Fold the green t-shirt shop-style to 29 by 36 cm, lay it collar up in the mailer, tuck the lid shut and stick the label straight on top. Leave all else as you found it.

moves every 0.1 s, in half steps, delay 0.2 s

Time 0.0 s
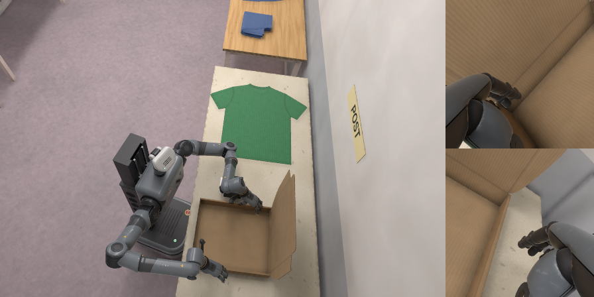C558 R530914325500600501594500465096t517487622i529606624m506607625r482607621e419858330 L580919412500600499407500536096t517513622i529394623m506393625r482393621e551911503

hold
R500496500 L500496500
R500484500e500484500 L500484500e500484500
R500466500e500466500 L500466500e500466500
R498452500e500456500 L498452500e500456500
R498446500e500456500 L498446502e502452498
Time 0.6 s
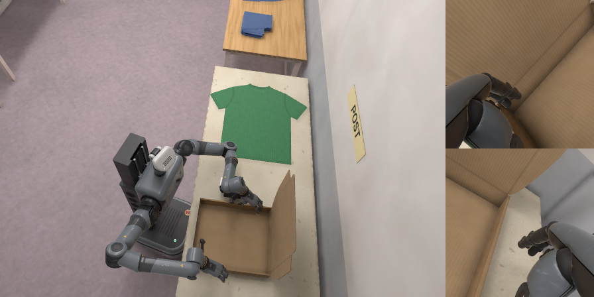C558 R530911325500600501594500465096t517487622i529606624m506607625r482607621e419857330 L580916411500600499407500536096t517513622i529394623m506393625r482393621e551910503

R500450500e500456500 L500448500e502454498
R500458500e500456500 L502456500e500456500
R500458500e500456500 L500458500e500456500
R500456502e500456500 L500458500e500456500
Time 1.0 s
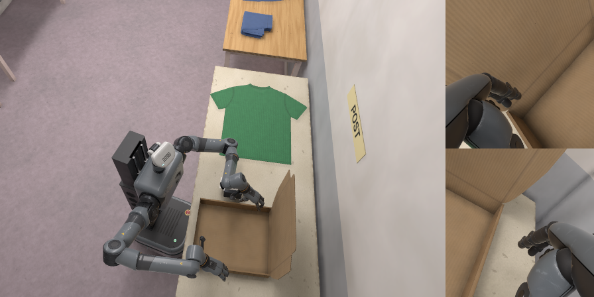C558 R530900325500600501594500465096t517487622i529606624m506607625r482607621e419847330 L580905412500600499407500535096t517513622i529394623m506393625r482393621e552900502

R500456502e500456500 L500458500e500458500
R500462500e500458500 L500462500e498460502
R500474500e500464500 L500474500e499468504
Re500480500
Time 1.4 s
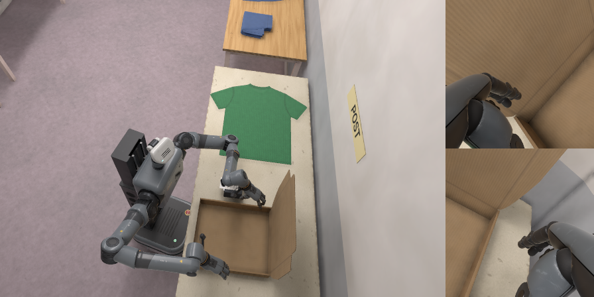C558 R530891325500600501594500465096t517487622i529606624m506607625r482607621e419837330 L580896411500600499407500535096t517513622i529394623m506393625r482393621e552890502

hold
hold
hold
hold
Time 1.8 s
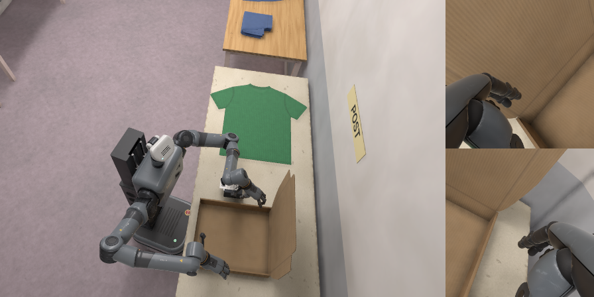C558 R530889325500600501594501465096t517487622i529606623m506607625r482607621e419832330 L580894411500600499407500536096t517513622i529394623m506393625r482393621e551886503

hold
B500500503
B500500508
B500500514
B500500520
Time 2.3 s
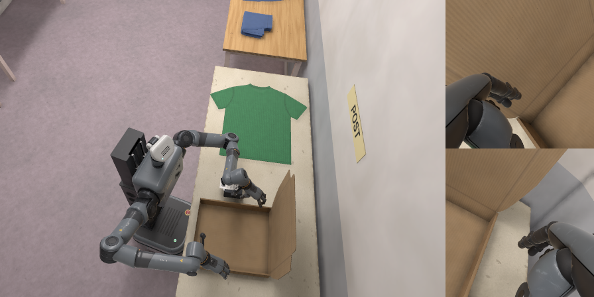C558 R531889326500600501594500465096t517487622i529606623m506607625r482607621e419833330 L580894412500600499406500535096t517513622i529394623m506393625r482393621e551886503

B500500525
L500498502 B500500530
B500500534
R502500502 L500500502 B500500539
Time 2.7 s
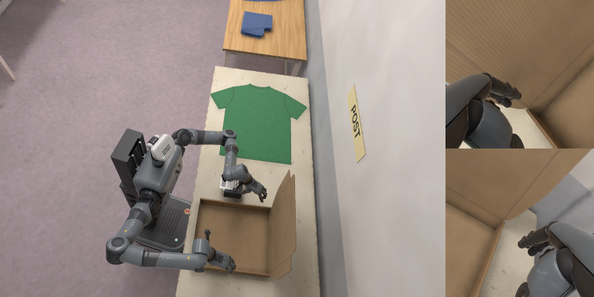C558 R538889331500600501596500471096t517487622i529606623m506607625r482607621e426833329 L582894421500600499404500529096t517513622i529394623m506393625r482393621e548886509

B500500543
L500500502 B500500548
B500500552
B500500557
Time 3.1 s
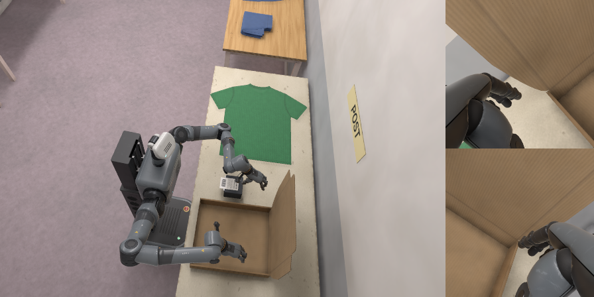C558 R552889344500600501598500483096t517487622i529606623m506607625r482607621e440833328 L585894438500600499402500517096t517513622i529394623m506393625r482393621e540886521

L498500502 B500500561
B500500564
B500500567
B500500571
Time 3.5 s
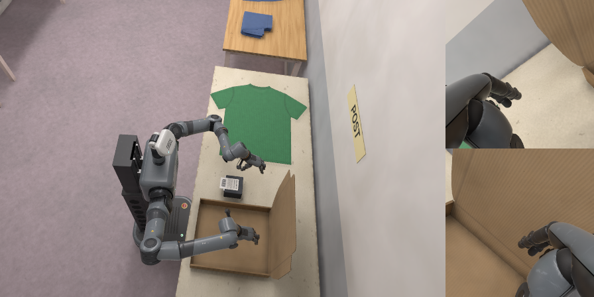C558 R568889365500600501600500500096t517487622i529606623m506607625r482607621e460833329 L584894463500600499400500500096t517513622i529394623m506393625r482393621e527886536

B500500575
R500498502 B500500577
B500500579
B500500582
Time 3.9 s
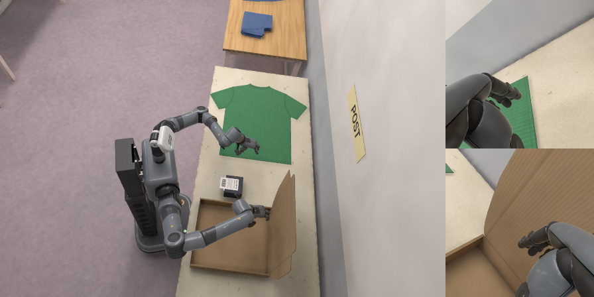C558 R583889394499600501598500522096t517487622i529606623m506607625r482607621e484833335 L577894493500600499402500479096t517513622i529394623m506393625r482393621e506886552

R498500500 L498498502 B500500584
B500500585
B500500586
L500500500 B500500587
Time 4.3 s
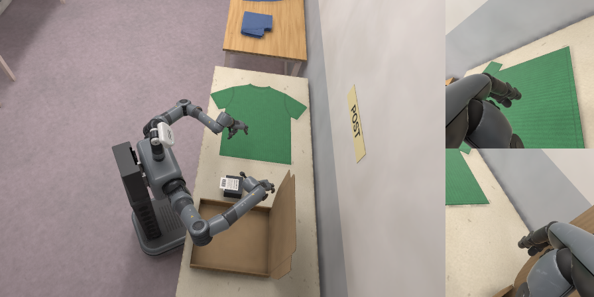C558 R592889430499600500589500545096t517487622i529606623m506607625r482607621e510833349 L562893525500600499410500455096t517513622i529394623m506393625r482393621e479886565

B500500588
B500500588
B500500588
B500500588
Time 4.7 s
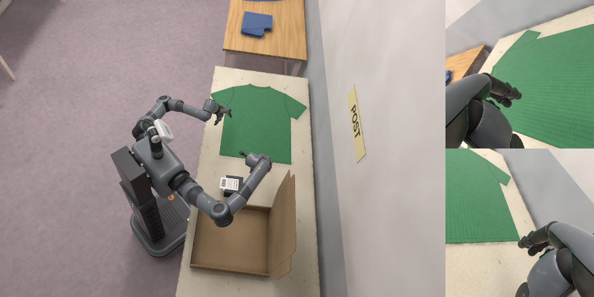C558 R592889469499600500575500566096t517487622i529606623m506607625r482607621e533833370 L538894554501600500425500434096t517513622i529394623m506393625r482393621e448886570

B500500587
B500500586
B500500584
B500500582
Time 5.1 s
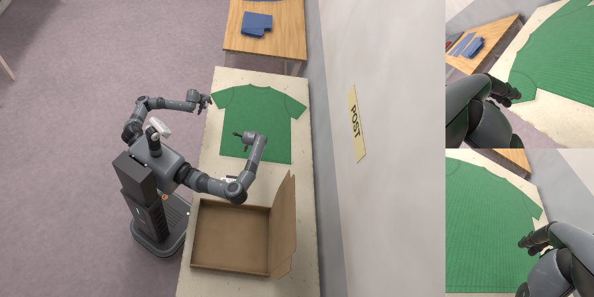C558 R581889508499600500555500583096t517487622i529606623m506607625r482607621e551833396 L508894575501600500445500417096t517513622i529394623m506393625r482393621e416886568

B500500580
B500500578
B500500575
B500500572
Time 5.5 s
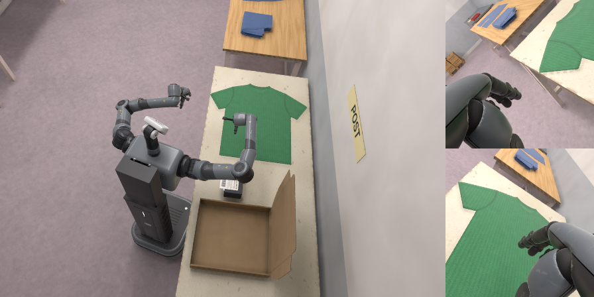C558 R562889539499600500533501594096t517487622i529606623m506607625r482607621e560833425 L475894587501600500467500406096t517513622i529394623m506393625r482393621e387886558

B500500568
B500500565
B500500561
L502500498 B500500557
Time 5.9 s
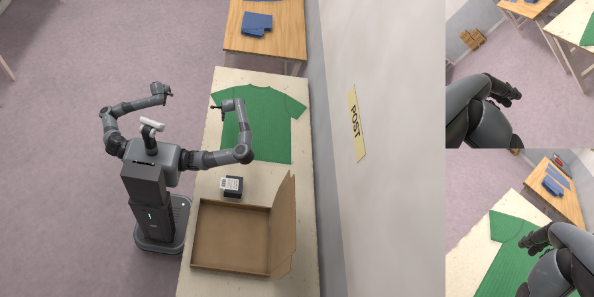C558 R540889563499600500513500599096t517487622i529606623m506607625r482607621e562833451 L444894591501600500487500401096t517513622i529394623m506393625r482393621e365886543

B500500553
B500500549
B500500544
R502500500 B500500539
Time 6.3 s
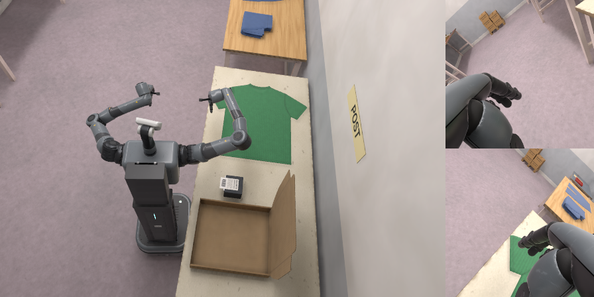C558 R519889578499600499496500600096t517487622i529606623m506607625r482607621e560833472 L420894589501600500504500400096t517513622i529394623m506393625r482393621e349886528

B500500535
L502498500 B500500530
B500500525
R502500498 B500500519
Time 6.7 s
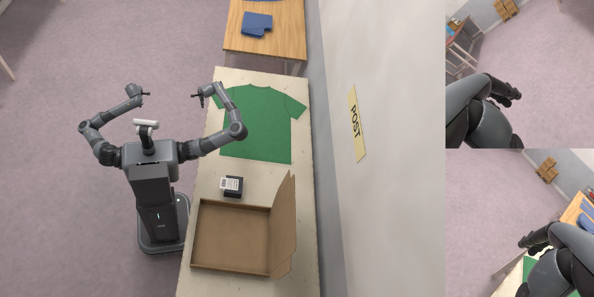C558 R504889586499600499484500599096t517487622i529606623m506607625r482607621e556833486 L404894586501600500516500401096t517513622i529394623m506393625r482393621e340886516

B500500514
R502498498 L502500502 B500500509
R502498500
B503500500
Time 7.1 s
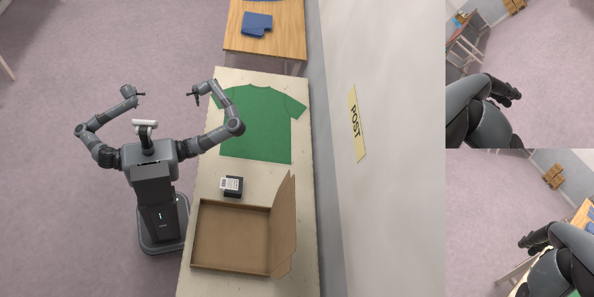C558 R497889589499600499479501598096t517487622i529606623m506607625r482607621e553833493 L397893583501600500521500402096t517513622i529394623m506393625r482393621e336886510

B509500499
B516500500
B523500500
B530500500
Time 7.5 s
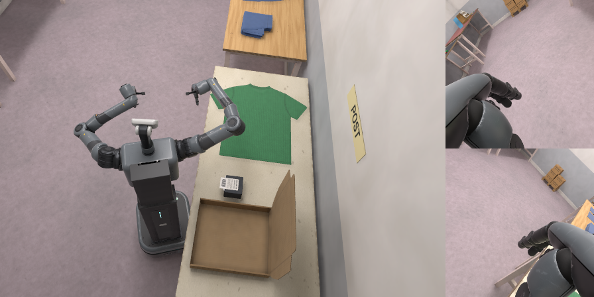C558 R496888591499600500478500598096t517487622i529606623m506607625r482607621e553832495 L396893585501600501522501402096t517513622i529394623m506393625r482393621e336886511

B536500500
B542500500
B548500500
B553500500
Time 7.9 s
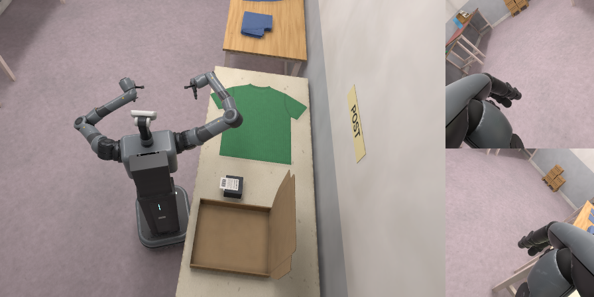C558 R493888605499600500478500598096t517487622i529606623m506607625r482607621e550832507 L393893599501600500522500402096t517513622i529394623m506393625r482393621e333886523

B558500501
B562500501
B565500501
B568500501
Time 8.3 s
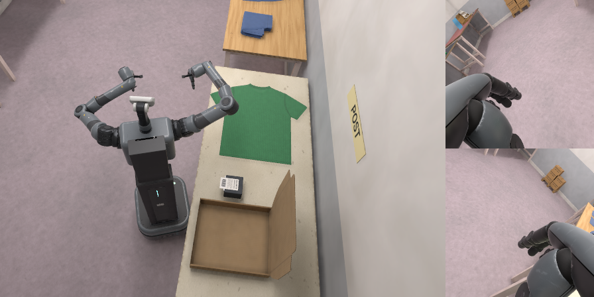C558 R487889628499600500478500598096t517487622i529606623m506607625r482607621e545832529 L388893622501600500522500402096t517513622i529394623m506393625r482393621e328886545

B570500501
B572500500
B572500500
B573500501
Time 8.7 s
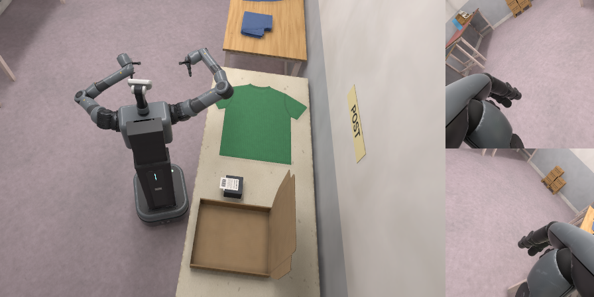C558 R481889657499600500478500598096t517487622i529606623m506607625r482607621e538832558 L381894651501600500522500402096t517513622i529394623m506393625r482393621e322886573

B572500501
B571500501
L500500498 B569500501
B566500501
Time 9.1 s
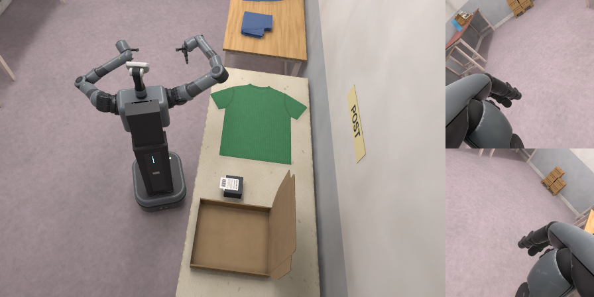C558 R473889688499600499478500598096t517487622i529606623m506607625r482607621e531832589 L374894682501600500522500402096t517513622i529394623m506393625r482393621e315886604

B563500500
B559500500
B555500500
B550500500
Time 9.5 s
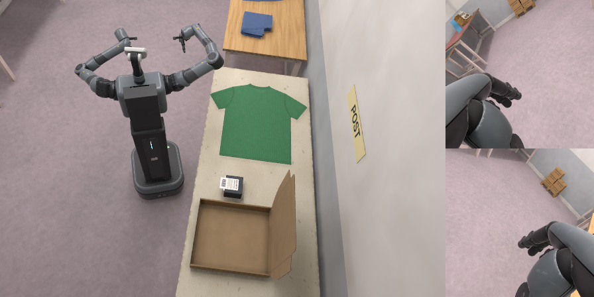C558 R467889716499600499478500597096t517487622i529606623m506607625r482607621e525832617 L367894710501600500522500402096t517513622i529394623m506393625r482393621e308886632

B545500500
B539500501
B532500501
B526500500
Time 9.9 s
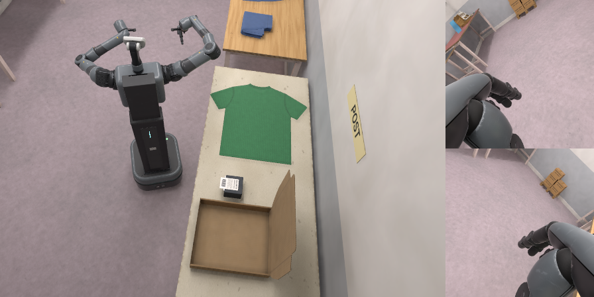C558 R462889737499600499478501597096t517487622i529606623m506607625r482607621e520832639 L363894730501600500522500403096t517513622i529394623m506393625r482393621e303886653

B519500500
B512500500
hold
B501500497
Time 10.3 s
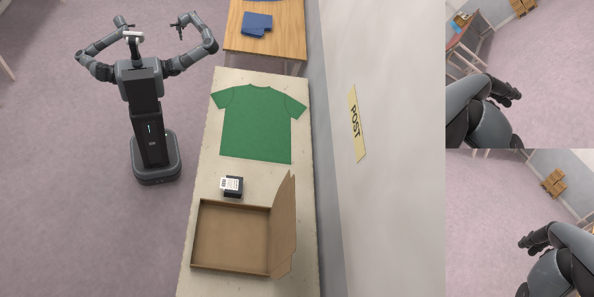C558 R460889747499600499478501597096t517487622i529606623m506607625r482607621e517833650 L360894740501600500522500403096t517513622i529394623m506393625r482393621e300886665

B500500492
B500500485
B500500479
L502500502 B500500473
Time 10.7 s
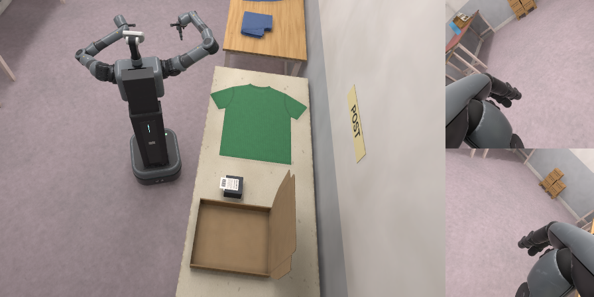C558 R461888746499600500479500598096t517487622i529606623m506607625r482607621e517832651 L362893741501600500521500402096t517513622i529394623m506393625r482393621e300886667

B500500467
R502500498 B500500461
R502500498 B500500457
L502500500 B500500452
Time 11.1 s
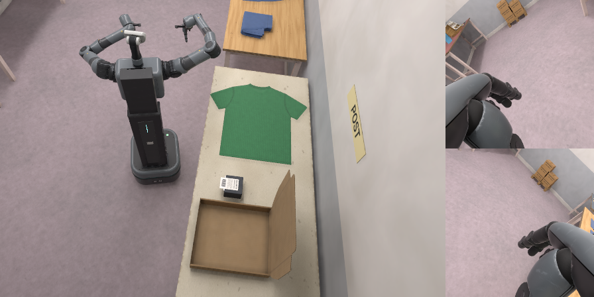C558 R473889741499600499487500599096t517487622i529606623m506607625r482607621e520832642 L374894745501600500513500401096t517513622i529394623m506393625r482393621e305886675

B500500447
R502500500 B500500442
B500500438
B500500434
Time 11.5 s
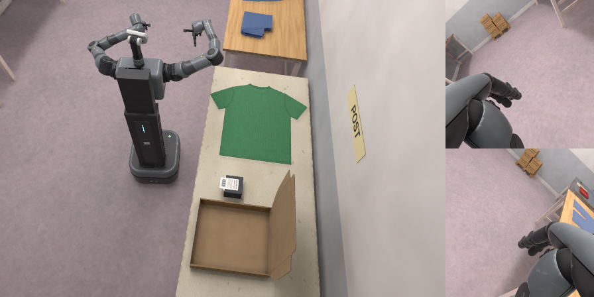C558 R493889730499600500502500600096t517487622i529606623m506607625r482607621e524832625 L395894748501600500498500400096t517513622i529394623m506393625r482393621e317886689

R500498498 L502500500 B500500430
B500500426
B500500423
B500500420
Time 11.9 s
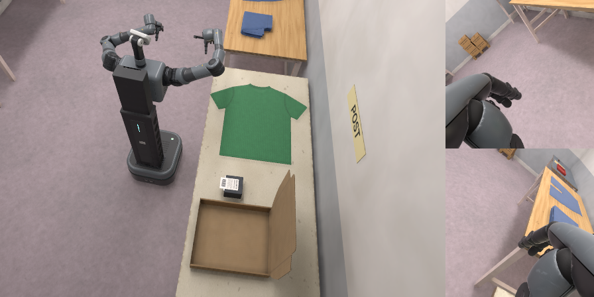C558 R516889710499600500522500597096t517487622i529606623m506607625r482607621e526832602 L424894747501600500478500403096t517513622i529394623m506393625r482393621e335886705

B500500418
R500500498 B500500416
B500500414
L500498498 B500500413
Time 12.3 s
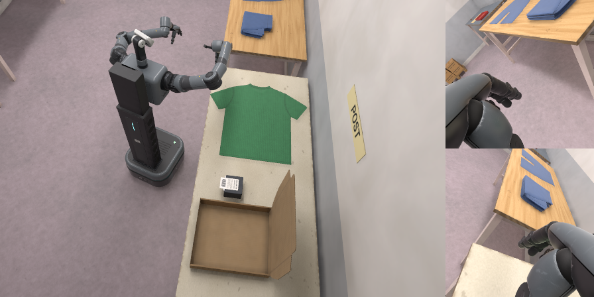C558 R538889680499600500545500589096t517487622i529606623m506607625r482607621e522832574 L458894739501600500455500411096t517513622i529394623m506393625r482393621e360886719

B500500413
B500500413
B500500414
B500500414
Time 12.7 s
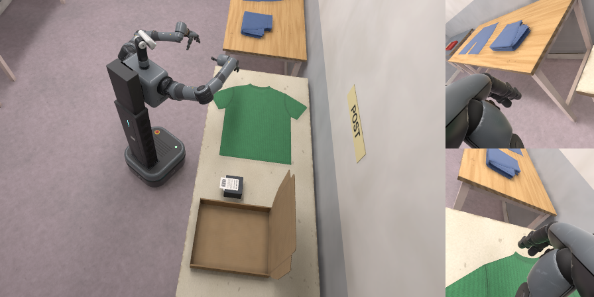C558 R553889644499600500566500575096t517487622i529606623m506607625r482607621e509832545 L490894721501600500434500425096t517513622i529394623m506393625r482393621e391886727

B500500415
B500500417
B500500419
B500500422
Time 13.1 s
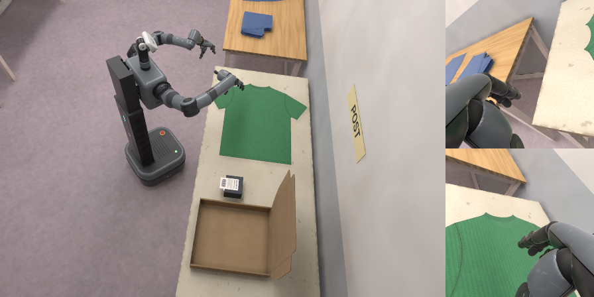C558 R558889606499600500583500556096t517487622i529606623m506607625r482607621e491832521 L517894696500600500417500445096t517513622i529394623m506393625r482393621e422886727

B500500425
B500499428
B500499432
B500499436
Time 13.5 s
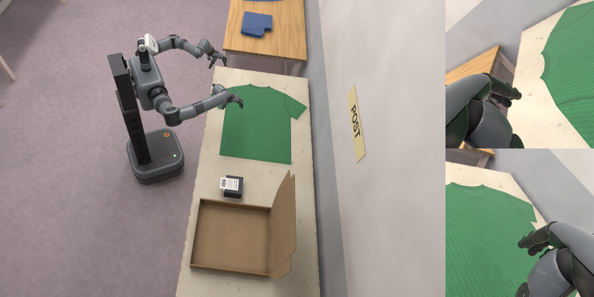C558 R554889571499600501594500535096t517487622i529606623m506607625r482607621e469832504 L535894669500600499406500465096t517513622i529394623m506393625r482393621e450886720

R500500502 L498500502 B500499441
B500499445
L500500502 B500499450
R500498502 B500499455
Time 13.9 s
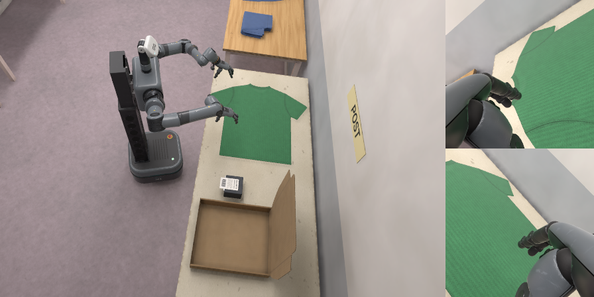C558 R545889544499600501599500517096t517487622i529606623m506607625r482607621e448832494 L544894643500600499401500483096t517513622i529394623m506393625r482393621e471886709

B500499460
B499499466
L498500502 B499499472
B500499478
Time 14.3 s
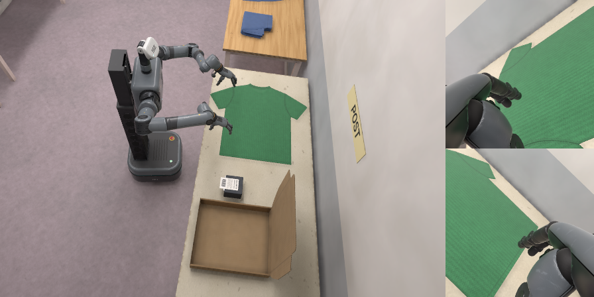C558 R535889526500600501600500503096t517487622i529606623m506607625r482607621e432832489 L548894625500600499400500497096t517513622i529394623m506393625r482393621e485886699

R500500502 B500499483
R502500504 L502500504 B500499490
hold
hold
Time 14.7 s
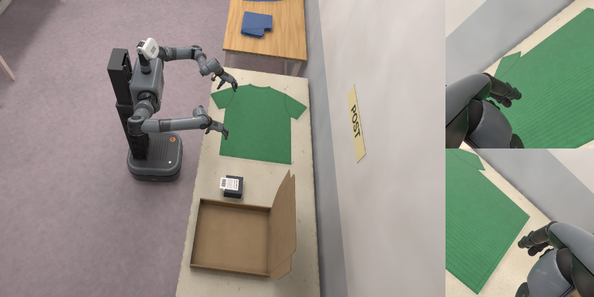C558 R530889518500600501600500497096t517487622i529606623m506607625r482607621e424832487 L549894616500600499400500503096t517513622i529394623m506393625r482393621e492886694

hold
R506514501500502500500t500504501i500496501m500495500r500495500 L494508519500502500500t500496501i500504501m500505500r500505500 B500500500
R511530505500504500500t500510502i499490501m500489500r501490500 L490518536500504500500t500490502i499510501m500511500r501511500
R515542506500506500500t500510501i499489501m500488500r501488500 L490528548500506500500t500490501i499511501m500512500r501512500
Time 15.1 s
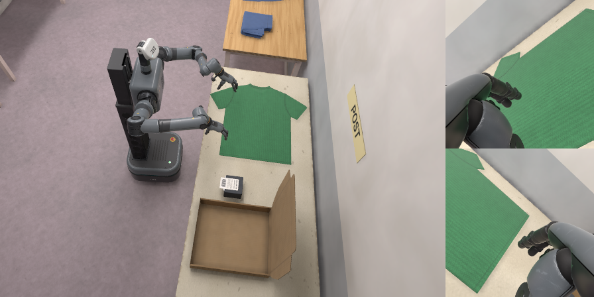C558 R530889518500600501600500497096t517487622i529606624m506607625r482607621e423833487 L549894617500600499400500503096t517513622i529394624m506393625r482393621e492886693

R519544506498508500500t500512500i499488500m500488500r501489500 L489530552500508500500t500488500i499512500m500512500r501512500
R520548501498508500500t500511500i499489500m500488500r501488500 L484534550500508500500t500489500i499512500m500512500r501512500
R521550507498506498500t500512500i499489500m500488500r501488500 L480538549502508502500t500488500i499511500m500512500r501512500
R519552510t500506500i500498500m500499500r501494500 L476544549502510502500t500494500i500501500m500501500r501506500
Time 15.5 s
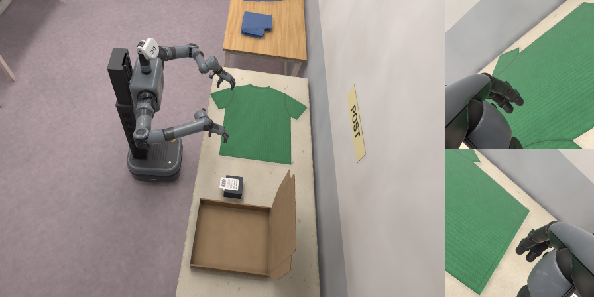C558 R534898519500600501600501492074t517501623i528591625m506592625r483592621e430850480 L546899627501600499400501508074t517499624i528409625m506408625r483408621e485890702

R520552512500504500500t501517499i499492500m500497500r500495500 L473546544500510500500t500483499i499507500m500503500r500505500
R521556507t500503500i500496500m500496500r500497500 L472548536500510500500t500497500i500504500m500504500r500503500
R521558503t500502500m500495500r500497500 L471550528500510502500t500498500m500505500
R521556503t500502500i500497500m500499500 L469552522500510502500t500498500i500503500m500501500
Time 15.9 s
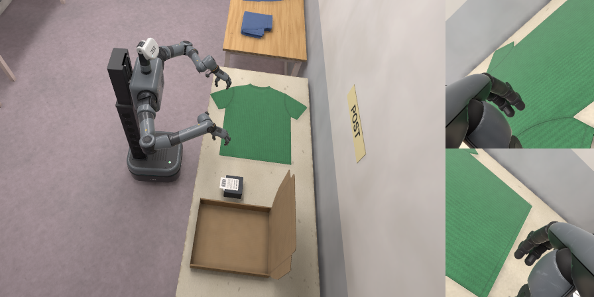C558 R538909521499600500599501488052t517515623i527582625m506585625r484583621e436863478 L541909637501600500401501515052t517485623i527418625m506415625r484418621e473893713

R519552506t500499500i500499500m500498500 L468552520500510500500t500501500i500501500m500502500
R517548506 L470552520500510500500
R517546504i500501500 L472550518500510500500i500499500
R514542502 L475546513500508500500
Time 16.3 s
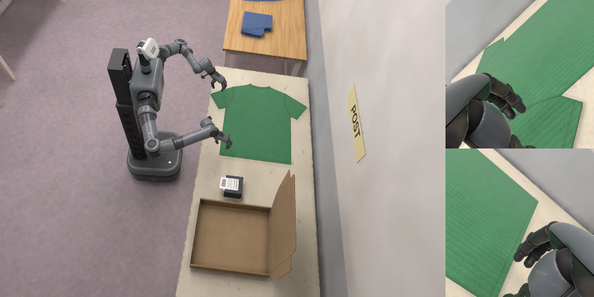C558 R542921522499600500599501488048t517515623i526579625m506581625r484581621e441871479 L535920641500600500403500523048t517485623i526421625m506419625r484419621e462896720

R510534503 L479540509500506500500
R506520501 L486524504
hold
hold
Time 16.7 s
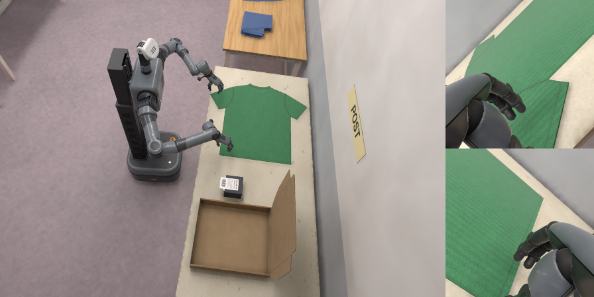C558 R545930523500600500599501488049t517514623i527580625m506580625r484581621e444877480 L530930644500600500404500528050t517486623i527420625m506420625r484419621e453897723

hold
R504514499 L505514505
R510528499 L509528511
R514536496 L512536513
R514536496 L513538510
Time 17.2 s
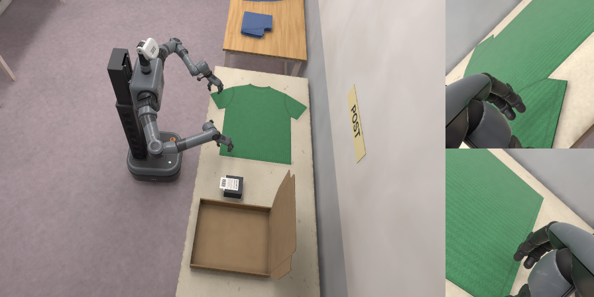C558 R545931523500600500599500488049t517514623i527580625m506580625r484581621e444878480 L530931644500600500404500528050t517486623i527420625m506420625r484419621e452897723

R510536499 L509536509e494504501
R508532497 L507532507
R502528500 L502528504
R500524498 L500524500
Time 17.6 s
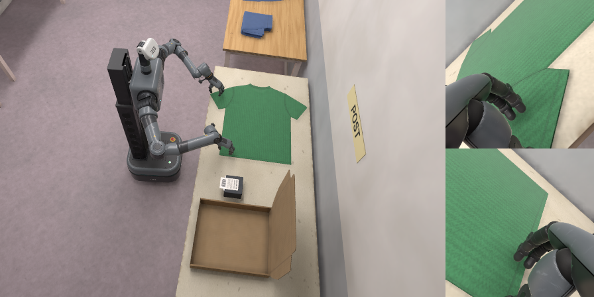C558 R548939522500600500599501488049t517514623i527580625m506580625r484581621e446882481 L532939647500600500404500528050t517486623i527420625m506420625r484419621e450899723

R500518500 L500518500
R500514500 L500516500
R500510500 L500512500
R500508500
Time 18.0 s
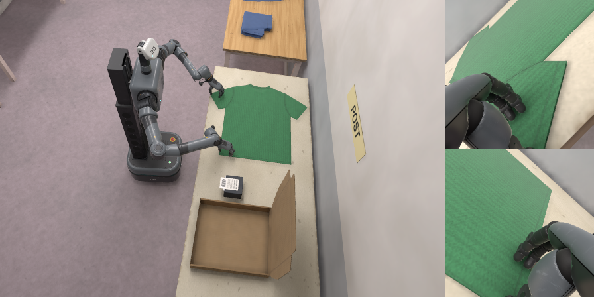C558 R549944522500600500599500488049t517514623i527580625m506580625r484581621e447885482 L533944647500600500404500528050t517486623i527420625m506420625r484419621e449901723

L500510502m500499500
hold
hold
hold
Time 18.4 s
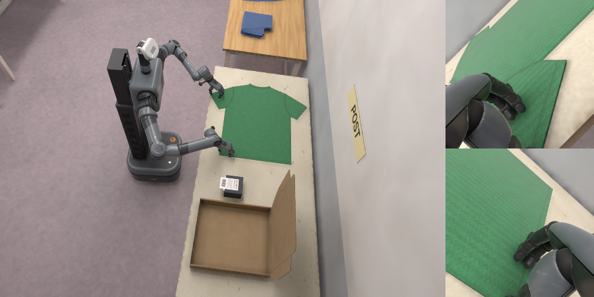C558 R548946522500600500599500488049t517514623i527580625m506580625r484581621e447885482 L533945647501600500404501528050t517487623i526421625m506421624r484419621e449901723

Li500499500
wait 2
Lm500498501
R500502500500500500500t500505500i500495500m500495500r500495500 L498508500500500502500t500495500i500505500m500504500r500505500
R500504500500500498500 L498506500500500500500
R500504500499500496500i499495500m500495500r500495500 L498504502500500498500t500495500m500505500r500505500
Rt500504500i499494500m500495500r500495500 Lt500496500i500505500m500505500r500505500
Ri499494500m500495500r500495500 Lt500496500i500505500m500505500r500505500
Rt500504500i499494500m500495500r500495500 Lt500496500i500505500m500505500r500505500
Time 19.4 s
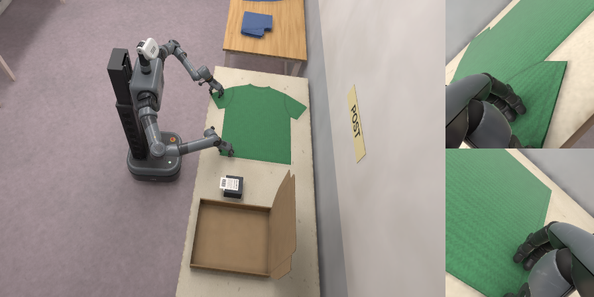C558 R548946522502600500599498488042t517518624i526576625m506576625r485576621e446885482 L533945647502600500404502529043t517483623i526424625m506424624r485424621e448901723

Rt500504500i499494500m500495500r500495500 Lt500496500i500505500m500505500r500505500
Rt500504500i499493500m500495500r500495500 Lt500496500i500505500m500505500r500505500
Rt500504500i499493500m500495500r500494500 Lt500495500i500505500m500505500r500505500
Rt500504500i499493499m500495500r500494500 Lt500495500i499505500m500505500r500505500
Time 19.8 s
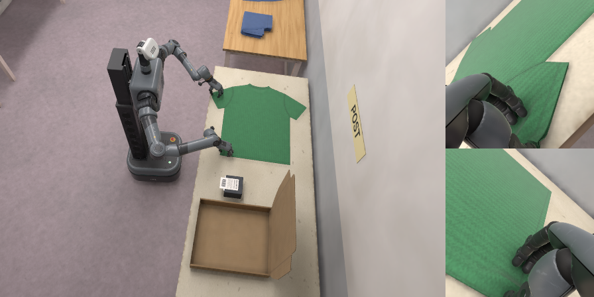C558 R548946522502600500599498488032t517521624i526570625m506570625r485570621e446885482 L533945647502600500404502529035t517480624i526429625m506430624r485430621e448901723

Rt500505500i499492499m500495500r500494500 Lt500495500i499506500m500505500r500505500
Rt500505500i499493499m500495500r501494500 Lt500495500i499506500m500505500r500505500
Rt500505500i499494500m500495500r501494500 L500506500t500495500i499506500m500505500r500505500
Rt500505500i500495500m500495500r501494500 Lt500495500i499507500m500505500r500505500
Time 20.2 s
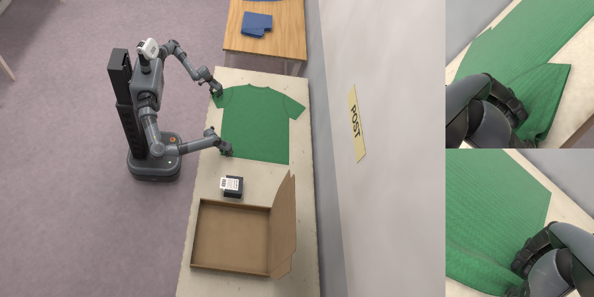C558 R548946522502600500599498488021t517525624i525562625m506564625r486563621e446885482 L533945647503600500404503529025t516476624i525434625m506435625r486436621e448901723

Rt500505500i499495500m500495500r501494500 Lt500494500i499507500m500505500r500505500
Rt500506500i499494500m500495500r501494500 Lt500494500i499508499m500506500r500506500
Rt500506500i499493500m500495500r501494499 Lt500494500i499508499m500506500r500506500
Rt500506500i499492499m500494500r501494499 Lt500494500i499508499m500506500r501506500
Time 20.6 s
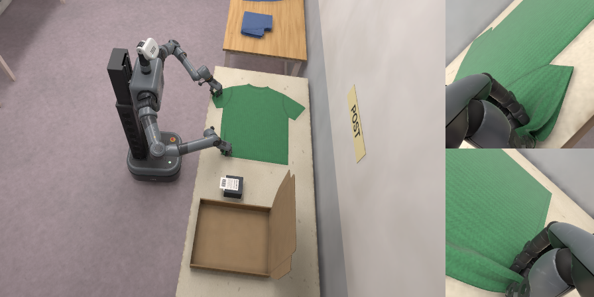C558 R548946522502600500599498488010t517531624i524556625m506558625r487555621e446885482 L533945647503600499404503529013t516470624i525441626m506441625r487443621e448901723

R500504500t500507499m500494499 Lt501494500i499507499m500506500r501506500
Rt500503499m500494499r500498500 Lt501494499m500506499
Rt500510497i500495498m500498498 Lt501492499m500505499
Rt502524491i499487495m500494497 Lt501491497i500506498m500503498
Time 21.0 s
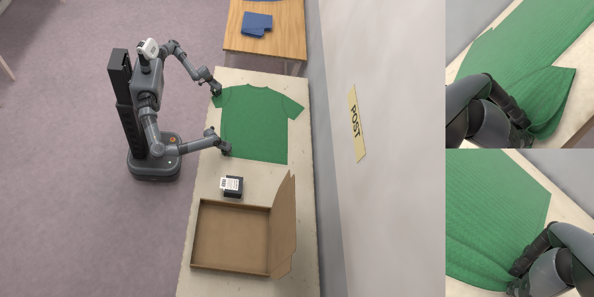C558 R548946522502600500599498488001t517534625i524551625m506553625r487548621e446885482 L533945647503600499404503529001t516465624i524448625m506447625r487450621e448901723

Rt505537483i498480491m500491495 Lt503476491i499514494m500507496
Rt506540479i498476488m500490494 Lt505463482i498522489m500511493
Rm500490494 Lt506459478i498525487m500512493
hold
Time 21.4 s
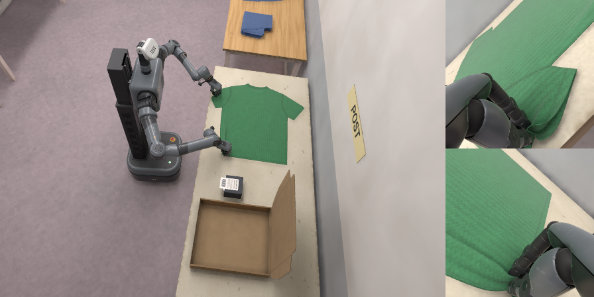C558 R548946522502600500599498488000t516536624i524551625m506551624r487548621e446885482 L533945647503600500404503529000t516464624i524448625m506449625r487452621e448901723

hold
R502498500 L502488502
R504494499 L506470501500500502500
R506488499500500502500 L512458498t507461479
R506486499 L516452498500500502500
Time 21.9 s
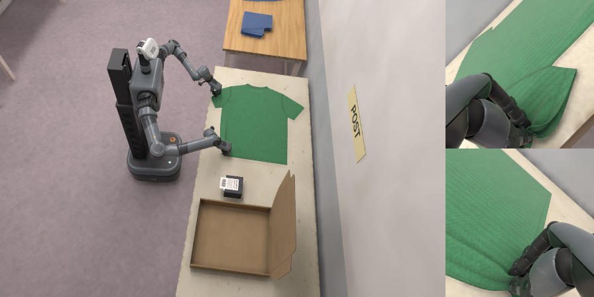C558 R548946522502600500599498488000t516537624i524551625m506551624r487548621e446885482 L533944647502600500404502528000t516462624i524448625m506450625r487452621e448901723

R506484499 L518448498500498502500
R506484499500500502500 L522448497501498504500
R508484499501500504500 L528446496501496504500
R510486501501500506500 L532446496503496506500
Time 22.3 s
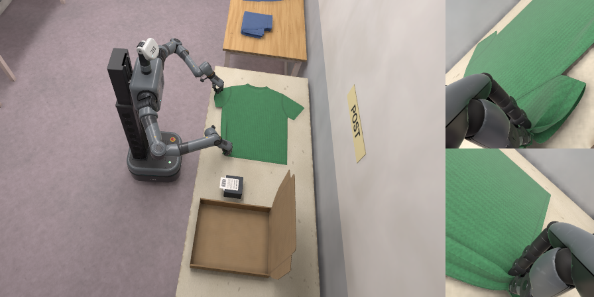C558 R550943522501600500599499488000t516537624i524551625m506551624r487548621e447884482 L536934647501600500404501528000t516462624i524448625m506450625r487452621e453898723

R512488498501500508500 L540446495503494508500
R514488498501500510500 L546448494503494510500
R516488496502500512500 L550454494503492510500
R514490498502500512500 L552460493504492512500
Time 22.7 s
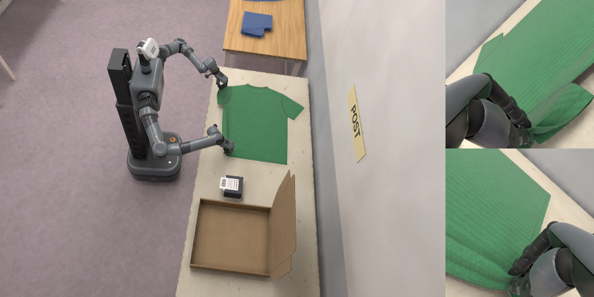C558 R551940522497600501599503488000t515537624i524551625m506551624r487548621e450884483 L543922646497600501403496525000t516462624i524448625m506450625r487452621e463895719

R516492498502500512500 L554468493502494512500
R516494498502500512500 L554474493501494510500
R516494498502500512500 L556478493503492510500
R516494498502500512500 L558480493504494512500
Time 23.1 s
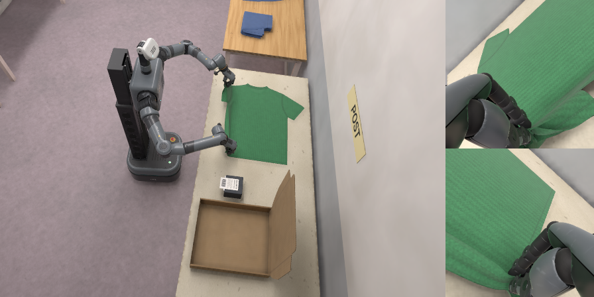C558 R555938521488599502599512488000t515537624i524551625m506551624r487548621e456885485 L554914645487599502403487520000t515462624i524448625m506450625r487452621e476891712

R516496498502500512500 L558482495502494512500
R516498498499500510500 L554488495501494510500
R514498498499500510500 L548492494503494508500
R512496498501500510500 L542494495501496508500
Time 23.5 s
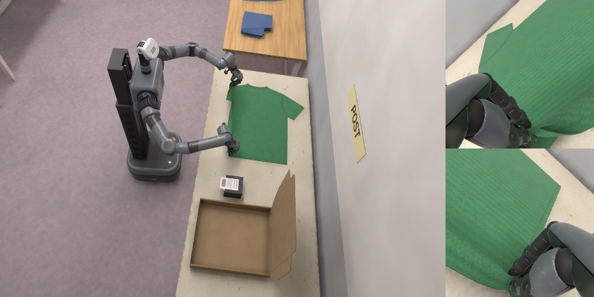C558 R558937521479598503597521488000t515537624i524551625m506551624r487548621e462885489 L566909643478598503404478515000t515462624i524448625m506450625r487452621e487887702

L526496497501498504500
R502500500
hold
hold
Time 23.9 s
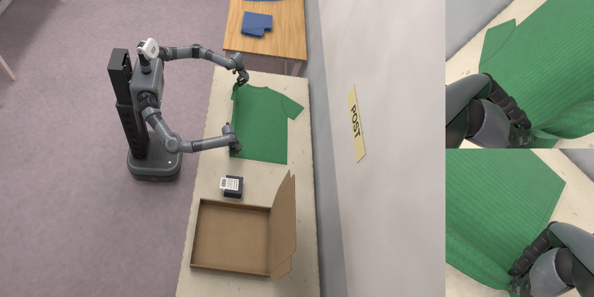C558 R560936520472596503595528489000t515537624i524551625m506551624r487548621e467885492 L574908642472596503405472512000t515462624i524448625m506450625r487452621e493883693

hold
hold
hold
hold
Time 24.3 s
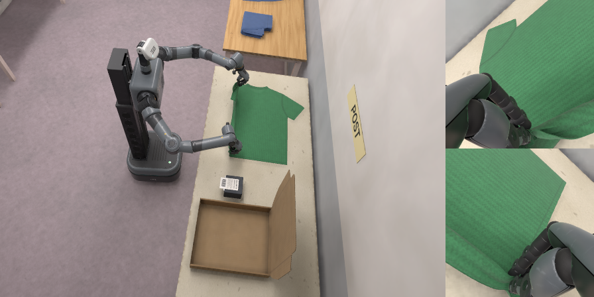C558 R560936521473596503595527489000t515537624i524551625m506551624r487548621e467885492 L574908642473596503405473511000t515462624i524448625m506450625r487452621e493883693

hold
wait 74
R496498501 L496500502 B502500499
R494498503 L492500503 B503500499
R492500501 L492500501 B504500499
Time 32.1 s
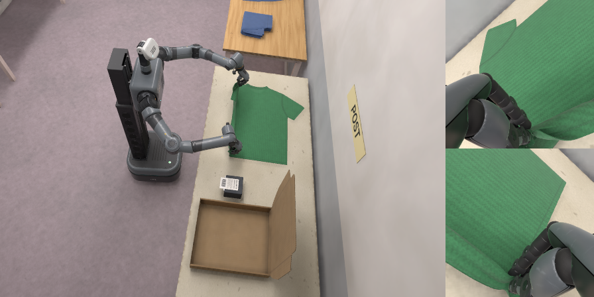C558 R560936520473596503595527489000t515537623i524551625m506551624r487548621e467885492 L574908642473596503405473511000t515462624i524448625m506450625r487452621e493883694

R490502501 L490500501 B505500499
R488500502 L486498502 B506500499
R486500502 L484500504 B507500498
R484500504500498500500 L482500504e492498515 B509500498
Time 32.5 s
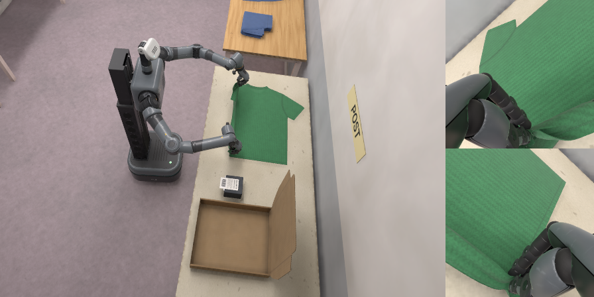C558 R560936520473596503595527488000t515537623i524551625m506551624r487548621e467885491 L574908642473596503405473512000t515462624i524448625m506450625r487452621e494884695

R482500504 L482500504 B510500498
R482500502 L480500505500498500500 B510500498
R480500503 L476500505 B511500497
R478498505 L474498505 B512500497
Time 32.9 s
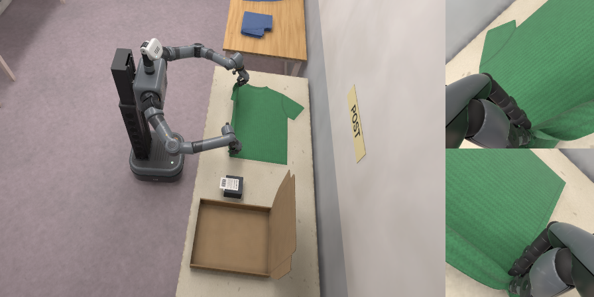C558 R560936520473596503596527488000t515537623i524551625m506551624r487548621e467885489 L574908642473596503405473512000t515462624i524448625m506450625r487452621e496884697

R476500505e483504492 L472500506500500502500 B513500497
R477502507500498502500 L471502508 B514500497
R475500507 L471500508 B514500496
R475498507 L469500508500498500500 B515500496
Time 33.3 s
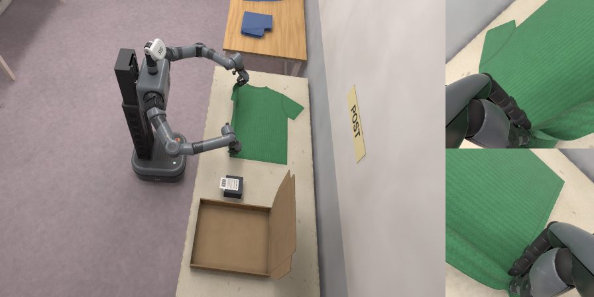C558 R560936520473596503595527488000t515537623i524551625m506551624r487548621e468885486 L574908642473596503405473512000t515462624i524448625m506450625r487452621e499885700

R473500508 L467498508 B515500497
R473500508500498500500 L467498510 B516500497
R471500510 L467500510500498502500 B516500497
R471500510500498500500 L465500511 B517500496
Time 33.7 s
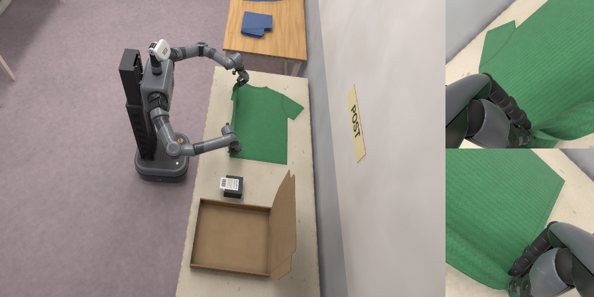C558 R560936520472596503595528488000t515537623i524551625m506551624r487548621e469884483 L574908642473596503404473512000t515462624i524448625m506450625r487452621e502886703

R471500508 L465500509 B517500496
R469500508 L465500509 B517500496
R469500508500498500500 L463500509500498500500 B517500496
R471498510m500489494 L463498511 B517500496
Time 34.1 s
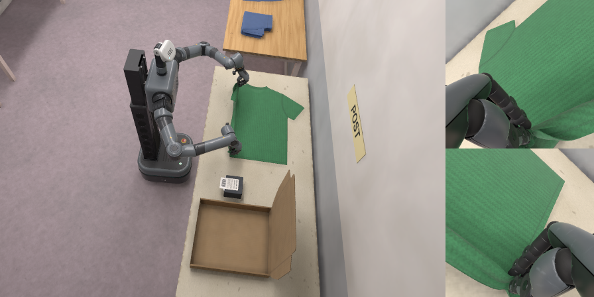C558 R560936520473596503595527488000t515537623i524551625m506551624r487548621e470882480 L574908642473596503405472512000t515462624i524448625m506450625r487452621e506887707

R471498510 L465500511500498502500 B517500496
R471500508500498502500 L465500511500498502500 B517500496
R471502510 L465500509 B517500496
R473500510500498500500 L465500511 B517500497
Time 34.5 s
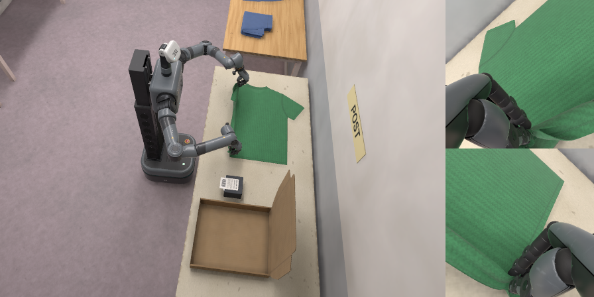C558 R559936520473596503595527488000t515537623i524551625m506551624r487548621e472879477 L574908642473596503405472512000t515462624i524448625m506450625r487452621e510888710

R473500510 L465500511500498500500 B516500497
R473500508 L467498510e477490521 B515500497
R473500508502498500500 L469498508 B515500496
R475498507 L469500508 B515500497
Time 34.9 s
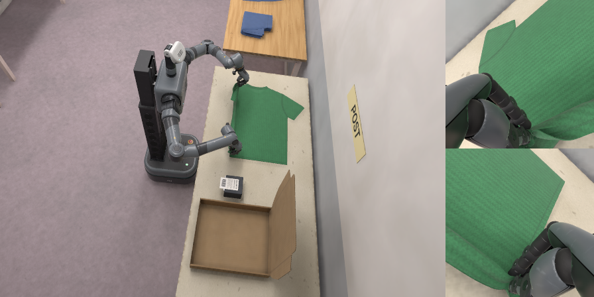C558 R560936520473596503595527488000t515537623i524551625m506551624r487548621e473876475 L574908642473596503404473512000t515462624i524448625m506450625r487452621e513888713

R477500507 L471500508500498502500 B514500497
R479500509 L473500510 B513500497
R477500507500498502500 L475500509 B512500497
R479500507 L475500507 B511500498
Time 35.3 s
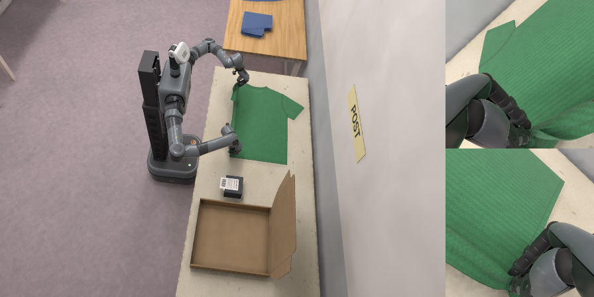C558 R560936520473596504595527488000t515537623i524551625m506551624r487548621e475872473 L574908642473596503405472512000t515462624i524448625m506450625r487452621e516886715

R483500506 L477498507 B511500498
R485498506 L481498507500498500500 B510500498
R487500506500498500500 L483500506 B509500498
R486500504 L482500504 B507500498
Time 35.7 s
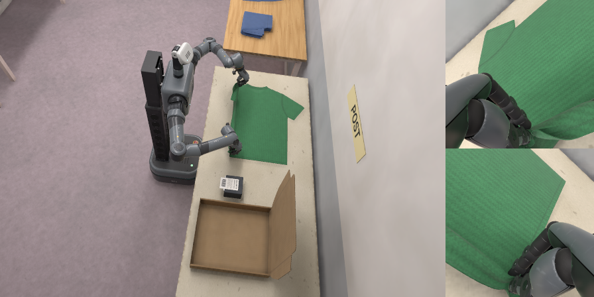C558 R560936520472596504595528488000t515537623i524551625m506551624r487548621e476869472 L574908642473596503405473512000t515462624i524448625m506450625r487452621e518885717

R488500504 L484500504 B506500499
R490498503 L488500504 B505500499
R494500503 L490500503 B505500499
R496500502 L494498503
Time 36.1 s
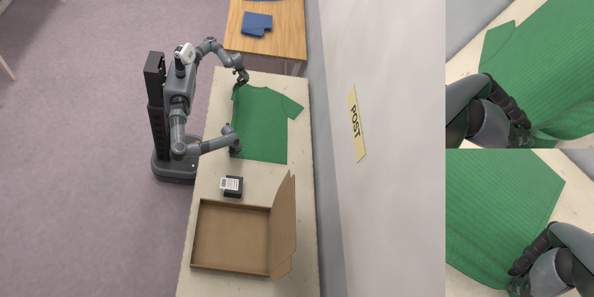C558 R560936520472596504595528488000t515537623i524551625m506551624r487548621e477867472 L574908642473596503405472512000t515462624i524448625m506450625r487452621e519885718

L497500504500498500500 B502500500
hold
R498500502
hold
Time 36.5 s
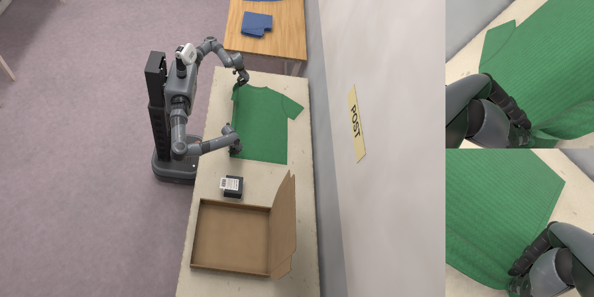C558 R560936520472596504595528488000t515537623i524551625m506551624r487548621e478866472 L574908642473596503405472511000t515462624i524448625m506450625r487452621e519885718

hold
hold
hold
hold
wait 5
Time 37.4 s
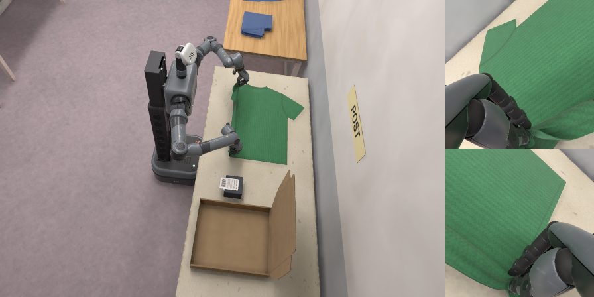C558 R560936521472596504595528488000t515537623i524551625m506551624r487548621e478866472 L574908642473596503405473511000t515462624i524448625m506450625r487452621e519885718

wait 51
R504500499501500504500 L518502498501498504500
R508500499501500508500 L538506495501496510500
R514502496502500512500 L552510493502496512500
R516504496502500514500 L558514493502494514500
R516504498502500514500 L558518493502494514500e546500468
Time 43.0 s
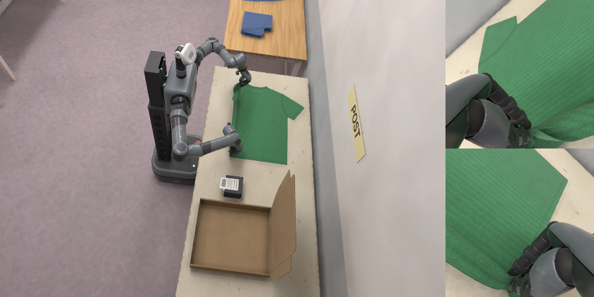C558 R561936520469595504594532488000t515537623i524551625m506551624r487548621e480868472 L579909642468595503406468509000t515462624i524448625m506450625r487452621e523885716

R514504498502498514500 L556522493502494514500e543486472
R516504498502498516500 L556526495502494514500e541488471
R518506498502500516500 L558528495500494514500
R518508498502500516500 L556534493500492516500
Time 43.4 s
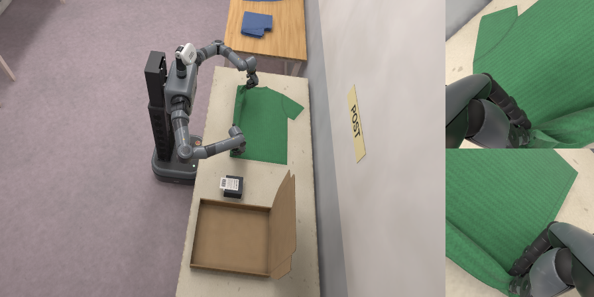C558 R564937520459591505590542490000t515537623i524551625m506551624r487548621e486875473 L591913640457590503410457505000t515462624i524448625m506450625r487452621e533885710

R518508500502500518500 L554542493500492516500
R518508500502500516500 L548548496500494514500
R516510498500500514500 L544552496502496512500
R514510498500500512500 L538552497502494512500
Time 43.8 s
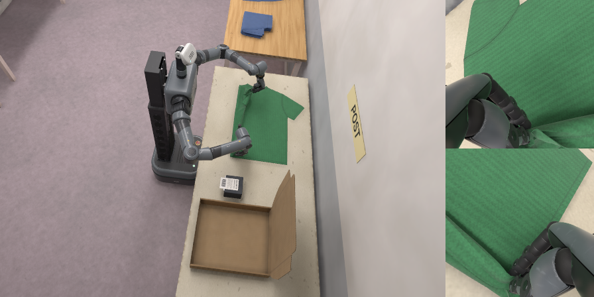C558 R568939520447585507584553490000t515537623i524551625m506551624r487548621e494881475 L603921639446584500416446500000t515462624i524448625m506450625r487452621e542886701

R514510498502500512500 L532552496499494510500
R512510498501500510500 L526550497499496506500
R508510501501500508500 L522548499501496506500
R506508501 L516544500501498504500
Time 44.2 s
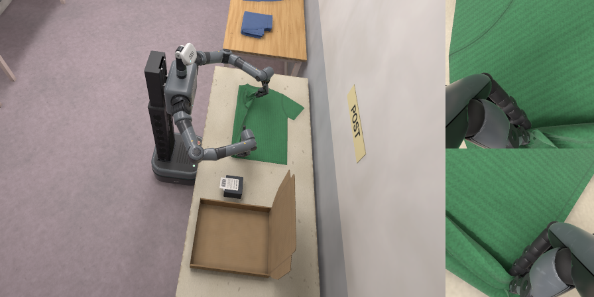C558 R571941519439579507579561491000t515537623i524551625m506551624r487548621e501884478 L611932638438579498421438497000t515462624i524448625m506450625r487452621e547890692

R506506499501500504500t507538480 L512538498500498502500
L506522499
R502500500
L500500500
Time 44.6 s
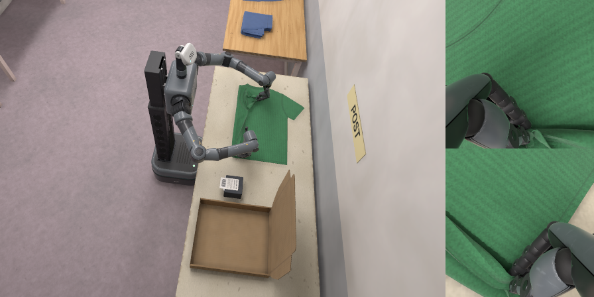C558 R572942519436577508576564491000t515537623i524551625m506551624r487548621e504886480 L614941638436577497424436496000t515462624i524449625m506450625r487452621e549892688

hold
hold
hold
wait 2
Lt507462480i498524488
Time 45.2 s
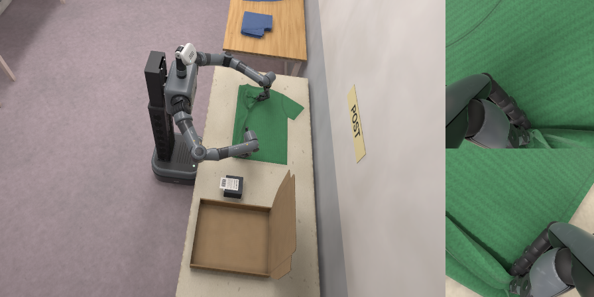C558 R572942519436577508576564491000t515537623i524551625m506551624r487548621e504886480 L614941638436577497423436496000t515462624i524449625m506450625r487452621e549893687

Rt505525489i499488494m500498498r499507501 Lt505475488i499513494m500503497r499493501
Rt502499498i501509500m500513500r498517502 Lt503501498i501491500m500488500r498480502
Rt501480501i502522501m500526501r498527501 Lt502520500i502476500m500475501r497470501
Rt501475501i502525499m500523500r498520500 Lt502525501i502477500m500478500r498480500
Rt501478501i502520499m500515500r499510499 Li502481499m500484500r499492498
Rt500492500i501509499m500508500r499506499 Lt500509500i501492499m500491499r500496498
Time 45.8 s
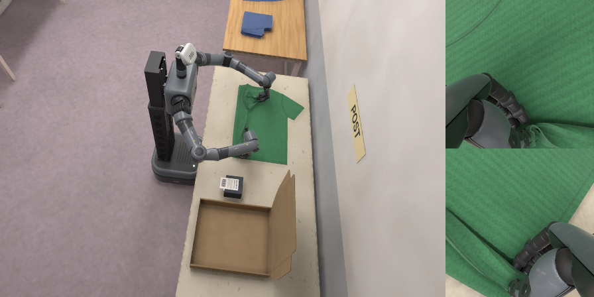C558 R572942519436577508576564491021t517529624i525565626m506569625r486568622e504886480 L614942638436577497423436496020t517470623i525434625m506433625r485429623e549893687

Rm500507501 Lt500502500m500492500
Rt500501500 Li500496500m500493500
Rm500506501
Ri500503501 Lm500494501
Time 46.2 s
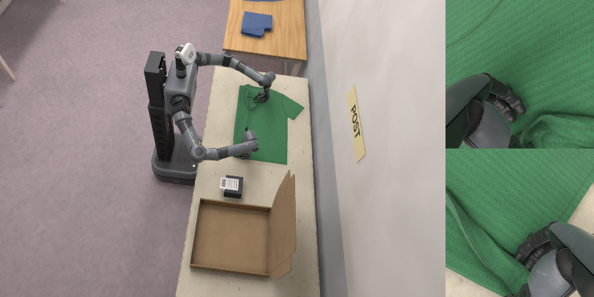C558 R572942519437577508576564491045t517515624i526576624m506576624r485577621e504886480 L614941638436577497423436496044t517485624i526424624m506425624r485423621e549893687

L502504500m500494501
R504504499i500503500
R504502499m500505501 L504502499
R504502499 L506502499m500495502
R504500499 L506500499498500502500i500498501
R504498499 L504500499
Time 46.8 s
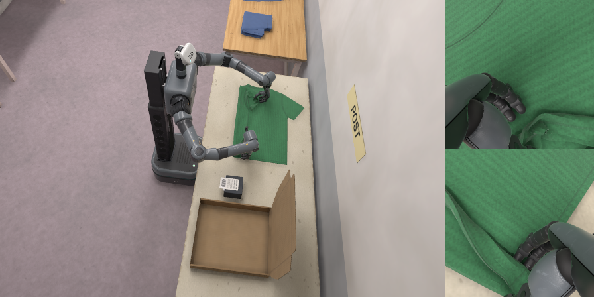C558 R572941519437577508576564491046t517515624i526578625m506578624r485578621e504886480 L614941638437577497423436496046t517484624i526422624m506422624r485422621e549892687

R506496499 L506498499
R506496499i500499500m500502500 L506496499m500497500
R508492499500500498500i500498500m500501500 L508494499500500498500i500501500
R510488499499500496500m500499500 L510490499501500496500i500502500m500499500
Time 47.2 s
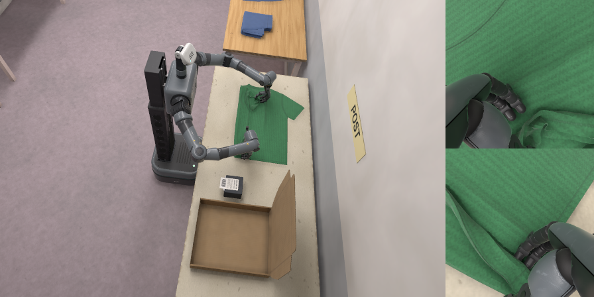C558 R573941519436577508576564491048t517515624i527579625m506581625r485578621e505886480 L615940637436577496423436496048t517484624i526421625m506420626r485422621e550892686

R512482498499500490500m500497500 L512482498501500492500m500502500
R516478498498500486500 L514478498500500486500m500503500
R518476498498500484500 L518474498502500482500m500503499
R520472497497500480500 L518474498502500482500m500502499
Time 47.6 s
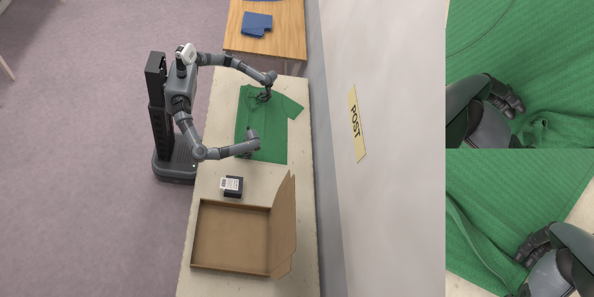C558 R576938519439579507578561491047t517515624i526578625m506580625r485578621e505885480 L618938637438579497421438496048t517484624i526422625m506419625r485422621e550891686

R524470497497500480500m500499500 L520472497499500480500
R526470497497500480500 L520470497499500480500
R528466498497500480500 L520468497501500480500
R528464496497500480500 L520464495501500480500
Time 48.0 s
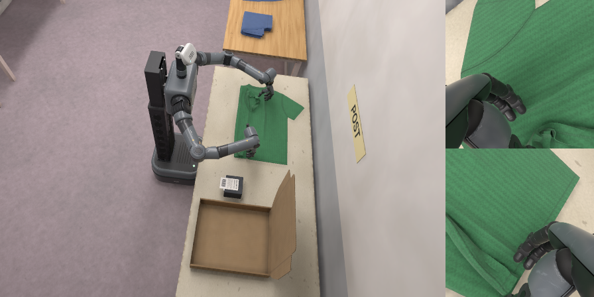C558 R580933518450587506586550490046t517515624i526578625m506578625r485578621e504882479 L622932637450587497413450495046t517484624i526422625m506422625r485422621e550890688

R529462494497500478500 L520464495501500480500
R532462496497500478500 L520462497501500478500e498484512
R534462496497500478500 L520462497501500478500
R534460496497500478500 L520464497501500480500
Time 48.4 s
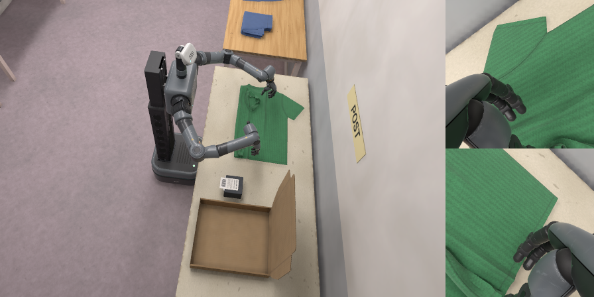C558 R587926517464593504593536489045t517515624i526578625m506578625r485578621e503880478 L627925636464593498407464495046t517484624i526422625m506422625r485422621e549888690

R532462496497500478500 L518466498499500480500
R530464496497500480500 L518464498499500480500
R530466496498500482500 L516466498502500482500
R526468497498500482500e500502500 L516470498502500482500
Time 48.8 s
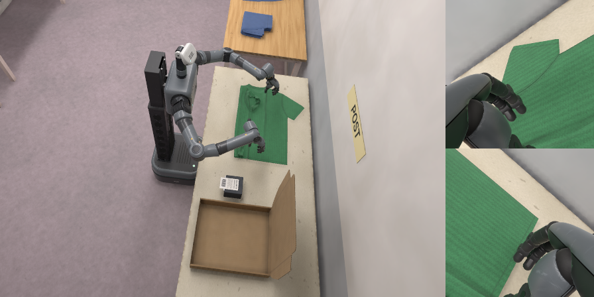C558 R595917516480598502597520488045t517515624i526578625m506578625r485578621e503877477 L632917636479598499402479494046t517484624i526422625m506422625r485422621e549885692

R516482498 L510484497
hold
hold
hold
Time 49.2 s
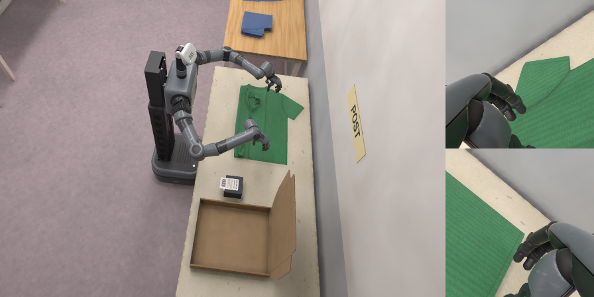C558 R601911515491600501599509488045t517515624i526578625m506578625r485578621e503877477 L635911635491600500401491494046t517484624i526422625m506422625r485422621e548884693

R480502503500500498500t500506500i499495500m500493500r501494500 L477502507500502498500t500494500i499507500m500506500r500505500
R462506505499500496500t500511500i499489500m500488500r501489500 L455504512499504496500t500489500i499513500m500511500r501511500
R448510507499500496500t500512500i499488500m500487500r501488500 L440506516499506496500t500488500i499514499m500512500r501512500
R444512505499500496500t500511500i499488500m500494499r501489500 L434508517499508496500t500489500i499508499m500512500r501512500
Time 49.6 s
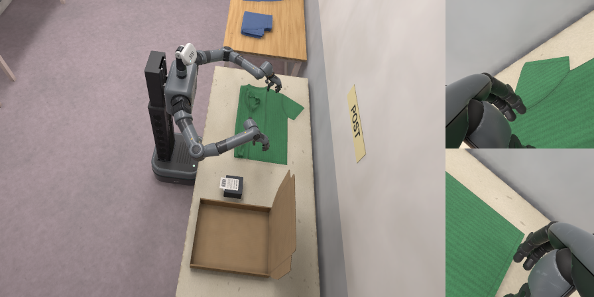C558 R600912516491600501599509488043t517516624i526577625m506576625r485576621e502877477 L634912635491600500400491495044t517483624i526424625m506423625r485423621e547885694

R442518503499500496500t500504500i500495500m500494499r501494500 L430514517499508496500t500496500i500505500m500505500r500505500
R442524503499500496500t500503500i500496500 L427520515500508498500t500497500i500503500m500504500r500504500e448494551
R440526504499500496500t500502499m500499500r500499500 L425522516500508498500t500498499i500502500
R440528504t501510497i499494498m500498499 L425524516500508498500t501491497i500505498m500504499
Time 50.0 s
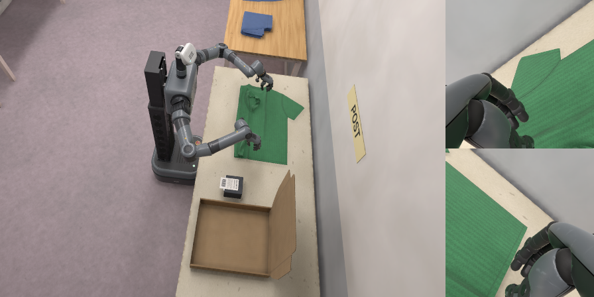C558 R588914517495600500599505488017t517529624i525563625m506564624r486563621e490872473 L620914639496600500400496500017t517471624i525437625m506437625r486437621e537886705

R444532505500500498500t500502499i500499499m500499500 L427530515500508498500t500498500i500501500m500501500
R448536505499500496500t500506499i500497499m500498500 L433536513500506498500t500495499i500503499m500501499
R452538502t501509497i500495498m500497499 L437540512500506498500t500492498i500504499m500502499
R456538502t501512496i499493498 L443538509500506500500t500502501i500498501m500499501
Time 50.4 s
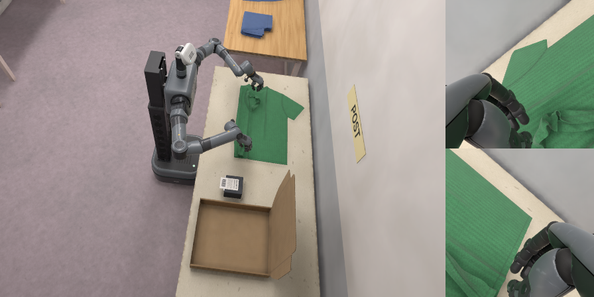C558 R576921517498600500599502488008t517535622i525558623m506561624r486562621e478862472 L604919642498600500400498506008t518465622i525441624m506440624r486439621e524885715

R462536501502500498500t499494502i500504502m500501501 L449538509500506500500m500498501
R468530500 L459534507500506500500i500496501
R480518501t499491503m500502501 L476520503
R494506501i500502500
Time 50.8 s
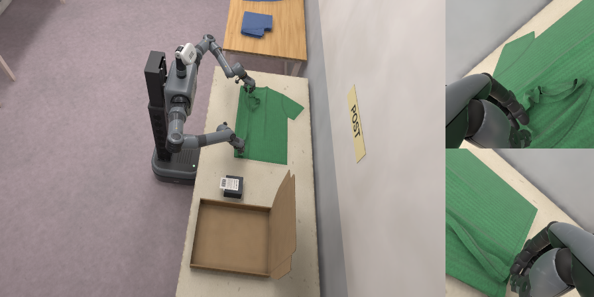C558 R566929518500600500599500488000t518542620i524556623m506559623r486562621e472848475 L591927644500600500401500510009t517465623i525440625m506440625r486439621e513882721

L500502500500500500500
hold
L500500500
R500500500t500497500i500503500m500503500r500503500 L502500500t500502500i500498500m500498500r500498500
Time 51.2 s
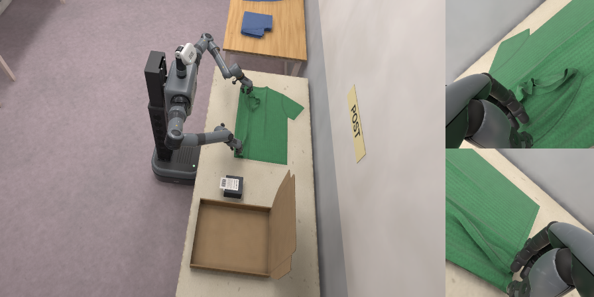C558 R563931518500600501599500488011t517533623i525561625m506561624r486562621e472845476 L589930645500600500401500512012t517467624i525439625m506439625r486439621e511882722

R510500501498500496500t500491500i501508500m500509500r499508500 L516502496499500496500t500508500i501492500m500492500r499492500
R520502501497500492500t500486500i501513500m500514500r499513500 L531502492499500492500t500513500i501487500m500487500r499490500
R524502501499500490500t500483500i502516500m500516500r499511500 L539504491499500490500t500517500i502484500m500484500r499485500
R522502501499500490500t500482500i502517500m500517500r499513500 L537504489499500490500t500518500i502483500m500483500r499487501
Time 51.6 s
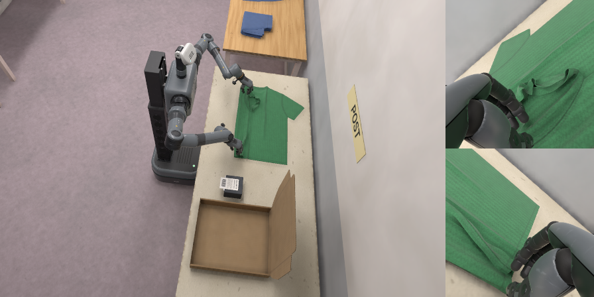C558 R564931518501600500599499488018t516530623i525564624m506564624r486565621e472847475 L590930644501600500401501512017t517470624i525436625m506436625r486436621e511883722

R521500503499500490500t500482500i502518500m500517500r499515500 L533504492499500490500t500518500i502483500m500483500r499485501
R518502502499500490500t500484500i501515500m500515500r499516500 L531504494499500490500t500516500i501484500m500484500r499483500
R518504502499500490500m500510500r499513499 L529506492499500490500r499486499
R516504502499500490500 L525506493499500490500
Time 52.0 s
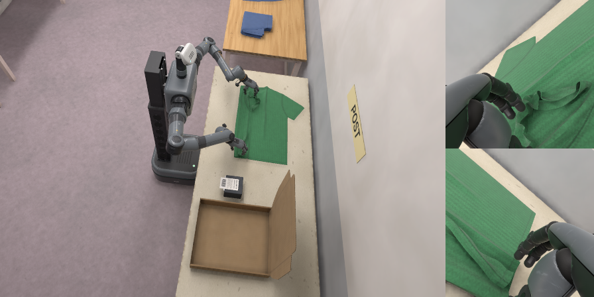C558 R569932519508600499599492488060t516509624i527585625m506585625r484582622e473855473 L598931642508600499401508512059t517491624i527415625m506415625r484419622e515888719

R514504502499500490500 L523506493499500490500
R512504502499500492500 L519504493499500490500
R508504503499500492500 L516506496499500490500
R508504501499500490500 L512508496499500492500e501508496
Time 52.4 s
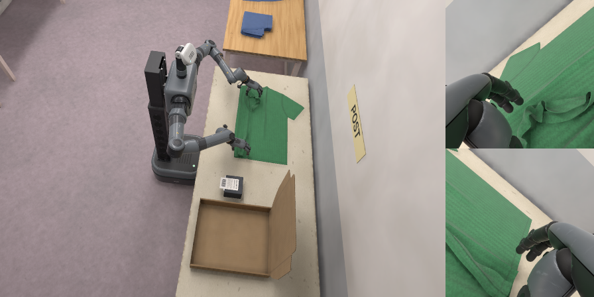C558 R573932519516599498598484488080t516498624i528594625m506595625r483594621e474860472 L604932641515599498402515512080t517501624i528405625m506405625r483405621e517893717

R506506501499500490500 L510508497499500492500e500506498
R504508501499500492500 L508506497499500490500
R502508502499500492500 L504510498499500490500
R502510502499500490500 L502510498499500492500
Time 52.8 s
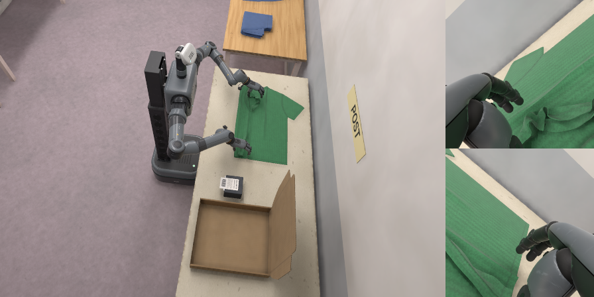C558 R575934519522598498597478488080t516498624i528594625m506595625r483595621e474863472 L607934640521598498403522512080t517501624i528405625m506405625r483405621e517895716

R502512502499500490500e494524499 L502512498499500492500
R500514502499500492500e494526499 L504512498499500490500
R500514502499500492500 L504512498499500490500
R502512502499500492500 L502510498499500492500
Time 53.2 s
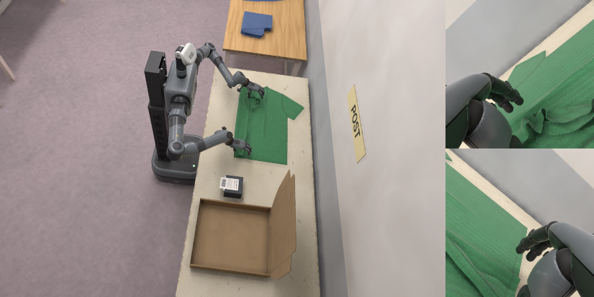C558 R576936520528596497595472489080t516498624i528594625m506595625r483595621e473867472 L608936639528596497405528511080t517501624i528405625m506405625r483405621e515898715

R502510502499500492500 L502508498499500494500
R502510502499500492500 L504508498499500494500
R502508502499500494500 L506508497499500494500
R504506501499500496500 L506504497497500494500
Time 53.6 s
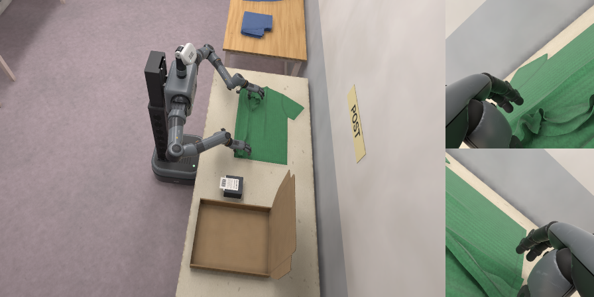C558 R577938520534594496593466489080t516498624i528594625m506595625r483595621e471871472 L609938639534594496407534511080t517501624i528405625m506405625r483405621e514901715

R506504499498500496500 L508502497497500494500
R506502499498500496500 L512502498499500496500
R508500499499500496500t501500500 L514502498499500496500
R512500498499500496500 L516500498499500496500
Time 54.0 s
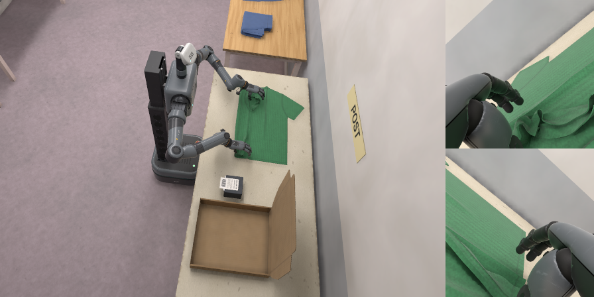C558 R578940520537593496592462489080t516498624i528594625m506595625r483595621e471875472 L611939638538593495408538511080t517501624i528405625m506405625r483405621e513903714

R514500498499500496500 L518500498
R514500498 L520500497500500498500
R514502498 L522500497
R516500498 L524500497
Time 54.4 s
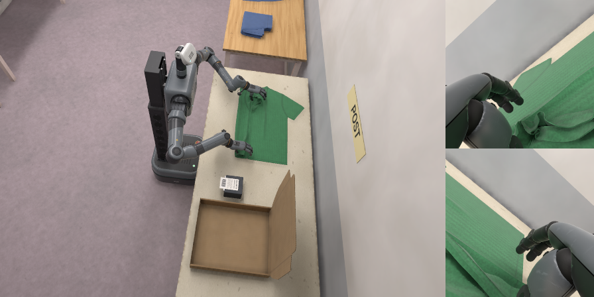C558 R580940520540592495591460489080t517498624i528594625m506595625r483595621e472877472 L614939638540592495409540511080t517501624i528405625m506405625r483405621e514905712

R520500497t499501500 L526498497
R522500497 L528498496
R522500497 L530500496
R522498497 L530500496
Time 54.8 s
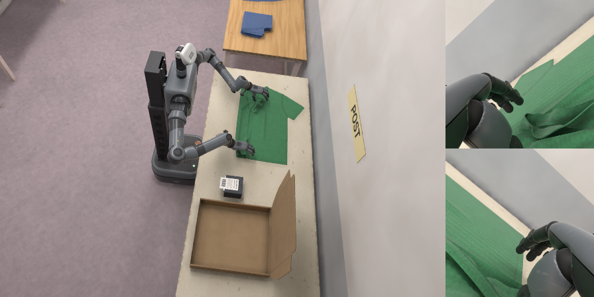C558 R584940519540591495591460489080t517498624i528594625m506595625r483595621e474880472 L619939637540591495409540511080t517501624i528405625m506405625r483405621e517906710

R522498497 L530498498e521496489
R524498497 L532498498e523496489
R524498497 L534498496e522500485
R526500497 L535498493e522502483
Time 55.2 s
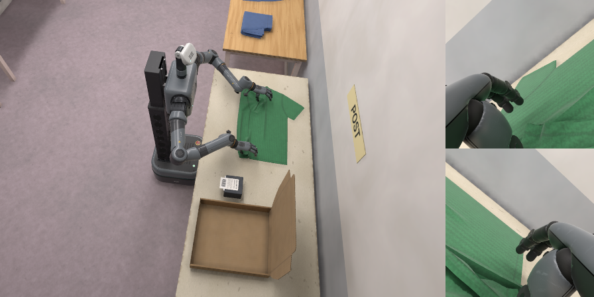C558 R589940519540591495591460489079t516499624i528594625m506595625r483595621e477883473 L626939636540592495409540511080t517501624i528405625m506405625r483405621e522906707

R528498496 L538498495e524500481
R528498496 L540498495e524500481
R528498496 L540498497e524498481
R530498498 L538498497
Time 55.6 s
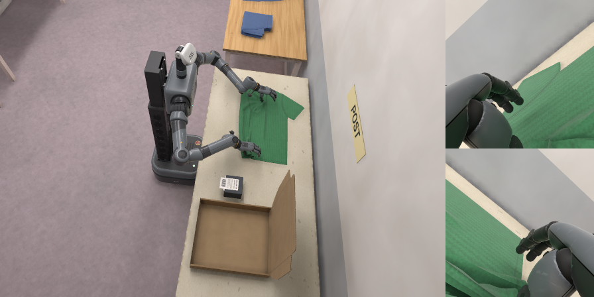C558 R594939518540591495591460489079t516499624i528594625m506595625r483595621e480886473 L634939635540592495409540511080t517501624i528405625m506405625r483405621e527906704

R530496496 L536496495
R530496496 L534494496
R528490496500500502500 L528490496500500502500
R528482496501500506500 L526484499501500504500
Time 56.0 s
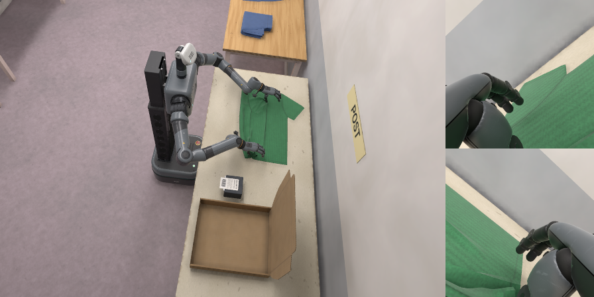C558 R601939517540591495591460489079t516499624i528594625m506595625r483595621e485888475 L642938635540592495409540511080t517501624i528405625m506405625r483405621e532905699

R530474496501500510500 L526476497501500510500
R530464496502500514500 L524468497502500514500
R530458496502500518500 L522460497502500516500
R528456496504500518500 L518460498502500518500
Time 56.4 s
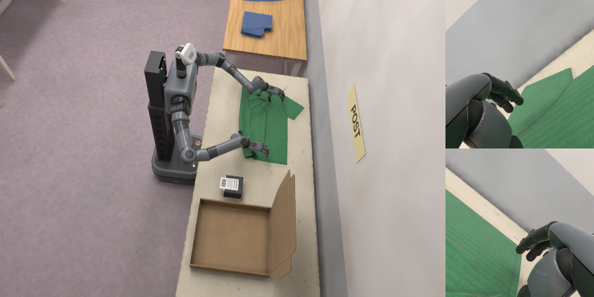C558 R607936517536593495592463489079t516499624i528594625m506595625r483595621e491887476 L648935634536593495408536511080t517501624i528405625m506405625r483405621e537902696

R518470498 L510474499
L502490500
R498500500500500500500
R498500500
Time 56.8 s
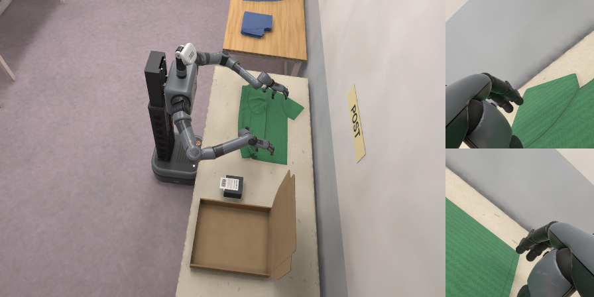C558 R612928516526597497596474489079t516499624i528594625m506595625r483595621e498884477 L652928633526597497404526511080t517501624i528405625m506405625r483405621e544895693

R500500500
hold
R498498500t500503500i500497500m500497500r500496500 L496500502500500502500t500499500i500503500m500502500r500503500
R488496504501500506500t500508500i499491500m500492500r501491500 L475498511501500506500t500493500i499508500m500508500r501508500
R479494507502500512500t500512500i499488500m500488500r501487500 L452494520502500512500t500490500i499512500m500512500r501512500e482482535
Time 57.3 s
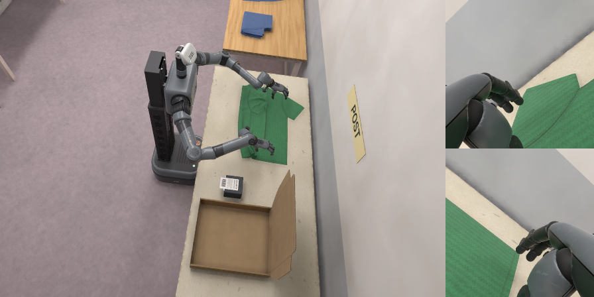C558 R612928516526597497596474489079t516499624i528594625m506595625r483595621e498884477 L651928633526596497404526511080t517501624i528405625m506405625r483405621e544896694

R473492510502500514500t500511500i499488500m500488500r501487500 L439494526502500516500t500490500i499512500m500512500r501512500
R471494510502500516500t500511500i499488500m500488500r501488500 L435492529502500516500t500490500i499512500m500512500r501512500
R471496508502500518500t500510500i499488500m500488500r501489500 L431496529502500518500t500491500i499512500m500512500r501512500
R469496508502500518500t500509500i500495500m500493500r500495500 L429496529503500520500t500491500i499507500m500511500r501507500
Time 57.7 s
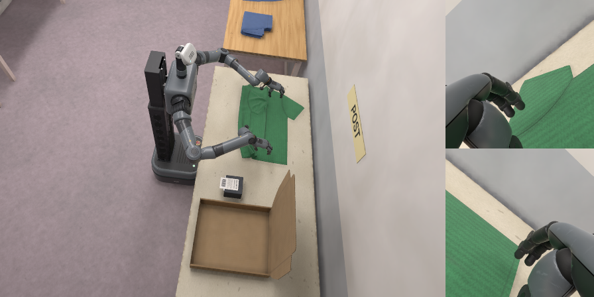C558 R608927517519598498597481488057t516510624i527582625m506584625r484582621e498882476 L643927637519598497403519512060t517492624i527417625m506416625r484416621e540893700

R467496508503500520500t500508500i500495500m500495500r500496500 L427496532503500520500t500491500i499505500m500506500r500505500
R467496508503500520500t500503500m500497500 L425496532503500520500t500498499i500503499m500502499r500503500
R467498508503500520500t500499500i500499500m500499500 L427498530503500522500t501486497i499511498m500505498
R467500508503500520500t501505499i500497499m500497499 L431500527503500522500t499497500i500501500m500501500e468466532
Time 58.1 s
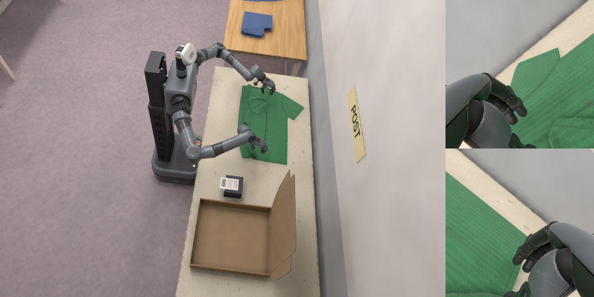C558 R601926519506600500599494488035t516521624i526572625m506573625r485572621e498879476 L627926643506600499401506512037t517482624i526428625m506429625r485427621e532888709

R467502506503500520500t500502500i500499500m500499500 L433500527503500522500t500493499i500502500m500502500e471462528
R467504506503500520500t501504500i500498500m500499500 L433502527503500522500t499503501i500496501m500498501
R465508507503500520500t500499500i500501500 L433508525503500522500
R465514507503500522500i500501500 L433514525503500522500
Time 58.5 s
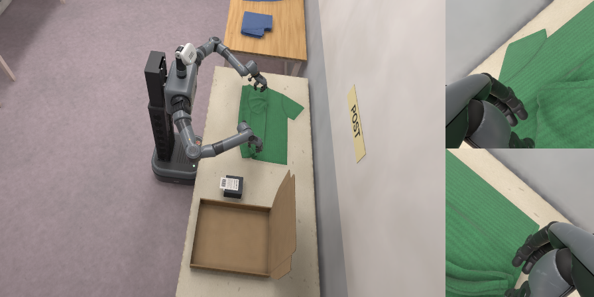C558 R593926521491600502599509488028t517524623i526569624m506570624r485571621e498878475 L611926649492600501401492512026t517474623i525433624m506431624r485429621e525882716

R465520507503500522500 L437518524503500522500i500499500
R469522506503500520500 L440522520503500522500
R472524504502500516500 L450524517502500518500
R478526503502500514500 L459524513502500514500
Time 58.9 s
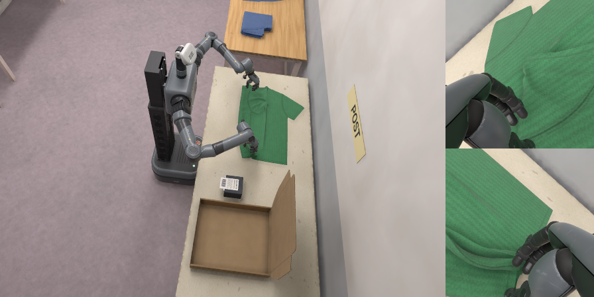C558 R585929522476597503596524488030t517523623i526570624m506570624r485571621e498878475 L596929655477597503404476512029t517476624i526431625m506430625r485429621e518875720

R484524502 L473522508501500510500
R492522501501500504500 L486520504
R496520501 L494520501
R496520501 L496520501
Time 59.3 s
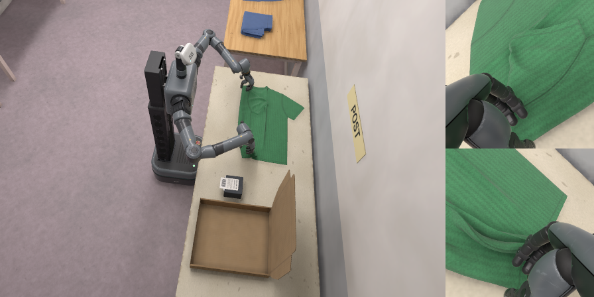C558 R580934523467594504594534489030t517523623i526570624m506570624r485571621e498879476 L587934657467594504406466511030t517476624i526430625m506430625r485429621e514873722

R496520501 L498520500
R498520500 L498518500
R500520500 L500516500
R500518500 L500516500
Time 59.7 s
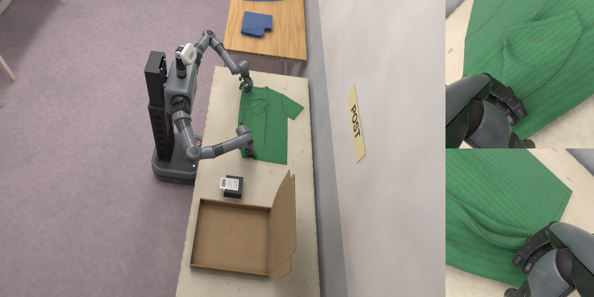C558 R579938523466594505593534489030t517523623i526570624m506570624r485571621e497880476 L586938657466594504407466511030t517476624i526430625m506430625r485429621e514875722

R500516500 L498516500
R500514500 L498512500
L500506500
hold
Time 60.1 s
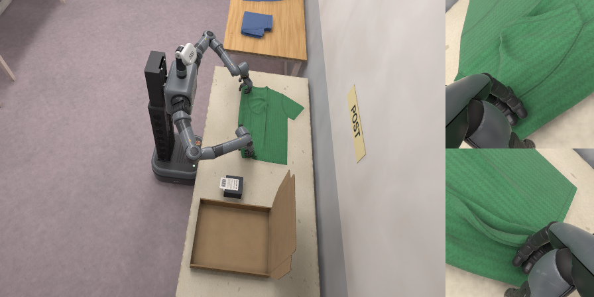C558 R579942523466594505593534489030t517523623i526570624m506570624r485571621e497882476 L586942657466594504407466511030t517476624i526430625m506430625r485429621e514876722

R500502500 Li500499500
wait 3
R498502500 L500502500
R496502501 Li500499501
R494502501i500501501m500501500 L498502500
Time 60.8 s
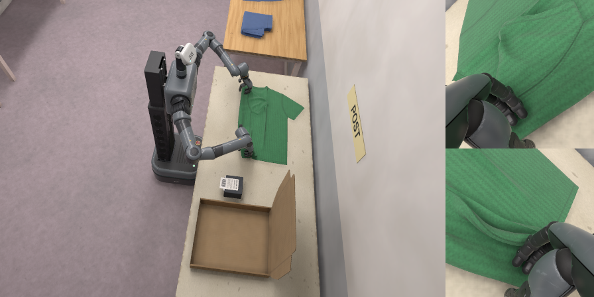C558 R579943523466594505593534489030t517523623i526569624m506570624r485571621e497882476 L586942657466594504407466511030t517476624i526430624m506430625r485430621e514877722

R492504501 Lm500499500
R490504501 L496502501i500498500
R488504502
R486504500 L494502501
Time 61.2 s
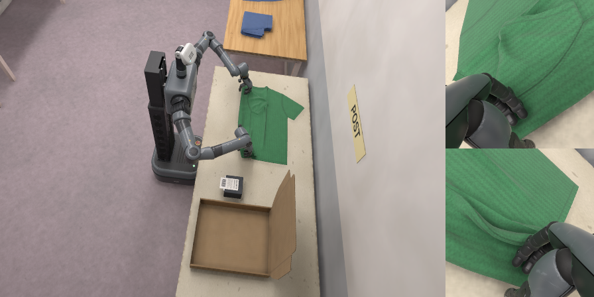C558 R578943523467594505593534489030t517523623i526570625m506570624r485571621e496882476 L586942657466594504407466511030t517476624i526430625m506430625r485429621e514877722

R484504500i500501500 L492502501
R482504500m500500501 L492502501500500502500
R480504501 L490504501
R478504501501500504500 L488504502
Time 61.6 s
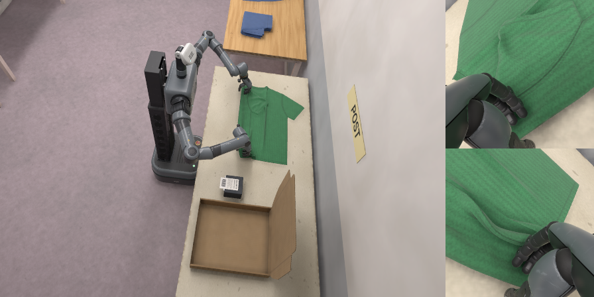C558 R575943523467594505594534489030t517523623i526570625m506570624r485571621e494881475 L585942658466594504407466511031t517476624i526429625m506429624r485429621e513876722

R476504501i500501500 L488502502502500502500
R474504501 L486502502502500504500
R472504502499498504500m500501500 L486502502501500504500i500500501
R470504502i500501500 L486502502i500500501m500501500
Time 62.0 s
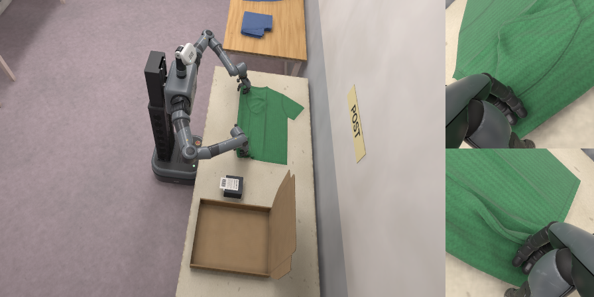C558 R570943524466594505593535489030t517523623i526570625m506570625r485571621e491879474 L582942658466594504407465511031t517476624i526429625m506429624r485429621e512875723

R470504500 L484504502i500501500
R472504500m500501500 L484504502501500504500i500500499
R472504502501500504500 L484502502
R474504501 L486502502
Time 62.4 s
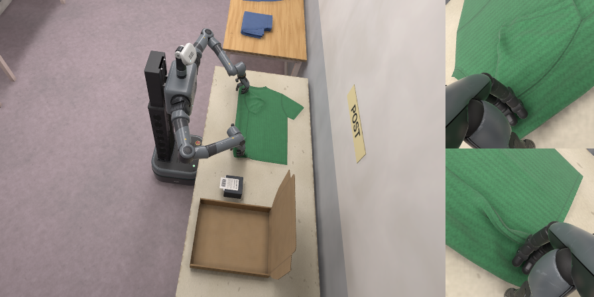C558 R564943524465593504593536489030t517523623i526570624m506570625r485571621e488875473 L580942658465593504407464511030t517476624i526431625m506430624r485429621e510873723

R476504499e484494498 L488502502500500502500
R484504500
hold
Lm500499501
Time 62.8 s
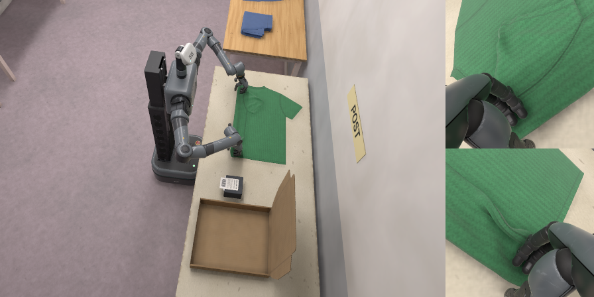C558 R560943524464593504593536489030t517523623i526570624m506570625r485571621e484873472 L577942659463593504408463511030t517476624i526430624m506430624r485429621e509871724

Li500499501
hold
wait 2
R498494500i500500501 L500492500m500499500
R498482500 L500484500i500498500
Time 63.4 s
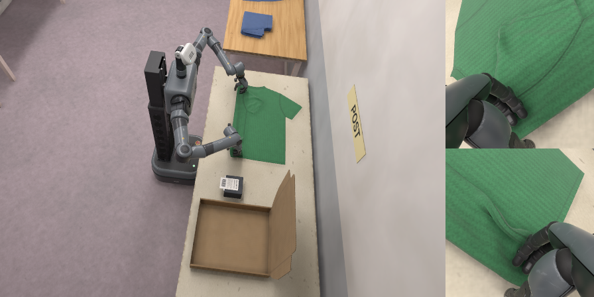C558 R559943524464593504592537489030t517523623i526570624m506570625r485571621e484873472 L577942659463593504408463511030t517476624i526430625m506430625r485429621e509871724

R500474498500500500500 L502478500500500498500
R502470498500500498500 L502474500i500500499
R502470500i500499499m500499500 L502474500500500498500i500501500m500501500
R504472499499500496500 L504476499499500496500
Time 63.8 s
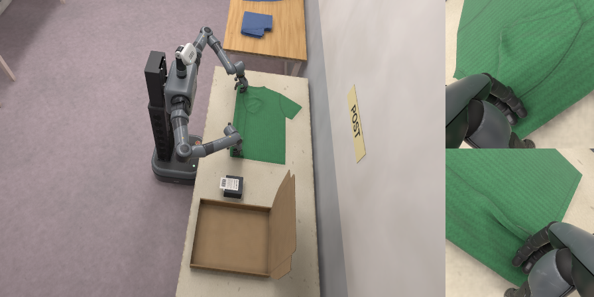C558 R559940524463593504592537489031t517523623i526571625m506571625r485571621e483871472 L577940659463593504408463511031t517476624i526429625m506429625r485429621e509869724

R506474501499500494500 L508476499499500494500
R510476499499500494500 L514474496499500494500
R524476495499500492500 L531474490499498492500
R537476491499500490500 L550474483499498490500
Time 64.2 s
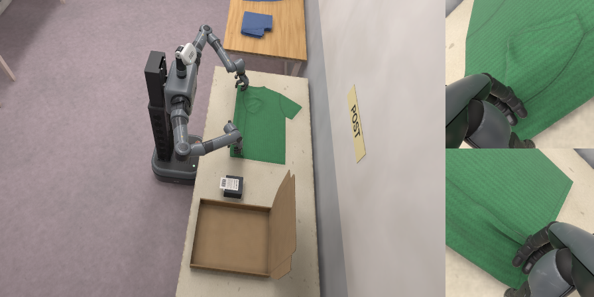C558 R560934524466594504593534489030t517523623i526569624m506570625r485571621e482867472 L578934658466594504407466511030t517476624i526430625m506430625r485429621e508865724

R553478487498500488500 L570474479498496488500
R565478486500500486500 L583476473500496486500e559546474
R571480485500500486500 L595478468500496486500e568546465
R572484483498500486500 L601480467498494484500e569548457
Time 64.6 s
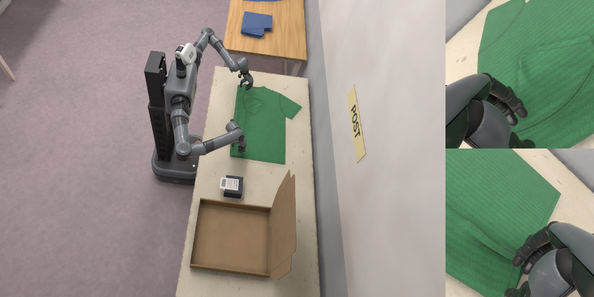C558 R568929522473596503596527489030t517523623i526570624m506570625r485571621e485868472 L588928655473596502404473510030t517476624i526430625m506430625r485429621e514871722

R571488485498500486500 L599486467498494486500e565542453
R567492485498500486500 L593492470498494486500
R561496488498500488500 L587496473500496488500
R555500489499500490500 L581500473501496490500
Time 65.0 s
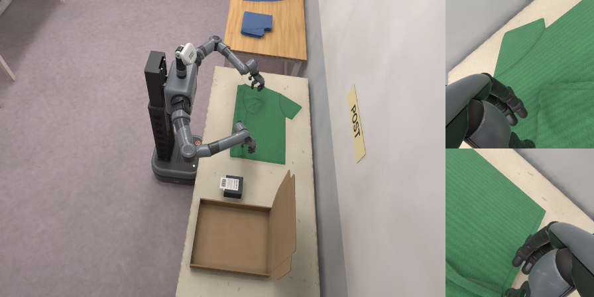C558 R584926519483598502598518489030t517523623i526570624m506570625r485571621e492874474 L610924648482598501402482506030t517476624i526430625m506430625r485429621e529881714

R553502489499500492500 L579502474499496490500
R553502489499500492500 L580502476499494490500
R549504490499500492500 L578504478499494490500
R547506490497500492500 L574506478501496490500
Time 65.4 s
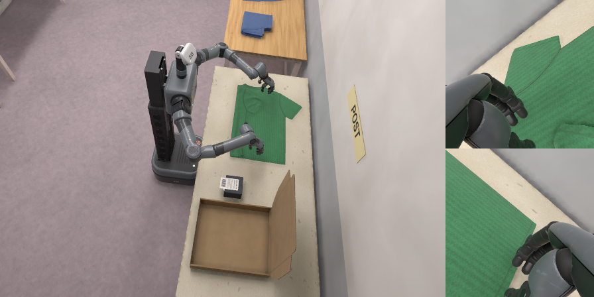C558 R597925516490599502599511489030t517523623i526570624m506570625r485571621e499878476 L628924642489599500401489503030t517476624i526430625m506430625r485429621e540886703

R545506492499502492500 L572508479501496492500
R543508492499500492500 L570508479499496492500
R541510493499500494500 L568510481499496492500
R539510493499500496500 L564512482499496494500e527492444
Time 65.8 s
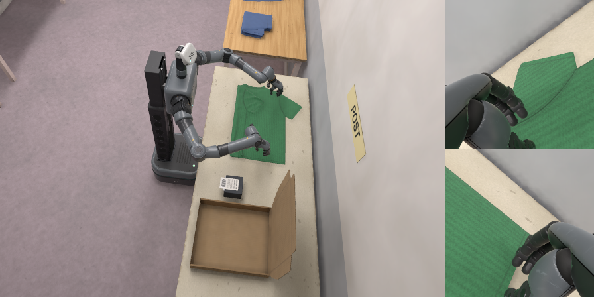C558 R608926514495600501599505488030t517523623i526570624m506570625r485571621e505881479 L645925638494600500400494499030t517476624i526430625m506430625r485429621e549887690

R538510495499500496500 L560514482499496494500e527490442
R533514494499500496500 L556514485499496494500
R529512494499500496500 L551514487499496496500
R526512495 L545514488501496496500
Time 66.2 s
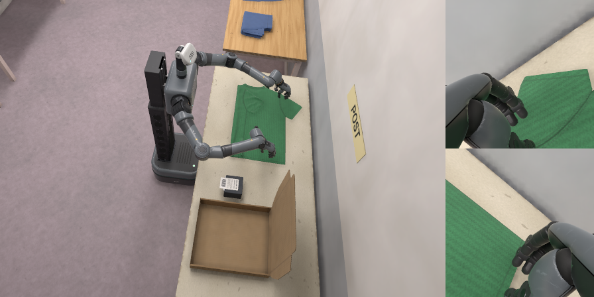C558 R617929513498600501599502488030t517523623i526570624m506570625r485571621e511884482 L659927633498600500400498497030t517476624i526430625m506430625r485429621e556886677

R516508498500500498500 L528510494
hold
hold
L498500502
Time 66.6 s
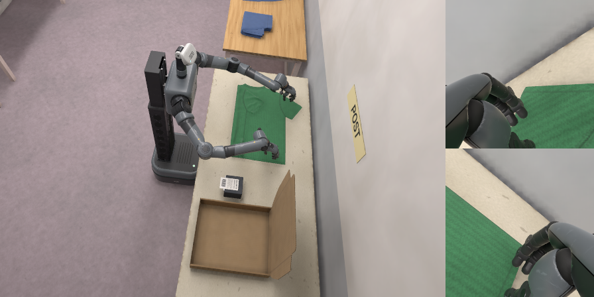C558 R622932511499600500599501489030t517523623i526570624m506570625r485571621e514885485 L668930630499600501400499495030t517476624i526430625m506430625r485429621e560884664

hold
hold
R500500498
L500500500
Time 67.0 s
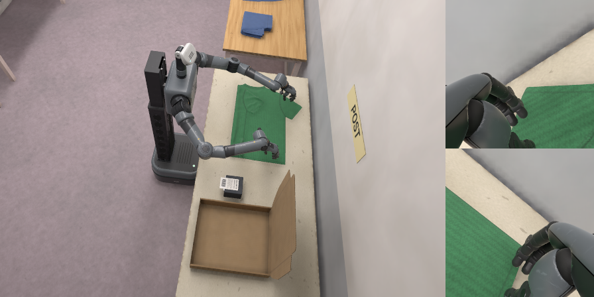C558 R622931512500600500599500489030t517523623i526570624m506570625r485571621e514885485 L668930631500600500400500494030t517476624i526430625m506430625r485429621e560884665

hold
L500500498
hold
hold
B504500500
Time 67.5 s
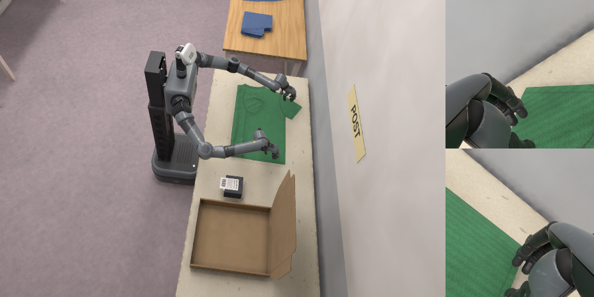C558 R622931511500600500599500488030t517523623i526570624m506570625r485571621e514885485 L668930630500600500400500494030t517476624i526430625m506430625r485429621e560884664

B516500500
B530500500
B541500501
B544500501
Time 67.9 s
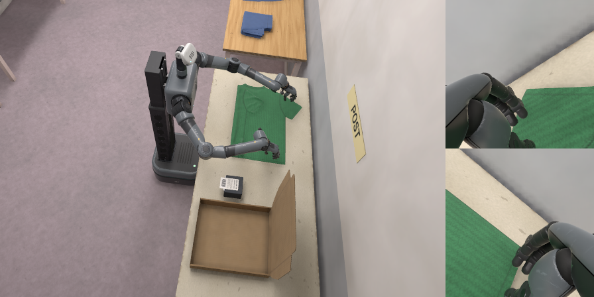C558 R624930511500600500599500488030t517523623i526570624m506570625r485571621e517885484 L670929630501600500400501494030t517476624i526430625m506430625r485430621e562884664

B540500501
B528500500
B513500500
hold
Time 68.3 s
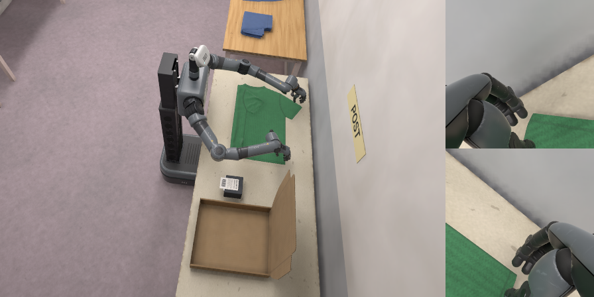C558 R643932509499600500599501489030t517523623i526570624m506570625r485571621e535885483 L689931628499600500400499494030t517476624i526430625m506430625r485429621e580884662

hold
hold
hold
hold
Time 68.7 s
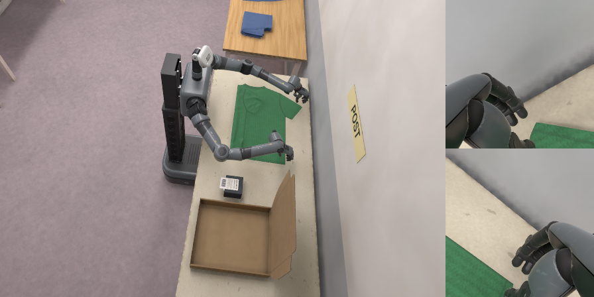C558 R645931509500600500599500489030t517523623i526570624m506570625r485571621e538885482 L691930628500600500400500494030t517476624i526430625m506430625r485429621e583884662

hold
hold
hold
hold
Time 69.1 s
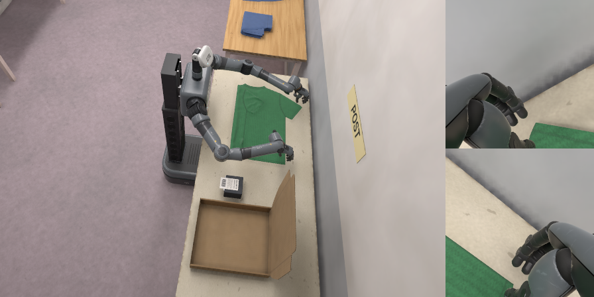C558 R646932509500600500599500489030t517523623i526570624m506570625r485571621e538885482 L692931628500600500400500494030t517476624i526430625m506430625r485429621e583884662

R502514498 L502516500500498500500
R500528498 L502530500500496498500
R498534498500500498500 L500536500500494498500
R498536498 L500536498
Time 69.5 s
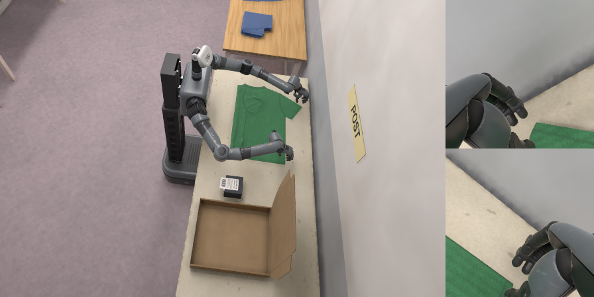C558 R646932509500600500599500489030t517523623i526570624m506570625r485571621e538886482 L692931628500600500400500494030t517476624i526430625m506430625r485429621e583884661

R498534498500500498500 L500534498500496498500
R500530498 L500532500
R500526498500502498500 L500528500
R500522500 L500522500
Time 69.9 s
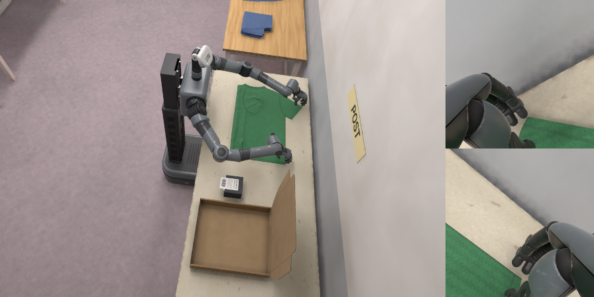C558 R646940509501600500599499489030t517523623i526570624m506570625r485571621e537888482 L692939628501600500401501490030t517476624i526430625m506430625r485429621e582888659

R500518500 L500516500
R500514500 L500512502
R498510500 L500508500
R498506500 L500506500
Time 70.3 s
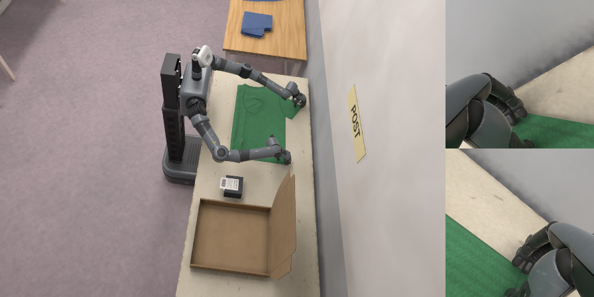C558 R646945508502600500599498488030t517523623i526570624m506570625r485571621e537890483 L692944628501600500401501490030t517476624i526430625m506430625r485429621e582890658

R500504500
hold
hold
Rt500501501i500498500m500497500r500498500 Lt500497500i500504500m500504500r500503500
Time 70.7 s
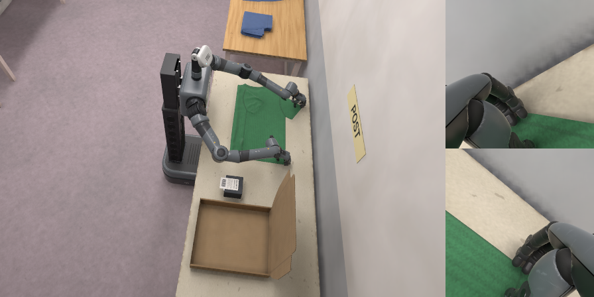C558 R645946508502600500599498488029t517524623i526570624m506570625r485571621e536891483 L692945628502600500401502490030t517477624i526430625m506430625r485429621e582890657

Rt500504500i500496500m500495500r500496500 Lt500495500i499506500m500506500r500505500
Rm500495500r500496500 Lm500506500r500505500
Rt500505500i500496500m500495500r500496500 Lt500495500i499506500m500506500r500505500
Rt500504500i500496500m500495500r500496500 Lt500495500i499506500m500506500r500505500
Rt500504500i500496500m500495500r500496500 Lt500495500i499506500m500506500r500505500
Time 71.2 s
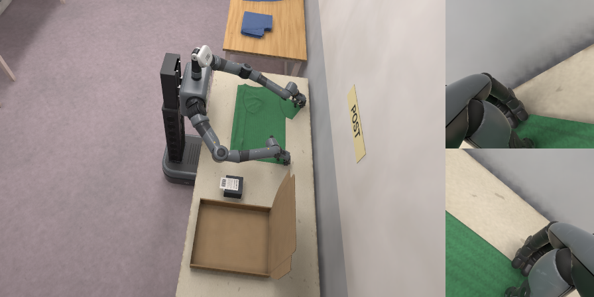C558 R645946508502600500599498488023t517526624i525566624m506565625r486567621e537891483 L692945628502600500401502490022t516474624i525435625m506435625r486434621e582890657

Rt500505500i500496500m500494500r500496500 L500506500t500494500i499507500m500506500r500505500
Rt500505500i500495500m500494500r500496500 L500506500500500500500t501494499i499507499m500506499r500505500
Rt500505500i500495500m500494500r500496500 Lt501494499i499507499m500506499r500505500
Rt500506500i500495500m500494500r500496500 Lt500494500i499507500m500506500r500505500
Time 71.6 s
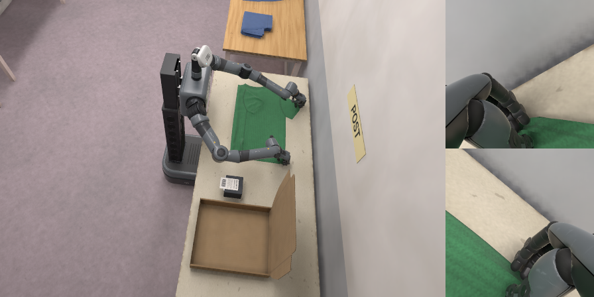C558 R645946508502600500599498488015t517529624i525562625m506559625r486563621e537891483 L692945628502600500401502490011t516469624i525441625m506443625r486440621e582890657

Rt500506500i500495500m500494500r500496500 Lm500505500r500505500
Rt500506500i500495500m500494500r500496500 Lt500495500i500505499m500505500r500505500
Rt500507499i499495500m500495499r500496500 Lt500493500r500506500
Rt500505499i499494499r500496500 Lt500492499r500505500
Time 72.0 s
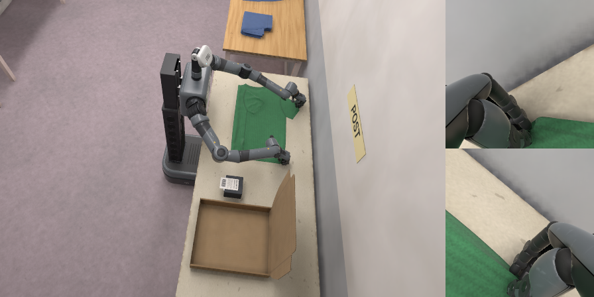C558 R645946508502600500599498488003t516534624i524556625m506552625r486558621e537891483 L692945628502600500401502490000t516464624i524448625m506450625r487446621e582890658

Rt500503499i499493499r500495500 L500506500t501489496i500506498m500503498
Rt502519494i499491496m500493497r501493500 Lt503474489i499515494m500508496
R500506500t504533486i499484492m500489494 Lt506462480i498523489m500511493
Rt506543478i498479489m500486492 Lt506464480i498523489m500511494
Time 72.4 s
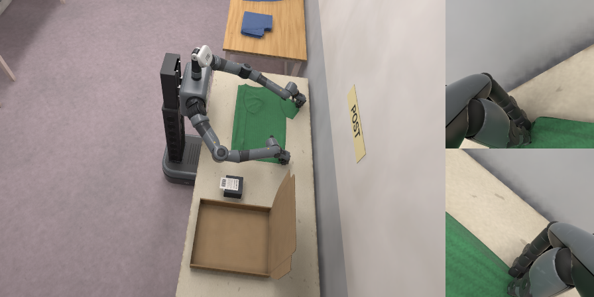C558 R645946508502600500599498488001t516534625i524552625m506550626r487553621e537891483 L692945628502600500401502490000t516462625i524449625m506452625r487452621e582890658

hold
hold
hold
hold
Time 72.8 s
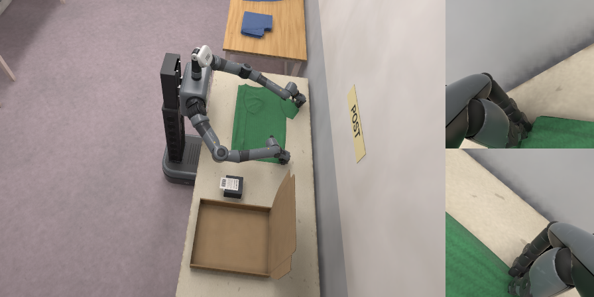C558 R645946508502600500599498488000t516536624i524552625m506551626r487547621e537891483 L692945628502600500401502490000t515456622i524452624m506453625r487452621e582890658

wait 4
R500502500 L500496500
R498498500500500498500 L498486500
R498492500 L496476501m500512493
R498488498 L494472501500502500500
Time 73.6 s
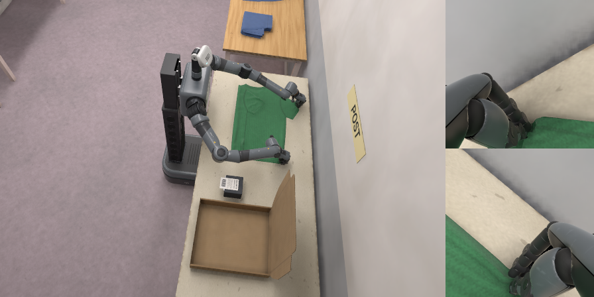C558 R645946509502600500599498488000t514537624i524551624m506551626r487547621e537891483 L692944628502600500401502490000t515455622i524452624m506452625r487452621e582890658

R498486498 L496472501
R498488500 L496478502
R498494500 L498488498
Lt502503501i500497500m500497499r500496500
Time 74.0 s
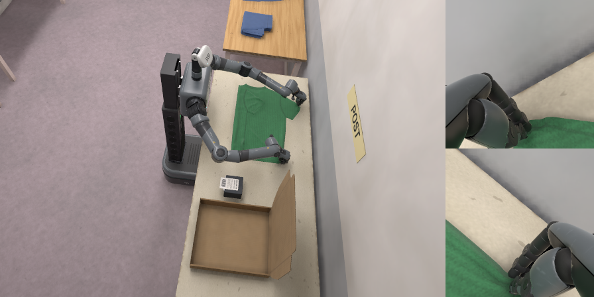C558 R645943508503600500599497488000t514537624i524550624m506551626r487547621e536890482 L691939628502600500400502490000t515455622i524452624m506452625r487452621e581889662

R500500500 L500498500
Lt502496499i500502499m500500499
Lt504479490i499513494m500505497
Lt503483492i499512495m500504497
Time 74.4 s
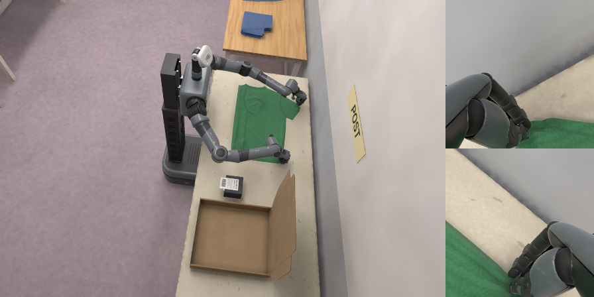C558 R645943508503600500599497488000t514537624i524550624m506551626r487547621e535889482 L691938628502600500400502490000t516457623i524448625m506449624r487449621e582889662

Lt501494497i500506498m500501499
R500498502 L498500502t501502500i500502499m500499500
Lt500502500i500501500
hold
hold
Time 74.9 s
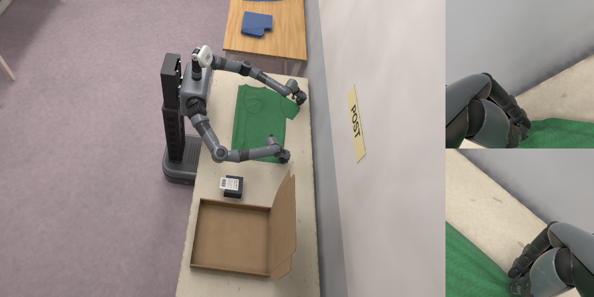C558 R645943509503600500599497488000t514537624i524550624m506551626r487547621e536889482 L690938628502600500400502491000t516456622i524448625m506449624r487448621e581889663

hold
Lt500501500i500501500m500499501
L498502500t500507501i501494501m500493502r499494500
Lt500519502i502483502m500482502r499485501
L498504500t500525501i502476500m500480501r498481500
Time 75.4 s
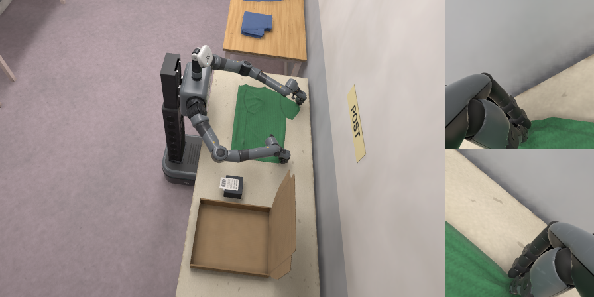C558 R645943509503600500599497488000t514537624i524550624m506551626r487547621e536889482 L690938628502600500400502490000t515458622i524447626m506448625r487448621e581889663

L498504500t500520500m500481499r498481500
L498504498i501491497r499488499
L498504500t501504500i501495498m500495499
L498504498i500498499
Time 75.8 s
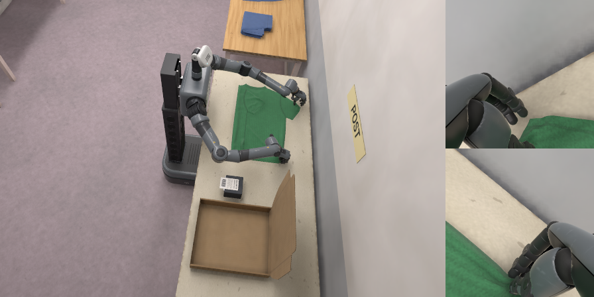C558 R645943509503600500599497488000t514537624i524550624m506551626r487547621e536889482 L690939628502600500400502490040t516482623i526425626m506425626r485427621e581889663

L498504500
L496504499500502500500
Lt500499500i500501499m500501499
L498502500
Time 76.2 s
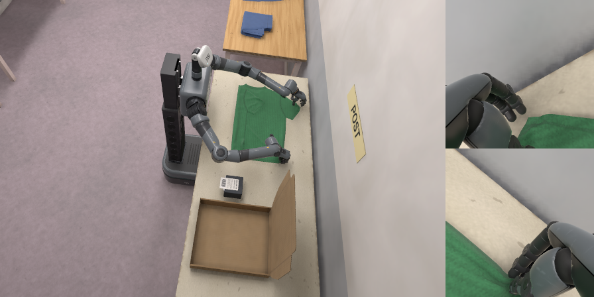C558 R645943509503600500599497488000t514537624i524550624m506551626r487547621e536889482 L690940628502600500400502491045t516484623i526423625m506423625r485423621e581890663

Li500501500
hold
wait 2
L494502497
L487506494
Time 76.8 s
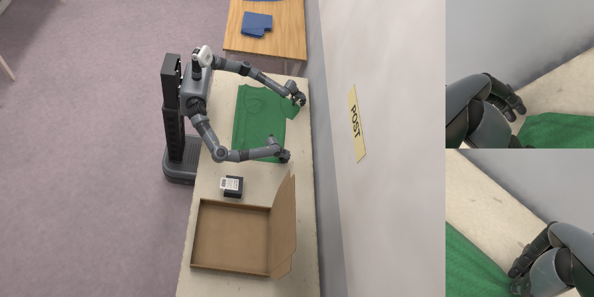C558 R645943509503600500599497488000t514537624i524550624m506551626r487547621e536889482 L689940628502600500400502491043t516483623i526424625m506424624r485423621e581890664

L485510494
L487512494
L491512495
L496514499e500500502
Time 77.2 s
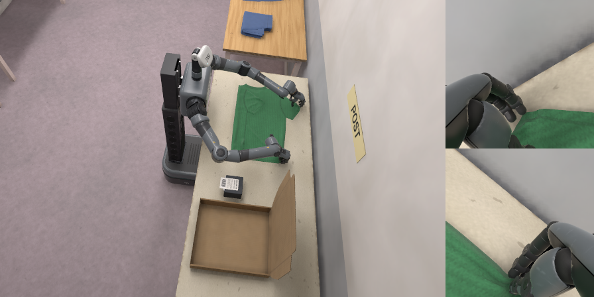C558 R645943509503600500599497488000t514537624i524550624m506551626r487547621e536889482 L687941627502600500400502491043t516483623i526424625m506424624r485423621e580892666

L498516498
L500514500
hold
hold
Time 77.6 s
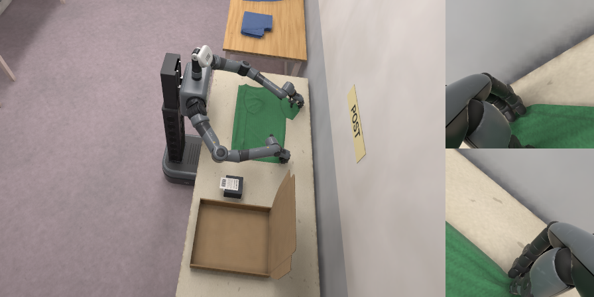C558 R645943509503600500599497488000t514537624i524550624m506551626r487547621e536889482 L686944626502600500400502491043t516483623i526424625m506424624r485423621e579892666

L500506500t501500500
Li500499500
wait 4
Li500501500
Lt500495500i500505500m500504500r500505500
hold
Li500505500m500504500r500505500
Lt500496500i500505500m500504500r500505500
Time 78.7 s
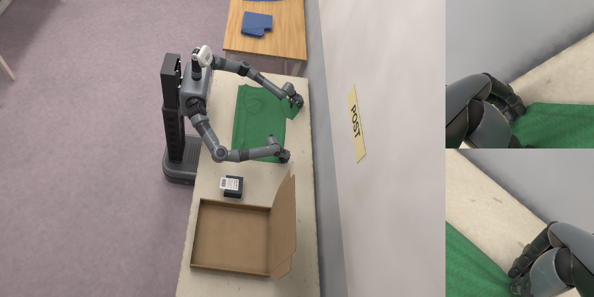C558 R645943509503600500599497488000t514537624i524550624m506551626r487547621e536889482 L686945626502600500400502491042t516483623i526425625m506424624r485424621e579893666

Li500505500m500504500r500505500
Lt501496500i499505500m500504500r500505500
Lt501495500i499505500m500504500r500505500
Li499506500m500504501r500505500
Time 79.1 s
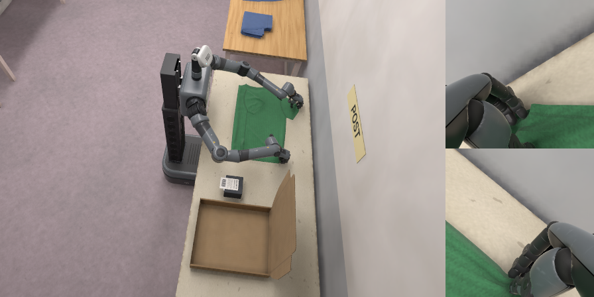C558 R645943509503600500599497488000t514537624i524550624m506551626r487547621e536889482 L686945626502600500400502491033t516479623i526431625m506430624r485431621e579893666

Lt500495500i499506500m500504501r500505500
Lt500495500i499506500m500505500r500505500
Lt500494500i499506500m500506500r500505500
Lt500494500i499506500m500506500r500505500
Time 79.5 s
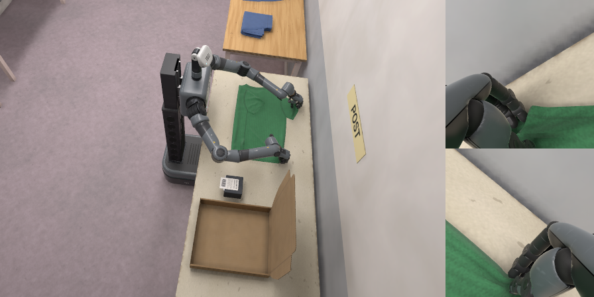C558 R645943509503600500599497488000t514537624i524550624m506551626r487547621e536889482 L686945626502600500400502491024t517476624i525437625m506435625r486437621e579893666

Lt500493500i499507500m500505500r500505500
Lt500493500i499507500m500506500r500505500
Lt501492500i499508499m500506500r500505500
Lt501492499i499507498m500506499r500505500
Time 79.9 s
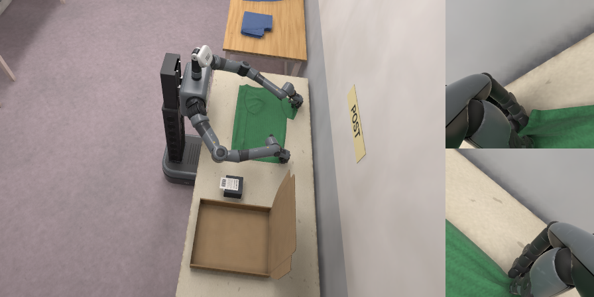C558 R645943509503600500599497488000t514537624i524550624m506551626r487547621e536889482 L686945626502600500400502491013t516472624i524444625m506442625r487443621e579893666

Lt501491499m500506499r500505500
Lt500496499m500505500r500505500
Lt501487496i499506498m500502499
Lt503472490i499514494m500505497
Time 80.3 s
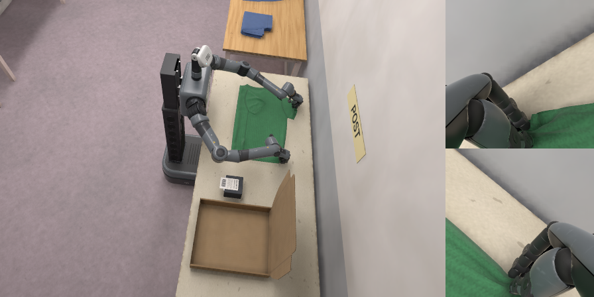C558 R645943509503600500599497488000t514537624i524550624m506551626r487547621e536889482 L686945626502600500400502491001t516468625i524451624m506449624r487449621e579893666

Lt506460481i498521489m500509494
Lt506458479i498523488
hold
Lt507460479
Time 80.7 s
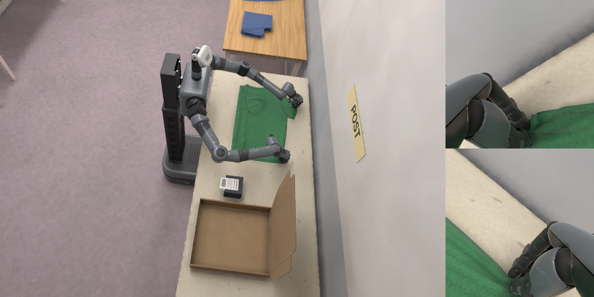C558 R645943509503600500599497488000t514537624i524550624m506551626r487547621e536889482 L686945626502600500400502491000t516466624i524451624m506451624r487453621e579893666

Lt507460479m500510494
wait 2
R500500500 L499496504
R500498500 L497482504
R498496500500500498500 L494468503
R496494501499500496500 L490460501
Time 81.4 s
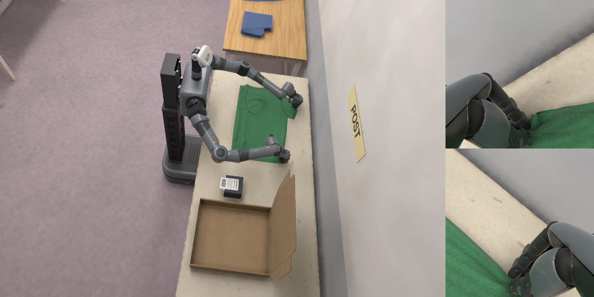C558 R645943509503600500599497488000t514537624i524550624m506551626r487547621e536889482 L686944626502600500400502491000t515464624i524451625m506451624r487453621e579893666

R494494501499500496500 L486458500500502498500
R494494501 L486458502
R494492501499500496500 L482458502502502498500
R494492501499500494500 L480456503502504498500
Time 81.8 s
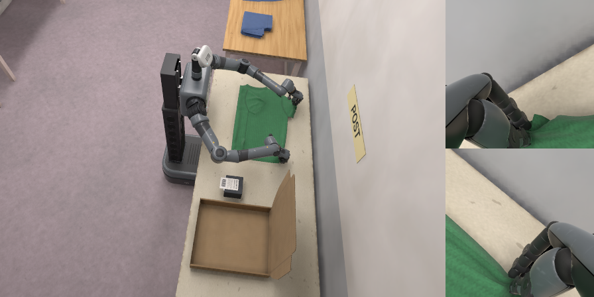C558 R644941509505600500599495488000t514537624i524550624m506551626r487547621e534889481 L683936627503600500400503492000t515464624i524451625m506451624r487453621e579891671

R490492501499500494500 L474456503499506496500
R488492502499500492500 L466456504499506496500e486488544
R486492502499500490500 L462458505499508494500e482488549
R484490502499500490500 L458460505499510494500
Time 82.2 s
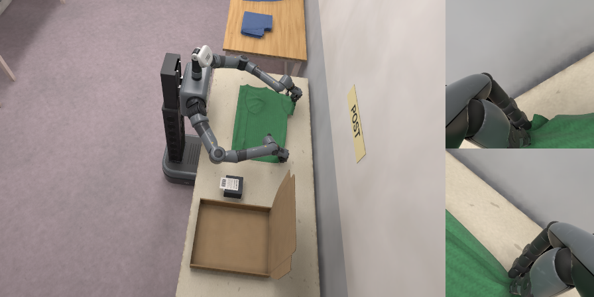C558 R643940509509600499599491488000t514537624i524550624m506551626r487547621e532888480 L678926627506600500400506495000t515464624i524451625m506451624r487453621e577889677

R484490500499500490500 L454466506499510494500
R484494502499500490500 L450472506501508494500
R484496502499500490500m500484491 L446474507501508494500
R482494502497500490500 L442478507499510494500
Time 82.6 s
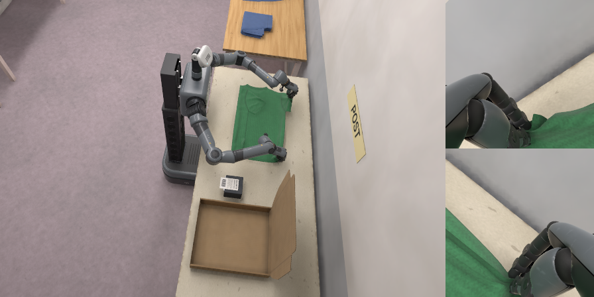C558 R640938509517599498598483488000t514537624i524550624m506551626r487547621e527887477 L669918628511599500401511502000t515464624i524451625m506451624r487453621e572888688

R480494501497500490500 L439480508499510494500
R480496503498500488500 L437484508499510496500
R482498502499500490500 L437490508500510498500e461486545
R482500502499500490500 L437498508500508500500
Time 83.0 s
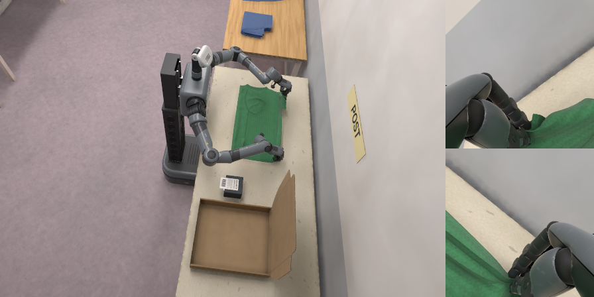C558 R636937510525597497596475488000t514537624i524550624m506551626r487547621e522886475 L657913630517599499402517508000t515464624i524451625m506451624r487453621e565887698

R482502500499500490500 L439504508500508500500
R482504502499500490500 L439512508500510500500
R482504502499500492500e477508497 L439516508500510502500
R482504502499500492500 L439520508498510502500
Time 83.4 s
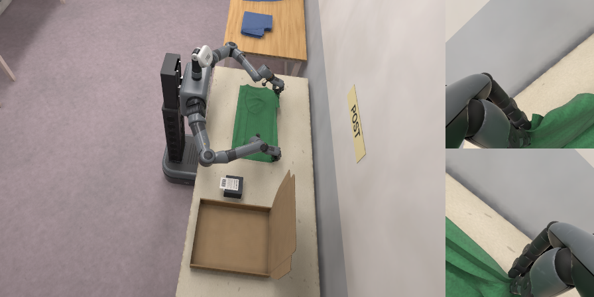C558 R632937510532595496594468489000t514537624i524550624m506552626r487547621e517885473 L643913631518598498403518515000t515464624i524451625m506451624r487453621e556885707

R484506502499500492500 L444522507498508502500
R486504502499500492500 L448524507500508502500
R486506502499500492500 L452528506500508502500
R486506502499500492500 L456534506500506502500
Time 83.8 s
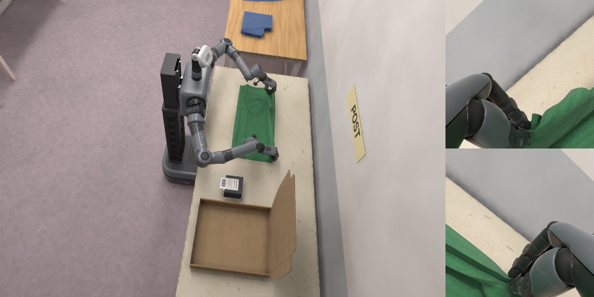C558 R629938511538592496592462489000t514537624i524550624m506552626r487547621e512886472 L630918633517598496404518521000t515464624i524451625m506451624r487453621e547883714

R486508502499500492500 L460538505500506502500
R488508502499500492500 L464540505500506502500
R490508501499500494500 L472540504501504504500
R490508501499500494500 L480538503
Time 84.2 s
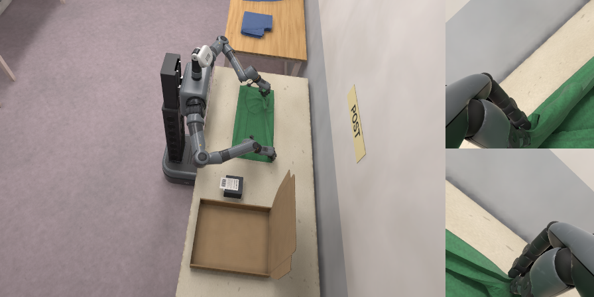C558 R626939511543590495589457489000t514537624i524550624m506552627r487547621e508887472 L621925634516599496405517526000t515464624i524451625m506451624r487453621e539882718

R492508501499500494500 L484536502500502502500e490504503
R492508501499500494500e485524506 L488534502500504502500
R494506503e477546513 L490532503
R494506503498500496500e472560520 L494530501
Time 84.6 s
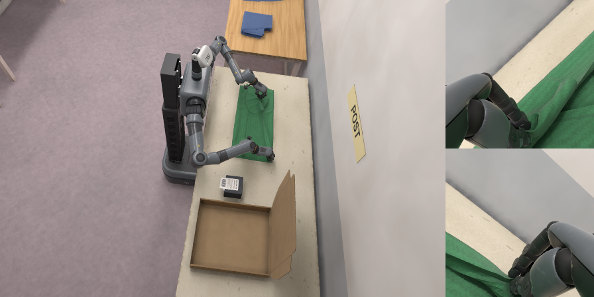C558 R624941511547588495587452489000t514537624i524550624m506552627r487547621e505889472 L617933635514599496405515528000t515464624i524451625m506451624r487453621e536883719

R496506499e476550519 L496522501
R498502498500500498500 L498510500
R500500498
hold
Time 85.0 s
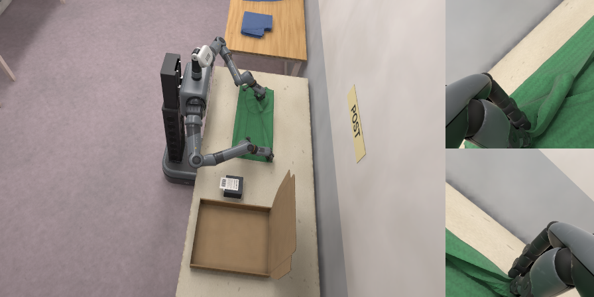C558 R623941511549587494586450490000t514537624i524550624m506552627r487547621e500899475 L616939635514599496405514529000t515464624i524451625m506451624r487453621e534885719

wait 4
L502498500
L512492498502498500500
L522484497
L528478496500496502500
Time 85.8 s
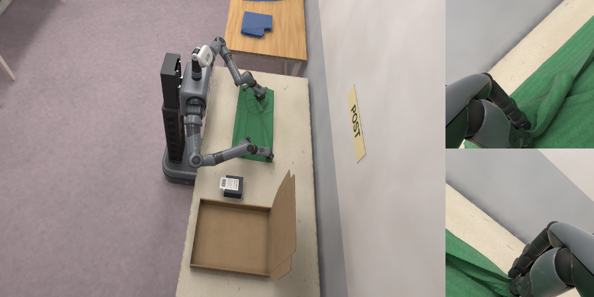C558 R623941511549587494586450490000t514537624i524550624m506552627r487547621e500900475 L616938635514599496405514528000t515464624i524451625m506451624r487453621e534885719

L531476494500494500500
L534474496500494500500
L536474495500494500500
L538472495500494500500
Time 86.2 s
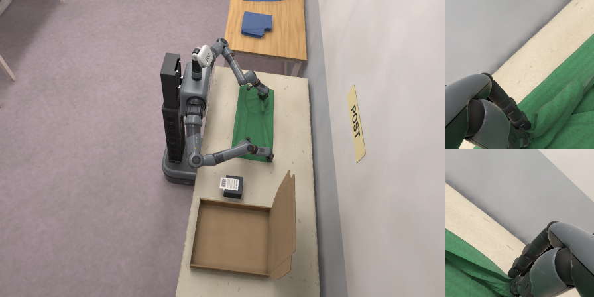C558 R623941511549587494586450490000t514537624i524550624m506552627r487547621e500900475 L622934634513599497404514525000t515464624i524451625m506451624r487453621e539886717

L542472495500494500500
L548468494500492498500
L554466493500492498500
L560464492500492500500
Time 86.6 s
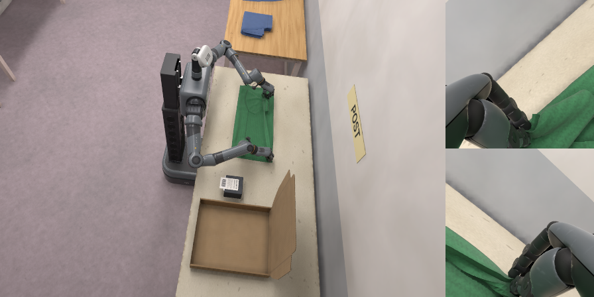C558 R623941511549587494586450490000t514537624i524550624m506552627r487547621e500900475 L631928633513599497403513520000t515464624i524451625m506451624r487453621e545887713

L565460492500490500500
L565460492500490498500
L561464490500490498500
L550472494502492498500
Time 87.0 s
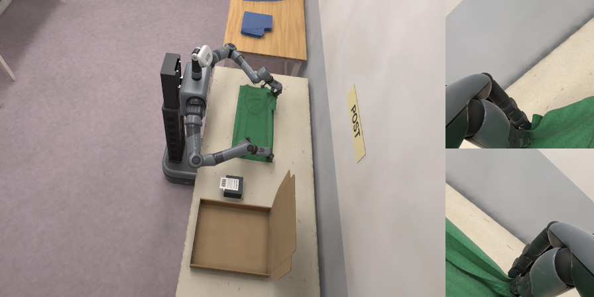C558 R623941511549587494586450490000t514537624i524550624m506552627r487547621e500900475 L644920631513599498402513513000t515464624i524451625m506451624r487453621e555888707

L532482496e524490481
L504494499
L478502505500502500500
L455510508500508500500
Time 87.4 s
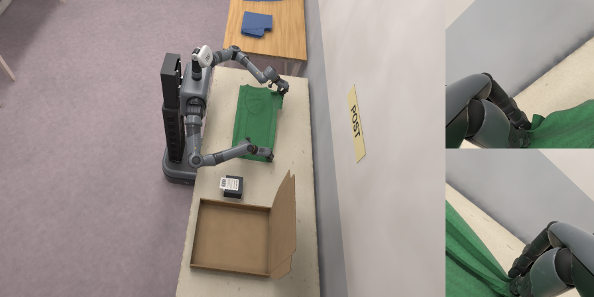C558 R623942511549587494586450490000t514537624i524550624m506552627r487547621e500900475 L653915630514599499401514509000t515464624i524451625m506451624r487453621e562887700

L440514508500510500500
L440520508498510500500
L446522507498510500500
L452526506500510500500
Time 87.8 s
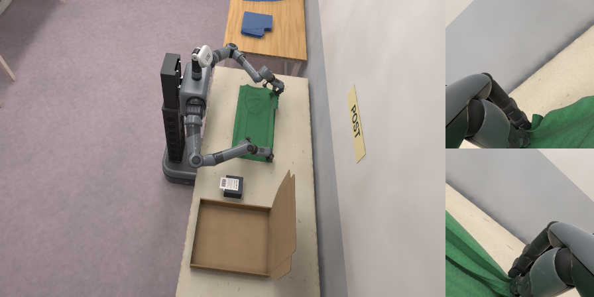C558 R623941511549587494586450490000t514537624i524550624m506552627r487547621e500900475 L643917631514599498402514515000t515464624i524451625m506451624r487453621e557887706

L458532505500508502500
L462536505500506502500
L464536505500506500500
L466534504500506500500
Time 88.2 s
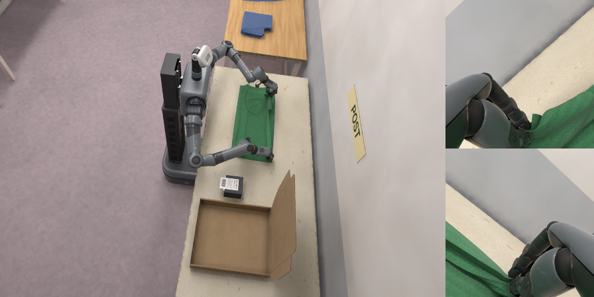C558 R623941511549587494586450490000t514537624i524550624m506552627r487547621e500900475 L633923633514599497403514521000t515464624i524451625m506451624r487453621e549887712

L466532504500506502500e476494515
L468530504500506502500e477494513
L468528504e477494513
L470526504500504500500e477498511
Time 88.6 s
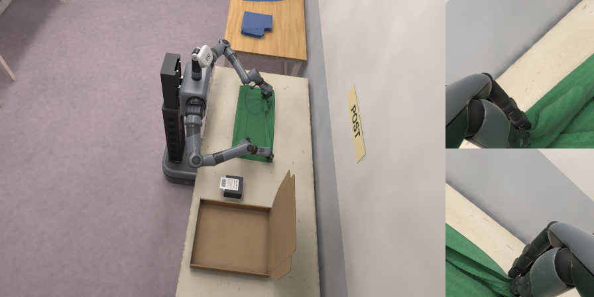C558 R623942511549587494586450490000t514537624i524550624m506552627r487547621e500900475 L626930634513599497404514525000t515464624i524451625m506451624r487453621e543887715

L472524504500504500500
L474522503500504500500
L478520503
L488512502
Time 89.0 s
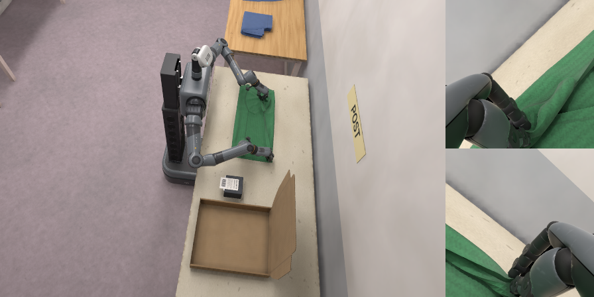C558 R623941511550587494586450490000t514537624i524550624m506552627r487547621e500900475 L620936634513599496405514528000t515464624i524451625m506451624r487453621e538887717

L496504501
hold
L500500500500502500500
hold
hold
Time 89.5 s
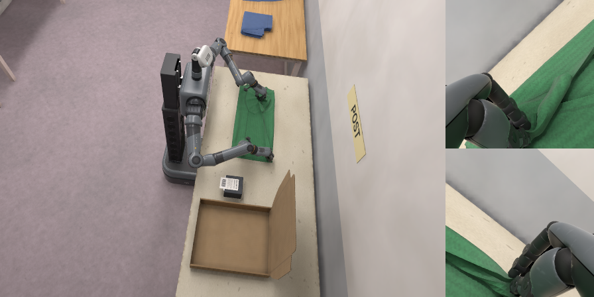C558 R623942511549587494586450490000t514537624i524550624m506552627r487547621e500900475 L618938635513599496405514528000t515464624i524451625m506451624r487453621e536887718

R500498500500500502500t508539479m500485491r500501500 L500500500500498502500t507461480i498523488m500509495r500499500
R500498500501500506500t506526488i499491495m500495495r499508502 L500498500501498504500t505475489i499510495m500499498r499491502
R500496500501500508500t503498499i501513501m500513499r498521502 L500498500501500506500t502503499i501485502m500484501r498476502
R500496500501500510500t503477500i502525501m500522499r497531501 L502496500503500506500t502526500i503469500m500466501r497469500
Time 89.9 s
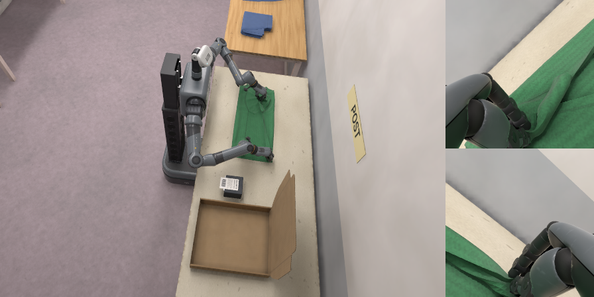C558 R623941511549587494586451490000t514537624i524550624m506552627r487547621e500899475 L618938635513599496405513528000t515464624i524451625m506451624r487452621e536887718

R500496498502500512500t503471501i502523500m500525499r498521499 L502496500503500506500t502533501i503468499m500469501r498477499
R502496500502500512500t501477500i502520499r499509498 L502498500503498506500t500526500m500482499r499489498
R500496500502500514500t500491499i501509499r500505499 L504496499503498508500t500510499m500493499r499492499
R500494502502500514500t500499500m500502500 L504496499501498508500t500501500m500498500
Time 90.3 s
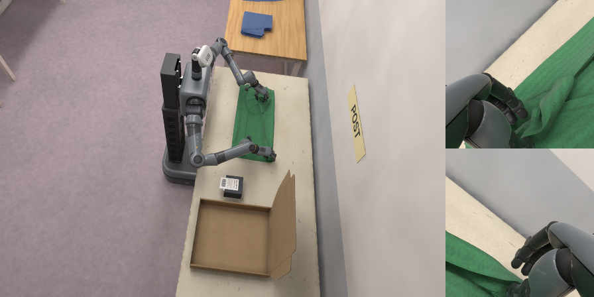C558 R623941511543590495590457489033t517522624i526571625m506572625r485575622e503896474 L618938635509600497405509528043t517482624i526424625m506421625r485423622e538886717

R502494500502500514500 L504496499501498508500
R500494500502500516500 L504498499503498510500
R500494500502500518500 L504498499503498510500
R500494502502500518500 L504498499503498510500
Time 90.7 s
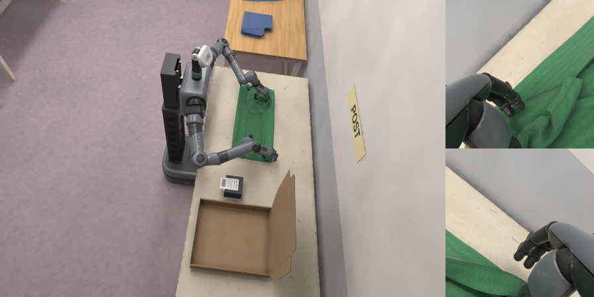C558 R623940511533594496594467489051t517513624i527580624m506580625r484580621e506892473 L618937635503600499404503527061t517492624i527415624m506415624r484416621e540886716

R500494502503500520500 L506498499503498510500
R500494500503500520500 L506498499503498510500
R500494502504500518500 L506498499503498510500
R500494502504500518500 L506498499501498510500
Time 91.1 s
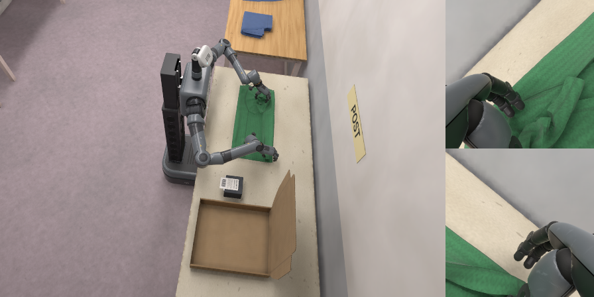C558 R623939511520598497597480488050t517513624i527580624m506580625r484580621e511890473 L619937634496600501403495525060t517491624i527415624m506415625r484415621e544886715

R502496500502500518500 L506498499501496510500
R502496502502500518500 L506498499503496508500
R500496502502500516500 L504498499503498508500
R500496500502500514500 L504498498501498508500
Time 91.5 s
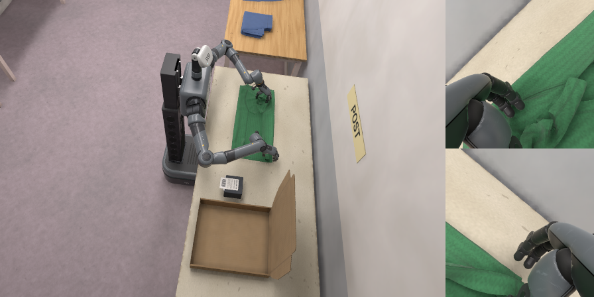C558 R622938512506600500599494488050t517513624i527580624m506580625r484580621e516889474 L620936634488599502404488523060t517491624i527415624m506415625r484415621e547886713

hold
hold
hold
hold
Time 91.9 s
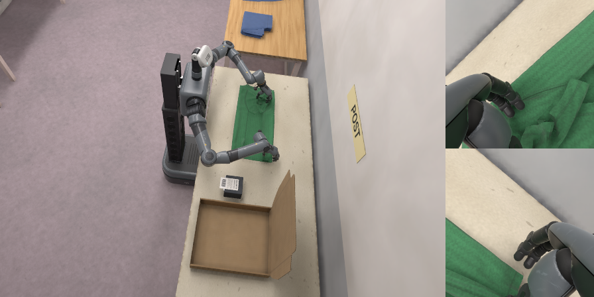C558 R622937512497600501599503488050t517513624i527580624m506580625r484580621e520889475 L621936634483598503404482522060t517491624i527415624m506415625r484415621e550887711

hold
R498486500500498500500 L501502506503498508500
R496472499500496500500 L502504512504494518500
R494470499500494500500 L500502512505492520500
R492474499 L497502510504494516500
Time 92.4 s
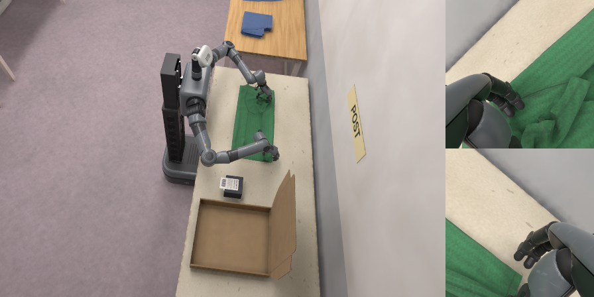C558 R622935512497600501599503489050t517513624i527580624m506580625r484580621e520888475 L621937635479598504404479520060t517491624i527415624m506415625r484415621e550886711

R490478497500496500500 L491500507504494512500
R488482500500494500500 L484500504501494510500
R486486500 L476498503501496508500
R482488500500496502500 L472498504501496508500
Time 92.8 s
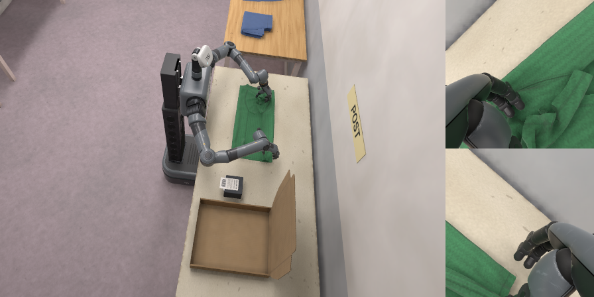C558 R620930511497600501600503493050t517513624i527580624m506580625r484580621e518885473 L619937637468594505407467515060t517491624i527415624m506415625r484415621e553886709

R480488499500496502500 L470498504501496508500
R480488499500496500500 L468498504501496506500
R480492499500494500500 L466498504501498506500e489484511
R482492498500494500500 L466498504501500506500
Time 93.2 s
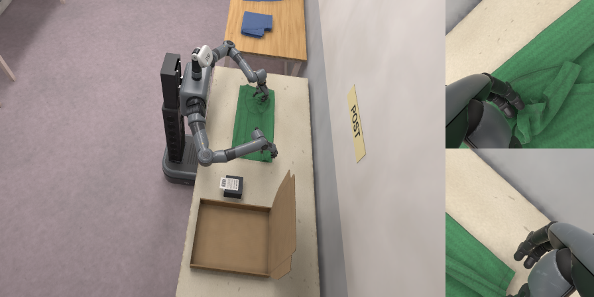C558 R616927511496600500600504496050t517513624i527580624m506580625r484580621e515882472 L613936637462593505408462512060t517491624i527415624m506415625r484415621e552885710

R482492498500494500500 L468498504501500506500
R481492496500494500500 L467498506501500506500
R481492496500494500500 L465498509501500506500
R481490496500492500500 L465498509501500506500
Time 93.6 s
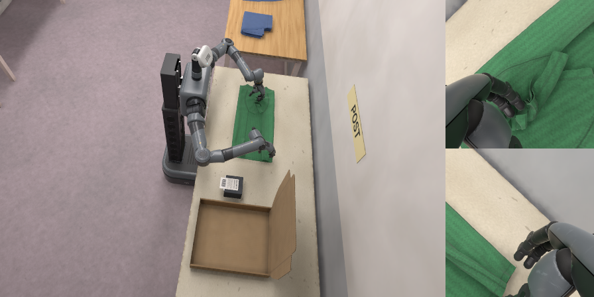C558 R612926511497600500600503500050t517513624i527580624m506580625r484580621e511879471 L605936638459591505410458511060t517491624i527415624m506415625r484415621e549882713

R481494496500492502500 L467498506501500506500
R483494496500492500500 L469498506501500506500
R483496496500494500500 L474496505
R481498496500494500500 L480494503501500504500
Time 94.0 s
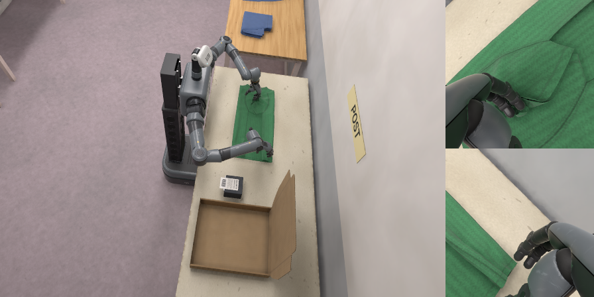C558 R608924510496600500600504506050t517513624i527580624m506580625r484580621e507876470 L598936640455589505412455511060t517491624i527415624m506415625r484415621e545880715

R483500496500494500500 L486490500
R484500498500494500500e482492498 L494484497
R484500498e482494498 L498476496
R484500498500496502500e484490498 L496468497
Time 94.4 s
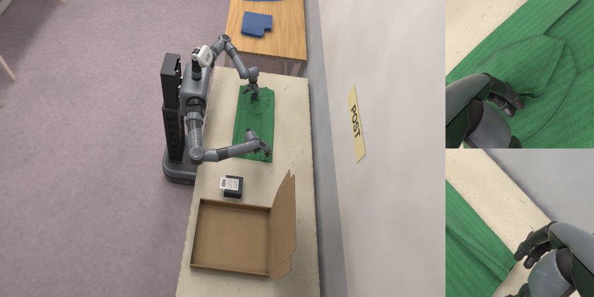C558 R604924509497600500599503510050t517513624i527580624m506580625r484580621e502873469 L594934640453588506412453511060t517491624i527415624m506415625r484415621e543877717

R486500498500496502500 L496460497
R486500498500496500500 L498460496
L500476498
L500492500
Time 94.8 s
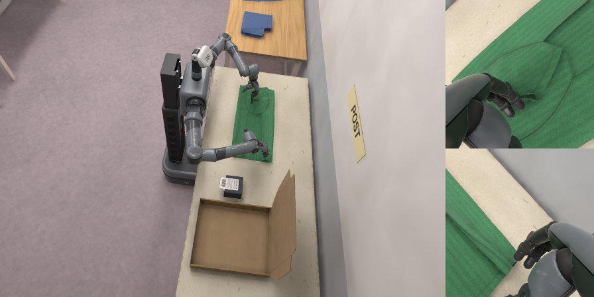C558 R601924509496600499599504513050t517513624i527580624m506580625r484580621e499871469 L593927640453588505412453511060t517491624i527415624m506415625r484415621e543875717

hold
hold
R499500506t500504500i500497501m500497500r500497500 L515494490499502496500t500498500i500504500m500503500r500503500
R500500512i500498500m500499499r500496500 L530488480499504492500t500496500i499506500m500505500r500505500
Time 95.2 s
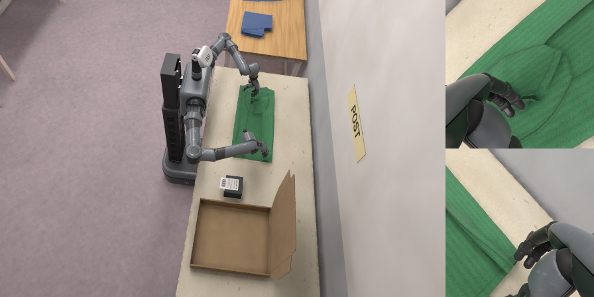C558 R600924509496600500599504514050t517513624i527580624m506580625r484580621e498869469 L593925639453588506413453511060t517491624i527415624m506415625r484415621e544874717

R500500518500498500500t500513498i500494499m500497499 L539486475498504488500t500496500m500505500
R503500522t500501500i500499500m500499500 L543488470498506488500t500496500i499505500m500505500r500505500
R503498524t500507499i500495500m500497500 L546488466498506488500t500496500i500504500m500505500r500504500
R501498526500498498500t500495501i500500501m500499501 L549488461498506488500t500496500
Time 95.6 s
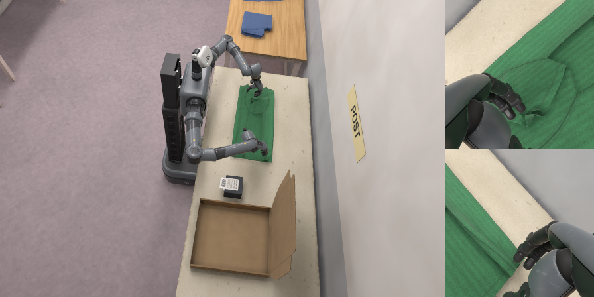C558 R600924512496600499599504515039t517521623i526576624m506578624r485576621e499870469 L600922635459591506410458513052t517488624i527420624m506420625r484420621e548876714

R502500528 L553488459498508486500t500496500
R504502530 L555490455496510484500t500496499i500503500m500501500
R506500533502498500500 L558492450496508486500t500499500i500501500
R505498538 L560494448496508486500
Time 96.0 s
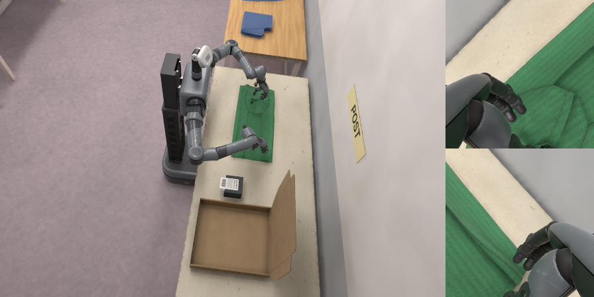C558 R601924517497600499599503516041t517518624i526575625m506576625r485576621e501872469 L611920627468594507408467519043t517483624i526424624m506424625r485423621e557881707

R507498539500498498500 L562496446496510486500i500499500
R507500539500498498500 L561498444496512486500
R507500539 L561500440494512487500e536502451
R507502541500496498500 L563502437494510487500
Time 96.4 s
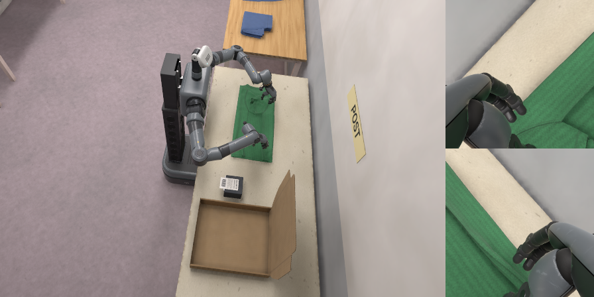C558 R602924526498600500598502517042t517517624i526576625m506576625r485576621e506876470 L625919615477597507407476526042t517483624i526425624m506424625r485423621e566884698

R510504545 L562506434494510487500
R510504545500496500500 L560510432494512487500
R512504545 L558512430494512489500
R512506547502496498500 L556514430494512489500
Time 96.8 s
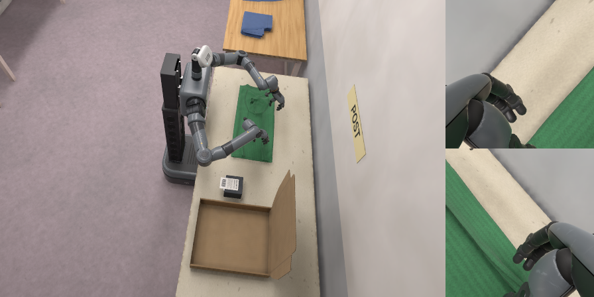C558 R604924535499600500598501519042t517517624i526576625m506576625r485576621e513881471 L639920601486599505408485535042t517483624i526424624m506424625r485423621e574885686

R512508547 L555516428494512489500
R512508545500496498500 L552518431495510491500
R512506543 L548518433495510491500
R511506541500498500500 L546518438495510491500
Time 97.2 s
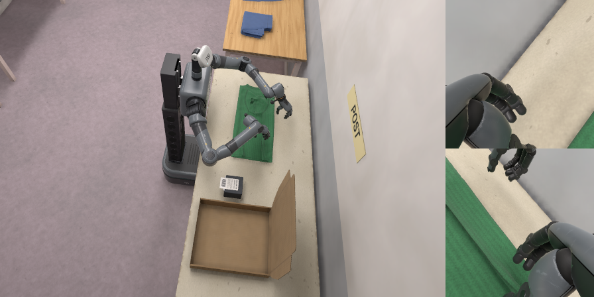C558 R607926545499600500598501522042t517517624i526576625m506576625r485576621e521886475 L651923586493600503410493544042t517483624i526424624m506424625r485423621e580887671

R509506537500498500500e529524520 L541516442495510493500
R508504533502496500500 L534516449495508495500
R505502522 L520510469
hold
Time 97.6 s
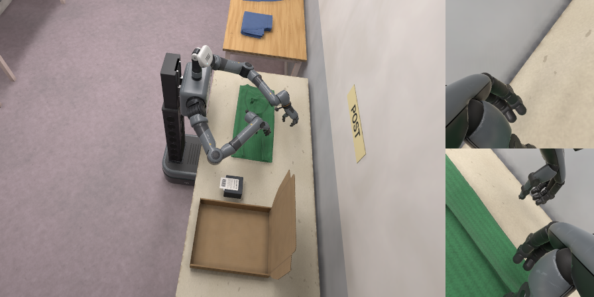C558 R609927554499600500597501524042t517517624i526576625m506576625r485576621e529891479 L661927573498600501414498550042t517483624i526424624m506424625r485423621e583886656

R498500500500500498500
hold
hold
B500500499
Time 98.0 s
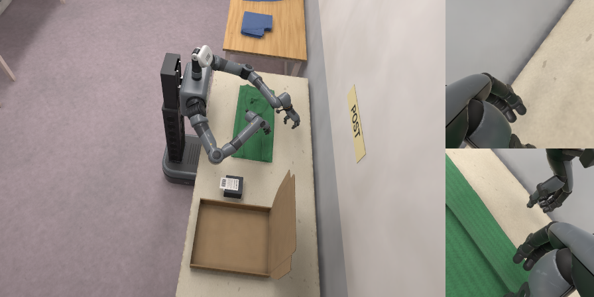C558 R609927555500600500597500525042t517517624i526576625m506576625r485576621e530892480 L662927570500600500414500551042t517483624i526424624m506424625r485423621e583886652

B497500491
B491500475
L498498496 B485501456
R493496495 B480501442
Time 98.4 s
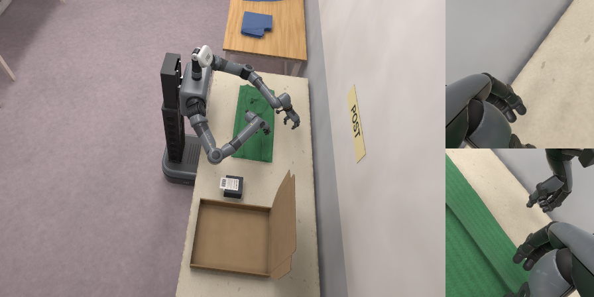C558 R608928554500600500597500523042t517517624i526576625m506576625r485576621e529892480 L662928568499600500415500552042t517483624i526424624m506424625r485423621e583886651

L493496493 B477501435
L498498498 B476501434
B478501436
B481501444
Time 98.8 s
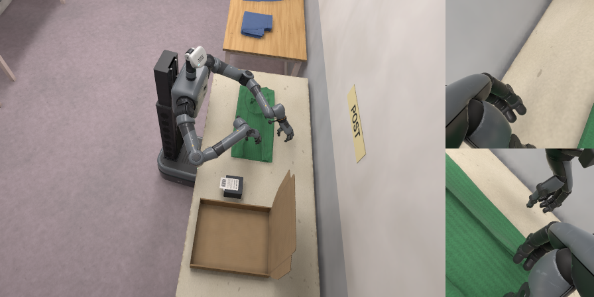C558 R589927534500600501600500506042t517517624i526576625m506576625r485576621e502892476 L644928539500600500425500566042t517483624i526424624m506424625r485423621e582886637

B485501457
L502502502 B490500474
R504500503
L507502507500500500500
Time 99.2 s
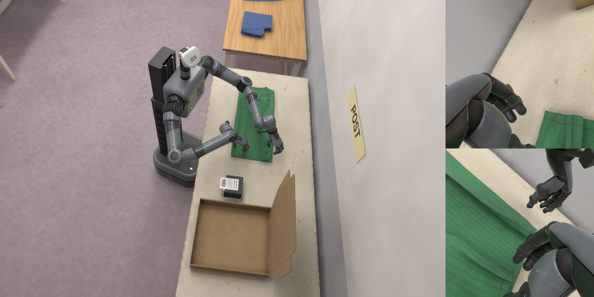C558 R570927520500600501600500491042t517517624i526576625m506576625r485576621e472892476 L625927516500600500436500577042t517483624i526424624m506424625r485423621e579886621

hold
hold
hold
hold
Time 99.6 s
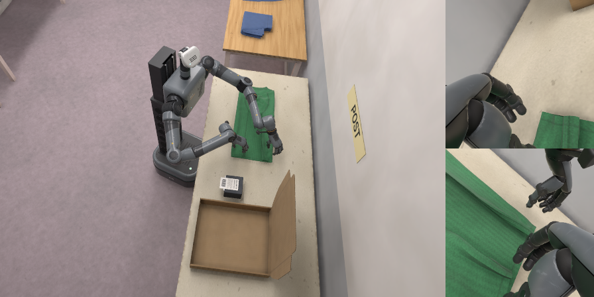C558 R570927520500600500600500490042t517517624i526576625m506576625r485576621e470892477 L626928517500600500437500577042t517483624i526424624m506424625r485423621e578886620

hold
hold
R498512500500494500500 L498512498500504500500
R494524499500488498500 L493522495498510500500
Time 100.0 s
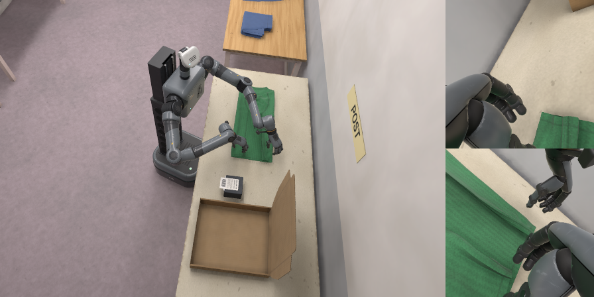C558 R570927520500600500600500490042t517517624i526576625m506576625r485576621e470892477 L625927516500600500437500577042t517483624i526424624m506424625r485423621e578886620

R494530499500484498500 L493530493498512498500
R494534499500484500500 L493530493500512498500
R494534501500484500500 L493532493500512500500
R494534501500486498500 L493532495498510500500
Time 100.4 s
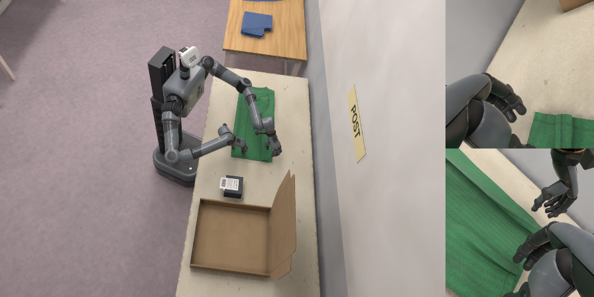C558 R569932520501600500600499499042t517517624i526576625m506576625r485576621e467893477 L624932515501600499442501581042t517483624i526424624m506424625r485423621e578888620

R496530501500490498500 L496530497498506500500
R498530500500494500500 L498528498498504498500
R500526500 L500524500
R500524502 L500522502500502500500
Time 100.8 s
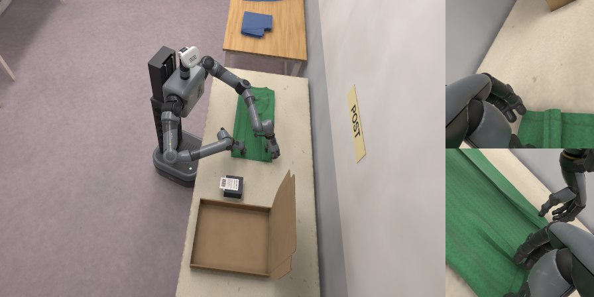C558 R568939520502600500600498508042t517517624i526576625m506576625r485576621e464894477 L623939514501600499447501585042t517483624i526424624m506424625r485423621e577891619

R500520502500500498500 L500518500
R500516500 L498516500
R498512500 L498512500
R500510500 L500508500
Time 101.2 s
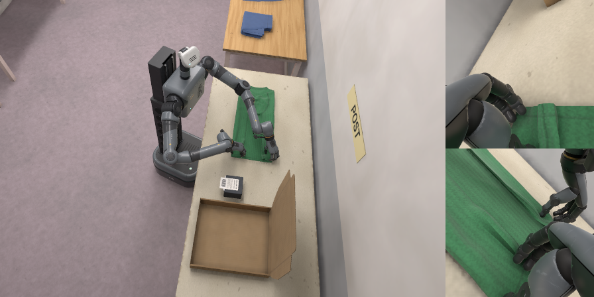C558 R568944520502600500600498509042t517517624i526576625m506576625r485576621e464896478 L623944514501600499448502586042t517483624i526424624m506424625r485423621e576893619

R500508500 L500508500
Rt500500499i500500499
R500506498
Lt500499500i500499501
Rt500503500i500498500m500497499r500497500 L500508500t500496500i500502501m500503500r500503500
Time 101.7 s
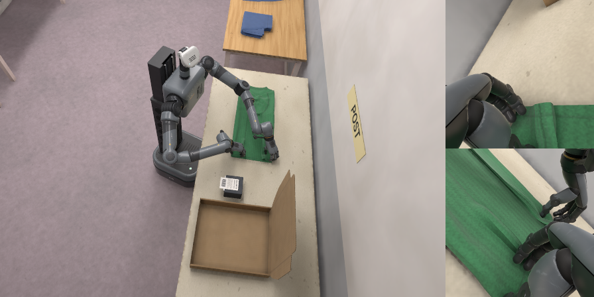C558 R568945520503600500600497509042t517517623i526576625m506576625r485576621e464897478 L623944514501600498449502586042t516483624i526424624m506424625r485423621e575893619

Rt500504501i500496501m500495500r500494500 Lt500494500i500504500m500505500r500505500
R504506498 L498508500i499506500m500505500r500505500
Rt500504500i500496500m500496500r501494500 L498508502t501494500i499507500m500505500r500505500
R504506498t500505500i499494500m500495500r501494500 Lt501494500m500505500r500505500
R506506497t500505500i499494500m500495500r501494500 L500508502i499507500m500505500r500506500
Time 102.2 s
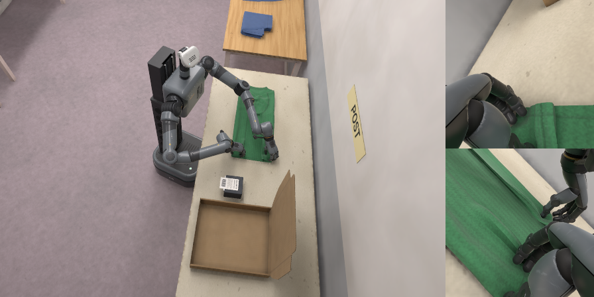C558 R568945520503600500600497509037t517520624i526574625m506573625r485571621e464897478 L623944514501600498449502586035t516480624i526427625m506429625r485428621e575893619

Rt500505500i499494500m500495500r501494500 L498508502t501494500i499507500m500505500r500506500
R504506498t500505500i499493500m500495500r501494500 Lt501494500i499507500m500505500r501506500
R504506498t500505500i499493500m500495500r501494500 L498508500t501494499i499508499m500505500r501506500
R504506498t500505500i499493500m500495500r501494499 L498510500t501493499i499508499m500505500r501506500
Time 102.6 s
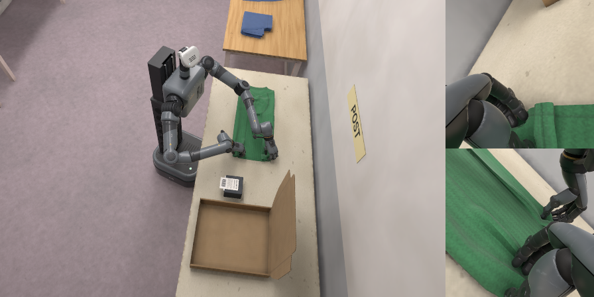C558 R569945520503600500600497509027t517525624i525568625m506567625r486564621e465897478 L622944514501600498449502586025t516476624i525435625m506434625r486434621e575894619

R504508498t500506500i499492499m500495500r501494499 L498510502t501493499i499507499m500505500r501506500
R504508498t500506500i499491499m500495500r501494500 L498508502i499506500m500505500r501506500
R504508498t500506500i499491499m500495500 Lt500494500i499505500m500505500r501506500
R504508498t500507499i499492499m500495500r500495500 L498508500t500494500i499506500m500506500r501506499
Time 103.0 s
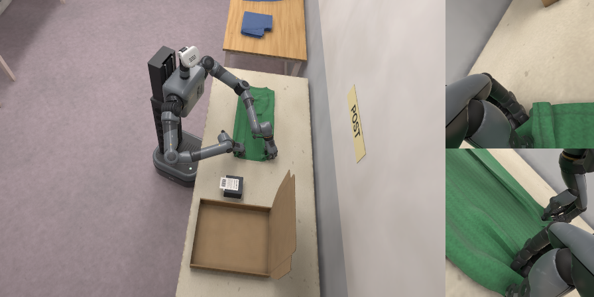C558 R570945520503600500600497509016t517529624i525562626m506562625r487557621e465897478 L622944514501600498449502586013t516471624i524443625m506441625r486442621e575894620

R504508498t500507499i500497499m500494500r501494500 Lt500494500i499507499m500506500r501506499
R504508498t500508499m500494500 L498508500t501492499m500506499r500505500
R503508496t500502499m500494499 L498510500t501496499m500507499
R503508496t501504499i500497499m500498499r500500499 L498510502t503481494i499510496m500506497
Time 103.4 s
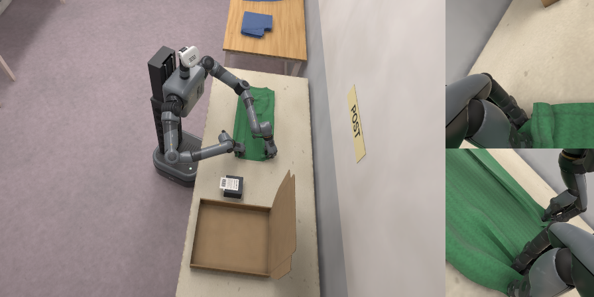C558 R571945520503600500600497509006t516534624i524556626m506556625r487550621e466898478 L621944515501600498448502586005t516468625i524447626m506446625r487449621e576894620

R504508498t502518494i499489497m500494497 Lt505467487i499518492m500509495
Rt504532487i499482493m500491495 Lt507457479i498524488m500512493
Rt506541479i498477489m500488493 L500508502i498523488
Rr500499500 Lm500513493
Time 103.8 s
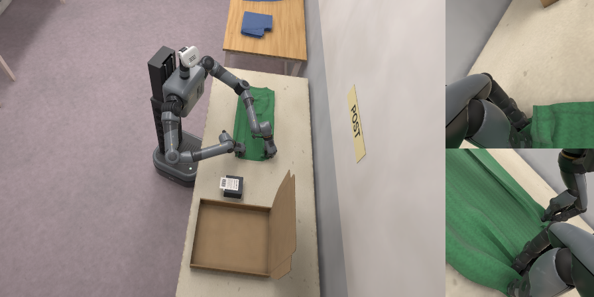C558 R572945520503600500600497509003t517534624i524555625m506554625r487548621e467898479 L621944515501600498449502586002t515468624i524451624m506448625r487452621e576894621

Lt507458479
hold
R502506498
R502498502 L502500504
R503488506e504504501 L501490508
R503478510m500486493 L502480512
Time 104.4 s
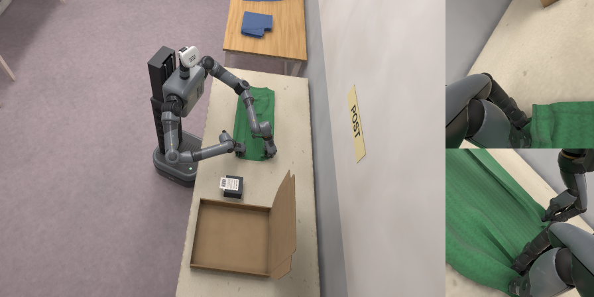C558 R572945520503600500600497509001t516536624i524554625m506555625r487548621e467898479 L621944515501600498449502586000t515466624i524450625m506448626r487452621e576894621

R504470514 L504470516
R503466520 L503464520
R503464524500500502500 L503464524e514482526
R506460529500498502500 L504462528500498502500
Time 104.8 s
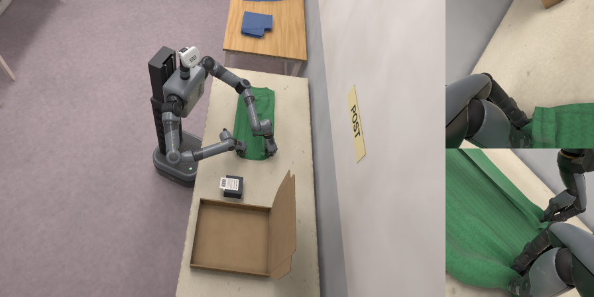C558 R572941522502600500600498509001t516536624i524554625m506555625r487548621e469898479 L621940517501600498448502586000t515466624i524450625m506448626r487452621e577893624

R507456535 L505456536
R506452544500498502500 L506452546502498500500
R507448552500496502500 L507448552502496500500
R508444560500494502500 L509446555502496502500
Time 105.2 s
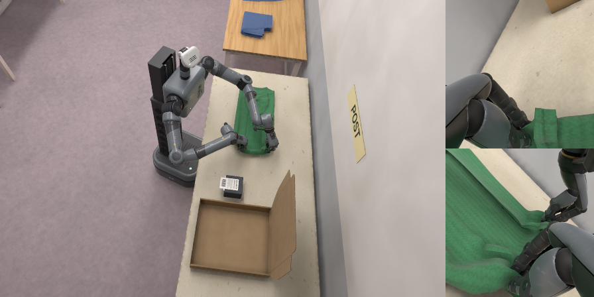C558 R573932528502600500600498510001t516536624i524554625m506555625r487548621e474896479 L622932523501600498448502585000t515466624i524450625m506448626r487452621e580890631

R508444561500494502500 L510444559502496502500
R508444563500494500500e559492517 L508444563500496502500
R508444565500494500500e561492520 L508444563500496502500
R508444563500494500500e564484524 L508446561502496502500
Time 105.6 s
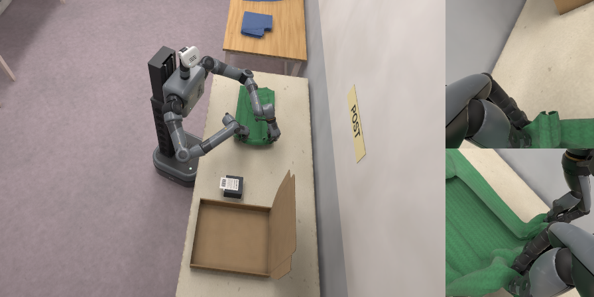C558 R575921540500600500599500513001t516536624i524554625m506555625r487548621e485893480 L624920535501600499445501584000t515466624i524450625m506448626r487452621e582886641

R508446560e559480523 L510446559502496502500
R507450556500496500500e556478525 L509450555
R507452554500494500500e552478526 L509452553500496500500
R507454552e550476528 L507454552
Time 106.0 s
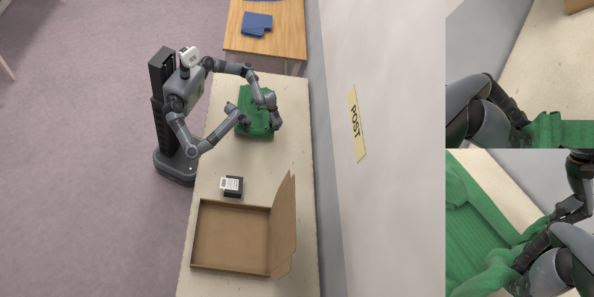C558 R577909554500600500599500517001t516536624i524554625m506555625r487548621e498890485 L625908549500600500443500582000t515466624i524450625m506448626r487452621e583882652

R507456552500496500500e548476528 L507456552
R506458550500496500500e546474530 L506456550502498502500
R506458548500496500500e542474531 L506458548502496502500
R506460546500496500500e538474529 L506460544
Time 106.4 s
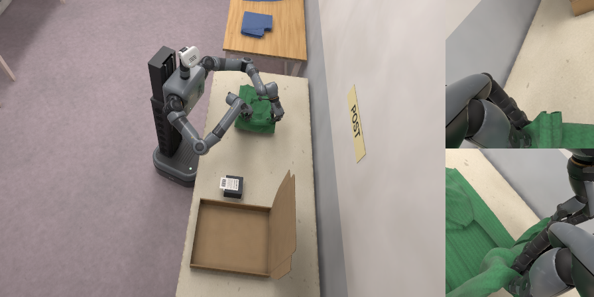C558 R578899565500600500598500520001t516536624i524554625m506555625r487548621e509885491 L627898560500600499441501581000t515466624i524450625m506448626r487452621e582877661

R506462544500496500500e534478528 L507462541500498500500
R505466540 L507466541
R505468538500498500500 L505468540500498500500
R505470538500496500500 L505470538
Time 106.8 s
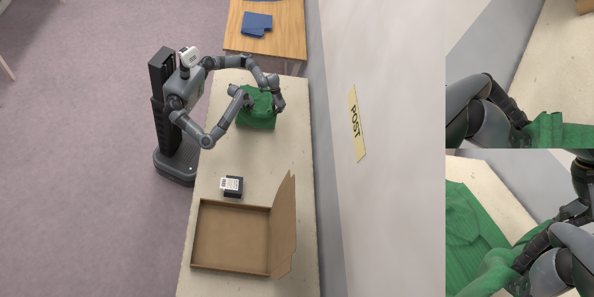C558 R579890575500600500597500523001t516537624i524554625m506555625r487548621e518879498 L628889570500600500439500580000t515466624i524450625m506448626r487452621e580873668

R504472534 L504472534
R504476530502498500500 L504474530500498500500
R501480526502498500500 L503478524
R502486514 L502488514
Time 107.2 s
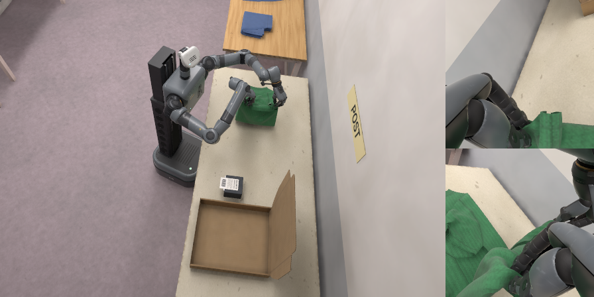C558 R581884583500600500597500525001t516537624i524554625m506555625r487548621e523874504 L630883578500600500439500579000t515466624i524450625m506448626r487452621e578870673

L501496504
R500500500
hold
hold
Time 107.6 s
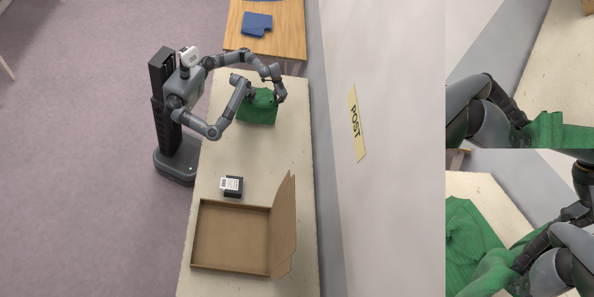C558 R581881587500600500597500526001t517537624i524554625m506555625r487548621e525872507 L630880582500600500438500579000t515466624i524450625m506448626r487452621e577869675

hold
hold
L500500500
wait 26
L500500498 B500500502
R500500498 L499500496 B500500503
R499500496 L498498496 B500500506
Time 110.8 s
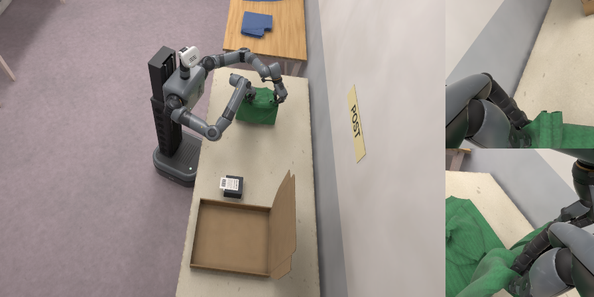C558 R581881587500600500597500526001t516537624i524554625m506555625r487548621e525872507 L630880582500600500438500579000t515466624i524450625m506448626r487452621e577869675

R497500494 L497498494500502500500 B500500508
R497498494500502500500 L499500490 B500500510
R499498492 L498500486500502500500 B500500511
R498500486500504500500 L497500480500504500500 B500500513
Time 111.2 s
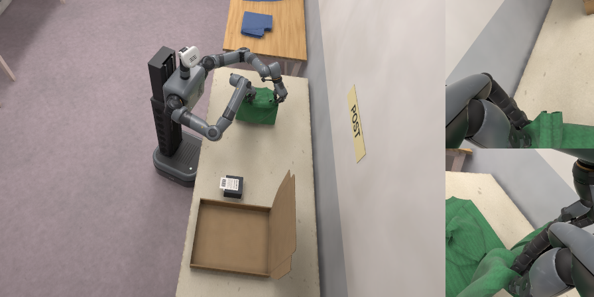C558 R581881588500600500596500527001t517537624i524554625m506555625r487548621e526872507 L630880583500600500437500578000t515466624i524450625m506448626r487452621e577869676

R496500482500504500500 L495500476500504500500 B500500514
R495498480500504500500 L495500474500504500500e510494481 B500500516
R497498480498504500500e495506493 L496498470500506500500 B500500517
R497500478498506500500 L496498466500506500500 B500500519
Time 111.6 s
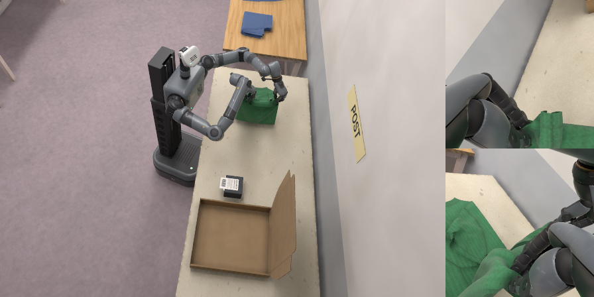C558 R581881589500600500596500528001t517537624i524554625m506555625r487548621e529872507 L630880585500600500436500577000t515466624i524450625m506448626r487452621e576870676

R497500474500506500500 L495500464500506500500 B500500519
R494500472500508500500 L495500462500506500500 B500500521
R494500471500508500500 L492500457500508498500 B500500522
R494498469500508500500 L492498457500508498500 B500500523
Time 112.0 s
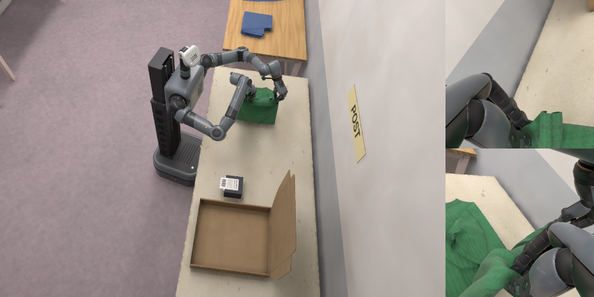C558 R582881591500600500596500530001t517537624i524554625m506555625r487548621e532873508 L631880587500600500435500576000t515466624i524450625m506448626r487452621e574869677

R494498469500508502500 L494498454498508500500 B500500523
R496500466500508502500 L494500452498508500500 B500500523
R495500464500508500500 L494500450500508500500 B500500524
R495500464500508500500 L493498448500510500500 B501500524
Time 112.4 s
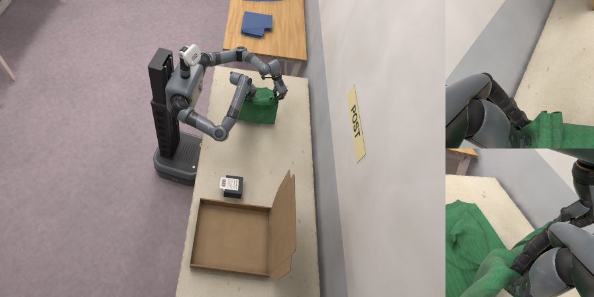C558 R581881592500600500595500530001t517537624i524554625m506555625r487548621e536873508 L631880589500600500435500576000t515466624i524450625m506448626r487452621e572870677

R493498465500510500500e485508480 L493500448500510500500 B501500524
R495500464500510500500 L493500448500510498500 B500500524
R495500464498508500500 L493500448500508498500 B500500524
R493500465498508500500 L493498448500508500500 B500500524
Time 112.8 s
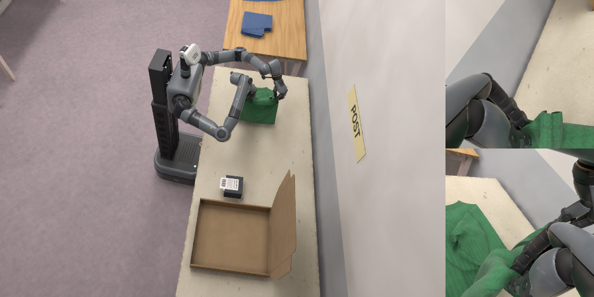C558 R582881592500600500595500530001t517537624i524554625m506555625r487548621e540874508 L631880589500600500435500576000t515466624i524450625m506448626r487452621e570869676

R493498465500510500500 L493498448500510500500 B500500523
R495500464500510500500 L494500450500510500500 B500500522
R495500464500508502500 L494500450498508498500 B500500520
R496500466500508502500 L494500450498508498500e508490471 B500500520
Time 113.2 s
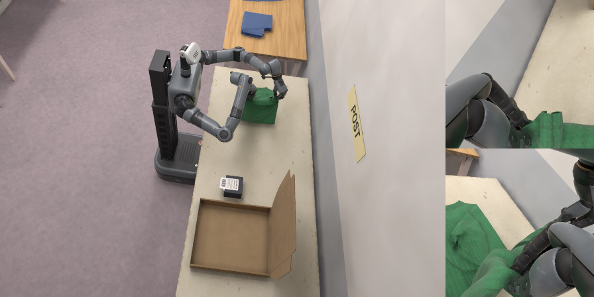C558 R582881592500600500595500531001t517537624i524554625m506555625r487548621e543875508 L631880590500600500435500576000t515466624i524450625m506448626r487452621e567868675

R496498468500508500500 L494500454500508500500 B500500519
R494498471500508500500 L495498458500508500500 B500500518
R494500472500506500500 L495498458500506500500 B500500516
R496500472500506500500 L495498460500506500500 B500500514
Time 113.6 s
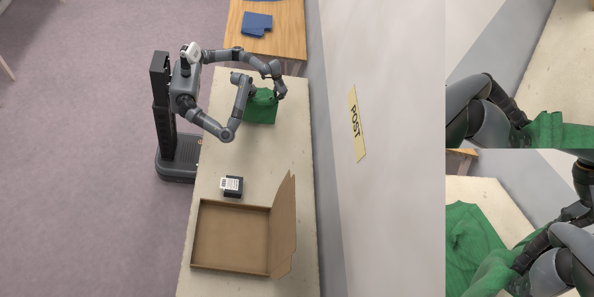C558 R582881592500600500595500530001t517537624i524554625m506555625r487548621e545875507 L631880589500600500435500576000t515466624i524450625m506448626r487452621e565867674

R497500474500506500500e488506487 L495500464500506500500 B500500512
R495500478498506500500 L496502468500506500500 B500500511
R497500480498506500500 L496500472500506498500 B500500509
R498498484500504500500 L497498476 B500500507
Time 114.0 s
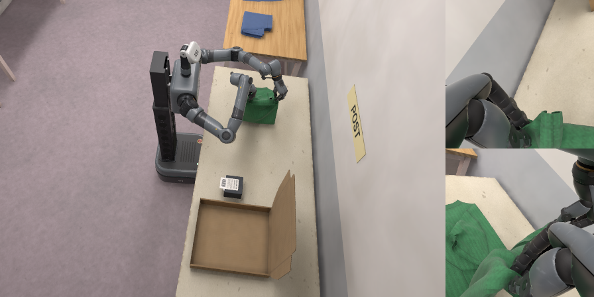C558 R581881591500600500595500530001t517537624i524554625m506555625r487548621e547876506 L631880588500600500435500576000t515466624i524450625m506448626r487452621e564866672

R496498486500502500500 L497498480500502500500 B500500505
R496500488500502500500 L496500482500504500500 B500500504
R499500490 L498500488
R499500494500502500500 L499500492
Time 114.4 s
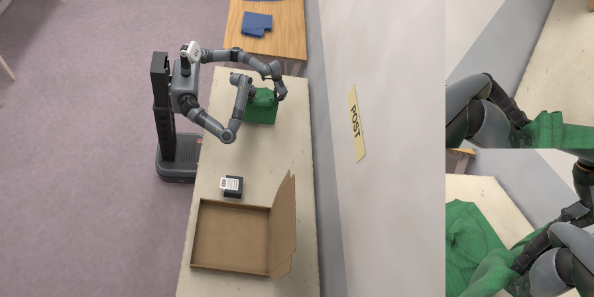C558 R581881590500600500596500529001t517537624i524554625m506555625r487548621e547876506 L630880586500600500436500577000t515466624i524450625m506448626r487452621e563865670

R499500496 L499498492
R499500496500502500500 L499498492500502500500
hold
hold
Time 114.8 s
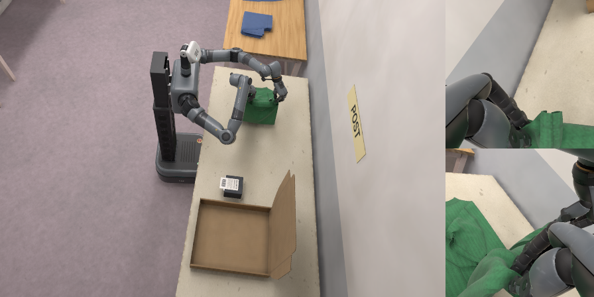C558 R581881589500600500596500528001t517537624i524554625m506555625r487548621e546876505 L630880584500600500437500577000t515466624i524450625m506448626r487452621e563865669

R500498500
hold
hold
hold
hold
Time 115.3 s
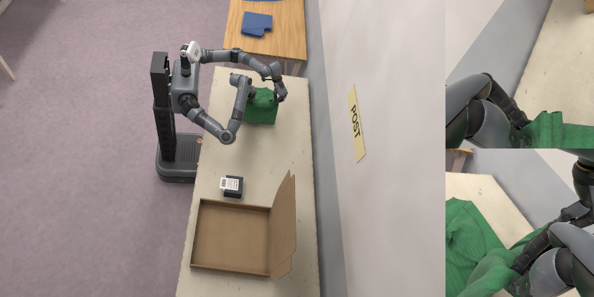C558 R581881588500600500596500527001t516537624i524554625m506555625r487548621e546876504 L630880584500600500437500578000t515466624i524450625m506448626r487452621e563865668

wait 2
R502502518500498500500e507486505 L502502518
R505506536500496500500e514476514 L504506534
R506508548500494500500e519480522 L506508546500502500500
R507512552500492500500e522494531 L506512550
R508516549500492500500e523506535 L506516550
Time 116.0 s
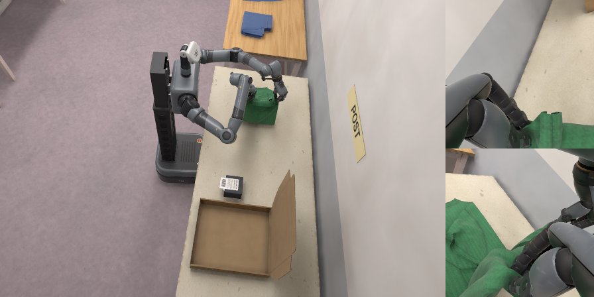C558 R582881591500600500596500529001t517537624i524554625m506555625r487548621e548873506 L631881587500600500437500578000t515466624i524450625m506448626r487452621e562866671

R506518550500492500500 L506518550
R507522552502492500500 L507522552
R507528554502492500500 L507528554
R507538554500490500500 L507536552500502502500
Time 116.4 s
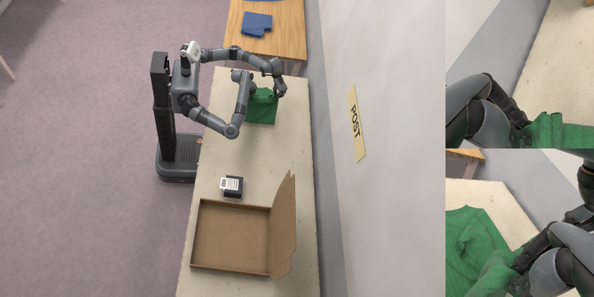C558 R583885602500600499594500534001t517537624i524554625m506555625r487548621e552873513 L632884598500600500438500578000t515466624i524450625m506448626r487452621e561868679

R507544554500490500500i498477489 L507544552
R509550551502490500500 L507552552
R507556552502490500500e508530531 L509556553
R507560552500490500500e507534535 L509558553
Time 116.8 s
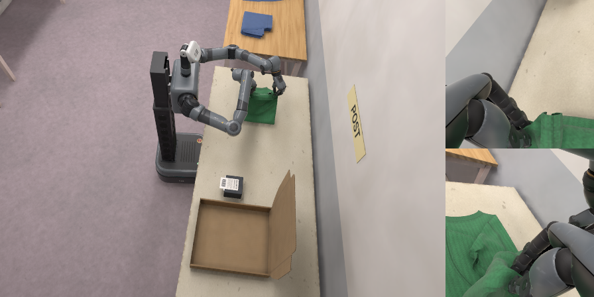C558 R585893614500600499592501540001t517537624i524554625m506555625r487548621e556876521 L634892609500600500438500579000t515466624i524450625m506448626r487452621e557873686

R507560552500490498500 L507560552
R506556550500490498500 L507558552
R506554550502490500500 L506554550
R506550550502492500500 L506548550
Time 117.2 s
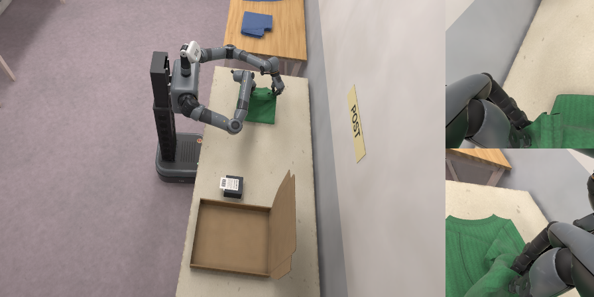C558 R586905626500600499588501547001t517537624i524554625m506555625r487548621e557882528 L635904621500600500438500579000t515466624i524450625m506448626r487452621e553879693

R506548548500492500500i498477488 L506548550
R506546546500492500500 L506546550
R506544546502492500500e500522534 L506544546
R506542544502492500500e498522534 L506542544e486510518
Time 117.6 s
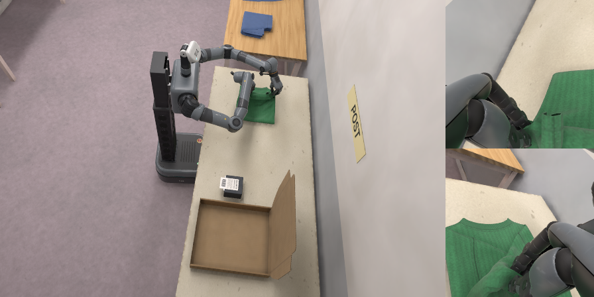C558 R588916636500600499585501553001t517537624i524554625m506555625r487548621e558885536 L637916632500600500438500579000t515466624i524450625m506448626r487452621e549884698

R505540542500494500500e498518533 L505540542
R505538538500494498500 L505536540
R505536536502494498500 L505536538
R504532534502494500500 L505534536
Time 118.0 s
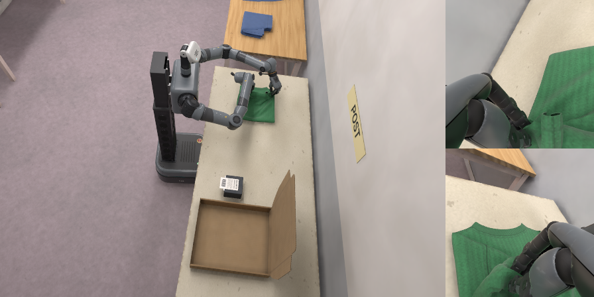C558 R589926646499600499582501557001t517537624i524554625m506555625r487548621e558889544 L638925641500600500438500579000t515466624i524450625m506448626r487452621e546886702

R504530532 L504530532
R504528528500496500500 L504528530
R503524524 L503522524
R502514514 L502514514
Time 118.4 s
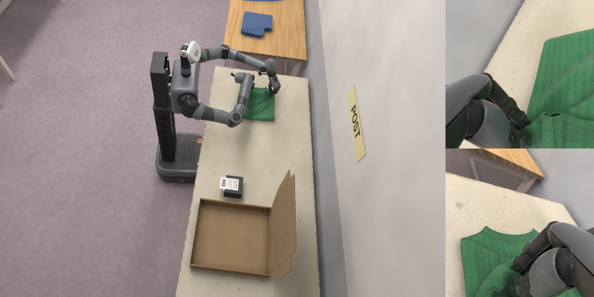C558 R590933653500600500580500560001t517537624i524554625m506555626r487548621e558891550 L639933649500600500438500579000t515466624i524450625m506448626r487452621e544889703

hold
hold
hold
R497500506 L502500504
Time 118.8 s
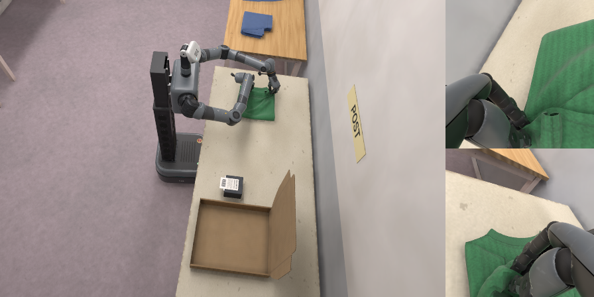C558 R590937657500600500579500561001t517537624i524554625m506555626r487548621e557892553 L640936652500600500438500579000t515466624i524450625m506448626r487452621e543890703

R496500513e501494508 L505500509
R494500515e506482511 L508500513
R494500515e506482511 L510502515
R494500515e504484512 L508502513
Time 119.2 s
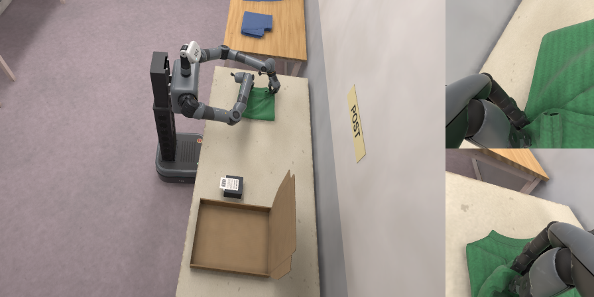C558 R590937658500600500579500561001t517537624i524554625m506555625r487548621e558892554 L640936653500600500438500579000t515466624i524450625m506448626r487452621e543890703

R496500515e504484512 L507502511
L505500505
hold
hold
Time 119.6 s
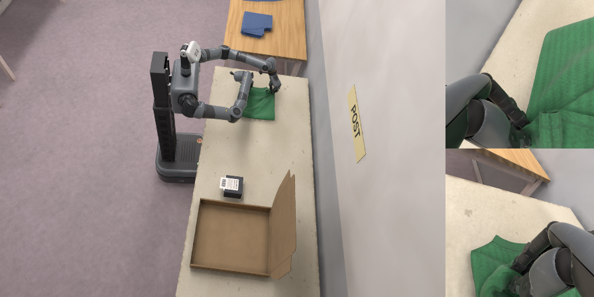C558 R589937661500600500579500561001t517537624i524554625m506555625r487548621e559888557 L642936656500600500438500579000t515466624i524450625m506448626r487452621e544889702

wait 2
Rt505534483i498481491m500489494r500503501 Lt506463482i498520490m500510494r500498500
Rt502512494i500498497m500503498r499515502 L500500502t503485494i500501498m500495498r499489501
R498500502t500486500i502518500m500519500r498525502 Lt502512500i502479501m500482500r498473501
Rt500475500i502524500m500523499r498526500 Lt501523500i502475500m500478500r497471500
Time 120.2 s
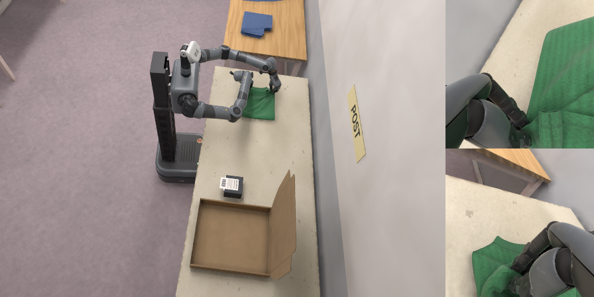C558 R588937662500600500579500561001t517537624i524554625m506555626r487548621e559887557 L642936656500600500438500579000t515466624i524450625m506448626r487452621e544889702

Rt500471501i502525500m500521500 Lt501526500i503472499m500482499r498480499
Rt500484500i501512499m500510499r499509498 Lt500515500i501485499m500487499
Rt500495500m500502500r500505499 Lt500504500i501494500r500497499
Rt500501500i500499500 Lm500497500
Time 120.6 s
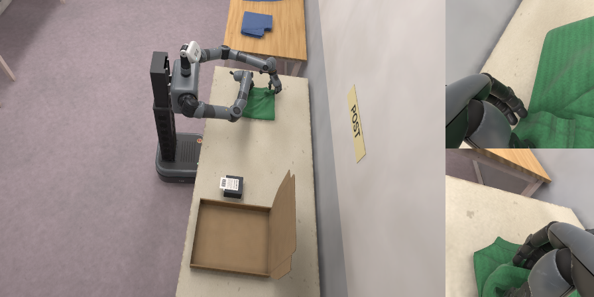C558 R588937662500600500579500561043t517518624i526577625m506578625r485576622e559887558 L642936657500600500438500579041t517483624i526425625m506426625r485423622e544889702

Li500501500
Lt500499500
hold
R500498500 L500498500
hold
R498498500 L500496502
R498496500 L502496502
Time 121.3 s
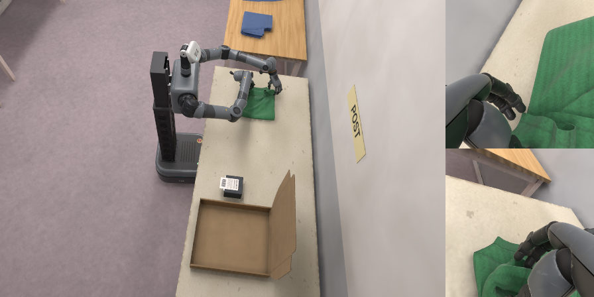C558 R588937662500600500579500561050t517513623i527580625m506580625r484580621e559887558 L642936656500600500438500579051t517487624i527420625m506420624r484420621e544889702

hold
R500496502 L500496500
R498494500 L500494500
R498492500 L500492500
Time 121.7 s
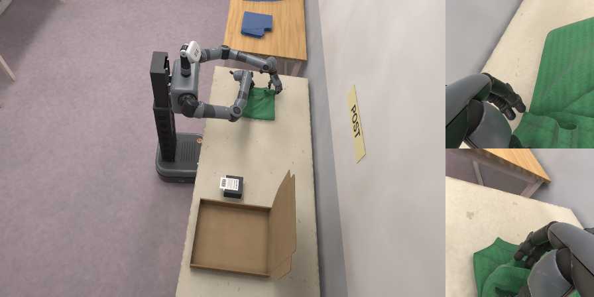C558 R588936662500600500579500561050t517513623i527580625m506580625r484580621e559887558 L643936657500600500438500579051t517487624i527420625m506420624r484420621e544889702

R500490500 L500490498
R498484500 L502484498
R498478498 L502478498500502500500
R498472496500502500500 L500476498
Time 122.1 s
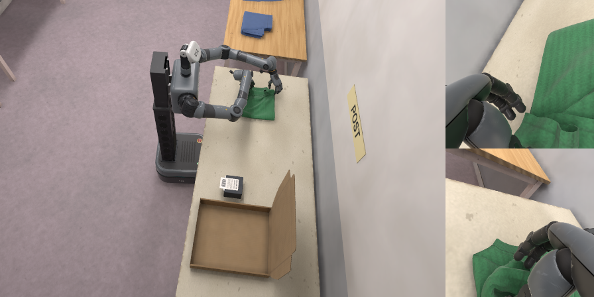C558 R588935662500600500579500561050t517513623i527580625m506580625r484580621e559886558 L643934657500600500438500579051t517487624i527420625m506420624r484420621e544889702

R498470496500504500500 L500474498500502500500
R497470494500506500500 L499470494500504500500
R498468488500510500500 L500468488500504500500
R497466480500514500500 L498468482500506500500
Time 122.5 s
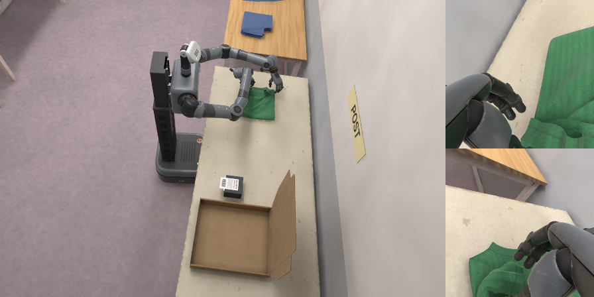C558 R588929662500600500580500560050t517513623i527580625m506580625r484580621e560884557 L643929656500600500439500580051t517487624i527420625m506420624r484420621e545887702

R495466474500516500500 L497466476500506500500
R494466471500518500500 L497464474500506500500
R494466469500520500500e502492488 L496466472500508500500
R494466471500520500500 L496468472500508500500
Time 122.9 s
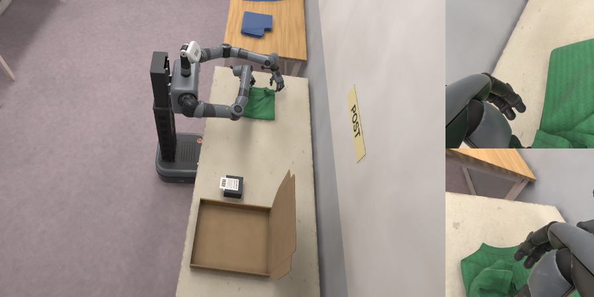C558 R587922658500600500585500553050t517513623i527580625m506580625r484580621e561880555 L643922653500600500443500582051t517487624i527420625m506420624r484420621e547884701

R494470471500520500500 L497470474500508500500
R497478478500516500500 L497476480
R499490490
hold
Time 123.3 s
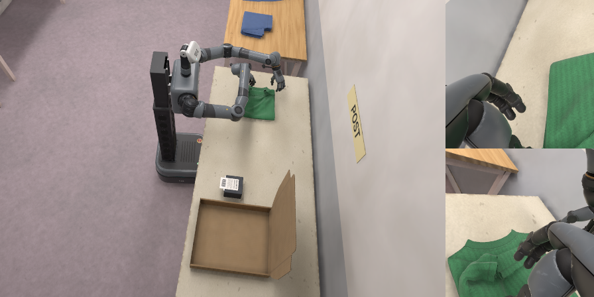C558 R586915651500600501592500539050t517513623i527580625m506580625r484580621e561878552 L642915647500600500448500585051t517487624i527420625m506420624r484420621e549882699

hold
R498500500
R497500494498504500500t500501500i500499500r500497500 L497500494500502500500t500499500i500501500r500503500
R498500486498512500500t500507500i500496500m500498500 L496500486500506500500t500492499i500504500m500502500
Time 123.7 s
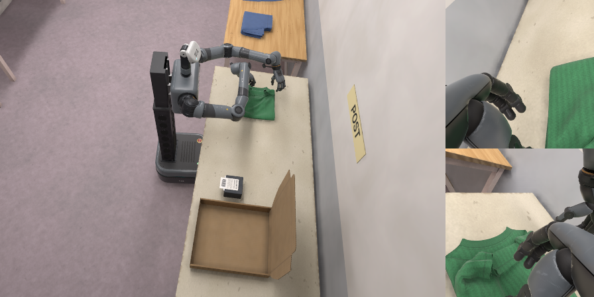C558 R586914650500600500593500536050t517513623i527580625m506580625r484580621e561877551 L642914646500600500448500585051t517487624i527420625m506420624r484420621e550881698

R497500480500518500500t500502500i500498500r500498500 L497500480500508500500t500498500i500502500r500502500
R499500476500522502500t500505500i500497500m500498500r500499500 L499500476502508502500t500494499i500504500m500502500r500501500
R499502474500524502500t500499500i500499500 L499502474502508502500t500501500i500501500m500502500
R496502472500526500500m500499500 L497502474502510500500
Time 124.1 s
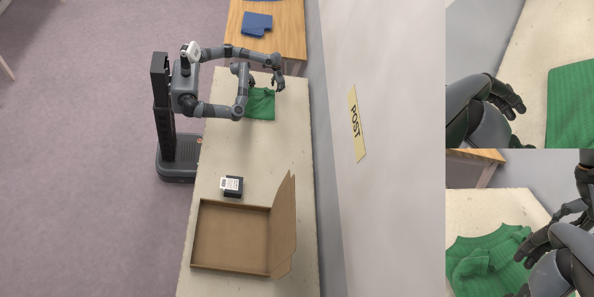C558 R585914647500600500596500529044t517517623i526578625m506579625r485578621e562876551 L641914644500600500451500587044t517482623i526423625m506421624r485422621e550881697

R496504472498526500500 L494502472500510500500i500499500
R496502472498528502500e502486498 L496502472500510500500
R496502470500530502500e503474494 L498504470502510502500
R496504468500530502500e503468494 L496504468502512502500
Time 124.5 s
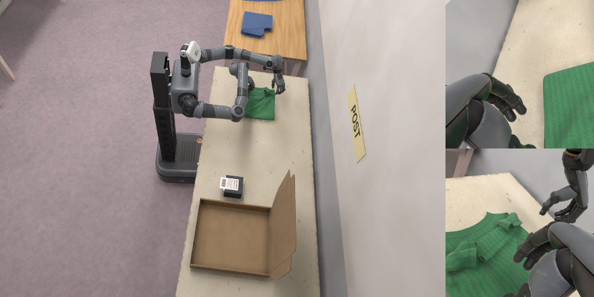C558 R585914642499600500599501510044t517517623i526577625m506577625r485578621e562876550 L641914638499600501457498590043t517483623i526424625m506423624r485422621e552881694

R496506468500530502500e503466494 L496504468502512500500
R498504468500532502500e501468496 L496506468502512500500e508494483
R496504470500532502500e501472496 L496506468502510500500
R496504470500534502500e502472500 L496504466502512500500
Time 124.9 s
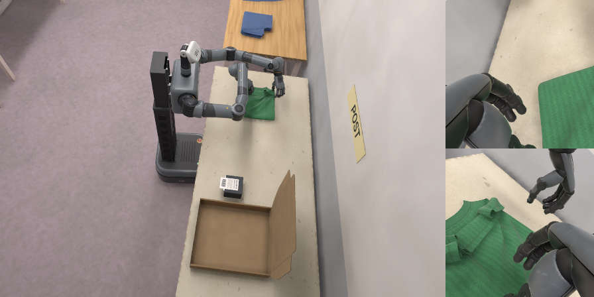C558 R584916635497600501599503487044t517516623i526577625m506577625r485578621e562870548 L640915631499600503465497594044t517483623i526423625m506423624r485422621e555881689

R496506468500534502500e502476500 L494508467502512502500
R498508468500534502500e500476500 L494506467502512502500
R498508468500534502500e500478500 L496508468502510500500
R496508470500534502500e498476498 L494508469502510500500
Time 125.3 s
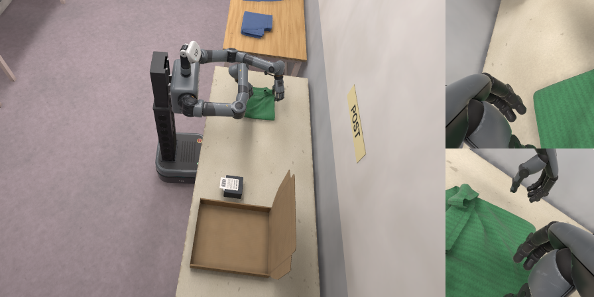C558 R584917628496600502593504463044t517516623i526577625m506577625r485578621e562864547 L639917624499600505474495596044t517483623i526423625m506423624r485422621e557880684

R496506470500534502500e498474500 L494506469502510500500
R496508470500534502500e498480500 L494510469502512502500
R496508472500534502500e499482496 L496508470502512500500
R496512472500532502500e498482498 L494514469502510500500
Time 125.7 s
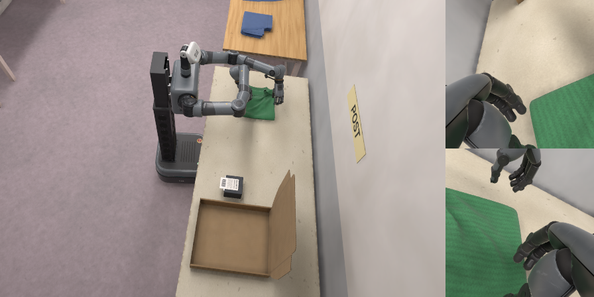C558 R583919621495600504580506440044t517516623i526577625m506577625r485578621e562859547 L638919617499600506481493598044t517483623i526423625m506423624r485422621e559881679

R496512472502532502500e498482496 L494512471500510500500
R497514474502532502500e498484496 L494514472500510500500
R497512476502530502500e498482498 L496510472502508500500
R497514476500528500500e498484498 L495514474502508500500
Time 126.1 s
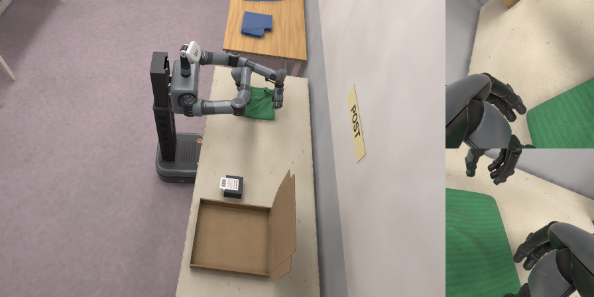C558 R582921615496600506562507422044t517516623i526577625m506577625r485578621e562856546 L637921611499600508490492599044t517483623i526423625m506423624r485422621e561880673

R497512478500528500500e498486496 L495512474502508500500
R495512480502528502500e496480501 L495510476502508500500
R497512480502526502500e496480499 L495512476502508500500
R498510482502524500500e496480501 L495512478502506500500
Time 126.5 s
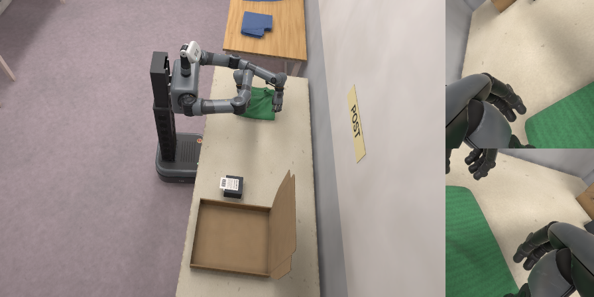C558 R582924610497600508543508410044t517516623i526577625m506577625r485578621e561852546 L636924605499600509496491600044t517483623i526423625m506423624r485422621e561880668

R498510484502522500500e498488498 L495510480502506500500
R498510484500520502500 L496510482500506500500
R498508488500514502500 L496508488500504500500
hold
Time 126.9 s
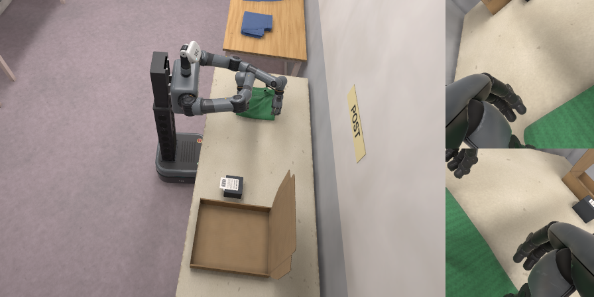C558 R581927606498599510526510404044t517516623i526577625m506577625r485578621e560848545 L635926600500599510501490599044t517483623i526423625m506423624r485422621e562880663

hold
R498498500500500500500
hold
R500500500 L500500498
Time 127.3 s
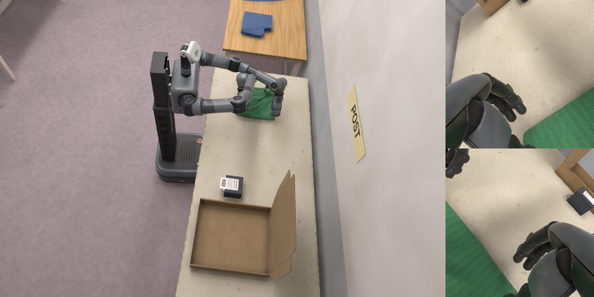C558 R581928605498599510519510402044t517516623i526577625m506577625r485578621e561849545 L635928599500599511503489599044t517483623i526423625m506423624r485422621e562880662

Le502488504
Le505478505
R498504500500502500500 L500502500
R498514496500506500500 L500514498500502500500
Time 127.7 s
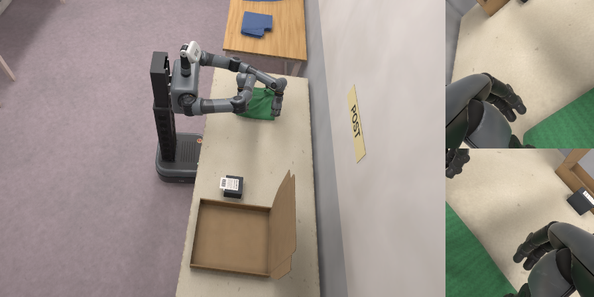C558 R581928605498599510519510402044t517516623i526577625m506577625r485578621e561849545 L635928599500599511503489599044t517483623i526423625m506423624r485422621e562879662

R497526494500508500500 L499526492500506500500
R497532492500510500500 L499530492500506500500
R497534492500510500500 L499530492500506500500
R497534494500508500500 L499530494e498504486
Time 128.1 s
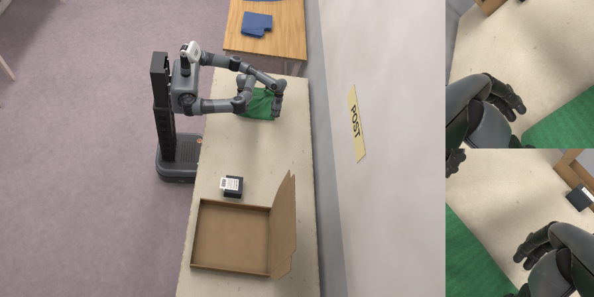C558 R581930604498599510516510402044t517516623i526577625m506577625r485578621e561851545 L635930598500599511505489599044t517483623i526423625m506423624r485422621e562878661

R498532496500506500500 L497530494500502500500e501498490
R498528498500504500500 L498526498e501498494
R498526500500504500500 L500524500e499500494
R500522500 L500522500e499500494
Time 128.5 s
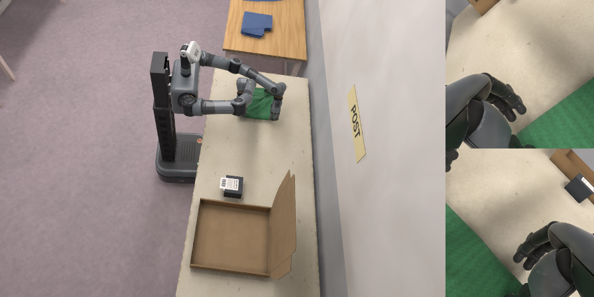C558 R580938603499599510510510401044t517516623i526577625m506577625r485578621e562855545 L634937596500599511508489599044t517483623i526423625m506423624r485422621e562879658

R500520500 L500520502e499502496
R500518500 L500516502
R500514502 L500514500
R500510502 L500510500
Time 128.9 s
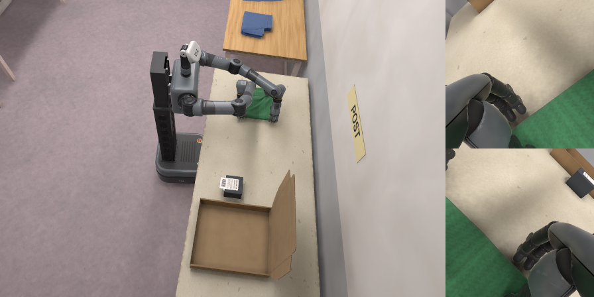C558 R580943603499599510508510401044t517516623i526577625m506577625r485578621e562858546 L634942597501599511508489599044t517483623i526423625m506423624r485422621e562879656

R500506500500502498500 L500506500
hold
R500502500500500500500 Le502492500
L500502502
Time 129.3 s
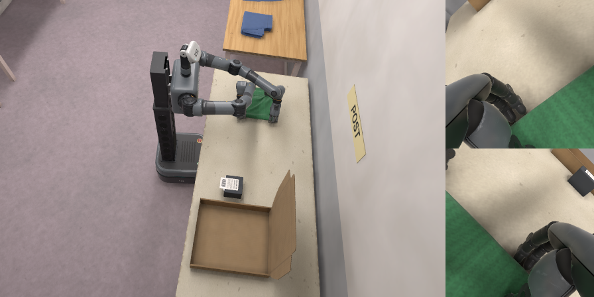C558 R580945603499599510507510401044t517516623i526577625m506577625r485578621e562859547 L634944597501599511508489599044t517483623i526423625m506423624r485422621e562880655

hold
hold
Lt500501500
hold
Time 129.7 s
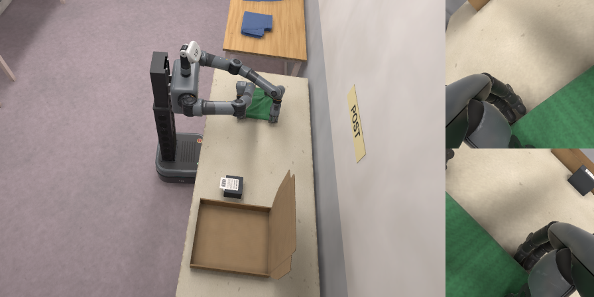C558 R580945603499599511507511401044t517516623i526577625m506577625r485578621e562859547 L634944597501599511508489599044t517483623i526423625m506423624r485422621e562879655

Rt500504500i500495500m500495500r500496500 Lt500496500i500504500m500504500r500504500
Rt500505500r500495500 L500502500i500505500m500505500r500505500
Ri500495500m500495500r500495500 Lt500496500i500505500r500505500
Rt500504500i500495500m500495500r500495500 Lt500496500i500505500m500505500r500505500
Rt500504500i500495500m500495500r500495500 Lt500496500i500505500m500505500r500505500
Rt500505500i500495500m500495500r500495500 Lt501496500i500505500r500505500
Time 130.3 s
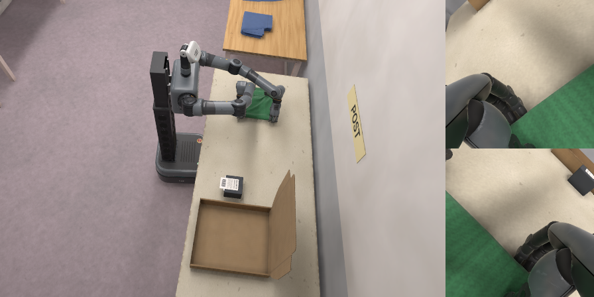C558 R580945604499599511507511401036t517519624i526572625m506572625r485572621e562859547 L634944597501599511508489599037t516481623i526428625m506428624r485428621e562879655

Rt500505500i499495500m500495500r500495500 Lt501495500i500505500m500505500r500505500
Rt500506500i499494500m500495500r500495500 Lt501494500i499505500m500505500r500505500
Rt500506500i499494500m500495500r500495500 Li499506500m500505500r500505500
Rt500507500i499494500m500495500r500495500 Lt500493500i499506500m500505500r500505500
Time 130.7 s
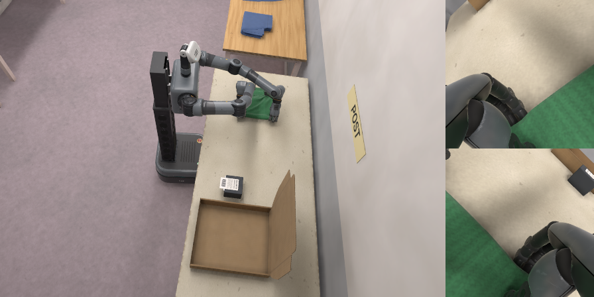C558 R580945604499599511507511401028t517521624i525566625m506565625r486566621e562859547 L634944597501599511508489599030t516480624i525434625m506433625r486434621e562879656

Rt500508500i499493500m500494500r500495500 Lt500497500i499507500m500505500r500505500
Rt500503499i499493499m500494499r500495500 Li499507500m500505500r500505500
Ri499492499m500494500r500495500 Li499508499m500505500r500505500
Ri499493499m500495500r500495500 Li499509499m500505500r500505500
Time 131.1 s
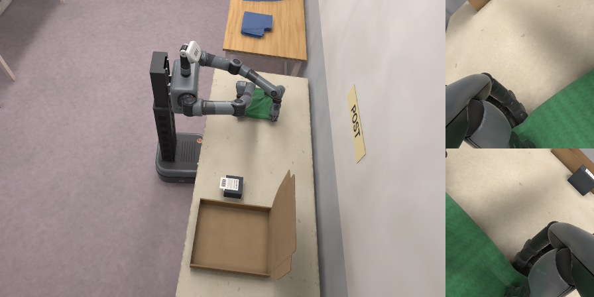C558 R580945603500599511507511401019t517524625i525559626m506559625r486560621e562859547 L634944597501599511508489599023t516478624i525439626m506439625r486440621e562879655

Ri499494500m500495500r500495500 Li499508499m500506500r500505500
Ri499494500m500494500r500495500 Li499507499m500506500r500505500
Ri500494499m500494500r500495500 Li500506498m500506499r500505500
Rt501507499i500496499m500499499r501494500 Lm500506499r500505500
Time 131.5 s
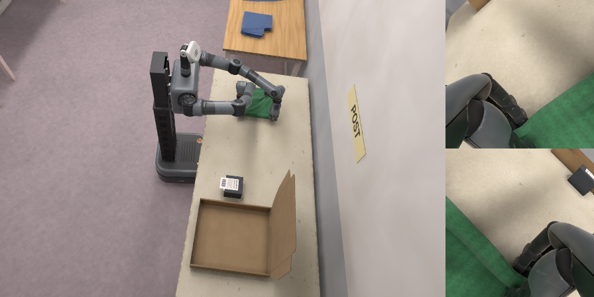C558 R580945603500599511507511401013t517523624i524553625m506553625r487554621e562859547 L634944597501599511508489599016t516478624i524448625m506445625r487446621e562879655

Rt502523495i499489496m500496497 Lt501490498i500503499m500502499r500504500
Rt504537487i498481491m500492494 Lt502475494i499510496m500505497
Rt505541483i498477488m500489494 Lt504462487i498518492m500508495
Ri498477488 Lt505459483i498522489m500510494
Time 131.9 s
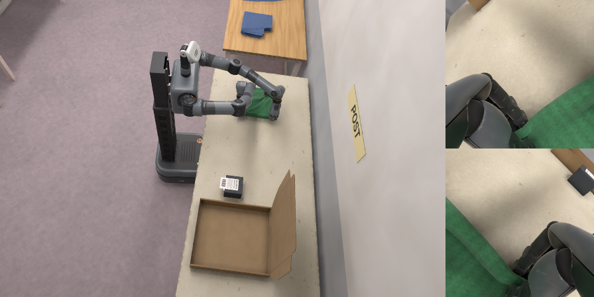C558 R580945603500599511507511401006t517527623i524549624m506550624r487548622e562859547 L634944597501599511508489599011t517477624i524450625m506449625r487451621e562879655

Rt505538483m500489494 Lt505461483i498523488m500511494
Rm500488494 Lt505461482m500512494
Rt505538482m500487494 Lt505460482m500513494
Rt505539482
Lm500513493
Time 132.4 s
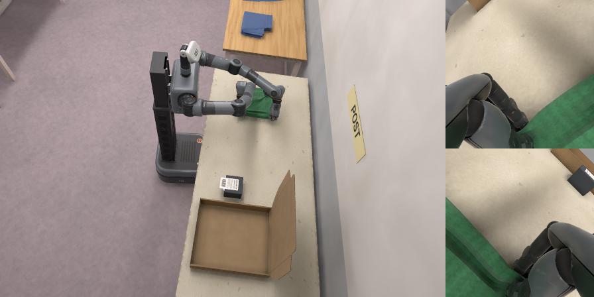C558 R580945603500599511507511401003t517530623i524550625m506549624r487548622e562859547 L634944597501599511508489599003t517471623i524452624m506450624r487452621e562879655

R500500502m500487493 L500502502t505459481m500514493
R500496502 L500496502
R501488504i498476487 L502490504498500500500
R501480504498500500500 L503482506
R499474506496500501500 L501474506496500501500
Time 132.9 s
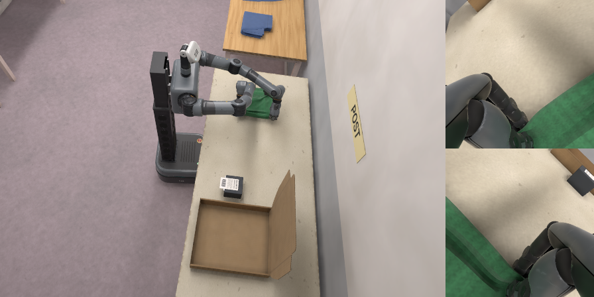C558 R580944603499599510507510401002t517530623i524550625m506549625r487548622e562859547 L634943597501599511508489599003t517470624i524451624m506451625r487452621e562879656

R499470508496500501500 L501468506496500501500
R499464508494500499500 L501466506494500501500
R501460508492500499500e495462521 L501460506492500501500
R501456508492498499500e492450529 L499456508492500501500
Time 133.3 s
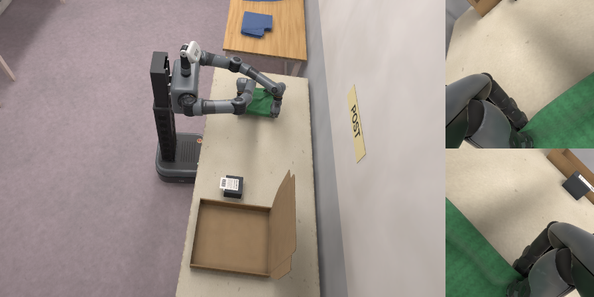C558 R580938605499600508507508401002t517531623i524550625m506549625r487548622e562857548 L635938598500600508508492599002t517470624i524451624m506451625r487452621e563877659

R499452510490498499500e488446534 L501450510490498499500
R497450510488498500500e486450536 L501450510488498500500
R499448510486498500500e483450537 L499450510486498502500
R499450508486498500500e481452537 L499452508486496502500
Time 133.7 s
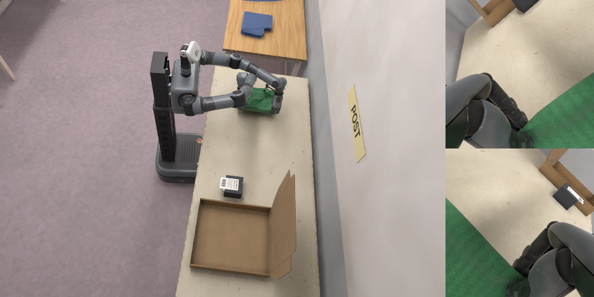C558 R580929606500600501508501400002t517531623i524550625m506549625r487548622e560847553 L635928600501600501507499600002t517470624i524451624m506451625r487452621e563875665

R499454508488496500500e478454535 L501454508486496502500
R499464506490498499500e482464531 L501462506490498501500
R501480504 L500480502
L500496500498500500500
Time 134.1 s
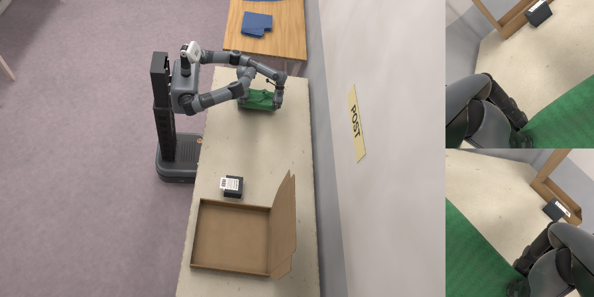C558 R580918608501600491511491401002t517531623i524550625m506549626r487548622e556837561 L635918601500600491505509599002t517470624i524451624m506451626r487452621e562873671

hold
L502500500
R498500500
hold
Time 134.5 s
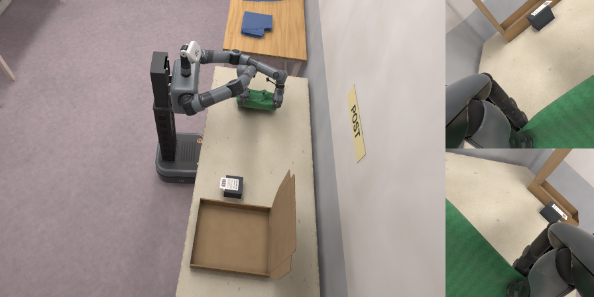C558 R581917608501599490510490401002t517531623i524550625m506550626r487548622e555834563 L635916601499599490505510599002t517470624i524451624m506451626r487452621e562872672

hold
hold
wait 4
L500498500
R500494500 L500494500
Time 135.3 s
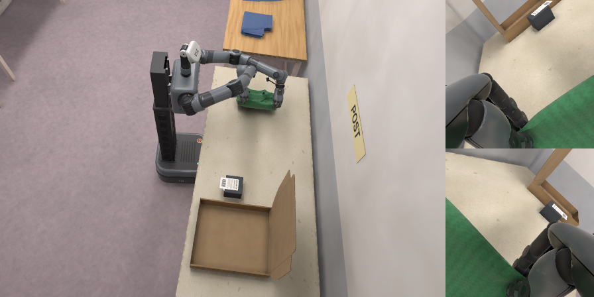C558 R580917608501599490510490401002t517531623i524550625m506550626r487548622e555834563 L635916601500599490505510599002t517470624i524451624m506451626r487452621e562872672

R500484500e498484500 L500484500e500484500
R498474500e500472502 L498476500e500472500
R498468498e500466502 L498468500e500466500
R498464498e500464500 L498464498e500464500
R500456500e500460498 L500456500e500460500
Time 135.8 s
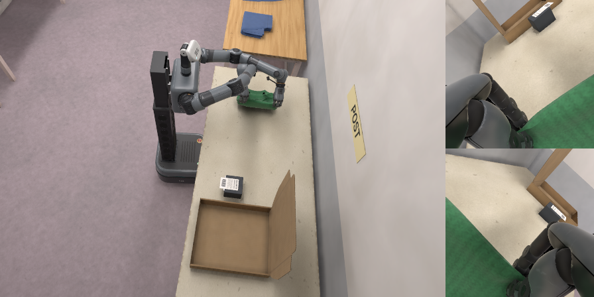C558 R581914608501599490510490401002t517531623i524550625m506550626r487548622e555831563 L635913601499599490505510599002t517470624i524451624m506451626r487452621e562869672

R500448500e498454498 L500448500e500454500
R498452500e498456498 L500450500e500456500
R498458500e500460500 L500456500e500460498
R500460500e500460502 L500460500e500460498
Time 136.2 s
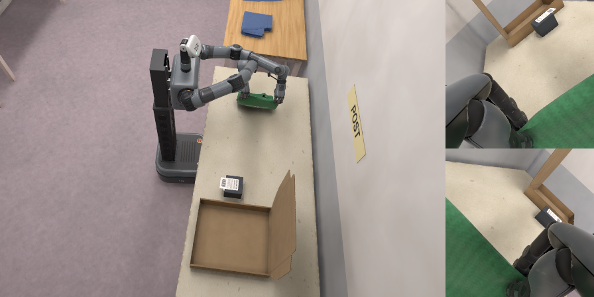C558 R581904608501599490510490401002t517531623i524550625m506550626r487548622e554822563 L635904601500599489505511599002t517470624i524451625m506451626r487452621e562860672

R500460500e500458502 L500462500e500460500
R500458500e500458500 L500460500e500458500
R498456500e500458500 L498456498e500458500
R498458500e500460500 L498458500e500458500
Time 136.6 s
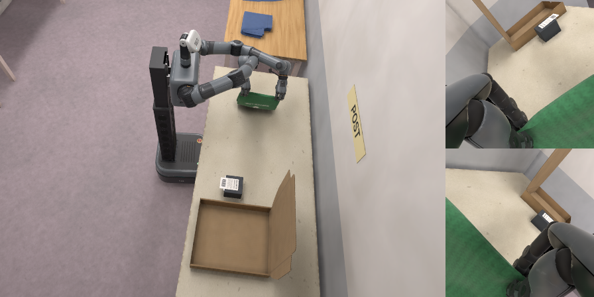C558 R581895608501599490510490401002t517531623i524550625m506550626r487548622e554813563 L635894601500599490505510599002t517470624i524451625m506451626r487452621e562851672

R498458500e500458500 L500458500e500458500
R500460500e500458500 L500458500e500458498
R500458500e500458500 L500456498e500458500
R498458500e500460500 L500458500e500460500
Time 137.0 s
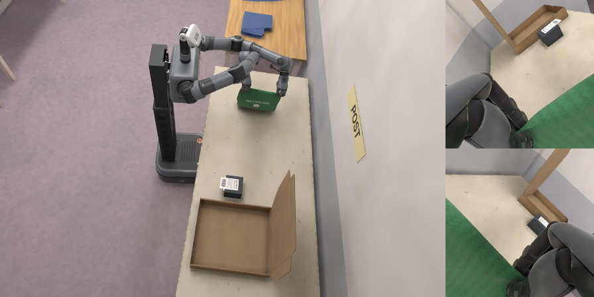C558 R580886608501599490510490401002t517531623i524550625m506550626r487548622e554804563 L635885601500599490505510599002t517470624i524451625m506451626r487452621e562842672

R498458500e500460500 L500460500e500460500
R500460500e500460500 L498462500e500460500
R500458500e500458500 L498458500e500458500
R498456500e500456500 L500454500e500456500
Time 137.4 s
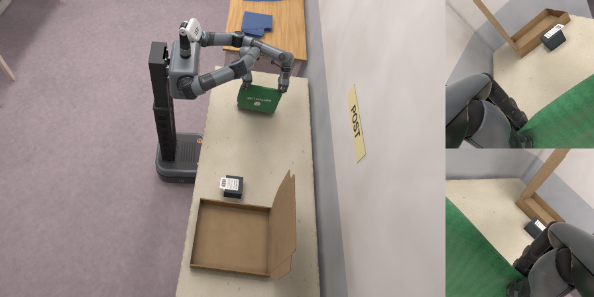C558 R580877608501599490510490401002t517531623i524550625m506550626r487548622e554795563 L635876601500599489505511599002t517470624i524451625m506451626r487452621e562833672

R498458500e500456500 L500456500e500456498
R500454500e500456500 L500454500e500456498
R500454500e500456500 L500454500e500456500
R500456500e500456500 L500456500e500456500
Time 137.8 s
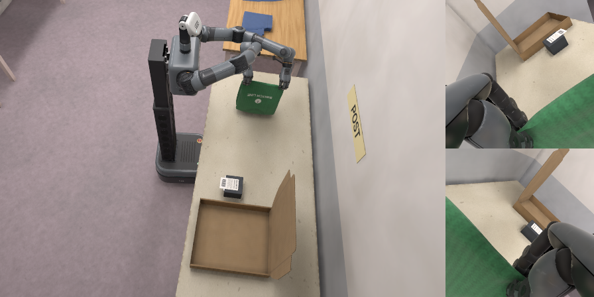C558 R580868608501599490510490401002t517531623i524550625m506550626r487548622e554786563 L635867601499599490505511599002t517470624i524451625m506451626r487452621e562824672

R498456498e500456500 L498456500e500456500
R498456500e500456500 L498458500e500456500
R498454500e500456500 L500454500e500456500
R500458500e500458500 L500456500e500456498
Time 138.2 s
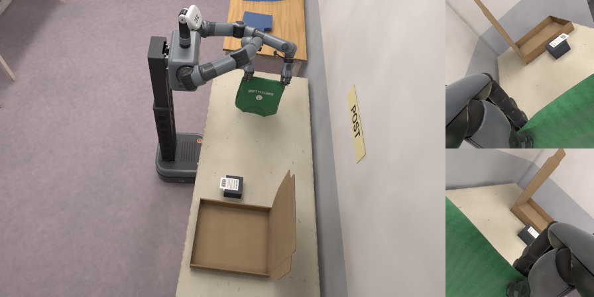C558 R581858608501599490510490401002t517531623i524550625m506550626r487548622e554776563 L635857601499599490505511599002t517470624i524451625m506451626r487452621e562814672

R500458500e500458500 L500458498e500458500
R498458500e500458500 L500458498e500458500
R498458500e500458500 L500458500e500458500
R500462500e500460502 L498462500e500460500
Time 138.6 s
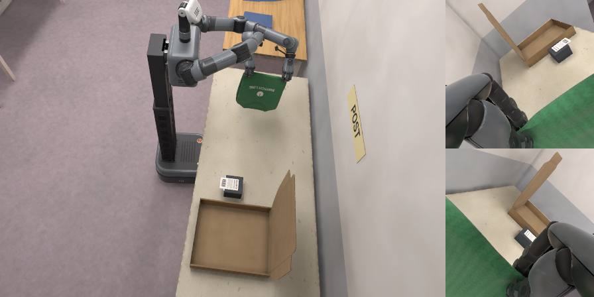C558 R581849608501599490510490401002t517531623i524550625m506550626r487548622e554767563 L635848601500599490505510599002t517470624i524451625m506451626r487452621e562805672

R500470500e502464502 L498470500e500464500
R498478500e502474502 L500478500e500474500
R498488498 L500486500e500486500
R500494498
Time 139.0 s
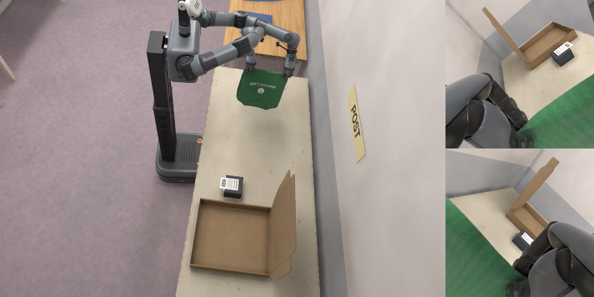C558 R581841608501599490510490401002t517531623i524550625m506550626r487548622e555759563 L635840601499599490505510599002t517470624i524451625m506451626r487452621e562796672

hold
hold
hold
hold
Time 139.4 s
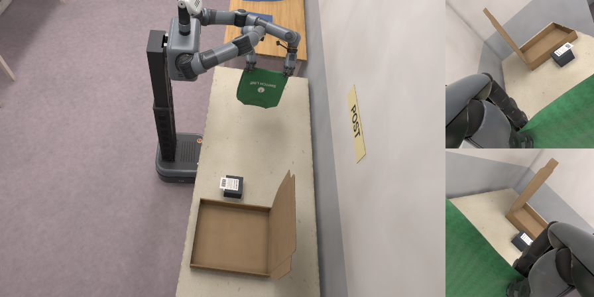C558 R581840608501599490510490401002t517531623i524550625m506550626r487548622e555757563 L635839601499599490505510599002t517469624i524451625m506451626r487452621e562795672

hold
hold
hold
hold
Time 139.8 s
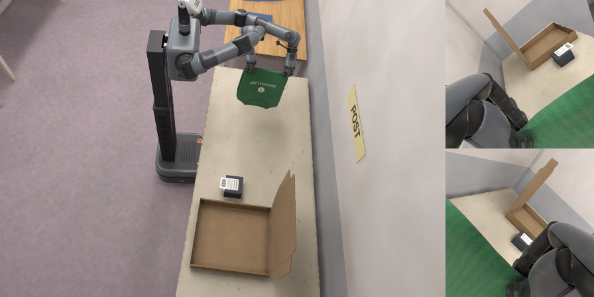C558 R581840608501599490510490401002t517531623i524550625m506550626r487548622e555757563 L635839601500599490505511599002t517469624i524451625m506451626r487452621e562795672

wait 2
R498498498500498500500 L500498500500498500500
R497498492498492498500 L501496506500494500500
R498494486496488499500e492480497 L500496512498488500500
R496492482496484501500e485468496 L498494516496484501500
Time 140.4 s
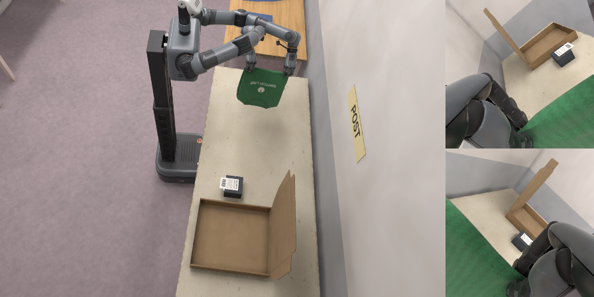C558 R580840608501599490511490401002t517531623i524550625m506550626r487548622e555757563 L635839601500599489505511599002t517469624i524451625m506451626r487452621e562795672

R495492480498484500500e485468492 L496492519496482501500
R497492478496482499500 L495492521496482499500
R499492476496480499500 L496492519496480499500
R499492474496480499500 L496494519496480501500
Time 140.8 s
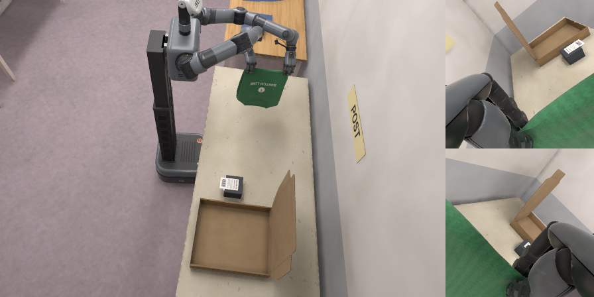C558 R580839604503599488521487403002t517531623i524550625m506550626r487548622e552751562 L635838604501599488494512599002t516469623i524451625m506450626r487452621e560795679

R501492474496480499500 L496492519496478501500
R503492473496480499500 L494492519496478499500
R501492474496478499500 L492492519496478499500
R501490474496476499500 L491492521496476499500
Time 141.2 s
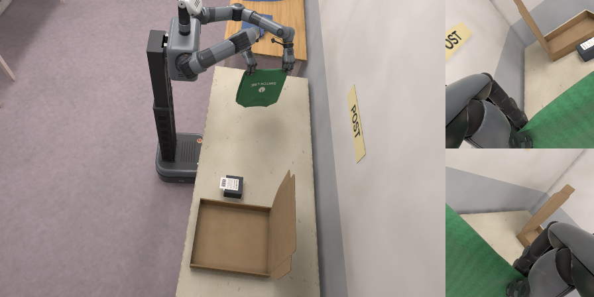C558 R580837599506599485535484408002t518531623i524550625m506550626r487548622e550747557 L634836609503599485479515596002t516469623i524451625m506450626r487452621e556795689

R503490475496476499500 L491492521496474499500e477484541
R505492475496476497500 L488492518496474499500
R505492475496476497500 L488492516496474499500
R507492473496476499500 L486494516498474498500
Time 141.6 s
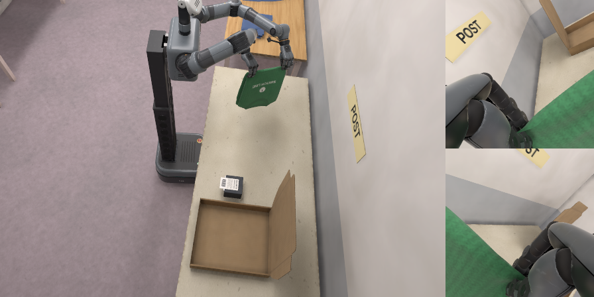C558 R581835593510598484551481416002t518531623i524550625m506550626r487548622e548743552 L633835613507598483462518591002t516469623i524451625m506450626r487452621e551793698

R509492473496474499500 L486492516498474496500
R509492473496474497500e487492459 L484492516496474497500
R511492472498474496500e486494455 L480494517496474499500
R513492472498474496500 L478494517498474498500
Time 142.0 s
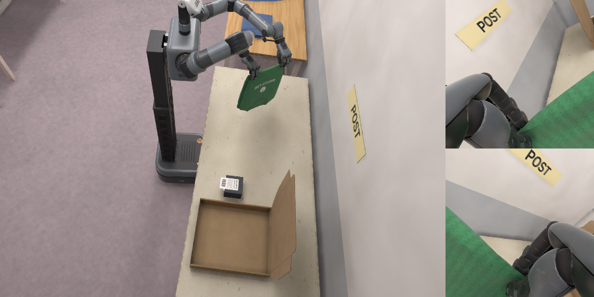C558 R583834587514598484565478427002t518532623i524551625m506550626r487548622e545739545 L630833616512598482445521581002t515469623i524451624m506450626r487452621e546790706

R515492472498474496500 L478494517498474496500
R515492474498474496500 L476494517496472497500
R517492474496474497500 L476494515496472497500
R519492477496474497500 L475494513498472496500
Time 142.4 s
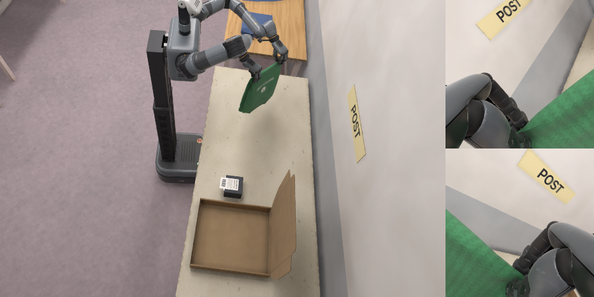C558 R586832582520597486578475442002t519532623i524551625m506549626r487548622e542737535 L626832620518597483431525568002t515469623i524451624m506450626r487452622e540790712

R520494479498474496500 L475494513500472498500
R520494481499474496500 L475494511498474498500e487504510
R522494483498474496500 L475494509498474496500e487504510
R523494487498474496500 L473496508499472496500
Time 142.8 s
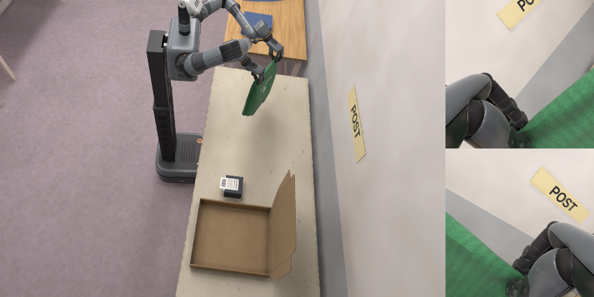C558 R591831577525596488587472459002t519532623i524551625m506549626r487548622e537736526 L621830623524596485419528552002t514469623i524451624m506450626r487451622e535792716

R521494489499474496500 L472496506500472498500
R523494489499474496500 L474494503500474498500
R523496489500474498500 L474496501500474498500
R523494489500476498500 L474496501500474498500
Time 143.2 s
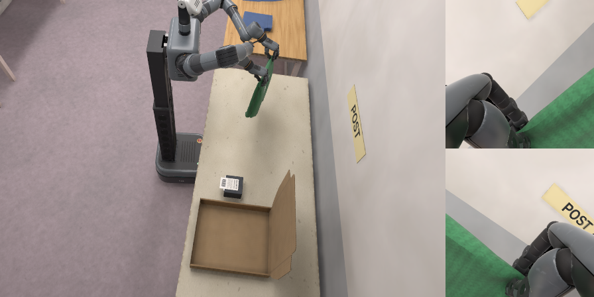C558 R596830574530595492592469477002t519532623i524551625m506549626r487548621e533737518 L615829625528595489411530534002t513469623i524451624m506449626r487451622e533794717

R523494489500476498500 L474496499500474498500
R523494491500476498500 L471496498502476498500
R523496491500476498500 L471496498502476498500
R521496491500478498500 L475496497500476498500
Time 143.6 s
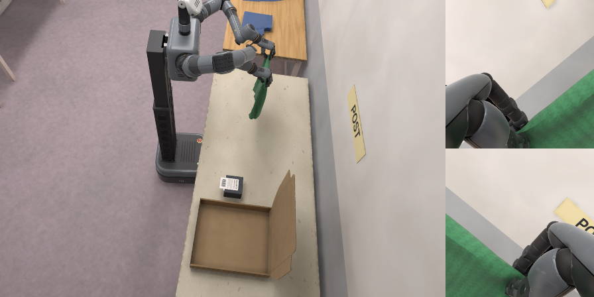C558 R601829572532595498595468495001t519532623i524551625m506549626r487548621e529739510 L610828626532595494407532515002t513469623i524451624m506449626r487451622e534797716

R521496491502478498500 L475498495500478500500
R521496491502480498500e488524469 L477498495502480500500e521502479
R519496493500482498500e492528467 L477496495502480500500
R517498494500482500500e493524475 L479496495502482500500
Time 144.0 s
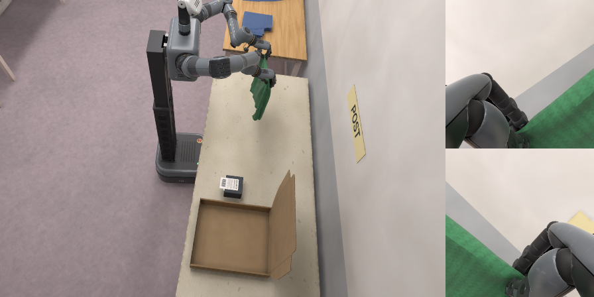C558 R606829571533594504594467512001t519532623i524551625m506549626r487548621e525741505 L604828625533594500406533499002t512469623i524451624m506449626r487451622e538800713

R517498494502484500500e494516483 L481498494500484500500
R510498497502490500500e497510490 L488500498500490500500
hold
hold
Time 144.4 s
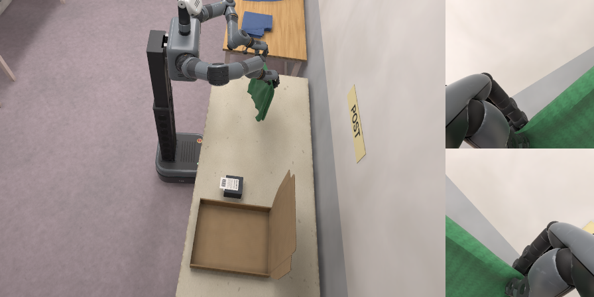C558 R609828570533594508591466524001t519532623i524551625m506549626r487548621e524746500 L600827624534594505407534486002t512469623i524451624m506449626r487451622e543800708

hold
hold
hold
hold
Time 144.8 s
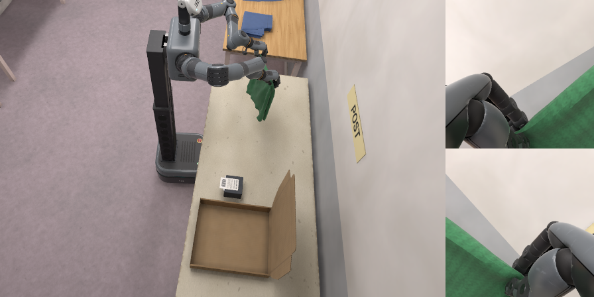C558 R610828570533594509590466525001t519532623i524551625m506549626r487548621e524746499 L599827624533594505407534485002t512469623i524451624m506449626r487451622e543801707

hold
hold
L498498502
hold
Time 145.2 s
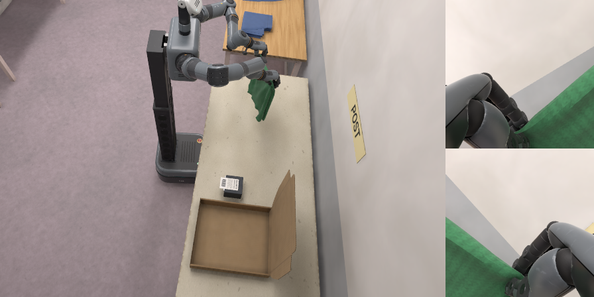C558 R610828570533594509591466525001t519532623i524551625m506549626r487548621e524746499 L599827624533594505407534485002t512469623i524451624m506449626r487451622e543801707

hold
hold
hold
hold
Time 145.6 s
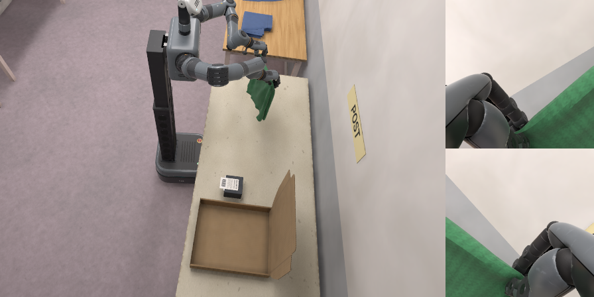C558 R610828570533594509591466525001t519532623i524551625m506549626r487548621e524746499 L599827624533594505407534485002t512469623i524451624m506449626r487451622e543801707

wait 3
B500500496
B500500491
B500500484
B500500479
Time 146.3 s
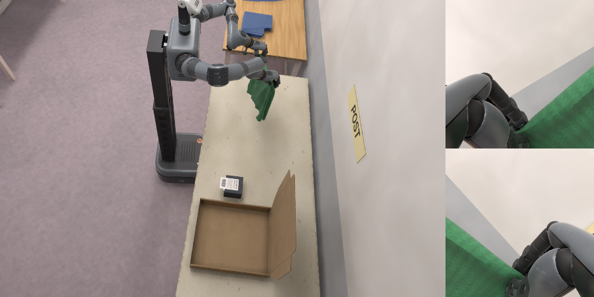C558 R610828570533594509591466525001t519532623i524551625m506549626r487548621e523746499 L599827624533594505407534485002t512469623i524451624m506449626r487451622e543801707

R499500496 B500500473
L500500498 B500500469
B500500464
B500500460
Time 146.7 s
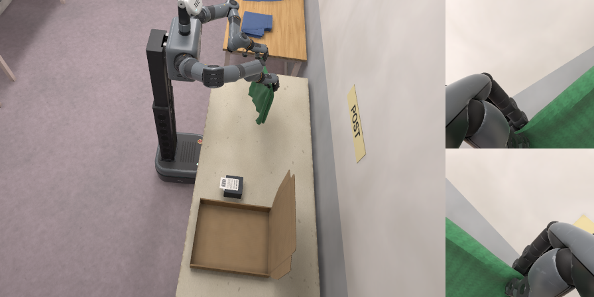C558 R608828562534594507592466519001t519532623i524551625m506549626r487548621e517746496 L600827616534594503406534491002t512469623i524451624m506449626r487451622e549801703

B500500456
R498498498 L498498498 B500500452
B500500447
B500500442
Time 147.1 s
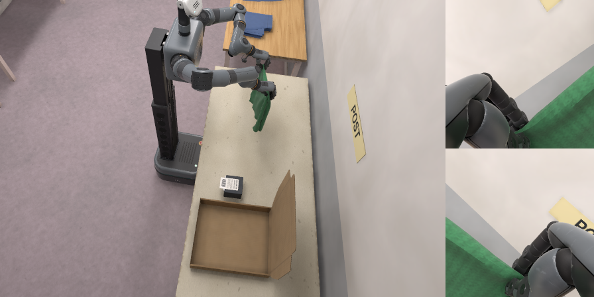C558 R602828545534594503594466508001t519532623i524551625m506549626r487548621e504747491 L601827600534594499406534502002t512469623i524451624m506449626r487451622e560801692

R498500496 B500500439
B500500435
B500500432
B500500428
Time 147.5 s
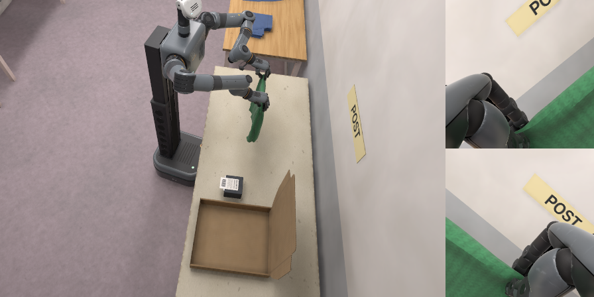C558 R590828523534594497594466493001t519532623i524551625m506549626r487548621e484747486 L598827577533594494408534518002t513469623i524451624m506449626r487451622e574801675

B500500425
B500500422
B500500420
L498500500 B500500418
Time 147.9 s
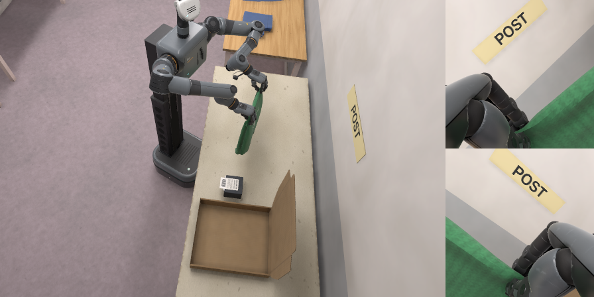C558 R570828499533594490590466473001t519532623i524551625m506549626r487548621e459747485 L590827550531594487413534537002t513469623i524451624m506449626r487451622e587801651

B500500417
R498498500 B500500415
L498498502 B500500413
R498498500498502500500 B500500412
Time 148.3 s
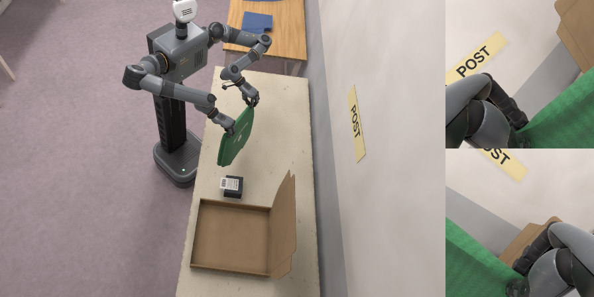C558 R541828477530594483581466452002t518532623i524551625m506550626r487548621e430747491 L573827522527594480425534557002t514469623i524451624m506449626r487451622e595801620

B500500412
R498500502500500500500 B500500413
B500500412
B500500413
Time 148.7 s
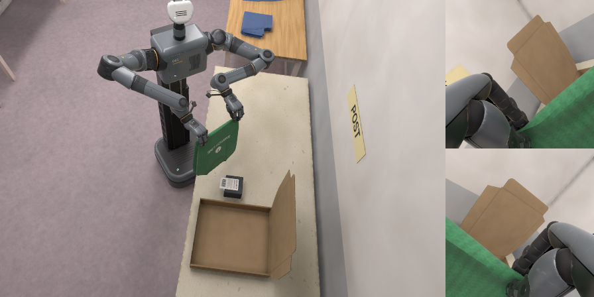C558 R506828462524594475565465432002t518532623i524551625m506550626r487548622e403747504 L548827498521594473442534574002t515469623i524451624m506449626r487451622e594801587

Rt504538482 B500500413
B500500415
B500500416
B500500418
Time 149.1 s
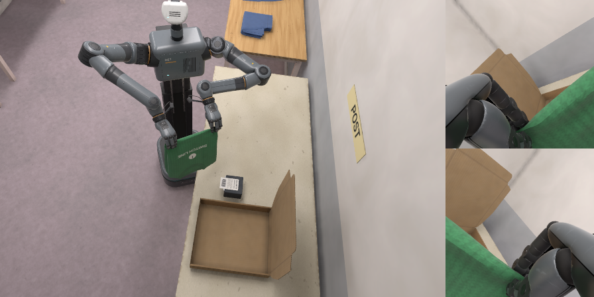C558 R468828457517594470546466418002t518532623i524551625m506550626r487548622e379747525 L518827481513594469463534587002t515469623i524451625m506449626r487451622e586801555

R500498502 B500500420
B500500422
B500500425
B500500428
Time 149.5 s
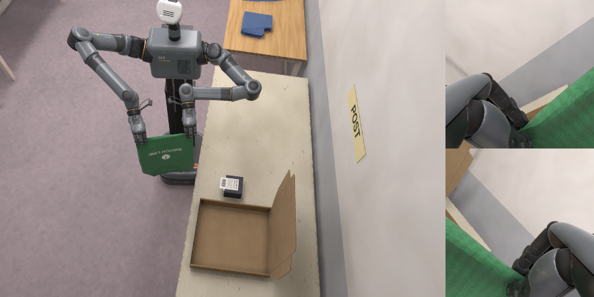C558 R432828462509594467524466409002t517532623i524550625m506550626r487548622e362747549 L486827472505594467485534593002t516469623i524451625m506449626r487451622e570801527

B500500432
B500500435
B500500439
B500500442
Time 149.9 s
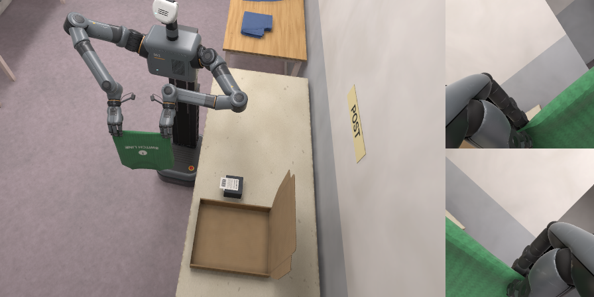C558 R402828473501594466504466406002t517532623i524550625m506550626r487548622e353747573 L457827471498594466506534594002t516469623i524450625m506449626r487452622e551801507

R502498500 B500500447
L504498499 B500500451
B500500456
B500500460
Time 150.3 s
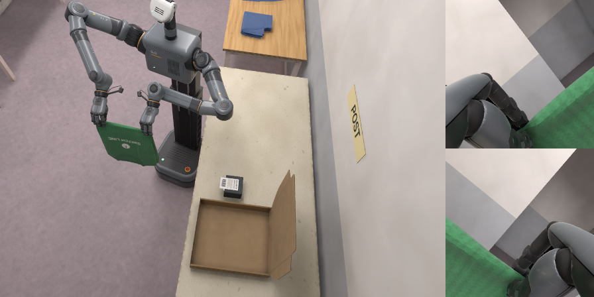C558 R381828486495594466487466407002t517532623i524550625m506550626r487549622e349747594 L434827475492594467522534591002t517469623i524450625m506450626r487452621e533801494

B500500465
R502500500 B500500470
L502500500 B500500476
B500500481
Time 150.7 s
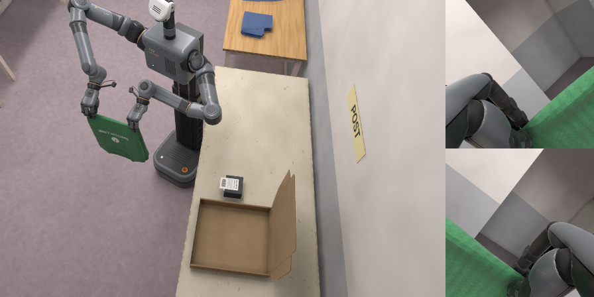C558 R367828498491594467476465409002t516532623i524550625m506550626r487549622e349747608 L419827480488594468533534588002t517469623i524450625m506450626r487452621e519801487

B500500485
L504500499 B500500490
R502498500
B503500500
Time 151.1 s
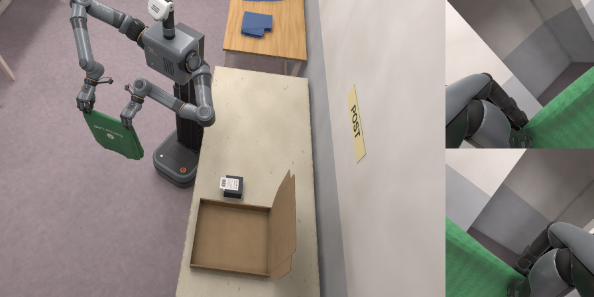C558 R361828504489594467470465411002t516532623i524550625m506550626r487549622e349747615 L411827483486594469539534586002t517469623i524450625m506450626r487452621e512801484

B508500500
B515500500
B521500500
B528500501
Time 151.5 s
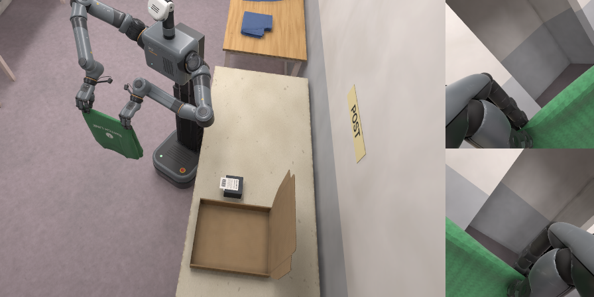C558 R360827505489594467470465411002t516532623i524550625m506550626r487549622e349747615 L410827483486594469539534585002t517469623i524450625m506450626r487452621e510801482

R495504495 B534500501
B540500500
B545500500
B550500500
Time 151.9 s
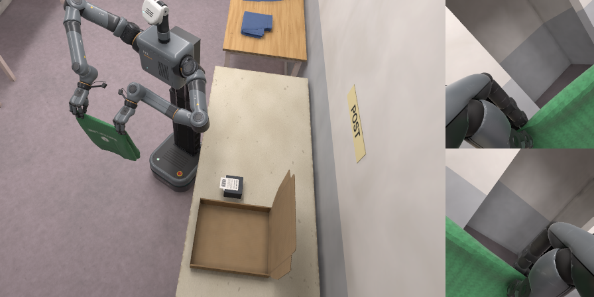C558 R353828495489594467470465411002t516532623i524550625m506550626r487549622e342747605 L403827473486594469539534585002t517469623i524450625m506450626r487452621e504801473

B555500500
B559500500
B561500500
B564500500
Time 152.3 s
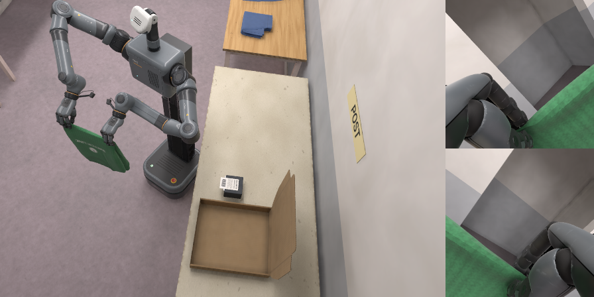C558 R341828477489594467470465411002t516532623i524550625m506550626r487549622e330747588 L391827456486594469539534585002t517469623i524450625m506450626r487452621e491801455

B566500500
B567500500
B567500500
B567500500
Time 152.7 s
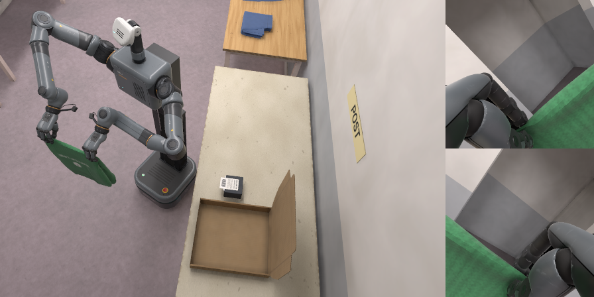C558 R325828454489594467470465411002t516532623i524550625m506550626r487549622e314747565 L375827433486594469539534585002t517469623i524450625m506450626r487452621e476801433

B567500500
B565500500
B562500500
B559500500
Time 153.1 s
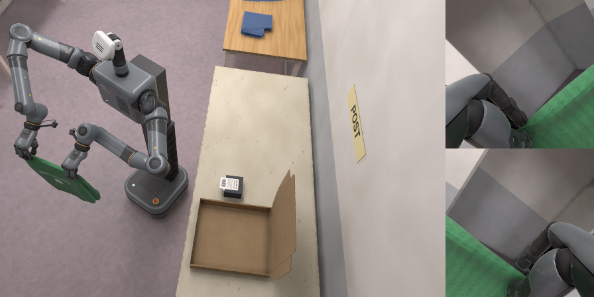C558 R308828430489594467470466411002t516532623i524550625m506550626r487549622e298747541 L359827409486594469539534585002t517469623i524450625m506450626r487452621e459801409

B556500500
B552500500
B548500500
B542500500
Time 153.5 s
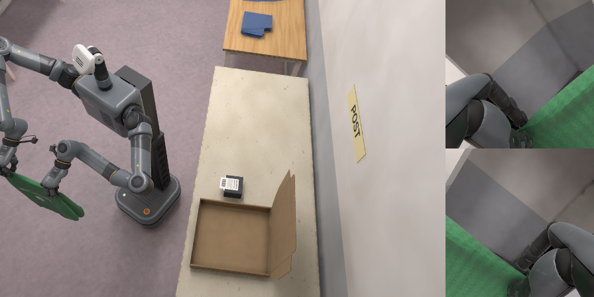C558 R293828408489594468470466411002t516532623i524550625m506550626r487549622e283747520 L344828387486594469539534586002t517469623i524450625m506450626r487452621e444801387

B537500500
B531500501
B524500501
B517500500
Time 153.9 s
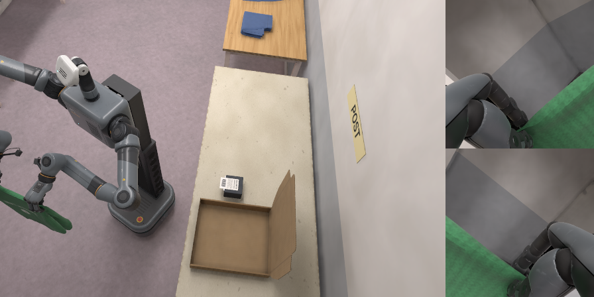C558 R282828393489594468470466411002t516532623i524550625m506550626r487549622e272747504 L333828371486594470539534586002t517469623i524450625m506450626r487452621e434801372

B511500500
hold
hold
hold
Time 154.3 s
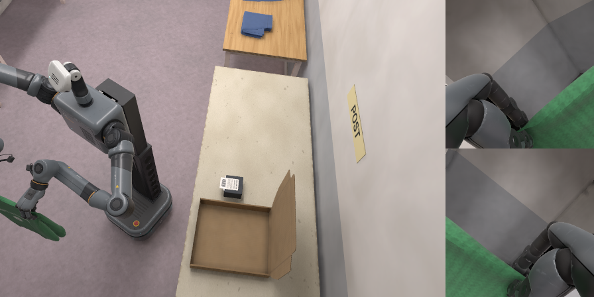C558 R278828386489594468470466411002t516532623i524550625m506550626r487549622e267747497 L328828365486594470539534586002t517469623i524450625m506450626r487452621e429801365

hold
hold
hold
hold
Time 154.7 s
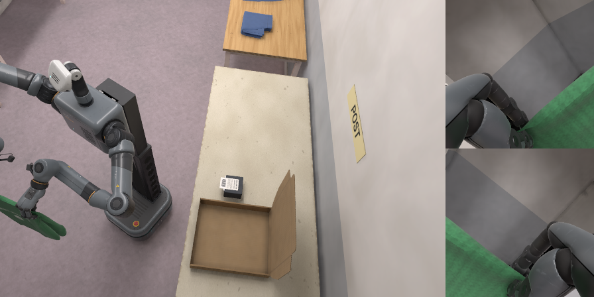C558 R278828387489594467470465411002t516532623i524550625m506550626r487549622e267747497 L329827365486594469539534585002t517469623i524450625m506450626r487452621e429801365

hold
hold
hold
hold
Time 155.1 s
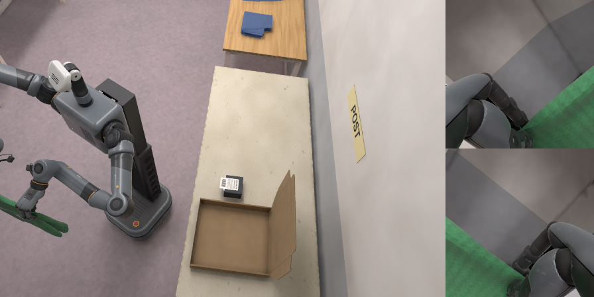C558 R278828386489594467470466411002t516532623i524550625m506550626r487549622e267747497 L328827365486594469539534586002t517469623i524450625m506450626r487452621e429801365

hold
hold
L500500500
hold
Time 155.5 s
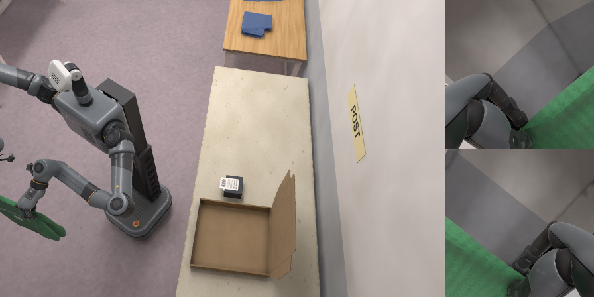C558 R278828386489594467470466411002t516532623i524550625m506550626r487549622e267747497 L329827365486594469539534586002t517469623i524450625m506450626r487452621e429801365

hold
hold
hold
hold
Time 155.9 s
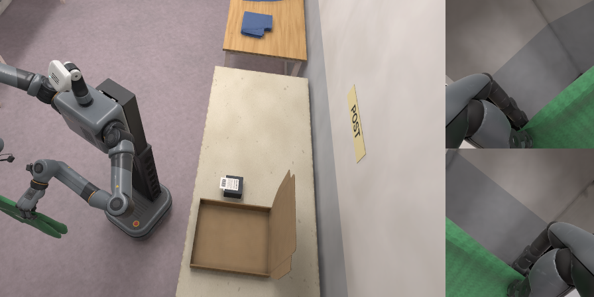C558 R278828386489594467470466411002t516532623i524550625m506550626r487549622e267747497 L329827365486594469539534586002t517469623i524450625m506450626r487452621e429801365

hold
hold
hold
hold
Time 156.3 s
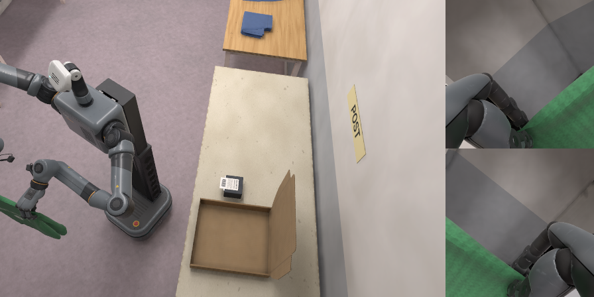C558 R278828386489594467470466411002t516532623i524550625m506550626r487549622e267747497 L329827365486594469539534586002t517469623i524450625m506450626r487452621e429801365

hold
hold
hold
hold
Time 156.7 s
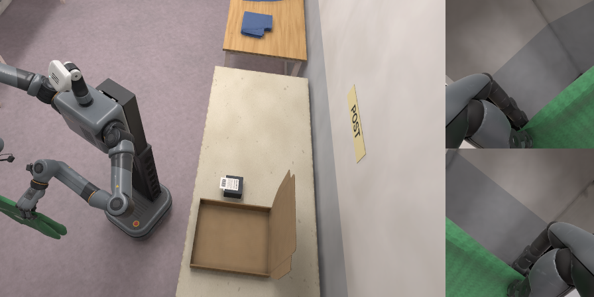C558 R278828386489594467470466411002t516532623i524550625m506550626r487549622e267747497 L329827365486594469539534586002t517469623i524450625m506450626r487452621e429801365

hold
B501500501
B502500504
B503500510
B504500518
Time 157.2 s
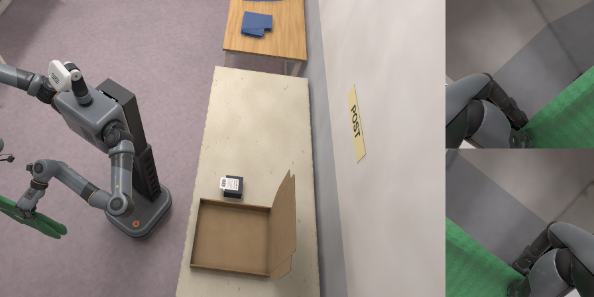C558 R278828386489594467470465411002t516532623i524550625m506550626r487549622e267747497 L329827365486594469539534586002t517469623i524450625m506450626r487452621e429801365

B506500524
R504500498 L504500498 B508500530
B509500535
R502500498 B511500541
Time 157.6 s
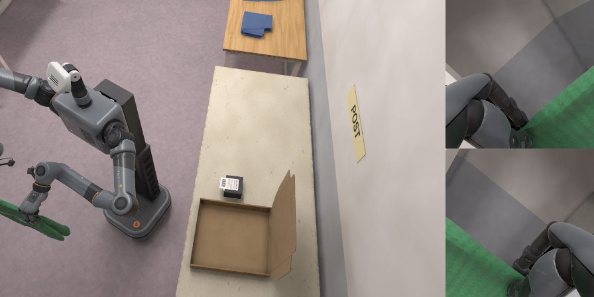C558 R282828379491594467475465410002t516532623i524550625m506550626r487549622e266747490 L334827360488594468534534588002t517469623i524450625m506450626r487452621e433801365

B512501545
B514501551
R502500498 L504500499 B515501555
B516501559
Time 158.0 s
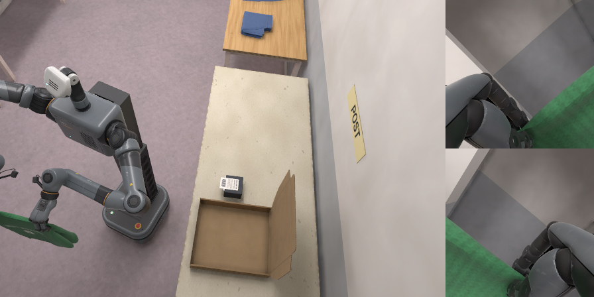C558 R294828362495594466487466407002t516532623i524550625m506550626r487549622e264747472 L348827351492594467523534591002t517469623i524450625m506450626r487452621e445801368

B517501563
B518501568
B519501572
B520502575
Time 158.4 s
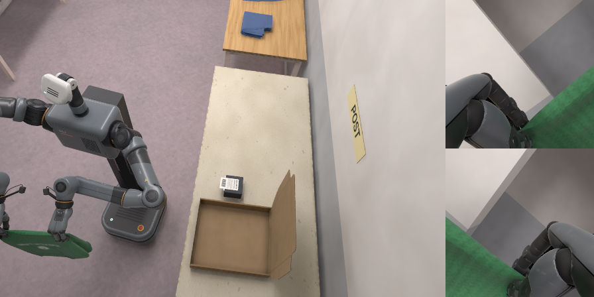C558 R315828341501594466504466406002t517532623i524550625m506550626r487549622e265747444 L370827340498594466506534594002t516469623i524450625m506450626r487452621e462801375

B521502578
L504498499500498500500 B522502580
B522502581
B522502583
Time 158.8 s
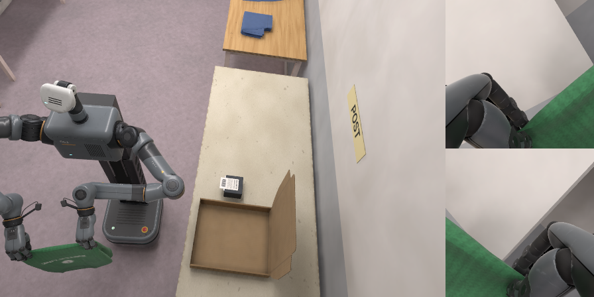C558 R346828321509594467525466410002t517532623i524550625m506550626r487549622e273747411 L399827332506594467484534593002t516469623i524450625m506450626r487452621e480801387

R502498502 B523502584
B523502585
L502500502 B523502585
B523502585
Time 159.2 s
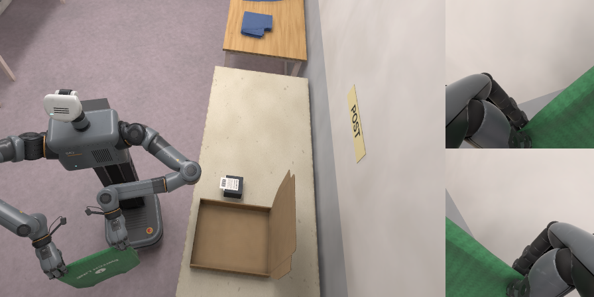C558 R384828307517594470547466419002t517532623i524550625m506550626r487548622e291746376 L433827332514594469461534586002t515469623i524450625m506450626r487452621e497801405

B523502584
B522502584
B522502582
B522502580
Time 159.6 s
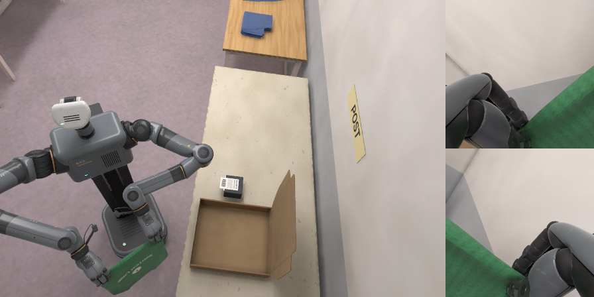C558 R425828304524594476566466434002t518532623i524550625m506550626r487548622e317746346 L466827340521594474440534573002t515469623i524450625m506449626r487452621e510801427

B521502577
B520502575
B519502572
B518502568
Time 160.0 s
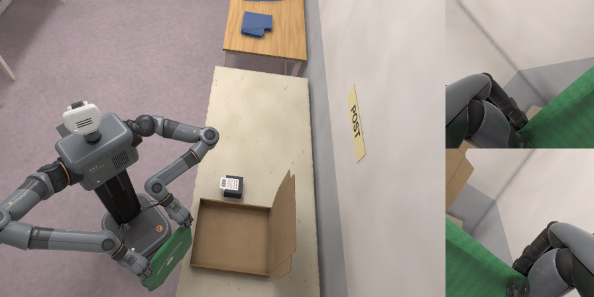C558 R463828311529594482580466451002t518532623i524550625m506550626r487548622e349746326 L495827355527594480424534556002t514468623i524451625m506449626r487451622e515801451

B517502564
R496498501 B517502560
B515502555
L498500500 B514502550
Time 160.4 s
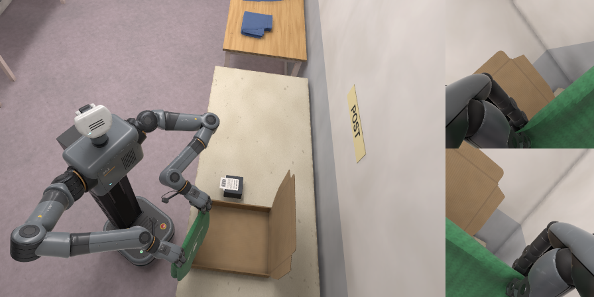C558 R494828323532594488589466469001t518532623i524550625m506550626r487548622e379746314 L515827374531594486415534540002t514468623i524451625m506449626r487451622e516801472

B512501545
L496498501 B511501541
B509501536
R496498499 B508501531
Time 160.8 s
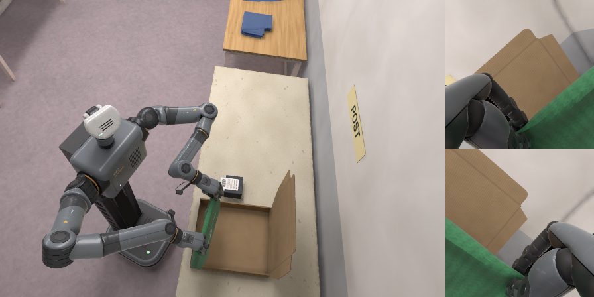C558 R514828336534594493592466482001t518532623i524550625m506550626r487548622e403746310 L527828389532594490410534526002t513468623i524451625m506449626r487451622e513801487

L498498500500502500500 B506501525
B505501519
B503501513
R496498499 L498500498 B501501507
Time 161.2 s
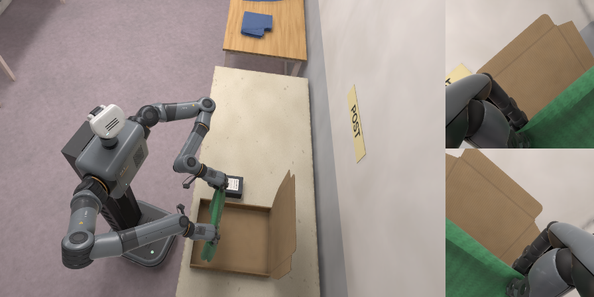C558 R524828345534594496593466490001t518532623i524550625m506550626r487548622e417747309 L533827399533594493408534519002t513468623i524451625m506449626r487451622e511801496

hold
hold
hold
R500500500
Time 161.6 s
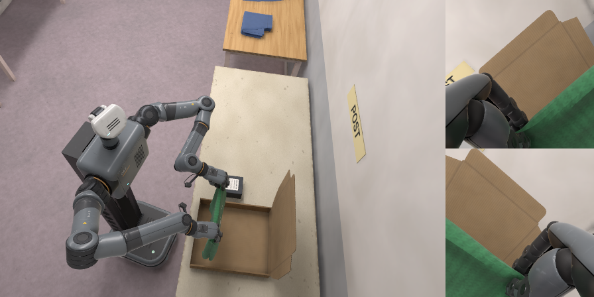C558 R525828346534594497594466492001t518532623i524550625m506550626r487548622e420747309 L534828400533594494408534518002t513468623i524451625m506449626r487451622e510801498

hold
hold
hold
L498498500
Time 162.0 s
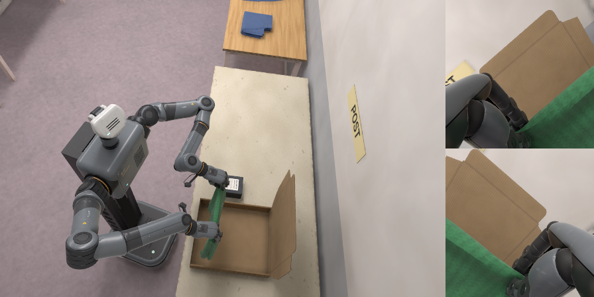C558 R526828346534594497594466492001t518532623i524550625m506550626r487548622e420747309 L534828400533594494408534518002t513468623i524451625m506449626r487451622e510801498

hold
B500500500
hold
hold
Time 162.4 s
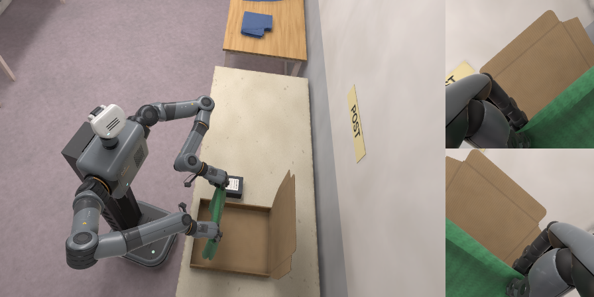C558 R526828346534594497594465492001t518532623i524550625m506550626r487548622e421747309 L534827400533594494408534518002t513468623i524451625m506449626r487451622e510801498

hold
hold
hold
hold
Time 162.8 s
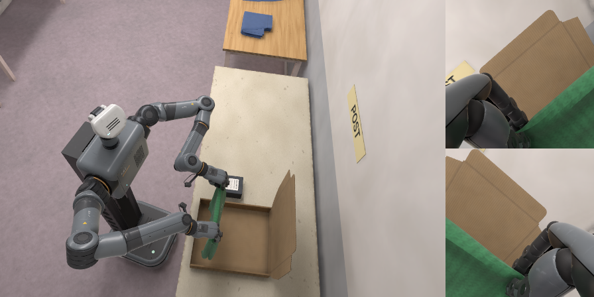C558 R526828347534594497594466492001t518532623i524550625m506550626r487548622e421747309 L534827401533594494408534518002t513468623i524451625m506449626r487451622e510801498

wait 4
R502500500 L502500502
R520504501500500498500 L520504501500500498500
R543506503499498496500 L539508503499498496500
R557510503499498494500 L553512505499498494500
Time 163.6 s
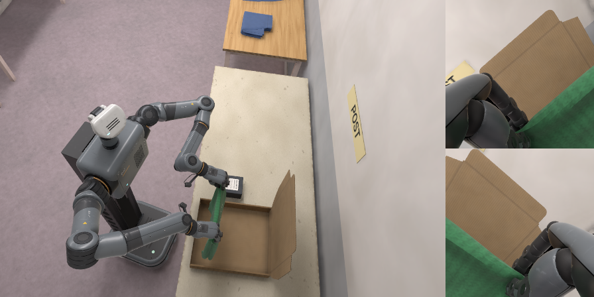C558 R526828346535594497593465492001t518532623i524550625m506550626r487548622e421747309 L534827400533594494408534518002t513468623i524451625m506449626r487451622e510801498

R561512502499498494500 L559514504499498492500
R565512502499498492500 L561514504497498492500
R565512502501498492500 L561512504497498492500e497500506
R564514500501498492500 L561514502499498492500e500498500
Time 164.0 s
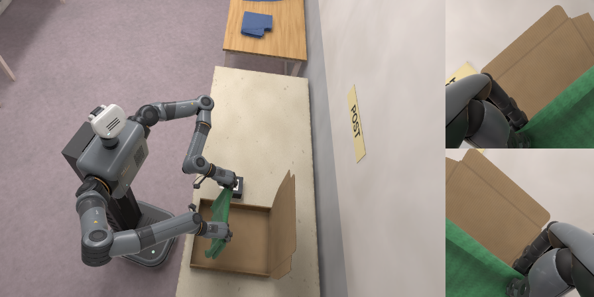C558 R538831347538593497592462494001t518532623i524550625m506550626r487548622e430748311 L546830401538592494409538516002t513468623i524451625m506449627r487451622e509801500

R566514499499498490500 L563516502499498492500e500502500
R568518499499498490500 L564518500497498492500e500508498
R568520497499498492500 L568520499497500492500e501508494
R568520495499498492500 L568522497499500492500e503508490
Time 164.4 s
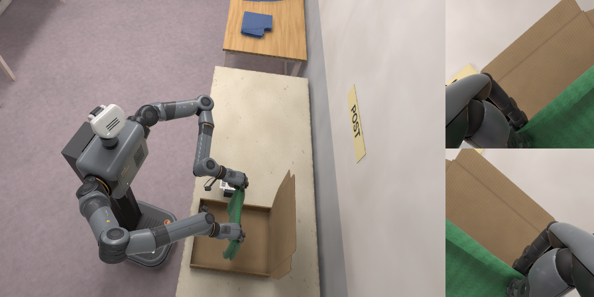C558 R553834348543590497590457495001t518532623i524550625m506550626r487548622e442754315 L560833402543590494411543514002t513468623i524451625m506449627r487451622e509802500

R568520493501500490500 L566522498499500490500e504508485
R569522491501500490500 L566524494497500490500
R567526489499500490500 L567526491497500490500
R567528489499500490500 L567530491499500492500
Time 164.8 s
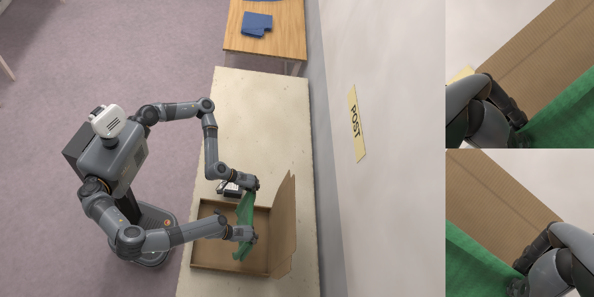C558 R568839347548588498588452496001t518532623i524551625m506550626r487548622e452761318 L574838401548587493414549513002t513468623i524451625m506449627r487451622e509803497

R565528490499500490500 L566530494499500492500
R559528490499500492500 L560530494497502492500
R551526491499500494500 L552528493497502492500e505512473
R541522493499500494500 L542524495
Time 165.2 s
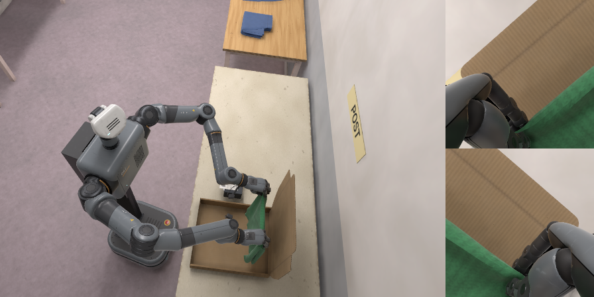C558 R583845345553585497585447496001t518532623i524551625m506550626r487548622e461773324 L589844399553585492416553513002t513468623i524451625m506449627r487451622e511808492

R531520494e516548516 L534520496499500496500
R525520493499502496500e512548513 L526520497
R523518493e512542515 L522518497
R522516495 L520516497500500498500
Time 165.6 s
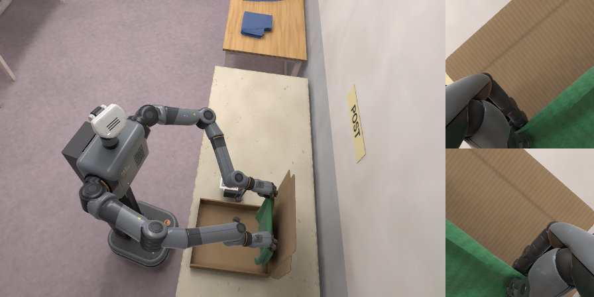C558 R591851344555583497583445496001t518532623i524551625m506550626r487548622e467782330 L598850398555583492418556513002t513468623i524451625m506449627r487451622e511810487

R518514496500500498500 L518516498
R514514496 L516516500498500498500
R512512498 L512514500
R510512499500500498500e501528510 L508512501500500498500
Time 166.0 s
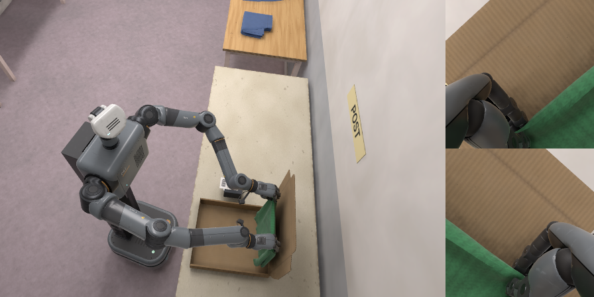C558 R596855343556583497583444496001t518532623i524551625m506550626r487548622e470789334 L602854397556583492418556513002t513468623i524451625m506449627r487451622e511812483

R506510497 L506512501
R503510496 L504510499
R502508498 L502508498
L500504502
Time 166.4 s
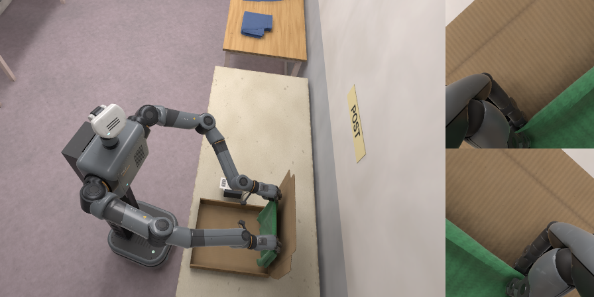C558 R598857343557582497582443496001t518532623i524551625m506550626r487548622e471794337 L604857397557582491419557513002t513468623i524451625m506449627r487451622e511814481

hold
hold
hold
hold
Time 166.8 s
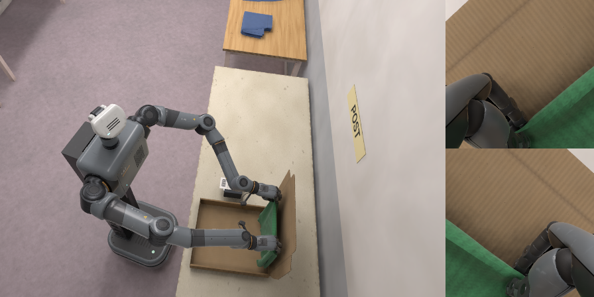C558 R598859343557582497582443496001t518532623i524551625m506550626r487548622e471795338 L605858397557582491419557513002t513468623i524451625m506449627r487451622e511815481

hold
hold
hold
R500498500
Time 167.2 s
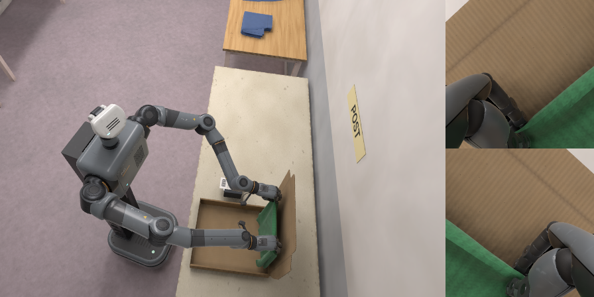C558 R598859343557582497582443496001t518532623i524551625m506550626r487548622e471795338 L605858397557582491419557513002t513468623i524451625m506449627r487451622e511815481

hold
hold
hold
hold
hold
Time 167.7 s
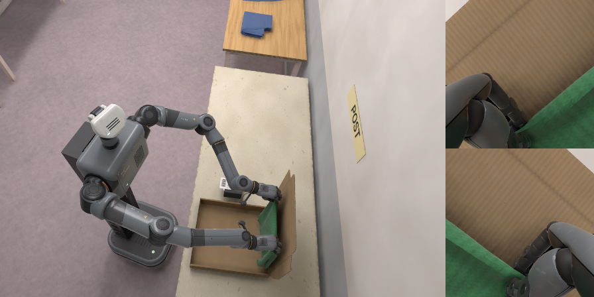C558 R598859343557582497582443496001t518532623i524551625m506550626r487548622e471795338 L605858397557582491419557513002t513468623i524451625m506449627r487451622e511815481

hold
hold
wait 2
R496512499 L496512501
R492526499e491532489 L492524501
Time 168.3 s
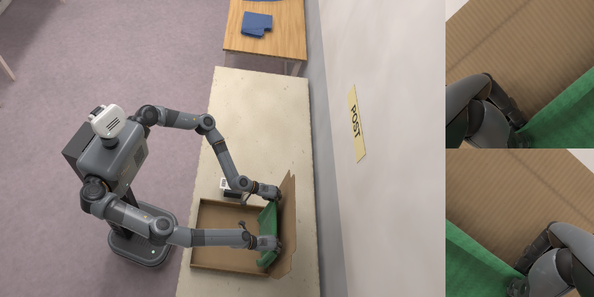C558 R598858343557582497582443496001t518532623i524551625m506550626r487548622e471795338 L605858397557582491419557513002t513468623i524451625m506449627r487451622e511815481

R488532502e484542482 L488530502
R484528500e481540476 L484526502
R474524503e469538464 L472522504
R462520505e460546453 L462518505
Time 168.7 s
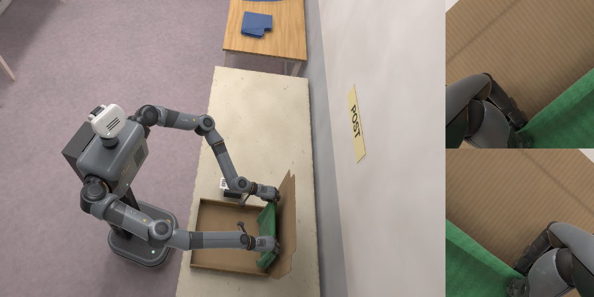C558 R597863343557582497582443496001t518532623i524551625m506550626r487548622e470800336 L603862397557582491419557512002t513468623i524451625m506449627r487451622e510817480

R453518508e445566451 L455516508
R448518507502498500500e436580458 L449518509
R450522504e438580474 L450520506
R454526504500500500500e444574489 L454526506
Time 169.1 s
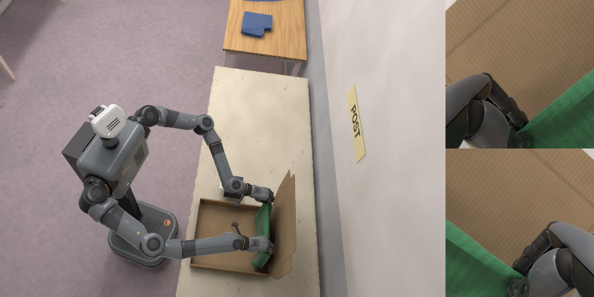C558 R590868345557582497582443496001t518532623i524551625m506550626r487548621e461811327 L596867398557582491419557512002t513468623i524451625m506449627r487451622e509819484

R456532506500500502500e449566498 L458532505500500502500
R459536507e454560502 L459538507501500504500
R458540505501500504500e456552506 L456540506501500504500e493512509
R456544506501500504500e459546507 L456542506501500506500
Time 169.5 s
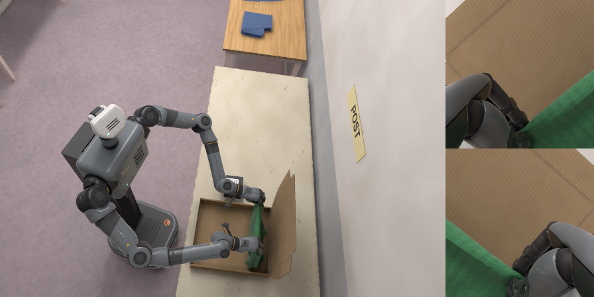C558 R579873345556583497582444496001t518532623i524551625m506550626r487548622e449827324 L586872399556582491419557512002t513468623i524451625m506449627r487451622e506822488

R458546505501500504500e461542511 L458544505501500506500
R458550505501500506500e465538513 L458550505503500506500
R461554507501498508500e467534512 L460554505503500506500
R464554505501498506500 L465554507501500508500
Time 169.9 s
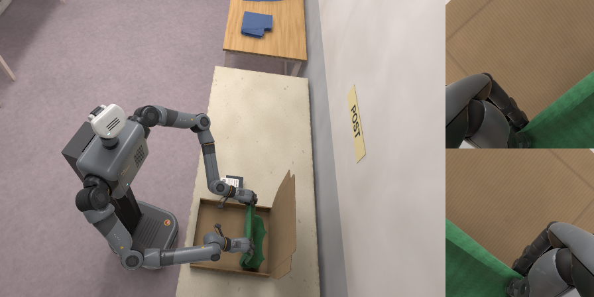C558 R570882346554584497584446495001t518532623i524551625m506550626r487548621e440837325 L577881400553584491417554513002t513468623i524451625m506449627r487451622e504825489

R478534503501500504500 L478534505
R492512501 L492510501
hold
hold
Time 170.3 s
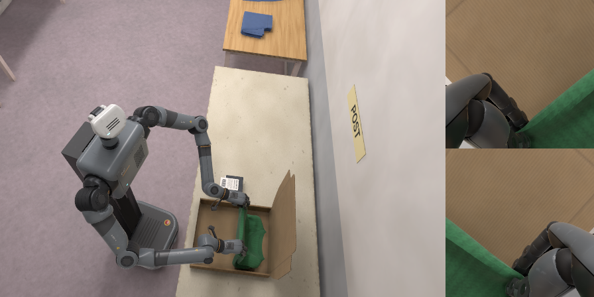C558 R563892347550586498586450496001t518532623i524551625m506550626r487548621e434843327 L569892401549587492414550513002t513468623i524451625m506449627r487451622e502829489

R500498500
hold
hold
hold
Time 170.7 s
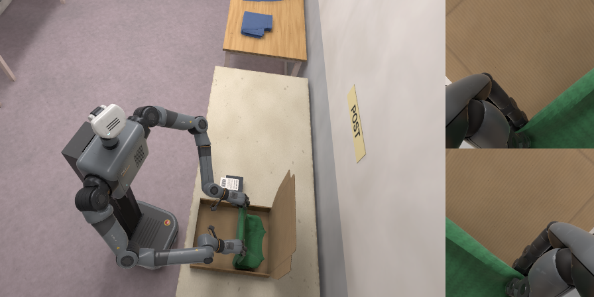C558 R563893347550587498587450496001t518532623i524551625m506550626r487548621e434843327 L569892401549587492414550513002t513468623i524451625m506449627r487451622e502829489

hold
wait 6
R486512502500500502500 L488512502500500502500
R474524503e477518507 L474524503
R466532504499500504500e471524510 L464530505501500504500
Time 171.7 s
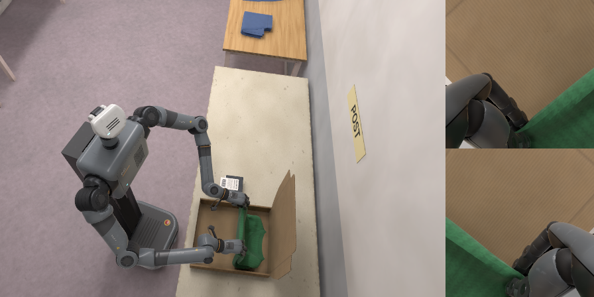C558 R563893347550587498587450496001t518532623i524551625m506550626r487548621e434843327 L569892401549587492414550513002t513468623i524451625m506449627r487451622e502829489

R462534505499500506500e469522510 L463534507501500506500
R460538505501500506500e467520510 L461538507501500506500
R458540505501500506500e465520511 L458540505501500506500
R456544504501500506500e465520511 L456544506501500506500
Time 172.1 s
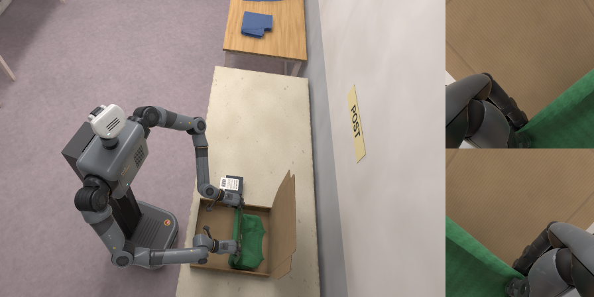C558 R555900348547588497588453496001t518532623i524551625m506550626r487548621e429847329 L562899402546588493413547513002t513468623i524451625m506449627r487451622e500832490

R454546506501500506500e465520511 L454546506501500506500
R454546506501500506500e465518513 L452548506501500506500
R452546506501498506500e465516513 L452546506501500506500
R452548506501498506500 L453546508501500508500
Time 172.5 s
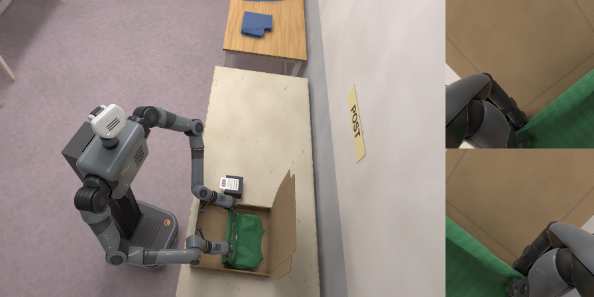C558 R546910349543590498590457495001t518532623i524551625m506550626r487548621e421852331 L552909403542590493411543514002t513468623i524451624m506449627r487451622e496836490

R452550506501500506500 L453548508503500508500
R454548506499500506500 L453548508503500506500
R454546506499500508500 L454546506501500506500e485518494
R456544504501500508500 L456546506501500506500
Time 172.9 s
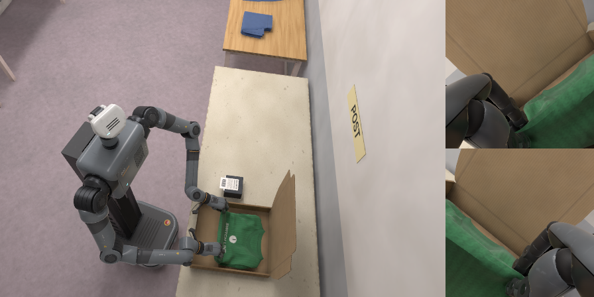C558 R535920351539592498592461495001t518532623i524550625m506550626r487548621e414855334 L542919405538592494409538514002t513468623i524451624m506449627r487451622e492841490

R458544505501500506500 L458544505501500506500
R460542505501500506500 L460540505501500506500
R464538505 L465536507501500506500
R468534502501500504500 L466534504501500506500
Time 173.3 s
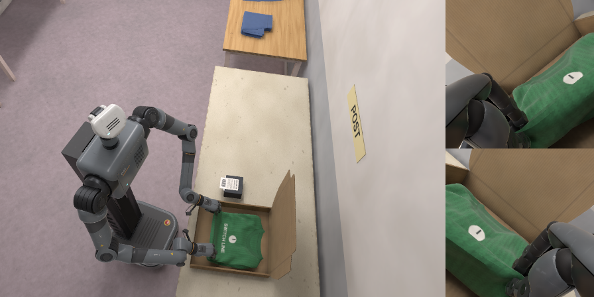C558 R526930352534594498594466495001t518532623i524550625m506550626r487548621e408857336 L532929406534594495407534514002t513468623i524451624m506449627r487451622e488845489

R472528504501500504500 L472530504
R484516502 L484516502500500502500
R494506501500500502500
L500500502
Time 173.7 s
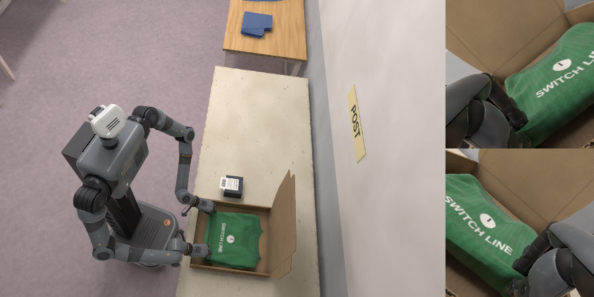C558 R519937353531595499595469495001t518532623i524550625m506550626r487548621e404858338 L526936406531595495406532514002t513468623i524451624m506449627r487451622e485848487

hold
hold
hold
R498504500500500502500 L498504502500500502500
R494510503501502504500 L496510502501500506500e506496497
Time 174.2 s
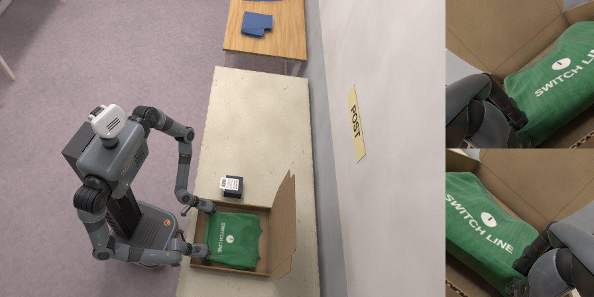C558 R519937353531595499595469495001t518532623i524550625m506550626r487548621e404858338 L525936407531595495406531514002t513468623i524451624m506449627r487451622e484849487

R492514503501504506500 L494512503501500508500
R492514503501504508500 L493514505501500508500
R494512503501502508500 L493514505501500506500
R496510502499502506500 L494512503503500506500
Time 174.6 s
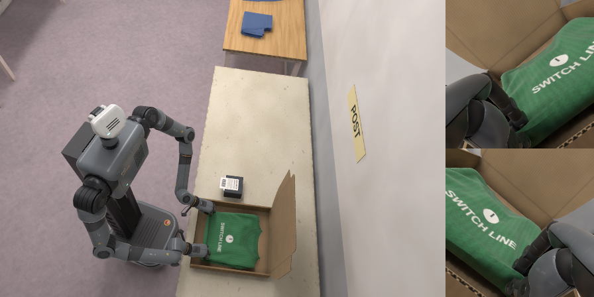C558 R518939353528596498596472493001t518532623i524550625m506550626r487548621e404859340 L524938407527596495405528515002t513469623i524451624m506449627r487451622e485848487

R496508501
L498502502
R500500500
hold
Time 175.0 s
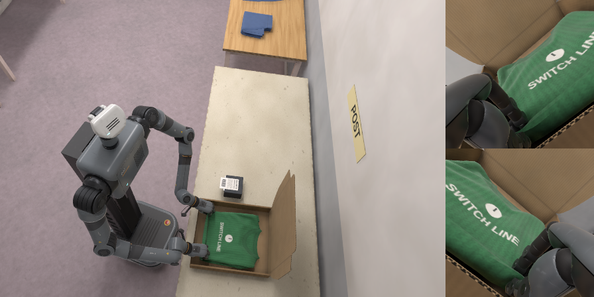C558 R517941353524597498597476492001t518532623i524550625m506550626r487548621e404860342 L523940407524597497404525515002t513469623i524451624m506449626r487451622e484849487

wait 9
R500500500500500502500 L500500500500500502500
R502500500501500504500t503532486i498481491m500491494r500503500 L500500500501500504500t508466486i499517491m500510493r500498500
R504500499501500504500t500514495i500499498m500505498r499511500 L502500502501500504500t505485495i500499499m500496498r499492500
R504498499501500506500t499496500i501515500m500514500r498522502 L504500501501500506500t504503500i502483501m500484499r498483500
R504496499501500506500t498491500i501514499m500517499r499515500 L504498499501500506500t503509501i502482501r498482499
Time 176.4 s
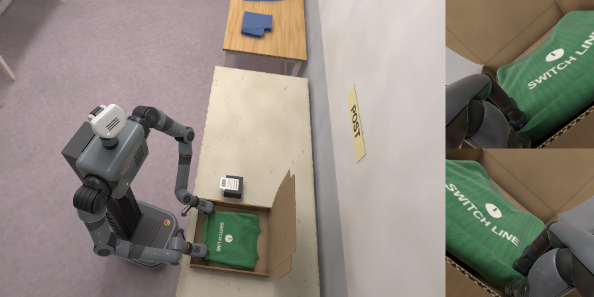C558 R517941353523597498597477492002t518532623i524550625m506550626r487548621e404860342 L523940407523597497404523515002t513469623i524451624m506449626r487450622e485848487

R504496499501500508500t499488501i502518499m500517499r499508499 L504496499501500508500t502512501i502482499m500485498
R504496499501500508500i501511500m500509500r500505498 L504494498501500508500i501490499m500493499
R504494499501500510500t500497500i500505500m500503500e514492484 L504492498501500510500t500502500i500497499m500497500
R504490499502500512500t500501500i500499500r500503500e519488477 L506490499502500512500i500501500
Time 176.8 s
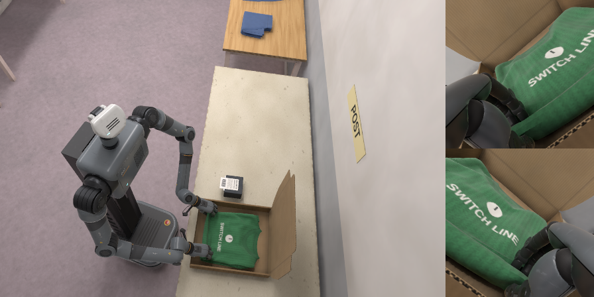C558 R517941353519598498598481492024t517525623i525566624m506567624r486566622e406860341 L524940408518598497403519515026t517475624i525432625m506433625r486432621e486847488

R504488499502500514500t500501500m500499500e521488477 L506488499502500512500
R506484499502500514500e523488479 L506484499502500514500
R506480499500500516500e523486477 L504480499502500516500
R506474499500500514500e521484477 L506476499504500514500
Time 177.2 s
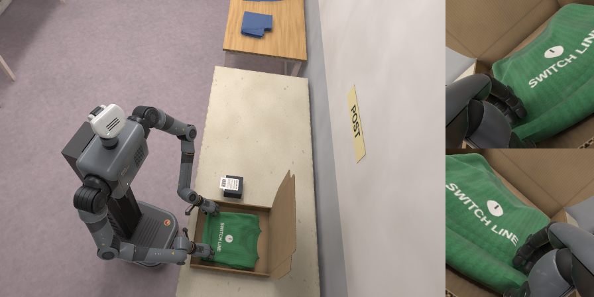C558 R518939353510599499599490492030t517523623i526570624m506570624r485570621e410858338 L525938407510599498402511515031t517477624i526429624m506430625r485430621e488845489

R506472501502500512500e519484477 L504474498504500512500
R506472499501500510500e519480473 L506472499501500510500
R506472499501500508500e520478471 L506470499501500506500
R508470497e520476469 L508470499501500504500
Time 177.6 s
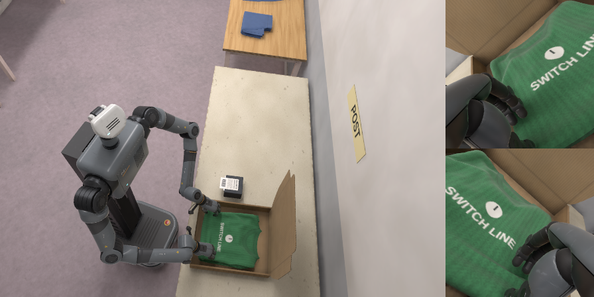C558 R519934353500600500600500492030t517523623i526570624m506570625r485570621e414854333 L525933407500600500401500516031t517477624i526430625m506430625r485430621e491842491

R508470499501500504500e520474471 L508472499501500504500
R508472499e517478476 L508472499501500504500
R508474499e512482482 L508474499
R504484499 L504486499
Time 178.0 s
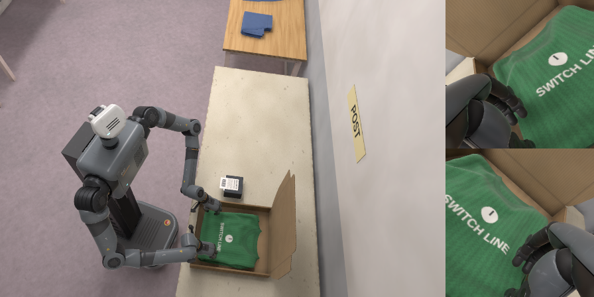C558 R520928353496600500600504492030t517523623i526570624m506570625r485570621e419849327 L527927407496600500401496516031t517477624i526430625m506430625r485430621e493839492

hold
hold
B501500501
B509500507
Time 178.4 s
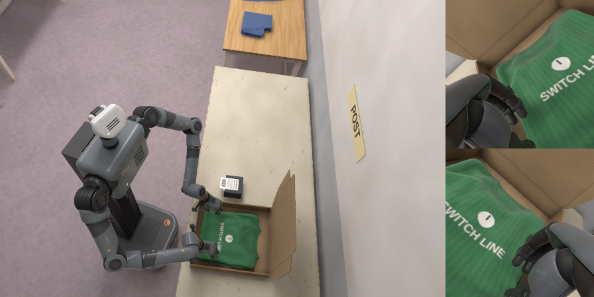C558 R521924353495600500600505492030t517523623i526570624m506570625r485570621e420847324 L528924407495600500401495516031t517477624i526430625m506430625r485430621e494837493

B522500518
B537501530
L512506500 B547502538
R512508500 B551502541
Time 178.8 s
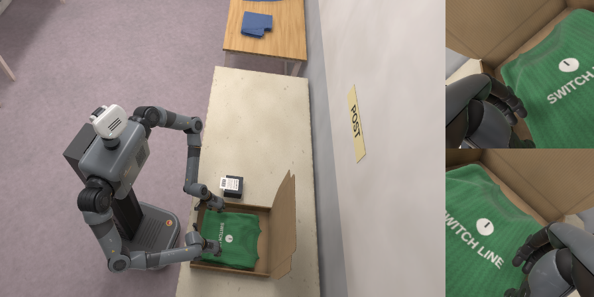C558 R528924355496600500600504495030t517523623i526570624m506570625r485570621e427847323 L533923409496600500401496512031t517477624i526430625m506430625r485430621e497837494

R506504503500500502500 B549502538
B541501531
B527501520
R488494500 B511500508
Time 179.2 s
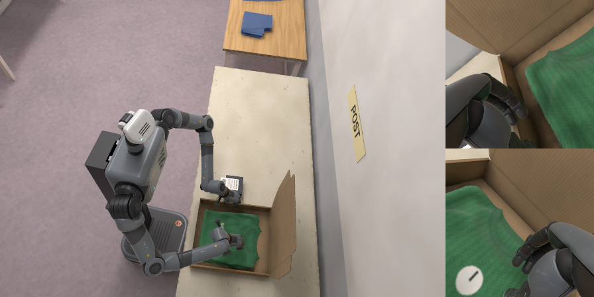C558 R559925364494600500600506507030t517523623i526570624m506570625r485570621e459847321 L557924419495600500400495500031t517477624i526430625m506430625r485430621e508837498

R490494497 L490494497
hold
hold
hold
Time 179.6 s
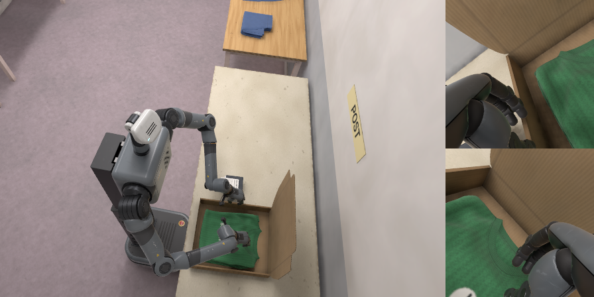C558 R563924366495600499599505510030t517523623i526570624m506570625r485570621e470847320 L560924421495600500400495498031t517477624i526430625m506430625r485430621e512837500

hold
hold
hold
hold
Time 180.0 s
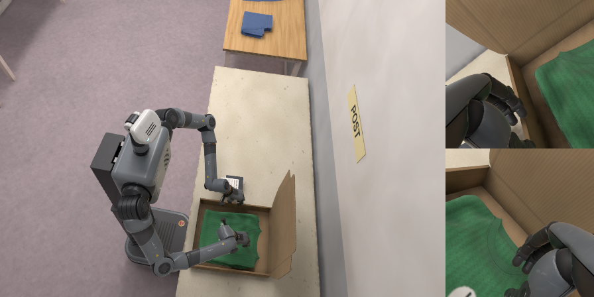C558 R564925366495600500599505510030t517523623i526570624m506570625r485570621e469847320 L561924421495600500400495498031t517477624i526430625m506430625r485430621e512837500

hold
hold
R502500500
Re499506496 Le502504504
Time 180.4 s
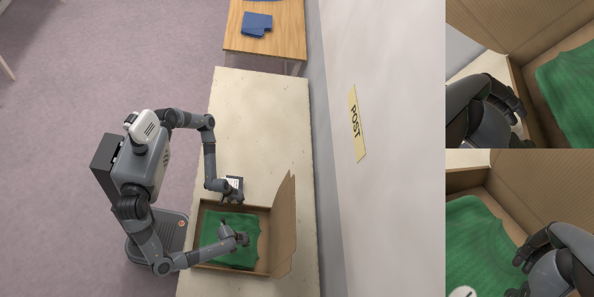C558 R563924366495600500599505510030t517523623i526570624m506570625r485570621e469847320 L560924421495600500400495498031t517477624i526430625m506430625r485430621e512837500

Re499512494 L500498500e503510506
Re497518492 Le503514508
Re499520490 Le503514510
R500498500e498522488 L500498500e505518509
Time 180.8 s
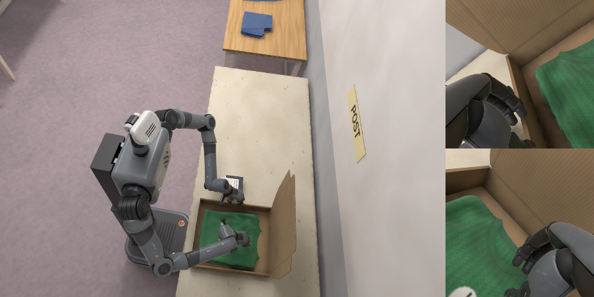C558 R563924366495600500599505510030t517523623i526570624m506570625r485570621e469848320 L560924421495600500400495498031t517477624i526430625m506430625r485430621e512838500

Re498526488 Le506520511
Re498530488 Le506522511
Re500530488 Le506524511
Re500530488 Le506524511
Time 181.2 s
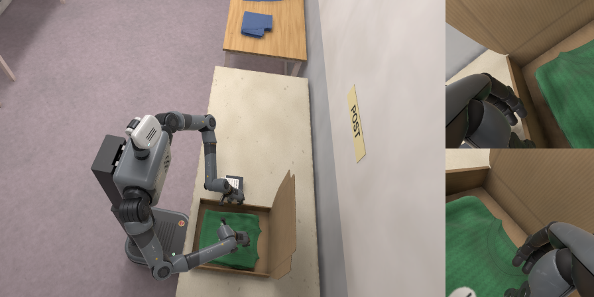C558 R563924366495600500599505510030t517523623i526570624m506570625r485570621e469853317 L560924421495600500400495498031t517477624i526430625m506430625r485430621e513842502

Re500530488 Le507524509
Re500530488 Le507524509
Re503530490 Le505524509
Re503530490 Le505524507
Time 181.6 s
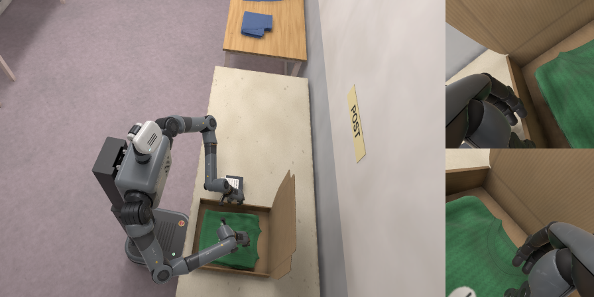C558 R563924366495600500599505510030t517523623i526570624m506570625r485570621e469860315 L560923421495600500400495498031t517477624i526430625m506430625r485430621e514847505

R500500500e503530490 L500500500e505524507
Re503528492 Le505522507
Re503524494 Le505520505
R500500500e503518496 Le504516503
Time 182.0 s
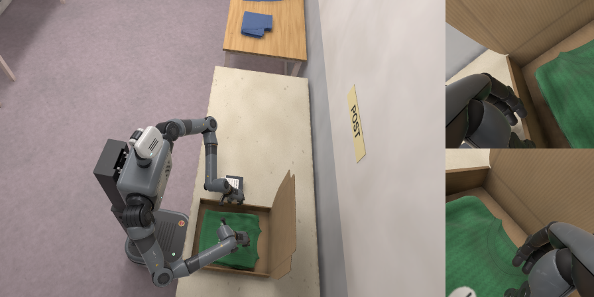C558 R563924366495600500599505510030t517523623i526570624m506570625r485570621e469866313 L560924421495600500400495498031t517477624i526430625m506430625r485430621e516852507

Re501514496 L500502500e502512502
Le502508502
hold
hold
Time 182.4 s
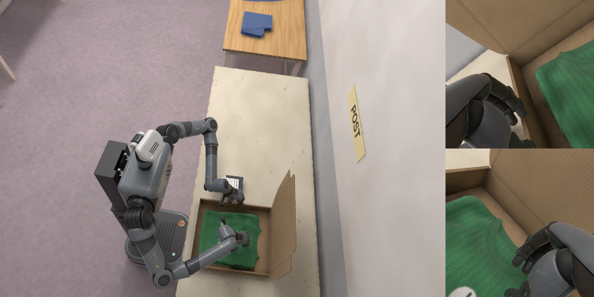C558 R563924366495600500599505510030t517523623i526570624m506570625r485570621e470871311 L560924421495600500400495498031t517477624i526430625m506430625r485430621e516856508

hold
hold
R504502483500506498500t500495500i501506500m500506500r499506500e500488488 L512502484500508498500t500505500i500495500m500495500r500495500
R508502467499512496500t500489500i501511500m500511500r499511500e501478480 L524502471500514498500t500511500i501490500m500489500r499489500
R512502456499516496500t500486500i501514500m500514500r499513500e498482482 L533500461499520496500t500514500i501486500m500486500r499487500
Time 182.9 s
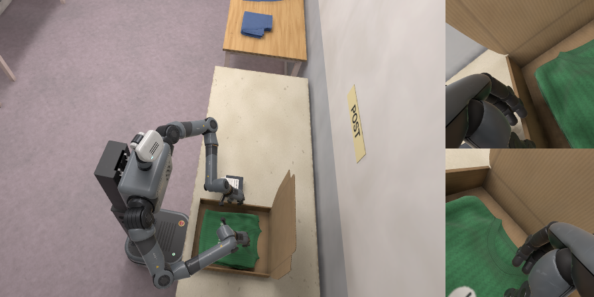C558 R563924366495600500599505510030t517523623i526570624m506570625r485570621e470871311 L560924421495600500400495498031t517477624i526430625m506430625r485430621e517856508

R514502454501518496500r499510500 L537502459499522496500i501490500r499490500
R516502454501520496500 L539502457499522496500
R519504457499522496500r500502500 L539502461499524496500
R521506461499522496500 L542504464499524496500
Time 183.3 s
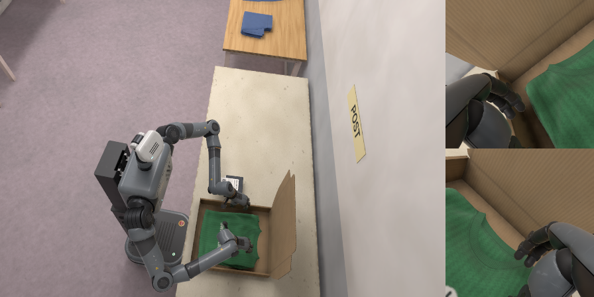C558 R566925358498600500600502499056t517511624i527583624m506584625r484583621e469868308 L567924413497600500401497512057t517489624i527416625m506416625r484417621e520856503

R522510465500522498500 L542508466498524498500
R524526469500522500500 L542520468498524498500
R523542475500522500500 L541534473500524500500
R516552486498516500500e509522525 L532548482500518500500e508506471
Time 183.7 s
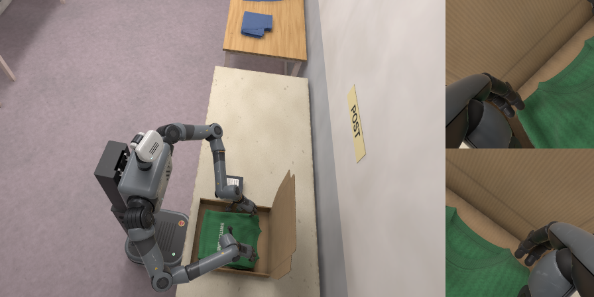C558 R570926349500600500598500482060t517508623i527585624m506585625r484585621e469868308 L576925405499600500404499529060t517491624i527415625m506415625r484415621e524856497

R509552493e505522524 L521556491498510498500e501516474
R504548498500502498500 L510556497
R502540500 L502548500
R500524500 L498528502500500500500
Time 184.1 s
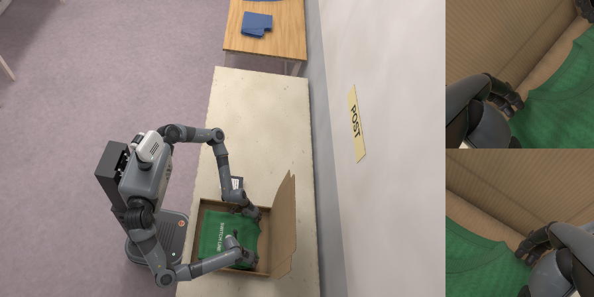C558 R575936345499600500596501471060t517508623i527585624m506585625r484585621e472872313 L583935400500600500409500542060t517491624i527415625m506415625r484415621e526857490

hold
hold
hold
hold
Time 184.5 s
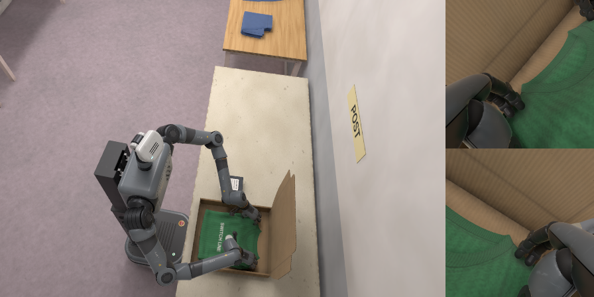C558 R575942345500600500596500471060t517508623i527585624m506585625r484585621e472873315 L583941400500600500409500542060t517491624i527415625m506415625r484415621e525861488

R500494500t500495500i500505500m500505500r500505500 L500494500
R500486500t500487500i501511500m500511500r499511500 L500488500
R500482500500502500500t500482499i501515500m500515500r499515500 L500484500
R500480500t500483498i501512500m500517500r499515500 L500484500
R500478500500502500500i501507500r499509500 L500482498
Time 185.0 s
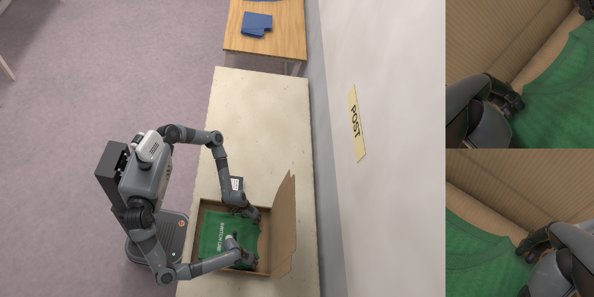C558 R575940345500600500596500471076t517500624i528593625m506593625r483593621e472873314 L583940401500600500409500542060t517491624i527415625m506415625r484415621e525860488

R500480500500504500500t500496499i501506499r499506500 L498480500
R500482500500504500500 L498480500
R500482500500506500500 L498478500
R500482500500508500500 L498476502
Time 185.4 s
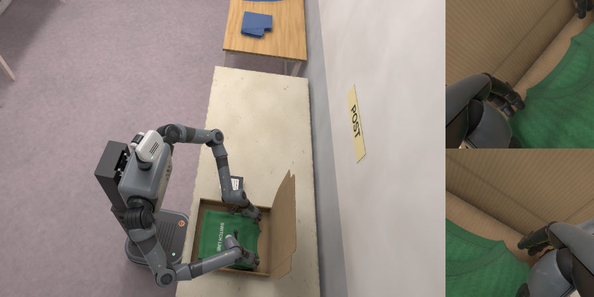C558 R575936345500600500595500468096t517487622i529605624m506607625r482606621e472872313 L583936400500600500409500542060t517491624i527415625m506415625r484415621e525858490

R498484502498510500500e508492497 L497476504500498500500
R496484502498516500500e513486494 L495474509
R496484501498522500500e517482494 L496470515500496500500
R494484501496526501500e522480495 L492468519500494500500
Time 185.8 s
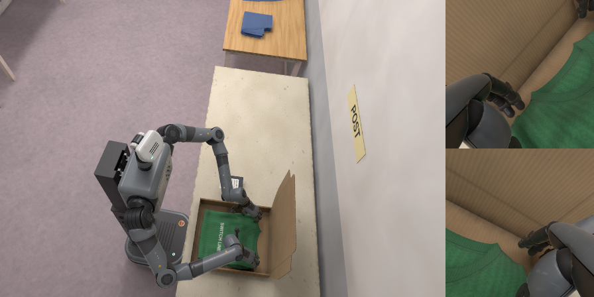C558 R575932345500600500593500462096t517487622i529606623m506607625r482607621e473871312 L582931401500600500409500541060t517491624i527415625m506415625r484415621e526856492

R494486503496530501500e526480499 L491470523500494500500
R492488503496534499500e533478502 L489472526500494500500
R492488503494538499500e537476505 L489470526500492502500
R494488503494538501500e540478511 L491472525500492502500
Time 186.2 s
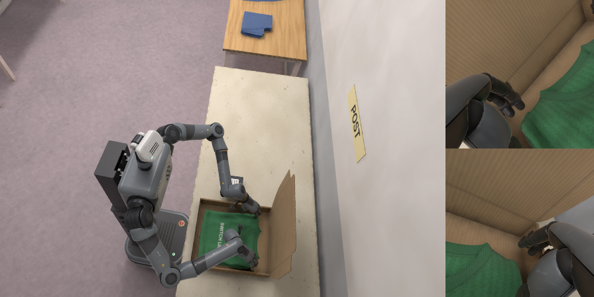C558 R573929345500600498582499443096t517487622i529606623m506607625r482607621e477867312 L581924406500600500407500538060t517491624i527415625m506415625r484415621e525853497

R494490503496536501500e536482514 L491476525502494500500e497480523
R496494501496532499500e534482514 L491480523502494500500e497482521
R496496501496530499500e532482516 L490482519500494500500e494486519
R498496502496530499500e533484518 L492484517
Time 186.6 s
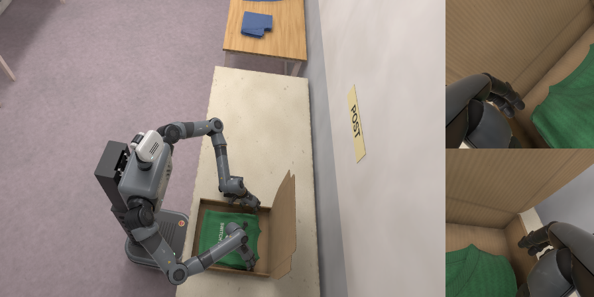C558 R572927346499600494564496423096t517487622i529606623m506607625r482607621e485862313 L579918411500600500406500533060t517491624i527415625m506415625r484415621e524850502

R498496502496528499500e533484518 L492484517500496500500
R498498500496528499500e531484518 L492484519500494500500
R498498502496528499500e529484520 L492486517
R498496502496526499500e529484520 L492486517500496500500
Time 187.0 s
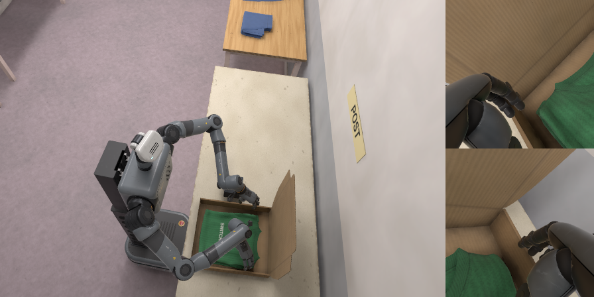C558 R571926346499600491545492411096t517487622i529606623m506607625r482607621e492859317 L577915415500600500404500529060t517491624i527415625m506415625r484415621e523847506

R498496500496526499500e527484521 L492486515500496502500
R498498500496526499500e525484521 L494488517502496502500
R500498500496524499500e525482521 L494490515502496500500
R500498502496524497500e523484521 L494492515500496500500
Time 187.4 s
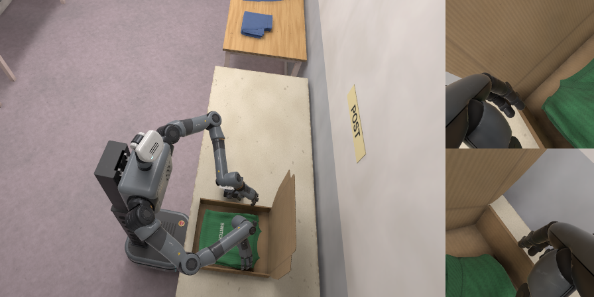C558 R571926346499599488526489404096t517487622i529606623m506607625r482607621e498855321 L575912419500600500403500526060t517491624i527415625m506415625r484415621e521845510

R498498500498524496500e523484521 L494492513500496500500
R498498502498522498500e521484520 L494494513500496500500
R500498500496520499500e519486520 L493496511
R500500500496518499500 L495496511500498500500
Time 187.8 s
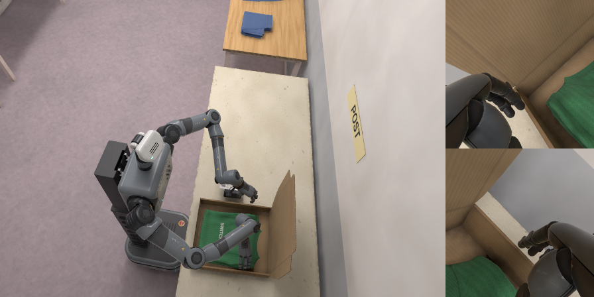C558 R571926346498599486508486401096t517487622i529606623m506607625r482607621e503852326 L574910422500600500403500523060t517491624i527415625m506415625r484415621e520844512

R500500500498518498500e512492519 L495496509500498500500
R498500500498516498500 L495498509500498500500
R498498500498514496500e510492513 L497498508500498500500
hold
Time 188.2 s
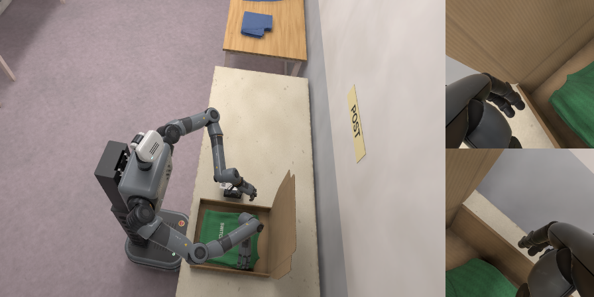C558 R571926346498599484494484402096t517487622i529606623m506607625r482607621e506850330 L573909424500600500402500522060t517491624i527415625m506415625r484415621e519843514

hold
R500502500
hold
hold
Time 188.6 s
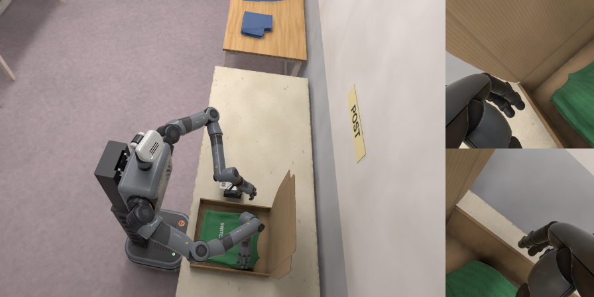C558 R571926346498599483489483402096t517487622i529606623m506607625r482607621e507849332 L573909425500600500402500521060t517491624i527415625m506415625r484415621e518842515

L498500500
R500500500500502500500t517491496
hold
Rt517492496
Rt517497496
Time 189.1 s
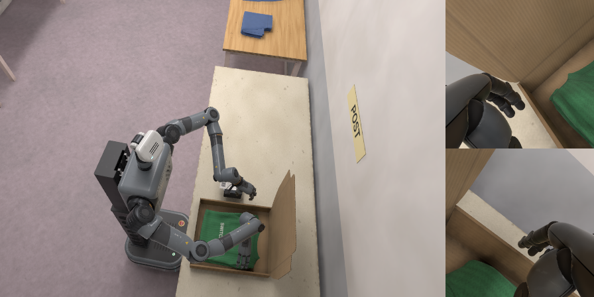C558 R571926346498599483488483402096t525483620i529606623m506607625r482607621e508849332 L573909425500600500402500521060t517491624i527415625m506415625r484415621e518842515

Rt518499496
Rt517500496
Rt517500495
Rt517501494
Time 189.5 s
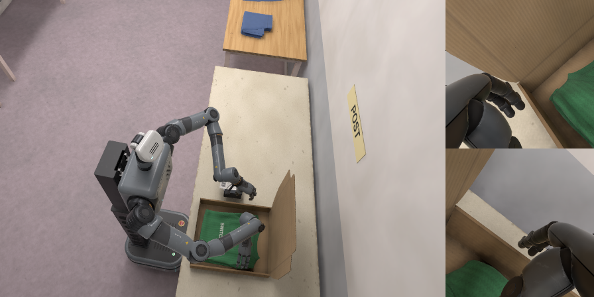C558 R571926346498599483488483402096t548478615i529606623m506607625r482607621e508849332 L573909425500600500402500521060t517491624i527415625m506415625r484415621e518842515

Rt517501493
Rt516501492
Rt516501491
Rt515501490
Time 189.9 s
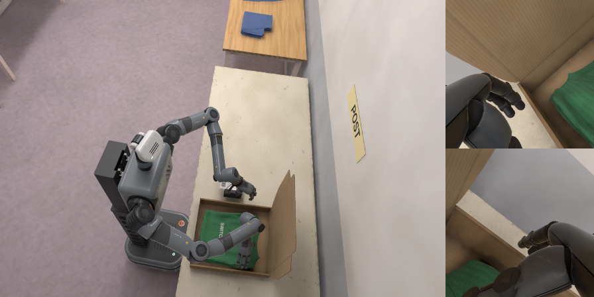C558 R571926346498599483488483402096t569481609i529606623m506607625r482607621e508849332 L573909425500600500402500521060t517491624i527415625m506415625r484415621e518842515

Rt514502489
Rt512508493
Rt513511492
Rt513511491
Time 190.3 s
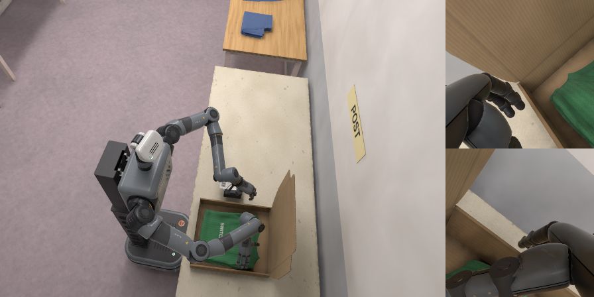C558 R571926346498599483488483402096t588484596i529606623m506607625r482607621e508849332 L573909425500600500402500521060t517491624i527415625m506415625r484415621e518842515

Rt512508489
Rt511507488
Rt510506487
Rt509506486
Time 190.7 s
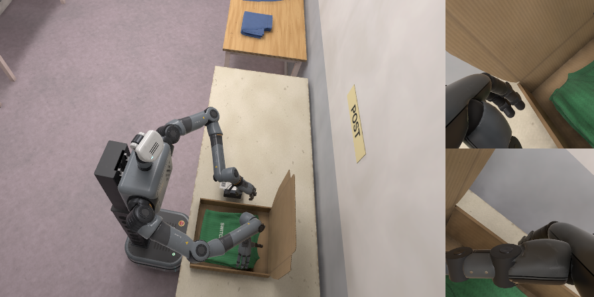C558 R571926346498599483488483402093t604497585i529606623m506607625r482607621e508849332 L573909425500600500402500521060t517491624i527415625m506415625r484415621e518842515

Rt509506486
Rt508507485
Rt507507485
Rt506508485
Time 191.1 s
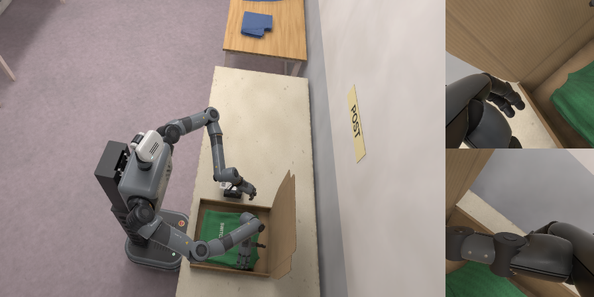C558 R571926346498599483488483402085t616504567i529606623m506607625r482607621e508849332 L573909425500600500402500521060t517491624i527415625m506415625r484415621e518842515

Rt505508485
Rt504508485
R500506500t502505490
R502520500e508498513
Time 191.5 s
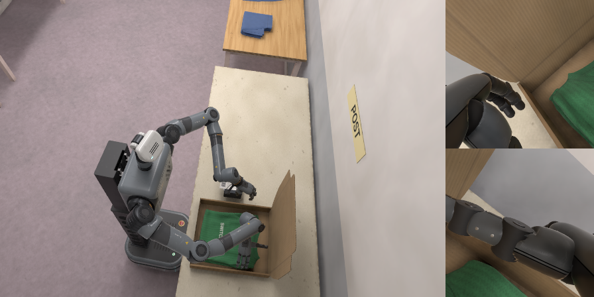C558 R571926346498599483488483402075t624514548i529606623m506607625r482607621e508849332 L573909425500600500402500521060t517491624i527415625m506415625r484415621e518842515

R504534499e511494521
R508538499e512500527
R506542499e508510529
R502546500
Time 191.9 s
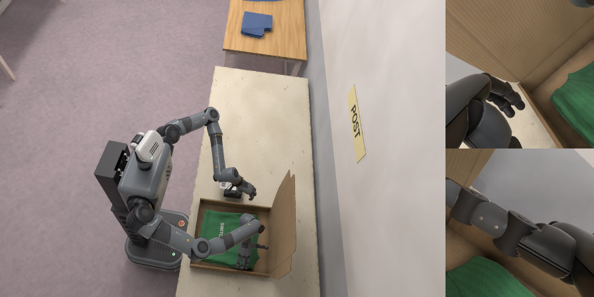C558 R571931346498599483488483402072t625518541i529606623m506607625r482607621e509848335 L573909425500600500402500521060t517491624i527415625m506415625r484415621e518842515

R500548500
R500546498
R500542498
R500538498
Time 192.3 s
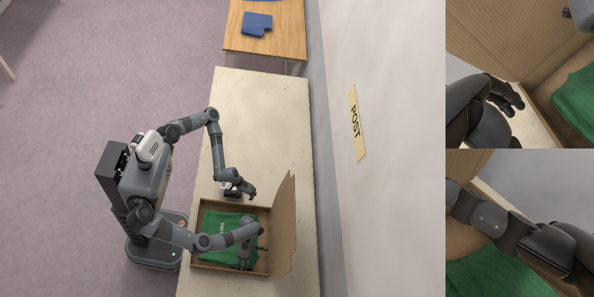C558 R572941346498599483488483402072t625518541i529606623m506606625r482607621e510852341 L573909425500600500402500521060t517491624i527415625m506415625r484415621e518842515

R500528498
R500512498
R500504502
R501502506
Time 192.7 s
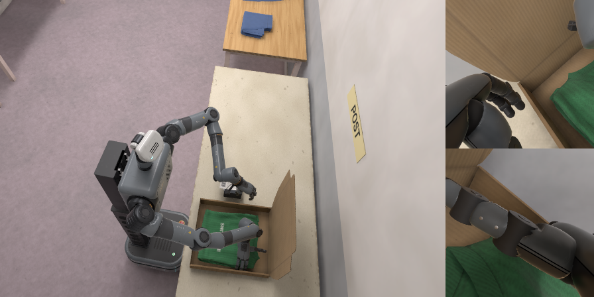C558 R572948346498598483488483402071t625518541i529606623m506606625r482607621e509856347 L573909425500600500402500521060t517491624i527415625m506415625r484415621e518842515

R502500512
R502498514
R502498516
R502500518
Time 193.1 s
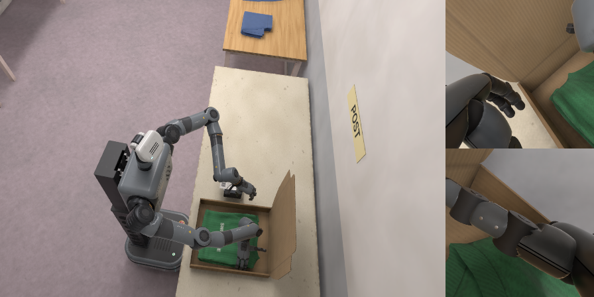C558 R572948347498599483488483402072t625518541i529606623m506607625r482607621e509856349 L573909425500600500402500521060t517491624i527415625m506415625r484415621e518842515

R502500516
R502500514
R501500510
hold
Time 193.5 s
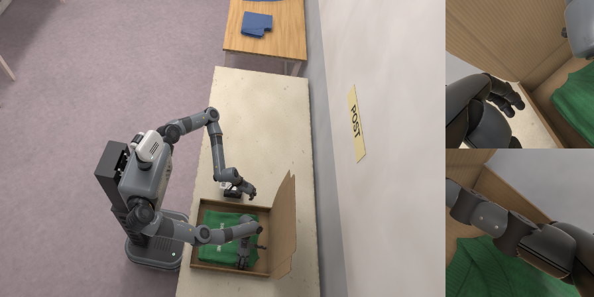C558 R573948350498599483488483402072t625518541i529606623m506607625r482607621e510856352 L573909425500600500402500521060t517491624i527415625m506415625r484415621e518842515

hold
hold
R497500492
R496498482
R487498479
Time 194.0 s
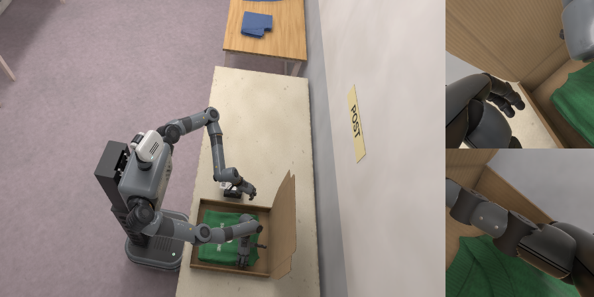C558 R573948351498599483488483402072t625518541i529606623m506607625r482607621e510856353 L573909425500600500402500521060t517491624i527415625m506415625r484415621e518842515

R475496481
R456498490
R439500498
R432500505
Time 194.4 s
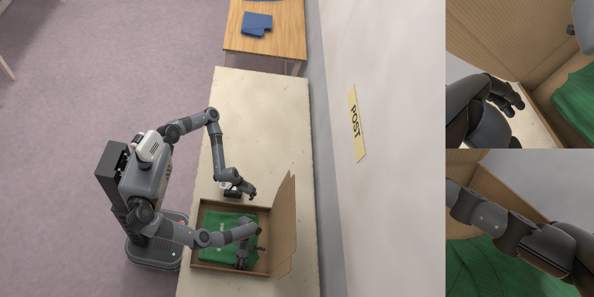C558 R570948348498599483488483402072t625518541i529606623m506607625r482607621e509856346 L573909425500600500402500521060t517491624i527415625m506415625r484415621e518842515

R435500508
R449502511e493494475
R465506511e499494490
R481504512
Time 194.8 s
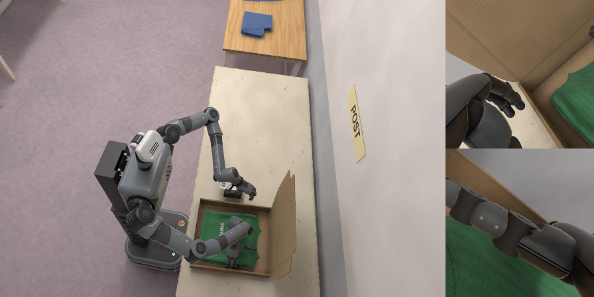C558 R556948348499599483488483402072t625518541i529606623m506607625r482607621e505855334 L573909425500600500402500521060t517491624i527415625m506415625r484415621e518842515

R494500517
R500500518
R502500518
R502500516
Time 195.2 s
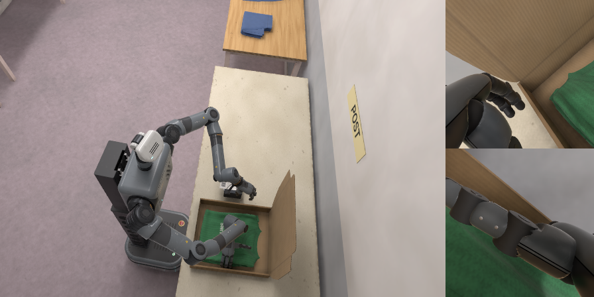C558 R551948351498599483488483402072t625518541i529606623m506607625r482607621e505855333 L573909425500600500402500521060t517491624i527415625m506415625r484415621e518842515

R501498510
hold
R500500498500498500500
R496500486
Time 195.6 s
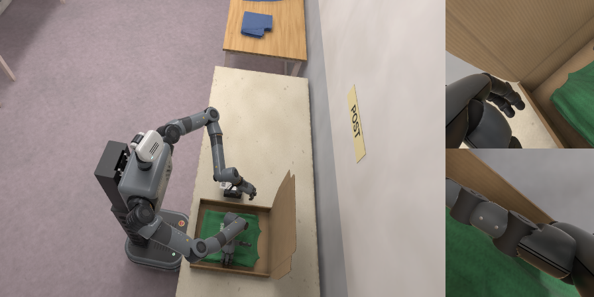C558 R552948354498599483488483402072t625518541i529606623m506607625r482607621e506855335 L573909425500600500402500521060t517491624i527415625m506415625r484415621e518842515

R491498477
R477498479
R462498487
R445498497
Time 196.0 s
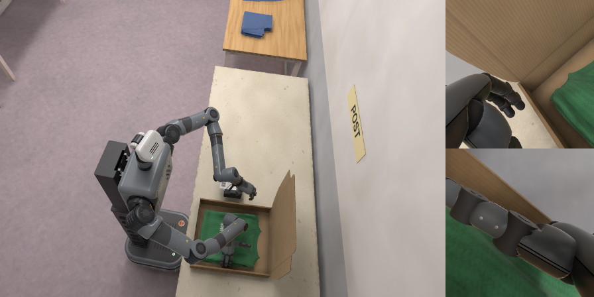C558 R551948351498599483489483402072t625518541i529606623m506607625r482607621e505855333 L573909425500600500402500521060t517491624i527415625m506415625r484415621e518842515

R436500504
R433500509e491494479
R435500510e496492486
R449502511
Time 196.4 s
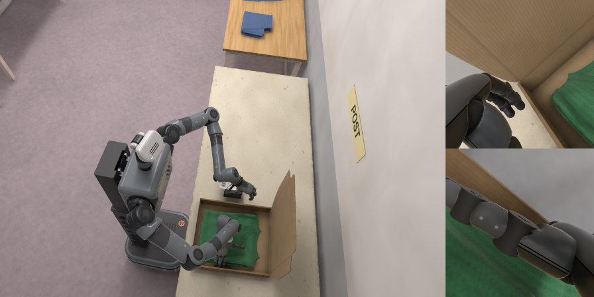C558 R540948350498599483489483402072t625518541i529606623m506607625r482607621e502854326 L573909425500600500402500521060t517491624i527415625m506415625r484415621e518842515

R465504511
R481504512
R492502517
R500500516
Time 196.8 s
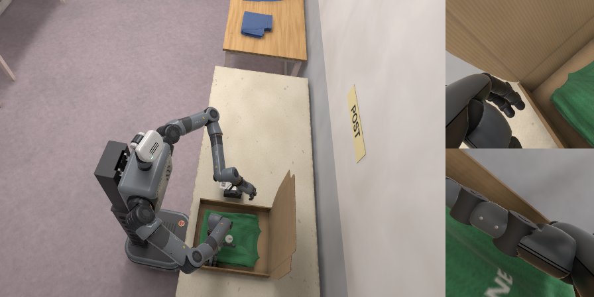C558 R529948352498599483488483402072t625518541i529606623m506607625r482607621e501853324 L573909425500600500402500521060t517491624i527415625m506415625r484415621e518842515

R502500516e512496517
R502500514e514492516
R503498510e512492513
R501500506e507496507
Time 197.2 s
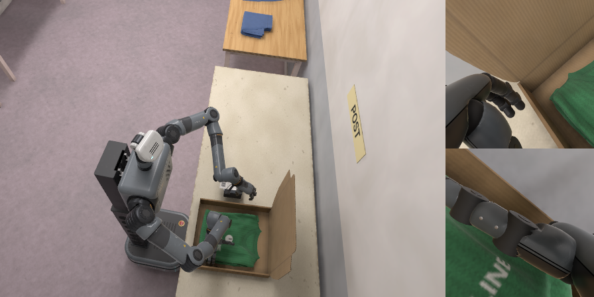C558 R528948356498599483488483402072t625518541i529606623m506607625r482607621e502854326 L573909425500600500402500521060t517491624i527415625m506415625r484415621e518842515

R500500502
hold
hold
hold
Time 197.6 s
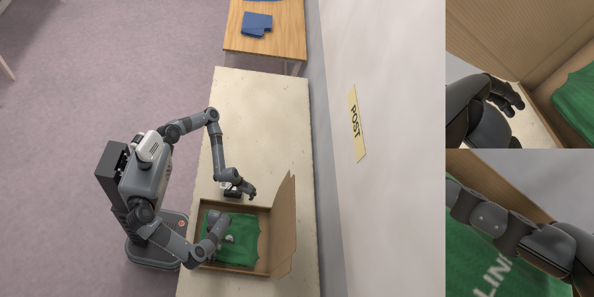C558 R528948357498599483488483402072t625518541i529606623m506607625r482607621e504853328 L573909425500600500402500521060t517491624i527415625m506415625r484415621e518843515

R499498496 L502496502498498500500t500496500i500503500m500503500r500503500
R499498490 L502492502i500502500m500501500r500505500
R498498488 L502490502496498499500t501485499i499508500m500504499
R498496488 L504488503494496499500t500499500i500501500m500501500
R499488490 L507486505492496499500t501490499i499507500m500505500
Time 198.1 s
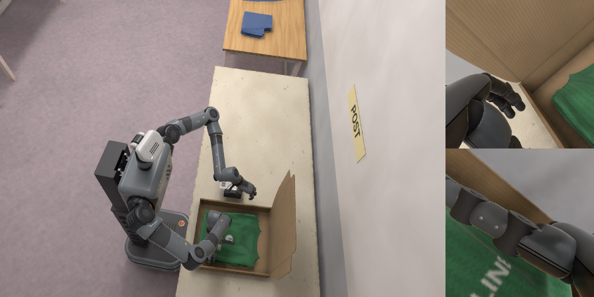C558 R528948356498599483488483402072t625518541i529606623m506607625r482607621e503852327 L573908425500600499402500520055t517488624i527417625m506416625r484419621e518842515

R499480494 L507482507490496499500t500505500i500499500m500502500
R501464496 L509478509488494500500
R501450494 L511472509486492498500
R503446496e508460487 L511470509486492498500i500499500
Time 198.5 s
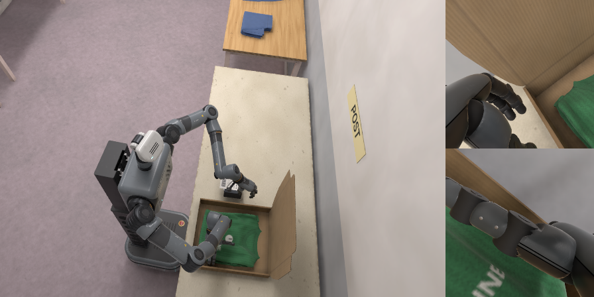C558 R528945354498599483488483402072t625518541i529606623m506607625r482607621e503850325 L574904426501600492401502517045t517482623i526422625m506420624r484420621e516841517

R506446499e515450494 L511468511484492498500
R508444501e520440501 L511468511482492498500
R508442501e521434505 L514466512482492498500
R508446503e517440506 L514466512482492498500
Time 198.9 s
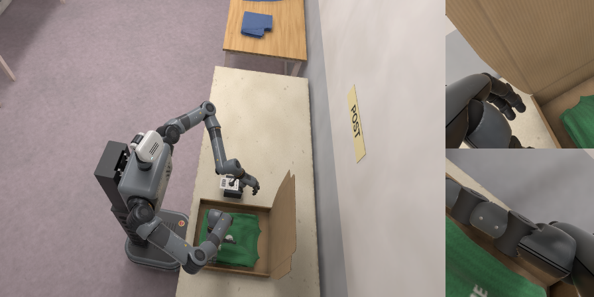C558 R529933353498599483488483402072t625518541i529606623m506607625r482607621e505841322 L577898428503598480401505510050t517486623i527420625m506420624r484420621e513838521

R508452503e508456501 L513468510482492498500
R508456503504500501500 L513466508483490496500
R509460505510500501500 L511468509483490496500
R509462507514498500500 L511470511484492498500
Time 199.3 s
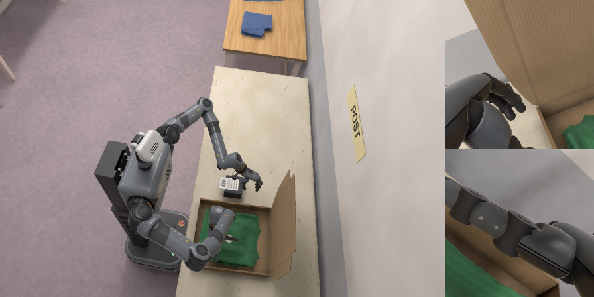C558 R531922354498599483488483402072t625518541i529606623m506607625r482607621e508829322 L580890430506594467400508503050t517486623i527420625m506420624r484420621e509835525

R509464511516498500500 L513468510484492498500
R509464511520498499500 L513468510484492498500
R511466511524498499500 L511470511484492498500
R511466511526498499500 L511470509484492498500
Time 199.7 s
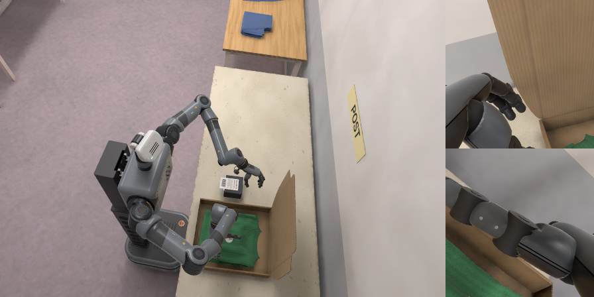C558 R533914356498600494489494401072t625518541i529606623m506607625r482607621e505823318 L583883432511589456401509495050t517486623i527420625m506420624r484420621e506833528

R511466511526498499500 L511470509484492498500
R511466511526498497500 L511472509484492498500
R511468511528498494500 L511472509486492498500
R511468511525500493500 L511472509486492498500e491486507
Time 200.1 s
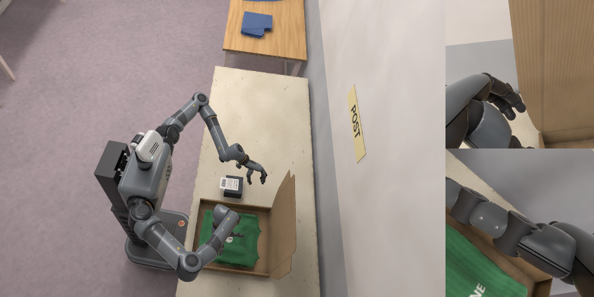C558 R535906359499599513491513401072t625518541i529606623m506607625r482607621e500818311 L586877433515583447401510488050t517486623i527420625m506420624r484420621e503831530

R513466508525502491500e464494470 L511474509486494498500
R515466506525504491500e462496471 L511474507486494498500
R515468504525504489500 L509474509486492498500
R517466504525504487500 L509474509486492498500
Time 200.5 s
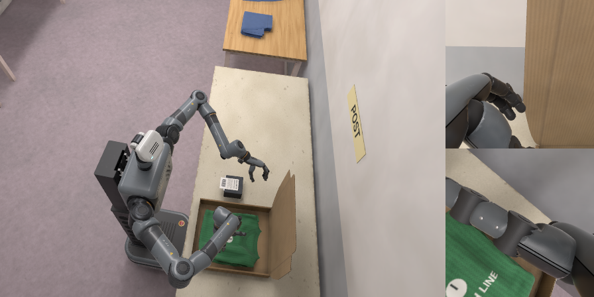C558 R539899362505595532492533406072t625518541i529606623m506607625r482607621e492815304 L588870435519577439402510482050t517486623i527420625m506420624r484420621e500829532

R519466504525506487500 L511474507486494498500
R521468503526508485500 L511476507486494498500
R523470503528508482500 L509476507486494498500
R523470503528508482500 L509478507488492500500
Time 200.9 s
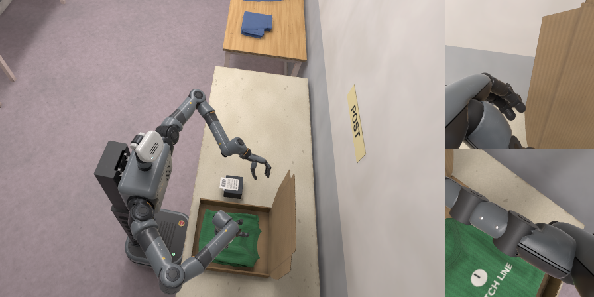C558 R543891364515586549492550414072t625518541i529606623m506607625r482607621e484813299 L591864436523569432403509476050t517486623i527420625m506420624r484420621e498828533

R523470503528510482500 L509476507488492498500
R525470503528512482500 L509476507488494498500
R525474503528512480500 L509478507488494500500
R526474501527512478500 L509480507488494500500
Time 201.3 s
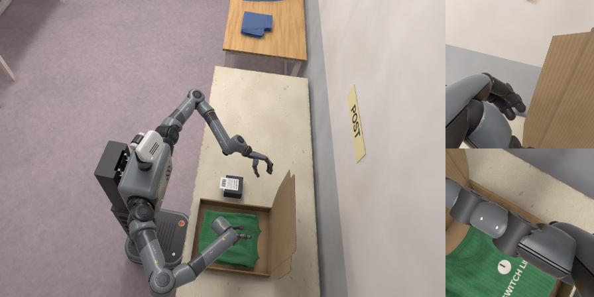C558 R549884365530571563494568427072t625518541i529606623m506607625r482607621e476813294 L593859438528562427405507470050t517486623i527420625m506420624r484420621e497829534

R526474501527514478500 L509480505488494498500
R528474500527514478500 L509480505490494497500
R528476500527514478500 L507482505490496499500
R528476500529514478500 L507482505490496499500
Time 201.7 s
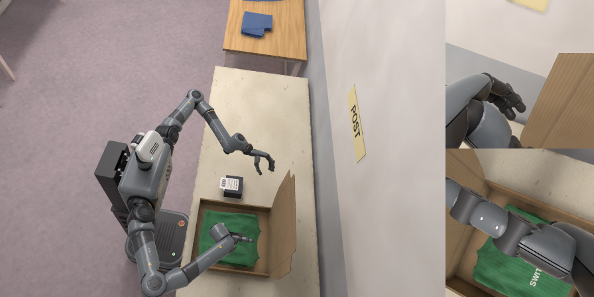C558 R555877366546551572499582442072t625518541i529606623m506607625r482607621e469813292 L595854439532555423406506465050t517486623i527420625m506420624r484420621e496830534

R528478500529514478500 L507482505490494499500
R528480500527516478500 L507484505490494499500
R528480500527516478500 L506484503492496497500
R528482500527514478500 L506484503492496497500
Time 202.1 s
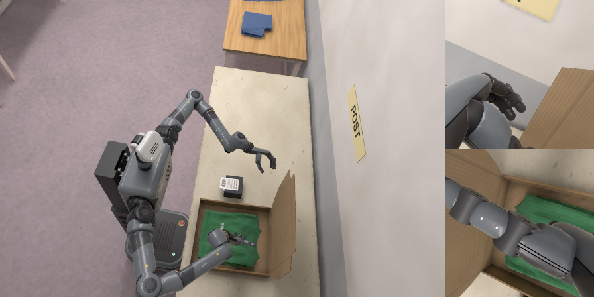C558 R562872366561527575508592461072t625518541i529606623m506607625r482607621e464814290 L597850440535549420408503461050t517486623i527420625m506420624r484420621e495831535

R528484500527516478500 L506486503492496499500
R528484500525516479500 L504486503492496499500
R528484500525514479500 L504488503494498499500
R527484503524514481500 L504488503494498499500
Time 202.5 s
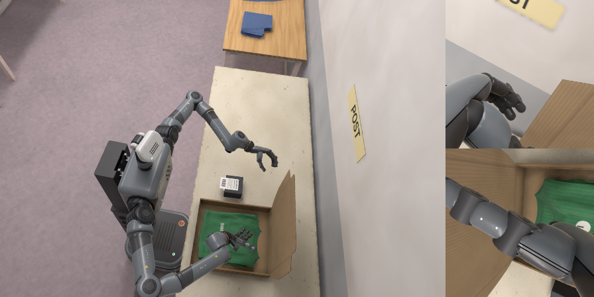C558 R569867366572501570519596479072t625518541i529606623m506607625r482607621e463816290 L598847441538543418409502459050t517486623i527420625m506420624r484420621e495833534

R525486503524514481500 L504488503494496499500
R525486503524514483500 L504490503494496501500e500498500
R524488499522512485500 L502492502496498501500e500496500
R516492496513508490500 L502494500
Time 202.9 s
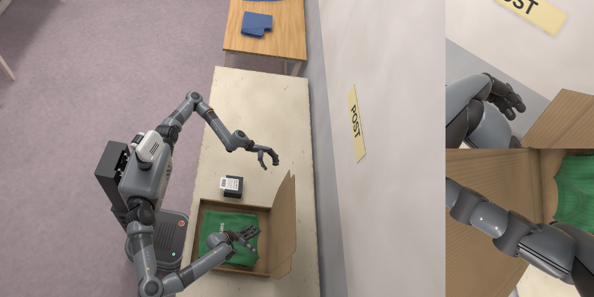C558 R575863367576478561532595494072t625518541i529606623m506607625r482607621e464823290 L599844442540539417410500456050t517486623i527420625m506420624r484420621e495834534

hold
hold
hold
hold
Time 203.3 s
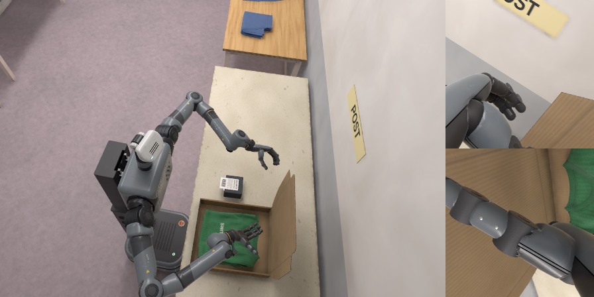C558 R577861366578469555537593500072t625518541i529606623m506607625r482607621e464833290 L600843442541538417410500456050t517486623i527420625m506420624r484420621e495834534

R498498500502502500500
R498498498508502503500
R496496499517504508500 L498500500
R496494499524506511500
R494492499532506516500
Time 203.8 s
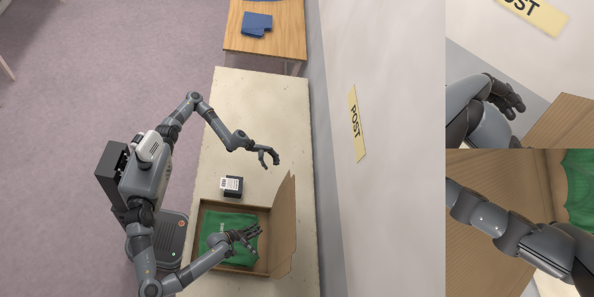C558 R577861366579468553535593503072t625518541i529606623m506607625r482607621e463833290 L600843442541538417410500456050t517486623i527420625m506420624r484420621e495834534

R492488497543508519500
R491486495551512522500
R491484495558514527500
R493480491566514530500
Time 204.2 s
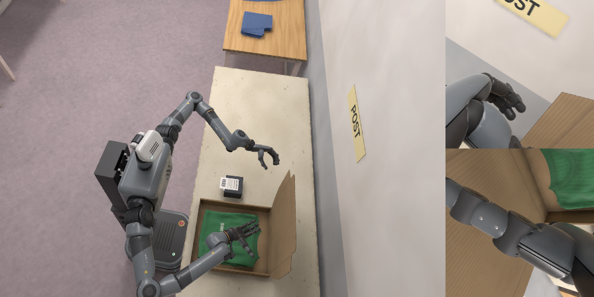C558 R576859365586467538524593527072t625518541i529606623m506607625r482607621e461833290 L599843442541538417410500456050t517486623i527420625m506420624r484420621e495834534

R492478487573516531500
R494476485579518532500
R493472481583520534500
R495468474587522535500
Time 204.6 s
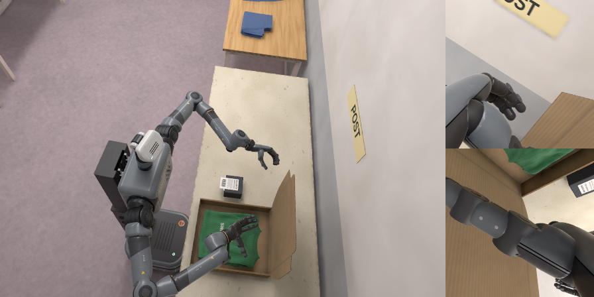C558 R575855361596476512510572569072t625518541i529606623m506607625r482607621e458834289 L599843442541538417410500456050t517486623i527420625m506420624r484420621e495833534

R496468472593522536500
R498468466598524538500
R499468460600524538500
R500468456600524538500
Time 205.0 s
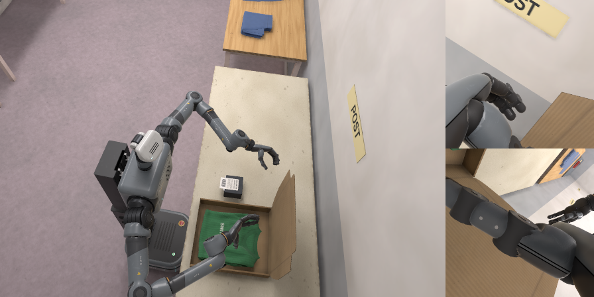C558 R574849355599506488511515598072t625518540i529606623m506607625r482607621e453835289 L599843442541538417410500456050t517486623i527420625m506420624r484420621e495833534

R502470449602526537500
R503472445603528535500
R502476441603528533500
R502480439601528533500e476506501
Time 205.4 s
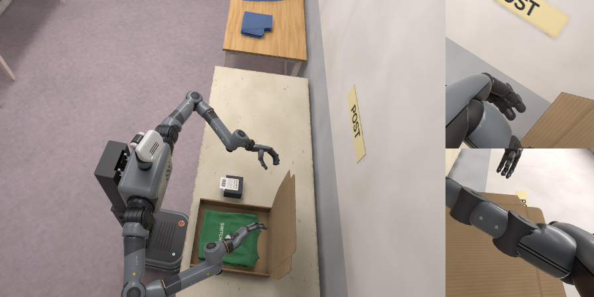C558 R574843344589545489535450579072t625518540i529606623m506607625r482607621e447835288 L599843442541538417410500456050t517486623i527420625m506420624r484420621e495833534

R502486437597526532500e478502501
R502492435594526528500e478502501
R502494437592528526500e478502501
R500500439586528525500e480498501
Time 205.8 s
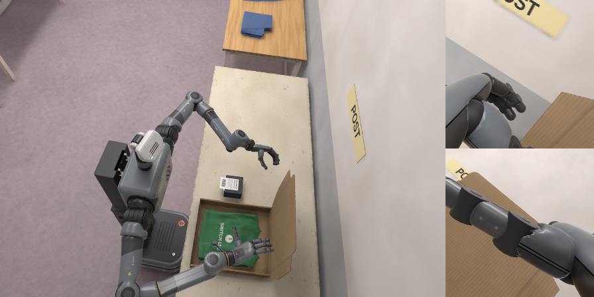C558 R574841332574566516563425519072t625518540i529606623m506607625r482607621e442835288 L599843442541538417410500456050t517486623i527420625m506420624r484420621e495834534

R497506444580526524500e480496501
R495508448576524523500e484502502
R496510452569522519500e486500502
R495512458561520516500e488500502
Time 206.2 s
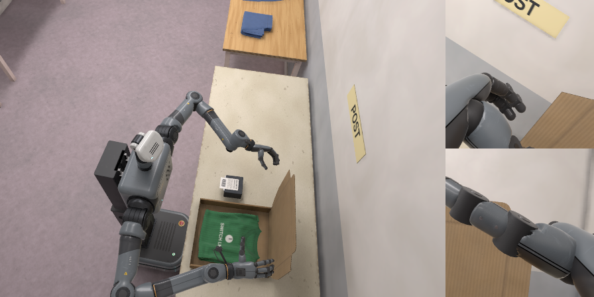C558 R574841320567560543574446461072t625518540i529606623m506607625r482607621e438834288 L599843442541538417410500456050t517486623i527420625m506420624r484420621e495834534

R495512462552520515500
R494512471546516514500
R495512476538514511500
R495510480529512508500
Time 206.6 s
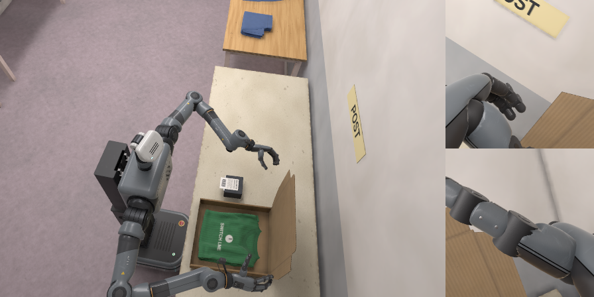C558 R573843311568546557571480433072t625518540i529606623m506607625r482607621e435833288 L599843442541538417410500456050t517486623i527420625m506420624r484420621e495834534

R496508486521508507500
R499504492513504504500
hold
hold
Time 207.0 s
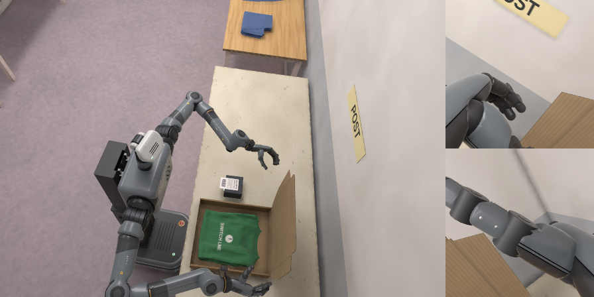C558 R572845308569538561567499425072t625518540i529606623m506607625r482607621e433832288 L599843442541538417410500456050t517486623i527420625m506420624r484420621e495834534

R515492494500496500500t499497507i500499501m500499500r500499500 L508494497
R531486488500492500500t486484536i499494501m500493500r501494500 L513488494498502498500
R543484486500488500500t463477560i499489501m500488500r501489500 L519486493498504498500
R545484486500488500500t434480566i499486501m500488500r501489500 L521488493500504500500
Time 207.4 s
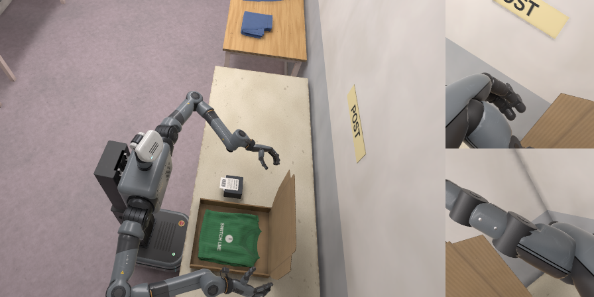C558 R574844307568537563568500427073t624516545i529605624m506606625r482606621e434830288 L600842442541538417410500456050t517486623i527420625m506420624r484420621e495834534

R542482484500490498500t412495548i499487500m500488500r501489500 L519488493500504500500
R536484485500490500500t427504524i499488500m500488500r501489500e545456502 L517490494500504500500
R532486486498492500500t457510507i499490500m500488500r501489500e543456505 L515492494500504500500
R531488488498494500500t484508500i500495500m500495500r501490500e539464505 L516492496
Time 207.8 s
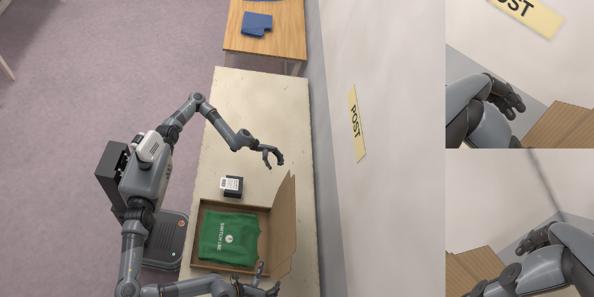C558 R583841304562537569574500433080t544493621i527588625m506591625r483592621e444820287 L605840440538537415409500459050t517486623i527420625m506420624r484420621e498833533

R531490488498494500500t496507499i500497500m500495500r500495500e537488503 L516494496500502500500
R531492492500492500500t499509499i500498500r500497500 L517494494500504500500
R533494494500492500500t500510500 L519496491500504500500
R534494496498490502500t500501500i500497500m500498500 L523494489500504500500
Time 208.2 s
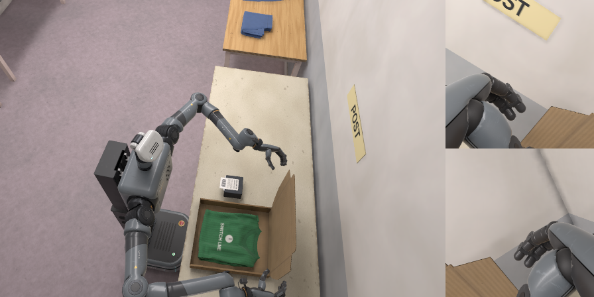C558 R590838302558537572578500438060t517504624i527581625m506582625r484581621e452813288 L608838439536537414408500461050t517486623i527420625m506420624r484420621e502832531

R530496500498490502500t500509499i499493499m500496499 L523498489500504500500
R525500505500492500500t500503500i500501500m500500499 L523498489500504500500
R519502510500494500500t500507500i500498500m500499500 L519502488500506500500
R516502514500496500500t500499500i500504500m500502500 L516504484
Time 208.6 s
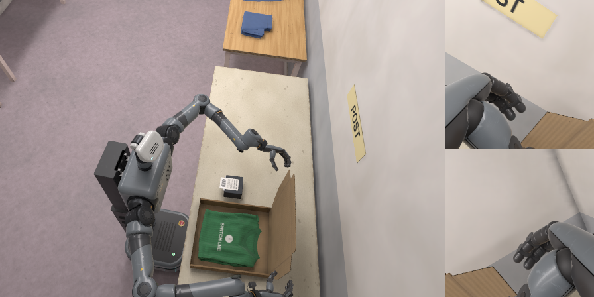C558 R597838302552538577583500444047t517513624i526576624m506578624r484580621e461821289 L613838436533537413407500464050t517486623i527420625m506420624r484420621e506832528

R517506520500496500500i500502500m500501501 L513508478500504500500e518502486
R519510524500496500500 L509510473
R517514524m500501500 L508512471500502500500
R515514524500498500500 L506514471500504500500
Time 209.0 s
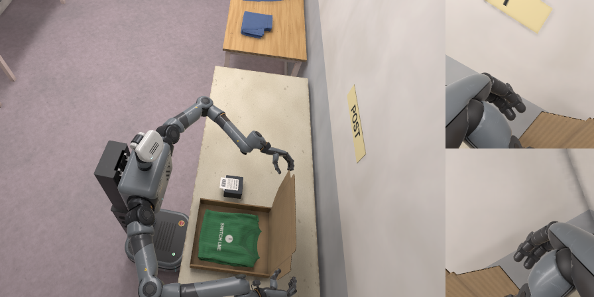C558 R601839306549537579585500447049t517514624i526579625m506580625r484580621e466824290 L616839432530537412405500468050t517486623i527420625m506420624r484420621e510833525

R511512525 L505512475
R509510521 L501510480
R504504512
L500500498
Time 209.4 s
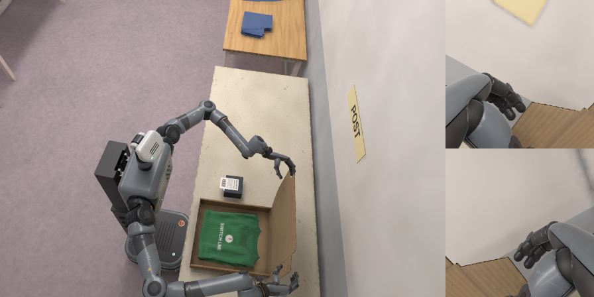C558 R604842311548537579586500448050t517514623i527580625m506580624r484580621e469826291 L618842426528537411405500470050t517486623i527420625m506420624r484420621e513836522

hold
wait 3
R500500498 L500500500500502500500
hold
hold
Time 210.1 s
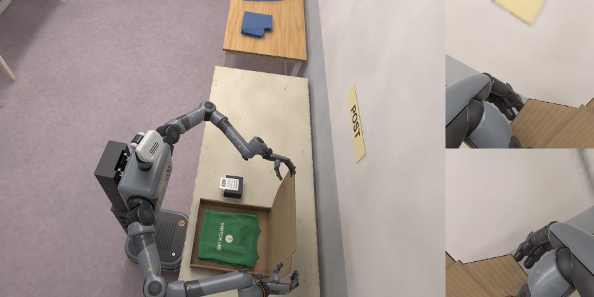C558 R604842312548537579585500448050t517514623i527580625m506580624r484580621e470826292 L618842425528537412405500470050t517486623i527420625m506420624r484420621e514837521

hold
Rt500505500i500496500m500496500r500495500 Lt500495500i500504500m500504500r500504500
Ri500495500m500495500 Li500505500r500505500
R498500502t500505500i500495500m500495500r500494500 Lt500495500i500505500m500505500r500505500
Rt500504500i500495500m500495500r501494500 Lt500496500i500505500m500504500r500505500
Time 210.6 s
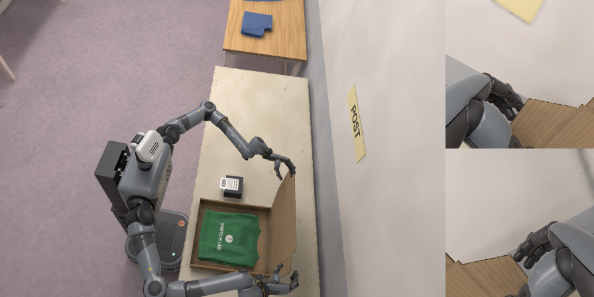C558 R604842312548537579585500448046t517516624i526578625m506578624r485578621e470826292 L618842425527537411404500471046t517484623i526422625m506422624r485422621e514837521

Rt500504500i500495500m500495500r501494499 Lt500496500i500505500m500504500r500505500
Rt500504500i500495500m500495500r501494500 Li500505500m500504500r500505500
Rt500504500i500495500m500495500r501494500 Lt500497500i500505500m500504500r500505500
Rt500504500i500495500m500495500r500495500 Lt500496500i500505500m500504500r500505500
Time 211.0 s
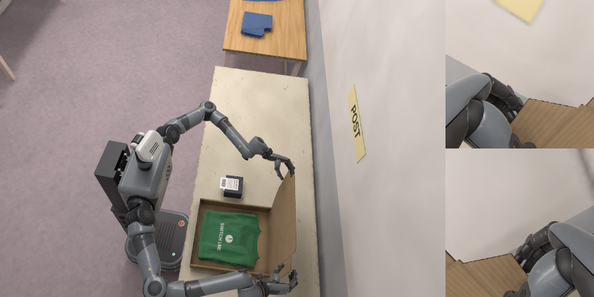C558 R604842312548537579585500448034t517521624i526571625m506572624r485570621e470826291 L618842425527537411404500471035t517479623i526428625m506427624r485428621e514837521

Rt500504500i500495500m500495500r501494500 Li500505500m500504500r500505500
R500500500t500504500i500495500m500495500r501494500 Lt500496500i500505500m500504500r500505500
Rt500504500i500495500m500495500r500495500 Lt500496500i500505500m500504500r500505500
Rt500505500i500495500m500495500r501494500 Lt499496500i500505500m500504500r500505500
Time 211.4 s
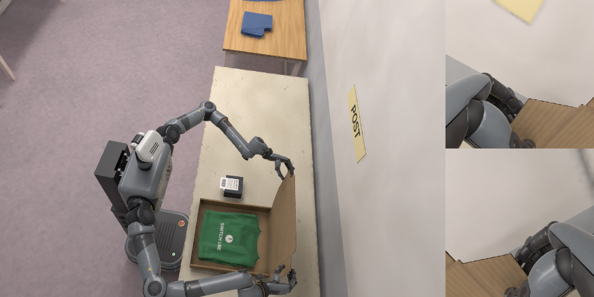C558 R604842312548537579585500448023t517525624i525565625m506566624r486563621e470826291 L618842425527537411404500471026t517476623i525434625m506432624r486434621e514837521

Rt500505500i500495500m500495500r501494500 Lt499496500i500505500m500504500r500505500
Rt500505500i499495500m500495500r501494500 Lt500496500i499505500m500504500r500505500
Rt500505500i499495500m500495500r501494499 Lt500496500i499505500m500504500r500505500
Rt499500500i499494500m500495500r500499499 Lt500495500i499506500m500504500r500505500
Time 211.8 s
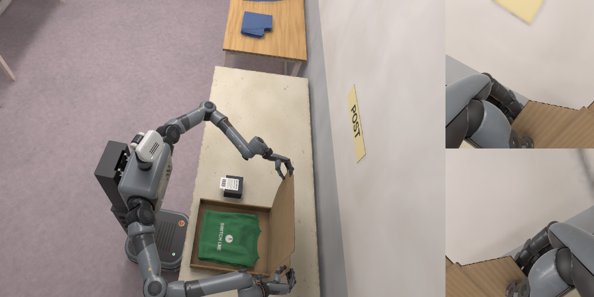C558 R604842312548537579585500448012t517531624i525559625m506559625r487556622e470826291 L618842425527537411404500471016t517471624i525440625m506437624r486440621e514837521

Ri499494500m500495500 Lt500495500i499506500m500504500r500501500
Rt500504499i500498499m500500499r500498499 Lt501500500m500505500
Rt501510498i500497498m500500499r500498499 Lm500505500
Rt502516496i500495497m500499499r500497499 Lt500501499m500505500
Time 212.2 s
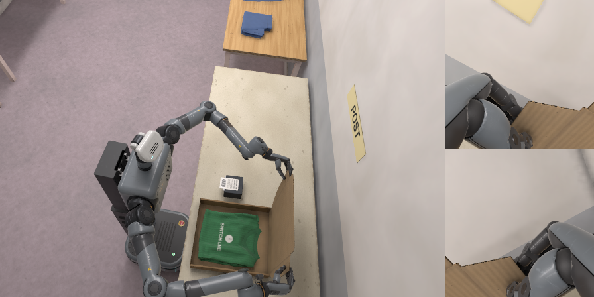C558 R604842312548537579585500448005t516531624i524553625m506553625r487556621e470826291 L618842425527537411404500471006t517467624i524447625m506442624r487443622e514837521

Rt502517495i500494498m500497499 Lt500497499i500502499m500499500r500502499
Ri500495498 Lt500491498i500505498m500500499r500503499
R500500498500500500500t502516495i500494498m500496499r500495498 Lt501490498i500505498m500501499
Lt501490497i500506498
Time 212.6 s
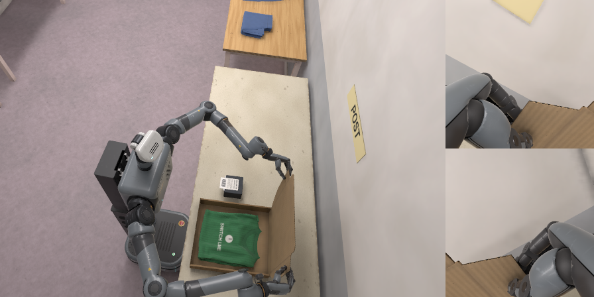C558 R604842312548537579586500448001t516535623i524551624m506554624r487557622e470826291 L618842425527537411404500471003t517467623i524449625m506445624r487443621e514837521

Lt501489497i499507497m500502499r500503499
Rm500496498 Lt501488496i499508497m500502499r500504498
R498500500 L498500498t501487496
Lt502486496i499508497m500502499
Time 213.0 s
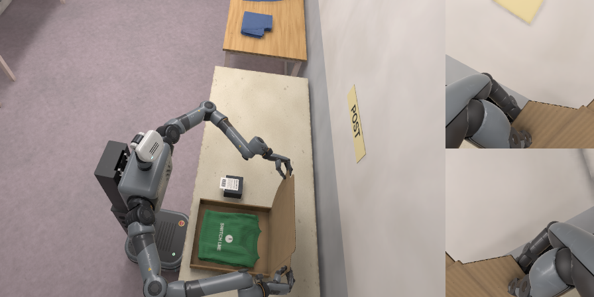C558 R604842312548537579586500448000t516535624i524550624m506553624r487557622e470826292 L618842425527537411404500471000t517465623i524450624m506446624r487443621e514837521

R500500502 Lr500503499
R500500502 L499500496i499509496
L499500496
hold
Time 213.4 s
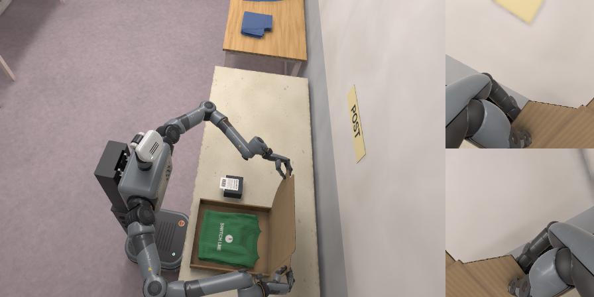C558 R604842312548537579586500448000t516536623i524551624m506553624r487557621e470826291 L617842425527537411404500471000t517464623i524450624m506446624r487443621e514837521

hold
hold
hold
R500500502
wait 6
R498500500500508500500 L496500497500492500500
R494500501500516500500 L492500497500484500500
R492500499500518500500 L492500497500482500500
R491500505502514500500 L492500497500484500500
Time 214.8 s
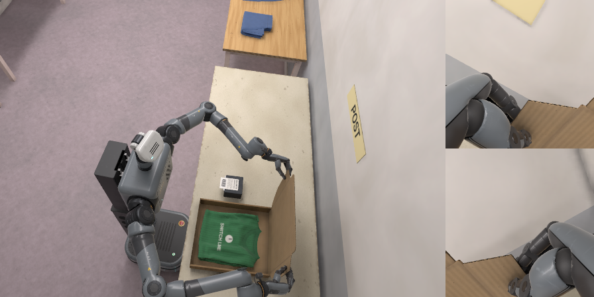C558 R604842312551538577584500445000t516536624i524551624m506553624r487557622e469825291 L617842425531537412406500467000t517464623i524450624m506446624r487443621e514838520

R493500509502512500500 L493500495500484500500
R495502511502514502500e488546498 L493500495498482500500e501512494
R493502511502522502500e486566500 L489500493498476500500
R490502513502530500500e486578504 L487500492500470500500
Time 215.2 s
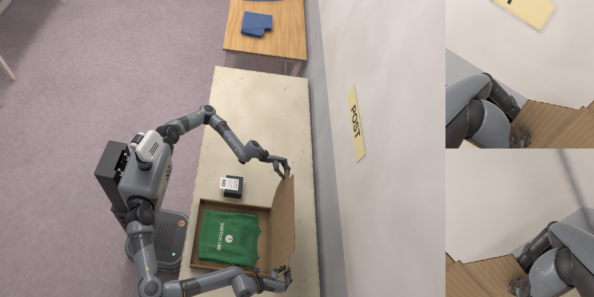C558 R602842312559538571577499436000t516536623i524551624m506554624r486558622e465822290 L616842425541537417410500456000t516464623i524450624m506446624r486442622e514843519

R490502513502532500500 L487500490500470500500e514534468
R492502513502530500500t503513496i499492497m500494497 L486500488500470500500
R492502515502528500500 L486500486500470500500t504486495m500503498r500506498
R492502517502528500500 L486500486500472500500
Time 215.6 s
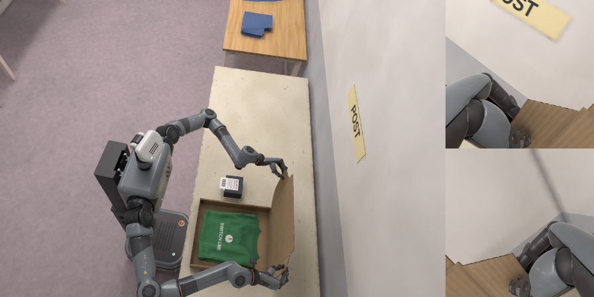C558 R600842313573538557562499422000t516537623i524551624m506555625r486560622e462835290 L614842425557537427421500439000t516464623i524449624m506445624r486441622e515847516

R492502519504528499500 L486498484498474498500
R492502519502524500500 L488498483498474498500
R494502519502522500500 L488498483500478500500
R494502519502518500500 L490498483500482500500e520502467
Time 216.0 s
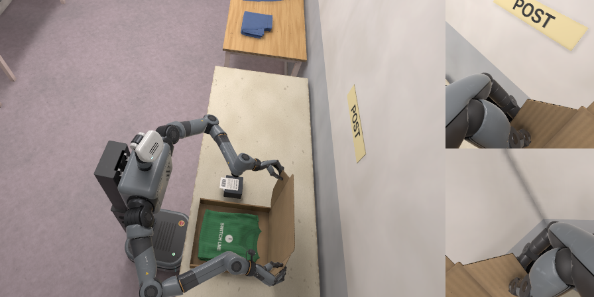C558 R598842314583538541545499411000t516537623i524552624m506555625r486559622e463843292 L612842424570537439435500424000t516463623i524449625m506445624r486441622e518852509

R496502519502514500500 L490498483500486500500
R498502516502510500500 L492498485500490500500t504489497i499511496m500504499r500506497
L494498487
hold
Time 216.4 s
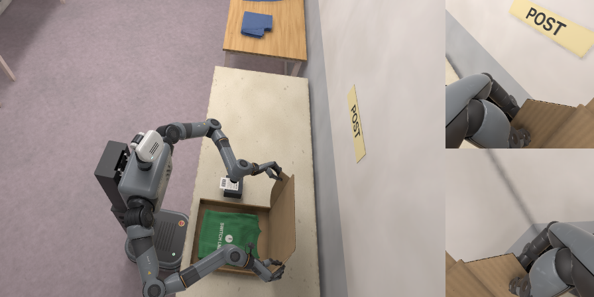C558 R597842316588537531534499406000t516538623i524552625m506555625r486559622e465848294 L610842423577537449445500417000t517462622i524449625m506445624r486442622e522853503

Rt504511496i499490495m500493496 L497498492498500500500t503489496i499512495m500504498r500504499
hold
hold
R497500510502504502500 L494498489500496500500
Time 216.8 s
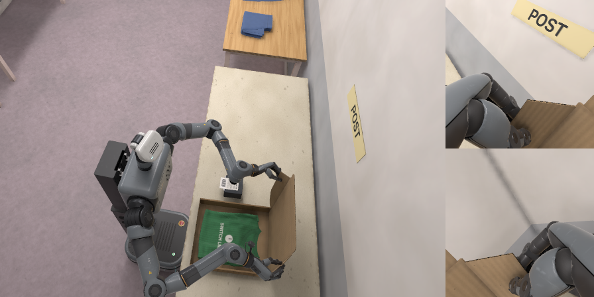C558 R597842317588537530532499405000t516538623i524552624m506555624r486558622e466848295 L610842423578537450446500416000t517462623i524449625m506445624r487443621e522854502

R494500515502508502500 L490498485500494500500e505516473
R494500517502508500500 L490498483498492498500e504524467
R496500519502508500500 L490498481498492498500e506520465
R497500521502508500500 L489498479500492500500e508512467
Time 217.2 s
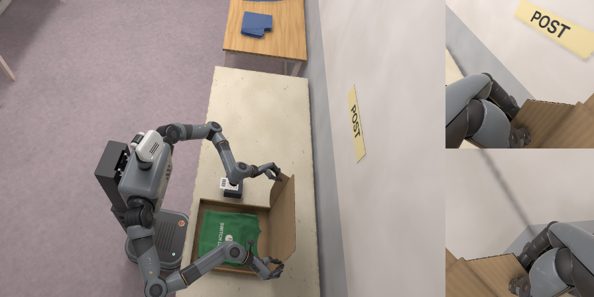C558 R596842317589537526529499404000t517538623i524552624m506555624r487557622e467849295 L609842422580537453449500414000t517462622i524448625m506445624r487443621e523855499

R499500520502508502500 L491498479500492500500e510506468
R501500520502506502500 L491498479498494500500e506510469
R501500522502504500500 L493498479498496500500e504514469
R501500520500504500500 L493498479500498500500e502514469
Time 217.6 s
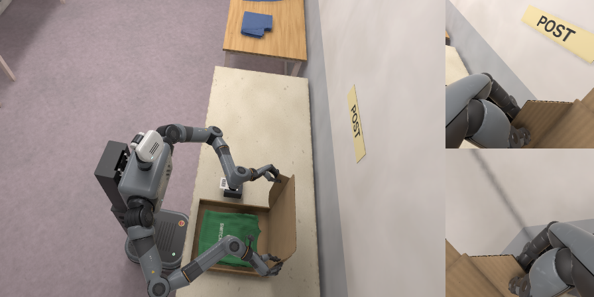C558 R595842320591537520522500402000t517538623i524552624m506554623r487555621e469851297 L608842420583537459456500410000t517461622i524448625m506445624r487444621e524858493

R500500518500504500500t502510497i499488495m500495498r500499500 L493498479500498500500e500514472
Ri499489496
L496498488
hold
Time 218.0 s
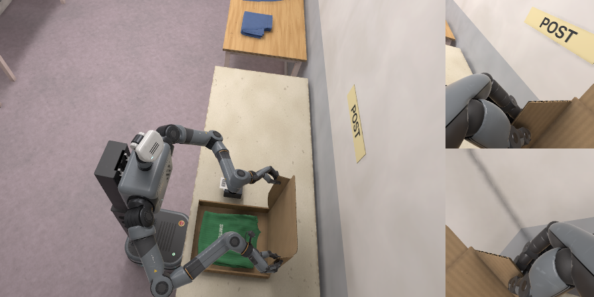C558 R595842322592537517518499402000t518538623i524553624m506552623r487553620e472852299 L607842418585537462459500409000t518461622i524447625m506446624r487445621e524861488

hold
Lt502491497
Rt501508497i499492496m500497499 Lt501493498i499510496m500503499
R499500506502498500500t500503499i500497499m500499500 L494496485499502496500t501498500i500503499m500501500r500501500e498508488
R497500506502498498500t500499500i500501500m500501500r500501500 L489496479497502494500t500501500i500499500m500499500r500499500e495516480
R498500512501500494500t500498500r500502500 L488498473495502495500t500502500m500499500r500499500e495518476
R499502520501500492500t500497500i500500499m500501499r500502500e506524513 L490500471495500493500t500503500i500500499m500499499r500498500e495516474
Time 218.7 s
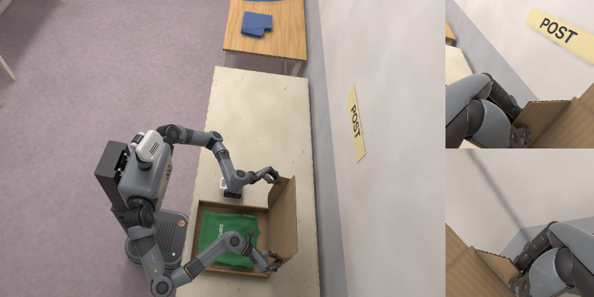C558 R595842322592536517518500402000t518538623i524555625m506553624r487553620e472852299 L607842417585537462459500409000t518461622i524446626m506445624r487445621e524862487

R499504526503500492500t500497500i500499499m500500499r500503500e507532521 L490500473497500490500t500503500i500501499m500500499r500499499e493516475
R500504528503500492500t500494500i500502498m500503498r499507500e507534523 L493500475494500489500t500506500i500497498m500497499r500495499e491518477
R501502526503500490500t500492501i501506498m500507499r499509500e507534523 L495500476494500489500t499509501i501491498m500493499r499494499e491518477
R503502522503500490500m500506499r499509500e505532524 L497500478494500489500t499507501i501493497m500493499r499492500e491516479
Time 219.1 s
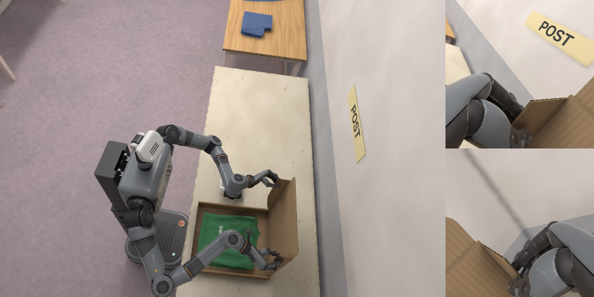C558 R595842325594531516517500401008t518536623i525562626m506559625r487555620e472856301 L605842413587531462460500408008t518464622i525439627m506440625r486441621e523866482

R506502517503500490500i500500498m500503499e505530524 L499500480494500489500i500497497r499493500e491514481
R506504515503500490500t499498500r500503501e505530526 L499502480494500489500e491514481
R506504517501500490500i499494498m500497499e507528525 L499500480495502491500i500504498e491514481
R508504517501500492500i499492499m500494499e507526525 L502500482495502493500i499506499m500505500r500502500e491512481
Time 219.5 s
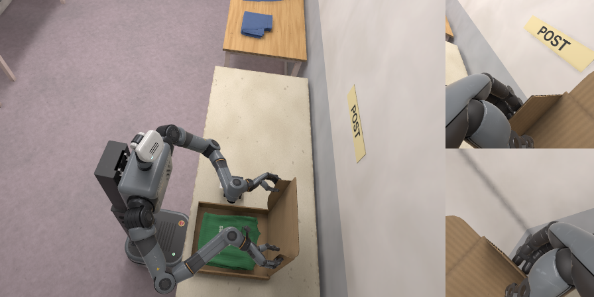C558 R595842329596523516516500401027t518528624i526572625m506571625r486565620e473863306 L605842410590523463461500408027t517472623i526428624m506429624r485431621e521869478

R508502515i499491499m500493499e509522523 L502500484i499508499m500506500r500503500
R507502511i499490499m500492499e509518519 L502500486i499509499m500507499r500503500
R505502507i499490498m500492498 L500500488i499510499m500508498r500503500
Li499510499m500508498
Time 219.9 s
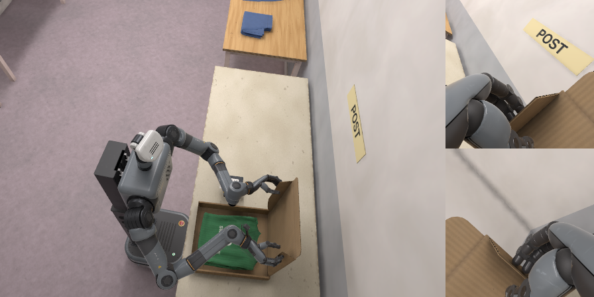C558 R596842331597517515515500401027t517527624i526571625m506571625r486566621e474868311 L605842407591517463462500407028t517472623i526428624m506428625r485430621e519871475

Ri499493499m500495499 Li499510499
Rm500499500 Li499509499m500506499
Ri500498500m500502501 Lm500505499
Ri500504501m500503501 Li500500501m500499501
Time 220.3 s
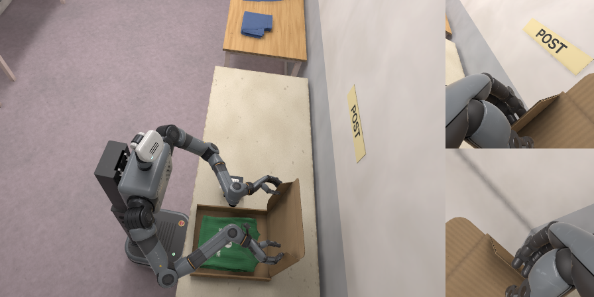C558 R597842333597517515516500401019t517527624i525564624m506563623r486566621e475869312 L606842407591517462462500408022t517472623i525434624m506434624r486433621e520871474

Ri500505501m500503501 Li500496501m500497501
Li500495501m500496501
hold
hold
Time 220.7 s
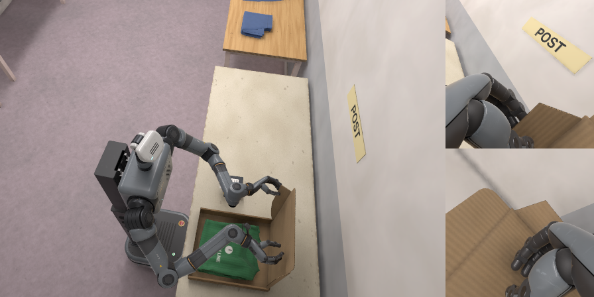C558 R597842332597517516516500401021t517527624i525564624m506565624r486566621e475869312 L605842406591517462461499408019t517472623i525438624m506436624r486433621e520871474

hold
Ri500501500
R492494499494496501500t500494500i501507500m500506500r499506500
R484486498488492504500t500489500i501512500m500512500r499511500
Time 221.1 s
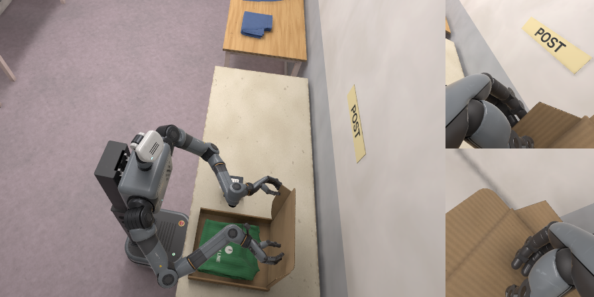C558 R597842332597517515516500401022t517527624i525566624m506566624r486566621e475869312 L605842406591517462461499408021t517472623i525434624m506434625r486433621e520871474

R480482499486490504500m500510500
R478480499486490504500
R480478499484488504500
R480476499483486506500
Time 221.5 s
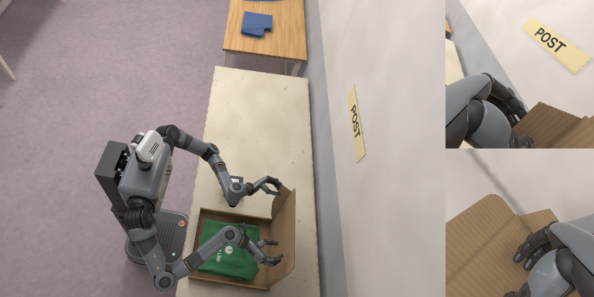C558 R594840332596521520521492403042t517518624i526577624m506577625r485577621e472867309 L605842406591517462461499408022t517472623i525434624m506434625r486433621e520871474

R482476498481486507500
R484472498481486507500e476462467
R486470498479484507500e478456467
R488468498479484507500e480454468
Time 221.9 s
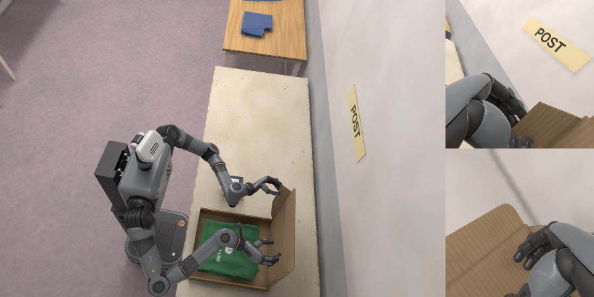C558 R590835332593528526532481407044t517516624i526578624m506577625r485577621e467862303 L605842406591517462461499408022t517472623i525434624m506433625r486433621e520871474

R492466499479482507500e482452470
R498460498477482507500e486448474
R502456498475482507500e491438475
R504452499473480508500
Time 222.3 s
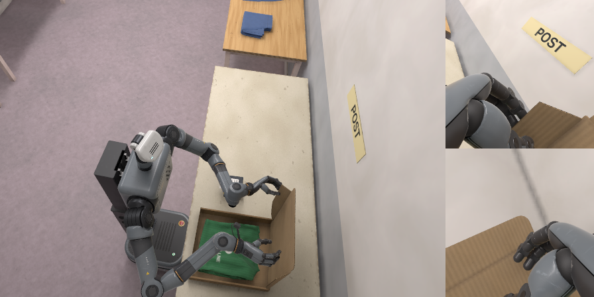C558 R587828332587537532544468416044t517516624i526578624m506577625r485577621e463853296 L605842406591517462461499408022t517472623i525434624m506433625r486433621e520871474

R506448499473480510500
R506444499473480510500
R508444499471478508500
R510450497471478508500
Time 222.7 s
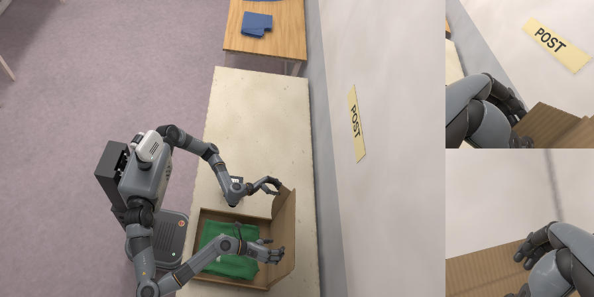C558 R588818332579549536558456432044t517516624i526578624m506577625r485577621e462838291 L605842406591517462461499408022t517472623i525434624m506433625r486433621e519871474

R510460497473480508500
R512468498473480508500
R516478498473480508500
R522482497471480508500
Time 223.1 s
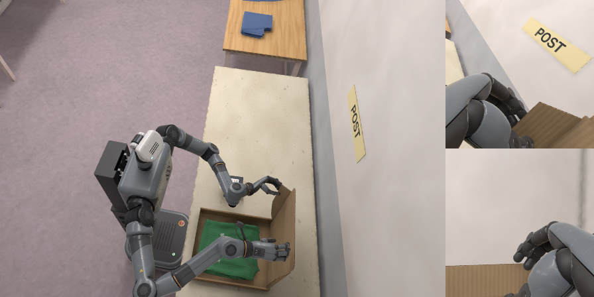C558 R590809332570561536571447453044t517516624i526578624m506577625r485577621e462824289 L605842406591517462461499408022t517472623i525434624m506433625r486433621e519871474

R530488498471482508500
R532490500473482508500
R530494500479484507500
R526494501485488506500
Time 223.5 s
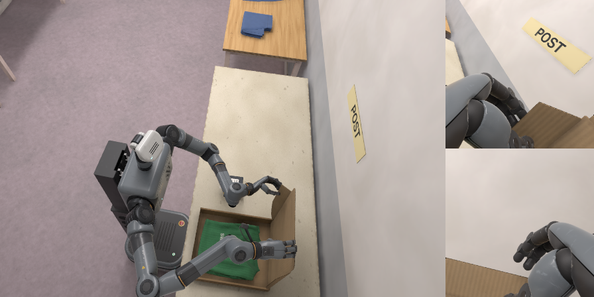C558 R595806331561573532579444476044t517516624i526578624m506577625r485577621e466816290 L605842406591517462461499408022t517472623i525434624m506433625r486433621e519871474

R521498503491492505500
R517502504497494504500
R515510504501496506500
R515514504501498508500
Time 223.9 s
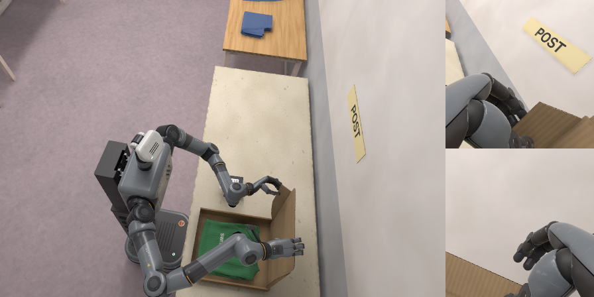C558 R601806332555578530583446488044t517516624i526578624m506577625r485577621e473813293 L605842406591517462461499408022t517472623i525434624m506433625r486433621e519871474

R515518506501500508500
R513518506501500508500
R509522509501502508500
R509522507501504508500
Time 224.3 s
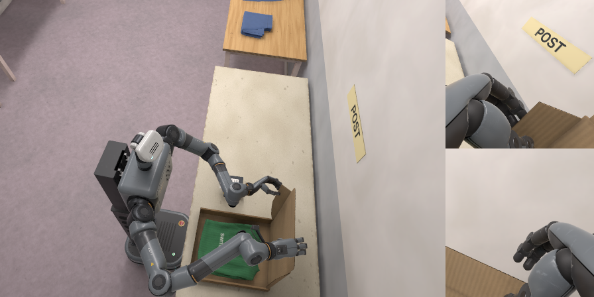C558 R604809333550581531587451489044t517516624i526578624m506577625r485577621e477813295 L605842406591517462461499408022t517472623i525434624m506433625r486433621e519871474

R507522507501504508500
R507520507501502506500
R504512503501502504500
hold
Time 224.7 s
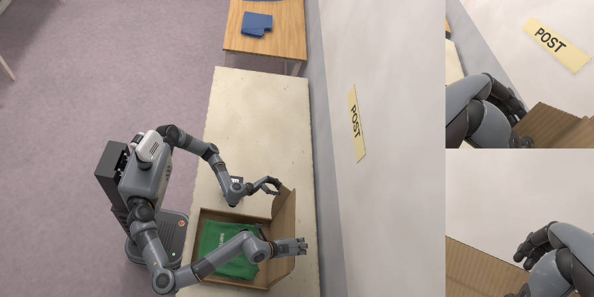C558 R605814334545584531589456487044t517516624i526578624m506577625r485577621e480814296 L605842406591517462461499408022t517472623i525434624m506433625r486433621e519871474

R498498500
hold
hold
hold
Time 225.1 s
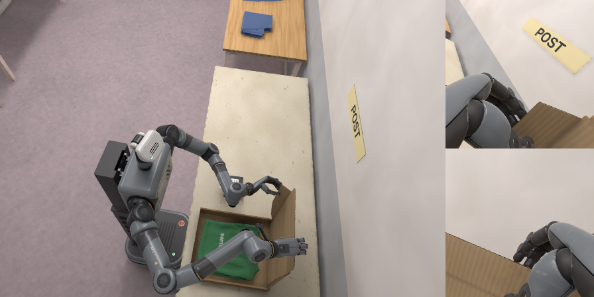C558 R606815335544584531590458487044t517516624i526578624m506577625r485577621e481815297 L605842406591517462461499408022t517472623i525434624m506433625r486433621e519871474

Rt500506500i500496500m500495500r500494500
R498498500
R498496500i500496500m500495500r500494500
R498494500t500504500i500496500m500495500r501494500e494490499
Rt500504500i500496500m500495500r501494500e498490500
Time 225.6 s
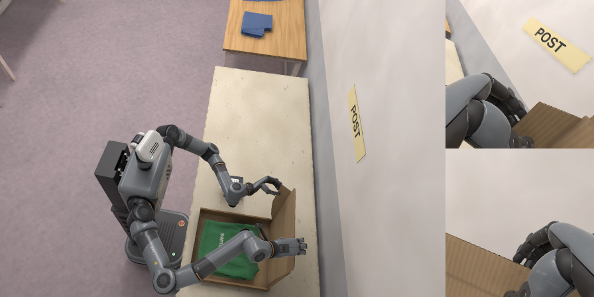C558 R606815335544584531590458487036t517521624i526574624m506573625r485572621e481815296 L605842406591517462461499408022t517472623i525434624m506433625r486433621e519871474

R498498500t500504500i500496500m500495500r501494500
Rt500504500i500496500m500495500r501494500
R500498500t500504500i500496500m500495500r501494500
Rt500504500i500496500m500495500r501494500
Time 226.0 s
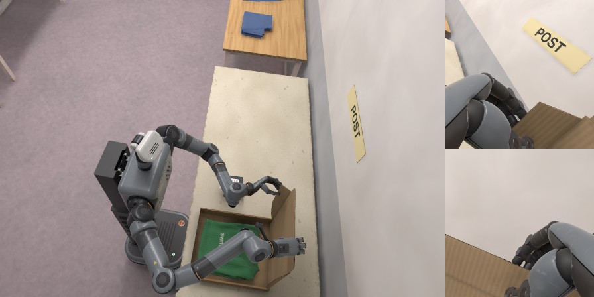C558 R605814335544584531590458487026t517525624i526570624m506567625r486565621e480813296 L605842406591517462461499408022t517472623i525434624m506433625r486433621e520871474

Rt500505500i500496500m500495500r501494499
Rt500505500i500496500m500495500r501494499
Rt500505500i500496500m500495500r501494500
Rt500505500i500496500m500495500
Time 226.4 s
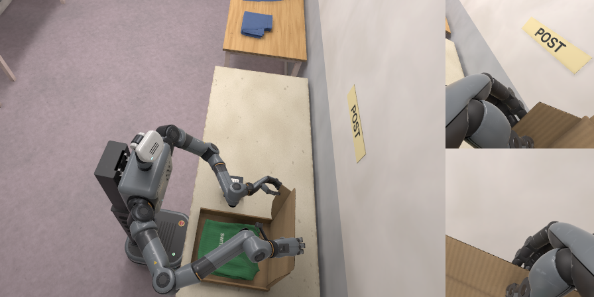C558 R605814335544584531590458487016t517530624i525565624m506561625r486558621e480813296 L605842406591517462461499408022t517472623i525434624m506433625r486433621e520871474

Rt500505500i500496500m500495500r500497500
Rt500505500i500496500m500495500
Rt500505500i500496500m500496500
Rt500501500i500495500m500499500
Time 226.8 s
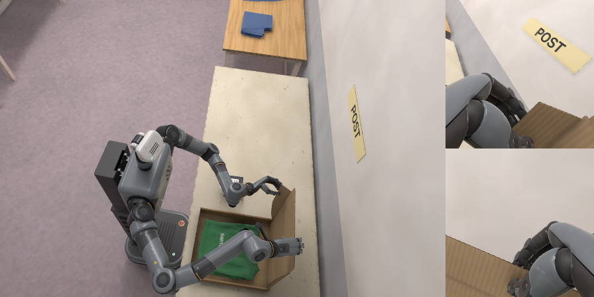C558 R605814335544584531590458487004t517536624i525560625m506555625r487553621e480813296 L605842406591517462461499408022t517472623i525434624m506433625r486433621e520871474

Ri500495500
Rt501508498i500498499m500497498
Rt502520493i499492497m500493497r500497499
R498500500500500498500t504531486i499486493m500490495r500496498
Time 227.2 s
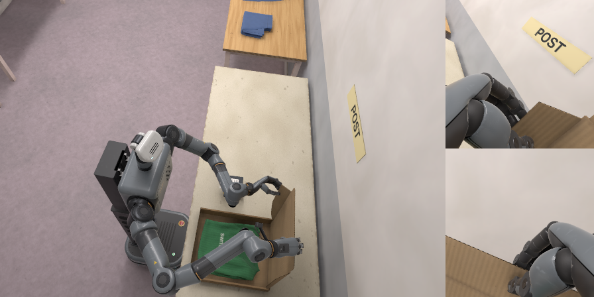C558 R605814335544584531590458487002t517537624i524556625m506554625r487552621e480813296 L605842406591517462461499408022t517472623i525434624m506433625r486433621e520871474

R494502501498500486500t504533483i499483492m500489494r500495498
R488502502496500472500t505531484
R484504502496500466500m500488494
R482506502495500464500t504530485
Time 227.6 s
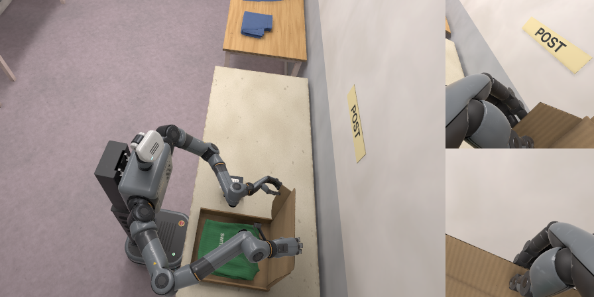C558 R605814335550581530586451487000t517541623i524556624m506553625r487552621e479814296 L606842406591517462461499408022t517472623i525434624m506433625r486433621e520871474

R483508506495498462500i499482492
R485510508495498462500
R487512508495498462500
R487514506495500462500
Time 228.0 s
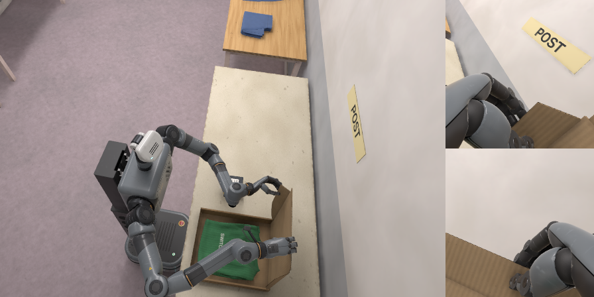C558 R602815335570566527571430490000t517541623i524558625m506553625r487552621e472824292 L605842406591517462461499408022t517472623i525434624m506433625r486433621e520871474

R488516504495500462500i498479491
R490520501495500460500
R490522501495500460500
R492526501495500460500
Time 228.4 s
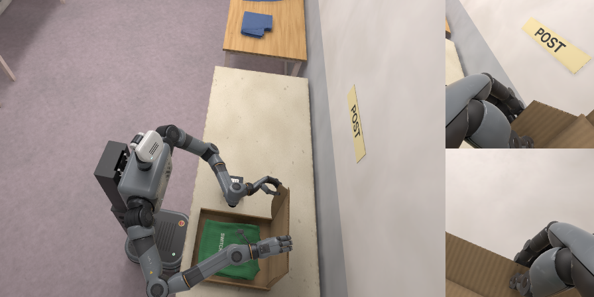C558 R599816336585546526549413493000t517541623i525559625m506553625r487552621e470847296 L605842406591517462461499408022t517472623i525434624m506433625r486433621e520871474

R494528501495500462500
R496532501495502462500t503528486i498478490r500495498
R498536500495502462500
R502540500495500462500e523560630
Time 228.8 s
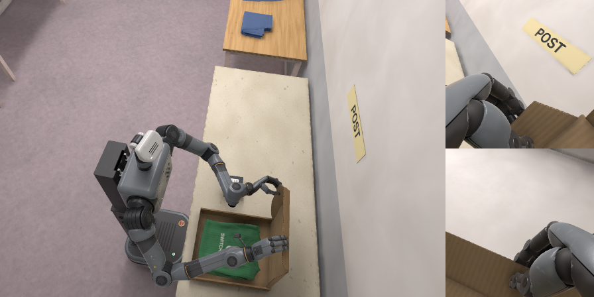C558 R596818336594522524524403497000t517542623i525559625m506554625r487552621e471873314 L605842406591517462461499408022t517472623i525434624m506433625r486433621e520871474

R506542499495500462500
R508542499496500466500
R508530499499502480500t504527487r501493497
hold
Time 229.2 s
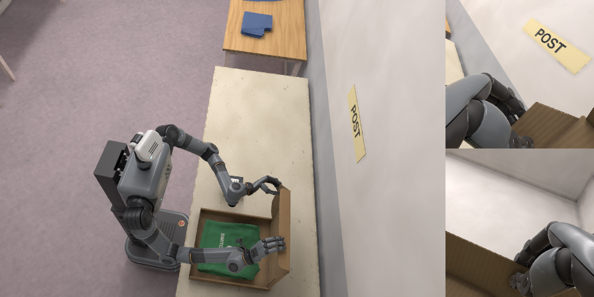C558 R594822336597496524495400502000t517543623i524558625m506554626r487553621e475886339 L605842406591517462461499408022t517472623i525434624m506433625r486433621e520871474

R508512497502500500500
R508512497 Lr500501500
hold
R508514499502500500500
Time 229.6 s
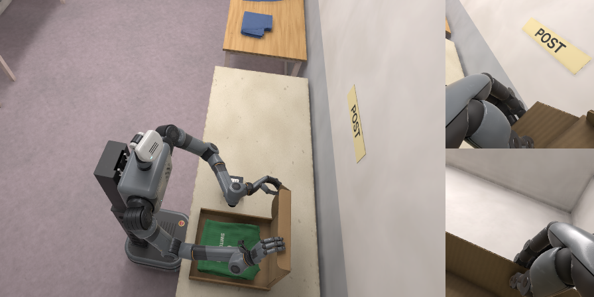C558 R594824336597489523488401503000t517542623i524557624m506554626r487553622e477887344 L605842406591517462461499408022t517472623i525434624m506433625r486433621e520871474

R510522499500500488500
R512532498497500474500
R514538498496500468500t504526487i498481491m500486492r501492496e524488511
R514538498498500470500e523484493
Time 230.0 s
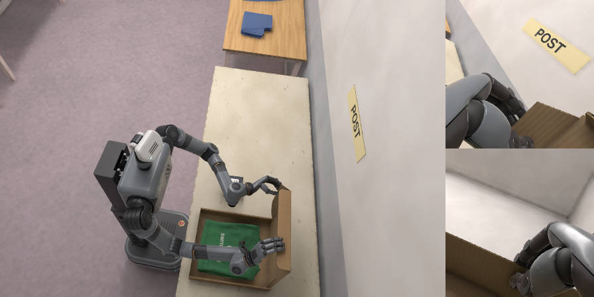C558 R594825336596482524481402504000t517542623i524557624m506554626r487553622e478887346 L605842406591517462461500408022t517472623i525434624m506433625r486433621e520871474

R516536498498500472500e526480486
R518534496499500474500e532474484 Lm500502499
R518532496497500476500e536470483
R520532495497500480500e539468489
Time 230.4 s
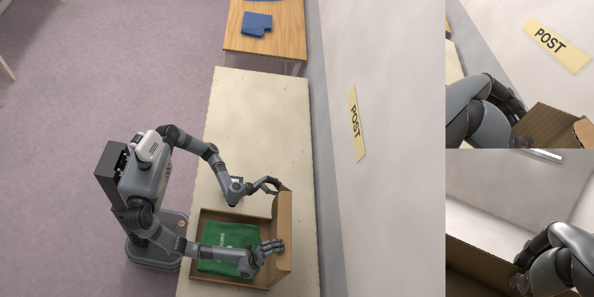C558 R596829336588460525458410507000t516542623i524556624m506554625r487553621e483884346 L605842406591517462461500408022t517472623i525434624m506433625r486434621e520871474

R522530495500498484500i499484493
R522528495500498484500
R520526495500500486500
R516524496501500490500
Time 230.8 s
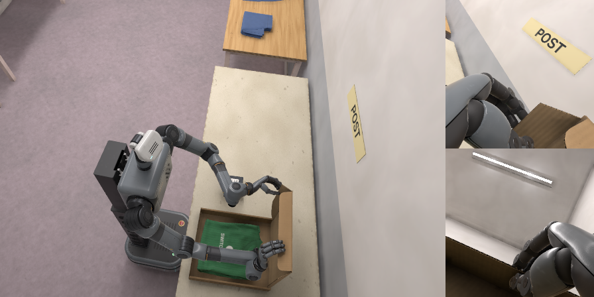C558 R598833336580447526443418509000t516541623i524555624m506554625r487554622e492876343 L605842406591517462461499408022t517472623i525434625m506434624r486434621e519871474

hold
hold
hold
R502508498504500516500 Lm500501500
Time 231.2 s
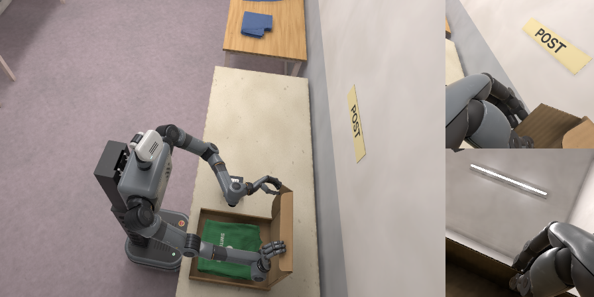C558 R599834336576440526436424510000t516541623i524554623m506554625r487554622e500869344 L605842406591517462461499408022t517472623i525434625m506434624r486434621e519871474

R494502499506500528500
R486494500507500535500e423568494
R482490500507500537500e420558488
R484486500509500539500e428548489
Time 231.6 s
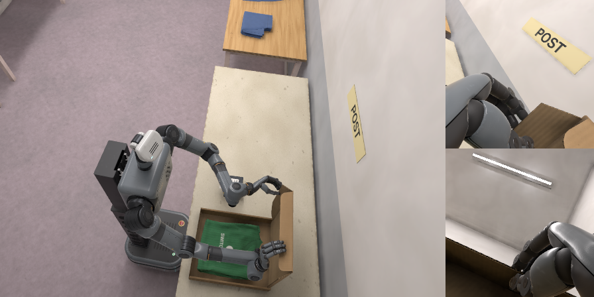C558 R599833336582449526446417509000t516541623i524554623m506554625r487554622e494875343 L605842406591517462461499408022t517472623i525434625m506434624r486434621e520871474

R486482500509500539500t506529486i499486494
R490478499509500537500
R494478499508500531500 Lm500499500
R496488499505500520500
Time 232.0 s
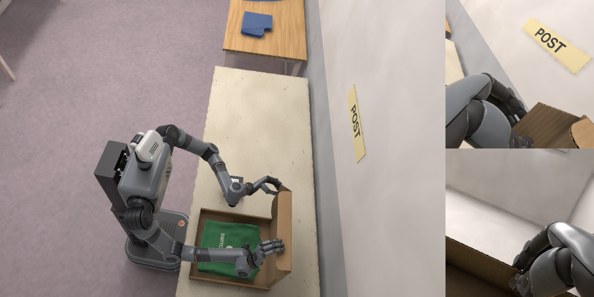C558 R595829337593473524471405506000t516540623i524554624m506553625r487553621e479885341 L605842406591517462461499408021t517472623i525434625m506435624r486434621e520871474

R500498498
hold
hold
R502500498504500503500t502515495i499493497m500493497r500496498
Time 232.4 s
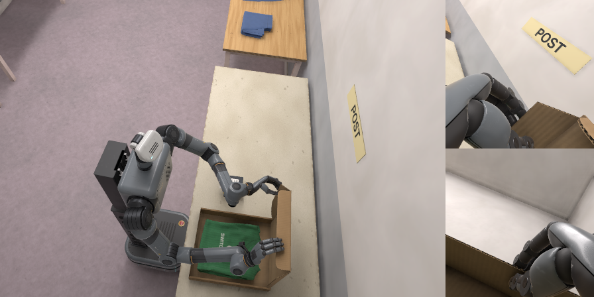C558 R594826337596483523482402504000t517541623i524555624m506553625r487552621e474887338 L605842406591517462461499408022t517472623i525434625m506434624r486434621e520871474

R502498498505500505500t500499500i500499500m500499500r500499500
R500498498503500508500i500501500m500501500r500501500
R500496498501500508500t500499500i500502500m500502500r500502500
R500494498501500510500t500499499i500502499m500502499r500502499
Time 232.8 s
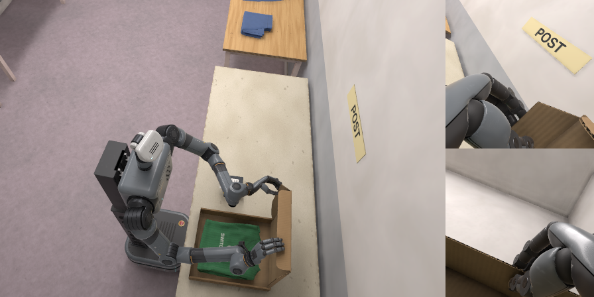C558 R594826337596486523485401502000t516539624i524555624m506554626r487553622e474887338 L605842406591517462461499408022t517472623i525434625m506434624r486434621e520871474

R500492500503500510500t500498499i500502499m500502499r500502499
R498492500503500510500t500491500i501509500m500510500r499512501
R496490501501500510500t500486500i502517500m500516499r499516500
R492488501501500508500t500483500i502523500m500515499r498518500
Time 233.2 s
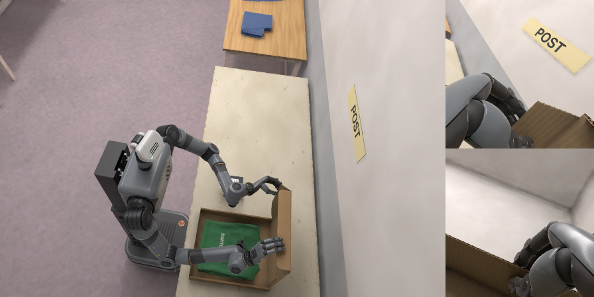C558 R594825336597492523492400501004t516537623i525559624m506557625r487556621e472887336 L605842406591517462461499408022t517472623i525434625m506434624r486434621e520871474

R486488502501500508500t500482500i502520500m500516499r499516499
R482490502501500510500t500486500i501511500m500512500r499512500
R480492501501500510500i500502501
R477496495501498508500i500498500
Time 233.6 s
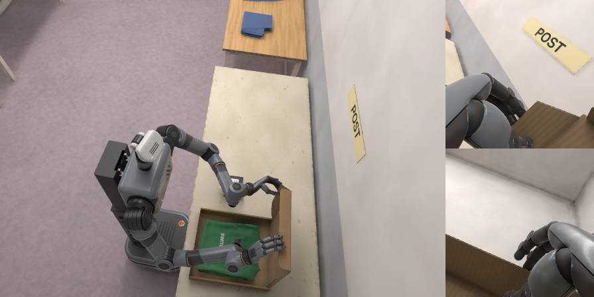C558 R592823337597499523499400500046t516517623i527584624m506577624r485578621e470886333 L605842406591517462461499408022t517472623i525434625m506434624r486434621e520871474

R474500487501496508500i500498500
R473504481501496508500
R473506477501494508500
R473506475503494506500
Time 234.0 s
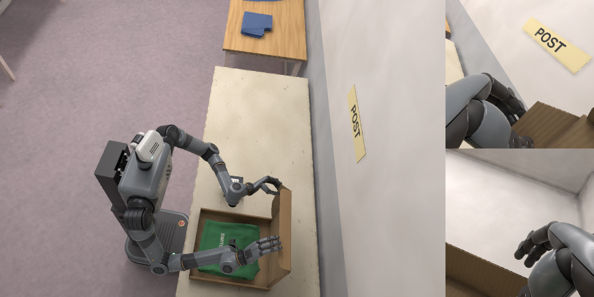C558 R587822335597505525505400500054t516512623i527583624m506582624r484582621e465886328 L605842406591517462461499408022t517472623i525434625m506434624r486434621e520871474

R477508477501494504500
R486504486500496502500
hold
hold
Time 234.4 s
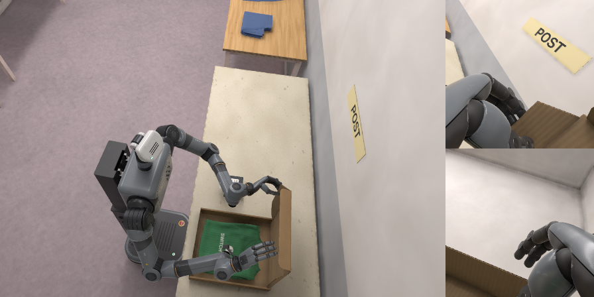C558 R582824330595509529510400499054t516511623i527583624m506582624r484582621e458884320 L605842406591517462461500408022t517472623i525434625m506434624r486433621e520871474

hold
hold
R497502492504502503500t500503500i500497500m500498500r500497500 L500500500t500504500i500497500m500497500r500497500
R494504487511504507500t501504500i500498500m500499500r500495500 L500502500t500507500i501493500m500494500r499494500
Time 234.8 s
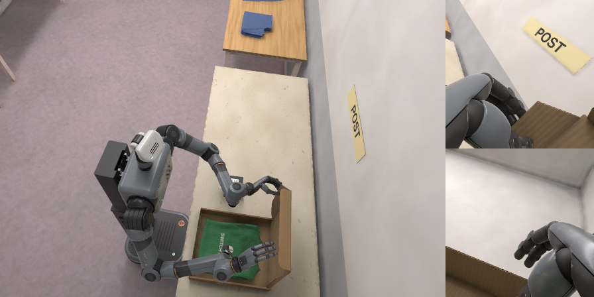C558 R582824330595509529510400499054t516511623i527583624m506582624r484582621e457883320 L605842406591517462461499408022t517472623i525434625m506434624r486434621e520871474

R494506483515504508500t501514499i499492500m500497500 L502502500502500502500r499494500
R494506483515504508500t500503500i500496500m500496500 L502502500502502504500
R494506483515506508500t500509499i500494500 L502502500i500499500
R493506481517506508500t500496500i500501500 L500502500502502502500
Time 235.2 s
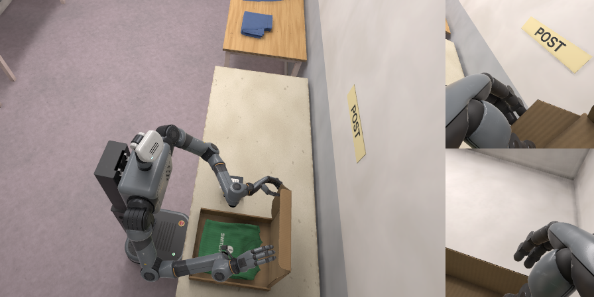C558 R581825327595511528515402490043t517519623i526578624m506580624r485578621e456884321 L606843406590518462461500408034t517478623i526428625m506428624r485428621e520871474

R491504481517506508500 L500502500502502504500
R491506481517506510500t500494501 L502502502
R493508481519508510500t500497501 L502502500501502504500
R495508478519508510500 L502504500502502504500
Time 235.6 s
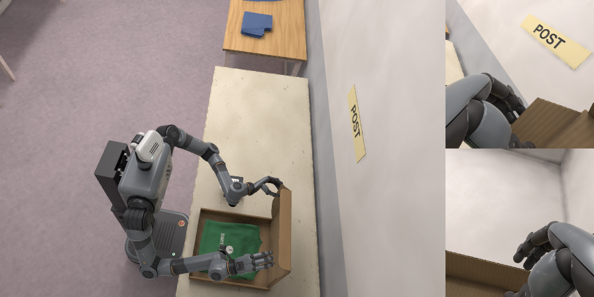C558 R579827323596514525520405477043t517518623i526577624m506577624r485578621e454886323 L606843406589521460459500409035t517479623i526427625m506428624r485427621e520871474

R495508478520506512500 L502504500502502504500
R493508479522506511500 L502502502502502504500
R493508479522508511500 L502502500502502504500
R495508480522508511500 L502502500502502504500
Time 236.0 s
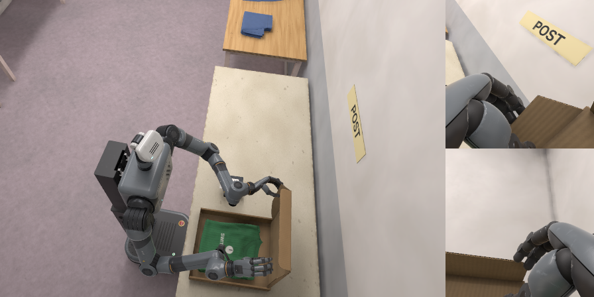C558 R578829318596519523526411462045t517516624i526578624m506577624r485578621e453888327 L607844406588524459458500409035t517479623i526427625m506428624r485427621e520871474

R498508482522508511500 L502502500501502504500
R498510482522508511500 L502504500501504504500
R498510482524508511500 L502504500502504504500
R498510482524508513500 L502504500502502504500
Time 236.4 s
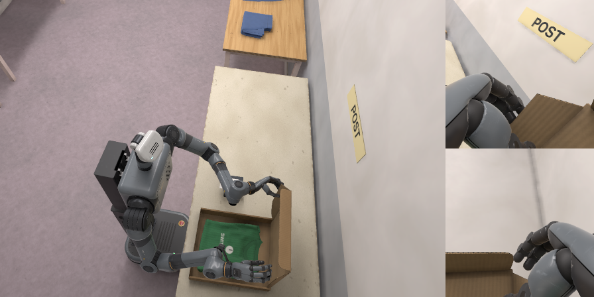C558 R577831314595523521531421447045t517516624i526578624m506577624r485578621e454890331 L607845405587527458457500410035t517479623i526427625m506428624r485427621e520871474

R498510484524508513500 L502504500503502506500
R498510484524508513500e513500510 L502504500503502506500
R500510484524508513500e517500510 L502502500502502504500
R502510484526510515500e524500511 L504504499502504504500
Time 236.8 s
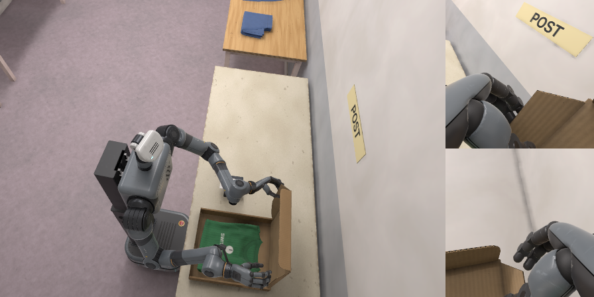C558 R577833310594528520534435432045t517516624i526578624m506577624r485578621e456891335 L607846405585531457455500411035t517479623i526427625m506428624r485427621e520871475

R504512483528510515500 L504504499503504506500
R506512485530510516500 L504504501503504506500
R508512485530510516500 L502504502503504506500
R508512483530510516500 L502504500503502506500
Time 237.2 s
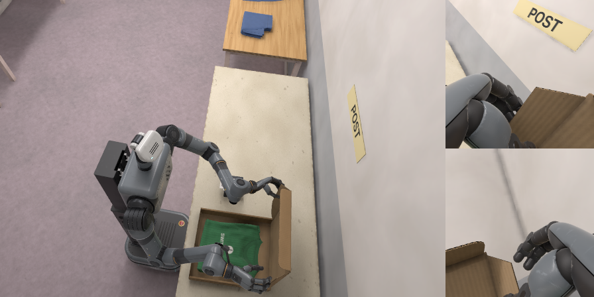C558 R577836306592534520535455418045t517516624i526578624m506577624r485578621e461891337 L608847405582535455452500412035t517479623i526427625m506428624r485427621e520871475

R510514483530510516500 L502504500503502506500
R510512485528510517500 L504504499503504506500
R512512484524510515500 L504504499503504506500
R512512486522508511500 L502504500502502504500
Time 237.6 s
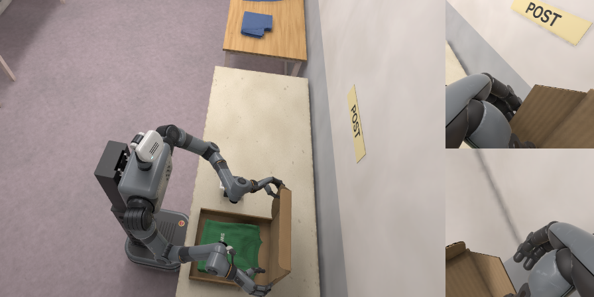C558 R579839303589540522533479408045t517516624i526578624m506577624r485578621e469889340 L609848405580539454450500413035t517479623i526427625m506428624r485427621e520870475

R513512488517506510500 L502504500502502504500
R513514490513504508500 L502504500502502504500
R513512492509504505500
R513512494504502501500 L500500500500500502500
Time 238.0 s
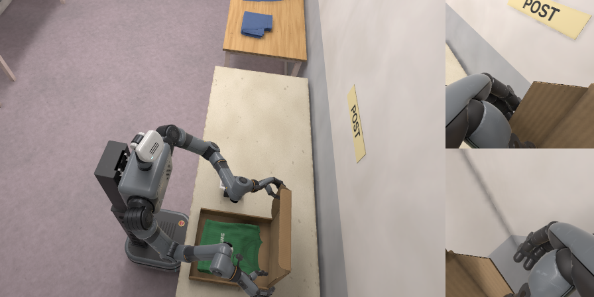C558 R582842300586544524529496404045t517516624i526578624m506577624r485578621e476887340 L609849405578543453449500414035t517479623i526427625m506428624r485427621e521870475

R516512496e499496490 L500500500
R516510498500500500500e496496484 L500500500500502502500
R516512502e499496490
R519510506
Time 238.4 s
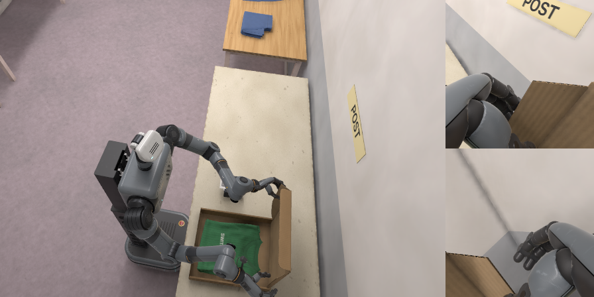C558 R585845299586545524528500404045t517516624i526578624m506577624r485578621e477885340 L609849405577544453448500414035t517479623i526427625m506428624r485427621e521870475

R521508507e504496498 L500502500
R521510507e503496492 L502502502502500502500
R519510508e503498496
R519508508 L500498500500500500500
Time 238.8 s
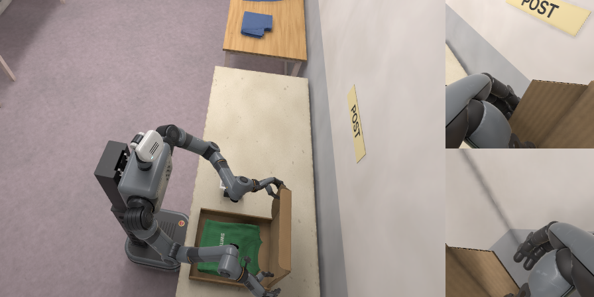C558 R590847300586545524528500404045t517516624i526578624m506577624r485578621e478885338 L609850405576544453448499415035t517479623i526427625m506428624r485427621e521870475

R517508508
R515506508
R511504507
hold
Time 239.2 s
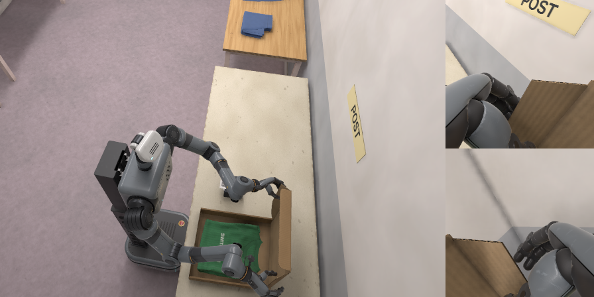C558 R594849302586545524528500404045t517516624i526578624m506577624r485578621e479884338 L610850405576545453448500415035t517479623i526427625m506428624r485427621e521870475

hold
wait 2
Rt500503500i500498501m500498501r500497500 Lt500497500i500502500m500502500r500503500
Rt500506500i500496501m500496501r500495500 Lt500495500i500505500m500505500r500505500
Ri500495500m500495500r500495500 Lr500505500
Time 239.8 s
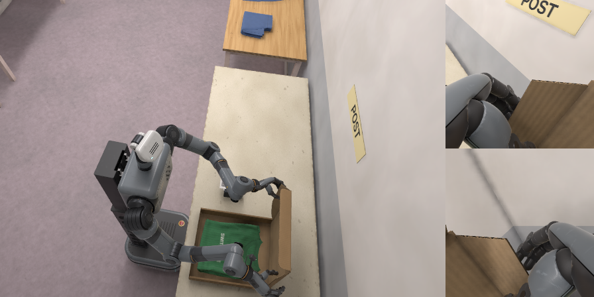C558 R595850302586545524527500404045t517516624i526578624m506577624r485578621e480884339 L610850405576545453448500415035t517479623i526427625m506428624r485427621e521870475

Rt500505500i499494500m500494500r501494500 Lt500496500i500505500m500505500r500505500
Rt500504500i499494500m500494500r501494500 Lt500497500i500505500m500505500r500505500
Rt500504500i499495500m500495500r501494500 Lt500497500i500505500m500505500r500505500
Rt500505500i499494500m500494500r501494500 Lt500497500i500505500m500505500r500505500
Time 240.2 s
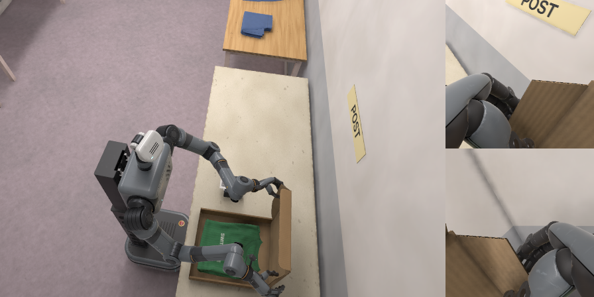C558 R595850302586545524527500404034t517521624i526572625m506572625r485572621e480884339 L610850405576545453448500415025t517474623i525432625m506433624r486433621e521870475

Rt500505500i499494500m500494500r501494500 Lt500496500i500505500m500505500r500505500
Rt500505500i499494500m500494500r501494500 Lt500496500i500505500m500505500r500505500
Rt500505500i499494500m500494500r501494500 Lt500496500i500505500m500505500r500505500
Rt500505500i499494500m500494500r501494500 Lt500496500i500505500m500505500r500501500
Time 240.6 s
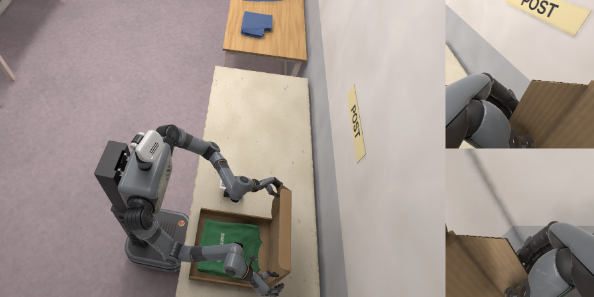C558 R595850302586545524527500404022t517527624i525565625m506565625r486564621e480884339 L610850405576545453448500415015t517470623i525439625m506439625r486439621e521870475

Rt500505500i499493500m500494500r501494499 Lt500496500i500505500m500505500
Rt500506499i499493499m500494499r501494499 Lt500496500i499505500m500505500r500499499
Rt500501499i499493499m500494499r500495500 Li500504500m500501500
Rt500506498i500497498m500499499r500495500 Lt501493497i500504498m500503498r500502499
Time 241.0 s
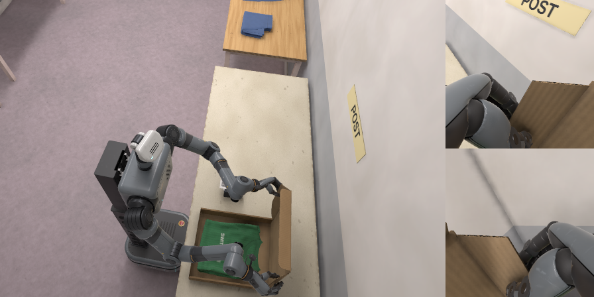C558 R595850302586545524527500404009t517532624i524558625m506557625r487556621e480884339 L610850405576545453448500415005t517466624i524445625m506445625r486441622e521870475

Rt501514495i500494497m500498498r500498499 Lt502484494i499507496m500505497
Rt502522492i499491495m500497497r500496498 Lt503478491i499510495m500508496r500503499
Rt503523491m500496498r500495498 Lr500503499
Rt503521492r500495498 L498500500i499510496m500508496
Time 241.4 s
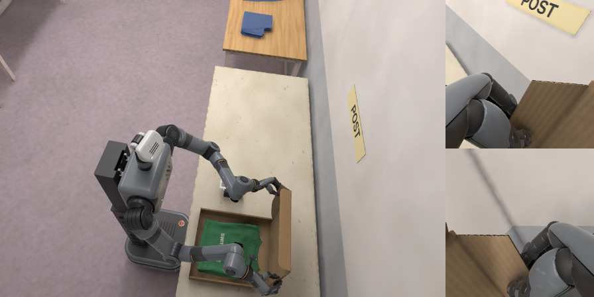C558 R595850302586545524528500404001t517535623i524551623m506553624r487553622e480884339 L610850405576545453447500415000t517463623i524449624m506446625r486441621e521870475

Ri499492496 Lt503480492
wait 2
R498500498
R498500500 L498500498
R496500502 L496500497
R497500504502502500500 L493500493500498500500
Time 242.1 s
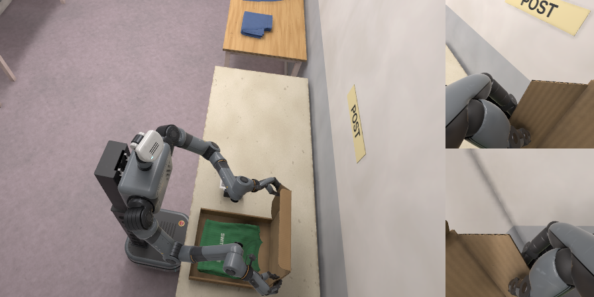C558 R595850303586545525528499404000t516536623i524550623m506552623r487553621e479884339 L609850405576545453447500415000t517462623i524449624m506446625r486441621e521870475

R497498508 L493500491
R497498510500504500500 L493500489500498500500
R498498514e496502501 L493500489500498500500e505494491
R498498518500502500500e493500493 L491500489500498500500
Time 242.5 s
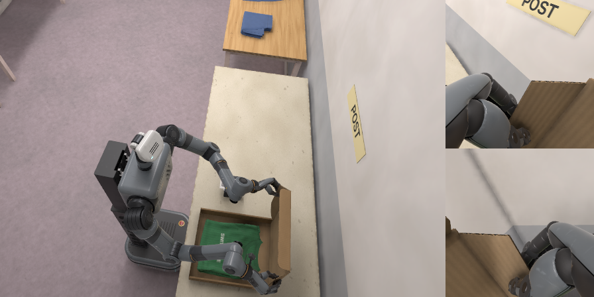C558 R594850303586545524527500404000t517537623i524551623m506552623r487553621e479884340 L608850404576545454448500414000t517462623i524449624m506446624r486442620e521870474

R501498520i499489495m500496498r500497499e495500491 L491500489500498500500
R501498524500502500500e495500495 L493500489500498500500
R503498526e498502500 L495500493500498500500
R504498530 L495500495498498500500i499513494
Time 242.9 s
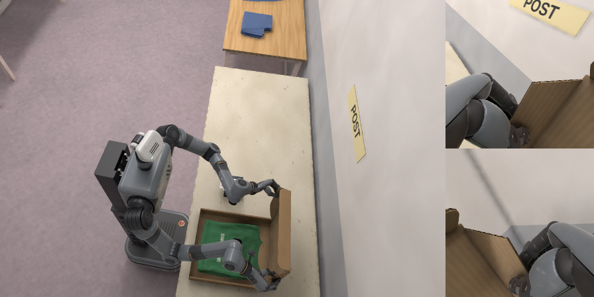C558 R593850306586545522524500403000t517538622i524553623m506552623r487551620e478885339 L607850402578545456450500413000t517461622i524447624m506446624r487443620e521869473

R502500534502498500500 L494500497
R499500536502498498500 L490500501
R493502537e484508502 L483502506500500498500
R486504536501496496500t501517493i499486495m500494497e477510495 L477504509498500496500
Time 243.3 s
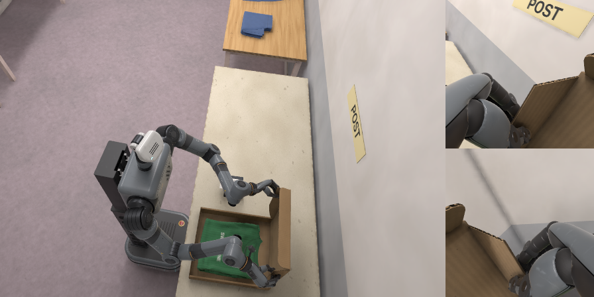C558 R593850310587545520522500402000t518539622i524554624m506553623r487550620e478885340 L606850403579545457453500412000t518461622i524446625m506447624r487443620e521870472

R478506535501496494500e469514494 L469506510497502494500t502483493i499513495
R472508536501496494500e464516501 L465508511497502494500
R470510536501494494500r500500501 L461510513497502494500
R466512537503494494500 L460512515495504495500t501483493i499515493
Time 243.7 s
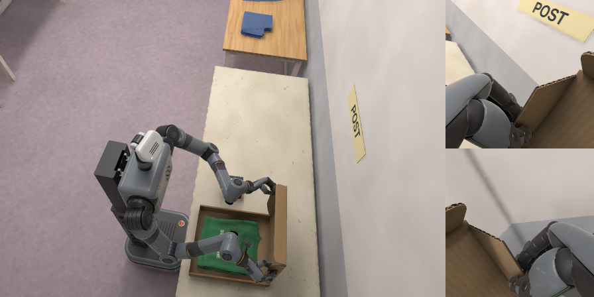C558 R590850315589542519521500402000t518539622i524556625m506554624r487550620e473888340 L602850406580542458454500411000t518461623i524446625m506447624r487443620e519872476

R464516535503496492500e448520507 L455516514495504493500
R462518535503494492500r500498499e444518501 L455518514495502493500i499514494
R462520531503494492500e439514498 L455522510495502493500
R462524531503494492500e438514506 L455524508495502493500
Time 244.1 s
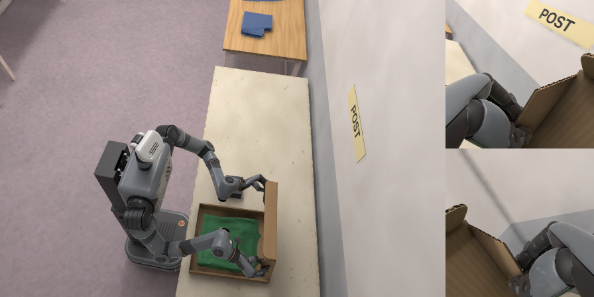C558 R582852320591537520521500402000t518539622i524556625m506555624r487551621e463892342 L593852411583536457454500411000t518461623i524446624m506447624r487443620e513877482

R461526529503494494500e440514516 L457524508495502495500e460524521
R465526529503494494500e442510518 L459526507495504495500e451530514
R469526526503494494500t501515494i499484493m500491496e440504508 L462526505497504494500e455524514
R471526522503494494500e442502503 L464526501497502494500e466516515
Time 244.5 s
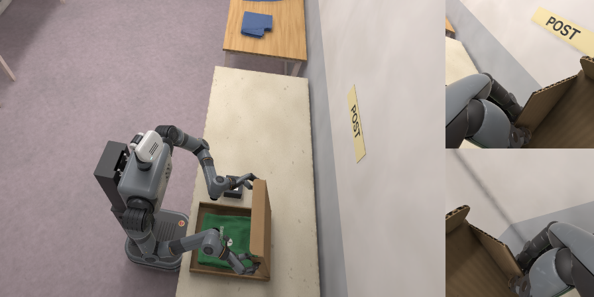C558 R572856323593530521522499402000t517539622i524556625m506555624r487551621e450895344 L583856415585530457455500411000t517461623i524446624m506446624r487443620e505881488

R472526518503496494500e445498497 L467526496497502494500
R476524517503496496500 L471524496497504494500e467516506
R482522516502494498500 L477522495498504496500e462520501
R488520516502494498500 L481520494498504498500e467516496
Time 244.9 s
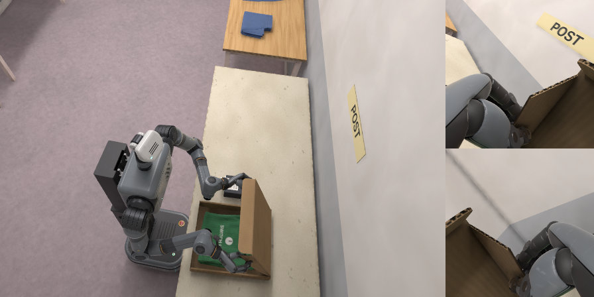C558 R564860326595523521522499402000t517539622i524556625m506555625r487551621e438896346 L575860417587524456455500411000t517461623i524446624m506446625r487443620e497885491

R494516515 L489516493498504500500
R500512514502494500500 L495512493
R504508512 L499508492
L501506492500502502500
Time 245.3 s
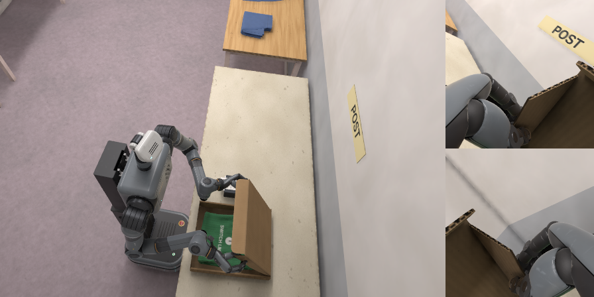C558 R559863326596520521522499402000t516539622i524556625m506555625r487551621e431896348 L571863417587520456455500411000t517461622i524446624m506446625r487443620e490888492

R507506511
Rt503515494i499483493m500490494r500498499
L503506492500504502500
R509506511 L505506491
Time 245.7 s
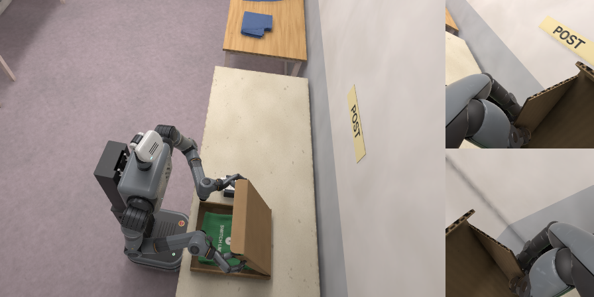C558 R559863326596520522522499402000t517539622i524556625m506555625r487551621e430896349 L570863417588520456455500411000t517461622i524446624m506445625r487443620e490888492

R511506511 L507506491i499513495m500509495 B498500500
R515506510 L511506489 B497500500
R517506510 L513506488 B496500500
R519504510 L515506490 B495500499
R521506509 L517506490i499515494m500510495 B493500499
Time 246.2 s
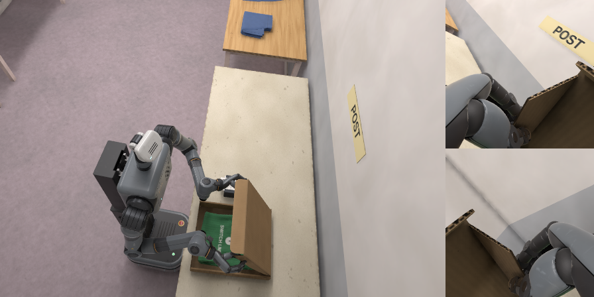C558 R559863326596520522522499403000t517539622i524556625m506555624r487551621e430896349 L570863417588520456455500411000t517461622i524445625m506445625r487443620e489888492

R523506509 L519506488 B492500500
R525506509 L521506487 B491500500
R529504506 L525506487i499513494 B490500500
R531504506t502514495i499482493r500499500 L526506486 B489500499
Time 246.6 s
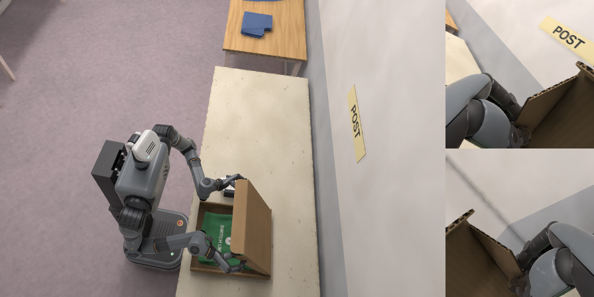C558 R559863326596520522522499403000t517539622i524556625m506555624r487551621e430896349 L570863417588520456455500411000t517461622i524446625m506445625r487443620e488888492

R531506508 L526506486 B488500499
R533506506e524498485 L528506486i499515494e517492492 B488500499
R535504506e526496485 L530506486e519492493 B487500500
R537504505e529498488 L534506485 B486500500
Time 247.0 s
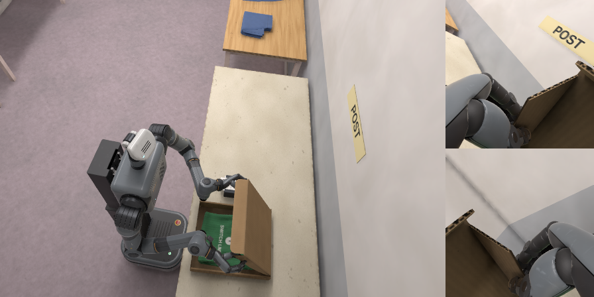C558 R559863326596520522522499402000t517539622i524556625m506555624r487551622e430896349 L570863417588520456455500411000t517461622i524445624m506445625r487443620e485888491

R537506505e531498490 L534506485 B485500500
R539504505e531496488 L532504484t502484494i499514495 B485500500
R539504505 L534504483 B484500500
R539504505 L536506483 B483500499
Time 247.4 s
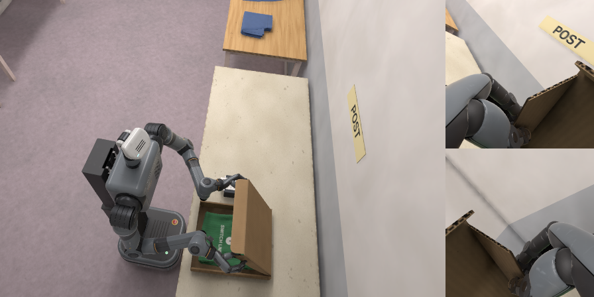C558 R559863326596520522522499403000t517538622i524555625m506555624r487551622e430896348 L571863417588520456455500411000t517461622i524446624m506445625r487443620e483886490

R541504505 L536506483 B483500499
R539504503i499482492r500498499 L536504481 B483500499
R541504505 L536504483 B483500500
R541504505 L536504483 B483500500
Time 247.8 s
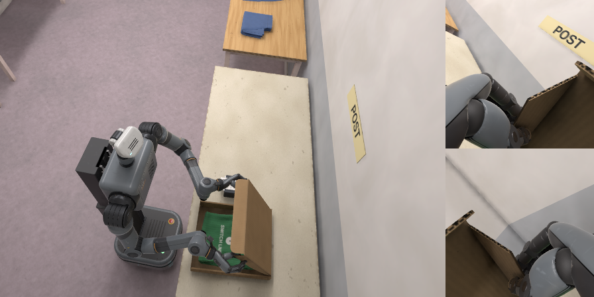C558 R559863326596520522522499403000t517538622i524555625m506555624r487551622e430895349 L570863417588520456455500411000t517461623i524445625m506445625r487443620e479885489

R541504505e531492488 L536504483e523488489 B483500500
R541502505e530490486 L536504483 B483500500
R539504505 L536504483 B483500500
R539504505 L534504483 B484500500
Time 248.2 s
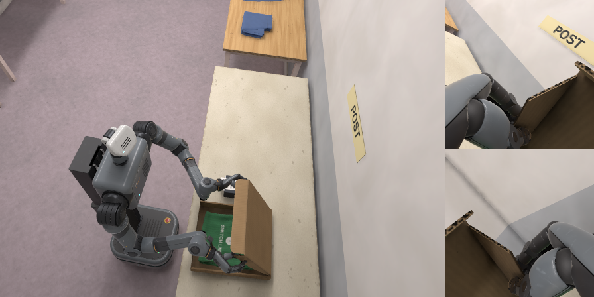C558 R559863326596520522522499403000t517538622i524555625m506554623r487551621e429894349 L571863417587520456455500411000t517461623i524445625m506445625r487443620e476883488

R537504505 L534504483 B484500500
R537502505 L534504482 B485500500
R537502505 L532504482 B485500500
R535502506 L530504484 B486500500
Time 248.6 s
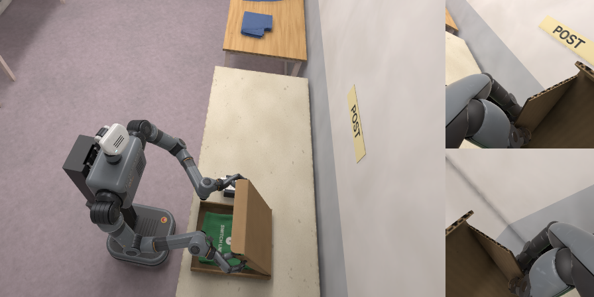C558 R559863326596520522522499403000t517538622i524555625m506554623r487551621e429892350 L571863417587520456455500411000t517461623i524446625m506446624r487443620e473881487

R533504506 L528506484 B486500500
R531504506e523490491 L526506485 B487500500
R529502506i498481491m500492496r500499500e521490491 L526504485e517488490 B488500500
R529502506e520490495 L524504485i499515493e517486492 B489500500
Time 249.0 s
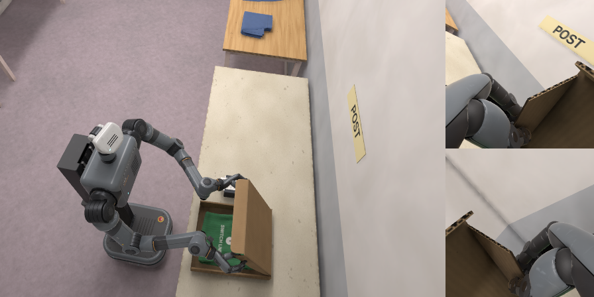C558 R559863326596520522522499403000t517538622i524555625m506554623r487551621e428890351 L571863417587520456455500411000t517461623i524446625m506446624r487443620e469879485

R527502509e518490496 L522504485 B490500500
R523502509 L518504486i499514494 B491500500
R521502509 L518504486 B492500500
R519502510 L516504486 B493500500
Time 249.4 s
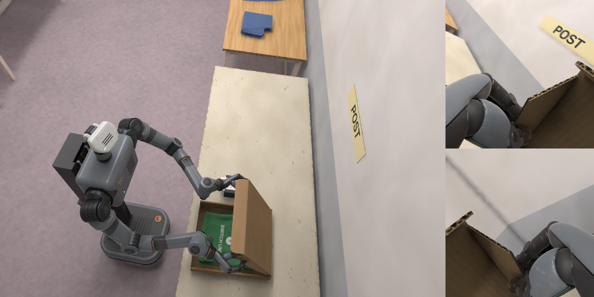C558 R559863326596520522522500403000t517538623i524555624m506554623r487551622e427888351 L571863417587520456455500411000t517461623i524446624m506446624r487443620e467877485

R517502510 L512504486i499515493 B495500500
R515502510 L510504487 B496500500
R513502510 L508504487 B497500500
B498500500
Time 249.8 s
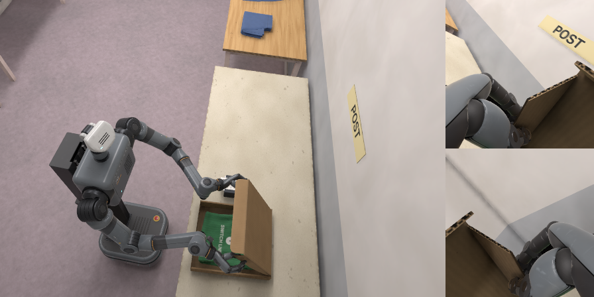C558 R559863326596520522522500402000t517538623i524555624m506554623r487551622e427887352 L571863417587520456455500411000t517461623i524446624m506446624r487443620e466876484

hold
R507502511 L502504486
hold
hold
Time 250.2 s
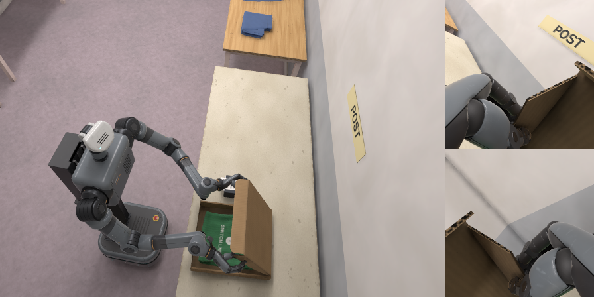C558 R559863326596520522522500402000t517538623i524555624m506554623r487551622e427887352 L571863417587520456455500411000t517461623i524446624m506446624r487443620e465876483

hold
L500504488
R506502511e501504496 Le501504496
Re503508496 Le503510496
Rt503514495i499482491e505512493 Le505512495
R507500511e507514491 Le505514495
Re509518491 L502502488e507518495
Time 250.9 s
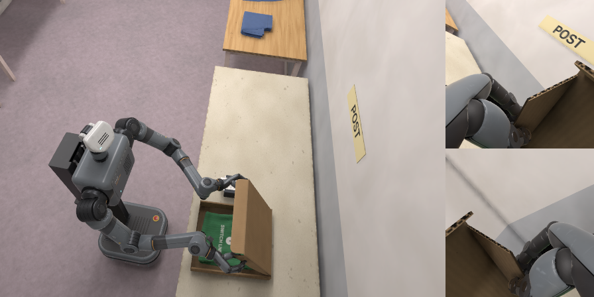C558 R559863326596520522522500402000t517538623i524555624m506554623r487551622e427887352 L571863417587520456455500411000t517461623i524446624m506446624r487443620e466877483

Ri498481491e509520491 Le507520493
R506500511e511522491 Le509522493
Re511524491 Le509524493
Re513526490 Le511528493
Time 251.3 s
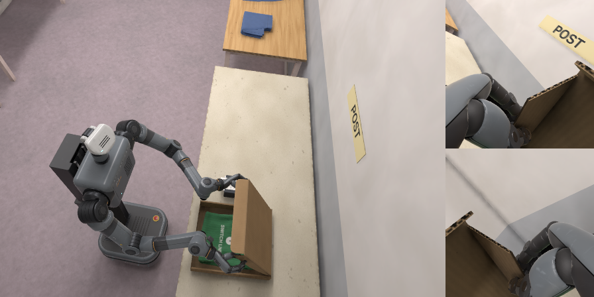C558 R559863326596520522522500402000t517538623i524555624m506554623r487551622e428891350 L571863417587520456455500411000t517461623i524446624m506446624r487443620e467880483

Re515528490 Le511528491
Re515528490 Le513528490
Re517526490 Le513528490
Re517526492 Le513528490
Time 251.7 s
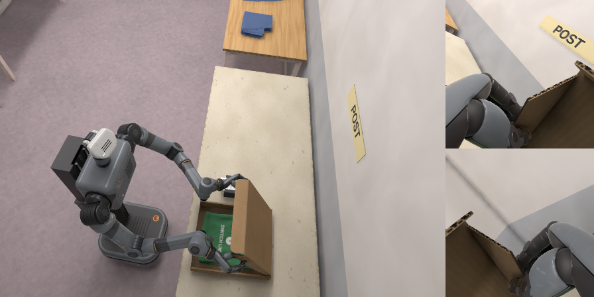C558 R559863326595520522522500403000t517538623i524555624m506554623r487551622e431897349 L571863417587520456455500411000t517461623i524446624m506446624r487443620e469886482

R505500509e517526492 Le513528490
Re517526492 Le513526488
Re517524492 Le513526488
Re517524494 Le513524488
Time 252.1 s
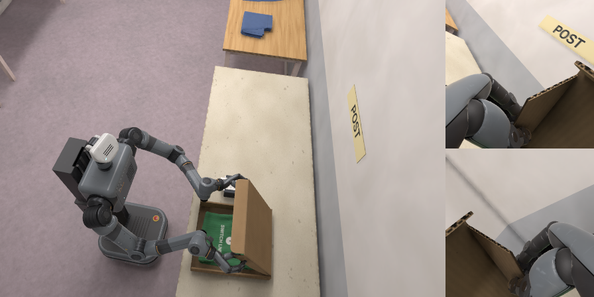C558 R559863326595520522522500403000t517538623i524555624m506554623r487551622e434903347 L571863417587520456455500411000t517461623i524446624m506446624r487443620e471893481

Re517524494 Le513524488
Re519522493 Le513524488
Re519522493 Le513524488
Re519522493 Le513524488
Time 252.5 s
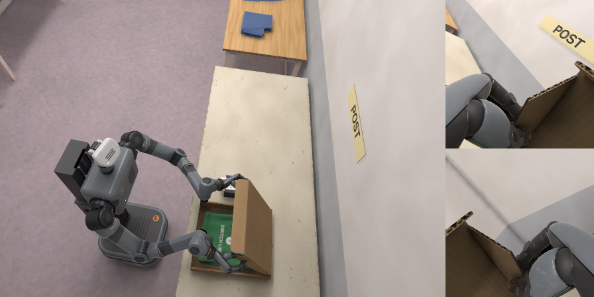C558 R560863326595520522523500403000t517538623i524555624m506554623r487551622e438909345 L571863417587520456455500411000t517461623i524446624m506446624r487443620e474898479

R503500510e519522493 Le513522488
Re520520495 Le513520488
Re516516496 Le511516489
Re512512496 L500504488e507512491
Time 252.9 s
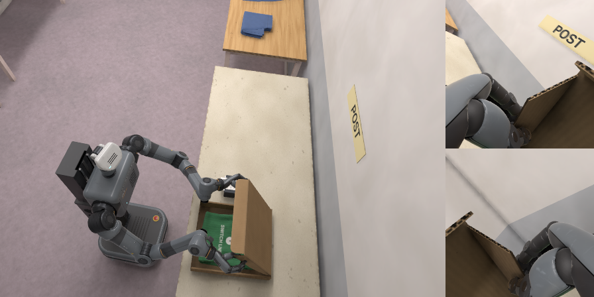C558 R560863326595520522523500403000t517538623i524555624m506554623r487551622e442914344 L571863417587520455455500411000t517461623i524446624m506446624r487443620e476904477

Re510508499 Le505510491
R504502512e508508499 Le505508493
Re506506499
hold
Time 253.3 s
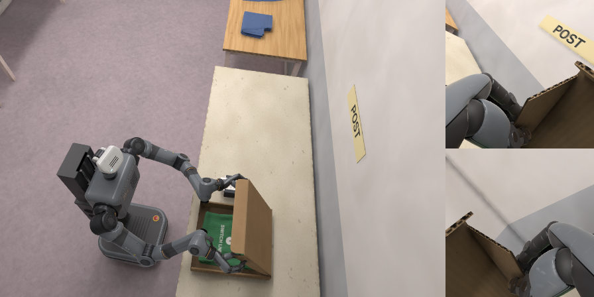C558 R560863326595520522523500403000t517538623i524555624m506554623r487551622e444917343 L571863417587520455455500411000t517461623i524446624m506446624r487443620e478907476

hold
hold
hold
R500504514 L494506489500504500500
R494506517502496500500 L488508487
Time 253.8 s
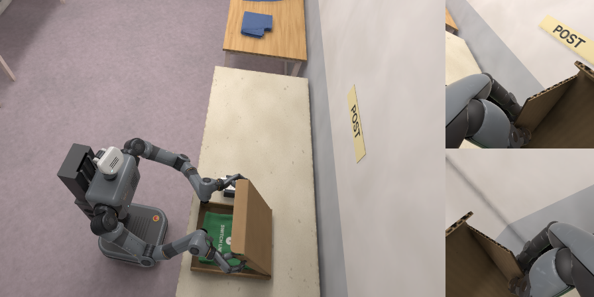C558 R560863326595520522522500403000t517538623i524555624m506554623r487551622e445918343 L571863417587520456455500411000t517461623i524446624m506446624r487443620e479908476

R486512518502496498500 L480514488500504498500i499514494m500511494
R480518519501494496500i499482492m500493497 L474520489498506496500
R473524522501492496500 L468528488498506496500
R471530522501492496500 L464532488498506496500
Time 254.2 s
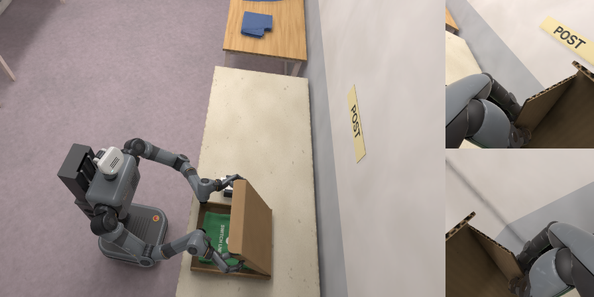C558 R557865327596519522522500402000t517538623i524555624m506554623r487551622e443920344 L568865417588518455455500411000t517461623i524445624m506445625r487443620e478909477

R466536520501492494500 L458540489498508496500
R464542521501490494500e448542503 L456546490497510494500
R464546521501490494500e444540503 L457550491497510494500e469536528
R467548522503490494500e443536509 L459550491496508497500e469532528
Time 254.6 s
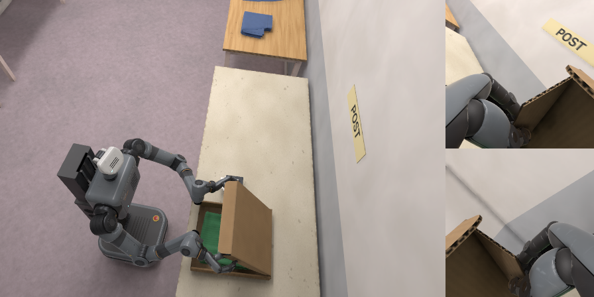C558 R549872328596514523523499403001t517538622i524555625m506555624r487552622e435928345 L560871418588514454453500412000t517461623i524445624m506445625r487443620e473916480

R471548522503490496500m500491495 L463550491496508497500e467528526
R475546521501490496500 L464550490498510496500
R479546521501490496500 L470550490498510498500t503485495i499514495m500514493
R480544521501490496500 L472548489498508498500
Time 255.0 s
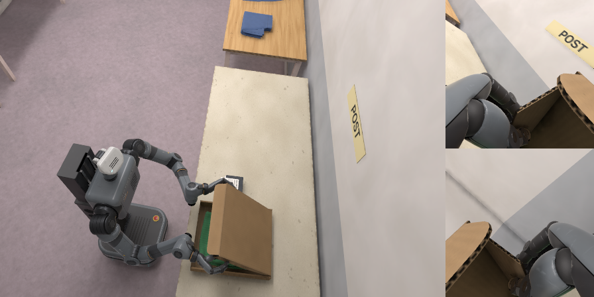C558 R540881329596508525525500403001t516538622i524556625m506556625r487552622e423936347 L552881419587507452452500413000t516460622i524445624m506444625r487443620e466924487

R486538520502490498500t503519492i499486494m500493496r500495497 L478544487498508498500
R492532519502490500500 L484536488498510500500
R498520518502490500500 L492524487e482514502
L498514486t505485494i499515494m500516491r500501500
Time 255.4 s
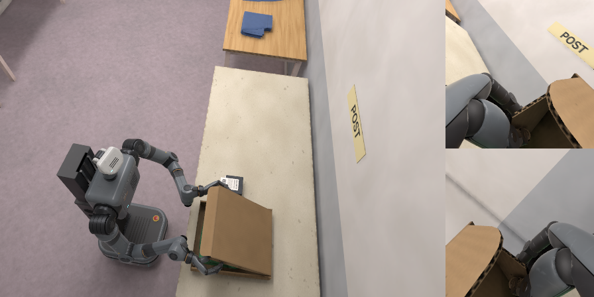C558 R535889329596504527527499404001t516539622i524557625m506557625r487553622e413941352 L546889420587503450450501413001t516460623i524444625m506443626r487443620e459928491

hold
R510502515
R508504515 L500508486
R504512516502490500500t503516493m500490496e486500484 L496516486498508500500e488510500
R498522516502490498500e473502481 L490526487498510498500e474518501
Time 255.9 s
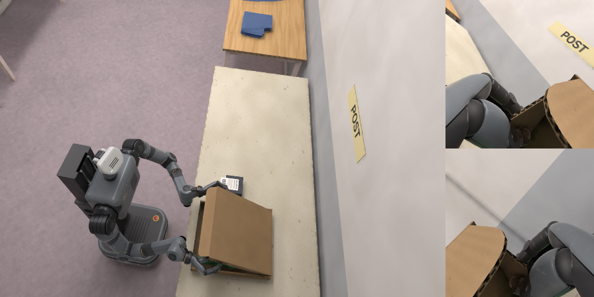C558 R534891330596503527527499404001t516540622i524558625m506558625r487553622e410942354 L545890420587503450450501413001t516461622i524444625m506443626r487444620e457930492

R494532517502490498500e465502478 L486536488498510500500e462524499
R492536519502488498500e462502485 L484540488498510502500e455528496
R492540519e465504492 L484542488498512502500e453528496
R492540517502488500500e467504496 L484544488498512502500e458522505
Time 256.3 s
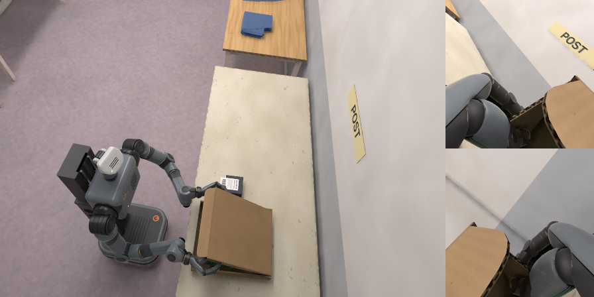C558 R532894330596501528528499404001t516539621i524557625m506558625r487553622e406943353 L543894420586500449449501414001t516461622i524444625m506442626r487444620e452934492

R494538517502486500500e469502494 L487544490498514502500t505486495i499516494r500502499e460518505
R496536515502486502500 L489540489499514504500e458518501
R498532514502486502500t505516495i499483494m500488495r500495498 L491536489499514506500i499517493e462516499
R500526512 L493530491e468512500
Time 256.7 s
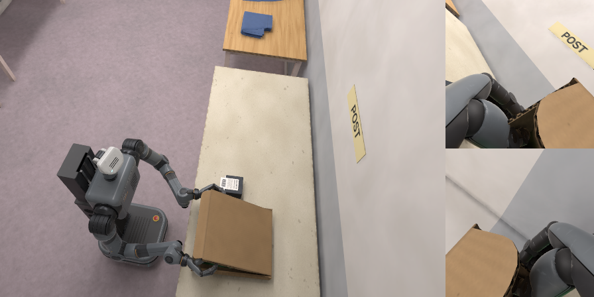C558 R528902330595498530530499405002t515539621i524558625m506559625r487553622e399944356 L540902421585496447447502415002t516460622i524443625m506441626r487443620e443938492

R503520508 L497522494497512508500e474510499
R504512503 L500516498e478508499
R506510501i498481493m500487494 L500512502t505487496i498519492r500501500
R506508499 L501512504m500519490
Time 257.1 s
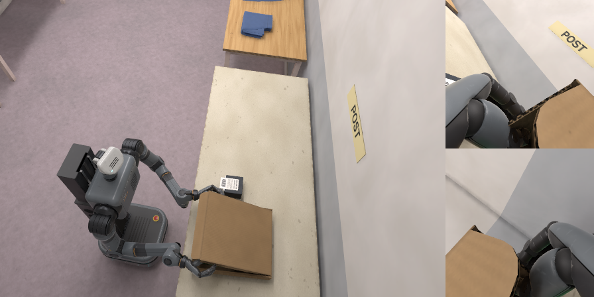C558 R527906330595496532532498405003t516540622i525559625m506559626r487554622e396945359 L539906421584494446446502416003t517461622i524443625m506441626r487443620e436941491

R506506499 L501510504
R506504499i499485493 L501508504
L501508504
hold
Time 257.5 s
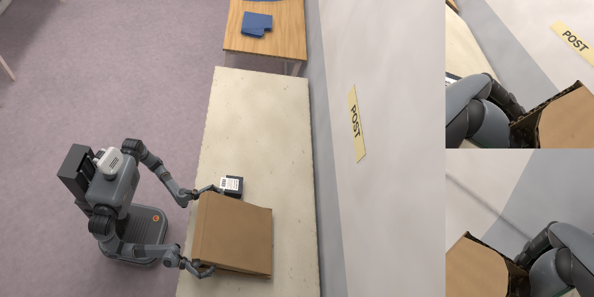C558 R527907329594496533533498406001t517539622i524556625m506558626r487550620e395945357 L539907422584495446446502416003t518462622i524444625m506441626r487444620e435942490

R504506499
Lt503484495i499516493r500501500
Rt502513496i499489496m500491496r500499500
Rt501504499i500496499m500497499
Rt500499500i500501500m500501500r500501500
Rt500499500i500501500r500502500
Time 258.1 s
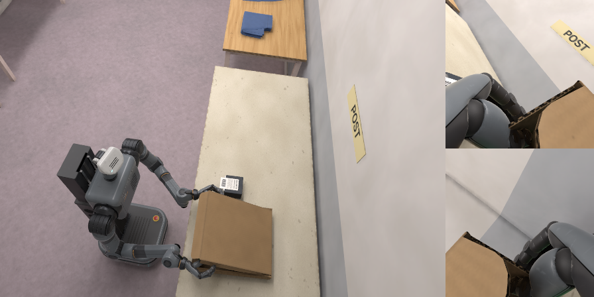C558 R527907329594496533533499406002t517538622i524556625m506558626r487548620e395945357 L539907422584495446446501416003t518463623i524445625m506442626r487445620e435942490

R504504501501494504500t500499500i500502500m500502500r500503500
Rt500499500i500502500m500503500r500504500
Rt500495500i501507500m500508500r499508500
R502500500t500490500i501511499m500509499r499513501
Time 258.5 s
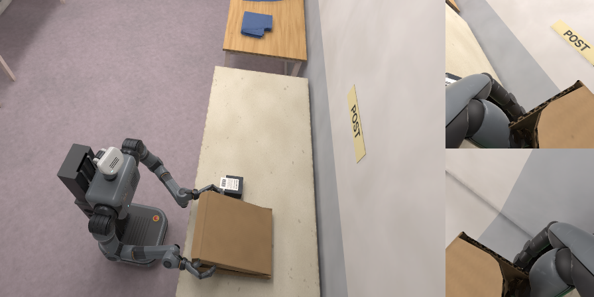C558 R527908329593498535535499406007t517535623i524558625m506560626r487550620e395944354 L539907422584495446446501416003t518463622i524445625m506442626r487445620e434942490

Rt501489500i501508499m500506499
R502500498t501490500i500504500r499510501 L500508498
Rt501493501 L499508496501510506500t502485495r500501500
R500500500r500504500
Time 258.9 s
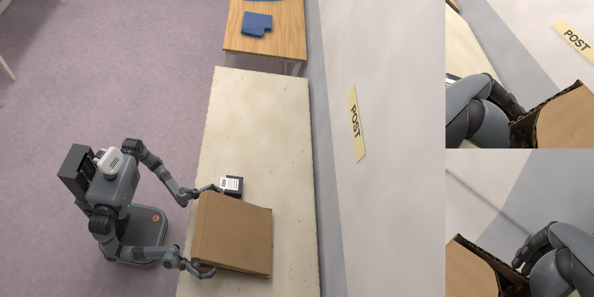C558 R527908329593498536536500407026t517524623i525567624m506568625r486563621e394944353 L539907423584495446446501416002t518462622i524445625m506442625r487445620e434942491

R498502502
R496502502t501501500
R494502503t501502500
R488504504t501503500
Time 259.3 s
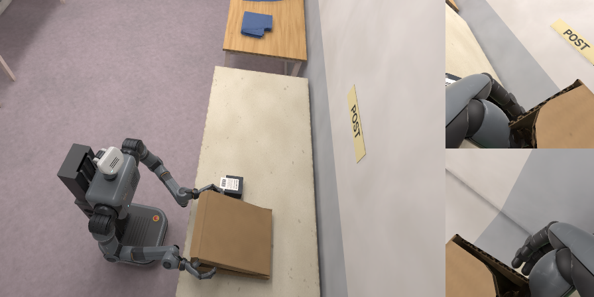C558 R526908329593498536536500407032t517519624i525568625m506568625r486568621e394944353 L539907423584496445445501416002t518462622i524445625m506442625r487446620e434942491

R480506505t500503500
R469510508499502504500t500503500 L500506500
R459514509t500503500
R458510505499500504500t500503500
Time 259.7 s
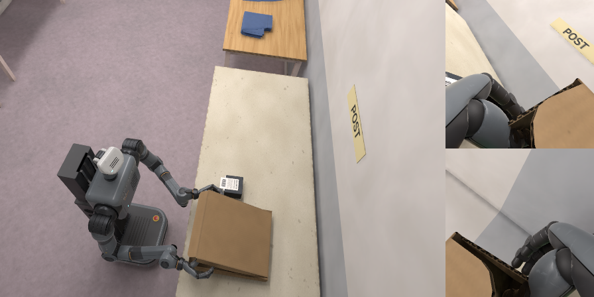C558 R523909330593498536536500407029t517522624i525568625m506568625r486568621e391944353 L538907422583496444444501417001t518462622i524446625m506444625r487446620e434942491

R466508498497500506500
R476504487497500510500t499502500
R485498474496498513500 Lt501485495r500501500
R487496459494498515500e475468416
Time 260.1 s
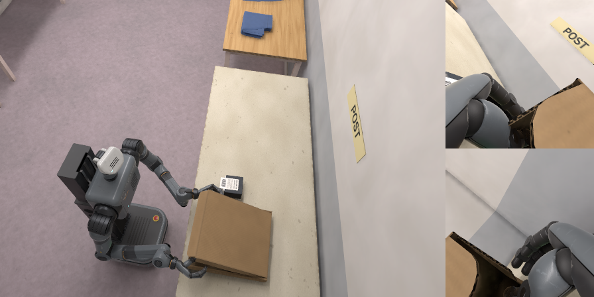C558 R514911330593503535535500406026t517525624i525568625m506568625r486568621e382944354 L538907422583496444444501417001t518463622i524446625m506444625r487446620e434942492

R486494453492498517500
R487492459493496521500
R492488469491494523500
R499482478489494526500
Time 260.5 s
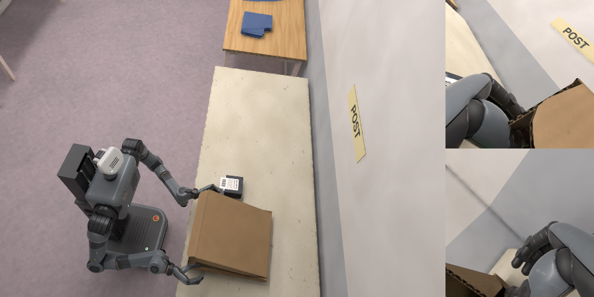C558 R511911322592516537537500407025t517526624i525568625m506568625r486568621e377938338 L538907422583496444444501417001t518463622i524446625m506444625r487447620e434942492

R504474483487494528500
R508464485488492530500
R512456486486490532500
R515450488484488532500e530384420
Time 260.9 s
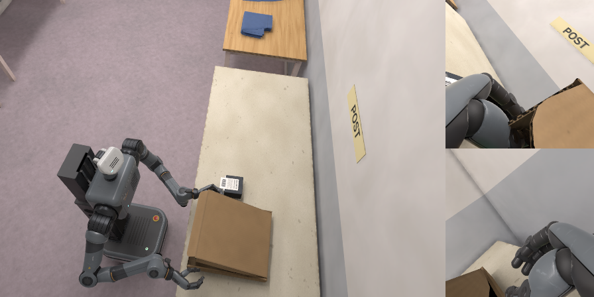C558 R511907318584537539542500409025t517526624i525568625m506568625r486568621e375924319 L538907422583496444444501417001t518463622i524446625m506444625r487447620e434942492

R517448490482486533500
R519450491482486531500
R521454493481484527500 Lt500485495r500501500
R526456497481482525500
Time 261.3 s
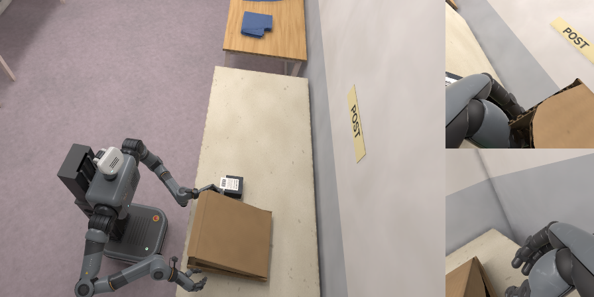C558 R514898315569560540551500414025t517526624i525568625m506568625r486568621e382900303 L538907422583496444444501417001t518463622i524446625m506444625r487447620e434942492

R530456500481482523500
R537456505481480523500
R540456511479478523500
R542458517479478523500
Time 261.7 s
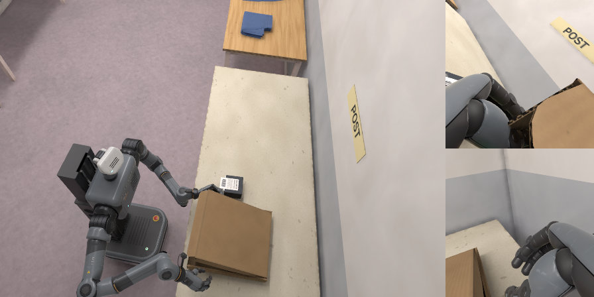C558 R519889315551577539562498421025t517526624i525568625m506568625r486568621e392881297 L538907422583496444444501417001t518463622i524446625m506444625r487448620e434942492

R545464520480478521500
R545470524482476518500
R542478529482476516500
R538486531482476514500
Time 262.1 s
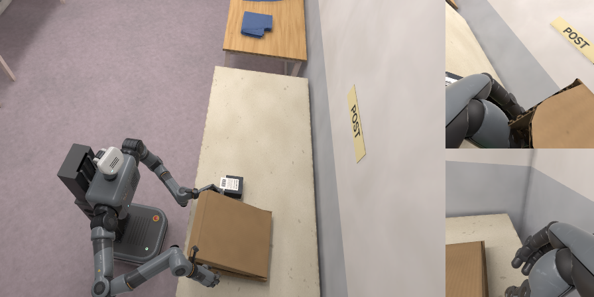C558 R527881318531589534575499434025t517526624i525568625m506568625r486568621e409874298 L538907422583496444444501417001t517463622i524446625m506444625r487448620e434942492

R534494532484476514500
R533500534485478512500
R531502538485478512500
R532504542487480512500
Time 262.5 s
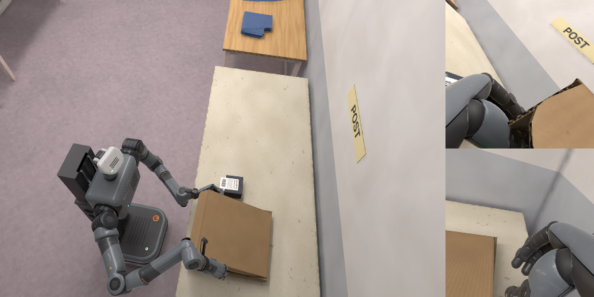C558 R535879325514595526586501449025t517526624i525568625m506568625r486568621e425873303 L538907422583496444444501417001t517463622i524446625m506444625r487448620e434942492

R532506546489480509500
R532510548489480509500
R530512549489480509500
R528514547491482507500
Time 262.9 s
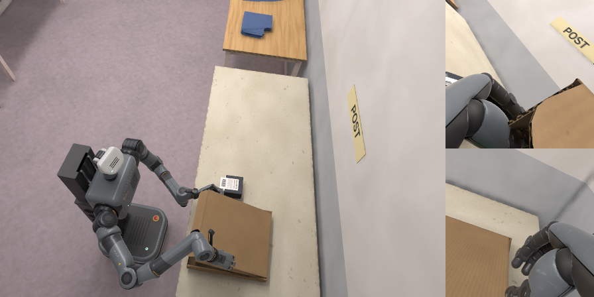C558 R541880334503598519593505463025t517526624i525568625m506568625r486568621e437871309 L538907422583496444444501417001t517463622i524446625m506444625r487448620e434942492

R526514547491484507500
R526516545493484507500
R523516541495484507500
R513510525496490502500
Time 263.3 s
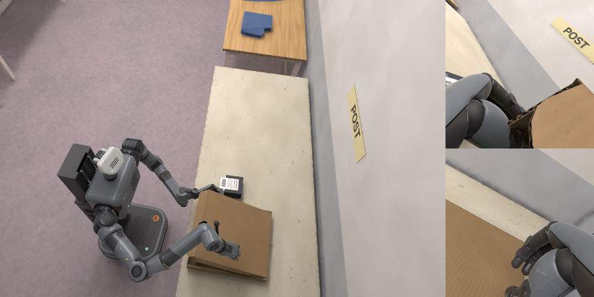C558 R546883344494599511597509475025t517526624i525568625m506568625r486568621e446870316 L538907422583496444444501417001t517463622i524446625m506444625r487448620e434942492

hold
R500500500
hold
hold
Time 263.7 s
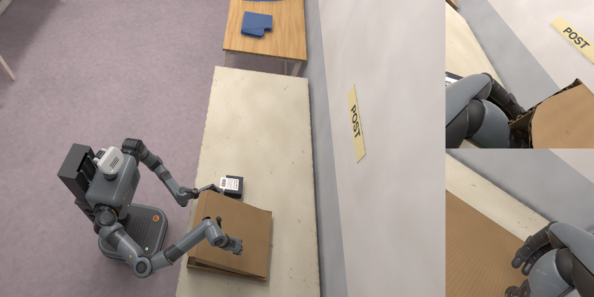C558 R549885348492599509598510481025t517526624i525568625m506568625r486568621e450870321 L538907422583496444444501417001t517463622i524446625m506444625r487448620e434942492

hold
Rt505502500i500504501
Rt528513498i502522500m500513504r500505501
Rt547532486i505552491m500541503r498527502
Rt546550470i506560480m500569487r495554493
Rt521558458i505546476m500565476r494564478
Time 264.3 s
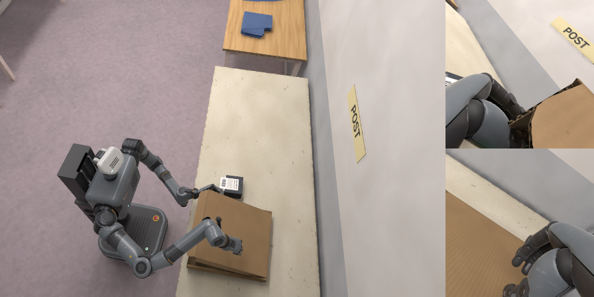C558 R549885348492599509598510481027t526529624i526574626m506571626r485569621e450870320 L538907422583496444444501417001t517463622i524446625m506444625r487448620e434942492

Rt495548464i503524482m500539479r496544479
Rt487527479m500514489
Ri501506494m500507493r499509491
Rt494504497
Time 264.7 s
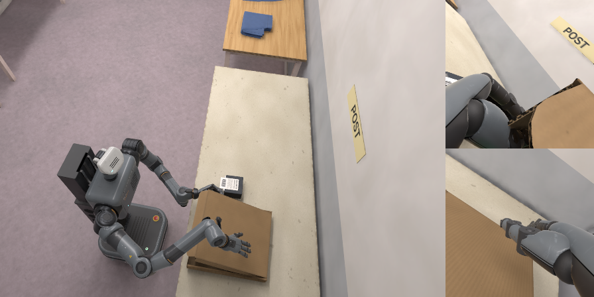C558 R549885348492599509598510481034t571591583i533637603m506646609r479635606e450870320 L538907422583496444444501417001t517463622i524446625m506444625r487448620e434942492

R505510509498498502500t498502499i500503496m500504496
R514530528497496506500t498501499i500502497
R522546544495492509500t499501499
R525552549495490509500t498501500i500501498
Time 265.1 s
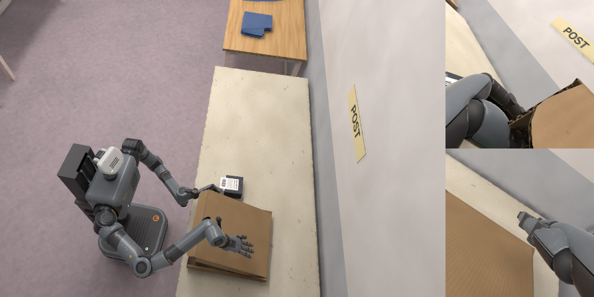C558 R549886349491599508598510481028t559602574i533642597m506652602r478644597e450870321 L538907422583496444444501417001t517463622i524446625m506444625r487448620e434942492

R522552548495490507500i500502497e524504531
R518554542495492507500
R514552530497494506500t500500499i500502497
R509548519499496508500t501500500
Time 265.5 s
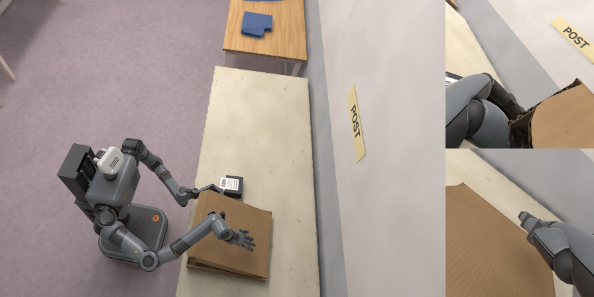C558 R553896359484599504598516487027t558603574i533641599m506653601r478644597e456872328 L538907422583496444444501417001t517463622i524446625m506444625r487448620e434942492

R501542510t500500499
R495538505501500504500t499500500
R488532504501500504500t499500500
R486524504501500504500
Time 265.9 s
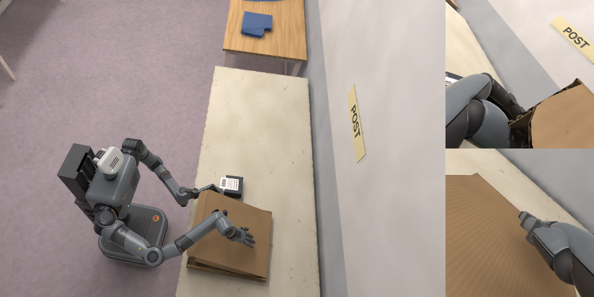C558 R555906364479598502597521490027t559603574i533640600m506653601r478644597e459875332 L538907422583496444444501417001t517463622i524446625m506444625r487448620e434942492

R488516502
hold
hold
hold
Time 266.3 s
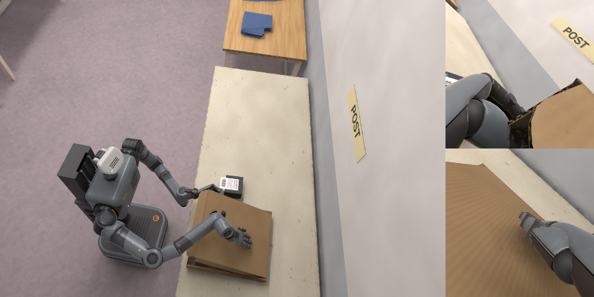C558 R552912364477597502597523490027t558603574i533640600m506653601r478644597e457878331 L538907422583496444444501417001t517463622i524446625m506444625r487448620e434942492

hold
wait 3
R496502502 Lt500492498i499507497m500508496
R492506503 Lt500499500i500501500m500501500
L500506500t500501500i500499500m500499500r500499500
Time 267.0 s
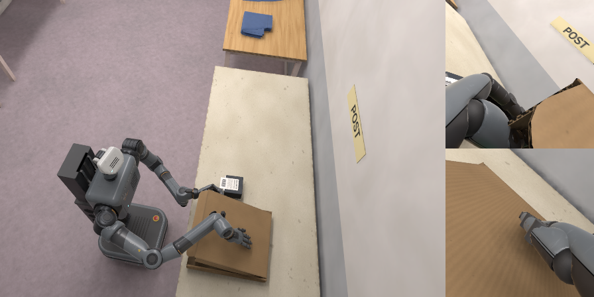C558 R552912364477597502597523490027t558603574i533640600m506653601r478644597e457878331 L538907422583496444444501417001t517463623i524446625m506444625r487448620e434942492

R498502500 L500506500t500501500i500499500m500498500r500498500
R500500500500500502500 L498506500501504506500t500501499i500498499m500498499r500497500
L496506501t500502500i500498500m500497500r500496500
L494504501502502502500t500509500i501489499m500490499r499491500
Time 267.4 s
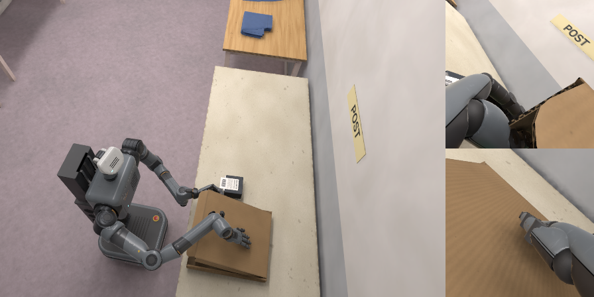C558 R551913365477597502597523490027t558603574i533640600m506653601r478644597e457879330 L538908422582497443443500418006t517465623i524443625m506442625r487447620e434942492

L492502501502502502500t500512501i501487500m500489500r499486501
L484504502502502502500t500509501r499489501
L476508505502502504500r499492501
L471508506i500499500
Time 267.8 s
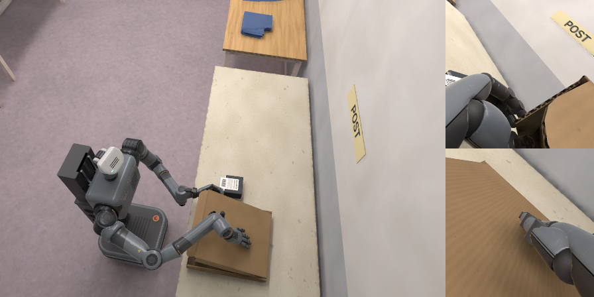C558 R551913364476597502597524490027t558603574i533640600m506653601r478644597e457878330 L537909423581500441441500419026t517474623i525432624m506432625r486435620e432942493

L467508506502500504500
L467508506505502505500
L469506508505502505500e480500519
L475502513505502505500
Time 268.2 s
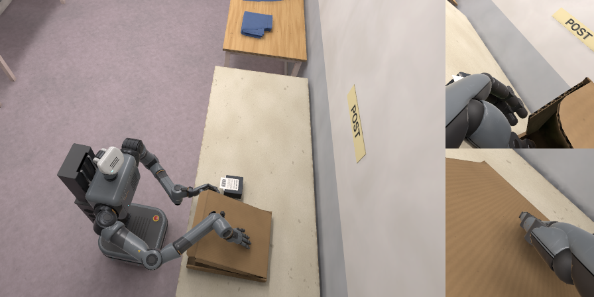C558 R551913364476597502597524490027t558603574i533640600m506653601r478644597e457878330 L530911424580503441441500419031t517477624i526430625m506430625r485430621e427943495

L484498518505504507500
L492496529507506509500
L497496537507508511500
R498502500 L499494540509508511500
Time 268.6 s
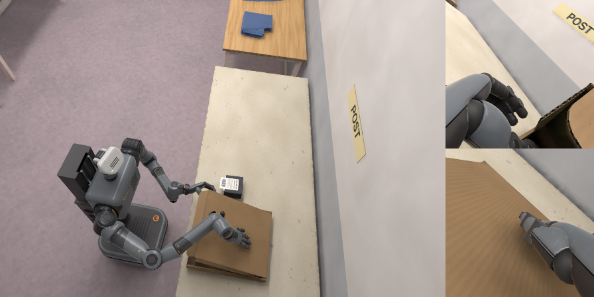C558 R551913364476597502597524490027t558603574i533640600m506653601r478644597e457878330 L525912427579510439439500421031t517477624i526430625m506430625r485430621e423942499

R498502500500500498500 L503492540511510511500e502482544
R498504500 L506490531512512513500e514480543
R498506500500500498500 L507488521512512515500e523478535
R498508500500500498500 L510484517516514518500
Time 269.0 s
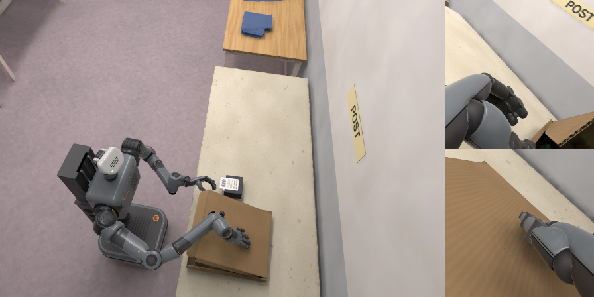C558 R550913365477597502597523490027t558603574i533640600m506653601r478644597e457879330 L525911435573521435433500426031t517477624i526430625m506430625r485430621e421939508

R496510501499500496500 L512478515521516521500
R496512501499500496500 L511474511523518521500
R494512501499500496500 L513472508523520521500
R494514501499500496500 L513472508523522519500
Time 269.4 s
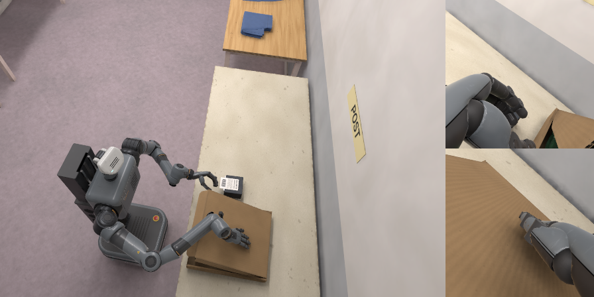C558 R550915365479598502597521490027t558603574i533640600m506653601r478644597e455880329 L527908439561539431425499434031t517477624i526430625m506430625r485430621e429934516

R494516501499500496500i500502497m500500499 L511472505522522515500
R494518501499500496500 L508476501519520510500e545458522
R494520501500500498500i500502497m500499501 L508478499517518504500
R494520501500500498500 L508482499516518498500
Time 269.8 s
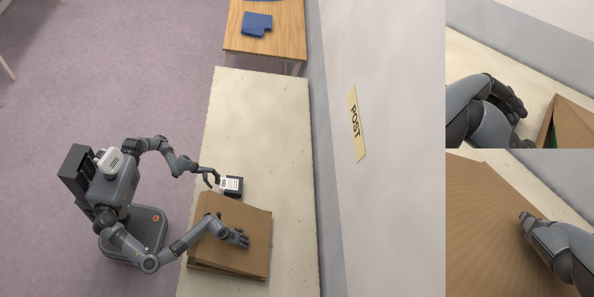C558 R549917365483599502598517490028t558603574i533642598m506654600r478644597e453882326 L529902440543557430415499447031t517477624i526430625m506430625r485430621e441925521

R494520501500500498500i500502497 L507486495515518494500
R496520501500500500500i500501497m500498502 L505488491517516492500
R498518500500500500500i500501497 L502488488517516490500
R496520501500500500500i500501496m500498503 L502488486519518490500
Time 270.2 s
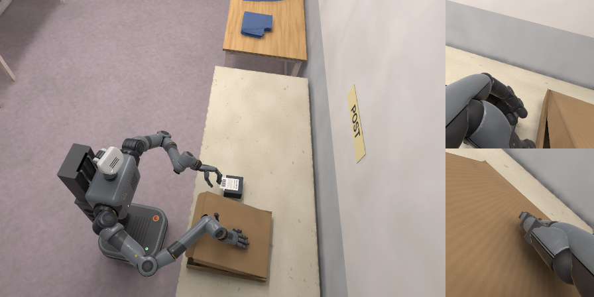C558 R548920365487599501599513490029t558603574i533643597m506654600r478644597e451885324 L530899439535565432409506459031t517477624i526430625m506430625r485430621e446919525

R496518501500500500500i500502496m500498503 L502488484519518490500
R496516501i500502495m500497504 L500490484519516488500
R498516498500500502500i500500499 L498492482521516487500
R498514498500500502500i500498503r500499501 L497492480521516487500
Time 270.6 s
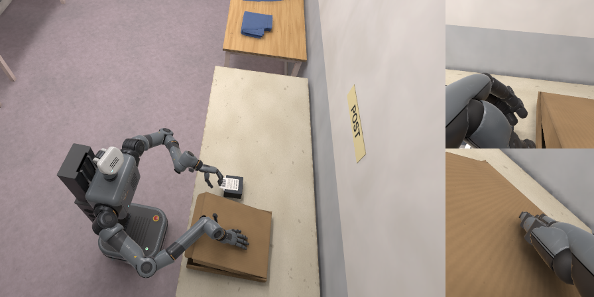C558 R548922365491600501599510489030t558603574i534644593m506655599r478645596e450886323 L530896436532571438406519472031t517477624i526430625m506430625r485430621e450914526

Ri500499502 L499492478519516488500
R500510500i500499503m500496505 L499494478519516488500
Ri500499502r500499502 L497496478518514486500e516478500
L497496478516512486500
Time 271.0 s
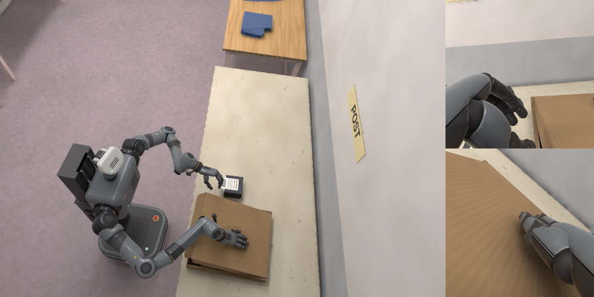C558 R548923365492600501599508490030t558603574i534644594m506655599r478645596e449887322 L530895432533577445406531487031t517477624i526430625m506430625r485430621e454910527

L497496480515512488500
Ri500499501r500500499 L498498488509508493500
Rm500496504r500499500
Ri500499502r500500499
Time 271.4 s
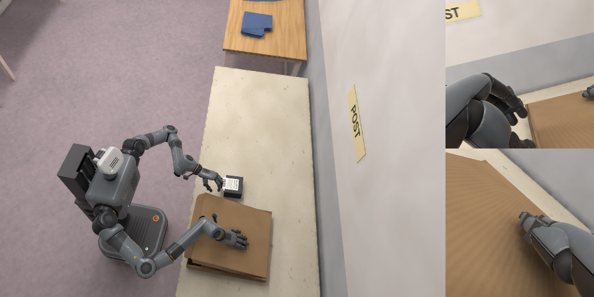C558 R548923365492600501599508489029t558603574i533643595m506654600r478644597e449887323 L529894428536580452409541500031t517477624i526430625m506430625r485430621e457906527

Rm500495505r500500501
Rm500494506 Lt500502500i500498500m500498500r500497500
R498510500i500499501r500499501 L499500492502502500500t500508500i501492500m500492500r499492500
R498512500501500504500m500494507r500500499 L498498484t500513500i501487500m500487500r499487500
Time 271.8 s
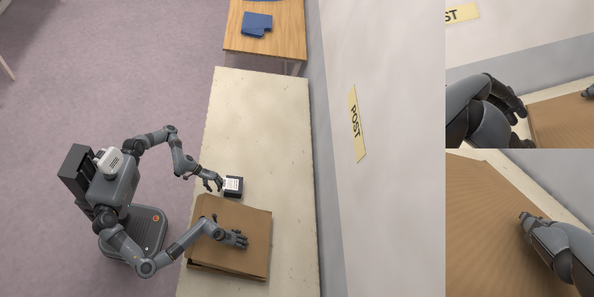C558 R548924365492600501599508489029t558603574i533643596m506654600r478645596e449887323 L529894428536580452409541501031t517477624i526430625m506430625r485430621e457906527

R496514501500500502500m500494507r500502497 L497498478502502498500t500517500i502484500m500484500r499486500
R496516501500500500500r500501498 L495498474504504498500t500513500i501488500m500488500r499488500
R496520501500500500500 L492498469504504498500
R496522501500500500500r500502498 L489500465504502498500
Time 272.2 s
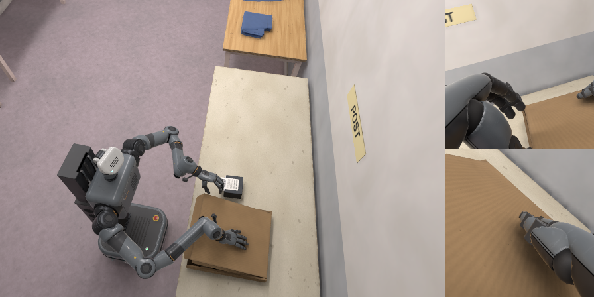C558 R548925365493600501599507489028t558603574i533643597m506653601r478643599e449888322 L528894424536580453409542503060t517491624i527415625m506415625r484415621e459906525

R494522501500500500500 L487500461503502496500i500499500
R496520501500500500500m500495505r500502496 L484498458505502493500r500499500
R496518501r500503496 L478500454505502493500e526500464
R496520501500500502500m500495505 L471502449505500493500e529500460
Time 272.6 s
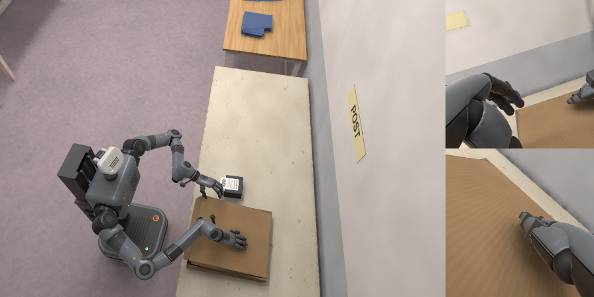C558 R547928365496600500599504489028t558603574i533643597m506653602r478644597e447890321 L526894417537581455411545506070t517496624i527411625m506410625r484410621e463907520

R498518500500500502500r500502497e498500498 L458506443507500493500e530504452
R498512500r500502497 L448508440509500491500
R498508500 L446510442509500491500
Rr500502498 L451512448507502491500
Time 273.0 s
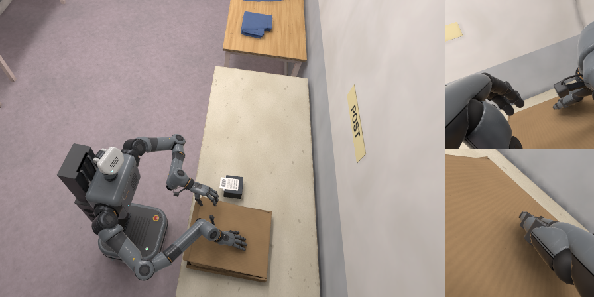C558 R547930365498600500599502489028t558603574i533643597m506652602r478644597e446891321 L519894405542581459413549509070t517497624i527410625m506410625r484410621e470908511

L462516458505502493500
Rr500502497 L474518469505500495500
Rm500495506 L481518474503500496500
Rr500499500 L483522478503502496500e504500483
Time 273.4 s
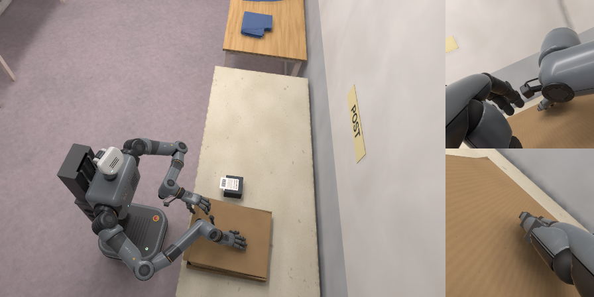C558 R547930365498600500599502489028t558603574i533643597m506653601r478645596e446891321 L509897395547580463417554512070t517497624i527410625m506410625r484410621e474910500

Rr500498502 L486524482503502496500
L490524487501500496500
Rm500495505 L495524491
L497520492502500498500
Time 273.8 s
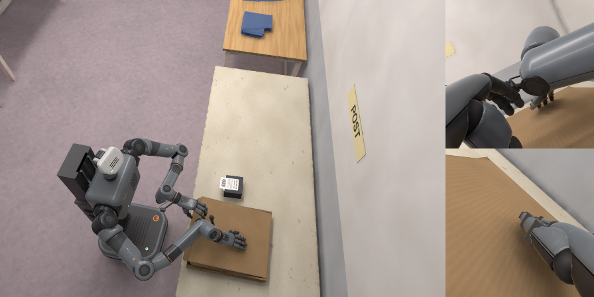C558 R547930365498600500599502489028t558603574i533643597m506653602r478644597e446891321 L506902391550579465419557513070t517497624i527410625m506410625r484410621e475911495

L498512496
hold
hold
hold
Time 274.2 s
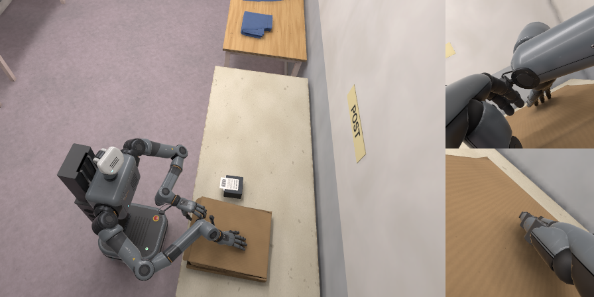C558 R547930365498600500599502489028t558603574i533643597m506653601r478644597e446891321 L505905389551579465420558514070t517497624i527410625m506410625r484410621e474912494

L502508504
L505514505
L505516507
L505516507
L505518507
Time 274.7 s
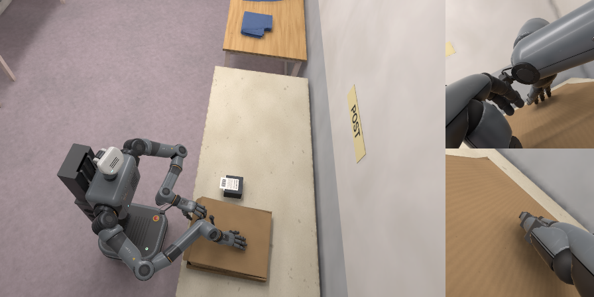C558 R547930365498600500599502489028t558603574i533643597m506653601r478644597e446891321 L505907390551579465420558514070t517497624i527410625m506410625r484410621e473913496

Rm500496505 L507518505
L507516505
L507516505
L510514501e499496508
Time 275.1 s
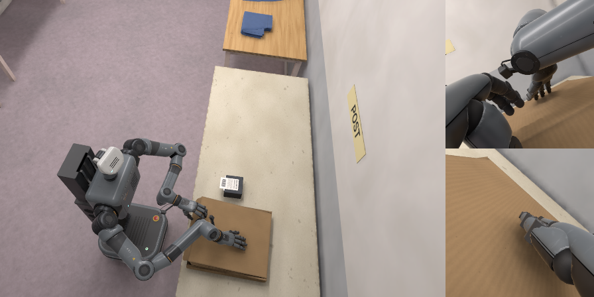C558 R547930365498600500599502489028t558603574i533643597m506653601r478644597e446891321 L507911392551579465420558514070t517497624i527410625m506410625r484410621e471914498

L514512498e501496504
L514510498e500498502
L516510498e500500502
Rm500496504 L516508498t500497500e502498502
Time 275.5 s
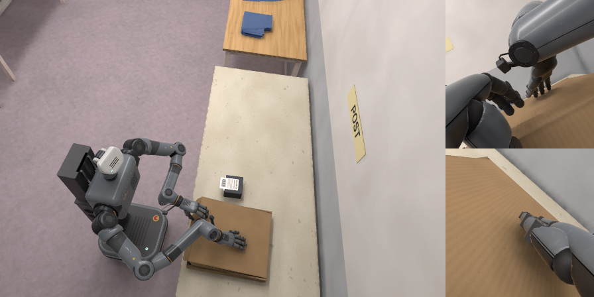C558 R547930365498600500599502489028t558603574i533643597m506653602r478644597e446890321 L508913392551579465420558514072t517498624i527410625m506410625r484410621e471913500

L514506498
Rm500497503 L514504498t500495500
Rm500496504 L514502498t500494500
Rm500496504 L512502498t500493500
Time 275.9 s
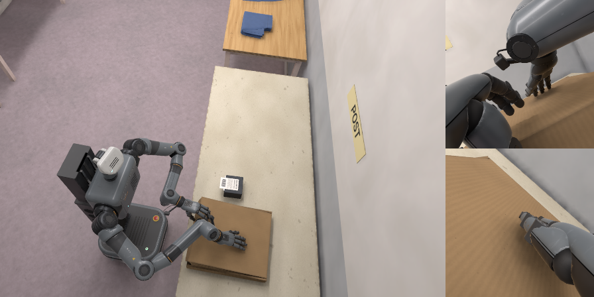C558 R547930365498600500599502489028t558603574i533643597m506653602r478644597e446891321 L511915392550579465419558514074t517501623i527410625m506410625r484410621e471913500

L510502499t500493501
L512502498t500493501
L510502497t500493501
L508502497t500492501
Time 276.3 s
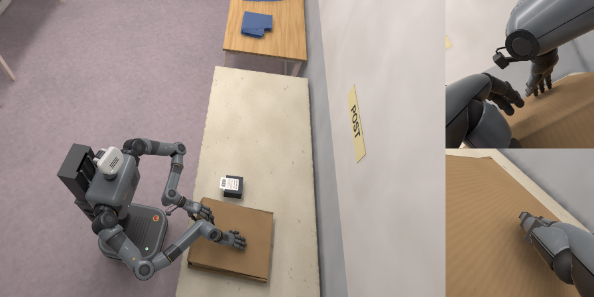C558 R547930365498600500599502489028t558603574i533643597m506653601r478644597e446891321 L513915391550579465419558514072t517499623i527410625m506410625r484410621e471913500

hold
Rm500495506
hold
Lt501494500
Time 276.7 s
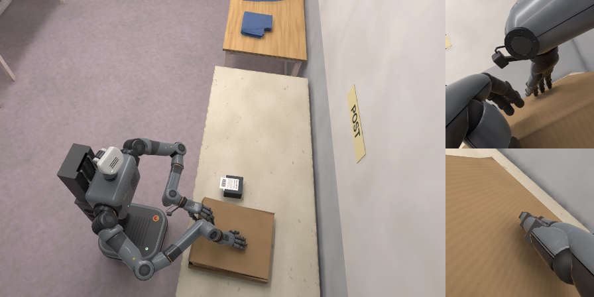C558 R547930365498600500599502489028t558603574i533643597m506653601r478644597e446891321 L513915391550579465419557514070t516497624i527410625m506410625r484410621e471913500

Lt502494500
R502504500500500502500 L502500500500500500500
R508496499 L501498496501500506500
R518488498500502500500m500495505 L499496490502500512500
R528484498 L496494486502502516500
R536486497502502498500m500499500 L494494489502504518500t501497500
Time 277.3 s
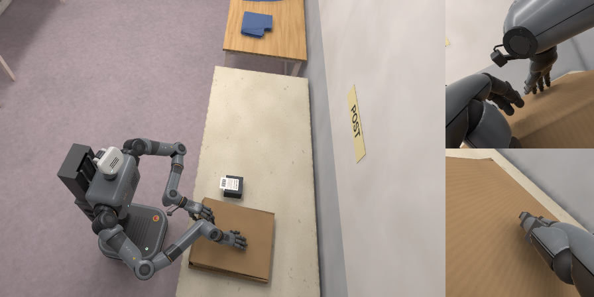C558 R548929365498600500599502489027t558603574i533643597m506651604r478644597e447890321 L513915391548581466418555514068t517495624i527410625m506410625r484410621e472913499

R546492496499502494500m500504496 L494496489504504518500
R554500497499502494500m500505495 L495496491504502516500t501500500e510490487
R570508497499500492500 L497498494501500510500t499504500
R584516495499500490500
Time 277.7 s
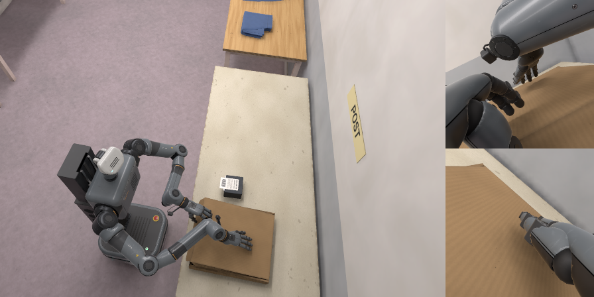C558 R557927365500600500599500487027t558603574i533643597m506651604r478644597e451889325 L512915388536587467412543517065t518492624i527410625m506410625r484410621e473912496

R582522495499500490500 Lt499504500
R574522496499500492500
R556520497497500492500
R540518497
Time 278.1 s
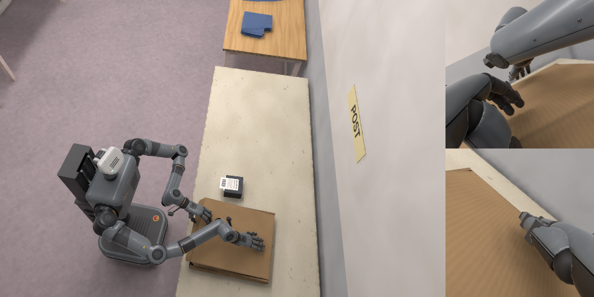C558 R574931364505600500599495487028t558603574i533643597m506653601r478644597e459888338 L512914388534588467410541517069t517496624i527410625m506410625r484410621e474911495

R528520496
R520518495499500496500
R510516499
R502516500
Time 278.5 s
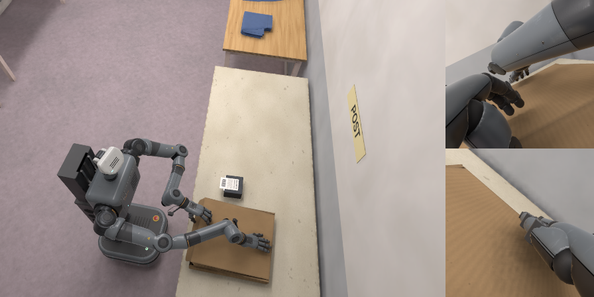C558 R582935363507600499599493487028t558603574i533643597m506653601r478644597e465886351 L512914388534588467410541517069t517496624i527410625m506410625r484410621e474911495

R498516500
R498514498
Ri500501499
hold
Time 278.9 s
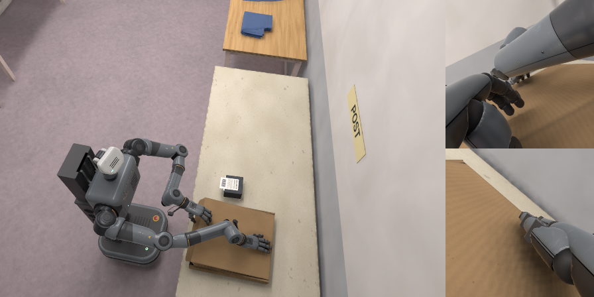C558 R583938363509600499599491487029t558603574i533643596m506654600r478644597e465887354 L512914388534588467410541517069t517496624i527410625m506410625r484410621e474911495

Ri500501499m500498502
R498506500i500499500m500498503
Ri500500499m500497503
L500500500500500498500
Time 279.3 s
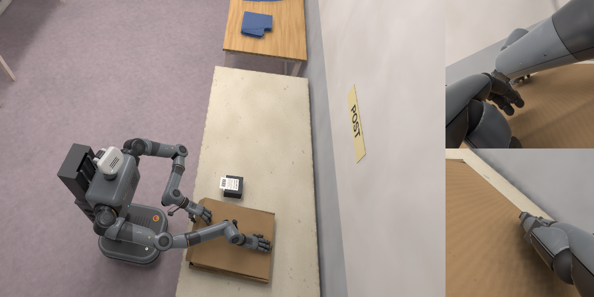C558 R583939363510600499599490487029t558603574i533644595m506654600r478644597e465888353 L512914388534588467410541517069t517496624i527410625m506410625r484410621e474911495

R498508498i500499501m500497503 L496506501498500484500
R498510500m500497504 L490514501494500472500
R496512501 L490514501495500474500
R496514501m500496505 L496512499495500480500
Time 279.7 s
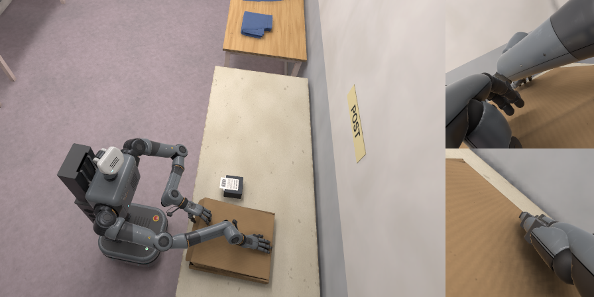C558 R583939363510599498599490488029t558603574i533644595m506655599r478644597e465888353 L511915388541585466414548516069t517496624i527410625m506410625r484410621e473912495

Ri500499502 L502508498
L508504499
Ri500498503m500495506 L512502498
Ri500498502m500494506r500499502 L514500496
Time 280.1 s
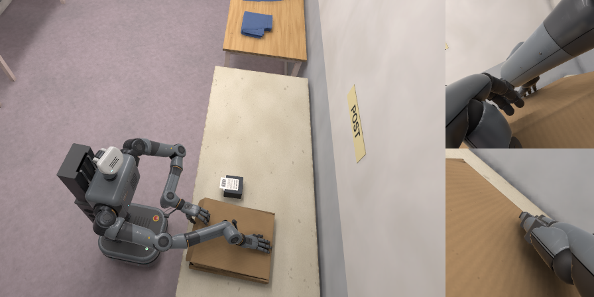C558 R583939363511599498599489487030t558603574i533644595m506655599r478645596e464889353 L510916388550578464420558515070t517497624i527410625m506410625r484410621e471914497

Ri500499501 L516498496
Ri500499501m500494507 L516498496500500502500t500497500
Ri500498503m500494507r500500501 L516498498501500506500
Rr500499502 L516496498501500506500t500494501e510488499
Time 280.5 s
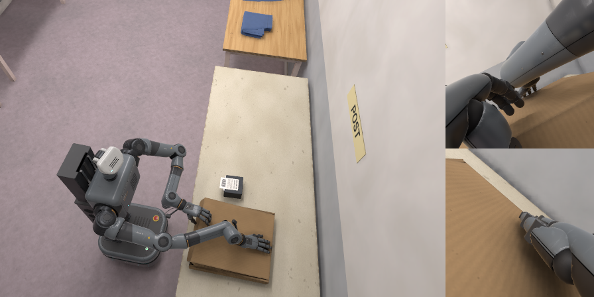C558 R583939363511599498599488487029t558603574i533644595m506654599r478645596e464889353 L513916387550579464420558515073t517500623i527410625m506410625r484410621e472914497

Ri500498502m500493508r500499501 L516498498501500506500t500493501
Ri500498503m500492508r500499501 L516500498t500492501
L516500498502500502500t500491501
Ri500499501m500493508r500500499 L516502498t500489501
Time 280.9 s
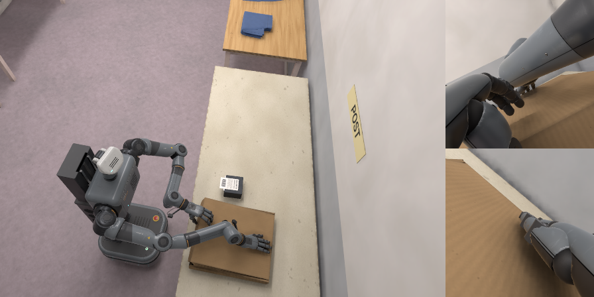C558 R583939363512599498598488487029t558603574i533643597m506654600r478645597e464889353 L515916387546581464417554516075t517502623i527410625m506410625r484410621e473912497

Ri500499501m500493508 L518502498500500502500
Ri500498501r500499501 L518502498t500487501
Ri500499500
Ri500497502m500491509r500498502 L508502499t501487500
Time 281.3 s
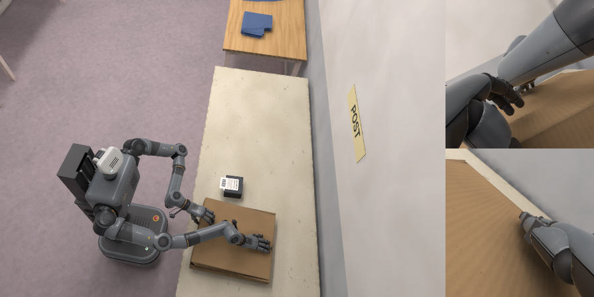C558 R583939364512599499599488487029t558603574i533644596m506655600r478645596e464889353 L517916387544582465416552517074t516501623i527410625m506410625r484410621e474911496

Lt501487500
Ri500498502m500490510 Lt501487500
R496514499i500499501r500498502 Lt501486501
Rm500490510r500499502 Lt502486501
L508500499
Rm500490511r500498503 L508498499t502486501
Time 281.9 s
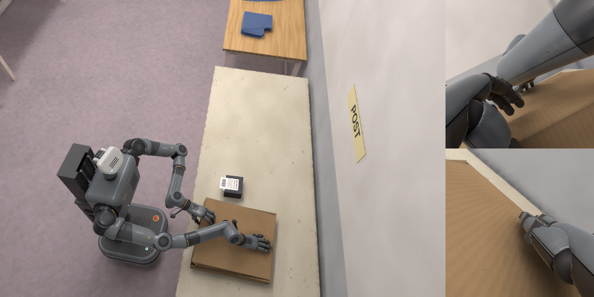C558 R583939363512599498599488488028t558603574i533643595m506654600r478644597e465889353 L517916386544582465416552517072t516499623i527410625m506410625r484410621e474911496

Rr500498502 L508494499t501487500
L506490499t501488500
Ri500499502m500489511 L506488499
Rm500490510 L508490499
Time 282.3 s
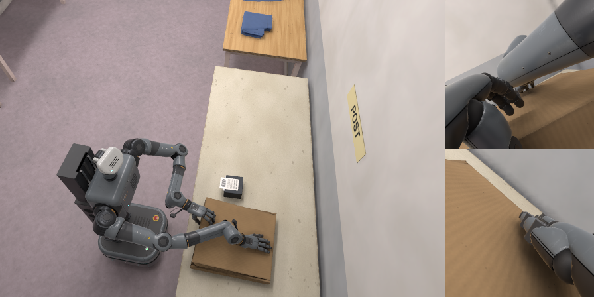C558 R583939364512599498599488488028t558603574i533643595m506654601r478644597e465889353 L517915386544582465416552517068t517495624i527410625m506410625r484410621e474911496

Ri500499503 L508492497t501491500
Ri499496505m500489510 L506494497
Ri499497504 Lt501492500
Ri499496504m500489511 Lt501493500
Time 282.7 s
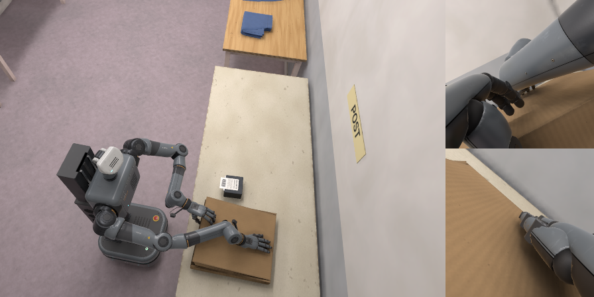C558 R583939363512599498598488488029t558603574i533643596m506653601r478644597e465889353 L517913386544582465416552517067t517494624i527410625m506410625r484410621e474911496

Ri500497503r500499501 L506500499
Rm500489511 Lt501494500
Rm500490510 L510502499501500504500
Ri500498502r500500501 L512504498501500508500t501494500
L514506496501498508500t500494501
L514508496501498508500t500494501
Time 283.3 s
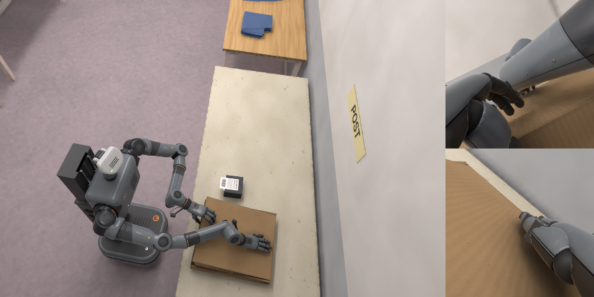C558 R583939363512599498598488488028t558603574i533642597m506653601r478644597e464889353 L518913386543583465416551517068t517495624i527410625m506410625r484410621e475910495

Rr500497503 L514514496503500508500
Rr501496504 L512516498503500508500
Rr500497503 L512520498501498506500
Rm500490511r500499500 L510522499501498504500e500500500
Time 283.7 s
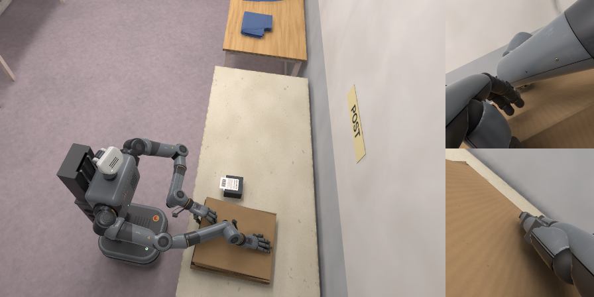C558 R583939364512599498598488488028t558603574i533643597m506653601r478644598e465889353 L519914386538586466412545517071t517497624i527410625m506410625r484410621e475910494

Rr500501499 L508522497500500502500t500491500
Rr500501499 L506522499
Rm500488511 L504522499500500498500t500490500
Rm500488512 L502520500
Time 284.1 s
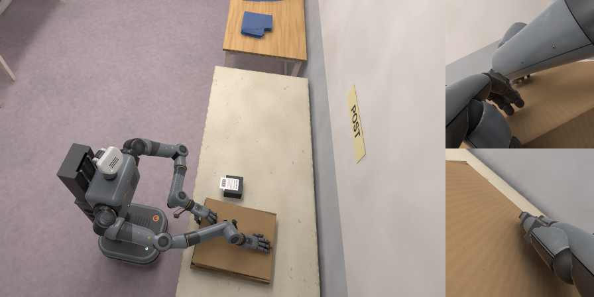C558 R583939364512599498598488488028t558603574i533642597m506653602r478644598e464889353 L519918386534588466411542517071t517498624i527410625m506410625r484410621e475910494

Rm500488511 L504516499
Ri500499501m500490509
hold
Rm500490510
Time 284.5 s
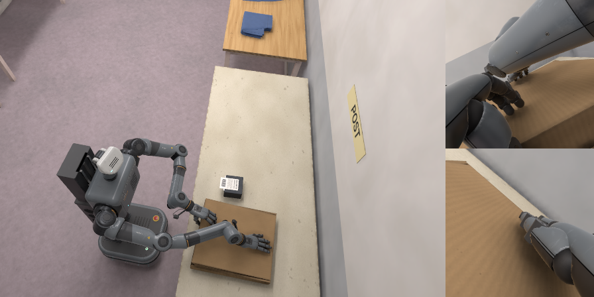C558 R583939364512599498598488488028t558603574i533642597m506653602r478644597e464889353 L519921386535587466411542518069t517496623i527410625m506410625r484410621e474912495

Ri500499501 Lt500494501i500498500m500497500r500498500
L504500498503498506500t500501502i501492500m500492500r499492500
Ri500500501 L502498498506498513500t500505502i501490500m500490500r499491500
L498500498508498515500t501505501
L496500499508498513500t501503500r500497500
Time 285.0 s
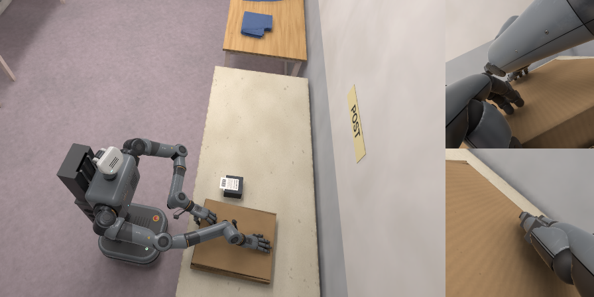C558 R583939364512599498599488488028t558603574i533642597m506653601r478644597e464889353 L519921386533588467410540517074t517498624i528407625m506407625r483407621e474912495

Rm500489511 L494500499509498511500t500504499
L494504499509498511500
L494508499509498509500t500503499
Ri499500500 L494512501507498505500
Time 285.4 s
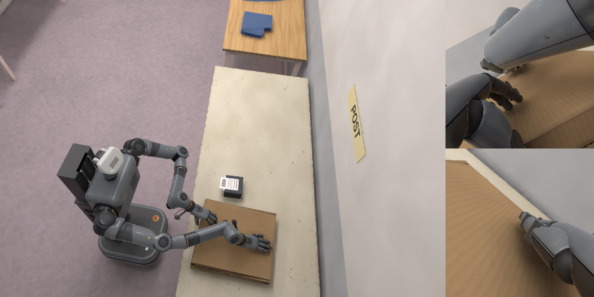C558 R583939364512599498598488488028t558603574i533643597m506653601r478644597e464889353 L517921386525593473406530518087t517504625i528400625m506400625r483400621e476910491

L494516501504500503500m500502500
Ri500500499 L496518501e500498502
Ri500499500 L496520501m500503500
Ri500500498 L498522500
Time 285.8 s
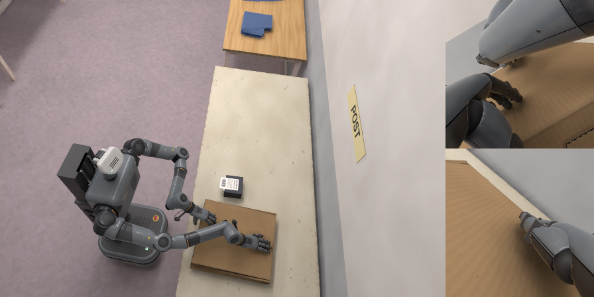C558 R583939363512599498598488488028t558603574i533642597m506653601r478644597e464889353 L516923386521595478405525519091t517506624i528400625m506398625r483400621e476910489

L498522500m500504500
Ri500501497 L500520500
Ri500501497 L500520498
Ri500502496m500490510 L502518498
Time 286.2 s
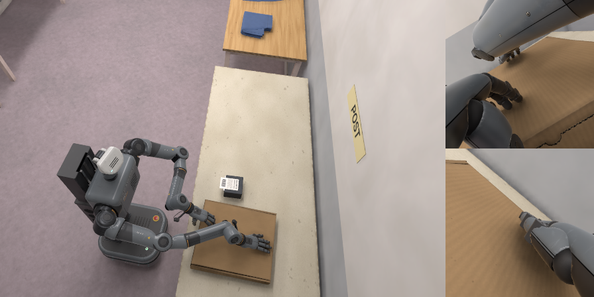C558 R583939364512599498598488488027t558603574i533641599m506652602r478644597e464889353 L515927387521595478405525519091t517507624i528400625m506399624r483400621e476911490

Ri500502495 L502518500
Ri500503494 L502516500
Ri500503495
Ri500501500 L502508500m500503501
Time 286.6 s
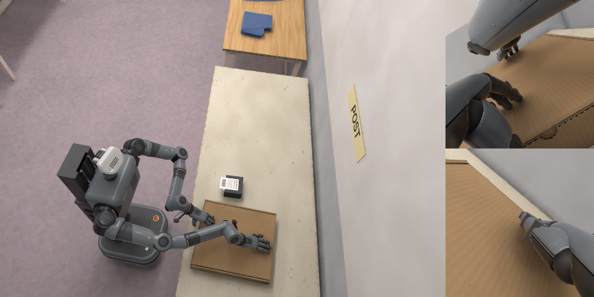C558 R583939364512599498599488488028t558603574i533642597m506653602r478644597e464889353 L515930387521595478405525519090t517507624i528400625m506400624r483400621e475912491

Ri500499503m500490510
hold
hold
R496502499 L500492502500500500500t500497500i500503500m500505501r500502500
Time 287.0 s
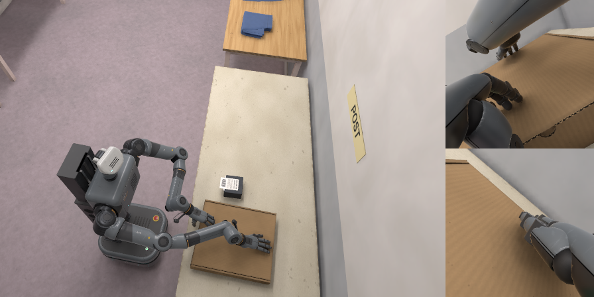C558 R583939364512599498599488488029t558603574i534644595m506653602r478644597e464889353 L515931387521595478405526519090t517507624i528400625m506400624r483400621e474912491

R496492497 L499478504500500498500t500491500i499509500m500509500r501508500
R494484497m500491509 L499466508499498494500t500488500i499512500m500512500r501511500
R494480497 L498464512499498492500t500489500i499511500m500511500r501511500
R493478495m500497503 L496468517499500490500t500489500i499512500m500512500r501511500e506486515
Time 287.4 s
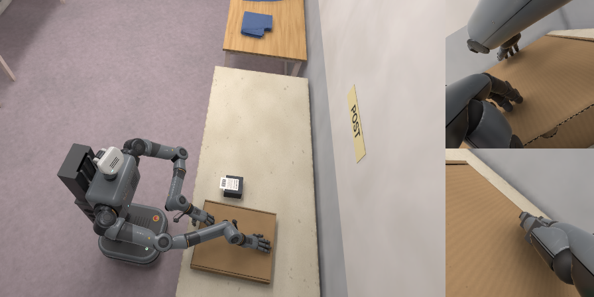C558 R583938363511599498599489488027t558603574i533643596m506650605r478644597e464888352 L514929387522595478405526519082t517503624i528404625m506405625r483403621e474912491

R495474493m500501499e498484482 L497470523501500490500t500489500i499512500m500512500r501511500
R493476491m500506494 L500474528500498488500t500490500i499511500m500511500r501512500
R490476487500496500500m500507492 L501478536500496486500t500491500i500505500m500505500r500505500
R483478478500490502500m500506493 L502482550502496484500t500498500i500504500m500503500r500505500
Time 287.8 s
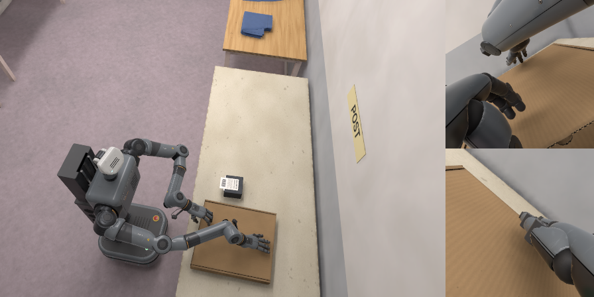C558 R582934362509600499599491487024t558603574i533643596m506645610r478644597e464886349 L514922391529593478407533518052t517489624i527420625m506420625r484418621e475910494

R478478469501484504500m500504496 L506482564504496481500t500497500r500503500
R473480461501480504500 L510486575504494481500i500503500m500502500e479484569
R471484459501476504500 L513488583503492479500t500492499i500505499m500503499e471480574
R470486457501476504500 L515494583503492479500t500498500i500501500m500501500e465480575
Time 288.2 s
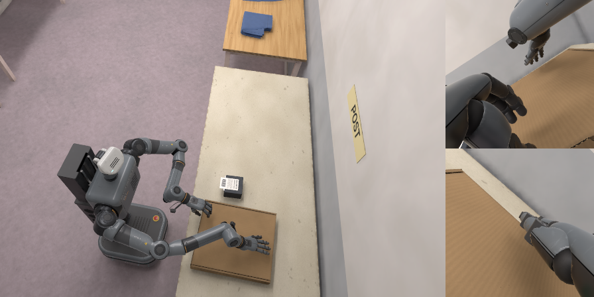C558 R578929358508600499600492494028t558603574i533643596m506652602r478644597e462885341 L515917401541589480412544516039t517482624i526426625m506426625r485425621e473908504

R473490459501476504500 L516498581503492479500i500499500m500499500e459482576
R475494459499476504500 L518504580503492479500t500503500e455478572
R475494461499476504500 L519510582503492477500i500498500m500499500e451472571
R475496461499476506500 L519516584501492478500i500499500
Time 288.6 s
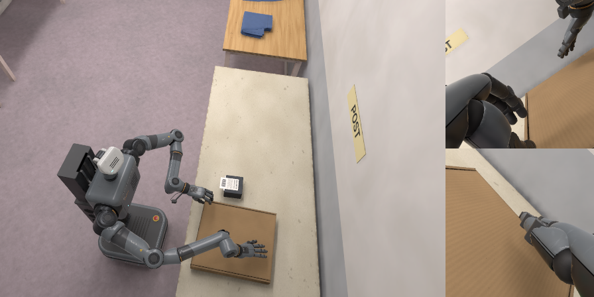C558 R572926349505600500599495512028t558603574i533643596m506653601r478644597e457884332 L519915419555582484419557512033t517478624i526429625m506428625r485426621e465904520

R475496461499474506500 L520518580501494480500
R477498465499476504500 L521520572502494482500
R480500466501478504500 L518520562500494484500
R482500472500482502500 L517520550500496488500e475476525
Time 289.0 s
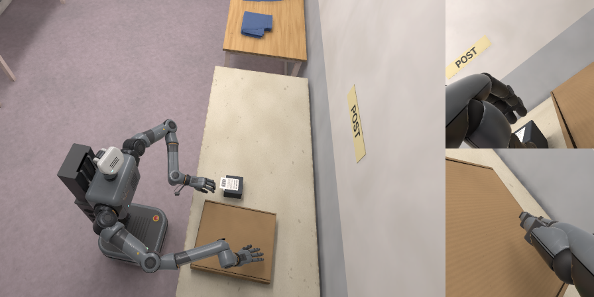C558 R567925340502600500595498531028t558603574i533643596m506653601r478644597e454882328 L523918438568572489428569509037t517480624i526427625m506427625r485426621e454898534

R485500480500484500500 L517520540501498490500
R486502482498486502500 L516522532499498492500
R486502484500488502500 L516524528499500494500
R488502485500490500500 L515524522499500496500
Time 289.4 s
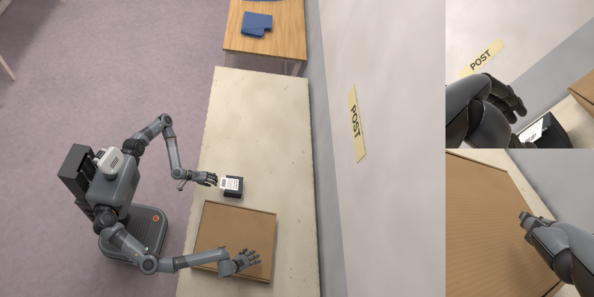C558 R563925334501600500589499545028t558603574i533643596m506653601r478644597e453881326 L527922449575565491435576508037t517480624i526427625m506427625r485426621e448893540

R488506487500490500500 L512524517499500496500
R493504491500492500500 L511522511
R495504495500494500500 L509520509500500498500
R496502497 L507512505
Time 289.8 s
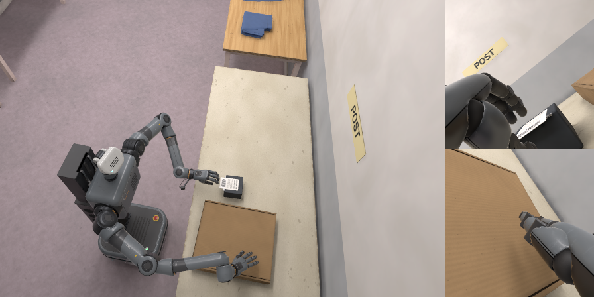C558 R560925331501600500585499553028t558603574i533643596m506653601r478644597e452881325 L530927454578562491438579507037t517480624i526427625m506427625r485426621e445893541

L502504502
hold
hold
L512500498500498498500t500495500i500505500m500505500r501506500
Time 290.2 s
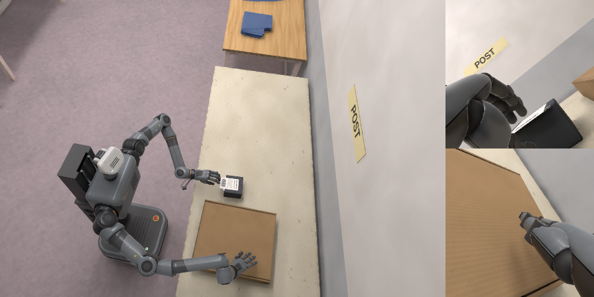C558 R559926330501600500584499555028t558603574i533643596m506653601r478644597e452882324 L532930455579561491439579507037t517480624i526427625m506427625r485426621e445894541

L524500497
L530498496499500496500t500495500i500505500m500505500
L532498496499500494500i500501500m500501500e517504490
L532498496t500491498i500505499m500503499
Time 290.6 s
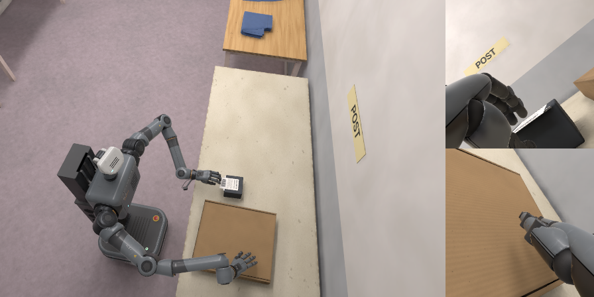C558 R559926330501600500584499555028t558603574i533643596m506653601r478644597e452882325 L534930455579561492440580506030t517477624i526431625m506430625r485431621e446896539

L526498497499500496500t500499500i500501500m500501500
L514498500t500494498i500505499m500503499
Lt500503501i500498501m500500501
L500498500
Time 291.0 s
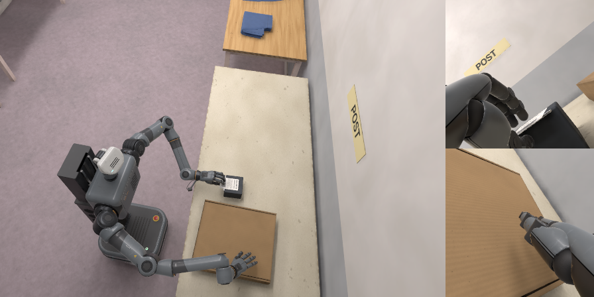C558 R559926330501600500584499555028t558603574i533643596m506653601r478644597e452882325 L541929454581558491443582506020t517470623i525435624m506433624r486432621e450897537

hold
Lt500499501i500503500m500503500r500504500
Lt500496500i499507499m500506499r501506500
Lt500495500m500506500r501506500
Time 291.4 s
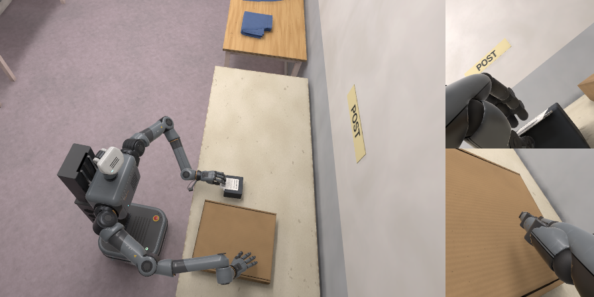C558 R559926330501600500584499555028t558603574i533643596m506653601r478644597e452882325 L542929454581557491443582506023t517473623i525433625m506433625r486432621e450897537

Lt500494500i499506500m500505500r501506500
Lm500505500r501506500
Lt500495500i500504500m500506500r501506500
Lt500495500i499506500m500505500r501506499
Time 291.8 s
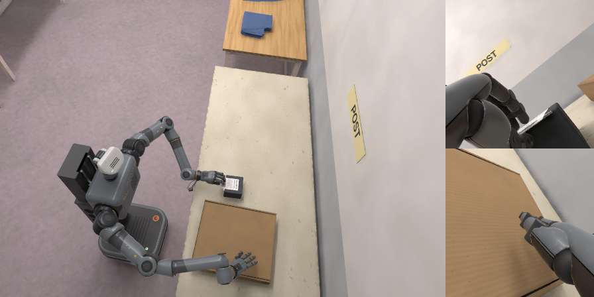C558 R559926330501600500584499555028t558603574i533643596m506653601r478644597e452882325 L542929454581557491443582506012t517468624i525440624m506440625r486439621e450897537

Lt500495500m500505500r500505499
Lt500499499m500502499r500504500
Lt500494498i500503498m500503498r500504500
Lt501489496i500505497m500504497
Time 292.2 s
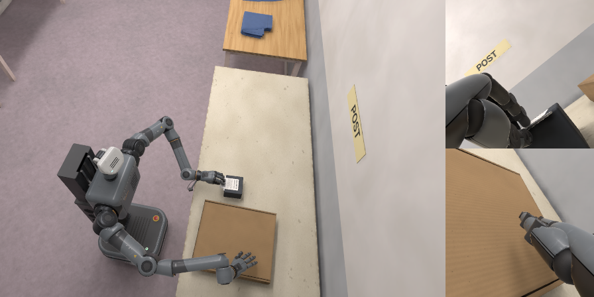C558 R559926330501600500584499555028t558603574i533643596m506653601r478644597e452882325 L542929454582557491443582506003t517464624i524445625m506444626r487447621e450897537

Lt501486495i500506497m500504498
Lr500503499
Li500506498m500505498r500504498
Lt501490497
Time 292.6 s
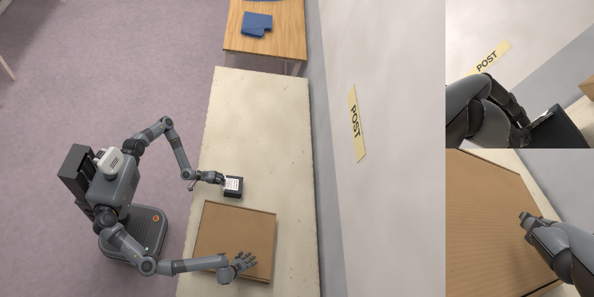C558 R559926330501600500584499555028t558603574i533643596m506653601r478644597e452882325 L542928454582557491443582506000t517461623i524446624m506445625r487448622e450897537

hold
hold
L502496500
L502488500499500504500
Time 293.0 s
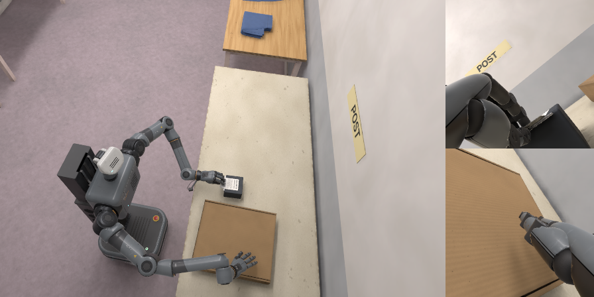C558 R559926330501600500584499555028t558603574i533643596m506653601r478644597e452882325 L542928454582557492444582506000t517461623i524446624m506445625r487448621e450897537

L504482499
L506476499
L508472499500500502500t502490497m500503499
L510470499501500504500i500506498
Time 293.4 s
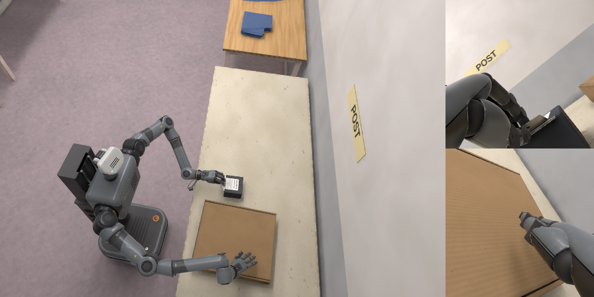C558 R559926330501600500584499555028t558603574i533643596m506653601r478644597e452882325 L542926454581558491442581506000t517460623i524447624m506447624r487449621e450896537

L512468498501500504500r500499500
L512466498501500504500m500504498r500499500
L514464498501500504500
L514462498e510476501
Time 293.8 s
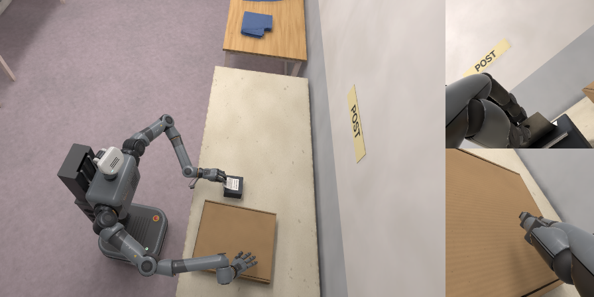C558 R559926330501600500584499555028t558603574i533643596m506653601r478644597e452882325 L544920454580560491440580506000t517459623i524447624m506446625r487452620e451893538

L514460498
L512458500
L512458498
L510458499
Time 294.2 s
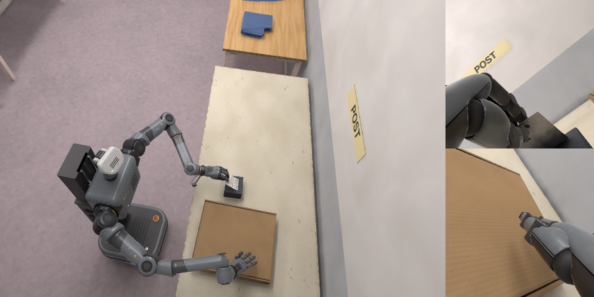C558 R559926330501600500584499555028t558603574i533643596m506653601r478644597e452881325 L547912454578561491439579507000t517459623i524447624m506447624r487451620e453888538

L506472499
hold
hold
hold
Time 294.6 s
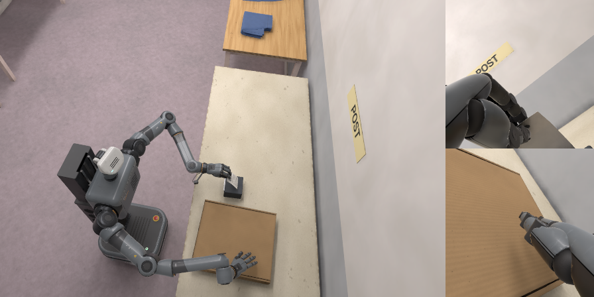C558 R559926330501600500584499555028t558603574i533643596m506653601r478644597e452882325 L549904453578562491439579507000t517459623i524447624m506447624r487451620e453886538

L499498478
L502496451
L504496437500502500500e541528460
L503496431e543524456
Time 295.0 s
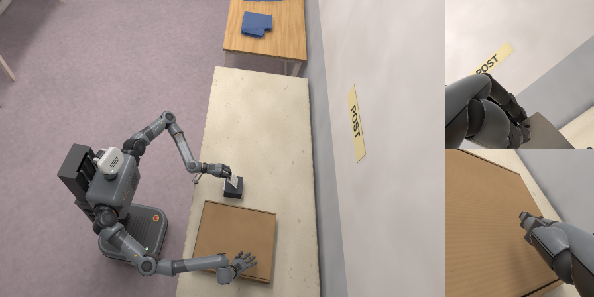C558 R559926330501600500584499555028t558603574i533643596m506653601r478644597e452882325 L549904452578561491439579507000t517459623i524447624m506447624r487451620e455887537

L502496425500502500500e544528450
L504498421e545530442
L505498417500504500500e544528436
L507498412e543524430
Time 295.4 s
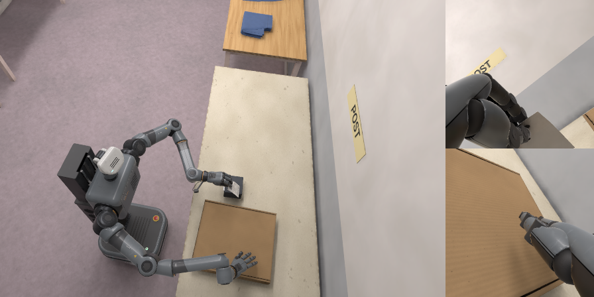C558 R559926330501600500584499555028t558603574i533643596m506653601r478644597e452881325 L550903437578561490439579507000t517459623i524447624m506447624r487451620e464893528

L507500410e541522426
L509500410500504500500e536518423
L509502410e530514421
L509504410500504500500e528508420
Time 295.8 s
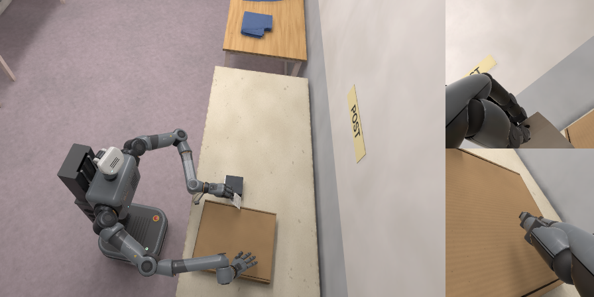C558 R559926330501600500584500555028t558603574i533643596m506653601r478644597e452882325 L552903418578562489439579508000t517459623i524447624m506447624r487451620e474899512

L509506410e524506418
R500500500 L511508412e518506419
L511508416498504500500e514502422
L510510420e509498426
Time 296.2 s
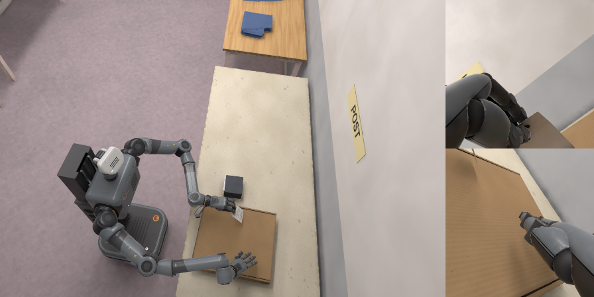C558 R559926330501600500584499555028t558603574i533643596m506653601r478644597e452882325 L554904398578562488439579510000t517459623i524447624m506447624r487451620e480901495

L511510426
L511510432500502498500
L510510440500504500500
L509510448
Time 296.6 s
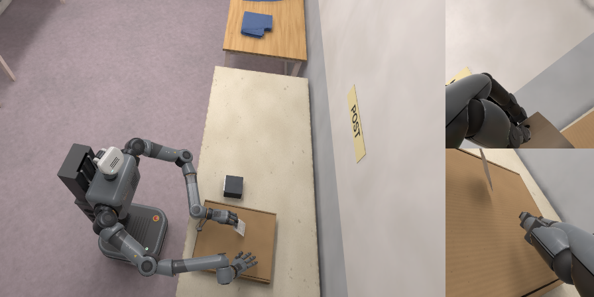C558 R559926330501600500584499555028t558603574i533643596m506653601r478644597e452881325 L557906381577562486439579510000t517459623i524447624m506447624r487451620e482901478

L504504471
L501500492
hold
L500500502
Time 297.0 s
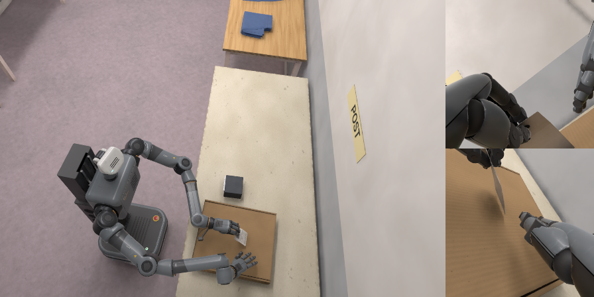C558 R559926330501600500584499555028t558603574i533643596m506653601r478644597e452881325 L559908370577562485439578512000t517459623i524447624m506447624r487451620e482900467

hold
L500506500
L500512500500502498500
L500514502
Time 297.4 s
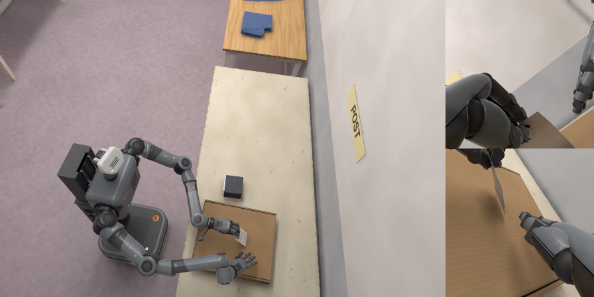C558 R559926330501600500584499555028t558603574i533643596m506653601r478644597e452881325 L559908370577562485439578511000t517459623i524447624m506447624r487451620e482900467

L500516502500500500500
L494518501501500504500e500500502
L488518502501500508500
L484516504504500512500
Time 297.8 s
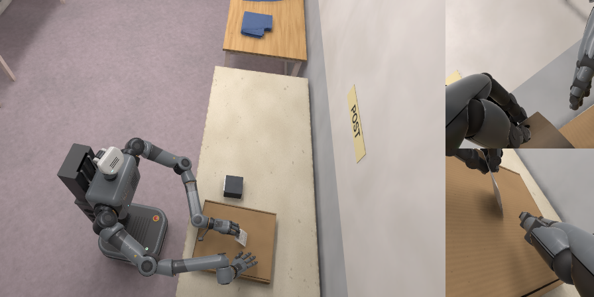C558 R559926330501600500584499555028t558603574i533643596m506653601r478644597e452881325 L559911370577561484440579512000t517459623i524447624m506447624r487451620e481902467

L482520504504500514500
L484520504502500512500
L486518504502500512500
L490518501504500512500
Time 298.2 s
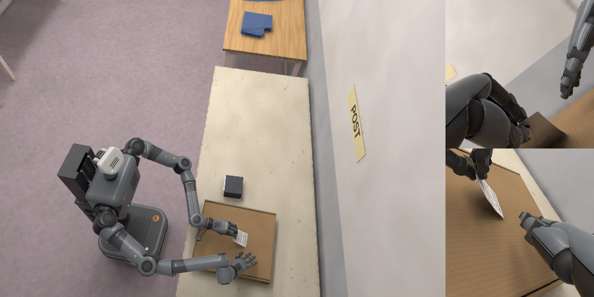C558 R559926330501600500584499555028t558603574i533643596m506653601r478644597e452881325 L556915370572568485434574513000t517459623i524447624m506447624r487451620e481903468

L492518501504500512500
L492518501502500512500
L494516501502500512500t501491497i499507497m500505498
L496514501504500512500
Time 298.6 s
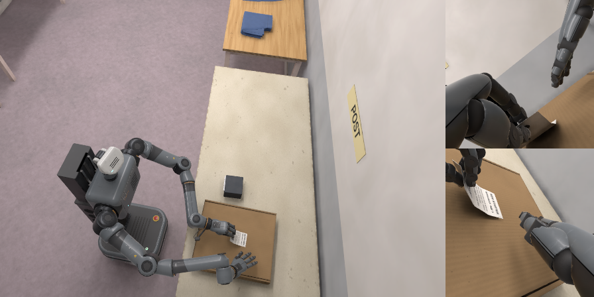C558 R559926330501600500584499555028t558603574i533643596m506653601r478644597e452881325 L553920371566574487428567514000t517459623i524447624m506447624r487451620e480904469

L496514501503500510500
L496508501501500506500
hold
hold
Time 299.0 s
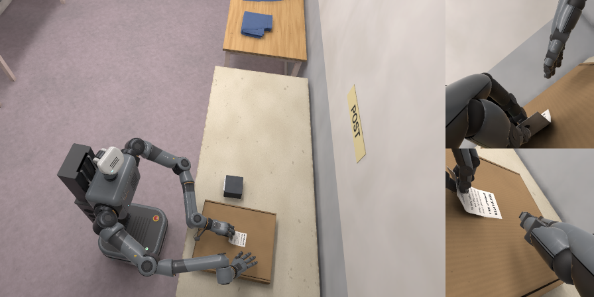C558 R559926330501600500584499555028t558603574i533643596m506653601r478644597e452881325 L552923371560579488422561516000t517459623i524447624m506447625r487451620e480905468

hold
R496504515494496501500
R492508531488492500500
R489510542484490498500
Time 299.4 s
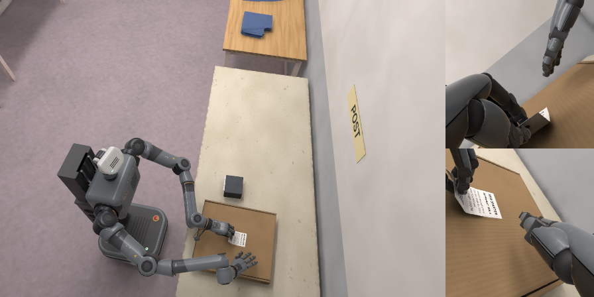C558 R559926330501600500584499555028t558603574i533643596m506653601r478644597e452881325 L552924371559580488422560515000t517460623i524447624m506447625r487451620e480905468

R487512540483490496500
R490514536485492496500
R492518533488492498500
R496518529488490500500
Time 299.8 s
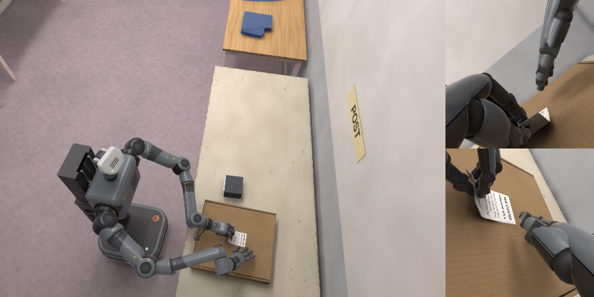C558 R557928337502599489580505560028t558603574i533643596m506653601r478644597e450883322 L552924371559580488422560515000t517460623i524447624m506447625r487451620e480905468

R497516523490490499500
R498516514e500500500
R499516508498498498500
R500514502
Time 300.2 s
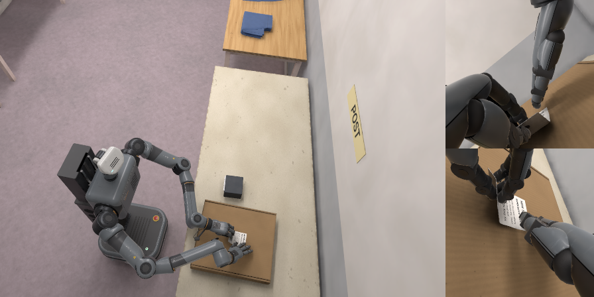C558 R556932343505598481576509565028t558603574i533643596m506653601r478644597e449885322 L552924371559580488422560515000t517460623i524447624m506447625r487451620e480905468

R500512500
R500510500
hold
hold
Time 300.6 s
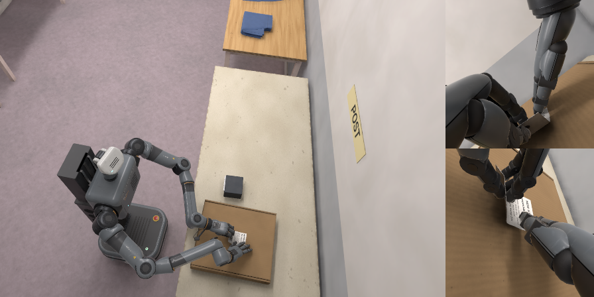C558 R556934344506598480575509565029t558603574i533644596m506654601r478644597e449886322 L552923371559580488422560515000t517460623i524447624m506447625r487451620e480905468

hold
Lt501495499i500503499m500502499
Ri500499501 L500498500500500502500t501500500i500501500m500501500
L498496500t500501500i500499500m500499500r500499500
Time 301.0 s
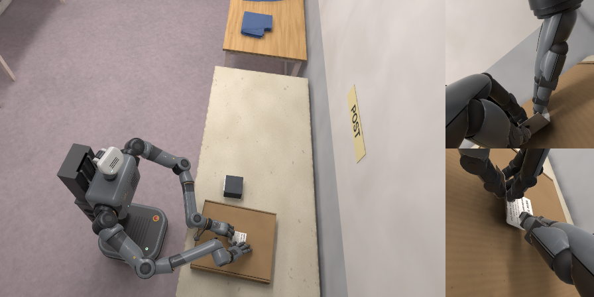C558 R556935344507598481575508565029t558603574i533644596m506654601r478644597e449886322 L552923371559580488422560516000t517460623i524447624m506447625r487451620e480905468

Rm500499500 L498496500501500504500t500502500i500498500m500498500r500498500
Ri500499500 L498496502t500502500i500497500m500497500r500497500
Rm500499501 L498496502501500504500t500503500i500497500m500497500r500496500
Ri500498501m500498502 L496498501503500506500t500510500i501492500m500491500r499488501e504492501
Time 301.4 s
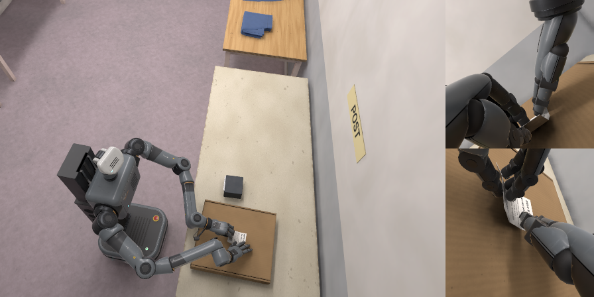C558 R556935344507598481575508565029t558603574i533644595m506654601r478644597e449886322 L551923371558581488421559516000t517461623i524446624m506446625r487450620e480905468

Ri500499501m500499501 L494496501t499518500i501487501m500486500r499484501e504492501
Ri499500500m500498502 L488494502501500504500t499519499i501488500e502496504
Rm500499501 L484496504501500506500t499516499r499491500
Rm500499501 L480496505501500506500
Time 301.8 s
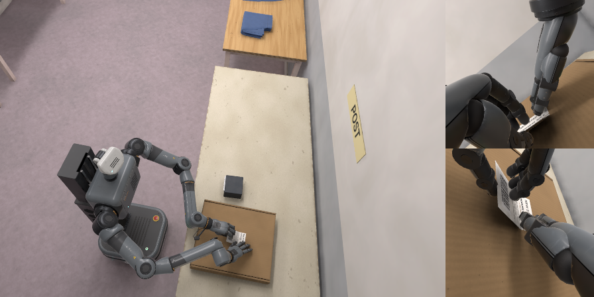C558 R556935344507598481575508566028t558603574i533643595m506653600r478644597e449886322 L551923371555583489419556516016t517470623i525438625m506437625r486439621e480904469

Ri500500501 L478496505501500504500
Rm500500501 L478496503501500504500t500501500
Ri500499502 L476494503503500506500t500498500
Ri499496504m500499503 L472492506503500506500t501497501
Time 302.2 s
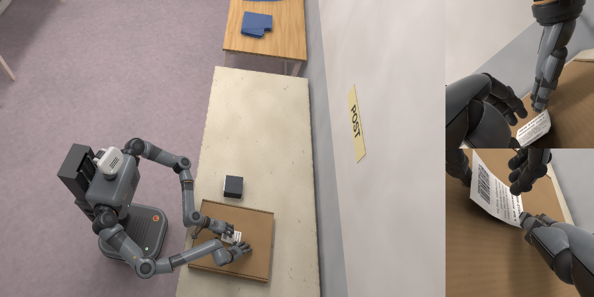C558 R556935344507598480575508566029t558603574i534644594m506654599r478644597e449886322 L547922372552585489417553516038t516485622i526430624m506430625r485430621e480904470

Ri499496505m500497504 L471488508501500504500t501495501
L470482518t501495501
Ri499496504m500498502 L469474528t500495500
Ri500497504m500498502 L467464539t500496500e503496536
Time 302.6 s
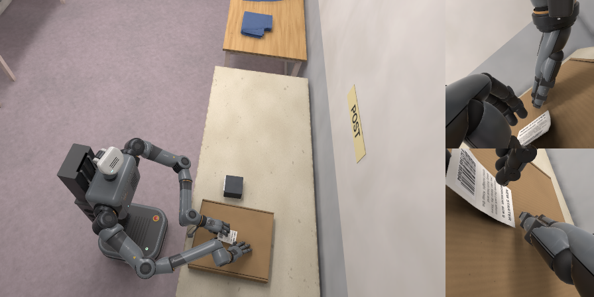C558 R556935344507598481575508566029t558603574i533643596m506654600r478644597e449886322 L540920373549586490415550517036t517482623i526430624m506430625r485430621e480905471

Rm500498502 L467462545e503494540
Rm500497503 L480474531t500498500
Ri500498502
hold
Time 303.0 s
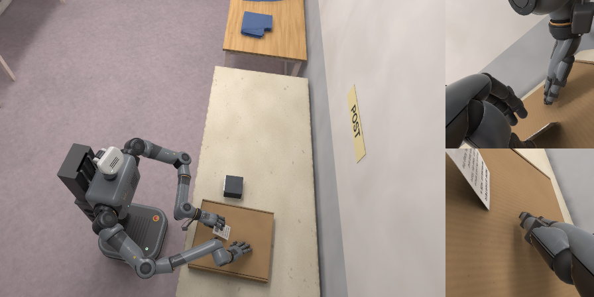C558 R556934344507598481575508566028t558603574i533642597m506653601r478644597e449886322 L533913381549586489415551517031t517477623i526430624m506430625r485430621e480905479

Ri500499501
Rm500498502 Lt499500500
hold
Ri500499501
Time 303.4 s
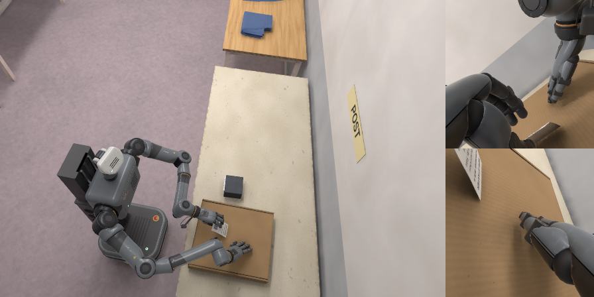C558 R556934344507598481575507566028t558603574i533642597m506653602r478644597e449886322 L532911382549586490415550517030t517476623i526430624m506430625r485430621e480905480

Rm500498503
Ri500499500
R501502490501502504500i500498501 L502496500
R501492476504506503500 L502490500t500501501
R504482465507510505500m500498502 L504486499500498500500
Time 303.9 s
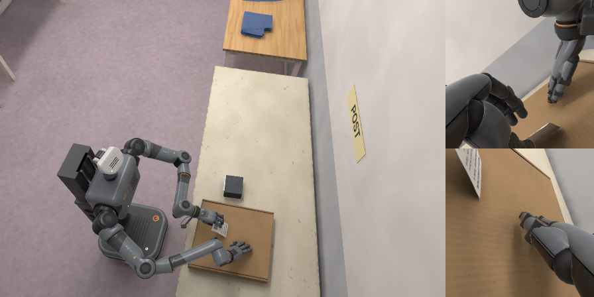C558 R556935344507598481575508566028t558603574i533643596m506653601r478644597e449886322 L532911382549586490415550517030t516476623i526430624m506430625r485430621e480905480

R505472459509510505500 L502482498500498498500t501501500
R507468461510510503500i500501500m500502498 L502482500
R505472463510510501500 L502484502500498498500
R505482473508508501500i500501499 L502488502
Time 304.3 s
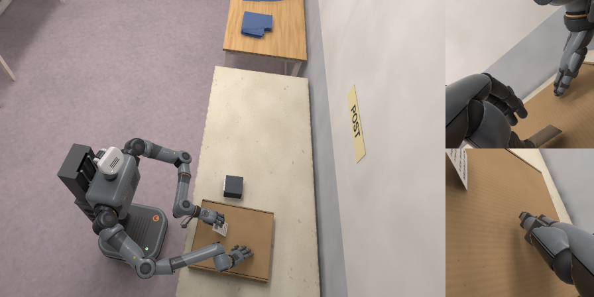C558 R557931338503599486578506562026t558603574i533641598m506651604r478644597e450884322 L533909382550586490415551516031t516477624i526430624m506430625r485430621e481904479

Rm500500499
R500498498m500501499
Rm500500499 L500500500
hold
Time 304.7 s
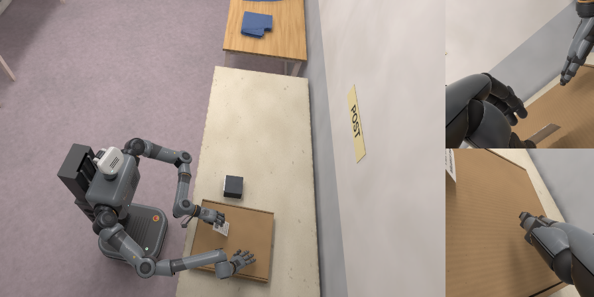C558 R558927332502600491582504558028t558603574i533642597m506653602r478644597e450882323 L533906382550586490416551516031t517478624i526430624m506430625r485430621e481904478

Lt500499500
L511500494
L530498486500502500500
L542498480
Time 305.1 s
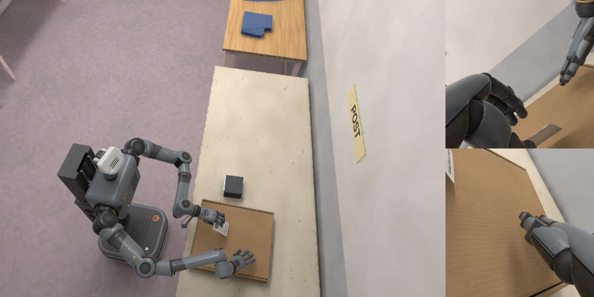C558 R558927332502600491582504558028t558603574i533642596m506653601r478644597e450882322 L533906382551586490416551516031t517478624i526430624m506430625r485430621e481903478

L546500478t499500500
L547500476e507482477
L551500473e509478473
L551504471e506480467
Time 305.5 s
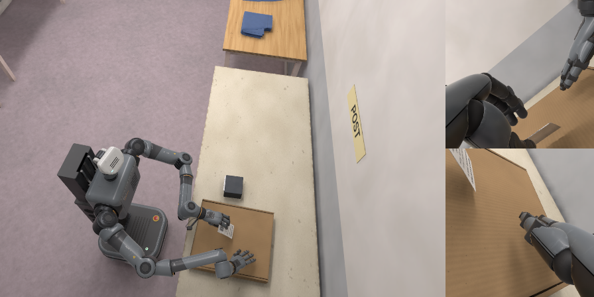C558 R558927332502600491582504558028t558603574i533642596m506653601r478644597e450882322 L541906379550586490416551516030t517477624i526430624m506430625r485430621e482901474

L553510471
L541512477
L524516485
L509518495
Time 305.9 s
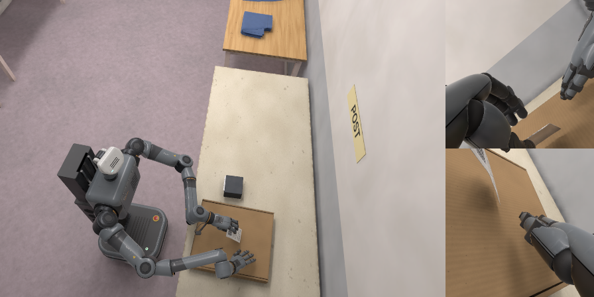C558 R558927332502600491582504558028t558603574i533642596m506653601r478644597e450882322 L553907372550586490416551516030t516477624i526430624m506430625r485430621e483897467

L500520500500500502500
L496520501501500506500
L494520501501500508500t501501500
L492520501501500510500
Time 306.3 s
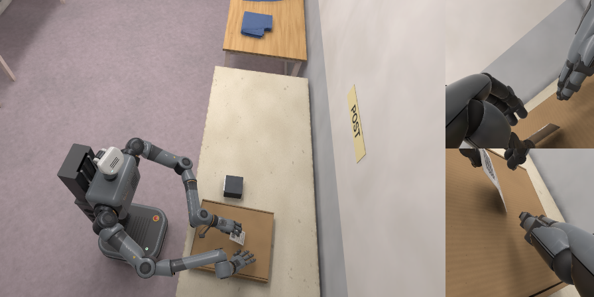C558 R558927332502600491582504558028t558603574i533642596m506653601r478644597e450882322 L556911371550586490415550516030t516477624i526430624m506430625r485430621e483897465

L490520501502500514500
L490518503504500518500
L492518503505500520500
L494518501505500520500
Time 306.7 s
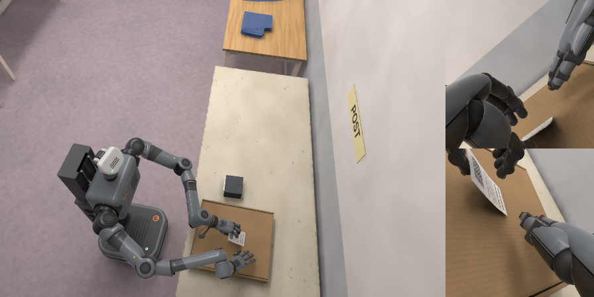C558 R558927332502600491582504558028t558603574i533642596m506653601r478644597e450882322 L554916371543590491412543517031t517478624i526430624m506430625r485430621e482899464

L496518501505500522500
L496518501505500524500e502486488
L500516500505500524500
L500514500505500524500t499499500
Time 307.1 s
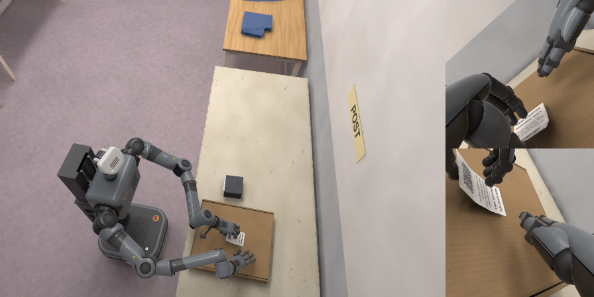C558 R558927332502600491582504558028t558603574i533642596m506653601r478644597e450882322 L552920371528596494406529518031t517478624i526430624m506430625r485430621e482898462

L502512500505500524500
L502512500505500524500
L502512500505500524500
L504510499503500522500
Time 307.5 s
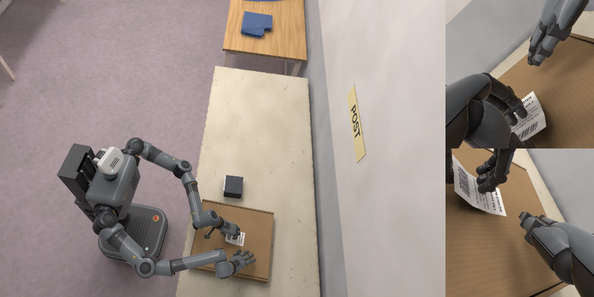C558 R558927332502600491582504558028t558603574i533642596m506653601r478644597e450882322 L552924371511599498402511519031t517477624i526430624m506430625r485430621e482895458

L504508499503500522500
L502504502504500518500
L500502500
hold
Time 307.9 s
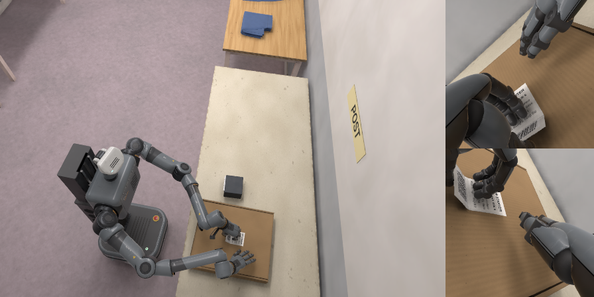C558 R558927332502600491582504558028t558603574i533642596m506653601r478644597e450882322 L552926371493600501402493519030t516477624i526430624m506430625r485430621e481891451

hold
Lt501500500
hold
L498502502
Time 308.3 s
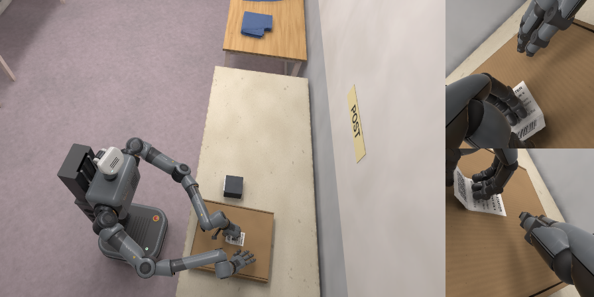C558 R558927332502600491582504558028t558603574i533642596m506653601r478644597e450882322 L552927371489599502402489519030t516477624i526430624m506430625r485430621e481889449

L496504502t500501500
L496506501
L496508501
L496512501
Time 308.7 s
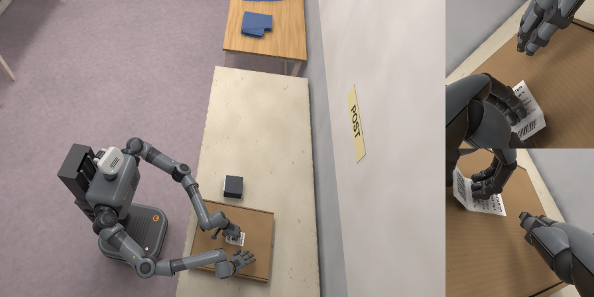C558 R558927332502600491582504558028t558603574i533642596m506653601r478644597e450882322 L551927371490599502402489519030t517476624i526430624m506430625r485430621e481890450

L498516500i500500501
L498518500
Lt500501499
Li500499501
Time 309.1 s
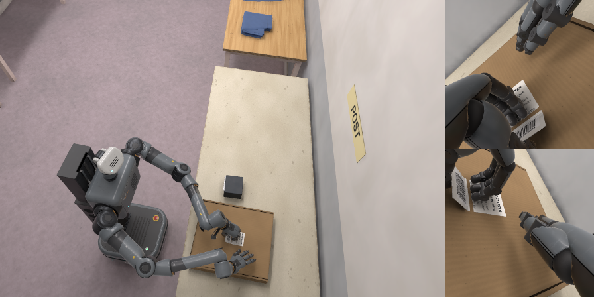C558 R558927332502600491582504558028t558603574i533642596m506653601r478644597e450882322 L551928371491600502402491519031t517477624i526431624m506430625r485430621e481890450

hold
Lt500499501i500498501
Lt497518501
Lt496518502
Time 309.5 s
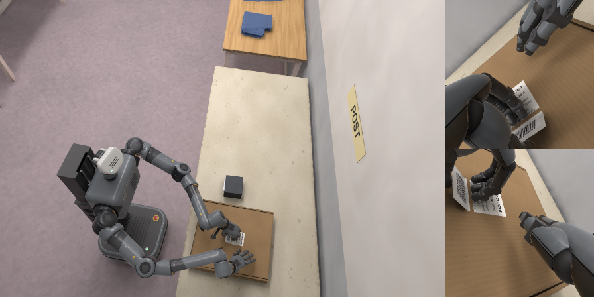C558 R558927333502600491582504558028t558603574i533642596m506653601r478644597e450882322 L551927371491600501402491519031t517478623i526431625m506430625r485430621e481891451

Lt497519501
Lt498514499
Lt498513498
hold
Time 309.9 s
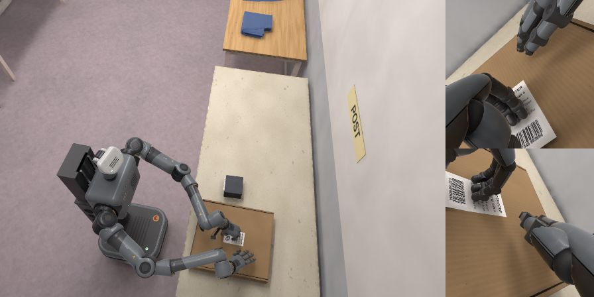C558 R558927333502600491582504558028t558603574i533642596m506653601r478644597e450882322 L551927371491600501402491519049t514496625i526431625m506430625r485430621e481891451

hold
hold
hold
hold
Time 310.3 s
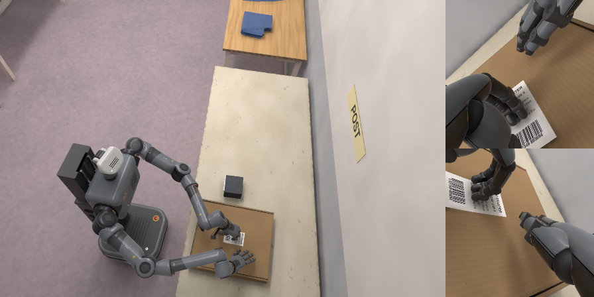C558 R558927332502600491582504558028t558603574i533642596m506653601r478644597e450882322 L551927371491600501402491519062t512508623i526431625m506430625r485430621e481891451

R502502500 L498504500
R500502502 L498492500
R499502506500502500500 L500478500i500499500
R497502508502504498500 L498466502
R493500511502506498500 L496460519500500498500
R492502515502508498500 L497458541499498494500
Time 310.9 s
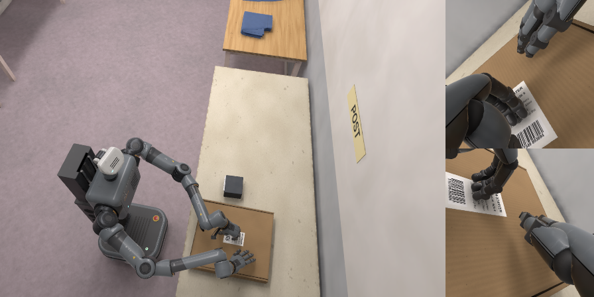C558 R558927333502600491582504557028t558603574i533642596m506653601r478644597e450883322 L551926371490599502402490519062t512508623i526429625m506430625r485430621e481890450

R491504521504510498500 L495460567497498490500e520518578
R487504528506512497500 L493460588496498488500e517522599
R480506535505516495500 L493462600498498486500
R473506544507520495500 L491464600498496486500
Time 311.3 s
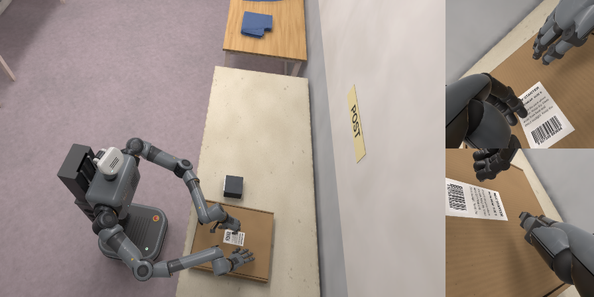C558 R556928336503600493585501552028t558603574i533642596m506653601r478644597e447884319 L550917379494600501402494519063t512509623i526429625m506430625r485430621e484891460

R470510550509524493500 L490470598498496486500
R471510554509524493500 L490474594498496488500
R471512558509526493500e474518485 L490478594498496488500
R475510558509528493500 L492480596498496486500
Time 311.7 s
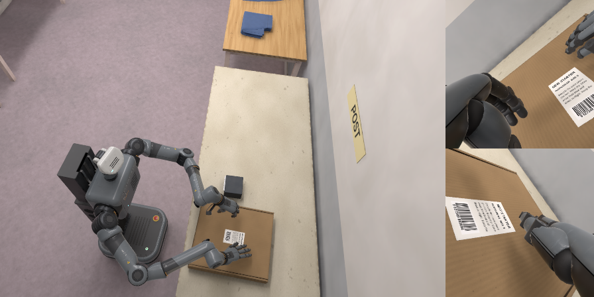C558 R551929345506600497592495539028t558603574i533642596m506653601r478644597e440888314 L549909400506600498401506516063t512509623i526429625m506430625r485430621e484896481

R479512555507526493500 L490482598498496486500e471510588
R484512550505524493500 L490484598500496486500
R490514544505522495500 L490488598500496486500
R493516539503522496500 L490492596498498486500
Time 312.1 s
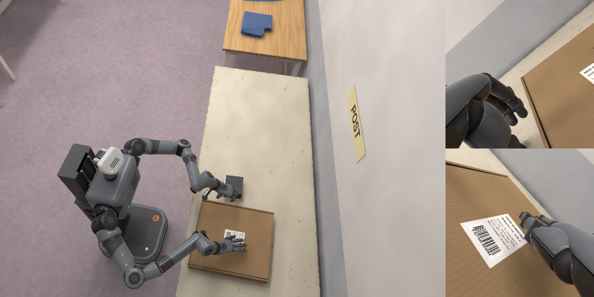C558 R546931357512599501597488519028t558603574i533642596m506653601r478644597e436893312 L547904421517599497402517513063t512509623i526429625m506430625r485430621e479900500

R495516539501520496500 L488496594498500486500
R497516539499520494500 L488498592498500486500
R499516536499520494500 L488496592498500486500
R498518534499520494500 L488496592500500486500e425492574
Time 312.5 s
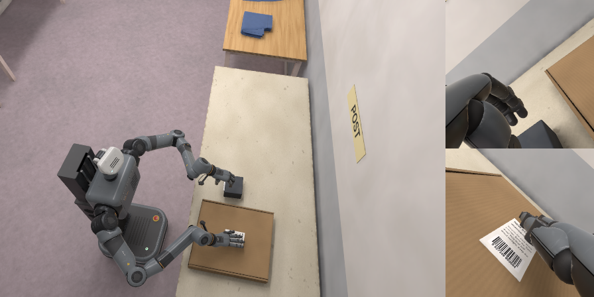C558 R544934366516599501599484502028t558603574i533642596m506653601r478644597e436899316 L545902442528596496405528511063t512509623i526429625m506430625r485430621e467902518

R500520532499520494500 L487500590500500486500e418490569
R504520530497518494500 L489500584498500486500e419494557
R504512518498512496500 L493500551
L498500516
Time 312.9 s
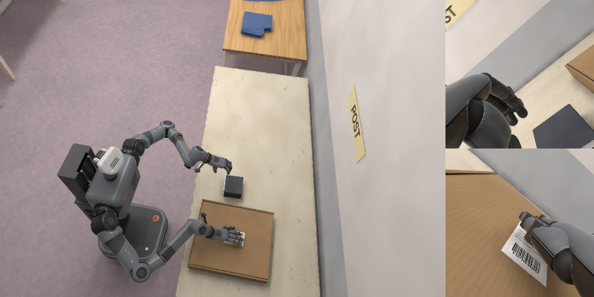C558 R544938374520598498597480487028t558603574i533642596m506653601r478644597e439905322 L543901462538592495408538511063t512509623i526429625m506430625r485430621e451902534

L502500500
R500502498
L500500500500498498500
R498498502
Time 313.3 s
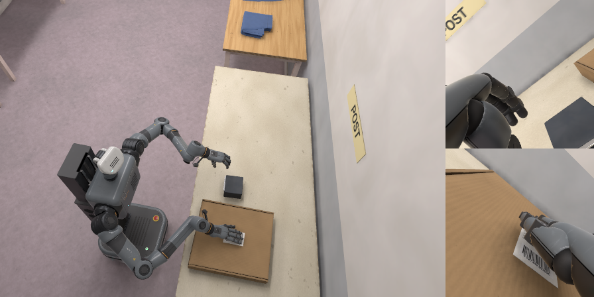C558 R545940376522597496596478482028t558603574i533642596m506653601r478644597e441907325 L542901469541591495410542511063t512509623i526429625m506430625r485430621e444901538

R500502500 L498502500500500500500
R500512498
R500520498
R500520500
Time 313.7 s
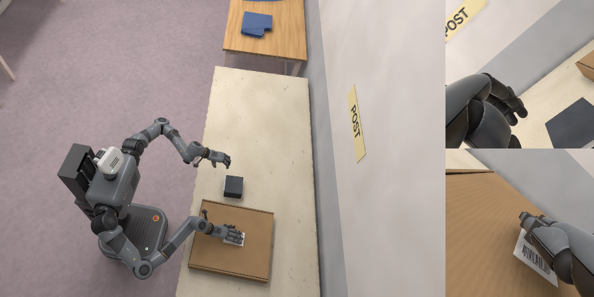C558 R545940376522597495596478482028t558603574i533642596m506653601r478644597e441907325 L542901469542591495410542510063t512509623i526429625m506430625r485430621e444902538

R500518500m500499502
R500520500i500499501m500499502
R500520500i500499502 L502500500
Ri500499502m500497504r500499501
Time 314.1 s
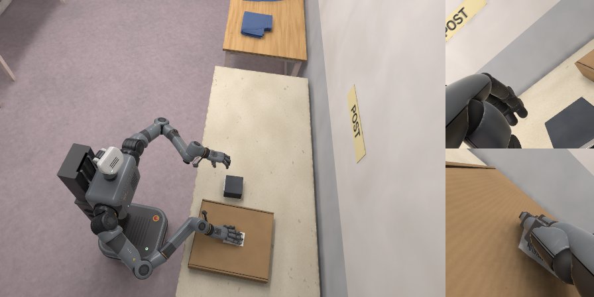C558 R545943376523597495596477482029t558603574i533643595m506655599r478645596e440909325 L542901469542591495410542510063t512509623i526429625m506430625r485430621e444902538

Rr500499501
Rm500495506
Rm500494507r500497503
R500506500
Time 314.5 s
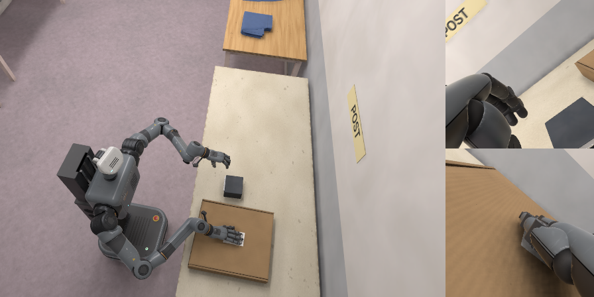C558 R545944376525597495595475482031t558603574i534645594m506656598r478646595e439910325 L542901469542591495410542510063t512509623i526429625m506430625r485430621e444902538

R500492500i500497503m500494507r500497504
R496482501e507482493
R486478502i500498503m500494506
R474482505i500501500m500496504r500500499
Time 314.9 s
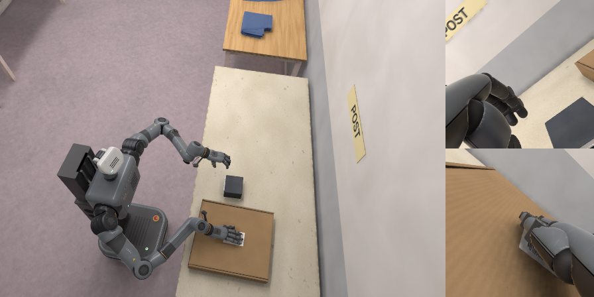C558 R545942376524597495595476482028t558603574i533642597m506653601r478644598e439909325 L542901469542591495410542510063t512509623i526429625m506430625r485430621e444902538

R463490509i500501499m500501499r500501498
R463502507m500504496
R470512504i500500499
R482518504i500499500
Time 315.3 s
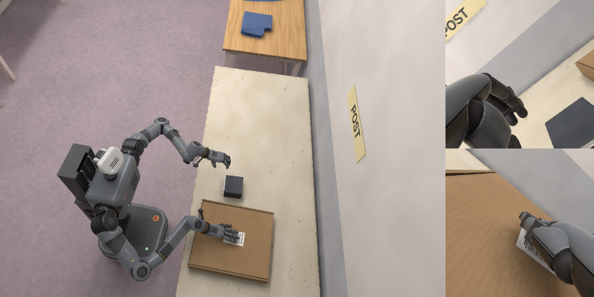C558 R538939377522597496596477482026t558603574i533642598m506650605r478644597e438908323 L542901469542591495410542510063t512509623i526429625m506430625r485430621e444902538

R494524501m500501499
R498524500i500503496
R498524500
R500522500i500502497m500499501
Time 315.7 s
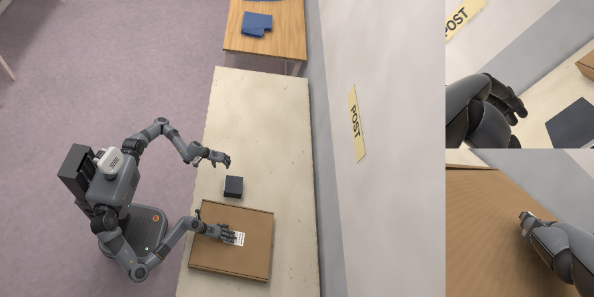C558 R535942378523597496595476482028t558603574i533641599m506654601r478644597e435910322 L542901469542591495410542510063t512509623i526429625m506430625r485430621e444902538

R502520500r500499502
R502514500r500499502
R502504500i500497502m500496504
R502496500i500499499m500496505
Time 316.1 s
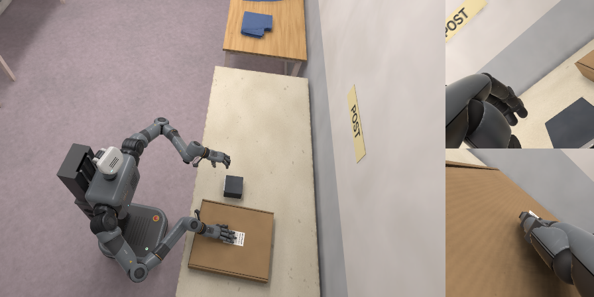C558 R535944378525597495595474482030t558603574i533644596m506656598r478645596e434911322 L542901469542591495410542510063t512509623i526429625m506430625r485430621e444902538

R500488500i500497501m500496505r500499501
R494484501i500501496
R488480502m500497503
R476484505i500501499m500499500e494490489
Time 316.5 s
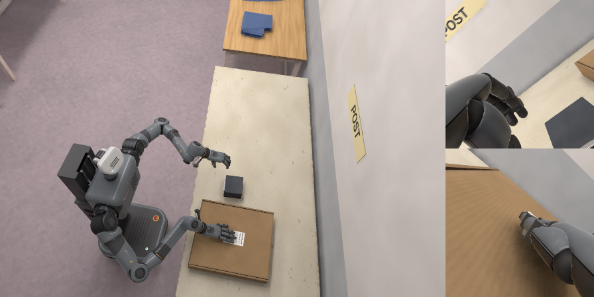C558 R535942378523597495596477482027t558603574i533641598m506652602r478644598e435910322 L542901469542591495410542510063t512509623i526429625m506430625r485430621e444902538

R461492507i500501501m500502498
R459502507
R471512506i500500501
R484520502
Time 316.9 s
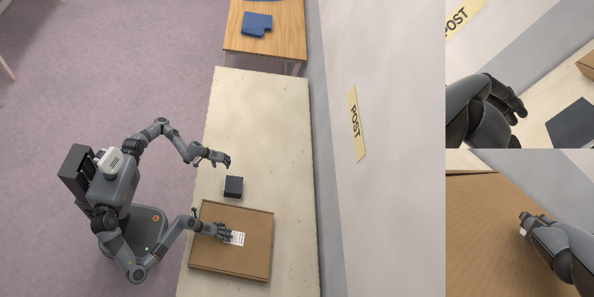C558 R529939379522597496596477482028t558603574i533643596m506652602r478644597e433909320 L542901469542591495410542510063t512509623i526429625m506430625r485430621e444901538

R494524501
R498524500
R500524500m500499501
R500524500
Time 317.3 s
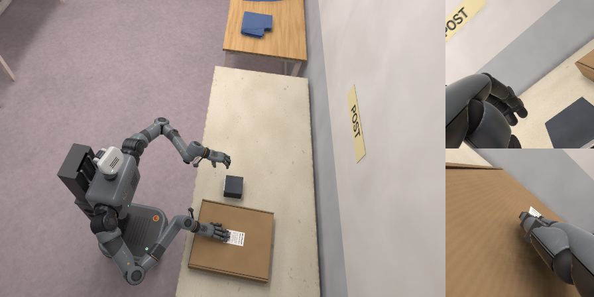C558 R526943380523597495596477482029t558603574i533643596m506654600r478644597e430911319 L542901469542591495410542510063t512509623i526429625m506430625r485430621e444901538

Ri500499501m500497504
hold
Ri500498503m500496505r500497503
Ri500497504r500497504
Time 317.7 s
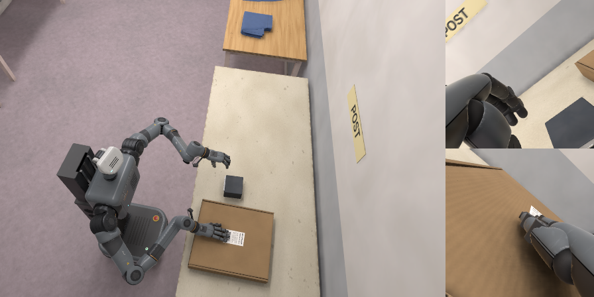C558 R526944380525597495595475482031t558603574i534645594m506657597r478646594e429912320 L542901469542591495410542510063t512509623i526429625m506430625r485430621e444901538

R502508498m500495505r500496505 Lt505488501i502481500m500479500r499485501
R500498498i500497503m500494507 L502498500t505494501i502475500m500478501r498477501
R500484500m500493508r501496505 L500496502500502498500t504502500i503474499m500473499r498479501
R500472500i500497502r500497503 L496496502t501510499i501485499m500481499r498480499
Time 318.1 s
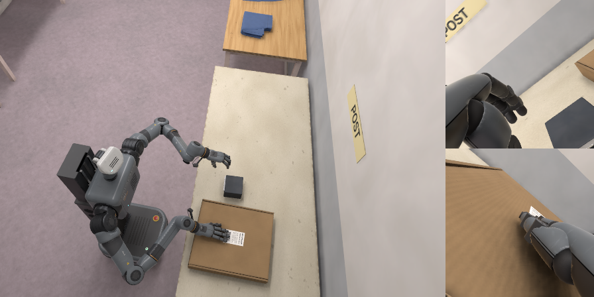C558 R526944380525597495595475482030t558603574i534644595m506655598r478645596e429912319 L542901469542591495410542510067t514502624i527419626m506419625r485422622e444902538

R499458496i500499501m500495506e513478490 L495494505499502496500r499486499
R499444490500498502500i500501500m500499500r500501498 L495492505499502496500i500495499
R495434476500496498500m500503497r500502497 L494494503499502496500t501501500
R490426455499494496500m500504496r500502498 L494494503499502496500
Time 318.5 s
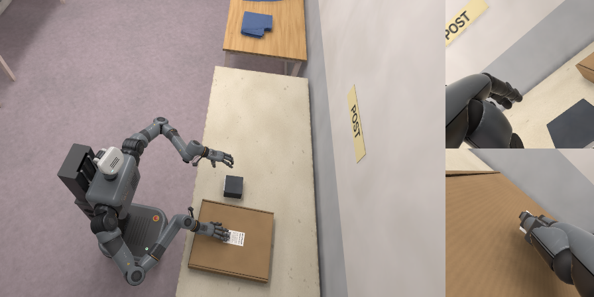C558 R526937379522597495596477482026t558603574i533642597m506649606r478642600e431910318 L541900470544590494411544511096t516510623i529398625m506396625r482397621e443902539

R484422442499492496500m500503497 L493492505499502496500
R482420438499492494500e455450451 L493492505
R480426440499492492500 L494492503500502498500
R480432442499492492500 L496494502499502496500
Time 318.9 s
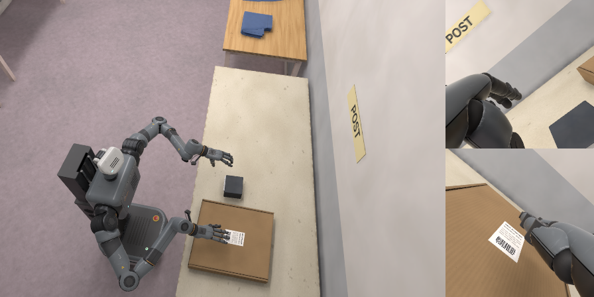C558 R523921369525597496596474487028t558603574i533643597m506653602r478644597e427902311 L540898471546588493413547512096t517511623i529395624m506395625r482395621e440902540

R481440444499494492500 L497496504499502496500
R481444448499494490500i500500499 L497496504500502498500
R481452450499494492500 L496496502500502498500
R482460454499496492500 L496494502
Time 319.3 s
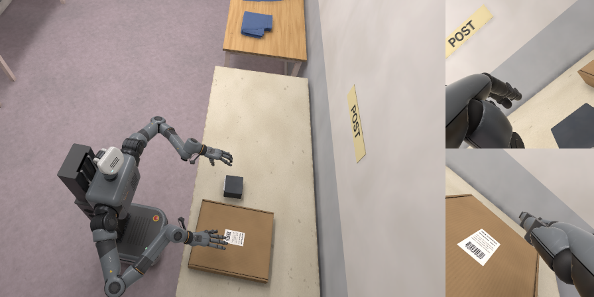C558 R520906357532595497594468493028t558603574i533643597m506653602r478644597e416892302 L539897471548587492414549514096t517511623i529395624m506395625r482395621e438902541

R488472467499498494500i500499500 L498496502500500498500
R494486487
Ri500503496
R502502500500500500500
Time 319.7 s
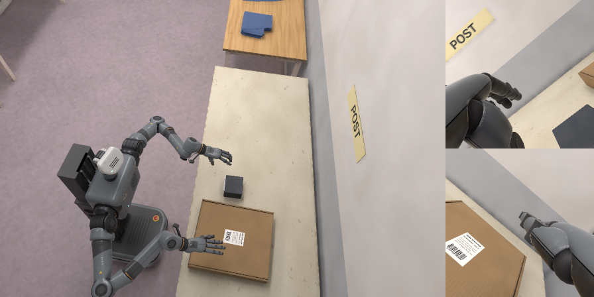C558 R517899348537593498593463496026t558603574i533639601m506653602r478644597e405885298 L539896472549587492415550514096t517511623i529395624m506395625r482395621e437902541

hold
hold
hold
Ri500499500
Ri500503496
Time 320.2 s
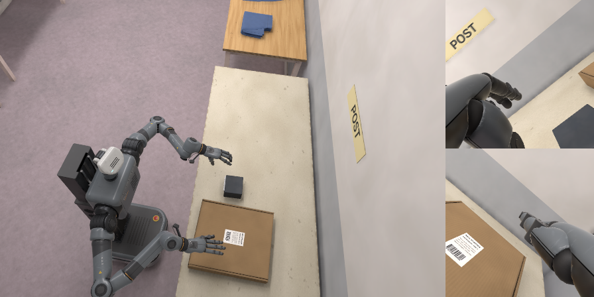C558 R517899348537593498593463496027t558603574i533640600m506653602r478644597e405884298 L539896472549587492415550514096t517511623i529395624m506395625r482395621e437902541

hold
L498500500
hold
hold
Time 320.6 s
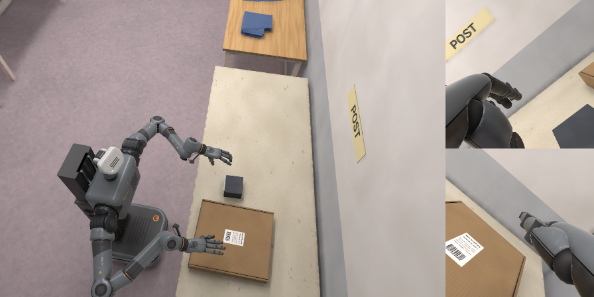C558 R517899348537593498593463496026t558603574i533640600m506653602r478644597e405885298 L539896472549587492415550514096t517511623i529395624m506395625r482395621e437902541

Ri500499500
Ri500503496
hold
hold
hold
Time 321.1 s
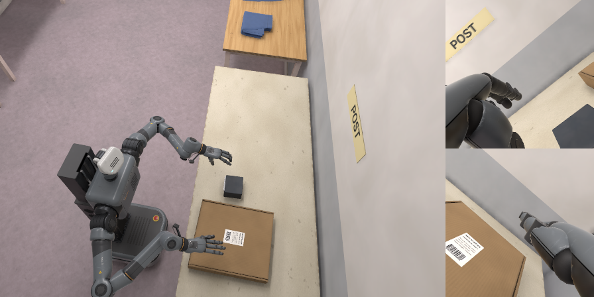C558 R517899348537593498593463496026t558603574i533638602m506653602r478644597e405885298 L539896472549587492415550514096t517511623i529395624m506395625r482395621e437902541

hold
Ri500499500
hold
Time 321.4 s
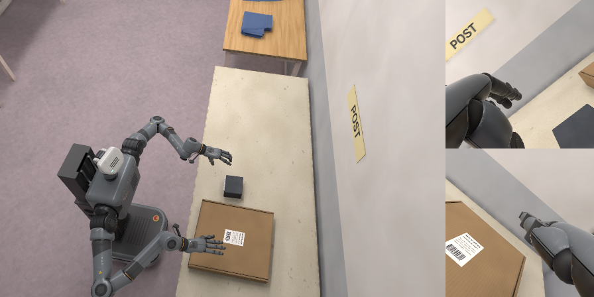C558 R517899348537593498593463496027t558603574i533640600m506653602r478644597e405885298 L539896472549587492415550514096t517511623i529395624m506395625r482395621e437902541

Ri500503496
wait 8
Ri500499500
Ri500503496
done
